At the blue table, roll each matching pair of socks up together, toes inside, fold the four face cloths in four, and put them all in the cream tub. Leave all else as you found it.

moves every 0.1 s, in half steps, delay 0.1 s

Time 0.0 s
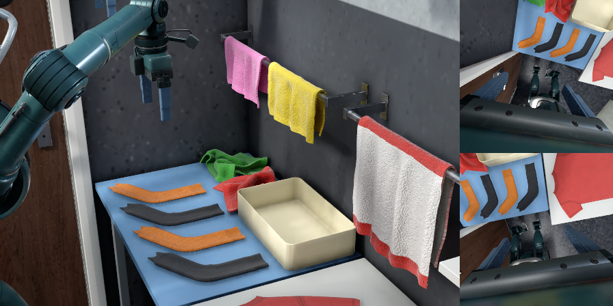C525 R459629584501600500541500409110e425590519 L419598679500600500542500409110e353579671

hold
B500497500
B501490500
B503482500
B504477500
B503477500
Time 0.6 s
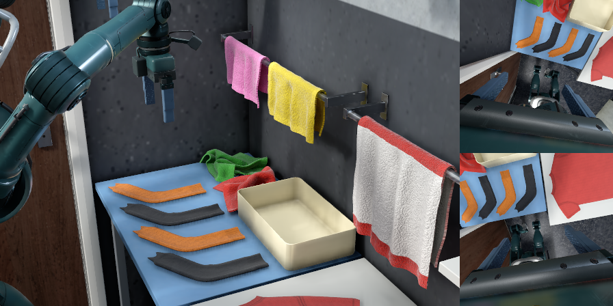C525 R462630579501600500541500409110e429590513 L422598673500600500542500409110e356579666

B502483500
hold
B500499500
hold
B500499500
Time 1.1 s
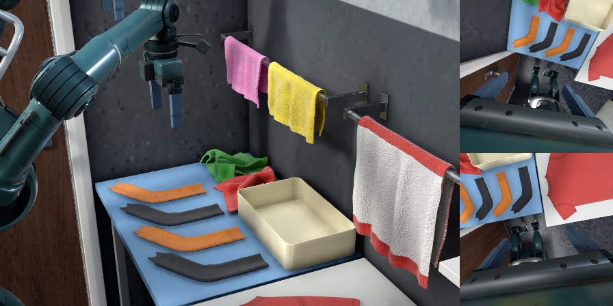C525 R464629575501600500542500409110e431590509 L424598670500600500542500409110e359579662

B501497500
B501495500
B501494500
B501494500
B501493500
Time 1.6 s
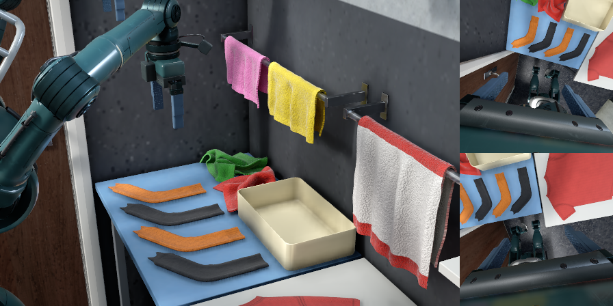C525 R466629573501600500541500409110e432590507 L426598667500600500542500409110e360579660

B501493500
B501492500
B501492500
B501491500
B501490500
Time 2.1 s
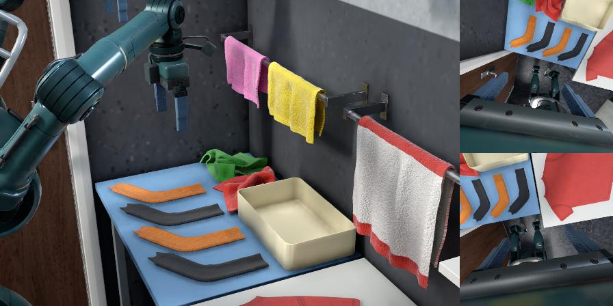C525 R468629569501600500541500409110e435590504 L428598664500600500542500409110e362579656

B501490500
B502490500
B502490500
B501489500
B501489500
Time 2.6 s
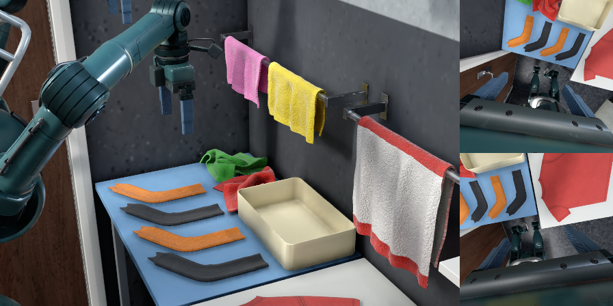C525 R471630565501600500541500409110e438590499 L431598659500600500542500409110e365579651

B502489500
B502490500
B501490500
B501490500
B501490500
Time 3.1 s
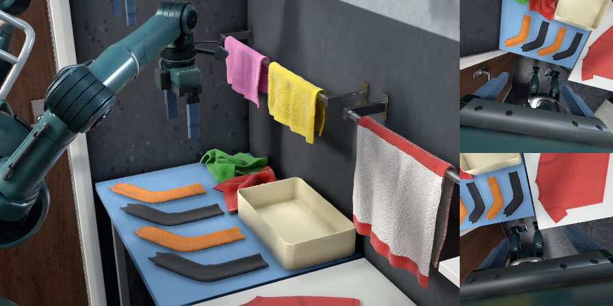C525 R474629560501600500541500409110e441590494 L434598654500600500542500409110e368579646

B502490500
B502491500
B501491500
B501492500
B501493501
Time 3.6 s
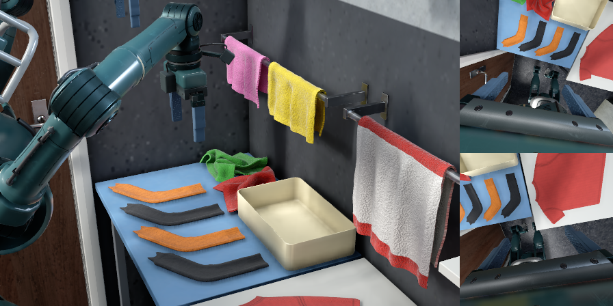C525 R477629555501600500541500409110e444590490 L437598650500600500542500409110e371579642

B501494500
B501495500
B500495500
B500496500
B500497500
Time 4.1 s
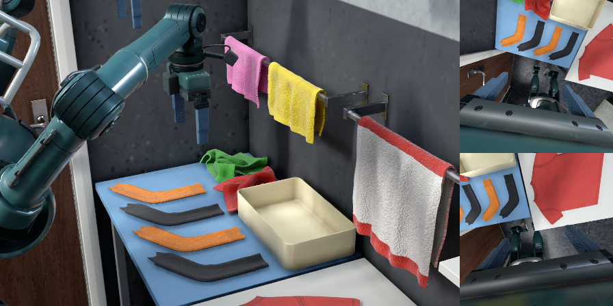C525 R479630553501600500542500409110e445590488 L438598648500600500542500409110e373579640

B501498500
hold
hold
hold
hold
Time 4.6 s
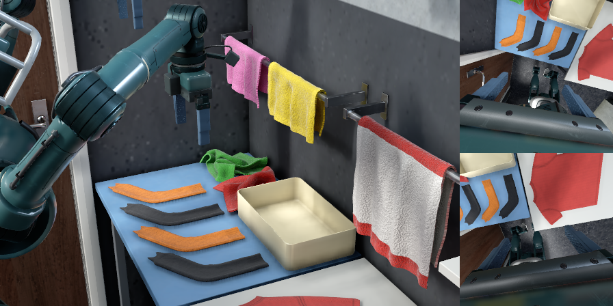C525 R479629553501600500542500409110e446590487 L439598647500600500542500409110e373579639

hold
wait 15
R500502500e502494496 L500502500e494490504
Re504486495 Le488480508
Re505482493 Le485474509
Re505478493 Le485470511
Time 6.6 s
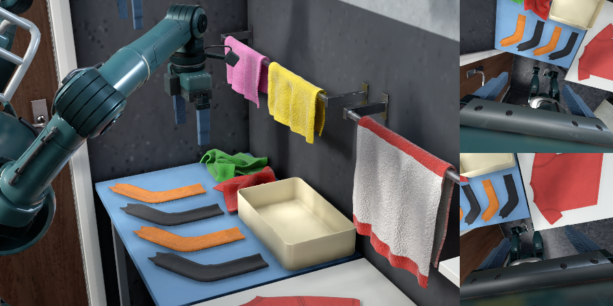C525 R479630553501600500542500409110e446588486 L439598647500600500542500409110e371575641

Re506474492 Le484466513
Re508472490 Le484462513
Re508472490 Le484460513
Re508470492 L500502500e486460512
Re507470494 Le488462512
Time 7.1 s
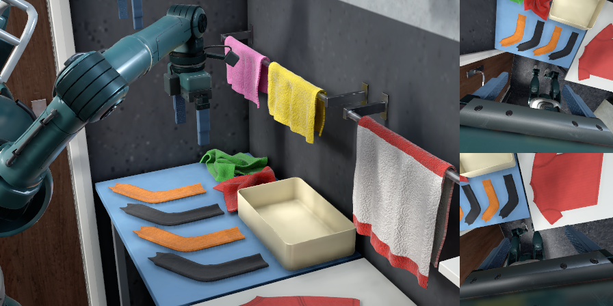C525 R479630553501600500542500409110e448580484 L439598647500600500542500409110e367565644

Re509470495 L500500500e489464511
Re509472495 Le492466510
R500500500e506476496 Le494470510
Re506480496 Le494474508
R500498500e505484498 Le498480506
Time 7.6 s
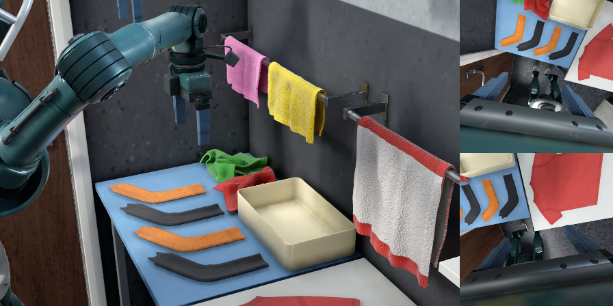C525 R479630553501600500542500409110e450573483 L439598647500600500542500409110e365556646

Re503488499 L500498500
hold
hold
L501502503
L506514507500498500500e505508515
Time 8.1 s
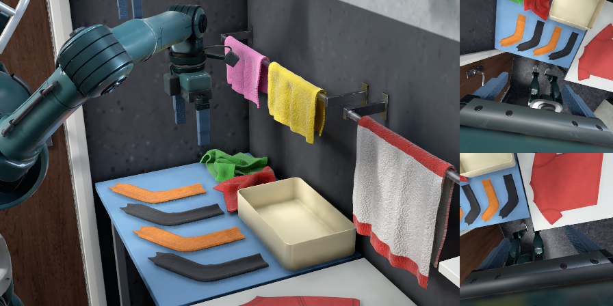C525 R479630553501600500542500409110e451572483 L439598647500600500542500409110e364555647

L511530515500496500494e509518530
L518554525499492502500e517532548
L523576533499490502488e521548563
L525590539500490500500e522558568
L522596540500488500483e522566568
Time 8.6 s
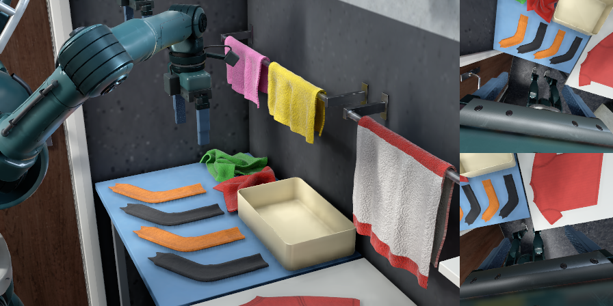C525 R479630553501600500542500409110e450572483 L444614654499600500548500412110e369565660

L519600538500488500500e519570564
L515600537500488500483e514574560
L509598534500488500500e512576555
L506600533500486500495e506576548
L500598530500486500500e500562537
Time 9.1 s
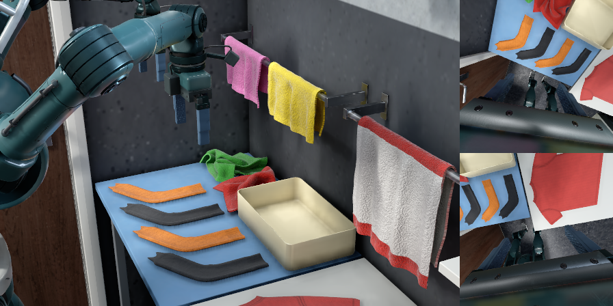C525 R479630553501600500542500409110e450572483 L448641664499600500559500419082e373585676

L497598529500488500494e498546525
L493598527501488498500e494548526
L487602525500486500493e491556527
L483600525500486500500e491550522
L477600523500484500494e487550521
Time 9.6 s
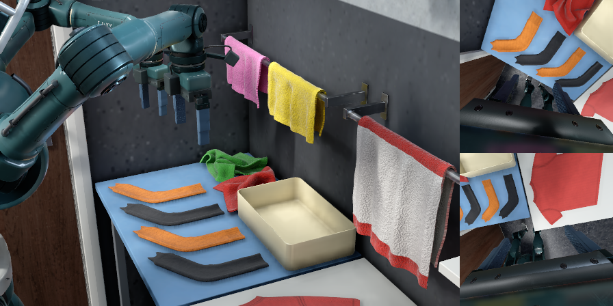C525 R479630553501600500542500409110e450572483 L445668672499600500568500427069e372598683

L474600520500484500500
L471600518500486500494e482554518
L467594517501486498500e478550517
L469584513501486498500e482542512
L475562509500490500500e486526507
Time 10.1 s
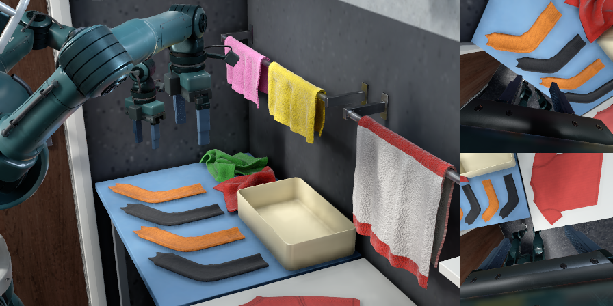C525 R479630553501600500542500409110e450572483 L437694676500600500578500437057e368612687

L482542506500494500500
L490520502
hold
L500500500
hold
L500502500500500500497
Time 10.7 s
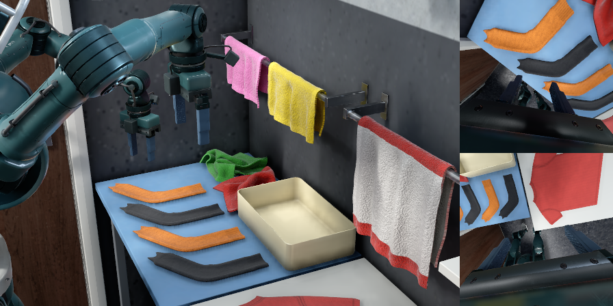C525 R479630553501600500542500409110e450572483 L435700677500600500580500440057e367614688

L495510502e492512503
L488524504500498500497e490522504
L479544504e490526504
L474560504500496500496
L472570505
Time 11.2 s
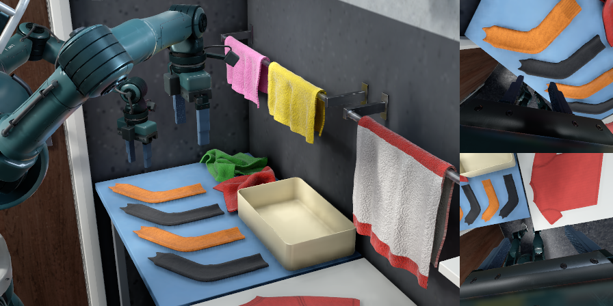C525 R479629553501600500542500409110e450571483 L431709678500600500581500441047e364619688

L473576508500496500497
L478578506500496500500
L481580503500496500500e508544497
L487578501e509546495
L490570502
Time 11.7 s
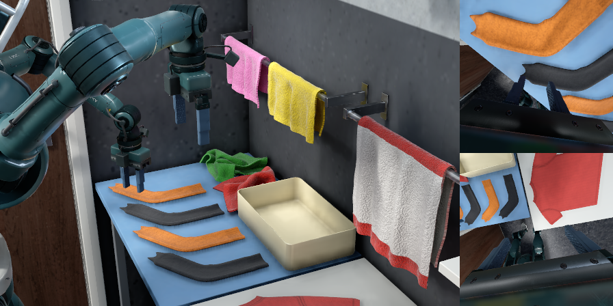C525 R479629553501600500542500409110e451571483 L425730679500600499583500444044e366630688

L495552502
L497534501
L500516500
hold
hold
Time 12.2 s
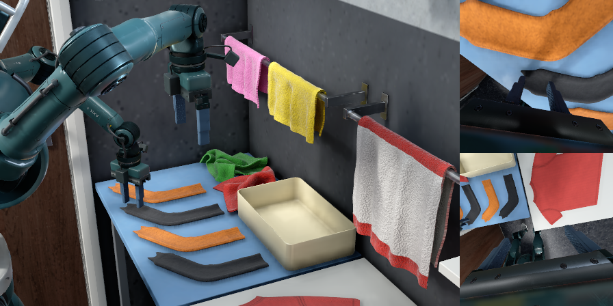C525 R479630553501600500542500409110e451571483 L424738679500600499583500444044e368634687

hold
L500500500
L500504500
L500506500
L500506500
L500506500
L500506500
L500506500
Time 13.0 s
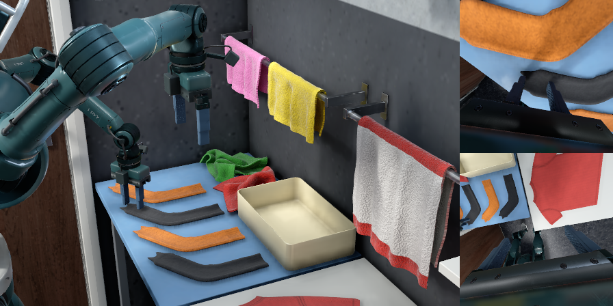C525 R479630553501600500542500409110e451571483 L424740679500600499583500444044e368635687

L500506500
L500506500
L500506500
L500506500
L500506500502500501497
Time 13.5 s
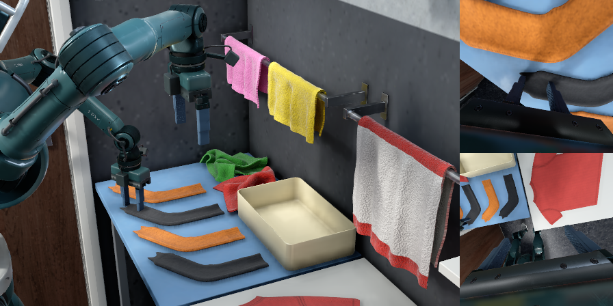C525 R479630553501600500542500409110e451571483 L424741679500600499583500444044e369636686

L500506500502500501492
L500508500500500500500
hold
L497506501
L497506501501500503494
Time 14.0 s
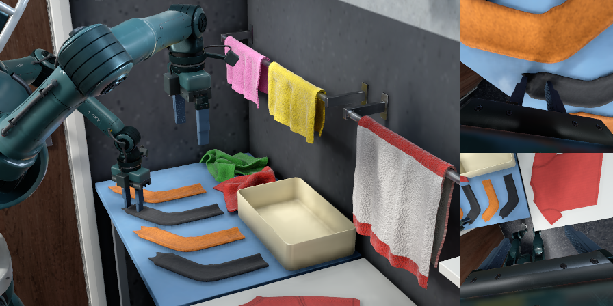C525 R479629553501600500542500409110e451571483 L425742679501600500583499444036e369636686

hold
hold
L497506501500500500500
L497506501500500500494
hold
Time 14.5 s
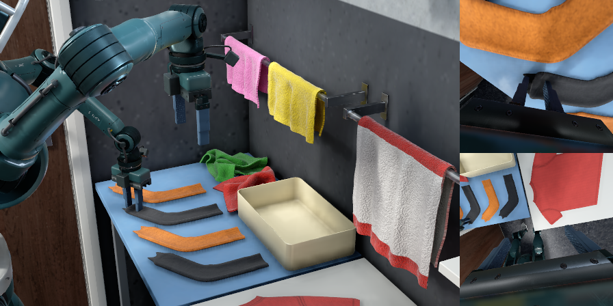C525 R479630553501600500542500409110e451571483 L425742679501600500583499444024e369636686

hold
hold
L497506501501500503494
hold
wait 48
L496508500500500500494
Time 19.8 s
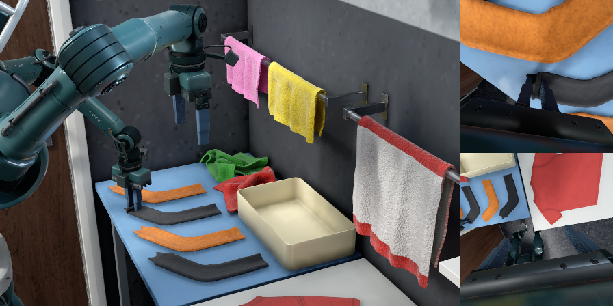C525 R479629553501600500542500409110e451571483 L425742679500600500583500444019e370636686

hold
L495506502
L495506502499500502497
hold
L497506501
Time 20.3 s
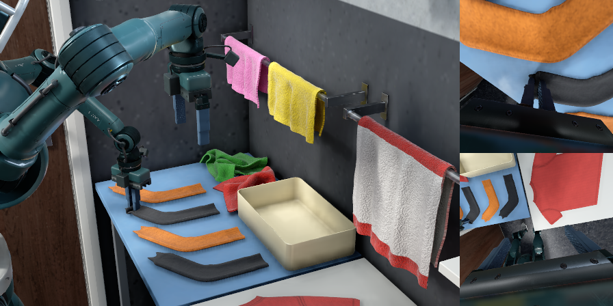C525 R479630553501600500542500409110e451571483 L425742679501600500582499443010e369636686

L497506501501500503497
hold
L497508501500500500503
hold
L497506501500500500495
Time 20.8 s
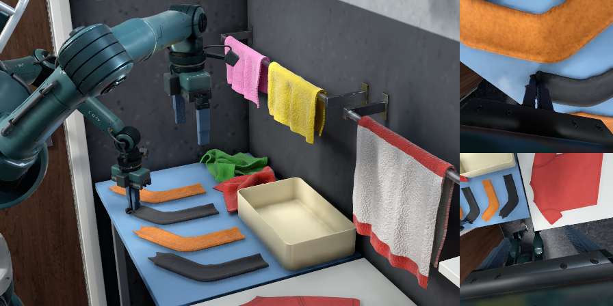C525 R479629553501600500542500409110e451571483 L425742679501600500582499443006e369636686

hold
hold
hold
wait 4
L498492499
L501474498
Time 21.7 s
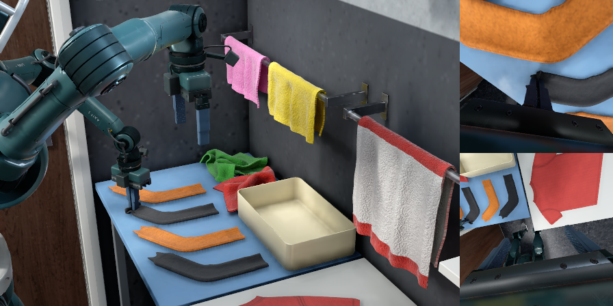C525 R479630553501600500542500409110e451571483 L424741679500600500582500443003e369636686

L507448494
L510426491
L515412489
L521410487499498502500
L529412482
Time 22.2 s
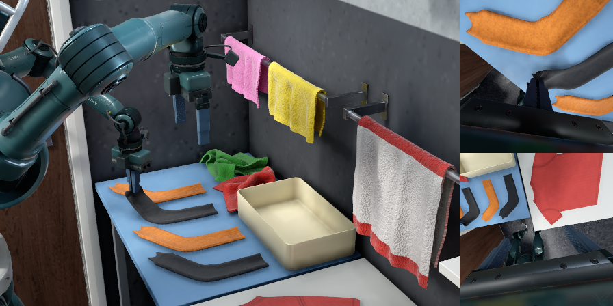C525 R479629553501600500542500409110e451571483 L428721677500600500583500444003e364627688

L536416481
L544418477
L549418475e532464492
L554418475
L551420476
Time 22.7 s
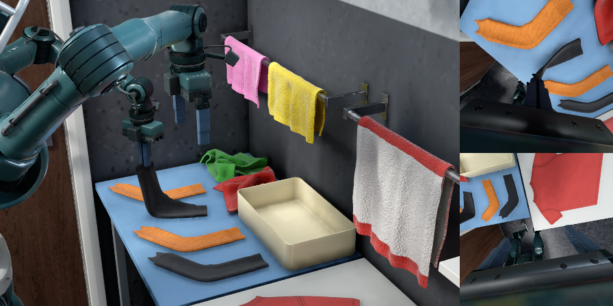C525 R479630553501600500542500409110e450572483 L440699671500600500583500444003e371618687

L549418475
L548416474
L543416475
L541416476
L535420478e530462480
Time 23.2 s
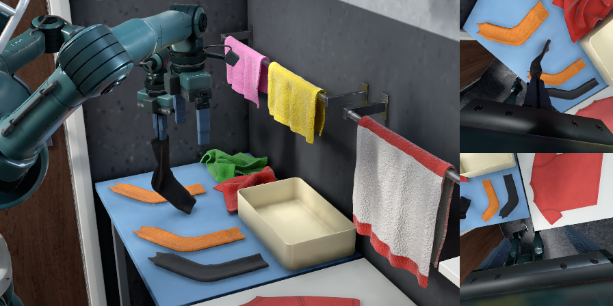C525 R479629553501600500542500409110e450572483 L452676664500600500583500444003e380610683

L531428478
L524444484
L515464489
L508482497
hold
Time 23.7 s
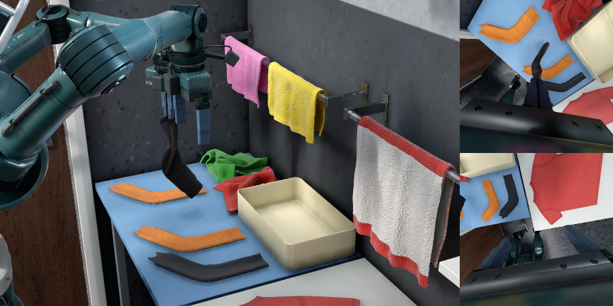C525 R479630553501600500542500409110e450572483 L458663660500600500583500444003e385604679

hold
hold
hold
hold
hold
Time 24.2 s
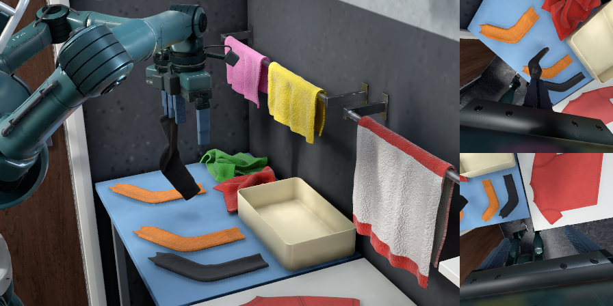C525 R479630553501600500542500409110e450572483 L458663660500600500583500444003e385604679

hold
hold
hold
hold
hold
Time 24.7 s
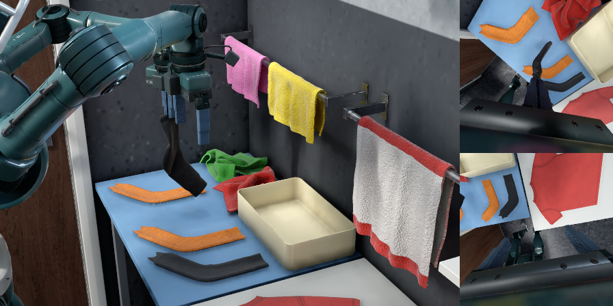C525 R479630553501600500542500409110e450572483 L458663660500600500583500444003e385604679

hold
hold
hold
hold
hold
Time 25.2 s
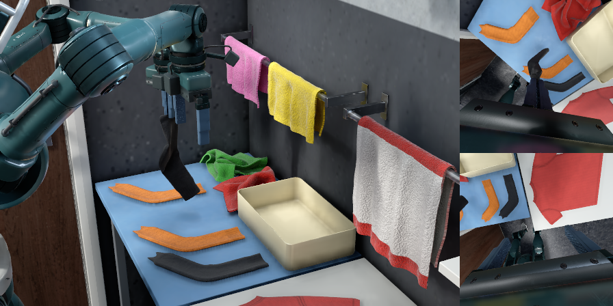C525 R479630553501600500542500409110e450572483 L458663660500600500583500444003e385604679

hold
hold
hold
hold
hold
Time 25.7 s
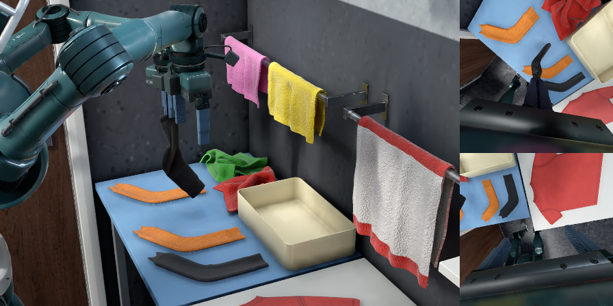C525 R479630553501600500542500409110e450572483 L458663660500600500583500444003e385604679

hold
hold
hold
hold
hold
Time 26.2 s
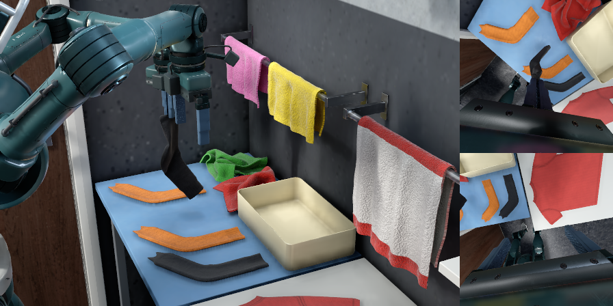C525 R479630553501600500542500409110e450572483 L458663660500600500583500444003e385604679

hold
hold
L506502490
L516504476499496497500
L528506460500492496500
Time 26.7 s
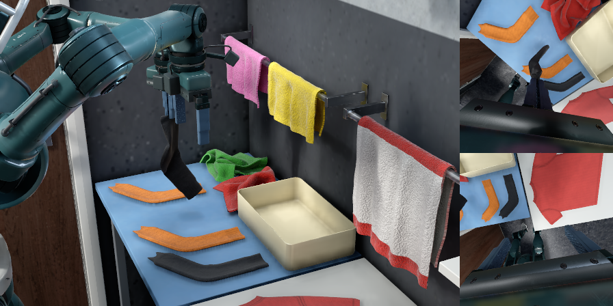C525 R479629553501600500542500409110e450572483 L459663658501600499583499445003e386604678

L537506448499490493500
L543508438499490491500
L547510435499488491500
L548510433498488490500e542496468
L545510434498488490500
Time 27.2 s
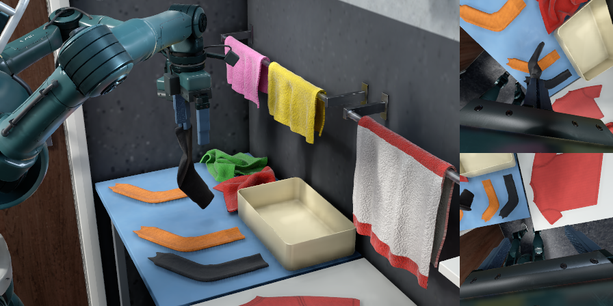C525 R479630553501600500542500409110e450572483 L470666642508600499588493454003e397604671

L545510434498488490500
L544510436498488490500
L544510436498488490500
L544510436498488490500
L545510434498490490500
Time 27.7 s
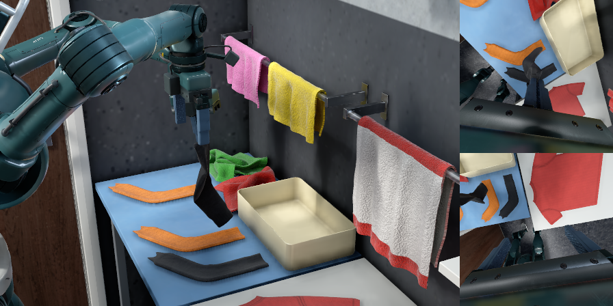C525 R479630553501600500542500409110e450572483 L482669624516599498592484464003e408606661

L548508433498492490500
L549510429498494490500
L551510426498494490500
L551508424498494490500
L549508425498494490500
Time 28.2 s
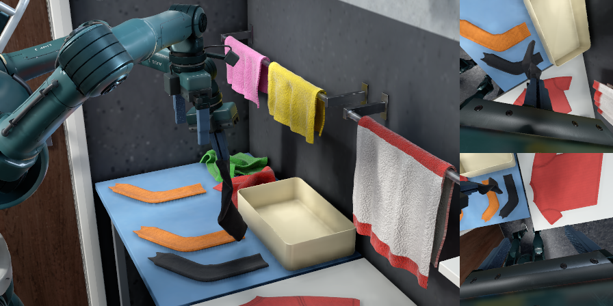C525 R479630553501600500542500409110e450572483 L495671604524597497593476471003e418609645

L546510432498494490500
L541510439498494490500
L533512453498494490500
L523512466498494490500
L509514484
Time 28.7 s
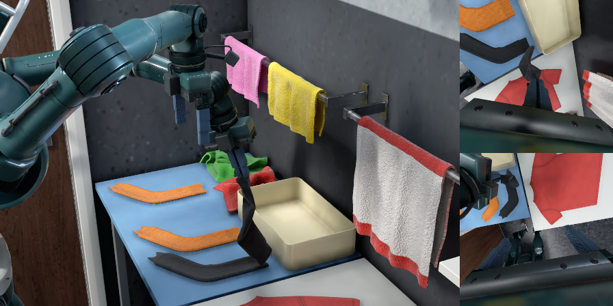C525 R479630553501600500542500409110e450572483 L505674590532595496592468476003e424613631

L496518500501502498500e498500506
L480522516501506503500e493496523
L465524527502508505500
L453528535503508508500
L446530536503506508500
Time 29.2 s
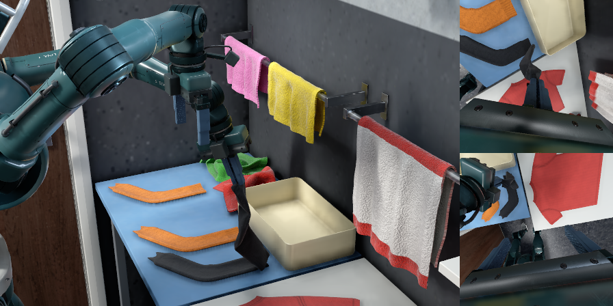C525 R479630553501600500542500409110e450572483 L499680594530595496591470471003e422613638

L447532532503506508500
L449534529503508508500
L451536523503510508500
L450540520502510510500
L449544518502508510500
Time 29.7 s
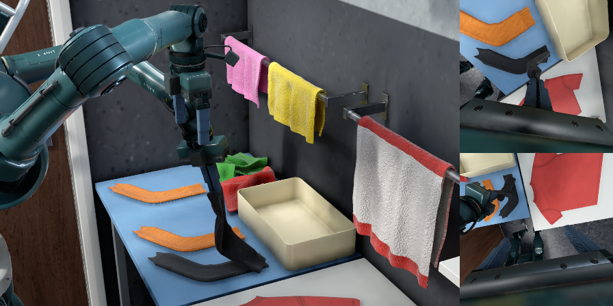C525 R479630553501600500542500409110e450572483 L485690601523597497590478463003e417614649

L450546516504508510500
L451548514504510510500
L452550512502510510500
L456552512502510510500
L462550512502510510500
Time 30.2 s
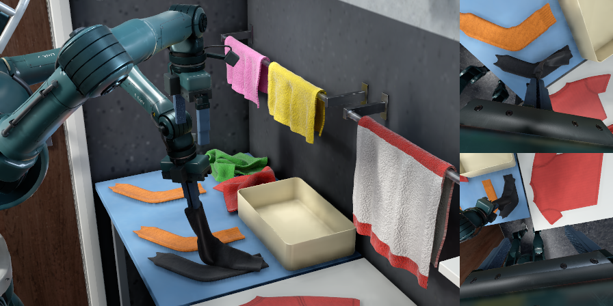C525 R479630553501600500542500409110e450572483 L472703605514599498588487455003e415619654

L466552509502510510500
L468556508502510510500
L471558507502510510500
L474558506502508510500
L476554505502508510500
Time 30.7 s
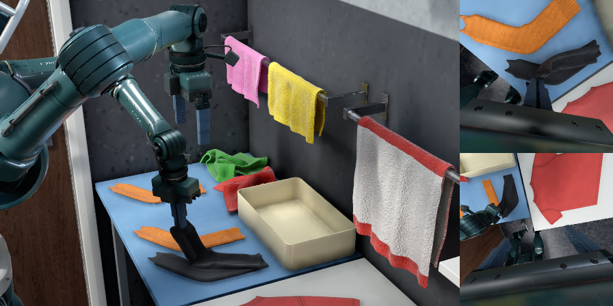C525 R479630553501600500542500409110e450572483 L464718607505600500585496447003e414627655

L480552507501510509500
L482548506500506506500
L485544505501502503500
L488540504e500516494
L492532503
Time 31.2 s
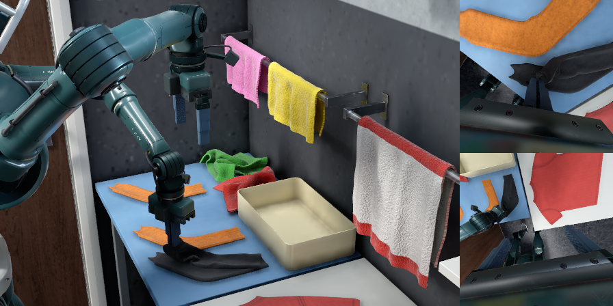C525 R479629553501600500542500409110e450572483 L459731609500600500583500443003e414634653

L495524502
L497516503
hold
hold
hold
L503490497500498500500
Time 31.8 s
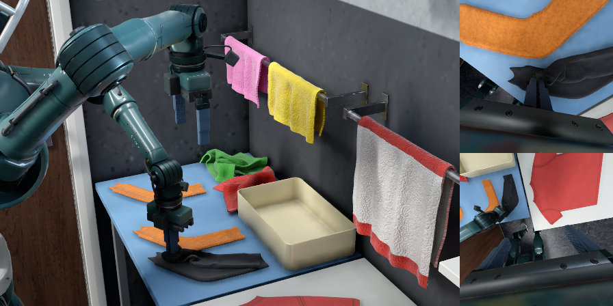C525 R479630553501600500542500409110e451572483 L458734609500600500583500444003e414636652

L508478497500494500500
L516464494500490500500
L522452490500486500500
L526446485500484500500
L526446485499484502500
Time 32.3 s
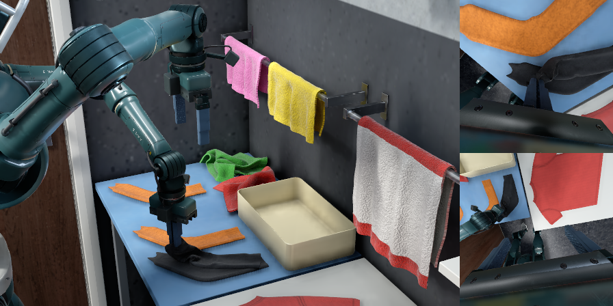C525 R479630553501600500542500409110e451572483 L462726607501600500587500451003e416631652

L529446482499484502500
L530450480500484500500
L531456478500484500500
L533458477500488500500
L537460470
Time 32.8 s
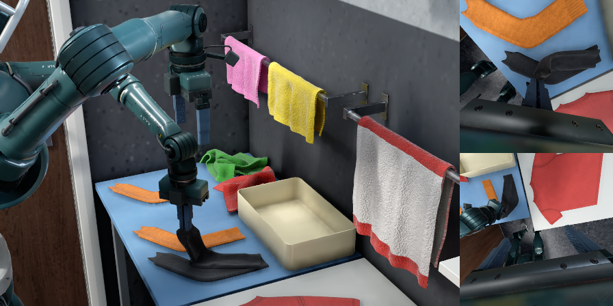C525 R479630553501600500542500409110e451572483 L470712602500600500593500464003e419626647

L540460462
L540462461
L540464461
L537470463
L529478471
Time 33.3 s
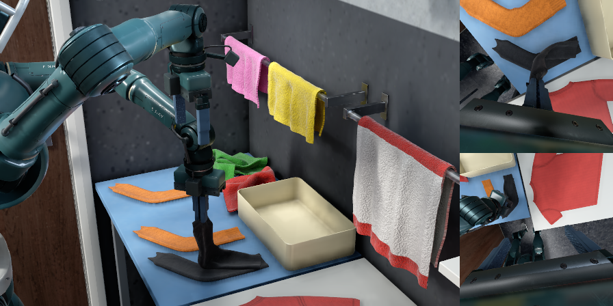C525 R479630553501600500542500409110e451571483 L480702592500600500594500465003e424624634

L518490484
L508502492
L498520495
L494532498
L493542497
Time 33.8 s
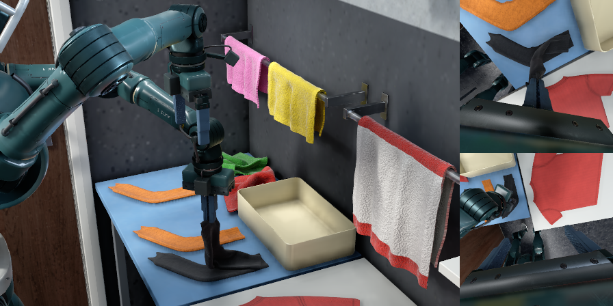C525 R479630553501600500542500409110e451572483 L483703588500600500594500465003e425626630

L491544496
L490540498
L488532502500504500500
L485530511500508500500
L479528519500508500500
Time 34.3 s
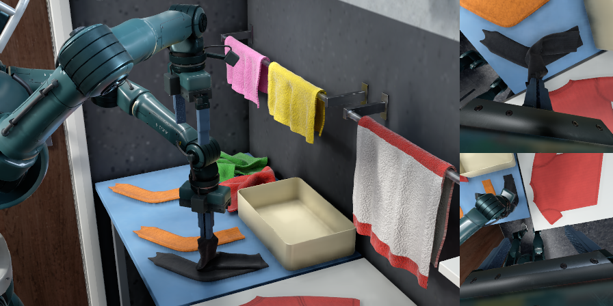C525 R479630553501600500542500409110e451572483 L480713588500600500593500463003e424632631

L476524527500508500500
L474522530500510500500e491496533
L472524530500510500500
L476524527500508500500
L475526524499508502500
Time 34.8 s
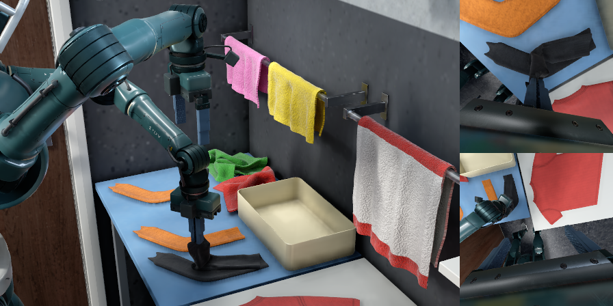C525 R479630553501600500542500409110e451572483 L474720596500600500590500455003e421632640

L475526524499508502500
L475524524500508500500
L475524522500508500500
L474526521502510501500
L474526520502510501500
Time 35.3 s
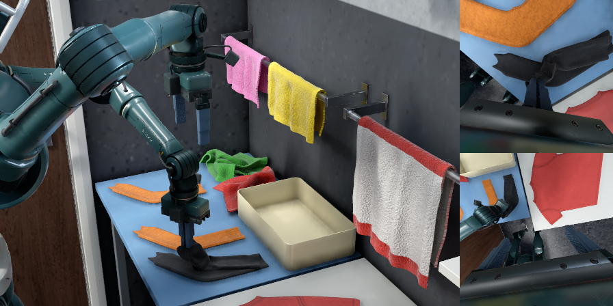C525 R479629553501600500542500409110e450572483 L467726602500600500586500449003e418634646

L475524518500508500500
L477524519500506500500
L480524518
L480522516
L483520510
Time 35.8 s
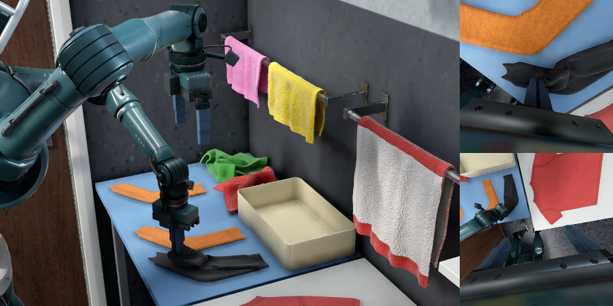C525 R479630553501600500542500409110e450572483 L461733607500600500583500444003e416636650

L485520511
L490514509
L493508506
hold
hold
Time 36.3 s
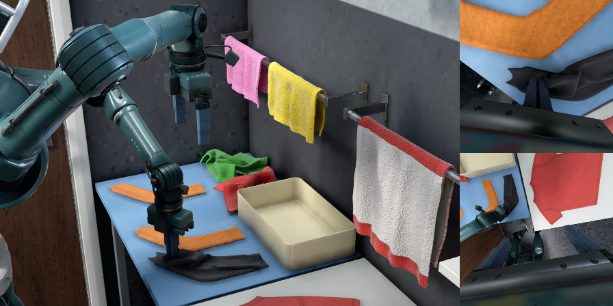C525 R479630553501600500542500409110e451572483 L458737609500600500583500444003e414638652

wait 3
L498504499
L494506500
L490508502
L488510504499502502517
L487508505
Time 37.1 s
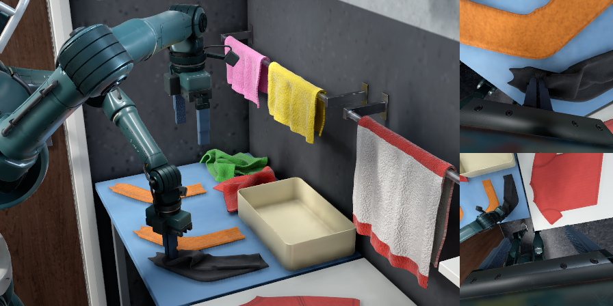C525 R479630553501600500542500409110e451572483 L457738609500600500583500444003e414639652

L487504505500500500533
L491502507
L493502506500500500521
hold
L497500501
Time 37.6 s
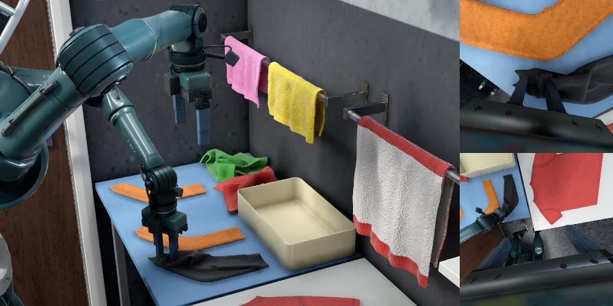C525 R479630553501600500542500409110e451572483 L454739611500600500582500443043e413638654

hold
L499500502
hold
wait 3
L500502500
L500506500
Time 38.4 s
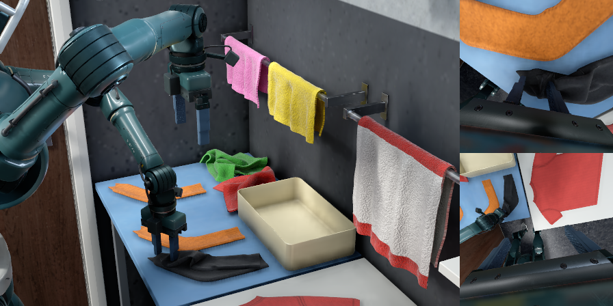C525 R479630553501600500542500409110e451572483 L454739611500600500582500443043e413638654

L500508500
L500508500
L500508500
L500506500500500500489
L500504500
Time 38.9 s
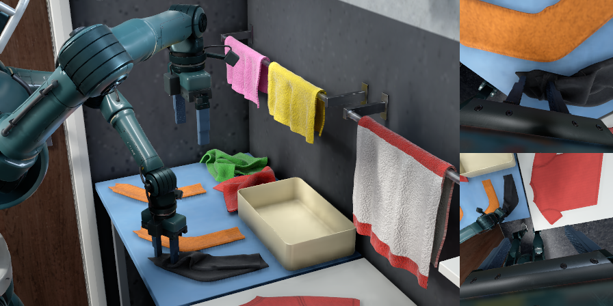C525 R479629553501600500542500409110e451572483 L454741611500600500582500443041e413640654

R500500500
hold
L497506501500500500490
hold
hold
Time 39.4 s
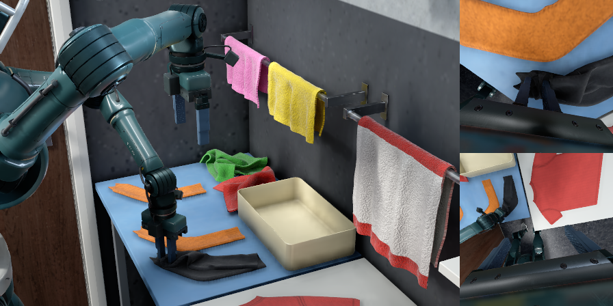C525 R479629553501600500542500409110e450572483 L454741611501600499582499443022e413640654

L497506501501500503497
hold
L497508503
L497508503501500503491
hold
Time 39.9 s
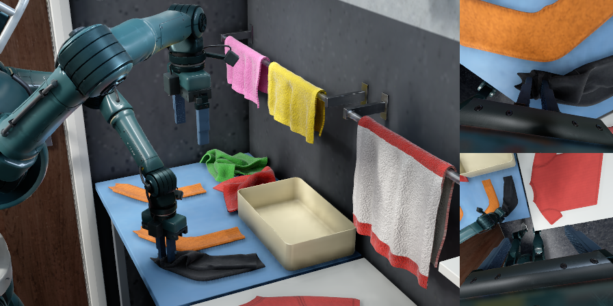C525 R479629553501600500542500409110e450572483 L454741611500600499582499443011e413640654

hold
hold
L497506501502500501495
L497506501502500501495
hold
hold
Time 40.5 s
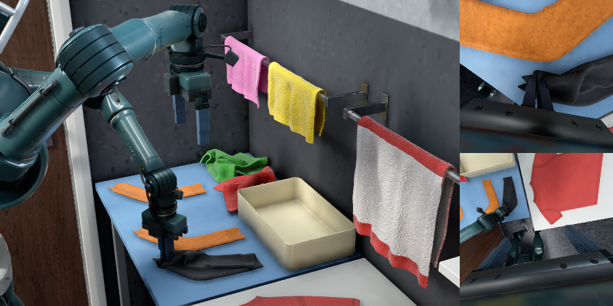C525 R479629553501600500542500409110e450572483 L454741611500600500582500443006e413640653

L495508502
L495508502499500502490
hold
L497506501
hold
L497508501
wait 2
L500498500502496501500
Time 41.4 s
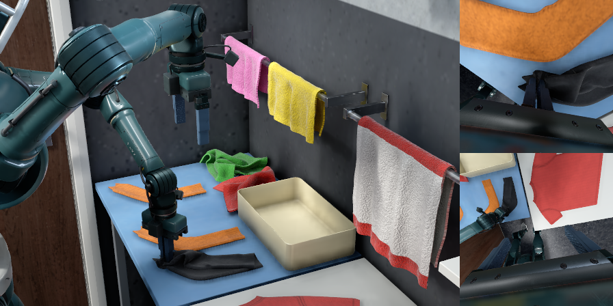C525 R479629553501600500542500409110e450572483 L454741611500600499582499443006e413640654

L503484497502492501500
L510466491500488500500
L517450490500482500500
L520440489501480503500
L522436488499478502500
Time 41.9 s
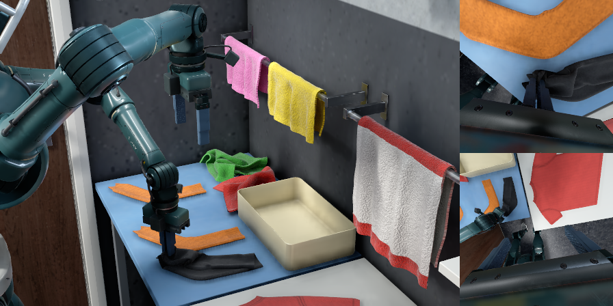C525 R479629553501600500542500409110e450572483 L457733609500600500588500453005e414634654

L524436489500476500500
L524438490500474500500
L524438490500470500500
L527438492500464500500
L529438493500462500500
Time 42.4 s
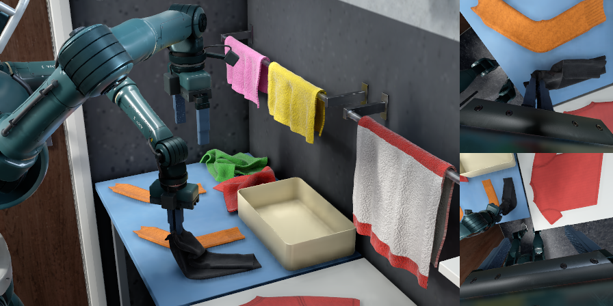C525 R479629553501600500542500409110e450572483 L463716606500600500597500476005e415626653

L529438493500462500500
L531438493500462500500
L531440493500462500500
L528444495500460500500
L528446496500460500500
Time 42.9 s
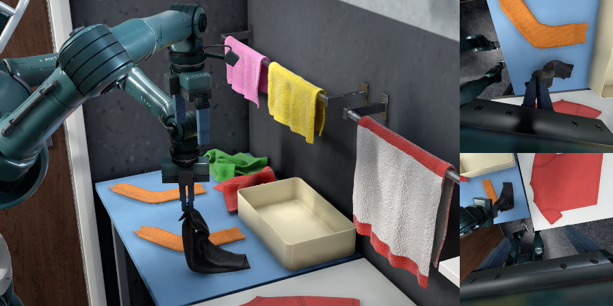C525 R479629553501600500542500409110e450572483 L471699604499600500599501511005e417618650

L522452499500462500500e507468483
L520456500500462500500e506472485
L514462502501462498500
L511466505500462500500
L508468508500462500500
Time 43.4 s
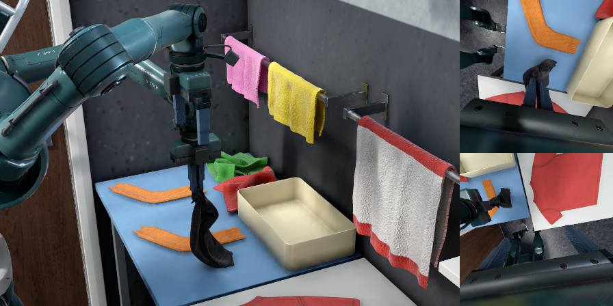C525 R479629553501600500542500409110e450571483 L476687604500600500589500546005e418612647

L506470507500460500500
L503470508500460500500
L502472512500462500500
L503474514502462501500
L501476513502462501500
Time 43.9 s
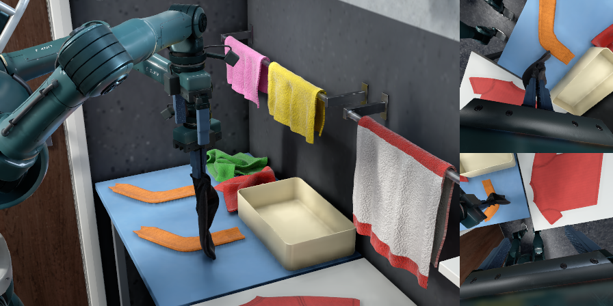C525 R479629553501600500542500409110e450572483 L478679607500600499567501574005e417607648

L501476513500462500500
L498478514500460500500
L498480516500462500500
L498482516500462500500
L498486516500462500500
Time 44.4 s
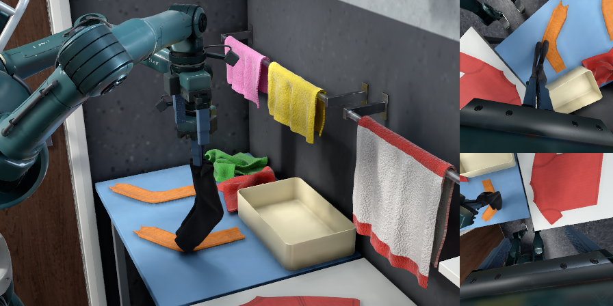C525 R479629553501600500542500409110e450572483 L478673611500600500536501593005e414603650

L498488514500462500500
L499490517500462500500
L499492519500462500500
L496494520500460500500
L495496522500460500500
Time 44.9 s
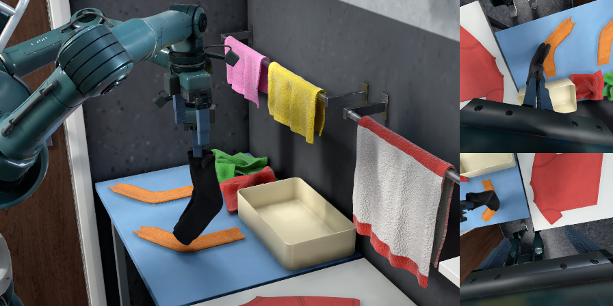C525 R479629553501600500542500409110e450572483 L477670616500600499501501600005e412601653

L494496524500462500500
L494496526500462500500e486486512
L493496527500462500500
L490496528500462500500
L490496528500462500500
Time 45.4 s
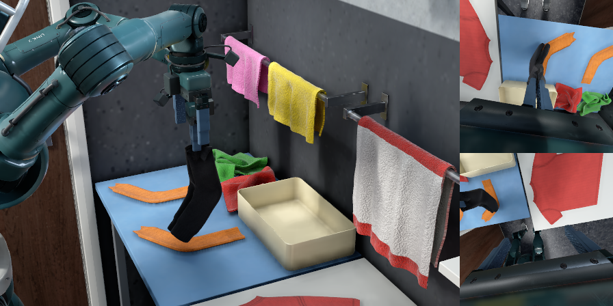C525 R479629553501600500542500409110e450572483 L475669622500600499466501594005e409598656

L491498527500462500500
L492500525502462501500
L493498523502462501500
L492498520500462500500
L492498518500460500500
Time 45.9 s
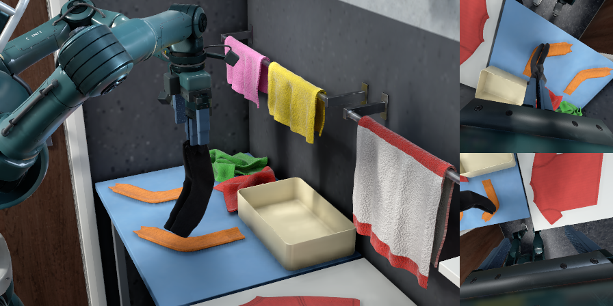C525 R479629553501600500542500409110e450572483 L473669629500600500435500576005e405597659

L493500517500460500500
L495500513500462500500
L495500513500462500500
L495500513500462500500
L495500511500462500500
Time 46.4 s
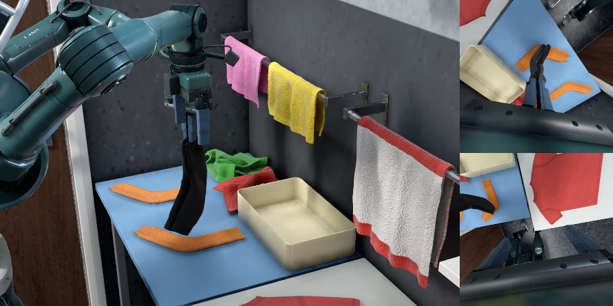C525 R479629553501600500542500409110e450572483 L471669633500600500412500548005e403595661

L495500511500462500500
L494500508500464500500
L495500507500468500500e494488498
L498500506500474500500
L499500502500482500500
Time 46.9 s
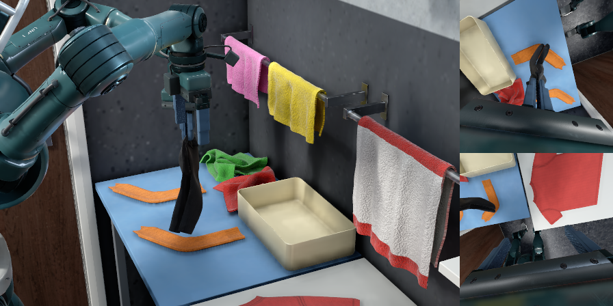C525 R479630553501600500542500409110e450572483 L470669636500600500401501517005e402593661

L499500502
hold
hold
hold
hold
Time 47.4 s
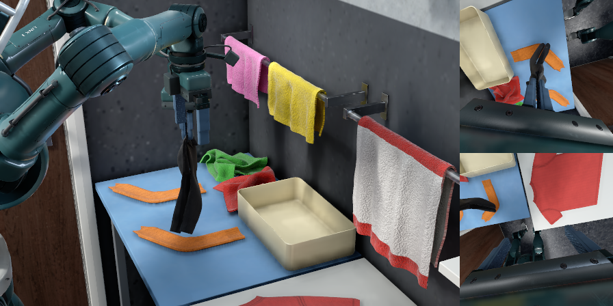C525 R479629553501600500542500409110e450572483 L470669636500600499401501512005e402593661

hold
hold
hold
hold
hold
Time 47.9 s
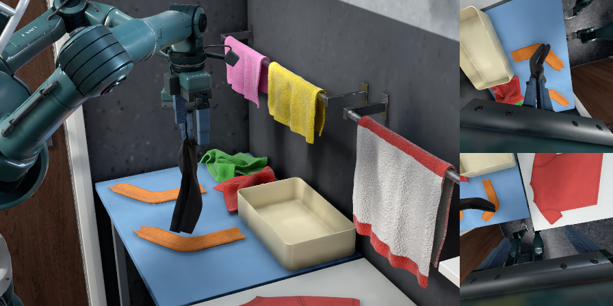C525 R479629553501600500542500409110e450572483 L470669636500600499401500512005e402593661

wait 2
R502504505501498498500
R506512511502496496500
R510518517503494497500
R513524525504490495500e520518508
R517530533507488494500e528524512
R519536538508486492500e529528514
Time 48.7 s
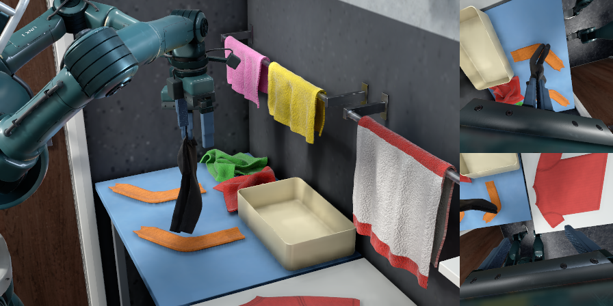C525 R481634557504600503547501412110e455575486 L470669636500600499401501512005e402593661

R520540545510482491500e528530516
R519546553513480490500e532536518
R518550562515478489500e535542519
R513554568518476488500e535550519
R510556574522474490500e535556519
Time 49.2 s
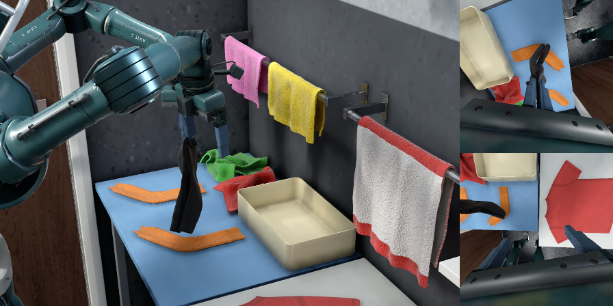C525 R487646572511598515562505422110e464585491 L470669636500600499401501512005e402593661

R506556578524472489500e534562518
R500554582527472487500e533568520
R493552584531472489500e530576517
R488548586534472491500e527582513
R482544586535472489500e522586514
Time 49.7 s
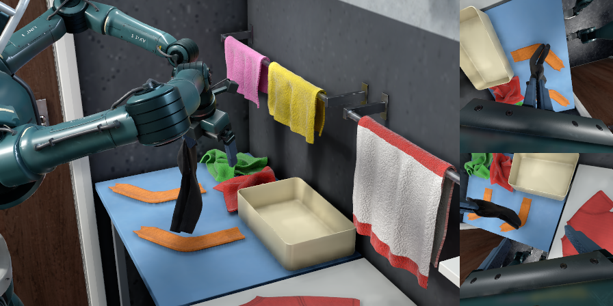C525 R487661593514590541581514443110e472604497 L470669636500600499401500512005e402593661

R476536583538474488500e516586513
R474530578540476488500e510594506
R472524573541478489500e505596504 Le500500500
R471518564543480490500e497594501
R470512557543484490500e491596496
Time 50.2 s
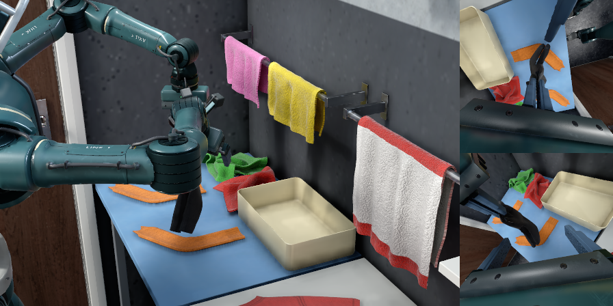C525 R480670614509568572593520470110e474629500 L470669636500600499401500512005e402593661

R473504545541488489500e484594496
R476502536541490489500e479588493
R480500526540492488500e473586491
R482498518538494488500e467584491
R483498510533498488500e465576490
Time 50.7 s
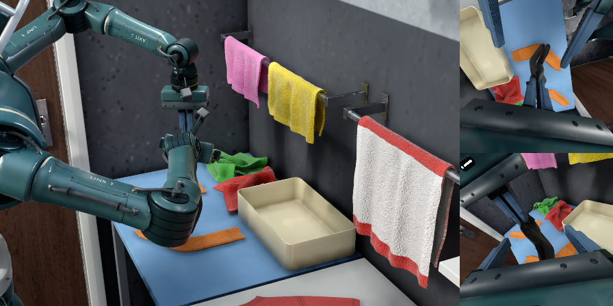C525 R474671625506536593598518487110e468653498 L470669636500600499401501512005e402593661

R487498501531500487500e462568486
R489498495530500486500e460564486
R492498492527502487500
R494502489522504490500
R493502486519504491500
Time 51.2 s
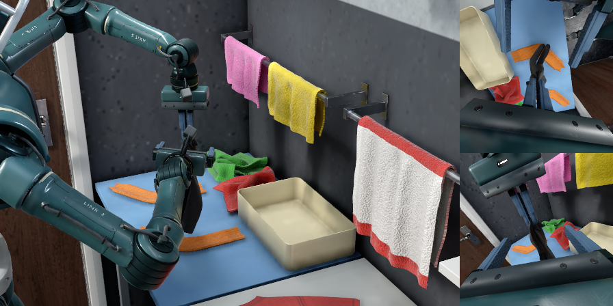C525 R470670624508509599599509491110e458669495 L470669636500600499401500512005e402593661

R494502484517504490500
R495504485515504491500
R496504488512502492500
R498504490509502495500
R499502493506502496500
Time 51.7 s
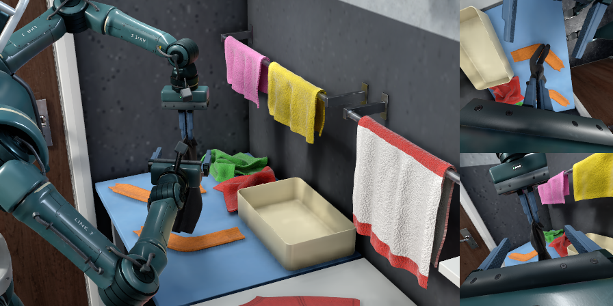C525 R469671621511495599599501489110e451676492 L470669636500600499401500512005e402593661

R498502495
R499500497501500498500
hold
hold
R500500500500500500496 L500500494
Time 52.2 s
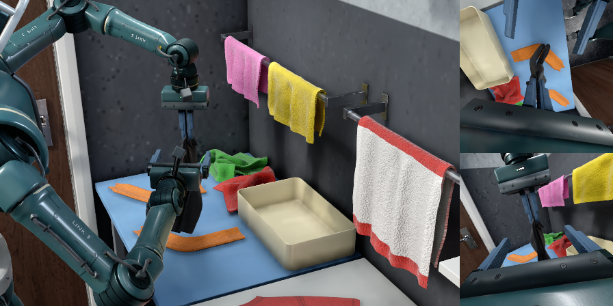C525 R468672620511493599599500488110e450677491 L470669636500600499401500512005e402593661

R500500500500500500485 L499500487
L499500478
R500500500500500500484 L497498471
L498498464
R500500500500500500484 L497498462
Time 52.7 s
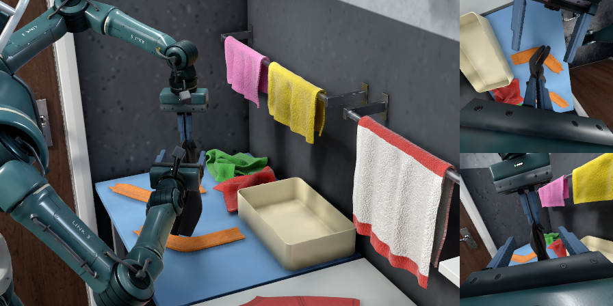C525 R468672620512493599599500488083e450677491 L469669630500600499401500512005e403592659

L497500462
R500500500500500500484 L497500462
L497498462
R500500500500500500486 L497498462
L498500464
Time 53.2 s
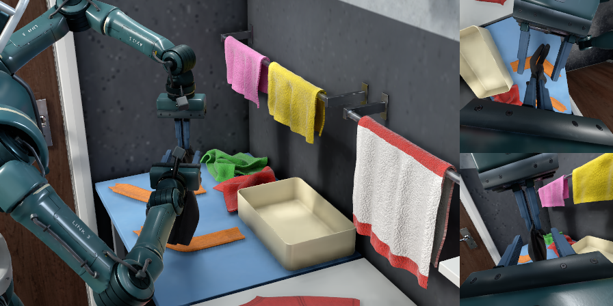C525 R468672620512493599599500488050e450677491 L468668619500600499401501512005e406590655

R500500500500500500494 L498500469
L497500477
L498500484
L499500491
hold
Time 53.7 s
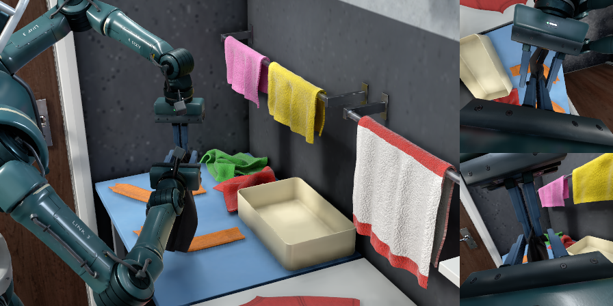C525 R468672620512493599599500488044e450677491 L468668614500600499401500512005e407590652

hold
hold
hold
hold
hold
R500500500500500500460
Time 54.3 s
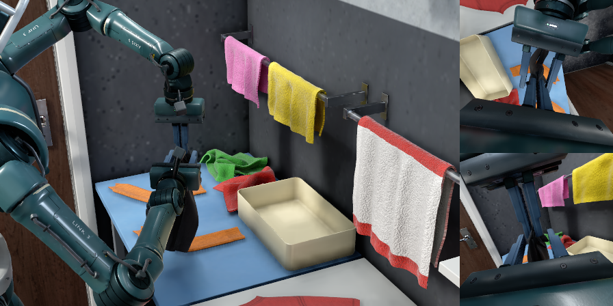C525 R468672620512493599599500488044e450677491 L468668614500600499401500512005e407590652

R500500500500500500460
R500500500500500500460
hold
hold
hold
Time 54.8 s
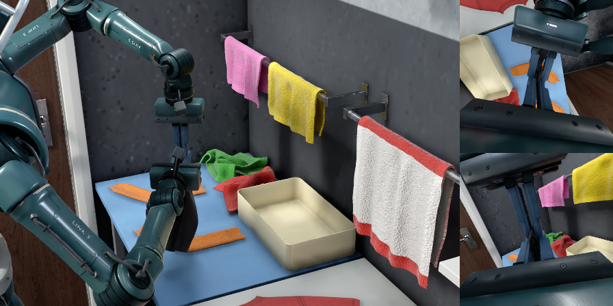C525 R468672620512493599599500488006e450677491 L468668614500600499401500512005e407590653

hold
hold
hold
hold
hold
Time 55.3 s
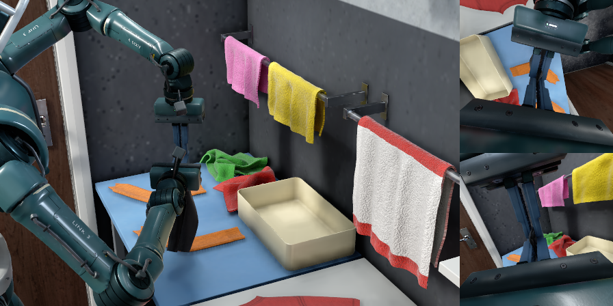C525 R469672620512493599599500488005e450677491 L468668614500600499401500512005e407590653

hold
hold
hold
hold
hold
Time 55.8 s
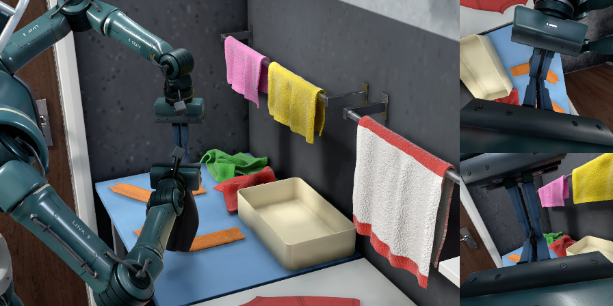C525 R469672620512493599599500488005e450677491 L468668614500600499401500512005e407590653

hold
hold
hold
hold
hold
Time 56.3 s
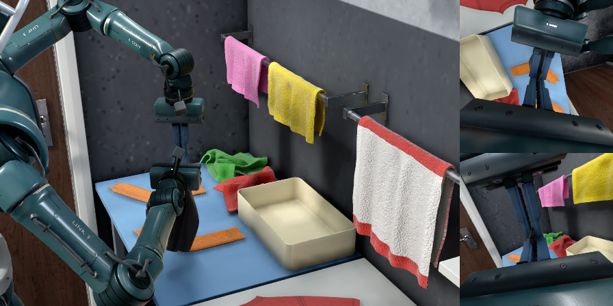C525 R469672620512493599599500488005e450677491 L468668614500600499401500512005e407590653

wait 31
L500500500503500499510
L500500500503500499504
L500500500500500500517
L500500500
hold
hold
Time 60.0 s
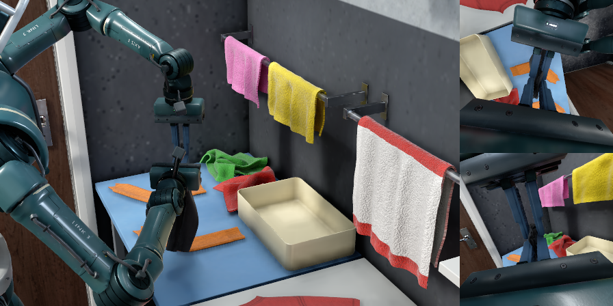C525 R468672620512493599599500488005e450677491 L468668614501600500401501512021e407589652

L500498500500500500520
L501486503
L501474507500500500529
L500464515
L501460522500500500524
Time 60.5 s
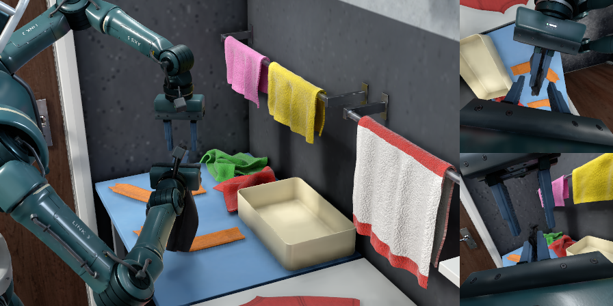C525 R468672620512493599599500488005e450677491 L468665615501600500401501512056e406588653

L504466528
L503476529500498500511
L503484525
L503490519500500500500
hold
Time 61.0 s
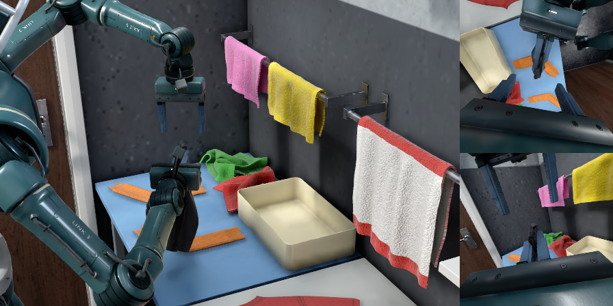C525 R468672620512493599599500488005e450677491 L469657621501600500401501511080e403586656

L501498503
hold
hold
hold
R500500500500500506500
R500500500501500518500
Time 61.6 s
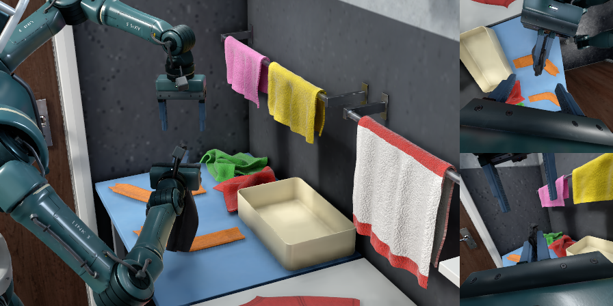C525 R469672620512493599599501488005e450677491 L469657622501600500401501511080e403586656

R498500499506498533500
R500500500507496551500
R500500500507494566500
R500500500510494580500
R500500500511494593500
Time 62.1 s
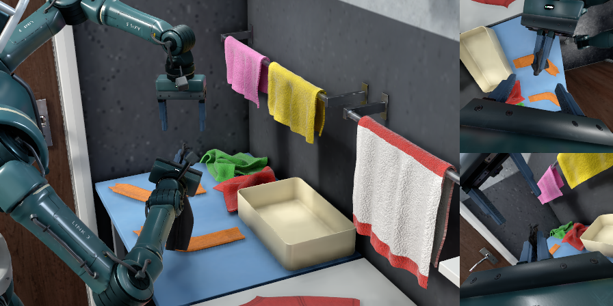C525 R468672620512493599586551493005e449677491 L469657622501600500401501511080e403586656

R500500500513492603500
R500498500515490610500
R500500500513490618500
R500500500513490620500
R500500500514492623500e493510501
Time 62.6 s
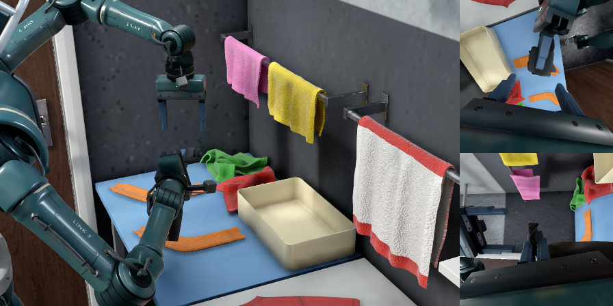C525 R468672620511493599499600507005e451676491 L469657622501600500401501511080e403586656

R500500500514492621500e490512502
R497500501514492616500
R500498500513492608500
R500500500512492600500
R500500500510494589500
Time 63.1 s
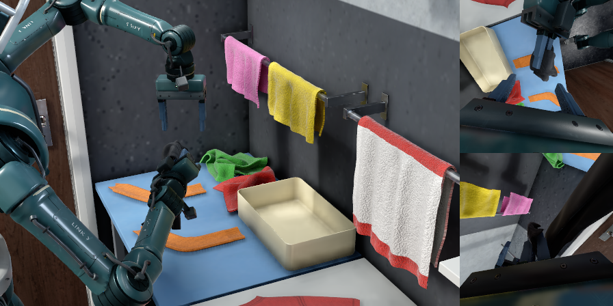C525 R468672620512493599413547514005e449678491 L469657622501600500401501511080e403586656

R500500500508496573500
R502500501507496557500
R500502500505496541500
R500500500503498525500
hold
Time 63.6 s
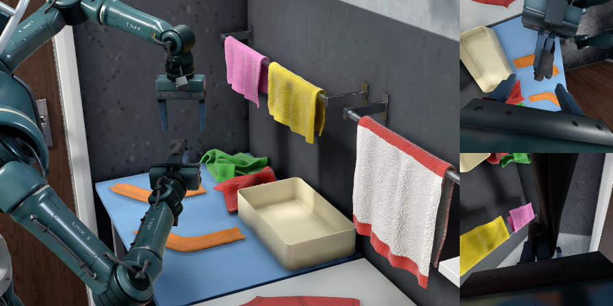C525 R468672620512493599401501512005e449677491 L469657622501600500401501511080e403586656

hold
hold
hold
hold
hold
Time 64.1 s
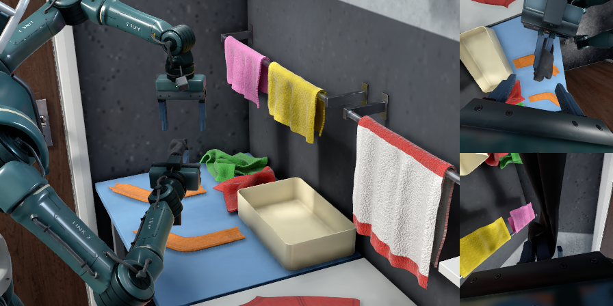C525 R468672620512493599401500512005e450677491 L469657622501600500401501511080e403586656

hold
hold
hold
hold
hold
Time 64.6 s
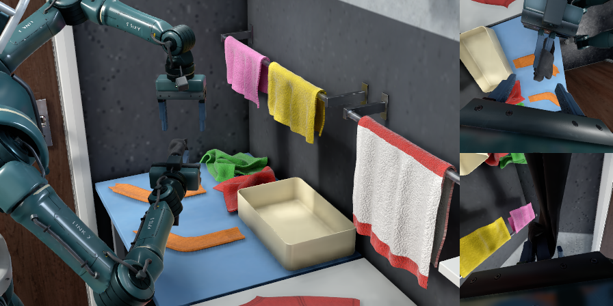C525 R468672620512493599401500512005e450677491 L469657622501600500401501511080e403586656

hold
hold
hold
hold
hold
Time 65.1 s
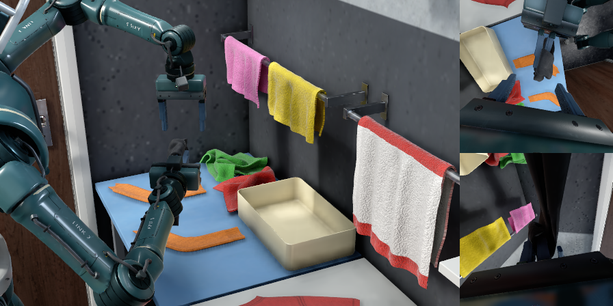C525 R468672620512493599401500512005e450677491 L469657622501600500401501511080e403586656

hold
R500500500501500503500
R500500500502498512500
R500500500502498527500
R500500500504496543500
R500500500508494560500
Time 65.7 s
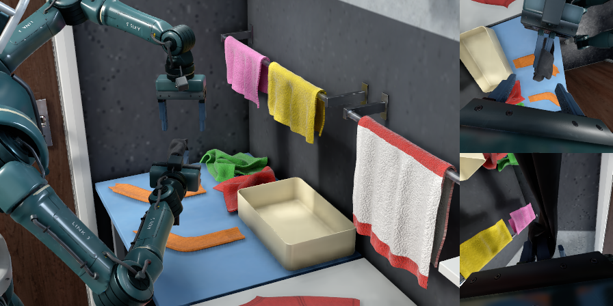C525 R468672620512493599402487511005e450677491 L469657622501600500401501511080e403586656

R500502500510494576500
R500500500510494589500
R500500500510492600500
R500500500510492610500
R500500500511492618500
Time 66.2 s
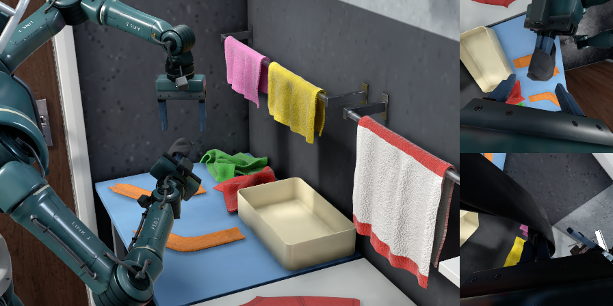C525 R468672620511493599441419501005e450677491 L469657622501600500401501511080e403586656

R498500499511492618500
R498500499513490620500
R500500500513490620500
R502500501512492616500
R500500500510494606500
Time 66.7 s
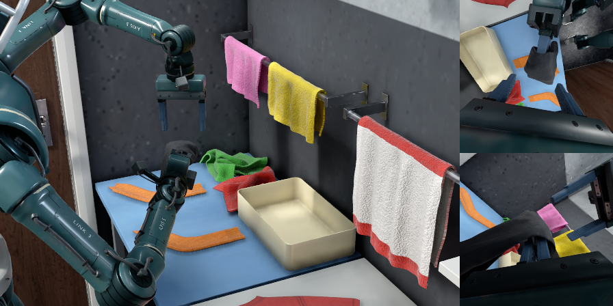C525 R468672620510494599546412490005e451676491 L469657622501600500401501511080e403586656

R500500500508494594500
R500500500509494582500
R500500500507496570500
R500500500505496554500
R500498500502498536500
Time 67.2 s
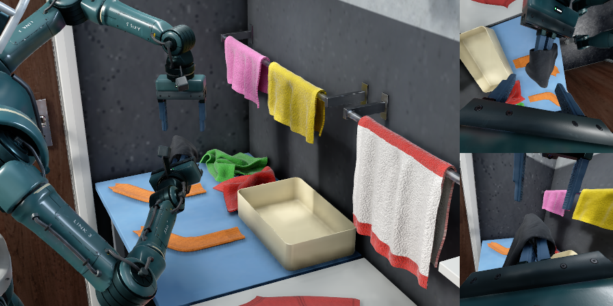C525 R468672620510495599595471488005e451676491 L469657622501600500401501511080e403586656

R500500500501498518500
hold
hold
hold
hold
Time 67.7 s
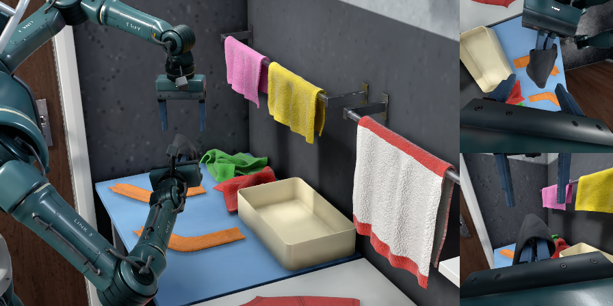C525 R468672620510495599598482489005e451675491 L469657622501600500401501511080e403586656

R500500500499500502500
hold
hold
hold
hold
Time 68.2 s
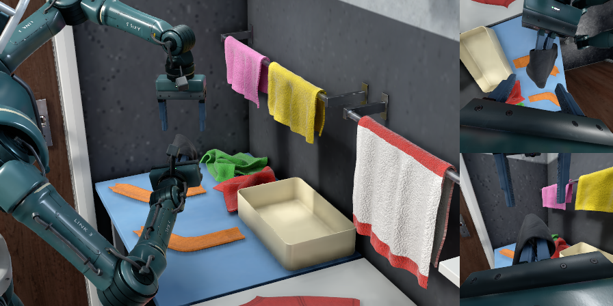C525 R468672620510495599598483489005e452675491 L469657622501600500401501511080e403586656

hold
R499500502
R493500506498496504500
R485502511496492509500
R479504515492490514500
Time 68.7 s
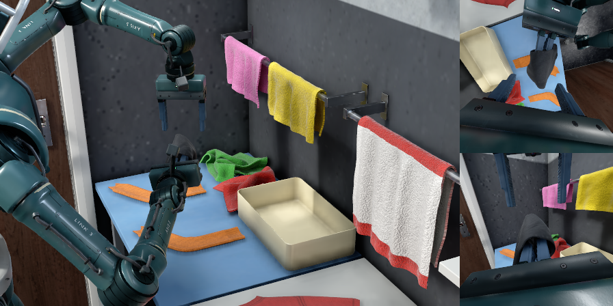C525 R468672620509496600598483491005e452675491 L469657622501600500401501511080e403586656

R471506518488488519500
R466510520484486524500
R466516518480484526500
R470522514476486531500
R476530505471490533500
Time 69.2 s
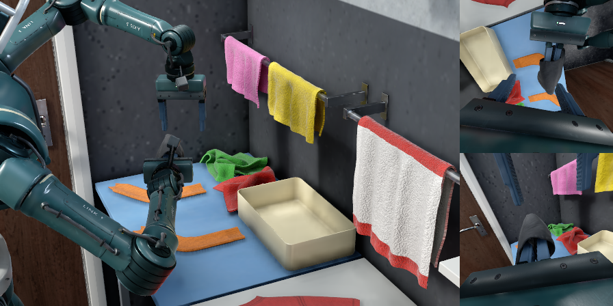C525 R459675625496510599600504504005e463662496 L469657622501600500401501511080e403586656

R483536499467494536500e545416523
R495538491467498538500
R510540482469504539500
R522540474469510537500
R533536468473516534500
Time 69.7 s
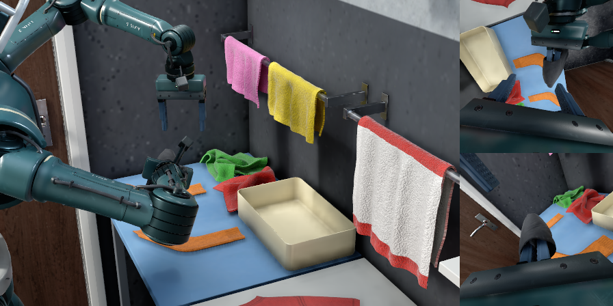C525 R458685623487535593592539498005e472640501 L469657622501600500401501511080e403586656

R537528468478518527500
R536522472484516524500
R532514476489512517500
R519506486494508510500
R507502494
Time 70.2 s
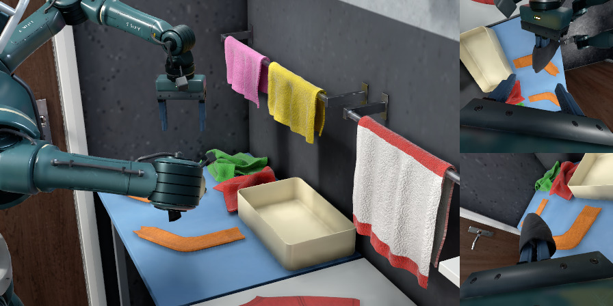C525 R467691616491547588580556479005e474629501 L469657622501600500401501511080e403586656

R501502498
hold
hold
R500500500
hold
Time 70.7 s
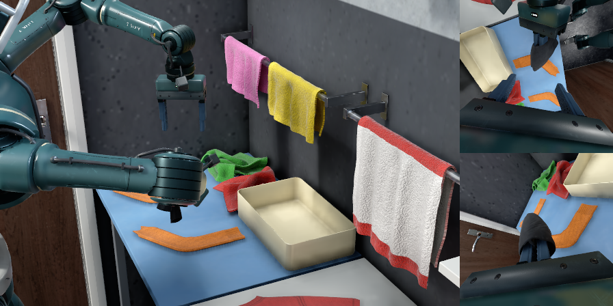C525 R468691615491547588579557478005e474629501 L469657622501600500401501511080e403586656

hold
hold
hold
hold
hold
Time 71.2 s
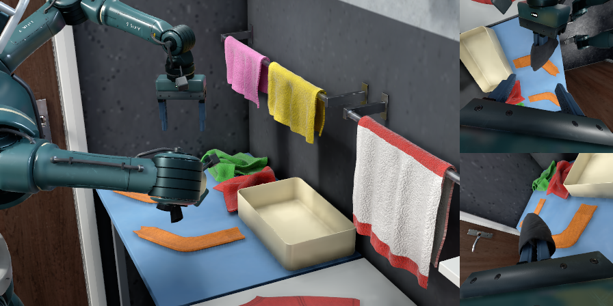C525 R468691615491547588579557478005e474629501 L469657622501600500401501511080e403586656

hold
R500502500500504504500
R503504499500506511500
R505506498499510519500
R505506498496514524500
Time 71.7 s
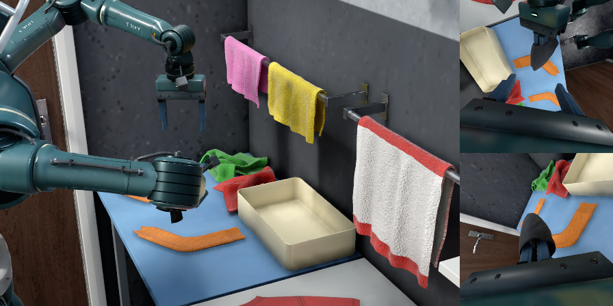C525 R468691615491546588576561476005e474629501 L469657622501600500401501511080e403586656

R504510495497518529500
R506510496498520532500
R506512496498518532500
R506510496498518532500
R506510496498520532500
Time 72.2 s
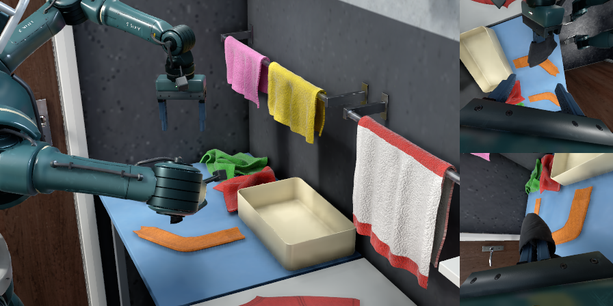C525 R469694614493547588551578463005e474633500 L469657622501600500401501511080e403586656

R506512496497520533500
R507512494498518532500
R506510496498518532500
R504512495498518532500
R504512495498520532500
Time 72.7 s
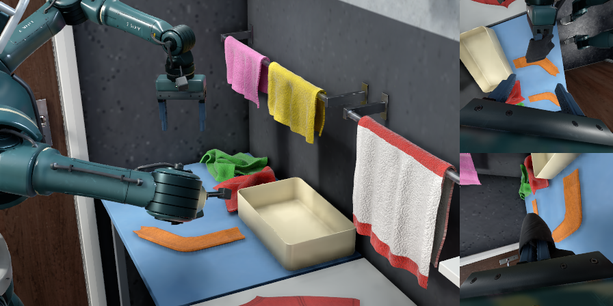C525 R471697613494547588519587455005e473636498 L469657622501600500401501511080e403586656

R506512496498520532500e498518490
R505514493498520532500e500510496
R504512495498518532500e496510494
R505514493499520534500
R505512493499520532500
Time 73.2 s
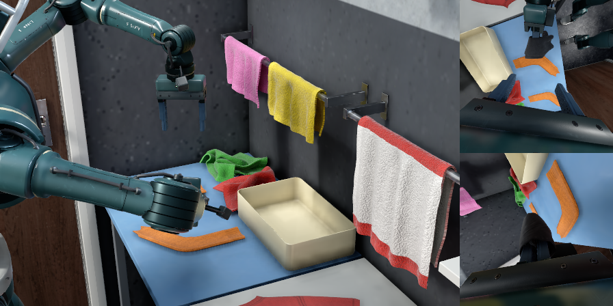C525 R472701611496547588485587453005e472640496 L469657622501600500401501511080e403586656

R505514493498518532500e499500502
R505514493498518532500e504490506
R506512496499520532500
R505514493499520532500
R506512492498520532500
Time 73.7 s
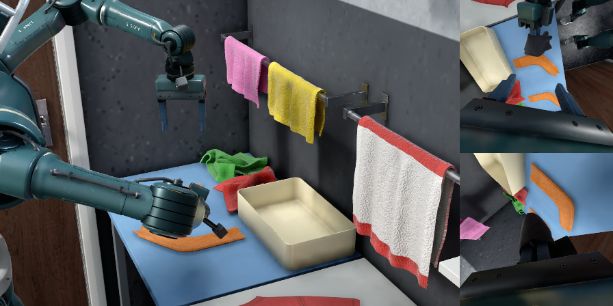C525 R473704610498547588452577458005e471642496 L469657622501600500401501511080e403586656

R506514492498520532500
R505514493498520532500e497516492
R505514493499518532500e489522491
R504514491499518532500e490516492
R503514493499520532500
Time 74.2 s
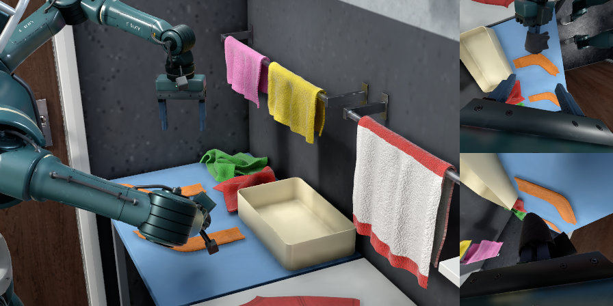C525 R475708608500548588425558468005e470645494 L469657622501600500401501511080e403586656

R505512493499520532500
R503516493499520532500
R504516491499520532500
R504514491498518530500
R504514491498518532500
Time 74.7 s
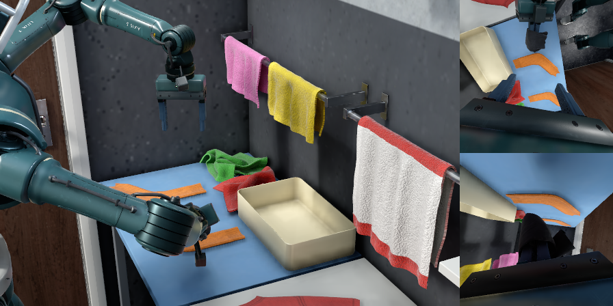C525 R476712605502548588407532484005e469648493 L469657622501600500401501511080e403586656

R506514492499520532500
R505516489499520532500
R505516489500520530500
R504514491500520530500
R503514493500520530500
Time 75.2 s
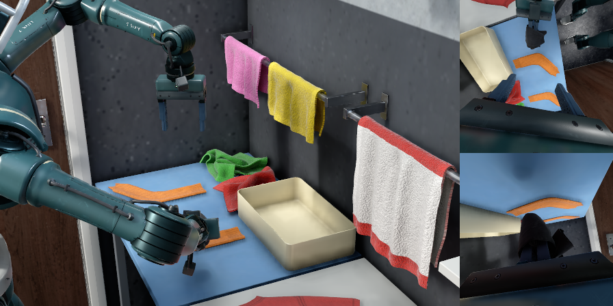C525 R477716603503549587400504501005e467651491 L469657622501600500401501511080e403586656

R503512493500518526500
R503510493499512519500
R500506494499508513500
R501502498
hold
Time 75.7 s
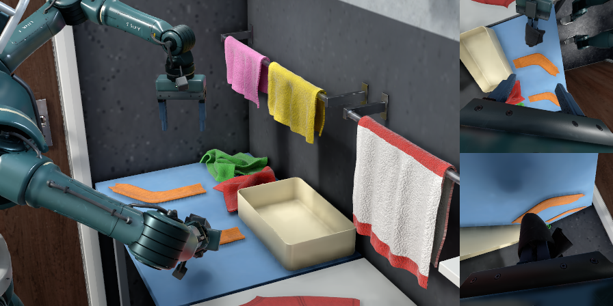C525 R477718601505550586402486514005e467651490 L469657622501600500401501511080e403586656

hold
hold
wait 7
R500502500501498498500 L500506500
R500502500499496491500 L502512501497500501495
R503502499498492484500 L504520500
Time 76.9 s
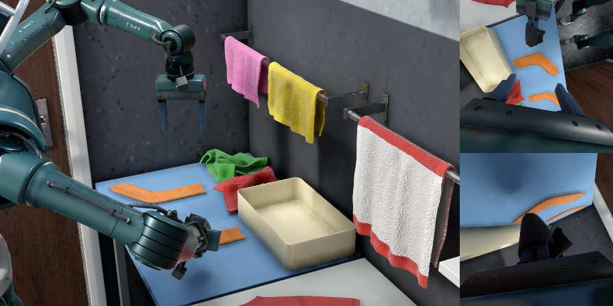C525 R477719601504550586402487513005e467652490 L469658622501600500401501511080e403587656

R504500500499488478500 L506528500496500500492
R504502500498486473500 L504534500496500500500
R504502500499484471500 L506536500494500500496
R504502500500484470500 L506536500494500500500
R505504498498484469500 L505536498496498500496
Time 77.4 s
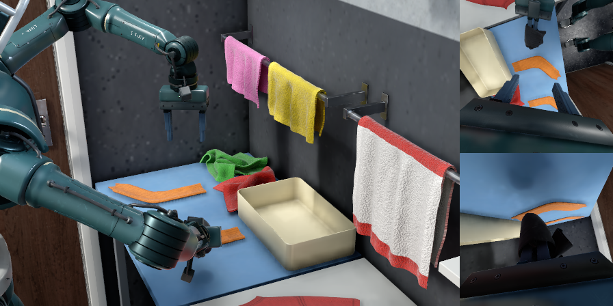C525 R478719601505550586401510500005e466653490 L470666622500600495401501511068e405592657

R506502500498484469500 L505536498495498502500
R506502500498484469500 L505534498496500500496
R504502500498484469500 L505534498496500500500
R504502500498484469500 L504536495496500500496
R506502500497484471500 L504536495493500501500
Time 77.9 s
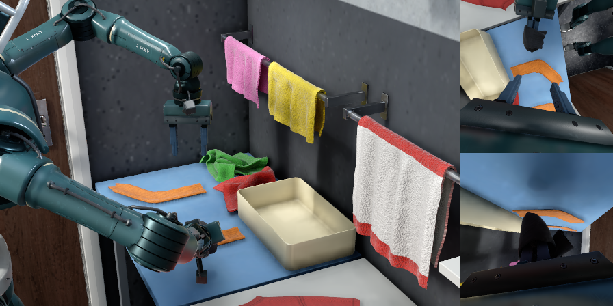C525 R480720601507550586409538485005e467653490 L472675622499600491401500511056e408599658

R504502500497484471500 L503536497493500501496
R504502500498484469500 L505534498494498500500
R504502500498484469500 L504534495496498500496
R504502500497484471500 L504534495496500500500
R506502500497484471500 L504536495496500500496
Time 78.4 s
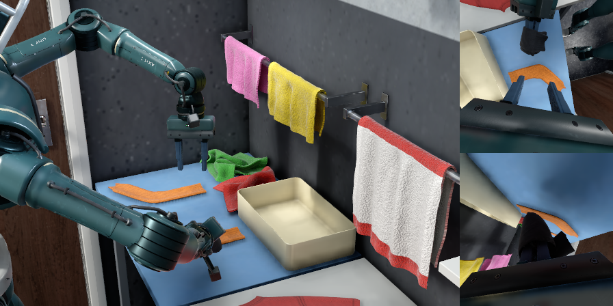C525 R481720601508550586427561471005e467653491 L473685620498599485400500510048e410606658

R506502500498484469500 L502536494496500500500
R504502500498484469500e492514494 L502536494494500500496
R504502500498484469500e487520490 L502534494494500500500
R505504498495484470500e489520491 L502534494496498500497
R507502499495484470500e493512495 L500534494495500502500
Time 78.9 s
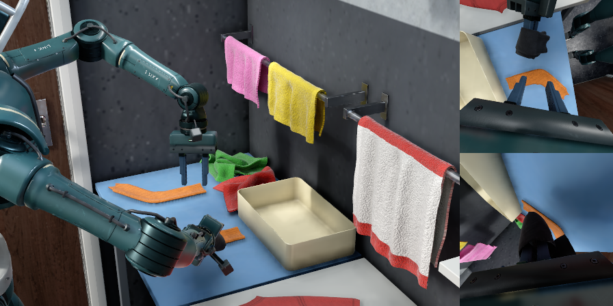C525 R483721601509550586452578460005e464656490 L474695619498598480400500510037e411612658

R507500499497484471500e496506498 L502534494495500502496
R504502500498484469500e494508498 L503534493494500500500
R504502500498484469500e491514496 L501536492494500500497
R504502500497484471500e489518495 L501534492
R502506501496486474500e488520497 L502534490496500500497
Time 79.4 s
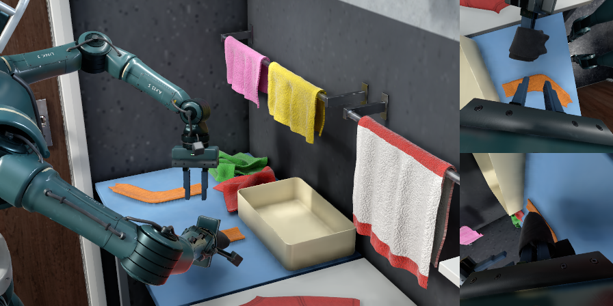C525 R484721601511550586482586452005e462660489 L474704617497597475400500509030e413620657

R497520501498492484500e483528499 L499536491496500500500
R490532502500498494500e477536503 L499536491496500500497
R484538502500502500500e475538503 L500534489496500500500
R480536500e475536503 L501532487494500500496
R476530501501500503500e480528502 L500534489
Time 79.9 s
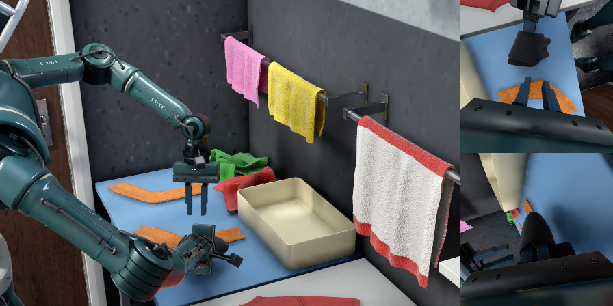C525 R482728601512550586492586450005e457669489 L474714614497596471400500510020e414627655

R471526501500500504500e480524500 L499534491496500500497
R469522502500500506500e484520502 L500532489496500500500
R472516504501500507500e488514502 L500528489496500500500
R480508502501500507500 L499522491
R485506500 L498514495498500499500
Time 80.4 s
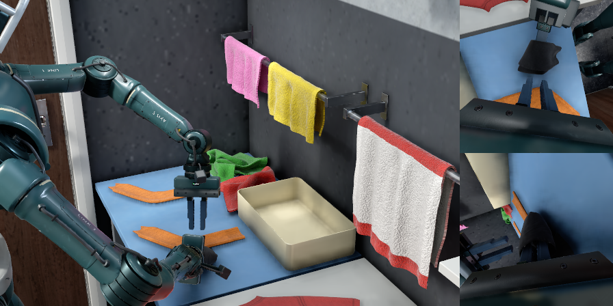C525 R474734602509550586487586451005e453673489 L474722612496594467400500510017e415634653

L499508497
R497500501
hold
hold
hold
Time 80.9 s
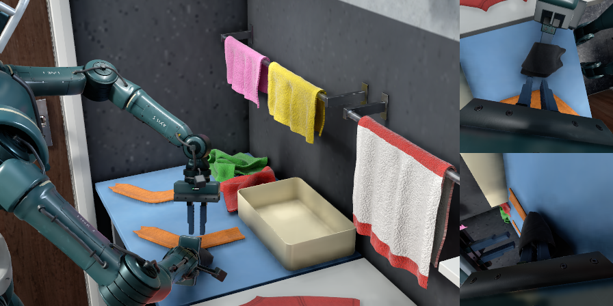C525 R473735602508550586486586451005e453673489 L474723611497594466400500510017e414634653

R500500500500496496500
R498500499499494491500 L496500500
R496500500498490484500 L494500500500498500500
R493498501497486477500 L491502501
R491496501497482471500 L489502500500498500500
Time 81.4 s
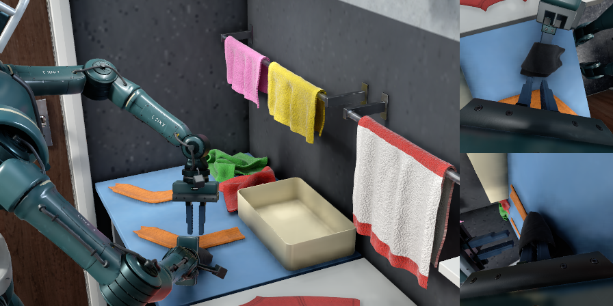C525 R472734602508551586499586449005e453673489 L473723611497594466400500509017e414634654

R489498500498480469500 L487502499500496500500
R489498500500480470500 L487502499
R489496500499478471500 L487504499499498502500
R487496499497478471500 L487504499499498502500
R486498496499478471500 L488502497500498500500
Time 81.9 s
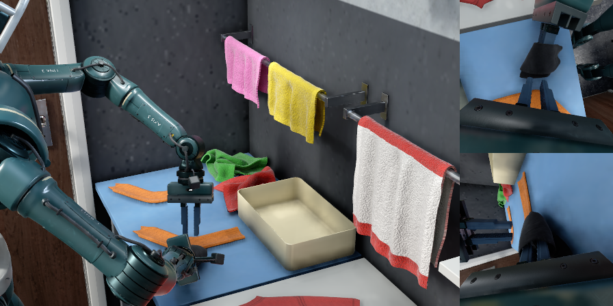C525 R469734602505550586533581451005e457668490 L469724611497594466400499506017e412633656

R486500498499478471500 L490502498500498500500
R491500501500480470500 L489502500498496499500
R487504501498480469500 L487502499
R489502500498480469500 L487502499500498500500
R490502498500480470500 L488502497500498500500
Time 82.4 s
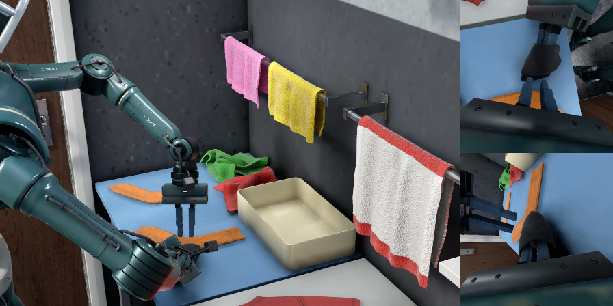C525 R466734602503550586563567459005e458667491 L466725610499594465400500504017e411632658

R492502499500480470500 L489504500500496500500
R489504500499482471500 L489502500e498488504
R489504500500484474500 L489502500500498500500
R494502500500488480500 L492500499
R496500500499492487500
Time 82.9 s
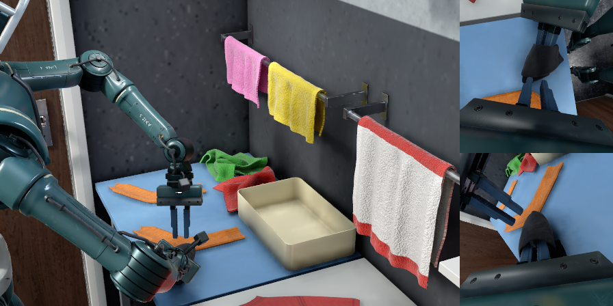C525 R464735601501550586582549471005e458667490 L464725610499594465400500502017e410630660

R498500499500496494500 L500500500
hold
hold
hold
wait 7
L498504499
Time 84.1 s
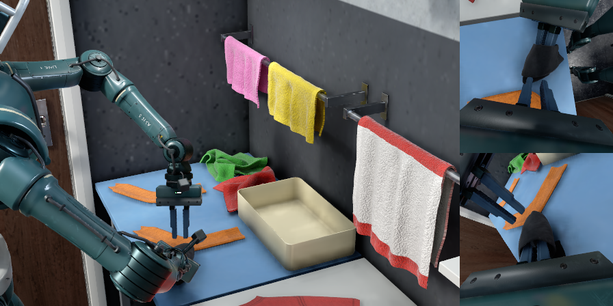C525 R463735601501550587584546472005e458667490 L464725610499594465400500502017e410630660

L499508497
L500514494
L501518492
L499522491
L499524491502498501500
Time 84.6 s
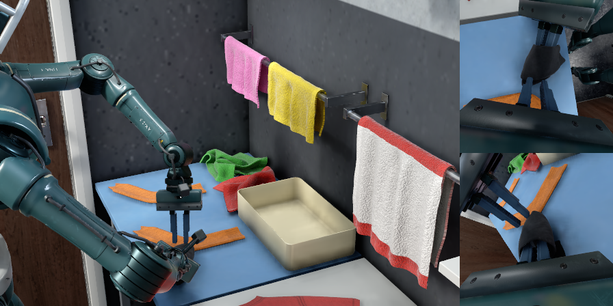C525 R463735601501550587584546472005e458667490 L463729608499594465400500501017e411633658

L499524491
L499524491500500500497
L499522491500500500496
L501520492500500500509
L499516493
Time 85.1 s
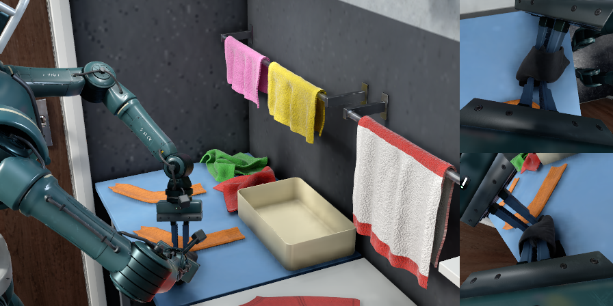C525 R463735601501550586584546472005e458667490 L464735606499594466400500501016e413637655

R499498502 L498510495
hold
L500502500
L500502500
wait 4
L501502498
hold
hold
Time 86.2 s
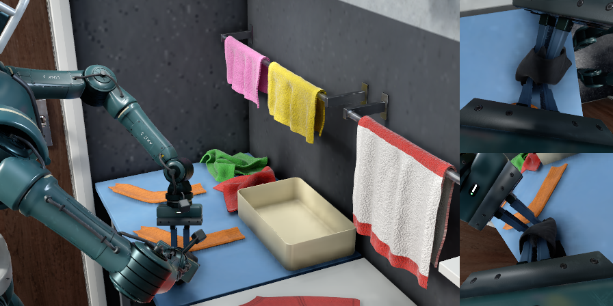C525 R463735601501550586584546472005e458667490 L463737605499594466400500501016e413638654

L499504497
hold
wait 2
L500502500
L501504498
hold
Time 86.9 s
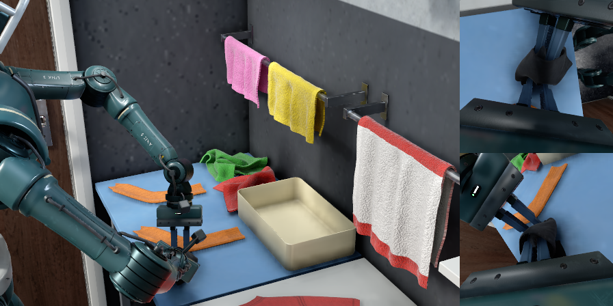C525 R463735601501550586584546472005e458667490 L463738605499594466400500501016e413639654

hold
hold
L498502499
hold
hold
L501504498
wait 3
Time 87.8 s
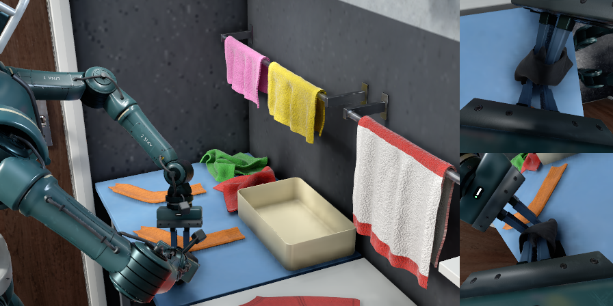C525 R463735601501550586584546472005e458667490 L463738605499594466400499501016e413639653

R500500500500498500510
R500500500500498500503 L501502498
R501500503501500498503
R498500499 L500502500
R500500496
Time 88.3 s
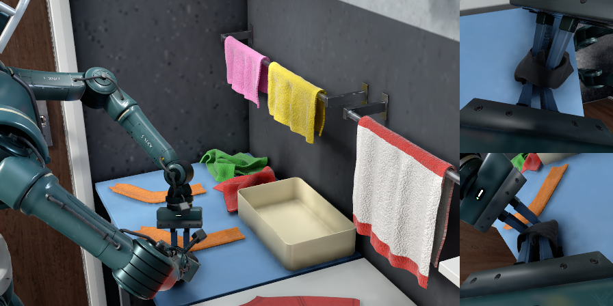C525 R463735601501550587584546473012e458667490 L463738605499594466400499501016e413640653

R500498494
R501496492
R499494491 L500502500
R499496491
R499496493 L501504498
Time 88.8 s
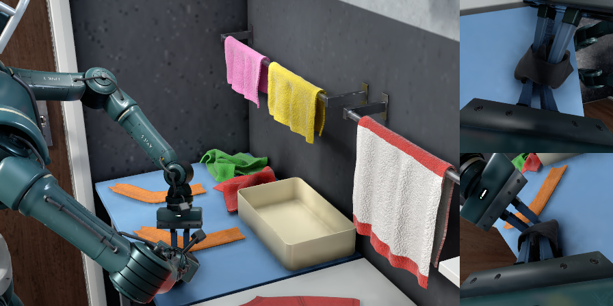C525 R463734600501550587585546473012e458667489 L463739605499594466400499501016e413640653

R500496494
R500496494 L500504500
R500496494 L500504500
R500498494
R500498496 L499502497
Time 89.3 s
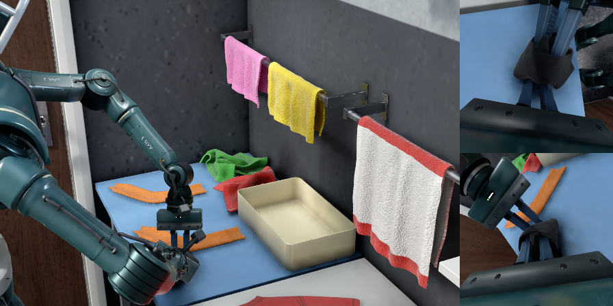C525 R463733598501550587585546472012e458666487 L463740604499594466400500501016e413641653

hold
hold
hold
R500500500500500500494
R500500500500500500494
R500500500500500500494
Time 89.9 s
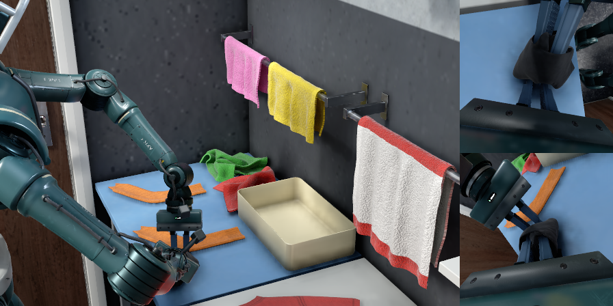C525 R463732597501550587585546473006e458666486 L463740604499594466400500501016e413641653

hold
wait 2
R500500500500500500490
hold
hold
R501494503502498496500 L501496503
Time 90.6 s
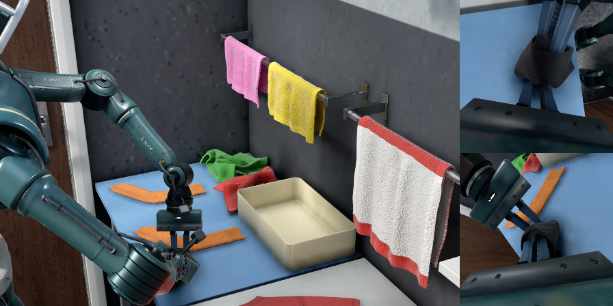C525 R463732597501550587585546472005e458666486 L463740604499594466400500501016e413641653

R502488505504494491500 L500492506500500500503
R504478506505492483500 L500488511
R506468507506490474500 L501484513
R508462508509488469500 L500480515
R510462508509486467500 L498478516
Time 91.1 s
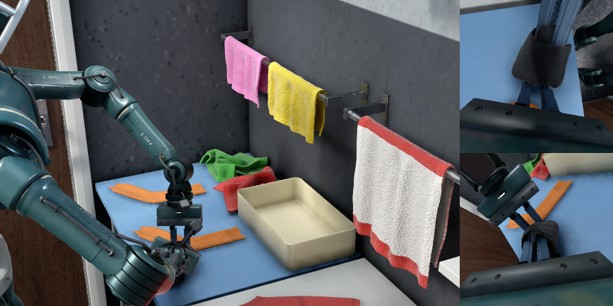C525 R465726599503545589593531482005e457666484 L463736607499594466400500501019e412638655

R510464508508486466500 L499478517
R505464509508486466500 L501478518500500500503
R501472509508488466500 L501478518
R498480510506488466500 L502478516
R497484512504486465500 L502478516
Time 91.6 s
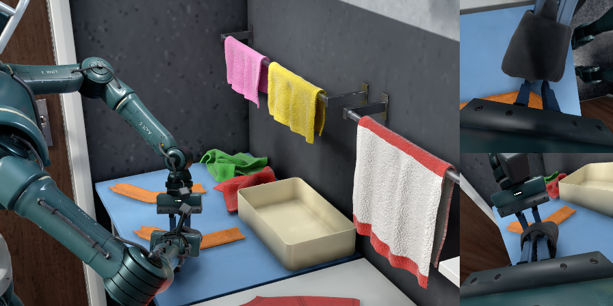C525 R466718602504538592600501495005e456666483 L464730612500594466400500501022e410634659

R496484514504486465500 L501478518
R494488515506488466500 L504478517
R494488515506488466500 L504478517
R495488513504488465500 L503478519
R497486512504488465500 L505478519
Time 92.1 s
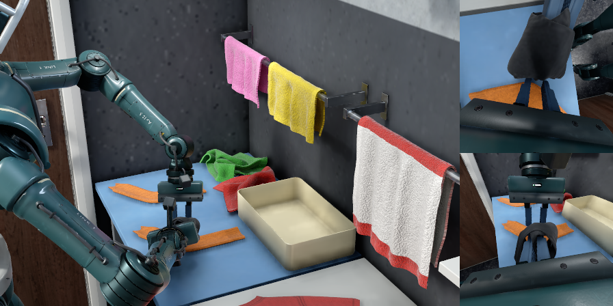C525 R464714605505533594595468507005e455669484 L464724617499594466400500501022e408630662

R497486512504490465500 L508478518
R498486510504490465500 L508480518
R498484510504490465500 L508480518
R498484510504492465500 L508480518
R498484510505492463500 L508478518
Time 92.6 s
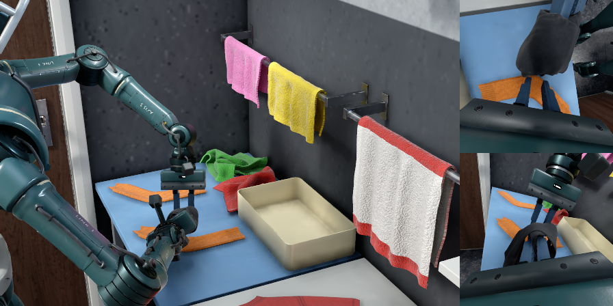C525 R464710608506528596578439513005e453671485 L466719622499594466400500501022e407627664

R499484508505492463500 L508478518
R499484508505492463500 L508478518
R499484508502492464500 L508478518
R501482507502492464500 L506478518
R501484507504494465500 L506478516
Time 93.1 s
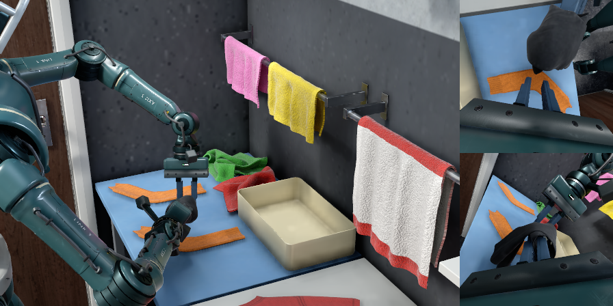C525 R464706610507523597552416516005e451673485 L468713627499594466400500501022e406625666

R501486507505496463500 L506478516
R502484505503496462500 L505478515
R502484505500496463500 L505478513
R502486505502496464500 L504478512
R502484505503496462500 L504476510
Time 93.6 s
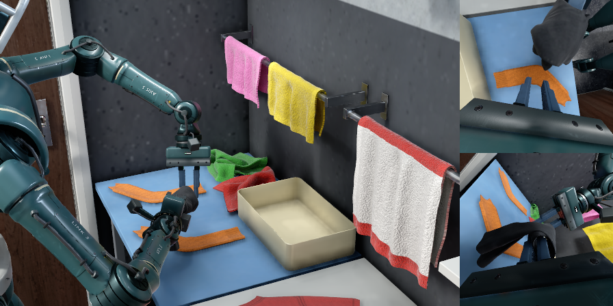C525 R464702612510518598520403516005e449676486 L470707631499594466400500501022e404622667

R503484503503496462500 L502476510
R502484505502496464500 L501476509498502499500
R503484503502496464500 L501474507
R503484503501498461500 L501474507497502501500
R504486502500500463500 L501476509497502501500
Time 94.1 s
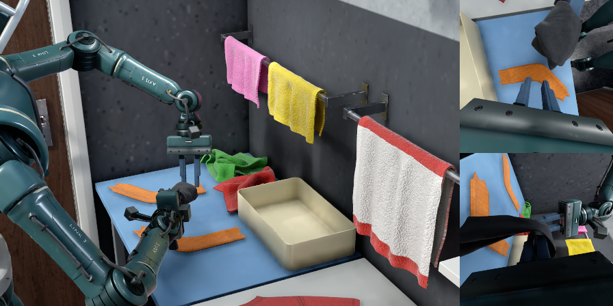C525 R465697613512513598485402515005e447678486 L470700633499594465400500502022e403619668

R506486500500500463500 L501474509
R506486500500500463500 L501472509498502499500
R506484500500500463500 L501474507496502500500
R506486500500500463500 L501474507497502501500
R506486500501500461500 L501474507498502499500
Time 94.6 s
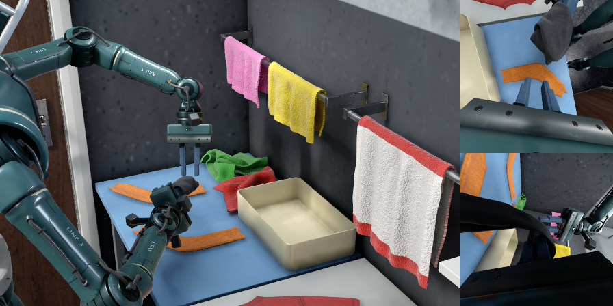C525 R466693613515508598453413515005e444680486 L470693635498593463400500504022e402617669

R506486502501500461500 L500472504498502499500
R506486502498502462500 L500472506497502501500
R504486500498502464500 L501472507497502501500
R507486499498502464500 L502474505498502499500
R507488499498504462500 L500472504498502499500
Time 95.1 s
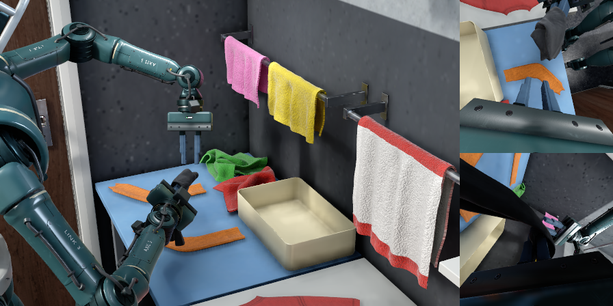C525 R468690614518504598426434516005e442682486 L471685637498592461400500506022e400614670

R507488499498504462500 L498470504497502501500
R508488497498504464500 L500470504497502501500
R508488497496504464500 L501472503498502499500
R510488496497504462500 L501472503498502499500
R509488495498504464500 L499472502497502501500
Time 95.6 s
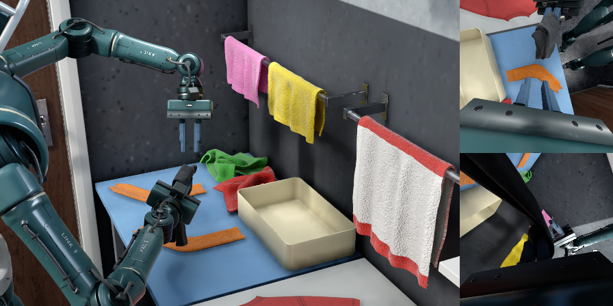C525 R470686613522499597409464521005e440684486 L471677638497591459400500508022e399611671

R506490496498504469500 L499474502497502501500
R505492498499502478500 L499480502
R505494498500502485500 L499488502
R503498499499502491500
hold
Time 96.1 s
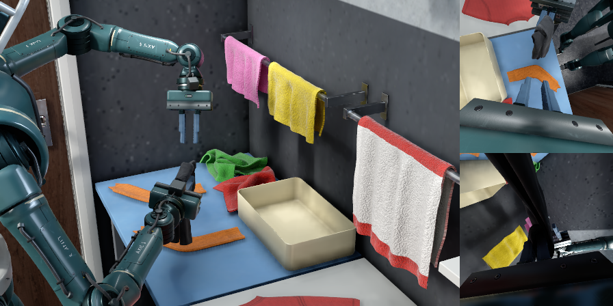C525 R471685612524496597404482523005e437686487 L470673638496591458400500508022e399609671

hold
L500500500
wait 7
R500500500500500504500
R500500500502498512500
R500498500505498519500
R500500500508500527500
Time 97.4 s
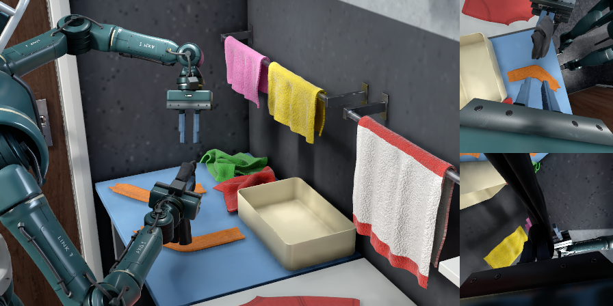C525 R471685612524497597405476522005e437685487 L470673638496591458400500509022e399609671

R500500500508500532500
R500500500509498536500
R500500500511498537500
R500500500511498537500
R500500500509500536500
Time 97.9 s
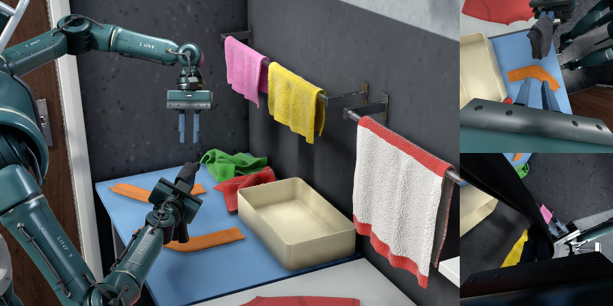C525 R471685612524496597416449519005e436686487 L470673638496591458400500509022e399609671

R500500500509500536500
R500500500511498537500
R500500500510498539500
R500500500509498536500
R500498500509498536500
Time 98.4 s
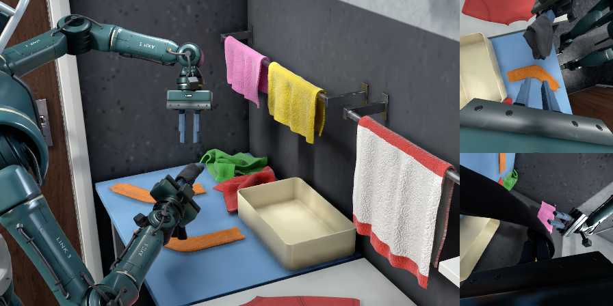C525 R471685612525496597438422512005e436686487 L470673638496591458400500509022e399609671

R500500500511498537500
R500500500511498537500
R500500500509498536500
R500500500509500536500
R500500500509500536500
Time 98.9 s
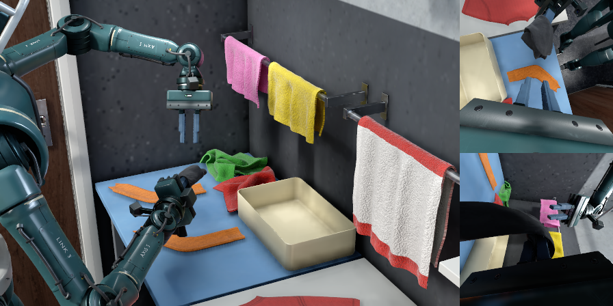C525 R471684612525495597471404503005e436686487 L470673638496591458400500509022e399609671

R500500500511498537500
R500498500511498537500
R500500500511498537500
R500500500509498536500
R500500500509498536500
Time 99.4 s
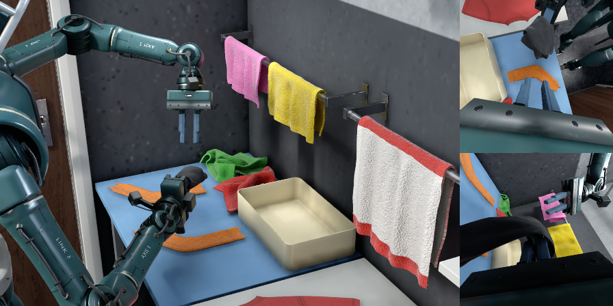C525 R471684612525495597505400493005e435687487 L470673638496591458400500509022e399609671

R500498500511498537500
R500500500511498537500
R500500500511498537500
R500500500509498536500
R502500501509498536500
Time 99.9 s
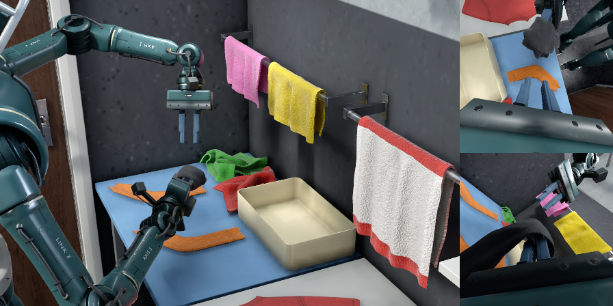C525 R471684612525495597538409485005e435687487 L470673638496591458400500509022e399609671

R502500501509498536500
R500500500511498537500
R498500499511500537500
R500500500511500537500
R500500500509498534500
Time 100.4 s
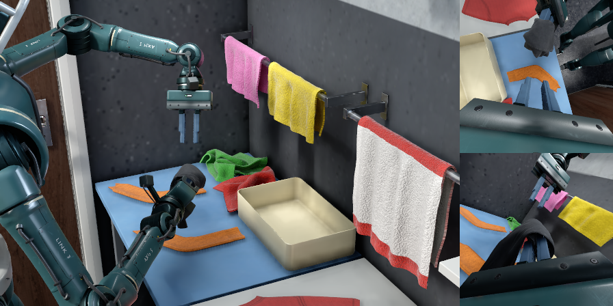C525 R471684612526495596567429478005e434687487 L470673638496591458400500509022e399609671

R500500500509498534500
R499500502509496536500
R486496512505490535500
R475494524501482533500
R465494533499478532500
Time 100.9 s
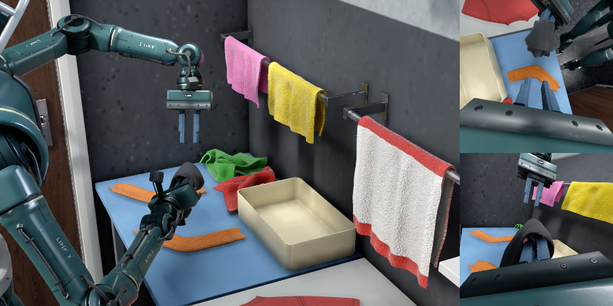C525 R469684614522496597587456478005e439684488 L470673638496591458400500509022e399609671

R461494536499478532500
R462500529496482531500
R467506523491482531500
R474510515489484532500
R482514508486486533500
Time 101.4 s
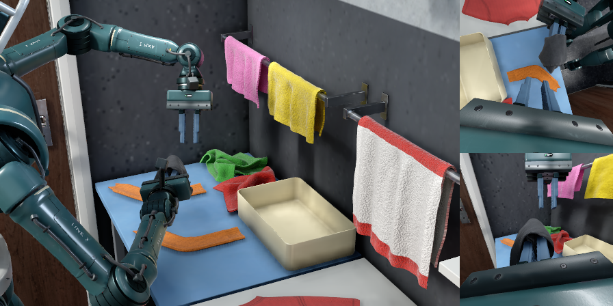C525 R460684622505504600598483496005e452675492 L470673638496591458400500509022e399609671

R487518501484488532500
R494522498482492532500
R500524494480496533500
R502526490480498533500
R511528485479502530500
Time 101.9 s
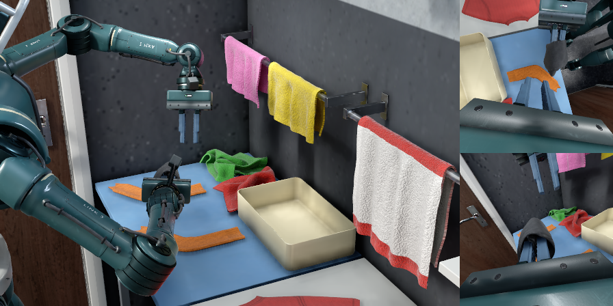C525 R458689621495519598599514503005e462662494 L470673638496591458400500509022e399609671

R520528478479506530500
R527526472479508530500
R533524468478510527500
R544522462478514527500
R547520459479516528500
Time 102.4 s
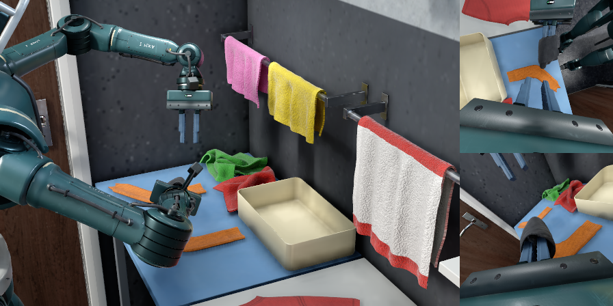C525 R465696614494537593591539490005e469647493 L470673638496591458400500509022e399609671

R540518467482518527500
R528516479487518527500
R515516489492518529500
R509514495498518532500
R503514497499520532500
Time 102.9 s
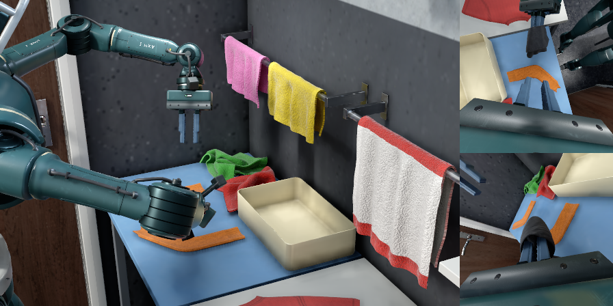C525 R474701607498547588574560470005e472639493 L470673638496591458400500509022e399609671

R505514498499520532500
R507516494499520532500
R506512496499520532500e488530488
R506514496499520532500e486534488 L500500500
R507516494502520531500e489526491
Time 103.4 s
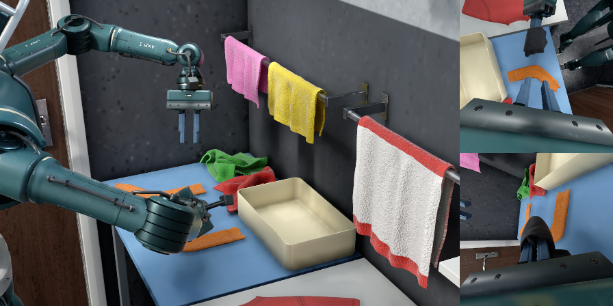C525 R475705606500547588546578458005e468648490 L470673638496591458400500509022e399609671

R507516494502520531500e490522494
R505516493499520532500e490522494
R505516493499520532500e490520494
R507516494501520533500e486526492
R507514494501520533500e486526492
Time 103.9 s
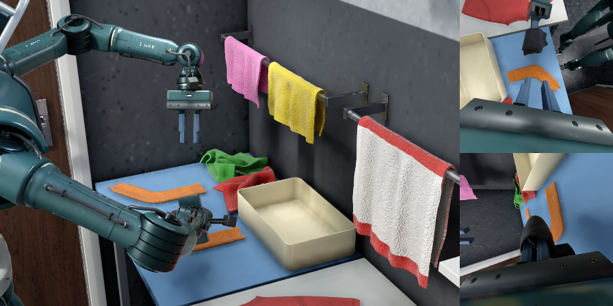C525 R476709605503546589513588454005e465654488 L470673638496591458400500509022e399609671

R506516492499518532500e488520493
R506516492500520530500
R505518493502520531500
R505518493502520531500
R505514493502516527500
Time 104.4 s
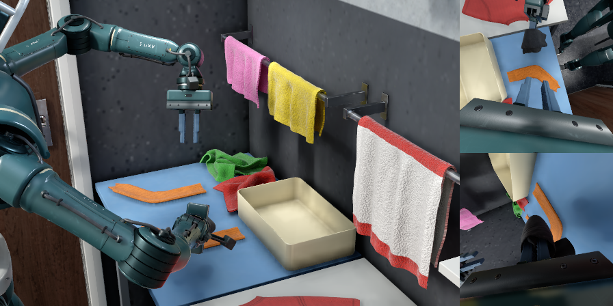C525 R478714603506547588478587456005e462659486 L470673638496591458400500509022e399609671

R502512494500512520500
R504506495501508513500
R501504498499504508500
hold
hold
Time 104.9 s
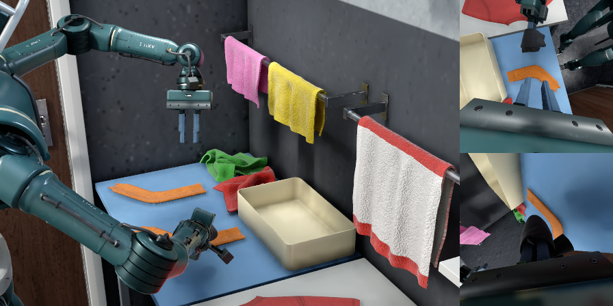C525 R479716602506547588462583458005e461660486 L470673638496591458400500509022e399609671

hold
hold
hold
hold
R500500500500498496500 L502504496500500500503
R497498501500496489500 L503512493499502502508
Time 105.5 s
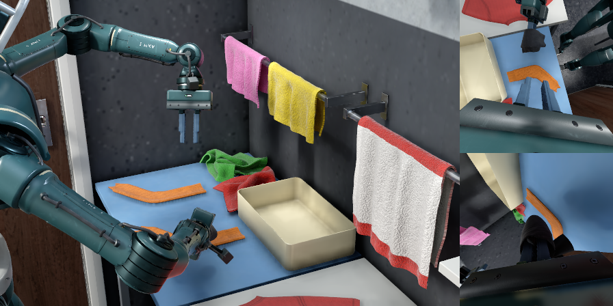C525 R478716602506547588463583458005e462660486 L470673638496591458400500509023e399609671

R497498503501492483500 L504520486500502506500
R495500502500488478500 L505526483501502509506
R495500502500486474500 L507532479501502509500
R492500503499484471500 L507534477501502509506
R491498505498482469500 L505534478500500511500
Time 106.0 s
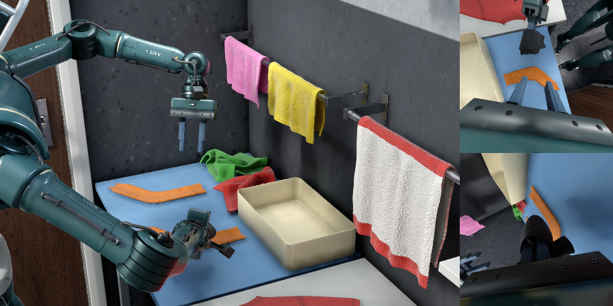C525 R477716602507546588484588455005e462659487 L472679634490590458401494510040e405614666

R492498503500482470500 L507532479500500511506
R490500502500484470500 L507532479500502511500
R490498502500484470500 L505530478500502511506
R488500502500484470500 L503530477502502510500
R492496503500482470500 L502530479502502510506
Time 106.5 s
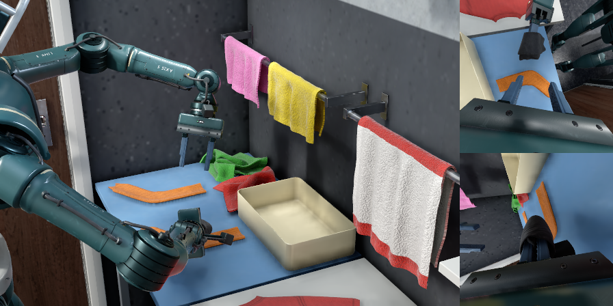C525 R475715603505545589517587455005e462659487 L473688628480589458402483512054e412620657

R490498502499482471500 L504530480500502511500
R492498503500484470500 L504530480500502511506
R488500504502484470500 L502528479501502509500
R488498502502482470500 L502528479501502509504
R488496504502482470500 L501528481501502509500
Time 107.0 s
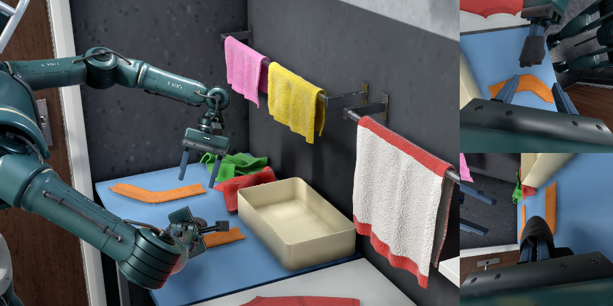C525 R472715604504544590547579460005e463658488 L474696622471587459404474513070e418628647

R488498504502482470500 L500528480501500507500
R486498503502482470500 L496528479500500504500
R487498501502482470500 L492528477
R488498502501484472500 L489526476
R488498502502486475500 L487522479
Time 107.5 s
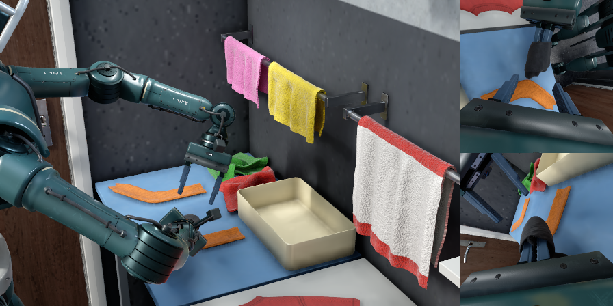C525 R469714605500542591573562471005e464657488 L473704616466585460406469514070e420633643

R490498502501488481500 L489516485
R495498502501492487500 L492512488
R497500501499496493500
R498502499
hold
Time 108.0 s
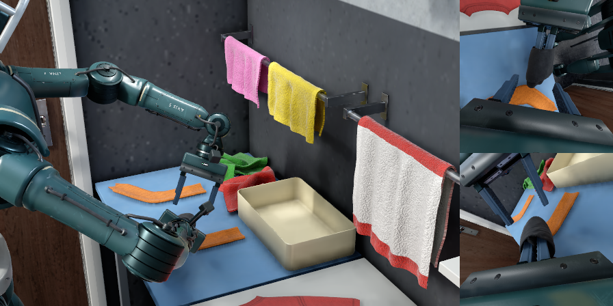C525 R467714605499542591582552477005e464657489 L470707613466585460406469514070e419633644

hold
hold
hold
hold
hold
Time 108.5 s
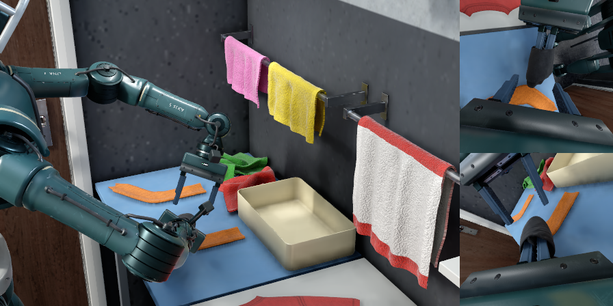C525 R467714605499542591582552477005e464656489 L471707613466585460406469514070e419633644

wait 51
L497506497
L492512494500500500504
L485520489
L482526486
L482532482e502506501
L482536482
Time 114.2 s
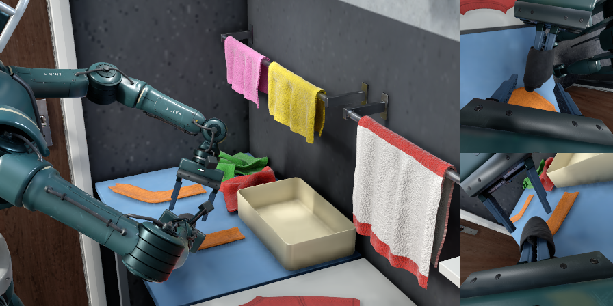C525 R467714605499542591582552477005e464656489 L467712610466585460406469514074e418635646

L482540480
L484542482502500501488
L488530486
L495514491500500500500
hold
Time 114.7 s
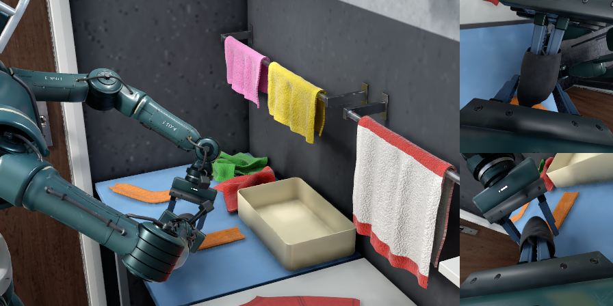C525 R467714605499542591582552477005e464656489 L463721606466585460406469514062e418638645

hold
L500500500500500500490
L500500500500500500490
L500500500500500500490
hold
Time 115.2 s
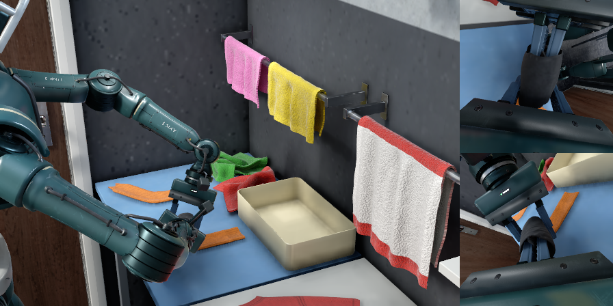C525 R467714605499542591582552477005e464656489 L463721606466585460406469514052e418638645

hold
L500500500500500500497
hold
hold
L500500500500500500490
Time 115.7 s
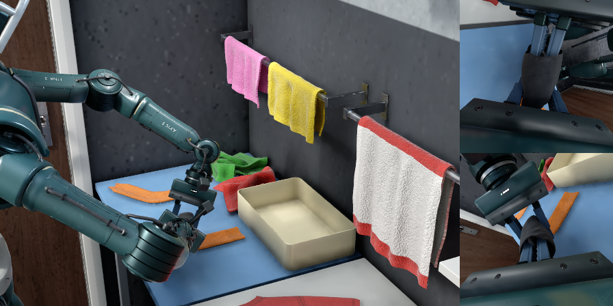C525 R467714605499542591582552477005e464656489 L463721606466585460406469514041e418638645

L500500500500500500490
L500500500500500500490
hold
hold
hold
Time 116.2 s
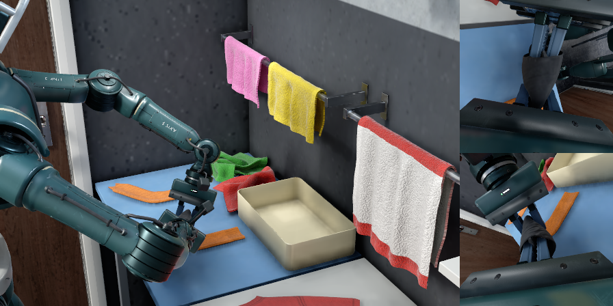C525 R467714605499542591582552477005e464656489 L463721606466585460406469514023e418638645

L500498500500500500490
L500498500500500500490
L500500500500500500494
hold
hold
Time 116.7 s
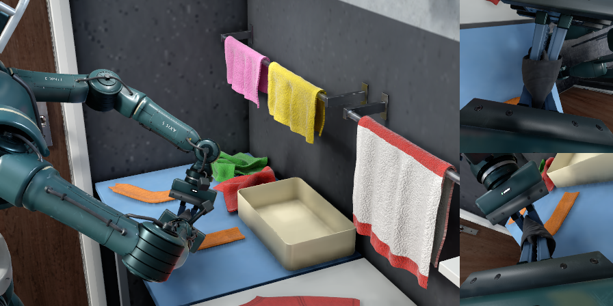C525 R467714605499542591582552477005e464656489 L463721606466585460406469514011e418638645

L499498497
L499498497500500500495
L500498500498500499495
L500500500498500499495
L500500500500500500495
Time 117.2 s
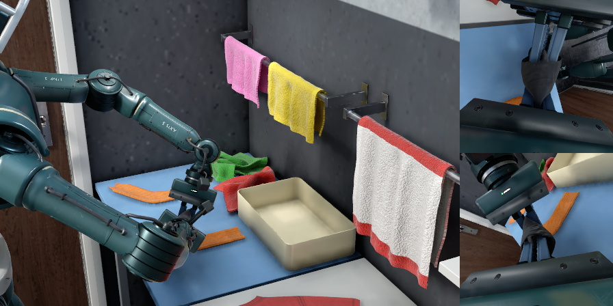C525 R467714605499542591582552477005e464656489 L463721606466585460406469514009e418639645

hold
hold
hold
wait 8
R502500501500502500510
R502500501500502500503
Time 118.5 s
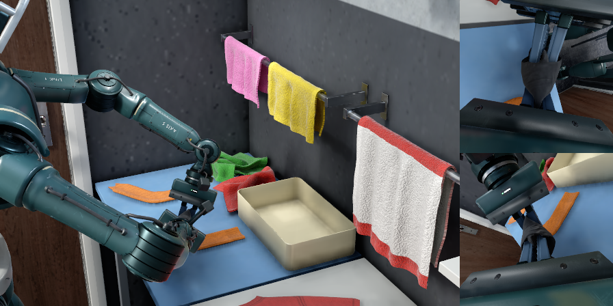C525 R467714605499542591582552477006e464657488 L463721606466585460406469514009e418639645

hold
R500500500500500500503
hold
R501500498
R502498496
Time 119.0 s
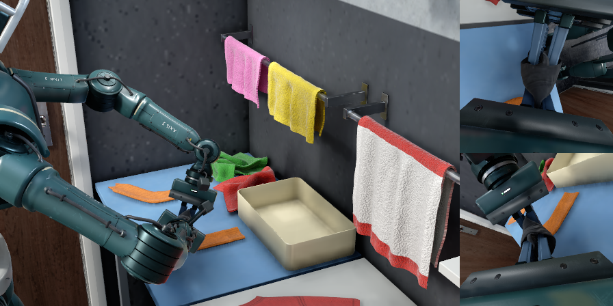C525 R467714605499542591582552477009e464657488 L463721606466585460406469514008e418639645

R500496494
R501496492
R500496489 L500500500
R500494489
R501494487
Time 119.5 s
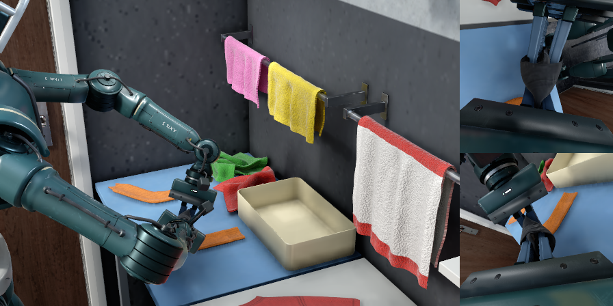C525 R467713603499542591582552477011e464656486 L463721606466585460406469514008e418638645

R500494485
R500494485
R500492485
R501492483
R499492482
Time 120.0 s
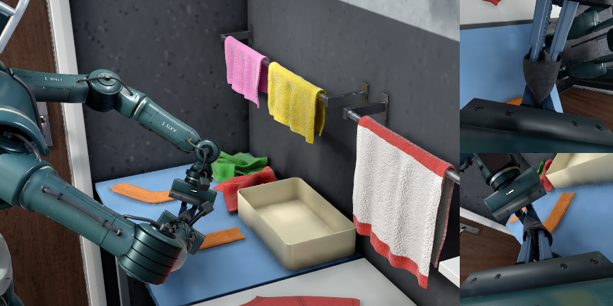C525 R467711599499542591582552477011e464653482 L463721606466585460406469514008e418638645

R500490480
R500490480
R500490480
R502490479
R501488477
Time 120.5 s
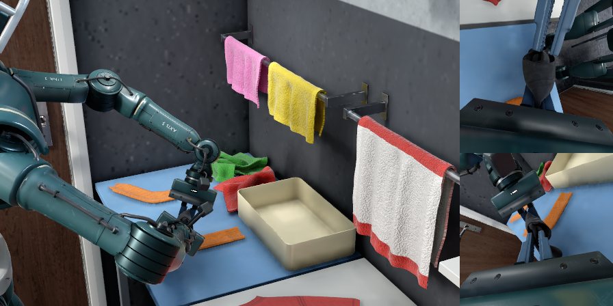C525 R467709593499542591582552477011e463649477 L463721606466585460406469514008e418638645

R501488472
R499486471
R501488472
R500490478
R500494485
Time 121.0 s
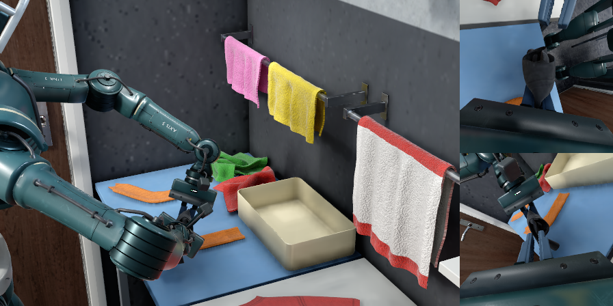C525 R467705586499542591582552477011e463643472 L463721606466585460406469514008e418638645

hold
R501498498
hold
hold
hold
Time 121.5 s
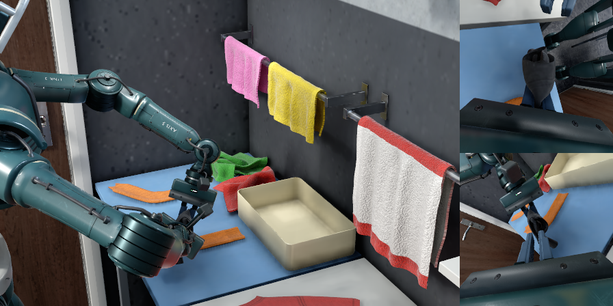C525 R467704585499542591582552477011e463642471 L463721606466585460406469514008e418638645

R497494501504498495500 L500498500502502496500
R497488501506498490500 L502498501501506492500
R499478502510498482500 L506496502503510488500
R500470500513498475500 L507494503504514484500
R503466497514500467500 L508494501506518481500
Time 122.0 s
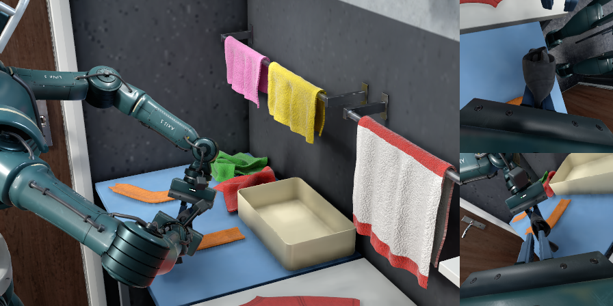C525 R467701585502537593587545481011e460645469 L464720606470588463405475519008e418637646

R508466492513502464500 L508494501507520479500
R518468482511502463500 L508494501507520479500
R524470473507504462500 L510494502505520478500
R526472470505504463500 L510496502505520478500
R527476466500506463500 L511496500506518476500
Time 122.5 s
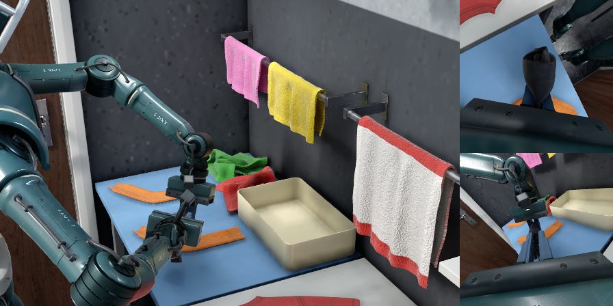C525 R471692580515525596598511482011e448653458 L467719606484595474407494537008e417629650

R528476464498506462500 L511496500506518476500
R527478461496506464500 L511498500507520479500
R526478459496506464500 L511498500504524484500
R527478457494506463500 L509500499505526489500
R526478454491504464500 L509500499503528493500
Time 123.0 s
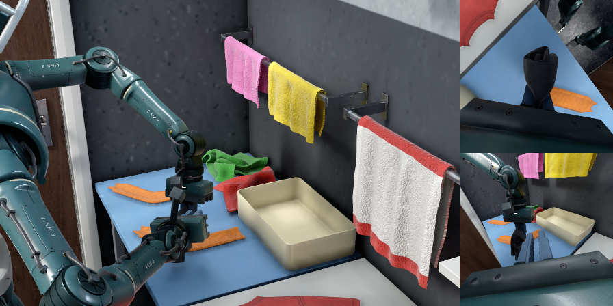C525 R479686569528522594595476477011e438653450 L470718606495598480417507555008e417626651

R525478456489504463500 L510500498504528495500
R520482467489504463500 L510500498503530497500
R513484479489502463500 L509500499503530497500
R508484492489500463500 L509500499503530497500
R504488500489498463500 L509500499504530495500
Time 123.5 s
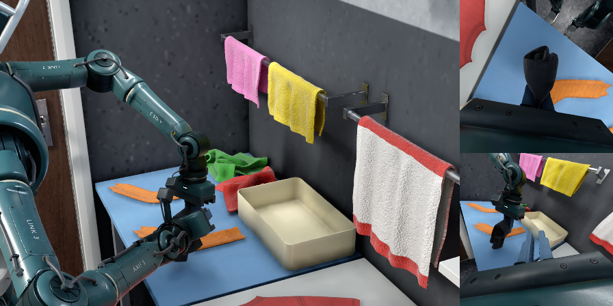C525 R483680562537520591580443480011e432652445 L472718606494599485435508575008e418627647

R504490502491496466500 L510500498504530495500
R504488502491496466500 L511500500503530497500
R506488502489496463500 L509500499503530497500
R506490502489496463500 L510500498504530495500
R504492502489496463500 L510500498504528495500
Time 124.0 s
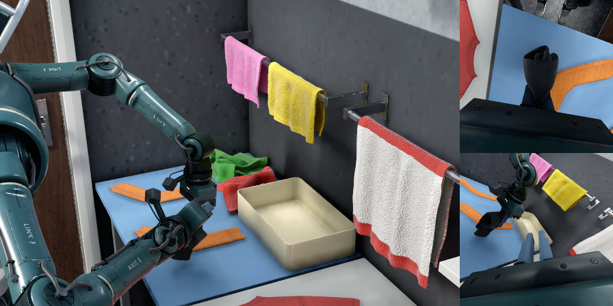C525 R484677562539516591557418490011e430655446 L475718606495599490458507591008e420628644

R504492502489496463500 L510500498503528497500
R504490502489496465500 L510500498503530497500
R504488502489496465500 L508500497503530497500
R504488500489498463500 L508500497503530497500
R504490500489500463500 L507500494503530497500
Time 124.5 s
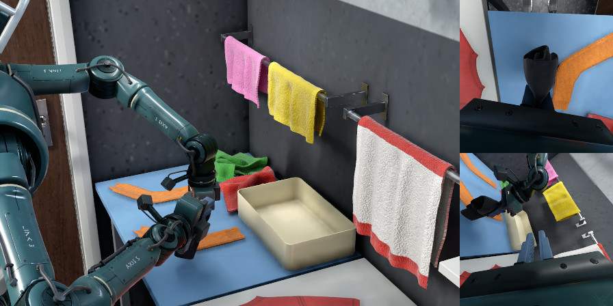C525 R485675562541512590526404501011e429657446 L477718605495600495484504599008e421629641

R505490498487500464500 L507500494503530497500
R505490498487500464500 L507500494501530498500
R506490496487500464500 L506502492501530498500
R506492496489500465500 L506502492501530498500
R506490496489500465500 L508500492501530498500
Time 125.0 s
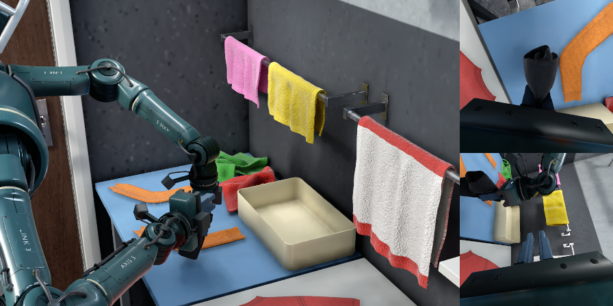C525 R487672562544508589493401513011e427659447 L479719603497600497512503599008e422630638

R506490496487500464500 L508500492501530498500
R506490496487500464500 L506500490501530498500
R506492496487500464500 L506502490501530498500
R507492494484502465500 L506502490501530498500
R507490494484504465500 L506502490501530498500
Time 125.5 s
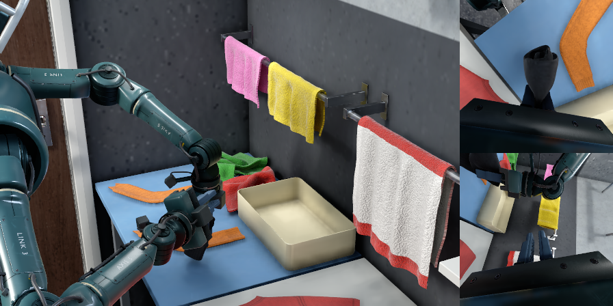C525 R488670560547505588461412525011e425661447 L481719600498600499539502592008e423631635

R505490493486504466500 L506502492501530498500
R505492493486502466500 L506502492501530498500
R507492494484502465500 L506502492501530498500
R508490492484504465500 L506502492501530498500
R506490492486504466500 L505502493500530500500
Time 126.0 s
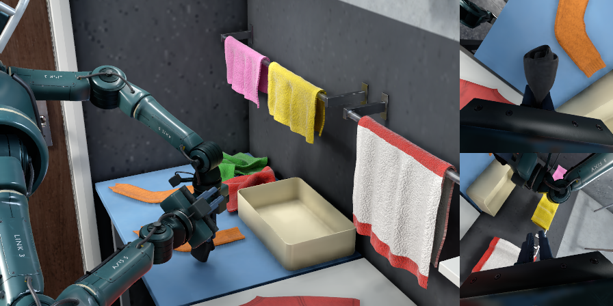C525 R490667558550501587436433538011e423662447 L482720598499600500563500578008e424633632

R506492492486502466500 L505502493500530500500
R508492492484504465500 L503502493500530500500
R506492492482504466500 L501504492500530500500
R506492492482506466500 L500504494500530500500
R506494490483506467500 L502506496500530500500
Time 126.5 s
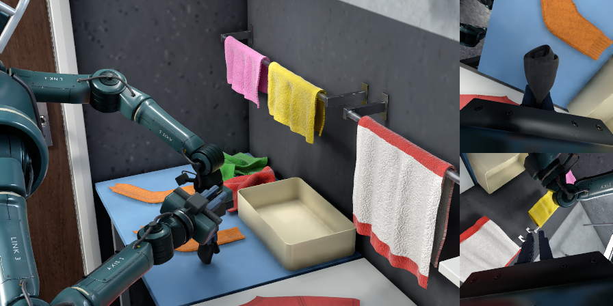C525 R492665556553498585421464549011e421664447 L483720596499600500582500557008e424634630

R506492490483506467500 L502506496500530500500
R506492490483506467500 L500506494500530500500
R506492490482506466500 L500506494500530500500
R506494490481506468500 L500508496500528500500
R506494490483506469500 L498508495500528500500
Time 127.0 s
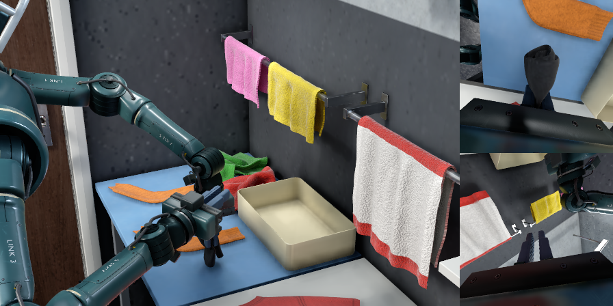C525 R493663553557495582418498557011e418665447 L483722595500600500595500532007e424636629

R504494491486504472500 L498508495500526500500
R504494491489504480500 L499506497500520500500
R502496494493502486500 L501502498500512500500
L501500498500506500500
hold
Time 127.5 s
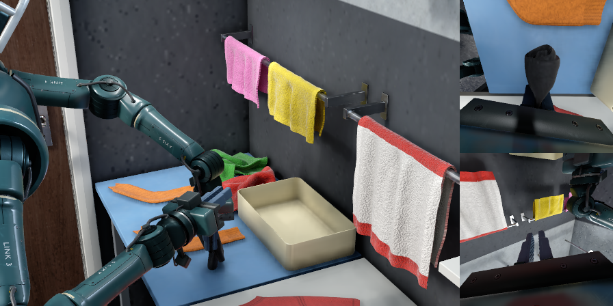C525 R494662552558493581420517558011e415668448 L483723594500600500598500518007e424637628

R500500500500502500500
hold
R500500500
hold
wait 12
R500500500495500496500 L499506502
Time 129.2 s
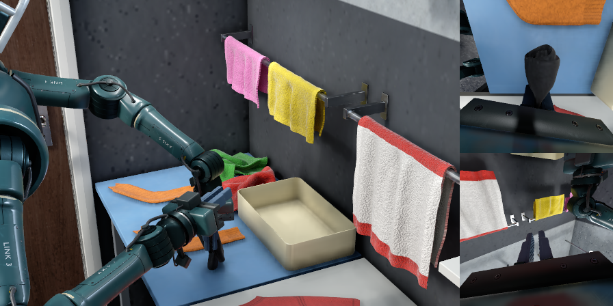C525 R494662552558493581421517559011e416667448 L483723594500600500598500518007e424637628

R500500500491500490500 L499512502499502497500
R500500500488500482500 L502520501500502494500
R500500500484502476500 L504526502501502492500
R500500500481502473500 L508530501501500492500
R500498500478502469500 L512528503501500487500
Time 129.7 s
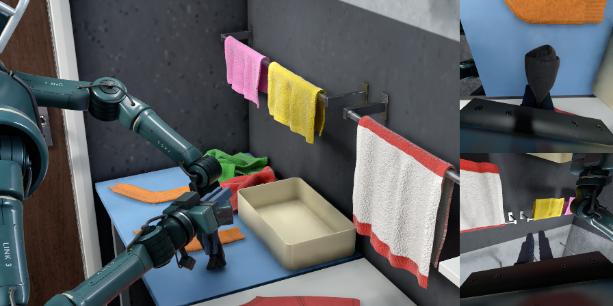C525 R494662552558493581425535557011e415668448 L483728594504600501599496517007e423640628

R500500500478502469500 L519526506502502484500
R499500502478502469500 L526524506502502484500
R500500500478504469500 L531522504503500482500
R500500500478504469500 L534518506504500480500
R500500500476502468500 L537516509504500480500
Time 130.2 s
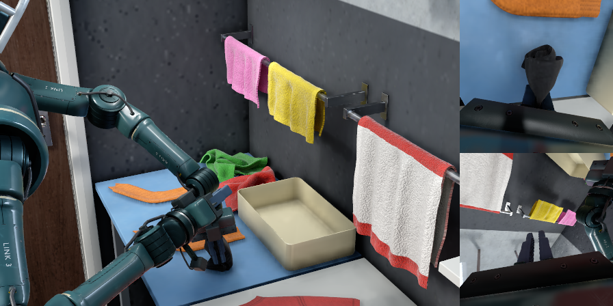C525 R494662552558493581442566548011e416667448 L490735596519598503597481516007e423644626

R500498500476502468500 L541516511503500477500
R500500500478502469500e497506503 L542514509504502476500e492524492
R500500500478502469500 L539510510505502474500e492528499
R500500500478502469500 L530506511505500472500e494520508
R500500500478502469500 L519502506506498470500e492510518
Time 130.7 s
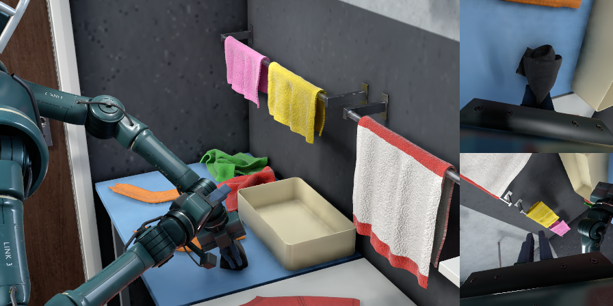C525 R494661552558493581466588532011e416667448 L500738598539592506591460515007e421649625

R502500501480504470500e505494498 L508500501507500468500e491510527
R500500500481504473500 L504496500505500467500e490512528
R500502500484502480500e508488492 L502496501505500474500
R500502500490500487500 L500496500503500482500
hold
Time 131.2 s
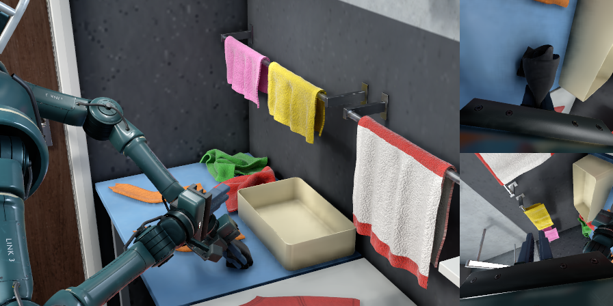C525 R494662552558494581487598517011e417665447 L502738599560579510578439513007e419651630

hold
L500500500501500498500
Re509488493
hold
hold
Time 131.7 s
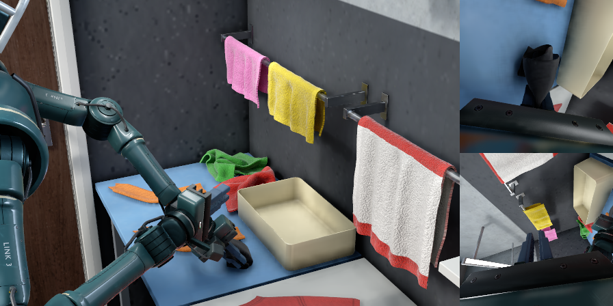C525 R494662552558493581490598515011e417666447 L502738598563577511575436513007e419652631

hold
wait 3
L500500500500500500514
hold
hold
hold
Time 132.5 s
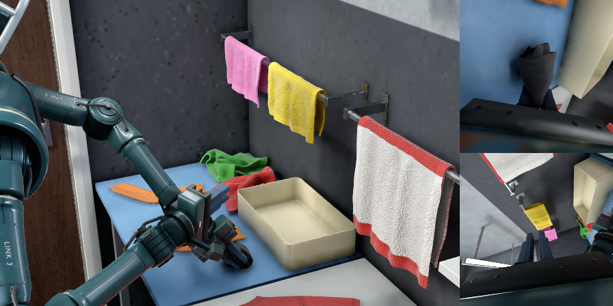C525 R494662552558493581490598516011e416667448 L502738598563577511576436513021e419652631

L500500500500500500506
L501500498
L500498496
L500496489
L500494480500500500505
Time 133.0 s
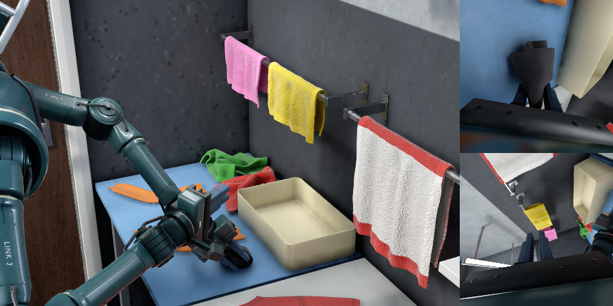C525 R494662552558493581489598515011e416667448 L502737598563577511576436513027e419652630

L499494478
L497492477500500500506
L491488479
L485482479500500500507
L482476482
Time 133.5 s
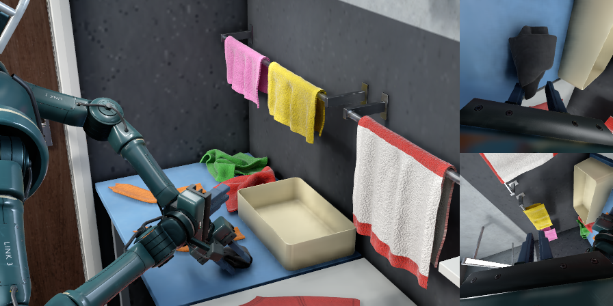C525 R494662552558493581489598515011e416667448 L500735592563577511576436513042e420650629

L481472483500500500503
L481470488500502504500
L480468492501506513504
L481464499500506520500
L480460500500506522503
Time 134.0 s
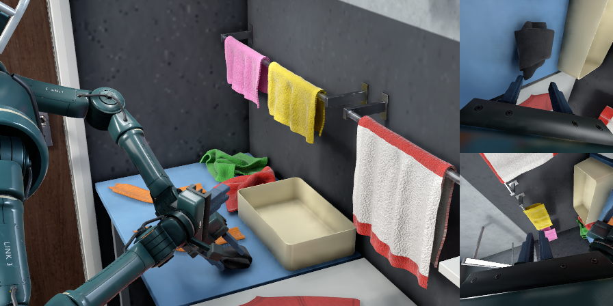C525 R494662552558493581490598515011e416667448 L496728589560579510578439511053e421645632

L480456502500506522500
L480450507500506520503
L483450510500506520500
L484450513500506520500
L486456512500504515500
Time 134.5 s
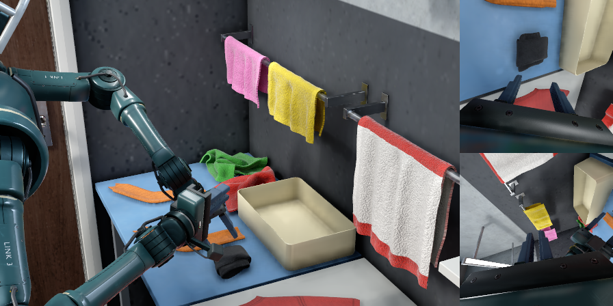C525 R494662552558493581490598515011e416667448 L490714590543590507590456506059e422632639

L490468509500504511500
L493482506
L499492502501500503500
L500500500
hold
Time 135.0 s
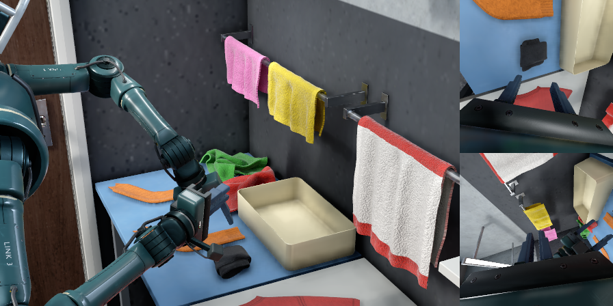C525 R494662552558493581490598515011e416667448 L488708592537593506593463503059e421628641

hold
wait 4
L499500502
L494500515499502502500
L485500531500504504500
L473500554501508507500
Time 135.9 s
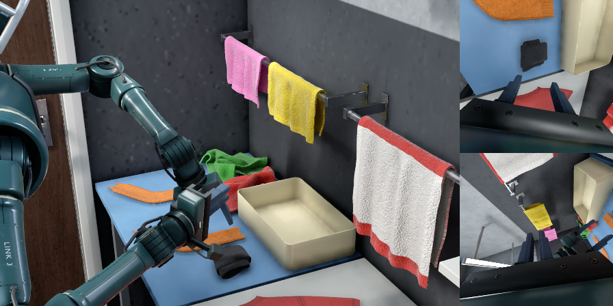C525 R494662552558493581489598515011e416667448 L487708594536593506593464503059e420628644

L464502571502512510500
L457502586504514512500
L453502591504516512500e458480565
Re503494497 L450504594503516514500
L451502592503514514497
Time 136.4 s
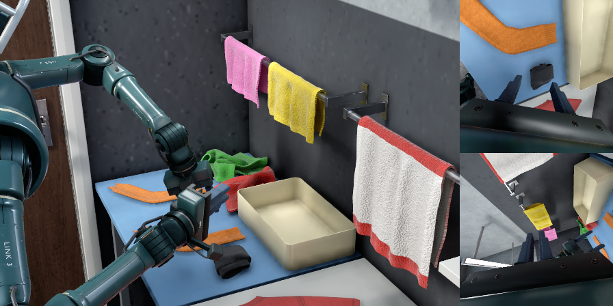C525 R494662552558493581489598516011e416667448 L477708615528596505596472490059e410624661

L451504592503514514497
L451504592505516513500
L451504592505516513500
L451504592504514512500
L451506592502514512500e447490539
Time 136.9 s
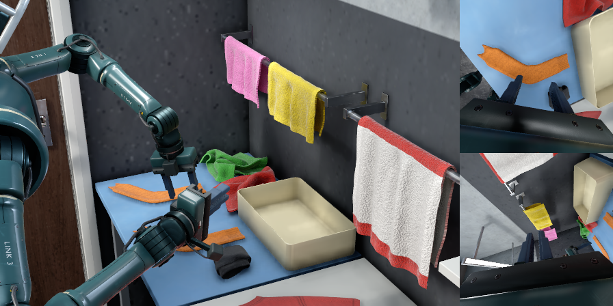C525 R494662552558493581489598515011e416667447 L464709640517598505596485475056e395622675

L450506589502516512497
L450508589502516510500
L448514589501514507500
L446520588501514507500
L444522587501514507497
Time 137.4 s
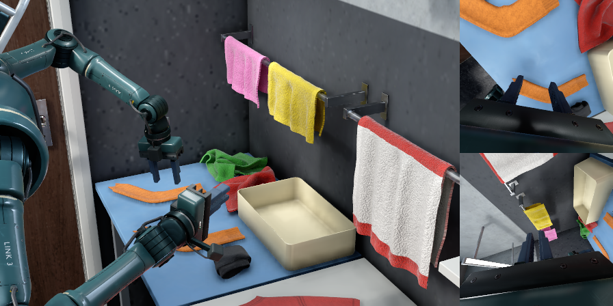C525 R494662552558493581490598515011e416667448 L450712665510599505592493462053e380622684

L443524585502514505500
L441526584502514505500e452504517
L443528580502514505500
L443528580502514505497
L440534577503512503500
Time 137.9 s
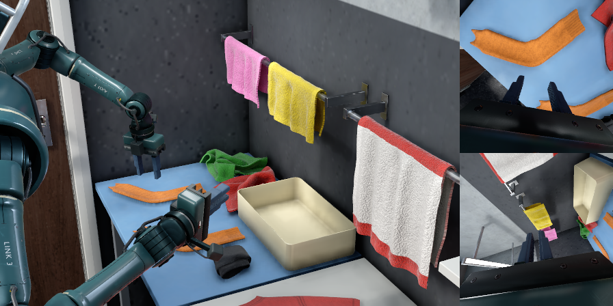C525 R494662552558493581490598515011e416667448 L434719687505600506587498450047e367624688

L441536573504508500500e451524508
L441538569505506498500
L447536560506504496500
L460528544
L473518528503502499497
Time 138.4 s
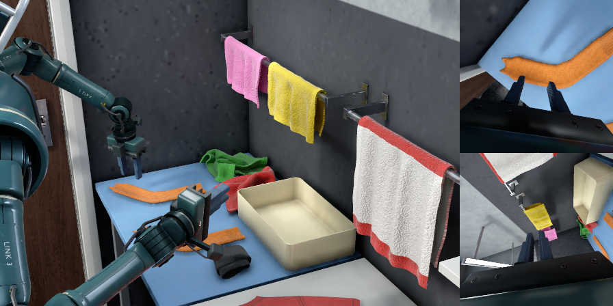C525 R494662552558493581490598515011e416667448 L419728706506599509583500445047e356629689

L488508514
hold
L500500500
hold
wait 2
L495508502
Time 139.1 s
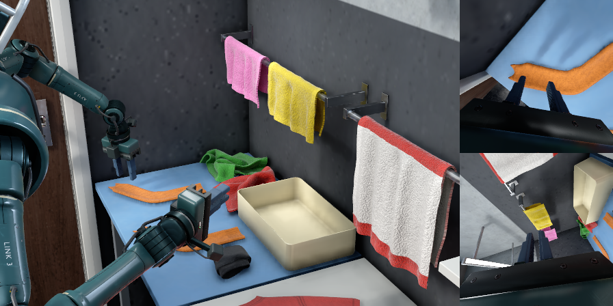C525 R494662552558493581489598515011e416667448 L416730708507599510583500444044e355629689

L489516506
L479528513
L473536517
L477532514
L485522509
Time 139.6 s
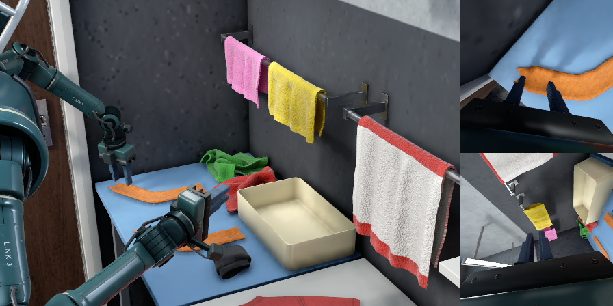C525 R494662552558493581489598515011e416667448 L411737711507599510583500444044e354632689

L494510504
hold
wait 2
L500502500
L500504500
L500506500
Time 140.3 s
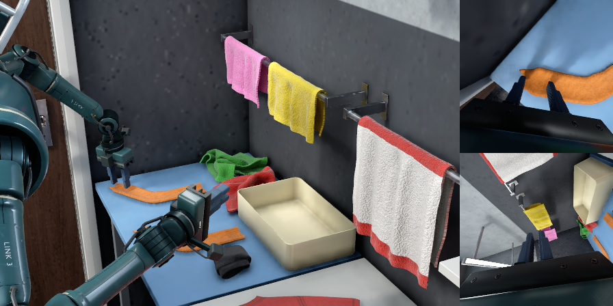C525 R494662552558493581489598515011e416667448 L410739712507599510583500444044e354633689

L502506501
L501506503
hold
L500504500
L500506500500500500488
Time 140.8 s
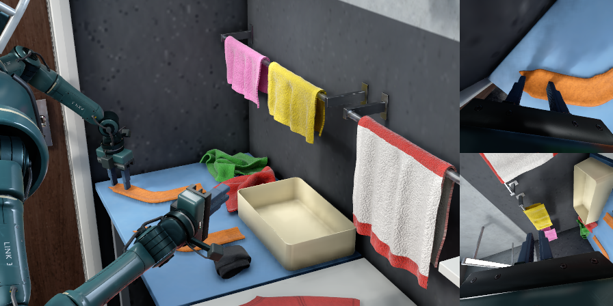C525 R494662552558493581489598515011e416667448 L411740712507599510583500444044e355634689

L500504500
L500502500
L500502500
L500506500
L500506500
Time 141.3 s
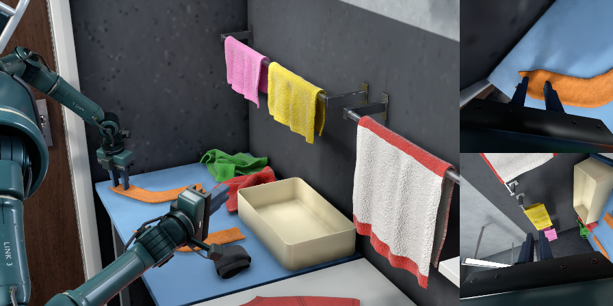C525 R494662552558493581490598515011e416667448 L411741712507599510583500444032e356635689

L500506500500500500490
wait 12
L497508501
hold
L497506501
hold
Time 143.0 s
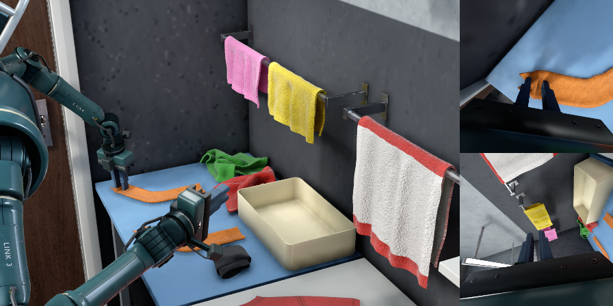C525 R494662552558493581490598516011e416667448 L411741712507599510583500444022e356635689

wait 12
L497508501
hold
L497506501
hold
hold
hold
hold
hold
hold
hold
hold
L497508501
hold
L497506501
hold
hold
hold
hold
hold
hold
hold
L497508501502500501490
hold
L497506501
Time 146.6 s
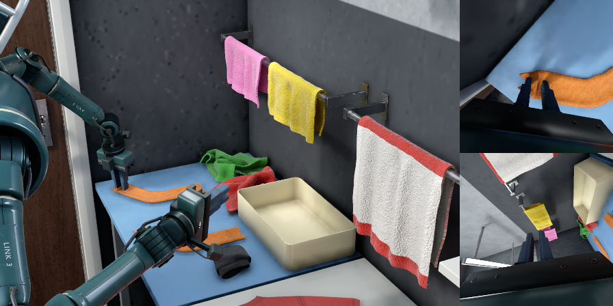C525 R494662551558493581490598516011e416667448 L411741712507599510583500444012e356635689

L497506503500500500497
hold
hold
L497508501499500502495
hold
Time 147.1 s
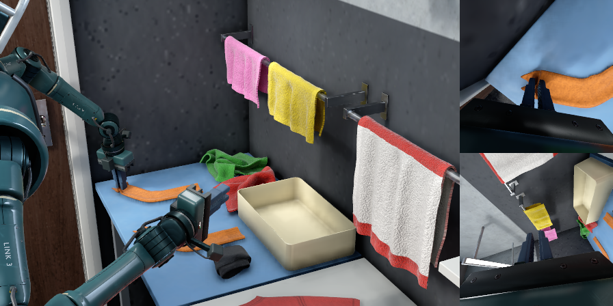C525 R494662552558493581490598516011e416667448 L411741712507599510583499444003e356635689

L497506501
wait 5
L501496498
L505484493
L514464488
L520448482
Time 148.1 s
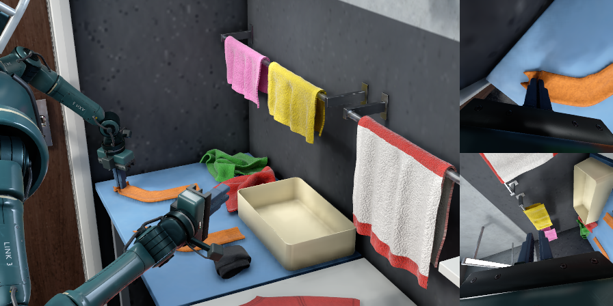C525 R494662552558493581489598515011e416667448 L412739711507599510583500444003e355633689

L527438477500498500500
L530438476499496502500
L535438473497494501500
L539440473497490501500
L542442472496490500500
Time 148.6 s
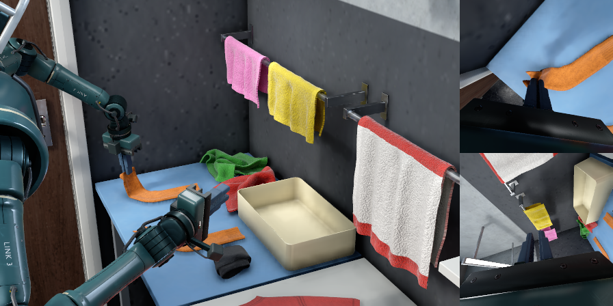C525 R494662552558493581490598515011e416667448 L420722705506599509585500447003e354627690

L543444470496490500500
L544444468497490501500e525478497
L544446467497490501500e529476497
Re506490496 L545446465496490500500
L544448467496490500500
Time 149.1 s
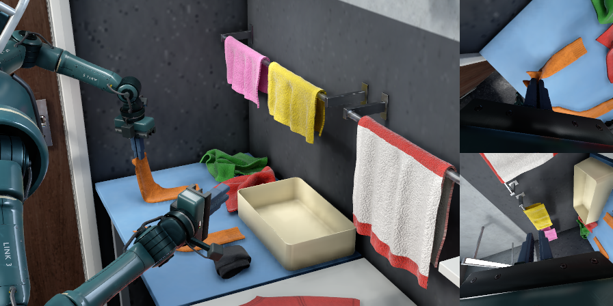C525 R494662552558493581489598516011e416667448 L431707697505600507589499455003e361622689

L543448464496488498500
L542448461499486497500
L540444461499486497500
L542440461500486496500
L541440459498484495500
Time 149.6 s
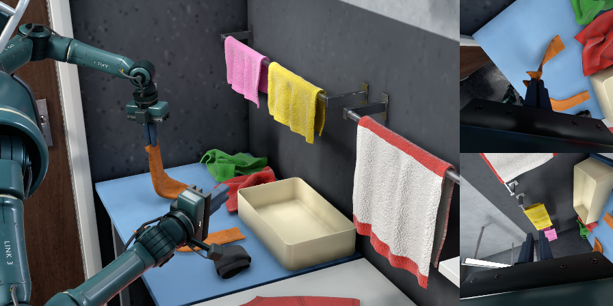C525 R494662552558493581489598515011e417666447 L443692686506600505594496466003e368617688

L540440456498484495500
L541442454500484496500
L541446454500484496500e537470485
L543452453500484496500
L543458453500484496500
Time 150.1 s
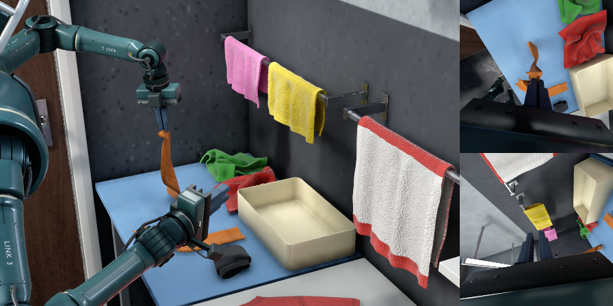C525 R494662552558493581489598516011e416667448 L454677674510599506598491481003e377610684

R500500500 L543470453498484495500
L544480451498484495500
L545490449497484497500
L548496448497484497500
L548500447496482494500
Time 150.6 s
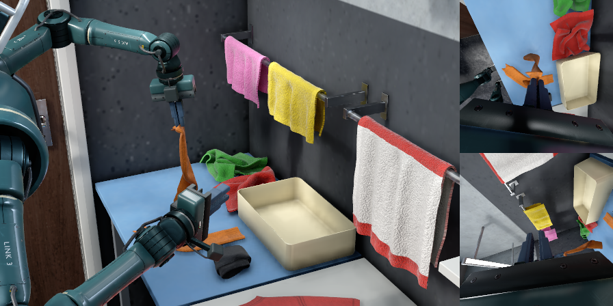C525 R494662552558493581490598515011e416667448 L466670661512599505599488496003e389607678

L548500447496482494500
L548500447495484496500
L552500444495484496500e549496462
Re503496497 L553504442496482494500
L552502444496482494500
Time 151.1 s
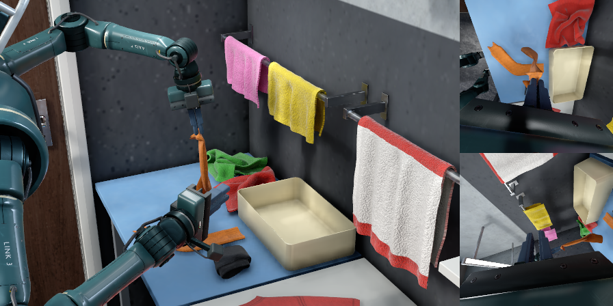C525 R494662552558493581489598515011e416667448 L479671646516599504598484513003e402607668

L553504442495484496500
L553504440495484496500
L551506441496484494500
L547506446496486494500
L536504461497488497500
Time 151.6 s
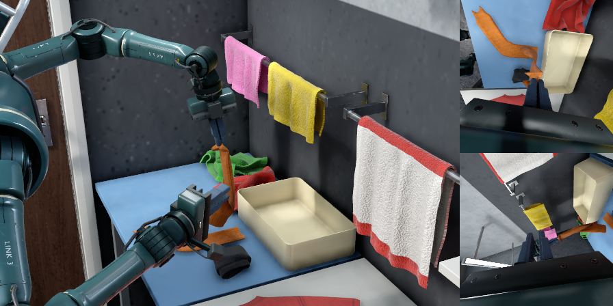C525 R494662552558493581489598515011e417666447 L492672631519598502594481527003e412610657

L523502475499492497500
L512502488
hold
hold
hold
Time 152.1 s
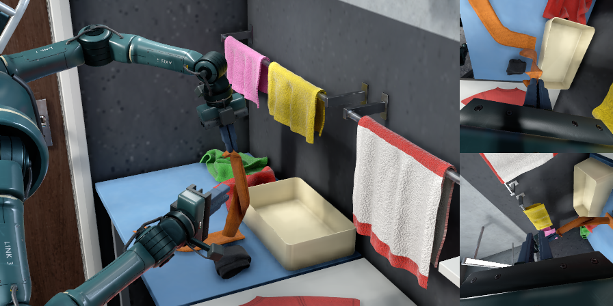C525 R494662552558493581489598515011e417666447 L498673625520598502592480533003e416611650

hold
hold
Re513480490
hold
hold
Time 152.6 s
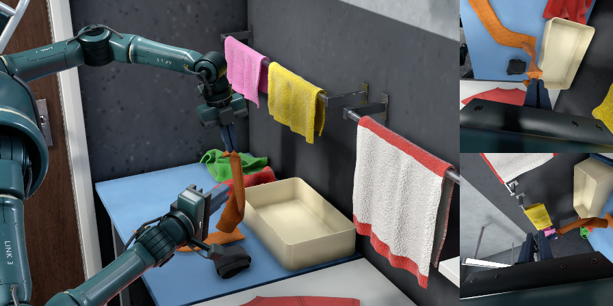C525 R494662552558493581490598515011e418664446 L498673625520598502592480533003e416611650

hold
hold
hold
hold
hold
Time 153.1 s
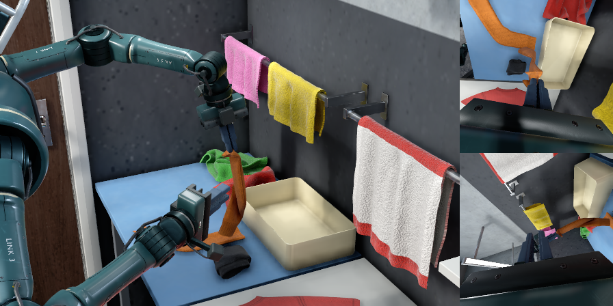C525 R494662552558493581490598515011e418664446 L498673625520598502592480533003e416611650

hold
hold
hold
hold
hold
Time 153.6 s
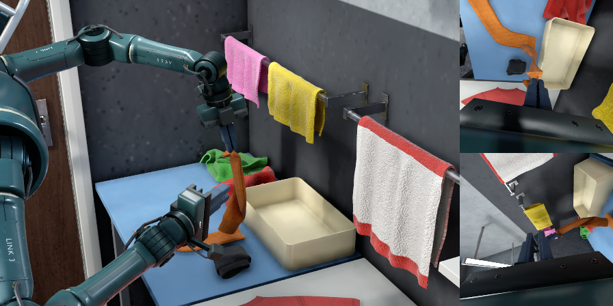C525 R494662552558493581490598515011e418664446 L498673625520598502592480533003e416611650

hold
hold
hold
hold
hold
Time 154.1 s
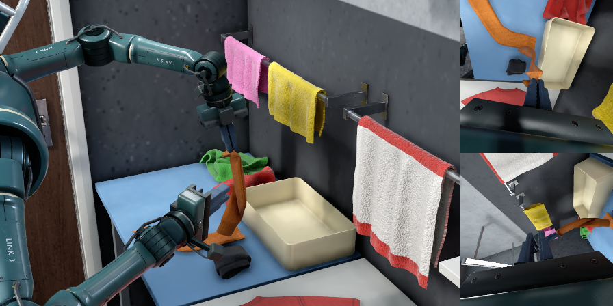C525 R494662552558493581490598515011e418664446 L498673625520598502592480533003e416611650

hold
hold
hold
hold
hold
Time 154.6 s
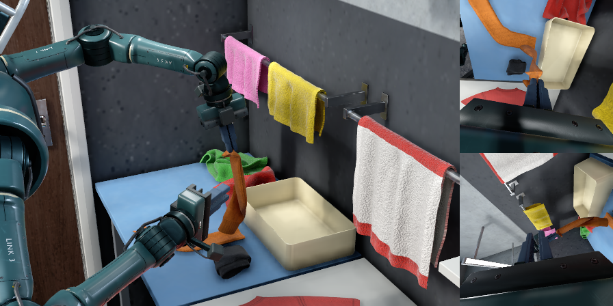C525 R494662552558493581490598515011e418664446 L498673625520598502592480533003e416611650

hold
hold
hold
hold
hold
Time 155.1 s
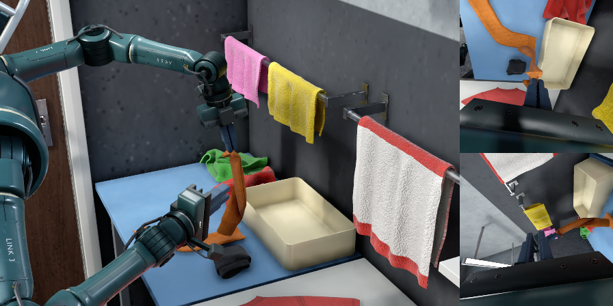C525 R494662552558493581490598515011e418664446 L498673625520598502592480533003e416611650

hold
hold
hold
hold
hold
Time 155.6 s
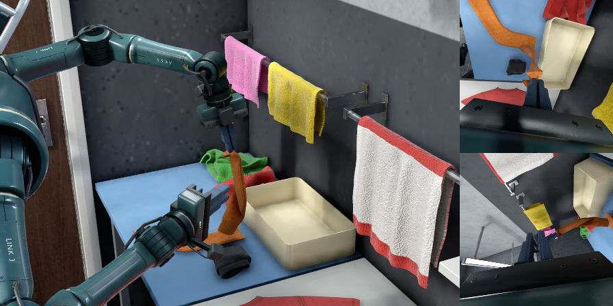C525 R494662552558493581490598515011e418664446 L498673625520598502592480533003e416611650

L508500506500504500500
L516502513503510499500
L526504520506518496500
L532506527509526495500
L531508528510530496500
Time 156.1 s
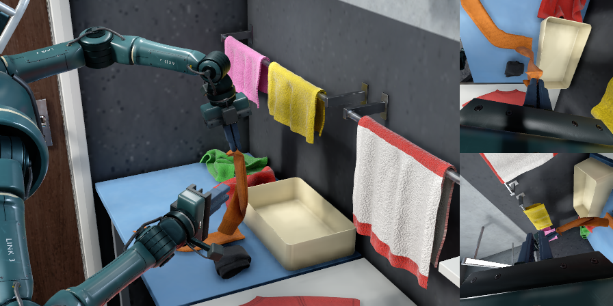C525 R494662552558493581490598515011e418664446 L502673628522597503595478523003e418613647

L529512525511532494500
L522512520511532494500
L514512514509532495500
L503516508507526499500
L493518501504516502500
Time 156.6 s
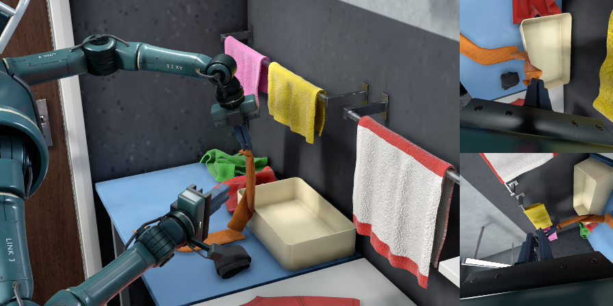C525 R494662552558493581490598515011e418664446 L507677634527596504596473493003e419617646

L481518494502508505500
L472520490500502506500
L465522485499500508500
L463524485499500508500
L463526485499500508500
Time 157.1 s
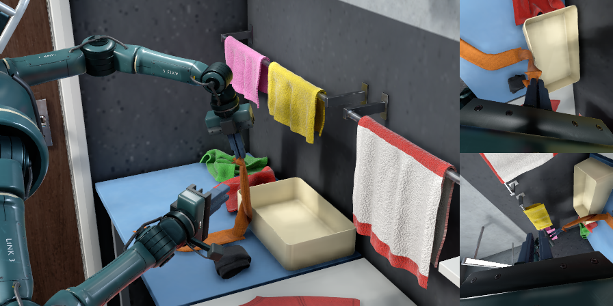C525 R494662552558493581490598515011e418664446 L501682631523597504597478487003e417618651

L463526489499500508500
L463526491499500508500
L463528491498500510500
L463530491498500510500
L462530488499500508500
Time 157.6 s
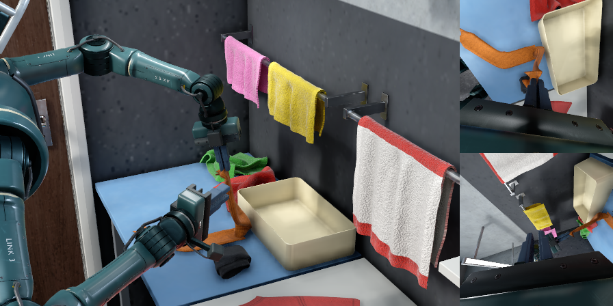C525 R494662552558493581490598515011e418664446 L491689628515599503598485487003e414619655

L461530490497500507500
L461530490497500507500
L463530491499504508500
L463530491500506506500
L462530488500508506500
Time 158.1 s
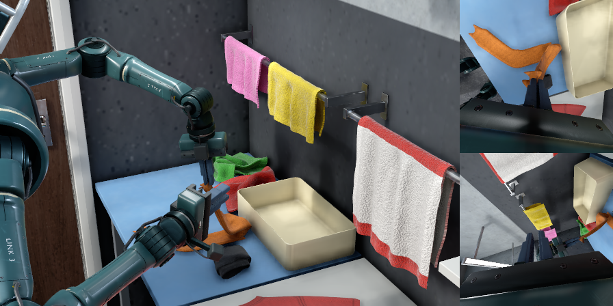C525 R494662552558493581490598515011e418664446 L481697626509600501599492486003e411622659

L460530487500508506500
L461528490500508506500
L463530491500508506500
L464530493500508506500e495504507
L466530494500508506500
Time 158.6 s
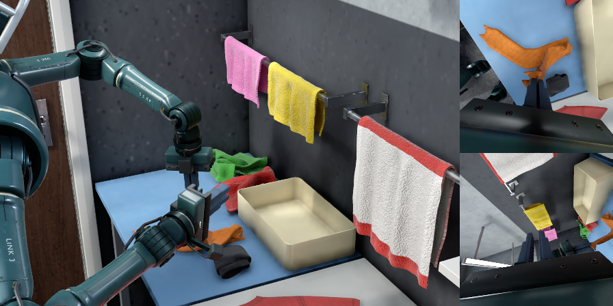C525 R494662552558493581490598515011e418664446 L470706623503600500598497479003e409624662

L470530498500508506500
L475532503498508504500
L479530509499510502500
L478530512500512500500
L479530515500514500500
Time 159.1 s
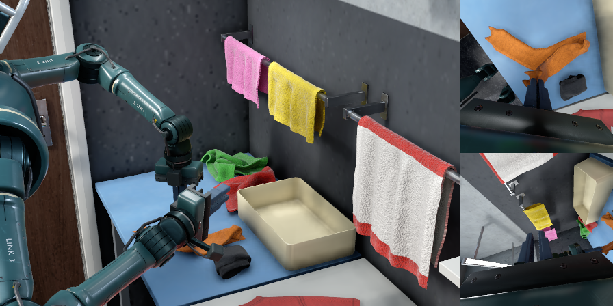C525 R494662552558493581490598515011e418664446 L463714624500600500596500471003e407628664

L479530519500514500500
L477530523500512500500
L477530523500512500500
L479528524500514500500
L479526524500514500500
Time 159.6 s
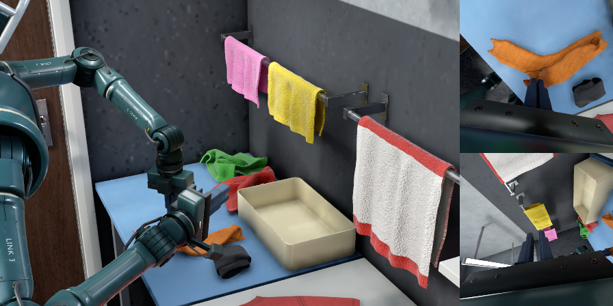C525 R494662552558493581490598515011e418664446 L457722629500600500591500459003e403631668

L478526521500510500500
L477524519500508500500
L478522521500506500500
L478522521500506500500
L477522519500506500500
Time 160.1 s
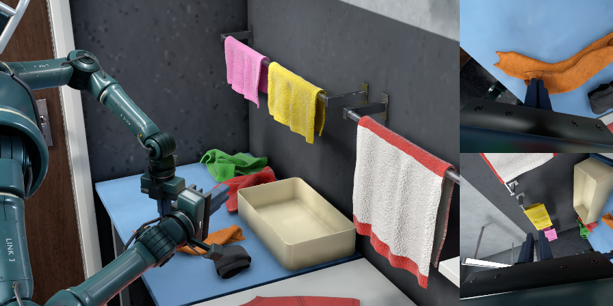C525 R494662552558493581490598515011e418664446 L451728635500600500587500451003e398633672

L476522520500506500500
L478522521499506502500
L478520521500506500500
L479518519500506500500
L480516518500506500500
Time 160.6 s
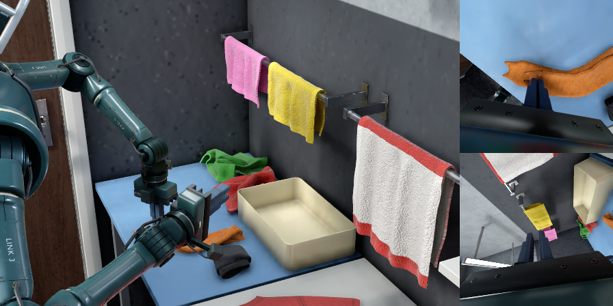C525 R494662552558493581490598515011e418664446 L445734641500600500584500446003e393636675

L486510512
L492506508502502501500
L496504505
hold
hold
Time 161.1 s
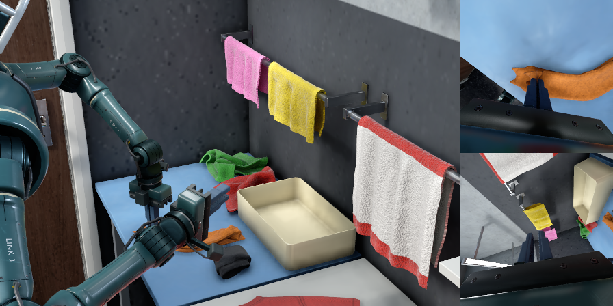C525 R494662552558493581490598515011e418664446 L443737643500600500583500444003e392636676

hold
L498502499
L498506499498502499510
L496510498498502499505
L494512498500500500514
L493508497
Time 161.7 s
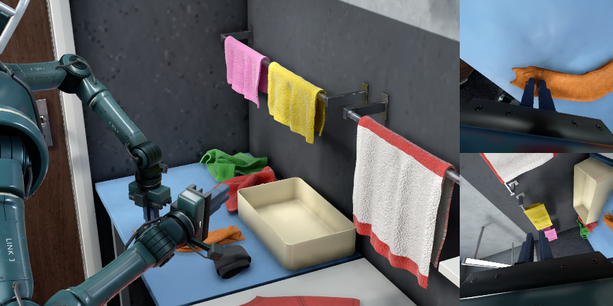C525 R494662552558493581490598515011e418664446 L442738643500600500583500444007e392637676

L493504501500500500529
L491502505
L491502505500500500517
L494502504
L498500506
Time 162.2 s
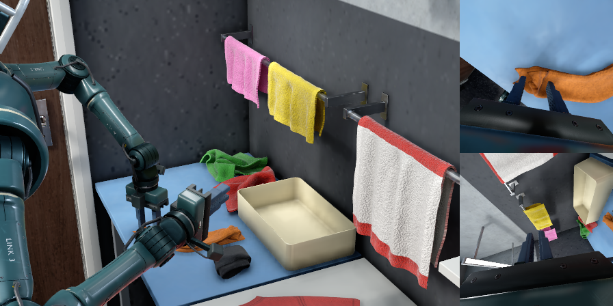C525 R494662552558493581490598515011e418664446 L440739644500600500583500444042e391637676

L498500504
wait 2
L500502500
L500504500
L500506500
L500506500
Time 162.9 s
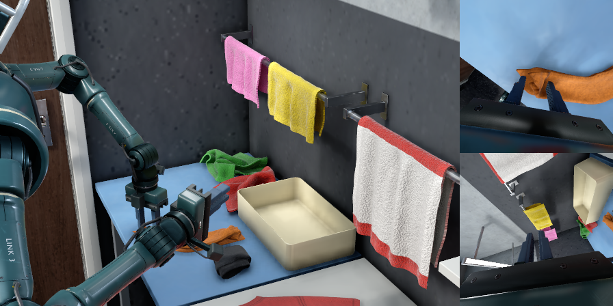C525 R494662552558493581490598515011e418664446 L440740644500600500583500444042e390638676

L500508500
L500508500
L500506500500500500490
hold
hold
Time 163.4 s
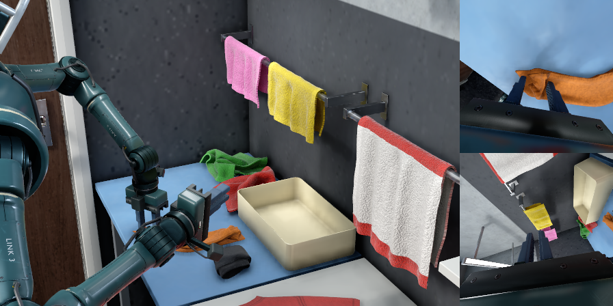C525 R494662552558493581490598515011e418664446 L440741644500600500583500444036e391639676

hold
L500504500
L500506500
hold
L497506501
hold
L498508499
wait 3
L497506501
L497506501500500500490
hold
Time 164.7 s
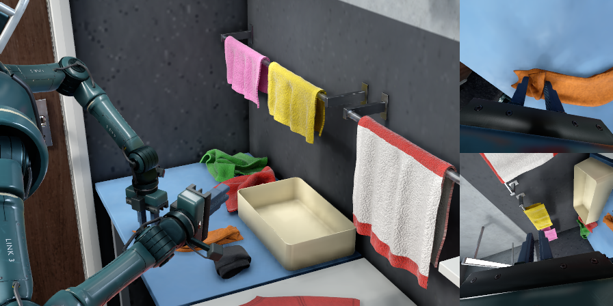C525 R494662552558493581490598516011e418664446 L440741644501600500583499444032e390639676

L497508501
L497508501501500503497
hold
hold
L495508502499500502490
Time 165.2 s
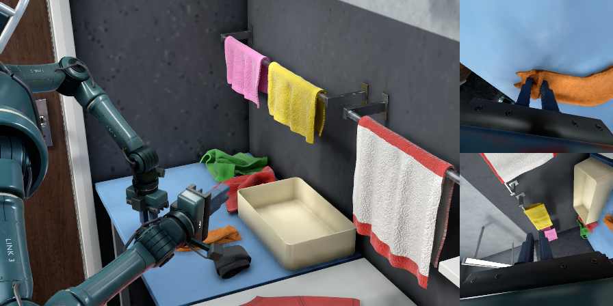C525 R494662552558493581490598516011e418664446 L440741644501600500583499444019e391639676

hold
hold
hold
L496508500501500503495
hold
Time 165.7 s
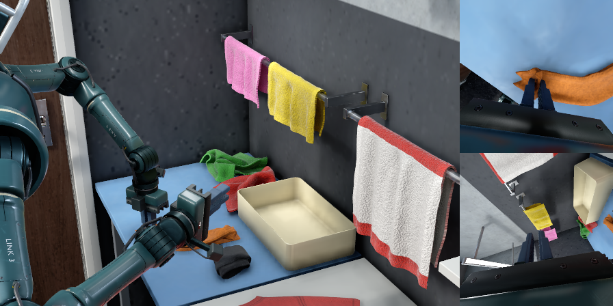C525 R494662552558493581490598516011e418664446 L440741644501600499583499444006e390639676

hold
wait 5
L497500501
L501492498501498503500
L507478494
L511464489502496501500
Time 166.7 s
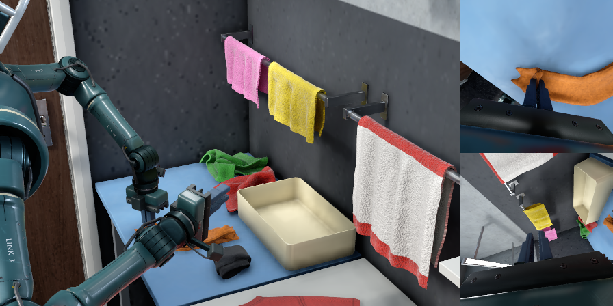C525 R494662552558493581490598515011e418664446 L440740644500600500583500444004e391638676

L514456488
L515454489500496500500
L517454490500492500500
L517454490499488502500
L521454487499486502500
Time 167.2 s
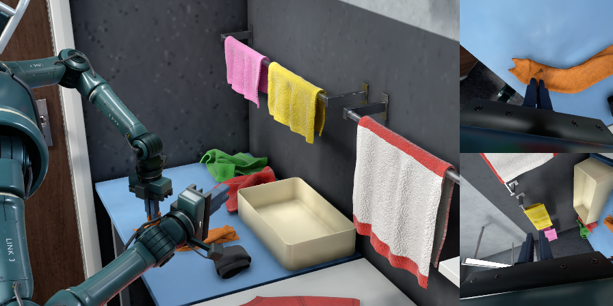C525 R494662552558493581490598515011e418664446 L444728641500600500586501449004e392632676

L522456488500486500500
L522456490500486500500
L522456490500486500500
L522460490500488500500
L521464491500490500500
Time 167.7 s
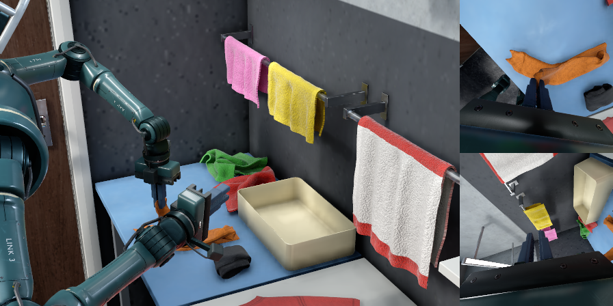C525 R494662552558493581490598515011e418664446 L450716638499600500592501460004e395627675

L518472492500492500500
L513482495500494500500
hold
hold
hold
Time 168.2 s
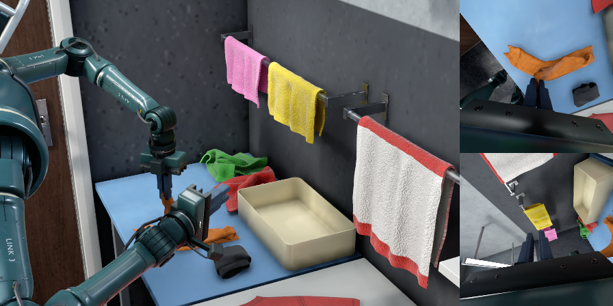C525 R494662552558493581490598515011e418664446 L453711636499600500594501465004e396625674

hold
L500500500
hold
L497506501
L497516503500504500500
L493528506500508500500
L491538507501512498500e500512500
L486544507501514498500
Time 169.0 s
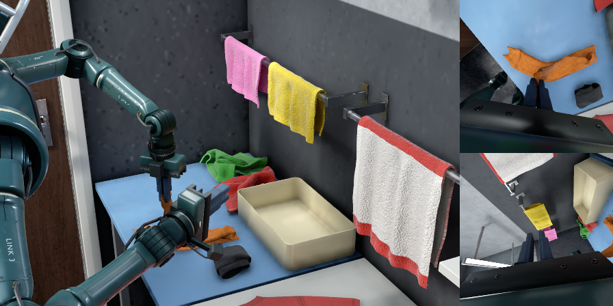C525 R494662552558493581490598515011e418664446 L452715637499600500592501461004e396627674

L486544507501514498500
L485542511500512500500
L485540511499512497500
L485540511497510497500
L485540511498506495500
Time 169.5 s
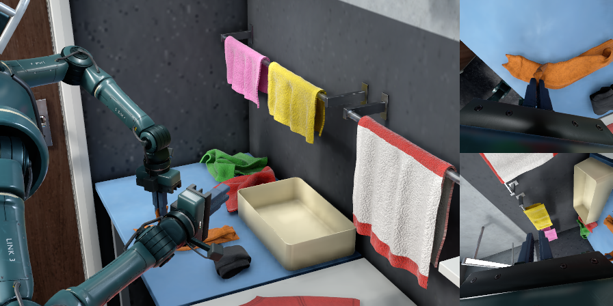C525 R494662552558493581489598516011e418664446 L448726640501600500587499450004e394633675

L484540513498506495500
L481538514496506494500
L484532513496506494500
L485526509496506494510
L488518508497506497509
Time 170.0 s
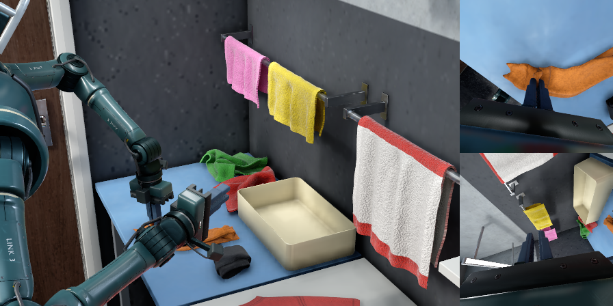C525 R494662552558493581490598515011e418664446 L444736643506600496584493446004e389637678

L488512508499504497524
L491506507
L491504505500500500530
L494504504
L494502504500500500518
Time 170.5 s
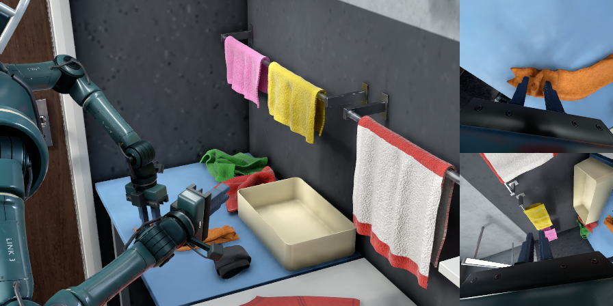C525 R494662552558493581490598515011e418664446 L441739645508600495582491444041e386638679

hold
L497500501
hold
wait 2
L500502500
L502504501
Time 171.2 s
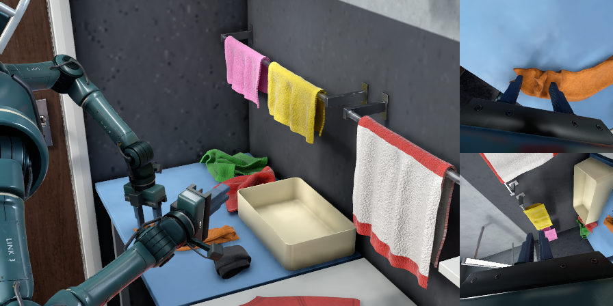C525 R494662552558493581490598515011e418664446 L441739645508600495582491444054e386638679

L503508499
L501508498
L500508500
L500508500
L500508500
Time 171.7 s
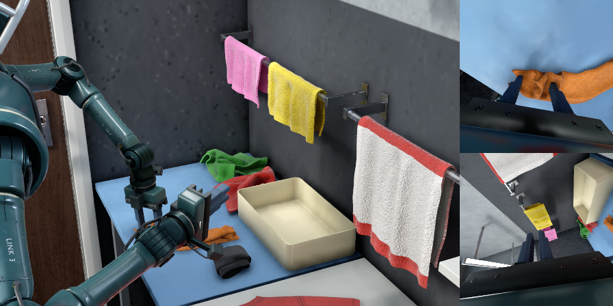C525 R494662552558493581490598515011e418664446 L441741645508600495582491444054e386639679

L500508500
L500508500500500500489
hold
hold
hold
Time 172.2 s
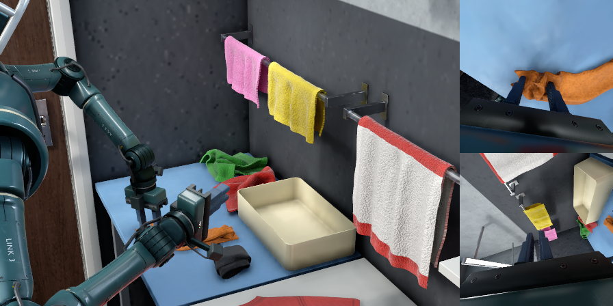C525 R494662552558493581490598515011e418664446 L441741645507600496582492444043e387639678

L501508498500500500489
hold
L498506499
L497506501498500499500
L497506501498500499489
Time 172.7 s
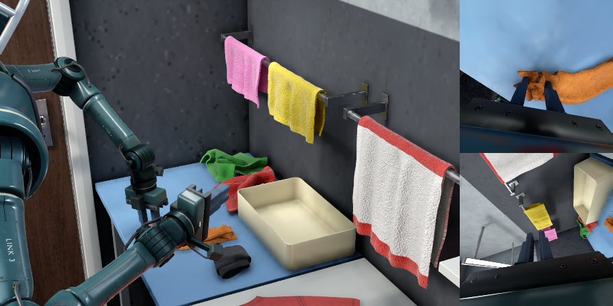C525 R494662552558493581490598516011e418664446 L441741645508600496582491444032e387639678

hold
L498508499
hold
L498508499499500502490
hold
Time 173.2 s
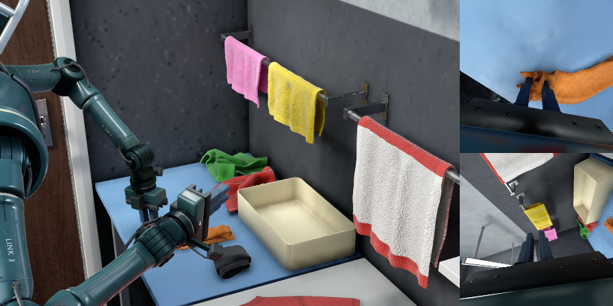C525 R494662552558493581490598515011e418664446 L441741645508600495582491444013e387640678

hold
L497508503502500501497
hold
hold
L495508502501500503495
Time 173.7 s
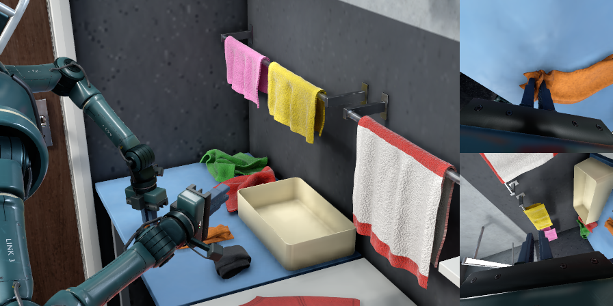C525 R494662551558493581490598516011e418664446 L441741645508600495582490444009e387640678

L495508502501500503495
hold
L496510500
hold
hold
L495508502
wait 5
L498500499501498503500
L501490498502496505500
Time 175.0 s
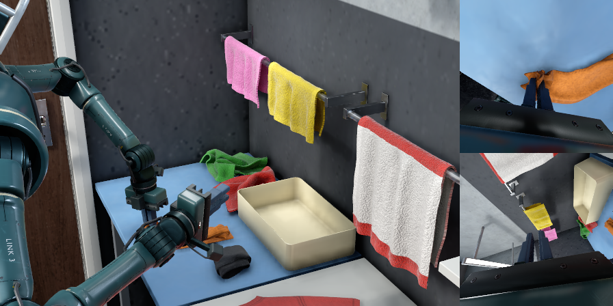C525 R494662552558493581490598516011e418664446 L441741645508600496583491444005e387639678

L507474494503496508500
L510458491505494509500
L513450490505490509500
L515446489505488509500
L518446488502482505500
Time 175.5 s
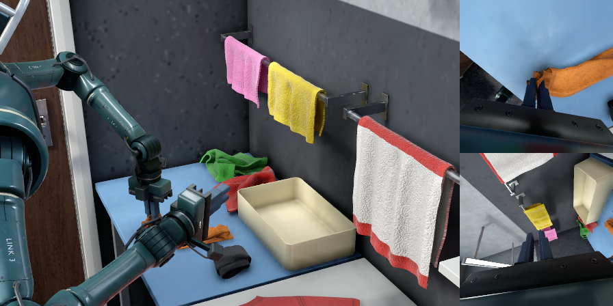C525 R494662552558493581490598515011e418664446 L444730643501600500587499450005e391634677

L522446488501474503500
L522448488499470502500
L523450486500472500500
L526450485500472500500
L528450486500470500500
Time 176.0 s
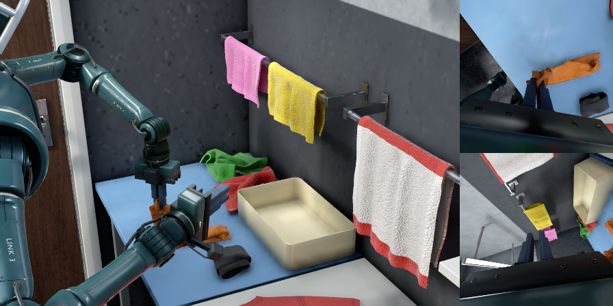C525 R494662552558493581490598515011e418664446 L450716639499600500596501474005e393628676

L527452487500472500500
L524458489500474500500e515476489
L519468491500480500500
L513480495500488500500
L506490496500494500500
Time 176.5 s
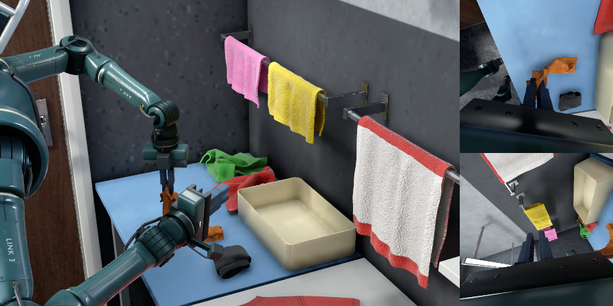C525 R494662552558493581490598515011e418664446 L456706636499600499600501494005e397623674

hold
hold
hold
L503494499500494500500
L507488499500488500500
L514478497500478500500
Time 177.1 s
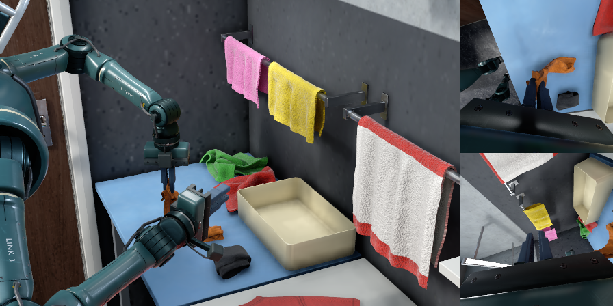C525 R494662552558493581490598515011e418664446 L456705636499600499600501498005e397623673

L518470494500470500500
L520462493500466500500
L520462493503464499500
L520462493503462499500
L520464493500462500500
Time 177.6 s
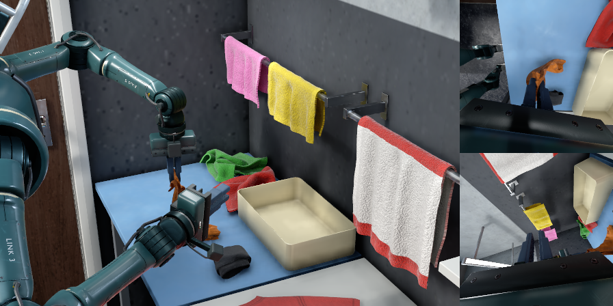C525 R494662552558493581490598515011e418664446 L461696634500600500596500527005e400619671

L518466494500462500500
L518466494500462500500
L515468495500462500500
L513470499500462500500
L512472498501462498500
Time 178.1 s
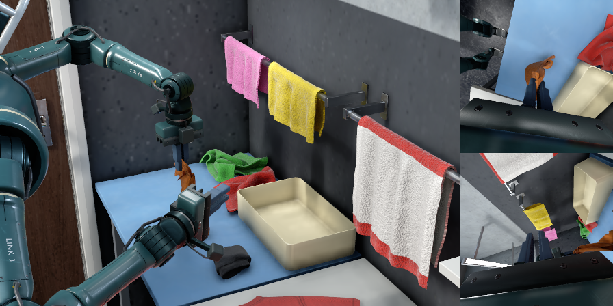C525 R494662552558493581490598515011e418664446 L466687633499600500581501559005e402615669

L509474499501462498500
L508478501500462500500
L507478503500462500500e502482494
L506478502500462500500
L506478502500462500500
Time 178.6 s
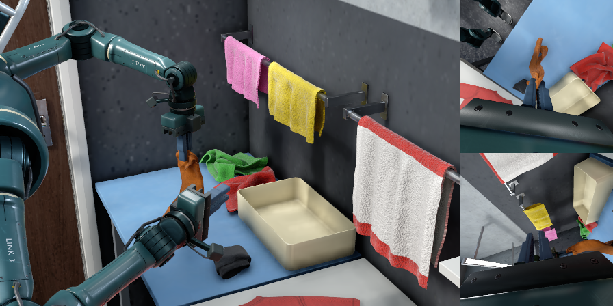C525 R494662552558493581490598515011e418664446 L468680633500600500555500583005e402611668

L506480502500462500500
L506480502502462501500
L504480502502462501500
L504482502500462500500
L504484502500460500500
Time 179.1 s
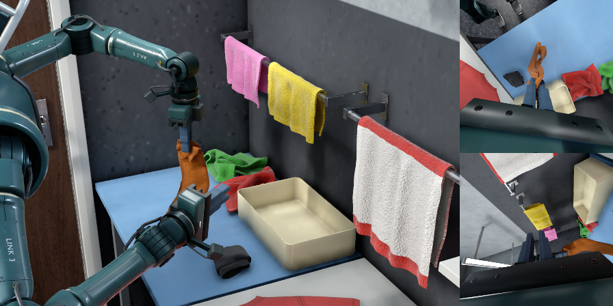C525 R494662552558493581490598515011e418664446 L469675634500600500523500597005e403608667

L504484502500462500500
L504486502500462500500
L504488502500462500500
L502490501500462500500
L502490501500462500500
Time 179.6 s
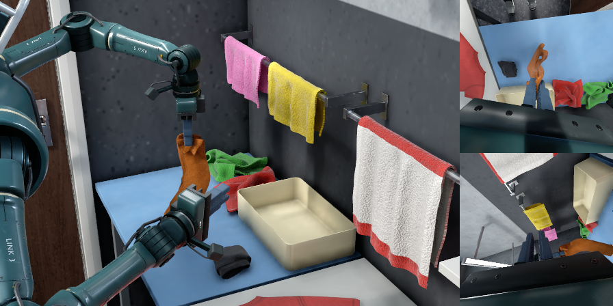C525 R494662552558493581490598515011e418664446 L470671634500600500486500599005e403606666

L502492501500462500500
L502496501500462500500
L500498500500462500500
L499498502500462500500e499488497
L499496502500462500500
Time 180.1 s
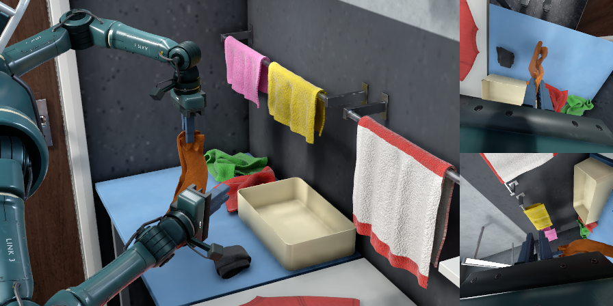C525 R494662552558493581490598515011e418664446 L471670634500600500453500588005e403604665

L501496503501462498500
L501498503502462501500
L499498502500462500500
L500498500500462500500
L499498502500462500500
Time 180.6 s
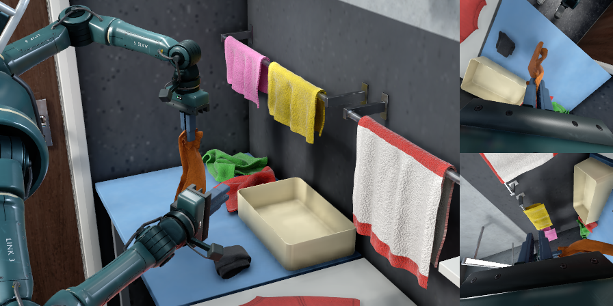C525 R494662552558493581489598515011e418664446 L471669635500600500425500566005e403602665

L501498503500462500500
L501498503500462500500
L499498502500462500500
L498498504500462500500
L498500504500464500500
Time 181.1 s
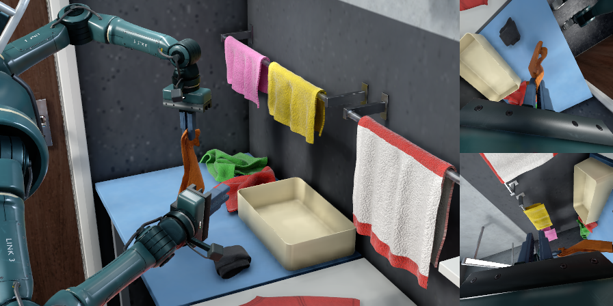C525 R494662552558493581490598515011e418664446 L471668635500600500406500535005e402601665

L499500502500466500500
L500500500500474500500
L500500500500484500500
hold
L499500502500498500500
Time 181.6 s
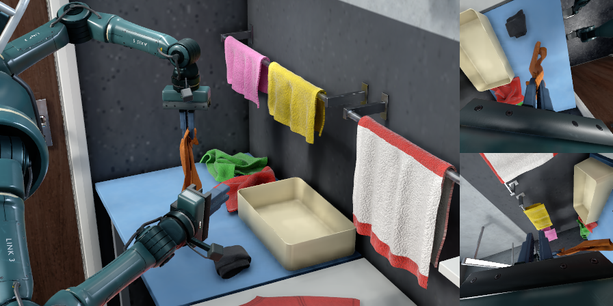C525 R494662552558493581490598515011e418664446 L471668636500600500401500513005e402600665

hold
hold
hold
hold
hold
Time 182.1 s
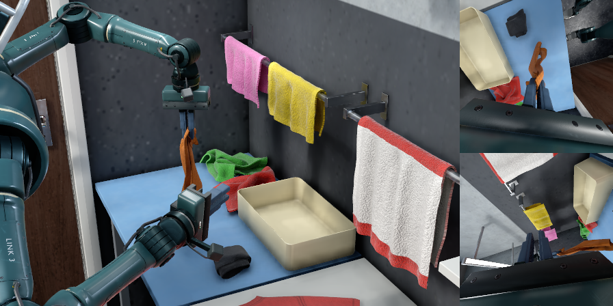C525 R494662552558493581490598515011e418664446 L470668636500600500401500512005e402600665

R501502503499500497500
R501506509495500491500
R500512520490500483500
R499518534485498474500
R497520549480496466500
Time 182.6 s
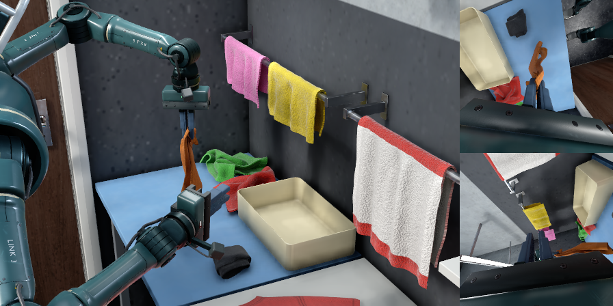C525 R494664555557492582499599510011e420668449 L470668636500600500401500513005e402600665

R493522564476494459500
R488524582473492452500
R480522595470490442500
R470518609469486435500
R460512616468484432500
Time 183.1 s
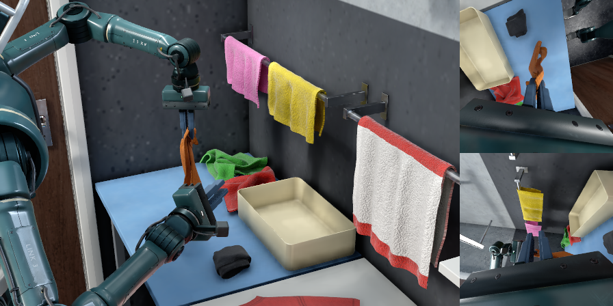C525 R491669576546489588543589488011e430677464 L470668636500600500401500513005e402600665

R452508619469484429500
R443506619471482425500
R441502610474482426500
R443502595477482430500
R447502580481484438500
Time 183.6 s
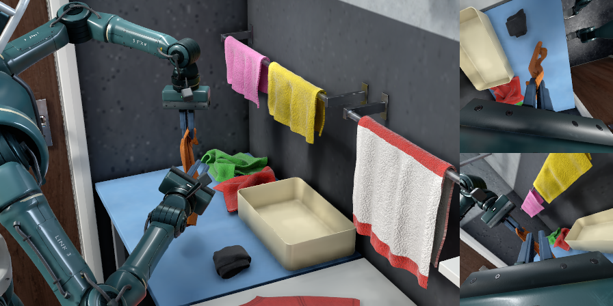C525 R477671607524490596591538481011e443680484 L470668636500600500401500513005e402600665

R457502562487488449500
R469502543490490461500
R481502525494494478500
R492500510498498490500
hold
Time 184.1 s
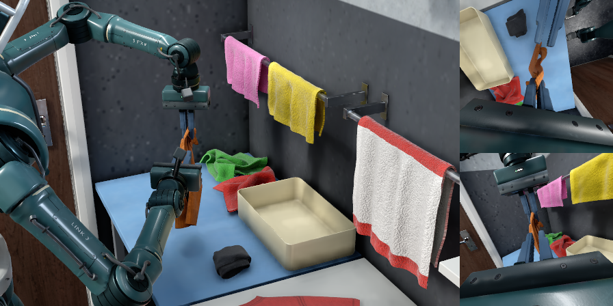C525 R468672620512493599599500488011e449678491 L470668636500600500401500513005e402600665

hold
hold
R500500500499500502503 L499500493
R500500500500500500510 L499500487
L499498478
R500500500500500500518 L497500471
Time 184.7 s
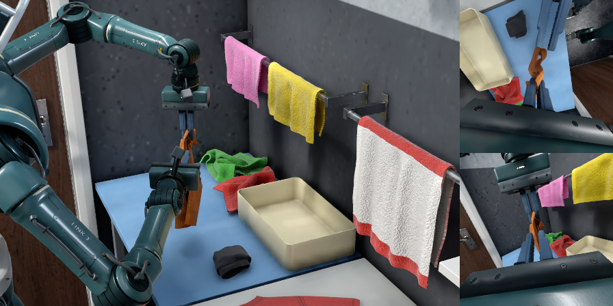C525 R468672620512493599599500488011e449678491 L470668634500600500401500512005e403600664

L495500465
R500500500500500500526 L496500464
L495500461
R500500500500500500522 L495500461
L496498464
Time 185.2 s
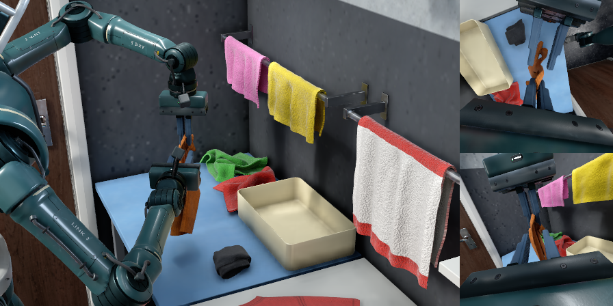C525 R468672620512493599599500488036e449678491 L469669625500600500401500512005e405599661

R500500500500500500510 L496500464
L496500464
L496500468
L497500477
L498500484
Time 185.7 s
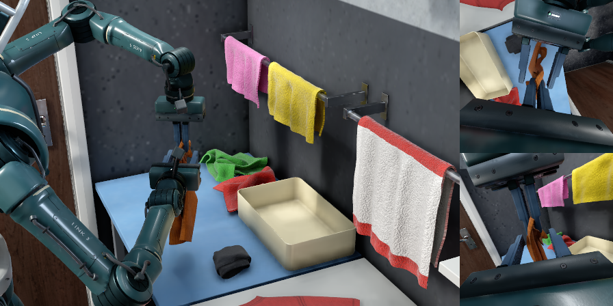C525 R468672620512493599599500488050e449678491 L468668615500600500401500513005e407598658

L499500491
L499500497
hold
hold
hold
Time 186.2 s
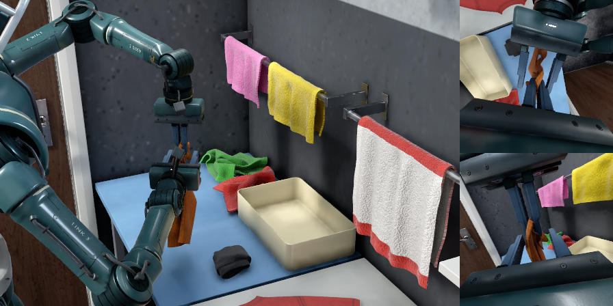C525 R468672620512493599599500488050e449678491 L467668614500600499401500513005e408598657

hold
hold
hold
R500500500500500500460
R500500500500500500460
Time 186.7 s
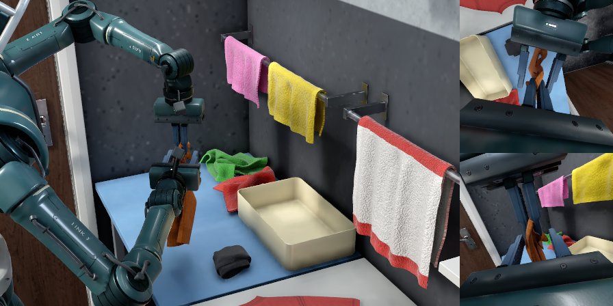C525 R468672620512493599599500488049e449678491 L467668614500600499401500513005e408598657

R500500500500500500460
R500500500500500500464
hold
hold
hold
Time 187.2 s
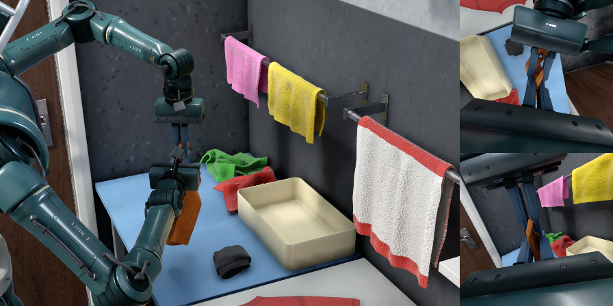C525 R468672620512493599599500488006e449678491 L467668614500600499401500513005e408598657

hold
hold
hold
hold
hold
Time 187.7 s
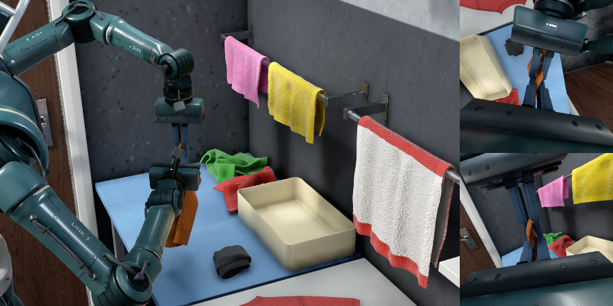C525 R468672620512493599599500488005e449678491 L468668614500600499401500513005e408598657

hold
hold
hold
hold
hold
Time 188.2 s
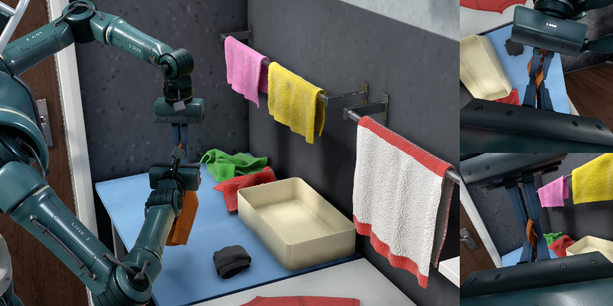C525 R468672620512493599599500488005e449678491 L467668614500600499401500513005e408598657

hold
hold
hold
hold
hold
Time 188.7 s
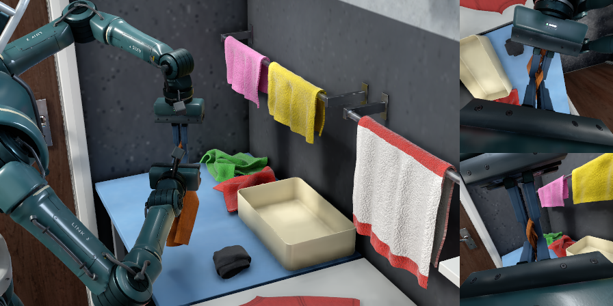C525 R468672620512493599599500488005e449678491 L467668614500600499401500513005e408598657

hold
hold
hold
hold
hold
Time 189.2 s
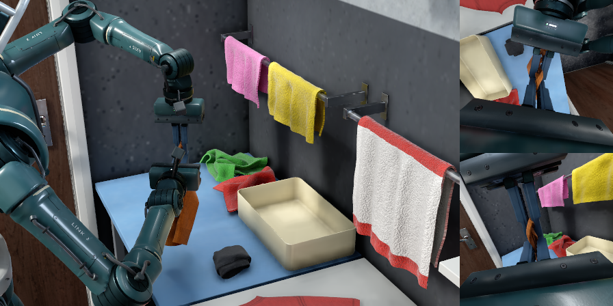C525 R468672620512493599599500488005e449678491 L467668614500600499401500513005e408598657

hold
hold
hold
hold
hold
hold
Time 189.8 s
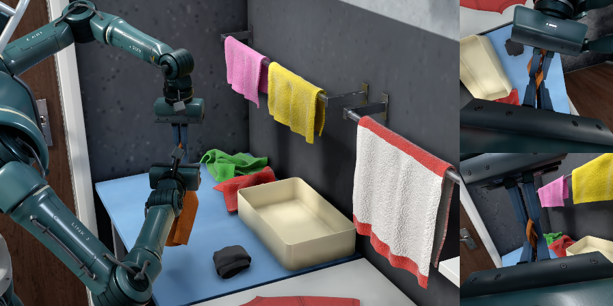C525 R468672620512493599599500488005e449678491 L467668614500600499401500513005e408598657

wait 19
L500500500502500501510
L500500500502500501503
L500500500500500500513
hold
hold
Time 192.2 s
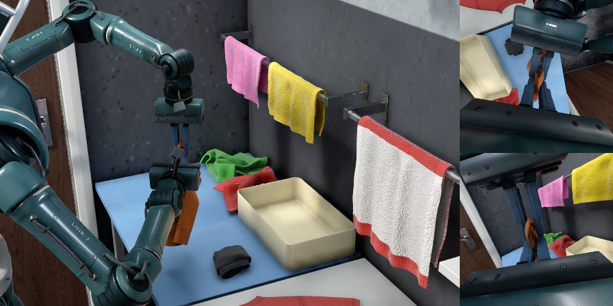C525 R468672620512493599599500488005e449678491 L467668614500600500401500513020e408598657

hold
L500498500500500500517
L499492502
L500482504500500500524
L501468509
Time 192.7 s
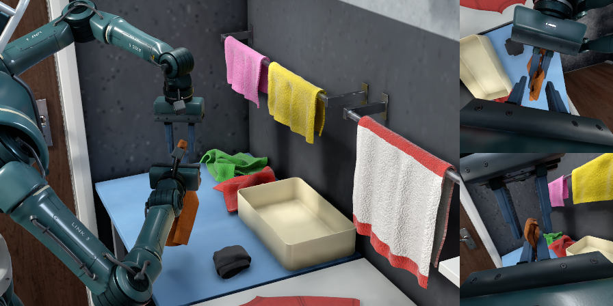C525 R468672620512493599599500488005e449678491 L467667614500600500401500513048e407597657

L503458514500500500517
L504462521
L504474528500500500509
L503482534
L503486534500498500503
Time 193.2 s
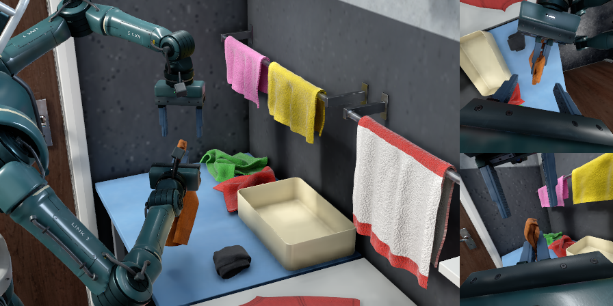C525 R468672620512493599599500488005e449678491 L468658621500600500401500513073e404595660

L504492528
L503498519500500500500
L501500509
hold
L500500500
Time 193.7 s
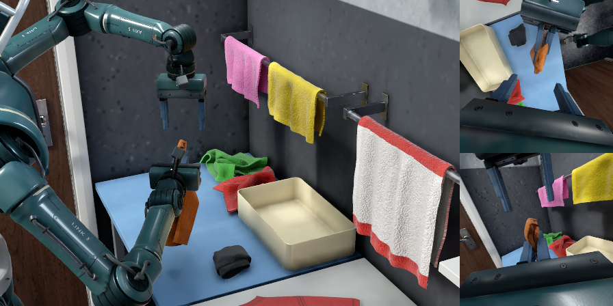C525 R468672620512493599599500488005e449678491 L469657625500600500401500512076e403595661

hold
R500500500499498502500
R500500500500498506500
R500500500501500513500
R500500500503498523500
R500498500505498530500
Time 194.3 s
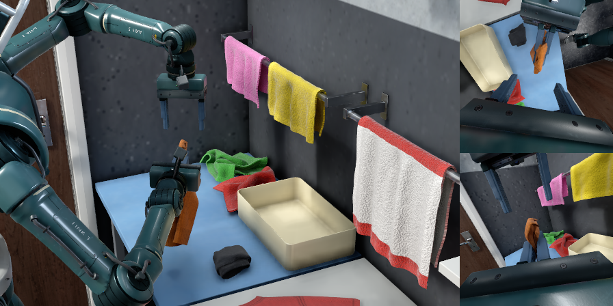C525 R468672620512493599599510489005e449678491 L469657625500600500401500512076e403595661

R500500500503498534500
R497500501504496536500
R500500500506496537500
R500500500503496538500
R498500499503496538500
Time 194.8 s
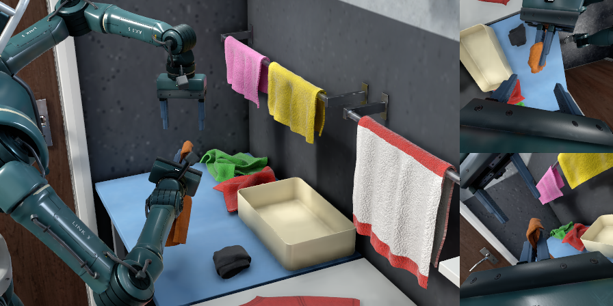C525 R468672620511493599590543493005e450677491 L469657625500600500401500512076e403595661

R498500499504498536500
R500502500504498536500
R500500500503496538500
R502498501503496538500
R500500500503496538500
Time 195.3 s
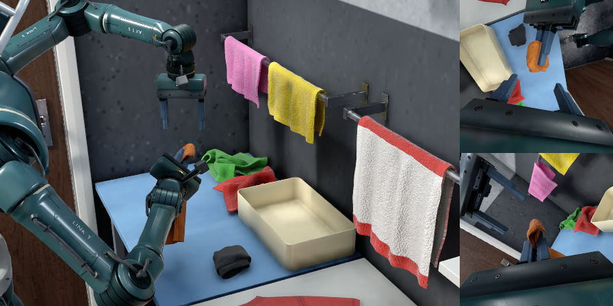C525 R468672620511493599570571497005e450676491 L469657625500600500401500512076e403595661

R500500500504498536500
R500500500504498536500
R497500501503496538500
R500500500503496538500
R500500500503498538500
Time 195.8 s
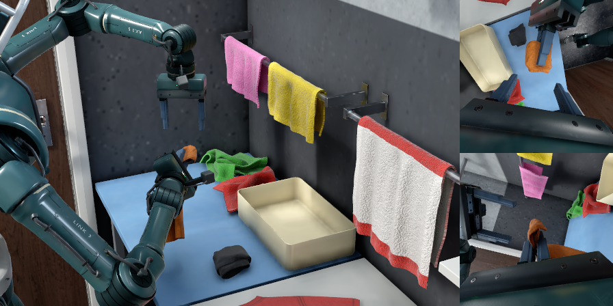C525 R468672620510494599541591501005e451676491 L469657625500600500401500512076e403595661

R500500500503498538500
R500500500506498537500
R502500501506498537500
R500500500503496538500
R498500499503496538500
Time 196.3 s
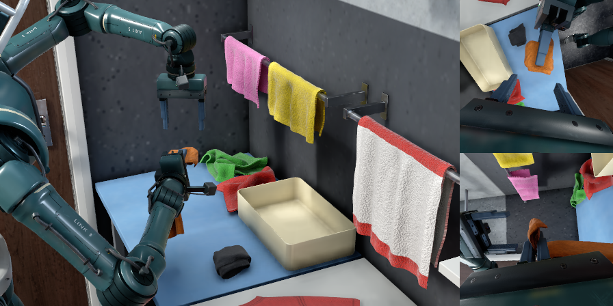C525 R468672620511493599506600506005e452675491 L469657625500600500401500512076e403595661

R500500500504498536500
R500500500504498536500e504496500
R500500500503498538500e493508501
R501500498503498538500e465534505
R498500499504496536500
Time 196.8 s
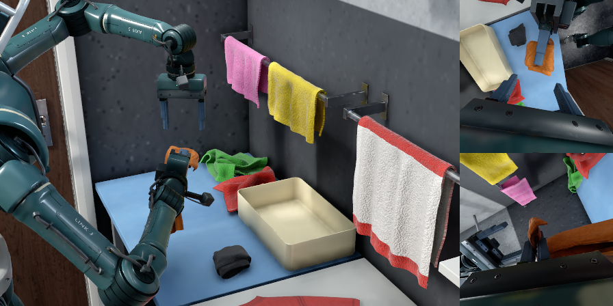C525 R468672620511494599471595509005e449677491 L469657625500600500401500512076e403595661

R500500500504496536500e493506501
R502500501503498538500
R503500499503498538500
R500500500503496538500
R498500499504498536500
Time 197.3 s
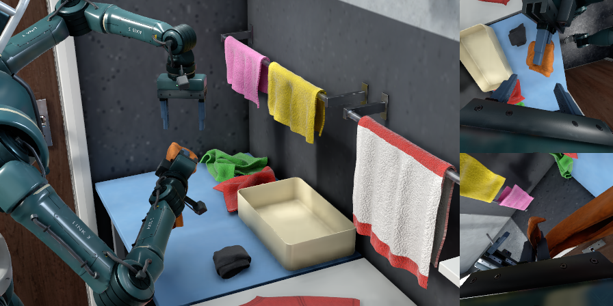C525 R468672620510494599440579511005e449677491 L469657625500600500401500512076e403595661

R500500500504498536500
R500500500503498538500
R500500500503496538500
R500500500503498538500
R500500500503498538500
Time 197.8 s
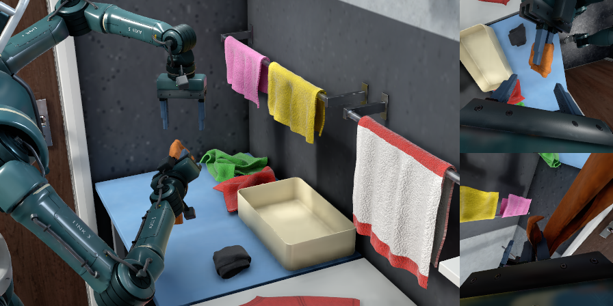C525 R468672620511494599416553512005e450676491 L469657625500600500401500512076e403595661

R500500500503498538500
R500500500503496538500
R500500500504498536500
R502500501504498536500
R500500500503498538500
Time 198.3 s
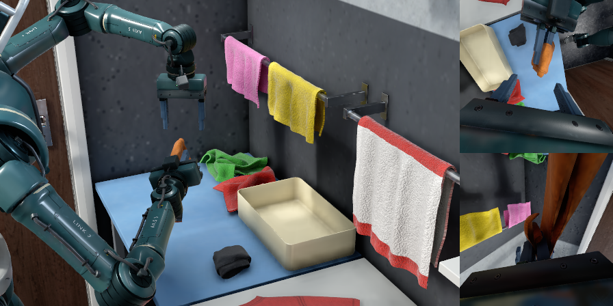C525 R468672620511494599403521512005e450676491 L469657625500600500401500512076e403595661

R500502500503498538500
R501502498502498538500
R501502498502498538500
R501502498504498536500
R500504500503498538500
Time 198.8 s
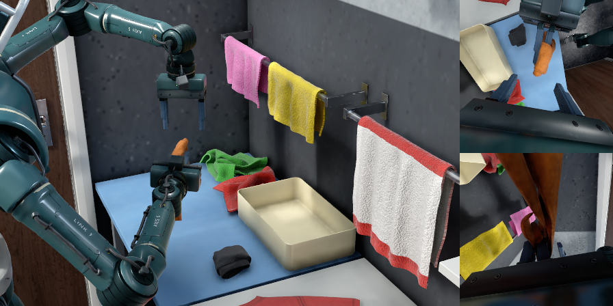C525 R468672619511495599402486510005e451676491 L469657625500600500401500512076e403595661

R500504500503498538500
R501502498504498536500
R499504497504498536500
R501502498503498538500
R500502500503498534500
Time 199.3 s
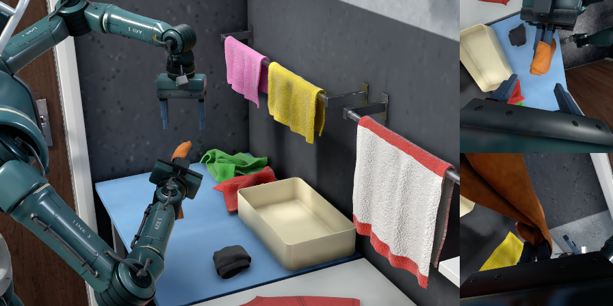C525 R468673619511495599413452507005e450676490 L469657625500600500401500512076e403595661

R500502500500500520500
hold
hold
hold
R500500500503498514500
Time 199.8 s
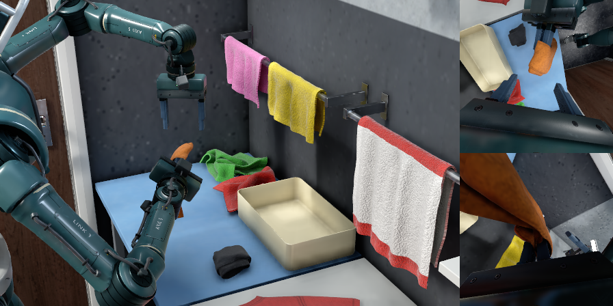C525 R468673619511496599417444507005e451676490 L469657625500600500401500512076e403595661

R500500500503498529500
R501502498504498536500
R501502498503498538500
R500502500503498538500
R500502500503498538500
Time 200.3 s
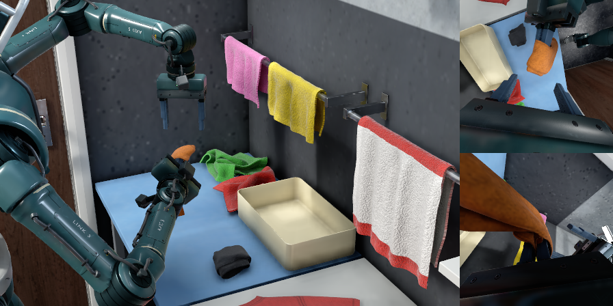C525 R468674619511496599439421503005e451676490 L469657625500600500401500512076e403595661

R501504498503498538500
R501502498503498538500
R501502498503500538500
R500502500504500536500
R500502500503498538500
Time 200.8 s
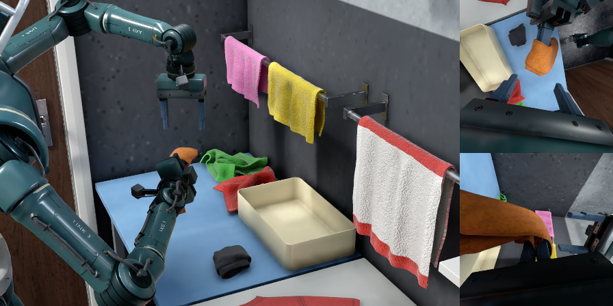C525 R469674618511496599470405500005e450676490 L469657625500600500401500512076e403595661

R500502500503498538500
R501504498502498536500
R501504498503498538500
R501502498503500538500
R500502500503500538500
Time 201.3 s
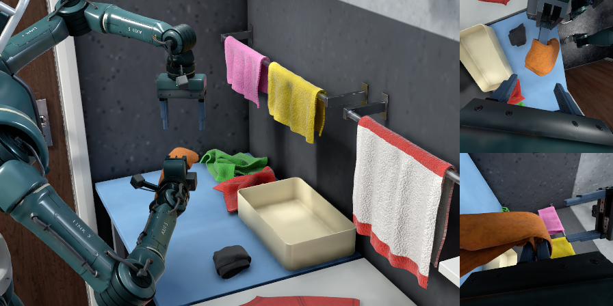C525 R469675618511497599505400496005e450676489 L469657625500600500401500512076e403595661

R498502499503498538500
R498502499503498538500
R501502498504500536500
R500504500504500536500
R500504500503498538500
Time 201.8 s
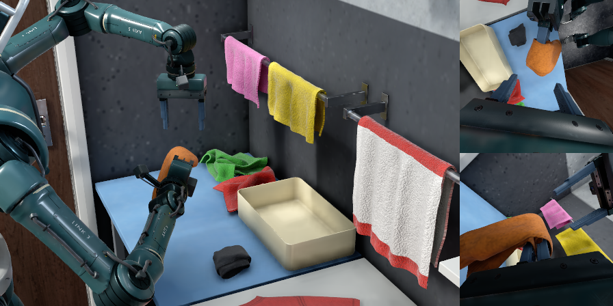C525 R469676618512497599539408493005e450676489 L469657625500600500401500512076e403595661

R501502498503498538500
R501502498503500538500
R501502498504500536500
R500502500504498536500
R500502500502498538500
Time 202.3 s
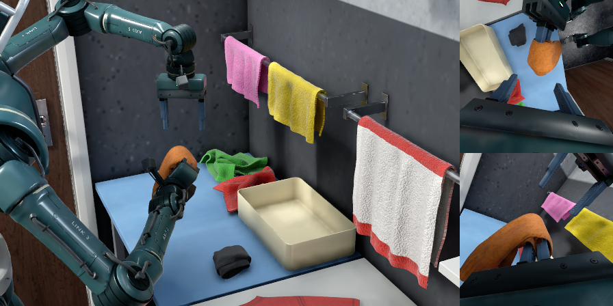C525 R469677618511497599568428490005e450676489 L469657625500600500401500512076e403595661

R498504499502498538500
R493506501500496537500
R481512509496492535500
R472518516492488536500
R470524514488488534500
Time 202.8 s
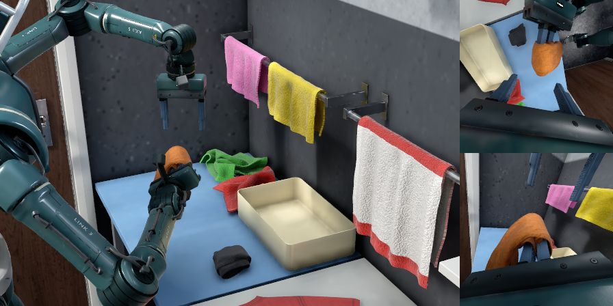C525 R465679619506503600589455496005e453673490 L469657625500600500401500512076e403595661

R475526509486488533500
R479528504486490533500
R485530500483492534500
R489532495482496534500
R493532491482498534500
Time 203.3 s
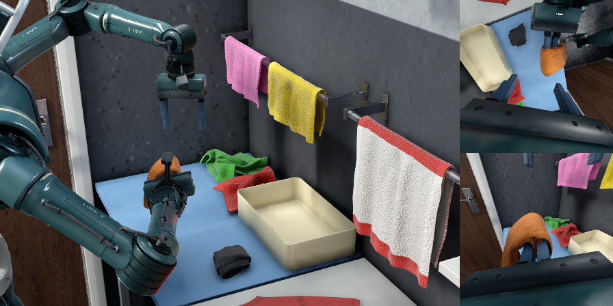C525 R460687620496517598599485507005e461663492 L469657625500600500401500512076e403595661

R496532488480500533500
R502532486481502531500
R508534482479506530500
R514536478479508530500
R521534472479510530500
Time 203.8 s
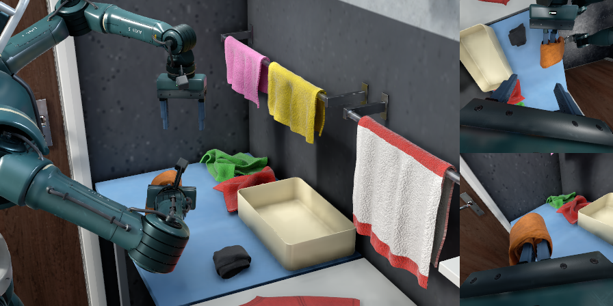C525 R461696616492533594599515503005e467653493 L469657625500600500401500512076e403595661

R525532467479512530500
R525530467479514528500
R523530471479516528500
R515530480488518530500
R504530491496518531500
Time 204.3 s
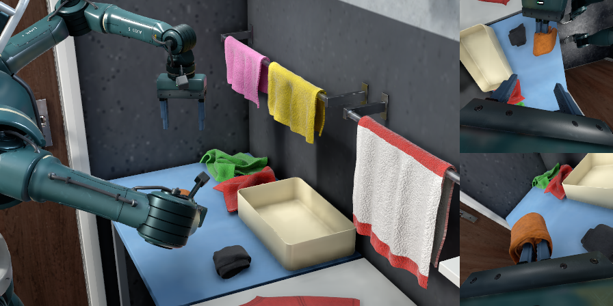C525 R467704608494546588590540485005e470644493 L469657625500600500401500512076e403595661

R499532493499520532500
R499530493499520532500
R500530489500520530500
R499526491500516526500
R499522491498512521500
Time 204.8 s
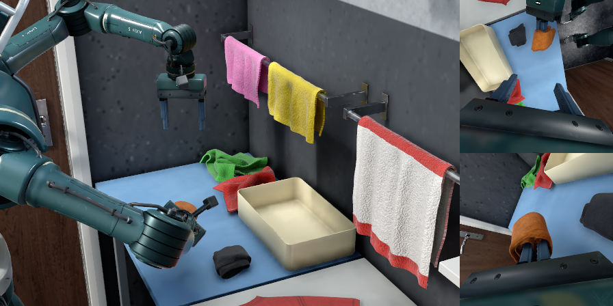C525 R467712605497546589571563470005e467652490 L469657625500600500401500512076e403595661

R500514496498508514500
hold
R500502500501502503500
hold
hold
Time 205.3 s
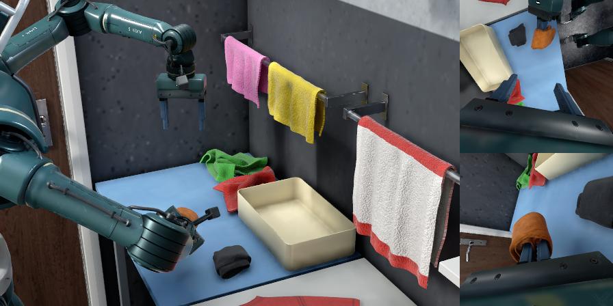C525 R467714605497546589566568467005e466653490 L469657625500600500401500512076e403595661

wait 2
R500500500500502504500 L498502499
R500498500500506511500 L496504498499498497500
R499498502500510520500 L495508496496498494500
R499498502500514526500 L493512495495498491500
R499498502500516530500 L493514495495496491500
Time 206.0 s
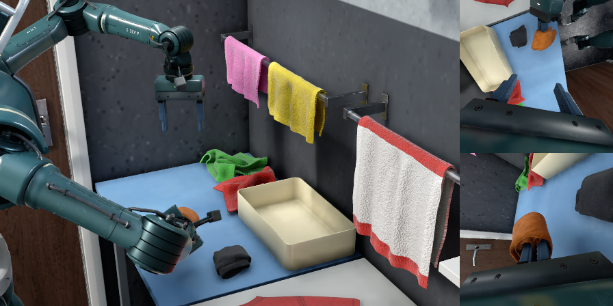C525 R467714605497545589557574464005e466653490 L468658624503600498401503511076e402595662

R500498500499516532500 L492514494493496491500
R500498500499516532500e489518491 L490516494493496491500
R499496502501516533500 L492516494493496491500
R499498502501518535500e487522490 L492514492493496491500
R502496501501518535500e484524491 L492514492493496491500
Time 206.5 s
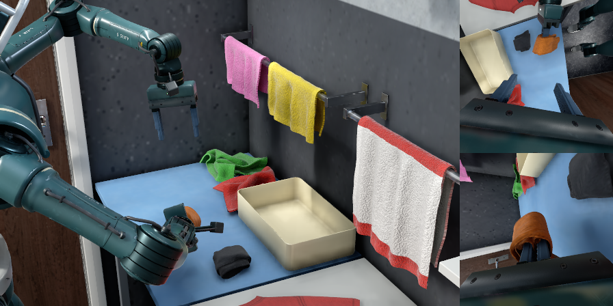C525 R467713606498544590523588458005e463659488 L466663622513599492401513506076e397597668

R500496500501516533500e480528490 L492516494495496491500
R500496500501516533500e480526492 L490514494495496491500
R500498500499516534500 L490514494494498489500
R501496503499516532500 L492514494494498489500
R501496503501516533500 L492516494493496491500
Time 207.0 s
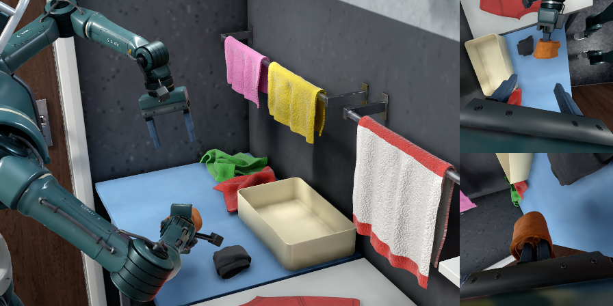C525 R467712606498543590488589457005e459664486 L463667621522597487403523503076e392599673

R499498502501516533500 L492514494493496491497
R500498500501516535500 L492514494495496491500
R499496502501516535500 L490514494495496491500
R501496503501516533500 L490514492493496491500
R499496502501516533500 L492514494493496491500e485504511
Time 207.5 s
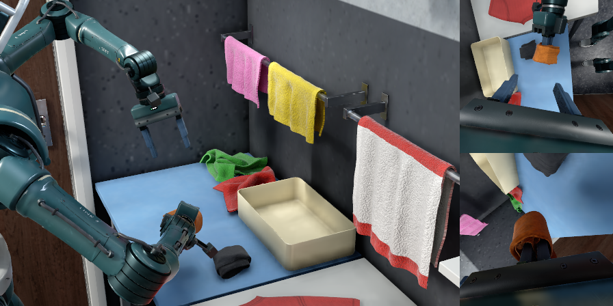C525 R467712606498542591455581462005e458665486 L461670619531593482405531497073e388601676

R500498500501516535500 L492514494493496491500
R502498501501516535500e491512496 L492514494493496491500
R502498501501516533500 L492514494495496491500
R499496502501516533500 L492514494495498491500
R500496500501516535500 L492514494494496489500
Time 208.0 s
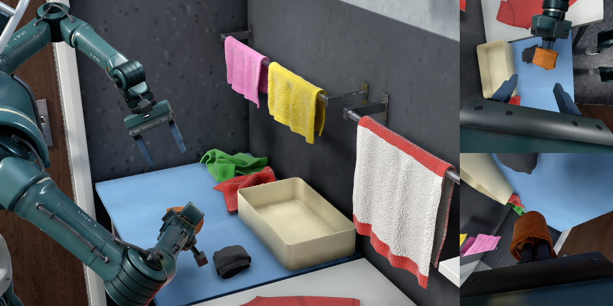C525 R467711606499540592427562472005e456668485 L459674617540589478408539492073e384603679

R501496503501514533500 L490514494494496489500
R501496503501514533500 L490512494493496491500
R500498500501514535500 L492512494495496491500
R500498500501516535500 L492514494495496491500
R500498500501516533500 L492514494493498491500
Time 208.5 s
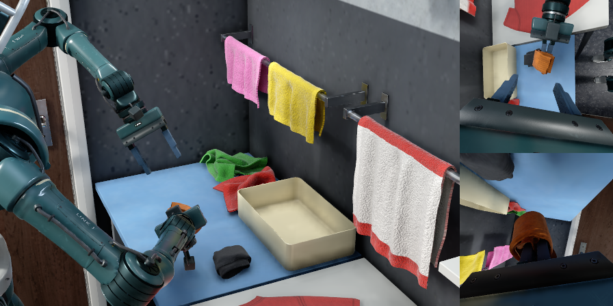C525 R467710607499539592408535484005e455669485 L456678616549584475413547486073e381608682

R499496502501514533500 L492514494493498491500
R502496501501514535500 L490514494493496491497
R502496501501514535500 L490514492493496491500e485536511
R502498501501516535500 L490512494493496491500e479540513
R499498502501514533500 L492512494495496491500e482536512
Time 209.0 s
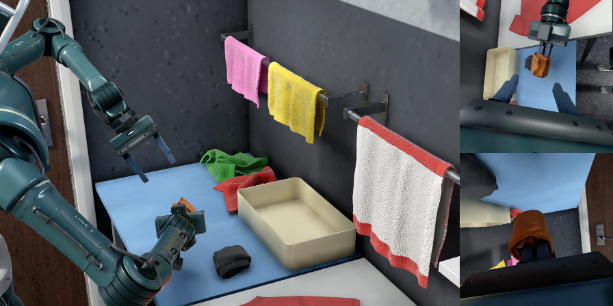C525 R468709607500538592400505498005e454670484 L453681614557577472418553480070e376616685

R500498500501512529500 L493510495495498491500e481536509
R503498499500510522500 L495508496496498494500e485532505
R502498501500506515500 L496506498498498495500e491522505
Le493512501
hold
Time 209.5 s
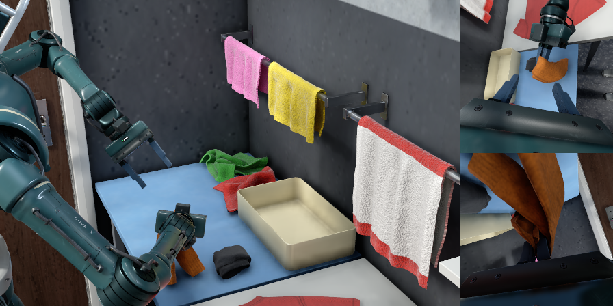C525 R468709607500537593401487505005e453671484 L452683613562573471421557477070e373622686

hold
hold
hold
hold
hold
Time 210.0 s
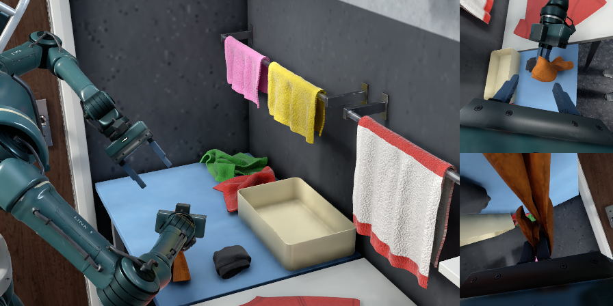C525 R468709607500537593401487505005e453671485 L452683613562573471421557477070e373623686

hold
hold
hold
hold
R500498500502500496500 L499498502501500503500
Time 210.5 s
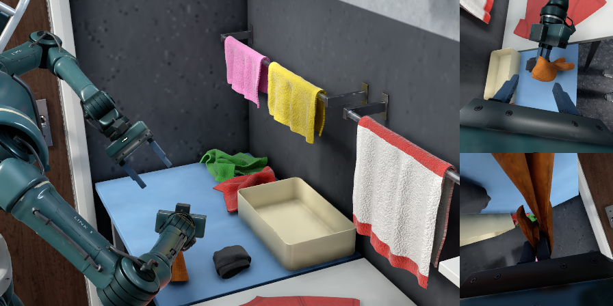C525 R468709607500537593401487505005e453671485 L452683613562573471421557477070e373623686

R501494503502498490500 L499494508503502503500e495498502
R500488504504494480500 L500490515504504506500
R501482507505492474500 L502486520504504506497
R503480508504490469500 L501482522506504507500
R501480507506490466500 L501482522507506509497
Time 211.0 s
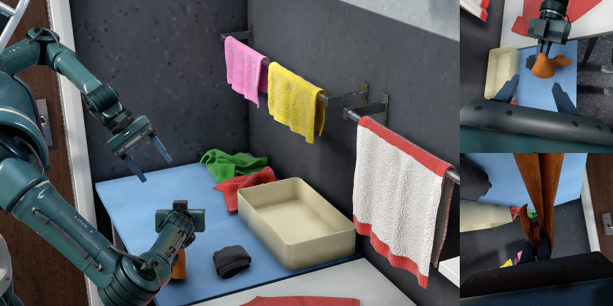C525 R468705608501534594400507499005e454670485 L452680617557577472418554482067e372619687

R501480507507490464500 L504482521507506509500
R501480507507490464500 L503482519507504509500
R501478507507490464500 L503482519507504509500
R501478507507492464500e512486503 L503482519505506509497
R500478506507492464500e512486503 L504482517505506509500
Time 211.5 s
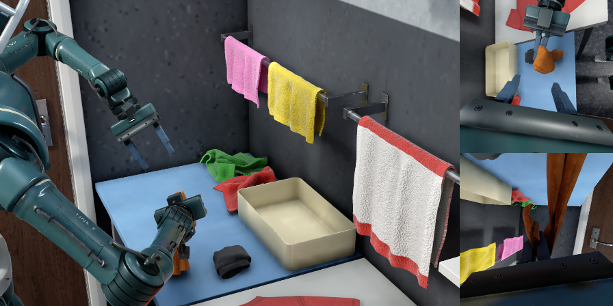C525 R468700610503528596409540491005e456668485 L453675623548583474413547489062e372614686

R500478506506492466500e510488502 L505482515507506509500
R500478506506492466500e507492503 L505482513507506509500
R500478506505492463500 L505484513507506509496
R500478506505492463500 L506484511507504509500e511480494
R500478506507492464500 L504484510507504509500e515478491
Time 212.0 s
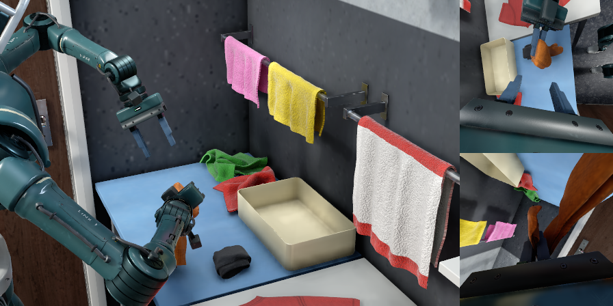C525 R468694612504522597428568488005e457666486 L454671626540589477408540496058e374609685

R500476506507492464500 L504484510507506509500
R498478506505494463500 L505484509507506509497
R496476505505494463500 L505484509507506509500
R496476505507494464500 L506484507507506509500
R498480506507494464500 L508484508505504509500
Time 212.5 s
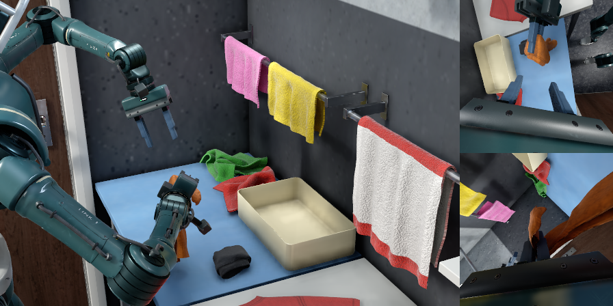C525 R468687614504516599456589488005e458665486 L456666629530593481405532504055e378605682

R498484506505496463500 L506484507505504509496
R498486506503496462500 L506484507507506509500
R498488506502496464500 L507484505507506509500
R500488506503496462500 L507484505505504509500
R500492506503496462500 L505486504505502509500
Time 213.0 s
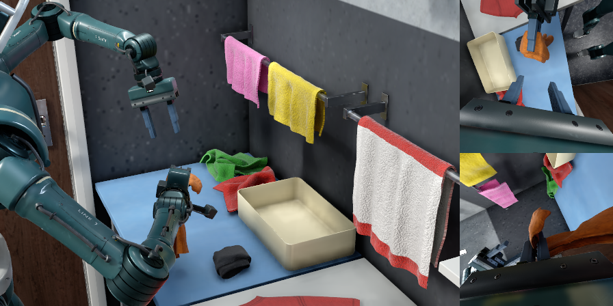C525 R467684615505511599489599489005e457667487 L457662630521596485403523510051e383602680

R500492506503498462500 L508484501506500507500
R498490506503498462500 L510484498506500507497
R498490504502498464500 L513484495506500507497
R500490504503498462500 L514482493504500506500
R500490506503498462500 L515482491504500506500
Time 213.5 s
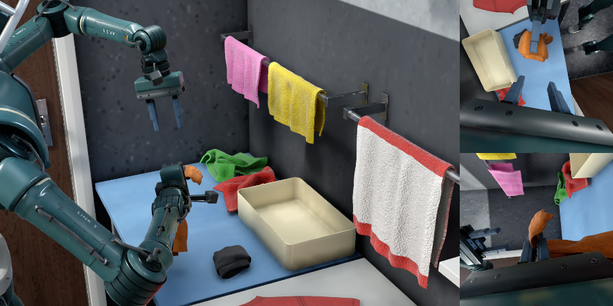C525 R467681617505507600525597492005e456669488 L460658630515598489402516511048e388599675

R498490506503498462500 L514482488506500507500
R498490504502500464500 L515482485506500507500
R501490503502500464500 L516484483504500506500
R501492503503500462500 L515484485504500506500
R500490504501502461500 L515486485506500507497
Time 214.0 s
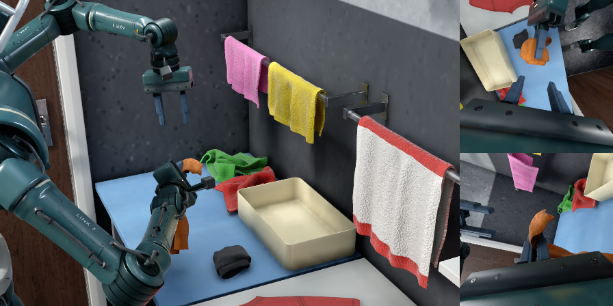C525 R467679618506503600556582494005e454671489 L464653626509599494401509511048e395596669

R500490504500502463500 L515488485506500507500
R501490503501500461500 L513488484504500506500
R503490503503502462500 L511490483504500506500
R501492503502502464500 L511492485504500506500
R501492503500502463500 L508496486506500507500
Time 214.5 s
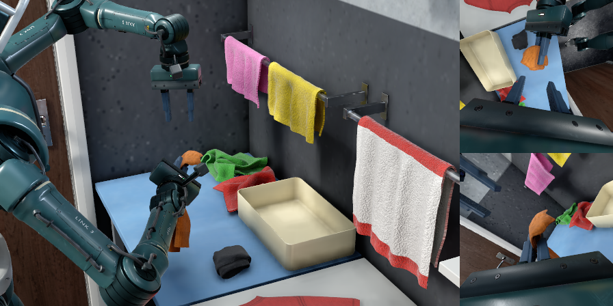C525 R467676619508499600581558494005e452674490 L468650621502600498401503512045e402594662

R502490501500502463500 L507498488504500506500
R501490503501504461500 L505504487
R501492503501504461500 L503508488500500500497
R504492502500504463500 L499514487
R504492500500504463500 L497518486
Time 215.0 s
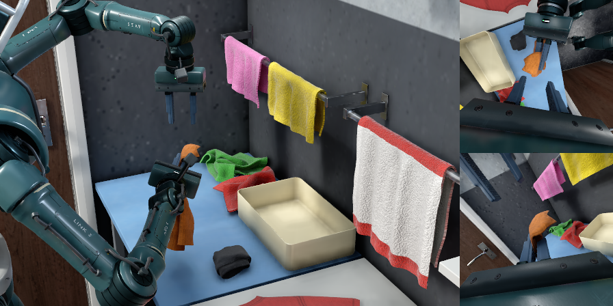C525 R468674619510496599596526492005e451676490 L469652618500600500401500512042e405594658

R504492502499504465500 L497522486
R502492501500504470500 L496522488
R502494501499502476500 L497518492
R500496500501502483500 L498512495
hold
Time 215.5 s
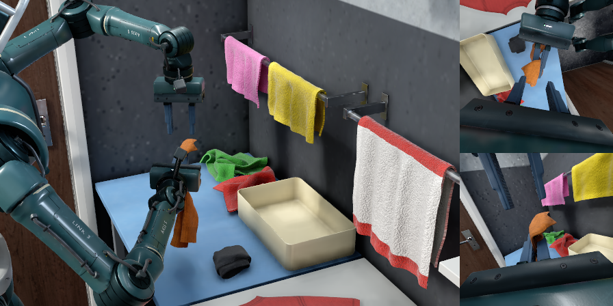C525 R468672619511493599599501489005e450677491 L468657615500600500401500512042e406596658

hold
hold
hold
L500500500
hold
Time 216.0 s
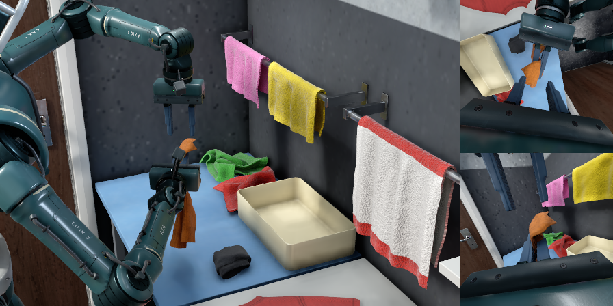C525 R468672619511493599599501489005e449677491 L468657615500600500401500512042e406596658

hold
hold
hold
hold
L499504497500500500497
L499506497500500500493
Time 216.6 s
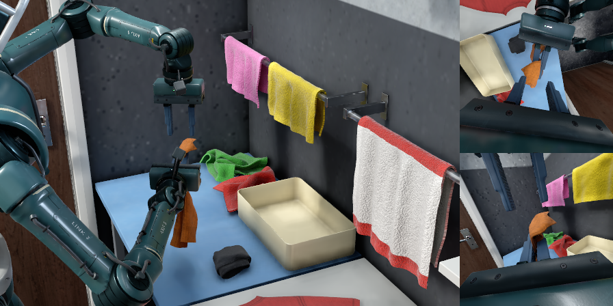C525 R468672619511493599599501489005e449677491 L468657615500600500401500512041e406596658

L499512497
L502516496500500500496
L502520496
L501522498
L498526499e503504497
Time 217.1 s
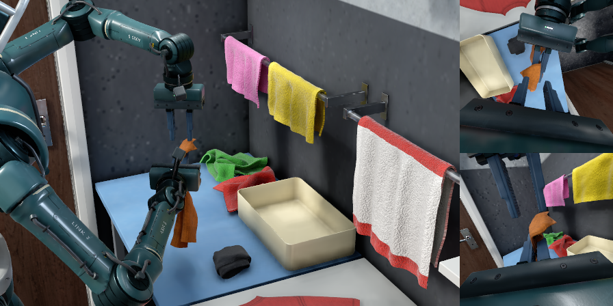C525 R468672619511493599599501489005e449677491 L468661614500600500401500512031e407598658

L498528499
L501524498
L500524500500500500497
L500514500
hold
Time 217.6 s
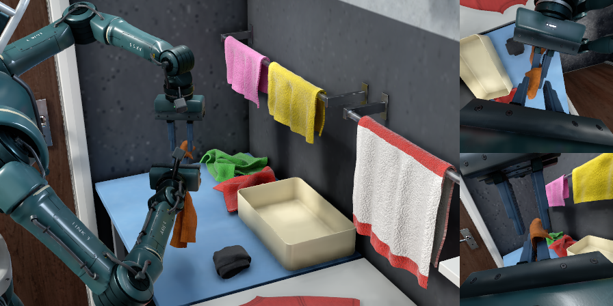C525 R468672619511493599599501489005e449677491 L468668614500600500401500512028e408600658

hold
L500500500500500500493
hold
hold
hold
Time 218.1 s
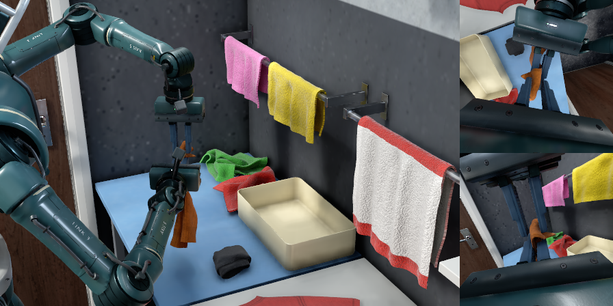C525 R468672619511493599599501489005e449677491 L468668614500600500401500512021e408600658

L497500501500500500488
L497498501
L498498499502500501494
L500498500
hold
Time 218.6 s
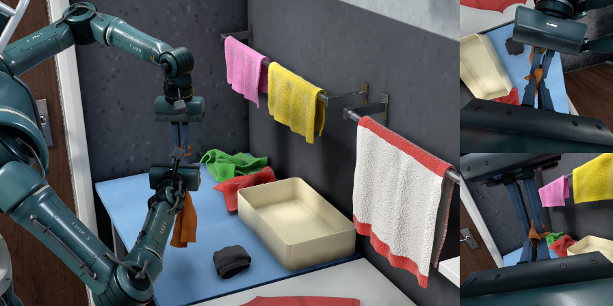C525 R468672619511493599599501489005e449678491 L468667614500600501401500512007e408599658

R502500501
hold
hold
L498500499
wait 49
R502500501498500499510
R502500501498500499503
R500500500500500500512
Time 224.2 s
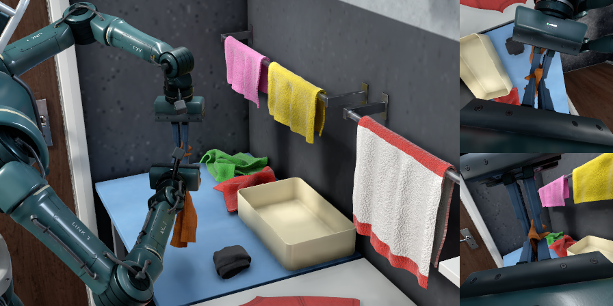C525 R468672620511493599599500489014e450677491 L468667614500600501401500512007e408599658

hold
hold
hold
R500500500500500500516
hold
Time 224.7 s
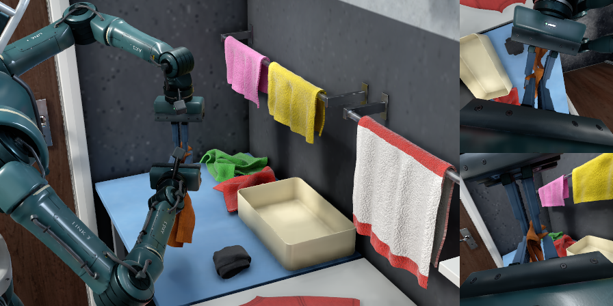C525 R468672620511493599599500489027e450677491 L467667614500600501401500512007e408599658

hold
hold
R498500499500500500507
hold
R500500500
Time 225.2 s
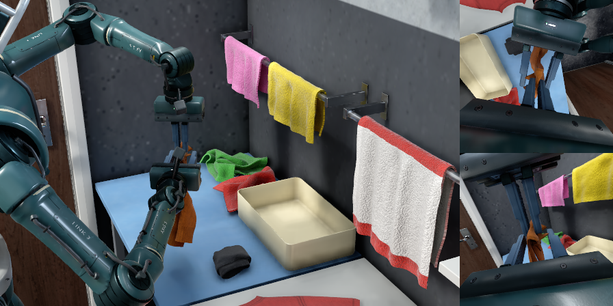C525 R468672619511493599599501489046e449677491 L468667614500600501401500512007e408599658

hold
hold
hold
hold
L501500507
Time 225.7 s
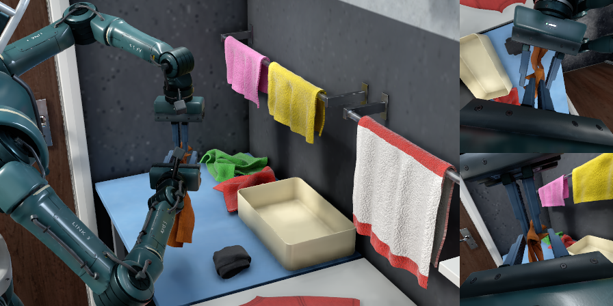C525 R468672619511493599599500489046e450677491 L468667614500600501401500512007e408599658

L502500516
L502502527
L503502534
L506502542
L507502546
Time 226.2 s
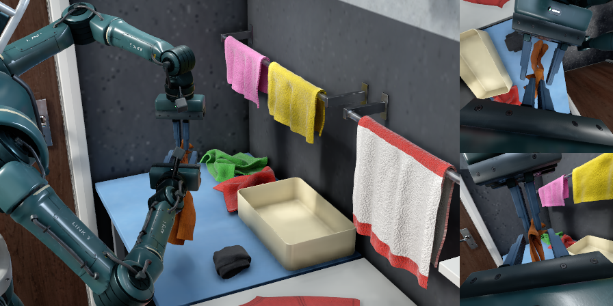C525 R468672619511493599599500489046e450677491 L468667620500600501401500512007e406600661

L507502546
L505502545
L504502543
L505502539
L505502530
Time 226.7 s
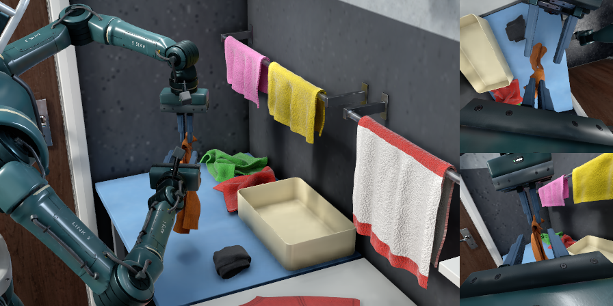C525 R468672619511493599599500489046e450677491 L470668632500600501401500512007e403602665

L502500520
hold
hold
hold
hold
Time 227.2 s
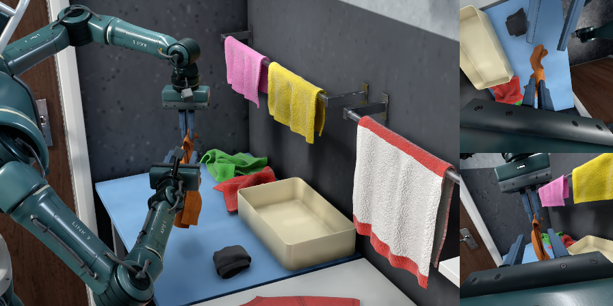C525 R468672619511493599599500489046e450677491 L470668636500600501401500512007e402602665

hold
L500500500
hold
hold
R500500500499500497500
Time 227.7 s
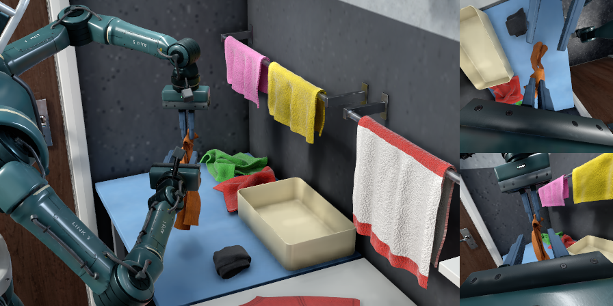C525 R468672619511493599599500489046e450677491 L470668636500600501401500512007e402602665

R500500500499500491500
R500500500499502482500
R500502500498502473500
R500500500496502464500
R500500500495504455500
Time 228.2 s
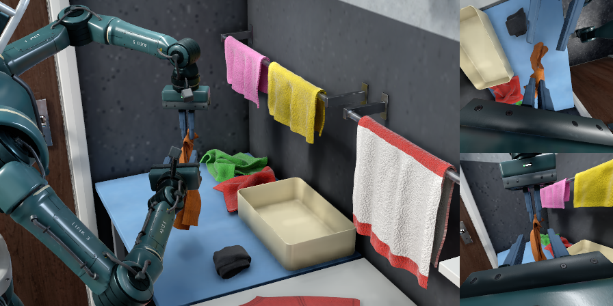C525 R468672619511493599598484488046e449677491 L470668636500600501401500512007e402602665

R500500500495504446500
R499500502493504439500
R500500500491506429500
R500500500490506420500
R500500500491506414500
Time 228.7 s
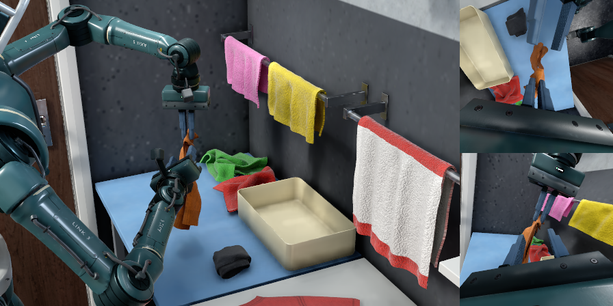C525 R468672620511493599573432487046e450677491 L470668636500600501401500512007e402602665

R500500500490506409500
R500500500489508402500
R500500500488508393500
R500500500488508389500
R500502500487508386500
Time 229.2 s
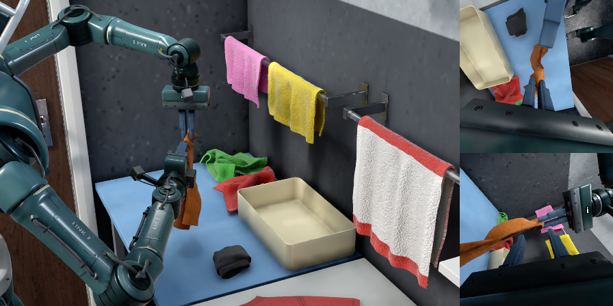C525 R468672620511493599488401495046e449677491 L470668636500600501401500512007e402602665

R500500500486510384500
R500500500486510379500
R500500500486508377500
R502500501486508373500
R500500500486508373500e493504501
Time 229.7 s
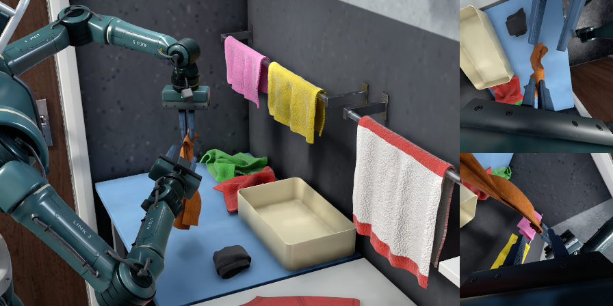C525 R469672620512494599406468509046e450677491 L470668636500600501401500512007e402602665

R498500499485508375500e496504500
R498500499485510375500
R500498500487510375500
R499500502486508377500
R502500501486508379500
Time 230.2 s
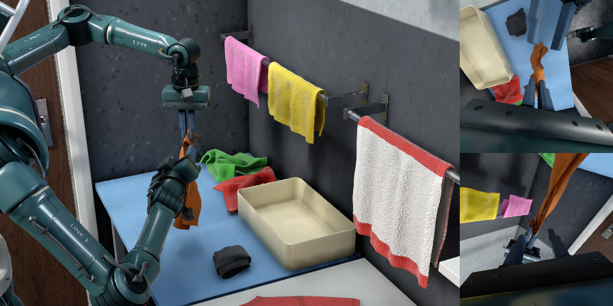C525 R468672620512493599436576513046e449677491 L470668636500600501401500512007e402602665

R500500500486508384500
R500500500487508386500
R500498500489508391500
R500498500489508398500
R500500500487508406500
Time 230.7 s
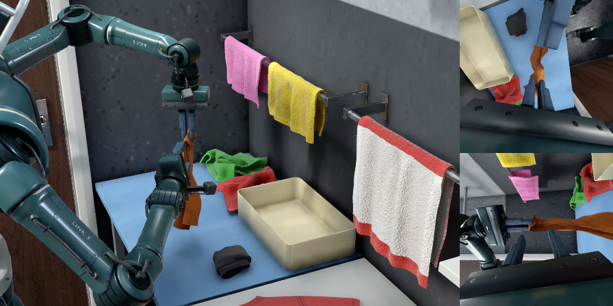C525 R468672620512493599537593502046e449678491 L470668636500600501401500512007e402602665

R500500500490506411500
R500500500491504418500
R500500500492506425500
R500500500492506436500
R500500500493504445500
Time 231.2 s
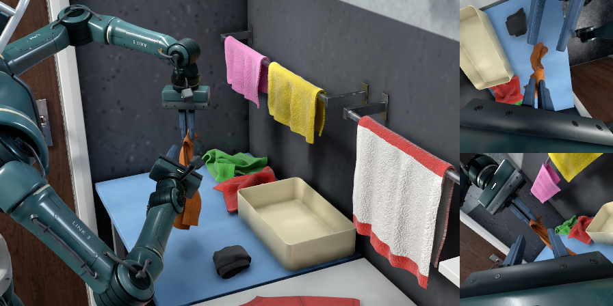C525 R468672620512493599591540492046e449678491 L470668636500600501401500512007e402602665

R500498500494502452500
R500500500497502462500
R500500500497502471500
R500500500498502480500
R500500500498502488500
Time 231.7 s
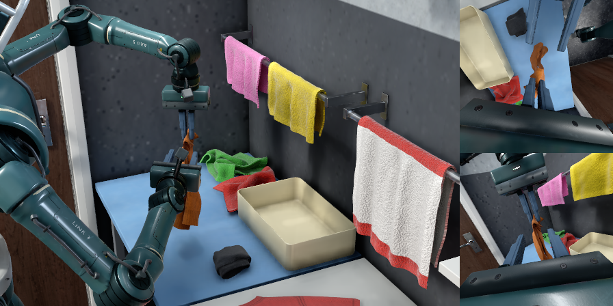C525 R468672620511493599599503489046e450677491 L470668636500600501401500512007e402602665

hold
hold
hold
L500500494
L499500487
L497500475
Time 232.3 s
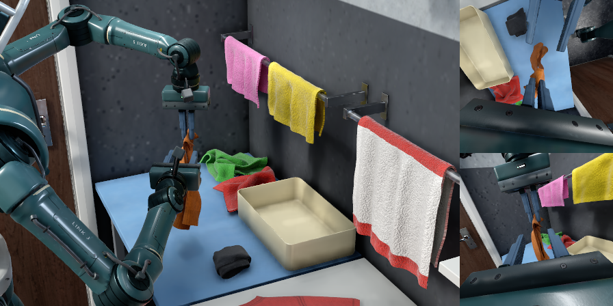C525 R468672620512493599599500488046e449678491 L470668635500600501401500512007e403602665

L495500465
L495502459
L494502456
L494502456
L496500457
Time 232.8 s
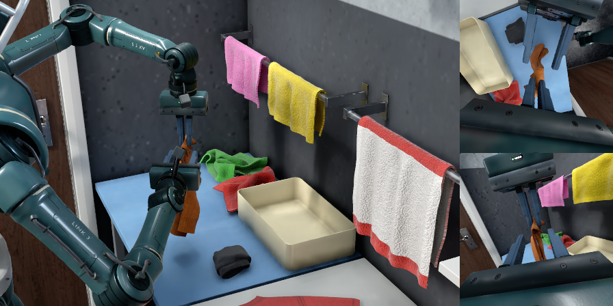C525 R468672620512493599599500488046e449678491 L469669625500600501401500512007e405601662

L495500459
L497502462
L497502471
L497500481
L499500491
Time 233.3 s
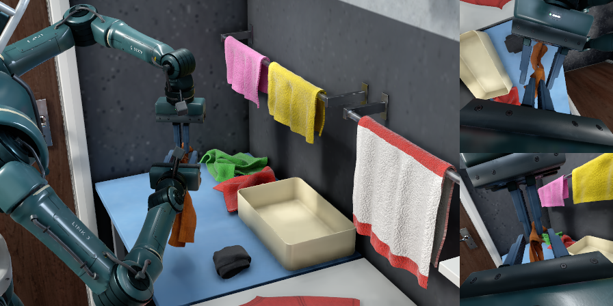C525 R468672620512493599599500488046e449678491 L468669615500600501401500512007e408601658

hold
hold
hold
hold
R500500500500500500460
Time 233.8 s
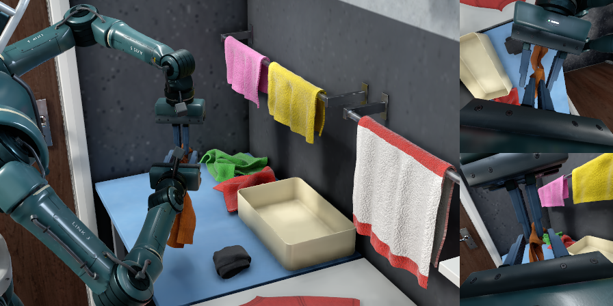C525 R468672620512493599599500488046e449678491 L468669615500600501401500512007e408601658

R500500500500500500460
R500500500500500500460
R500500500500500500465
hold
hold
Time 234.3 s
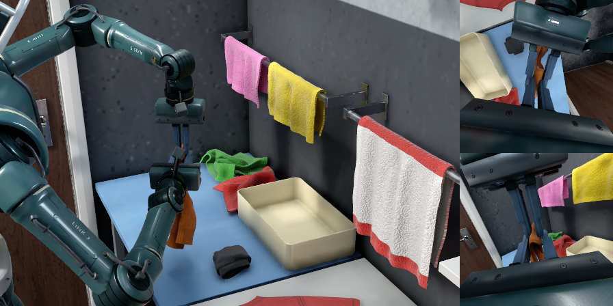C525 R468672620512493599599500488013e449678491 L468669615500600501401500512007e408601658

hold
hold
hold
L500500500
hold
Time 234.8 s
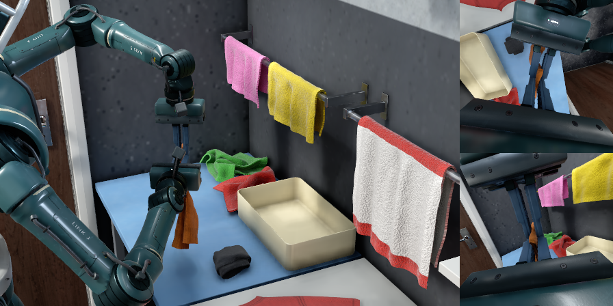C525 R468672620512493599599500488007e449677491 L468669615500600501401499512007e408601658

hold
hold
hold
hold
L500500500500500500514
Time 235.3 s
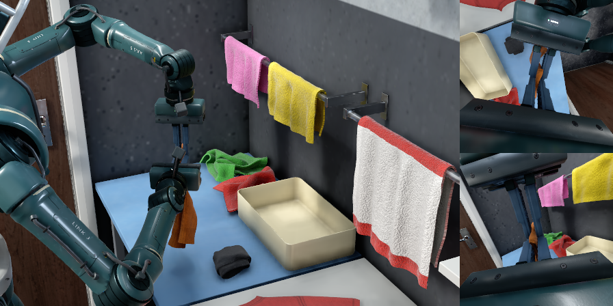C525 R468672620512493599599500488007e449678491 L468669615500600501401500512007e408601658

hold
hold
hold
L500498500500500500511
L499490502
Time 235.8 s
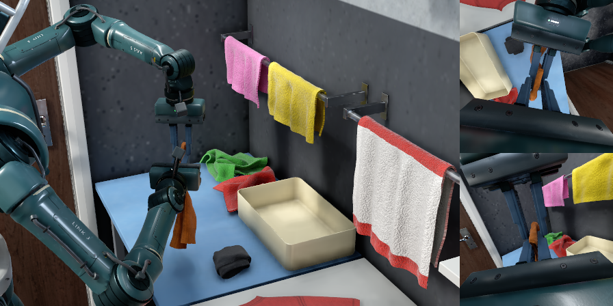C525 R468672620512493599599500488007e449678491 L468669615500600501401500512025e408601658

L500478504498500499511
L502466510
L502462516500500500500
L501466522
L504474528
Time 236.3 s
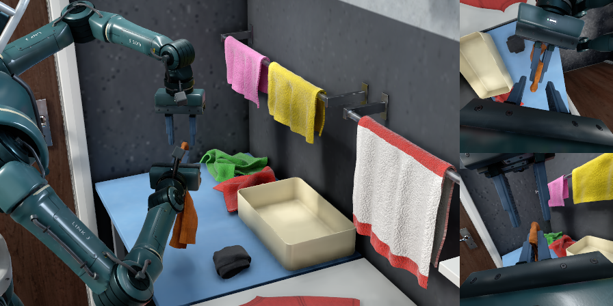C525 R468672620512493599599500488007e449677491 L468661617500600500401500512041e406598659

L504482532
L504488532
L504492528
L502496520
hold
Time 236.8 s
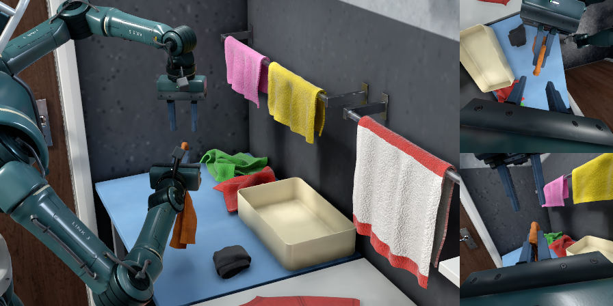C525 R468672620512493599599500488007e449677491 L469658625500600500401500512041e403597662

hold
hold
L500500500
R500500500501500503500
R500498500501498509500
R500498500502498516500
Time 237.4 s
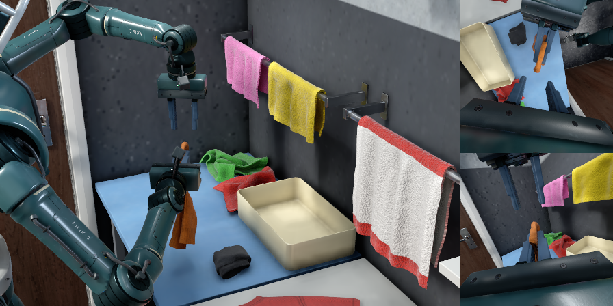C525 R468672620512493599599502488007e450677491 L469658626500600500401500512041e403597662

R500500500503498525500
R498502499504498532500
R500500500504498536500
R500498500504498536500
R500500500503496538500
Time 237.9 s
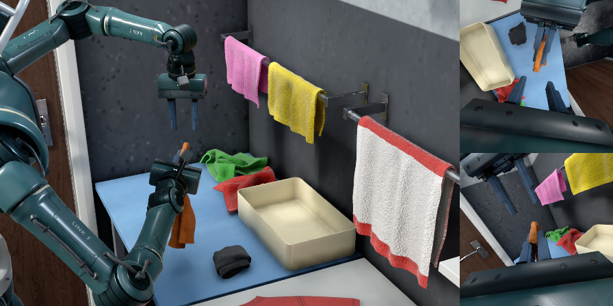C525 R468672620512493599595528491007e449677491 L469658626500600500401500512041e403597662

R500500500503496538500
R500500500503498538500
R498500499503498538500
R500500500506496537500
R502500501506496537500
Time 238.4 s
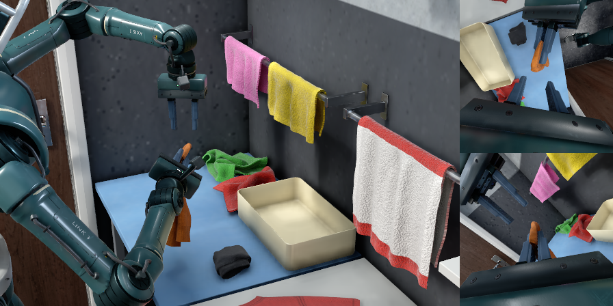C525 R468672620511494599580560495007e450677491 L469658626500600500401500512041e403597662

R500500500503498538500
R498500499503498538500
R498500499503496538500
R500500500503496538500
R502500501503498538500
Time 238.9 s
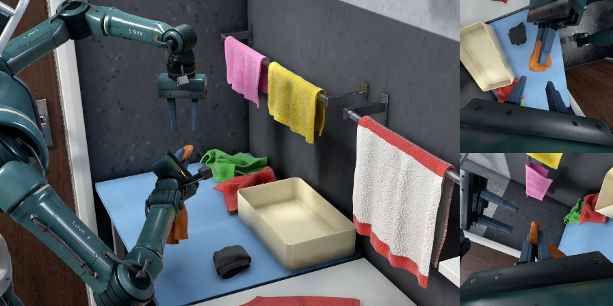C525 R468671620511493599554584500007e450676491 L469657626500600500401500512041e403597662

R500500500504498536500
R500500500504498536500
R500500500503498538500
R500500500503496538500
R500500500503496538500
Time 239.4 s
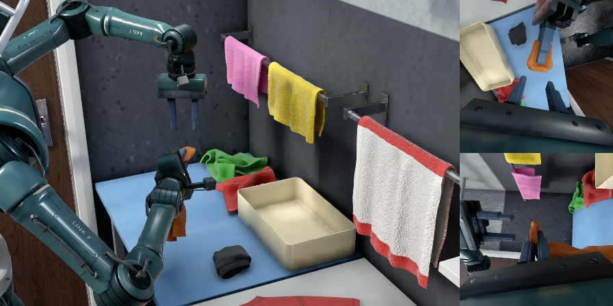C525 R468672620511494599521598503007e450677491 L469658626500600500401500512041e403597662

R500500500503498538500
R500500500504498536500
R500500500506498537500
R500502500503498538500
R500502500503496538500
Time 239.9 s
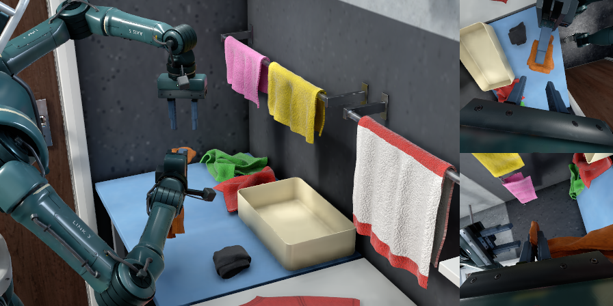C525 R468672620511494599486599508007e450677491 L469658626500600500401500512041e403597662

R500498500503496538500
R502500501503498538500
R498500499503498538500
R500500500504498536500
R500500500503498538500e488512504
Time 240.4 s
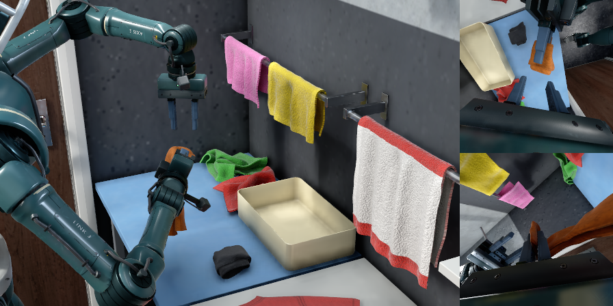C525 R468672620511494599452587510007e450676491 L469658626500600500401500512041e403597662

R500500500503498538500e479520504
R498500499503498538500e474526506
R500500500504498536500e470528509
R502500501503498538500
R502500501503498538500
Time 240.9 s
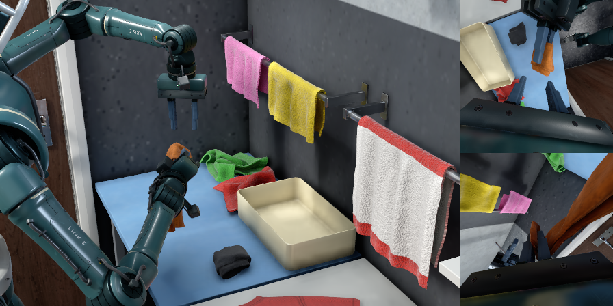C525 R468672620511495599425565512007e444683493 L469658626500600500401500512041e403597662

R500500500503498538500
R501500498503498538500
R500500500503498538500
R500500500503498538500
R500502500504498536500e496504500
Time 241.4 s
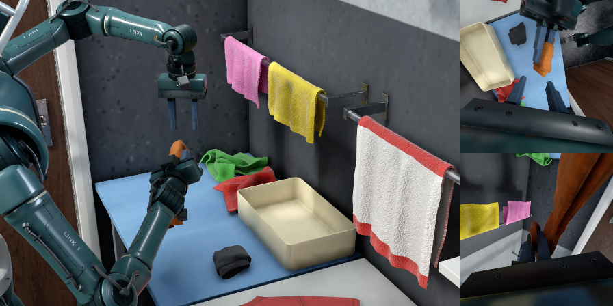C525 R468672620511495599407534511007e440686494 L469658626500600500401500512041e403597662

R498502499504498536500
R500502500503498538500
R498502499503498538500 L500500500
R500502500503498538500
R498502499505498539500
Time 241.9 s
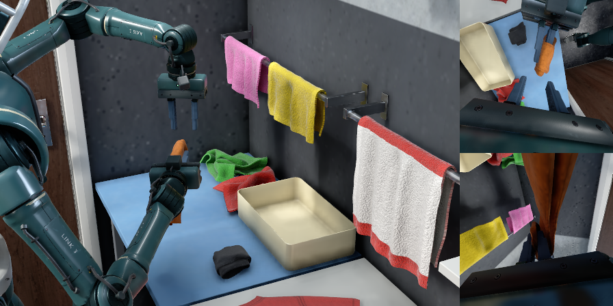C525 R468672620511495599401499511007e438687495 L469658626500600500401500512041e403597662

R498502499503498538500
R500502500503498538500
R500502500503498538500
R498504499503498538500e496502500
R498502499503498538500
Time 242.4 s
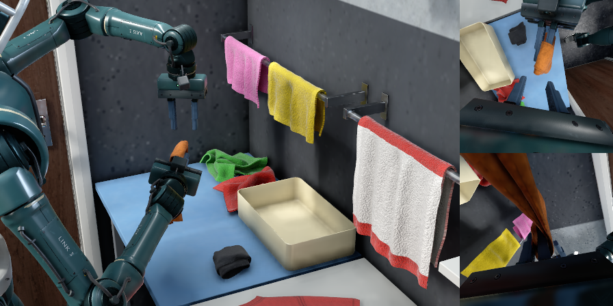C525 R468673620510496599407464508007e435689496 L469658626500600500401500512041e403597662

R500502500503498538500
R500502500503498538500
R498502499503498538500
R498502499503498538500
R498502499504498536500
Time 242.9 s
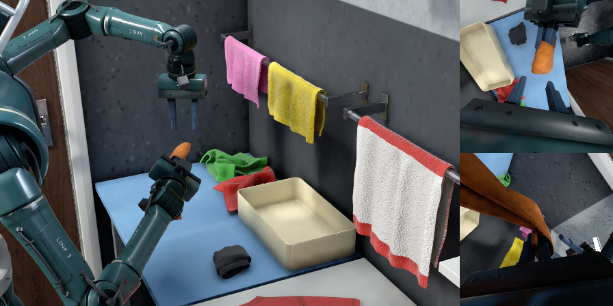C525 R467673619510496599425434505007e433690497 L469658626500600500401500512041e403597662

R500502500503498538500
R499502502503498538500
R498502499503498538500
R498502499503498538500
R498502499503498538500
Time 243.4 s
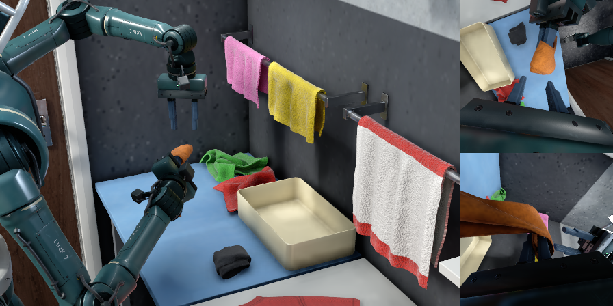C525 R467674619510496599453412501007e431692498 L469658626500600500401500512041e403597662

R500502500503498538500
R500502500503498538500
R498502499503498538500
R498502499503498538500
R498502499503498538500
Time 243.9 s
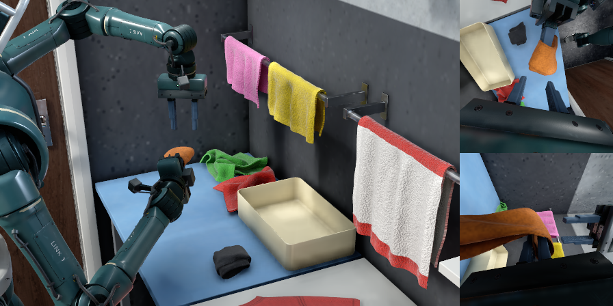C525 R467674619509496599487401497007e428693499 L469658626500600500401500512041e403597662

R500502500503498538500
R500500500503500538500
R498502499503500538500
R498502499503498538500
R498502499503498538500
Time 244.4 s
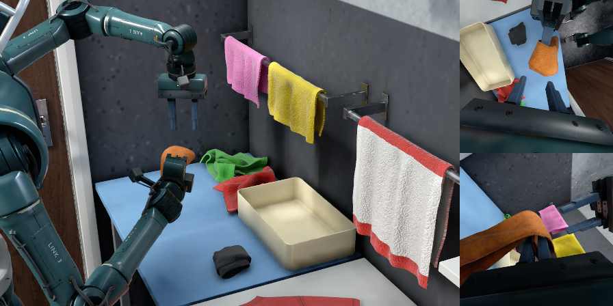C525 R466675619510496599522403494007e425694500 L469658626500600500401500512041e403597662

R500502500503498538500
R499502502503498538500
R497502501503498538500
R498502499502498536500
R499502497503498534500
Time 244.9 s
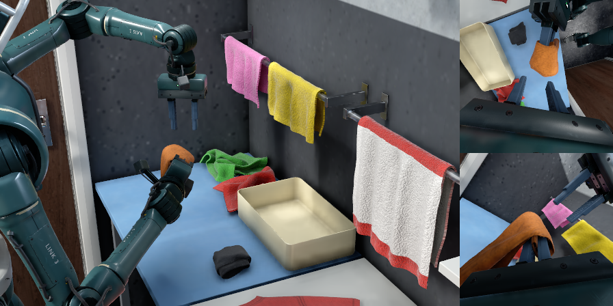C525 R466675619509496599555417492007e423695502 L469658626500600500401500512041e403597662

R500500500503498529500
R500500500502500520500
R500500500502500512500
hold
R500500500499500502500
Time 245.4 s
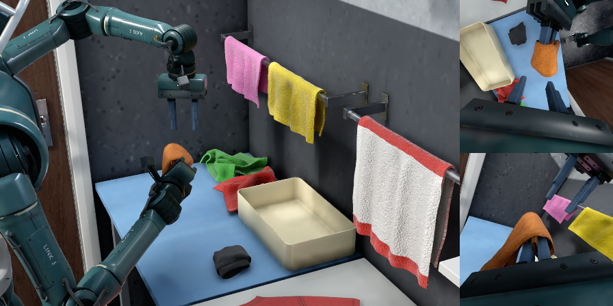C525 R466676619509496599570429491007e422696502 L469658626500600500401500512041e403597662

hold
hold
hold
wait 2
R496494505502498501500 L500500504
R490488509502496501500 L500500506498500499497
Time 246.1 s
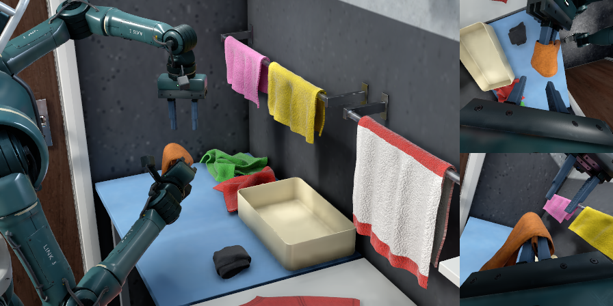C525 R465675619509496600570429491007e422696503 L469658626500600500401500512041e403597662

R484478513504492502500 L499502513498500499497
R476470516506490502500 L498502516498502499500
R472468521505488504500 L499502519497502501500
R469468522505486504500 L497502518496502500500
R467468521507486503500 L496502520
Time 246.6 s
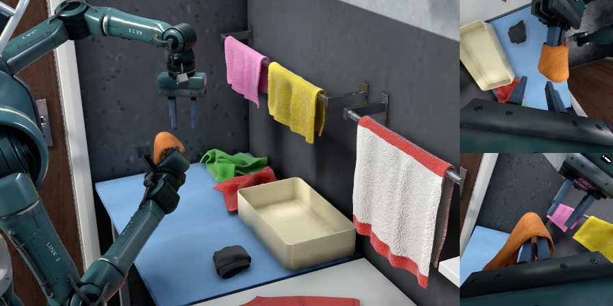C525 R459668624500492600572431495007e424695507 L469658630500600498401500513038e401598665

R466472520507486503500 L496504520496502498497
R466472520507486503500 L497504518496502500500
R466476520506486502500 L497504518496500500500
R464482519506486502500 L497504518496500498500
R464484519507486505500e490502524 L495504517496502498500
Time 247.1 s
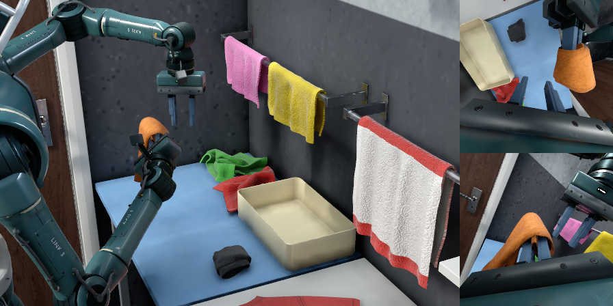C525 R450661630487486598574432500007e425695512 L468659636501600494401501514035e398600668

R464486518507488505500e487504525 L495504517
R463490517506488502500 L496504516497502501497
R462496519503486503500 L496506516496502500500
R459498520500484506500 L496506516496500498497
R452502521495484507500 L494506515496500498500
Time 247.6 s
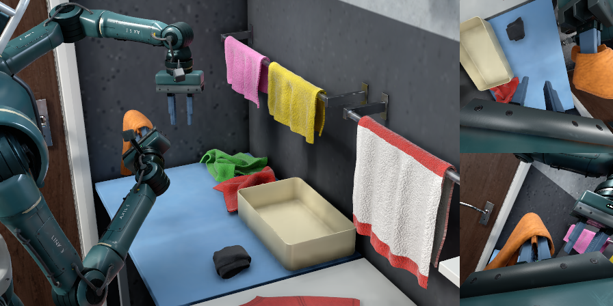C525 R439659635475482595576435507007e423695518 L466660640501600491401502515031e395602671

R448504521492484508500 L495506513
R450506520491484507500 L495506513496502500500
R456508516491484507500 L495506513
R472510510489486506500 L495506513496502498500
R485516505487490505500 L495506511496502498497
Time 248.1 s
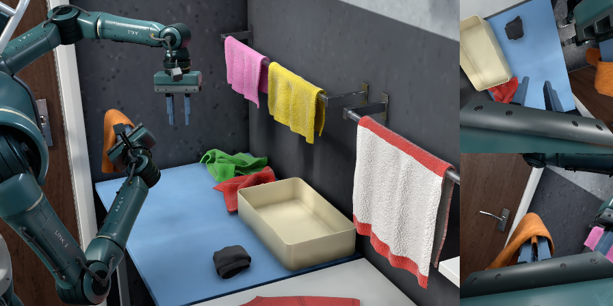C525 R427661639463487592578441523007e425694522 L465662644501599488401503516031e393604674

R495528502483494504500 L495506511
R502542501479498504500 L495508511497500501497
R504552500477498503500 L495508511496500500500
R506556500476498501500 L496506509496502500500
R506556500476500501500 L494506508496502498500
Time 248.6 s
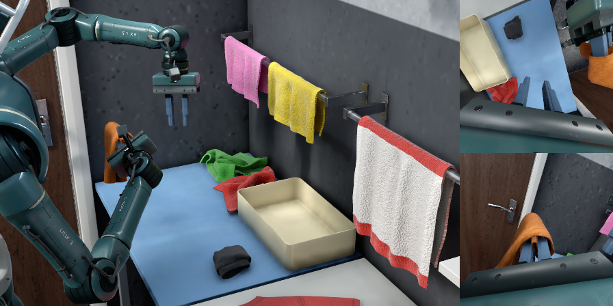C525 R427672640461504592578449536007e429692520 L464664647501599484402504517026e391606676

R509550499478502501500e504498495 L495508507496500498500
R512544496480504500500 L497508507496500498500
R516536494483506499500 L497508507497500497497
R525534487484506498500 L497508507495500496500
R531530483484506498500 L495508507495500496496
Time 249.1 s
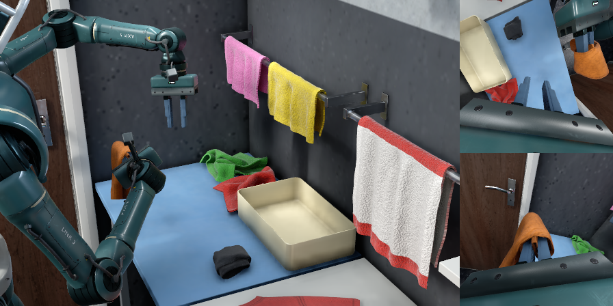C525 R432683638465520591580455541007e431692518 L463666649504598481402507517023e388608678

R534530480484506498500 L493510506495500496500
R537530479484506498500 L493510506497500497500
R540530478484508498500 L493510506497500497500
R539528479484508498500 L494512504495500496500
R536530481484508498500 L491512505495498496500
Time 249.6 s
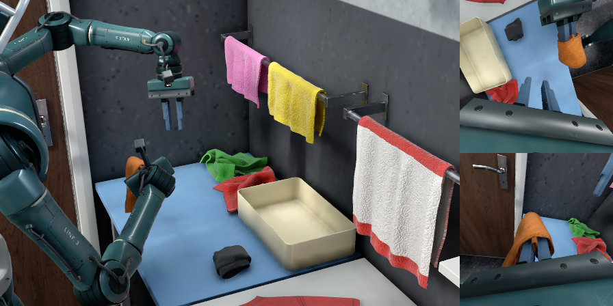C525 R442691632472534590582459541007e435690513 L461669650507597477402511517022e384610681

R536532482484506498500 L491512505495498496497
R531534487484506498500 L492512503495500496500
R526534494486508498500 L492514503495500496500
R520538500490508498500 L490514502497500497500
R514540502496506500500 L490514502497500497500
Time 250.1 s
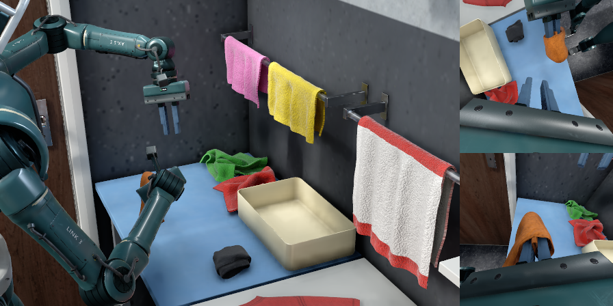C525 R450701630479546586583463541007e438689512 L459672651511596473403516516019e379612683

R512542503498506499500 L488514502495500496500
R512542503500506500500 L488514502495500496497
R511542500500506500500 L488514502495500496500
R512542498499506502500 L489516500495500496500e487502505
R517538501499508502500 L489516500497500497500e487504505
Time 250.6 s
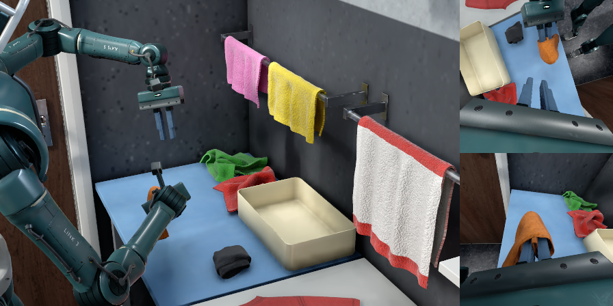C525 R453712630483547587586463536007e434691512 L456676651515594469403520515016e375615685

R524534504500510500500 L490516498497500497500e487508505
R531532504500512500500 L490516498495498496500
R533530503500512500500 L489516500495498496500
R532530502500512500500 L487516499495500496497
R530532500500514500500 L488518497495500496500
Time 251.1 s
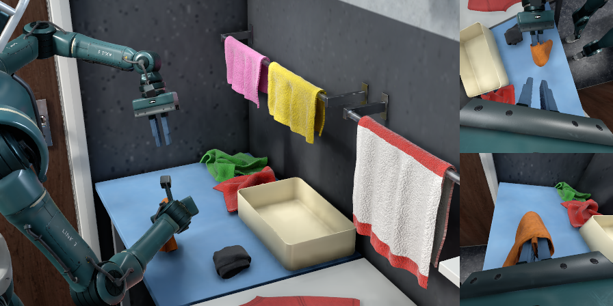C525 R461721631492546588589463527007e433691514 L453680651518592466404524513013e370617687

R528532496500512500500 L488516497497500497500
R524530495499510502500 L491514496497500497500
R518522494497508501500 L493512497
R512516496497506501500 L494508498498500499500
R507508499500504500500
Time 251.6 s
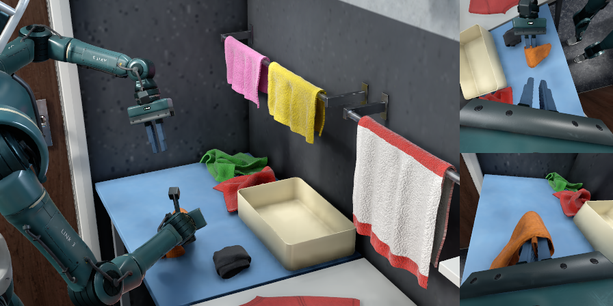C525 R466728630500548588591463520007e431692515 L450684650521591464405527513013e367619688

hold
L500500500
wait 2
Re513496495
R499498502e534486486
Re548476483
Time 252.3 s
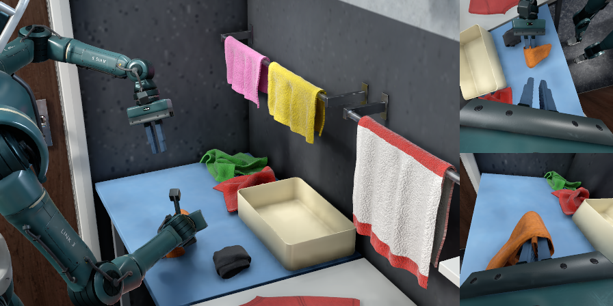C525 R467728630501547588591463519007e434691514 L450684650521591463405527513013e367620688

R500500500e552470485
Re550466489
R498500499e549464492
R498500499e547462496
R498500499499498502500e546460500
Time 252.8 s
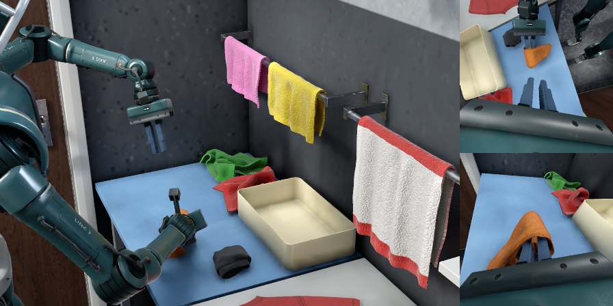C525 R467728630501547588591463519007e448681511 L450684650521591463405527513013e367619688

Re543460505
Re540458508
Re537458511
R500500500e535456515
Re532458518
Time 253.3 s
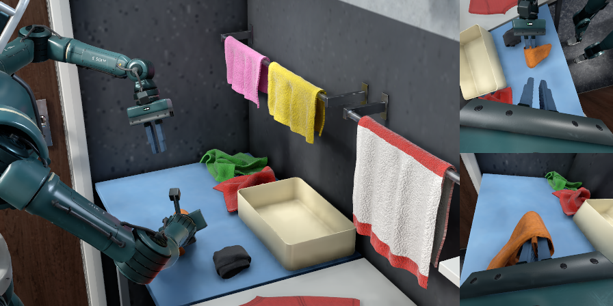C525 R467728630500547588591463520007e458670514 L450684650521591463405527513013e367619688

Re524468516
hold
R498502499
hold
R500500500
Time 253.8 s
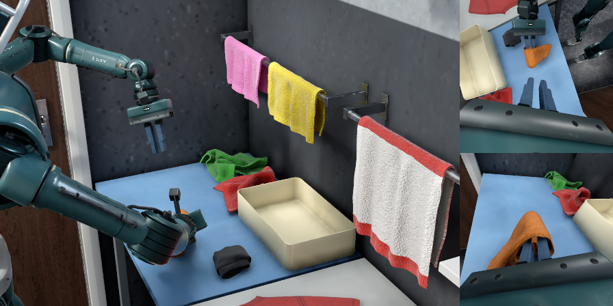C525 R467728630500547588591463520007e461666515 L450684650521591463405527513013e367619688

hold
hold
L495510491499498497503
L490522478
L481538462497496497495
L478552449496492494494
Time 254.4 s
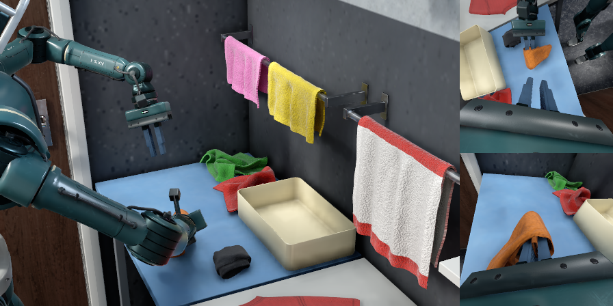C525 R467728630500547588591463520007e461666515 L449687647522590463405528511016e366621688

L476560444494492493500
L478560443494492493500
L483560447494490493500e508518497
L487558449494490493500
L491556453494492493500
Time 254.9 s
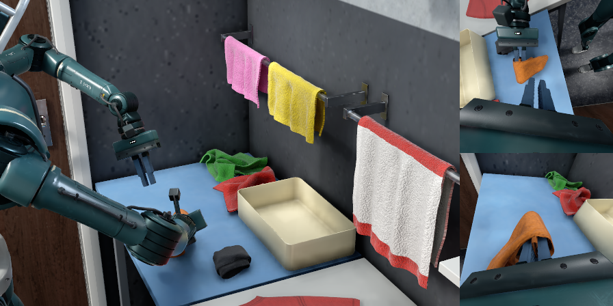C525 R467728630500547588591463520007e461667515 L443703633531587461406535502010e366627688

L494556456494492493503
L499552465496490494503
L504550469496492494497
L509550473496494494500
L514550478e525534487
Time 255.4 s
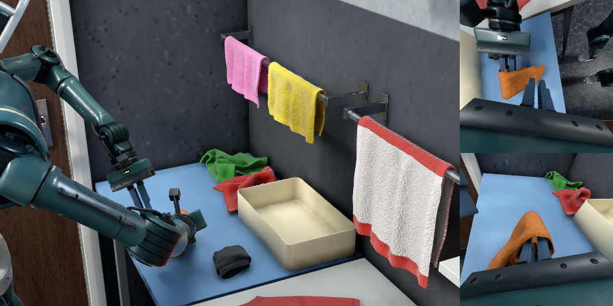C525 R467728630500547588591463520007e461667515 L443718622539583459409540493004e371637686

L520546482501498498500e531532483
L525544487e534528482
L524542490e529524482
L520538493e527522483
L516534494e520522484
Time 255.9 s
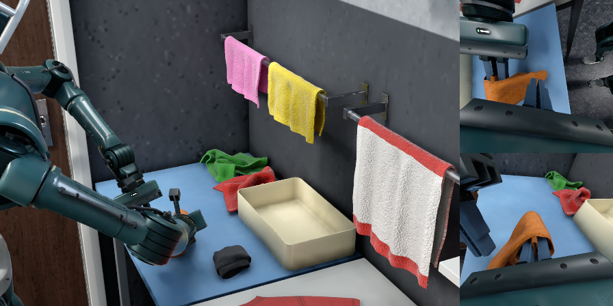C525 R467728630500547588591463520007e461666515 L449730618540582459409541492004e379644681

R500500500 L512530496e516518487
L510526498e513510490
L507520499
L503514499
L500510500
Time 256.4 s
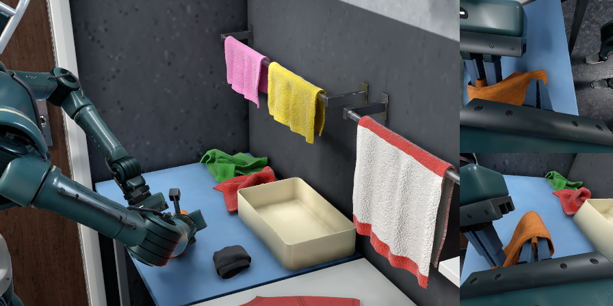C525 R467728630500547588591463520007e461667515 L451737617541582459409541492004e383647678

hold
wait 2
L500500500
L500502500
L500504500
L500504500
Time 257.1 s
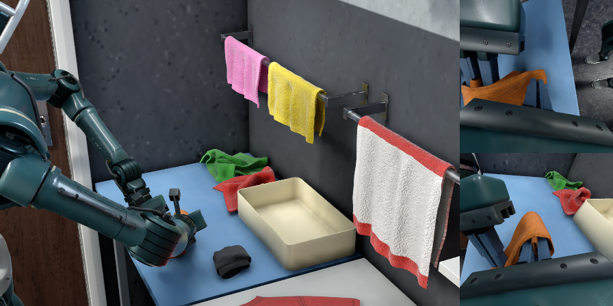C525 R467728630500547588591463520007e461667515 L451738617541582460409541492004e383648678

L500504500
L500506500
L500506500
L502504501
L500504500
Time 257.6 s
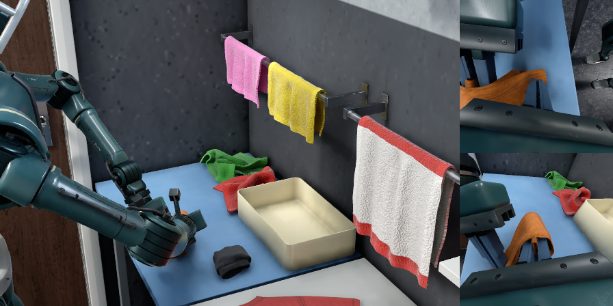C525 R467728630500547588591463520007e461667515 L451739617541582460409541492004e383649677

L500506500
hold
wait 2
R500500500500504504500
R500500500501506509500
R499500502500508515500
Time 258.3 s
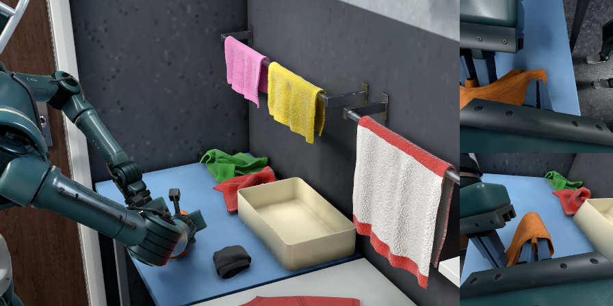C525 R467728629500547588592465519007e462665516 L452739617541582459409541492003e383649677

R497502501500510522500
R498502499499512523500
R500500500499514523500
R499500502500514526500
R499502502500514526500
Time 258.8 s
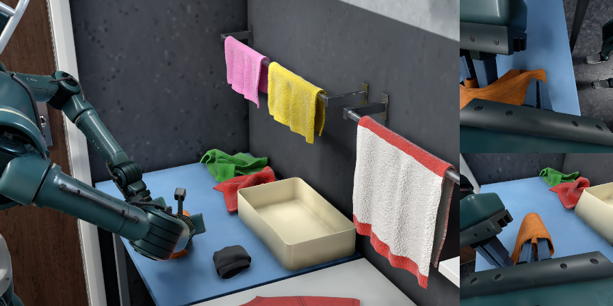C525 R466728630501547588598483509007e462664517 L452739617541582459409541492003e383649677

R499502497500514526500
R500498500500512526500
R498502499500512526500
R498502499500514526500
R497500501500514526500
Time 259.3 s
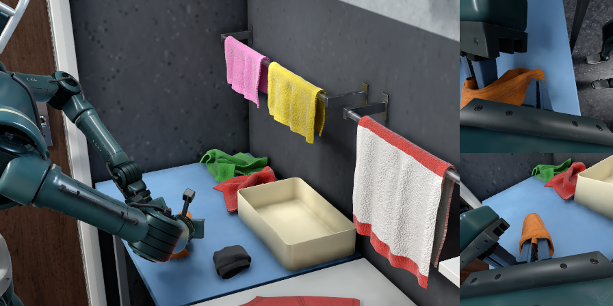C525 R466728629500547588600507496007e462665516 L452739617541582459409541492003e383649677

R497500501500514526500
R497500501498514525500
R499500502498514525500
R499500502500514526500
R498502499500514526500
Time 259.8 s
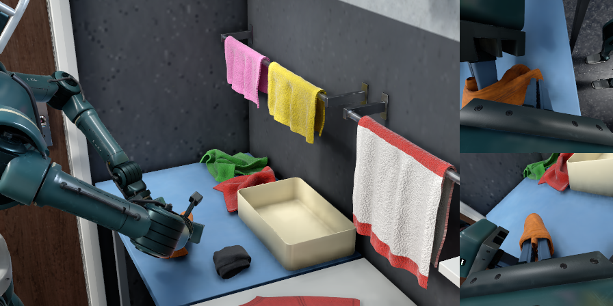C525 R465728630500548588594530483007e462664517 L452739617541582459409541492003e383649677

R498502499500512526500
R500500500501512524500
R498500499501514524500
R497500501500514526500
R499500502501512524500
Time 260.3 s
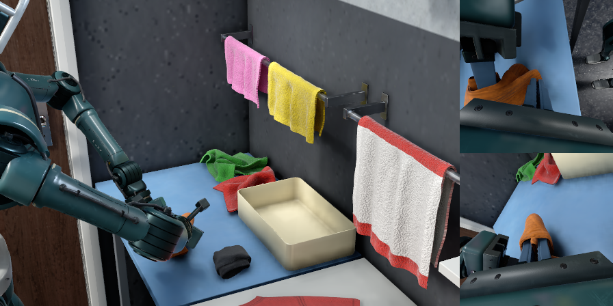C525 R464729629500547588582551473007e462665517 L452739617541582459409541492003e383649677

R500500500500512522500
R500500500499510517500
R500500500499506513500
hold
R500500500
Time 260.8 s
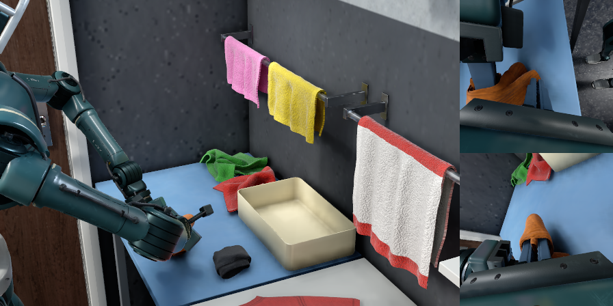C525 R464729629500548588570562466007e462665517 L452739617541582459409541492003e383649677

hold
hold
hold
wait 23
R500500500500504504500
R500500500501506509500
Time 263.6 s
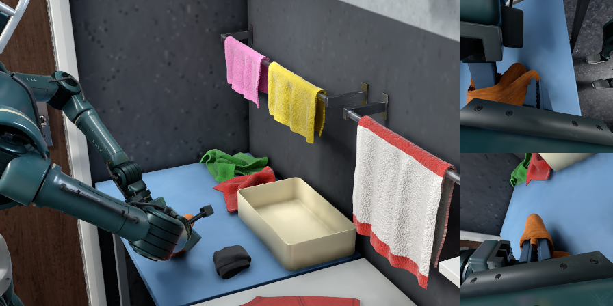C525 R464729629500548588570563466007e462665517 L452739617541582459409541492003e383649677

R499500502500508515500
R499502502500510520500
R497502501500512522500
R497500501500512526500
R497500503500514526500
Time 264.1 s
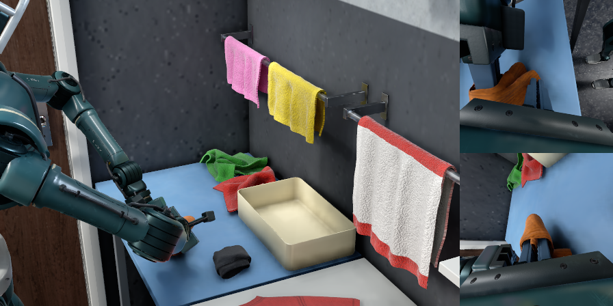C525 R464729630500547588554574460007e462665517 L452739617541582459409541492003e383649677

R497502501500514526500
R497500503501514524500
R499500502501514524500
R498500504500512526500
R499500502500512526500
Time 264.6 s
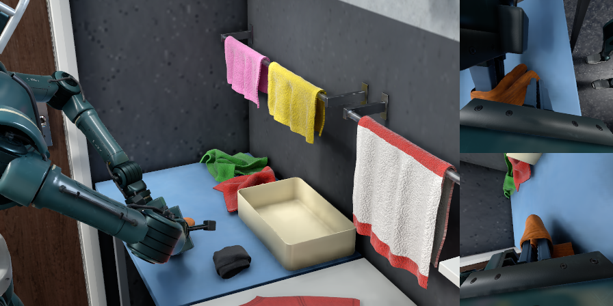C525 R463730630500548588531584455007e461666517 L452739617541582460409541492003e383649677

R499500502500514526500
R497500501500514526500
R497500503501514524500
R497500503501514524500e496506498
R497500503500514526500
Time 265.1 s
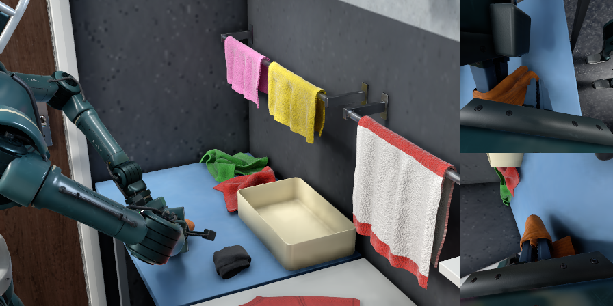C525 R462730630500547588505588453007e460667517 L452739617541582460409541492003e383649677

R497500501500512526500
R498498504500512526500e496504498
R498500504500514526500
R497502501498514525500
R498504499498514525500
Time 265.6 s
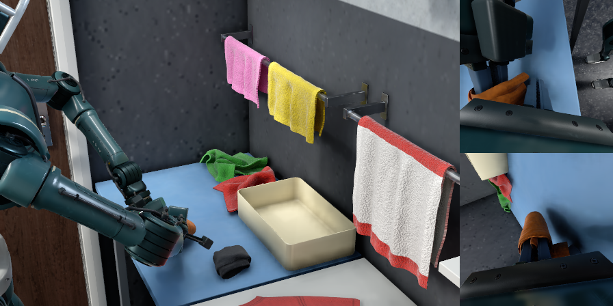C525 R462730631500548588479586453007e460668517 L451740617541582460409541492003e383649677

R498504499500514526500 L501504498
R498504499500514526500
R497502501499514523500
R497502501499512523500
R497502501501512524500
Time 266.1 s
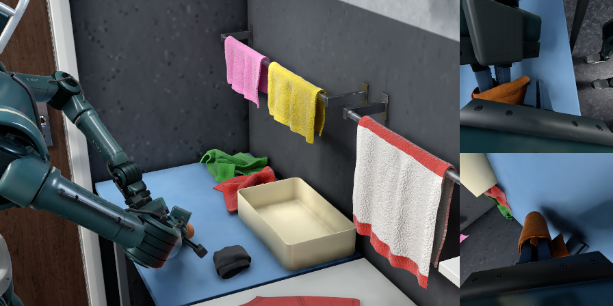C525 R461731631500548588455578457007e459669517 L451740617541582460409541492003e383649677

R500502500500512522500
R500502500499510517500
R499500502500506511500e494506498
R500500500500502506500
hold
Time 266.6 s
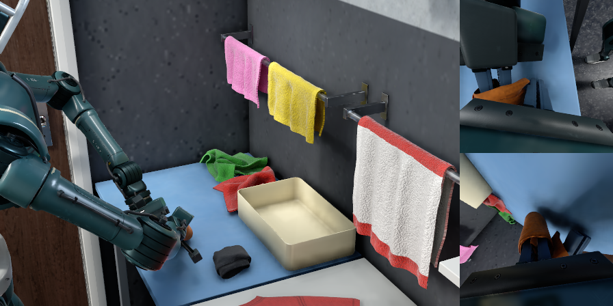C525 R461731631500548588442571461007e458670517 L452740617541582460409541492004e383649677

hold
R500502500
hold
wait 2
R502496501502498496500 L492496503500500500505
R504492502501496492500 L484490508498500499510
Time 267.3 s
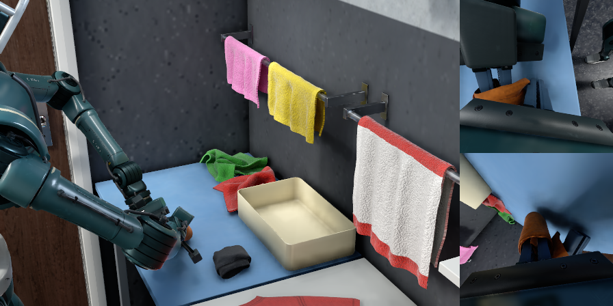C525 R461731631500548588443572460007e459669517 L451740617540582460409541492007e382649677

R506488500499494487500 L473478517
R507484499499490482500 L466468525500500500508
R508482497500488478500 L466462529
R508482497501488477500 L469462528500500500507e464464524
R507484494501488477500 L475462522
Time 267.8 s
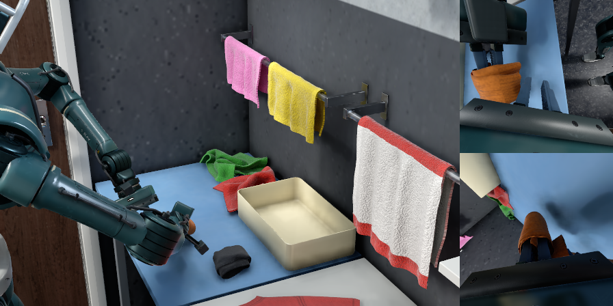C525 R463727631500548588461581456007e461666516 L443731624541582460409541492029e372642684

R508486492501486477500 L486462518500500500506
R505490489499486476500 L495464511498502504500
R501494487499486476500 L506464507498502510506
R501494483501486477500 L520460508499502513500
R500494480501486477500 L531460513499504513505
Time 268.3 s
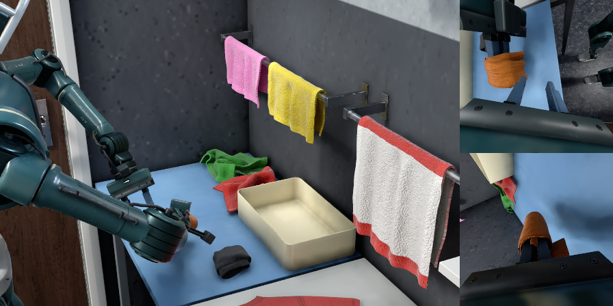C525 R464724628499548588485587453007e463663513 L442721627536584459407536492041e371634686

R500496478500488474500 L543458516497504512500
R500496478500488474500 L549458518497502512506
R501496481499486476500 L554458521499502513500
R502494484501486477500 L558458522499504513506e546484484
R504492486501486477500 L561462521497504512500
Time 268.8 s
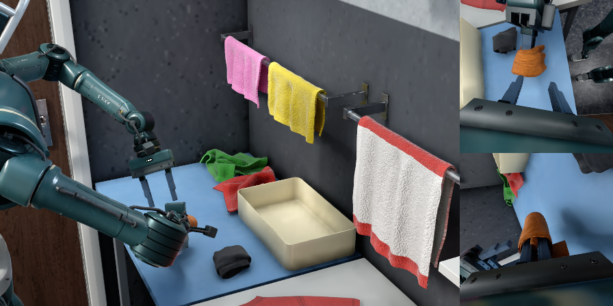C525 R464722622500548588511587453007e464662507 L456710632524587456403525495058e380630683

R503490488500486474500 L557464519499502513505
R505488489500486474500 L552470515499502513500
R505488489499486476500 L547474513499502513506
R505488489501486477500 L536480507497502512500
R505488489501488477500 L526486500497504512503
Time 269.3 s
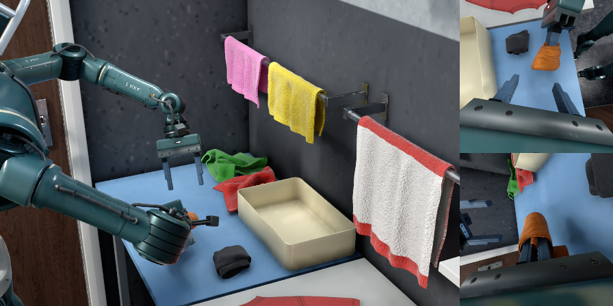C525 R465719619499548588537582456007e466658504 L469702636513588454401513497069e392629677

R505488489500488474500 L514496493499508519500
R505488489500486474500 L506504485501510524500
R505490489499486476500 L503512473499512528500
R505490489501486477500 L500518463498514530504
R502490490501488477500 L500522459498514530500
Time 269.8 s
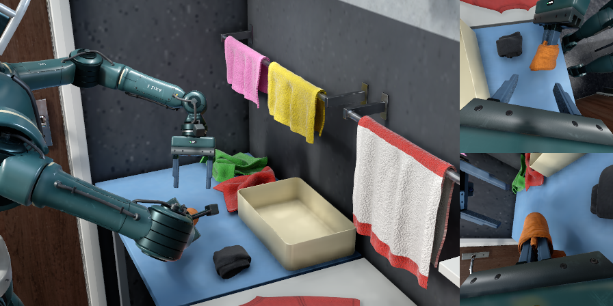C525 R466716616499548588559571462007e468655502 L471703631488587453401490507076e406632664

R502490490500488478500 L500522459499512528500
R503492493500492485500 L497520466500508522500
R502496494500494489500 L497514477501506513500
R501498498 L498508488
hold
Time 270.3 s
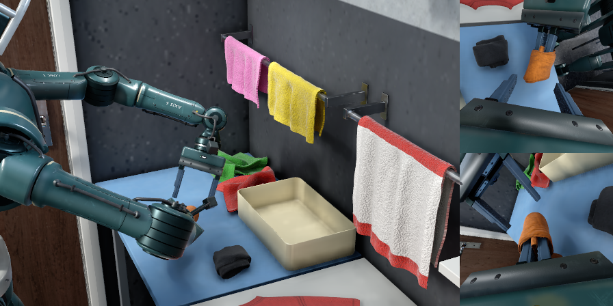C525 R467715614499548588570563466007e468653500 L470708623470583454405473514076e416638650

L499500502500500500500
hold
hold
hold
hold
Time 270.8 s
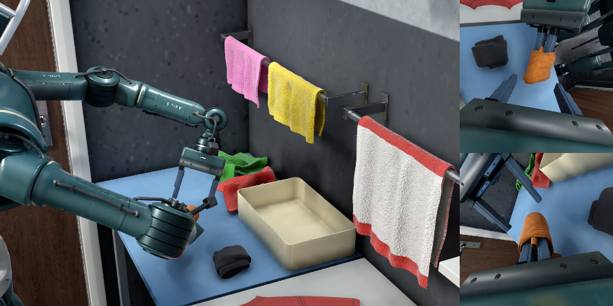C525 R467715614499548588570563466007e469653500 L470708623470583454405473514076e416638650

hold
hold
hold
hold
L497504497
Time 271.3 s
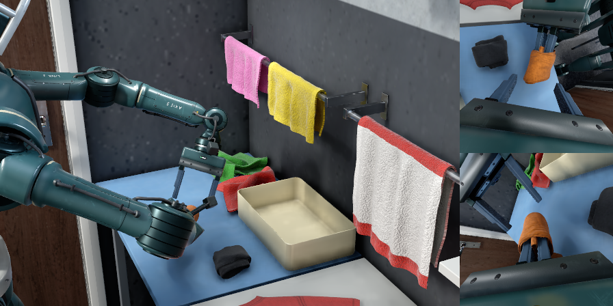C525 R467715615499548588570563466007e468653500 L470708623470583454405473514076e416638650

L494510493500500500503
L488518488
L485524483
L484528480
L484532480
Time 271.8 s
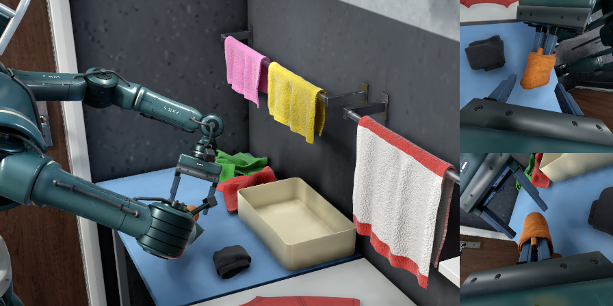C525 R467715615499548588570563466007e468653500 L467713619470583454405473514079e414640652

L484536480
L485540479500500500495
L488532482
L494520489
hold
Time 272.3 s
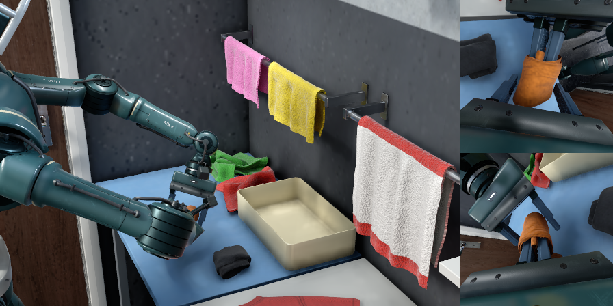C525 R467715615499548588570563466007e468653500 L464721615470583454405473514074e413644651

hold
hold
L500500500500500500482
hold
hold
hold
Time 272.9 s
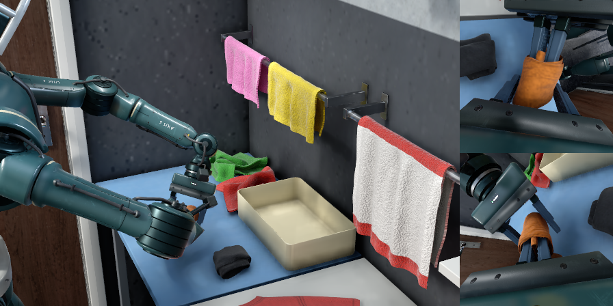C525 R467715615499548588570563466007e468653500 L464722615470583454405473514058e413644651

hold
hold
L500500500500500500490
L500500500500500500490
L500500500500500500490
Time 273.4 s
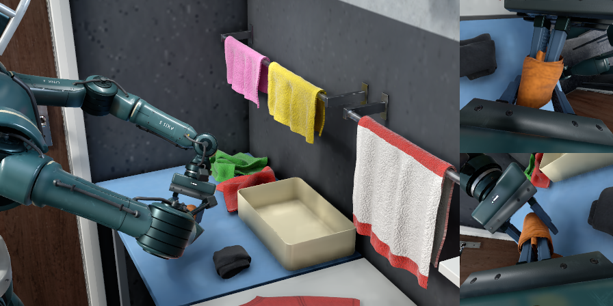C525 R467715614499548588570563466007e468653500 L464722615470583454405473514051e413644651

L500500500500500500492
hold
hold
L500500500500500500490
L500500500500500500490
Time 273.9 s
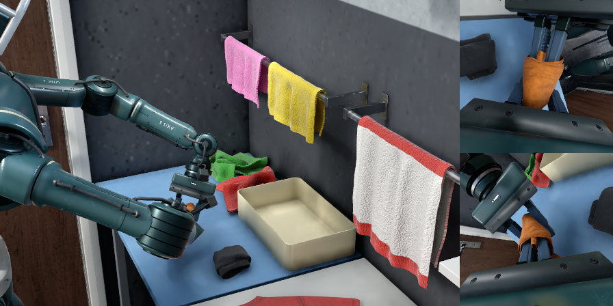C525 R467715615499548588570563467007e468653500 L464722615470583454405473514035e413644651

L498498499500500500490
hold
hold
hold
L501500498500500500490
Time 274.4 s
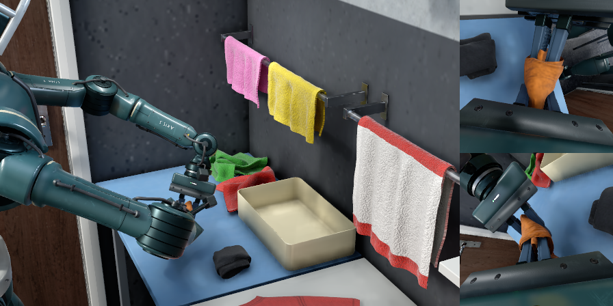C525 R466714614499548588570563467007e469653500 L464722615470583454405473514022e413644651

R502502501 L501500498500500500490
L499498497500502500492
R502502501
L499498497498500499500
hold
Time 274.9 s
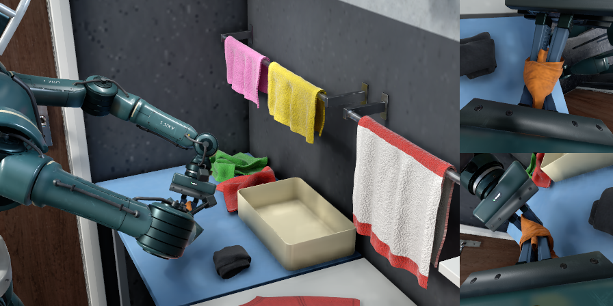C525 R466714614499548588571562467007e469653500 L464722615469583455405473515012e413644651

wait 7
R500500500500500500500
hold
hold
hold
R500500500500500500500
hold
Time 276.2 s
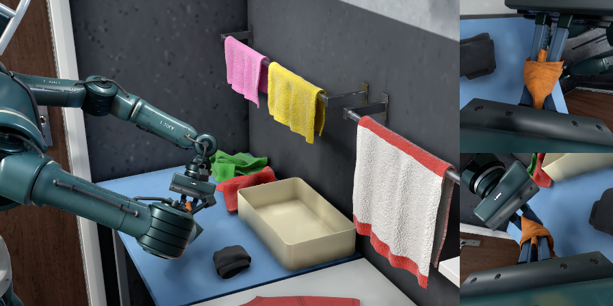C525 R466714614499548588572562468007e469653500 L463722615469583454405472515012e413644651

L503500499
hold
R500500500499500502509
hold
R499500502501502503510
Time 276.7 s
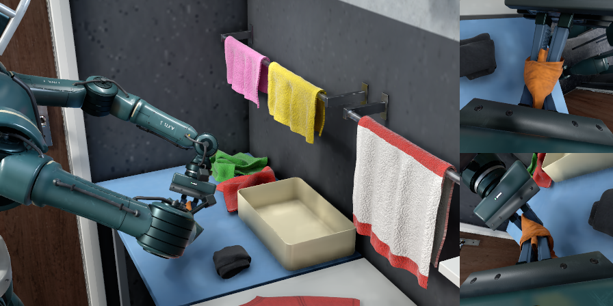C525 R466714614498548588572561468009e469652500 L464722615469583454405473515012e413644651

R501502503501504503505
R504504502499504502500 L500500500500500500495
R503502499499502502500
R502500496
R502498494
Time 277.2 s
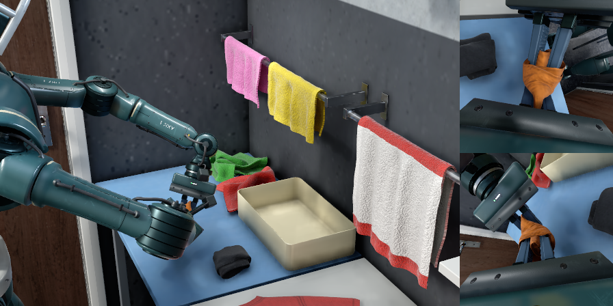C525 R466714614499548588571563467014e468653499 L464722615469583454405473515010e413644651

R501496492
R502496490
R501494487 L499500502
R502492486
R502492486
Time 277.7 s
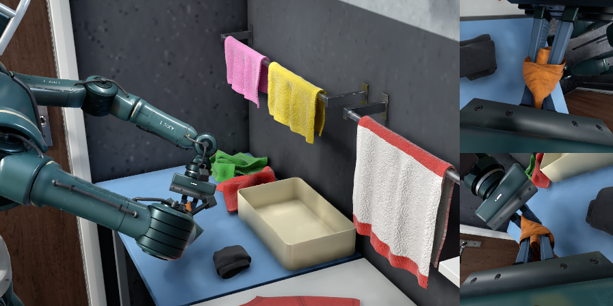C525 R467713612499548588571563467014e469652498 L464721614469583454405473515010e413644651

R502492486
R501490483
R499490482
R499490482
R499490482
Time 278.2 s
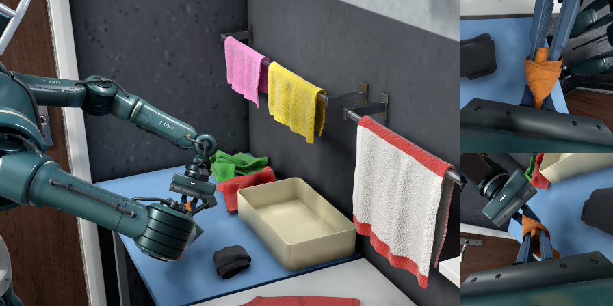C525 R467711607500548588570562466014e469649492 L464722615469583454405473515010e413644651

R501490481
R500488480
R500488478
R500488474
R501486472
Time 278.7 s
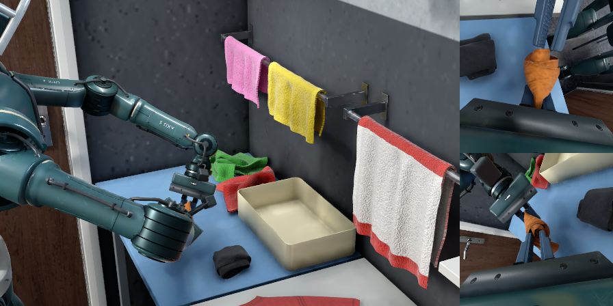C525 R467708602500548588570563466014e468646486 L464722615469583454405473515010e413644651

R501484472
R502486475
R500490480
R499492487
hold
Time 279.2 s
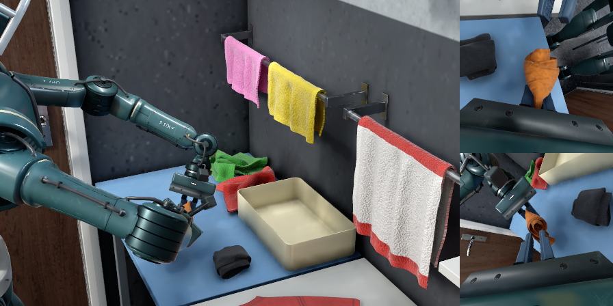C525 R467704595500548588570563466014e467642481 L464722615469583454405473515010e413644651

hold
hold
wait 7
R507498499499500497500 L502498501502502496500
R515498500497502492503 L503494503504508491500
R528496501495504487500 L504490506506514485500
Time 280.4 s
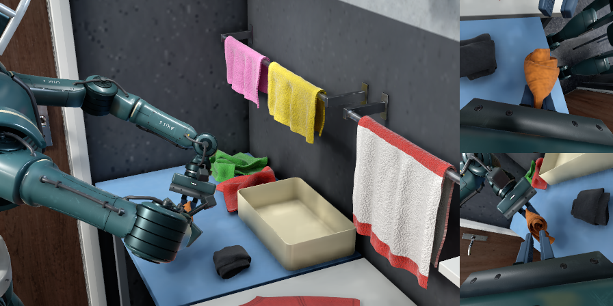C525 R468704595500548588571561466014e468641481 L464721615470584455404475516010e413643652

R535492499492504484500 L505486504507518479500
R542492498491506481500 L507484505509522473500
R542492498490506476503 L508484508510522472500
R543492496490506476500 L510482506510524472500
R540492493490506478500 L510482506509524473500
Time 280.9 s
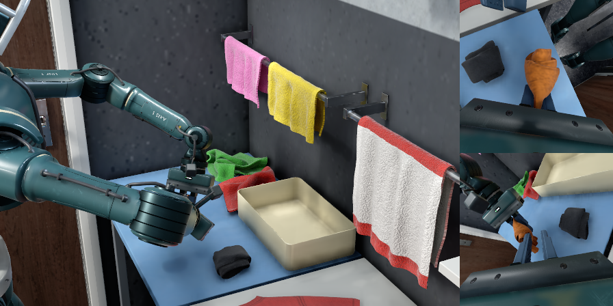C525 R478702594514554583579545458020e470634484 L466717616483593466405494532010e410635659

R538492492487504479500 L510482506509524473500
R536494491484502480504e512448522 L511480505507526473500
R535494489484502482500 L508480506507530479500
R534496486481502483500 L507482505506534490500
R533496483481502483500 L507480503507538494500
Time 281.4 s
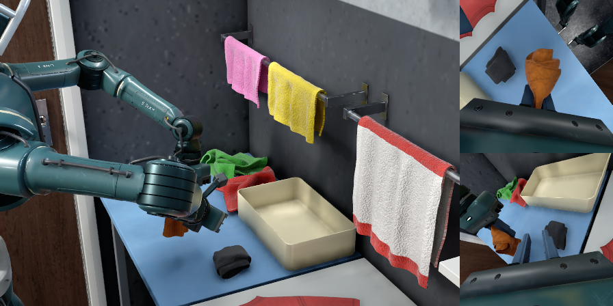C525 R488700592526560575584524451024e473622490 L468712618497597476417511555010e408630662

R529496482482500482503 L507480503506538496500
R523496481480498485500 L509482504506538496500
R518496482479496487500e500456526 L509482504507538494500
R517496481479496489500e498460521 L509480504507538494500
R516498478476494490504e497464523 L510480502506538496500
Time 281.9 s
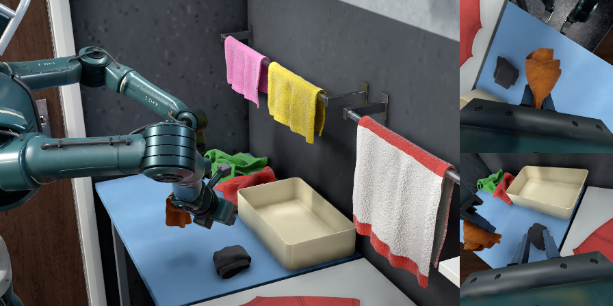C525 R495699587534569564587503450027e473611496 L471707619494598484442510581009e411627660

R516496478476494490500e495460526 L511482500506538496500
R515496480478494491500e494460524 L510482502507538494500
R511498479477492493500e494462526 L510482502507538494500
R507496477478490495504e492466518 L511482500506538496500
R503496477478490495500e493474512 L510482502506538496500
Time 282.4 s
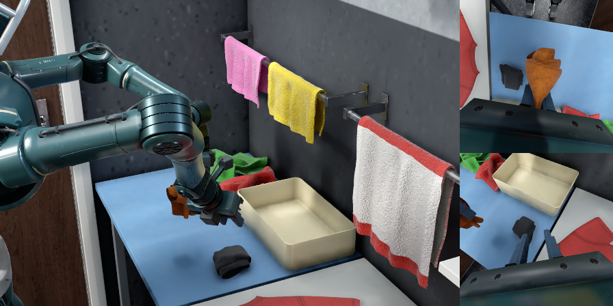C525 R499698581537578550589485458035e471600501 L474702619495599492475507596009e413624656

R500496478477488497500e495482502 L508484501506536496500
R498496480477486499500e496484500 L509482499505538493500
R496494479478486500503e494484500 L510482498503538493500
R494494478479488498500e493484501 L510484498503538493500
R494494478479488498500e495486502 L510484498504538495500
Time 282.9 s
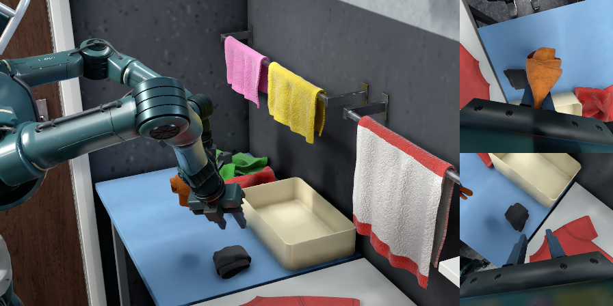C525 R498696575533587538593477472038e470596502 L476697619498600497510503599009e414621655

R493494480480484502500e496486500 L512482496505538493500
R491494481481482505503e497492492 L512482496503538493500
R489492480482482506500e498500484 L510484496503538493500
R486490481483482504500e500506478 L510484496503538493500
R486490481483482504500e501510477 L509486495505538493500
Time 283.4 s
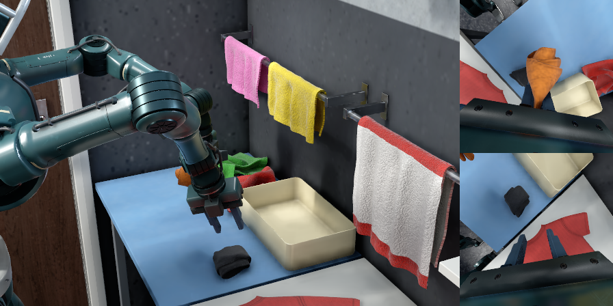C525 R496694569526593526596476490041e469595499 L479693618504600501544497590009e414618655

R484492480482482506503e502512479 L509488495504536495500
R484490480482482506500e501514481 L509488495502538494500
R484488482484482506500e501516481 L510488496503538493500
R484488482486480507500e502518479 L508492497505538493500
R483488484488480508503e502520479 L506492496507538494500
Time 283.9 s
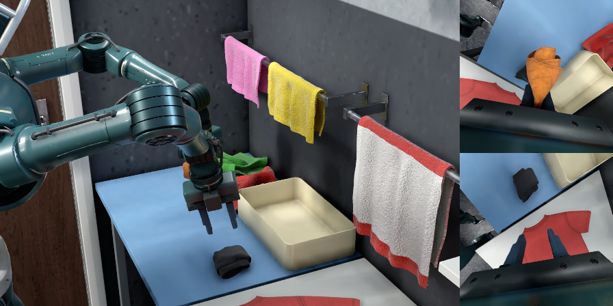C525 R492692565519597516598480508044e469598494 L481690617510599502569492572009e414617655

R481488483487480510500e502522479 L508494497507538494500
R481488483489480511500e501520481 L508494497506536496500
R483486484489480511500e502518486 L506494496506536496500
R481486483487480510500e502516490 L506494496509538495500
R480486485490482509500e500510494 L505496498509536495500
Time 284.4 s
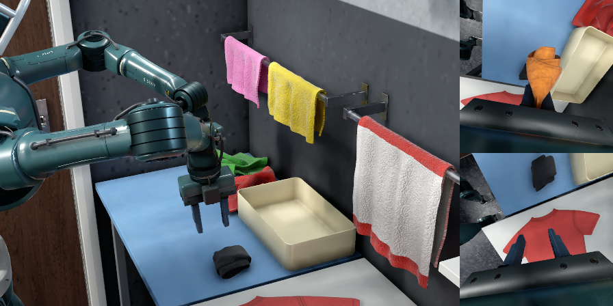C525 R486688560506600506595492530047e470604489 L483688616517599503590483540009e414616655

R481486488491484507503 L505496498506532496500
R487488490493488506500 L503498497503524497500
R492492494496492505500 L503498499503516499500
R497498497497496503500 L500500500501508498500
hold
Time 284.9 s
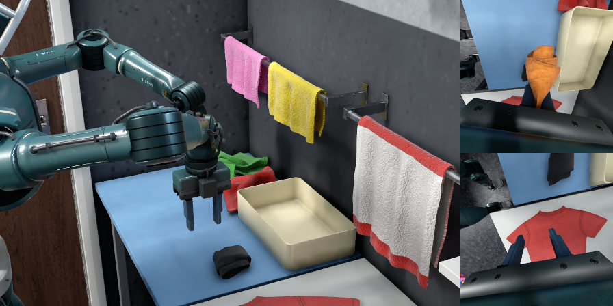C525 R483685557500600500591500542050e470604488 L484687615520598503596479517009e413616656

L500500500500500500500
R500500500
hold
hold
hold
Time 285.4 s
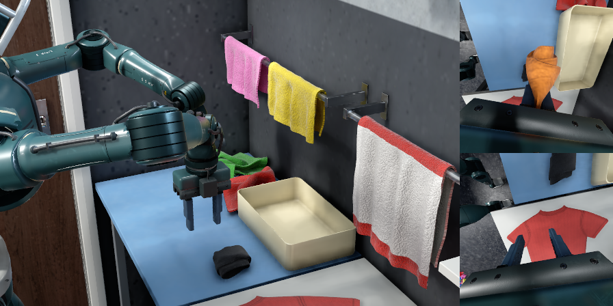C525 R483685557500600500591500542050e470604488 L484687615521598503596479517009e413616656

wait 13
B500501500
B500503500
B501504500
B501505500
B501507500
B501508500
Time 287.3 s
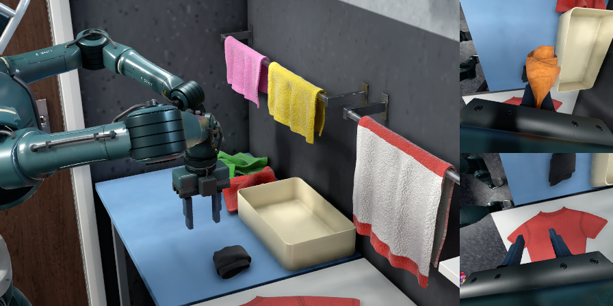C525 R482685559500600500591500542050e469604490 L484687617521598503596479517009e413616657

B501509500
B501509500
B502510500
B502510500
B502510500
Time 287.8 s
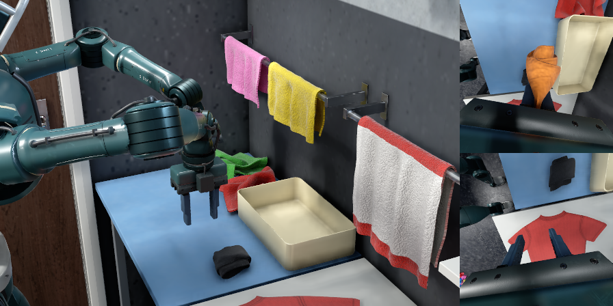C525 R481685564500600500591500542050e468604496 L482687622521598503596479517009e411616663

B501510500
B501510500
B501509500
B501508500
R500500500 B501507500
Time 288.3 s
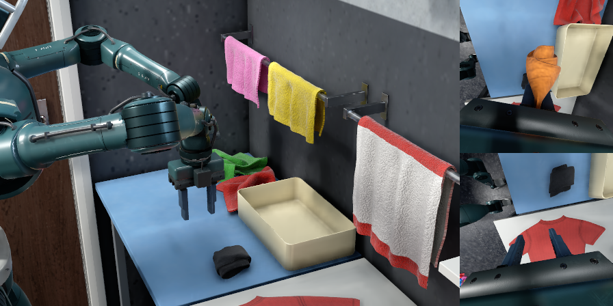C525 R479685569500600500591500542050e466604501 L481687627521598503596479517009e410616668

B501506499
B501505499
B501504500
hold
B500502500
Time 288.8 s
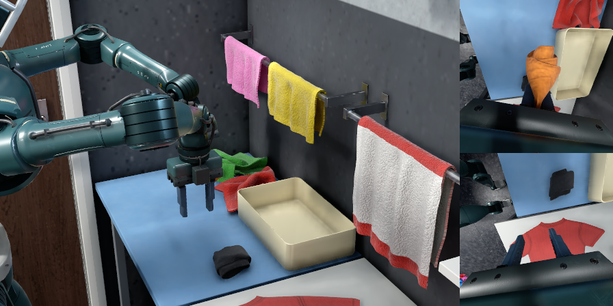C525 R478685572500600500591500542050e465604503 L480687630521598503596479517009e409616670

B500504500
B501506500
B501505500
hold
B501501500
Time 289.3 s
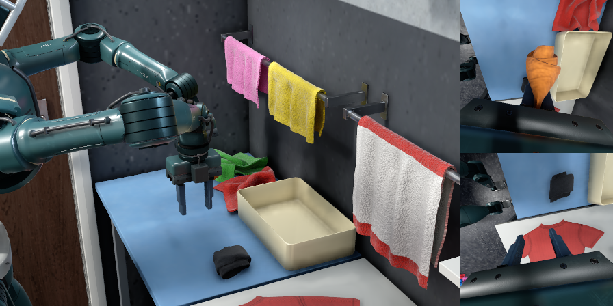C525 R478685574500600500591500542050e465604505 L480687632521598503596479517009e408616672

B503502500
B505503500
B506503500
B506504500
B507504500
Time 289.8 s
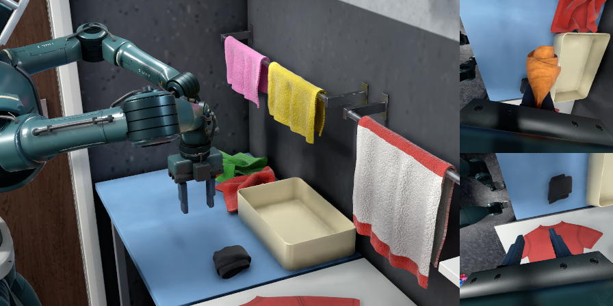C525 R479685576500600500591500542050e466604507 L481687634521598503596479517009e410616675

B508505500
B509505500
B509505500
B509505501
B508505501
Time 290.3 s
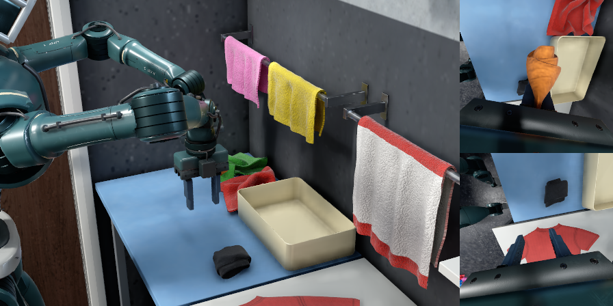C525 R482685580500600500591500542050e470604512 L484687638521598503596479517009e413616679

B508505500
B507505500
B507504500
B506503500
B505503500
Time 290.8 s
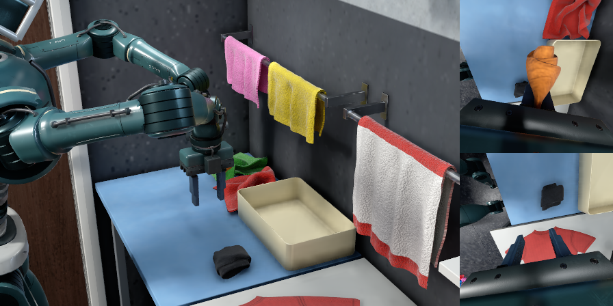C525 R485685584500600500591500542050e472604515 L487687642521598503596479517009e416616683

hold
B501501500
hold
B502501500
B503502500
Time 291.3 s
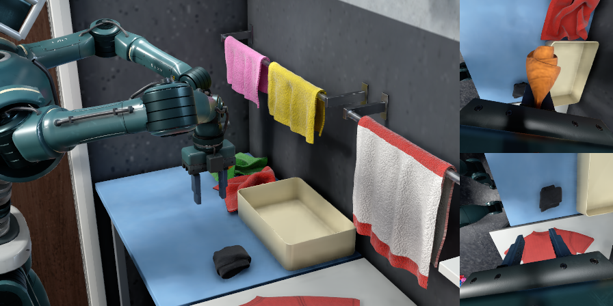C525 R485685585500600500591500542050e473604517 L487687643521598503596479517009e416616684

B504502500
B505503500
B506504500
B507504500
B508505500
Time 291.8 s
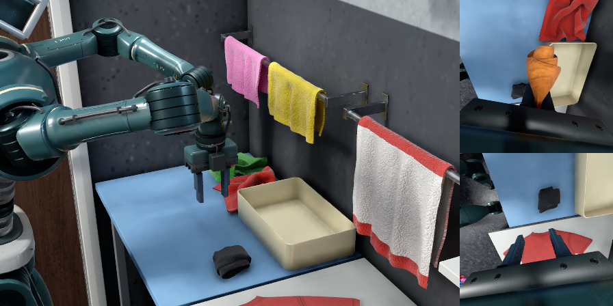C525 R487685588500600500591500542050e475604519 L489687646521598503596479517009e418616687

B509505500
B509505500
B509505500
B508505500
B508505500
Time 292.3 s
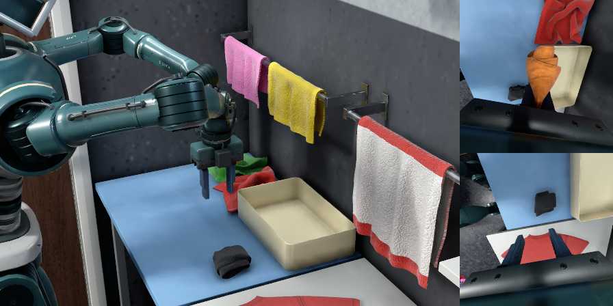C525 R490685592500600500591500542050e478604524 L492687650521598503596479517009e421616691

B508505501
B507504501
B506504500
B504503500
B503502500
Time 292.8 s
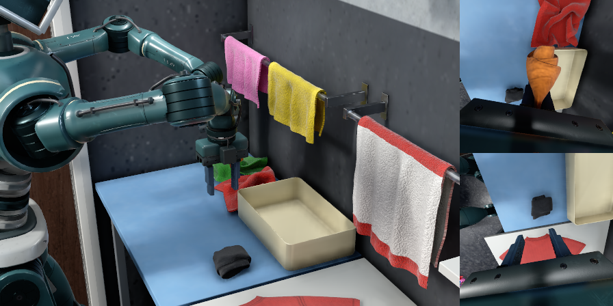C525 R493685596500600500591500542050e480604527 L494687654521598503596479517009e423616695

hold
B501501500
B502501500
B504502500
B506503500
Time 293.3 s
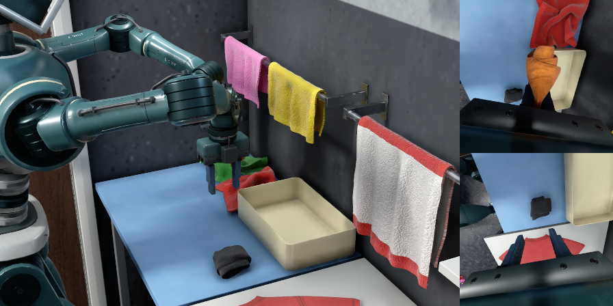C525 R493685597500600500591500542050e481604528 L495687655521598503596479517009e424616696

B507504500
B508505500
B508505500
B507504500
B505503500
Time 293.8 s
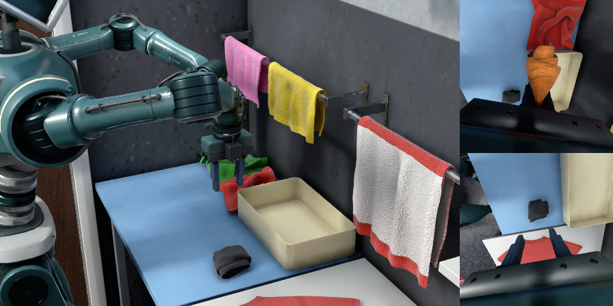C525 R496685601500600500591500542050e483604532 L498687659521598503596479517009e427616700

hold
hold
hold
hold
hold
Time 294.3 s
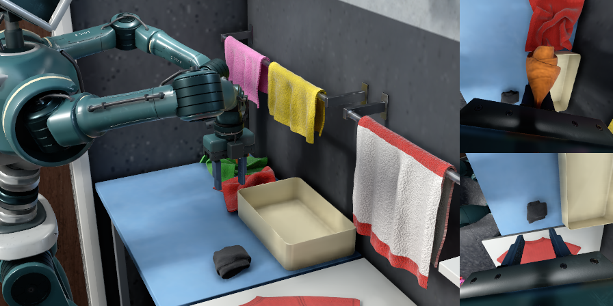C525 R496685602500600500591500542050e484604533 L498687660521598503596479517009e427616700

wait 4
R500504500
R500508500e500508500 L500498500e500504500
R500514500e500514500 Le497506501
R500518500e500520500 Le497510501
R500522500e500524500 Le497512501
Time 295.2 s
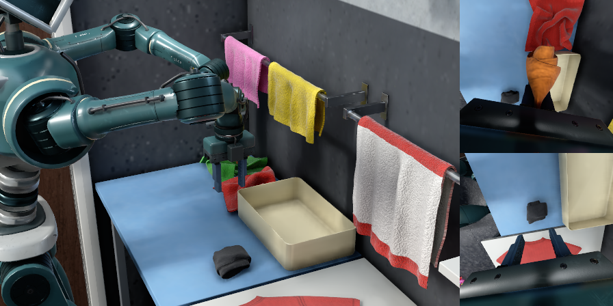C525 R496687602500600500591500542050e484606533 L498687660521598503596479517009e427617700

R500526500e500528500 Le497514501
R500530500e500532500 Le497514501
R500534500e500534500 L500498500e496516500
R500538500e500538500 Le496520500
R500540500e500540500 Le496520500
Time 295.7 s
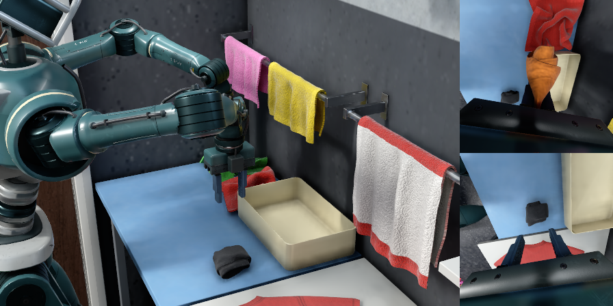C525 R496695602500600500591500542050e484615533 L498687660521598503596479517009e426621700

R500542500e500540500 Le496520498
R500542500e500542500 Le496520498
R500544500e500542500 Le496522498
R500544500e500542500 Le496522498
R500544500e500542500 Le497522497
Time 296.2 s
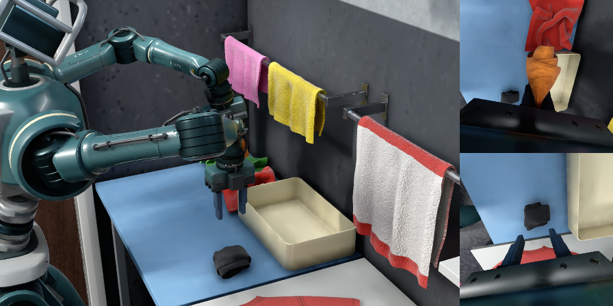C525 R496707602500600500591500542050e484627533 L498687660521598503596479517009e425627700

R500540500e500540500 Le497522497
R500540500e500540500 Le497522497
R500538500e500538500 L501500498e497522497
R500534500e500536500 Le498522495
R500530500e498534499 Le496520494
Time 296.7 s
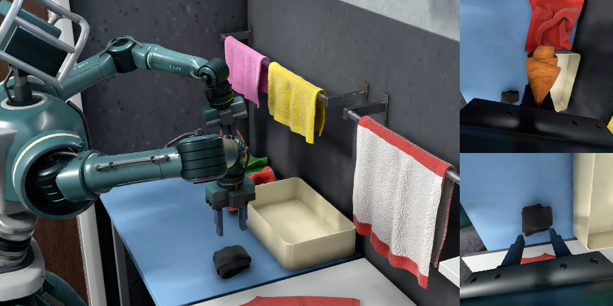C525 R496718602500600500591500542050e484637533 L498687660521598503596479517009e424633699

R500526500e498530499 L500500500e496518494
R500522500e498524499 Le497516497
R500518500e500518500
R500512500e500512500 L500502500
R500508500
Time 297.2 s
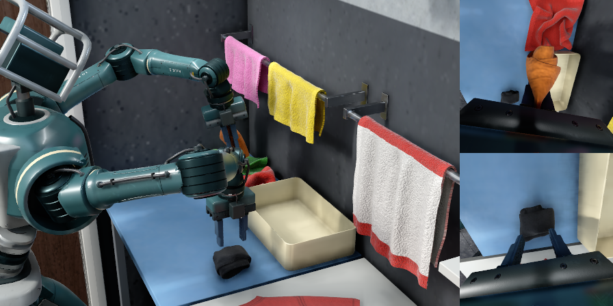C525 R496724602500600500591500542050e484643533 L498687660521598503596479517009e423637698

hold
hold
hold
L507512494501500498500
L517524490502498496500
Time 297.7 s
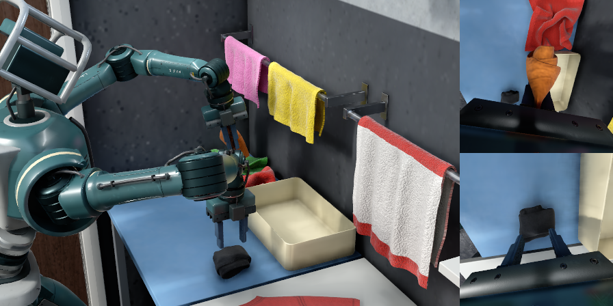C525 R496725602500600500591500542050e484643533 L499688659521598504596479517009e424637698

L528538484502496494500
L538550481501494492500
L544560482502492490500
L547564487502492490500
L544564493502496490500
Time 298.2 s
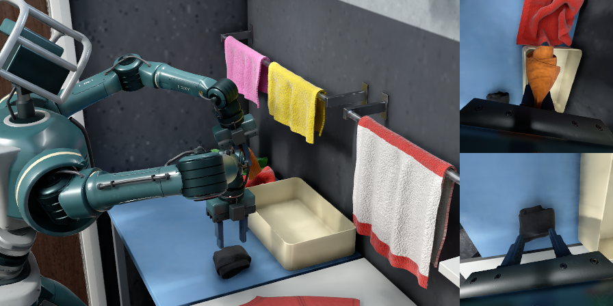C525 R496725602500600500591500542050e484643533 L509701655527596507593472523009e430644691

L541564500502498494500
L539562505502498496500
L541562506
L538560507
L536556508
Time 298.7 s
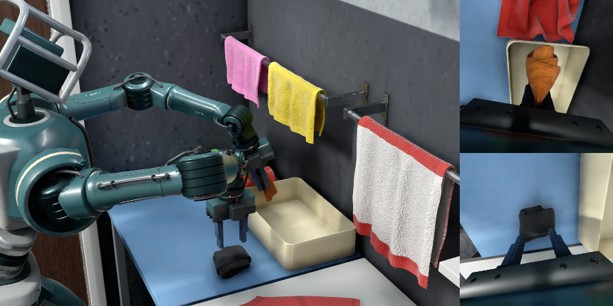C525 R496725602500600500591500542050e484643533 L520719656530595508592469524009e436656683

L533552509502502494500
L531550509502502490500
L529544508502500490500
L531538509504500491500
L532528507504500486500
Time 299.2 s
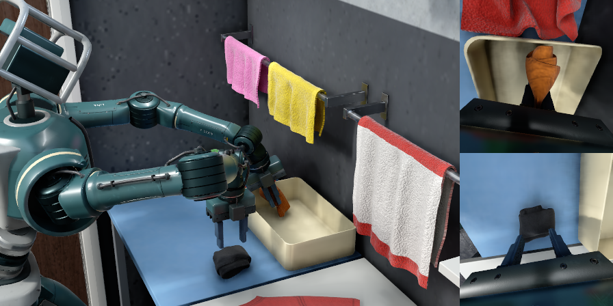C525 R496725602500600500591500542050e484643533 L528732658535593509590463523009e438666676

L533520509503500482500
L535518510506500481500
L535516510506500481500
L534512508506500481500
L535508510505500478500
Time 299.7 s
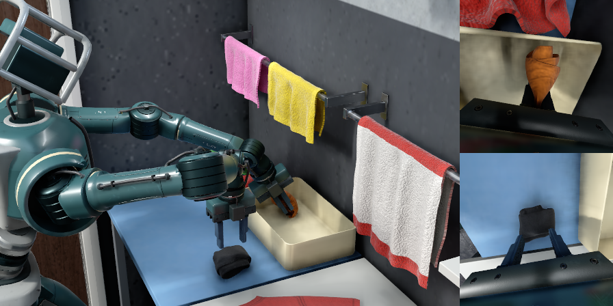C525 R496725602500600500591500542050e484643533 L537736661550585513583448522009e439671672

L533506509504500480500
L531504509505500483500
L524500504504502486500
L516500504504502491500
L507500503502500494500
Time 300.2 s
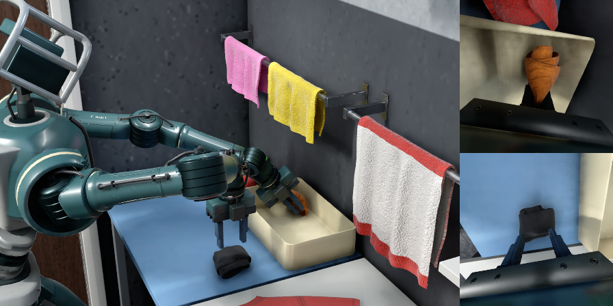C525 R496725602500600500591500542050e484643533 L544737663561577516575437519009e439675668

hold
L500498500
hold
hold
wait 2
L500500500500500500518
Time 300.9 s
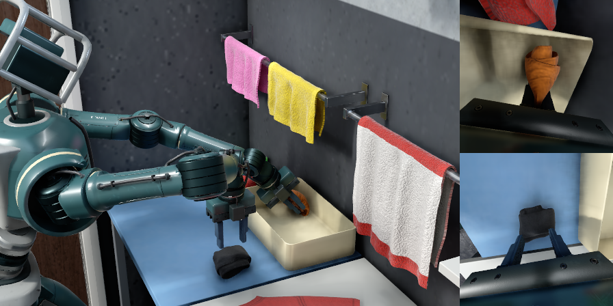C525 R496725602500600500591500542050e484643533 L544737663562577516574436519009e439675668

hold
hold
hold
hold
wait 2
L504500495
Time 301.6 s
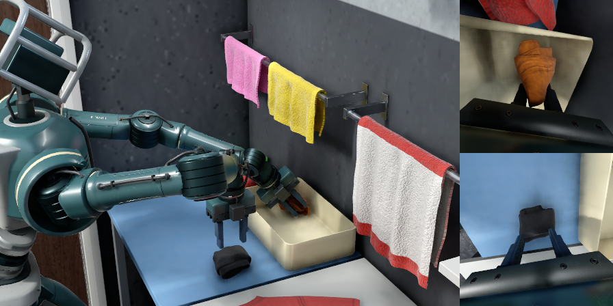C525 R496725602500600500591500542050e484643533 L544737663562577516574436519027e439675668

L505500487
L508500475
L512498470
L511496470499500497500
L504496476501500498500
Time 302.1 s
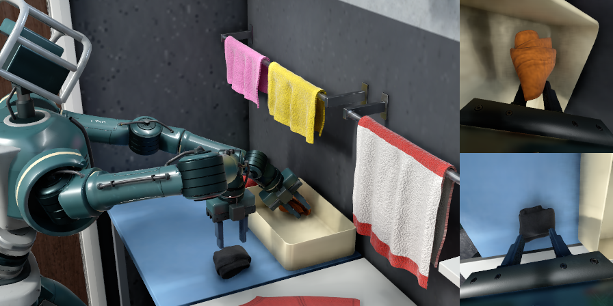C525 R496725602500600500591500542050e484643533 L546737657562577516574436519027e439678657

L497496486501498503500
L492492488500498506500
L485472489496500509500e502478546
L474454494497500512500
L467442491496500514500
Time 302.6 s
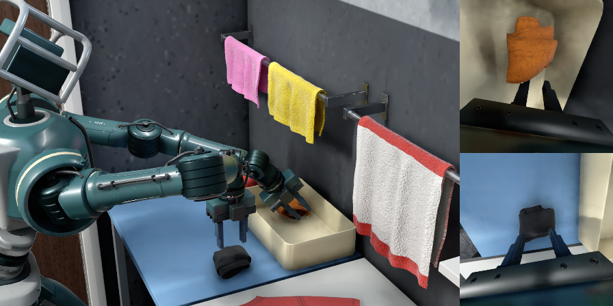C525 R497725602500600500591500542050e484643533 L544733653558580515577440521027e440673663

L454448485494500519503
L443450485493500523500
L436452486494500524505
L431454488495500522500
L428456490494500519504
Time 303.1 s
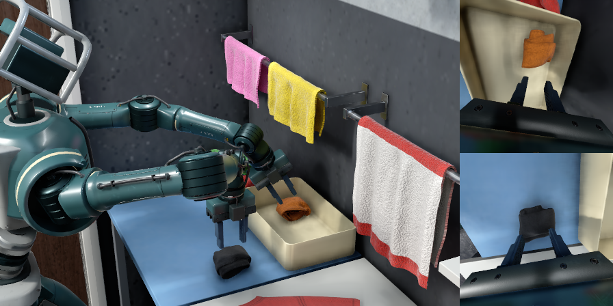C525 R496725602500600500591500542050e484643533 L530718650543589512586455523035e438662677

L429462494495500517500
L432466497495500517500
L446474499496500514500
L463484500498500510500
L481494499
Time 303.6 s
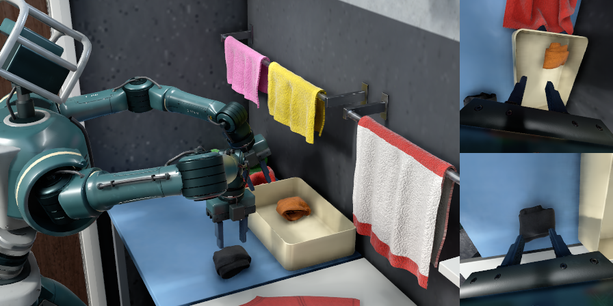C525 R496725602500600500591500542050e484643533 L514709649532594509591467524039e434655687

hold
hold
hold
R502498494501500498500 L498502499499504502500
R503494488 L495502496499510502500
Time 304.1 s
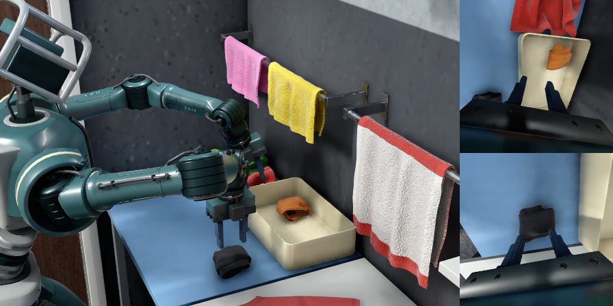C525 R497725601501600500591500542050e484643532 L512708649530595508592469523039e434655687

R507490479502500494500 L490502492501520503500
R510486472503500493500 L485504489502528505503
R512484466503500493500 L482508486502532505500
R512482466504500491500 L481510483502534505500
R515482465504500491500 L481510483502534505500
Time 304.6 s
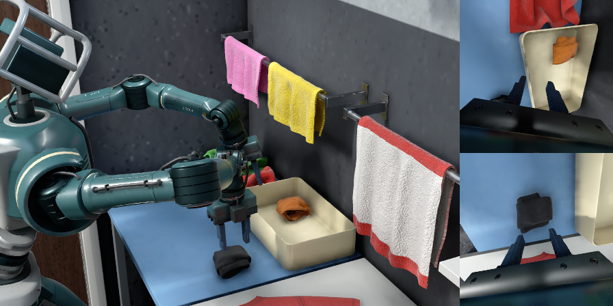C525 R499721594507600503591493542050e480643523 L508710646528596502596472499042e433656690

R517482466506500492500 L480510481502536505500
R517482466506500492500 L480512481501536507500
R517480466504500491500 L481514479501534507500
R517482466503500493500e478518458 L479514478500534504500
R518482466504500491500e478520460 L480514476501536503500
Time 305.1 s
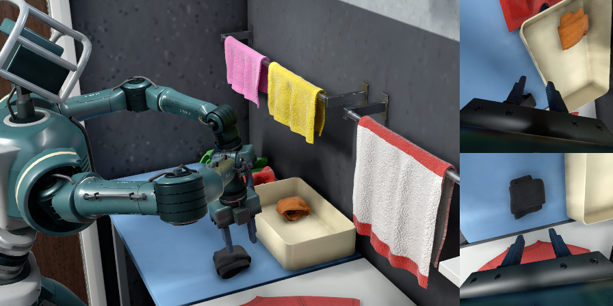C525 R503716585515599507590484541050e474645511 L503713640522597495592477467042e433658691

R518482466505500489500 L482516475500536500500
R519478469505500489500 L483516469498536499500
R519480469506500490500 L483520467498534499500
R521480470507500488500 L483522463499534497500
R521480470510500487500 L483526458499536497500
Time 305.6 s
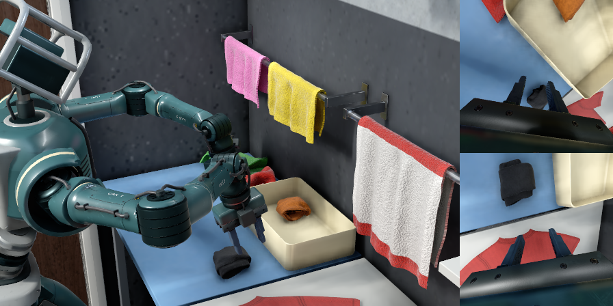C525 R509711576525596513587472540050e467650500 L498718632521597488576476439042e433662691

R523478471510500487500 L484526456499536497500
R525478471508500486500 L486530455499536497500
R524480473508500486500 L487530453499534497500
R523480475508500486500 L485530453496532498500
R521482476507500488500 L488528456498530499500
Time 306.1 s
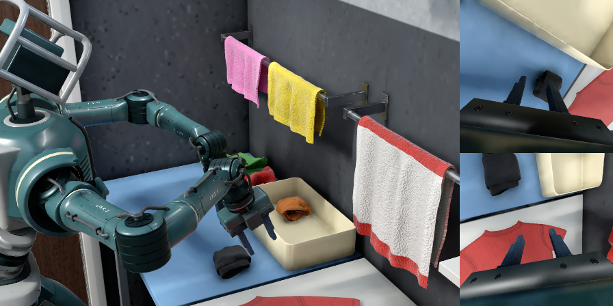C525 R515705568537591521583458537050e458655491 L494725619518596480551474418042e435667687

R517486481506500492500 L491520466498524499500
R512492488504500495500 L494514478498516499500
R506494496 L496508490
hold
R500500500
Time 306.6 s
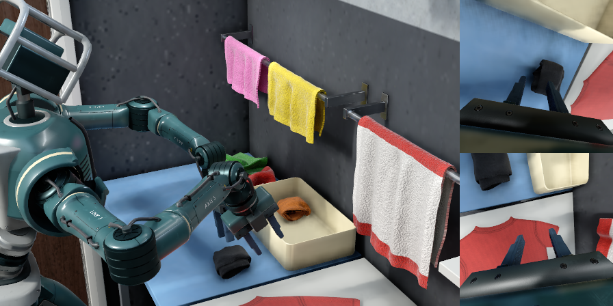C525 R518703565541588523581453536050e455657489 L492729614516596477540473413042e435670684

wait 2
L502504496
L504510495501500498503
L506518490
L505524487
L506526485
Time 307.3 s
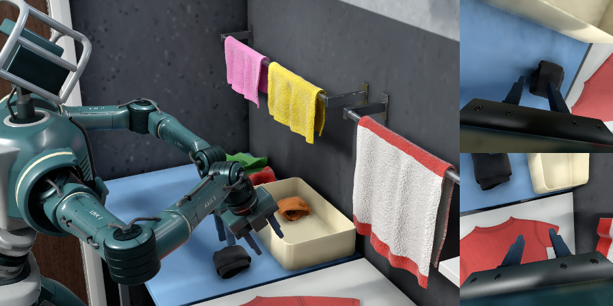C525 R517703565541588523581453536050e455658489 L493732612516596477540473413045e436672682

L508526486
L506520490
L503514493
L502506496
hold
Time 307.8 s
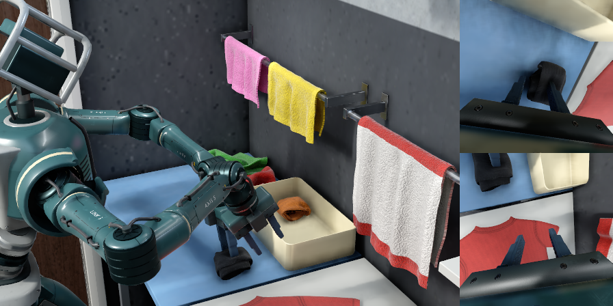C525 R517703565541588523581453536050e455657489 L495737610516596477540473413045e437674678

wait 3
L500502500
L500506500
L501508498
L501508498
L501506498
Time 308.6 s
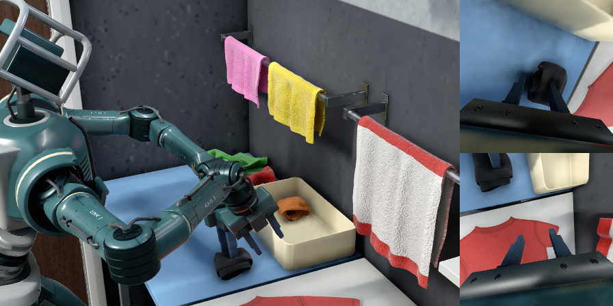C525 R517703565541588523581453536050e455657489 L495738609516596477540472413045e437675678

L503506499
L503508499
L501508498
hold
L501504498
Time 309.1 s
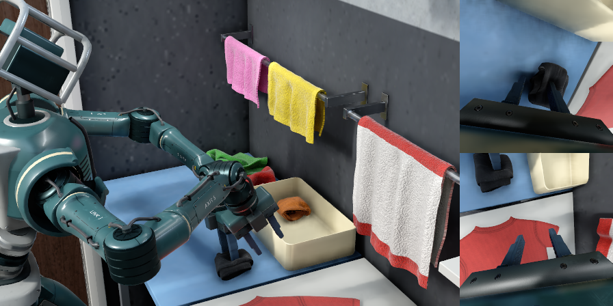C525 R517703565541588523581453536050e455657489 L495740609516596477540472413045e437676678

L501506498
hold
hold
hold
L501506498
L501508498
hold
L501508498500502500494
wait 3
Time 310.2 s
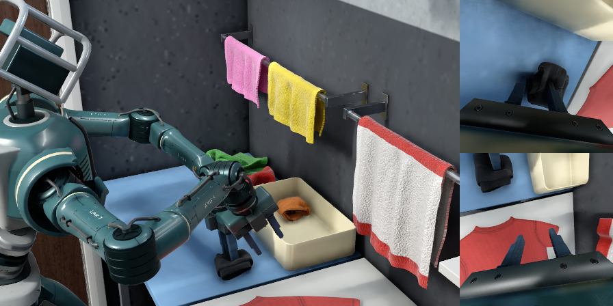C525 R517703565541588523581453536050e455658489 L495740609516596477539472412039e437676677

L499506502502500501493
hold
L499508502
hold
L499510502
hold
L499510502502500501493
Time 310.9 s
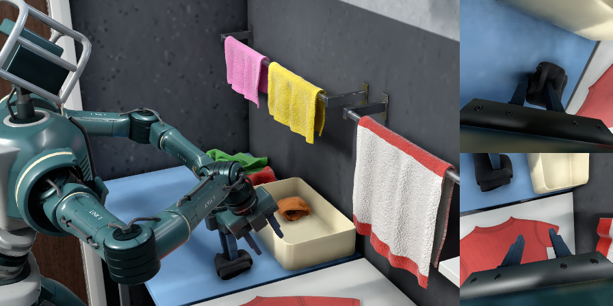C525 R517703565541588523581453536050e455657489 L495740608516596477539472412033e437676677

hold
L498510504
hold
L498510506504500502493
hold
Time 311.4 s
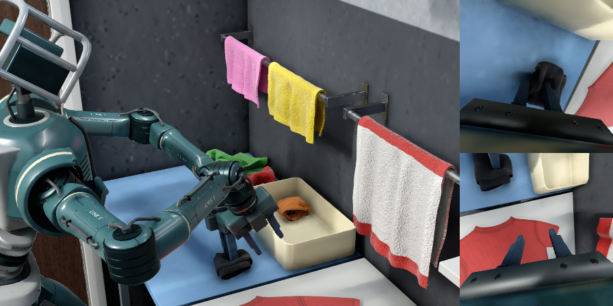C525 R517703565541588523581453536050e455657489 L495740608517596476539471413023e437676677

hold
L498512504
L498512504502500501492
hold
hold
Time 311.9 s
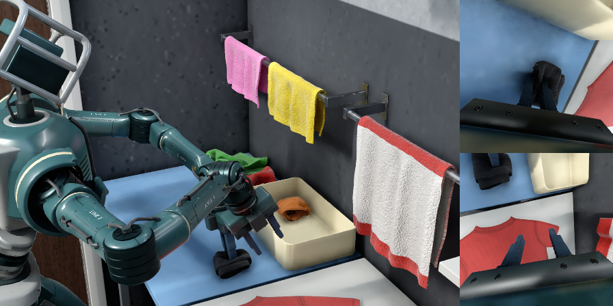C525 R517703565541588523581453536050e455657489 L495739608517596476539471413014e437676677

L498512506
L498512506504500502494
hold
L498512506
hold
L498512506503500503495
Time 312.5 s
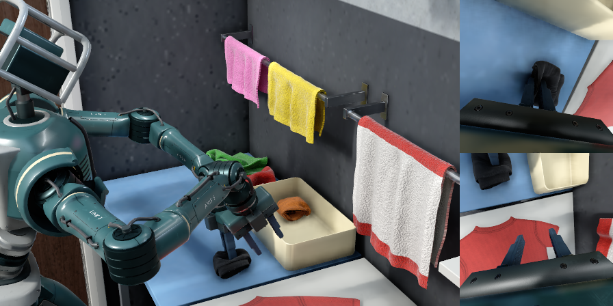C525 R517703565541588523581453536050e455658489 L495739608517596476539471413011e437676677

hold
hold
L498510504
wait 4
L498506504
L499500502
L500490500
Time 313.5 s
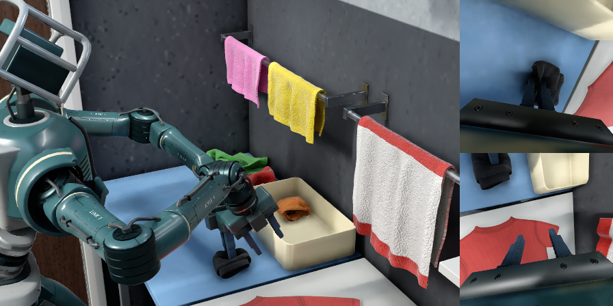C525 R517703565541588523581453536050e455658489 L495739608516596477539472412009e437675677

L501478498
L502470496
L503470497502498501500
L502476496
L501484498
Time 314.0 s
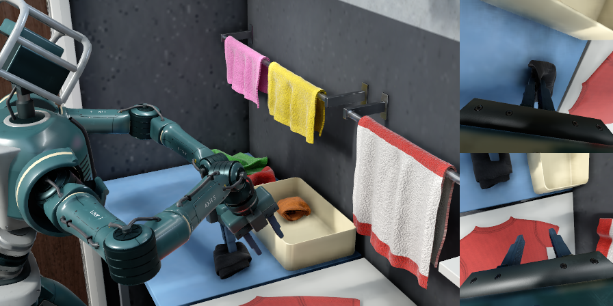C525 R517703565541588523581453536050e455658489 L496733608516596478540474412008e438671676

L501492498
hold
hold
hold
L500500500
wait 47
L500490500
L500480500498500499500
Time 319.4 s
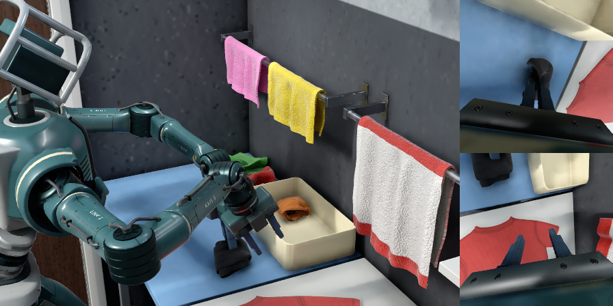C525 R517703565541588523581453536050e455658489 L496731607516596478540474412008e438671676

L502466501497500497500
L504456502498500495500
L507446503498502495500
L509444504495502496500
L512440512496500494500
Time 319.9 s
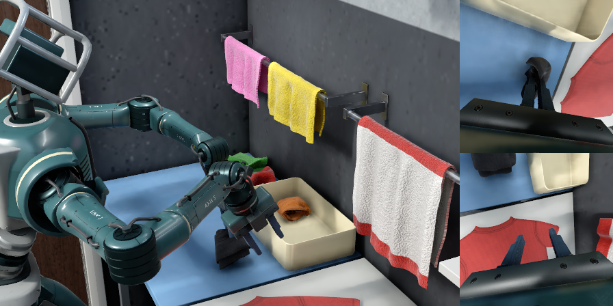C525 R517703565541588523581453536050e455657489 L497720608519595476539470413008e438665679

L516438520497498492500
L524436532497498492500
L530438543497500492500
L537448552497500492500
L540464556497500492500
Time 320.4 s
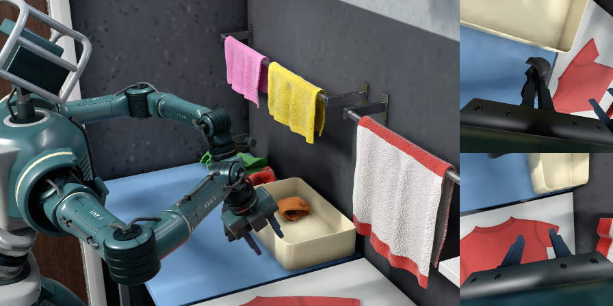C525 R517703565541588523581453536050e455658489 L503703616526593473537465414008e435658684

L544482560499500493500
L551494565
L554502564502498496500
L551504560
L541506547502500496500
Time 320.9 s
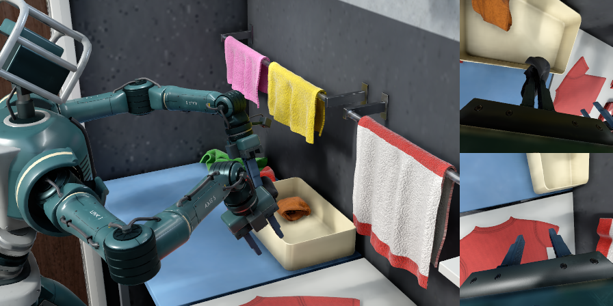C525 R517703565541588523581453536050e455658489 L516700633530592473536463414008e435659685

L531512535
L522524525
L518538520
L511550515
L507554509
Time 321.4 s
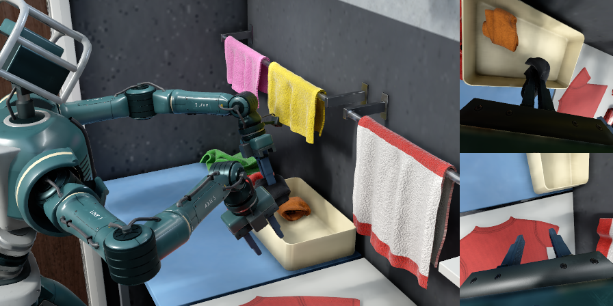C525 R517703565541588523581453536050e455658489 L523707641531591474536463414008e436663683

L505546504
L502530501
L500514500
hold
hold
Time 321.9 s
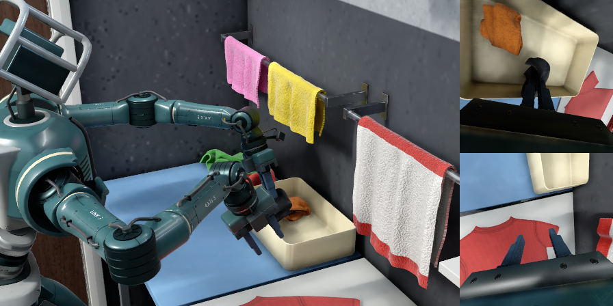C525 R517703565541588523581453536050e455657489 L523715642531591474535463414008e436667683

L500500500
hold
hold
hold
hold
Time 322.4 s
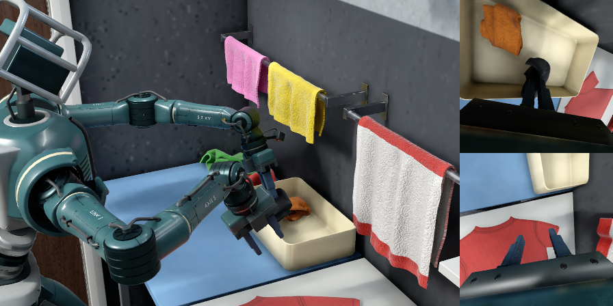C525 R517703565541588523581453536050e455657489 L523715642531591474536463414008e436667683

hold
hold
hold
hold
hold
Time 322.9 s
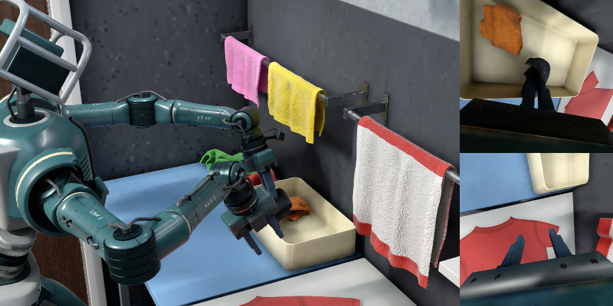C525 R517703565541588523581453536050e455657489 L523715642531591474536463414008e436667683

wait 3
L502506501
L504512502
L505522504498500499500
L504528506
L502532510501498498500
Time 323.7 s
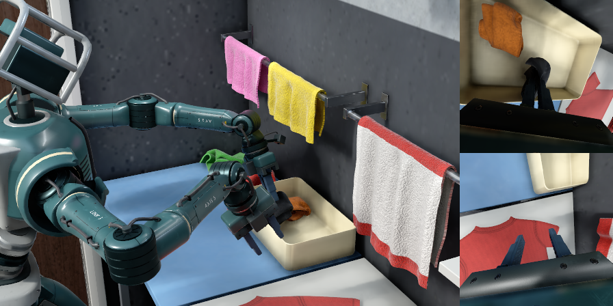C525 R517703565541588523581453536050e455658489 L524720643531591473536463414008e436669682

L502530510
L497530512
L494530515502500501500
L492528520506500502500
L490526524506500502500
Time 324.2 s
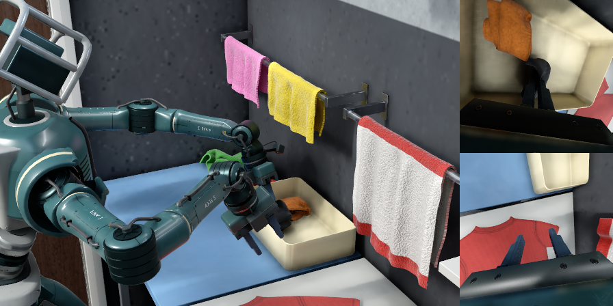C525 R517703565541588523581453536050e455658489 L523728646531592476536465414008e435673684

L487524527506498502500
L486524529506498502500
L488524528507500503500
L489524526507500503500
L487522525507498503500
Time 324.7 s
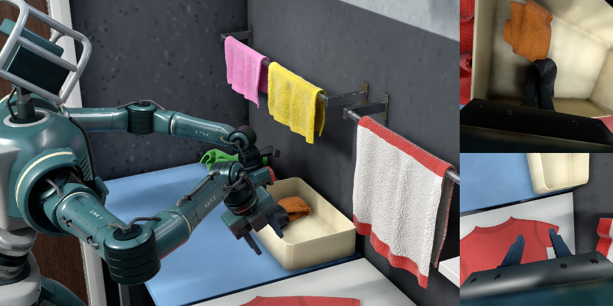C525 R517703565541588523581453536050e455658489 L520734653529594482538471412008e433674688

L488522523507498505500
L492516518505500504500
L496510509
L498506506502500501500
hold
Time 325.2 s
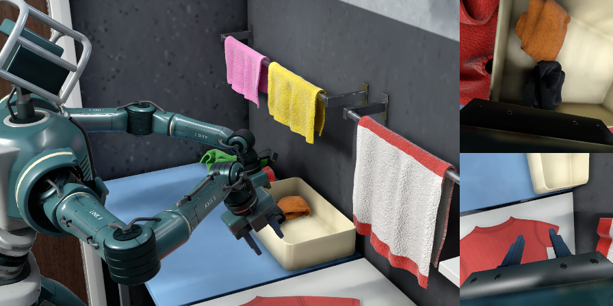C525 R517703565541588523581453536050e455657489 L518737658527595486539475411008e433675689

hold
hold
L499504502500500500522
hold
hold
hold
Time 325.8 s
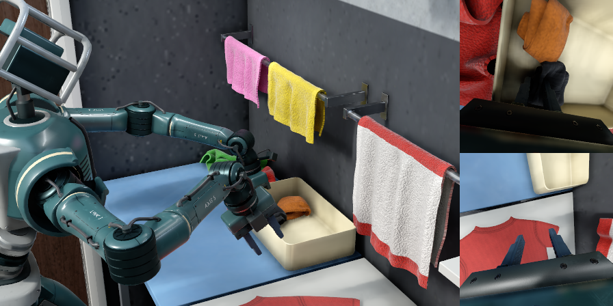C525 R517703565541588523581453536050e455658489 L518738658527595486539475411030e432676689

hold
L501500498
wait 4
L500498500
L497494501
L497486503
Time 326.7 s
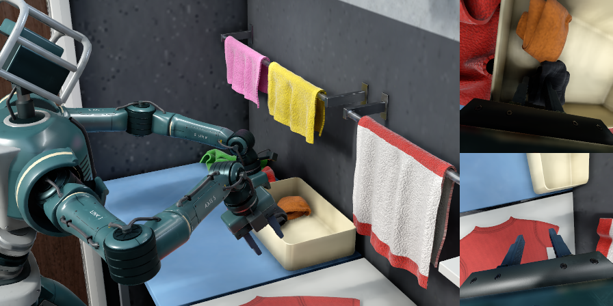C525 R517703565541588523581453536050e455657489 L518737658527595486539475411030e432675690

L494478504
L491470505
L489464506502498501503
L484456506503492503500
L482450508502488505500
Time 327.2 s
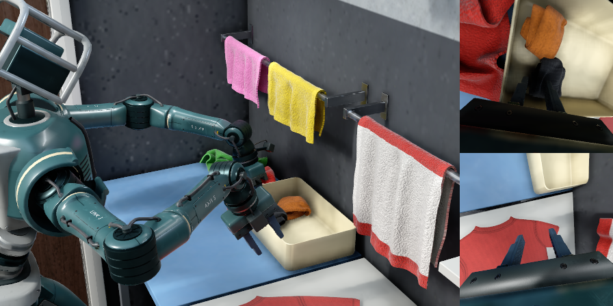C525 R517703565541588523581453536050e455658489 L515729659527596487541477412033e431670694

L480446507502486505500
L479448509505486504500
L481456505503490503500
L486470503501492503500
L495484502
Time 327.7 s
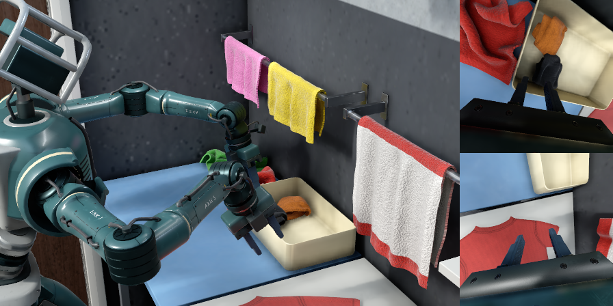C525 R517703565541588523581453536050e455658489 L510716661525597492551480416033e429663698

hold
L500500500
hold
hold
R501500503501500498500 L506500502503498497500
R501498503502500496500 L513500505506494492503
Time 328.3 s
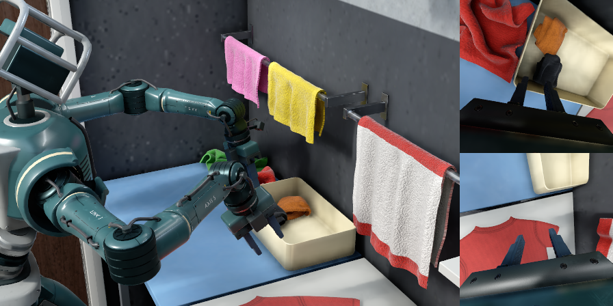C525 R518703566541588524581453536050e455658489 L511716661525597494552481417033e429662698

R500496504503500493500 L520498508507490483500
R502494505505500489500 L527494513510488476500
R503494508506500490500 L530492517513484473500
R505494509506500490500 L531490513512484470500
R505494509505500487500 L533486505509488467500
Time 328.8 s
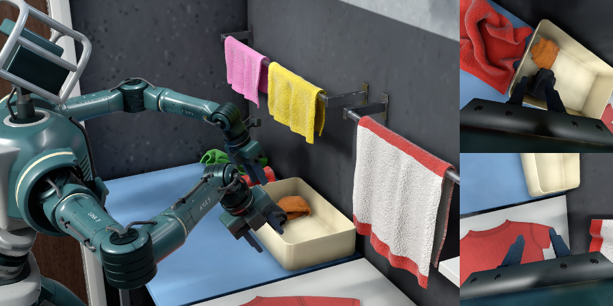C525 R518701567548583527576445534050e454659488 L518714664545589507557477422036e428661699

R505494509507500488500 L534484497505492463500
R503494508506500490500 L531484487500496463500
R505494509505500489500 L525484476498500464503
R504494510505500487500 L521484465493506465500
R504494510507500488500 L517484455490512468500
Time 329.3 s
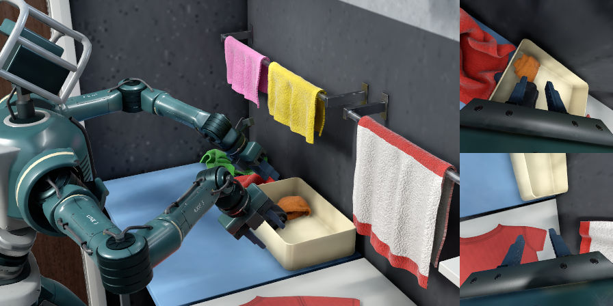C525 R520700570557576532569435530050e452661487 L525709659572569508548458423039e427663701

R504494510507500488500 L509488443486516472500
R504494510505500487500 L499492435482522475500
R504494510505500487500 L493494430480526481500
R506494511507500488503 L484496428479528487503
R506494511506502490500 L480498429480530492500
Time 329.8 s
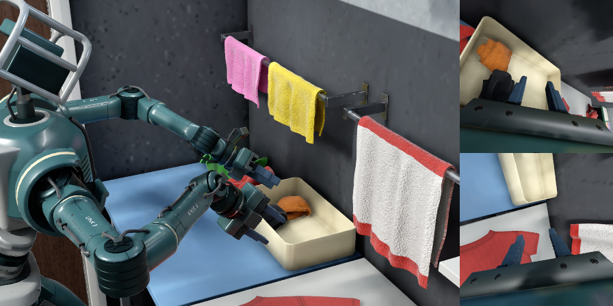C525 R521698573566566536561425526052e451662486 L525707642583552482522438425042e425670704

R504494510506502490500 L477496430479530493500
R504492512505500487500 L473492430478532495500
R504494510505500487500 L472488432479532498500
R505494513507500488500 L470488437480532500500
R505494513507500488500 L469486439480532500503
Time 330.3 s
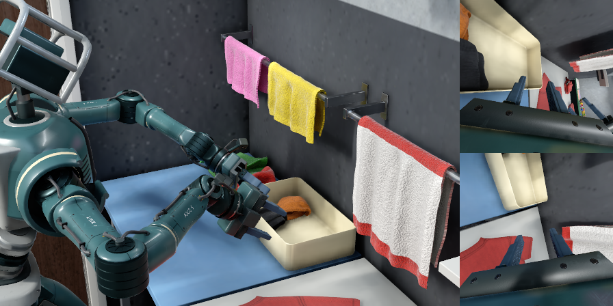C525 R522696576573556539553418521053e451662486 L517705624575543449499424435042e424671705

R505492513506500490500 L464486441478532500500e509448493
R505492513505500489500 L461486443478532500500
R505492513505500487500 L457486447478530501500
R505494513507500488500 L457486454478528501500
R505492513507500488500 L451486458477530503500
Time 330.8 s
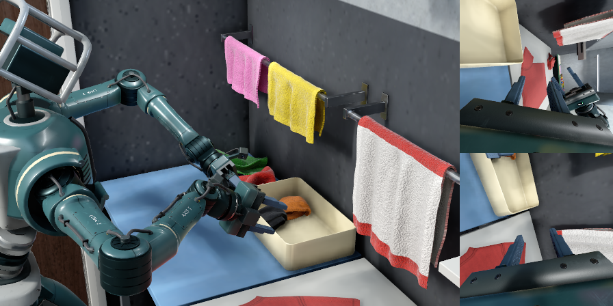C525 R524694579579546542543411516053e453661487 L507701609556530423483413454045e427652699

R505492513505500487500 L447486461477530503504
R505494513505500489500 L446484462477530503500
R505494513506500490500 L449484466476528505500
R505492513507500488500 L453478472475524509500
R505492513507500488500 L459474479470520514500
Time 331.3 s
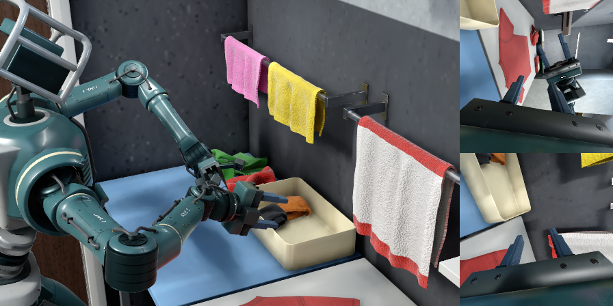C525 R525692583583534544533406511053e455661489 L493697600533513406480404480049e429648695

R505492513505500487500 L469472487469516517500
R505494513505500489500 L477472493471512518503
R505494515506500490500 L484468496472510521500
R505492515507500488500 L487468499471510523500
R505492513505500487500 L492468503471508523500
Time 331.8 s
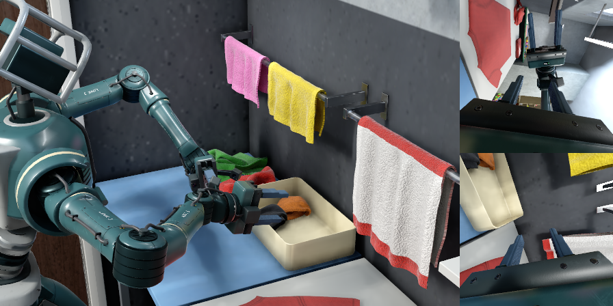C525 R526690587586522546522403506053e459661491 L487688598521491403497400509052e430652695

R505492513505502487500 L499468508471506523500
R505492515507502488500 L502468510471506523500
R505492515506500490503 L504468510471506523500
R505494513505500489500e517494516 L504468512471506523500e499512502
R505492513505500487500 L505468515471504523500
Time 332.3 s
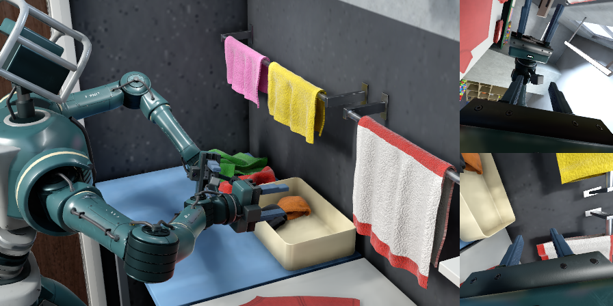C525 R528688591588510546511401500056e464661495 L487680600519470407519408534052e430657696

R506492516505500487500 L510470517470504524500
R506494516505502487500 L513470521470504524503
R506494516505502487500 L516472524471506523500
R505492515505500489500 L517474527471504523500
R505492515505500489500 L519474527471504523500
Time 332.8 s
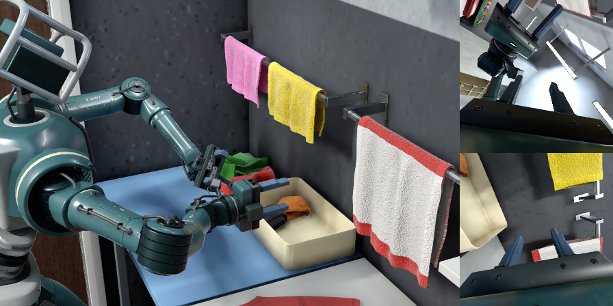C525 R529686595589497546499400495056e469661500 L491672606525450417540427555055e429662697

R506492516505502487500 L518474529471504523500
R506492518505502487500 L521478533469504522500
R506494518505502487500 L523478533469504522500e500518500
R508494516505502487500 L522482535469506522500e501514498
R508494518505500489500 L522482535469506522500
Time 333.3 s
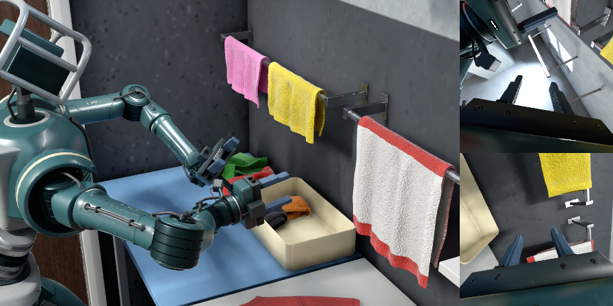C525 R531684599588484544487401491056e474663507 L496666615533435431556455570055e429667698

R505492519505500489500 L523486538470504520500
R506492518505502487500 L524490541468504519500
R508492518505502487500 L525492545466504518500
R508492518505502487500 L525494545466504518503
R507494520505500489500 L524494547469504517500
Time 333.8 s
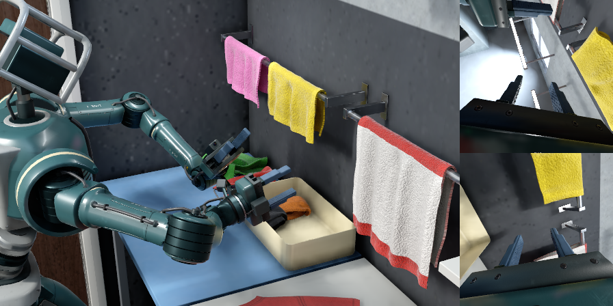C525 R533682604586472542476404486056e479665514 L503663626543424451565488575058e427674699

R507494520505500489500 L526494548469504517500
R507494520505502487500e518504536 L525498549467504517500
R507494520505502487503 L523500549465504516500
R509492521505500487500 L524506551466502514500
R508492518505500489500 L523508553464502513500
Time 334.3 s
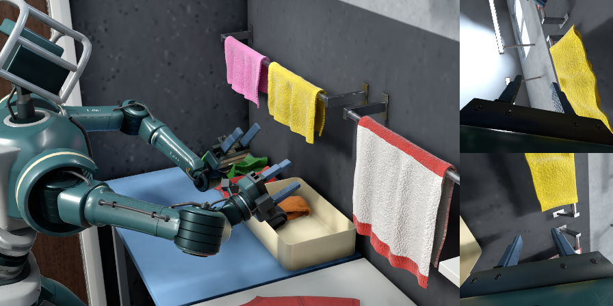C525 R535680610583460540465408482059e483667522 L509663640554420473567521572058e426680699

R507492520505502489500 L521512552464502513500e497518497
R506494522505502487500 L520514552466504514500
R509494521505502487500 L519514553465504511500
R509494521505502489500 L518518555465502511500
R508494523506500490500 L516520554464500509500
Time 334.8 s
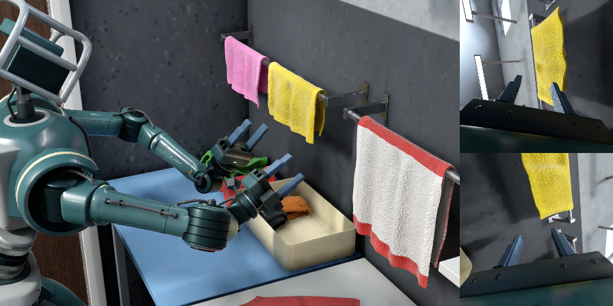C525 R537678616578449537454414478059e486669530 L515667654563422498565550558058e424685699

R508494523505500487500 L514524556464500509500
R509492521505502487500 L512528555462500508500
R507494520505502489500 L512530555463498506500
R506494522505500489500 L511530552465498505500
R508494518505502489500 L509530547469500507500
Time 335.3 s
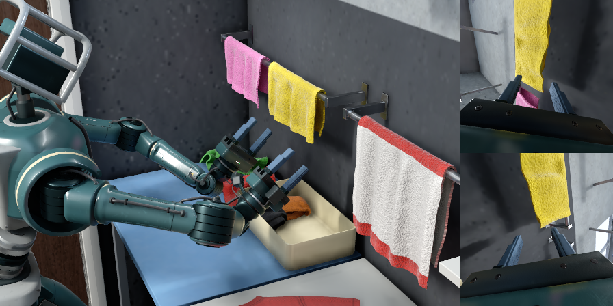C525 R539676622572439534445421474059e487673539 L518674669567430524560571537058e422692698

R505496515503502493500 L505526535476500505500
R502498510502500496500 L503516523484500502500
L502508512493500501500
hold
hold
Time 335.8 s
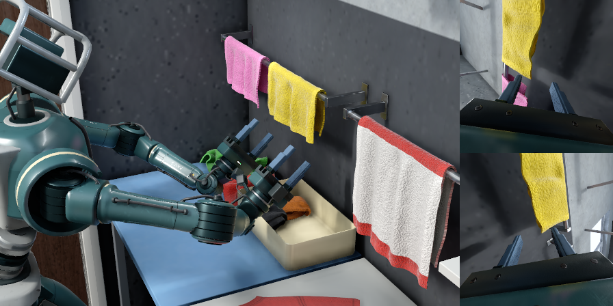C525 R540676624570436532442423473059e488674542 L519678675569435532559576527058e421694698

hold
R502496501 L502494501
R504490502 L504490502e506488502
R506484502501500498500 L506484502
R508480501e502484501 L508478501
R512474503 L510472502
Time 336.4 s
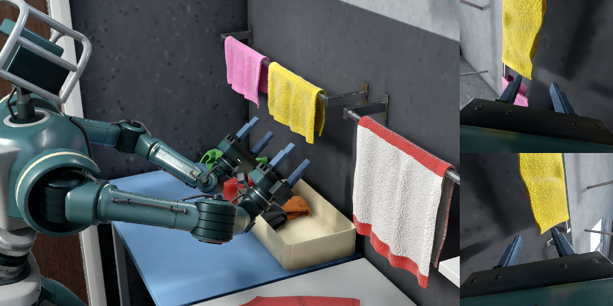C525 R541673624569435532441424473059e488672542 L520676675569435532558576527058e422692699

R512472503 L510470502
R512472503 L510472502
R512472503 L510474502
R512472503 L509472504
R510476502 L507476503
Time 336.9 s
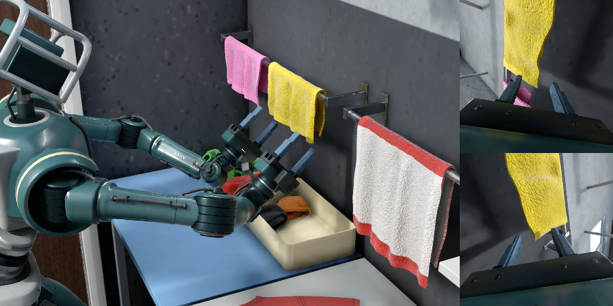C525 R544666625569435532441424473059e488668542 L523668676569435532559576527058e423688699

R506482500 L506482502
R504488500 L504488502
L502494501
R502498501
hold
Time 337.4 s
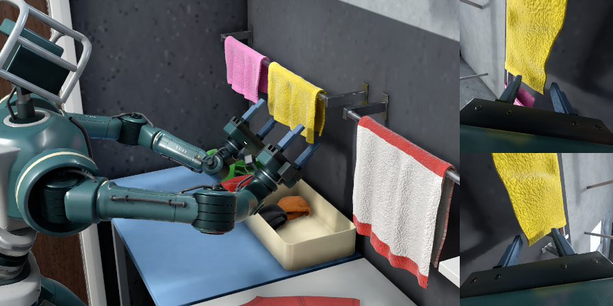C525 R545662625569435532441424473059e488667542 L524664676569435532558576527058e424687699

hold
R500500500500500500487 L500500500499500502488
hold
hold
hold
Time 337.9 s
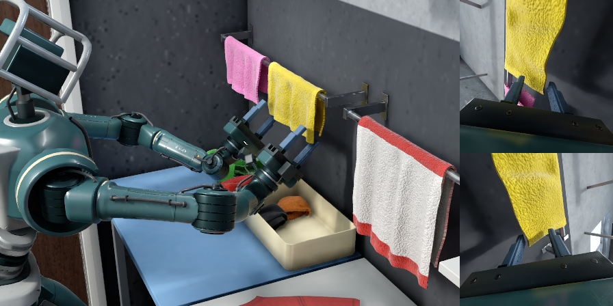C525 R545662625569435532441424473046e488667542 L524664676570436532558577527046e423687699

R500502500500500500488 L500500500500500500488
hold
hold
hold
R500500500500500500488 L500500500500500500488
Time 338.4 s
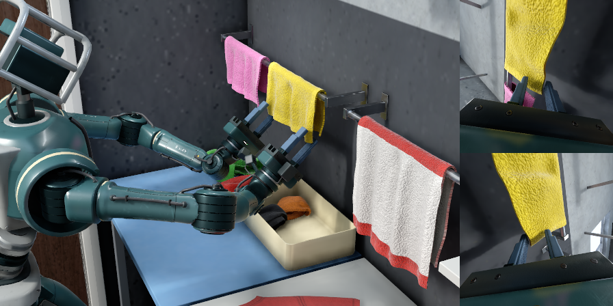C525 R545662625569435532441424473034e488667542 L524664676570436532558577527034e423687699

hold
hold
hold
R500498500500500500488 L500500500500500500488
hold
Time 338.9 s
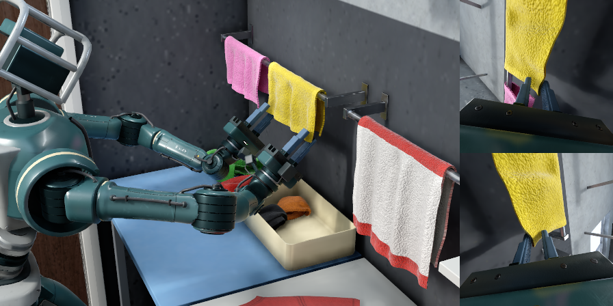C525 R545662625569435532441424473018e488667542 L524664676570436532558577527018e423687699

R500500500
hold
R500500500500500500495 L500500500500500500490
R500500500500500500495
hold
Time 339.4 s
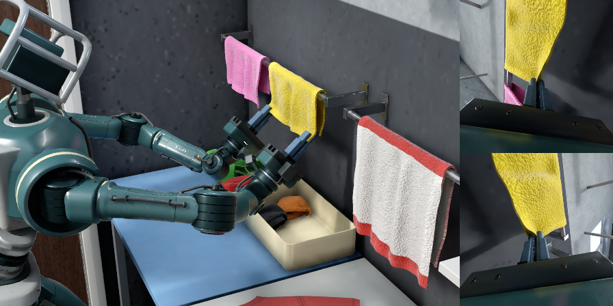C525 R545662625569435532441424473003e488667542 L524664676570436532558577527003e423687699

hold
hold
hold
hold
hold
hold
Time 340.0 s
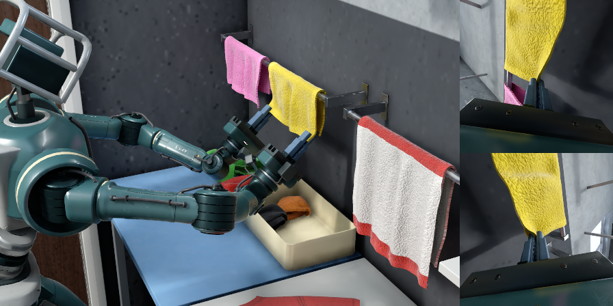C525 R545662625569435532441424473003e488667542 L524664676570436532558577527003e423687699

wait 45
B496498500
B485493500
B472488500
B465485500
B470487500
B483493500
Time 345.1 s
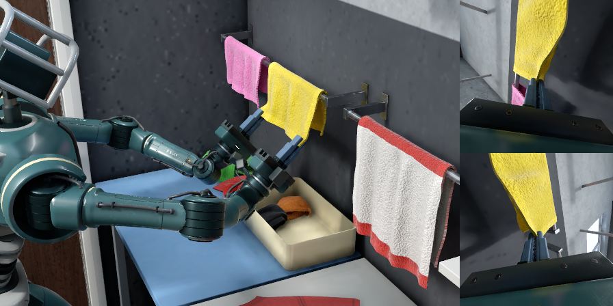C525 R537662615569435532441424473003e479667531 L515664666570436532558577527003e414687689

hold
hold
hold
hold
hold
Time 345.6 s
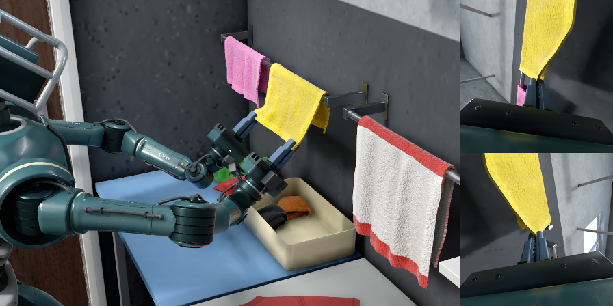C525 R535662613569435532441424473003e478667530 L514664665570436532558577527003e413687688

hold
hold
hold
hold
hold
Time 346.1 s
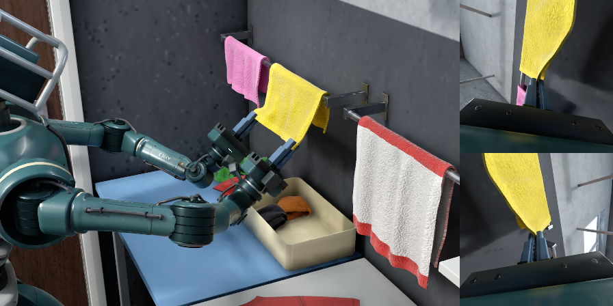C525 R535662613569435532441424473003e478667530 L514664665570436532558577527003e413687688

hold
hold
hold
R500498500500500500497 L500500500500500500506
R496494498498500504500 L494494498498500504500
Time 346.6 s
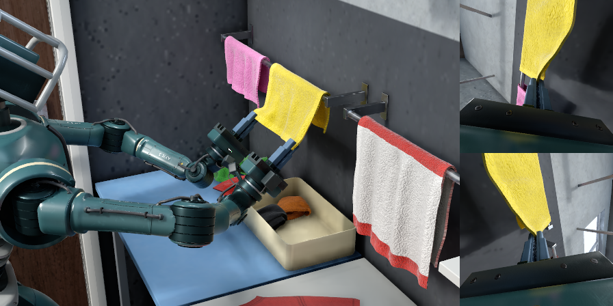C525 R535662613569435532441424473003e478667530 L514664665570436532558577527004e413687688

R491488496496500509500 L489486495496500509500
R483480493494500515506 L481476494492500514500
R480474492490500520500 L473470491490500520500
R476474490488500523500 L467466491490500524500
R472472488487500525500 L466466488489500526500
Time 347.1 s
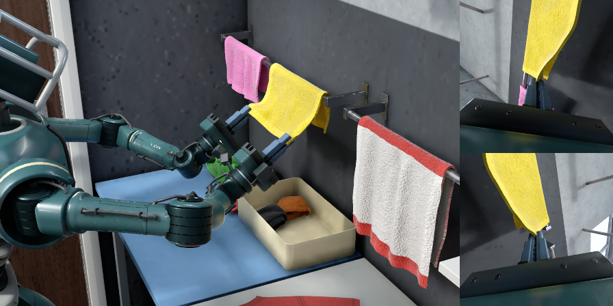C525 R531657612578449536453414479003e476661522 L508658663578450536546586521004e409684694

R470474488487500525500 L464470487487500525500
R470480488489500526500e486460466 L464476487487500525500
R468484489488500528500e485460468 L466482488487500525500
R466486488487500527500 L464486487487500527500
R467488486487500527500 L464490487488500528500e502472505
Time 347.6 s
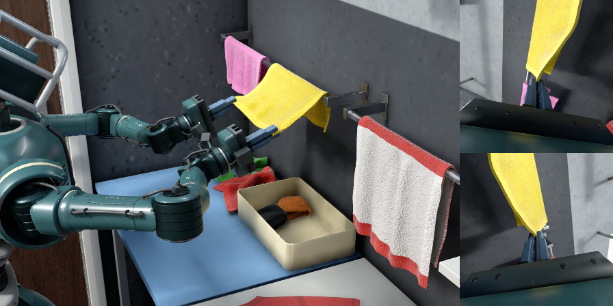C525 R522652608588474540476404489003e472652513 L498651660588474540523597510004e407680698

R466490488488500528500 L463492489488500528500
R464492487489500526500 L463490489487498525500
R464494487487500525500 L463492489487498525500
R463496485487500527500 L464496487489500526500
R463498485487500527500 L464498487488500528500
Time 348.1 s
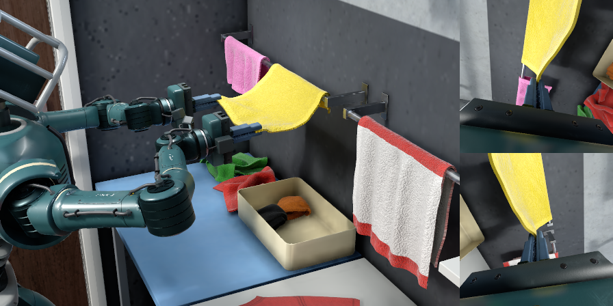C525 R512649605591501542500400501003e468645507 L488650656591501542499600500004e409674698

R465500485488500528500 L465500485487500527500
R465504485488500528500e485470489 L465502485487500527500
R465508485487500527500e484470491 L465506485489500526500
R465512485487500527500 L465510485489498526500
R468516484488500528500 L467516486487498527500
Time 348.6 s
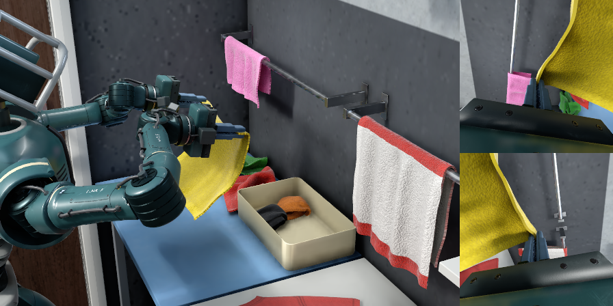C525 R503651601587528540525404512003e464638504 L478651653587528540475596489004e412670694

R468520484488500528500 L469520485487500527500e508478490
R468524484487500527500 L469526485487500525500e498458506
R468528484487500527500e494492498 L467528486487500525500e490446513
R469532485487500525500e496500498 L468530489488498528500e488450512
R469532485487500525500e496496500 L468532489488498528500e490460509
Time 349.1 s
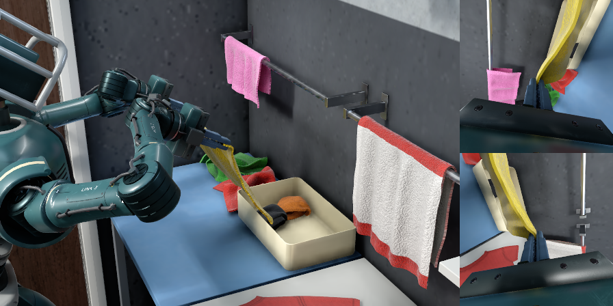C525 R494658596577552536547415522003e463636503 L470658649577552536452585478004e412660695

R469538485489500526500 L469540487487500525500e493480506
R470548488490500524500 L470548488488500523500e493490506
R474556489489500521500 L475554487491500522500e493492506
R477556488490500520500 L477554488492500520500e492496508
R482542490493500517500 L482542492491500516500e492498508
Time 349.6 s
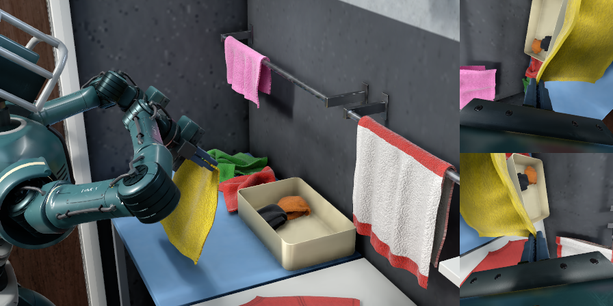C525 R486670593564571530564429530003e463636503 L462670645564570530436571471004e410657697

R487528495495500511500 L487530495494500510500e493496506
R494516498 L494516498498500506500
hold
hold
hold
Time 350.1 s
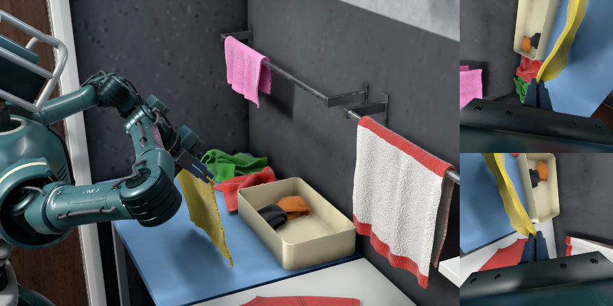C525 R485674592561574528567433531003e463637503 L461674644561574528433567469004e409656698

hold
hold
hold
hold
hold
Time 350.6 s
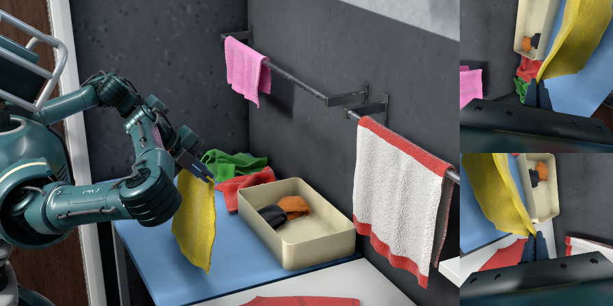C525 R485674592561574528567433531003e463637503 L461674644561574528433567469004e409656698

hold
hold
hold
hold
hold
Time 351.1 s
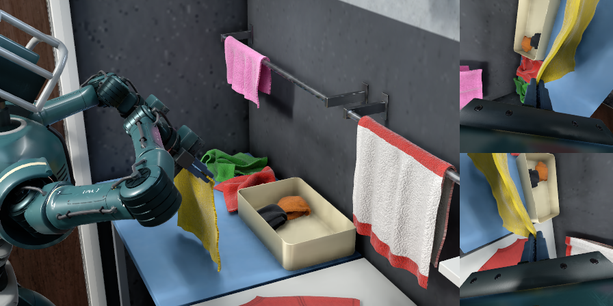C525 R485674592561574528567433531003e463637503 L461674644561574528433567469004e409656698

hold
hold
hold
hold
hold
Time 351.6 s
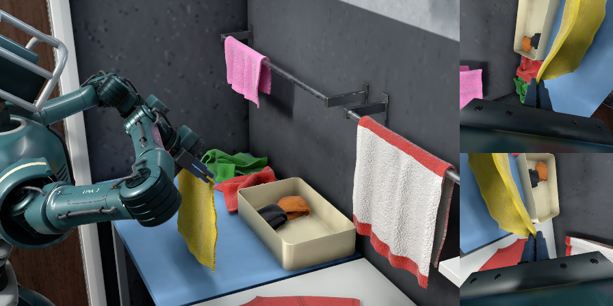C525 R485674592561574528567433531003e463637503 L461674644561574528433567469004e409656698

hold
hold
hold
hold
hold
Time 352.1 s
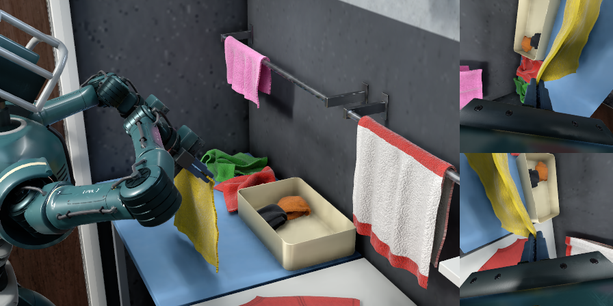C525 R485674592561574528567433531003e463637503 L461674644561574528433567469004e409656698

hold
hold
hold
hold
hold
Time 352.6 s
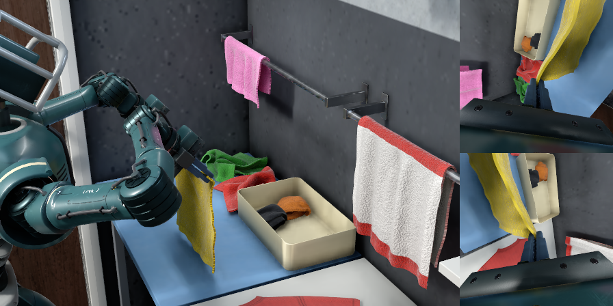C525 R485674592561574528567433531003e463637503 L461674644561574528433567469004e409656698

hold
hold
hold
hold
hold
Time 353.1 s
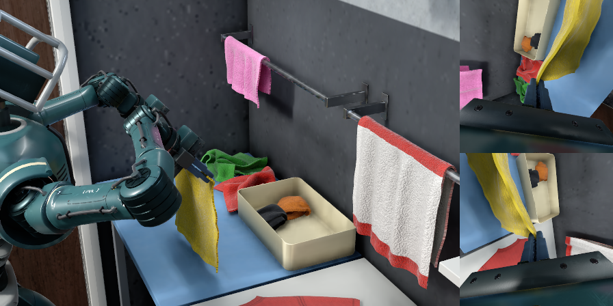C525 R485674592561574528567433531003e463637503 L461674644561574528433567469004e409656698

hold
hold
hold
hold
hold
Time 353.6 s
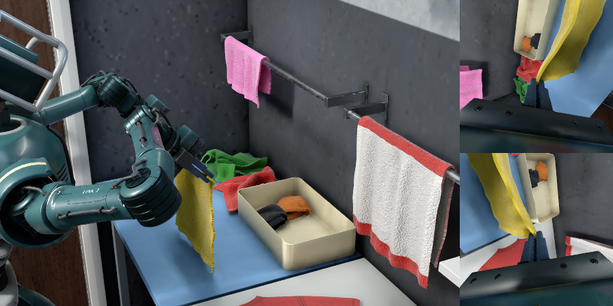C525 R485674592561574528567433531003e463637503 L461674644561574528433567469004e409656698

hold
hold
hold
hold
hold
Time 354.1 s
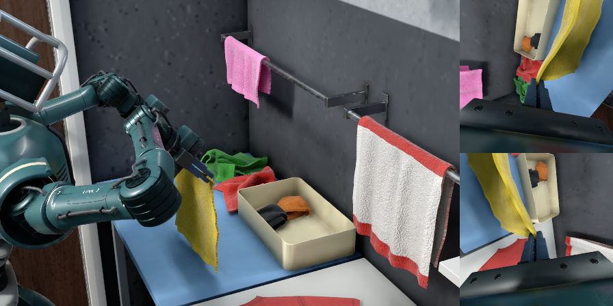C525 R485674592561574528567433531003e463637503 L461674644561574528433567469004e409656698

hold
hold
hold
hold
hold
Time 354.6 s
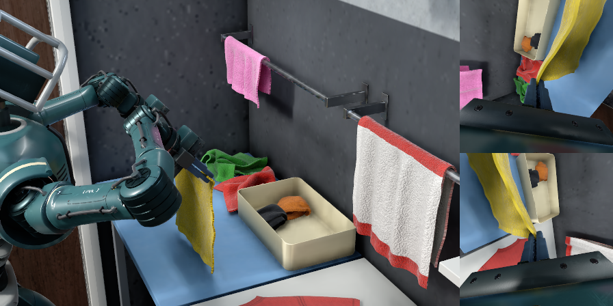C525 R485674592561574528567433531003e463637503 L461674644561574528433567469004e409656698

hold
hold
hold
hold
hold
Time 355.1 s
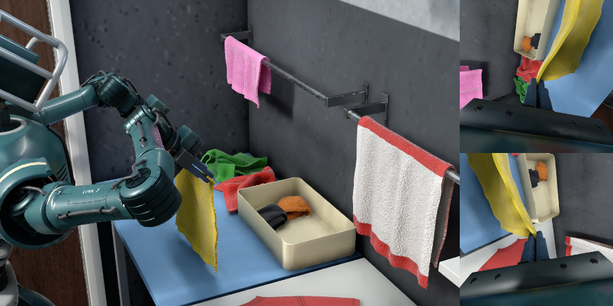C525 R485674592561574528567433531003e463637503 L461674644561574528433567469004e409656698

R501508503499502502500 L500508500499500502500
R505518504 L504520502e495500507
R510532506498500504500 L509534504498500504500e489490511
R515542506498500504500 L515540506498500504500e486488514
R522546509 L521544511e486494514
R529542514499500502500 L529544514497500501500e492510510
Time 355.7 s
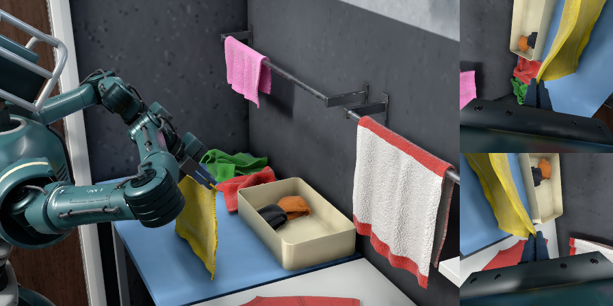C525 R488682594559576527569435531003e466641505 L463682645559576527431565469004e407655700

R534542517 L534544517e498522506
R538542518 L538542518499500502500e498520506
R540542519 L540540519e498522504
R540540519499500502500 L542540520
R538538518 L540540519
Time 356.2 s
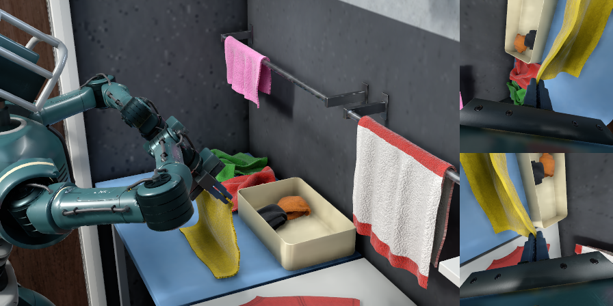C525 R497693598559576527569436532003e470645510 L473693650558577527431564468004e406661701

R536542517 L536542517
R536542517 L537540515
R536542517 L537542515e505534493
R536540517 L536542517e502534496
R536540517 L536540517e502526496
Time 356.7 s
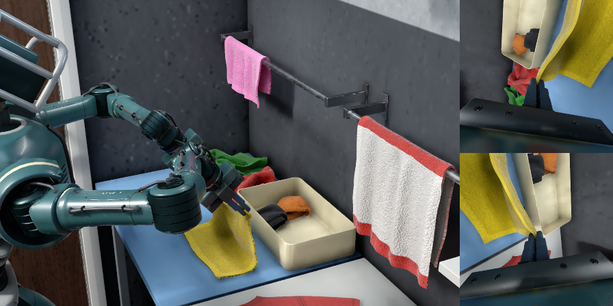C525 R508704603558577526570436532003e473650515 L484705655558577527430564468004e407669700

R534538517 L534538517e505516493
R531536515 L531536513
R524526510 L524526510
R515516506 L515516506
R507508503
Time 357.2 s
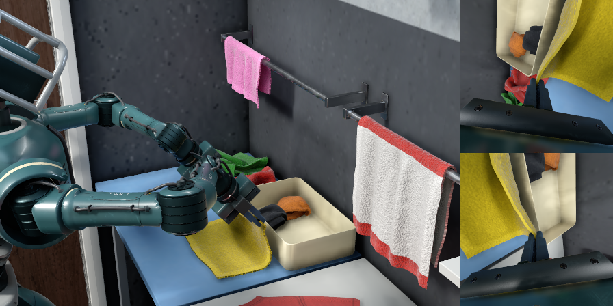C525 R515713607558577526570436532003e475654520 L491713658558576527431564468004e408672699

L501502503
hold
L500500500499500502500
hold
hold
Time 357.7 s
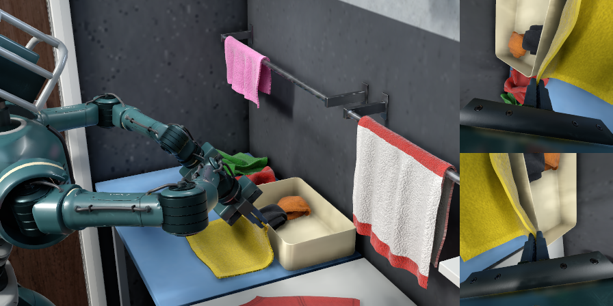C525 R516714607558577526570436532003e475654520 L492714659558577527430564468004e408672698

hold
R493500495 L493500497
R488502493502500501500 L486502492
R479506487 L479504489
R472508484 L471508486
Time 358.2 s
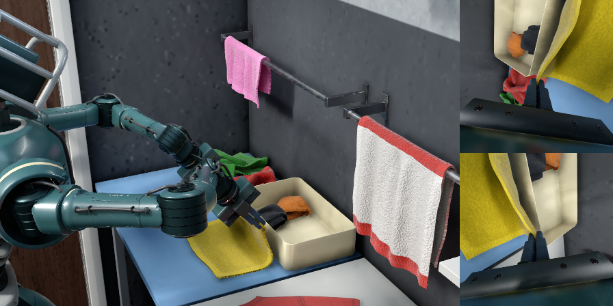C525 R514715605558577527570436532003e475655518 L490715657558577527430564468004e408673699

R467512480 L468510482
R467514480 L466514482
R467520480e494502482 L466520482500500500500
R467522480 L466522483
R468524482 L468524484
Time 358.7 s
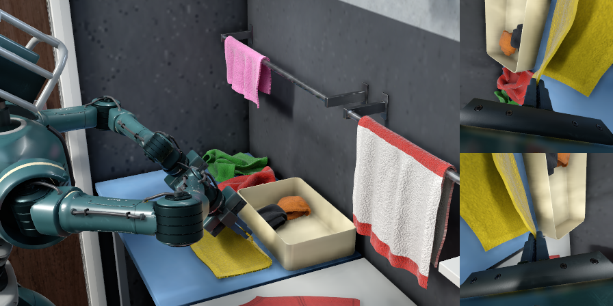C525 R505719600558576527570436531003e473656513 L481719653558577527431564468004e406676700

R468528482 L470528483
R472530484 L472530484
R474530485 L473530487
R475530483 L473530487
R476532484 L475532487
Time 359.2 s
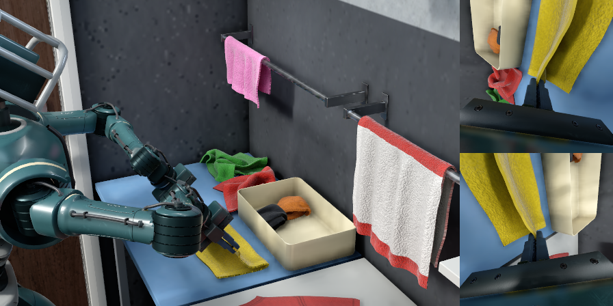C525 R497727596558577527570436532003e472661510 L473727649558577527431564468004e405681700

R476534485 L476534485
R477534488 L477534488
R478532491 L478532491e500510496
R480530492 L480530492e499510497
R485522494 L486522492
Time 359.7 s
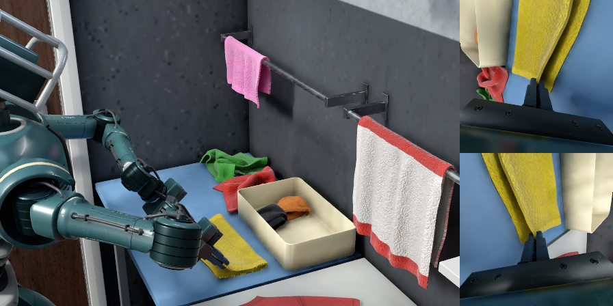C525 R491736593558577527570436532003e472666509 L467735645559577527431564468004e404685699

R489514495 L489514495
R494506498 L494506498
hold
hold
hold
R500500500500500500511 L500500500500500500511
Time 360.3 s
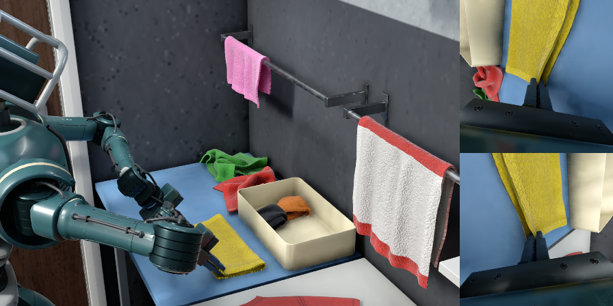C525 R490737592558577527570436532003e472667509 L465737645558577527430564468004e404686699

hold
hold
hold
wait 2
R496498498 L494500498
R492494494500500500503 L489498495500500500503
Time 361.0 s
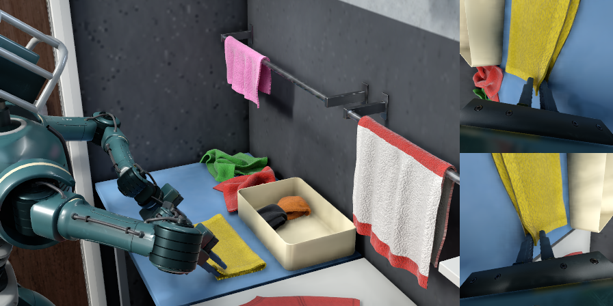C525 R489737592558577527570436532014e472667509 L465737645558577527431564468015e404686699

R486490492e499488493 L483492493
R484486491 L483488493
R485480494501502503500 L487482495
R490478498502504505507 L494476498501500498507
R494472508504512512500 L506466511505496493500
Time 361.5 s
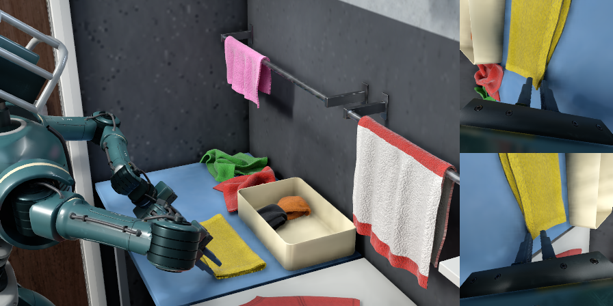C525 R486733590557577527571437530024e471664507 L462733643559576527431565468025e404685699

R499470519504520521505 L516456528507490488506
R500470530506524526500 L527450544509488484500
R499476534506526526504 L534452553510488482503
R498486536504528521500 L537456561512488481500
R499496534503530519503 L538462564514486482503
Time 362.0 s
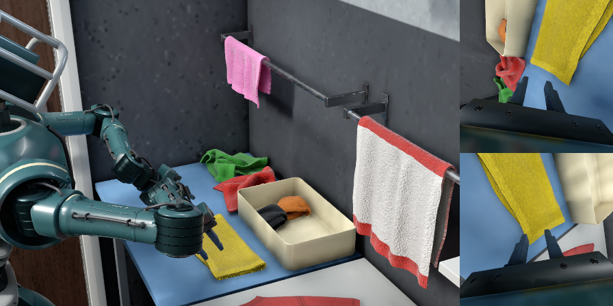C525 R485726598545587520588453509033e474660515 L469721655566565539444576467034e403680702

R499500534501532518500 L542466570514486482500e493474512
R498500536502532516503 L544468575514484482503
R496502540502532516500 L547468580514484482500
R496502540501532518503 L547470580513486484504
R496500542502534516500 L547472585514486482500
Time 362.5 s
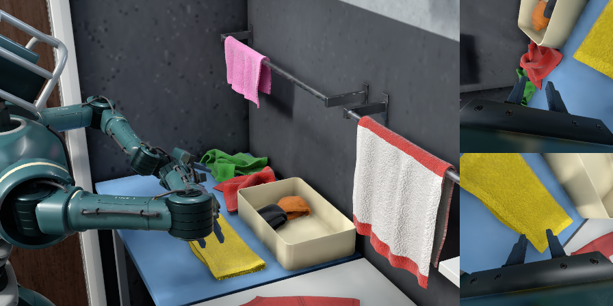C525 R485727608535593509593468481042e478661530 L481712675568548556462588471044e400675705

R495500543502534516504 L544474586512486481500
R494502545502532516500 L541476582511488483500
R493500547502532516503e501502555 L540474582513488484505e496490505
R491500546501532518500e498502556 L536476580515490485500e496488505
R489500547502532516500 L534476579514494486500
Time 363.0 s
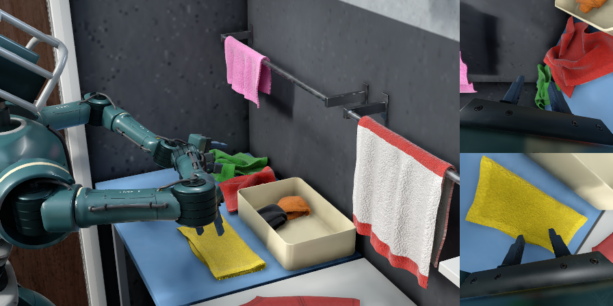C525 R483727620521598502586482452049e479663545 L492706698567529569479596479049e399673707

R489502547501532513500 L532478583514494488500
R491504548500534511500 L531478582514494488504
R490504550499534508500 L529480581514494488500
R487506551498534506503 L528480583514494486503
R486510555498536506500 L527482585514494486500
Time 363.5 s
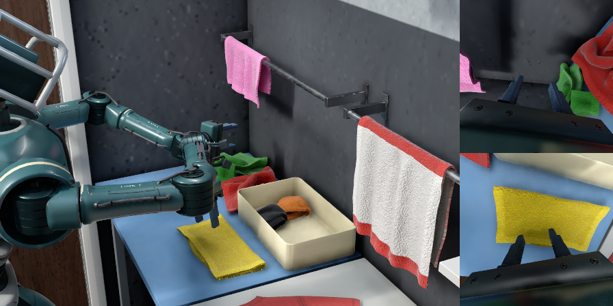C525 R480728633512599496568489427052e476666561 L501700721564513575491599491056e398674707

R486512555500536506500 L526484583514494488500e512498492
R487512553500534506500 L523484579513494490500
R486512548498530506500e475506555 L520484571511496489500
R488510538498522504500 L514490556508496490500
R494506526499514502500 L509494536507498494503
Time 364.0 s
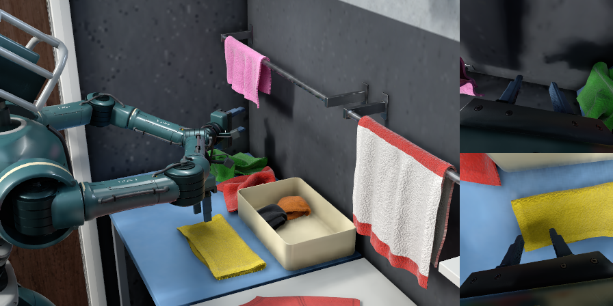C525 R477731647505600492545491411052e470668576 L506696741561498579501600502056e401674705

R497504512502508501500 L505498515
L501500503500500500500
R500500500500500500500
L500500500
hold
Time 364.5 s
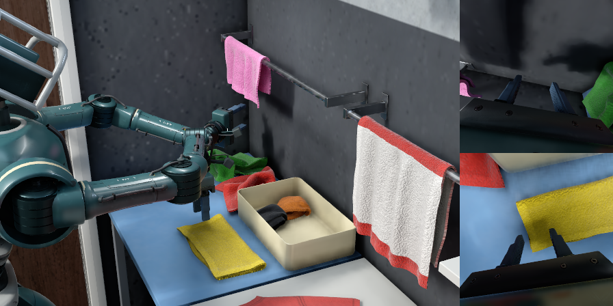C525 R476731648504600492541491409052e469669578 L507696743561496579502600503059e402675704

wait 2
R499506502
R499512502500500500496
R497524503
R496530505
R496526505
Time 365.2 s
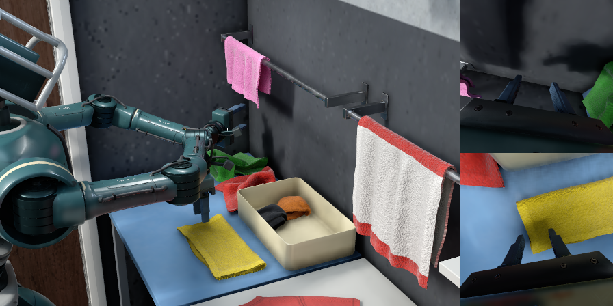C525 R476735649504600492542491409048e468672579 L507696743561496579502600503059e402675704

R497518501
hold
hold
R500500500500500500497
hold
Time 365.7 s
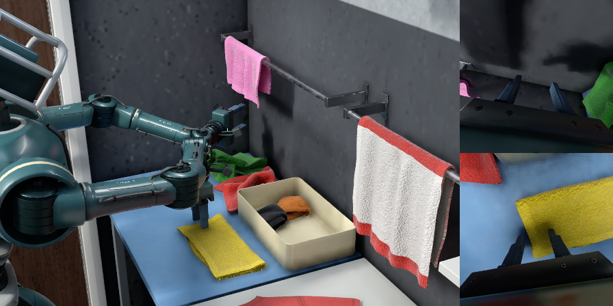C525 R475738649504600492542491410048e468673579 L507696743561496579502600503059e402675704

hold
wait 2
R500502500
R500504500
R500508500
R500508500
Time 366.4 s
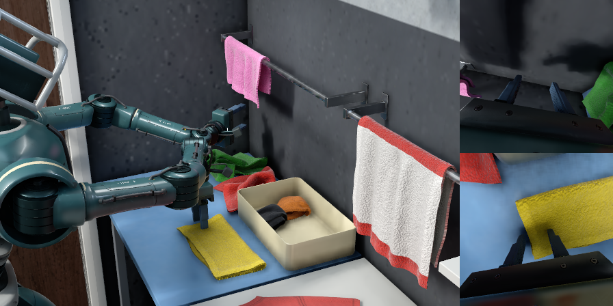C525 R475739649504600492542491410045e468673579 L507696743561496579502600503059e402675704

R500508500
R503508499
R501508498
R501508498
R500508500
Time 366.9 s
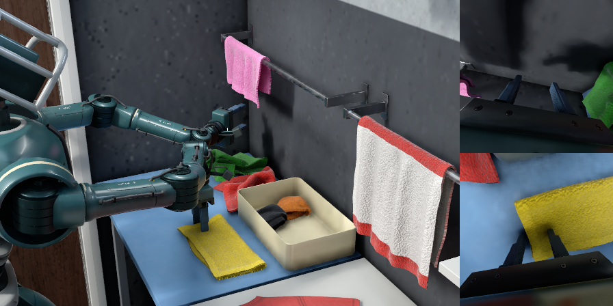C525 R475741649504600492542491410045e468675579 L507696743561496579502600503059e402675704

R500510500
R501508498500500500494
R502506494
R503508493
R503508493502500501494
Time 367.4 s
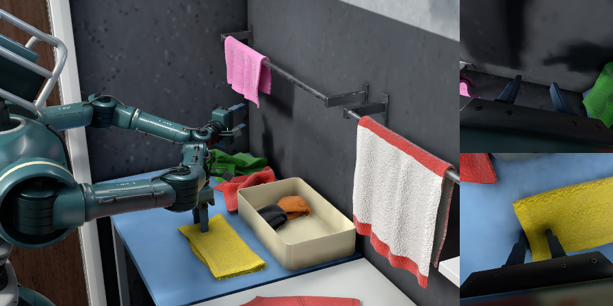C525 R476741648504600492542491410039e468675579 L507696743561496579502600503059e402675704

R504508491
R503508493501500503494
R504508491499500502500
R503508493500500500494
R504508491500500500500
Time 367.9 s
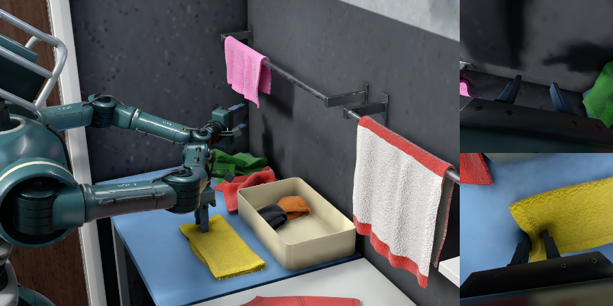C525 R477741646504600492542491410021e469675577 L507696743561496579502600503059e402675704

R503508493502500501494
R504508491
R502508494499500502494
hold
R500510500500500500495
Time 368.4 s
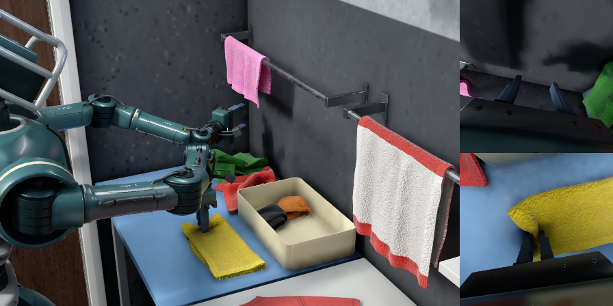C525 R477741645504600492542491410013e470675576 L507696743561496579502600503059e402675704

hold
R498508499
hold
R498510499499500502496
R500508500
hold
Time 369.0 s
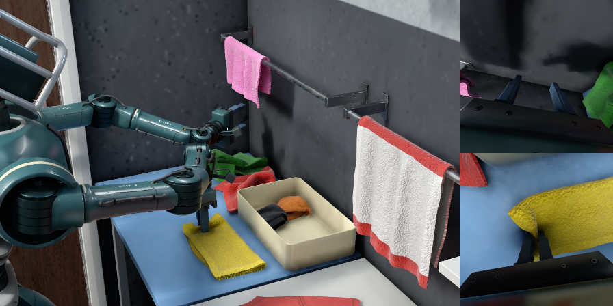C525 R477741645504600492542491409011e470675576 L507696743561496579502600503059e402675704

hold
hold
R499504497
R500500494
R504490491502500501497
R505482489500500500497
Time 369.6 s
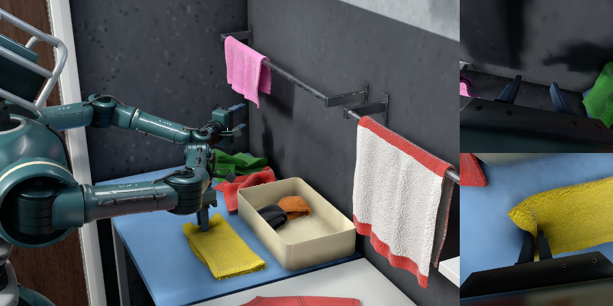C525 R478739644504600492542492410009e470674574 L507696743561496579502600503059e402675704

R505474487500500500497
R505470487
R508472486
R506474490
R505480493
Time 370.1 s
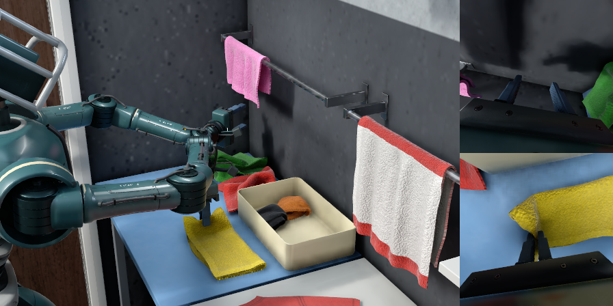C525 R479732641504600493542492410008e473671570 L507696743561496579502600503059e402675704

R502486494
hold
hold
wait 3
R498502499
hold
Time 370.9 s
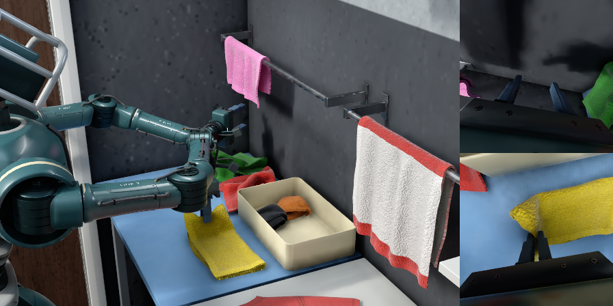C525 R479731640504600492542492410008e473670570 L507696743561496579502600503059e402675704

hold
hold
R504494495504500502500
R506486492507500503500
R509476484512500507500
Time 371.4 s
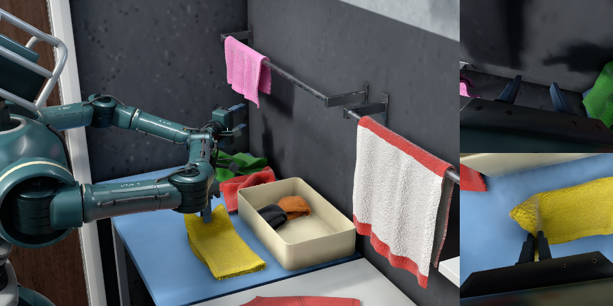C525 R480729639503600495542494409008e474670567 L507696743561496579502600503059e402675704

R512470477518500510500
R514468471524500510500
R516470468525500513500
R517476466525500513500
R518480462529500514500
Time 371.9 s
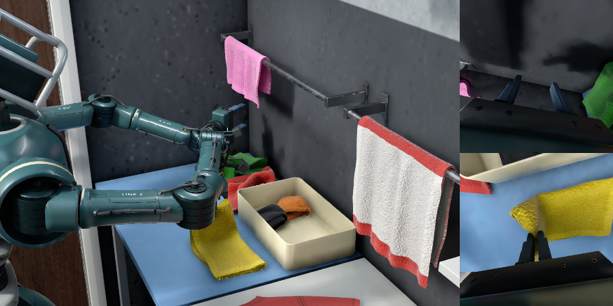C525 R484722631493599516541517411008e478671548 L507696743561496579502600503059e402675704

R519484460531500515500e500516411
R520486458531500515500e496512416
R519490460530500512497e490518420
R519494460528500512500
R518504462527500513500
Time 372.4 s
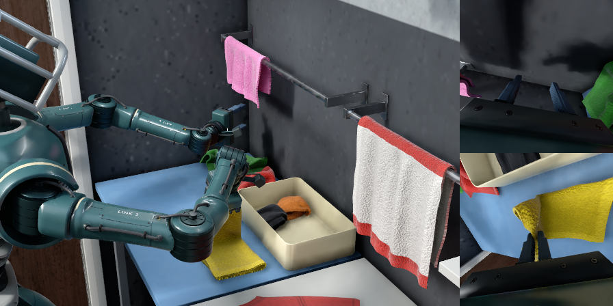C525 R489718620481589542538546419008e476675526 L507696743561496579502600503059e402675704

R518512462527500513500
R517520464523500512500
R515524469522500509500
R511522479517500507500
R509516484510500506500
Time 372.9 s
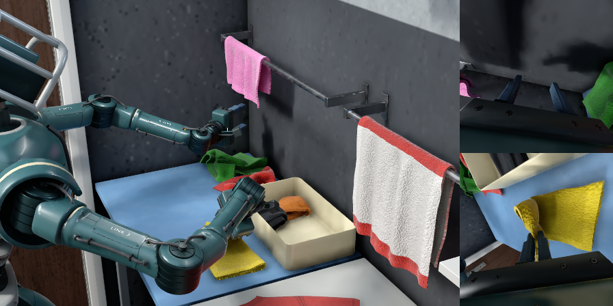C525 R493723612473576559533565431007e471683514 L507696743561496579502600503059e402675704

hold
R501502498502500501500
hold
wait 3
R500500500502500501500
hold
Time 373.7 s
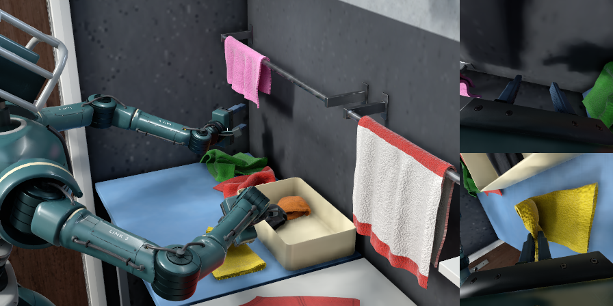C525 R493724611472574561532567433007e470684513 L507696743561496579502600503059e402675704

hold
R501502498502500501500
R501506492504500502500
R504512486506500502500
R508518482507502503500
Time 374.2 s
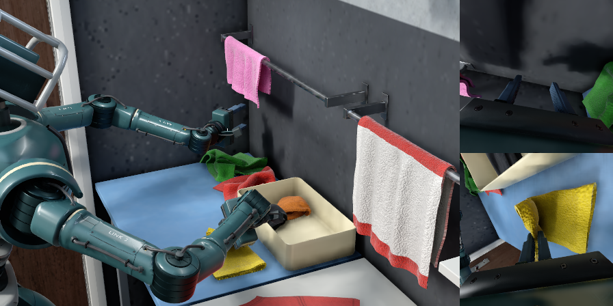C525 R494726609471573562531569434007e469685511 L507696743561496579502600503059e402675704

R509522478511502505500
R512524477511500505500
R511524479510500506500
R511526479510500506500
R508526480509500504500
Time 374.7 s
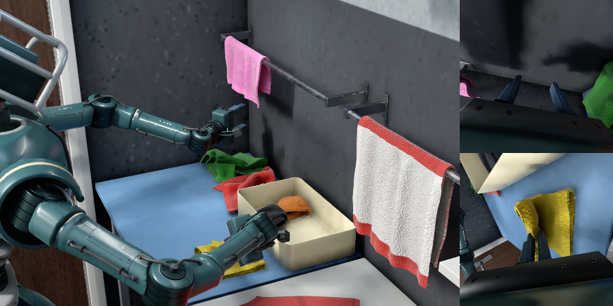C525 R496732603468565569527576441007e466689508 L507696743561496579502600503059e402675704

R508524482507500503500
R505518487506500502500
R503512493504500502500
R502506496
hold
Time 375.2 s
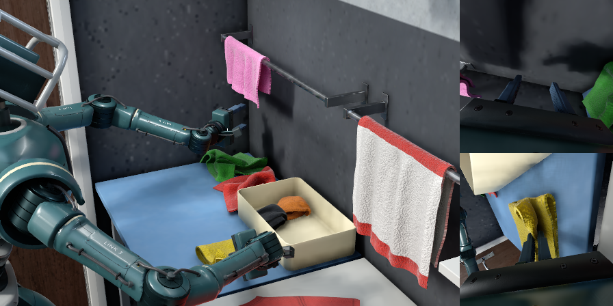C525 R498736600467562572526579444007e465692507 L507696743561496579502600503059e402675704

hold
R500500500500500500514
hold
hold
hold
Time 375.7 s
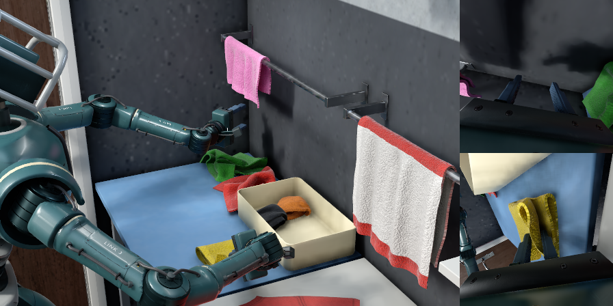C525 R498736600467562572526579444021e465692507 L507696743561496579502600503059e402675704

hold
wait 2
R502502496
R505500493
R507500488
R510498482500500500503
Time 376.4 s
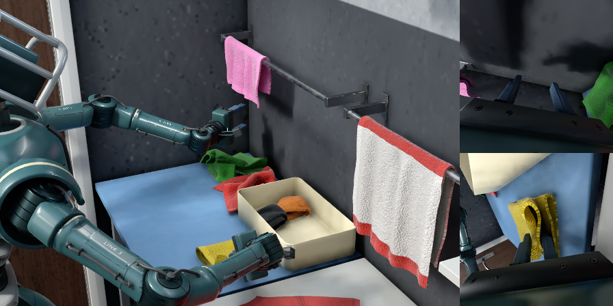C525 R498736599467561572526579444021e464691506 L507696743561496579502600503059e402675704

R511496479
R511494479
R509490478496502498500e499484487
R509484478494502498505e503478488
R510476480493500497500
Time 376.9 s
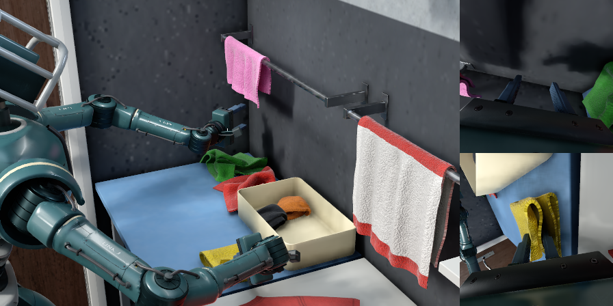C525 R501735593468563571526578443028e464688503 L507696743561496579502600503059e402675704

R508472482493498497500
R508474486494500498500
R504482491496500498500
R502492496
hold
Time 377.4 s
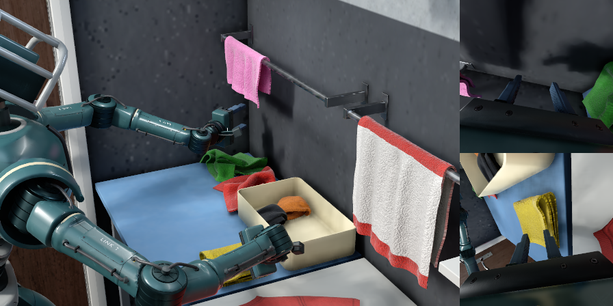C525 R503729589469567568528574439029e464685502 L507696743561496579502600503059e402675704

hold
R498496504494500498503
R495490511489500495505
R492484520482500492500
R490482524475500487503
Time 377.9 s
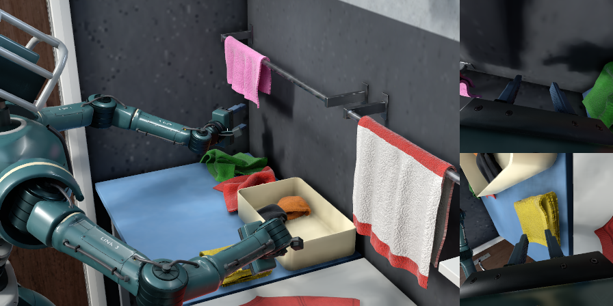C525 R502727591471571564529570435034e466683503 L507696743561496579502600503059e402675704

R488480528469500485500
R487482531468498484503
R487488531466498483500
R488494530465500485500
R488500530465500485500
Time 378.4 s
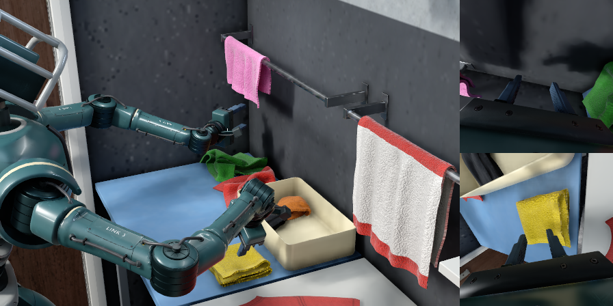C525 R499723599482590540538544418040e472677513 L507696743561496579502600503059e402675704

R488504530466500483505
R488506530466500483500
R488506528466500483500e519474569
R490510528468500484500
R490512528468500484504
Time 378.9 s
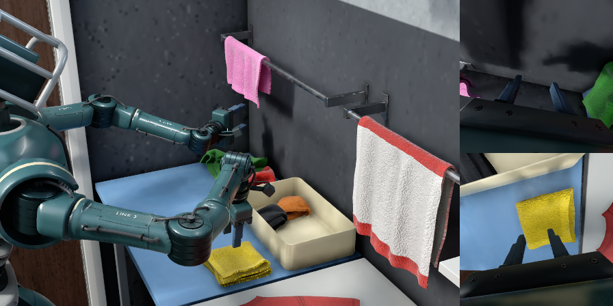C525 R496724606496600508542509410045e478671532 L507696743561497579502600503059e402675704

R489516526469500487500
R491518522470500488500
R493514517479500489500
R495510513486500492500
R496506505493500497500
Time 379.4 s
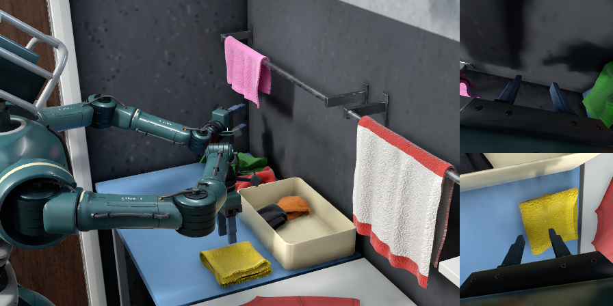C525 R494728612508598483541482411049e478670548 L507696743561497579502600503059e402675704

hold
R500500500
hold
R500502500
R500508500
R501514498
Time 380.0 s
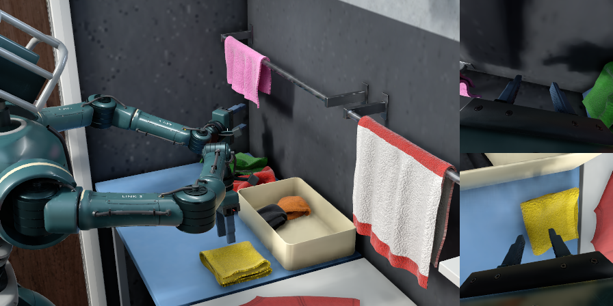C525 R493729613509598481541479411049e478671549 L507696743561496579502600503059e402675704

R501524498498498499500
R499532497
R498528499
R501520498
R501510498
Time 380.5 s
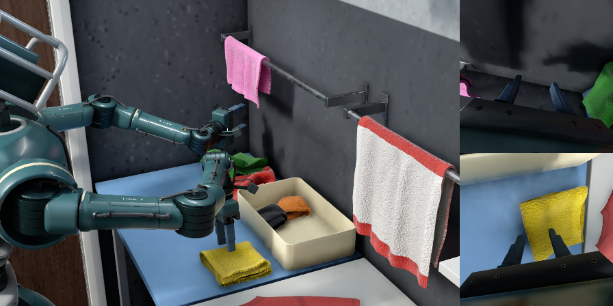C525 R493735612509598480541478412049e478674549 L507696743561496579502600503059e402675704

hold
hold
R500500500
R500504500
R500508500
R501508498
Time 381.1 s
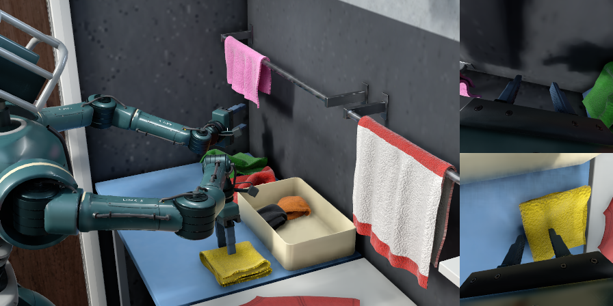C525 R493737612509598480541478412049e478675549 L507696743561496579502600503059e402675704

R501508498
R501508498
R501510498
R501510498
R501508498
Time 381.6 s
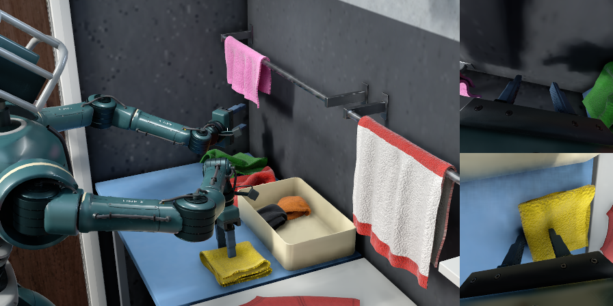C525 R493739612509598480541478412049e477676549 L507696743561496579502600503059e402675704

R501508498
R502508496500500500493
R504506495
R503504493
R503504493500500500493
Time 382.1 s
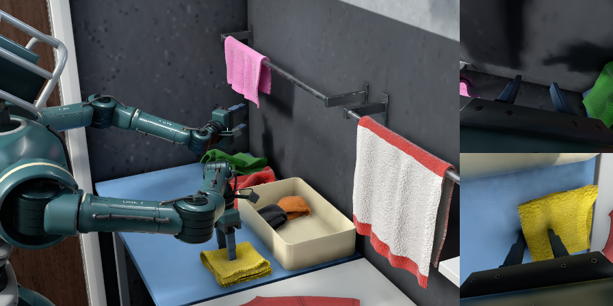C525 R494740611509598480541478412042e477676548 L507696743561496579502600503059e402675704

R504504491
R503506493500500500493
R503506493
R502508494501500503493
R504508491
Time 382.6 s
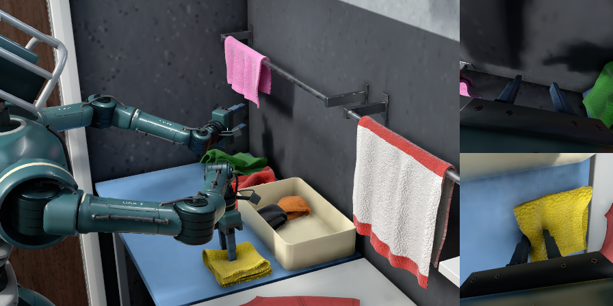C525 R495740609510597480541477412026e477676547 L507696743561496579502600503059e402675704

R501508492499500502493
R501508492500500500500
R500508496500500500493
hold
R499510497499500502494
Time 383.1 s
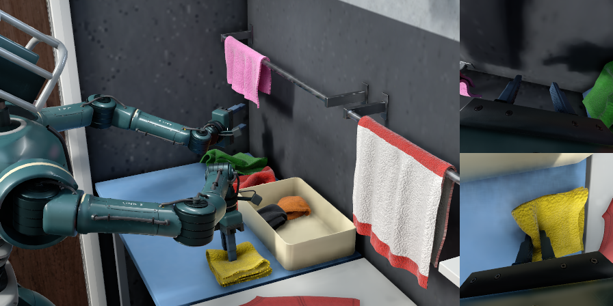C525 R496740608510597480541478411015e478676546 L507696743561496579502600503059e402675704

hold
R498508499
hold
R500510500501500503495
hold
hold
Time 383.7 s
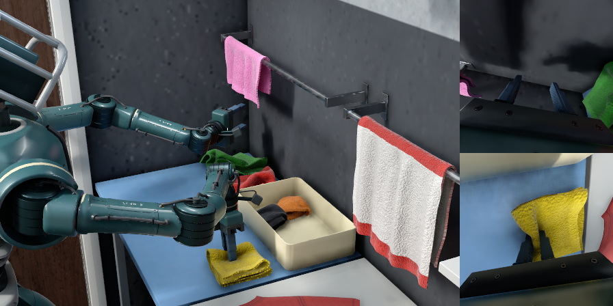C525 R496740608509598480541478411014e478676546 L507696743561496579502600503059e402675704

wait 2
R499504497
R500496496
R503486493500500500500
R504474491
R505462489500500500504
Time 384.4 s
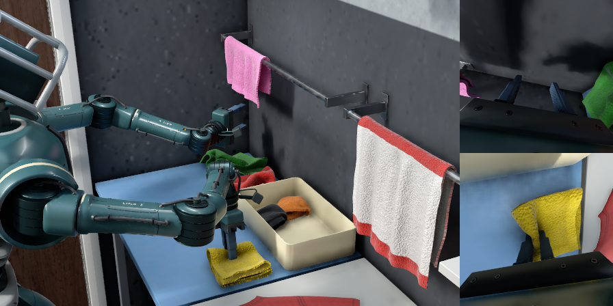C525 R496737606509598480541478411013e478675544 L507696743561496579502600503059e402675704

R505454487
R506450485498500499500
R507446483496500498500
R510444482494500498500
R510442482494500498500e502464494
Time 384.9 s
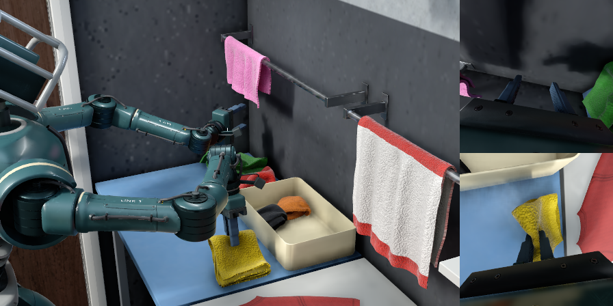C525 R498723602510597478541476412013e479668540 L507696743561496579502600503059e402675704

R508442482
R508444482496500498500e499460487
R506456485496500498500e499460493
R504470491e499470497
R502486496498500499500
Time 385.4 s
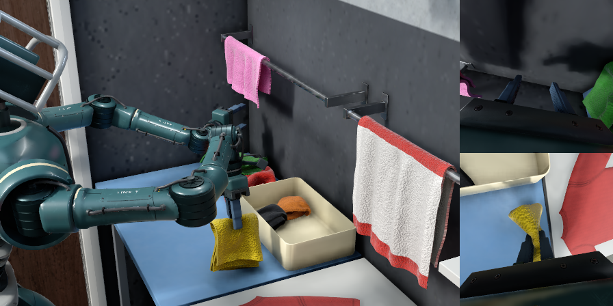C525 R500710598511596475541473413013e478659538 L507696743561497579502600503059e402675704

R501496498
hold
R500500500
hold
hold
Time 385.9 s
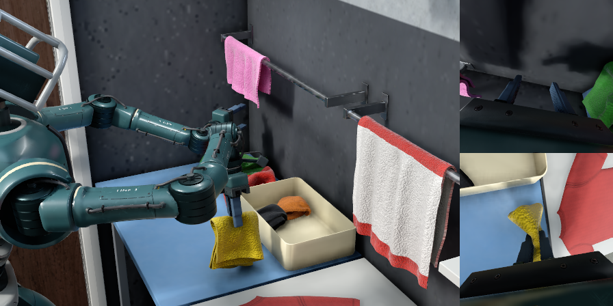C525 R500710598512596475540473413013e478658538 L507696743561496579502600503059e402675704

hold
hold
hold
hold
hold
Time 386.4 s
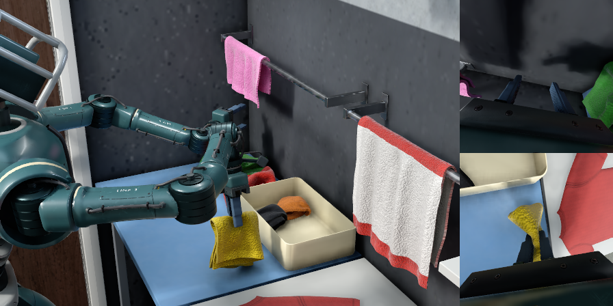C525 R500710598512596475540473413013e478658538 L507696743561496579502600503059e402675704

hold
hold
hold
hold
hold
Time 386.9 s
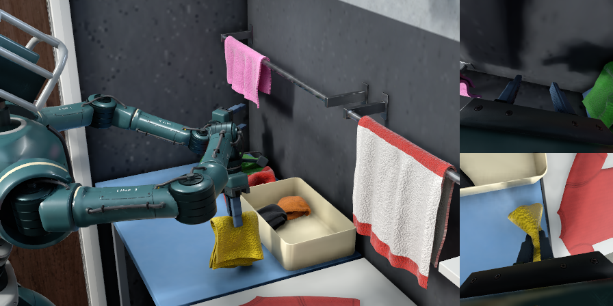C525 R500710598512596475540473413013e478658538 L507696743561496579502600503059e402675704

hold
hold
hold
R502494501498494499500
R504488502498488499500
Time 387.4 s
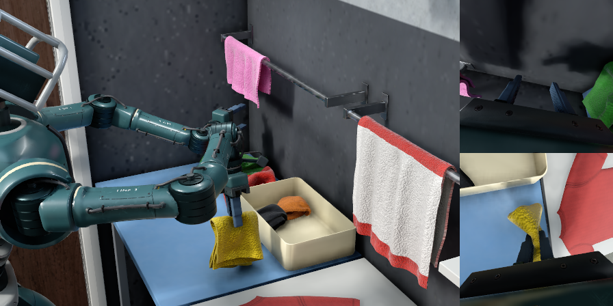C525 R500709598512596475542472414013e478658538 L507696743561496579502600503059e402675704

R506478502498482499500e497476497
R508470501499476497500e496462498
R510466502497472497500e496468498
R512468503497468497500e496476498
R515470506497466497500
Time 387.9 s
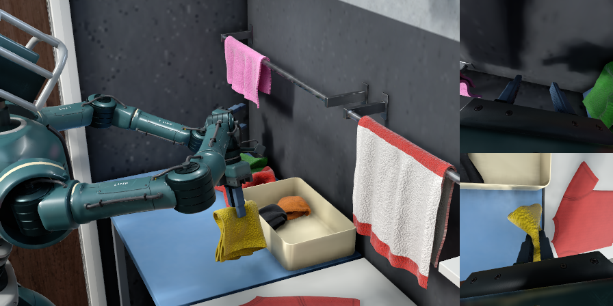C525 R502702599520595477560469426012e478651538 L507696743561496579502600503059e402675704

R515472506495468496504
R517476507495468496500
R517480507497466497500
R517484507497466497500
R518486510498468495500
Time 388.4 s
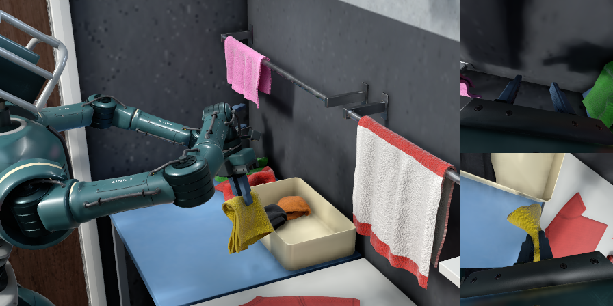C525 R506696600529594481578465449011e477648537 L507696743561496579502600503059e402675704

R520488510499468493500
R520490510499468493500
R521490511499468493500
R522490514499468493500
R524492515498466495500e498492490
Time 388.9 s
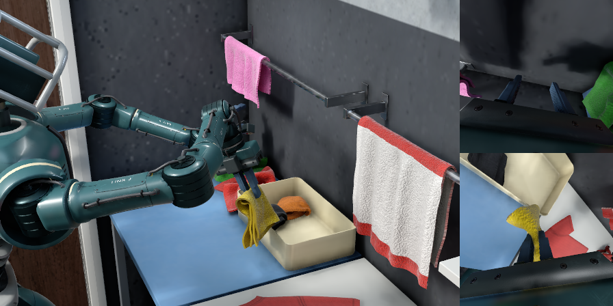C525 R512693604539591490588459474011e477648536 L507696743561496579502600503059e402675704

R526492515498466495500e499494493
R528492516500468494504e502506496
R528496516500468494500e502514494
R532496518499468493500
R535498519499468493500
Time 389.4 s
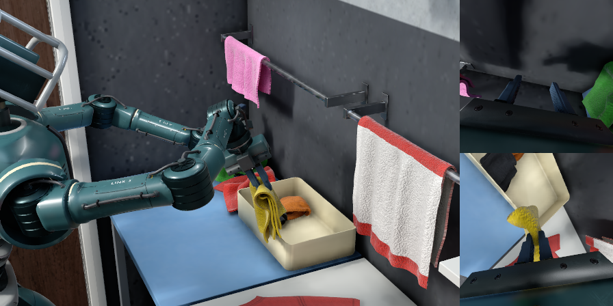C525 R520691608545589502589454502011e477649534 L507696743561496579502600503059e402675704

R542502524500468489500
R551506528504470486500
R562510533504472484500
R569514538505472483500
R571518538505470483500
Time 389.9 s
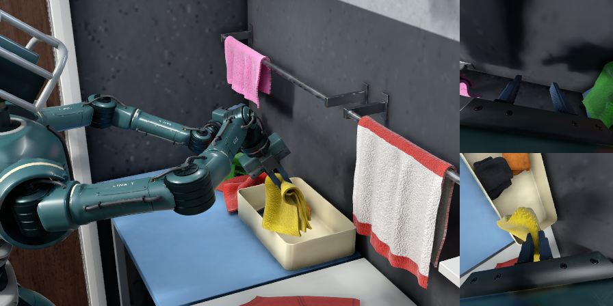C525 R535693616553583517579444524011e478653537 L507696743561497579502600503059e402675704

R568522535506472485500e504520521
R563528531505482487500
R556534528504494491500
R554540527503500493500
R550546525503500493500
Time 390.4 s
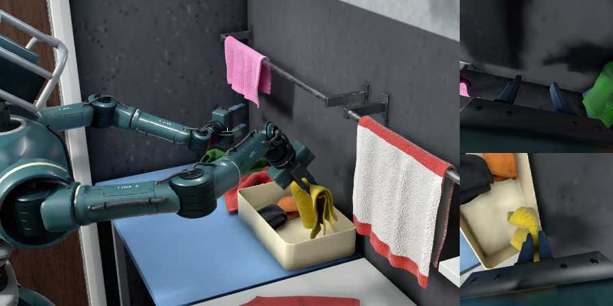C525 R551701624558577527570436532010e478659546 L507696743561497579502600503059e402675704

R545550523503500493500
R540548519503502493500
R529538514502502494500
R518526510502500496500
R507512503
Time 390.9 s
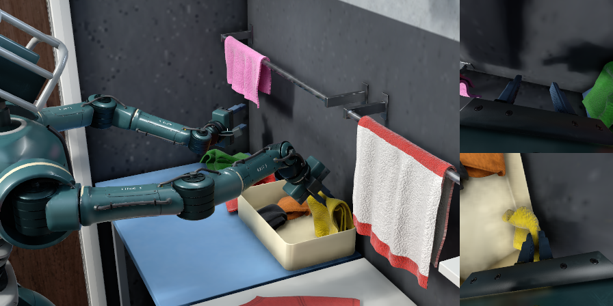C525 R560712628562574528567432531010e477667556 L507696743561497579502600503059e402675704

R502504501501500498500
hold
hold
hold
hold
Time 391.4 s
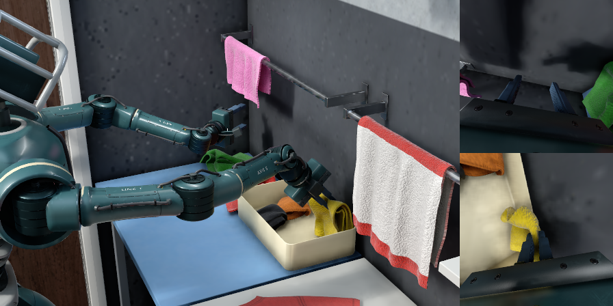C525 R561713628562573528566432531010e477667556 L507696743561496579502600503059e402675704

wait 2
R507492505502500496490
R514486508505500493500
R516486509505500493500
R511494505502500494500
R492514499499500502500
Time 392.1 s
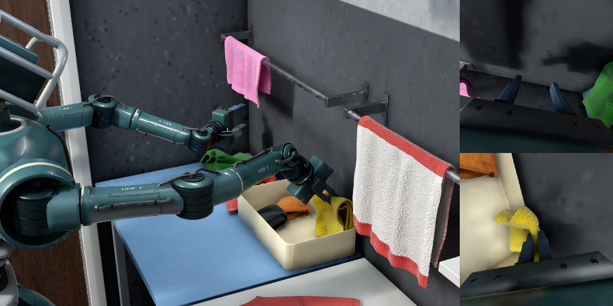C525 R563711629565570530564429529009e477667558 L507696743561496579502600503059e402675704

R476532490496500509500
R469538485494500515500
R468536484490500518500
R467532486490500518500e502498496
R465532485492498520500
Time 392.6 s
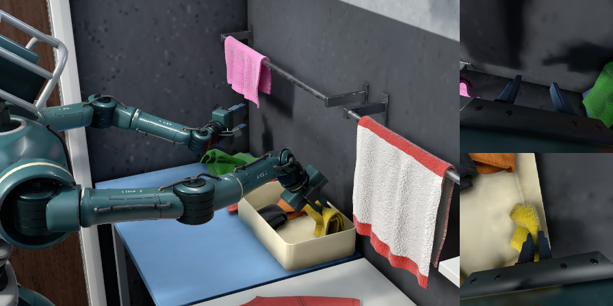C525 R556720626555579525572439533009e477669555 L507696743561496579502600503059e402675704

R466530483492498520500
R464532483490500520500
R466530483490500520500
R466530483492500520500
R466532483492500520500
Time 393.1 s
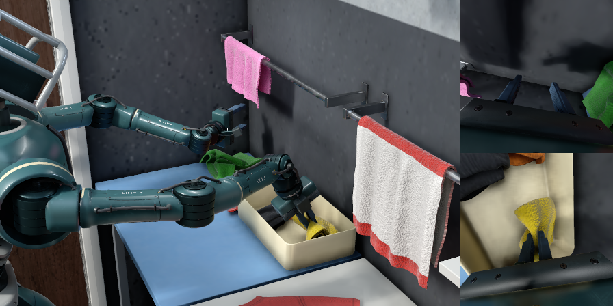C525 R546728622540590519582456537009e477670553 L507696743561496579502600503059e402675704

R466532483490500520500
R467528486490500520500
R470524488492500518500
R478520491494500515500
R486514492496500509500
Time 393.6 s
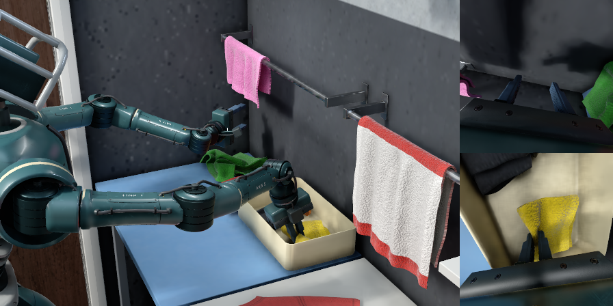C525 R539735618525596512587472540009e477673554 L507696743561496579502600503059e402675704

R493506497498500506500
hold
hold
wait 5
R498500499499500502525
R498500499500500500500
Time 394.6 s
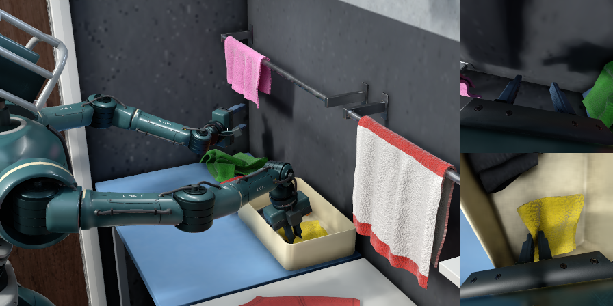C525 R538736618524596511588474540009e477673555 L507696743561496579502600503059e402675704

hold
hold
hold
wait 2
R501498498
R499494497
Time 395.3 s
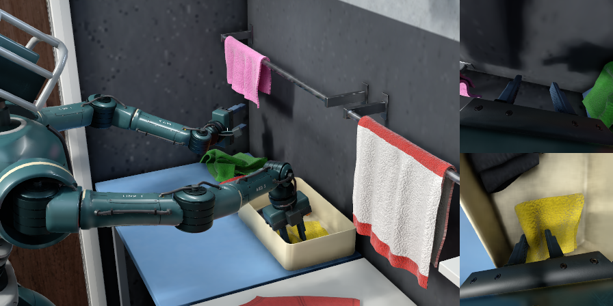C525 R537736618524596511588474540034e477673554 L507696743561496579502600503059e402675704

R496486498
R494478498498500499500
R493472497
R493466497500500500504e504476486
R491456501502500496500
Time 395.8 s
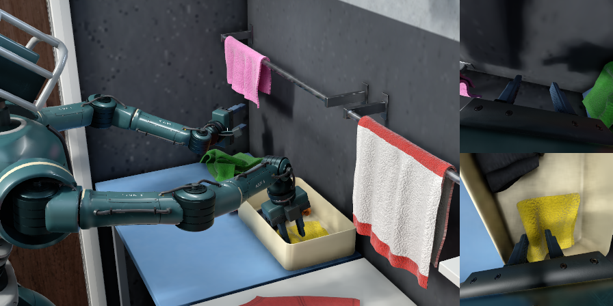C525 R536730617524596511588474540034e478669552 L507696743561496579502600503059e402675704

R490448502503500493500
R490446509504500491500
R491442511505500489504
R492442520510500482500
R494444526512500477500
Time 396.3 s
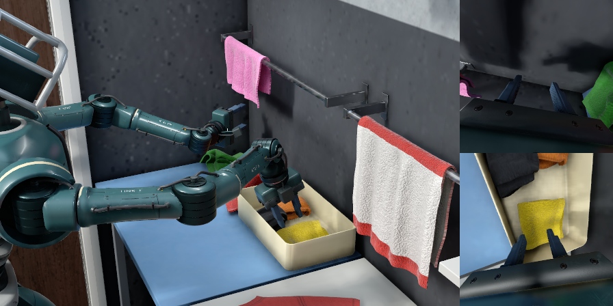C525 R534716619532594514585465539042e479663546 L507696743561496579502600503059e402675704

R493450532513500475500e500478485
R492456534510500476503e499478493
R492468529508500482500e499486502
R495480522505500487500e498492499
R498490510
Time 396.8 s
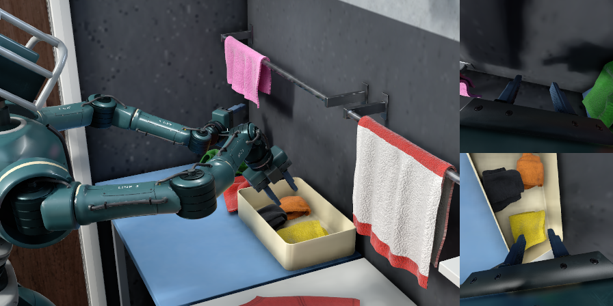C525 R532704627550583523576445535045e479658544 L507696743561496579502600503059e402675704

R499496502501500498500
R500500500
hold
L501500498
L504500495 B500500502
L511500489500502500500 B500500505
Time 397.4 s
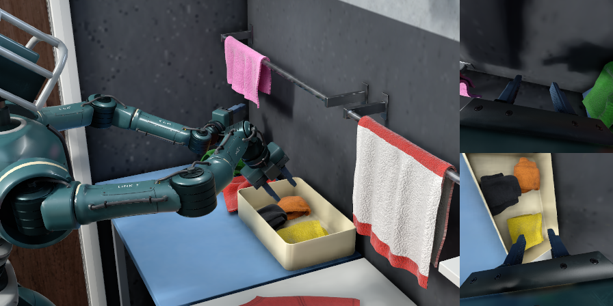C525 R532704628552582523575443534045e479658544 L507696743561496579502600503059e402675704

L520500484500504500500 B500500508
L527500477500504500500 B500500511
L532500470500506500500 B500500515
L536500465500508500500 B500500517
L540500462500508500500 B500500519
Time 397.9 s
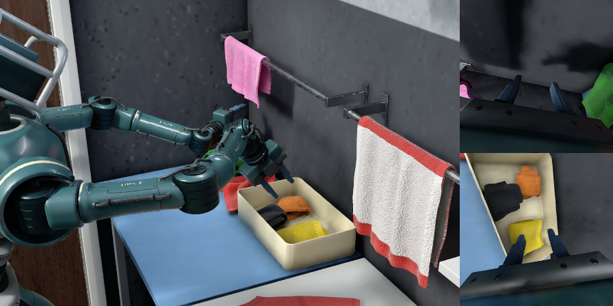C525 R530704635551582525573443537045e480658550 L507696743561497579502600503059e402676701

L545498456500508500500 B500500521
L547498455500508500500 B500500522
L547500455500510500500 B500500522
L547500455500510500500 B500500522
L546500458500508500500 B500500521
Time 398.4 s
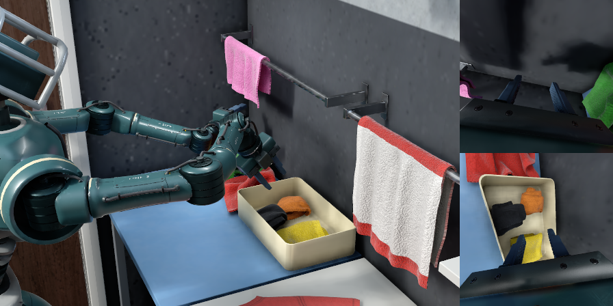C525 R526704648549582529570443543045e483658559 L507696742561497579502600503059e401677695

L543500459500508500500 B500500520
L537500463500508500500e528498470 B500500518
L533500468500506500500e525496471 B500500516
L529498473500506500500 B500500514
L524498480 B500500511
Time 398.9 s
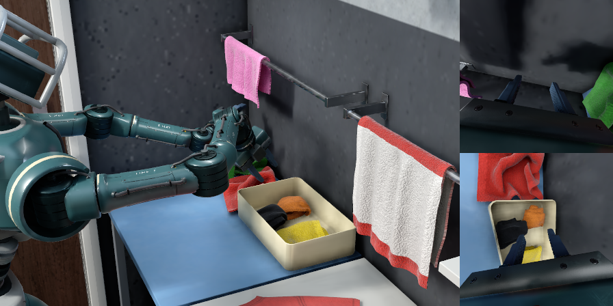C525 R521704659547582533567443548045e485658567 L507696742561497579501600503059e402678689

L514498488501502498500 B500500507
L508500492 B500500503
hold
L501500498
hold
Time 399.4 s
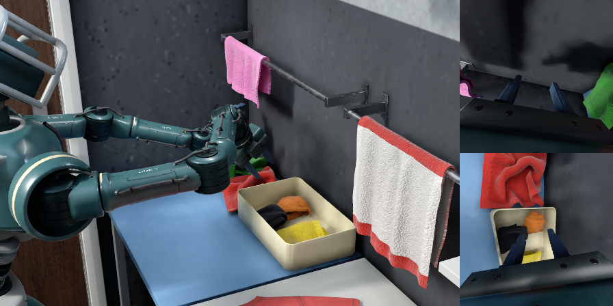C525 R520704661546582534566443549045e485658568 L507696743561496580502600503059e402678687

hold
hold
R497498501502500494500 L500500500499502497500
R495494502505498489500 L500498500498502495500
R494490504508498482500 L499496502498504490500
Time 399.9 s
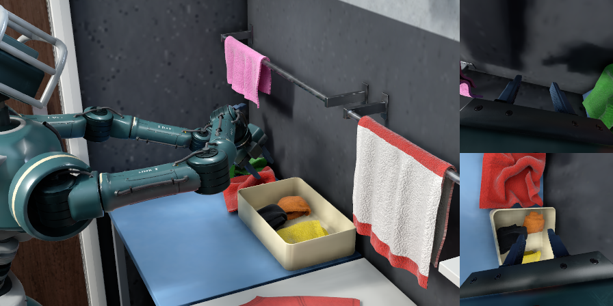C525 R519703662549580535563440548045e485658568 L507696742561496579504600503059e402678688

R492486508511496474503 L497496501497506486500
R489484511514496471500 L497496503498508484500
R489482511515496469500 L497494501498508484500
R488484512514496467500 L496492500496508483500
R489482515514496467503 L494492500496508483500
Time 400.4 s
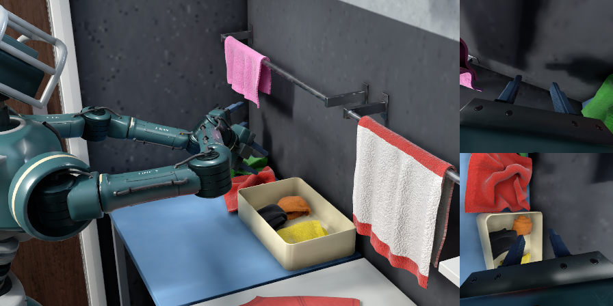C525 R517699664567559546543420542048e486659565 L506694743565489575518598499059e399679691

R490482518514494467500 L493492501496508483500
R491482516516494468500 L494492500496508483500
R490482518516496468500e499510508 L494490500497508481500
R492480518514496467503 L494490500497508481500
R492480520514496467500 L491490501496510483500
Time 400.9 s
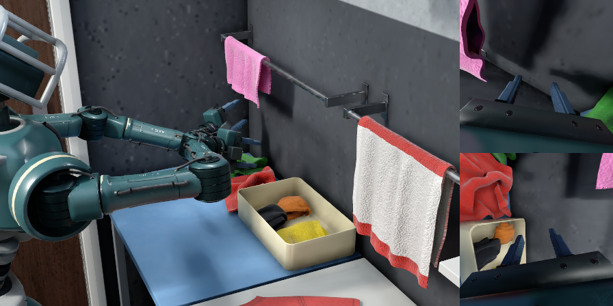C525 R514693669578530555514406531054e486662567 L505691743568480571534594494059e396680694

R492482518516496468500 L491490501496510483500
R492480520514496467500 L491488501496508483500
R493480521512496466500 L490490498496508483500
R493482521510496465500 L489488500496508483500
R493482523507496464503e492508525 L489488500499506482500
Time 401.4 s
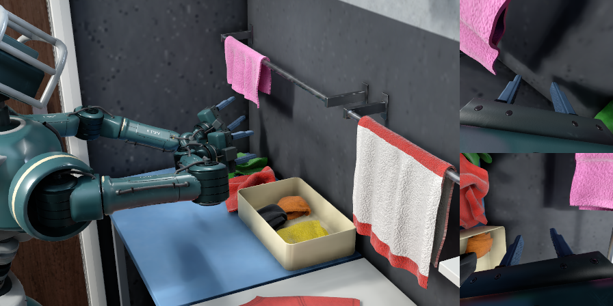C525 R512688674580498560482404520054e484668572 L502688743570472566548587487059e393680697

R495482526507496464500e489506530 L487488499503504482500
R497480529507496464500 L486488498507502483500
R497484529507496464500 L483484499507500483500
R498482530507496464500 L481482499508500482500
R499484532506496466500 L480482496510500482500
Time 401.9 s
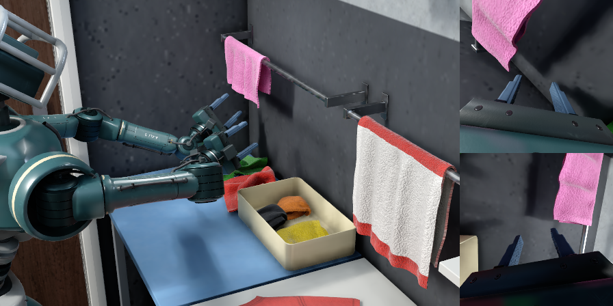C525 R511684682572468562450414514057e481671580 L498684742565457563561579490059e392682697

R499484534506498466500 L478482495510500482500
R499484532505498467500 L477484497507500483500
R500486530506496470500 L480486496506500485500
R499490523505496478500 L486488496507500488500
R500494515502498486500 L490492498504500491500
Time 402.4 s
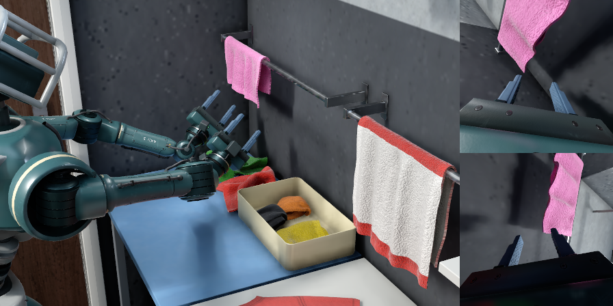C525 R511680690558447562428431508057e475675590 L492680741558444559572570495059e391684697

R500498506501500492500 L496494498502500496500
L498496499
hold
hold
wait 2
R502498501
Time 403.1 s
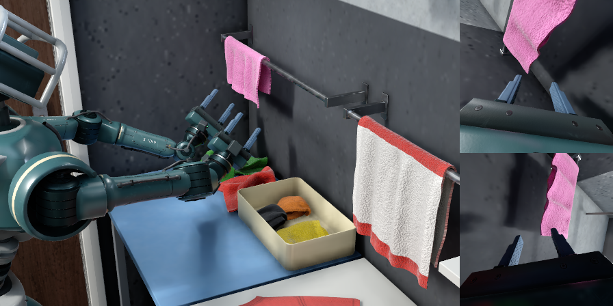C525 R511679691556444562425434507057e474676591 L492680741557443559573568496059e391684697

hold
R500498500
hold
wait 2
R502496501 L501496503
R503490503e499488502 L503490503
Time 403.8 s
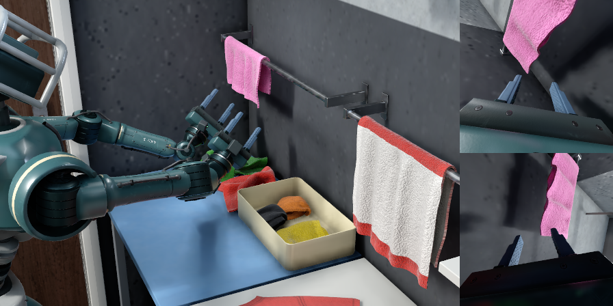C525 R511679691556444562425434507057e475675591 L492679741557443559573568496059e391684697

R504482506e500486506 L504480506
R503476508e500484504 L506474507e503482503
R507472509 L507470509
R506470511 L507464509
R506470511 L507466509
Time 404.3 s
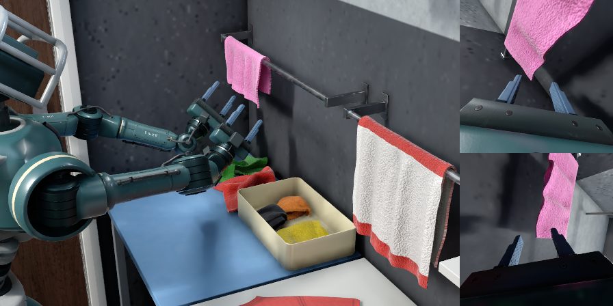C525 R512672694556444562425434507057e474671592 L493672743557443559573568496059e392680698

R506470511 L507466509
R507472509 L508468508
R505474509 L508472508
R504480506 L506478507
R502488505 L502484505
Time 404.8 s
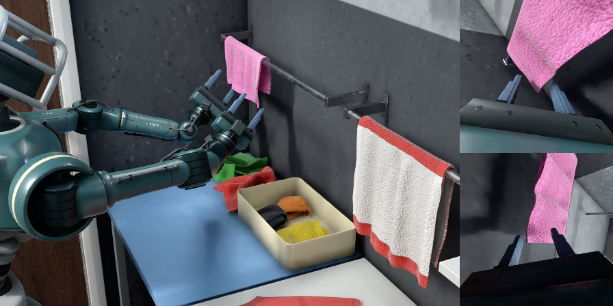C525 R514665696556444561426434507057e474668593 L495664746557443559573568496059e393676698

R501494503
hold
hold
hold
R500502500500500500496 L500500500500500500496
hold
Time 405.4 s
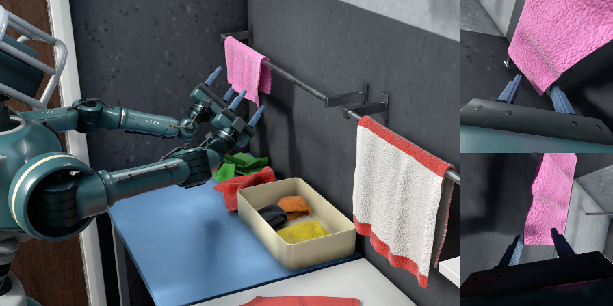C525 R514664696556444561426434507057e474668593 L495663746557443559573568496055e393676698

L500500500500500500496
R500500500500500500496
L500500500500500500495
R500500500500500500497
hold
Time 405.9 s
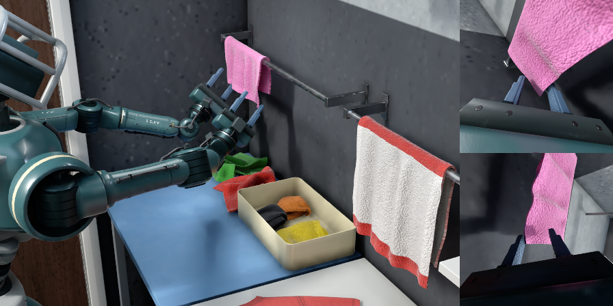C525 R514665696556444561426434507046e474668593 L495663746557443559573568496046e393676698

hold
R500500500500500500496 L500500500500500500496
hold
R500500500500500500496 L500500500500500500496
hold
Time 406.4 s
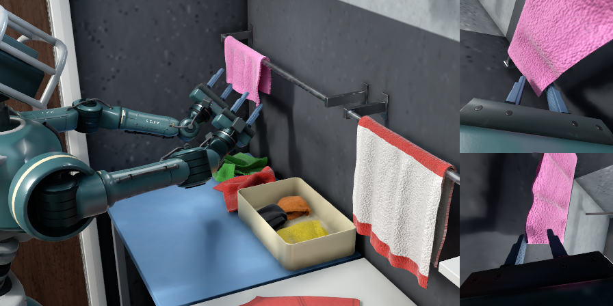C525 R514665696556444561426434507038e474668593 L495663746557443559573568496038e393676698

R500500500500500500496 L500500500500500500496
hold
hold
hold
R500500500500500500496 L500500500500500500496
hold
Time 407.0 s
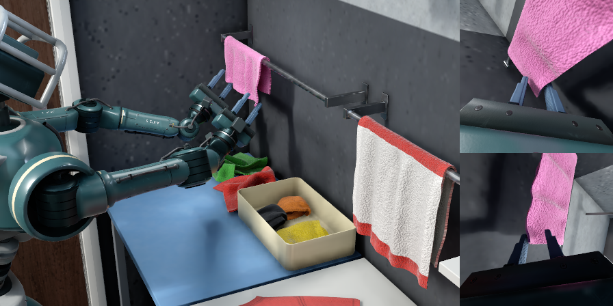C525 R514665696556444561426434507030e474668593 L495663746557443559573568496030e393676698

R500500500500500500496 L500500500500500500496
hold
R500500500500500500496 L500500500500500500496
hold
hold
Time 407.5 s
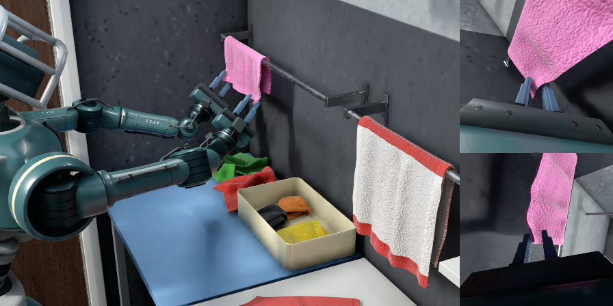C525 R514665696556444561426434507022e474668593 L495663746557443559573568496022e393676698

hold
R500500500500500500496 L500500500500500500496
hold
R500500500500500500496 L500500500500500500496
hold
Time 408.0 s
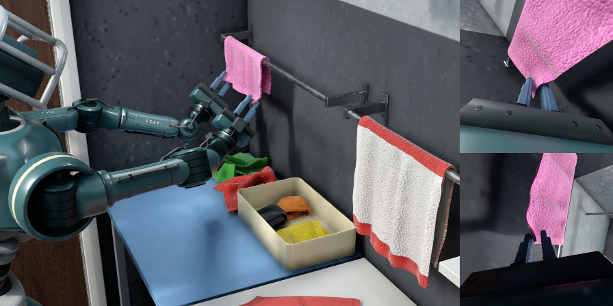C525 R514665696556444561426434507014e474668593 L495663746557443559573568496014e393676698

R500500500500500500496 L500500500500500500497
hold
L500500500500500500497
hold
L500500500500500500504
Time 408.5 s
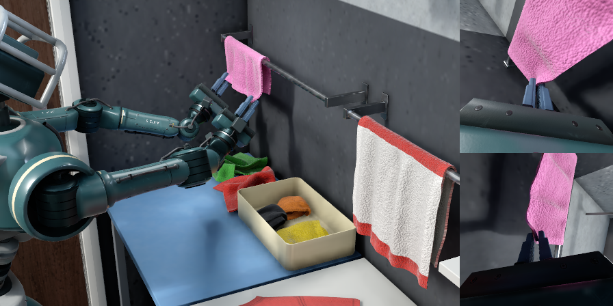C525 R514665696556444561426434507010e474668593 L495663746557443559573568496006e393676698

hold
hold
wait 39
R500500500500500500497 L500500500500500500497
hold
hold
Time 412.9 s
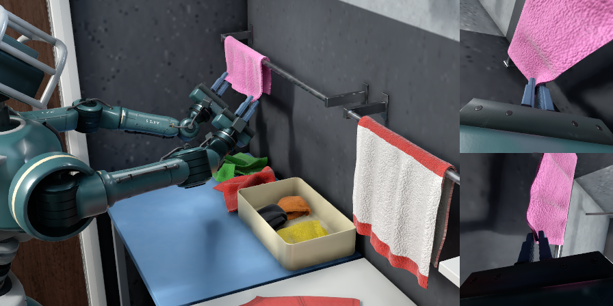C525 R514665696556444561426434507005e474668593 L495663746557443559573568496004e393676698

R500500500500500500497 L500500500500500500497
hold
hold
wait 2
R500500500500500500505 L500500500500500500505
hold
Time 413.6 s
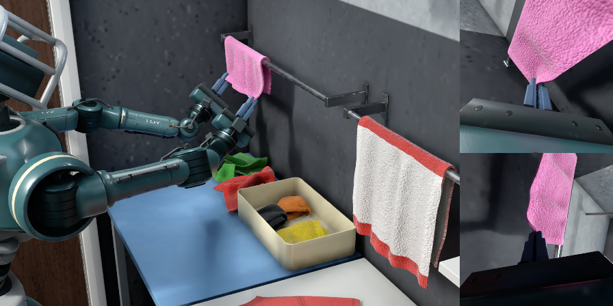C525 R514665696556444561425434507003e474668593 L495663746557443559573568496003e393676698

hold
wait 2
R504500491499500502500 L504500491
R508498482498500504500 L508500480499500502500
R517496466498500506500 L515500465498500506500
R519494454497500507500e529476451 L519498454497500507500
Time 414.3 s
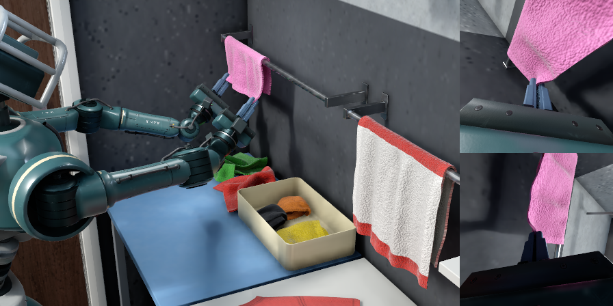C525 R515664694557446562427432508003e477666589 L497663743558444559572569495003e393675698

R523492445495500507500e530470443 L521496446497500507500e503496497
R522492442494500508500e528472438 L519496439496500509500e505486498
R523490440495500511500e526474433 L517496438495500511500
R522488438495500511500e523474436 L518492436495500513500
R520488437495500513500 L516490435493500512500
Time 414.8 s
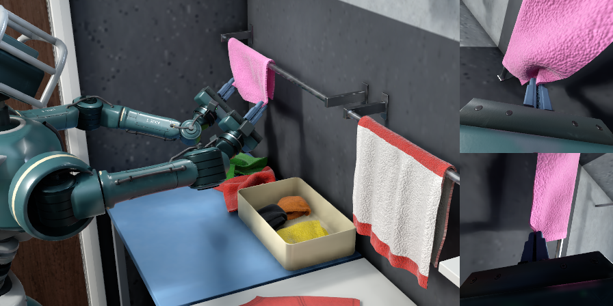C525 R521662678561453564433427511003e484659572 L502662728562451561566575493003e394672697

R519486434494500515500 L514488434492500514500
R515484433494500515500 L509486432493500517500
R513484434492500514500 L506482433493500517500
R510482435492500514500e500468426 L504482434493500517500
R507482436494500515500 L501482435493500517500e509476493
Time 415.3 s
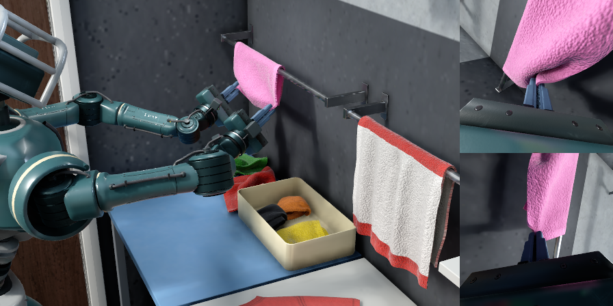C525 R525658660566466567443419516003e487651551 L504658710568465564555583487003e396668696

R501480435492500518500 L494480437493500517500e506470496
R497480436490500520500 L489480439490500518500
R490478435490500520500 L483478437490500520500
R486476436490500520500 L480478435491500522500
R481480436489500521500 L476482438491500522500
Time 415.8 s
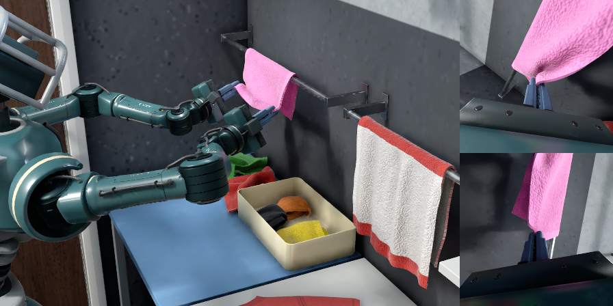C525 R524653643571484569458412523003e483645530 L501653692573482566540590480003e397661695

R479482437491500522500e469474429 L473484441490500520500
R477490441491500522500e469480435 L471490445490500520500
R476496444488502523500 L470496446490500524500
R472502443487500525500 L469502444489500526500
R468502441487500527500 L467502445487498525500
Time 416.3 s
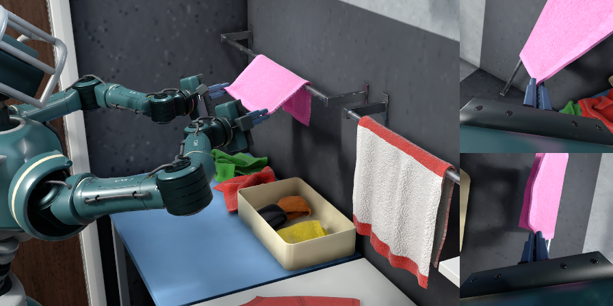C525 R518650628572503569474408531003e476641515 L495650678575501566523593472003e399656693

R465504444487500527500e472518447 L463504448487498527500e513478479
R464506446487500527500 L461504447486500529500e514476478
R463506448487500527500 L462504451487500527500
R461506453486500529500 L461506453488500528500
R461508458486502529500 L462508460488500528500
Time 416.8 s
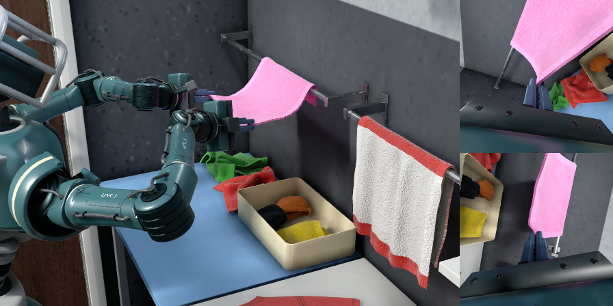C525 R508651611567531567499409542003e467646500 L484651662570530564497592460003e403651686

R460512461486500529500 L461510464487498527500e507478483
R460520466488500530500 L461518469487498527500e501468487
R461530469488500528500 L460528470487500527500e499474491
R462538471487500527500 L461538473487500527500e500484494
R463542474487500527500 L464540476487498527500e502494494
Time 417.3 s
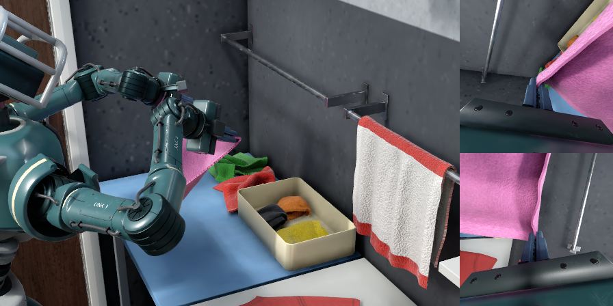C525 R497656602556554562522418552003e464649496 L473656653560554559475583450003e404645683

R468540478487500525500 L467540480489498526500e502496494
R473538482489500521500 L472540484491500522500e498492499
R476538485490500518500 L476538485490500518500e495488502
R478540486491500516500 L478538486491500516500e495488502
R480538490494500515500 L480536490492500514500e495488502
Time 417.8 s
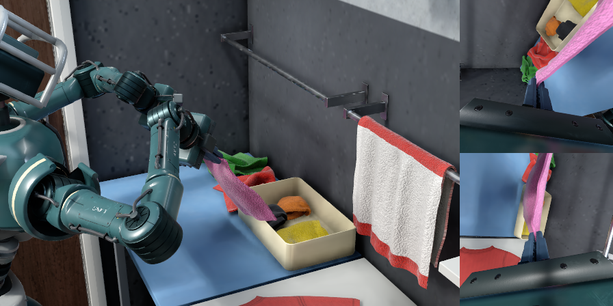C525 R489667596544570556537429560003e463652494 L465667648547570554459571443003e403643683

R484534491494502515500 L483534493495500513500e495488502
R490526494495502511500 L489526495496500509500e496488500
R493518497498500506500 L494518498497500507500e496490500
R496510498
R500502500499500502500 L500502500
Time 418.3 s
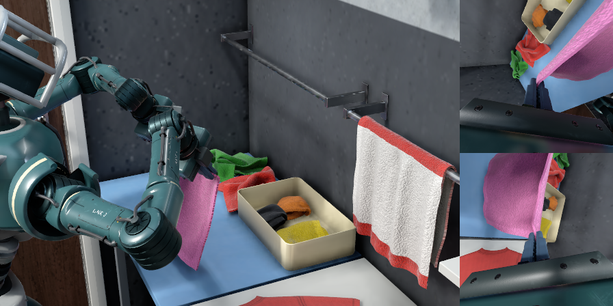C525 R486674595537576553544435563003e463654494 L462674646540576551453565440003e402640683

hold
hold
R500500500
hold
hold
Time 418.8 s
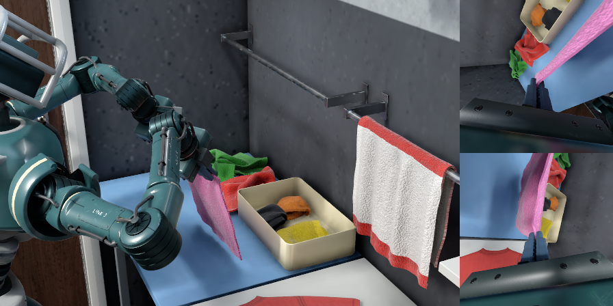C525 R486674595536577553544436563003e463653494 L462674646540576551453565440003e402640683

hold
hold
hold
hold
hold
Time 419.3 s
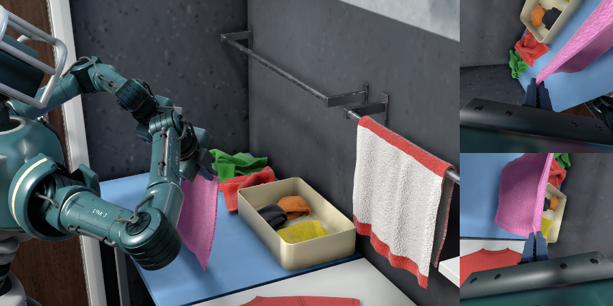C525 R486674595537577553544436563003e463653494 L462674646540576551453565440003e402640683

hold
hold
hold
hold
hold
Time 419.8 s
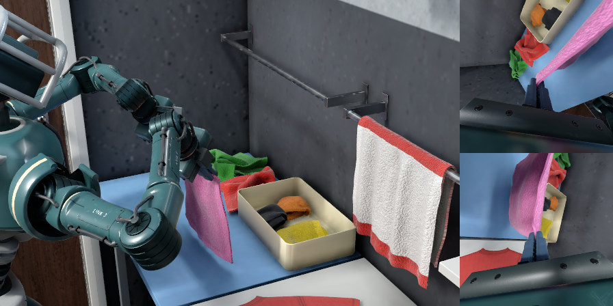C525 R486674595537577553544436563003e463653494 L462674646540576551453565440003e402640683

hold
hold
hold
hold
hold
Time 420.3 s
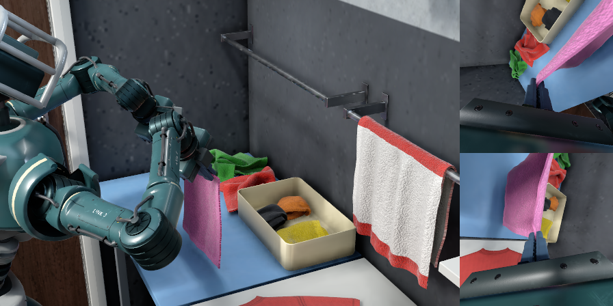C525 R486674595537577553544436563003e463653494 L462674646540576551453565440003e402640683

hold
hold
hold
hold
hold
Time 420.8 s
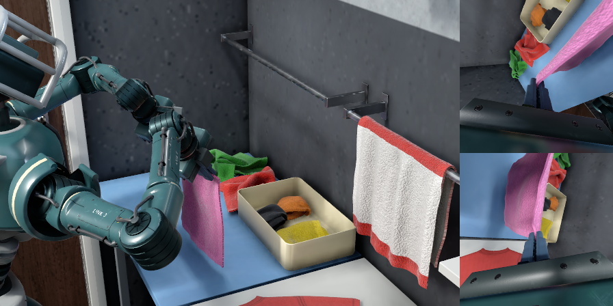C525 R486674595537577553544436563003e463653494 L462674646540576551453565440003e402640683

hold
hold
hold
hold
hold
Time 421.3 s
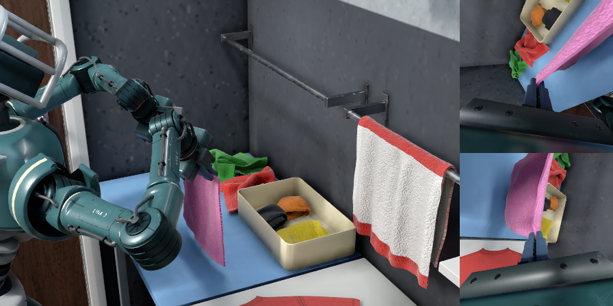C525 R486674595537577553544436563003e463653494 L462674646540576551453565440003e402640683

hold
hold
hold
hold
hold
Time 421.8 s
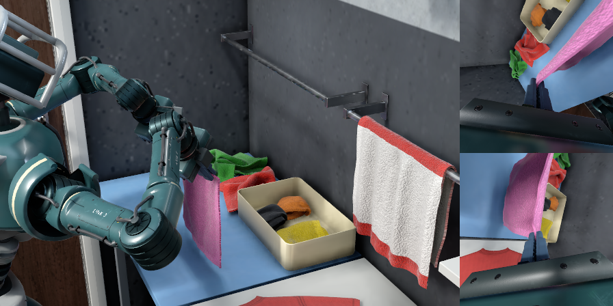C525 R486674595537577553544436563003e463653494 L462674646540576551453565440003e402640683

hold
hold
hold
hold
hold
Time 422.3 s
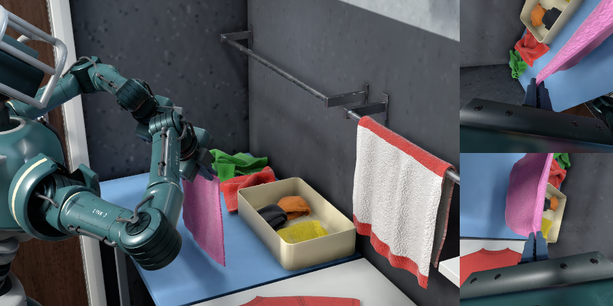C525 R486674595537577553544436563003e463653494 L462674646540576551453565440003e402640683

hold
hold
hold
hold
hold
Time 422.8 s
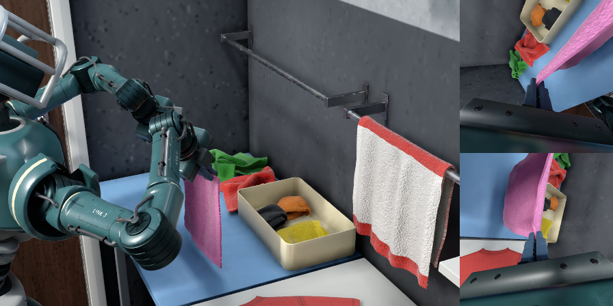C525 R486674595537577553544436563003e463653494 L462674646540576551453565440003e402640683

R496508498 L496508498e497496501
R494516498 L493518497498500499500e495492502
R493528497498500499500 L493528497e495490502
R495536496 L494536498e496488500
R504542500 L504540502e497488497
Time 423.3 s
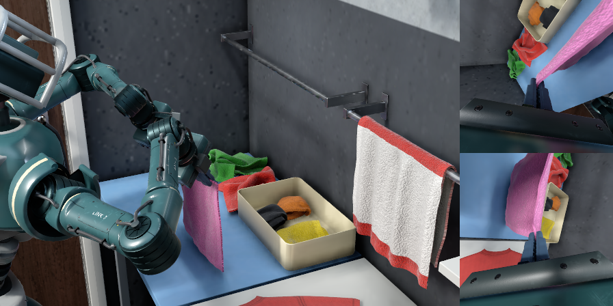C525 R484680594537577552544436563003e462656493 L460680646540576551453565440003e401638683

R517542507 L515542506e498488495
R527540513 L527540513e501492492
R534538517 L534538518e507504494
R540536519e514498514 L540536519e510516496
R542536520 L542536520
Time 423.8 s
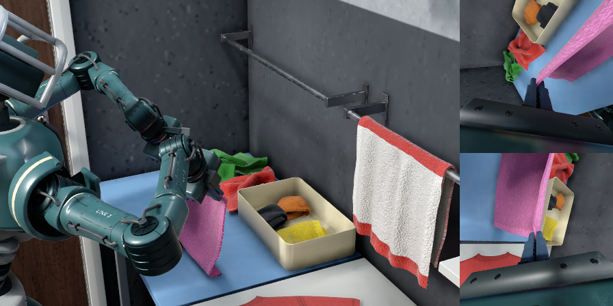C525 R492690598537577552544436563003e464656495 L468691649540577551453564440003e402638682

R540538519 L542538520
R538534518 L538536518
R536536517 L536538517500500500500
R532538516 L534538517
R532538516 L532538516e512536496
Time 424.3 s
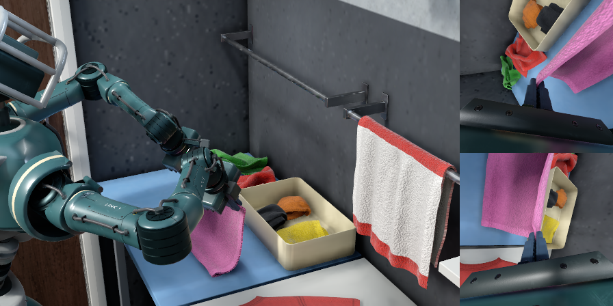C525 R502701602537577552544436563003e469654500 L478701654539577551453564440003e406646680

R532538516 L531536513
R533538514 L533536514
R533538514 L532538516
R531534515 L531536515
R527530513 L527532513
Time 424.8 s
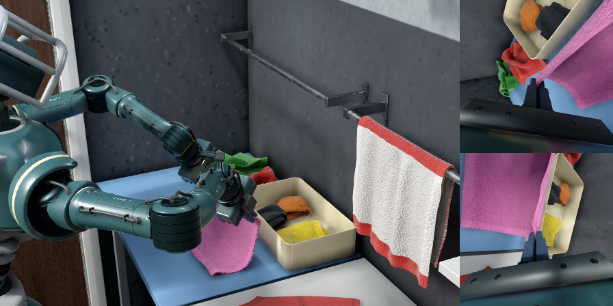C525 R511711607537577552544436563003e474653507 L487711658539577551453564440003e409654678

R520524508e511512515 L522522509
R513516505 L515516506
R507508503
R504500502503500499500
hold
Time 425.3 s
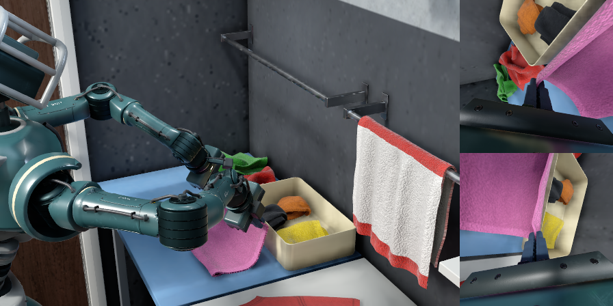C525 R514715608537577552543436563003e475655509 L490715660540577551453564440003e410657677

L500500500
hold
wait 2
R494492498 L494492498
R488482493 L487482495
R479470489 L480470492
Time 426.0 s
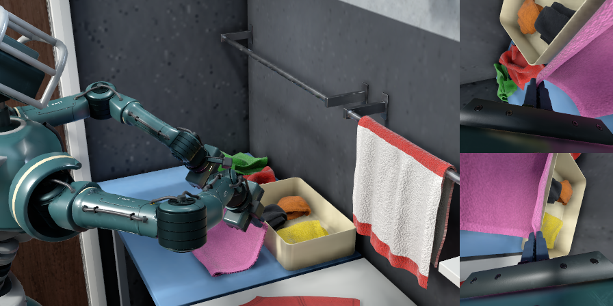C525 R513713607537576553543435563003e475655507 L489713659540577550453564440003e409656677

R472462488499500502500 L473460487e489466511
R469454485 L469454485
R466450483 L465450485
R466450483 L466452483
R466452483 L468452484
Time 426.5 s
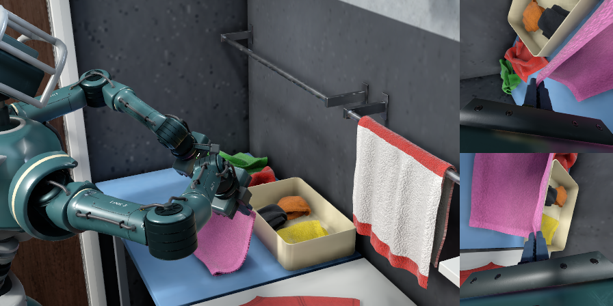C525 R505701603537577553544436563003e470655501 L481701655540577550453564440003e406647680

R468454484 L467452486
R468456484 L468454484
R468456484 L468454484
R469454485 L468456484
R469454487 L469456485
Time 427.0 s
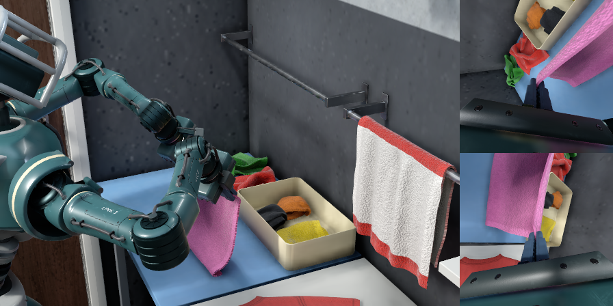C525 R496688599537576553544436563003e466656496 L472688651540577550453564440003e403640682

R469456487 L469454487e487468499
R469458485 L469456487
R471458486 L469458485
R471462486 L471462486e485464494
R473468487 L473468487e482456490
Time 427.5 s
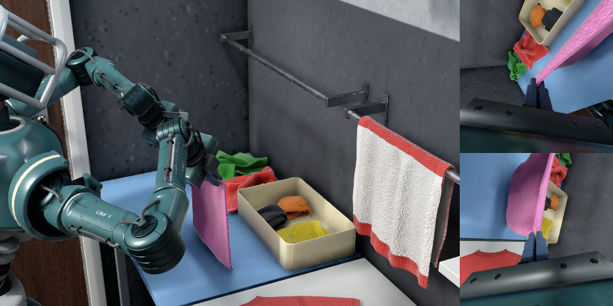C525 R488677595537577553544436563003e464656494 L464677647540576551453564440003e399632682

R473472487498502504500 L473472487498498504500e484462491
R472478488495502507500 L473478487497498507500e486468492
R474482489495500507500 L474482489497500507500e485472494
R479486489497498507500 L478486491495500507500e484476496
R484492491498500506500 L484490491496500505500
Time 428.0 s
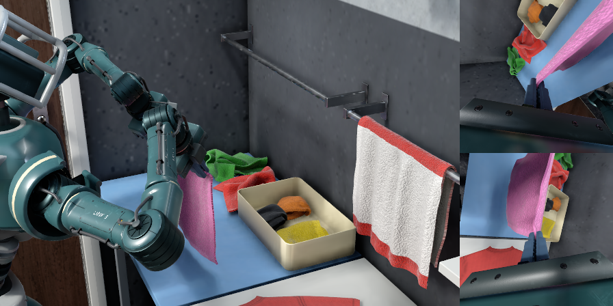C525 R481671592533579551547439564003e464654494 L457671644536579549450561438003e395623680

R491496496498500504500 L491494496498500504500
R494498500 L496498498
R498498499 L498500499
hold
hold
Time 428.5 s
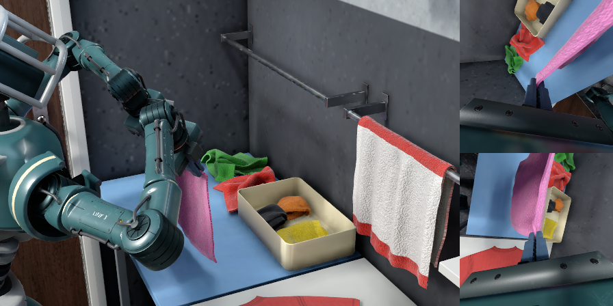C525 R479670592532580550548441565003e464654494 L455670643535580548449560438003e395622680

hold
hold
hold
R506506502 L506506502
R511512505501500498500 L510512506
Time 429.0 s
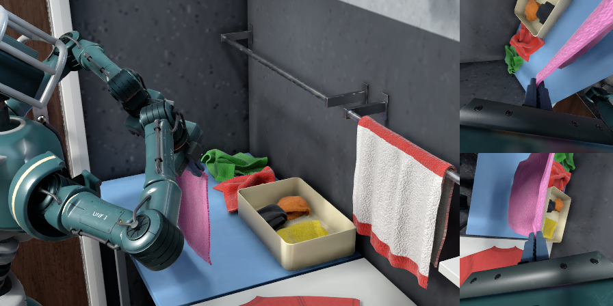C525 R480671592532580550548440564003e464654494 L456671643535580548449560438003e395623680

R520520510502500496500 L520520510502500496500
R525526513502500496500 L527526513
R531530515502500496500 L531532515502500496500
R534534517502500496500 L532534516
R534534517 L533534514501502498500
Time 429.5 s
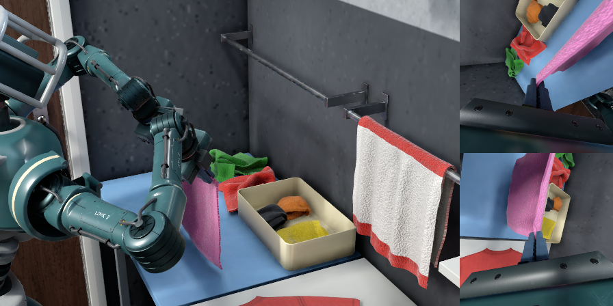C525 R487678595534579551546438564003e465656495 L463678647537579549451562438003e398627680

R533534514501500498500 L535534515501502498500
R532534516 L534534517502500496500
R534534517502500496500 L532534516
R534534517 L532534516501500498500
R533534514e509492510 L532534516e511516494
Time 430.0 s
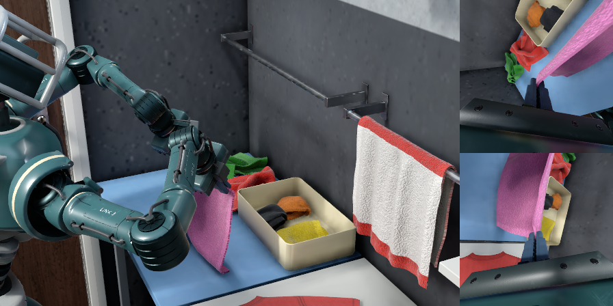C525 R496687599536577552544437563003e467656497 L472687651538577550452563439003e402634680

R532536516 L532536516501500498500
R532534516501502498500 L532534516
R531536515 L532536516
R531536515 L532538516
R531536513 L531536515
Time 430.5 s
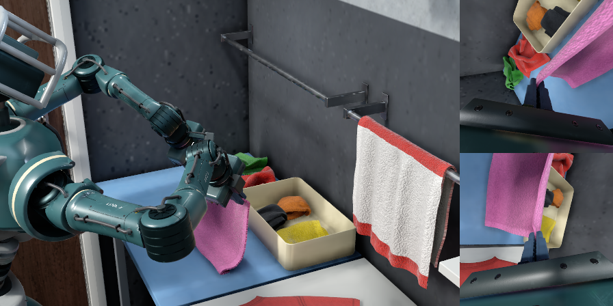C525 R504696603537577552544436563003e469654500 L480696655539577551453564439003e405638678

R531538513 L531536513
R531538515 L531536513
R531536515 L529536514
R529534514 L529534514
R525532513 L526532511
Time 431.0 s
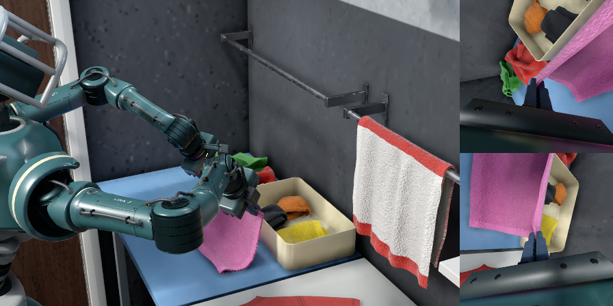C525 R513707608537577552544436563003e474654507 L489707659539577550453564439003e409647676

R518524508 L520524508
R511514505 L512516507
R506506502
hold
hold
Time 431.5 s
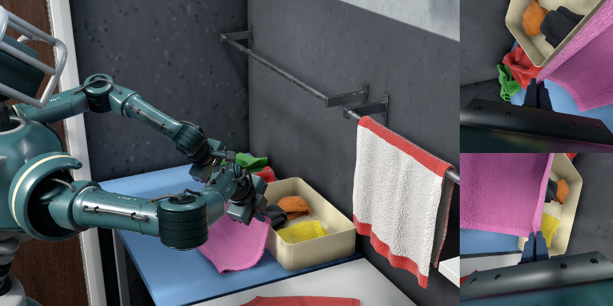C525 R516711609537577552544436563003e476655509 L492711661539577550453564439003e410651674

L500500500
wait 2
R494494498 L495494496
R488486493 L488484493e495480502
R479474489 L478472491
R471464486 L470466488
R466460483502498501500 L466460483500500500500
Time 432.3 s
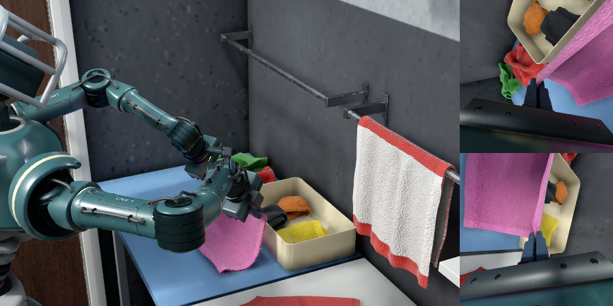C525 R512706607537577552544436563003e474655506 L488706658539577550453564439003e408646676

R466458483 L466458483
R466458483500500500500 L466456483
R466458483 L465458485
R466458483 L466458483500500500500
R468458484 L468460484
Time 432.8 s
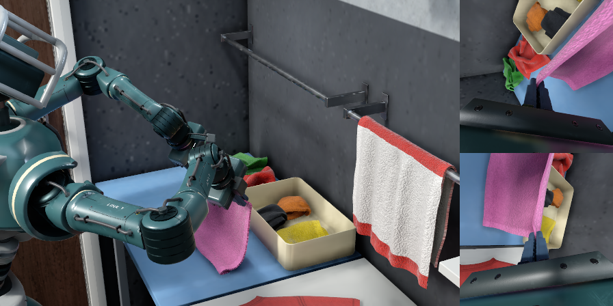C525 R502694602537576553544435562003e469656499 L478694654540577550453564440003e404638679

R469458487 L469458485
R469460487 L469460485e485468500
R469460485 L469460485
R471458486 L469458485499500502500
R471460486499500502500 L471458486
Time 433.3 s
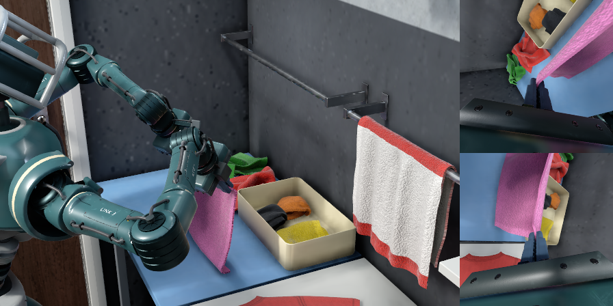C525 R494683598537576553544435562003e466656496 L470683650540577550453564440003e400630680

R473464487 L472462488
R474466489 L474466489499500502500
R474470489499500502500 L475470487
R477474488498500504500 L477474488499500502500
R479478489498500504500 L477480488498500504500
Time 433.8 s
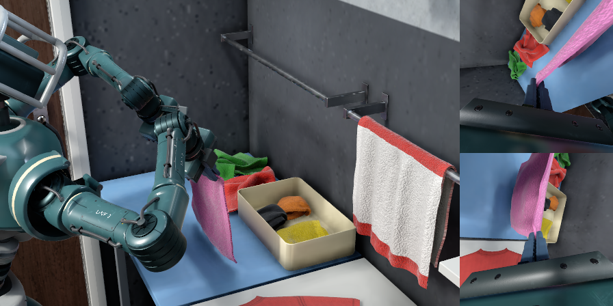C525 R487674595535577552545437563003e465655495 L463674647539578550452563439003e397625680

R478480491498500504500 L479482489498500506500
R480484492496500505500 L480482492
R482486492 L482486492498500504500
R485490494498500504500e496494494 L485490494498500504500
R490494494e493492495 L489494495498500504500
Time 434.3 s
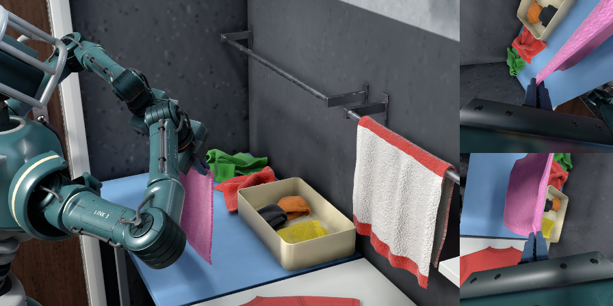C525 R481670593533580551547440564003e464653495 L458670644536580549449560438003e395623680

R495496496499500502500e496494498 L493496495
R496500498
L500500500
hold
hold
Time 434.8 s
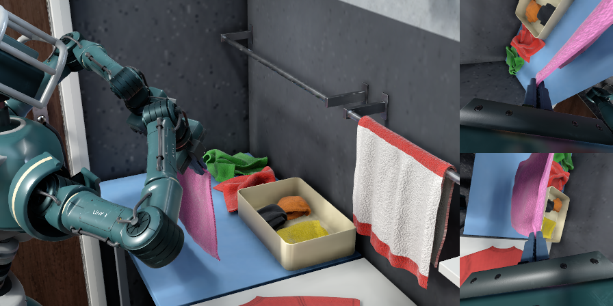C525 R481669592532580551548440564003e464653495 L457669644535580548449560438003e395623680

hold
hold
hold
hold
hold
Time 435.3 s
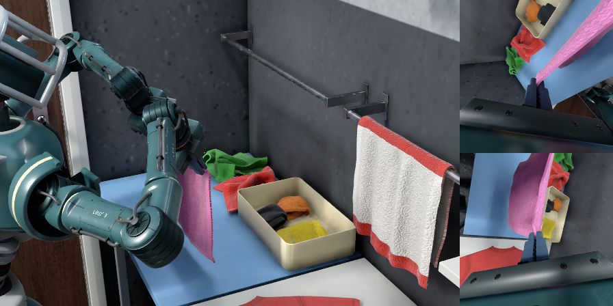C525 R481669592532580551548440564003e464653495 L457669644535580548449560438003e395623680

hold
hold
hold
hold
hold
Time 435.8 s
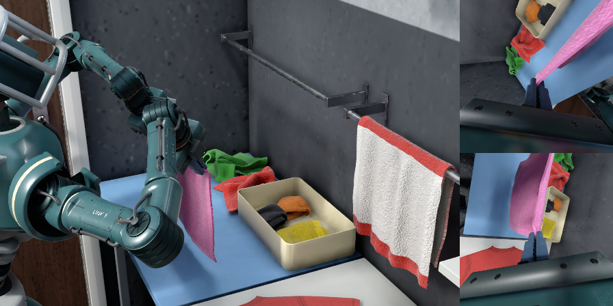C525 R481669592532580551548440564003e464653495 L457669644535580548449560438003e395623680

hold
hold
hold
hold
R498504499 L498504499
R496508498 L496510498
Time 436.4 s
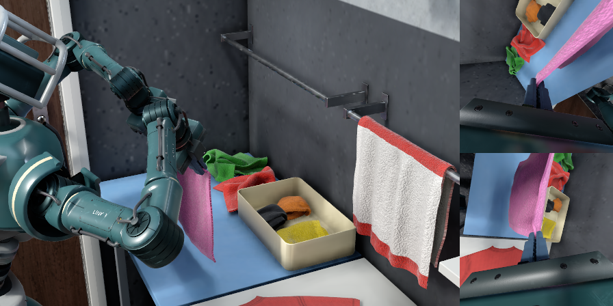C525 R481669592532580551548440564003e464653494 L457669644535580548449560438003e395623680

R494516498 L493516497
R493520497 L493520497
R493524497 L493524497e502502501
R494524498 L494524498
R496522498 L496520498
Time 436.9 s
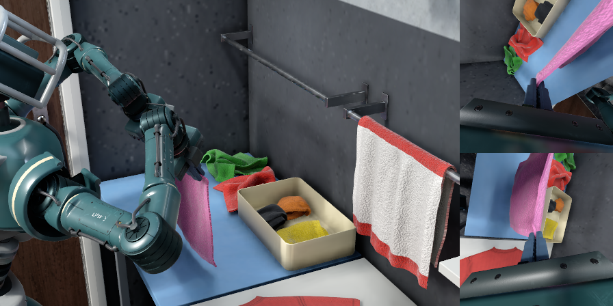C525 R479674592532580551548440564003e463656493 L455674643535580548449560438003e396624680

R498518499 L496518498499498502500
R498514499 L498516499
R502512501 L502514501
R513510505 L513510505
R528506512501500498500 L525506513501500498500
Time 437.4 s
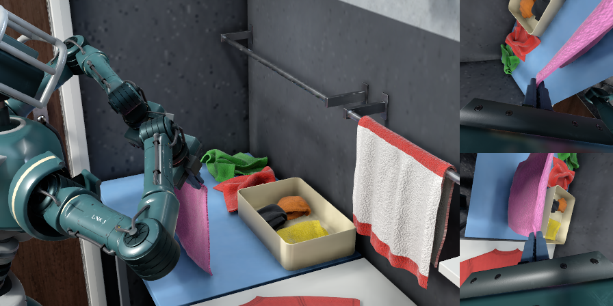C525 R479679592532580551548440564003e462657493 L455679643534581548449559438003e397626680

R544504520 L542504520502500496500
R555504525502500496500 L553504524502502496500
R557506528 L558506527502502496500
R557506528502500496500 L557506528502500496500
R557508528502500496500 L557508528502500496500e513512490
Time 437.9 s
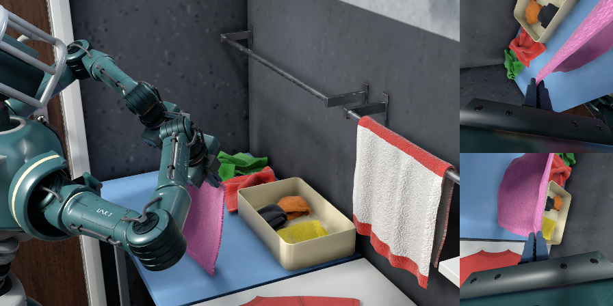C525 R492680598534579551546439564003e467653497 L468680649536579549450561439003e400630679

R558512527502500496500 L557512528502500496500e514512488
R556516526502500496500 L558516527502500496500
R555518525502500496500 L556518526502500496500
R547524522 L547524522502502496500
R538530518501500498500 L540530519
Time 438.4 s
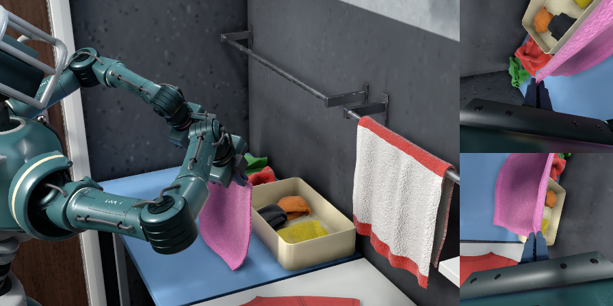C525 R507684605536577552544437563003e472651504 L483684656538577551452563439003e405635676

R531540515 L533540514
R528548512e510502513 L528548512
R522554509e508500512 L521554511
R516552509 L516552509
R512550507 L514550508
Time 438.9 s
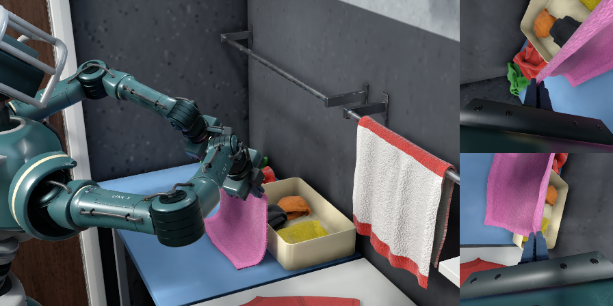C525 R515697608536577552544436563003e474651508 L491697660539577551452564440003e408644675

R511548505 L511548505e512522492
R509544504502502501500 L507544503
R506538502 L506540502
R502528501 L504530502
R500520500 L502520501
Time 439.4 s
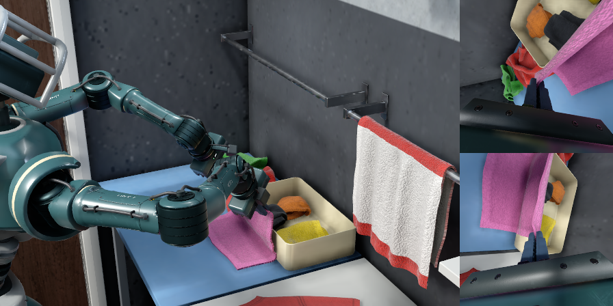C525 R517708609537577553544436563003e476654510 L493709661539577550452564440003e410650674

R500510500 L500508500
hold
hold
hold
hold
R498490499 L496490498
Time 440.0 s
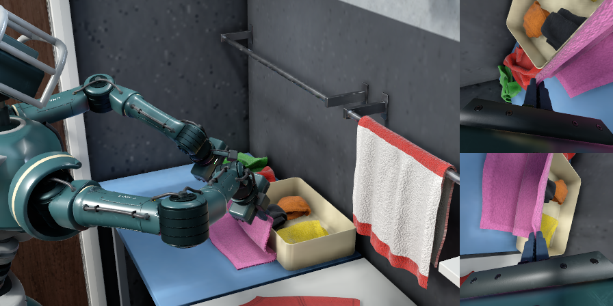C525 R517710610537577553544436563003e476654510 L493710661539577550452564440003e411650674

R494480498 L493480497
R488464493 L487464495
R482454490 L483454493
R480446490 L480446492
R476446490 L477446488e487464505
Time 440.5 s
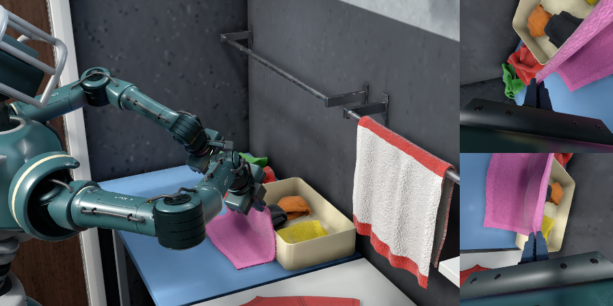C525 R514700608537577553544436563003e474653507 L490700659540577550452564440003e408645676

R475446487 L475446487500498500500e482460506
R473448487499498497500 L473448487e485466505
R471450486498498499500 L470448488e482466506
R469450485 L469450487
R468450484499500502500 L468452484499500502500
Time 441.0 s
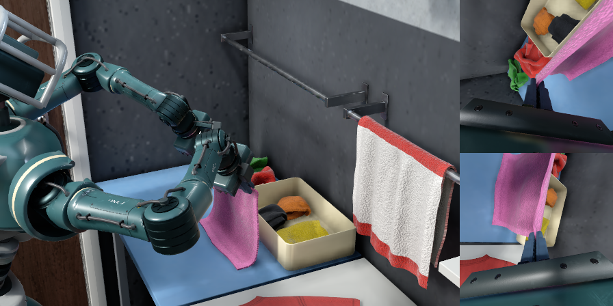C525 R506686604537577553543436563003e470652502 L482686656539577551453564439003e404635677

R466454483 L466454483
R463462485499500502500 L464462483499500502500
R461472484 L462470482499500502500
R460480481498500504500 L458480480498500504500
R457486478498500506500 L456486480498500506500
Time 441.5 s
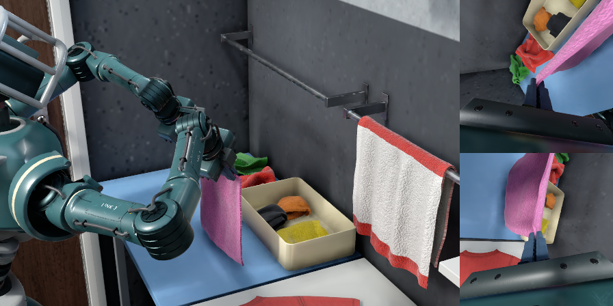C525 R496677599535578552545437563003e467653499 L472677651538578550452563439003e400629679

R455492479498500506500 L455492479498500506500
R456494480498500506500 L455494479498500506500e488484502
R460496481496500505500 L460496481498498506500
R464500483 L466498483
R469502485498500504500 L469502485498500504500
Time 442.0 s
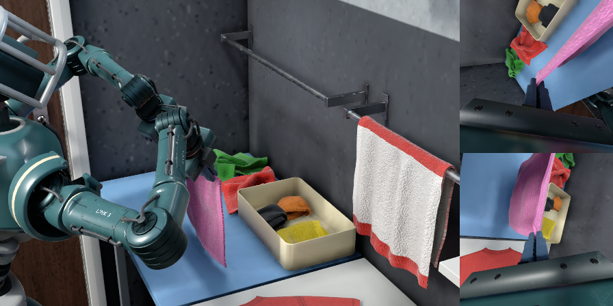C525 R485675594532580550547440565003e465655495 L461675646535580549450560438003e397626680

R473500487 L470502488498500504500
R475502487498500504500 L474502489498500504500
R478504491 L479504489
R482504492498500504500 L482504490498500504500
R485506494 L485504494
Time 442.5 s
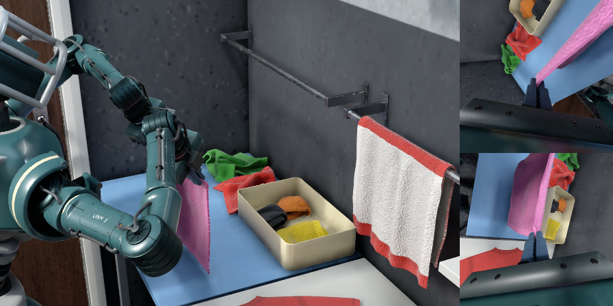C525 R478676591530581550549442565003e463657493 L454676643533582548448558437003e396625680

R491506496 L491506496
R494504498 L494506498
hold
hold
hold
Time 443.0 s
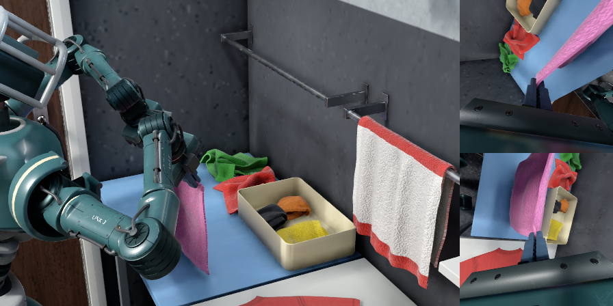C525 R477677591530582550549442565003e463657493 L453677642532582548447557437003e396625680

hold
hold
R502504501 L502502501
R506508502 L506506502
R513512505501500498500 L513512505502500496500
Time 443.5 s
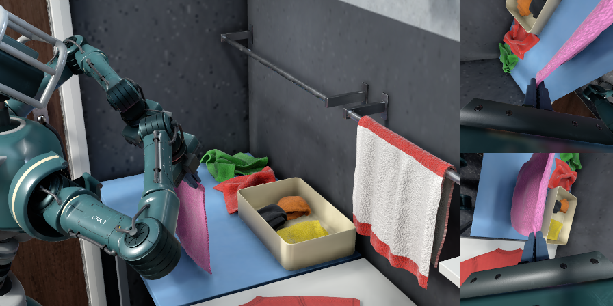C525 R477677591530582550549442565003e463657493 L453677642532582548447557437003e396626680

R520516508502502496500 L520516508
R530518512502502496500 L531518515502502496500
R538518518502500496500 L540518519502502496500
R547516522502500496500e511486511 L547516522502500496500e510510498
R551516523502500496500 L551518523500500496500e510510496
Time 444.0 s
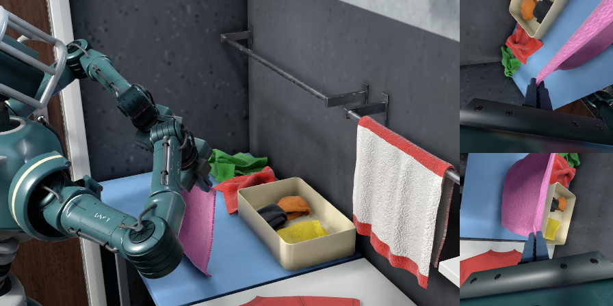C525 R486682595533580550547440565003e464657494 L462682646535580549449560438003e399629680

R549518523502500496500 L549520523502500496500
R545526521502500496500 L545524521502500496500
R540532519 L540530519502500496500
R534538517502500496500 L534538517502500496500
R532542516502500496500 L532544516502500496500
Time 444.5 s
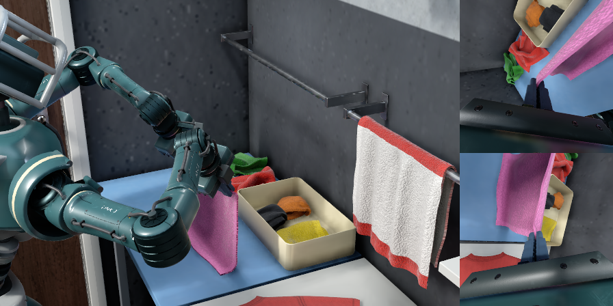C525 R498690600535578551545438564003e468655498 L474690652537578550451562439003e403634679

R531544515502500496500 L531544515502500496500
R531544515 L531542515502502496500
R529540514503500499500 L530540512
R528538512e510492517 L529538514
R528536512e512492518 L527536513
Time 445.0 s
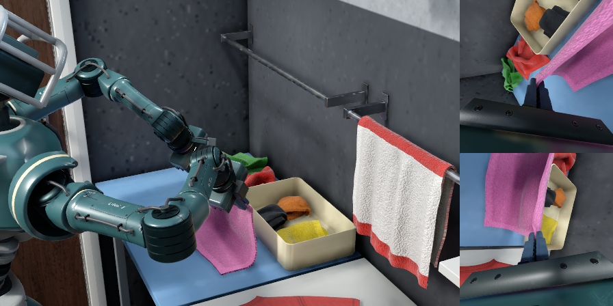C525 R506701604536577553544436563003e471655502 L482701656539577550452564440003e406642678

R527532513 L528534512
R525534513 L526534511
R524532510 L523532512
R522528509 L520528510
R517520507 L517522507
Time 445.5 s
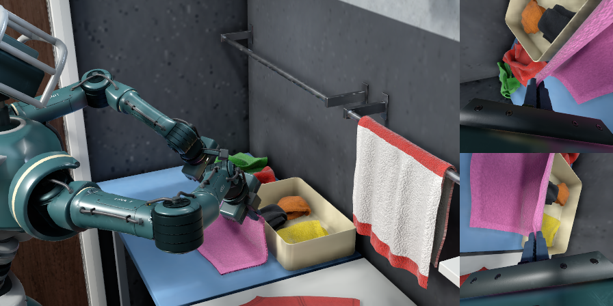C525 R513710607536577553544436563003e474654507 L489710659539577550452564440003e409649676

R509514504 L511514505
hold
R502502501
hold
R500500500
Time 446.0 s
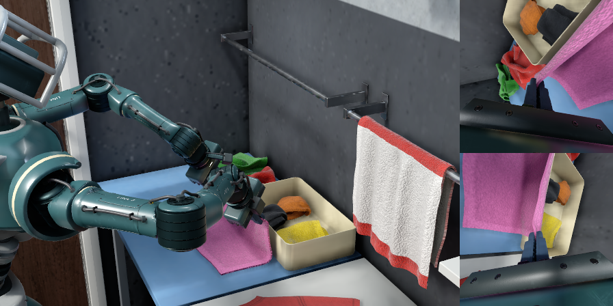C525 R514712608536577553544436563003e475655508 L490712660539577550452564440003e410650675

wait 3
R498506499 L500506500e498496499
R496514498 L497514501e501500498
R491524496500502500500 L492524499
R485528494 L486530496501498498500
R476528490 L479530493
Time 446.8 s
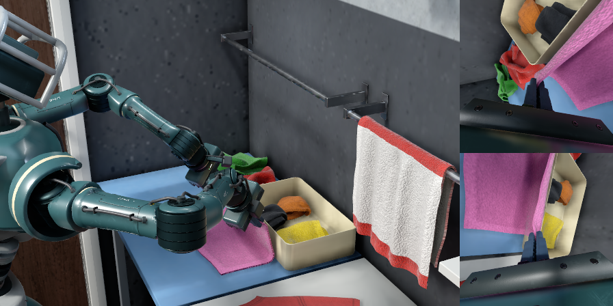C525 R513715607537577552545436563003e475656508 L489715659540577550452564440003e410652676

R469526487 L472526490
R465522485501500498500 L466524488
R463522485 L462524486
R466524483 L464526487499500502500
R469528485 L468528489
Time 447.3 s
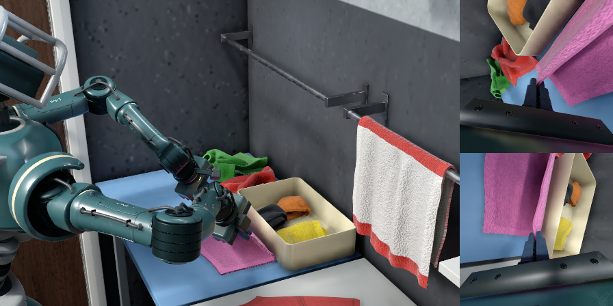C525 R504722604538576553544435562003e472660503 L481722656540576551453565439003e409653678

R473532487 L472532490e498506504
R473534487 L473534491
R473536487 L474534489
R475536487 L476534490
R479534489 L478534491
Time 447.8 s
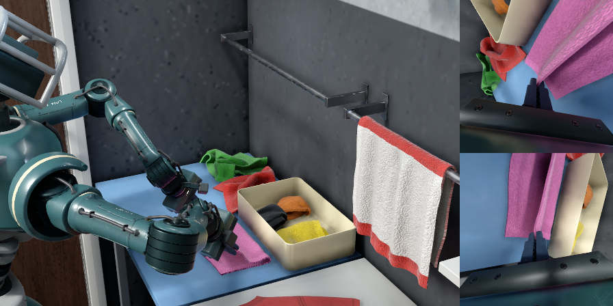C525 R496731600537576553544435562003e471663501 L473731653540577550453564439003e409657679

R480530490 L480530492
R486522492 L483522493
R489514495 L489514495
R494508498 L496508498
hold
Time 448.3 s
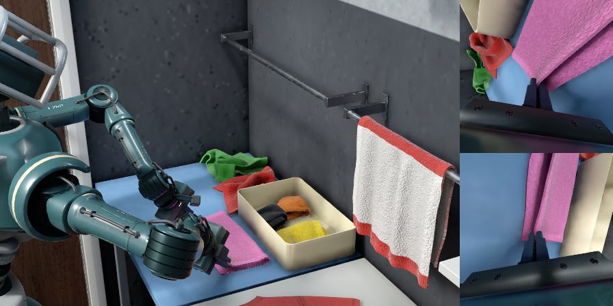C525 R492737598537576553544435562003e470665501 L469737651540577550453564439003e409660678

L500500500
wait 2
R498500499 L498500499
R496500498 L494500498
R493500495499500502500 L491498496
R492498494 L489498495
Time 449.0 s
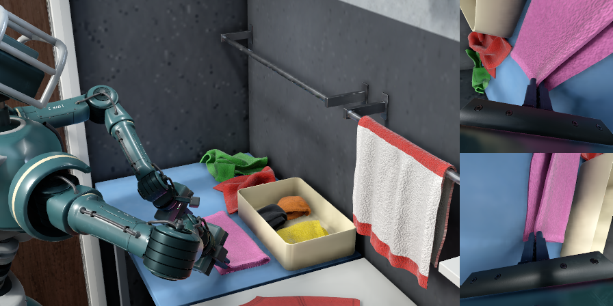C525 R492737598537576553544436563003e470665500 L468737651540577550453564439003e409660679

R493498497 L491498496
R496500498 L494500498
hold
L498500499
hold
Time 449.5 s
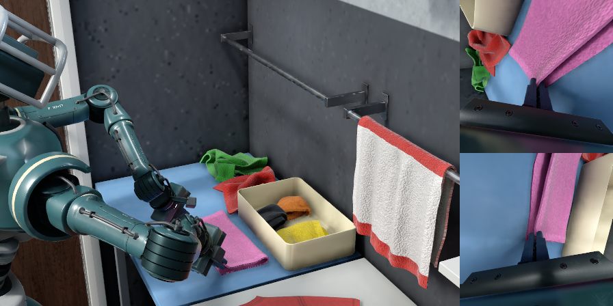C525 R490737597537577553544436563003e470665500 L467737650540577550453564439003e409660679

hold
R501500498500500500511 L500500500501500498511
hold
R500500500
hold
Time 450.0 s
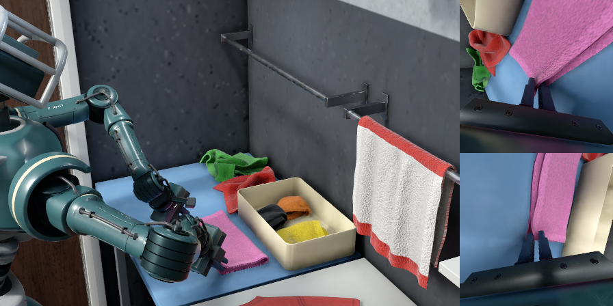C525 R491737597537577553544436563014e469665500 L466737650540576551454565439014e409660679

hold
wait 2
R497496497 L497500497
R493494491500500500503 L494498493
R491488485 L492496488
R489484485 L490492487502500501503
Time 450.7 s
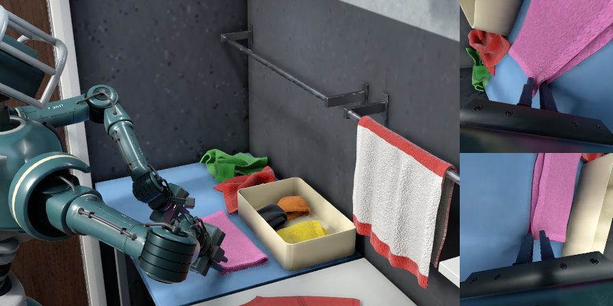C525 R490736596537577552544436563017e467665497 L466737649540576551454565439014e409660678

R490482487 L491490490e503488493
R492482492499502502505 L493490491
R498480499499514508500 L494490493
R501478507499524517503 L497490497
R503478514498528521500 L500488500
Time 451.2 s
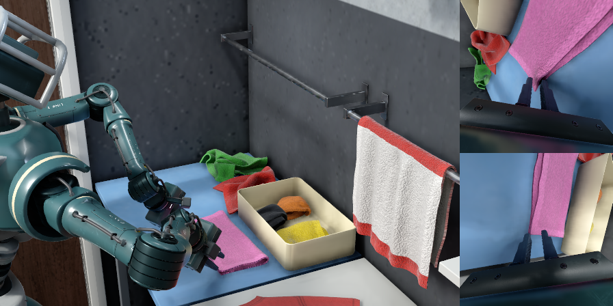C525 R488731594537579550551438560025e466664496 L464734646540576551453565440017e410657677

R504480521498530521504 L502486501497500501505
R503482525498530521500 L504484506497502503500
R502486527498528521500 L508484512497504503503
R502492527499530519500 L513482521497502503500
R502496527498532516504 L517480527496502505503
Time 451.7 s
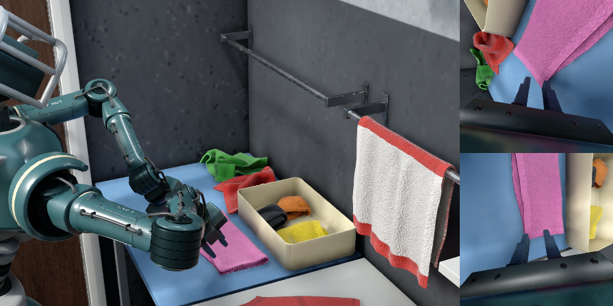C525 R489726600533586539576452543029e475660507 L465730648539578549451563439025e408655680

R500500526496532514500 L521480533496502505500
R499500528496532514500 L522482535497504503500
R498502530496532514500 L519486536497504503500
R498500532496532514504 L519488536497504503504
R495500533496532514500 L519488536496506505500e483488521
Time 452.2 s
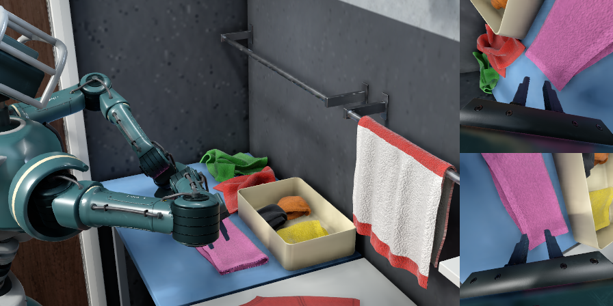C525 R489726608531591526591464518036e483658523 L470726657538581545447559439032e404653686

R494500534497532512500 L519488538494508504500e483486519
R494502534497532512500 L517490542494506504500e483494521
R494502534496532514504 L516492544496506505503
R493502536496532514500 L518492544497508503500
R493500538496532514500 L519492547497508503500
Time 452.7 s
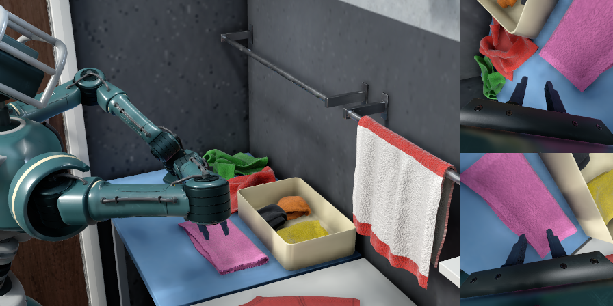C525 R487727617526596515596476490041e487657539 L475723668537584539441554440035e399651692

R491500537496534514500 L517494548496508505500
R491500537496532514503 L517494548496508505504
R491500537496532514500 L517494548495508502500
R491500537497532512500 L515496547497506503500
R490502539497534507500 L513498547496506505500
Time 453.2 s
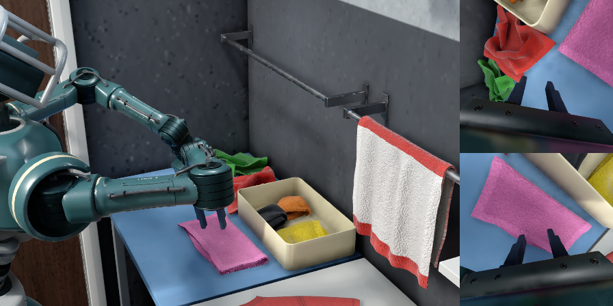C525 R485727627516599505591487461044e487658553 L480721682537587533435549442039e395653696

R490504539498534506500e495496554 L512498544496510505500
R489504541498536506500 L510500543495512507500
R489504541498534506500 L509504541494514508503
R489508541498534506500 L510504539494516508500
R489508543496536505503 L507506540494516508503e499506502
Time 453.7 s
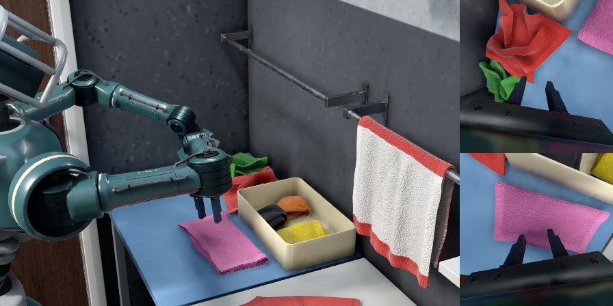C525 R482728638511599498575491434044e485659568 L483721693534591525426542448042e393656699

R486508544497536503500 L505508539494516508500
R486510544498534504500 L505506539494516508500
R487512540498532504500 L504508536494516508500
R488510538498530504500 L504508532495514507500
R489506530498522504500 L503508523496510505500
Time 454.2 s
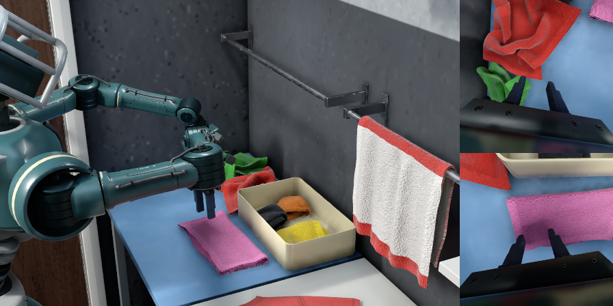C525 R479730650506600493550491414047e481662581 L484724704530594516416533457043e394659698

R494504519499514502500 L502506516498506504500
R499502508
R499500502500502500500
L500500500500500500500
hold
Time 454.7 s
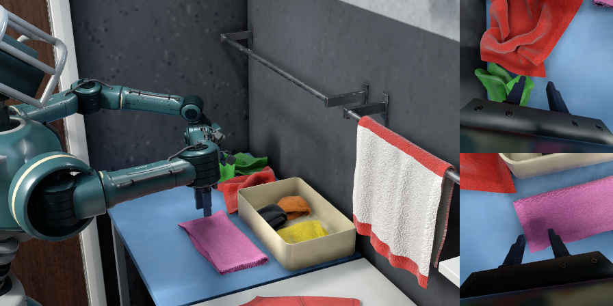C525 R477731653504600492542491410047e479663584 L485725706528595513414531460043e395661697

hold
R499506502
R498514506
R494524508
R494530508502500501500
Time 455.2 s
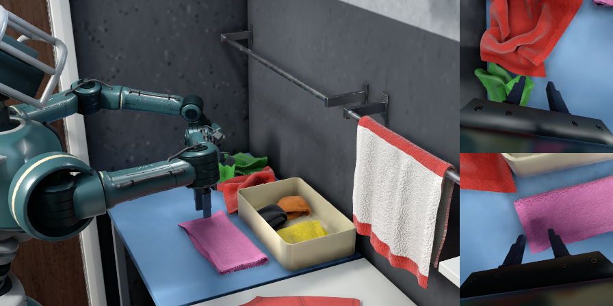C525 R477734654504600492542491410047e479665585 L485725707528595513414531460043e395661697

R495526507
R498518506
hold
R499504502
hold
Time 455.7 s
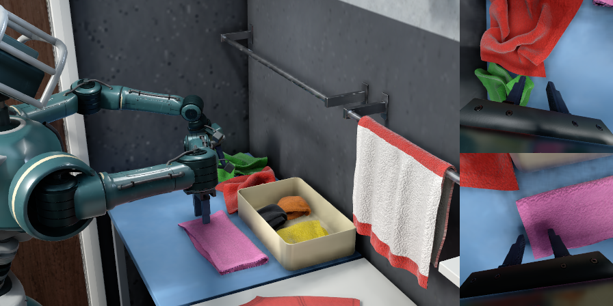C525 R476738655503600492542492410047e478667586 L485725706528595513414531460043e395661697

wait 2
R500502500
R501506498
R501508498
R500508500
R500508500
R500508500
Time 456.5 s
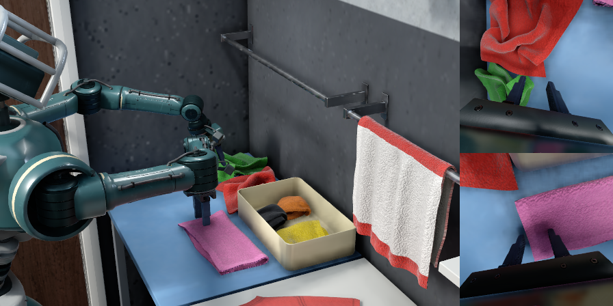C525 R476740655503600492542492410047e478668586 L485725706528595513414531460043e395661697

R501508498
R501508498
R501508498
R501508498500500500493
R502506496
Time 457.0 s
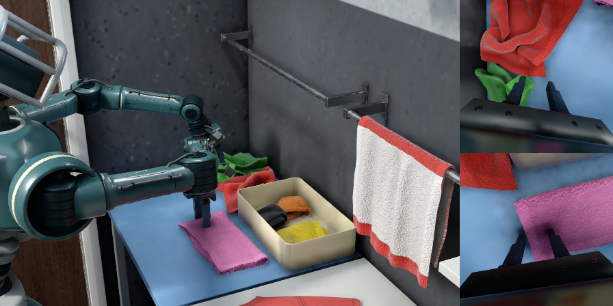C525 R476741655504600493542492410046e478669586 L485724707528595513414531460043e395661697

R502506494500500500492
R503506493
R503508493500500500492
R504508491
R500508494501500503492
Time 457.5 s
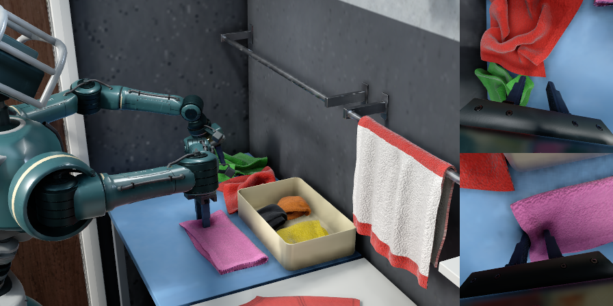C525 R477741654504600492542491410027e479669585 L485724706528595513414531460043e395661697

R503508493
R501508492500500500493
R502508490500500500500
R501508492499498502494
R502508494499500502500
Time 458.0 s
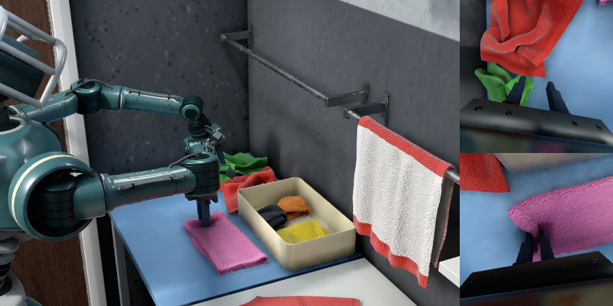C525 R478741652504600493542492410011e480668583 L485725707528595513414531460043e395661697

R502510496500500500496
hold
hold
R502508496
R502508496499500502497
R502508496499500502497
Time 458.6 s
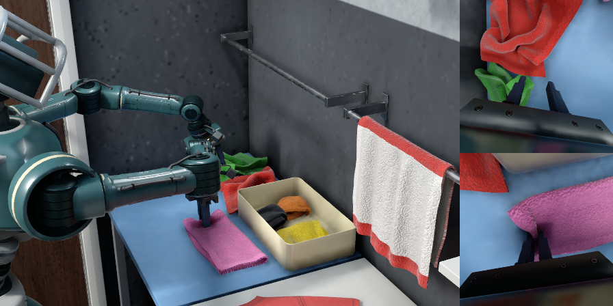C525 R478741652504600493542492410009e480668583 L485724706528595513414531460043e395661697

R502508496500500500497
R502510496500500500497
R501510498500500500497
R502508496499500502497
R502504494499500502497
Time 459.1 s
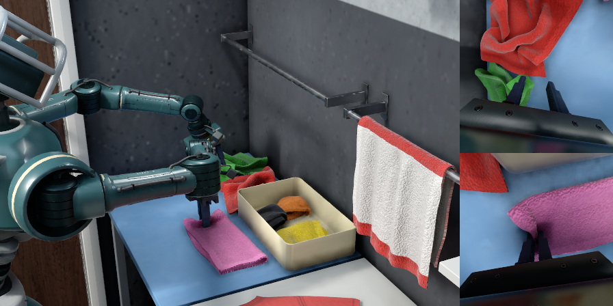C525 R478741652504600493543492410009e480669583 L485724706528595513414531460043e395661697

R503500493498502499497
R504490491498502499497
R505480487500500500497
R505474487500500500497
R505470487
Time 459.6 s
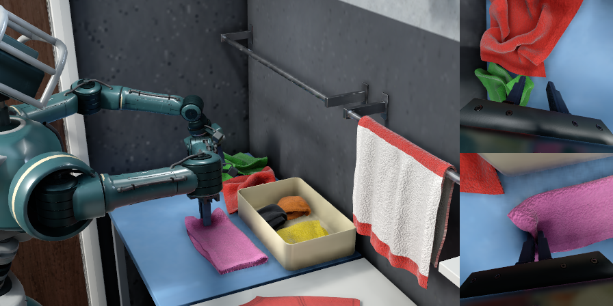C525 R479737649504600492542491410008e481666580 L485725706528595513414531460043e395661697

R505470487
R507474488
R504480491499500502500
R502488494
R501494498
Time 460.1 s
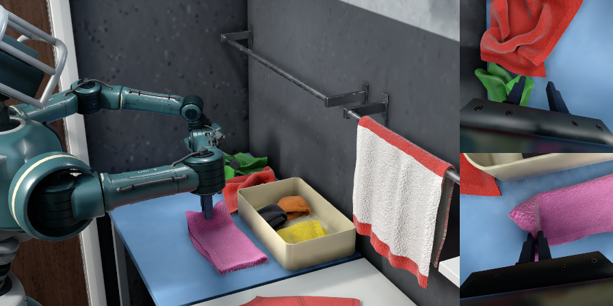C525 R480731646503600492542491410008e483664577 L485725707528595513414531460043e395661697

hold
hold
hold
R502494496502500501500
R504486491507500503500
R509476484513500505500
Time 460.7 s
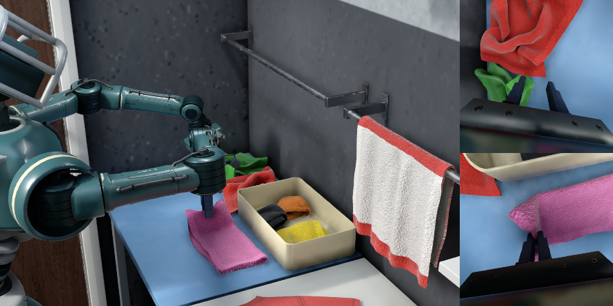C525 R481729645502600494542494409008e483663574 L485725707528595513414531460043e395661697

R511470479517500507500
R513466475520500508500e516486431
R514468471524500510500
R516472468525500513500
R517476466527500513497
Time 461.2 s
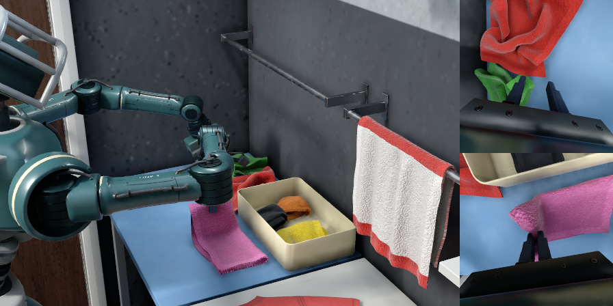C525 R484721638494599514542515410008e487661556 L485725707528595513414531460043e395661697

R517478464527500513500
R518480462529500514500
R519484460529500514500
R519492460529500514500
R518502462527500513500
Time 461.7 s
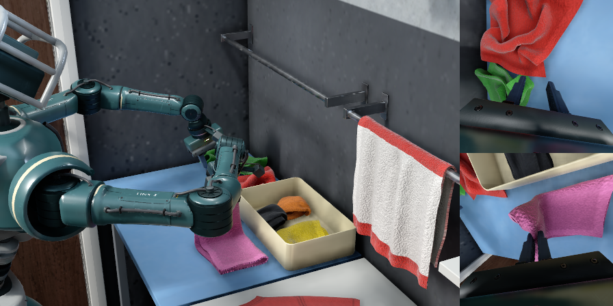C525 R489716628482590539538543418007e486666533 L485725706528595513414531460043e395661697

R518510462525502513500
R517518464525500513500
R517526466525500513500
R518528466524500510500
R516528468520502508500
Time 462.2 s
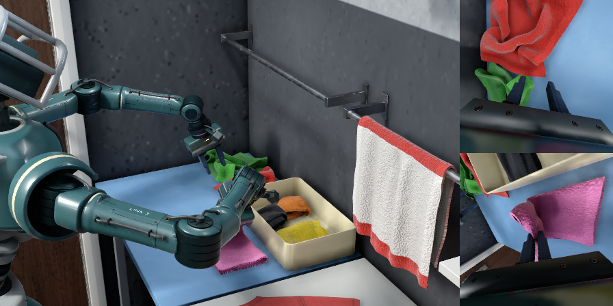C525 R494722618473577558532564430007e480672517 L485725707528595513414531460043e395661697

R513526473517500507500
R511530474514500508500
R511530479512500507500
R511530479511500505500
R508528480509500504500
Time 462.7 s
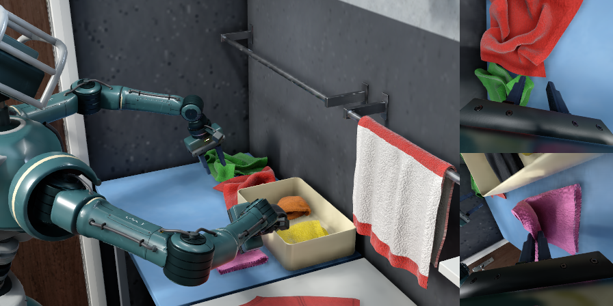C525 R497729611469567567528574439007e476676511 L485725707528595513414531460043e395661697

R508526482507500503500
R507524483507500503500e497504497
R507522488506500502500
R506516492504500502500 L500500500
R502512494
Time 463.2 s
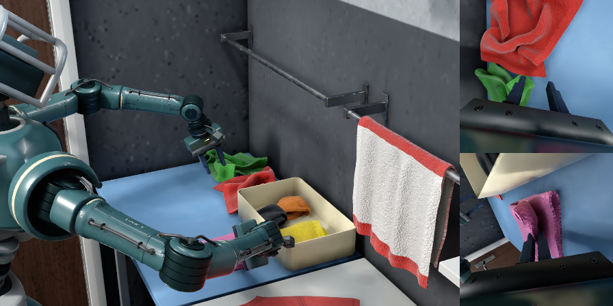C525 R499736607467562571526578444007e475678510 L485725707528595513414531460043e395661697

R501504498502500501500
hold
hold
R498500499500500500515
hold
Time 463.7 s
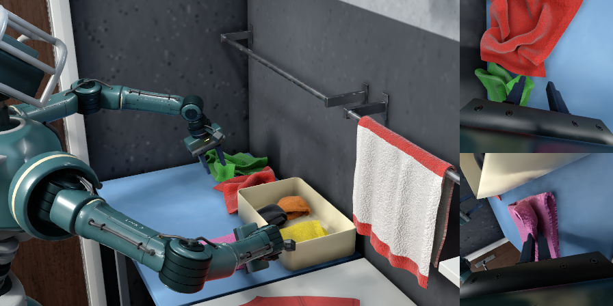C525 R499736607467562571526579444014e475678510 L485725707528595513414531460043e395661697

hold
hold
hold
hold
hold
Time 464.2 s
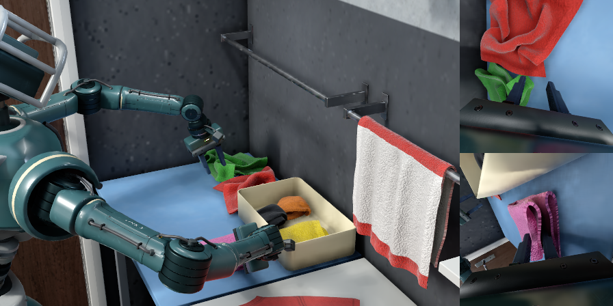C525 R499736607467562571526579444022e475678510 L485724707528595513414531460043e395661697

hold
R502502496
R506500492
R508500486
R510498482
R510498480
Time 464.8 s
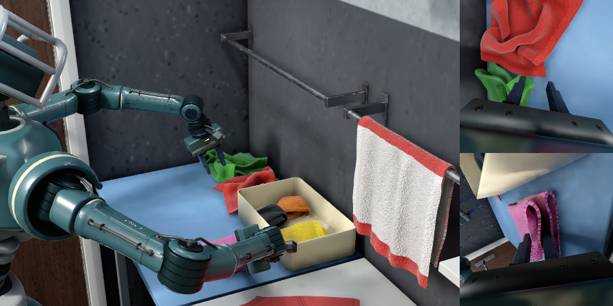C525 R500736604467562571526579444022e475678509 L485724707528595513414531460043e395661697

R511494479500500500504
R509490478498500499500
R509486478494500498503
R510478480493500497500
R507472483493500497500
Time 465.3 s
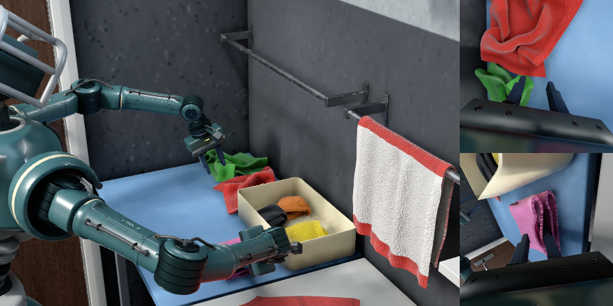C525 R503733598468564569527576442029e473675506 L485724707528595513414531460043e395661697

R505474487494500498500
R504482491496500498500
hold
R501496498
hold
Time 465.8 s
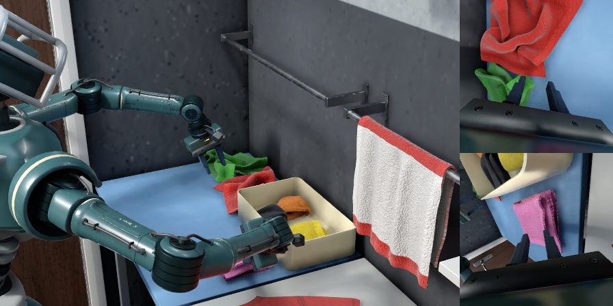C525 R504729596469567567528574439029e473674505 L485725707528595513414531460043e395661697

hold
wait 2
R498496506494500498503
R495492513489500495505
R492486520482498492500
R490482524474498489503
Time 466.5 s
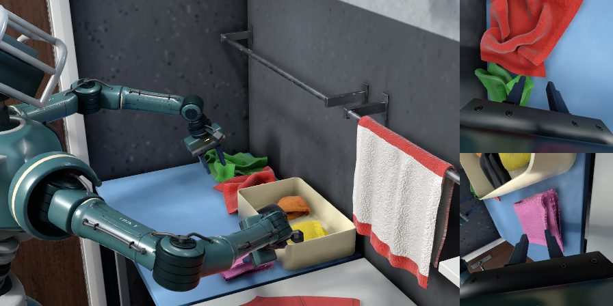C525 R503727598470571563530570435034e474673506 L485724707528595513414531460043e395661697

R488480528469500485500
R488482530466500483503
R488488530466500483500e529480549
R488494530466500483500e529484555
R488498528466500483500e527488559
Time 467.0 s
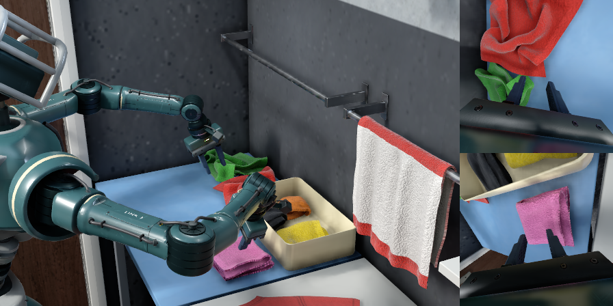C525 R500723605481590539538543418040e480669517 L485725707528595513414531460043e395661697

R488504528466500483505
R489508526466500483500
R489508526467500486500
R490510524465500485500
R490512524466500483504
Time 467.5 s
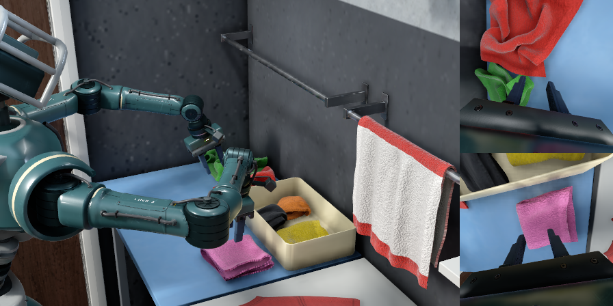C525 R497724613495600508542510410045e486666537 L485724706528595513414531460043e395661697

R489516521468500484500
R490516520473500487500
R494514515479500489500
R496510509485500494500
R498506506
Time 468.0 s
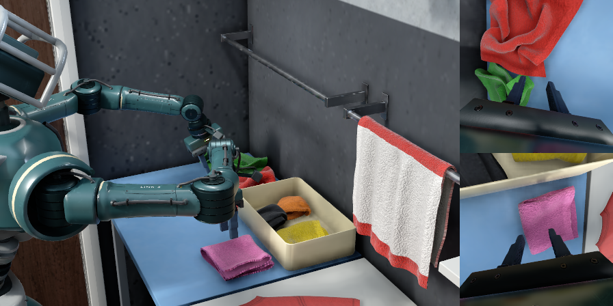C525 R495728618508598483541481411049e487666554 L485725707528595513414531460043e395661697

R499504502498498499500
hold
R498500499500500500500
hold
hold
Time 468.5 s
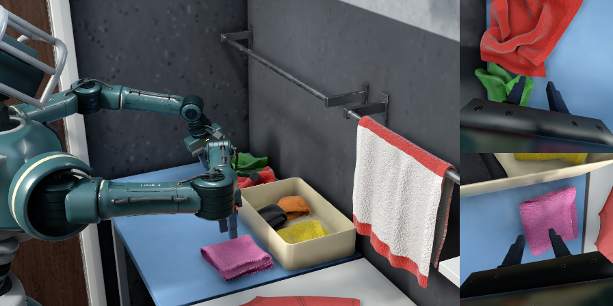C525 R494728618509598481541479411049e487666554 L485724707528595513414531460043e395661697

R500506500
R499516502e500502506
R498526504498500499500e499506508
R498532506e499510508
R497528503
R497518501498500499500
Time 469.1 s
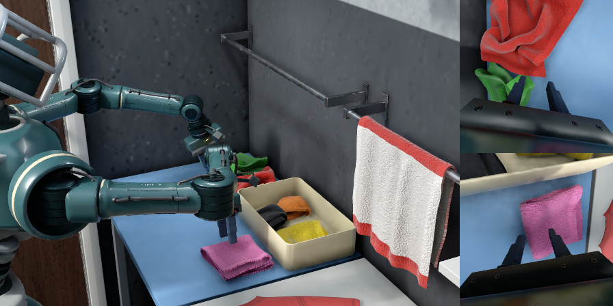C525 R494734619509598480541478412049e487668556 L485725707528595513414531460043e395661697

R499508502
hold
hold
hold
R500502500
R501506498
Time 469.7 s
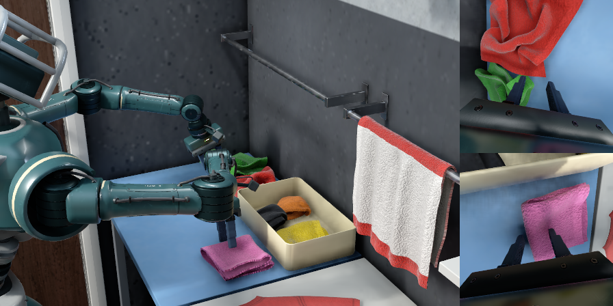C525 R494736619509597479541477412049e487669557 L485724707528595513414531460043e395661697

R501508498
R501508498
R501508498
R501510498
R501510498
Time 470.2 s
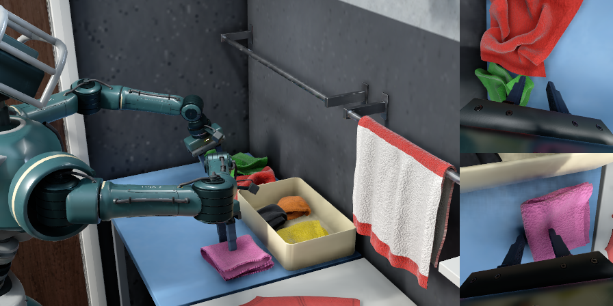C525 R494738619509597479541477412049e487670557 L485724707528595513414531460043e395661697

R501508498
R501508498
R502510496
R502508496500500500493
R502504494
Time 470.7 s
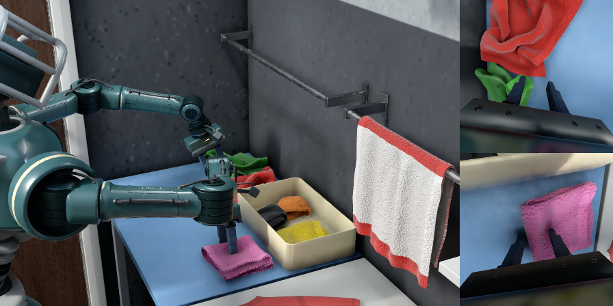C525 R494740618509597479541477412047e487671556 L485724707528595513414531460043e395661697

R503502493500500500488
R503502493
R503504493502500501493
R504506491
R503506493500500500492
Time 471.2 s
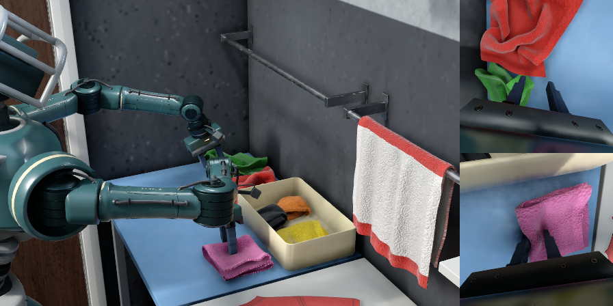C525 R495740616510597480541478412028e487671554 L485724706528595513414531460043e395661697

R504508491
R503508493500500500492
R504508491
R503508493499500502492
hold
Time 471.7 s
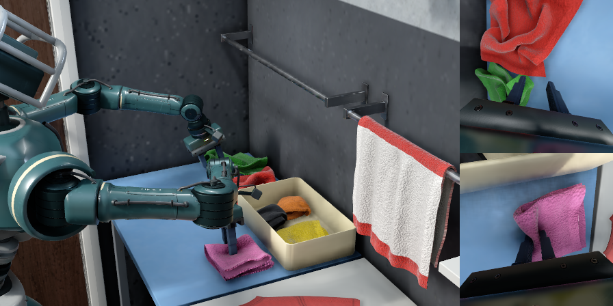C525 R496740615510597480541477411012e487670553 L484724707528595513414531460043e395661697

hold
hold
R499508497500498500494
hold
R500510496499500502494
R500510496499500502494
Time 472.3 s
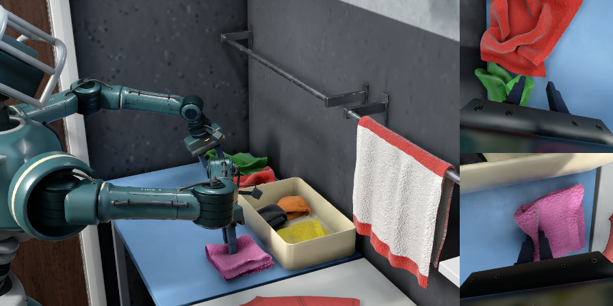C525 R496740615510597480541478412011e487670553 L485724706528595513414531460043e395661697

R499510497499500502495
hold
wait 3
R500504496
R500498494
R502486490
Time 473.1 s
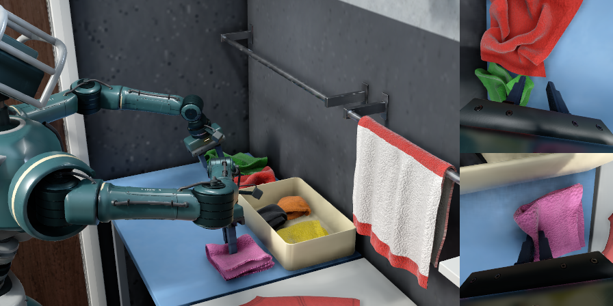C525 R496739614509597480541478412010e487670552 L485724707528595513414531460043e395661697

R505474489
R505462489
R505454487
R508450486498500499500
R509446484496500498500
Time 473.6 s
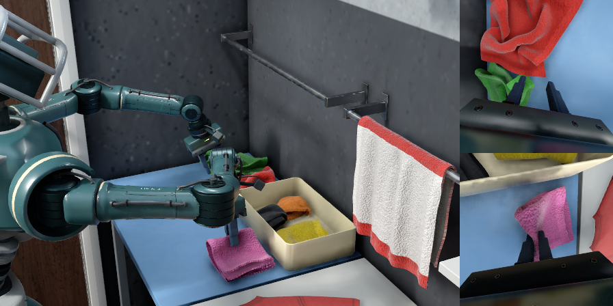C525 R498729611509597479541477412010e488666548 L485724706528595513414531460043e395661697

R507442483496498498500
R506440481494498498500
R507440479e498466488
R506444481496500498500
R504454484496500498500
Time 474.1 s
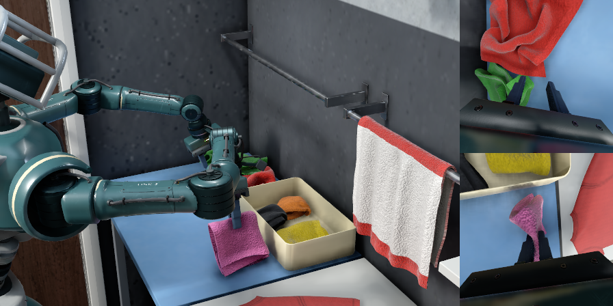C525 R499713606511596476541474413010e487658544 L485725707528595513414531460043e395661697

R502470490
R502486496
R501496498
hold
hold
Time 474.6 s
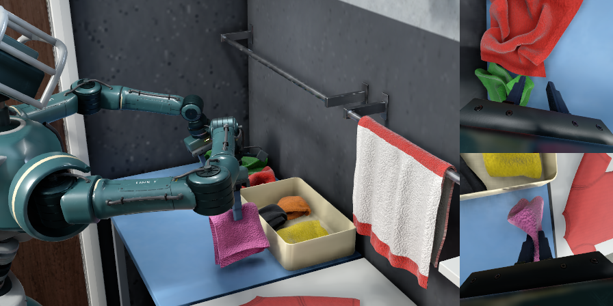C525 R500709604511596475541473413010e487657543 L485724707528595513414531460043e395661697

hold
hold
hold
R499502502
hold
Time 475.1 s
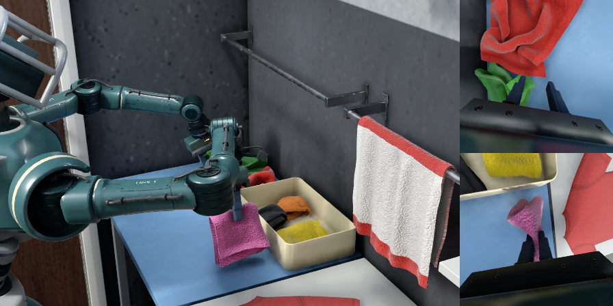C525 R500709604511596475541473413010e487657543 L485724707528595513414531460043e395661697

hold
hold
hold
hold
hold
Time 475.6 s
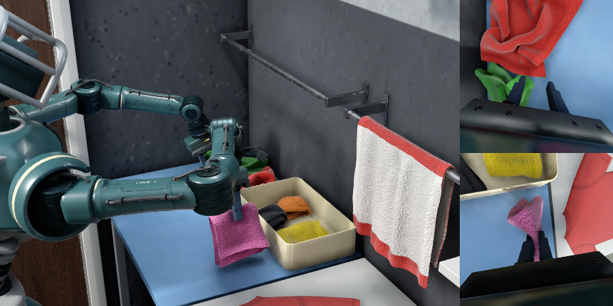C525 R500709605511596475541473413010e487657544 L485724707528595513414531460043e395661697

hold
hold
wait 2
R501492498498496499500
R503482499498490499500
R504470500499482497500e497476497
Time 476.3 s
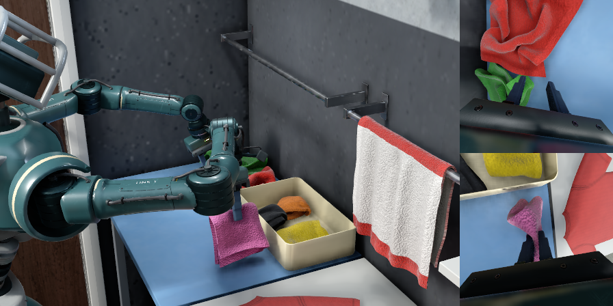C525 R500708604512596475543472414010e487656544 L485725707528595513414531460043e395661697

R507462499497474497500e495464496
R509456499497470497500e495468496
R509456499496468498500e495474496
R511460500497468497500e493470495
R513462501495466496500e492464494
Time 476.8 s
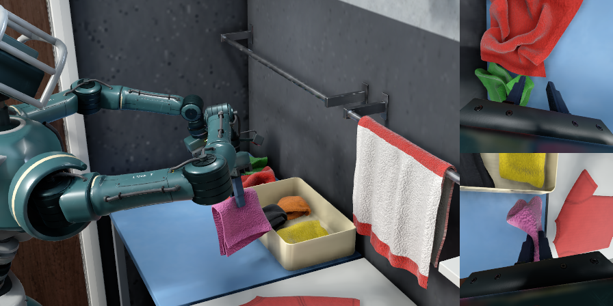C525 R502697604520595477562469428010e486648542 L485725707528595513414531460043e395661697

R513468501495466496500e492470492
R514472502497468497500e495484491
R516478502497468497500
R516482504498468495500
R517484505499468493500
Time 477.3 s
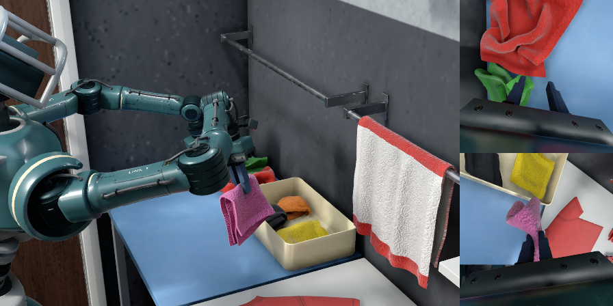C525 R506690605530593481579464451010e484643540 L485725706528595513414531460043e395661697

R519486506499468493500
R521488507498466495500
R522488509500466496500
R526488511500468494500
R528488510499468493500
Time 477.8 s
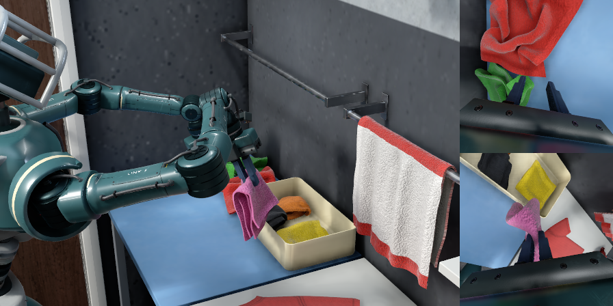C525 R511686607540591491588459477010e484644537 L485724707528595513414531460043e395661697

R530490511499468493500
R531492513499468493500
R533496514499468493500
R535498515499468493500
R542500518499468491500
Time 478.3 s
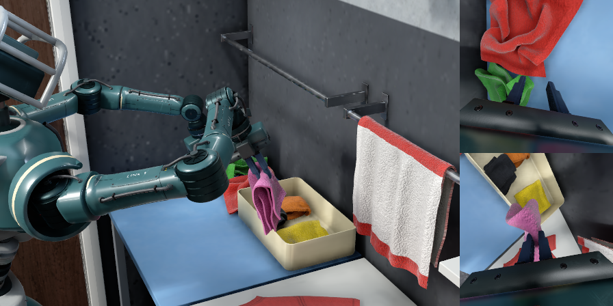C525 R520684610546589503588454504010e484645535 L485724707528595513414531460043e395661697

R549502523503470488500
R562506528504470484500
R571510532504470484500
R572514535506472485500
R571516536507474483500
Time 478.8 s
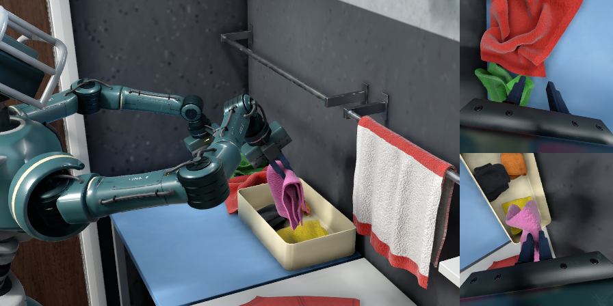C525 R536686617553583518578444526010e485649536 L485724707528595513414531460043e395661697

R568518535506482485500e506512522
R565520532505492487500
R561526530505498487500
R559530529505500487500
R556532528505500489500
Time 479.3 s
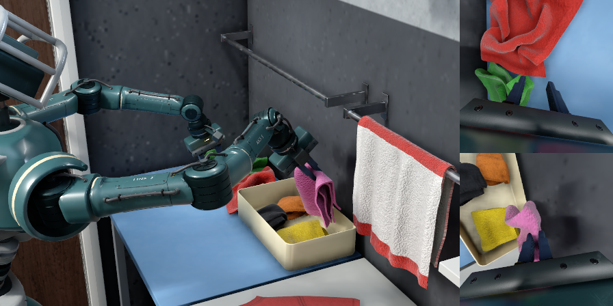C525 R554692625561574528567433532010e487654544 L485724707528595513414531460043e395661697

R548532525506500492500
R535526519505500493500
R523516512502500494500
R512506507502500496500
R504502502
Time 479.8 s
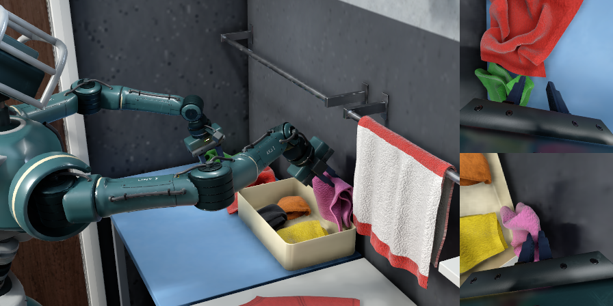C525 R564698630565570530563428530010e487658550 L485725707528595513414531460043e395661697

hold
hold
hold
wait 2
R496506498
R493512497498500504500
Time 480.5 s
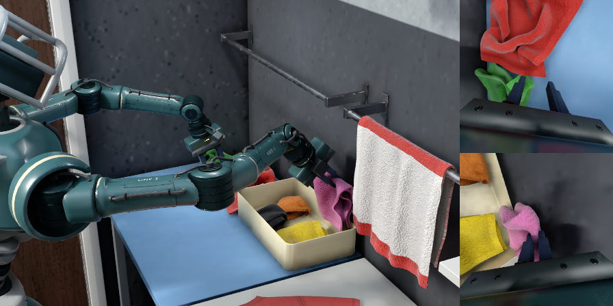C525 R564699630565569531563428529010e487658550 L485725707528595513414531460043e395661697

R487522495497500507500
R482528492497500507500
R476536490496502509500e499500491
R475536487494502510500
R473536487493500512500
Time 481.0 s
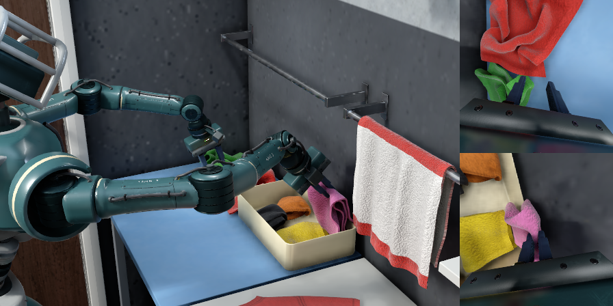C525 R559707628560575527568434531010e487659549 L485725706528595513414531460043e395661697

R471538486493500517500
R471536486492500518500
R469534487490500518500
R469534487490500518500
R469534485492500518500
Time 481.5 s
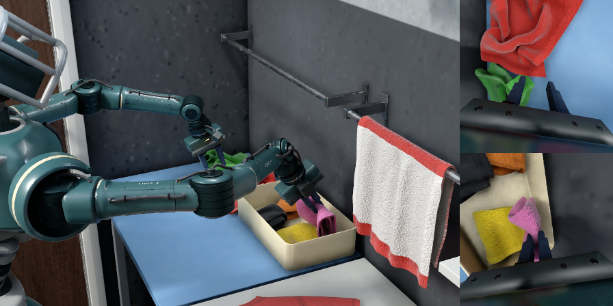C525 R551716624548585521577448535009e488661548 L485724707528595513414531460043e395661697

R469534485492498518500
R468534484492498518500
R468534484490500518500
R468536484490500518500
R469532487490500518500
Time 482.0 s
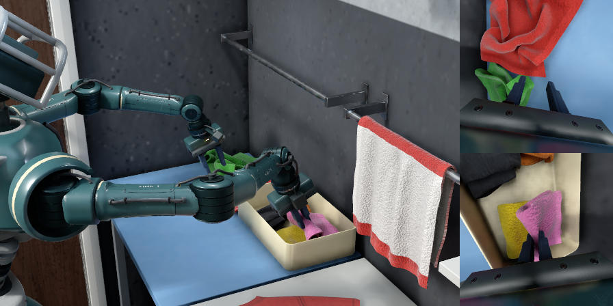C525 R542726620533593515585464539009e488664547 L485724707528595513414531460043e395661697

R473528487493500517500
R480522490495500513500
R486514492496500509500
R493506497498500506500
hold
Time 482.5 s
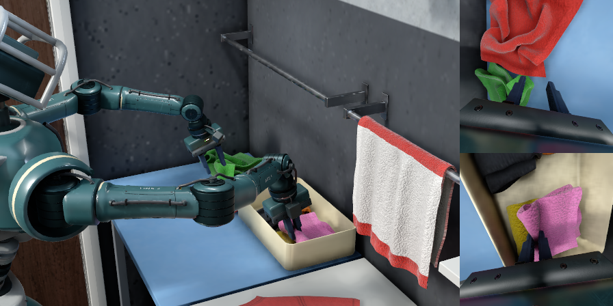C525 R537731618524597511588474541009e488666547 L485724707528595513414531460043e395661697

hold
hold
R500500500500500500525
hold
hold
hold
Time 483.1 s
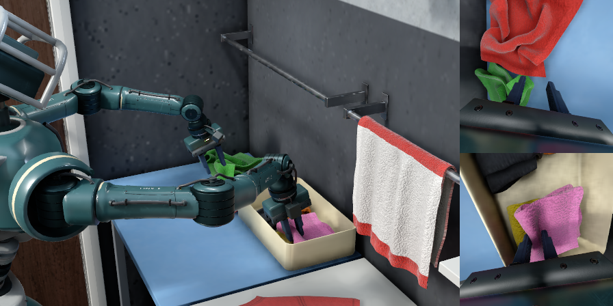C525 R537731618523597511588474540030e488666547 L485724707528595513414531460043e395661697

hold
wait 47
R498496499
R498492499
R496484498
R494478498500500500503e500482494
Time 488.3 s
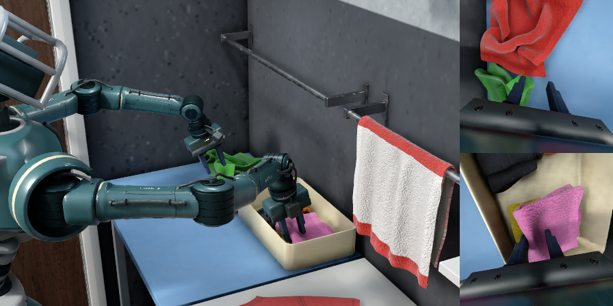C525 R537730618523597511588474541034e488665547 L485724707528595513414531460043e395661697

R493468497
R493460497499500497503
R490450502503500493500
R488444508505500489500
R486440514505500487500
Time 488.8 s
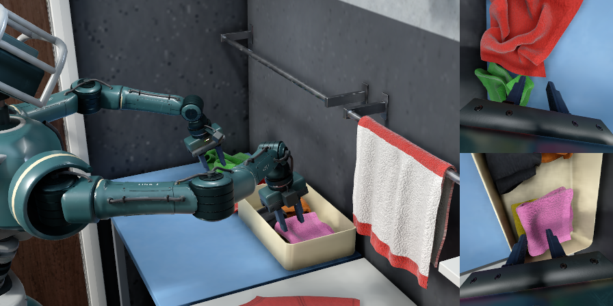C525 R535719618527595512587470540039e487659543 L485725707528595513414531460043e395661697

R482440523506500485504
R477444534509500484500
R475452539509500484500e499476513
R478466536505500487500
R484478528504500491500
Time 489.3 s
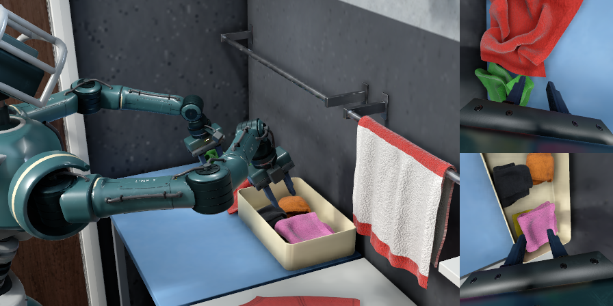C525 R529704626540590518581456538043e487654544 L485725706528595513414531460043e395661697

R491490516
hold
R500500500
hold
L497500501
L491500505 B501500497
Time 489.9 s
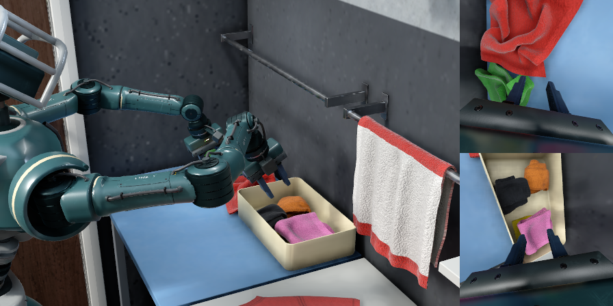C525 R527702628543588520580453537043e487653545 L485724706528595513414531460043e395661698

L478500510500498500500 B504499493
L467500517500494500500 B507498488
L457500521500492500500 B509497484
L449502522500492500500 B510496481
L448502521499492502500 B510496481
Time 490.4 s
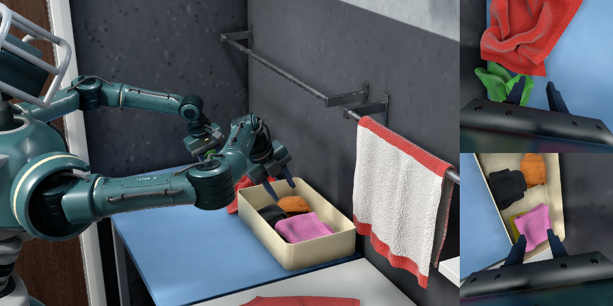C525 R532702623543588518582453534043e488653540 L484724707528595513414531460043e395659705

L450500520499494502500 B509496482
L457500519500494500500e464486524 B508497484
L467500517 B507498487
L478500510500498500500 B504499492
L491502505499498502500
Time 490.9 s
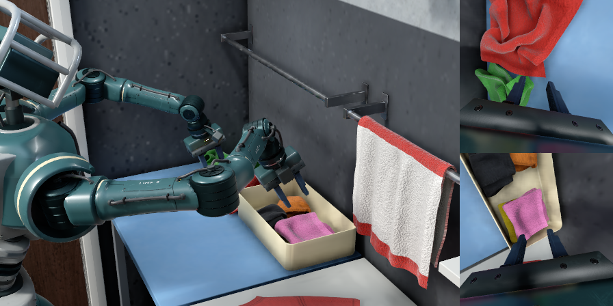C525 R538702614544588515584453529043e490653535 L485724706528595513413531461043e396657711

L497500501
hold
L500500500
hold
hold
R492500510499500502500 L500500500
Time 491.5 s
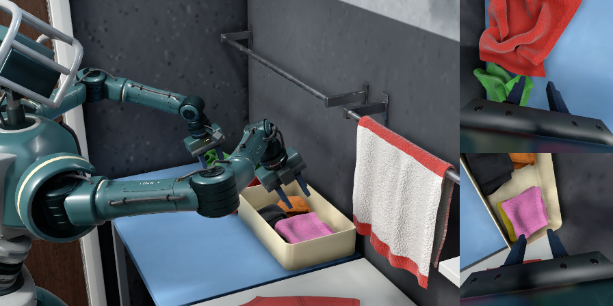C525 R538702614544588515584453529043e489653535 L484724706528595513413531460043e396657711

R481502520498498504500 L500502500499500502500
R467502536497496507500 L502504501498500504500
R456502549496496509500 L503504499498500506500
R447504558495496511500 L503506497497500507500
R446506562495494511500 L503506499495500507500
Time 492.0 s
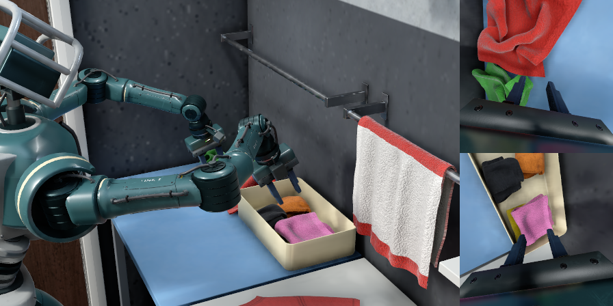C525 R530703623539591514585459532043e490653544 L485725706525596512413527460043e399658709

R448506563495494511500e499494560 L503506499496500505500
R448506563495494511497e496494566 L503504499498500506500
R447506565495494513497e493498564 L503504499497500507500
R450510563496496514500e491504563 L502504501497500507500
R451510564497496512500e488506564 L503506499498500506500
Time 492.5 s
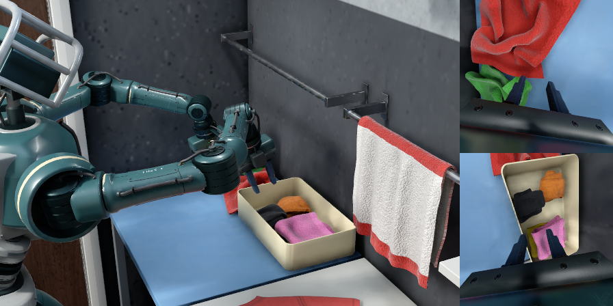C525 R516705640528595511587470538040e489652561 L485727706518598508411520459043e402659707

R451512564495496511500e484508569 L503506499498500506500
R451516566495496511500e479506571 L502504501497500507500
R450520572495498511500 L503504499497500507500
R454526569496500509500 L503506499497500507500
R454534568496500509500 L503506499496500505497
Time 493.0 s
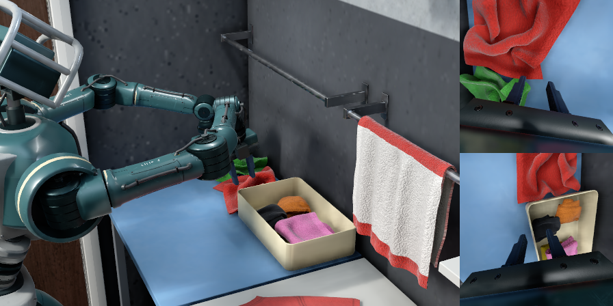C525 R503709658517598508589481541040e483655582 L486728706512599506410514458043e406661704

R464540554496500509500 L503504499498500506500
R472546540495500511500 L502504501498500506500
R484556528495500511500 L503504499497500507500
R490562520496500509500 L503504499498500506500
R495554511498500506500 L502502501498500504500
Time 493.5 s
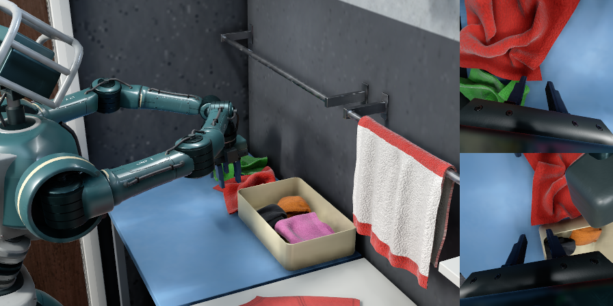C525 R496722670507600503590492542040e474664596 L487729706506600503409507458040e409662701

R498538506498500504500 L500502500498500504500
R501520503
hold
hold
hold
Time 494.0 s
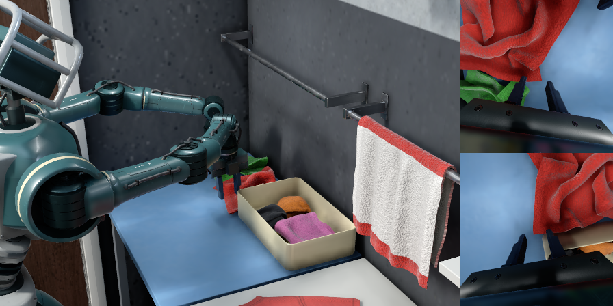C525 R495729671505600502591494542040e472668598 L487730706504600502409505458040e410663700

hold
hold
R500498500
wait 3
R502504501 L500504500500496500500
R502512501500502500500 L499510502500492500500
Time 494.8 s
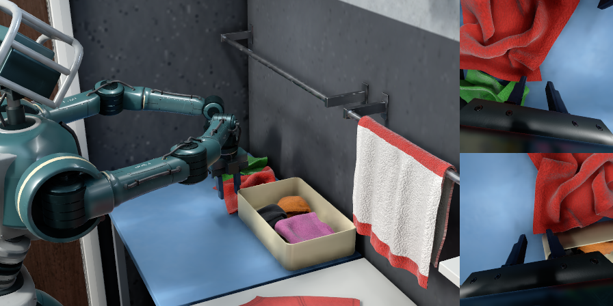C525 R495729671505600502591494542040e472668598 L487730706504600502410505457040e410663700

R504522502499504502500 L501520503500486500500
R506530502499506502500 L500526504500480500500
R506532502500508500500 L500528504500476500500
R504532502500506500500 L500526504501478498500
R504524502500504500500 L501520503501484498500
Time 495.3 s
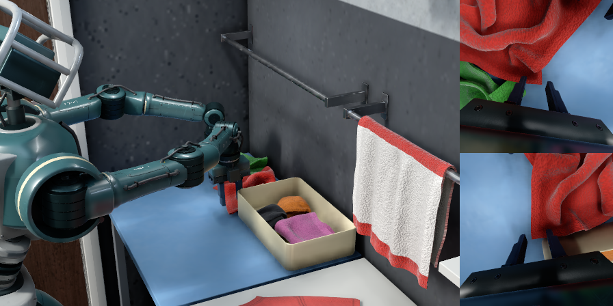C525 R497736672504600502593495537040e470672600 L487736707504600503419505442040e411666699

R504516502500504500500 L499516502500488500500
R500508500
R500504500
hold
hold
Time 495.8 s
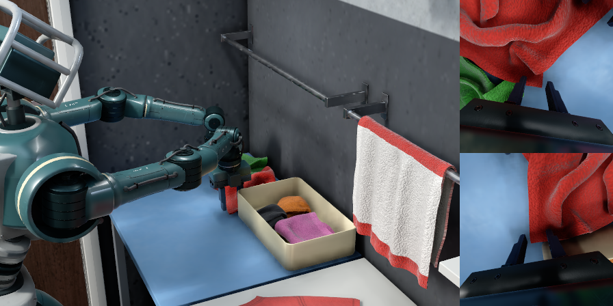C525 R497738672504600502593495536040e468673601 L487738707504600503422505438040e411668698

hold
R500502500 L500502500
R500506500 L500506500
R500508500 L500508500
R500508500 L502508501
R500506500 L502508501
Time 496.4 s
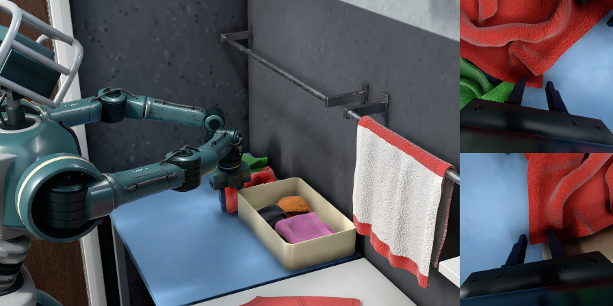C525 R497740672504600502593495536040e468674602 L487740707504600503422505438040e411668698

R502506501 L500508500
R502506501 L500508500
R500508500 L500508500
R500508500 L500508500
R500508500500500500495 L500508500500500500495
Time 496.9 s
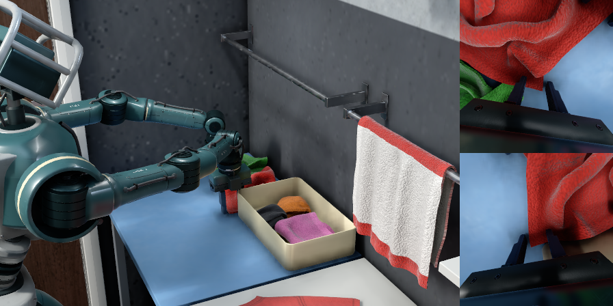C525 R497741672505600502593495536039e467675602 L487742707504600503422505438040e412670698

R502508501 L503508503
R504508502500500500494 L505508504500500500494
R506508502499500502494 L505508504500500500494
R506508502499500502494 L505508504
R506508502499500502494 L505508504499500502495
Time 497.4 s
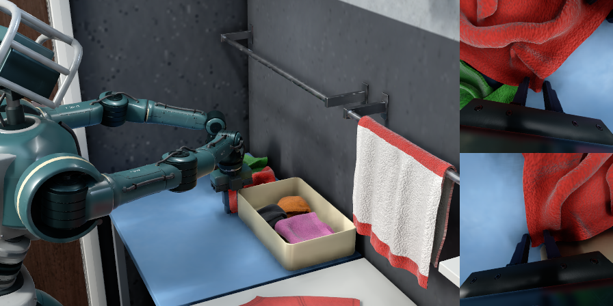C525 R498741673505600502593495536025e465675604 L488742708505600504422506438028e413670696

R506508502499500502494 L507510505
R506510502500500500495 L505510504499500502494
R506510502500500500494 L505510504
R506508502 L503510503499500502494
R506510502499500502495 L504510506
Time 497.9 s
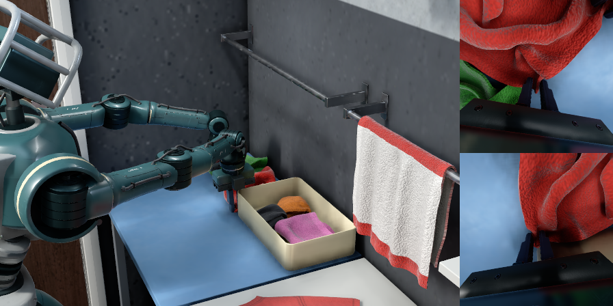C525 R500741673505600502593494536014e462675607 L490742709505600504422506438012e415671693

L503510503497500501496
R503508499499500502497 L503510503
L499510502499500502497
R501510498497500501497 L499510502
hold
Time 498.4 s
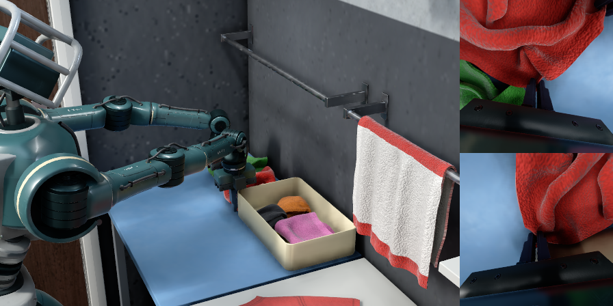C525 R501741673505600502593495536004e458675610 L490742710505600503422506438005e416672692

hold
R501508498
hold
R501508498499500502504
hold
hold
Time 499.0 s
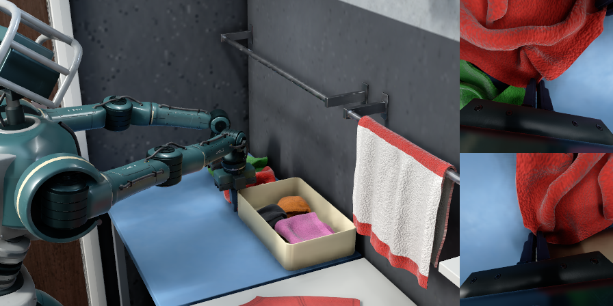C525 R501741673505600502593495536005e457675611 L490742710505600503422505438005e416672692

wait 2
R501504498e512502488 L498506499
R499500497e527496481 L498502499
R496492498e532492475 L496494498
R493482495e538490471 L494484498
R493474495 L494476498
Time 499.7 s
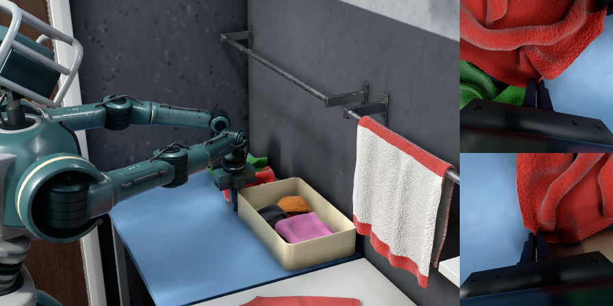C525 R500740673505600502593495536005e464674606 L490741710504600503422505438005e415671694

R493472495 L496472494
R491474496 L495474496
R491478496 L497478497
R494482498 L499482497
R497488497 L499488497
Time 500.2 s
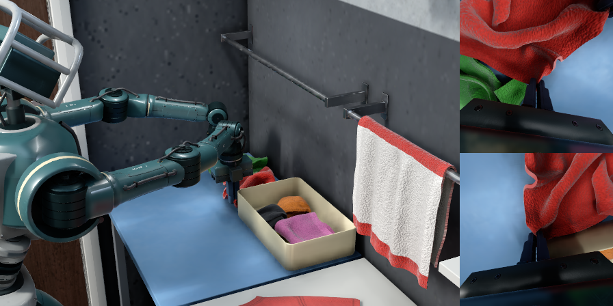C525 R498733672504600502593495536005e469671601 L489734709504600503422505438005e413667697

R498494499
hold
hold
L500500500
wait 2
R500502500
R498502499
hold
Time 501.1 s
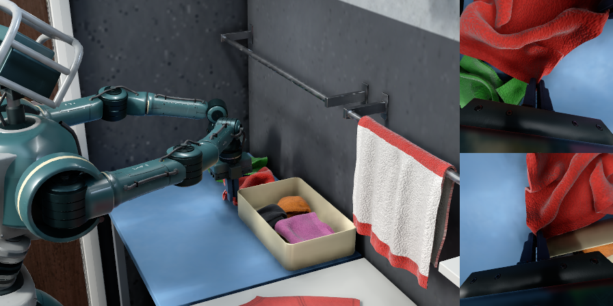C525 R498732672504600502593495536005e469670601 L489733708504600503422505438005e413666697

hold
hold
R494494498501498498500 L496494498502500501500
R488486493 L495484496504502500500
R483472484502496496500 L492470492505504498500
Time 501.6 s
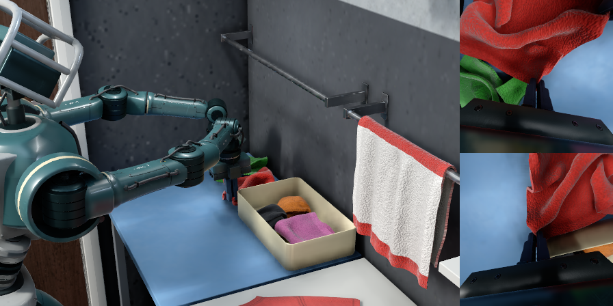C525 R496731671505600502593494536005e472670599 L488732708504600505422506438005e412665698

R478462475502494496500 L492460488507506499500
R478456469502494496500 L491452485509506499500
R481454468502494496500 L492448482511506500500
R490452468502494494500e526466459 L493446480511506500500e487460505
R499452467502496494500 L493446475512506498500e490454502
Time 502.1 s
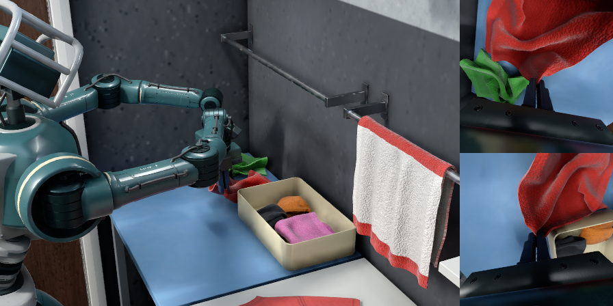C525 R491719664510599505590489541005e481663586 L486719704506599513419512443005e408656701

R508450464503498493500 L495444472514506497500
R513450460503500493500 L498444469514506497500
R517448453504500491500 L499444465514506497500
R522448448504500491500 L498444462514506497500
R522450447504500491500 L500446459514506497500
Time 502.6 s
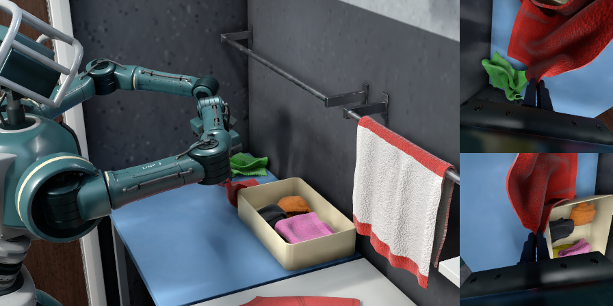C525 R495706652518598508589481541004e486655573 L485703695510596525416522450005e407646700

R522452447504500491500 L501448457512506496500
R520454448504500491500e510470439 L500450454509504495500
R518454447504500491500 L499452452508504492500
R517454444504500491500 L497454449508504492500
R518456442503500493500 L498456447508504492500e502466479
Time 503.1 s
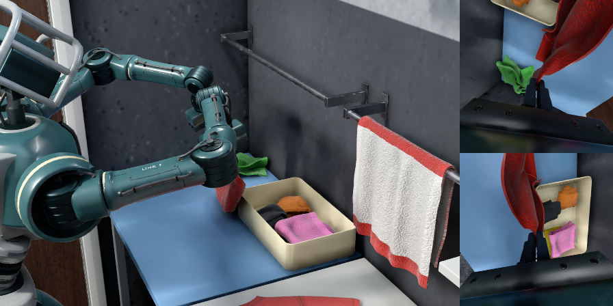C525 R500693637526596512587471540004e489648556 L485690682517593534416531456005e408637696

R516458442503500493500 L495460450507504494500
R513460443504500491500 L492464451507506494500
R511464444502500490500 L486470451503506493500
R508468445504500491500 L481476451501506492500
R500472444503500493500 L475480451498506490500
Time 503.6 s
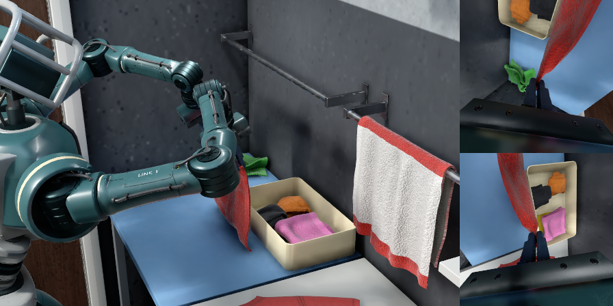C525 R503682622533593516584463539004e489646540 L482681669525590537416539462005e407630692

R492476442 L471480449495506491500
R483478443501500498500 L468482452495506491500e484480502
R476480442501500498500 L467486456495506491500
R471486445501500498500e484494450 L465490459495506491500
R468490452499500497500 L465494466496504494500
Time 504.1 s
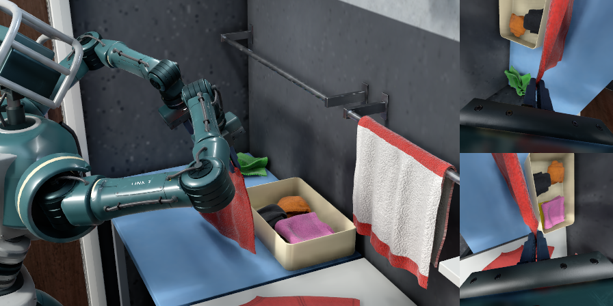C525 R498677606536592517583460539004e486645525 L473676656534589531418544465005e403626694

R469494461 L465498475495502496500
R470498468 L465500479494502498500
R469500472 L466502482494502500500
R468502473 L466504482493500501500
R470502474499502502500 L466504482495500502500
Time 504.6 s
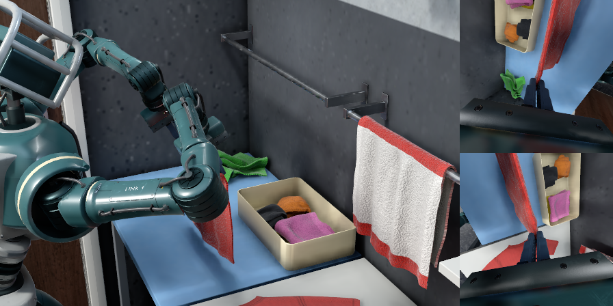C525 R489676598536591517583460539004e483645518 L464676649537589525418544464005e399626696

R471502477 L468504484495500502500
R471504477497500503500 L469504487493500501500e486494507
R471506477 L470506488493500501500
R474506480 L472508488496500500500
R476508484 L476508490497500501500
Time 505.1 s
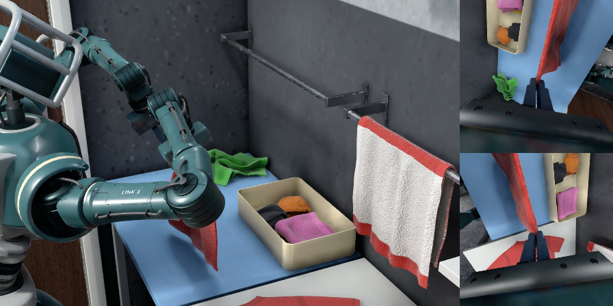C525 R481677593535592517583461539004e481645514 L456677644538591519418542462005e397625698

R483506489497502501500 L483506495497500501500
R489504491 L489504500497500501500
L495504502
hold
hold
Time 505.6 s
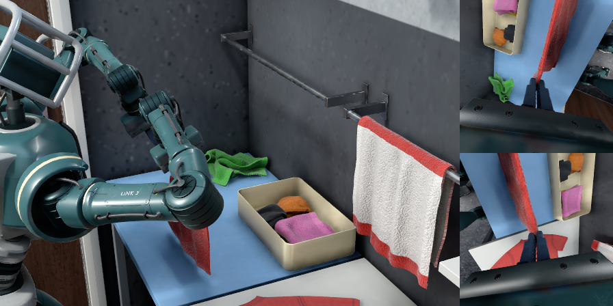C525 R478678591534593516584462539004e481646513 L454678643538591516417541462005e396625699

hold
hold
hold
hold
hold
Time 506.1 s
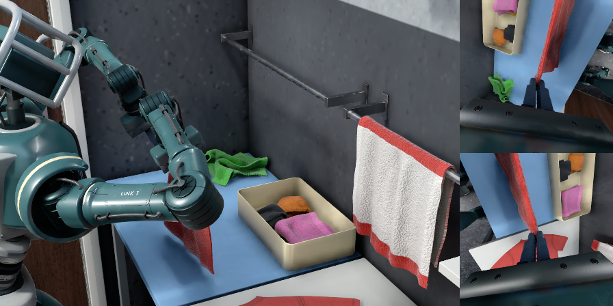C525 R478678591534593516584462539004e481646513 L454678642538591516417541462005e396625699

hold
hold
hold
hold
hold
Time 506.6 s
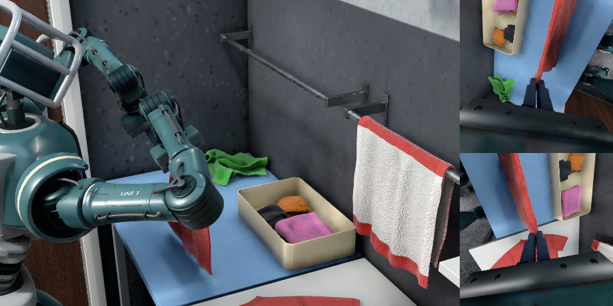C525 R478678591534593516584462539004e481646513 L454678642538591516417541462005e396625699

hold
hold
hold
hold
hold
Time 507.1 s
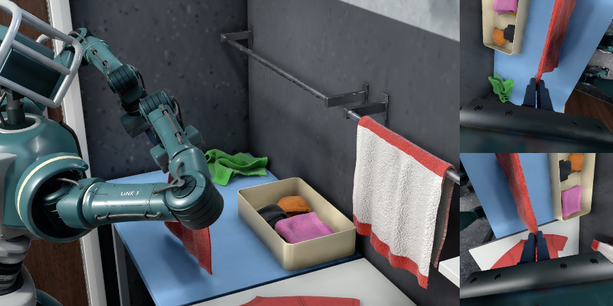C525 R478678591534593516584462539004e481646513 L454678642538591516417541462005e396625699

hold
hold
hold
hold
hold
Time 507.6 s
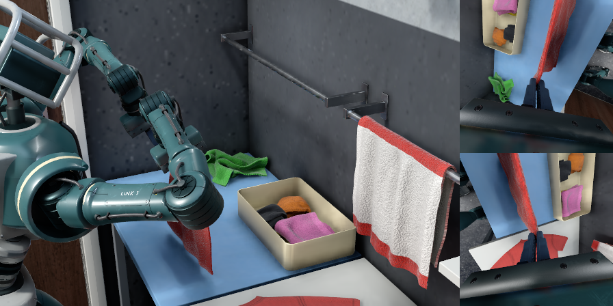C525 R478678591534593516584462539004e481646513 L454678642538591516417541462005e396625699

hold
R503504499 L500504504
R502510501 L502510505501498503500
R505516504501500498500 L507516505502498505500
R510520506 L513520505
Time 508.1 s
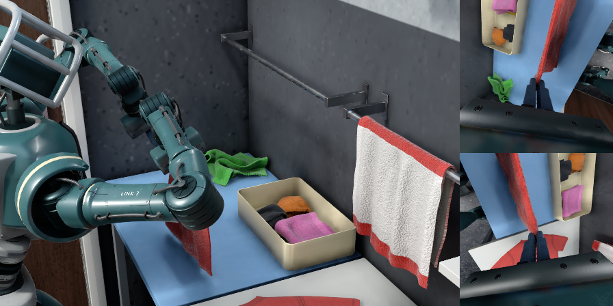C525 R478680592535592516584462539004e481646513 L454680643536592517417540461005e397626699

R524520510e501504503 L523520512501500503500
R534518517 L532520518501500503500
R545518523 L545520523
R555520525497502501500 L554520527499500502500
R553522524 L552522526498500504500
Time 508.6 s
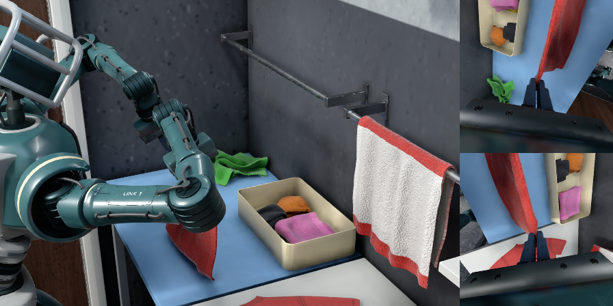C525 R487685596534593516584462539004e483648515 L463685647534592517416538461005e401631699

R547528522499500502500 L547528526
R542536520499500502500 L541536521501498503500
R538542518498500504500 L537542520498500504500e517520496
R534544517 L535546519498500504500
R533544514499500502500 L534546518498500504500
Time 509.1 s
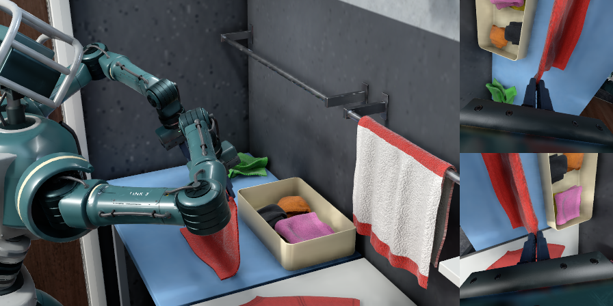C525 R498694601532594515585465539004e485653519 L474694652532594515415535460005e405637698

R533544514499500502500 L532544518
R532542516498500504500 L532542518
R531540515 L530540517501500503500
R531540513 L530540517
R531538513499500502500 L528538516499500502500
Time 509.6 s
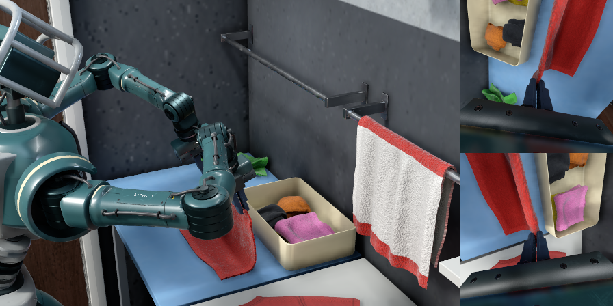C525 R506705605530594514586467540004e487657522 L482705655530594515414533461005e410644696

R529536514e506504518 L528536516499500502500
R525534513497500501500e506504518 L526534515498500504500
R524530510 L522530514
R518524508499500502500 L515524511
R511514505 L510514506
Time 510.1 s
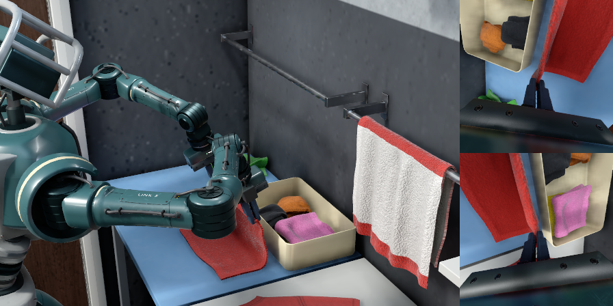C525 R512713608528595513586469540004e488659526 L489713658528595514414531460005e413650695

R506506502 L505508504
hold
hold
hold
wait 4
R499506497499502502500 L499504497499500502500
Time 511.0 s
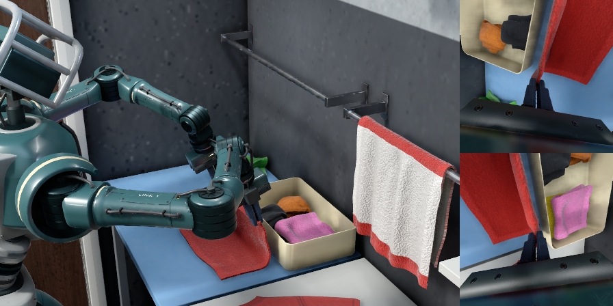C525 R513714608528595513586469540004e488660526 L489714659528595514414531460005e413650695

R496514494497502503500 L496512494498500504500
R493522491496500505500 L490520487498500506500e504502495
R488526488498500506500 L485524485497498507500
R480526485497500507500 L479524483497500507500
R473524482497500507500 L471526481497500507500
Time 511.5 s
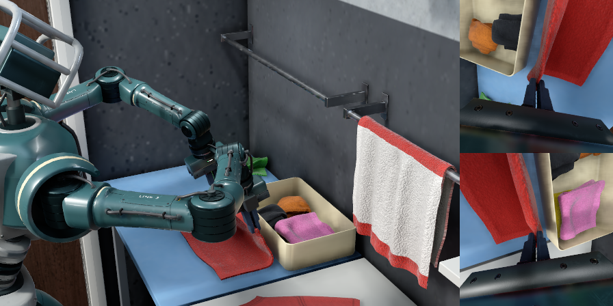C525 R510720606524596511588474540004e488662525 L486719655523597512412526459005e414652694

R469524481497500507500 L466526482497500507500
R468524482497500507500 L466526482497500507500
R472526484494500508500 L470526483497500507500
R474530485494500508500 L472528484497500507500
R474532485497500507500 L474530485496500509500
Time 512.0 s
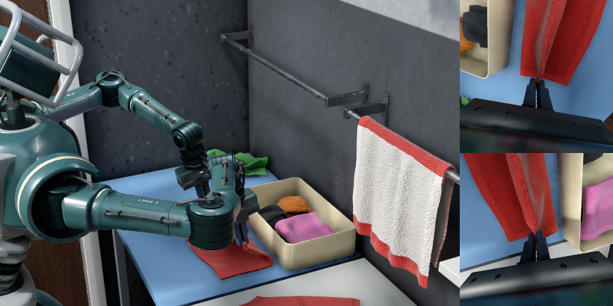C525 R502727601517598507589481541004e487665523 L478726651517598509411519459005e414655695

R476532485497500507500 L474532485494500508500
R477532488497500507500 L476532485495500507500
R476532490497500507500 L477534488497500507500e503510497
R479530489497500507500 L478532491497500507500
R482528490497500507500 L480528492497500507500
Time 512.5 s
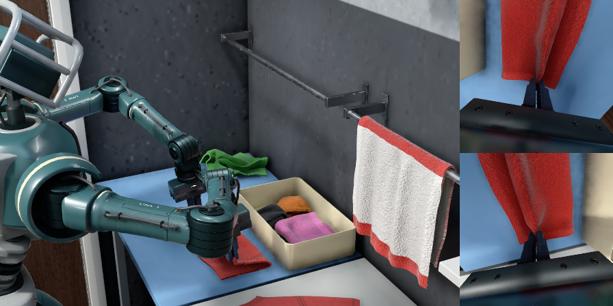C525 R496735598511599505590488541004e487668521 L471735647511599505410512458005e414659695

R487522495498500506500 L485522494498500506500
R491516496497500503500 L491516496498500504500
L494508498
hold
hold
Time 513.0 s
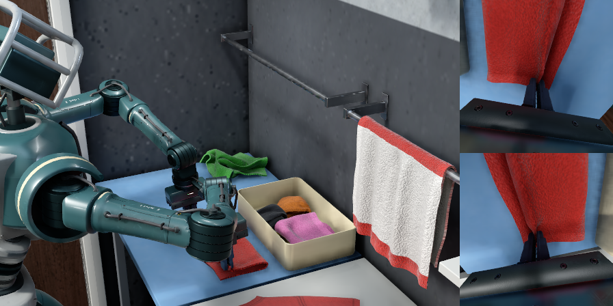C525 R494739597508600503590491542004e487669522 L469739646508600504410509458005e414661695

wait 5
R497498497500500500510 L496500498500500500510
R493498495500500500519 L493500497500500500519
R491500496e500490496 L489500495
R489500495500500500517e499496497 L489500495499500502517
R489500495e499496493 L489500495
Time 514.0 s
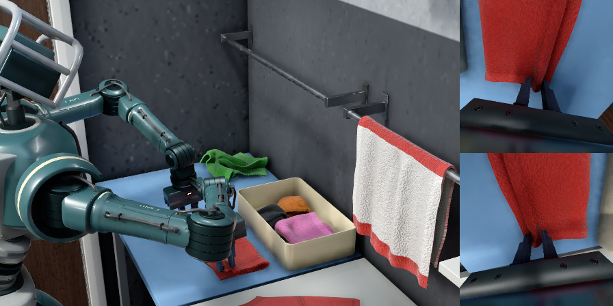C525 R492738596509600503590491542028e486668521 L467739645508600504410509458028e414661696

R490502494e498500495 L492500494
L495500496
hold
hold
hold
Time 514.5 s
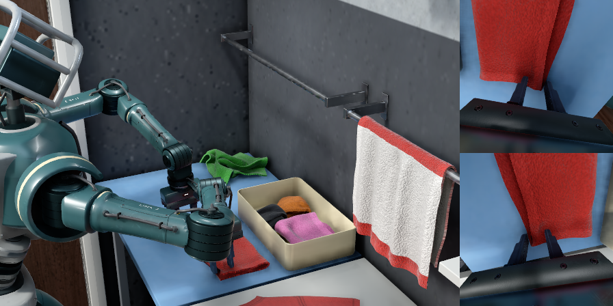C525 R490739595508600503590491542034e486668520 L466739645507600504410508458034e414661696

R498494499 L498494499
R498488499 L498488499
R498478499 L498478499
R498472499 L498472499
R496470498 L498470499
R496470498 L498470499
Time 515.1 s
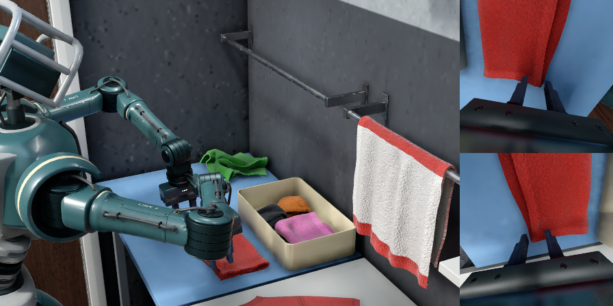C525 R490734595508600503590491542034e486666519 L465734644507600504410508458034e413658696

R498476499 L498476499
R498484499 L498484499
hold
L500498500
hold
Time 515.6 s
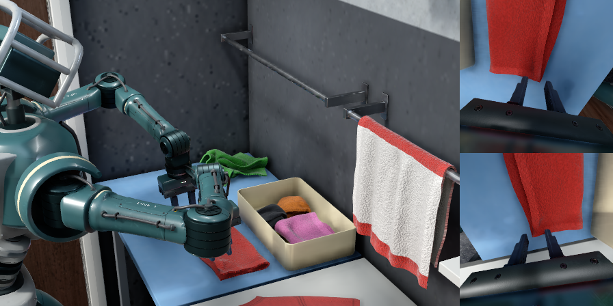C525 R489729595508600503590491542034e486665519 L465729644507600504410508458034e412656697

hold
R499498508500506500500 L506496507501500498500
R497496518500512500503 L514490514503500499500
R494496530502520501500 L522484525503500499500
R491496537502528501500 L528480531503500499500
R488494545500532500500 L534478538505500498500
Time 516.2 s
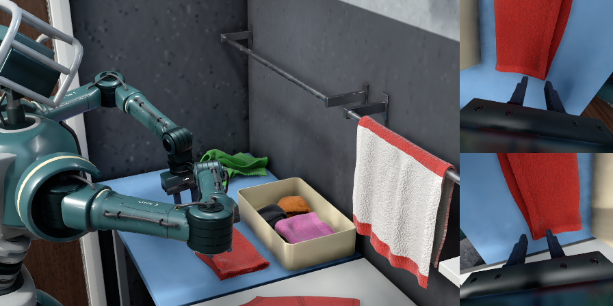C525 R488728599508600503595491531037e488665525 L468727648508600505410510458034e412655697

R488494549500536500500 L536478543e498486499
R490496550502536501500 L535480545505500498500
R491496548502536501503e510494550 L533484546505500498503
R489496547502536501500 L532486548
R489496547502536501500 L531488550503500499500
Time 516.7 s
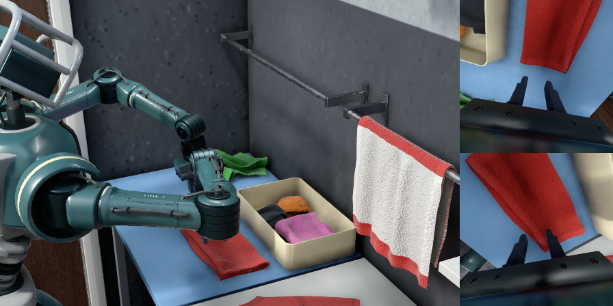C525 R486727612509600501600491498040e491665539 L478721660509599510410513459037e412653697

R490498546502536501500 L530492552
R490500544500536500500 L529492551502500501500
R490500546500536500500 L528492553
R488502545500536500503 L528494553502500501503
R489502541500536500500 L524496556e504498495
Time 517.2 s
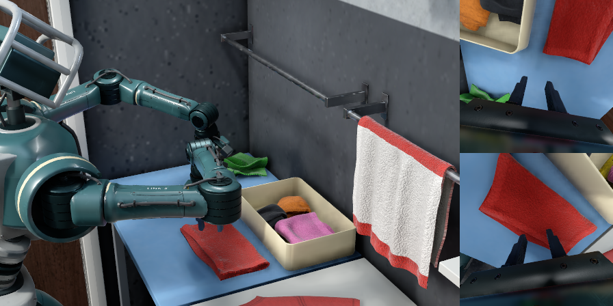C525 R483727625508600499593492465040e491666554 L486719674509599511410513459037e412655697

R491504542499536502500 L520496556
R491504542499536502500 L517496557
R491504542500536500500 L513500557
R489506541500536500500 L509500556499500502500
R490508539500536500503e489502543 L507500557
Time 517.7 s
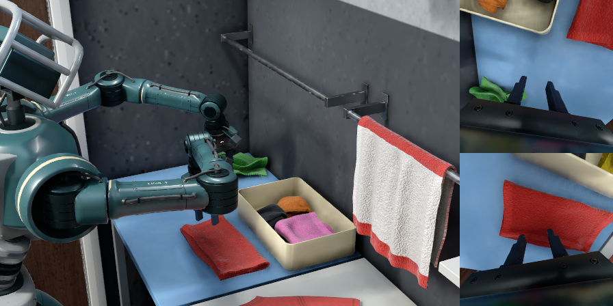C525 R480728636507600495576492436043e489668566 L490719689508599511410512459040e412656697

R490508539500536500500e487500547 L504500558499500502500
R490508539500536500500 L499502558
R491510537500534500500 L497504555497500501500
R493508532500530500500 L496504550
R494506524500524500500 L495504539
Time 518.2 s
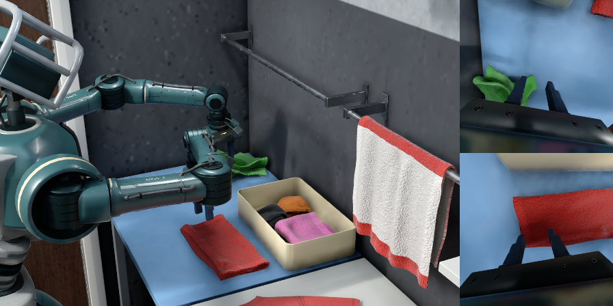C525 R478730647505600493551492414046e485670577 L490719705507599509410510458040e412659698

R496504516500516500500 L495502526500500500500
R497502507 L497500512
hold
R500500500500500500500 L500500500
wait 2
R502506501
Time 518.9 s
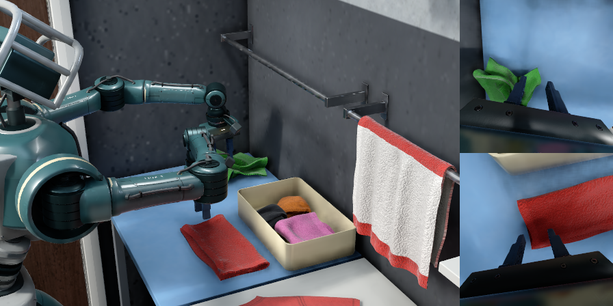C525 R477731649504600492542491410046e484670579 L490720710506599509410510458040e411659698

R501514503
R498524504
R498530504
R499526502
R501518503
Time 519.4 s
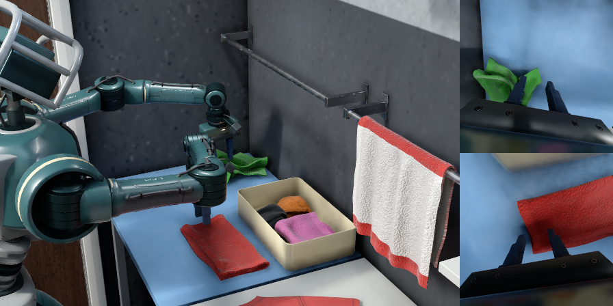C525 R477737650504600492542491410046e483673580 L490720710506599509410510458040e411659698

R499510502
hold
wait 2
R500500500
R501504498
R501508498
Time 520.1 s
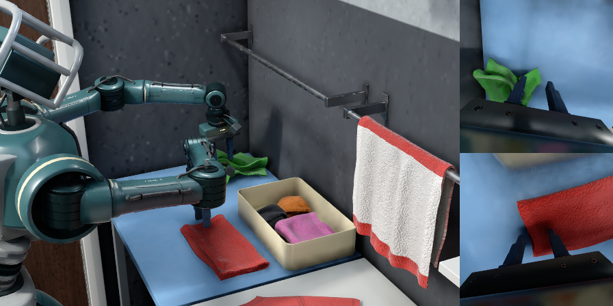C525 R477738650504600492542491410046e483674581 L490720709506599509410510458040e411659698

R500510500
R500508500
R500508500
R501508498
R500508500
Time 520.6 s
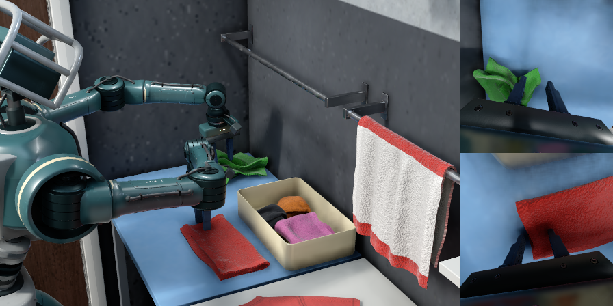C525 R477741650504600492542491410046e483675581 L490720709506599509410510458040e411659698

R500508500
hold
R501506498499500502493
R502506494
R503506493502500501492
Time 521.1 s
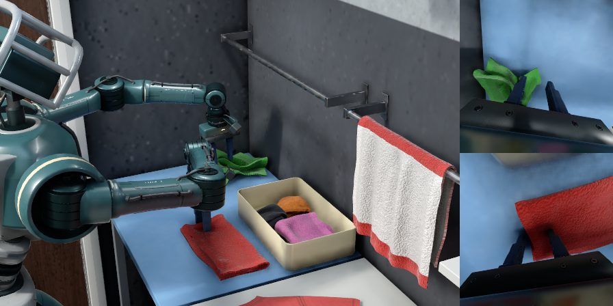C525 R477741650504600492542491410039e483676580 L490720709507599509410510458040e411659698

R503506493
R503506493500500500493
R504508491
R503508493501502503493
R504508491
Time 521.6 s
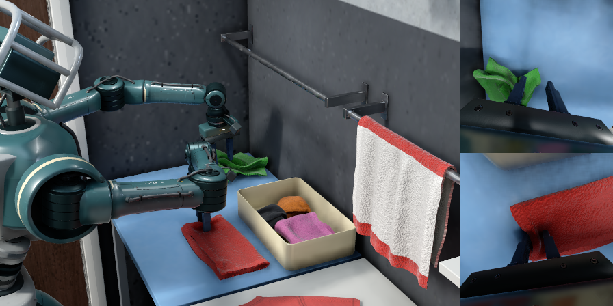C525 R478741648504600492542491410023e484676578 L490720709507599509410510458040e411659698

R503508493500500500493
R504508491
R502508494500500500494
hold
hold
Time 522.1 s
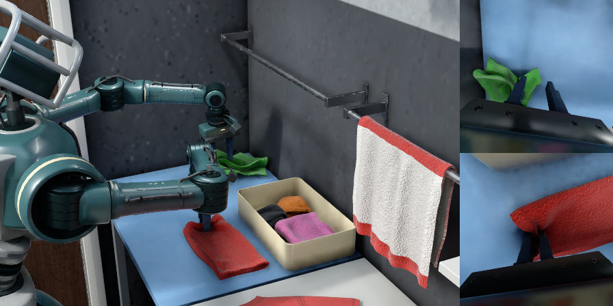C525 R478741647504600492542491410012e484676577 L490720709507599509410510458040e411659698

hold
R502508496499500502495
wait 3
R503510497500500500496
hold
hold
R502504494
R503500493500502500500
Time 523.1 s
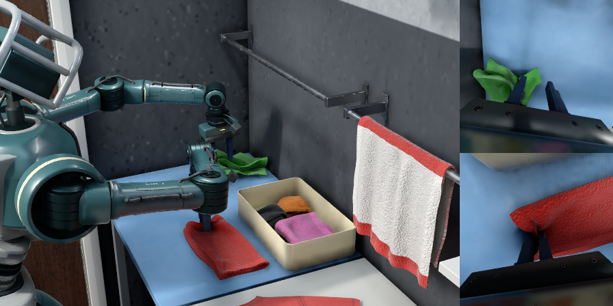C525 R479741646503600492542491410010e484676577 L490720709507599509410510458040e411659698

R506492490
R507482488
R507474488500500500497
R507470488500500500497
R505470487500500500497
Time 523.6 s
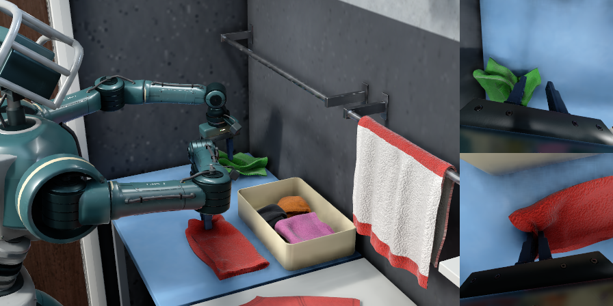C525 R480736644504600492542491410009e486673573 L490720709506599509410510458040e411659698

R505474487500500500497
R506480492500500500497
R502486494500500500497
R501494498500502500497
hold
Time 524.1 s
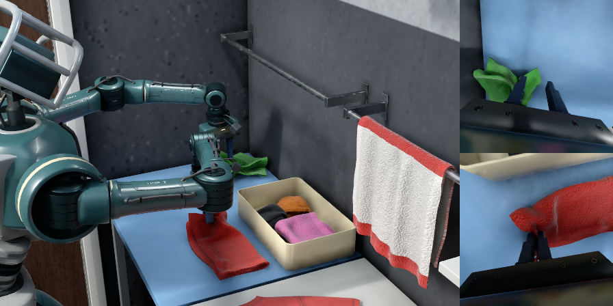C525 R481731641504600492542492410008e487671571 L490720710506599509410510458040e411659698

R500500500500500500497
hold
hold
R502494496504500502500
R504486491507500503500
R506476485513500505500
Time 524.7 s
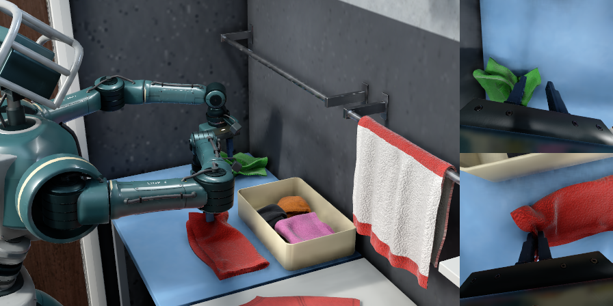C525 R481729640503600495542494409008e488671569 L490720710506599509410510458040e411659698

R508470480516500509500e513486447
R511468474520500510500e513490438
R514468471521500511500
R515474469523500512497
R516476468526500511500
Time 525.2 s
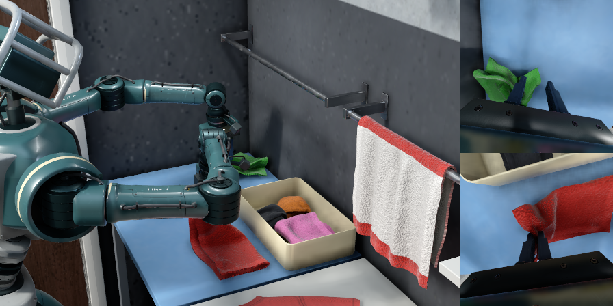C525 R485721633494599513541515410008e491669551 L490720710506599509410510458040e411659698

R517478466526500511500
R518480462527500513500
R518484462529500514500
R518490462529500514500
R518498462527500513500
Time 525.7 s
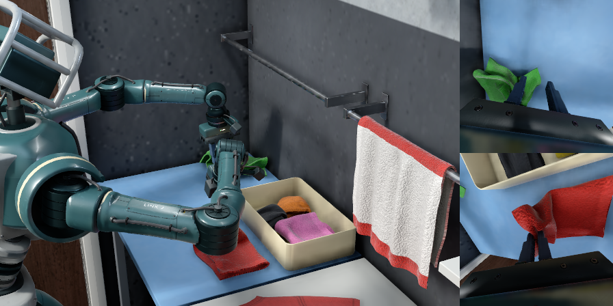C525 R489717623483591538538542418008e488673528 L490720709506599509410510458040e411659698

R518508462525500513500
R517516464525500513500
R517522464525500513500
R517526466524500510500
R515526469520500508500
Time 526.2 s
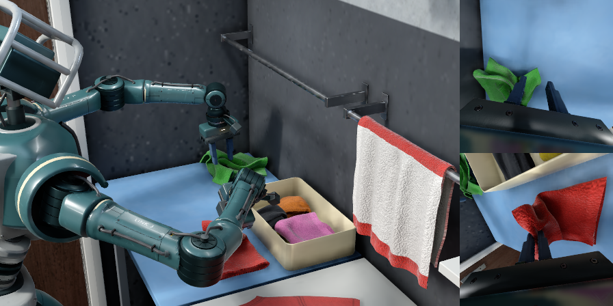C525 R494721613473577558533564430008e481678512 L490720709507599509410510458040e411659698

R514526471516500509500
R513526473514500508500
R511526474513500505500
R510526476511500505500e488502482
R511526479509500504500
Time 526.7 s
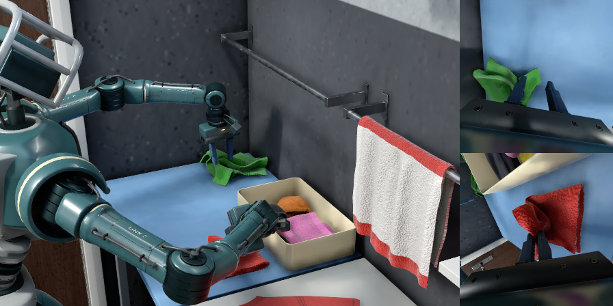C525 R497728606469567567529574439008e476681505 L490720709507599509410510458040e411659698

R510524482509502504500
R508524482507502505500
R506520485506500502500
R506514490
R502510494502500501500
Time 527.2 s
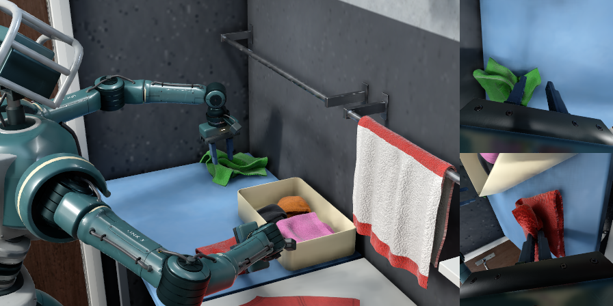C525 R499734602467562571527578444008e474683503 L490720709506599509410510458040e411659698

hold
hold
hold
hold
R500500500502500501512
hold
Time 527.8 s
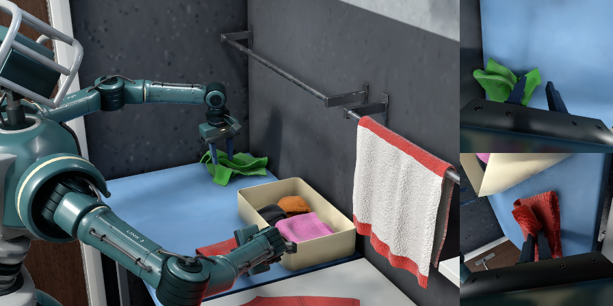C525 R499734601467562572526579444016e474683503 L490720710506599509410510458040e411659698

hold
hold
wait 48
R502500496
R505498493
R506498490
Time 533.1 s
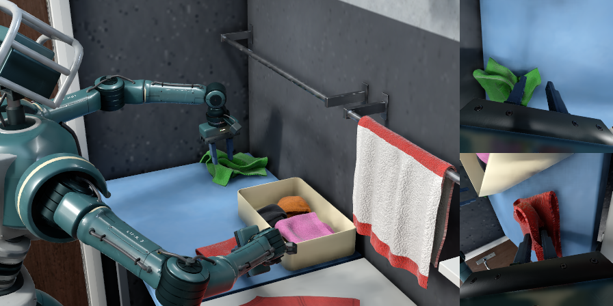C525 R500734601467561572526579445020e474683503 L490720710506599509410510458040e411659698

R506496485497500501503
R507494483
R510490482498500499504
R510486480
R510484480496500498503
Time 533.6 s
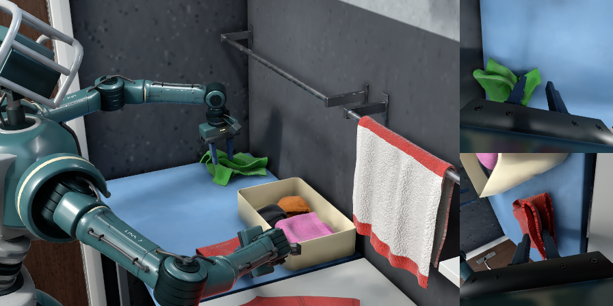C525 R502732596467562571526578443026e473681501 L490720709506599509410510458040e411659698

R510480482493500497500
R507476483491498496500
R505480487
R504486491496500498500
hold
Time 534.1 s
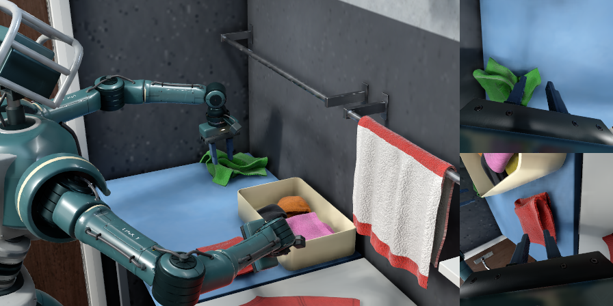C525 R504727592468567567528574439029e473678499 L490720710506599509410510458040e411659698

hold
R500500500
hold
R499498502500500500503
R497496507494500498500
R494494515490500494505
R488490523482500490500
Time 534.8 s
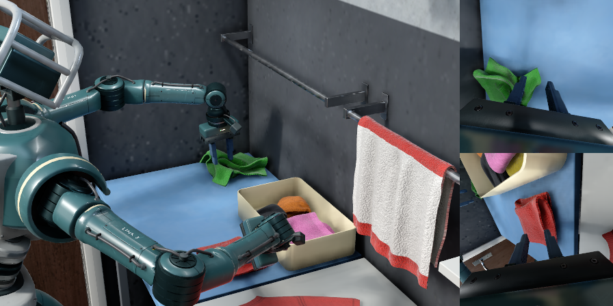C525 R503726594470570564530571436034e473678500 L490720709506599509410510458040e411659698

R482488532474500489503
R480486537469500485500
R482488538468500484503
R485492537466500483500
R485498535466500483500e536488565
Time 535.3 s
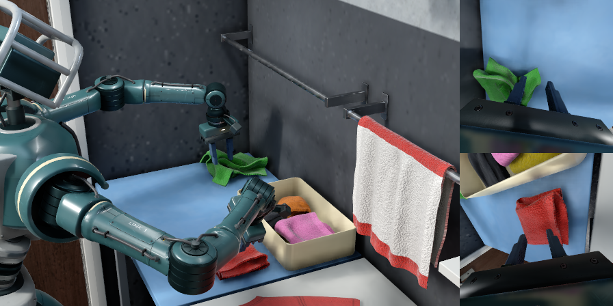C525 R498723603481589542537546420040e481676511 L490720709506599509410510458040e411659698

R484502532466500483500e534484569
R484504532466500483505
R485506531466500483500
R486508529468500484500
R487512527468500484500
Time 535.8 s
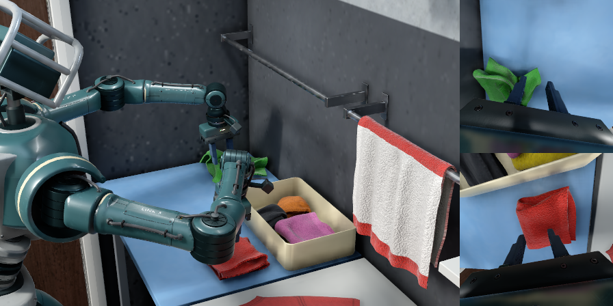C525 R495724612495599512542513410045e489673531 L490720710506599509410510458040e411659698

R487514527467500486504
R490514524469500487500
R492516520471498486500
R492514514479498489500
R494510508485500494500
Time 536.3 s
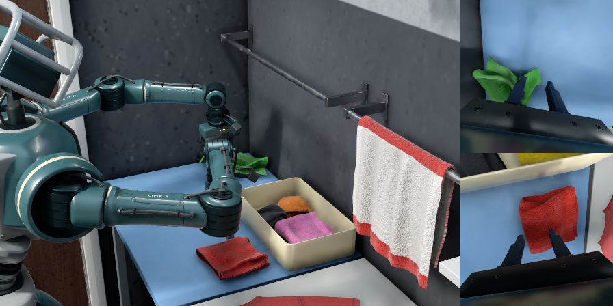C525 R492728618508599485542483411049e491672551 L490720710506599509410510458040e411659698

R498504506493500497500
hold
R500500500
hold
hold
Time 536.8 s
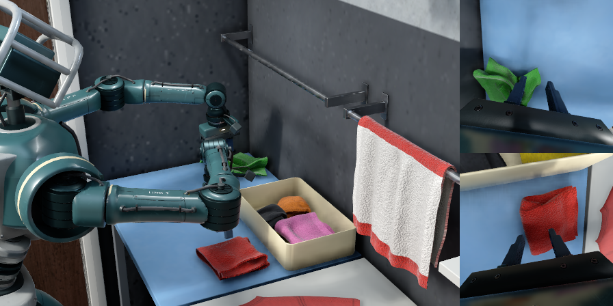C525 R492728618509598481542479411049e490672554 L490720709506599509410510458040e411659698

hold
R500502500
R498502499
hold
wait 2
R499514502
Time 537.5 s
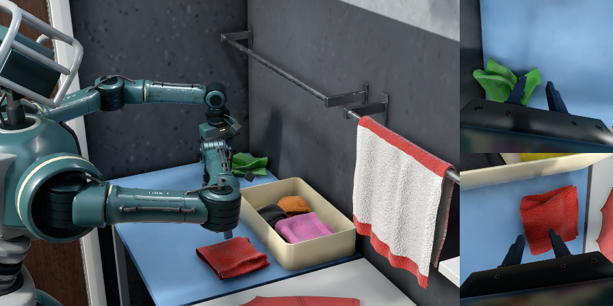C525 R491729618509598481542479411049e490672553 L490720710506599509410510458040e411659698

R497530503498502499500
R495536502
R497532503498500499500
R497520501
hold
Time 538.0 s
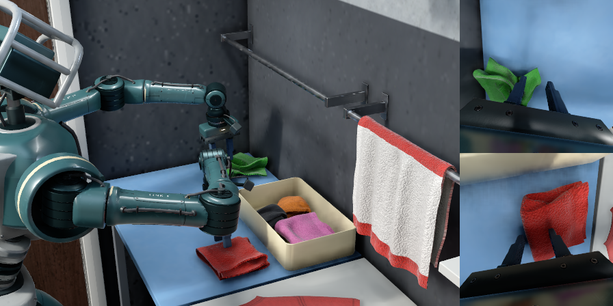C525 R491736619509597480541478411049e490676555 L490720710506599509410510458040e411659698

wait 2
R500502500
R500506500
R501508498
R501508498
R503508499
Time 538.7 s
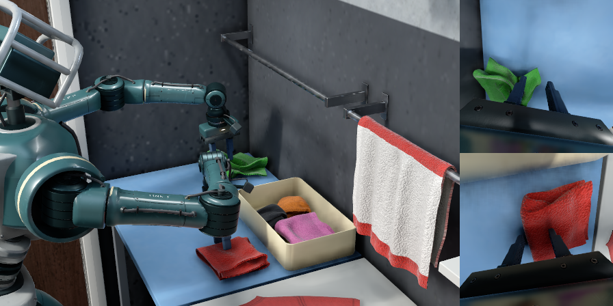C525 R491737618509598480541478411049e490677555 L490720710506599509410510458040e411659698

R503510499
R501510498
R501508498
R501508498
R501506498
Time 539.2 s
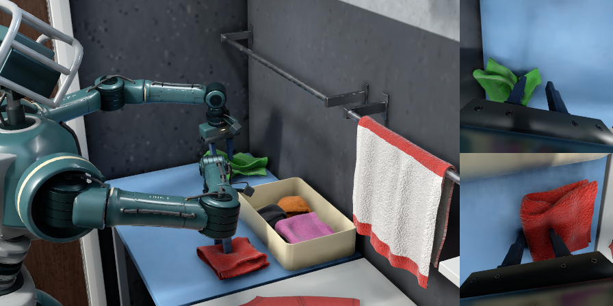C525 R491740618509598480541478411049e489678555 L490720710506599509410510458040e411659698

R502504496500500500493
R502502494
R503502493500500500487
R503504493
R503506493500500500493
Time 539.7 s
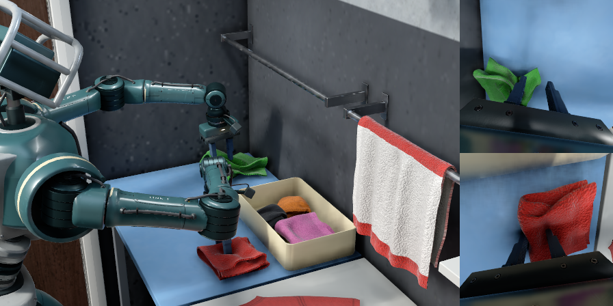C525 R492740617510597480541477412035e490678553 L490720709507599509410510458040e411659698

R504506491
R503506493500500500492
R504506491
R503506493501500503492
R503508493
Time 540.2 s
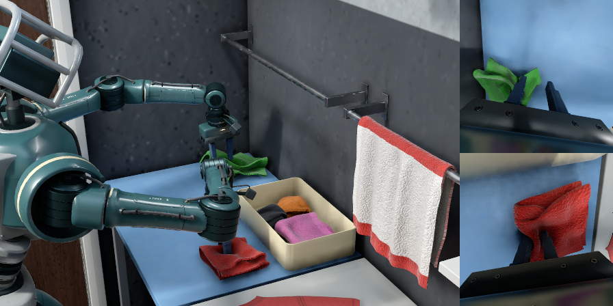C525 R492740615510597479541477412018e490678552 L490720710507599509410510458040e411659698

R502508494500500500492
hold
hold
hold
R501508498499500502494
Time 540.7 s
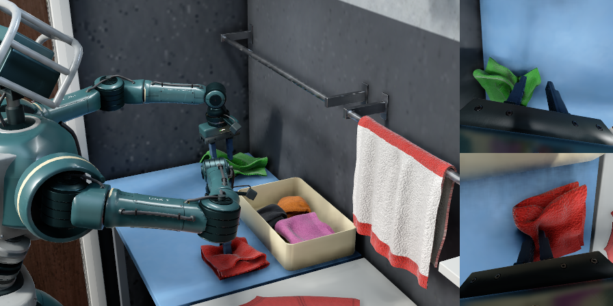C525 R493740614510597480541477412012e490677551 L490720709507599509410510458040e411659698

hold
R501510498500502500495
R501510498500502500495
R501508498502500501495
hold
hold
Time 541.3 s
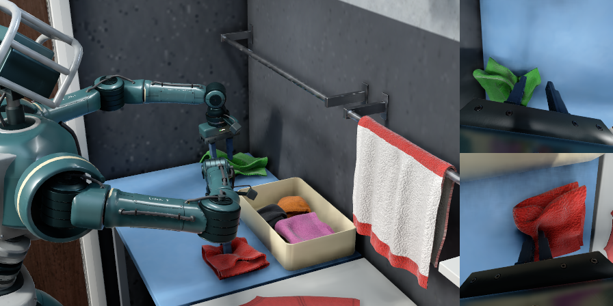C525 R493740614510598480541478412010e490677551 L490720709507599509410510458040e411659698

hold
R502500496
R503488493
R505470489
R506450485
R510438482498500499500
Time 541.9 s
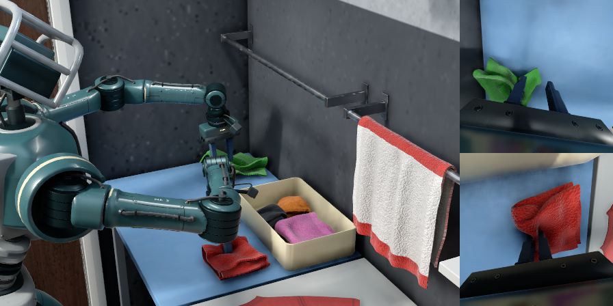C525 R493735612509598480541478411009e490675548 L490720710506599509410510458040e411659698

R511432479496500498500
R511430479494500498500e504456491
R509430478494502498500e504438491
R508434480494502500500e500430489
R508438480494498500500e498432490
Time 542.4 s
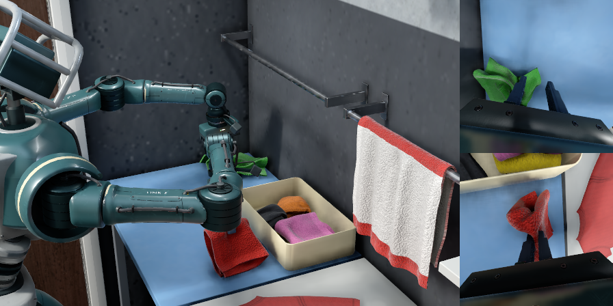C525 R496717607511597477540475412009e491661544 L490720710506599509410510458040e411659698

R509442484494488498500e494432493
R509448489495478496500e492444492
R514452493495470496500e492450494
R516456494494466498500e493466495
R518458499495466496500e494474493
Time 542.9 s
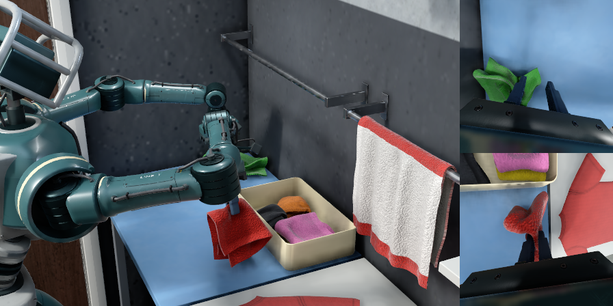C525 R499702603517595476554470421009e489647542 L490720709506599509410510458040e411659698

R519462501495466496500
R519468501495466496500
R518474503497468497500
R516482504498476499500
R509488504498486499500
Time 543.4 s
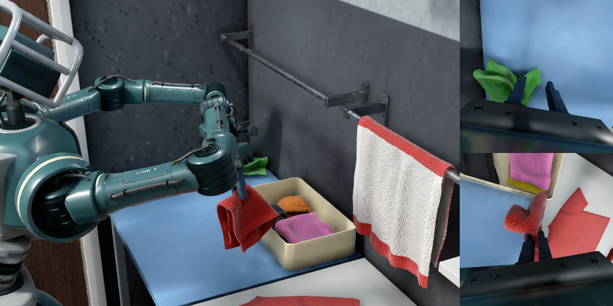C525 R504693604527594479574466442009e488644540 L490720709506599509410510458040e411659698

R506494502498492499500
hold
hold
hold
hold
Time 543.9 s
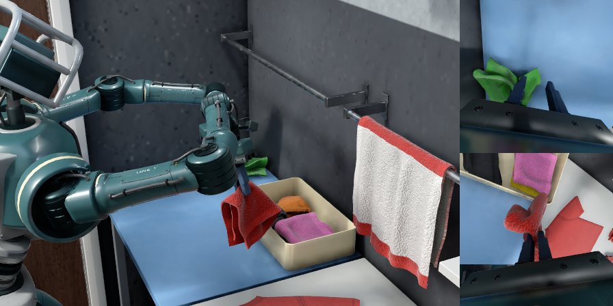C525 R505692604528594479577465446009e488643541 L490720709506599509410510458040e411659698

hold
hold
hold
hold
hold
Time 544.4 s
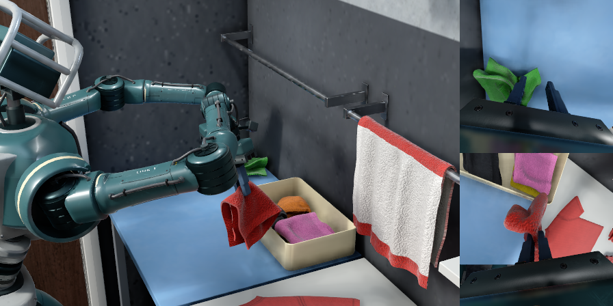C525 R505692604528594479577465446009e488643541 L490720710506599509410510458040e411659698

hold
hold
hold
hold
hold
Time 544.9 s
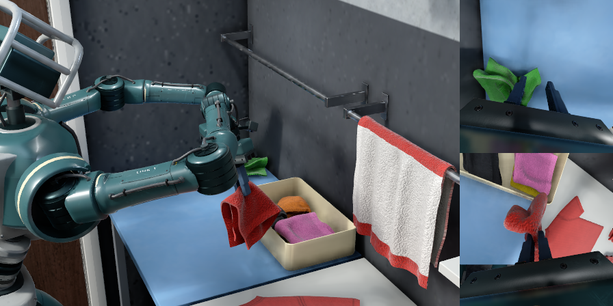C525 R505692604528594479577465446009e488643541 L490720710506599509410510458040e411659698

hold
hold
hold
hold
R500496500501494498500
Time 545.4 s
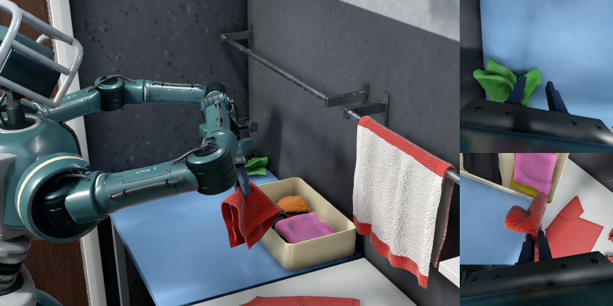C525 R505692604528594479577465446009e488643541 L490720709506599509410510458040e411659698

R502492501501488498500
R506486500500480496500
R512482503498472495500
R517480505499466493500
R523480507499464493500
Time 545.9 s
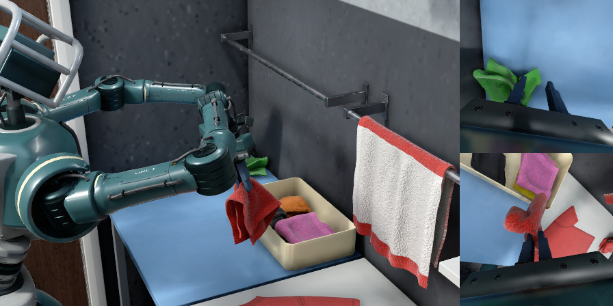C525 R507688605535592485585462463009e488642538 L490720710506599509410510458040e411659698

R527482509499464493500
R531484513499464493500
R535486515499464493500e496494488
R537490515499464493500
R537492515499464493500
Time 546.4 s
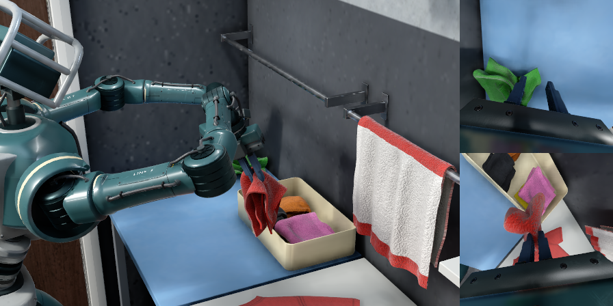C525 R516684608544590497590456493009e487642535 L490720710506599509410510458040e411659698

R539496516500464494500
R544496520502466490500
R551498523504468486500
R562502528504470484500
R569504531504470484500
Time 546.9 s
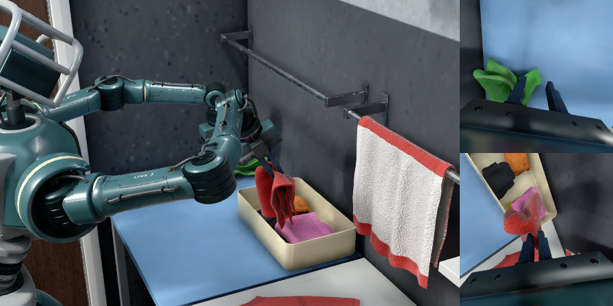C525 R529684614551585513583448519009e488645533 L490720709507599509410510458040e411659698

R573504533504470484500e503508508
R572506535505472483500
R569508533504482484500
R564514533505490487500
R562520533505496487500
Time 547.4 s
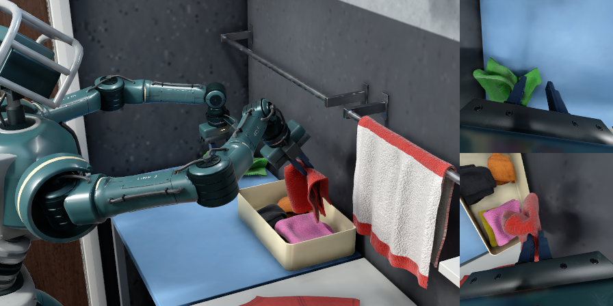C525 R548686622557577527570437532009e489649538 L490720710506599509410510458040e411659698

R561526530505500487500
R557528528507500488500
R550528525506500490500
R538524518503500493500
R525516513502500494500
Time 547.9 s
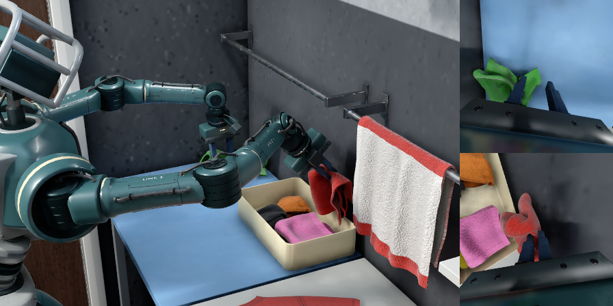C525 R562693629564571530564429530009e491655547 L490720710506599509410510458040e411659698

hold
R501502503 L500500500
R500500500
hold
hold
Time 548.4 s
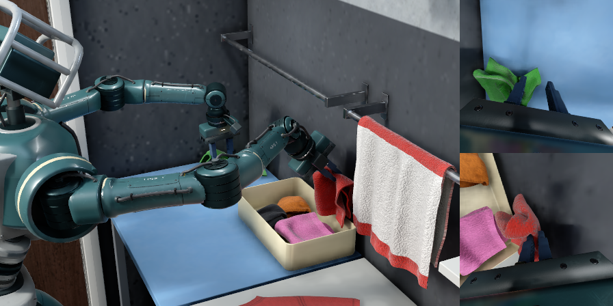C525 R564694630565570531563428529009e491656548 L490720710506599509410510458040e411659698

hold
hold
hold
R500500500501500498500
R498500499
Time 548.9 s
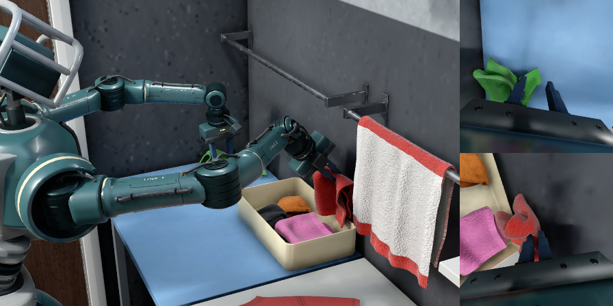C525 R564694630565570531563428529009e491656548 L490720710506599509410510458040e411659698

R491500496
R483502493499502502500e498488488
R474506489498502504500e499486487
R470514489495500507500e499496487
R470534488494500510500
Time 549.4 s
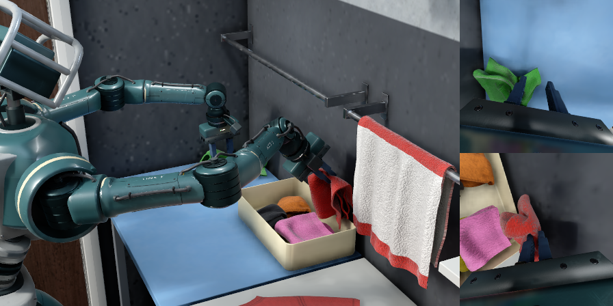C525 R558696628563572529565430530009e491654545 L490720710506599509410510458040e411659698

R470548488494500515500
R469548485493500517500
R468542484492500518500
R464542483492498520500
R464540483490498520500
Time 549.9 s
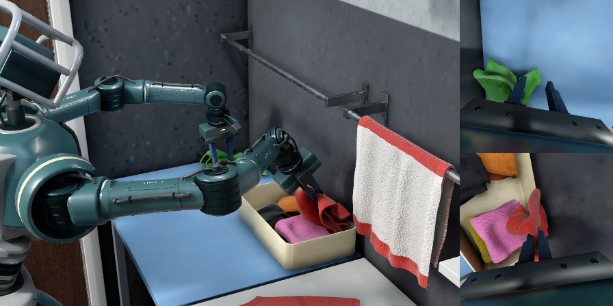C525 R550708624551582524575443534009e491657542 L490720710506599509410510458040e411659698

R462540482490500520500
R462540482490500520500
R462540482489500521500
R462538482491500522500
R465536485491500522500
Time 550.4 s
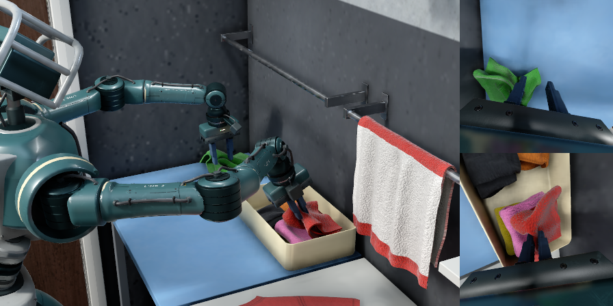C525 R540718619535592516584461539009e491660542 L490720710506599509410510458040e411659698

R469532485490500520500e501502509
R476524490491500516500 Le501492498
R485514494495500511500
R493506497
hold
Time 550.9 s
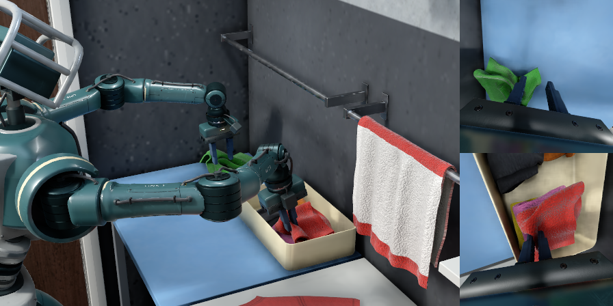C525 R534724617524596511588474540009e491661543 L490720709507599509410510458040e411658698

hold
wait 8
R500502500500500500523
hold
hold
hold
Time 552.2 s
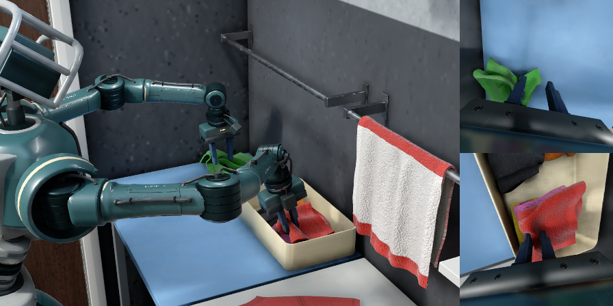C525 R534724617524596511588473540025e491661543 L490720710506599509410510458040e411658698

hold
hold
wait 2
R498490499
R494478498
R493460497499500502500
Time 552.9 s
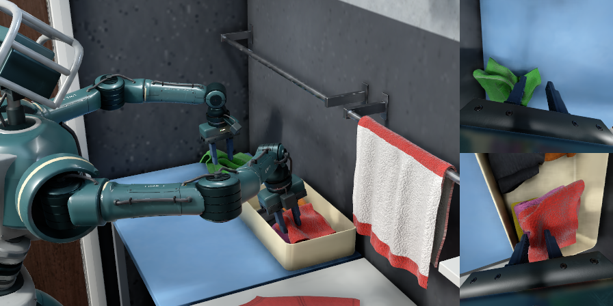C525 R534722617524596511588473540032e491660542 L490720710506599509410510458040e411658698

R493448497
R491440496
R491442496500500500503
R492456499
R493472501
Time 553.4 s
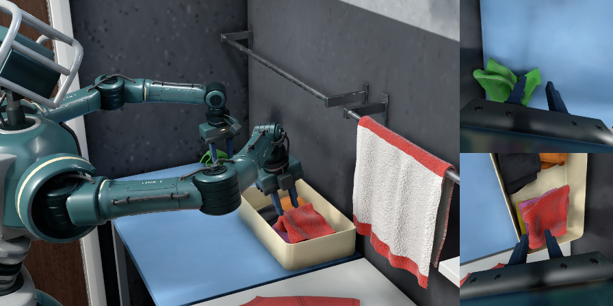C525 R532708616524597511588474540035e490654540 L490720710506599509410510458040e411658698

R496488500
R500496500
hold
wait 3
L498502504500496500500
L497506507497490501500
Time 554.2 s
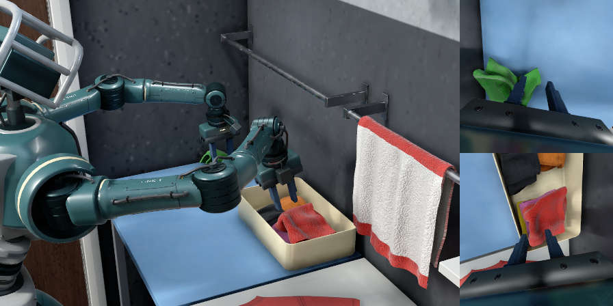C525 R531706616523597511588474540035e490654540 L490720710506599509410510458040e411658698

L497512512496482500500
L496516514496474498500
L496524516496470498500
L496530516496468500500
L497534512494470500500
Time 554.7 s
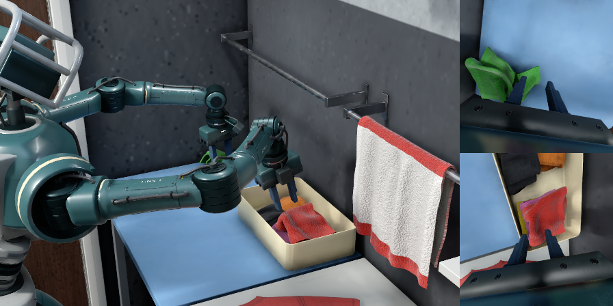C525 R531706616523597511588474540035e490654540 L488724713505600507421508440040e412662697

L499538508496470498500
L500540506498476499500
L500542504497482501500
L500536504497488501500
L500526500499492502500
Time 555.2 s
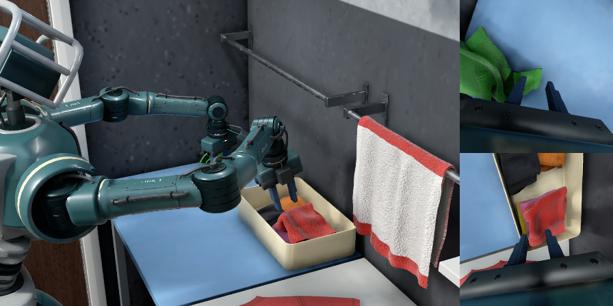C525 R531706616523597511588474540035e490654540 L488735715503600504436505423040e414669695

L500512500
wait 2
L500500500
L500502500
L500506500
L500508500
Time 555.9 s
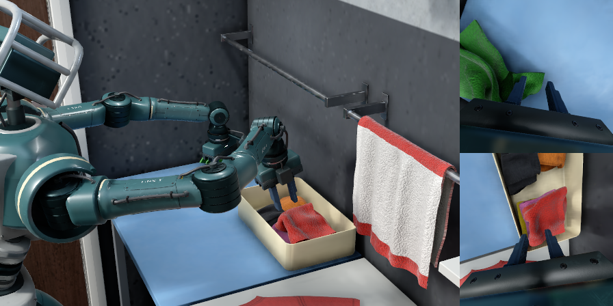C525 R531706616523597511588474540035e490654540 L488738715503600504438505422040e415670693

L500508500
L500508500
L502508501
L502508501
L500508500
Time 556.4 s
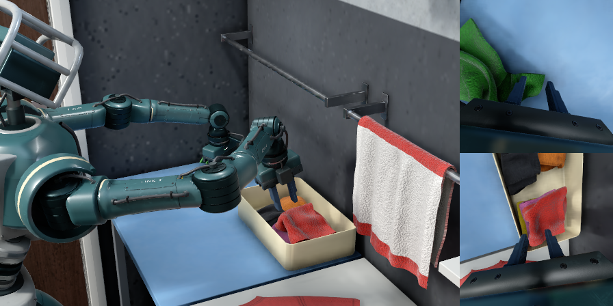C525 R531706616523597511588474540035e490654540 L488740715503600504438505422040e416671692

L499508502
L499508502500500500494
L501506503
L505506504500500500494
L505506504
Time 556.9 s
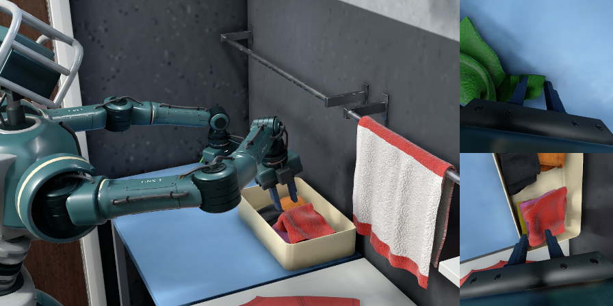C525 R531706616523597511588474540035e490654540 L488742716503600504438505422030e417673690

L505508504500500500495
R500500500 L504508506
L505508504500500500494
L505508504
hold
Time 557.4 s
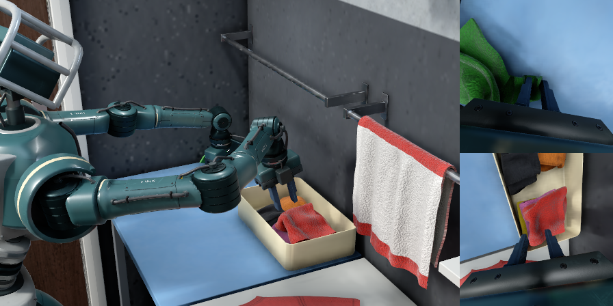C525 R531706616523597511588474540035e490654540 L490742717503600504438505421017e421675683

L499508502
hold
hold
L498508499500500500493
hold
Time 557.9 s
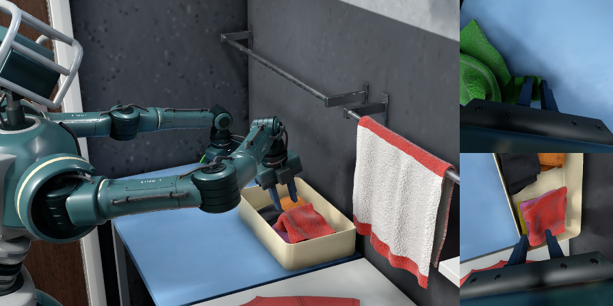C525 R531706616523597511588474540035e490654540 L490742717503600504438505422017e422675683

L496508498497500501495
hold
hold
L498508499500500500497
hold
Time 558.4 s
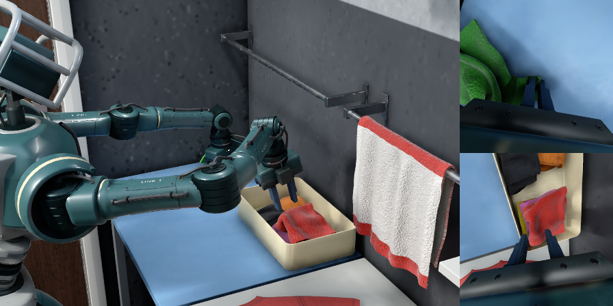C525 R531706616523597511588474540035e490654540 L490742717503600504438505421006e421675684

hold
hold
L497508501499500502497
hold
hold
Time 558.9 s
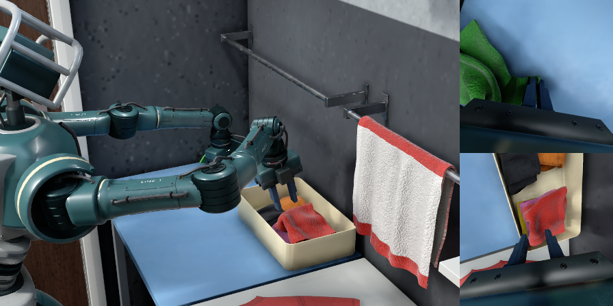C525 R531706616523597511588474540035e490654540 L490742717504600504438505421005e421675683

hold
L496498498502500501500
L492486492504502500500
L486472486506504496500
L485462474507506494500
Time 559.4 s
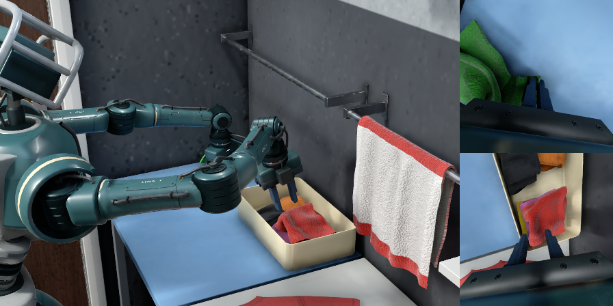C525 R531706616523597511588474540035e490654540 L489740716504600506438507422005e414671695

L484464456504512495500
L483474441503518499500
L483482432503520499500e480472522
L484486424501520498500e483474515
L484492424500520500500
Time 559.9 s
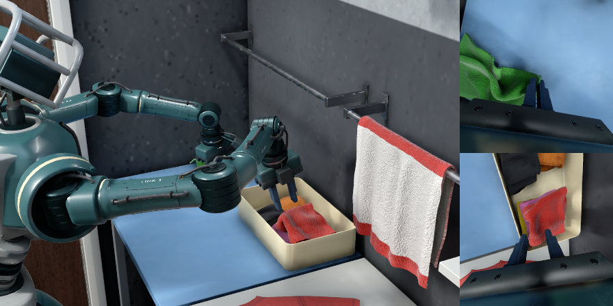C525 R531706616523597511588474540035e490653540 L485732702509599510428513432005e406662704

L483498428500518500500
L482498430499516502500
L482500430499518502500
L482500430499518502500
L479500431497516503500
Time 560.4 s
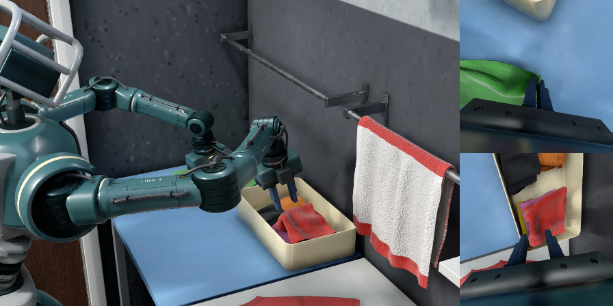C525 R531706616523597511588474540035e490653540 L480731683510599508418513444005e406661704

L479500431497516503500e508490492
L480502429499516502500
L480500429499516502500
L480500429498516504500
L482502430499514502500
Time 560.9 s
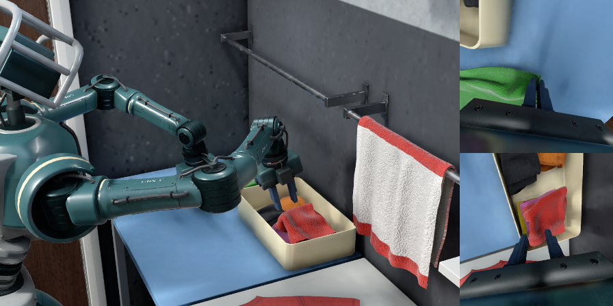C525 R531706616523597511588474540035e490654540 L475731665510599506411511455005e408659702

L482504430499514502500
L481504431499514502500
L480506429499514502500
L484506430499512502500e526496470
L486506429499512502500
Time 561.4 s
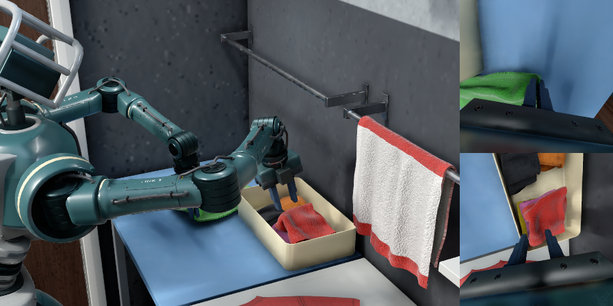C525 R531706616523597511588474540035e490653540 L469732644509600504406509468005e415660694

L488506430499512502500
L488508430499512502500
L492510432500508500500
L494512430500508500500
L497514434499508502500
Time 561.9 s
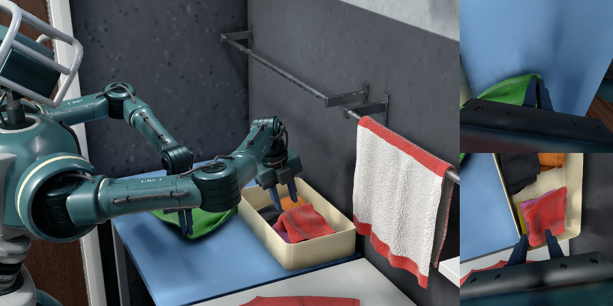C525 R531706616523597511588474540035e490653540 L467734625508600503403508477005e422662683

L499514439499506502500
L500512454497504501500
L500508470498504499500
L500504485
hold
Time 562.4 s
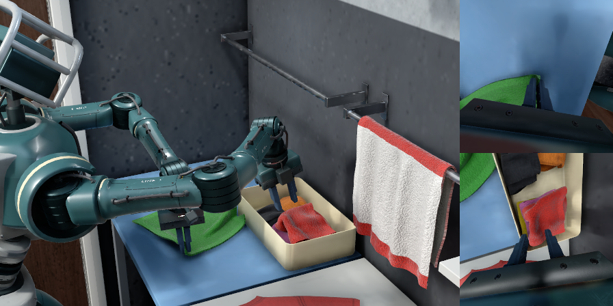C525 R531706616523597511588474540035e490653540 L466737613507600501402507481005e426664675

hold
hold
L498502499500500500510
L496504498502500501513e502494496
L494506500
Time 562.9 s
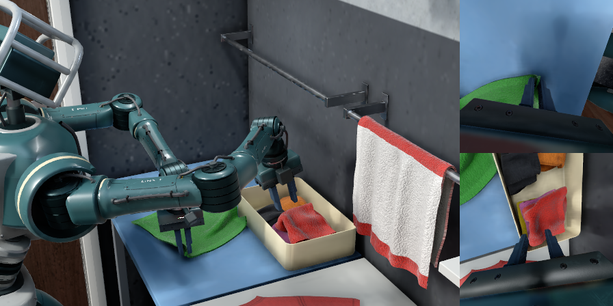C525 R531706616523597511588474540035e490653540 L466738612507600502402507481018e426664675

L494506500500500500507
L492506499
L492506499500500500505
L492504499
L494502500500500500504
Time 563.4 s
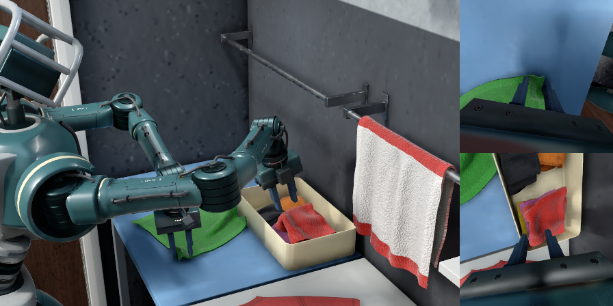C525 R531706616523597511588474540035e490653540 L464739612507600502402507481030e426664675

L494500500
hold
L498500499
L498498499
L497488501
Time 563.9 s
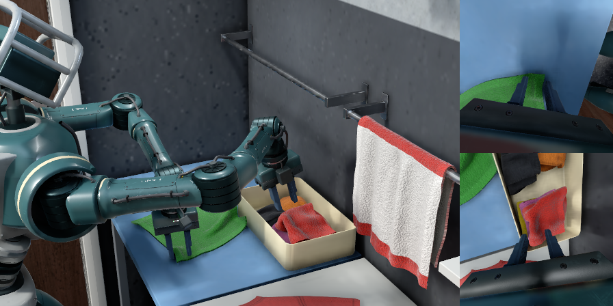C525 R531706616523597511588474540035e490653540 L463739612507600502402507481034e426664676

L497476503
L497468503
L497466501
L500464500
L501466498
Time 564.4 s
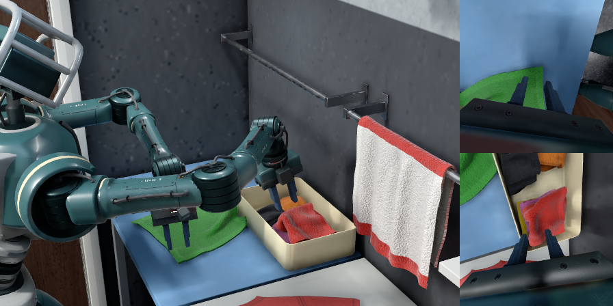C525 R531706616523597511588474540035e490653540 L462731612507600502402507481034e425660677

L500478500
hold
L500500500
hold
R498500499 L499500502500500500503
R487494495499500502500 L494498508502498501500
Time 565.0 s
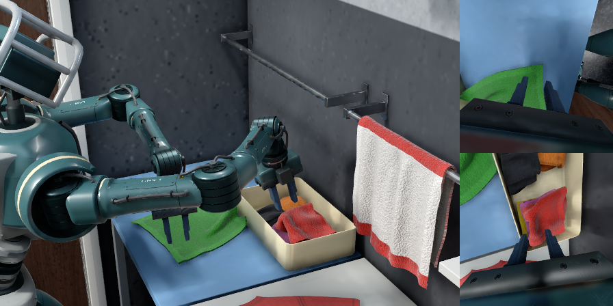C525 R531706616523597511588474540035e490653540 L462728612507600502402507481037e425659678

R474490489497500503500 L489492517504494502500
R453488483495498507500 L478486527505490504500e491482516
R436490477496498509503 L471484538507486505500e485476524
R419496475495496511500 L465484546509482504500
R411504476494494510504 L463486552509480504504
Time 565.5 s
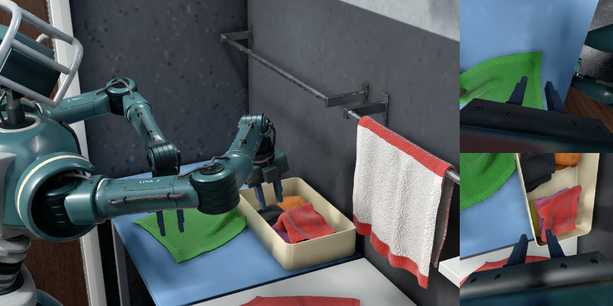C525 R517704611517598508588481543038e489652534 L456725621503600508404506471037e422654683

R408510481494492510500 L463488552508482506500
R408514486495492511500e496498483 L463494552508482506500
R414518488496494509500e498500490 L465500553508484506500
R416522493497494507500e499500497 L465502553508486506500
R419532496498492506500 L465506553508488506500
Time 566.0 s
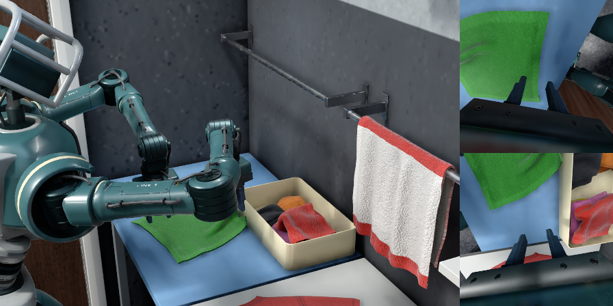C525 R493708607509599505587490549040e488652530 L446724635497599515410504457041e415652692

R422540500498492504500 L465508553509488504500
R423550502497492503500 L464510554509488504500
R426554506496492505500 L465514553508488506500e473494528
R432558508498494504500 L468516550508488506500
R440558509498494504500 L473516545508488506500
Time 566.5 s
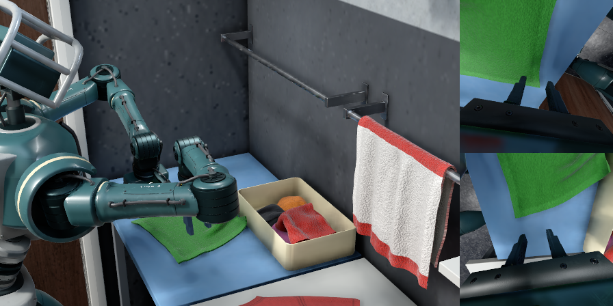C525 R473721609506600503583493555040e490657535 L437727649491597523415504447041e408651700

R455546509 L478516536505492504500
R473530508499498502500 L485512524504494502500
R488514504 L494506510
R496504500
R500500500 L500500500
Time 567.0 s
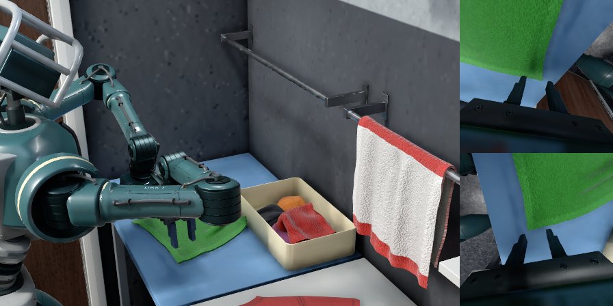C525 R466729610505600502582495557040e491661540 L434729655488596525418505443041e405652703

hold
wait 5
R499508502 L499508502498498499500
R495520502502502501500 L498518506496496498500
R489536506502506501500 L494534508495494496500
R486546507500508500500e500520520 L492542510493492495500
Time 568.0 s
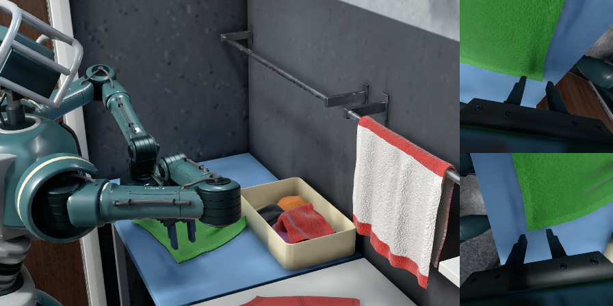C525 R466732611504600503583495556040e491663541 L434732656489597523419505442041e404655705

R489542506500508500500e500516520 L492536508495494496500
R491528505 L495526507495496496500
R495512502500502500500
hold
hold
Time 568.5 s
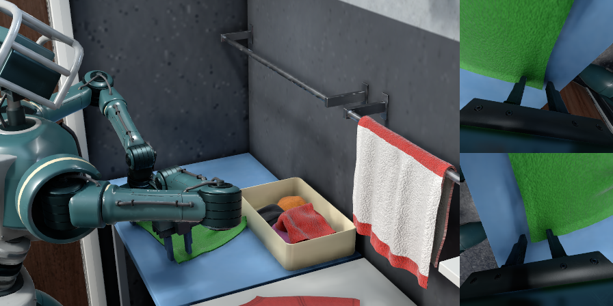C525 R463739612505600503585494552040e491666544 L432739657491598519422505438041e401658707

hold
R500502500 L500502500
R502504501 L500506500
R502506501 L499508502
R500506500 L499506502
R500506500 L499506502
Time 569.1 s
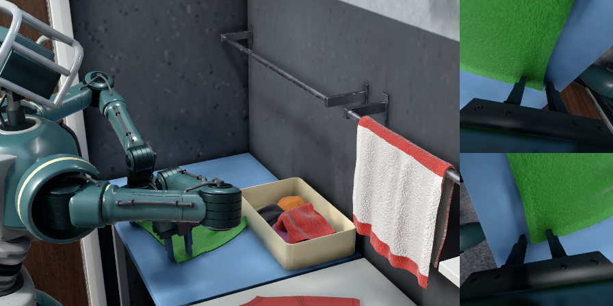C525 R463740612505600503585495552040e491667544 L432740657491598519422505438041e401659707

R500508500 L500506500
R500508500 L500506500
R500506500 L499506502
R500506500 L499508502
R500506500
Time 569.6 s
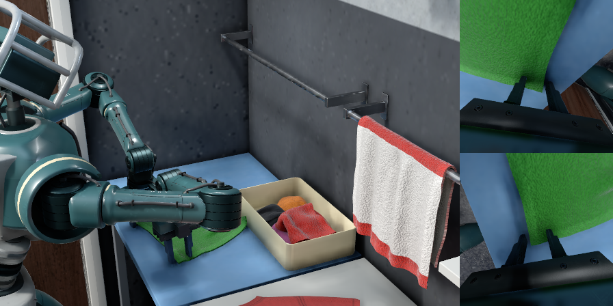C525 R463742612505600503585494552040e491668545 L432741658492598519422505438041e401660707

R500506500499500502494 L499506502499500502494
R504506502 L501506503
R506506502 L504506506499500502492
R506506502499500502495 L504506506
R507506503 L505506504499498502492
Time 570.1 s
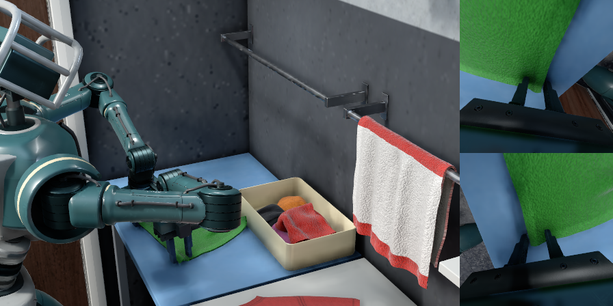C525 R464742613505600503585494552029e491668545 L433741658491598519421505438030e401660707

R506506502499500502494 L504506506
R507506503 L503506503499500502495
R506506502497500501494 L504506506
R507506503 L505506504499500502494
R506506502500500500495 L506506507
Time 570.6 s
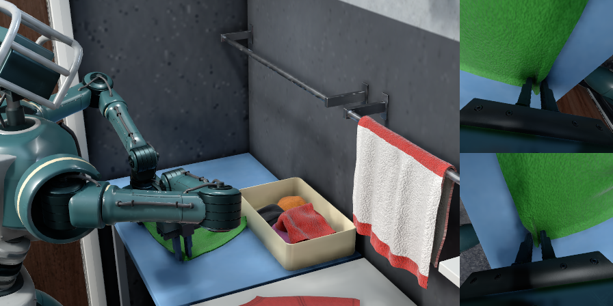C525 R466742613504600503585495552016e491668545 L434741659491598519422505438012e401660708

R506506502500502500493 L503506503499500502496
R504506502499502502496 L505506504
R504506502499500502496 L503506503500500500497
L501506503
R502508501500500500497
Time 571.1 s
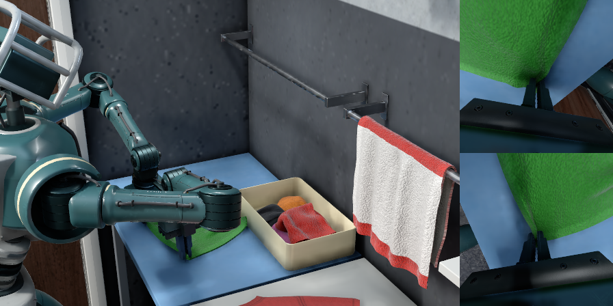C525 R467742614504600503585494552006e491668545 L435741660491598519422505438006e401660708

hold
R501506498 L499506502499500502497
hold
R500506500
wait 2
R502498496 L503498499502500501500
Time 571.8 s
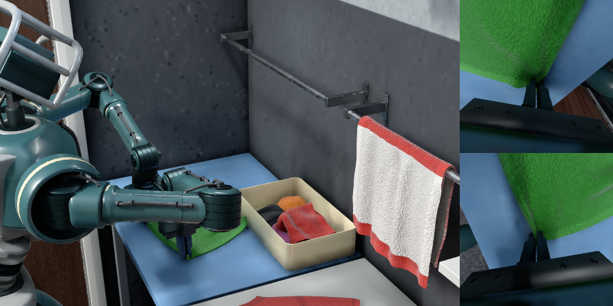C525 R467741614505600504585494552005e491668545 L435741660491598519422505438005e401660708

R506486492 L507488494502502501500
R510470487498502499500 L514472488503504499500
R510454480499502497500 L517456481503506497500
R511444474502500494500 L521446476502508494500
R513444469502502494500 L522444474500510494500
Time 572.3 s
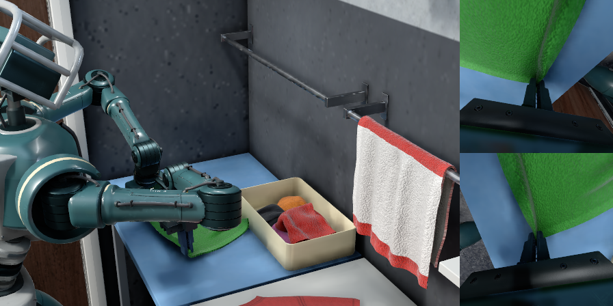C525 R469734611506600503586493551004e491663539 L438734657493597521420507441005e404655705

R511444468502502494500e493466456 L522444473499512491500e511464485
R509444467503502493500e491466455 L522444473499512491500e508462486
R509444467503502493500e488470456 L522442473499512491500
R511444468503502493500 L522442474501512492500
R514440471504504491500 L523440477502512490500
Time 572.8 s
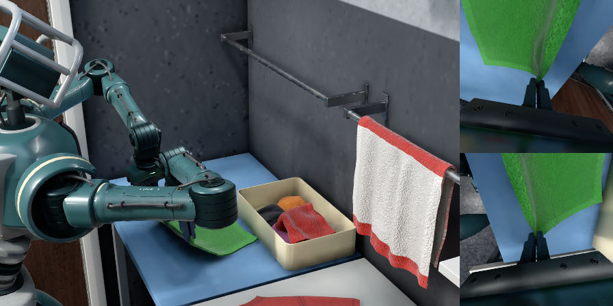C525 R471718602512599507586486549004e488655526 L444718650503598521415514450005e406646701

R513440473506504492500 L524440480503510488500
R513440475506506490500 L523440481503508488500
R514438478505506489500 L524440484503506488500
R512436481505506489500 L523436486504506486500
R511438485505506489500 L518436488503508488500
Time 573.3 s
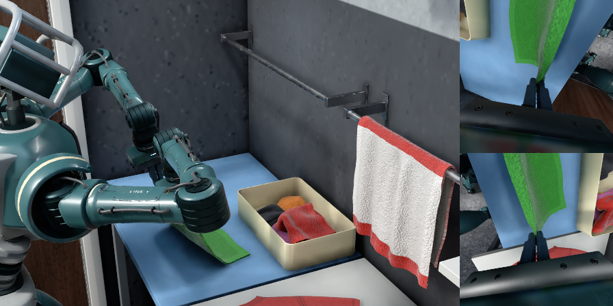C525 R475701595521597511586476545004e483649516 L450702644515596523413524457005e406637697

R510436487505506489500e486472481 L515436491503506488500e489462491
R508434490505504487500 L514436493504504486500e487460490
R508438492505502487500 L511438494504504486500
R505446493505502489500 L508446497503504488500
R503458497503502493500 L505458498504502491500
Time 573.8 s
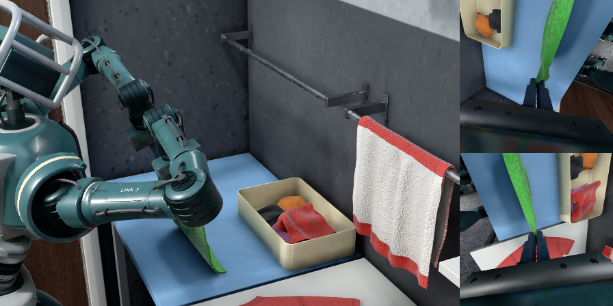C525 R477684592532594515585465540004e480643513 L454684642527593525415535462005e403628695

R503470499502502494500 L503472499502502494500
L503484499
hold
R500500500
hold
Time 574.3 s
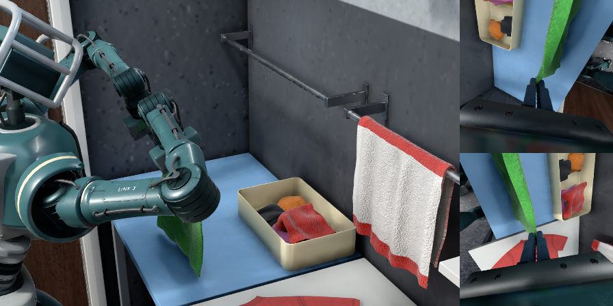C525 R477679592535592516584462539004e479642513 L454679642531592525415538463005e402627695

hold
hold
hold
hold
hold
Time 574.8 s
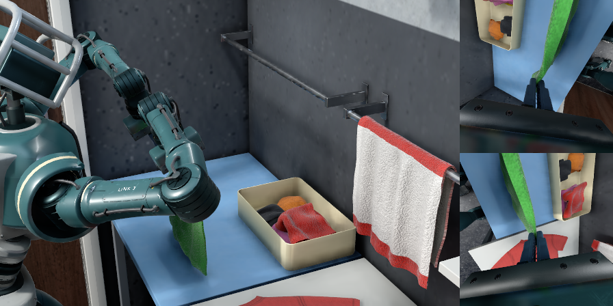C525 R477679592535592516584462539004e479642513 L454679642531592525415538463005e402627695

hold
hold
hold
hold
hold
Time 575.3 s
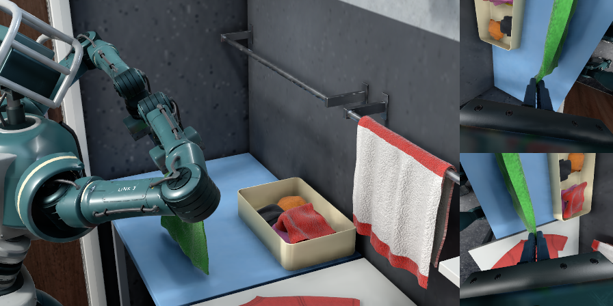C525 R477679592535592516584462539004e479642513 L454679642531592525415538463005e402627695

hold
hold
hold
hold
hold
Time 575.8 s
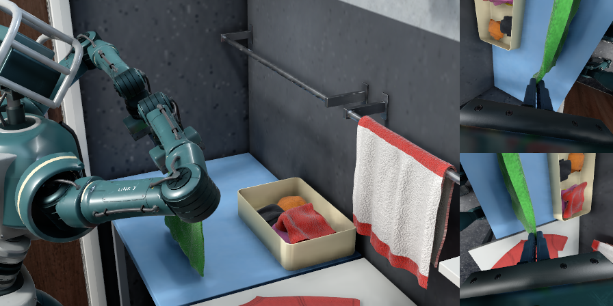C525 R477679592535592516584462539004e479642513 L454679642531592525415538463005e402627695

hold
hold
hold
hold
hold
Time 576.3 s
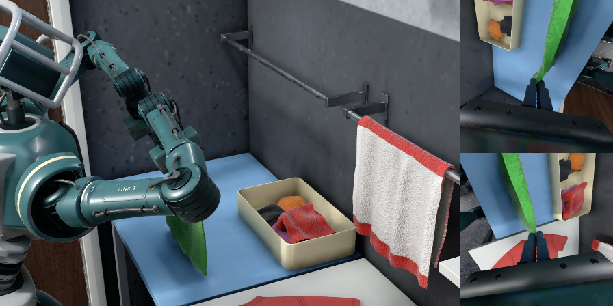C525 R477679592535592516584462539004e479642513 L454679642531592525415538463005e402627695

hold
hold
hold
hold
hold
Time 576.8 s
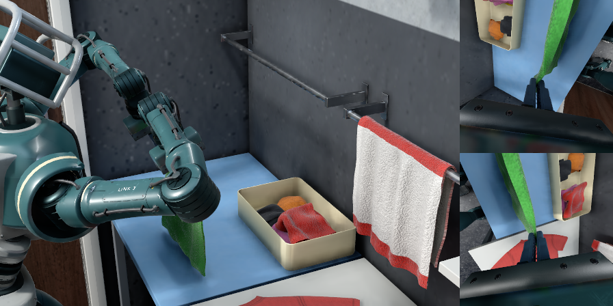C525 R477679592535592516584462539004e479642513 L454679642531592525415538463005e402627695

hold
hold
hold
hold
hold
hold
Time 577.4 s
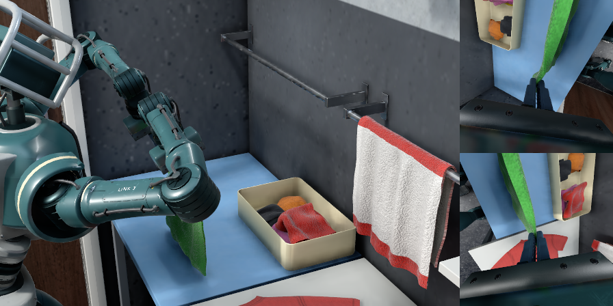C525 R477679592535592516584462539004e479642513 L454679642531592525415538463005e402627695

hold
hold
hold
hold
hold
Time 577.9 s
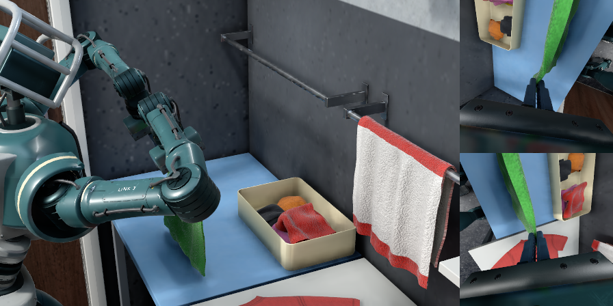C525 R477679592535592516584462539004e479642513 L454679642531592525415538463005e402627695

hold
hold
R505506504 L504506502501500498500
R512512507503500499500 L511514505
R521518511 L522520509
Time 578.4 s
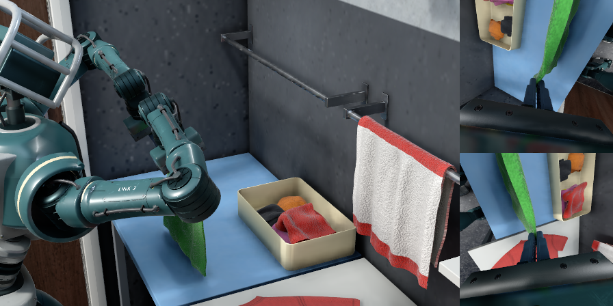C525 R478680592535592516584461539004e480642513 L455681642531592525416539463005e403627695

R531520515 L531520513
R538520518500498500500 L538520518
R544518520 L543518522500500500500
R545518521500500500500 L544518520499500502500
R542520520499500502500e507504514 L542522520e512514496
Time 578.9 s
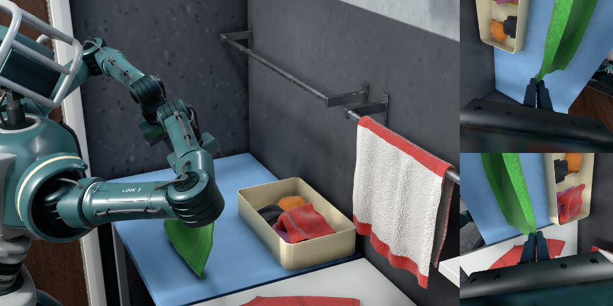C525 R489686597535592516584462539004e482646515 L465686647530592525415538463005e406632695

R536528517 L538528518499500502500e512516496
R534532517499500502500 L532532516e512520498
R531538515 L531538513499500502500e513524499
R529540514499500502500 L531540513497500501500e514524497
R529542514499500502500 L531542515499500502500
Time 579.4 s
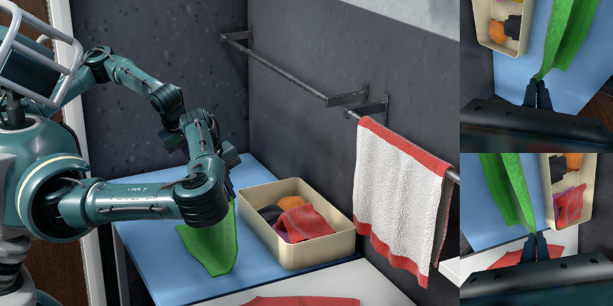C525 R498695601532594515585465540004e484649519 L475695651528593524414535462005e409638694

R531540515501500503500 L531540515499500502500
R531540513499500502500 L529538514499500502500
R530540512499500502500 L530540512499500502500
R531538515499502502500 L531540515499500502500
R531538515 L531540515
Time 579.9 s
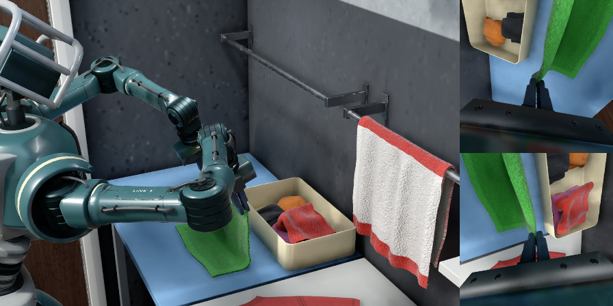C525 R506706605530594514586467540004e486653523 L483706655525594523414533461005e414645692

R529536514499500502500 L529536514499500502500
R525534513 L526532511
R520526510 L520524508
R513516505500500500500e502498510 L513516505
R506506502 L506508502
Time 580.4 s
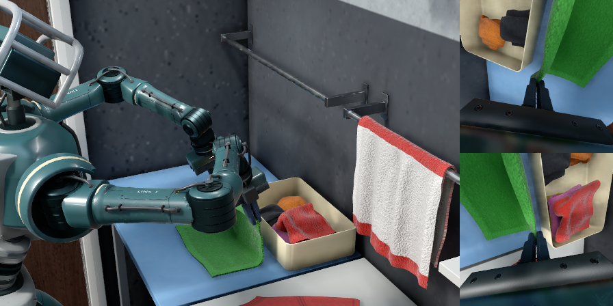C525 R512714608529595513586468540004e488656527 L489714658524594523413532461005e416651690

hold
L500500500499500502500
hold
hold
hold
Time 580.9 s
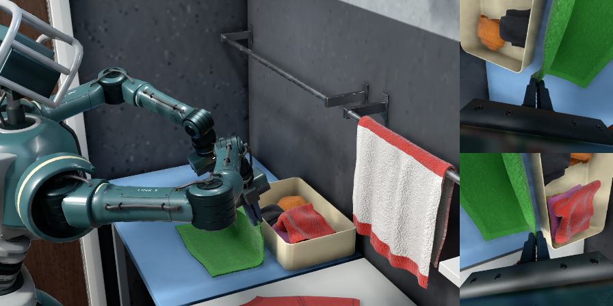C525 R512714608529595513586468540004e488656527 L489714658524594523413531461005e417651690

R496506498499500502500 L496506498
R489514495498502504500 L491512496497502503500
R480522490497502507500 L482522492496502505500
R473526487496500509500 L474526489495500507500e498508506
R468528484496500509500 L467528486496500509500e495504507
R460528481496500509500 L461528484496500509500
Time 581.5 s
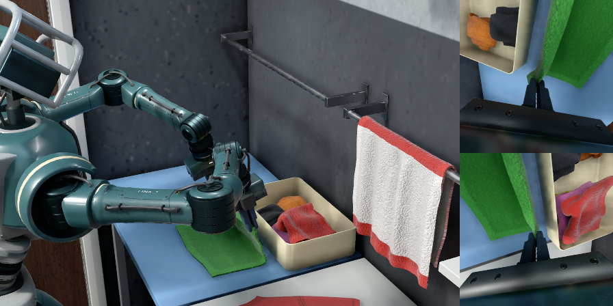C525 R508719606524597511588474541004e488658525 L485719656520596520412527461005e416653692

R458528480496500509500 L459528483496500509500
R459528483496502509500 L461528484496500509500
R463532485496500509500 L465532485496500509500
R466536483494500508500 L467538486496498509500
R469538485496500509500 L469538485496498509500
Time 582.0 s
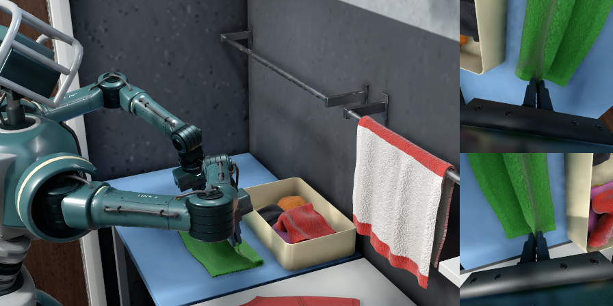C525 R497727601516598508589482541004e487661523 L475727652513598517410518460005e415657694

R469538485496500509500 L471538486496500509500
R471538486496500509500 L473536487496500509500
R474534489496500509500 L476534490494500508500
R482526492497500507500 L482526492495500507500e500506500
R487518495 L487516495e500500500
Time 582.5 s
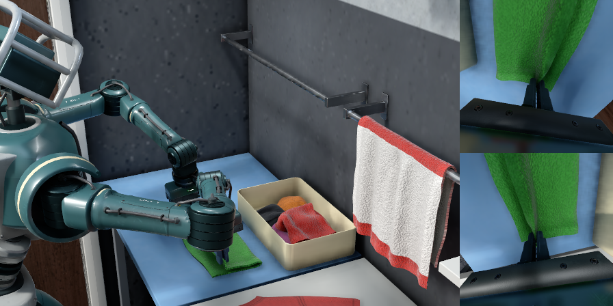C525 R490737598508600504591491541004e487665523 L468737649505599513409510459005e415662694

L495506496499500502500e500504500
hold
R500500500
L500500500
R500500500500500500510 L500500500500500500510
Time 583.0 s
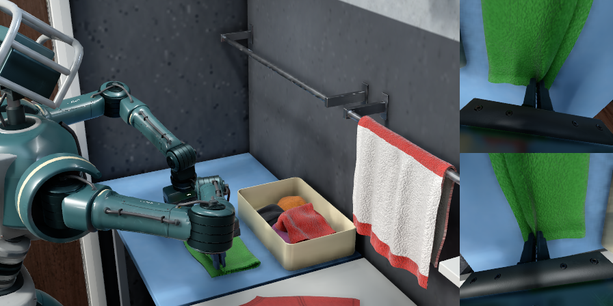C525 R489738597507600504591492542004e487666523 L467738648504599512409509459005e415662694

R498500499500500500506 L498500499500500500506
R495500496500500500508 L494500498500500500507
R495500496 L494500498
R494500498499500502511 L494500498500500500508
R494500498e501490503 L494500498
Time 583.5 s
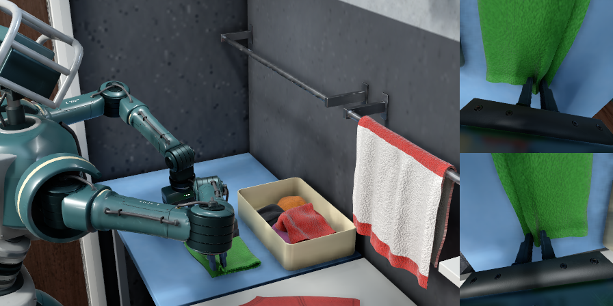C525 R488738597507600504591492542021e487666522 L465738648504599512409509459023e415662694

R493500497500500500507e500490500 L493500497500500500506
R494500498e499500502 L493500497
R493502497500500500505 L494502498500500500505
R493500497 L494500498
R494498498 L494498498
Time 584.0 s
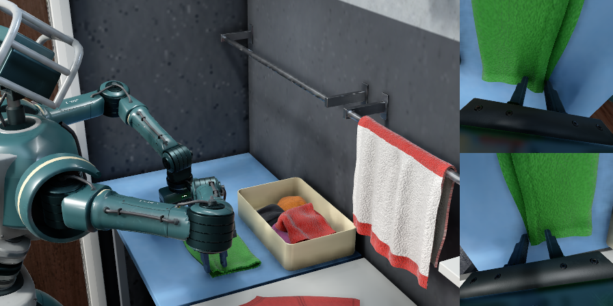C525 R486739596507600504591492542033e487665522 L464739647504599512409509459034e415662695

L496500498
L498500499
R498492499 L498492499
R498480499 L500480500
R500470500 L500470500
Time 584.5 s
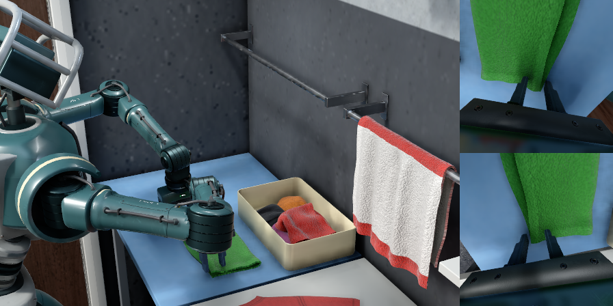C525 R485737596507600504591492542033e487664521 L463737646504599512409509459034e414661695

R500466500 L500466500
R500468500 L500466500
R500472500 L500472500
R500484500 L500484500
hold
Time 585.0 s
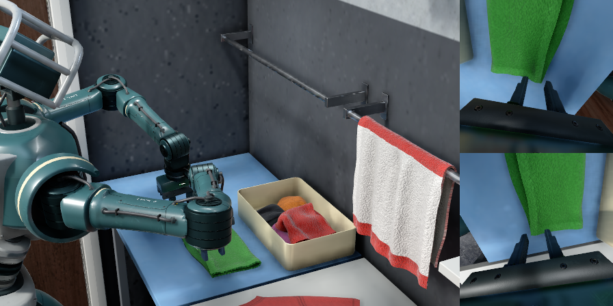C525 R485729596507600504591492542033e486661520 L463729647504599512409509459034e413657696

hold
R500500500
L500500500
R500496506500506500500 L504496506
R497494512500512500503 L512492514
R496490520499520502500 L520488524
R495486528499528502500 L527484533
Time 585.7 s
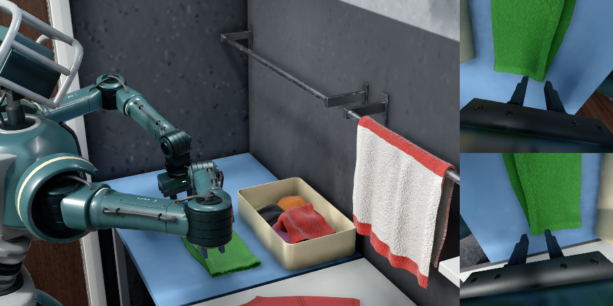C525 R485728597507600503593492536036e487661523 L465728649504599513409509459034e413657696

R492484536501532503500 L531480541502500501500e493488506
R491486537501536503500 L531478545503500499503e494482504
R493492538500536504500 L530478547
R494496541499536502503 L526480546
R493498543497536501500e508492553 L524482547
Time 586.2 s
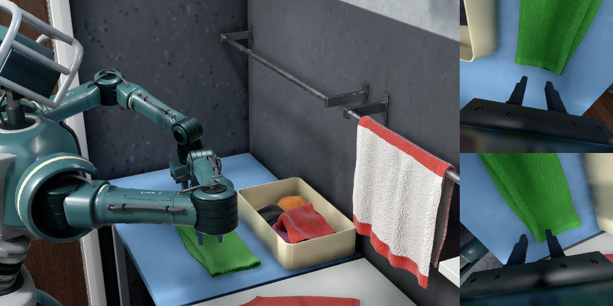C525 R483725607505600502600495505036e490660534 L473723660504599514409510459037e411654698

R493500543497536501500 L523480549501500498500
R493500543497536501500 L520482550
R493500543497536501500 L518482551501500498503
R495502543498536499500 L515484552501500498500
R494502545498536499504 L514484556502500496504
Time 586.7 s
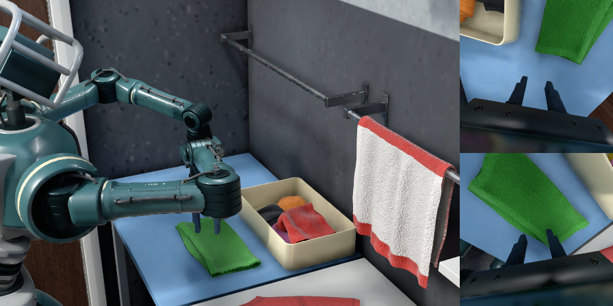C525 R481725619504600497596495472039e491660548 L478718673505599514409511459040e409653700

R492502544496538500500 L513486557
R491502546496536500500 L511486557499500497500
R491502546498536499500 L509486556e487492510
R489502547499536497500 L509484556501500498503
R489504547499536497500 L509482556501500498500
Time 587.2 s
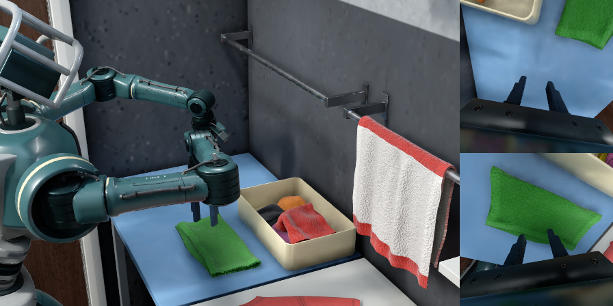C525 R479725631503600493580493441043e490661563 L481714689507599514410512459044e405652703

R488510549501536498500 L507484555499500497500
R487514553501536498500e485506552 L507484555
R487516553502536496500e482504553 L506484552499500497505
R486516548502534496500 L505484550
R489516543499530497503 L504484547
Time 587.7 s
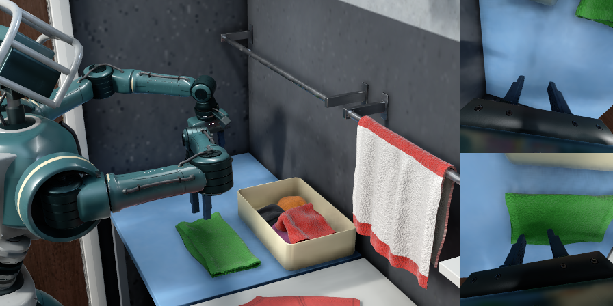C525 R476729645503600492556492417043e485663577 L483709703509599513410514459049e403652705

R490512535501522498500 L502486536500500500500
R493510523501516498500 L501492522
L502496510
R499502502
R500500500 L500500500
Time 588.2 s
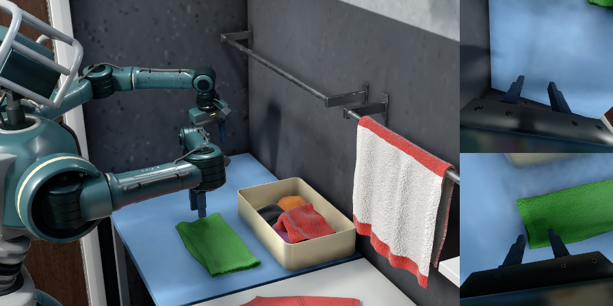C525 R474731651503600492542491410046e483664583 L484707710509599513410514459049e404652704

hold
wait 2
R501506503
R501512503
R502524505
R502530510
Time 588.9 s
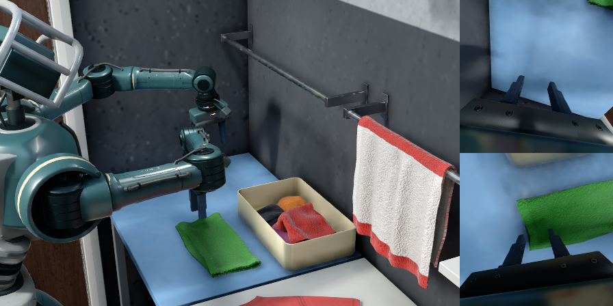C525 R474733652503600492542491410046e482666584 L484707710509599513410514459049e403652705

R502526510
R502516505
R502508501501500498500
hold
hold
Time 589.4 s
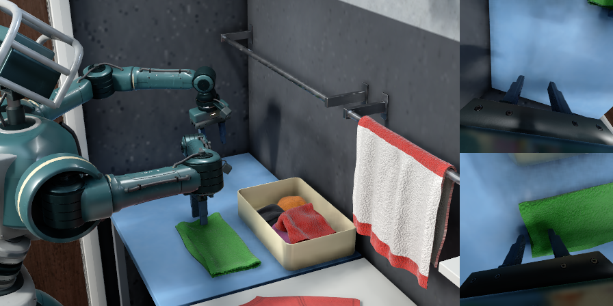C525 R475738653504600492542491410046e481668585 L484707710509599513410514459049e403652705

hold
R500502500
R500504500
R500508500
R500508500
R498508499
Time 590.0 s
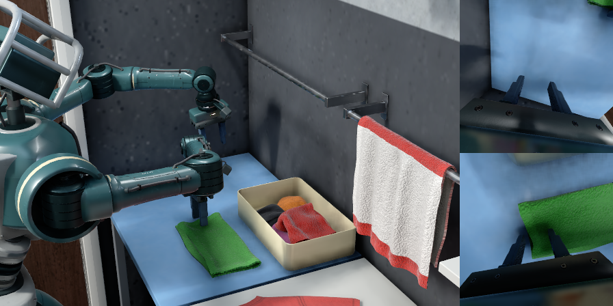C525 R475739653504600492542491410046e481669585 L484707710509599513410514459049e403652705

R498508499
R501508498
R501508498
R501510498
R500510500
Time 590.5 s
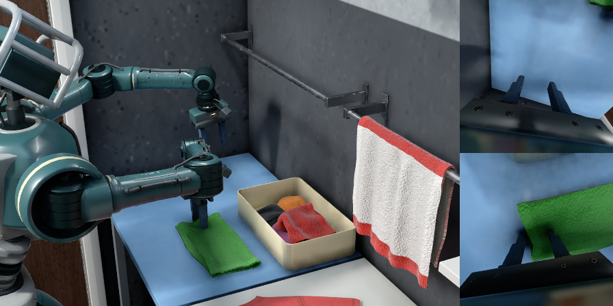C525 R475741653504600492542491410046e481670585 L484707710509599513410514459049e403652705

R501508498500500500493
R502506494
R503506493499500502492
R503506493501500503493
R504508491
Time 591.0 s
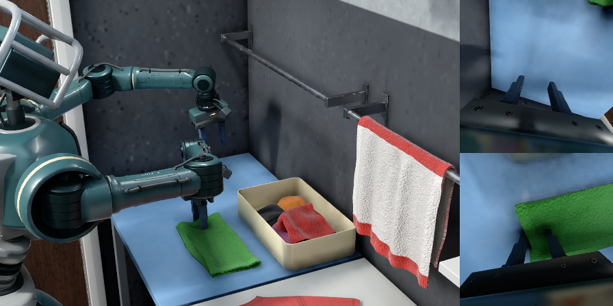C525 R475741652504600491542490410035e482670584 L484707710509599513410514459049e403652705

R503508493502500501493
R504508491
R503508493500500500493
R504508491
R503508493502500501493
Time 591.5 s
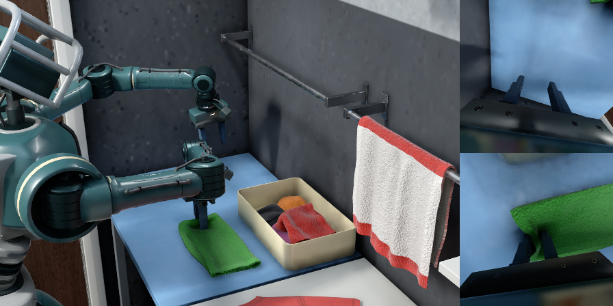C525 R476741650504600492542491410019e483670582 L484707710509599513410514459049e403652705

R503506493
R502508496499500502494
hold
R501508498500500500500
R502508496500500500496
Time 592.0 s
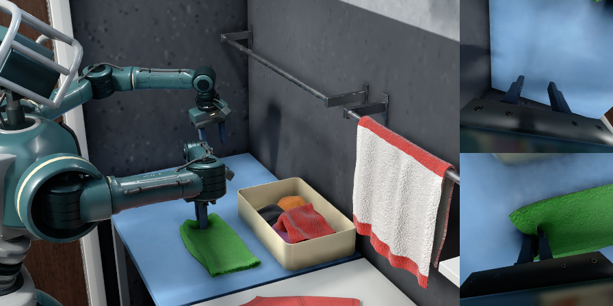C525 R476741650504600492542491410011e483670581 L484707710509599513410514459049e403652705

R502508496500500500496
hold
hold
R501508498499500502496
hold
hold
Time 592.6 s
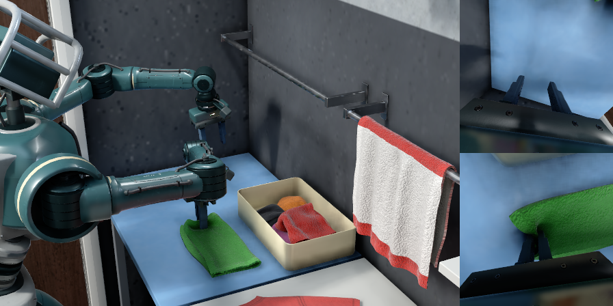C525 R476741650504600493542492410009e483670581 L484707710509599513410514459049e403652705

R502502496
R503492493
R505478487498500499497
R507466483500500500497
R508458480
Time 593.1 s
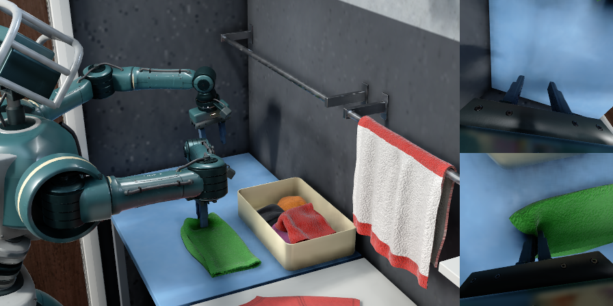C525 R477737648504600492542491410007e485668578 L484707710509599513410514459049e403652705

R513454475502500501500
R513458473509500504500
R513462473518500508500
R512468470521500511500
R512472470521500511500e517494429
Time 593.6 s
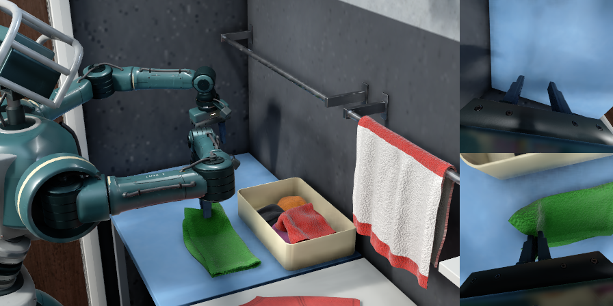C525 R480726641500600502542502409007e489664564 L484707710509599513410514459049e403652705

R510482476516500509500
R508488486511500505500
R503496493
hold
hold
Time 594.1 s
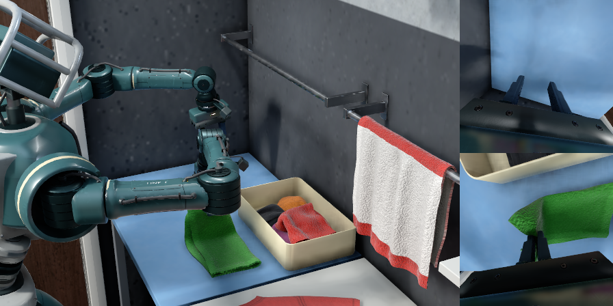C525 R482722636495599512542513410007e491663555 L484707710509599513410514459049e403652705

hold
R502494494505500504500
R507488488510500506500
R511480479516500509500
R513476473523500512500
R517478466527500513500
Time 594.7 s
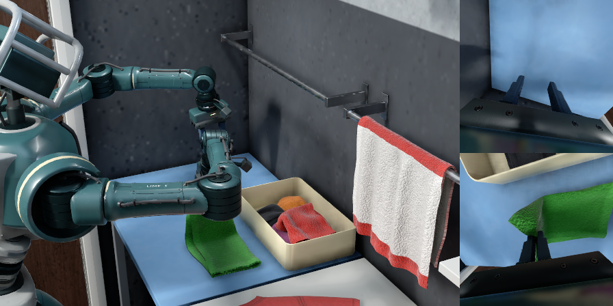C525 R484719633490597521541523412007e491665544 L484707710509599513410514459049e403652705

R520484463530500512500
R519492465529500514500
R517500466529500514500
R517510464527500513500
R516518461527500513500
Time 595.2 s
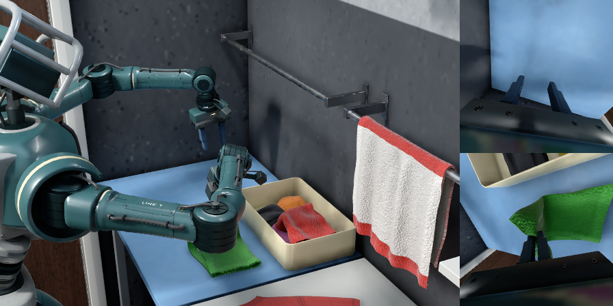C525 R489717623478587545536550421007e487671523 L484707710509599513410514459049e403652705

R517524464527500513500
R517526464525500513500
R517528464522502509500
R517530466518502508500
R516534468516500509500
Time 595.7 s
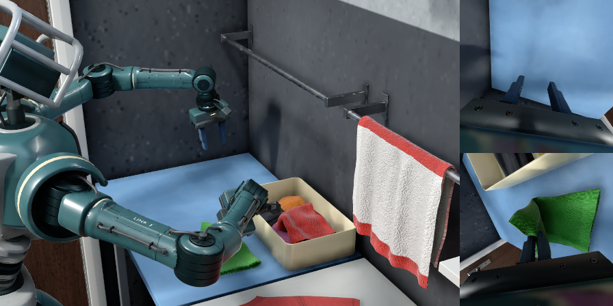C525 R493724613471572563530569435007e480677509 L484707710509599513410514459049e403652705

R514534471515500506500e485510479
R513534473513500505500
R512532477511500505500
R508526482507500503500
R505516487504500502500
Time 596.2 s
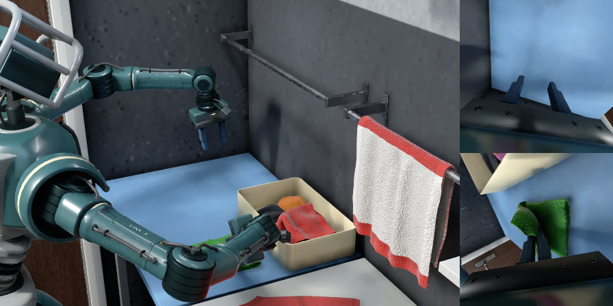C525 R497733606467562571526578443007e476680505 L484707710509599513410514459049e403652705

R502508494
hold
hold
hold
R500500500
R500500500502500501507
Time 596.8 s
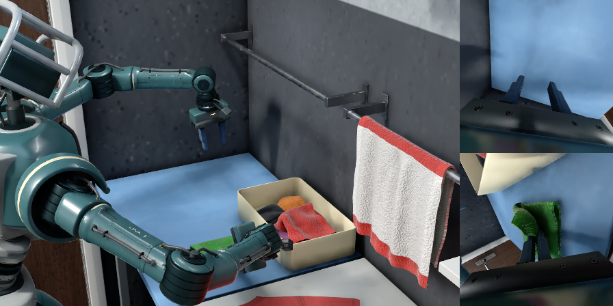C525 R497734605467562571526579444007e476681505 L484707710509599513410514459049e403652705

hold
R500500500500500500507
R499498502
R498494504500500500507
R498494506
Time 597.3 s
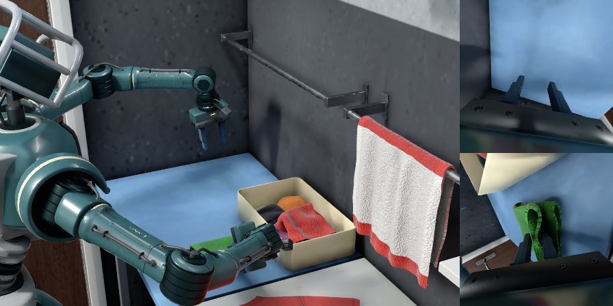C525 R497734605467561571526579444028e476681505 L484707710509599513410514459049e403652705

R498494506
hold
R500498500
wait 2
R502500494
R505500487
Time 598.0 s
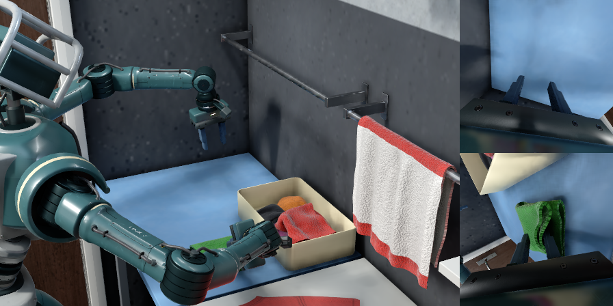C525 R497733606467561571526579444028e476680505 L484707710509599513410514459049e403652705

R511498479
R513496473
R515492469498500499500
R513488469494500498503
R513480475493500497500
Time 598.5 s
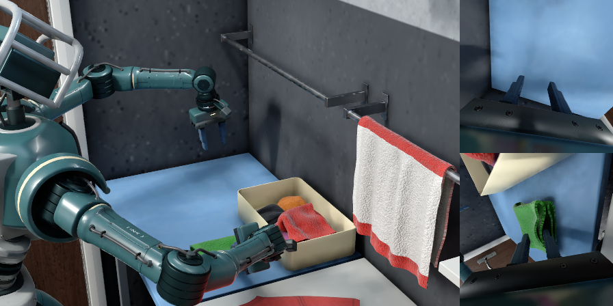C525 R500732599467562571526578443028e474678501 L484707710509599513410514459049e403652705

R509478478493500497500
R507480483494500498500
R504486491496500498500
R503492497
hold
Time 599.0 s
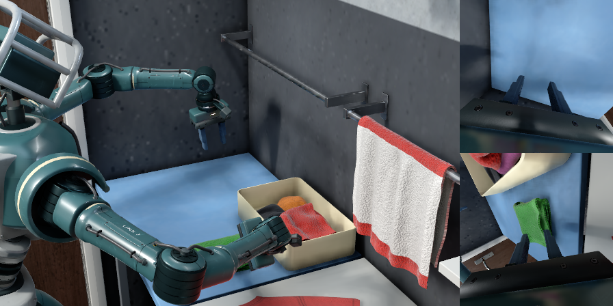C525 R502727594469567568528575439031e473676499 L484707710509599513410514459049e403652705

hold
hold
R495498507494498498500
R492494514487498495503
R485490524480500490500
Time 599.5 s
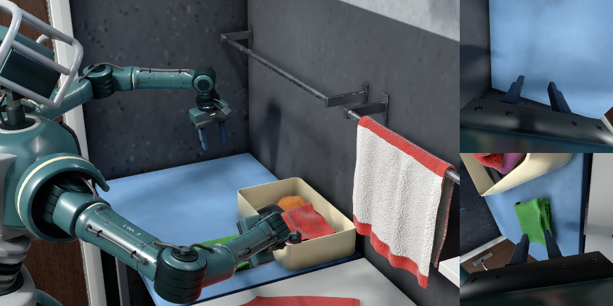C525 R501726596469570564529571436034e474675501 L484707710509599513410514459049e403652705

R480486533475500487503
R477486538469500485500e531482541
R479488539466500483503
R482492538466500483500
R481498535466500483503
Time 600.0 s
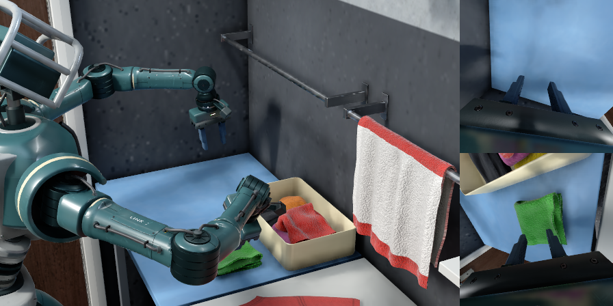C525 R496723606480589542538546420040e482672512 L484707710509599513410514459049e403652705

R482502534468500484500
R482504534466500483500
R484506532465500485500
R485508531465500485504
R484512528466500483500
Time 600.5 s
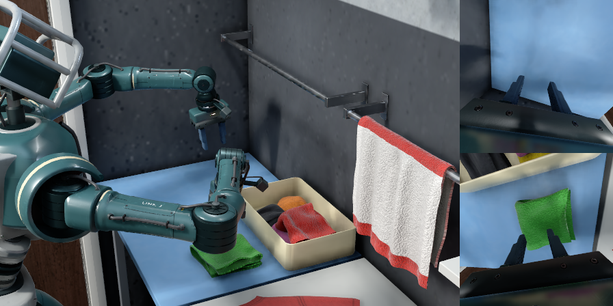C525 R491724615494599511542512410047e490668534 L484707710509599513410514459049e403652705

R485514526468500484500
R487514525469500485500
R489516521471500486503
R491514516478500491500e496492566
R495510511485500494500
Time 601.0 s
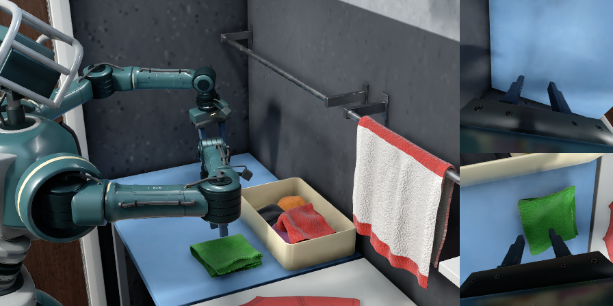C525 R488728621507598484541482411050e491666555 L484707710509599513410514459049e403652705

hold
hold
hold
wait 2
R497502501
hold
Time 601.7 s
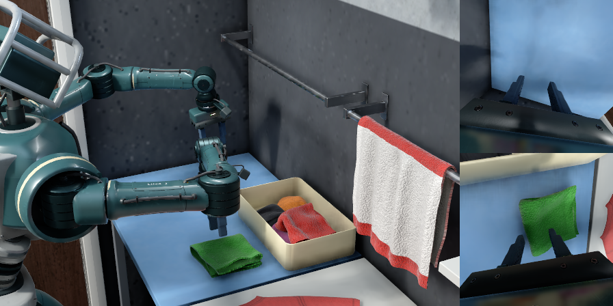C525 R488728621509598481541479411050e490666558 L484707710509599513410514459049e403652705

hold
hold
R499514502498500499500
R499528502
R500536504498500499500
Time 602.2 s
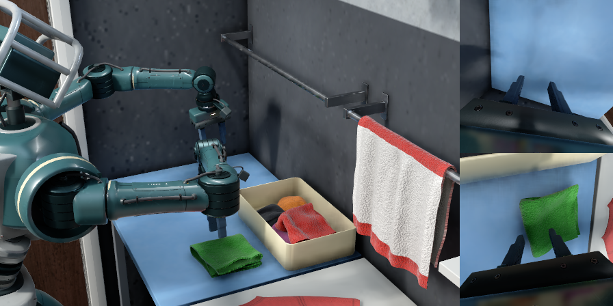C525 R487732622509598480541478412050e490668559 L484707710509599513410514459049e403652705

R501532503498500499500
R501520503
hold
R500500500
hold
hold
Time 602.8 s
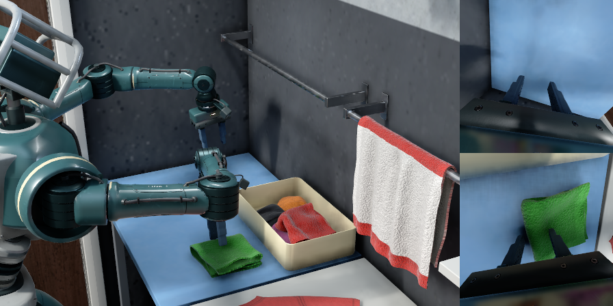C525 R488736622509597479541477412050e490670560 L484707710509599513410514459049e403652705

R500504500
R501508498
R501510498
R501508498
R501508498
R501508498
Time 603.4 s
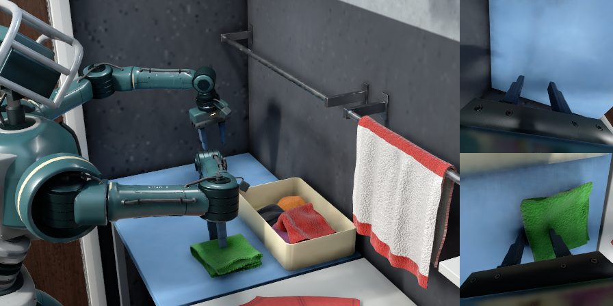C525 R488738622509597479541477412050e490671560 L484707710509599513410514459049e403652705

R501508498
R501508498
R501508498
R501508498500500500492
R502506496
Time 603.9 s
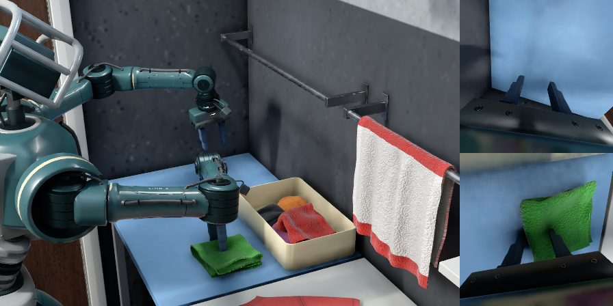C525 R488740621509597479541477412049e490672559 L484707710509599513410514459049e403652705

R503502493500500500489
R503502493
R503504493500500500493
R504506491
R504506491502500501492
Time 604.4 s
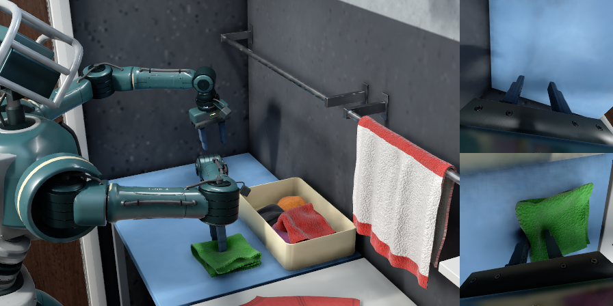C525 R489740620510597479541477412029e490672558 L484707710509599513410514459049e403652705

R504506491
R503508493500498500491
R503508493
R502508494500500500492
R502508494
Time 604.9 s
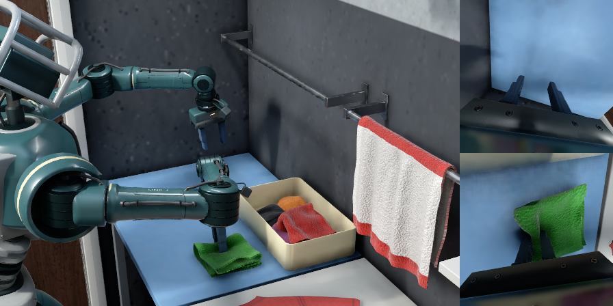C525 R490740618510597479541477412015e490672556 L484707710509599513410514459049e403652705

R502508496501500503493
R502508496501500503493
R501508498500500500493
hold
R501510498
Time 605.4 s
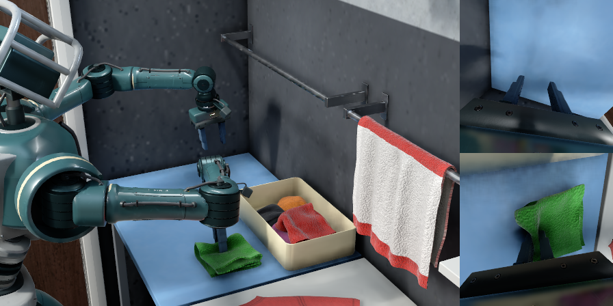C525 R490740618510597479541477412013e490672556 L484707710509599513410514459049e403652705

hold
hold
R502500494
R504486491
R505468487
R506452485
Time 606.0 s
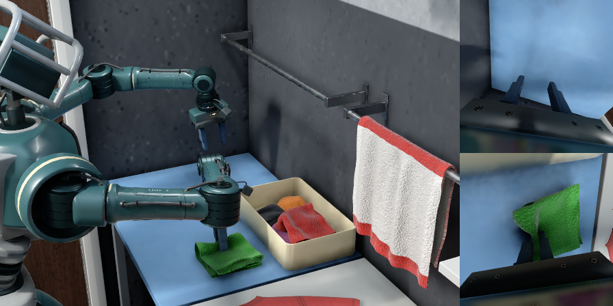C525 R490736616510597479542477412012e491670554 L484707710509599513410514459049e403652705

R510438482
R510432480498500499500
R512430477496502498500
R512430477496502498500e500462485
R511430479496500498500e499462487
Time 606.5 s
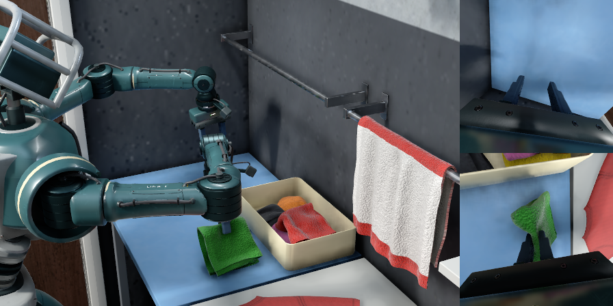C525 R493718610510597478541475412012e491661548 L484707710509599513410514459049e403652705

R509436484494498498500e498456490
R508442492494488498500e495446502
R506446502494478498500e492442508
R506450511496470498500e491446511
R508450516497466497500e492458510
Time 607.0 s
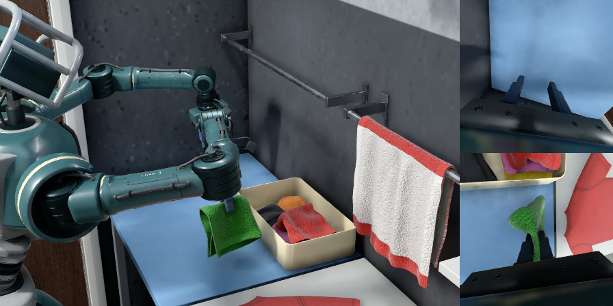C525 R495704609515596475550471418012e490651547 L484707710509599513410514459049e403652705

R509454521497464497500e493470512
R509458525497464497500e490468518
R510464528497464497500e488462519
R513470527495464496500e490470518
R513476527495464496500e493482517
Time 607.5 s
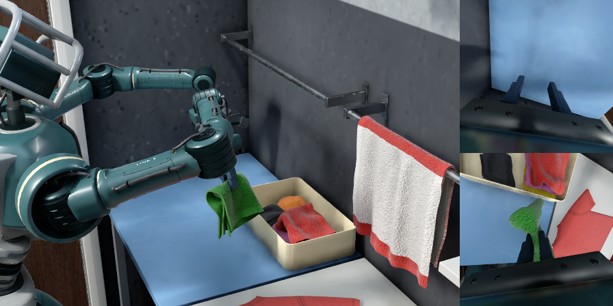C525 R498692616526594479575467443011e487639552 L484707710509599513410514459049e403652705

R512480529498464495500
R511482531500466494500
R513484531499466493500
R514486534499464493500
R513486536499464493500
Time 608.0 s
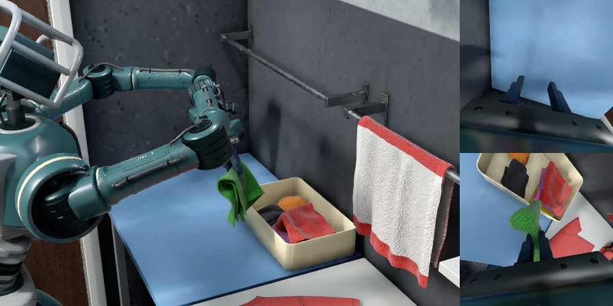C525 R501687624537592488587461470011e486637556 L484707710509599513410514459049e403652705

R515488537499464493500
R517490537499464493500
R519492538499464493500
R521494539500464494500
R525496539501466492500
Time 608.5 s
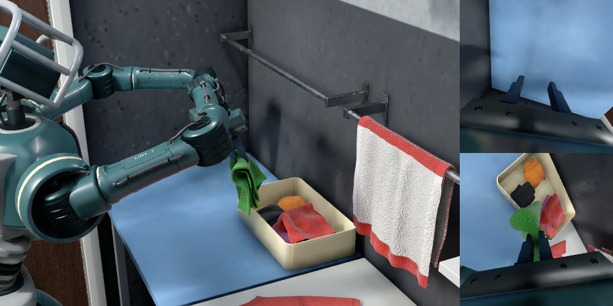C525 R506684634545590501590455500011e486637559 L484707710509599513410514459049e403652705

R529498540500468489500
R537500546501470487500
R546502552504470486500
R554506553506472485500
R560508553506472485500
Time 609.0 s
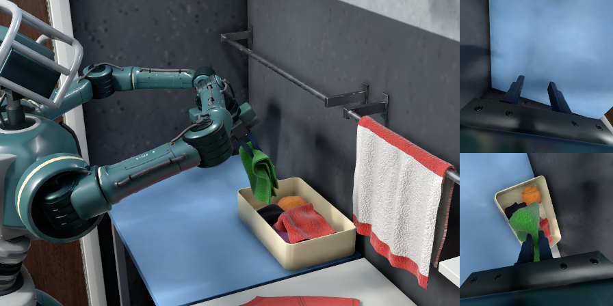C525 R517685647552584516581446523010e486641564 L484707710509599513410514459049e403652705

R562510550504476484500
R562510543506480485500
R561516536506488485500e499514519
R559520531505496487500e496516524
R556524528505500489500
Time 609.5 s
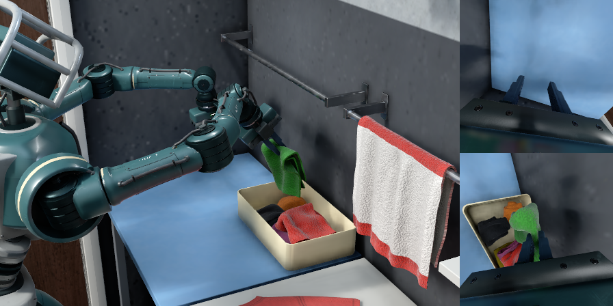C525 R534688658559576527569435532010e486646570 L484707710509599513410514459049e403652705

R550524525506500490500
R540520519506500492500
R526514511503500493500
R511506505
R504502502
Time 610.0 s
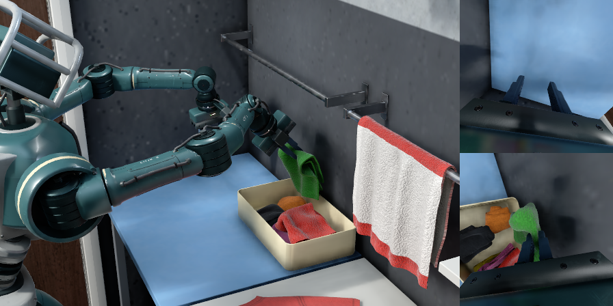C525 R543693662564571529564430530010e485651575 L484707710509599513410514459049e403652705

hold
R500500500
hold
hold
hold
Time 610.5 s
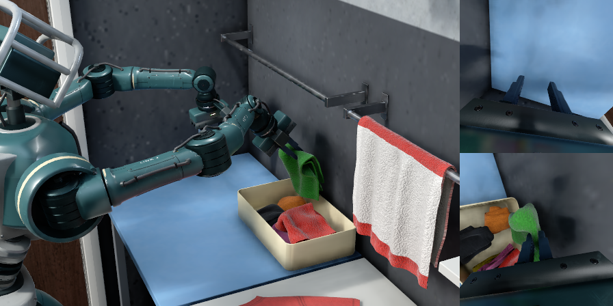C525 R543693662564571529564430530010e485651575 L484707710509599513410514459049e403652705

hold
hold
hold
hold
hold
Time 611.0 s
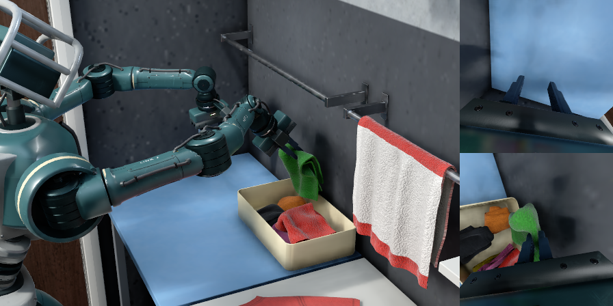C525 R543693662564571529564430530010e485651575 L484707710509599513410514459049e403652705

hold
R501504507
R505508515503500499500
R503518519
R502528516502500501500
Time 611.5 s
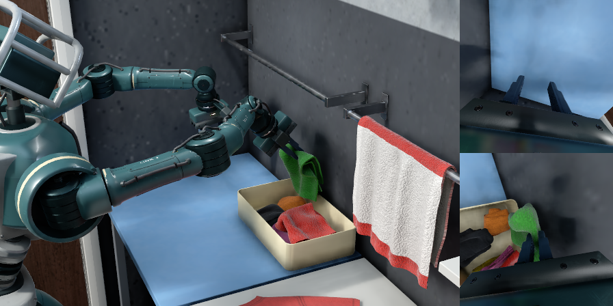C525 R543695665564571530564429529010e484653577 L484707710509599513410514459049e403652705

R499540508498500504500
R496546500497500507500
R487548495495500511500
R482544490495500513500
R475542487492500514500e501508498
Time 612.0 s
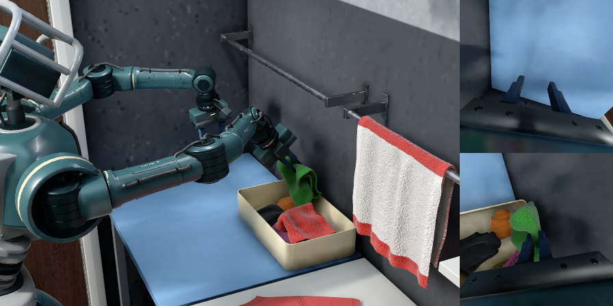C525 R541707665558577527570436531010e484659579 L484707710509599513410514459049e403652705

R470540483492500514500e503504493
R465538481493500517500
R465536481492500518500
R465536479490500518500
R465534479491500516500
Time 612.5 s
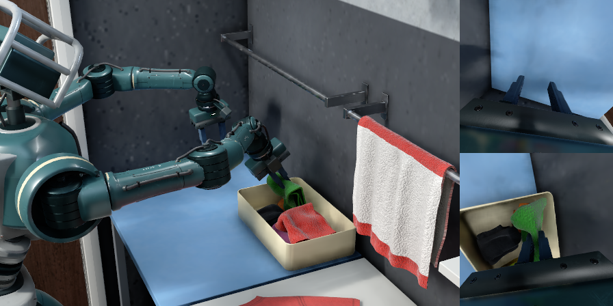C525 R532717660546586522578449535010e485661577 L484707710509599513410514459049e403652705

R464532478492500518500
R461530479492500520500
R461528479492500520500
R465524481490500518500
R474518485492500514500
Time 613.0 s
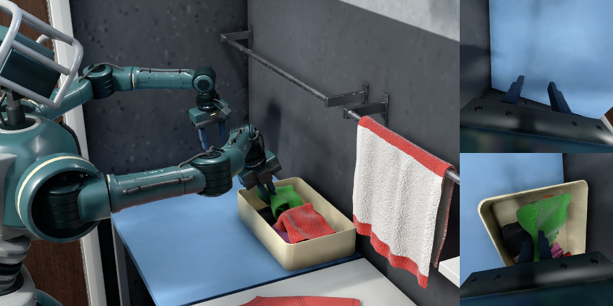C525 R523725654532594515585465539010e486664574 L484707710509599513410514459049e403652705

R482512492495500511500
R491506496497500507500
hold
hold
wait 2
R501496498504498491500
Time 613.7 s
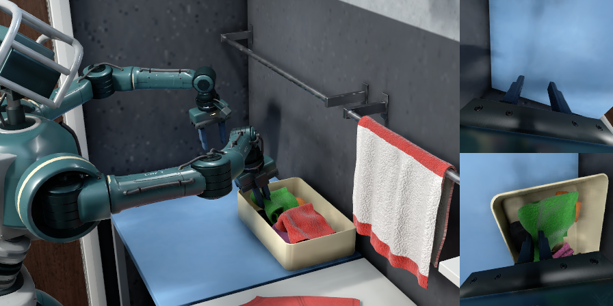C525 R520727653527596512587471539010e486665575 L484707710509599513410514459049e403652705

R499494497507498483510e508486475
R497496497505500489506
R497498497502500496505
R496500498
R496498498500500500504
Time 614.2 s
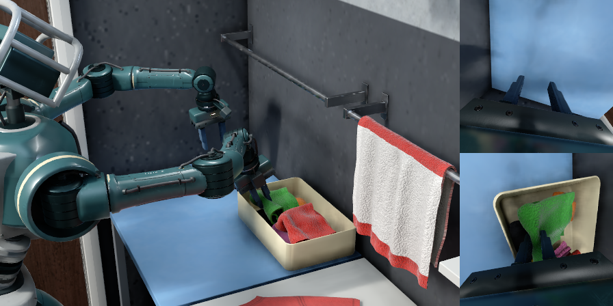C525 R520726653534593516584462539022e487663571 L484707710509599513410514459049e403652705

R496496498
hold
hold
R500498500
R497490497
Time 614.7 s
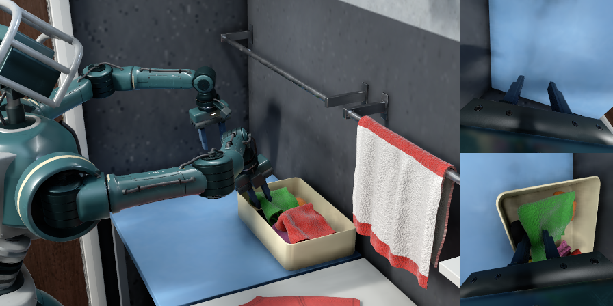C525 R519725653534593516584463539026e488662571 L484707710509599513410514459049e403652705

R493482495500500500503
R491478496
R489472495500500500504
R482454490
R478434486500500500504
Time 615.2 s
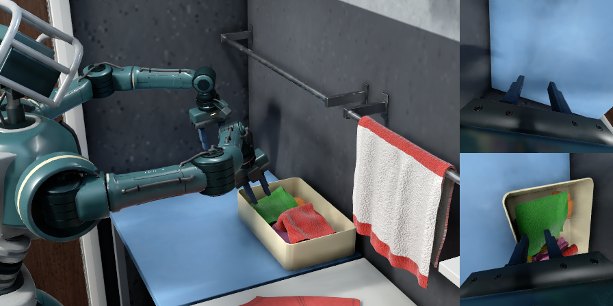C525 R516717651534593516584462539032e488658568 L484707710509599513410514459049e403652705

R477424482498500504500e501456483
R481426483497500507500e498456490
R489454491
R494486498
R500500500
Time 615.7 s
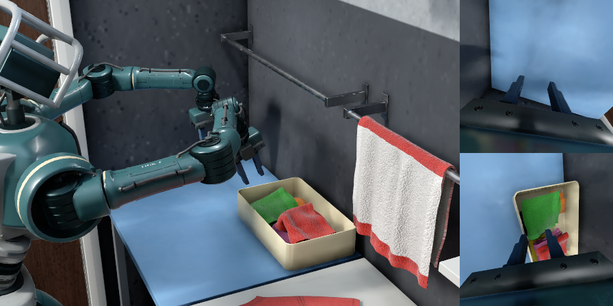C525 R512703648531594515585466539036e488651565 L484707710509599513410514459049e403652705

hold
hold
hold
R496498488
R493494475500498500504
R490490457501500498500
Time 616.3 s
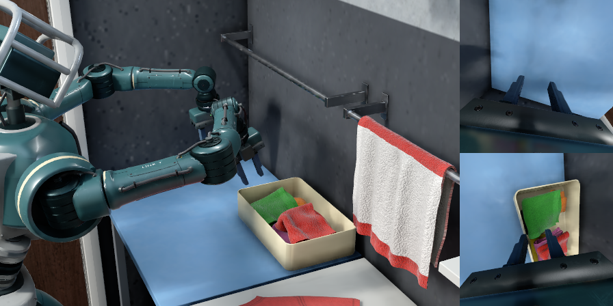C525 R511703645531594515585465540040e489650562 L484707710509599513410514459049e403652705

R487490443500500496500
R486492429500500496500
R486496425502500496506
R489500424
R490504424501500498503
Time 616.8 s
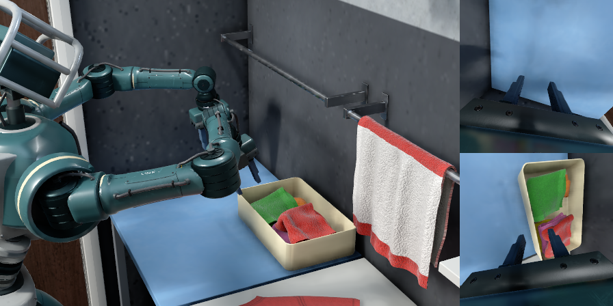C525 R508701627535592516584462539046e490650543 L484707710509599513410514459049e403652705

R493508428501500498500e492500427
R496510433502500496500
R497510449
R499508467
R500506485
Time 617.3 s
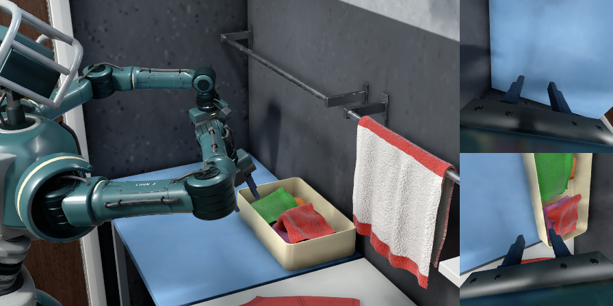C525 R506703612537591517583460539049e488651527 L484707710509599513410514459049e403652705

hold
hold
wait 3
R503498499
hold
hold
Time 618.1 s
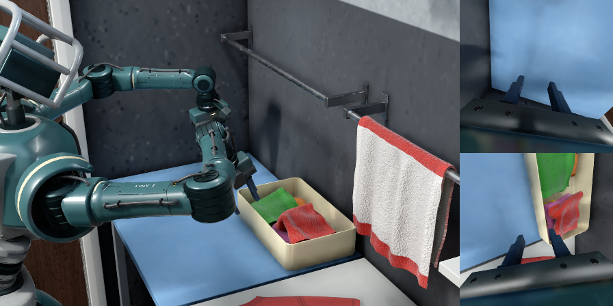C525 R507703611536592517583460539049e487651527 L484707710509599513410514459049e403652705

hold
R510500502499500502496
R522502505498500504485
R537506511497500507500
R550512515494500510484
R560516517493500512500
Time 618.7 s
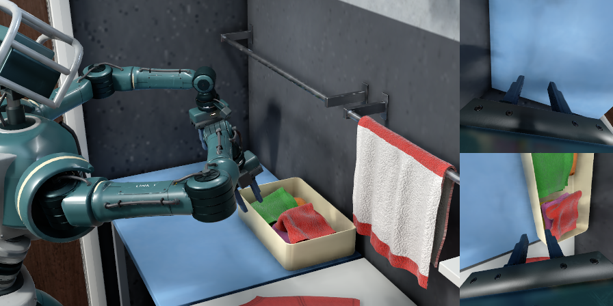C525 R513704613533593515585464539030e488652531 L484707710509599513410514459049e403652705

R562520517494500515486
R563524520492500518500
R561530521490500520496
R547536517490500518500e505512565
R530540511493500517500
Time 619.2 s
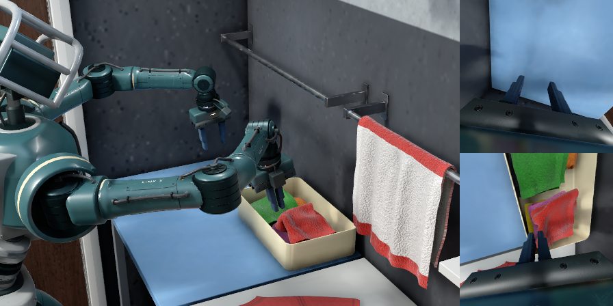C525 R529711618517598507589482542006e491656546 L484707710509599513410514459049e403652705

R516536504495500511500
R506530500
R500516500
R500506500
hold
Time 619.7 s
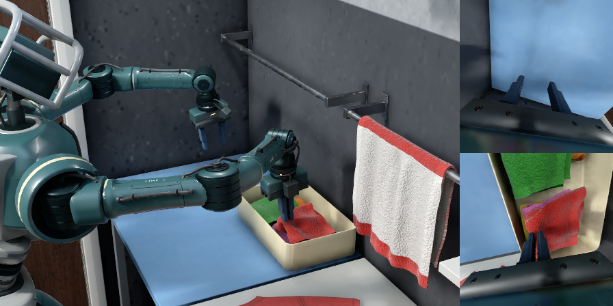C525 R532718618510599504590489542006e491659550 L484707710509599513410514459049e403652705

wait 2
R500502500
R500506500
R498510499
R498512499
R500512500
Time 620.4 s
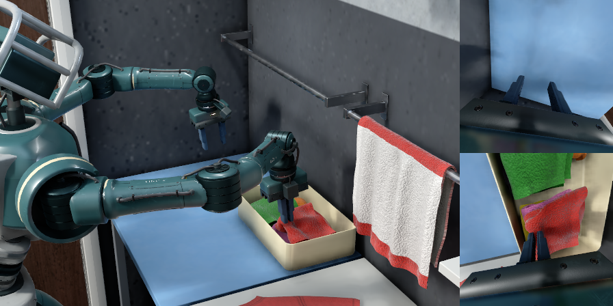C525 R532720618510599504590489542006e491660550 L484707710509599513410514459049e403652705

R500512500
R498512499
R498512499
R500512500
R500512500
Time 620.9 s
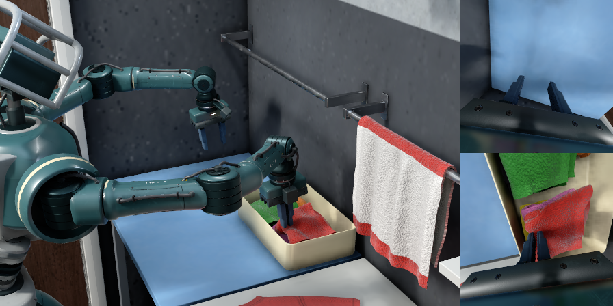C525 R532723618510599504590489542006e491661550 L484707710509599513410514459049e403652705

R498510499
R498512499
R500512500
R500512500
R498512499
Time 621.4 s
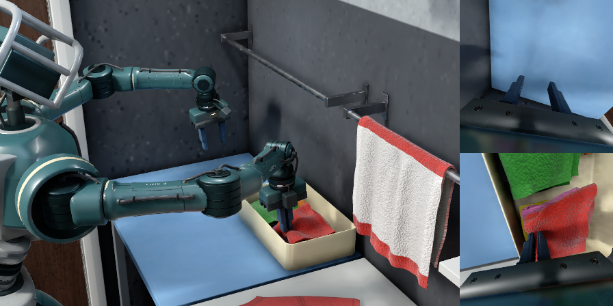C525 R531726618510599504590489542006e491662550 L484707710509599513410514459049e403652705

R498514499
R500514500
R500514500
R498514499
R500498500
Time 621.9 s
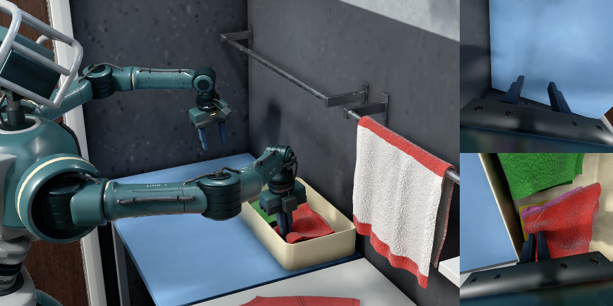C525 R531729618510599504590489542006e491664550 L484707710509599513410514459049e403652705

hold
hold
hold
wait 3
R500494500
R500482500499502502500
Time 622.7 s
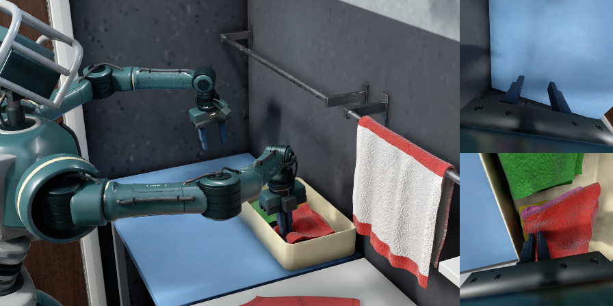C525 R531728618510599504590489542006e491663550 L484707710509599513410514459049e403652705

R500464500
R500452500502500501504
R496442498503500499500
R491438496502500494510
R479444493505500489500
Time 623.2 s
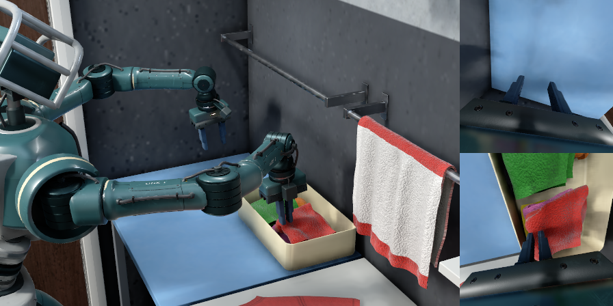C525 R531716618510599505590488541013e491658547 L484707710509599513410514459049e403652705

R467456491506500485512e495470455
R456464486507500483500
R448472485507500483511
R444480483509500484500
R444486483508500486508
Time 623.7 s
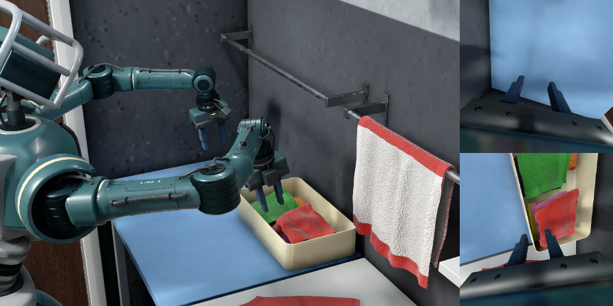C525 R520706615525596511587473540039e489653534 L484707710509599513410514459049e403652705

R447492487508500486500
R451494488505500487503
R461498490504500491500
R474498494502500494500
R488500497
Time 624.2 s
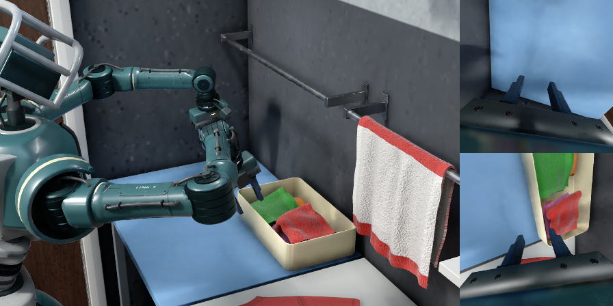C525 R507704611536592517583460538050e488652527 L484707710509599513410514459049e403652705

hold
hold
R493498495500500500504 L500498500500500500505
R486496492500500500512 L500498500500500500513
R476490485499500502500 L500496500
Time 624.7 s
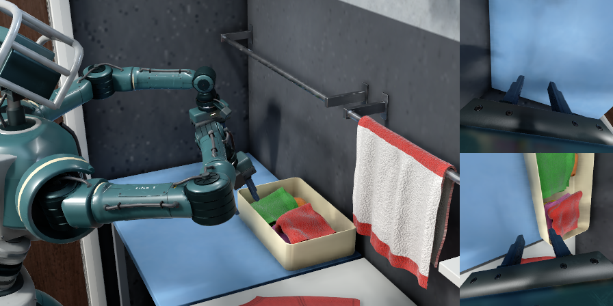C525 R505704611537591517583460538054e487652526 L484707710509599513410514459057e403652705

R466488482499500502514 L500494500500500500511
R461486479499500502500e493488486 L500492500
R458484476497500501512e492484484 L500492500500500500512
R456484475 L500492500
R456484475498500504510 L500492500500500500511
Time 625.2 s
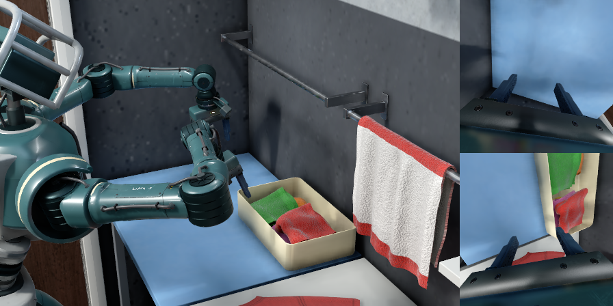C525 R496700605536592516583461539082e485650522 L484705710509599513410514459083e404651704

R459484479 L500492500
R465486481499500502504 L500492500500500500504
R474492485
R482494490 L501498498
R491496496
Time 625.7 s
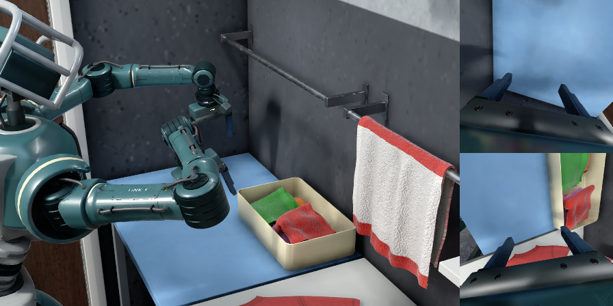C525 R486697600534593516584462539095e484649518 L484703710509599513410514459095e404651704

L500500500
hold
hold
hold
hold
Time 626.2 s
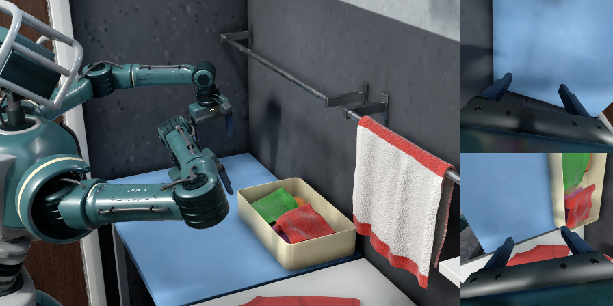C525 R486696600534593516584462539095e484648518 L484703710509599513410514459095e404651704

hold
hold
hold
hold
hold
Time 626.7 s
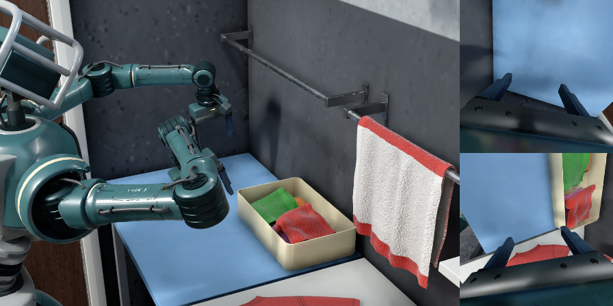C525 R486696600534593516584462539095e484648518 L484703710509599513410514459095e404651704

done
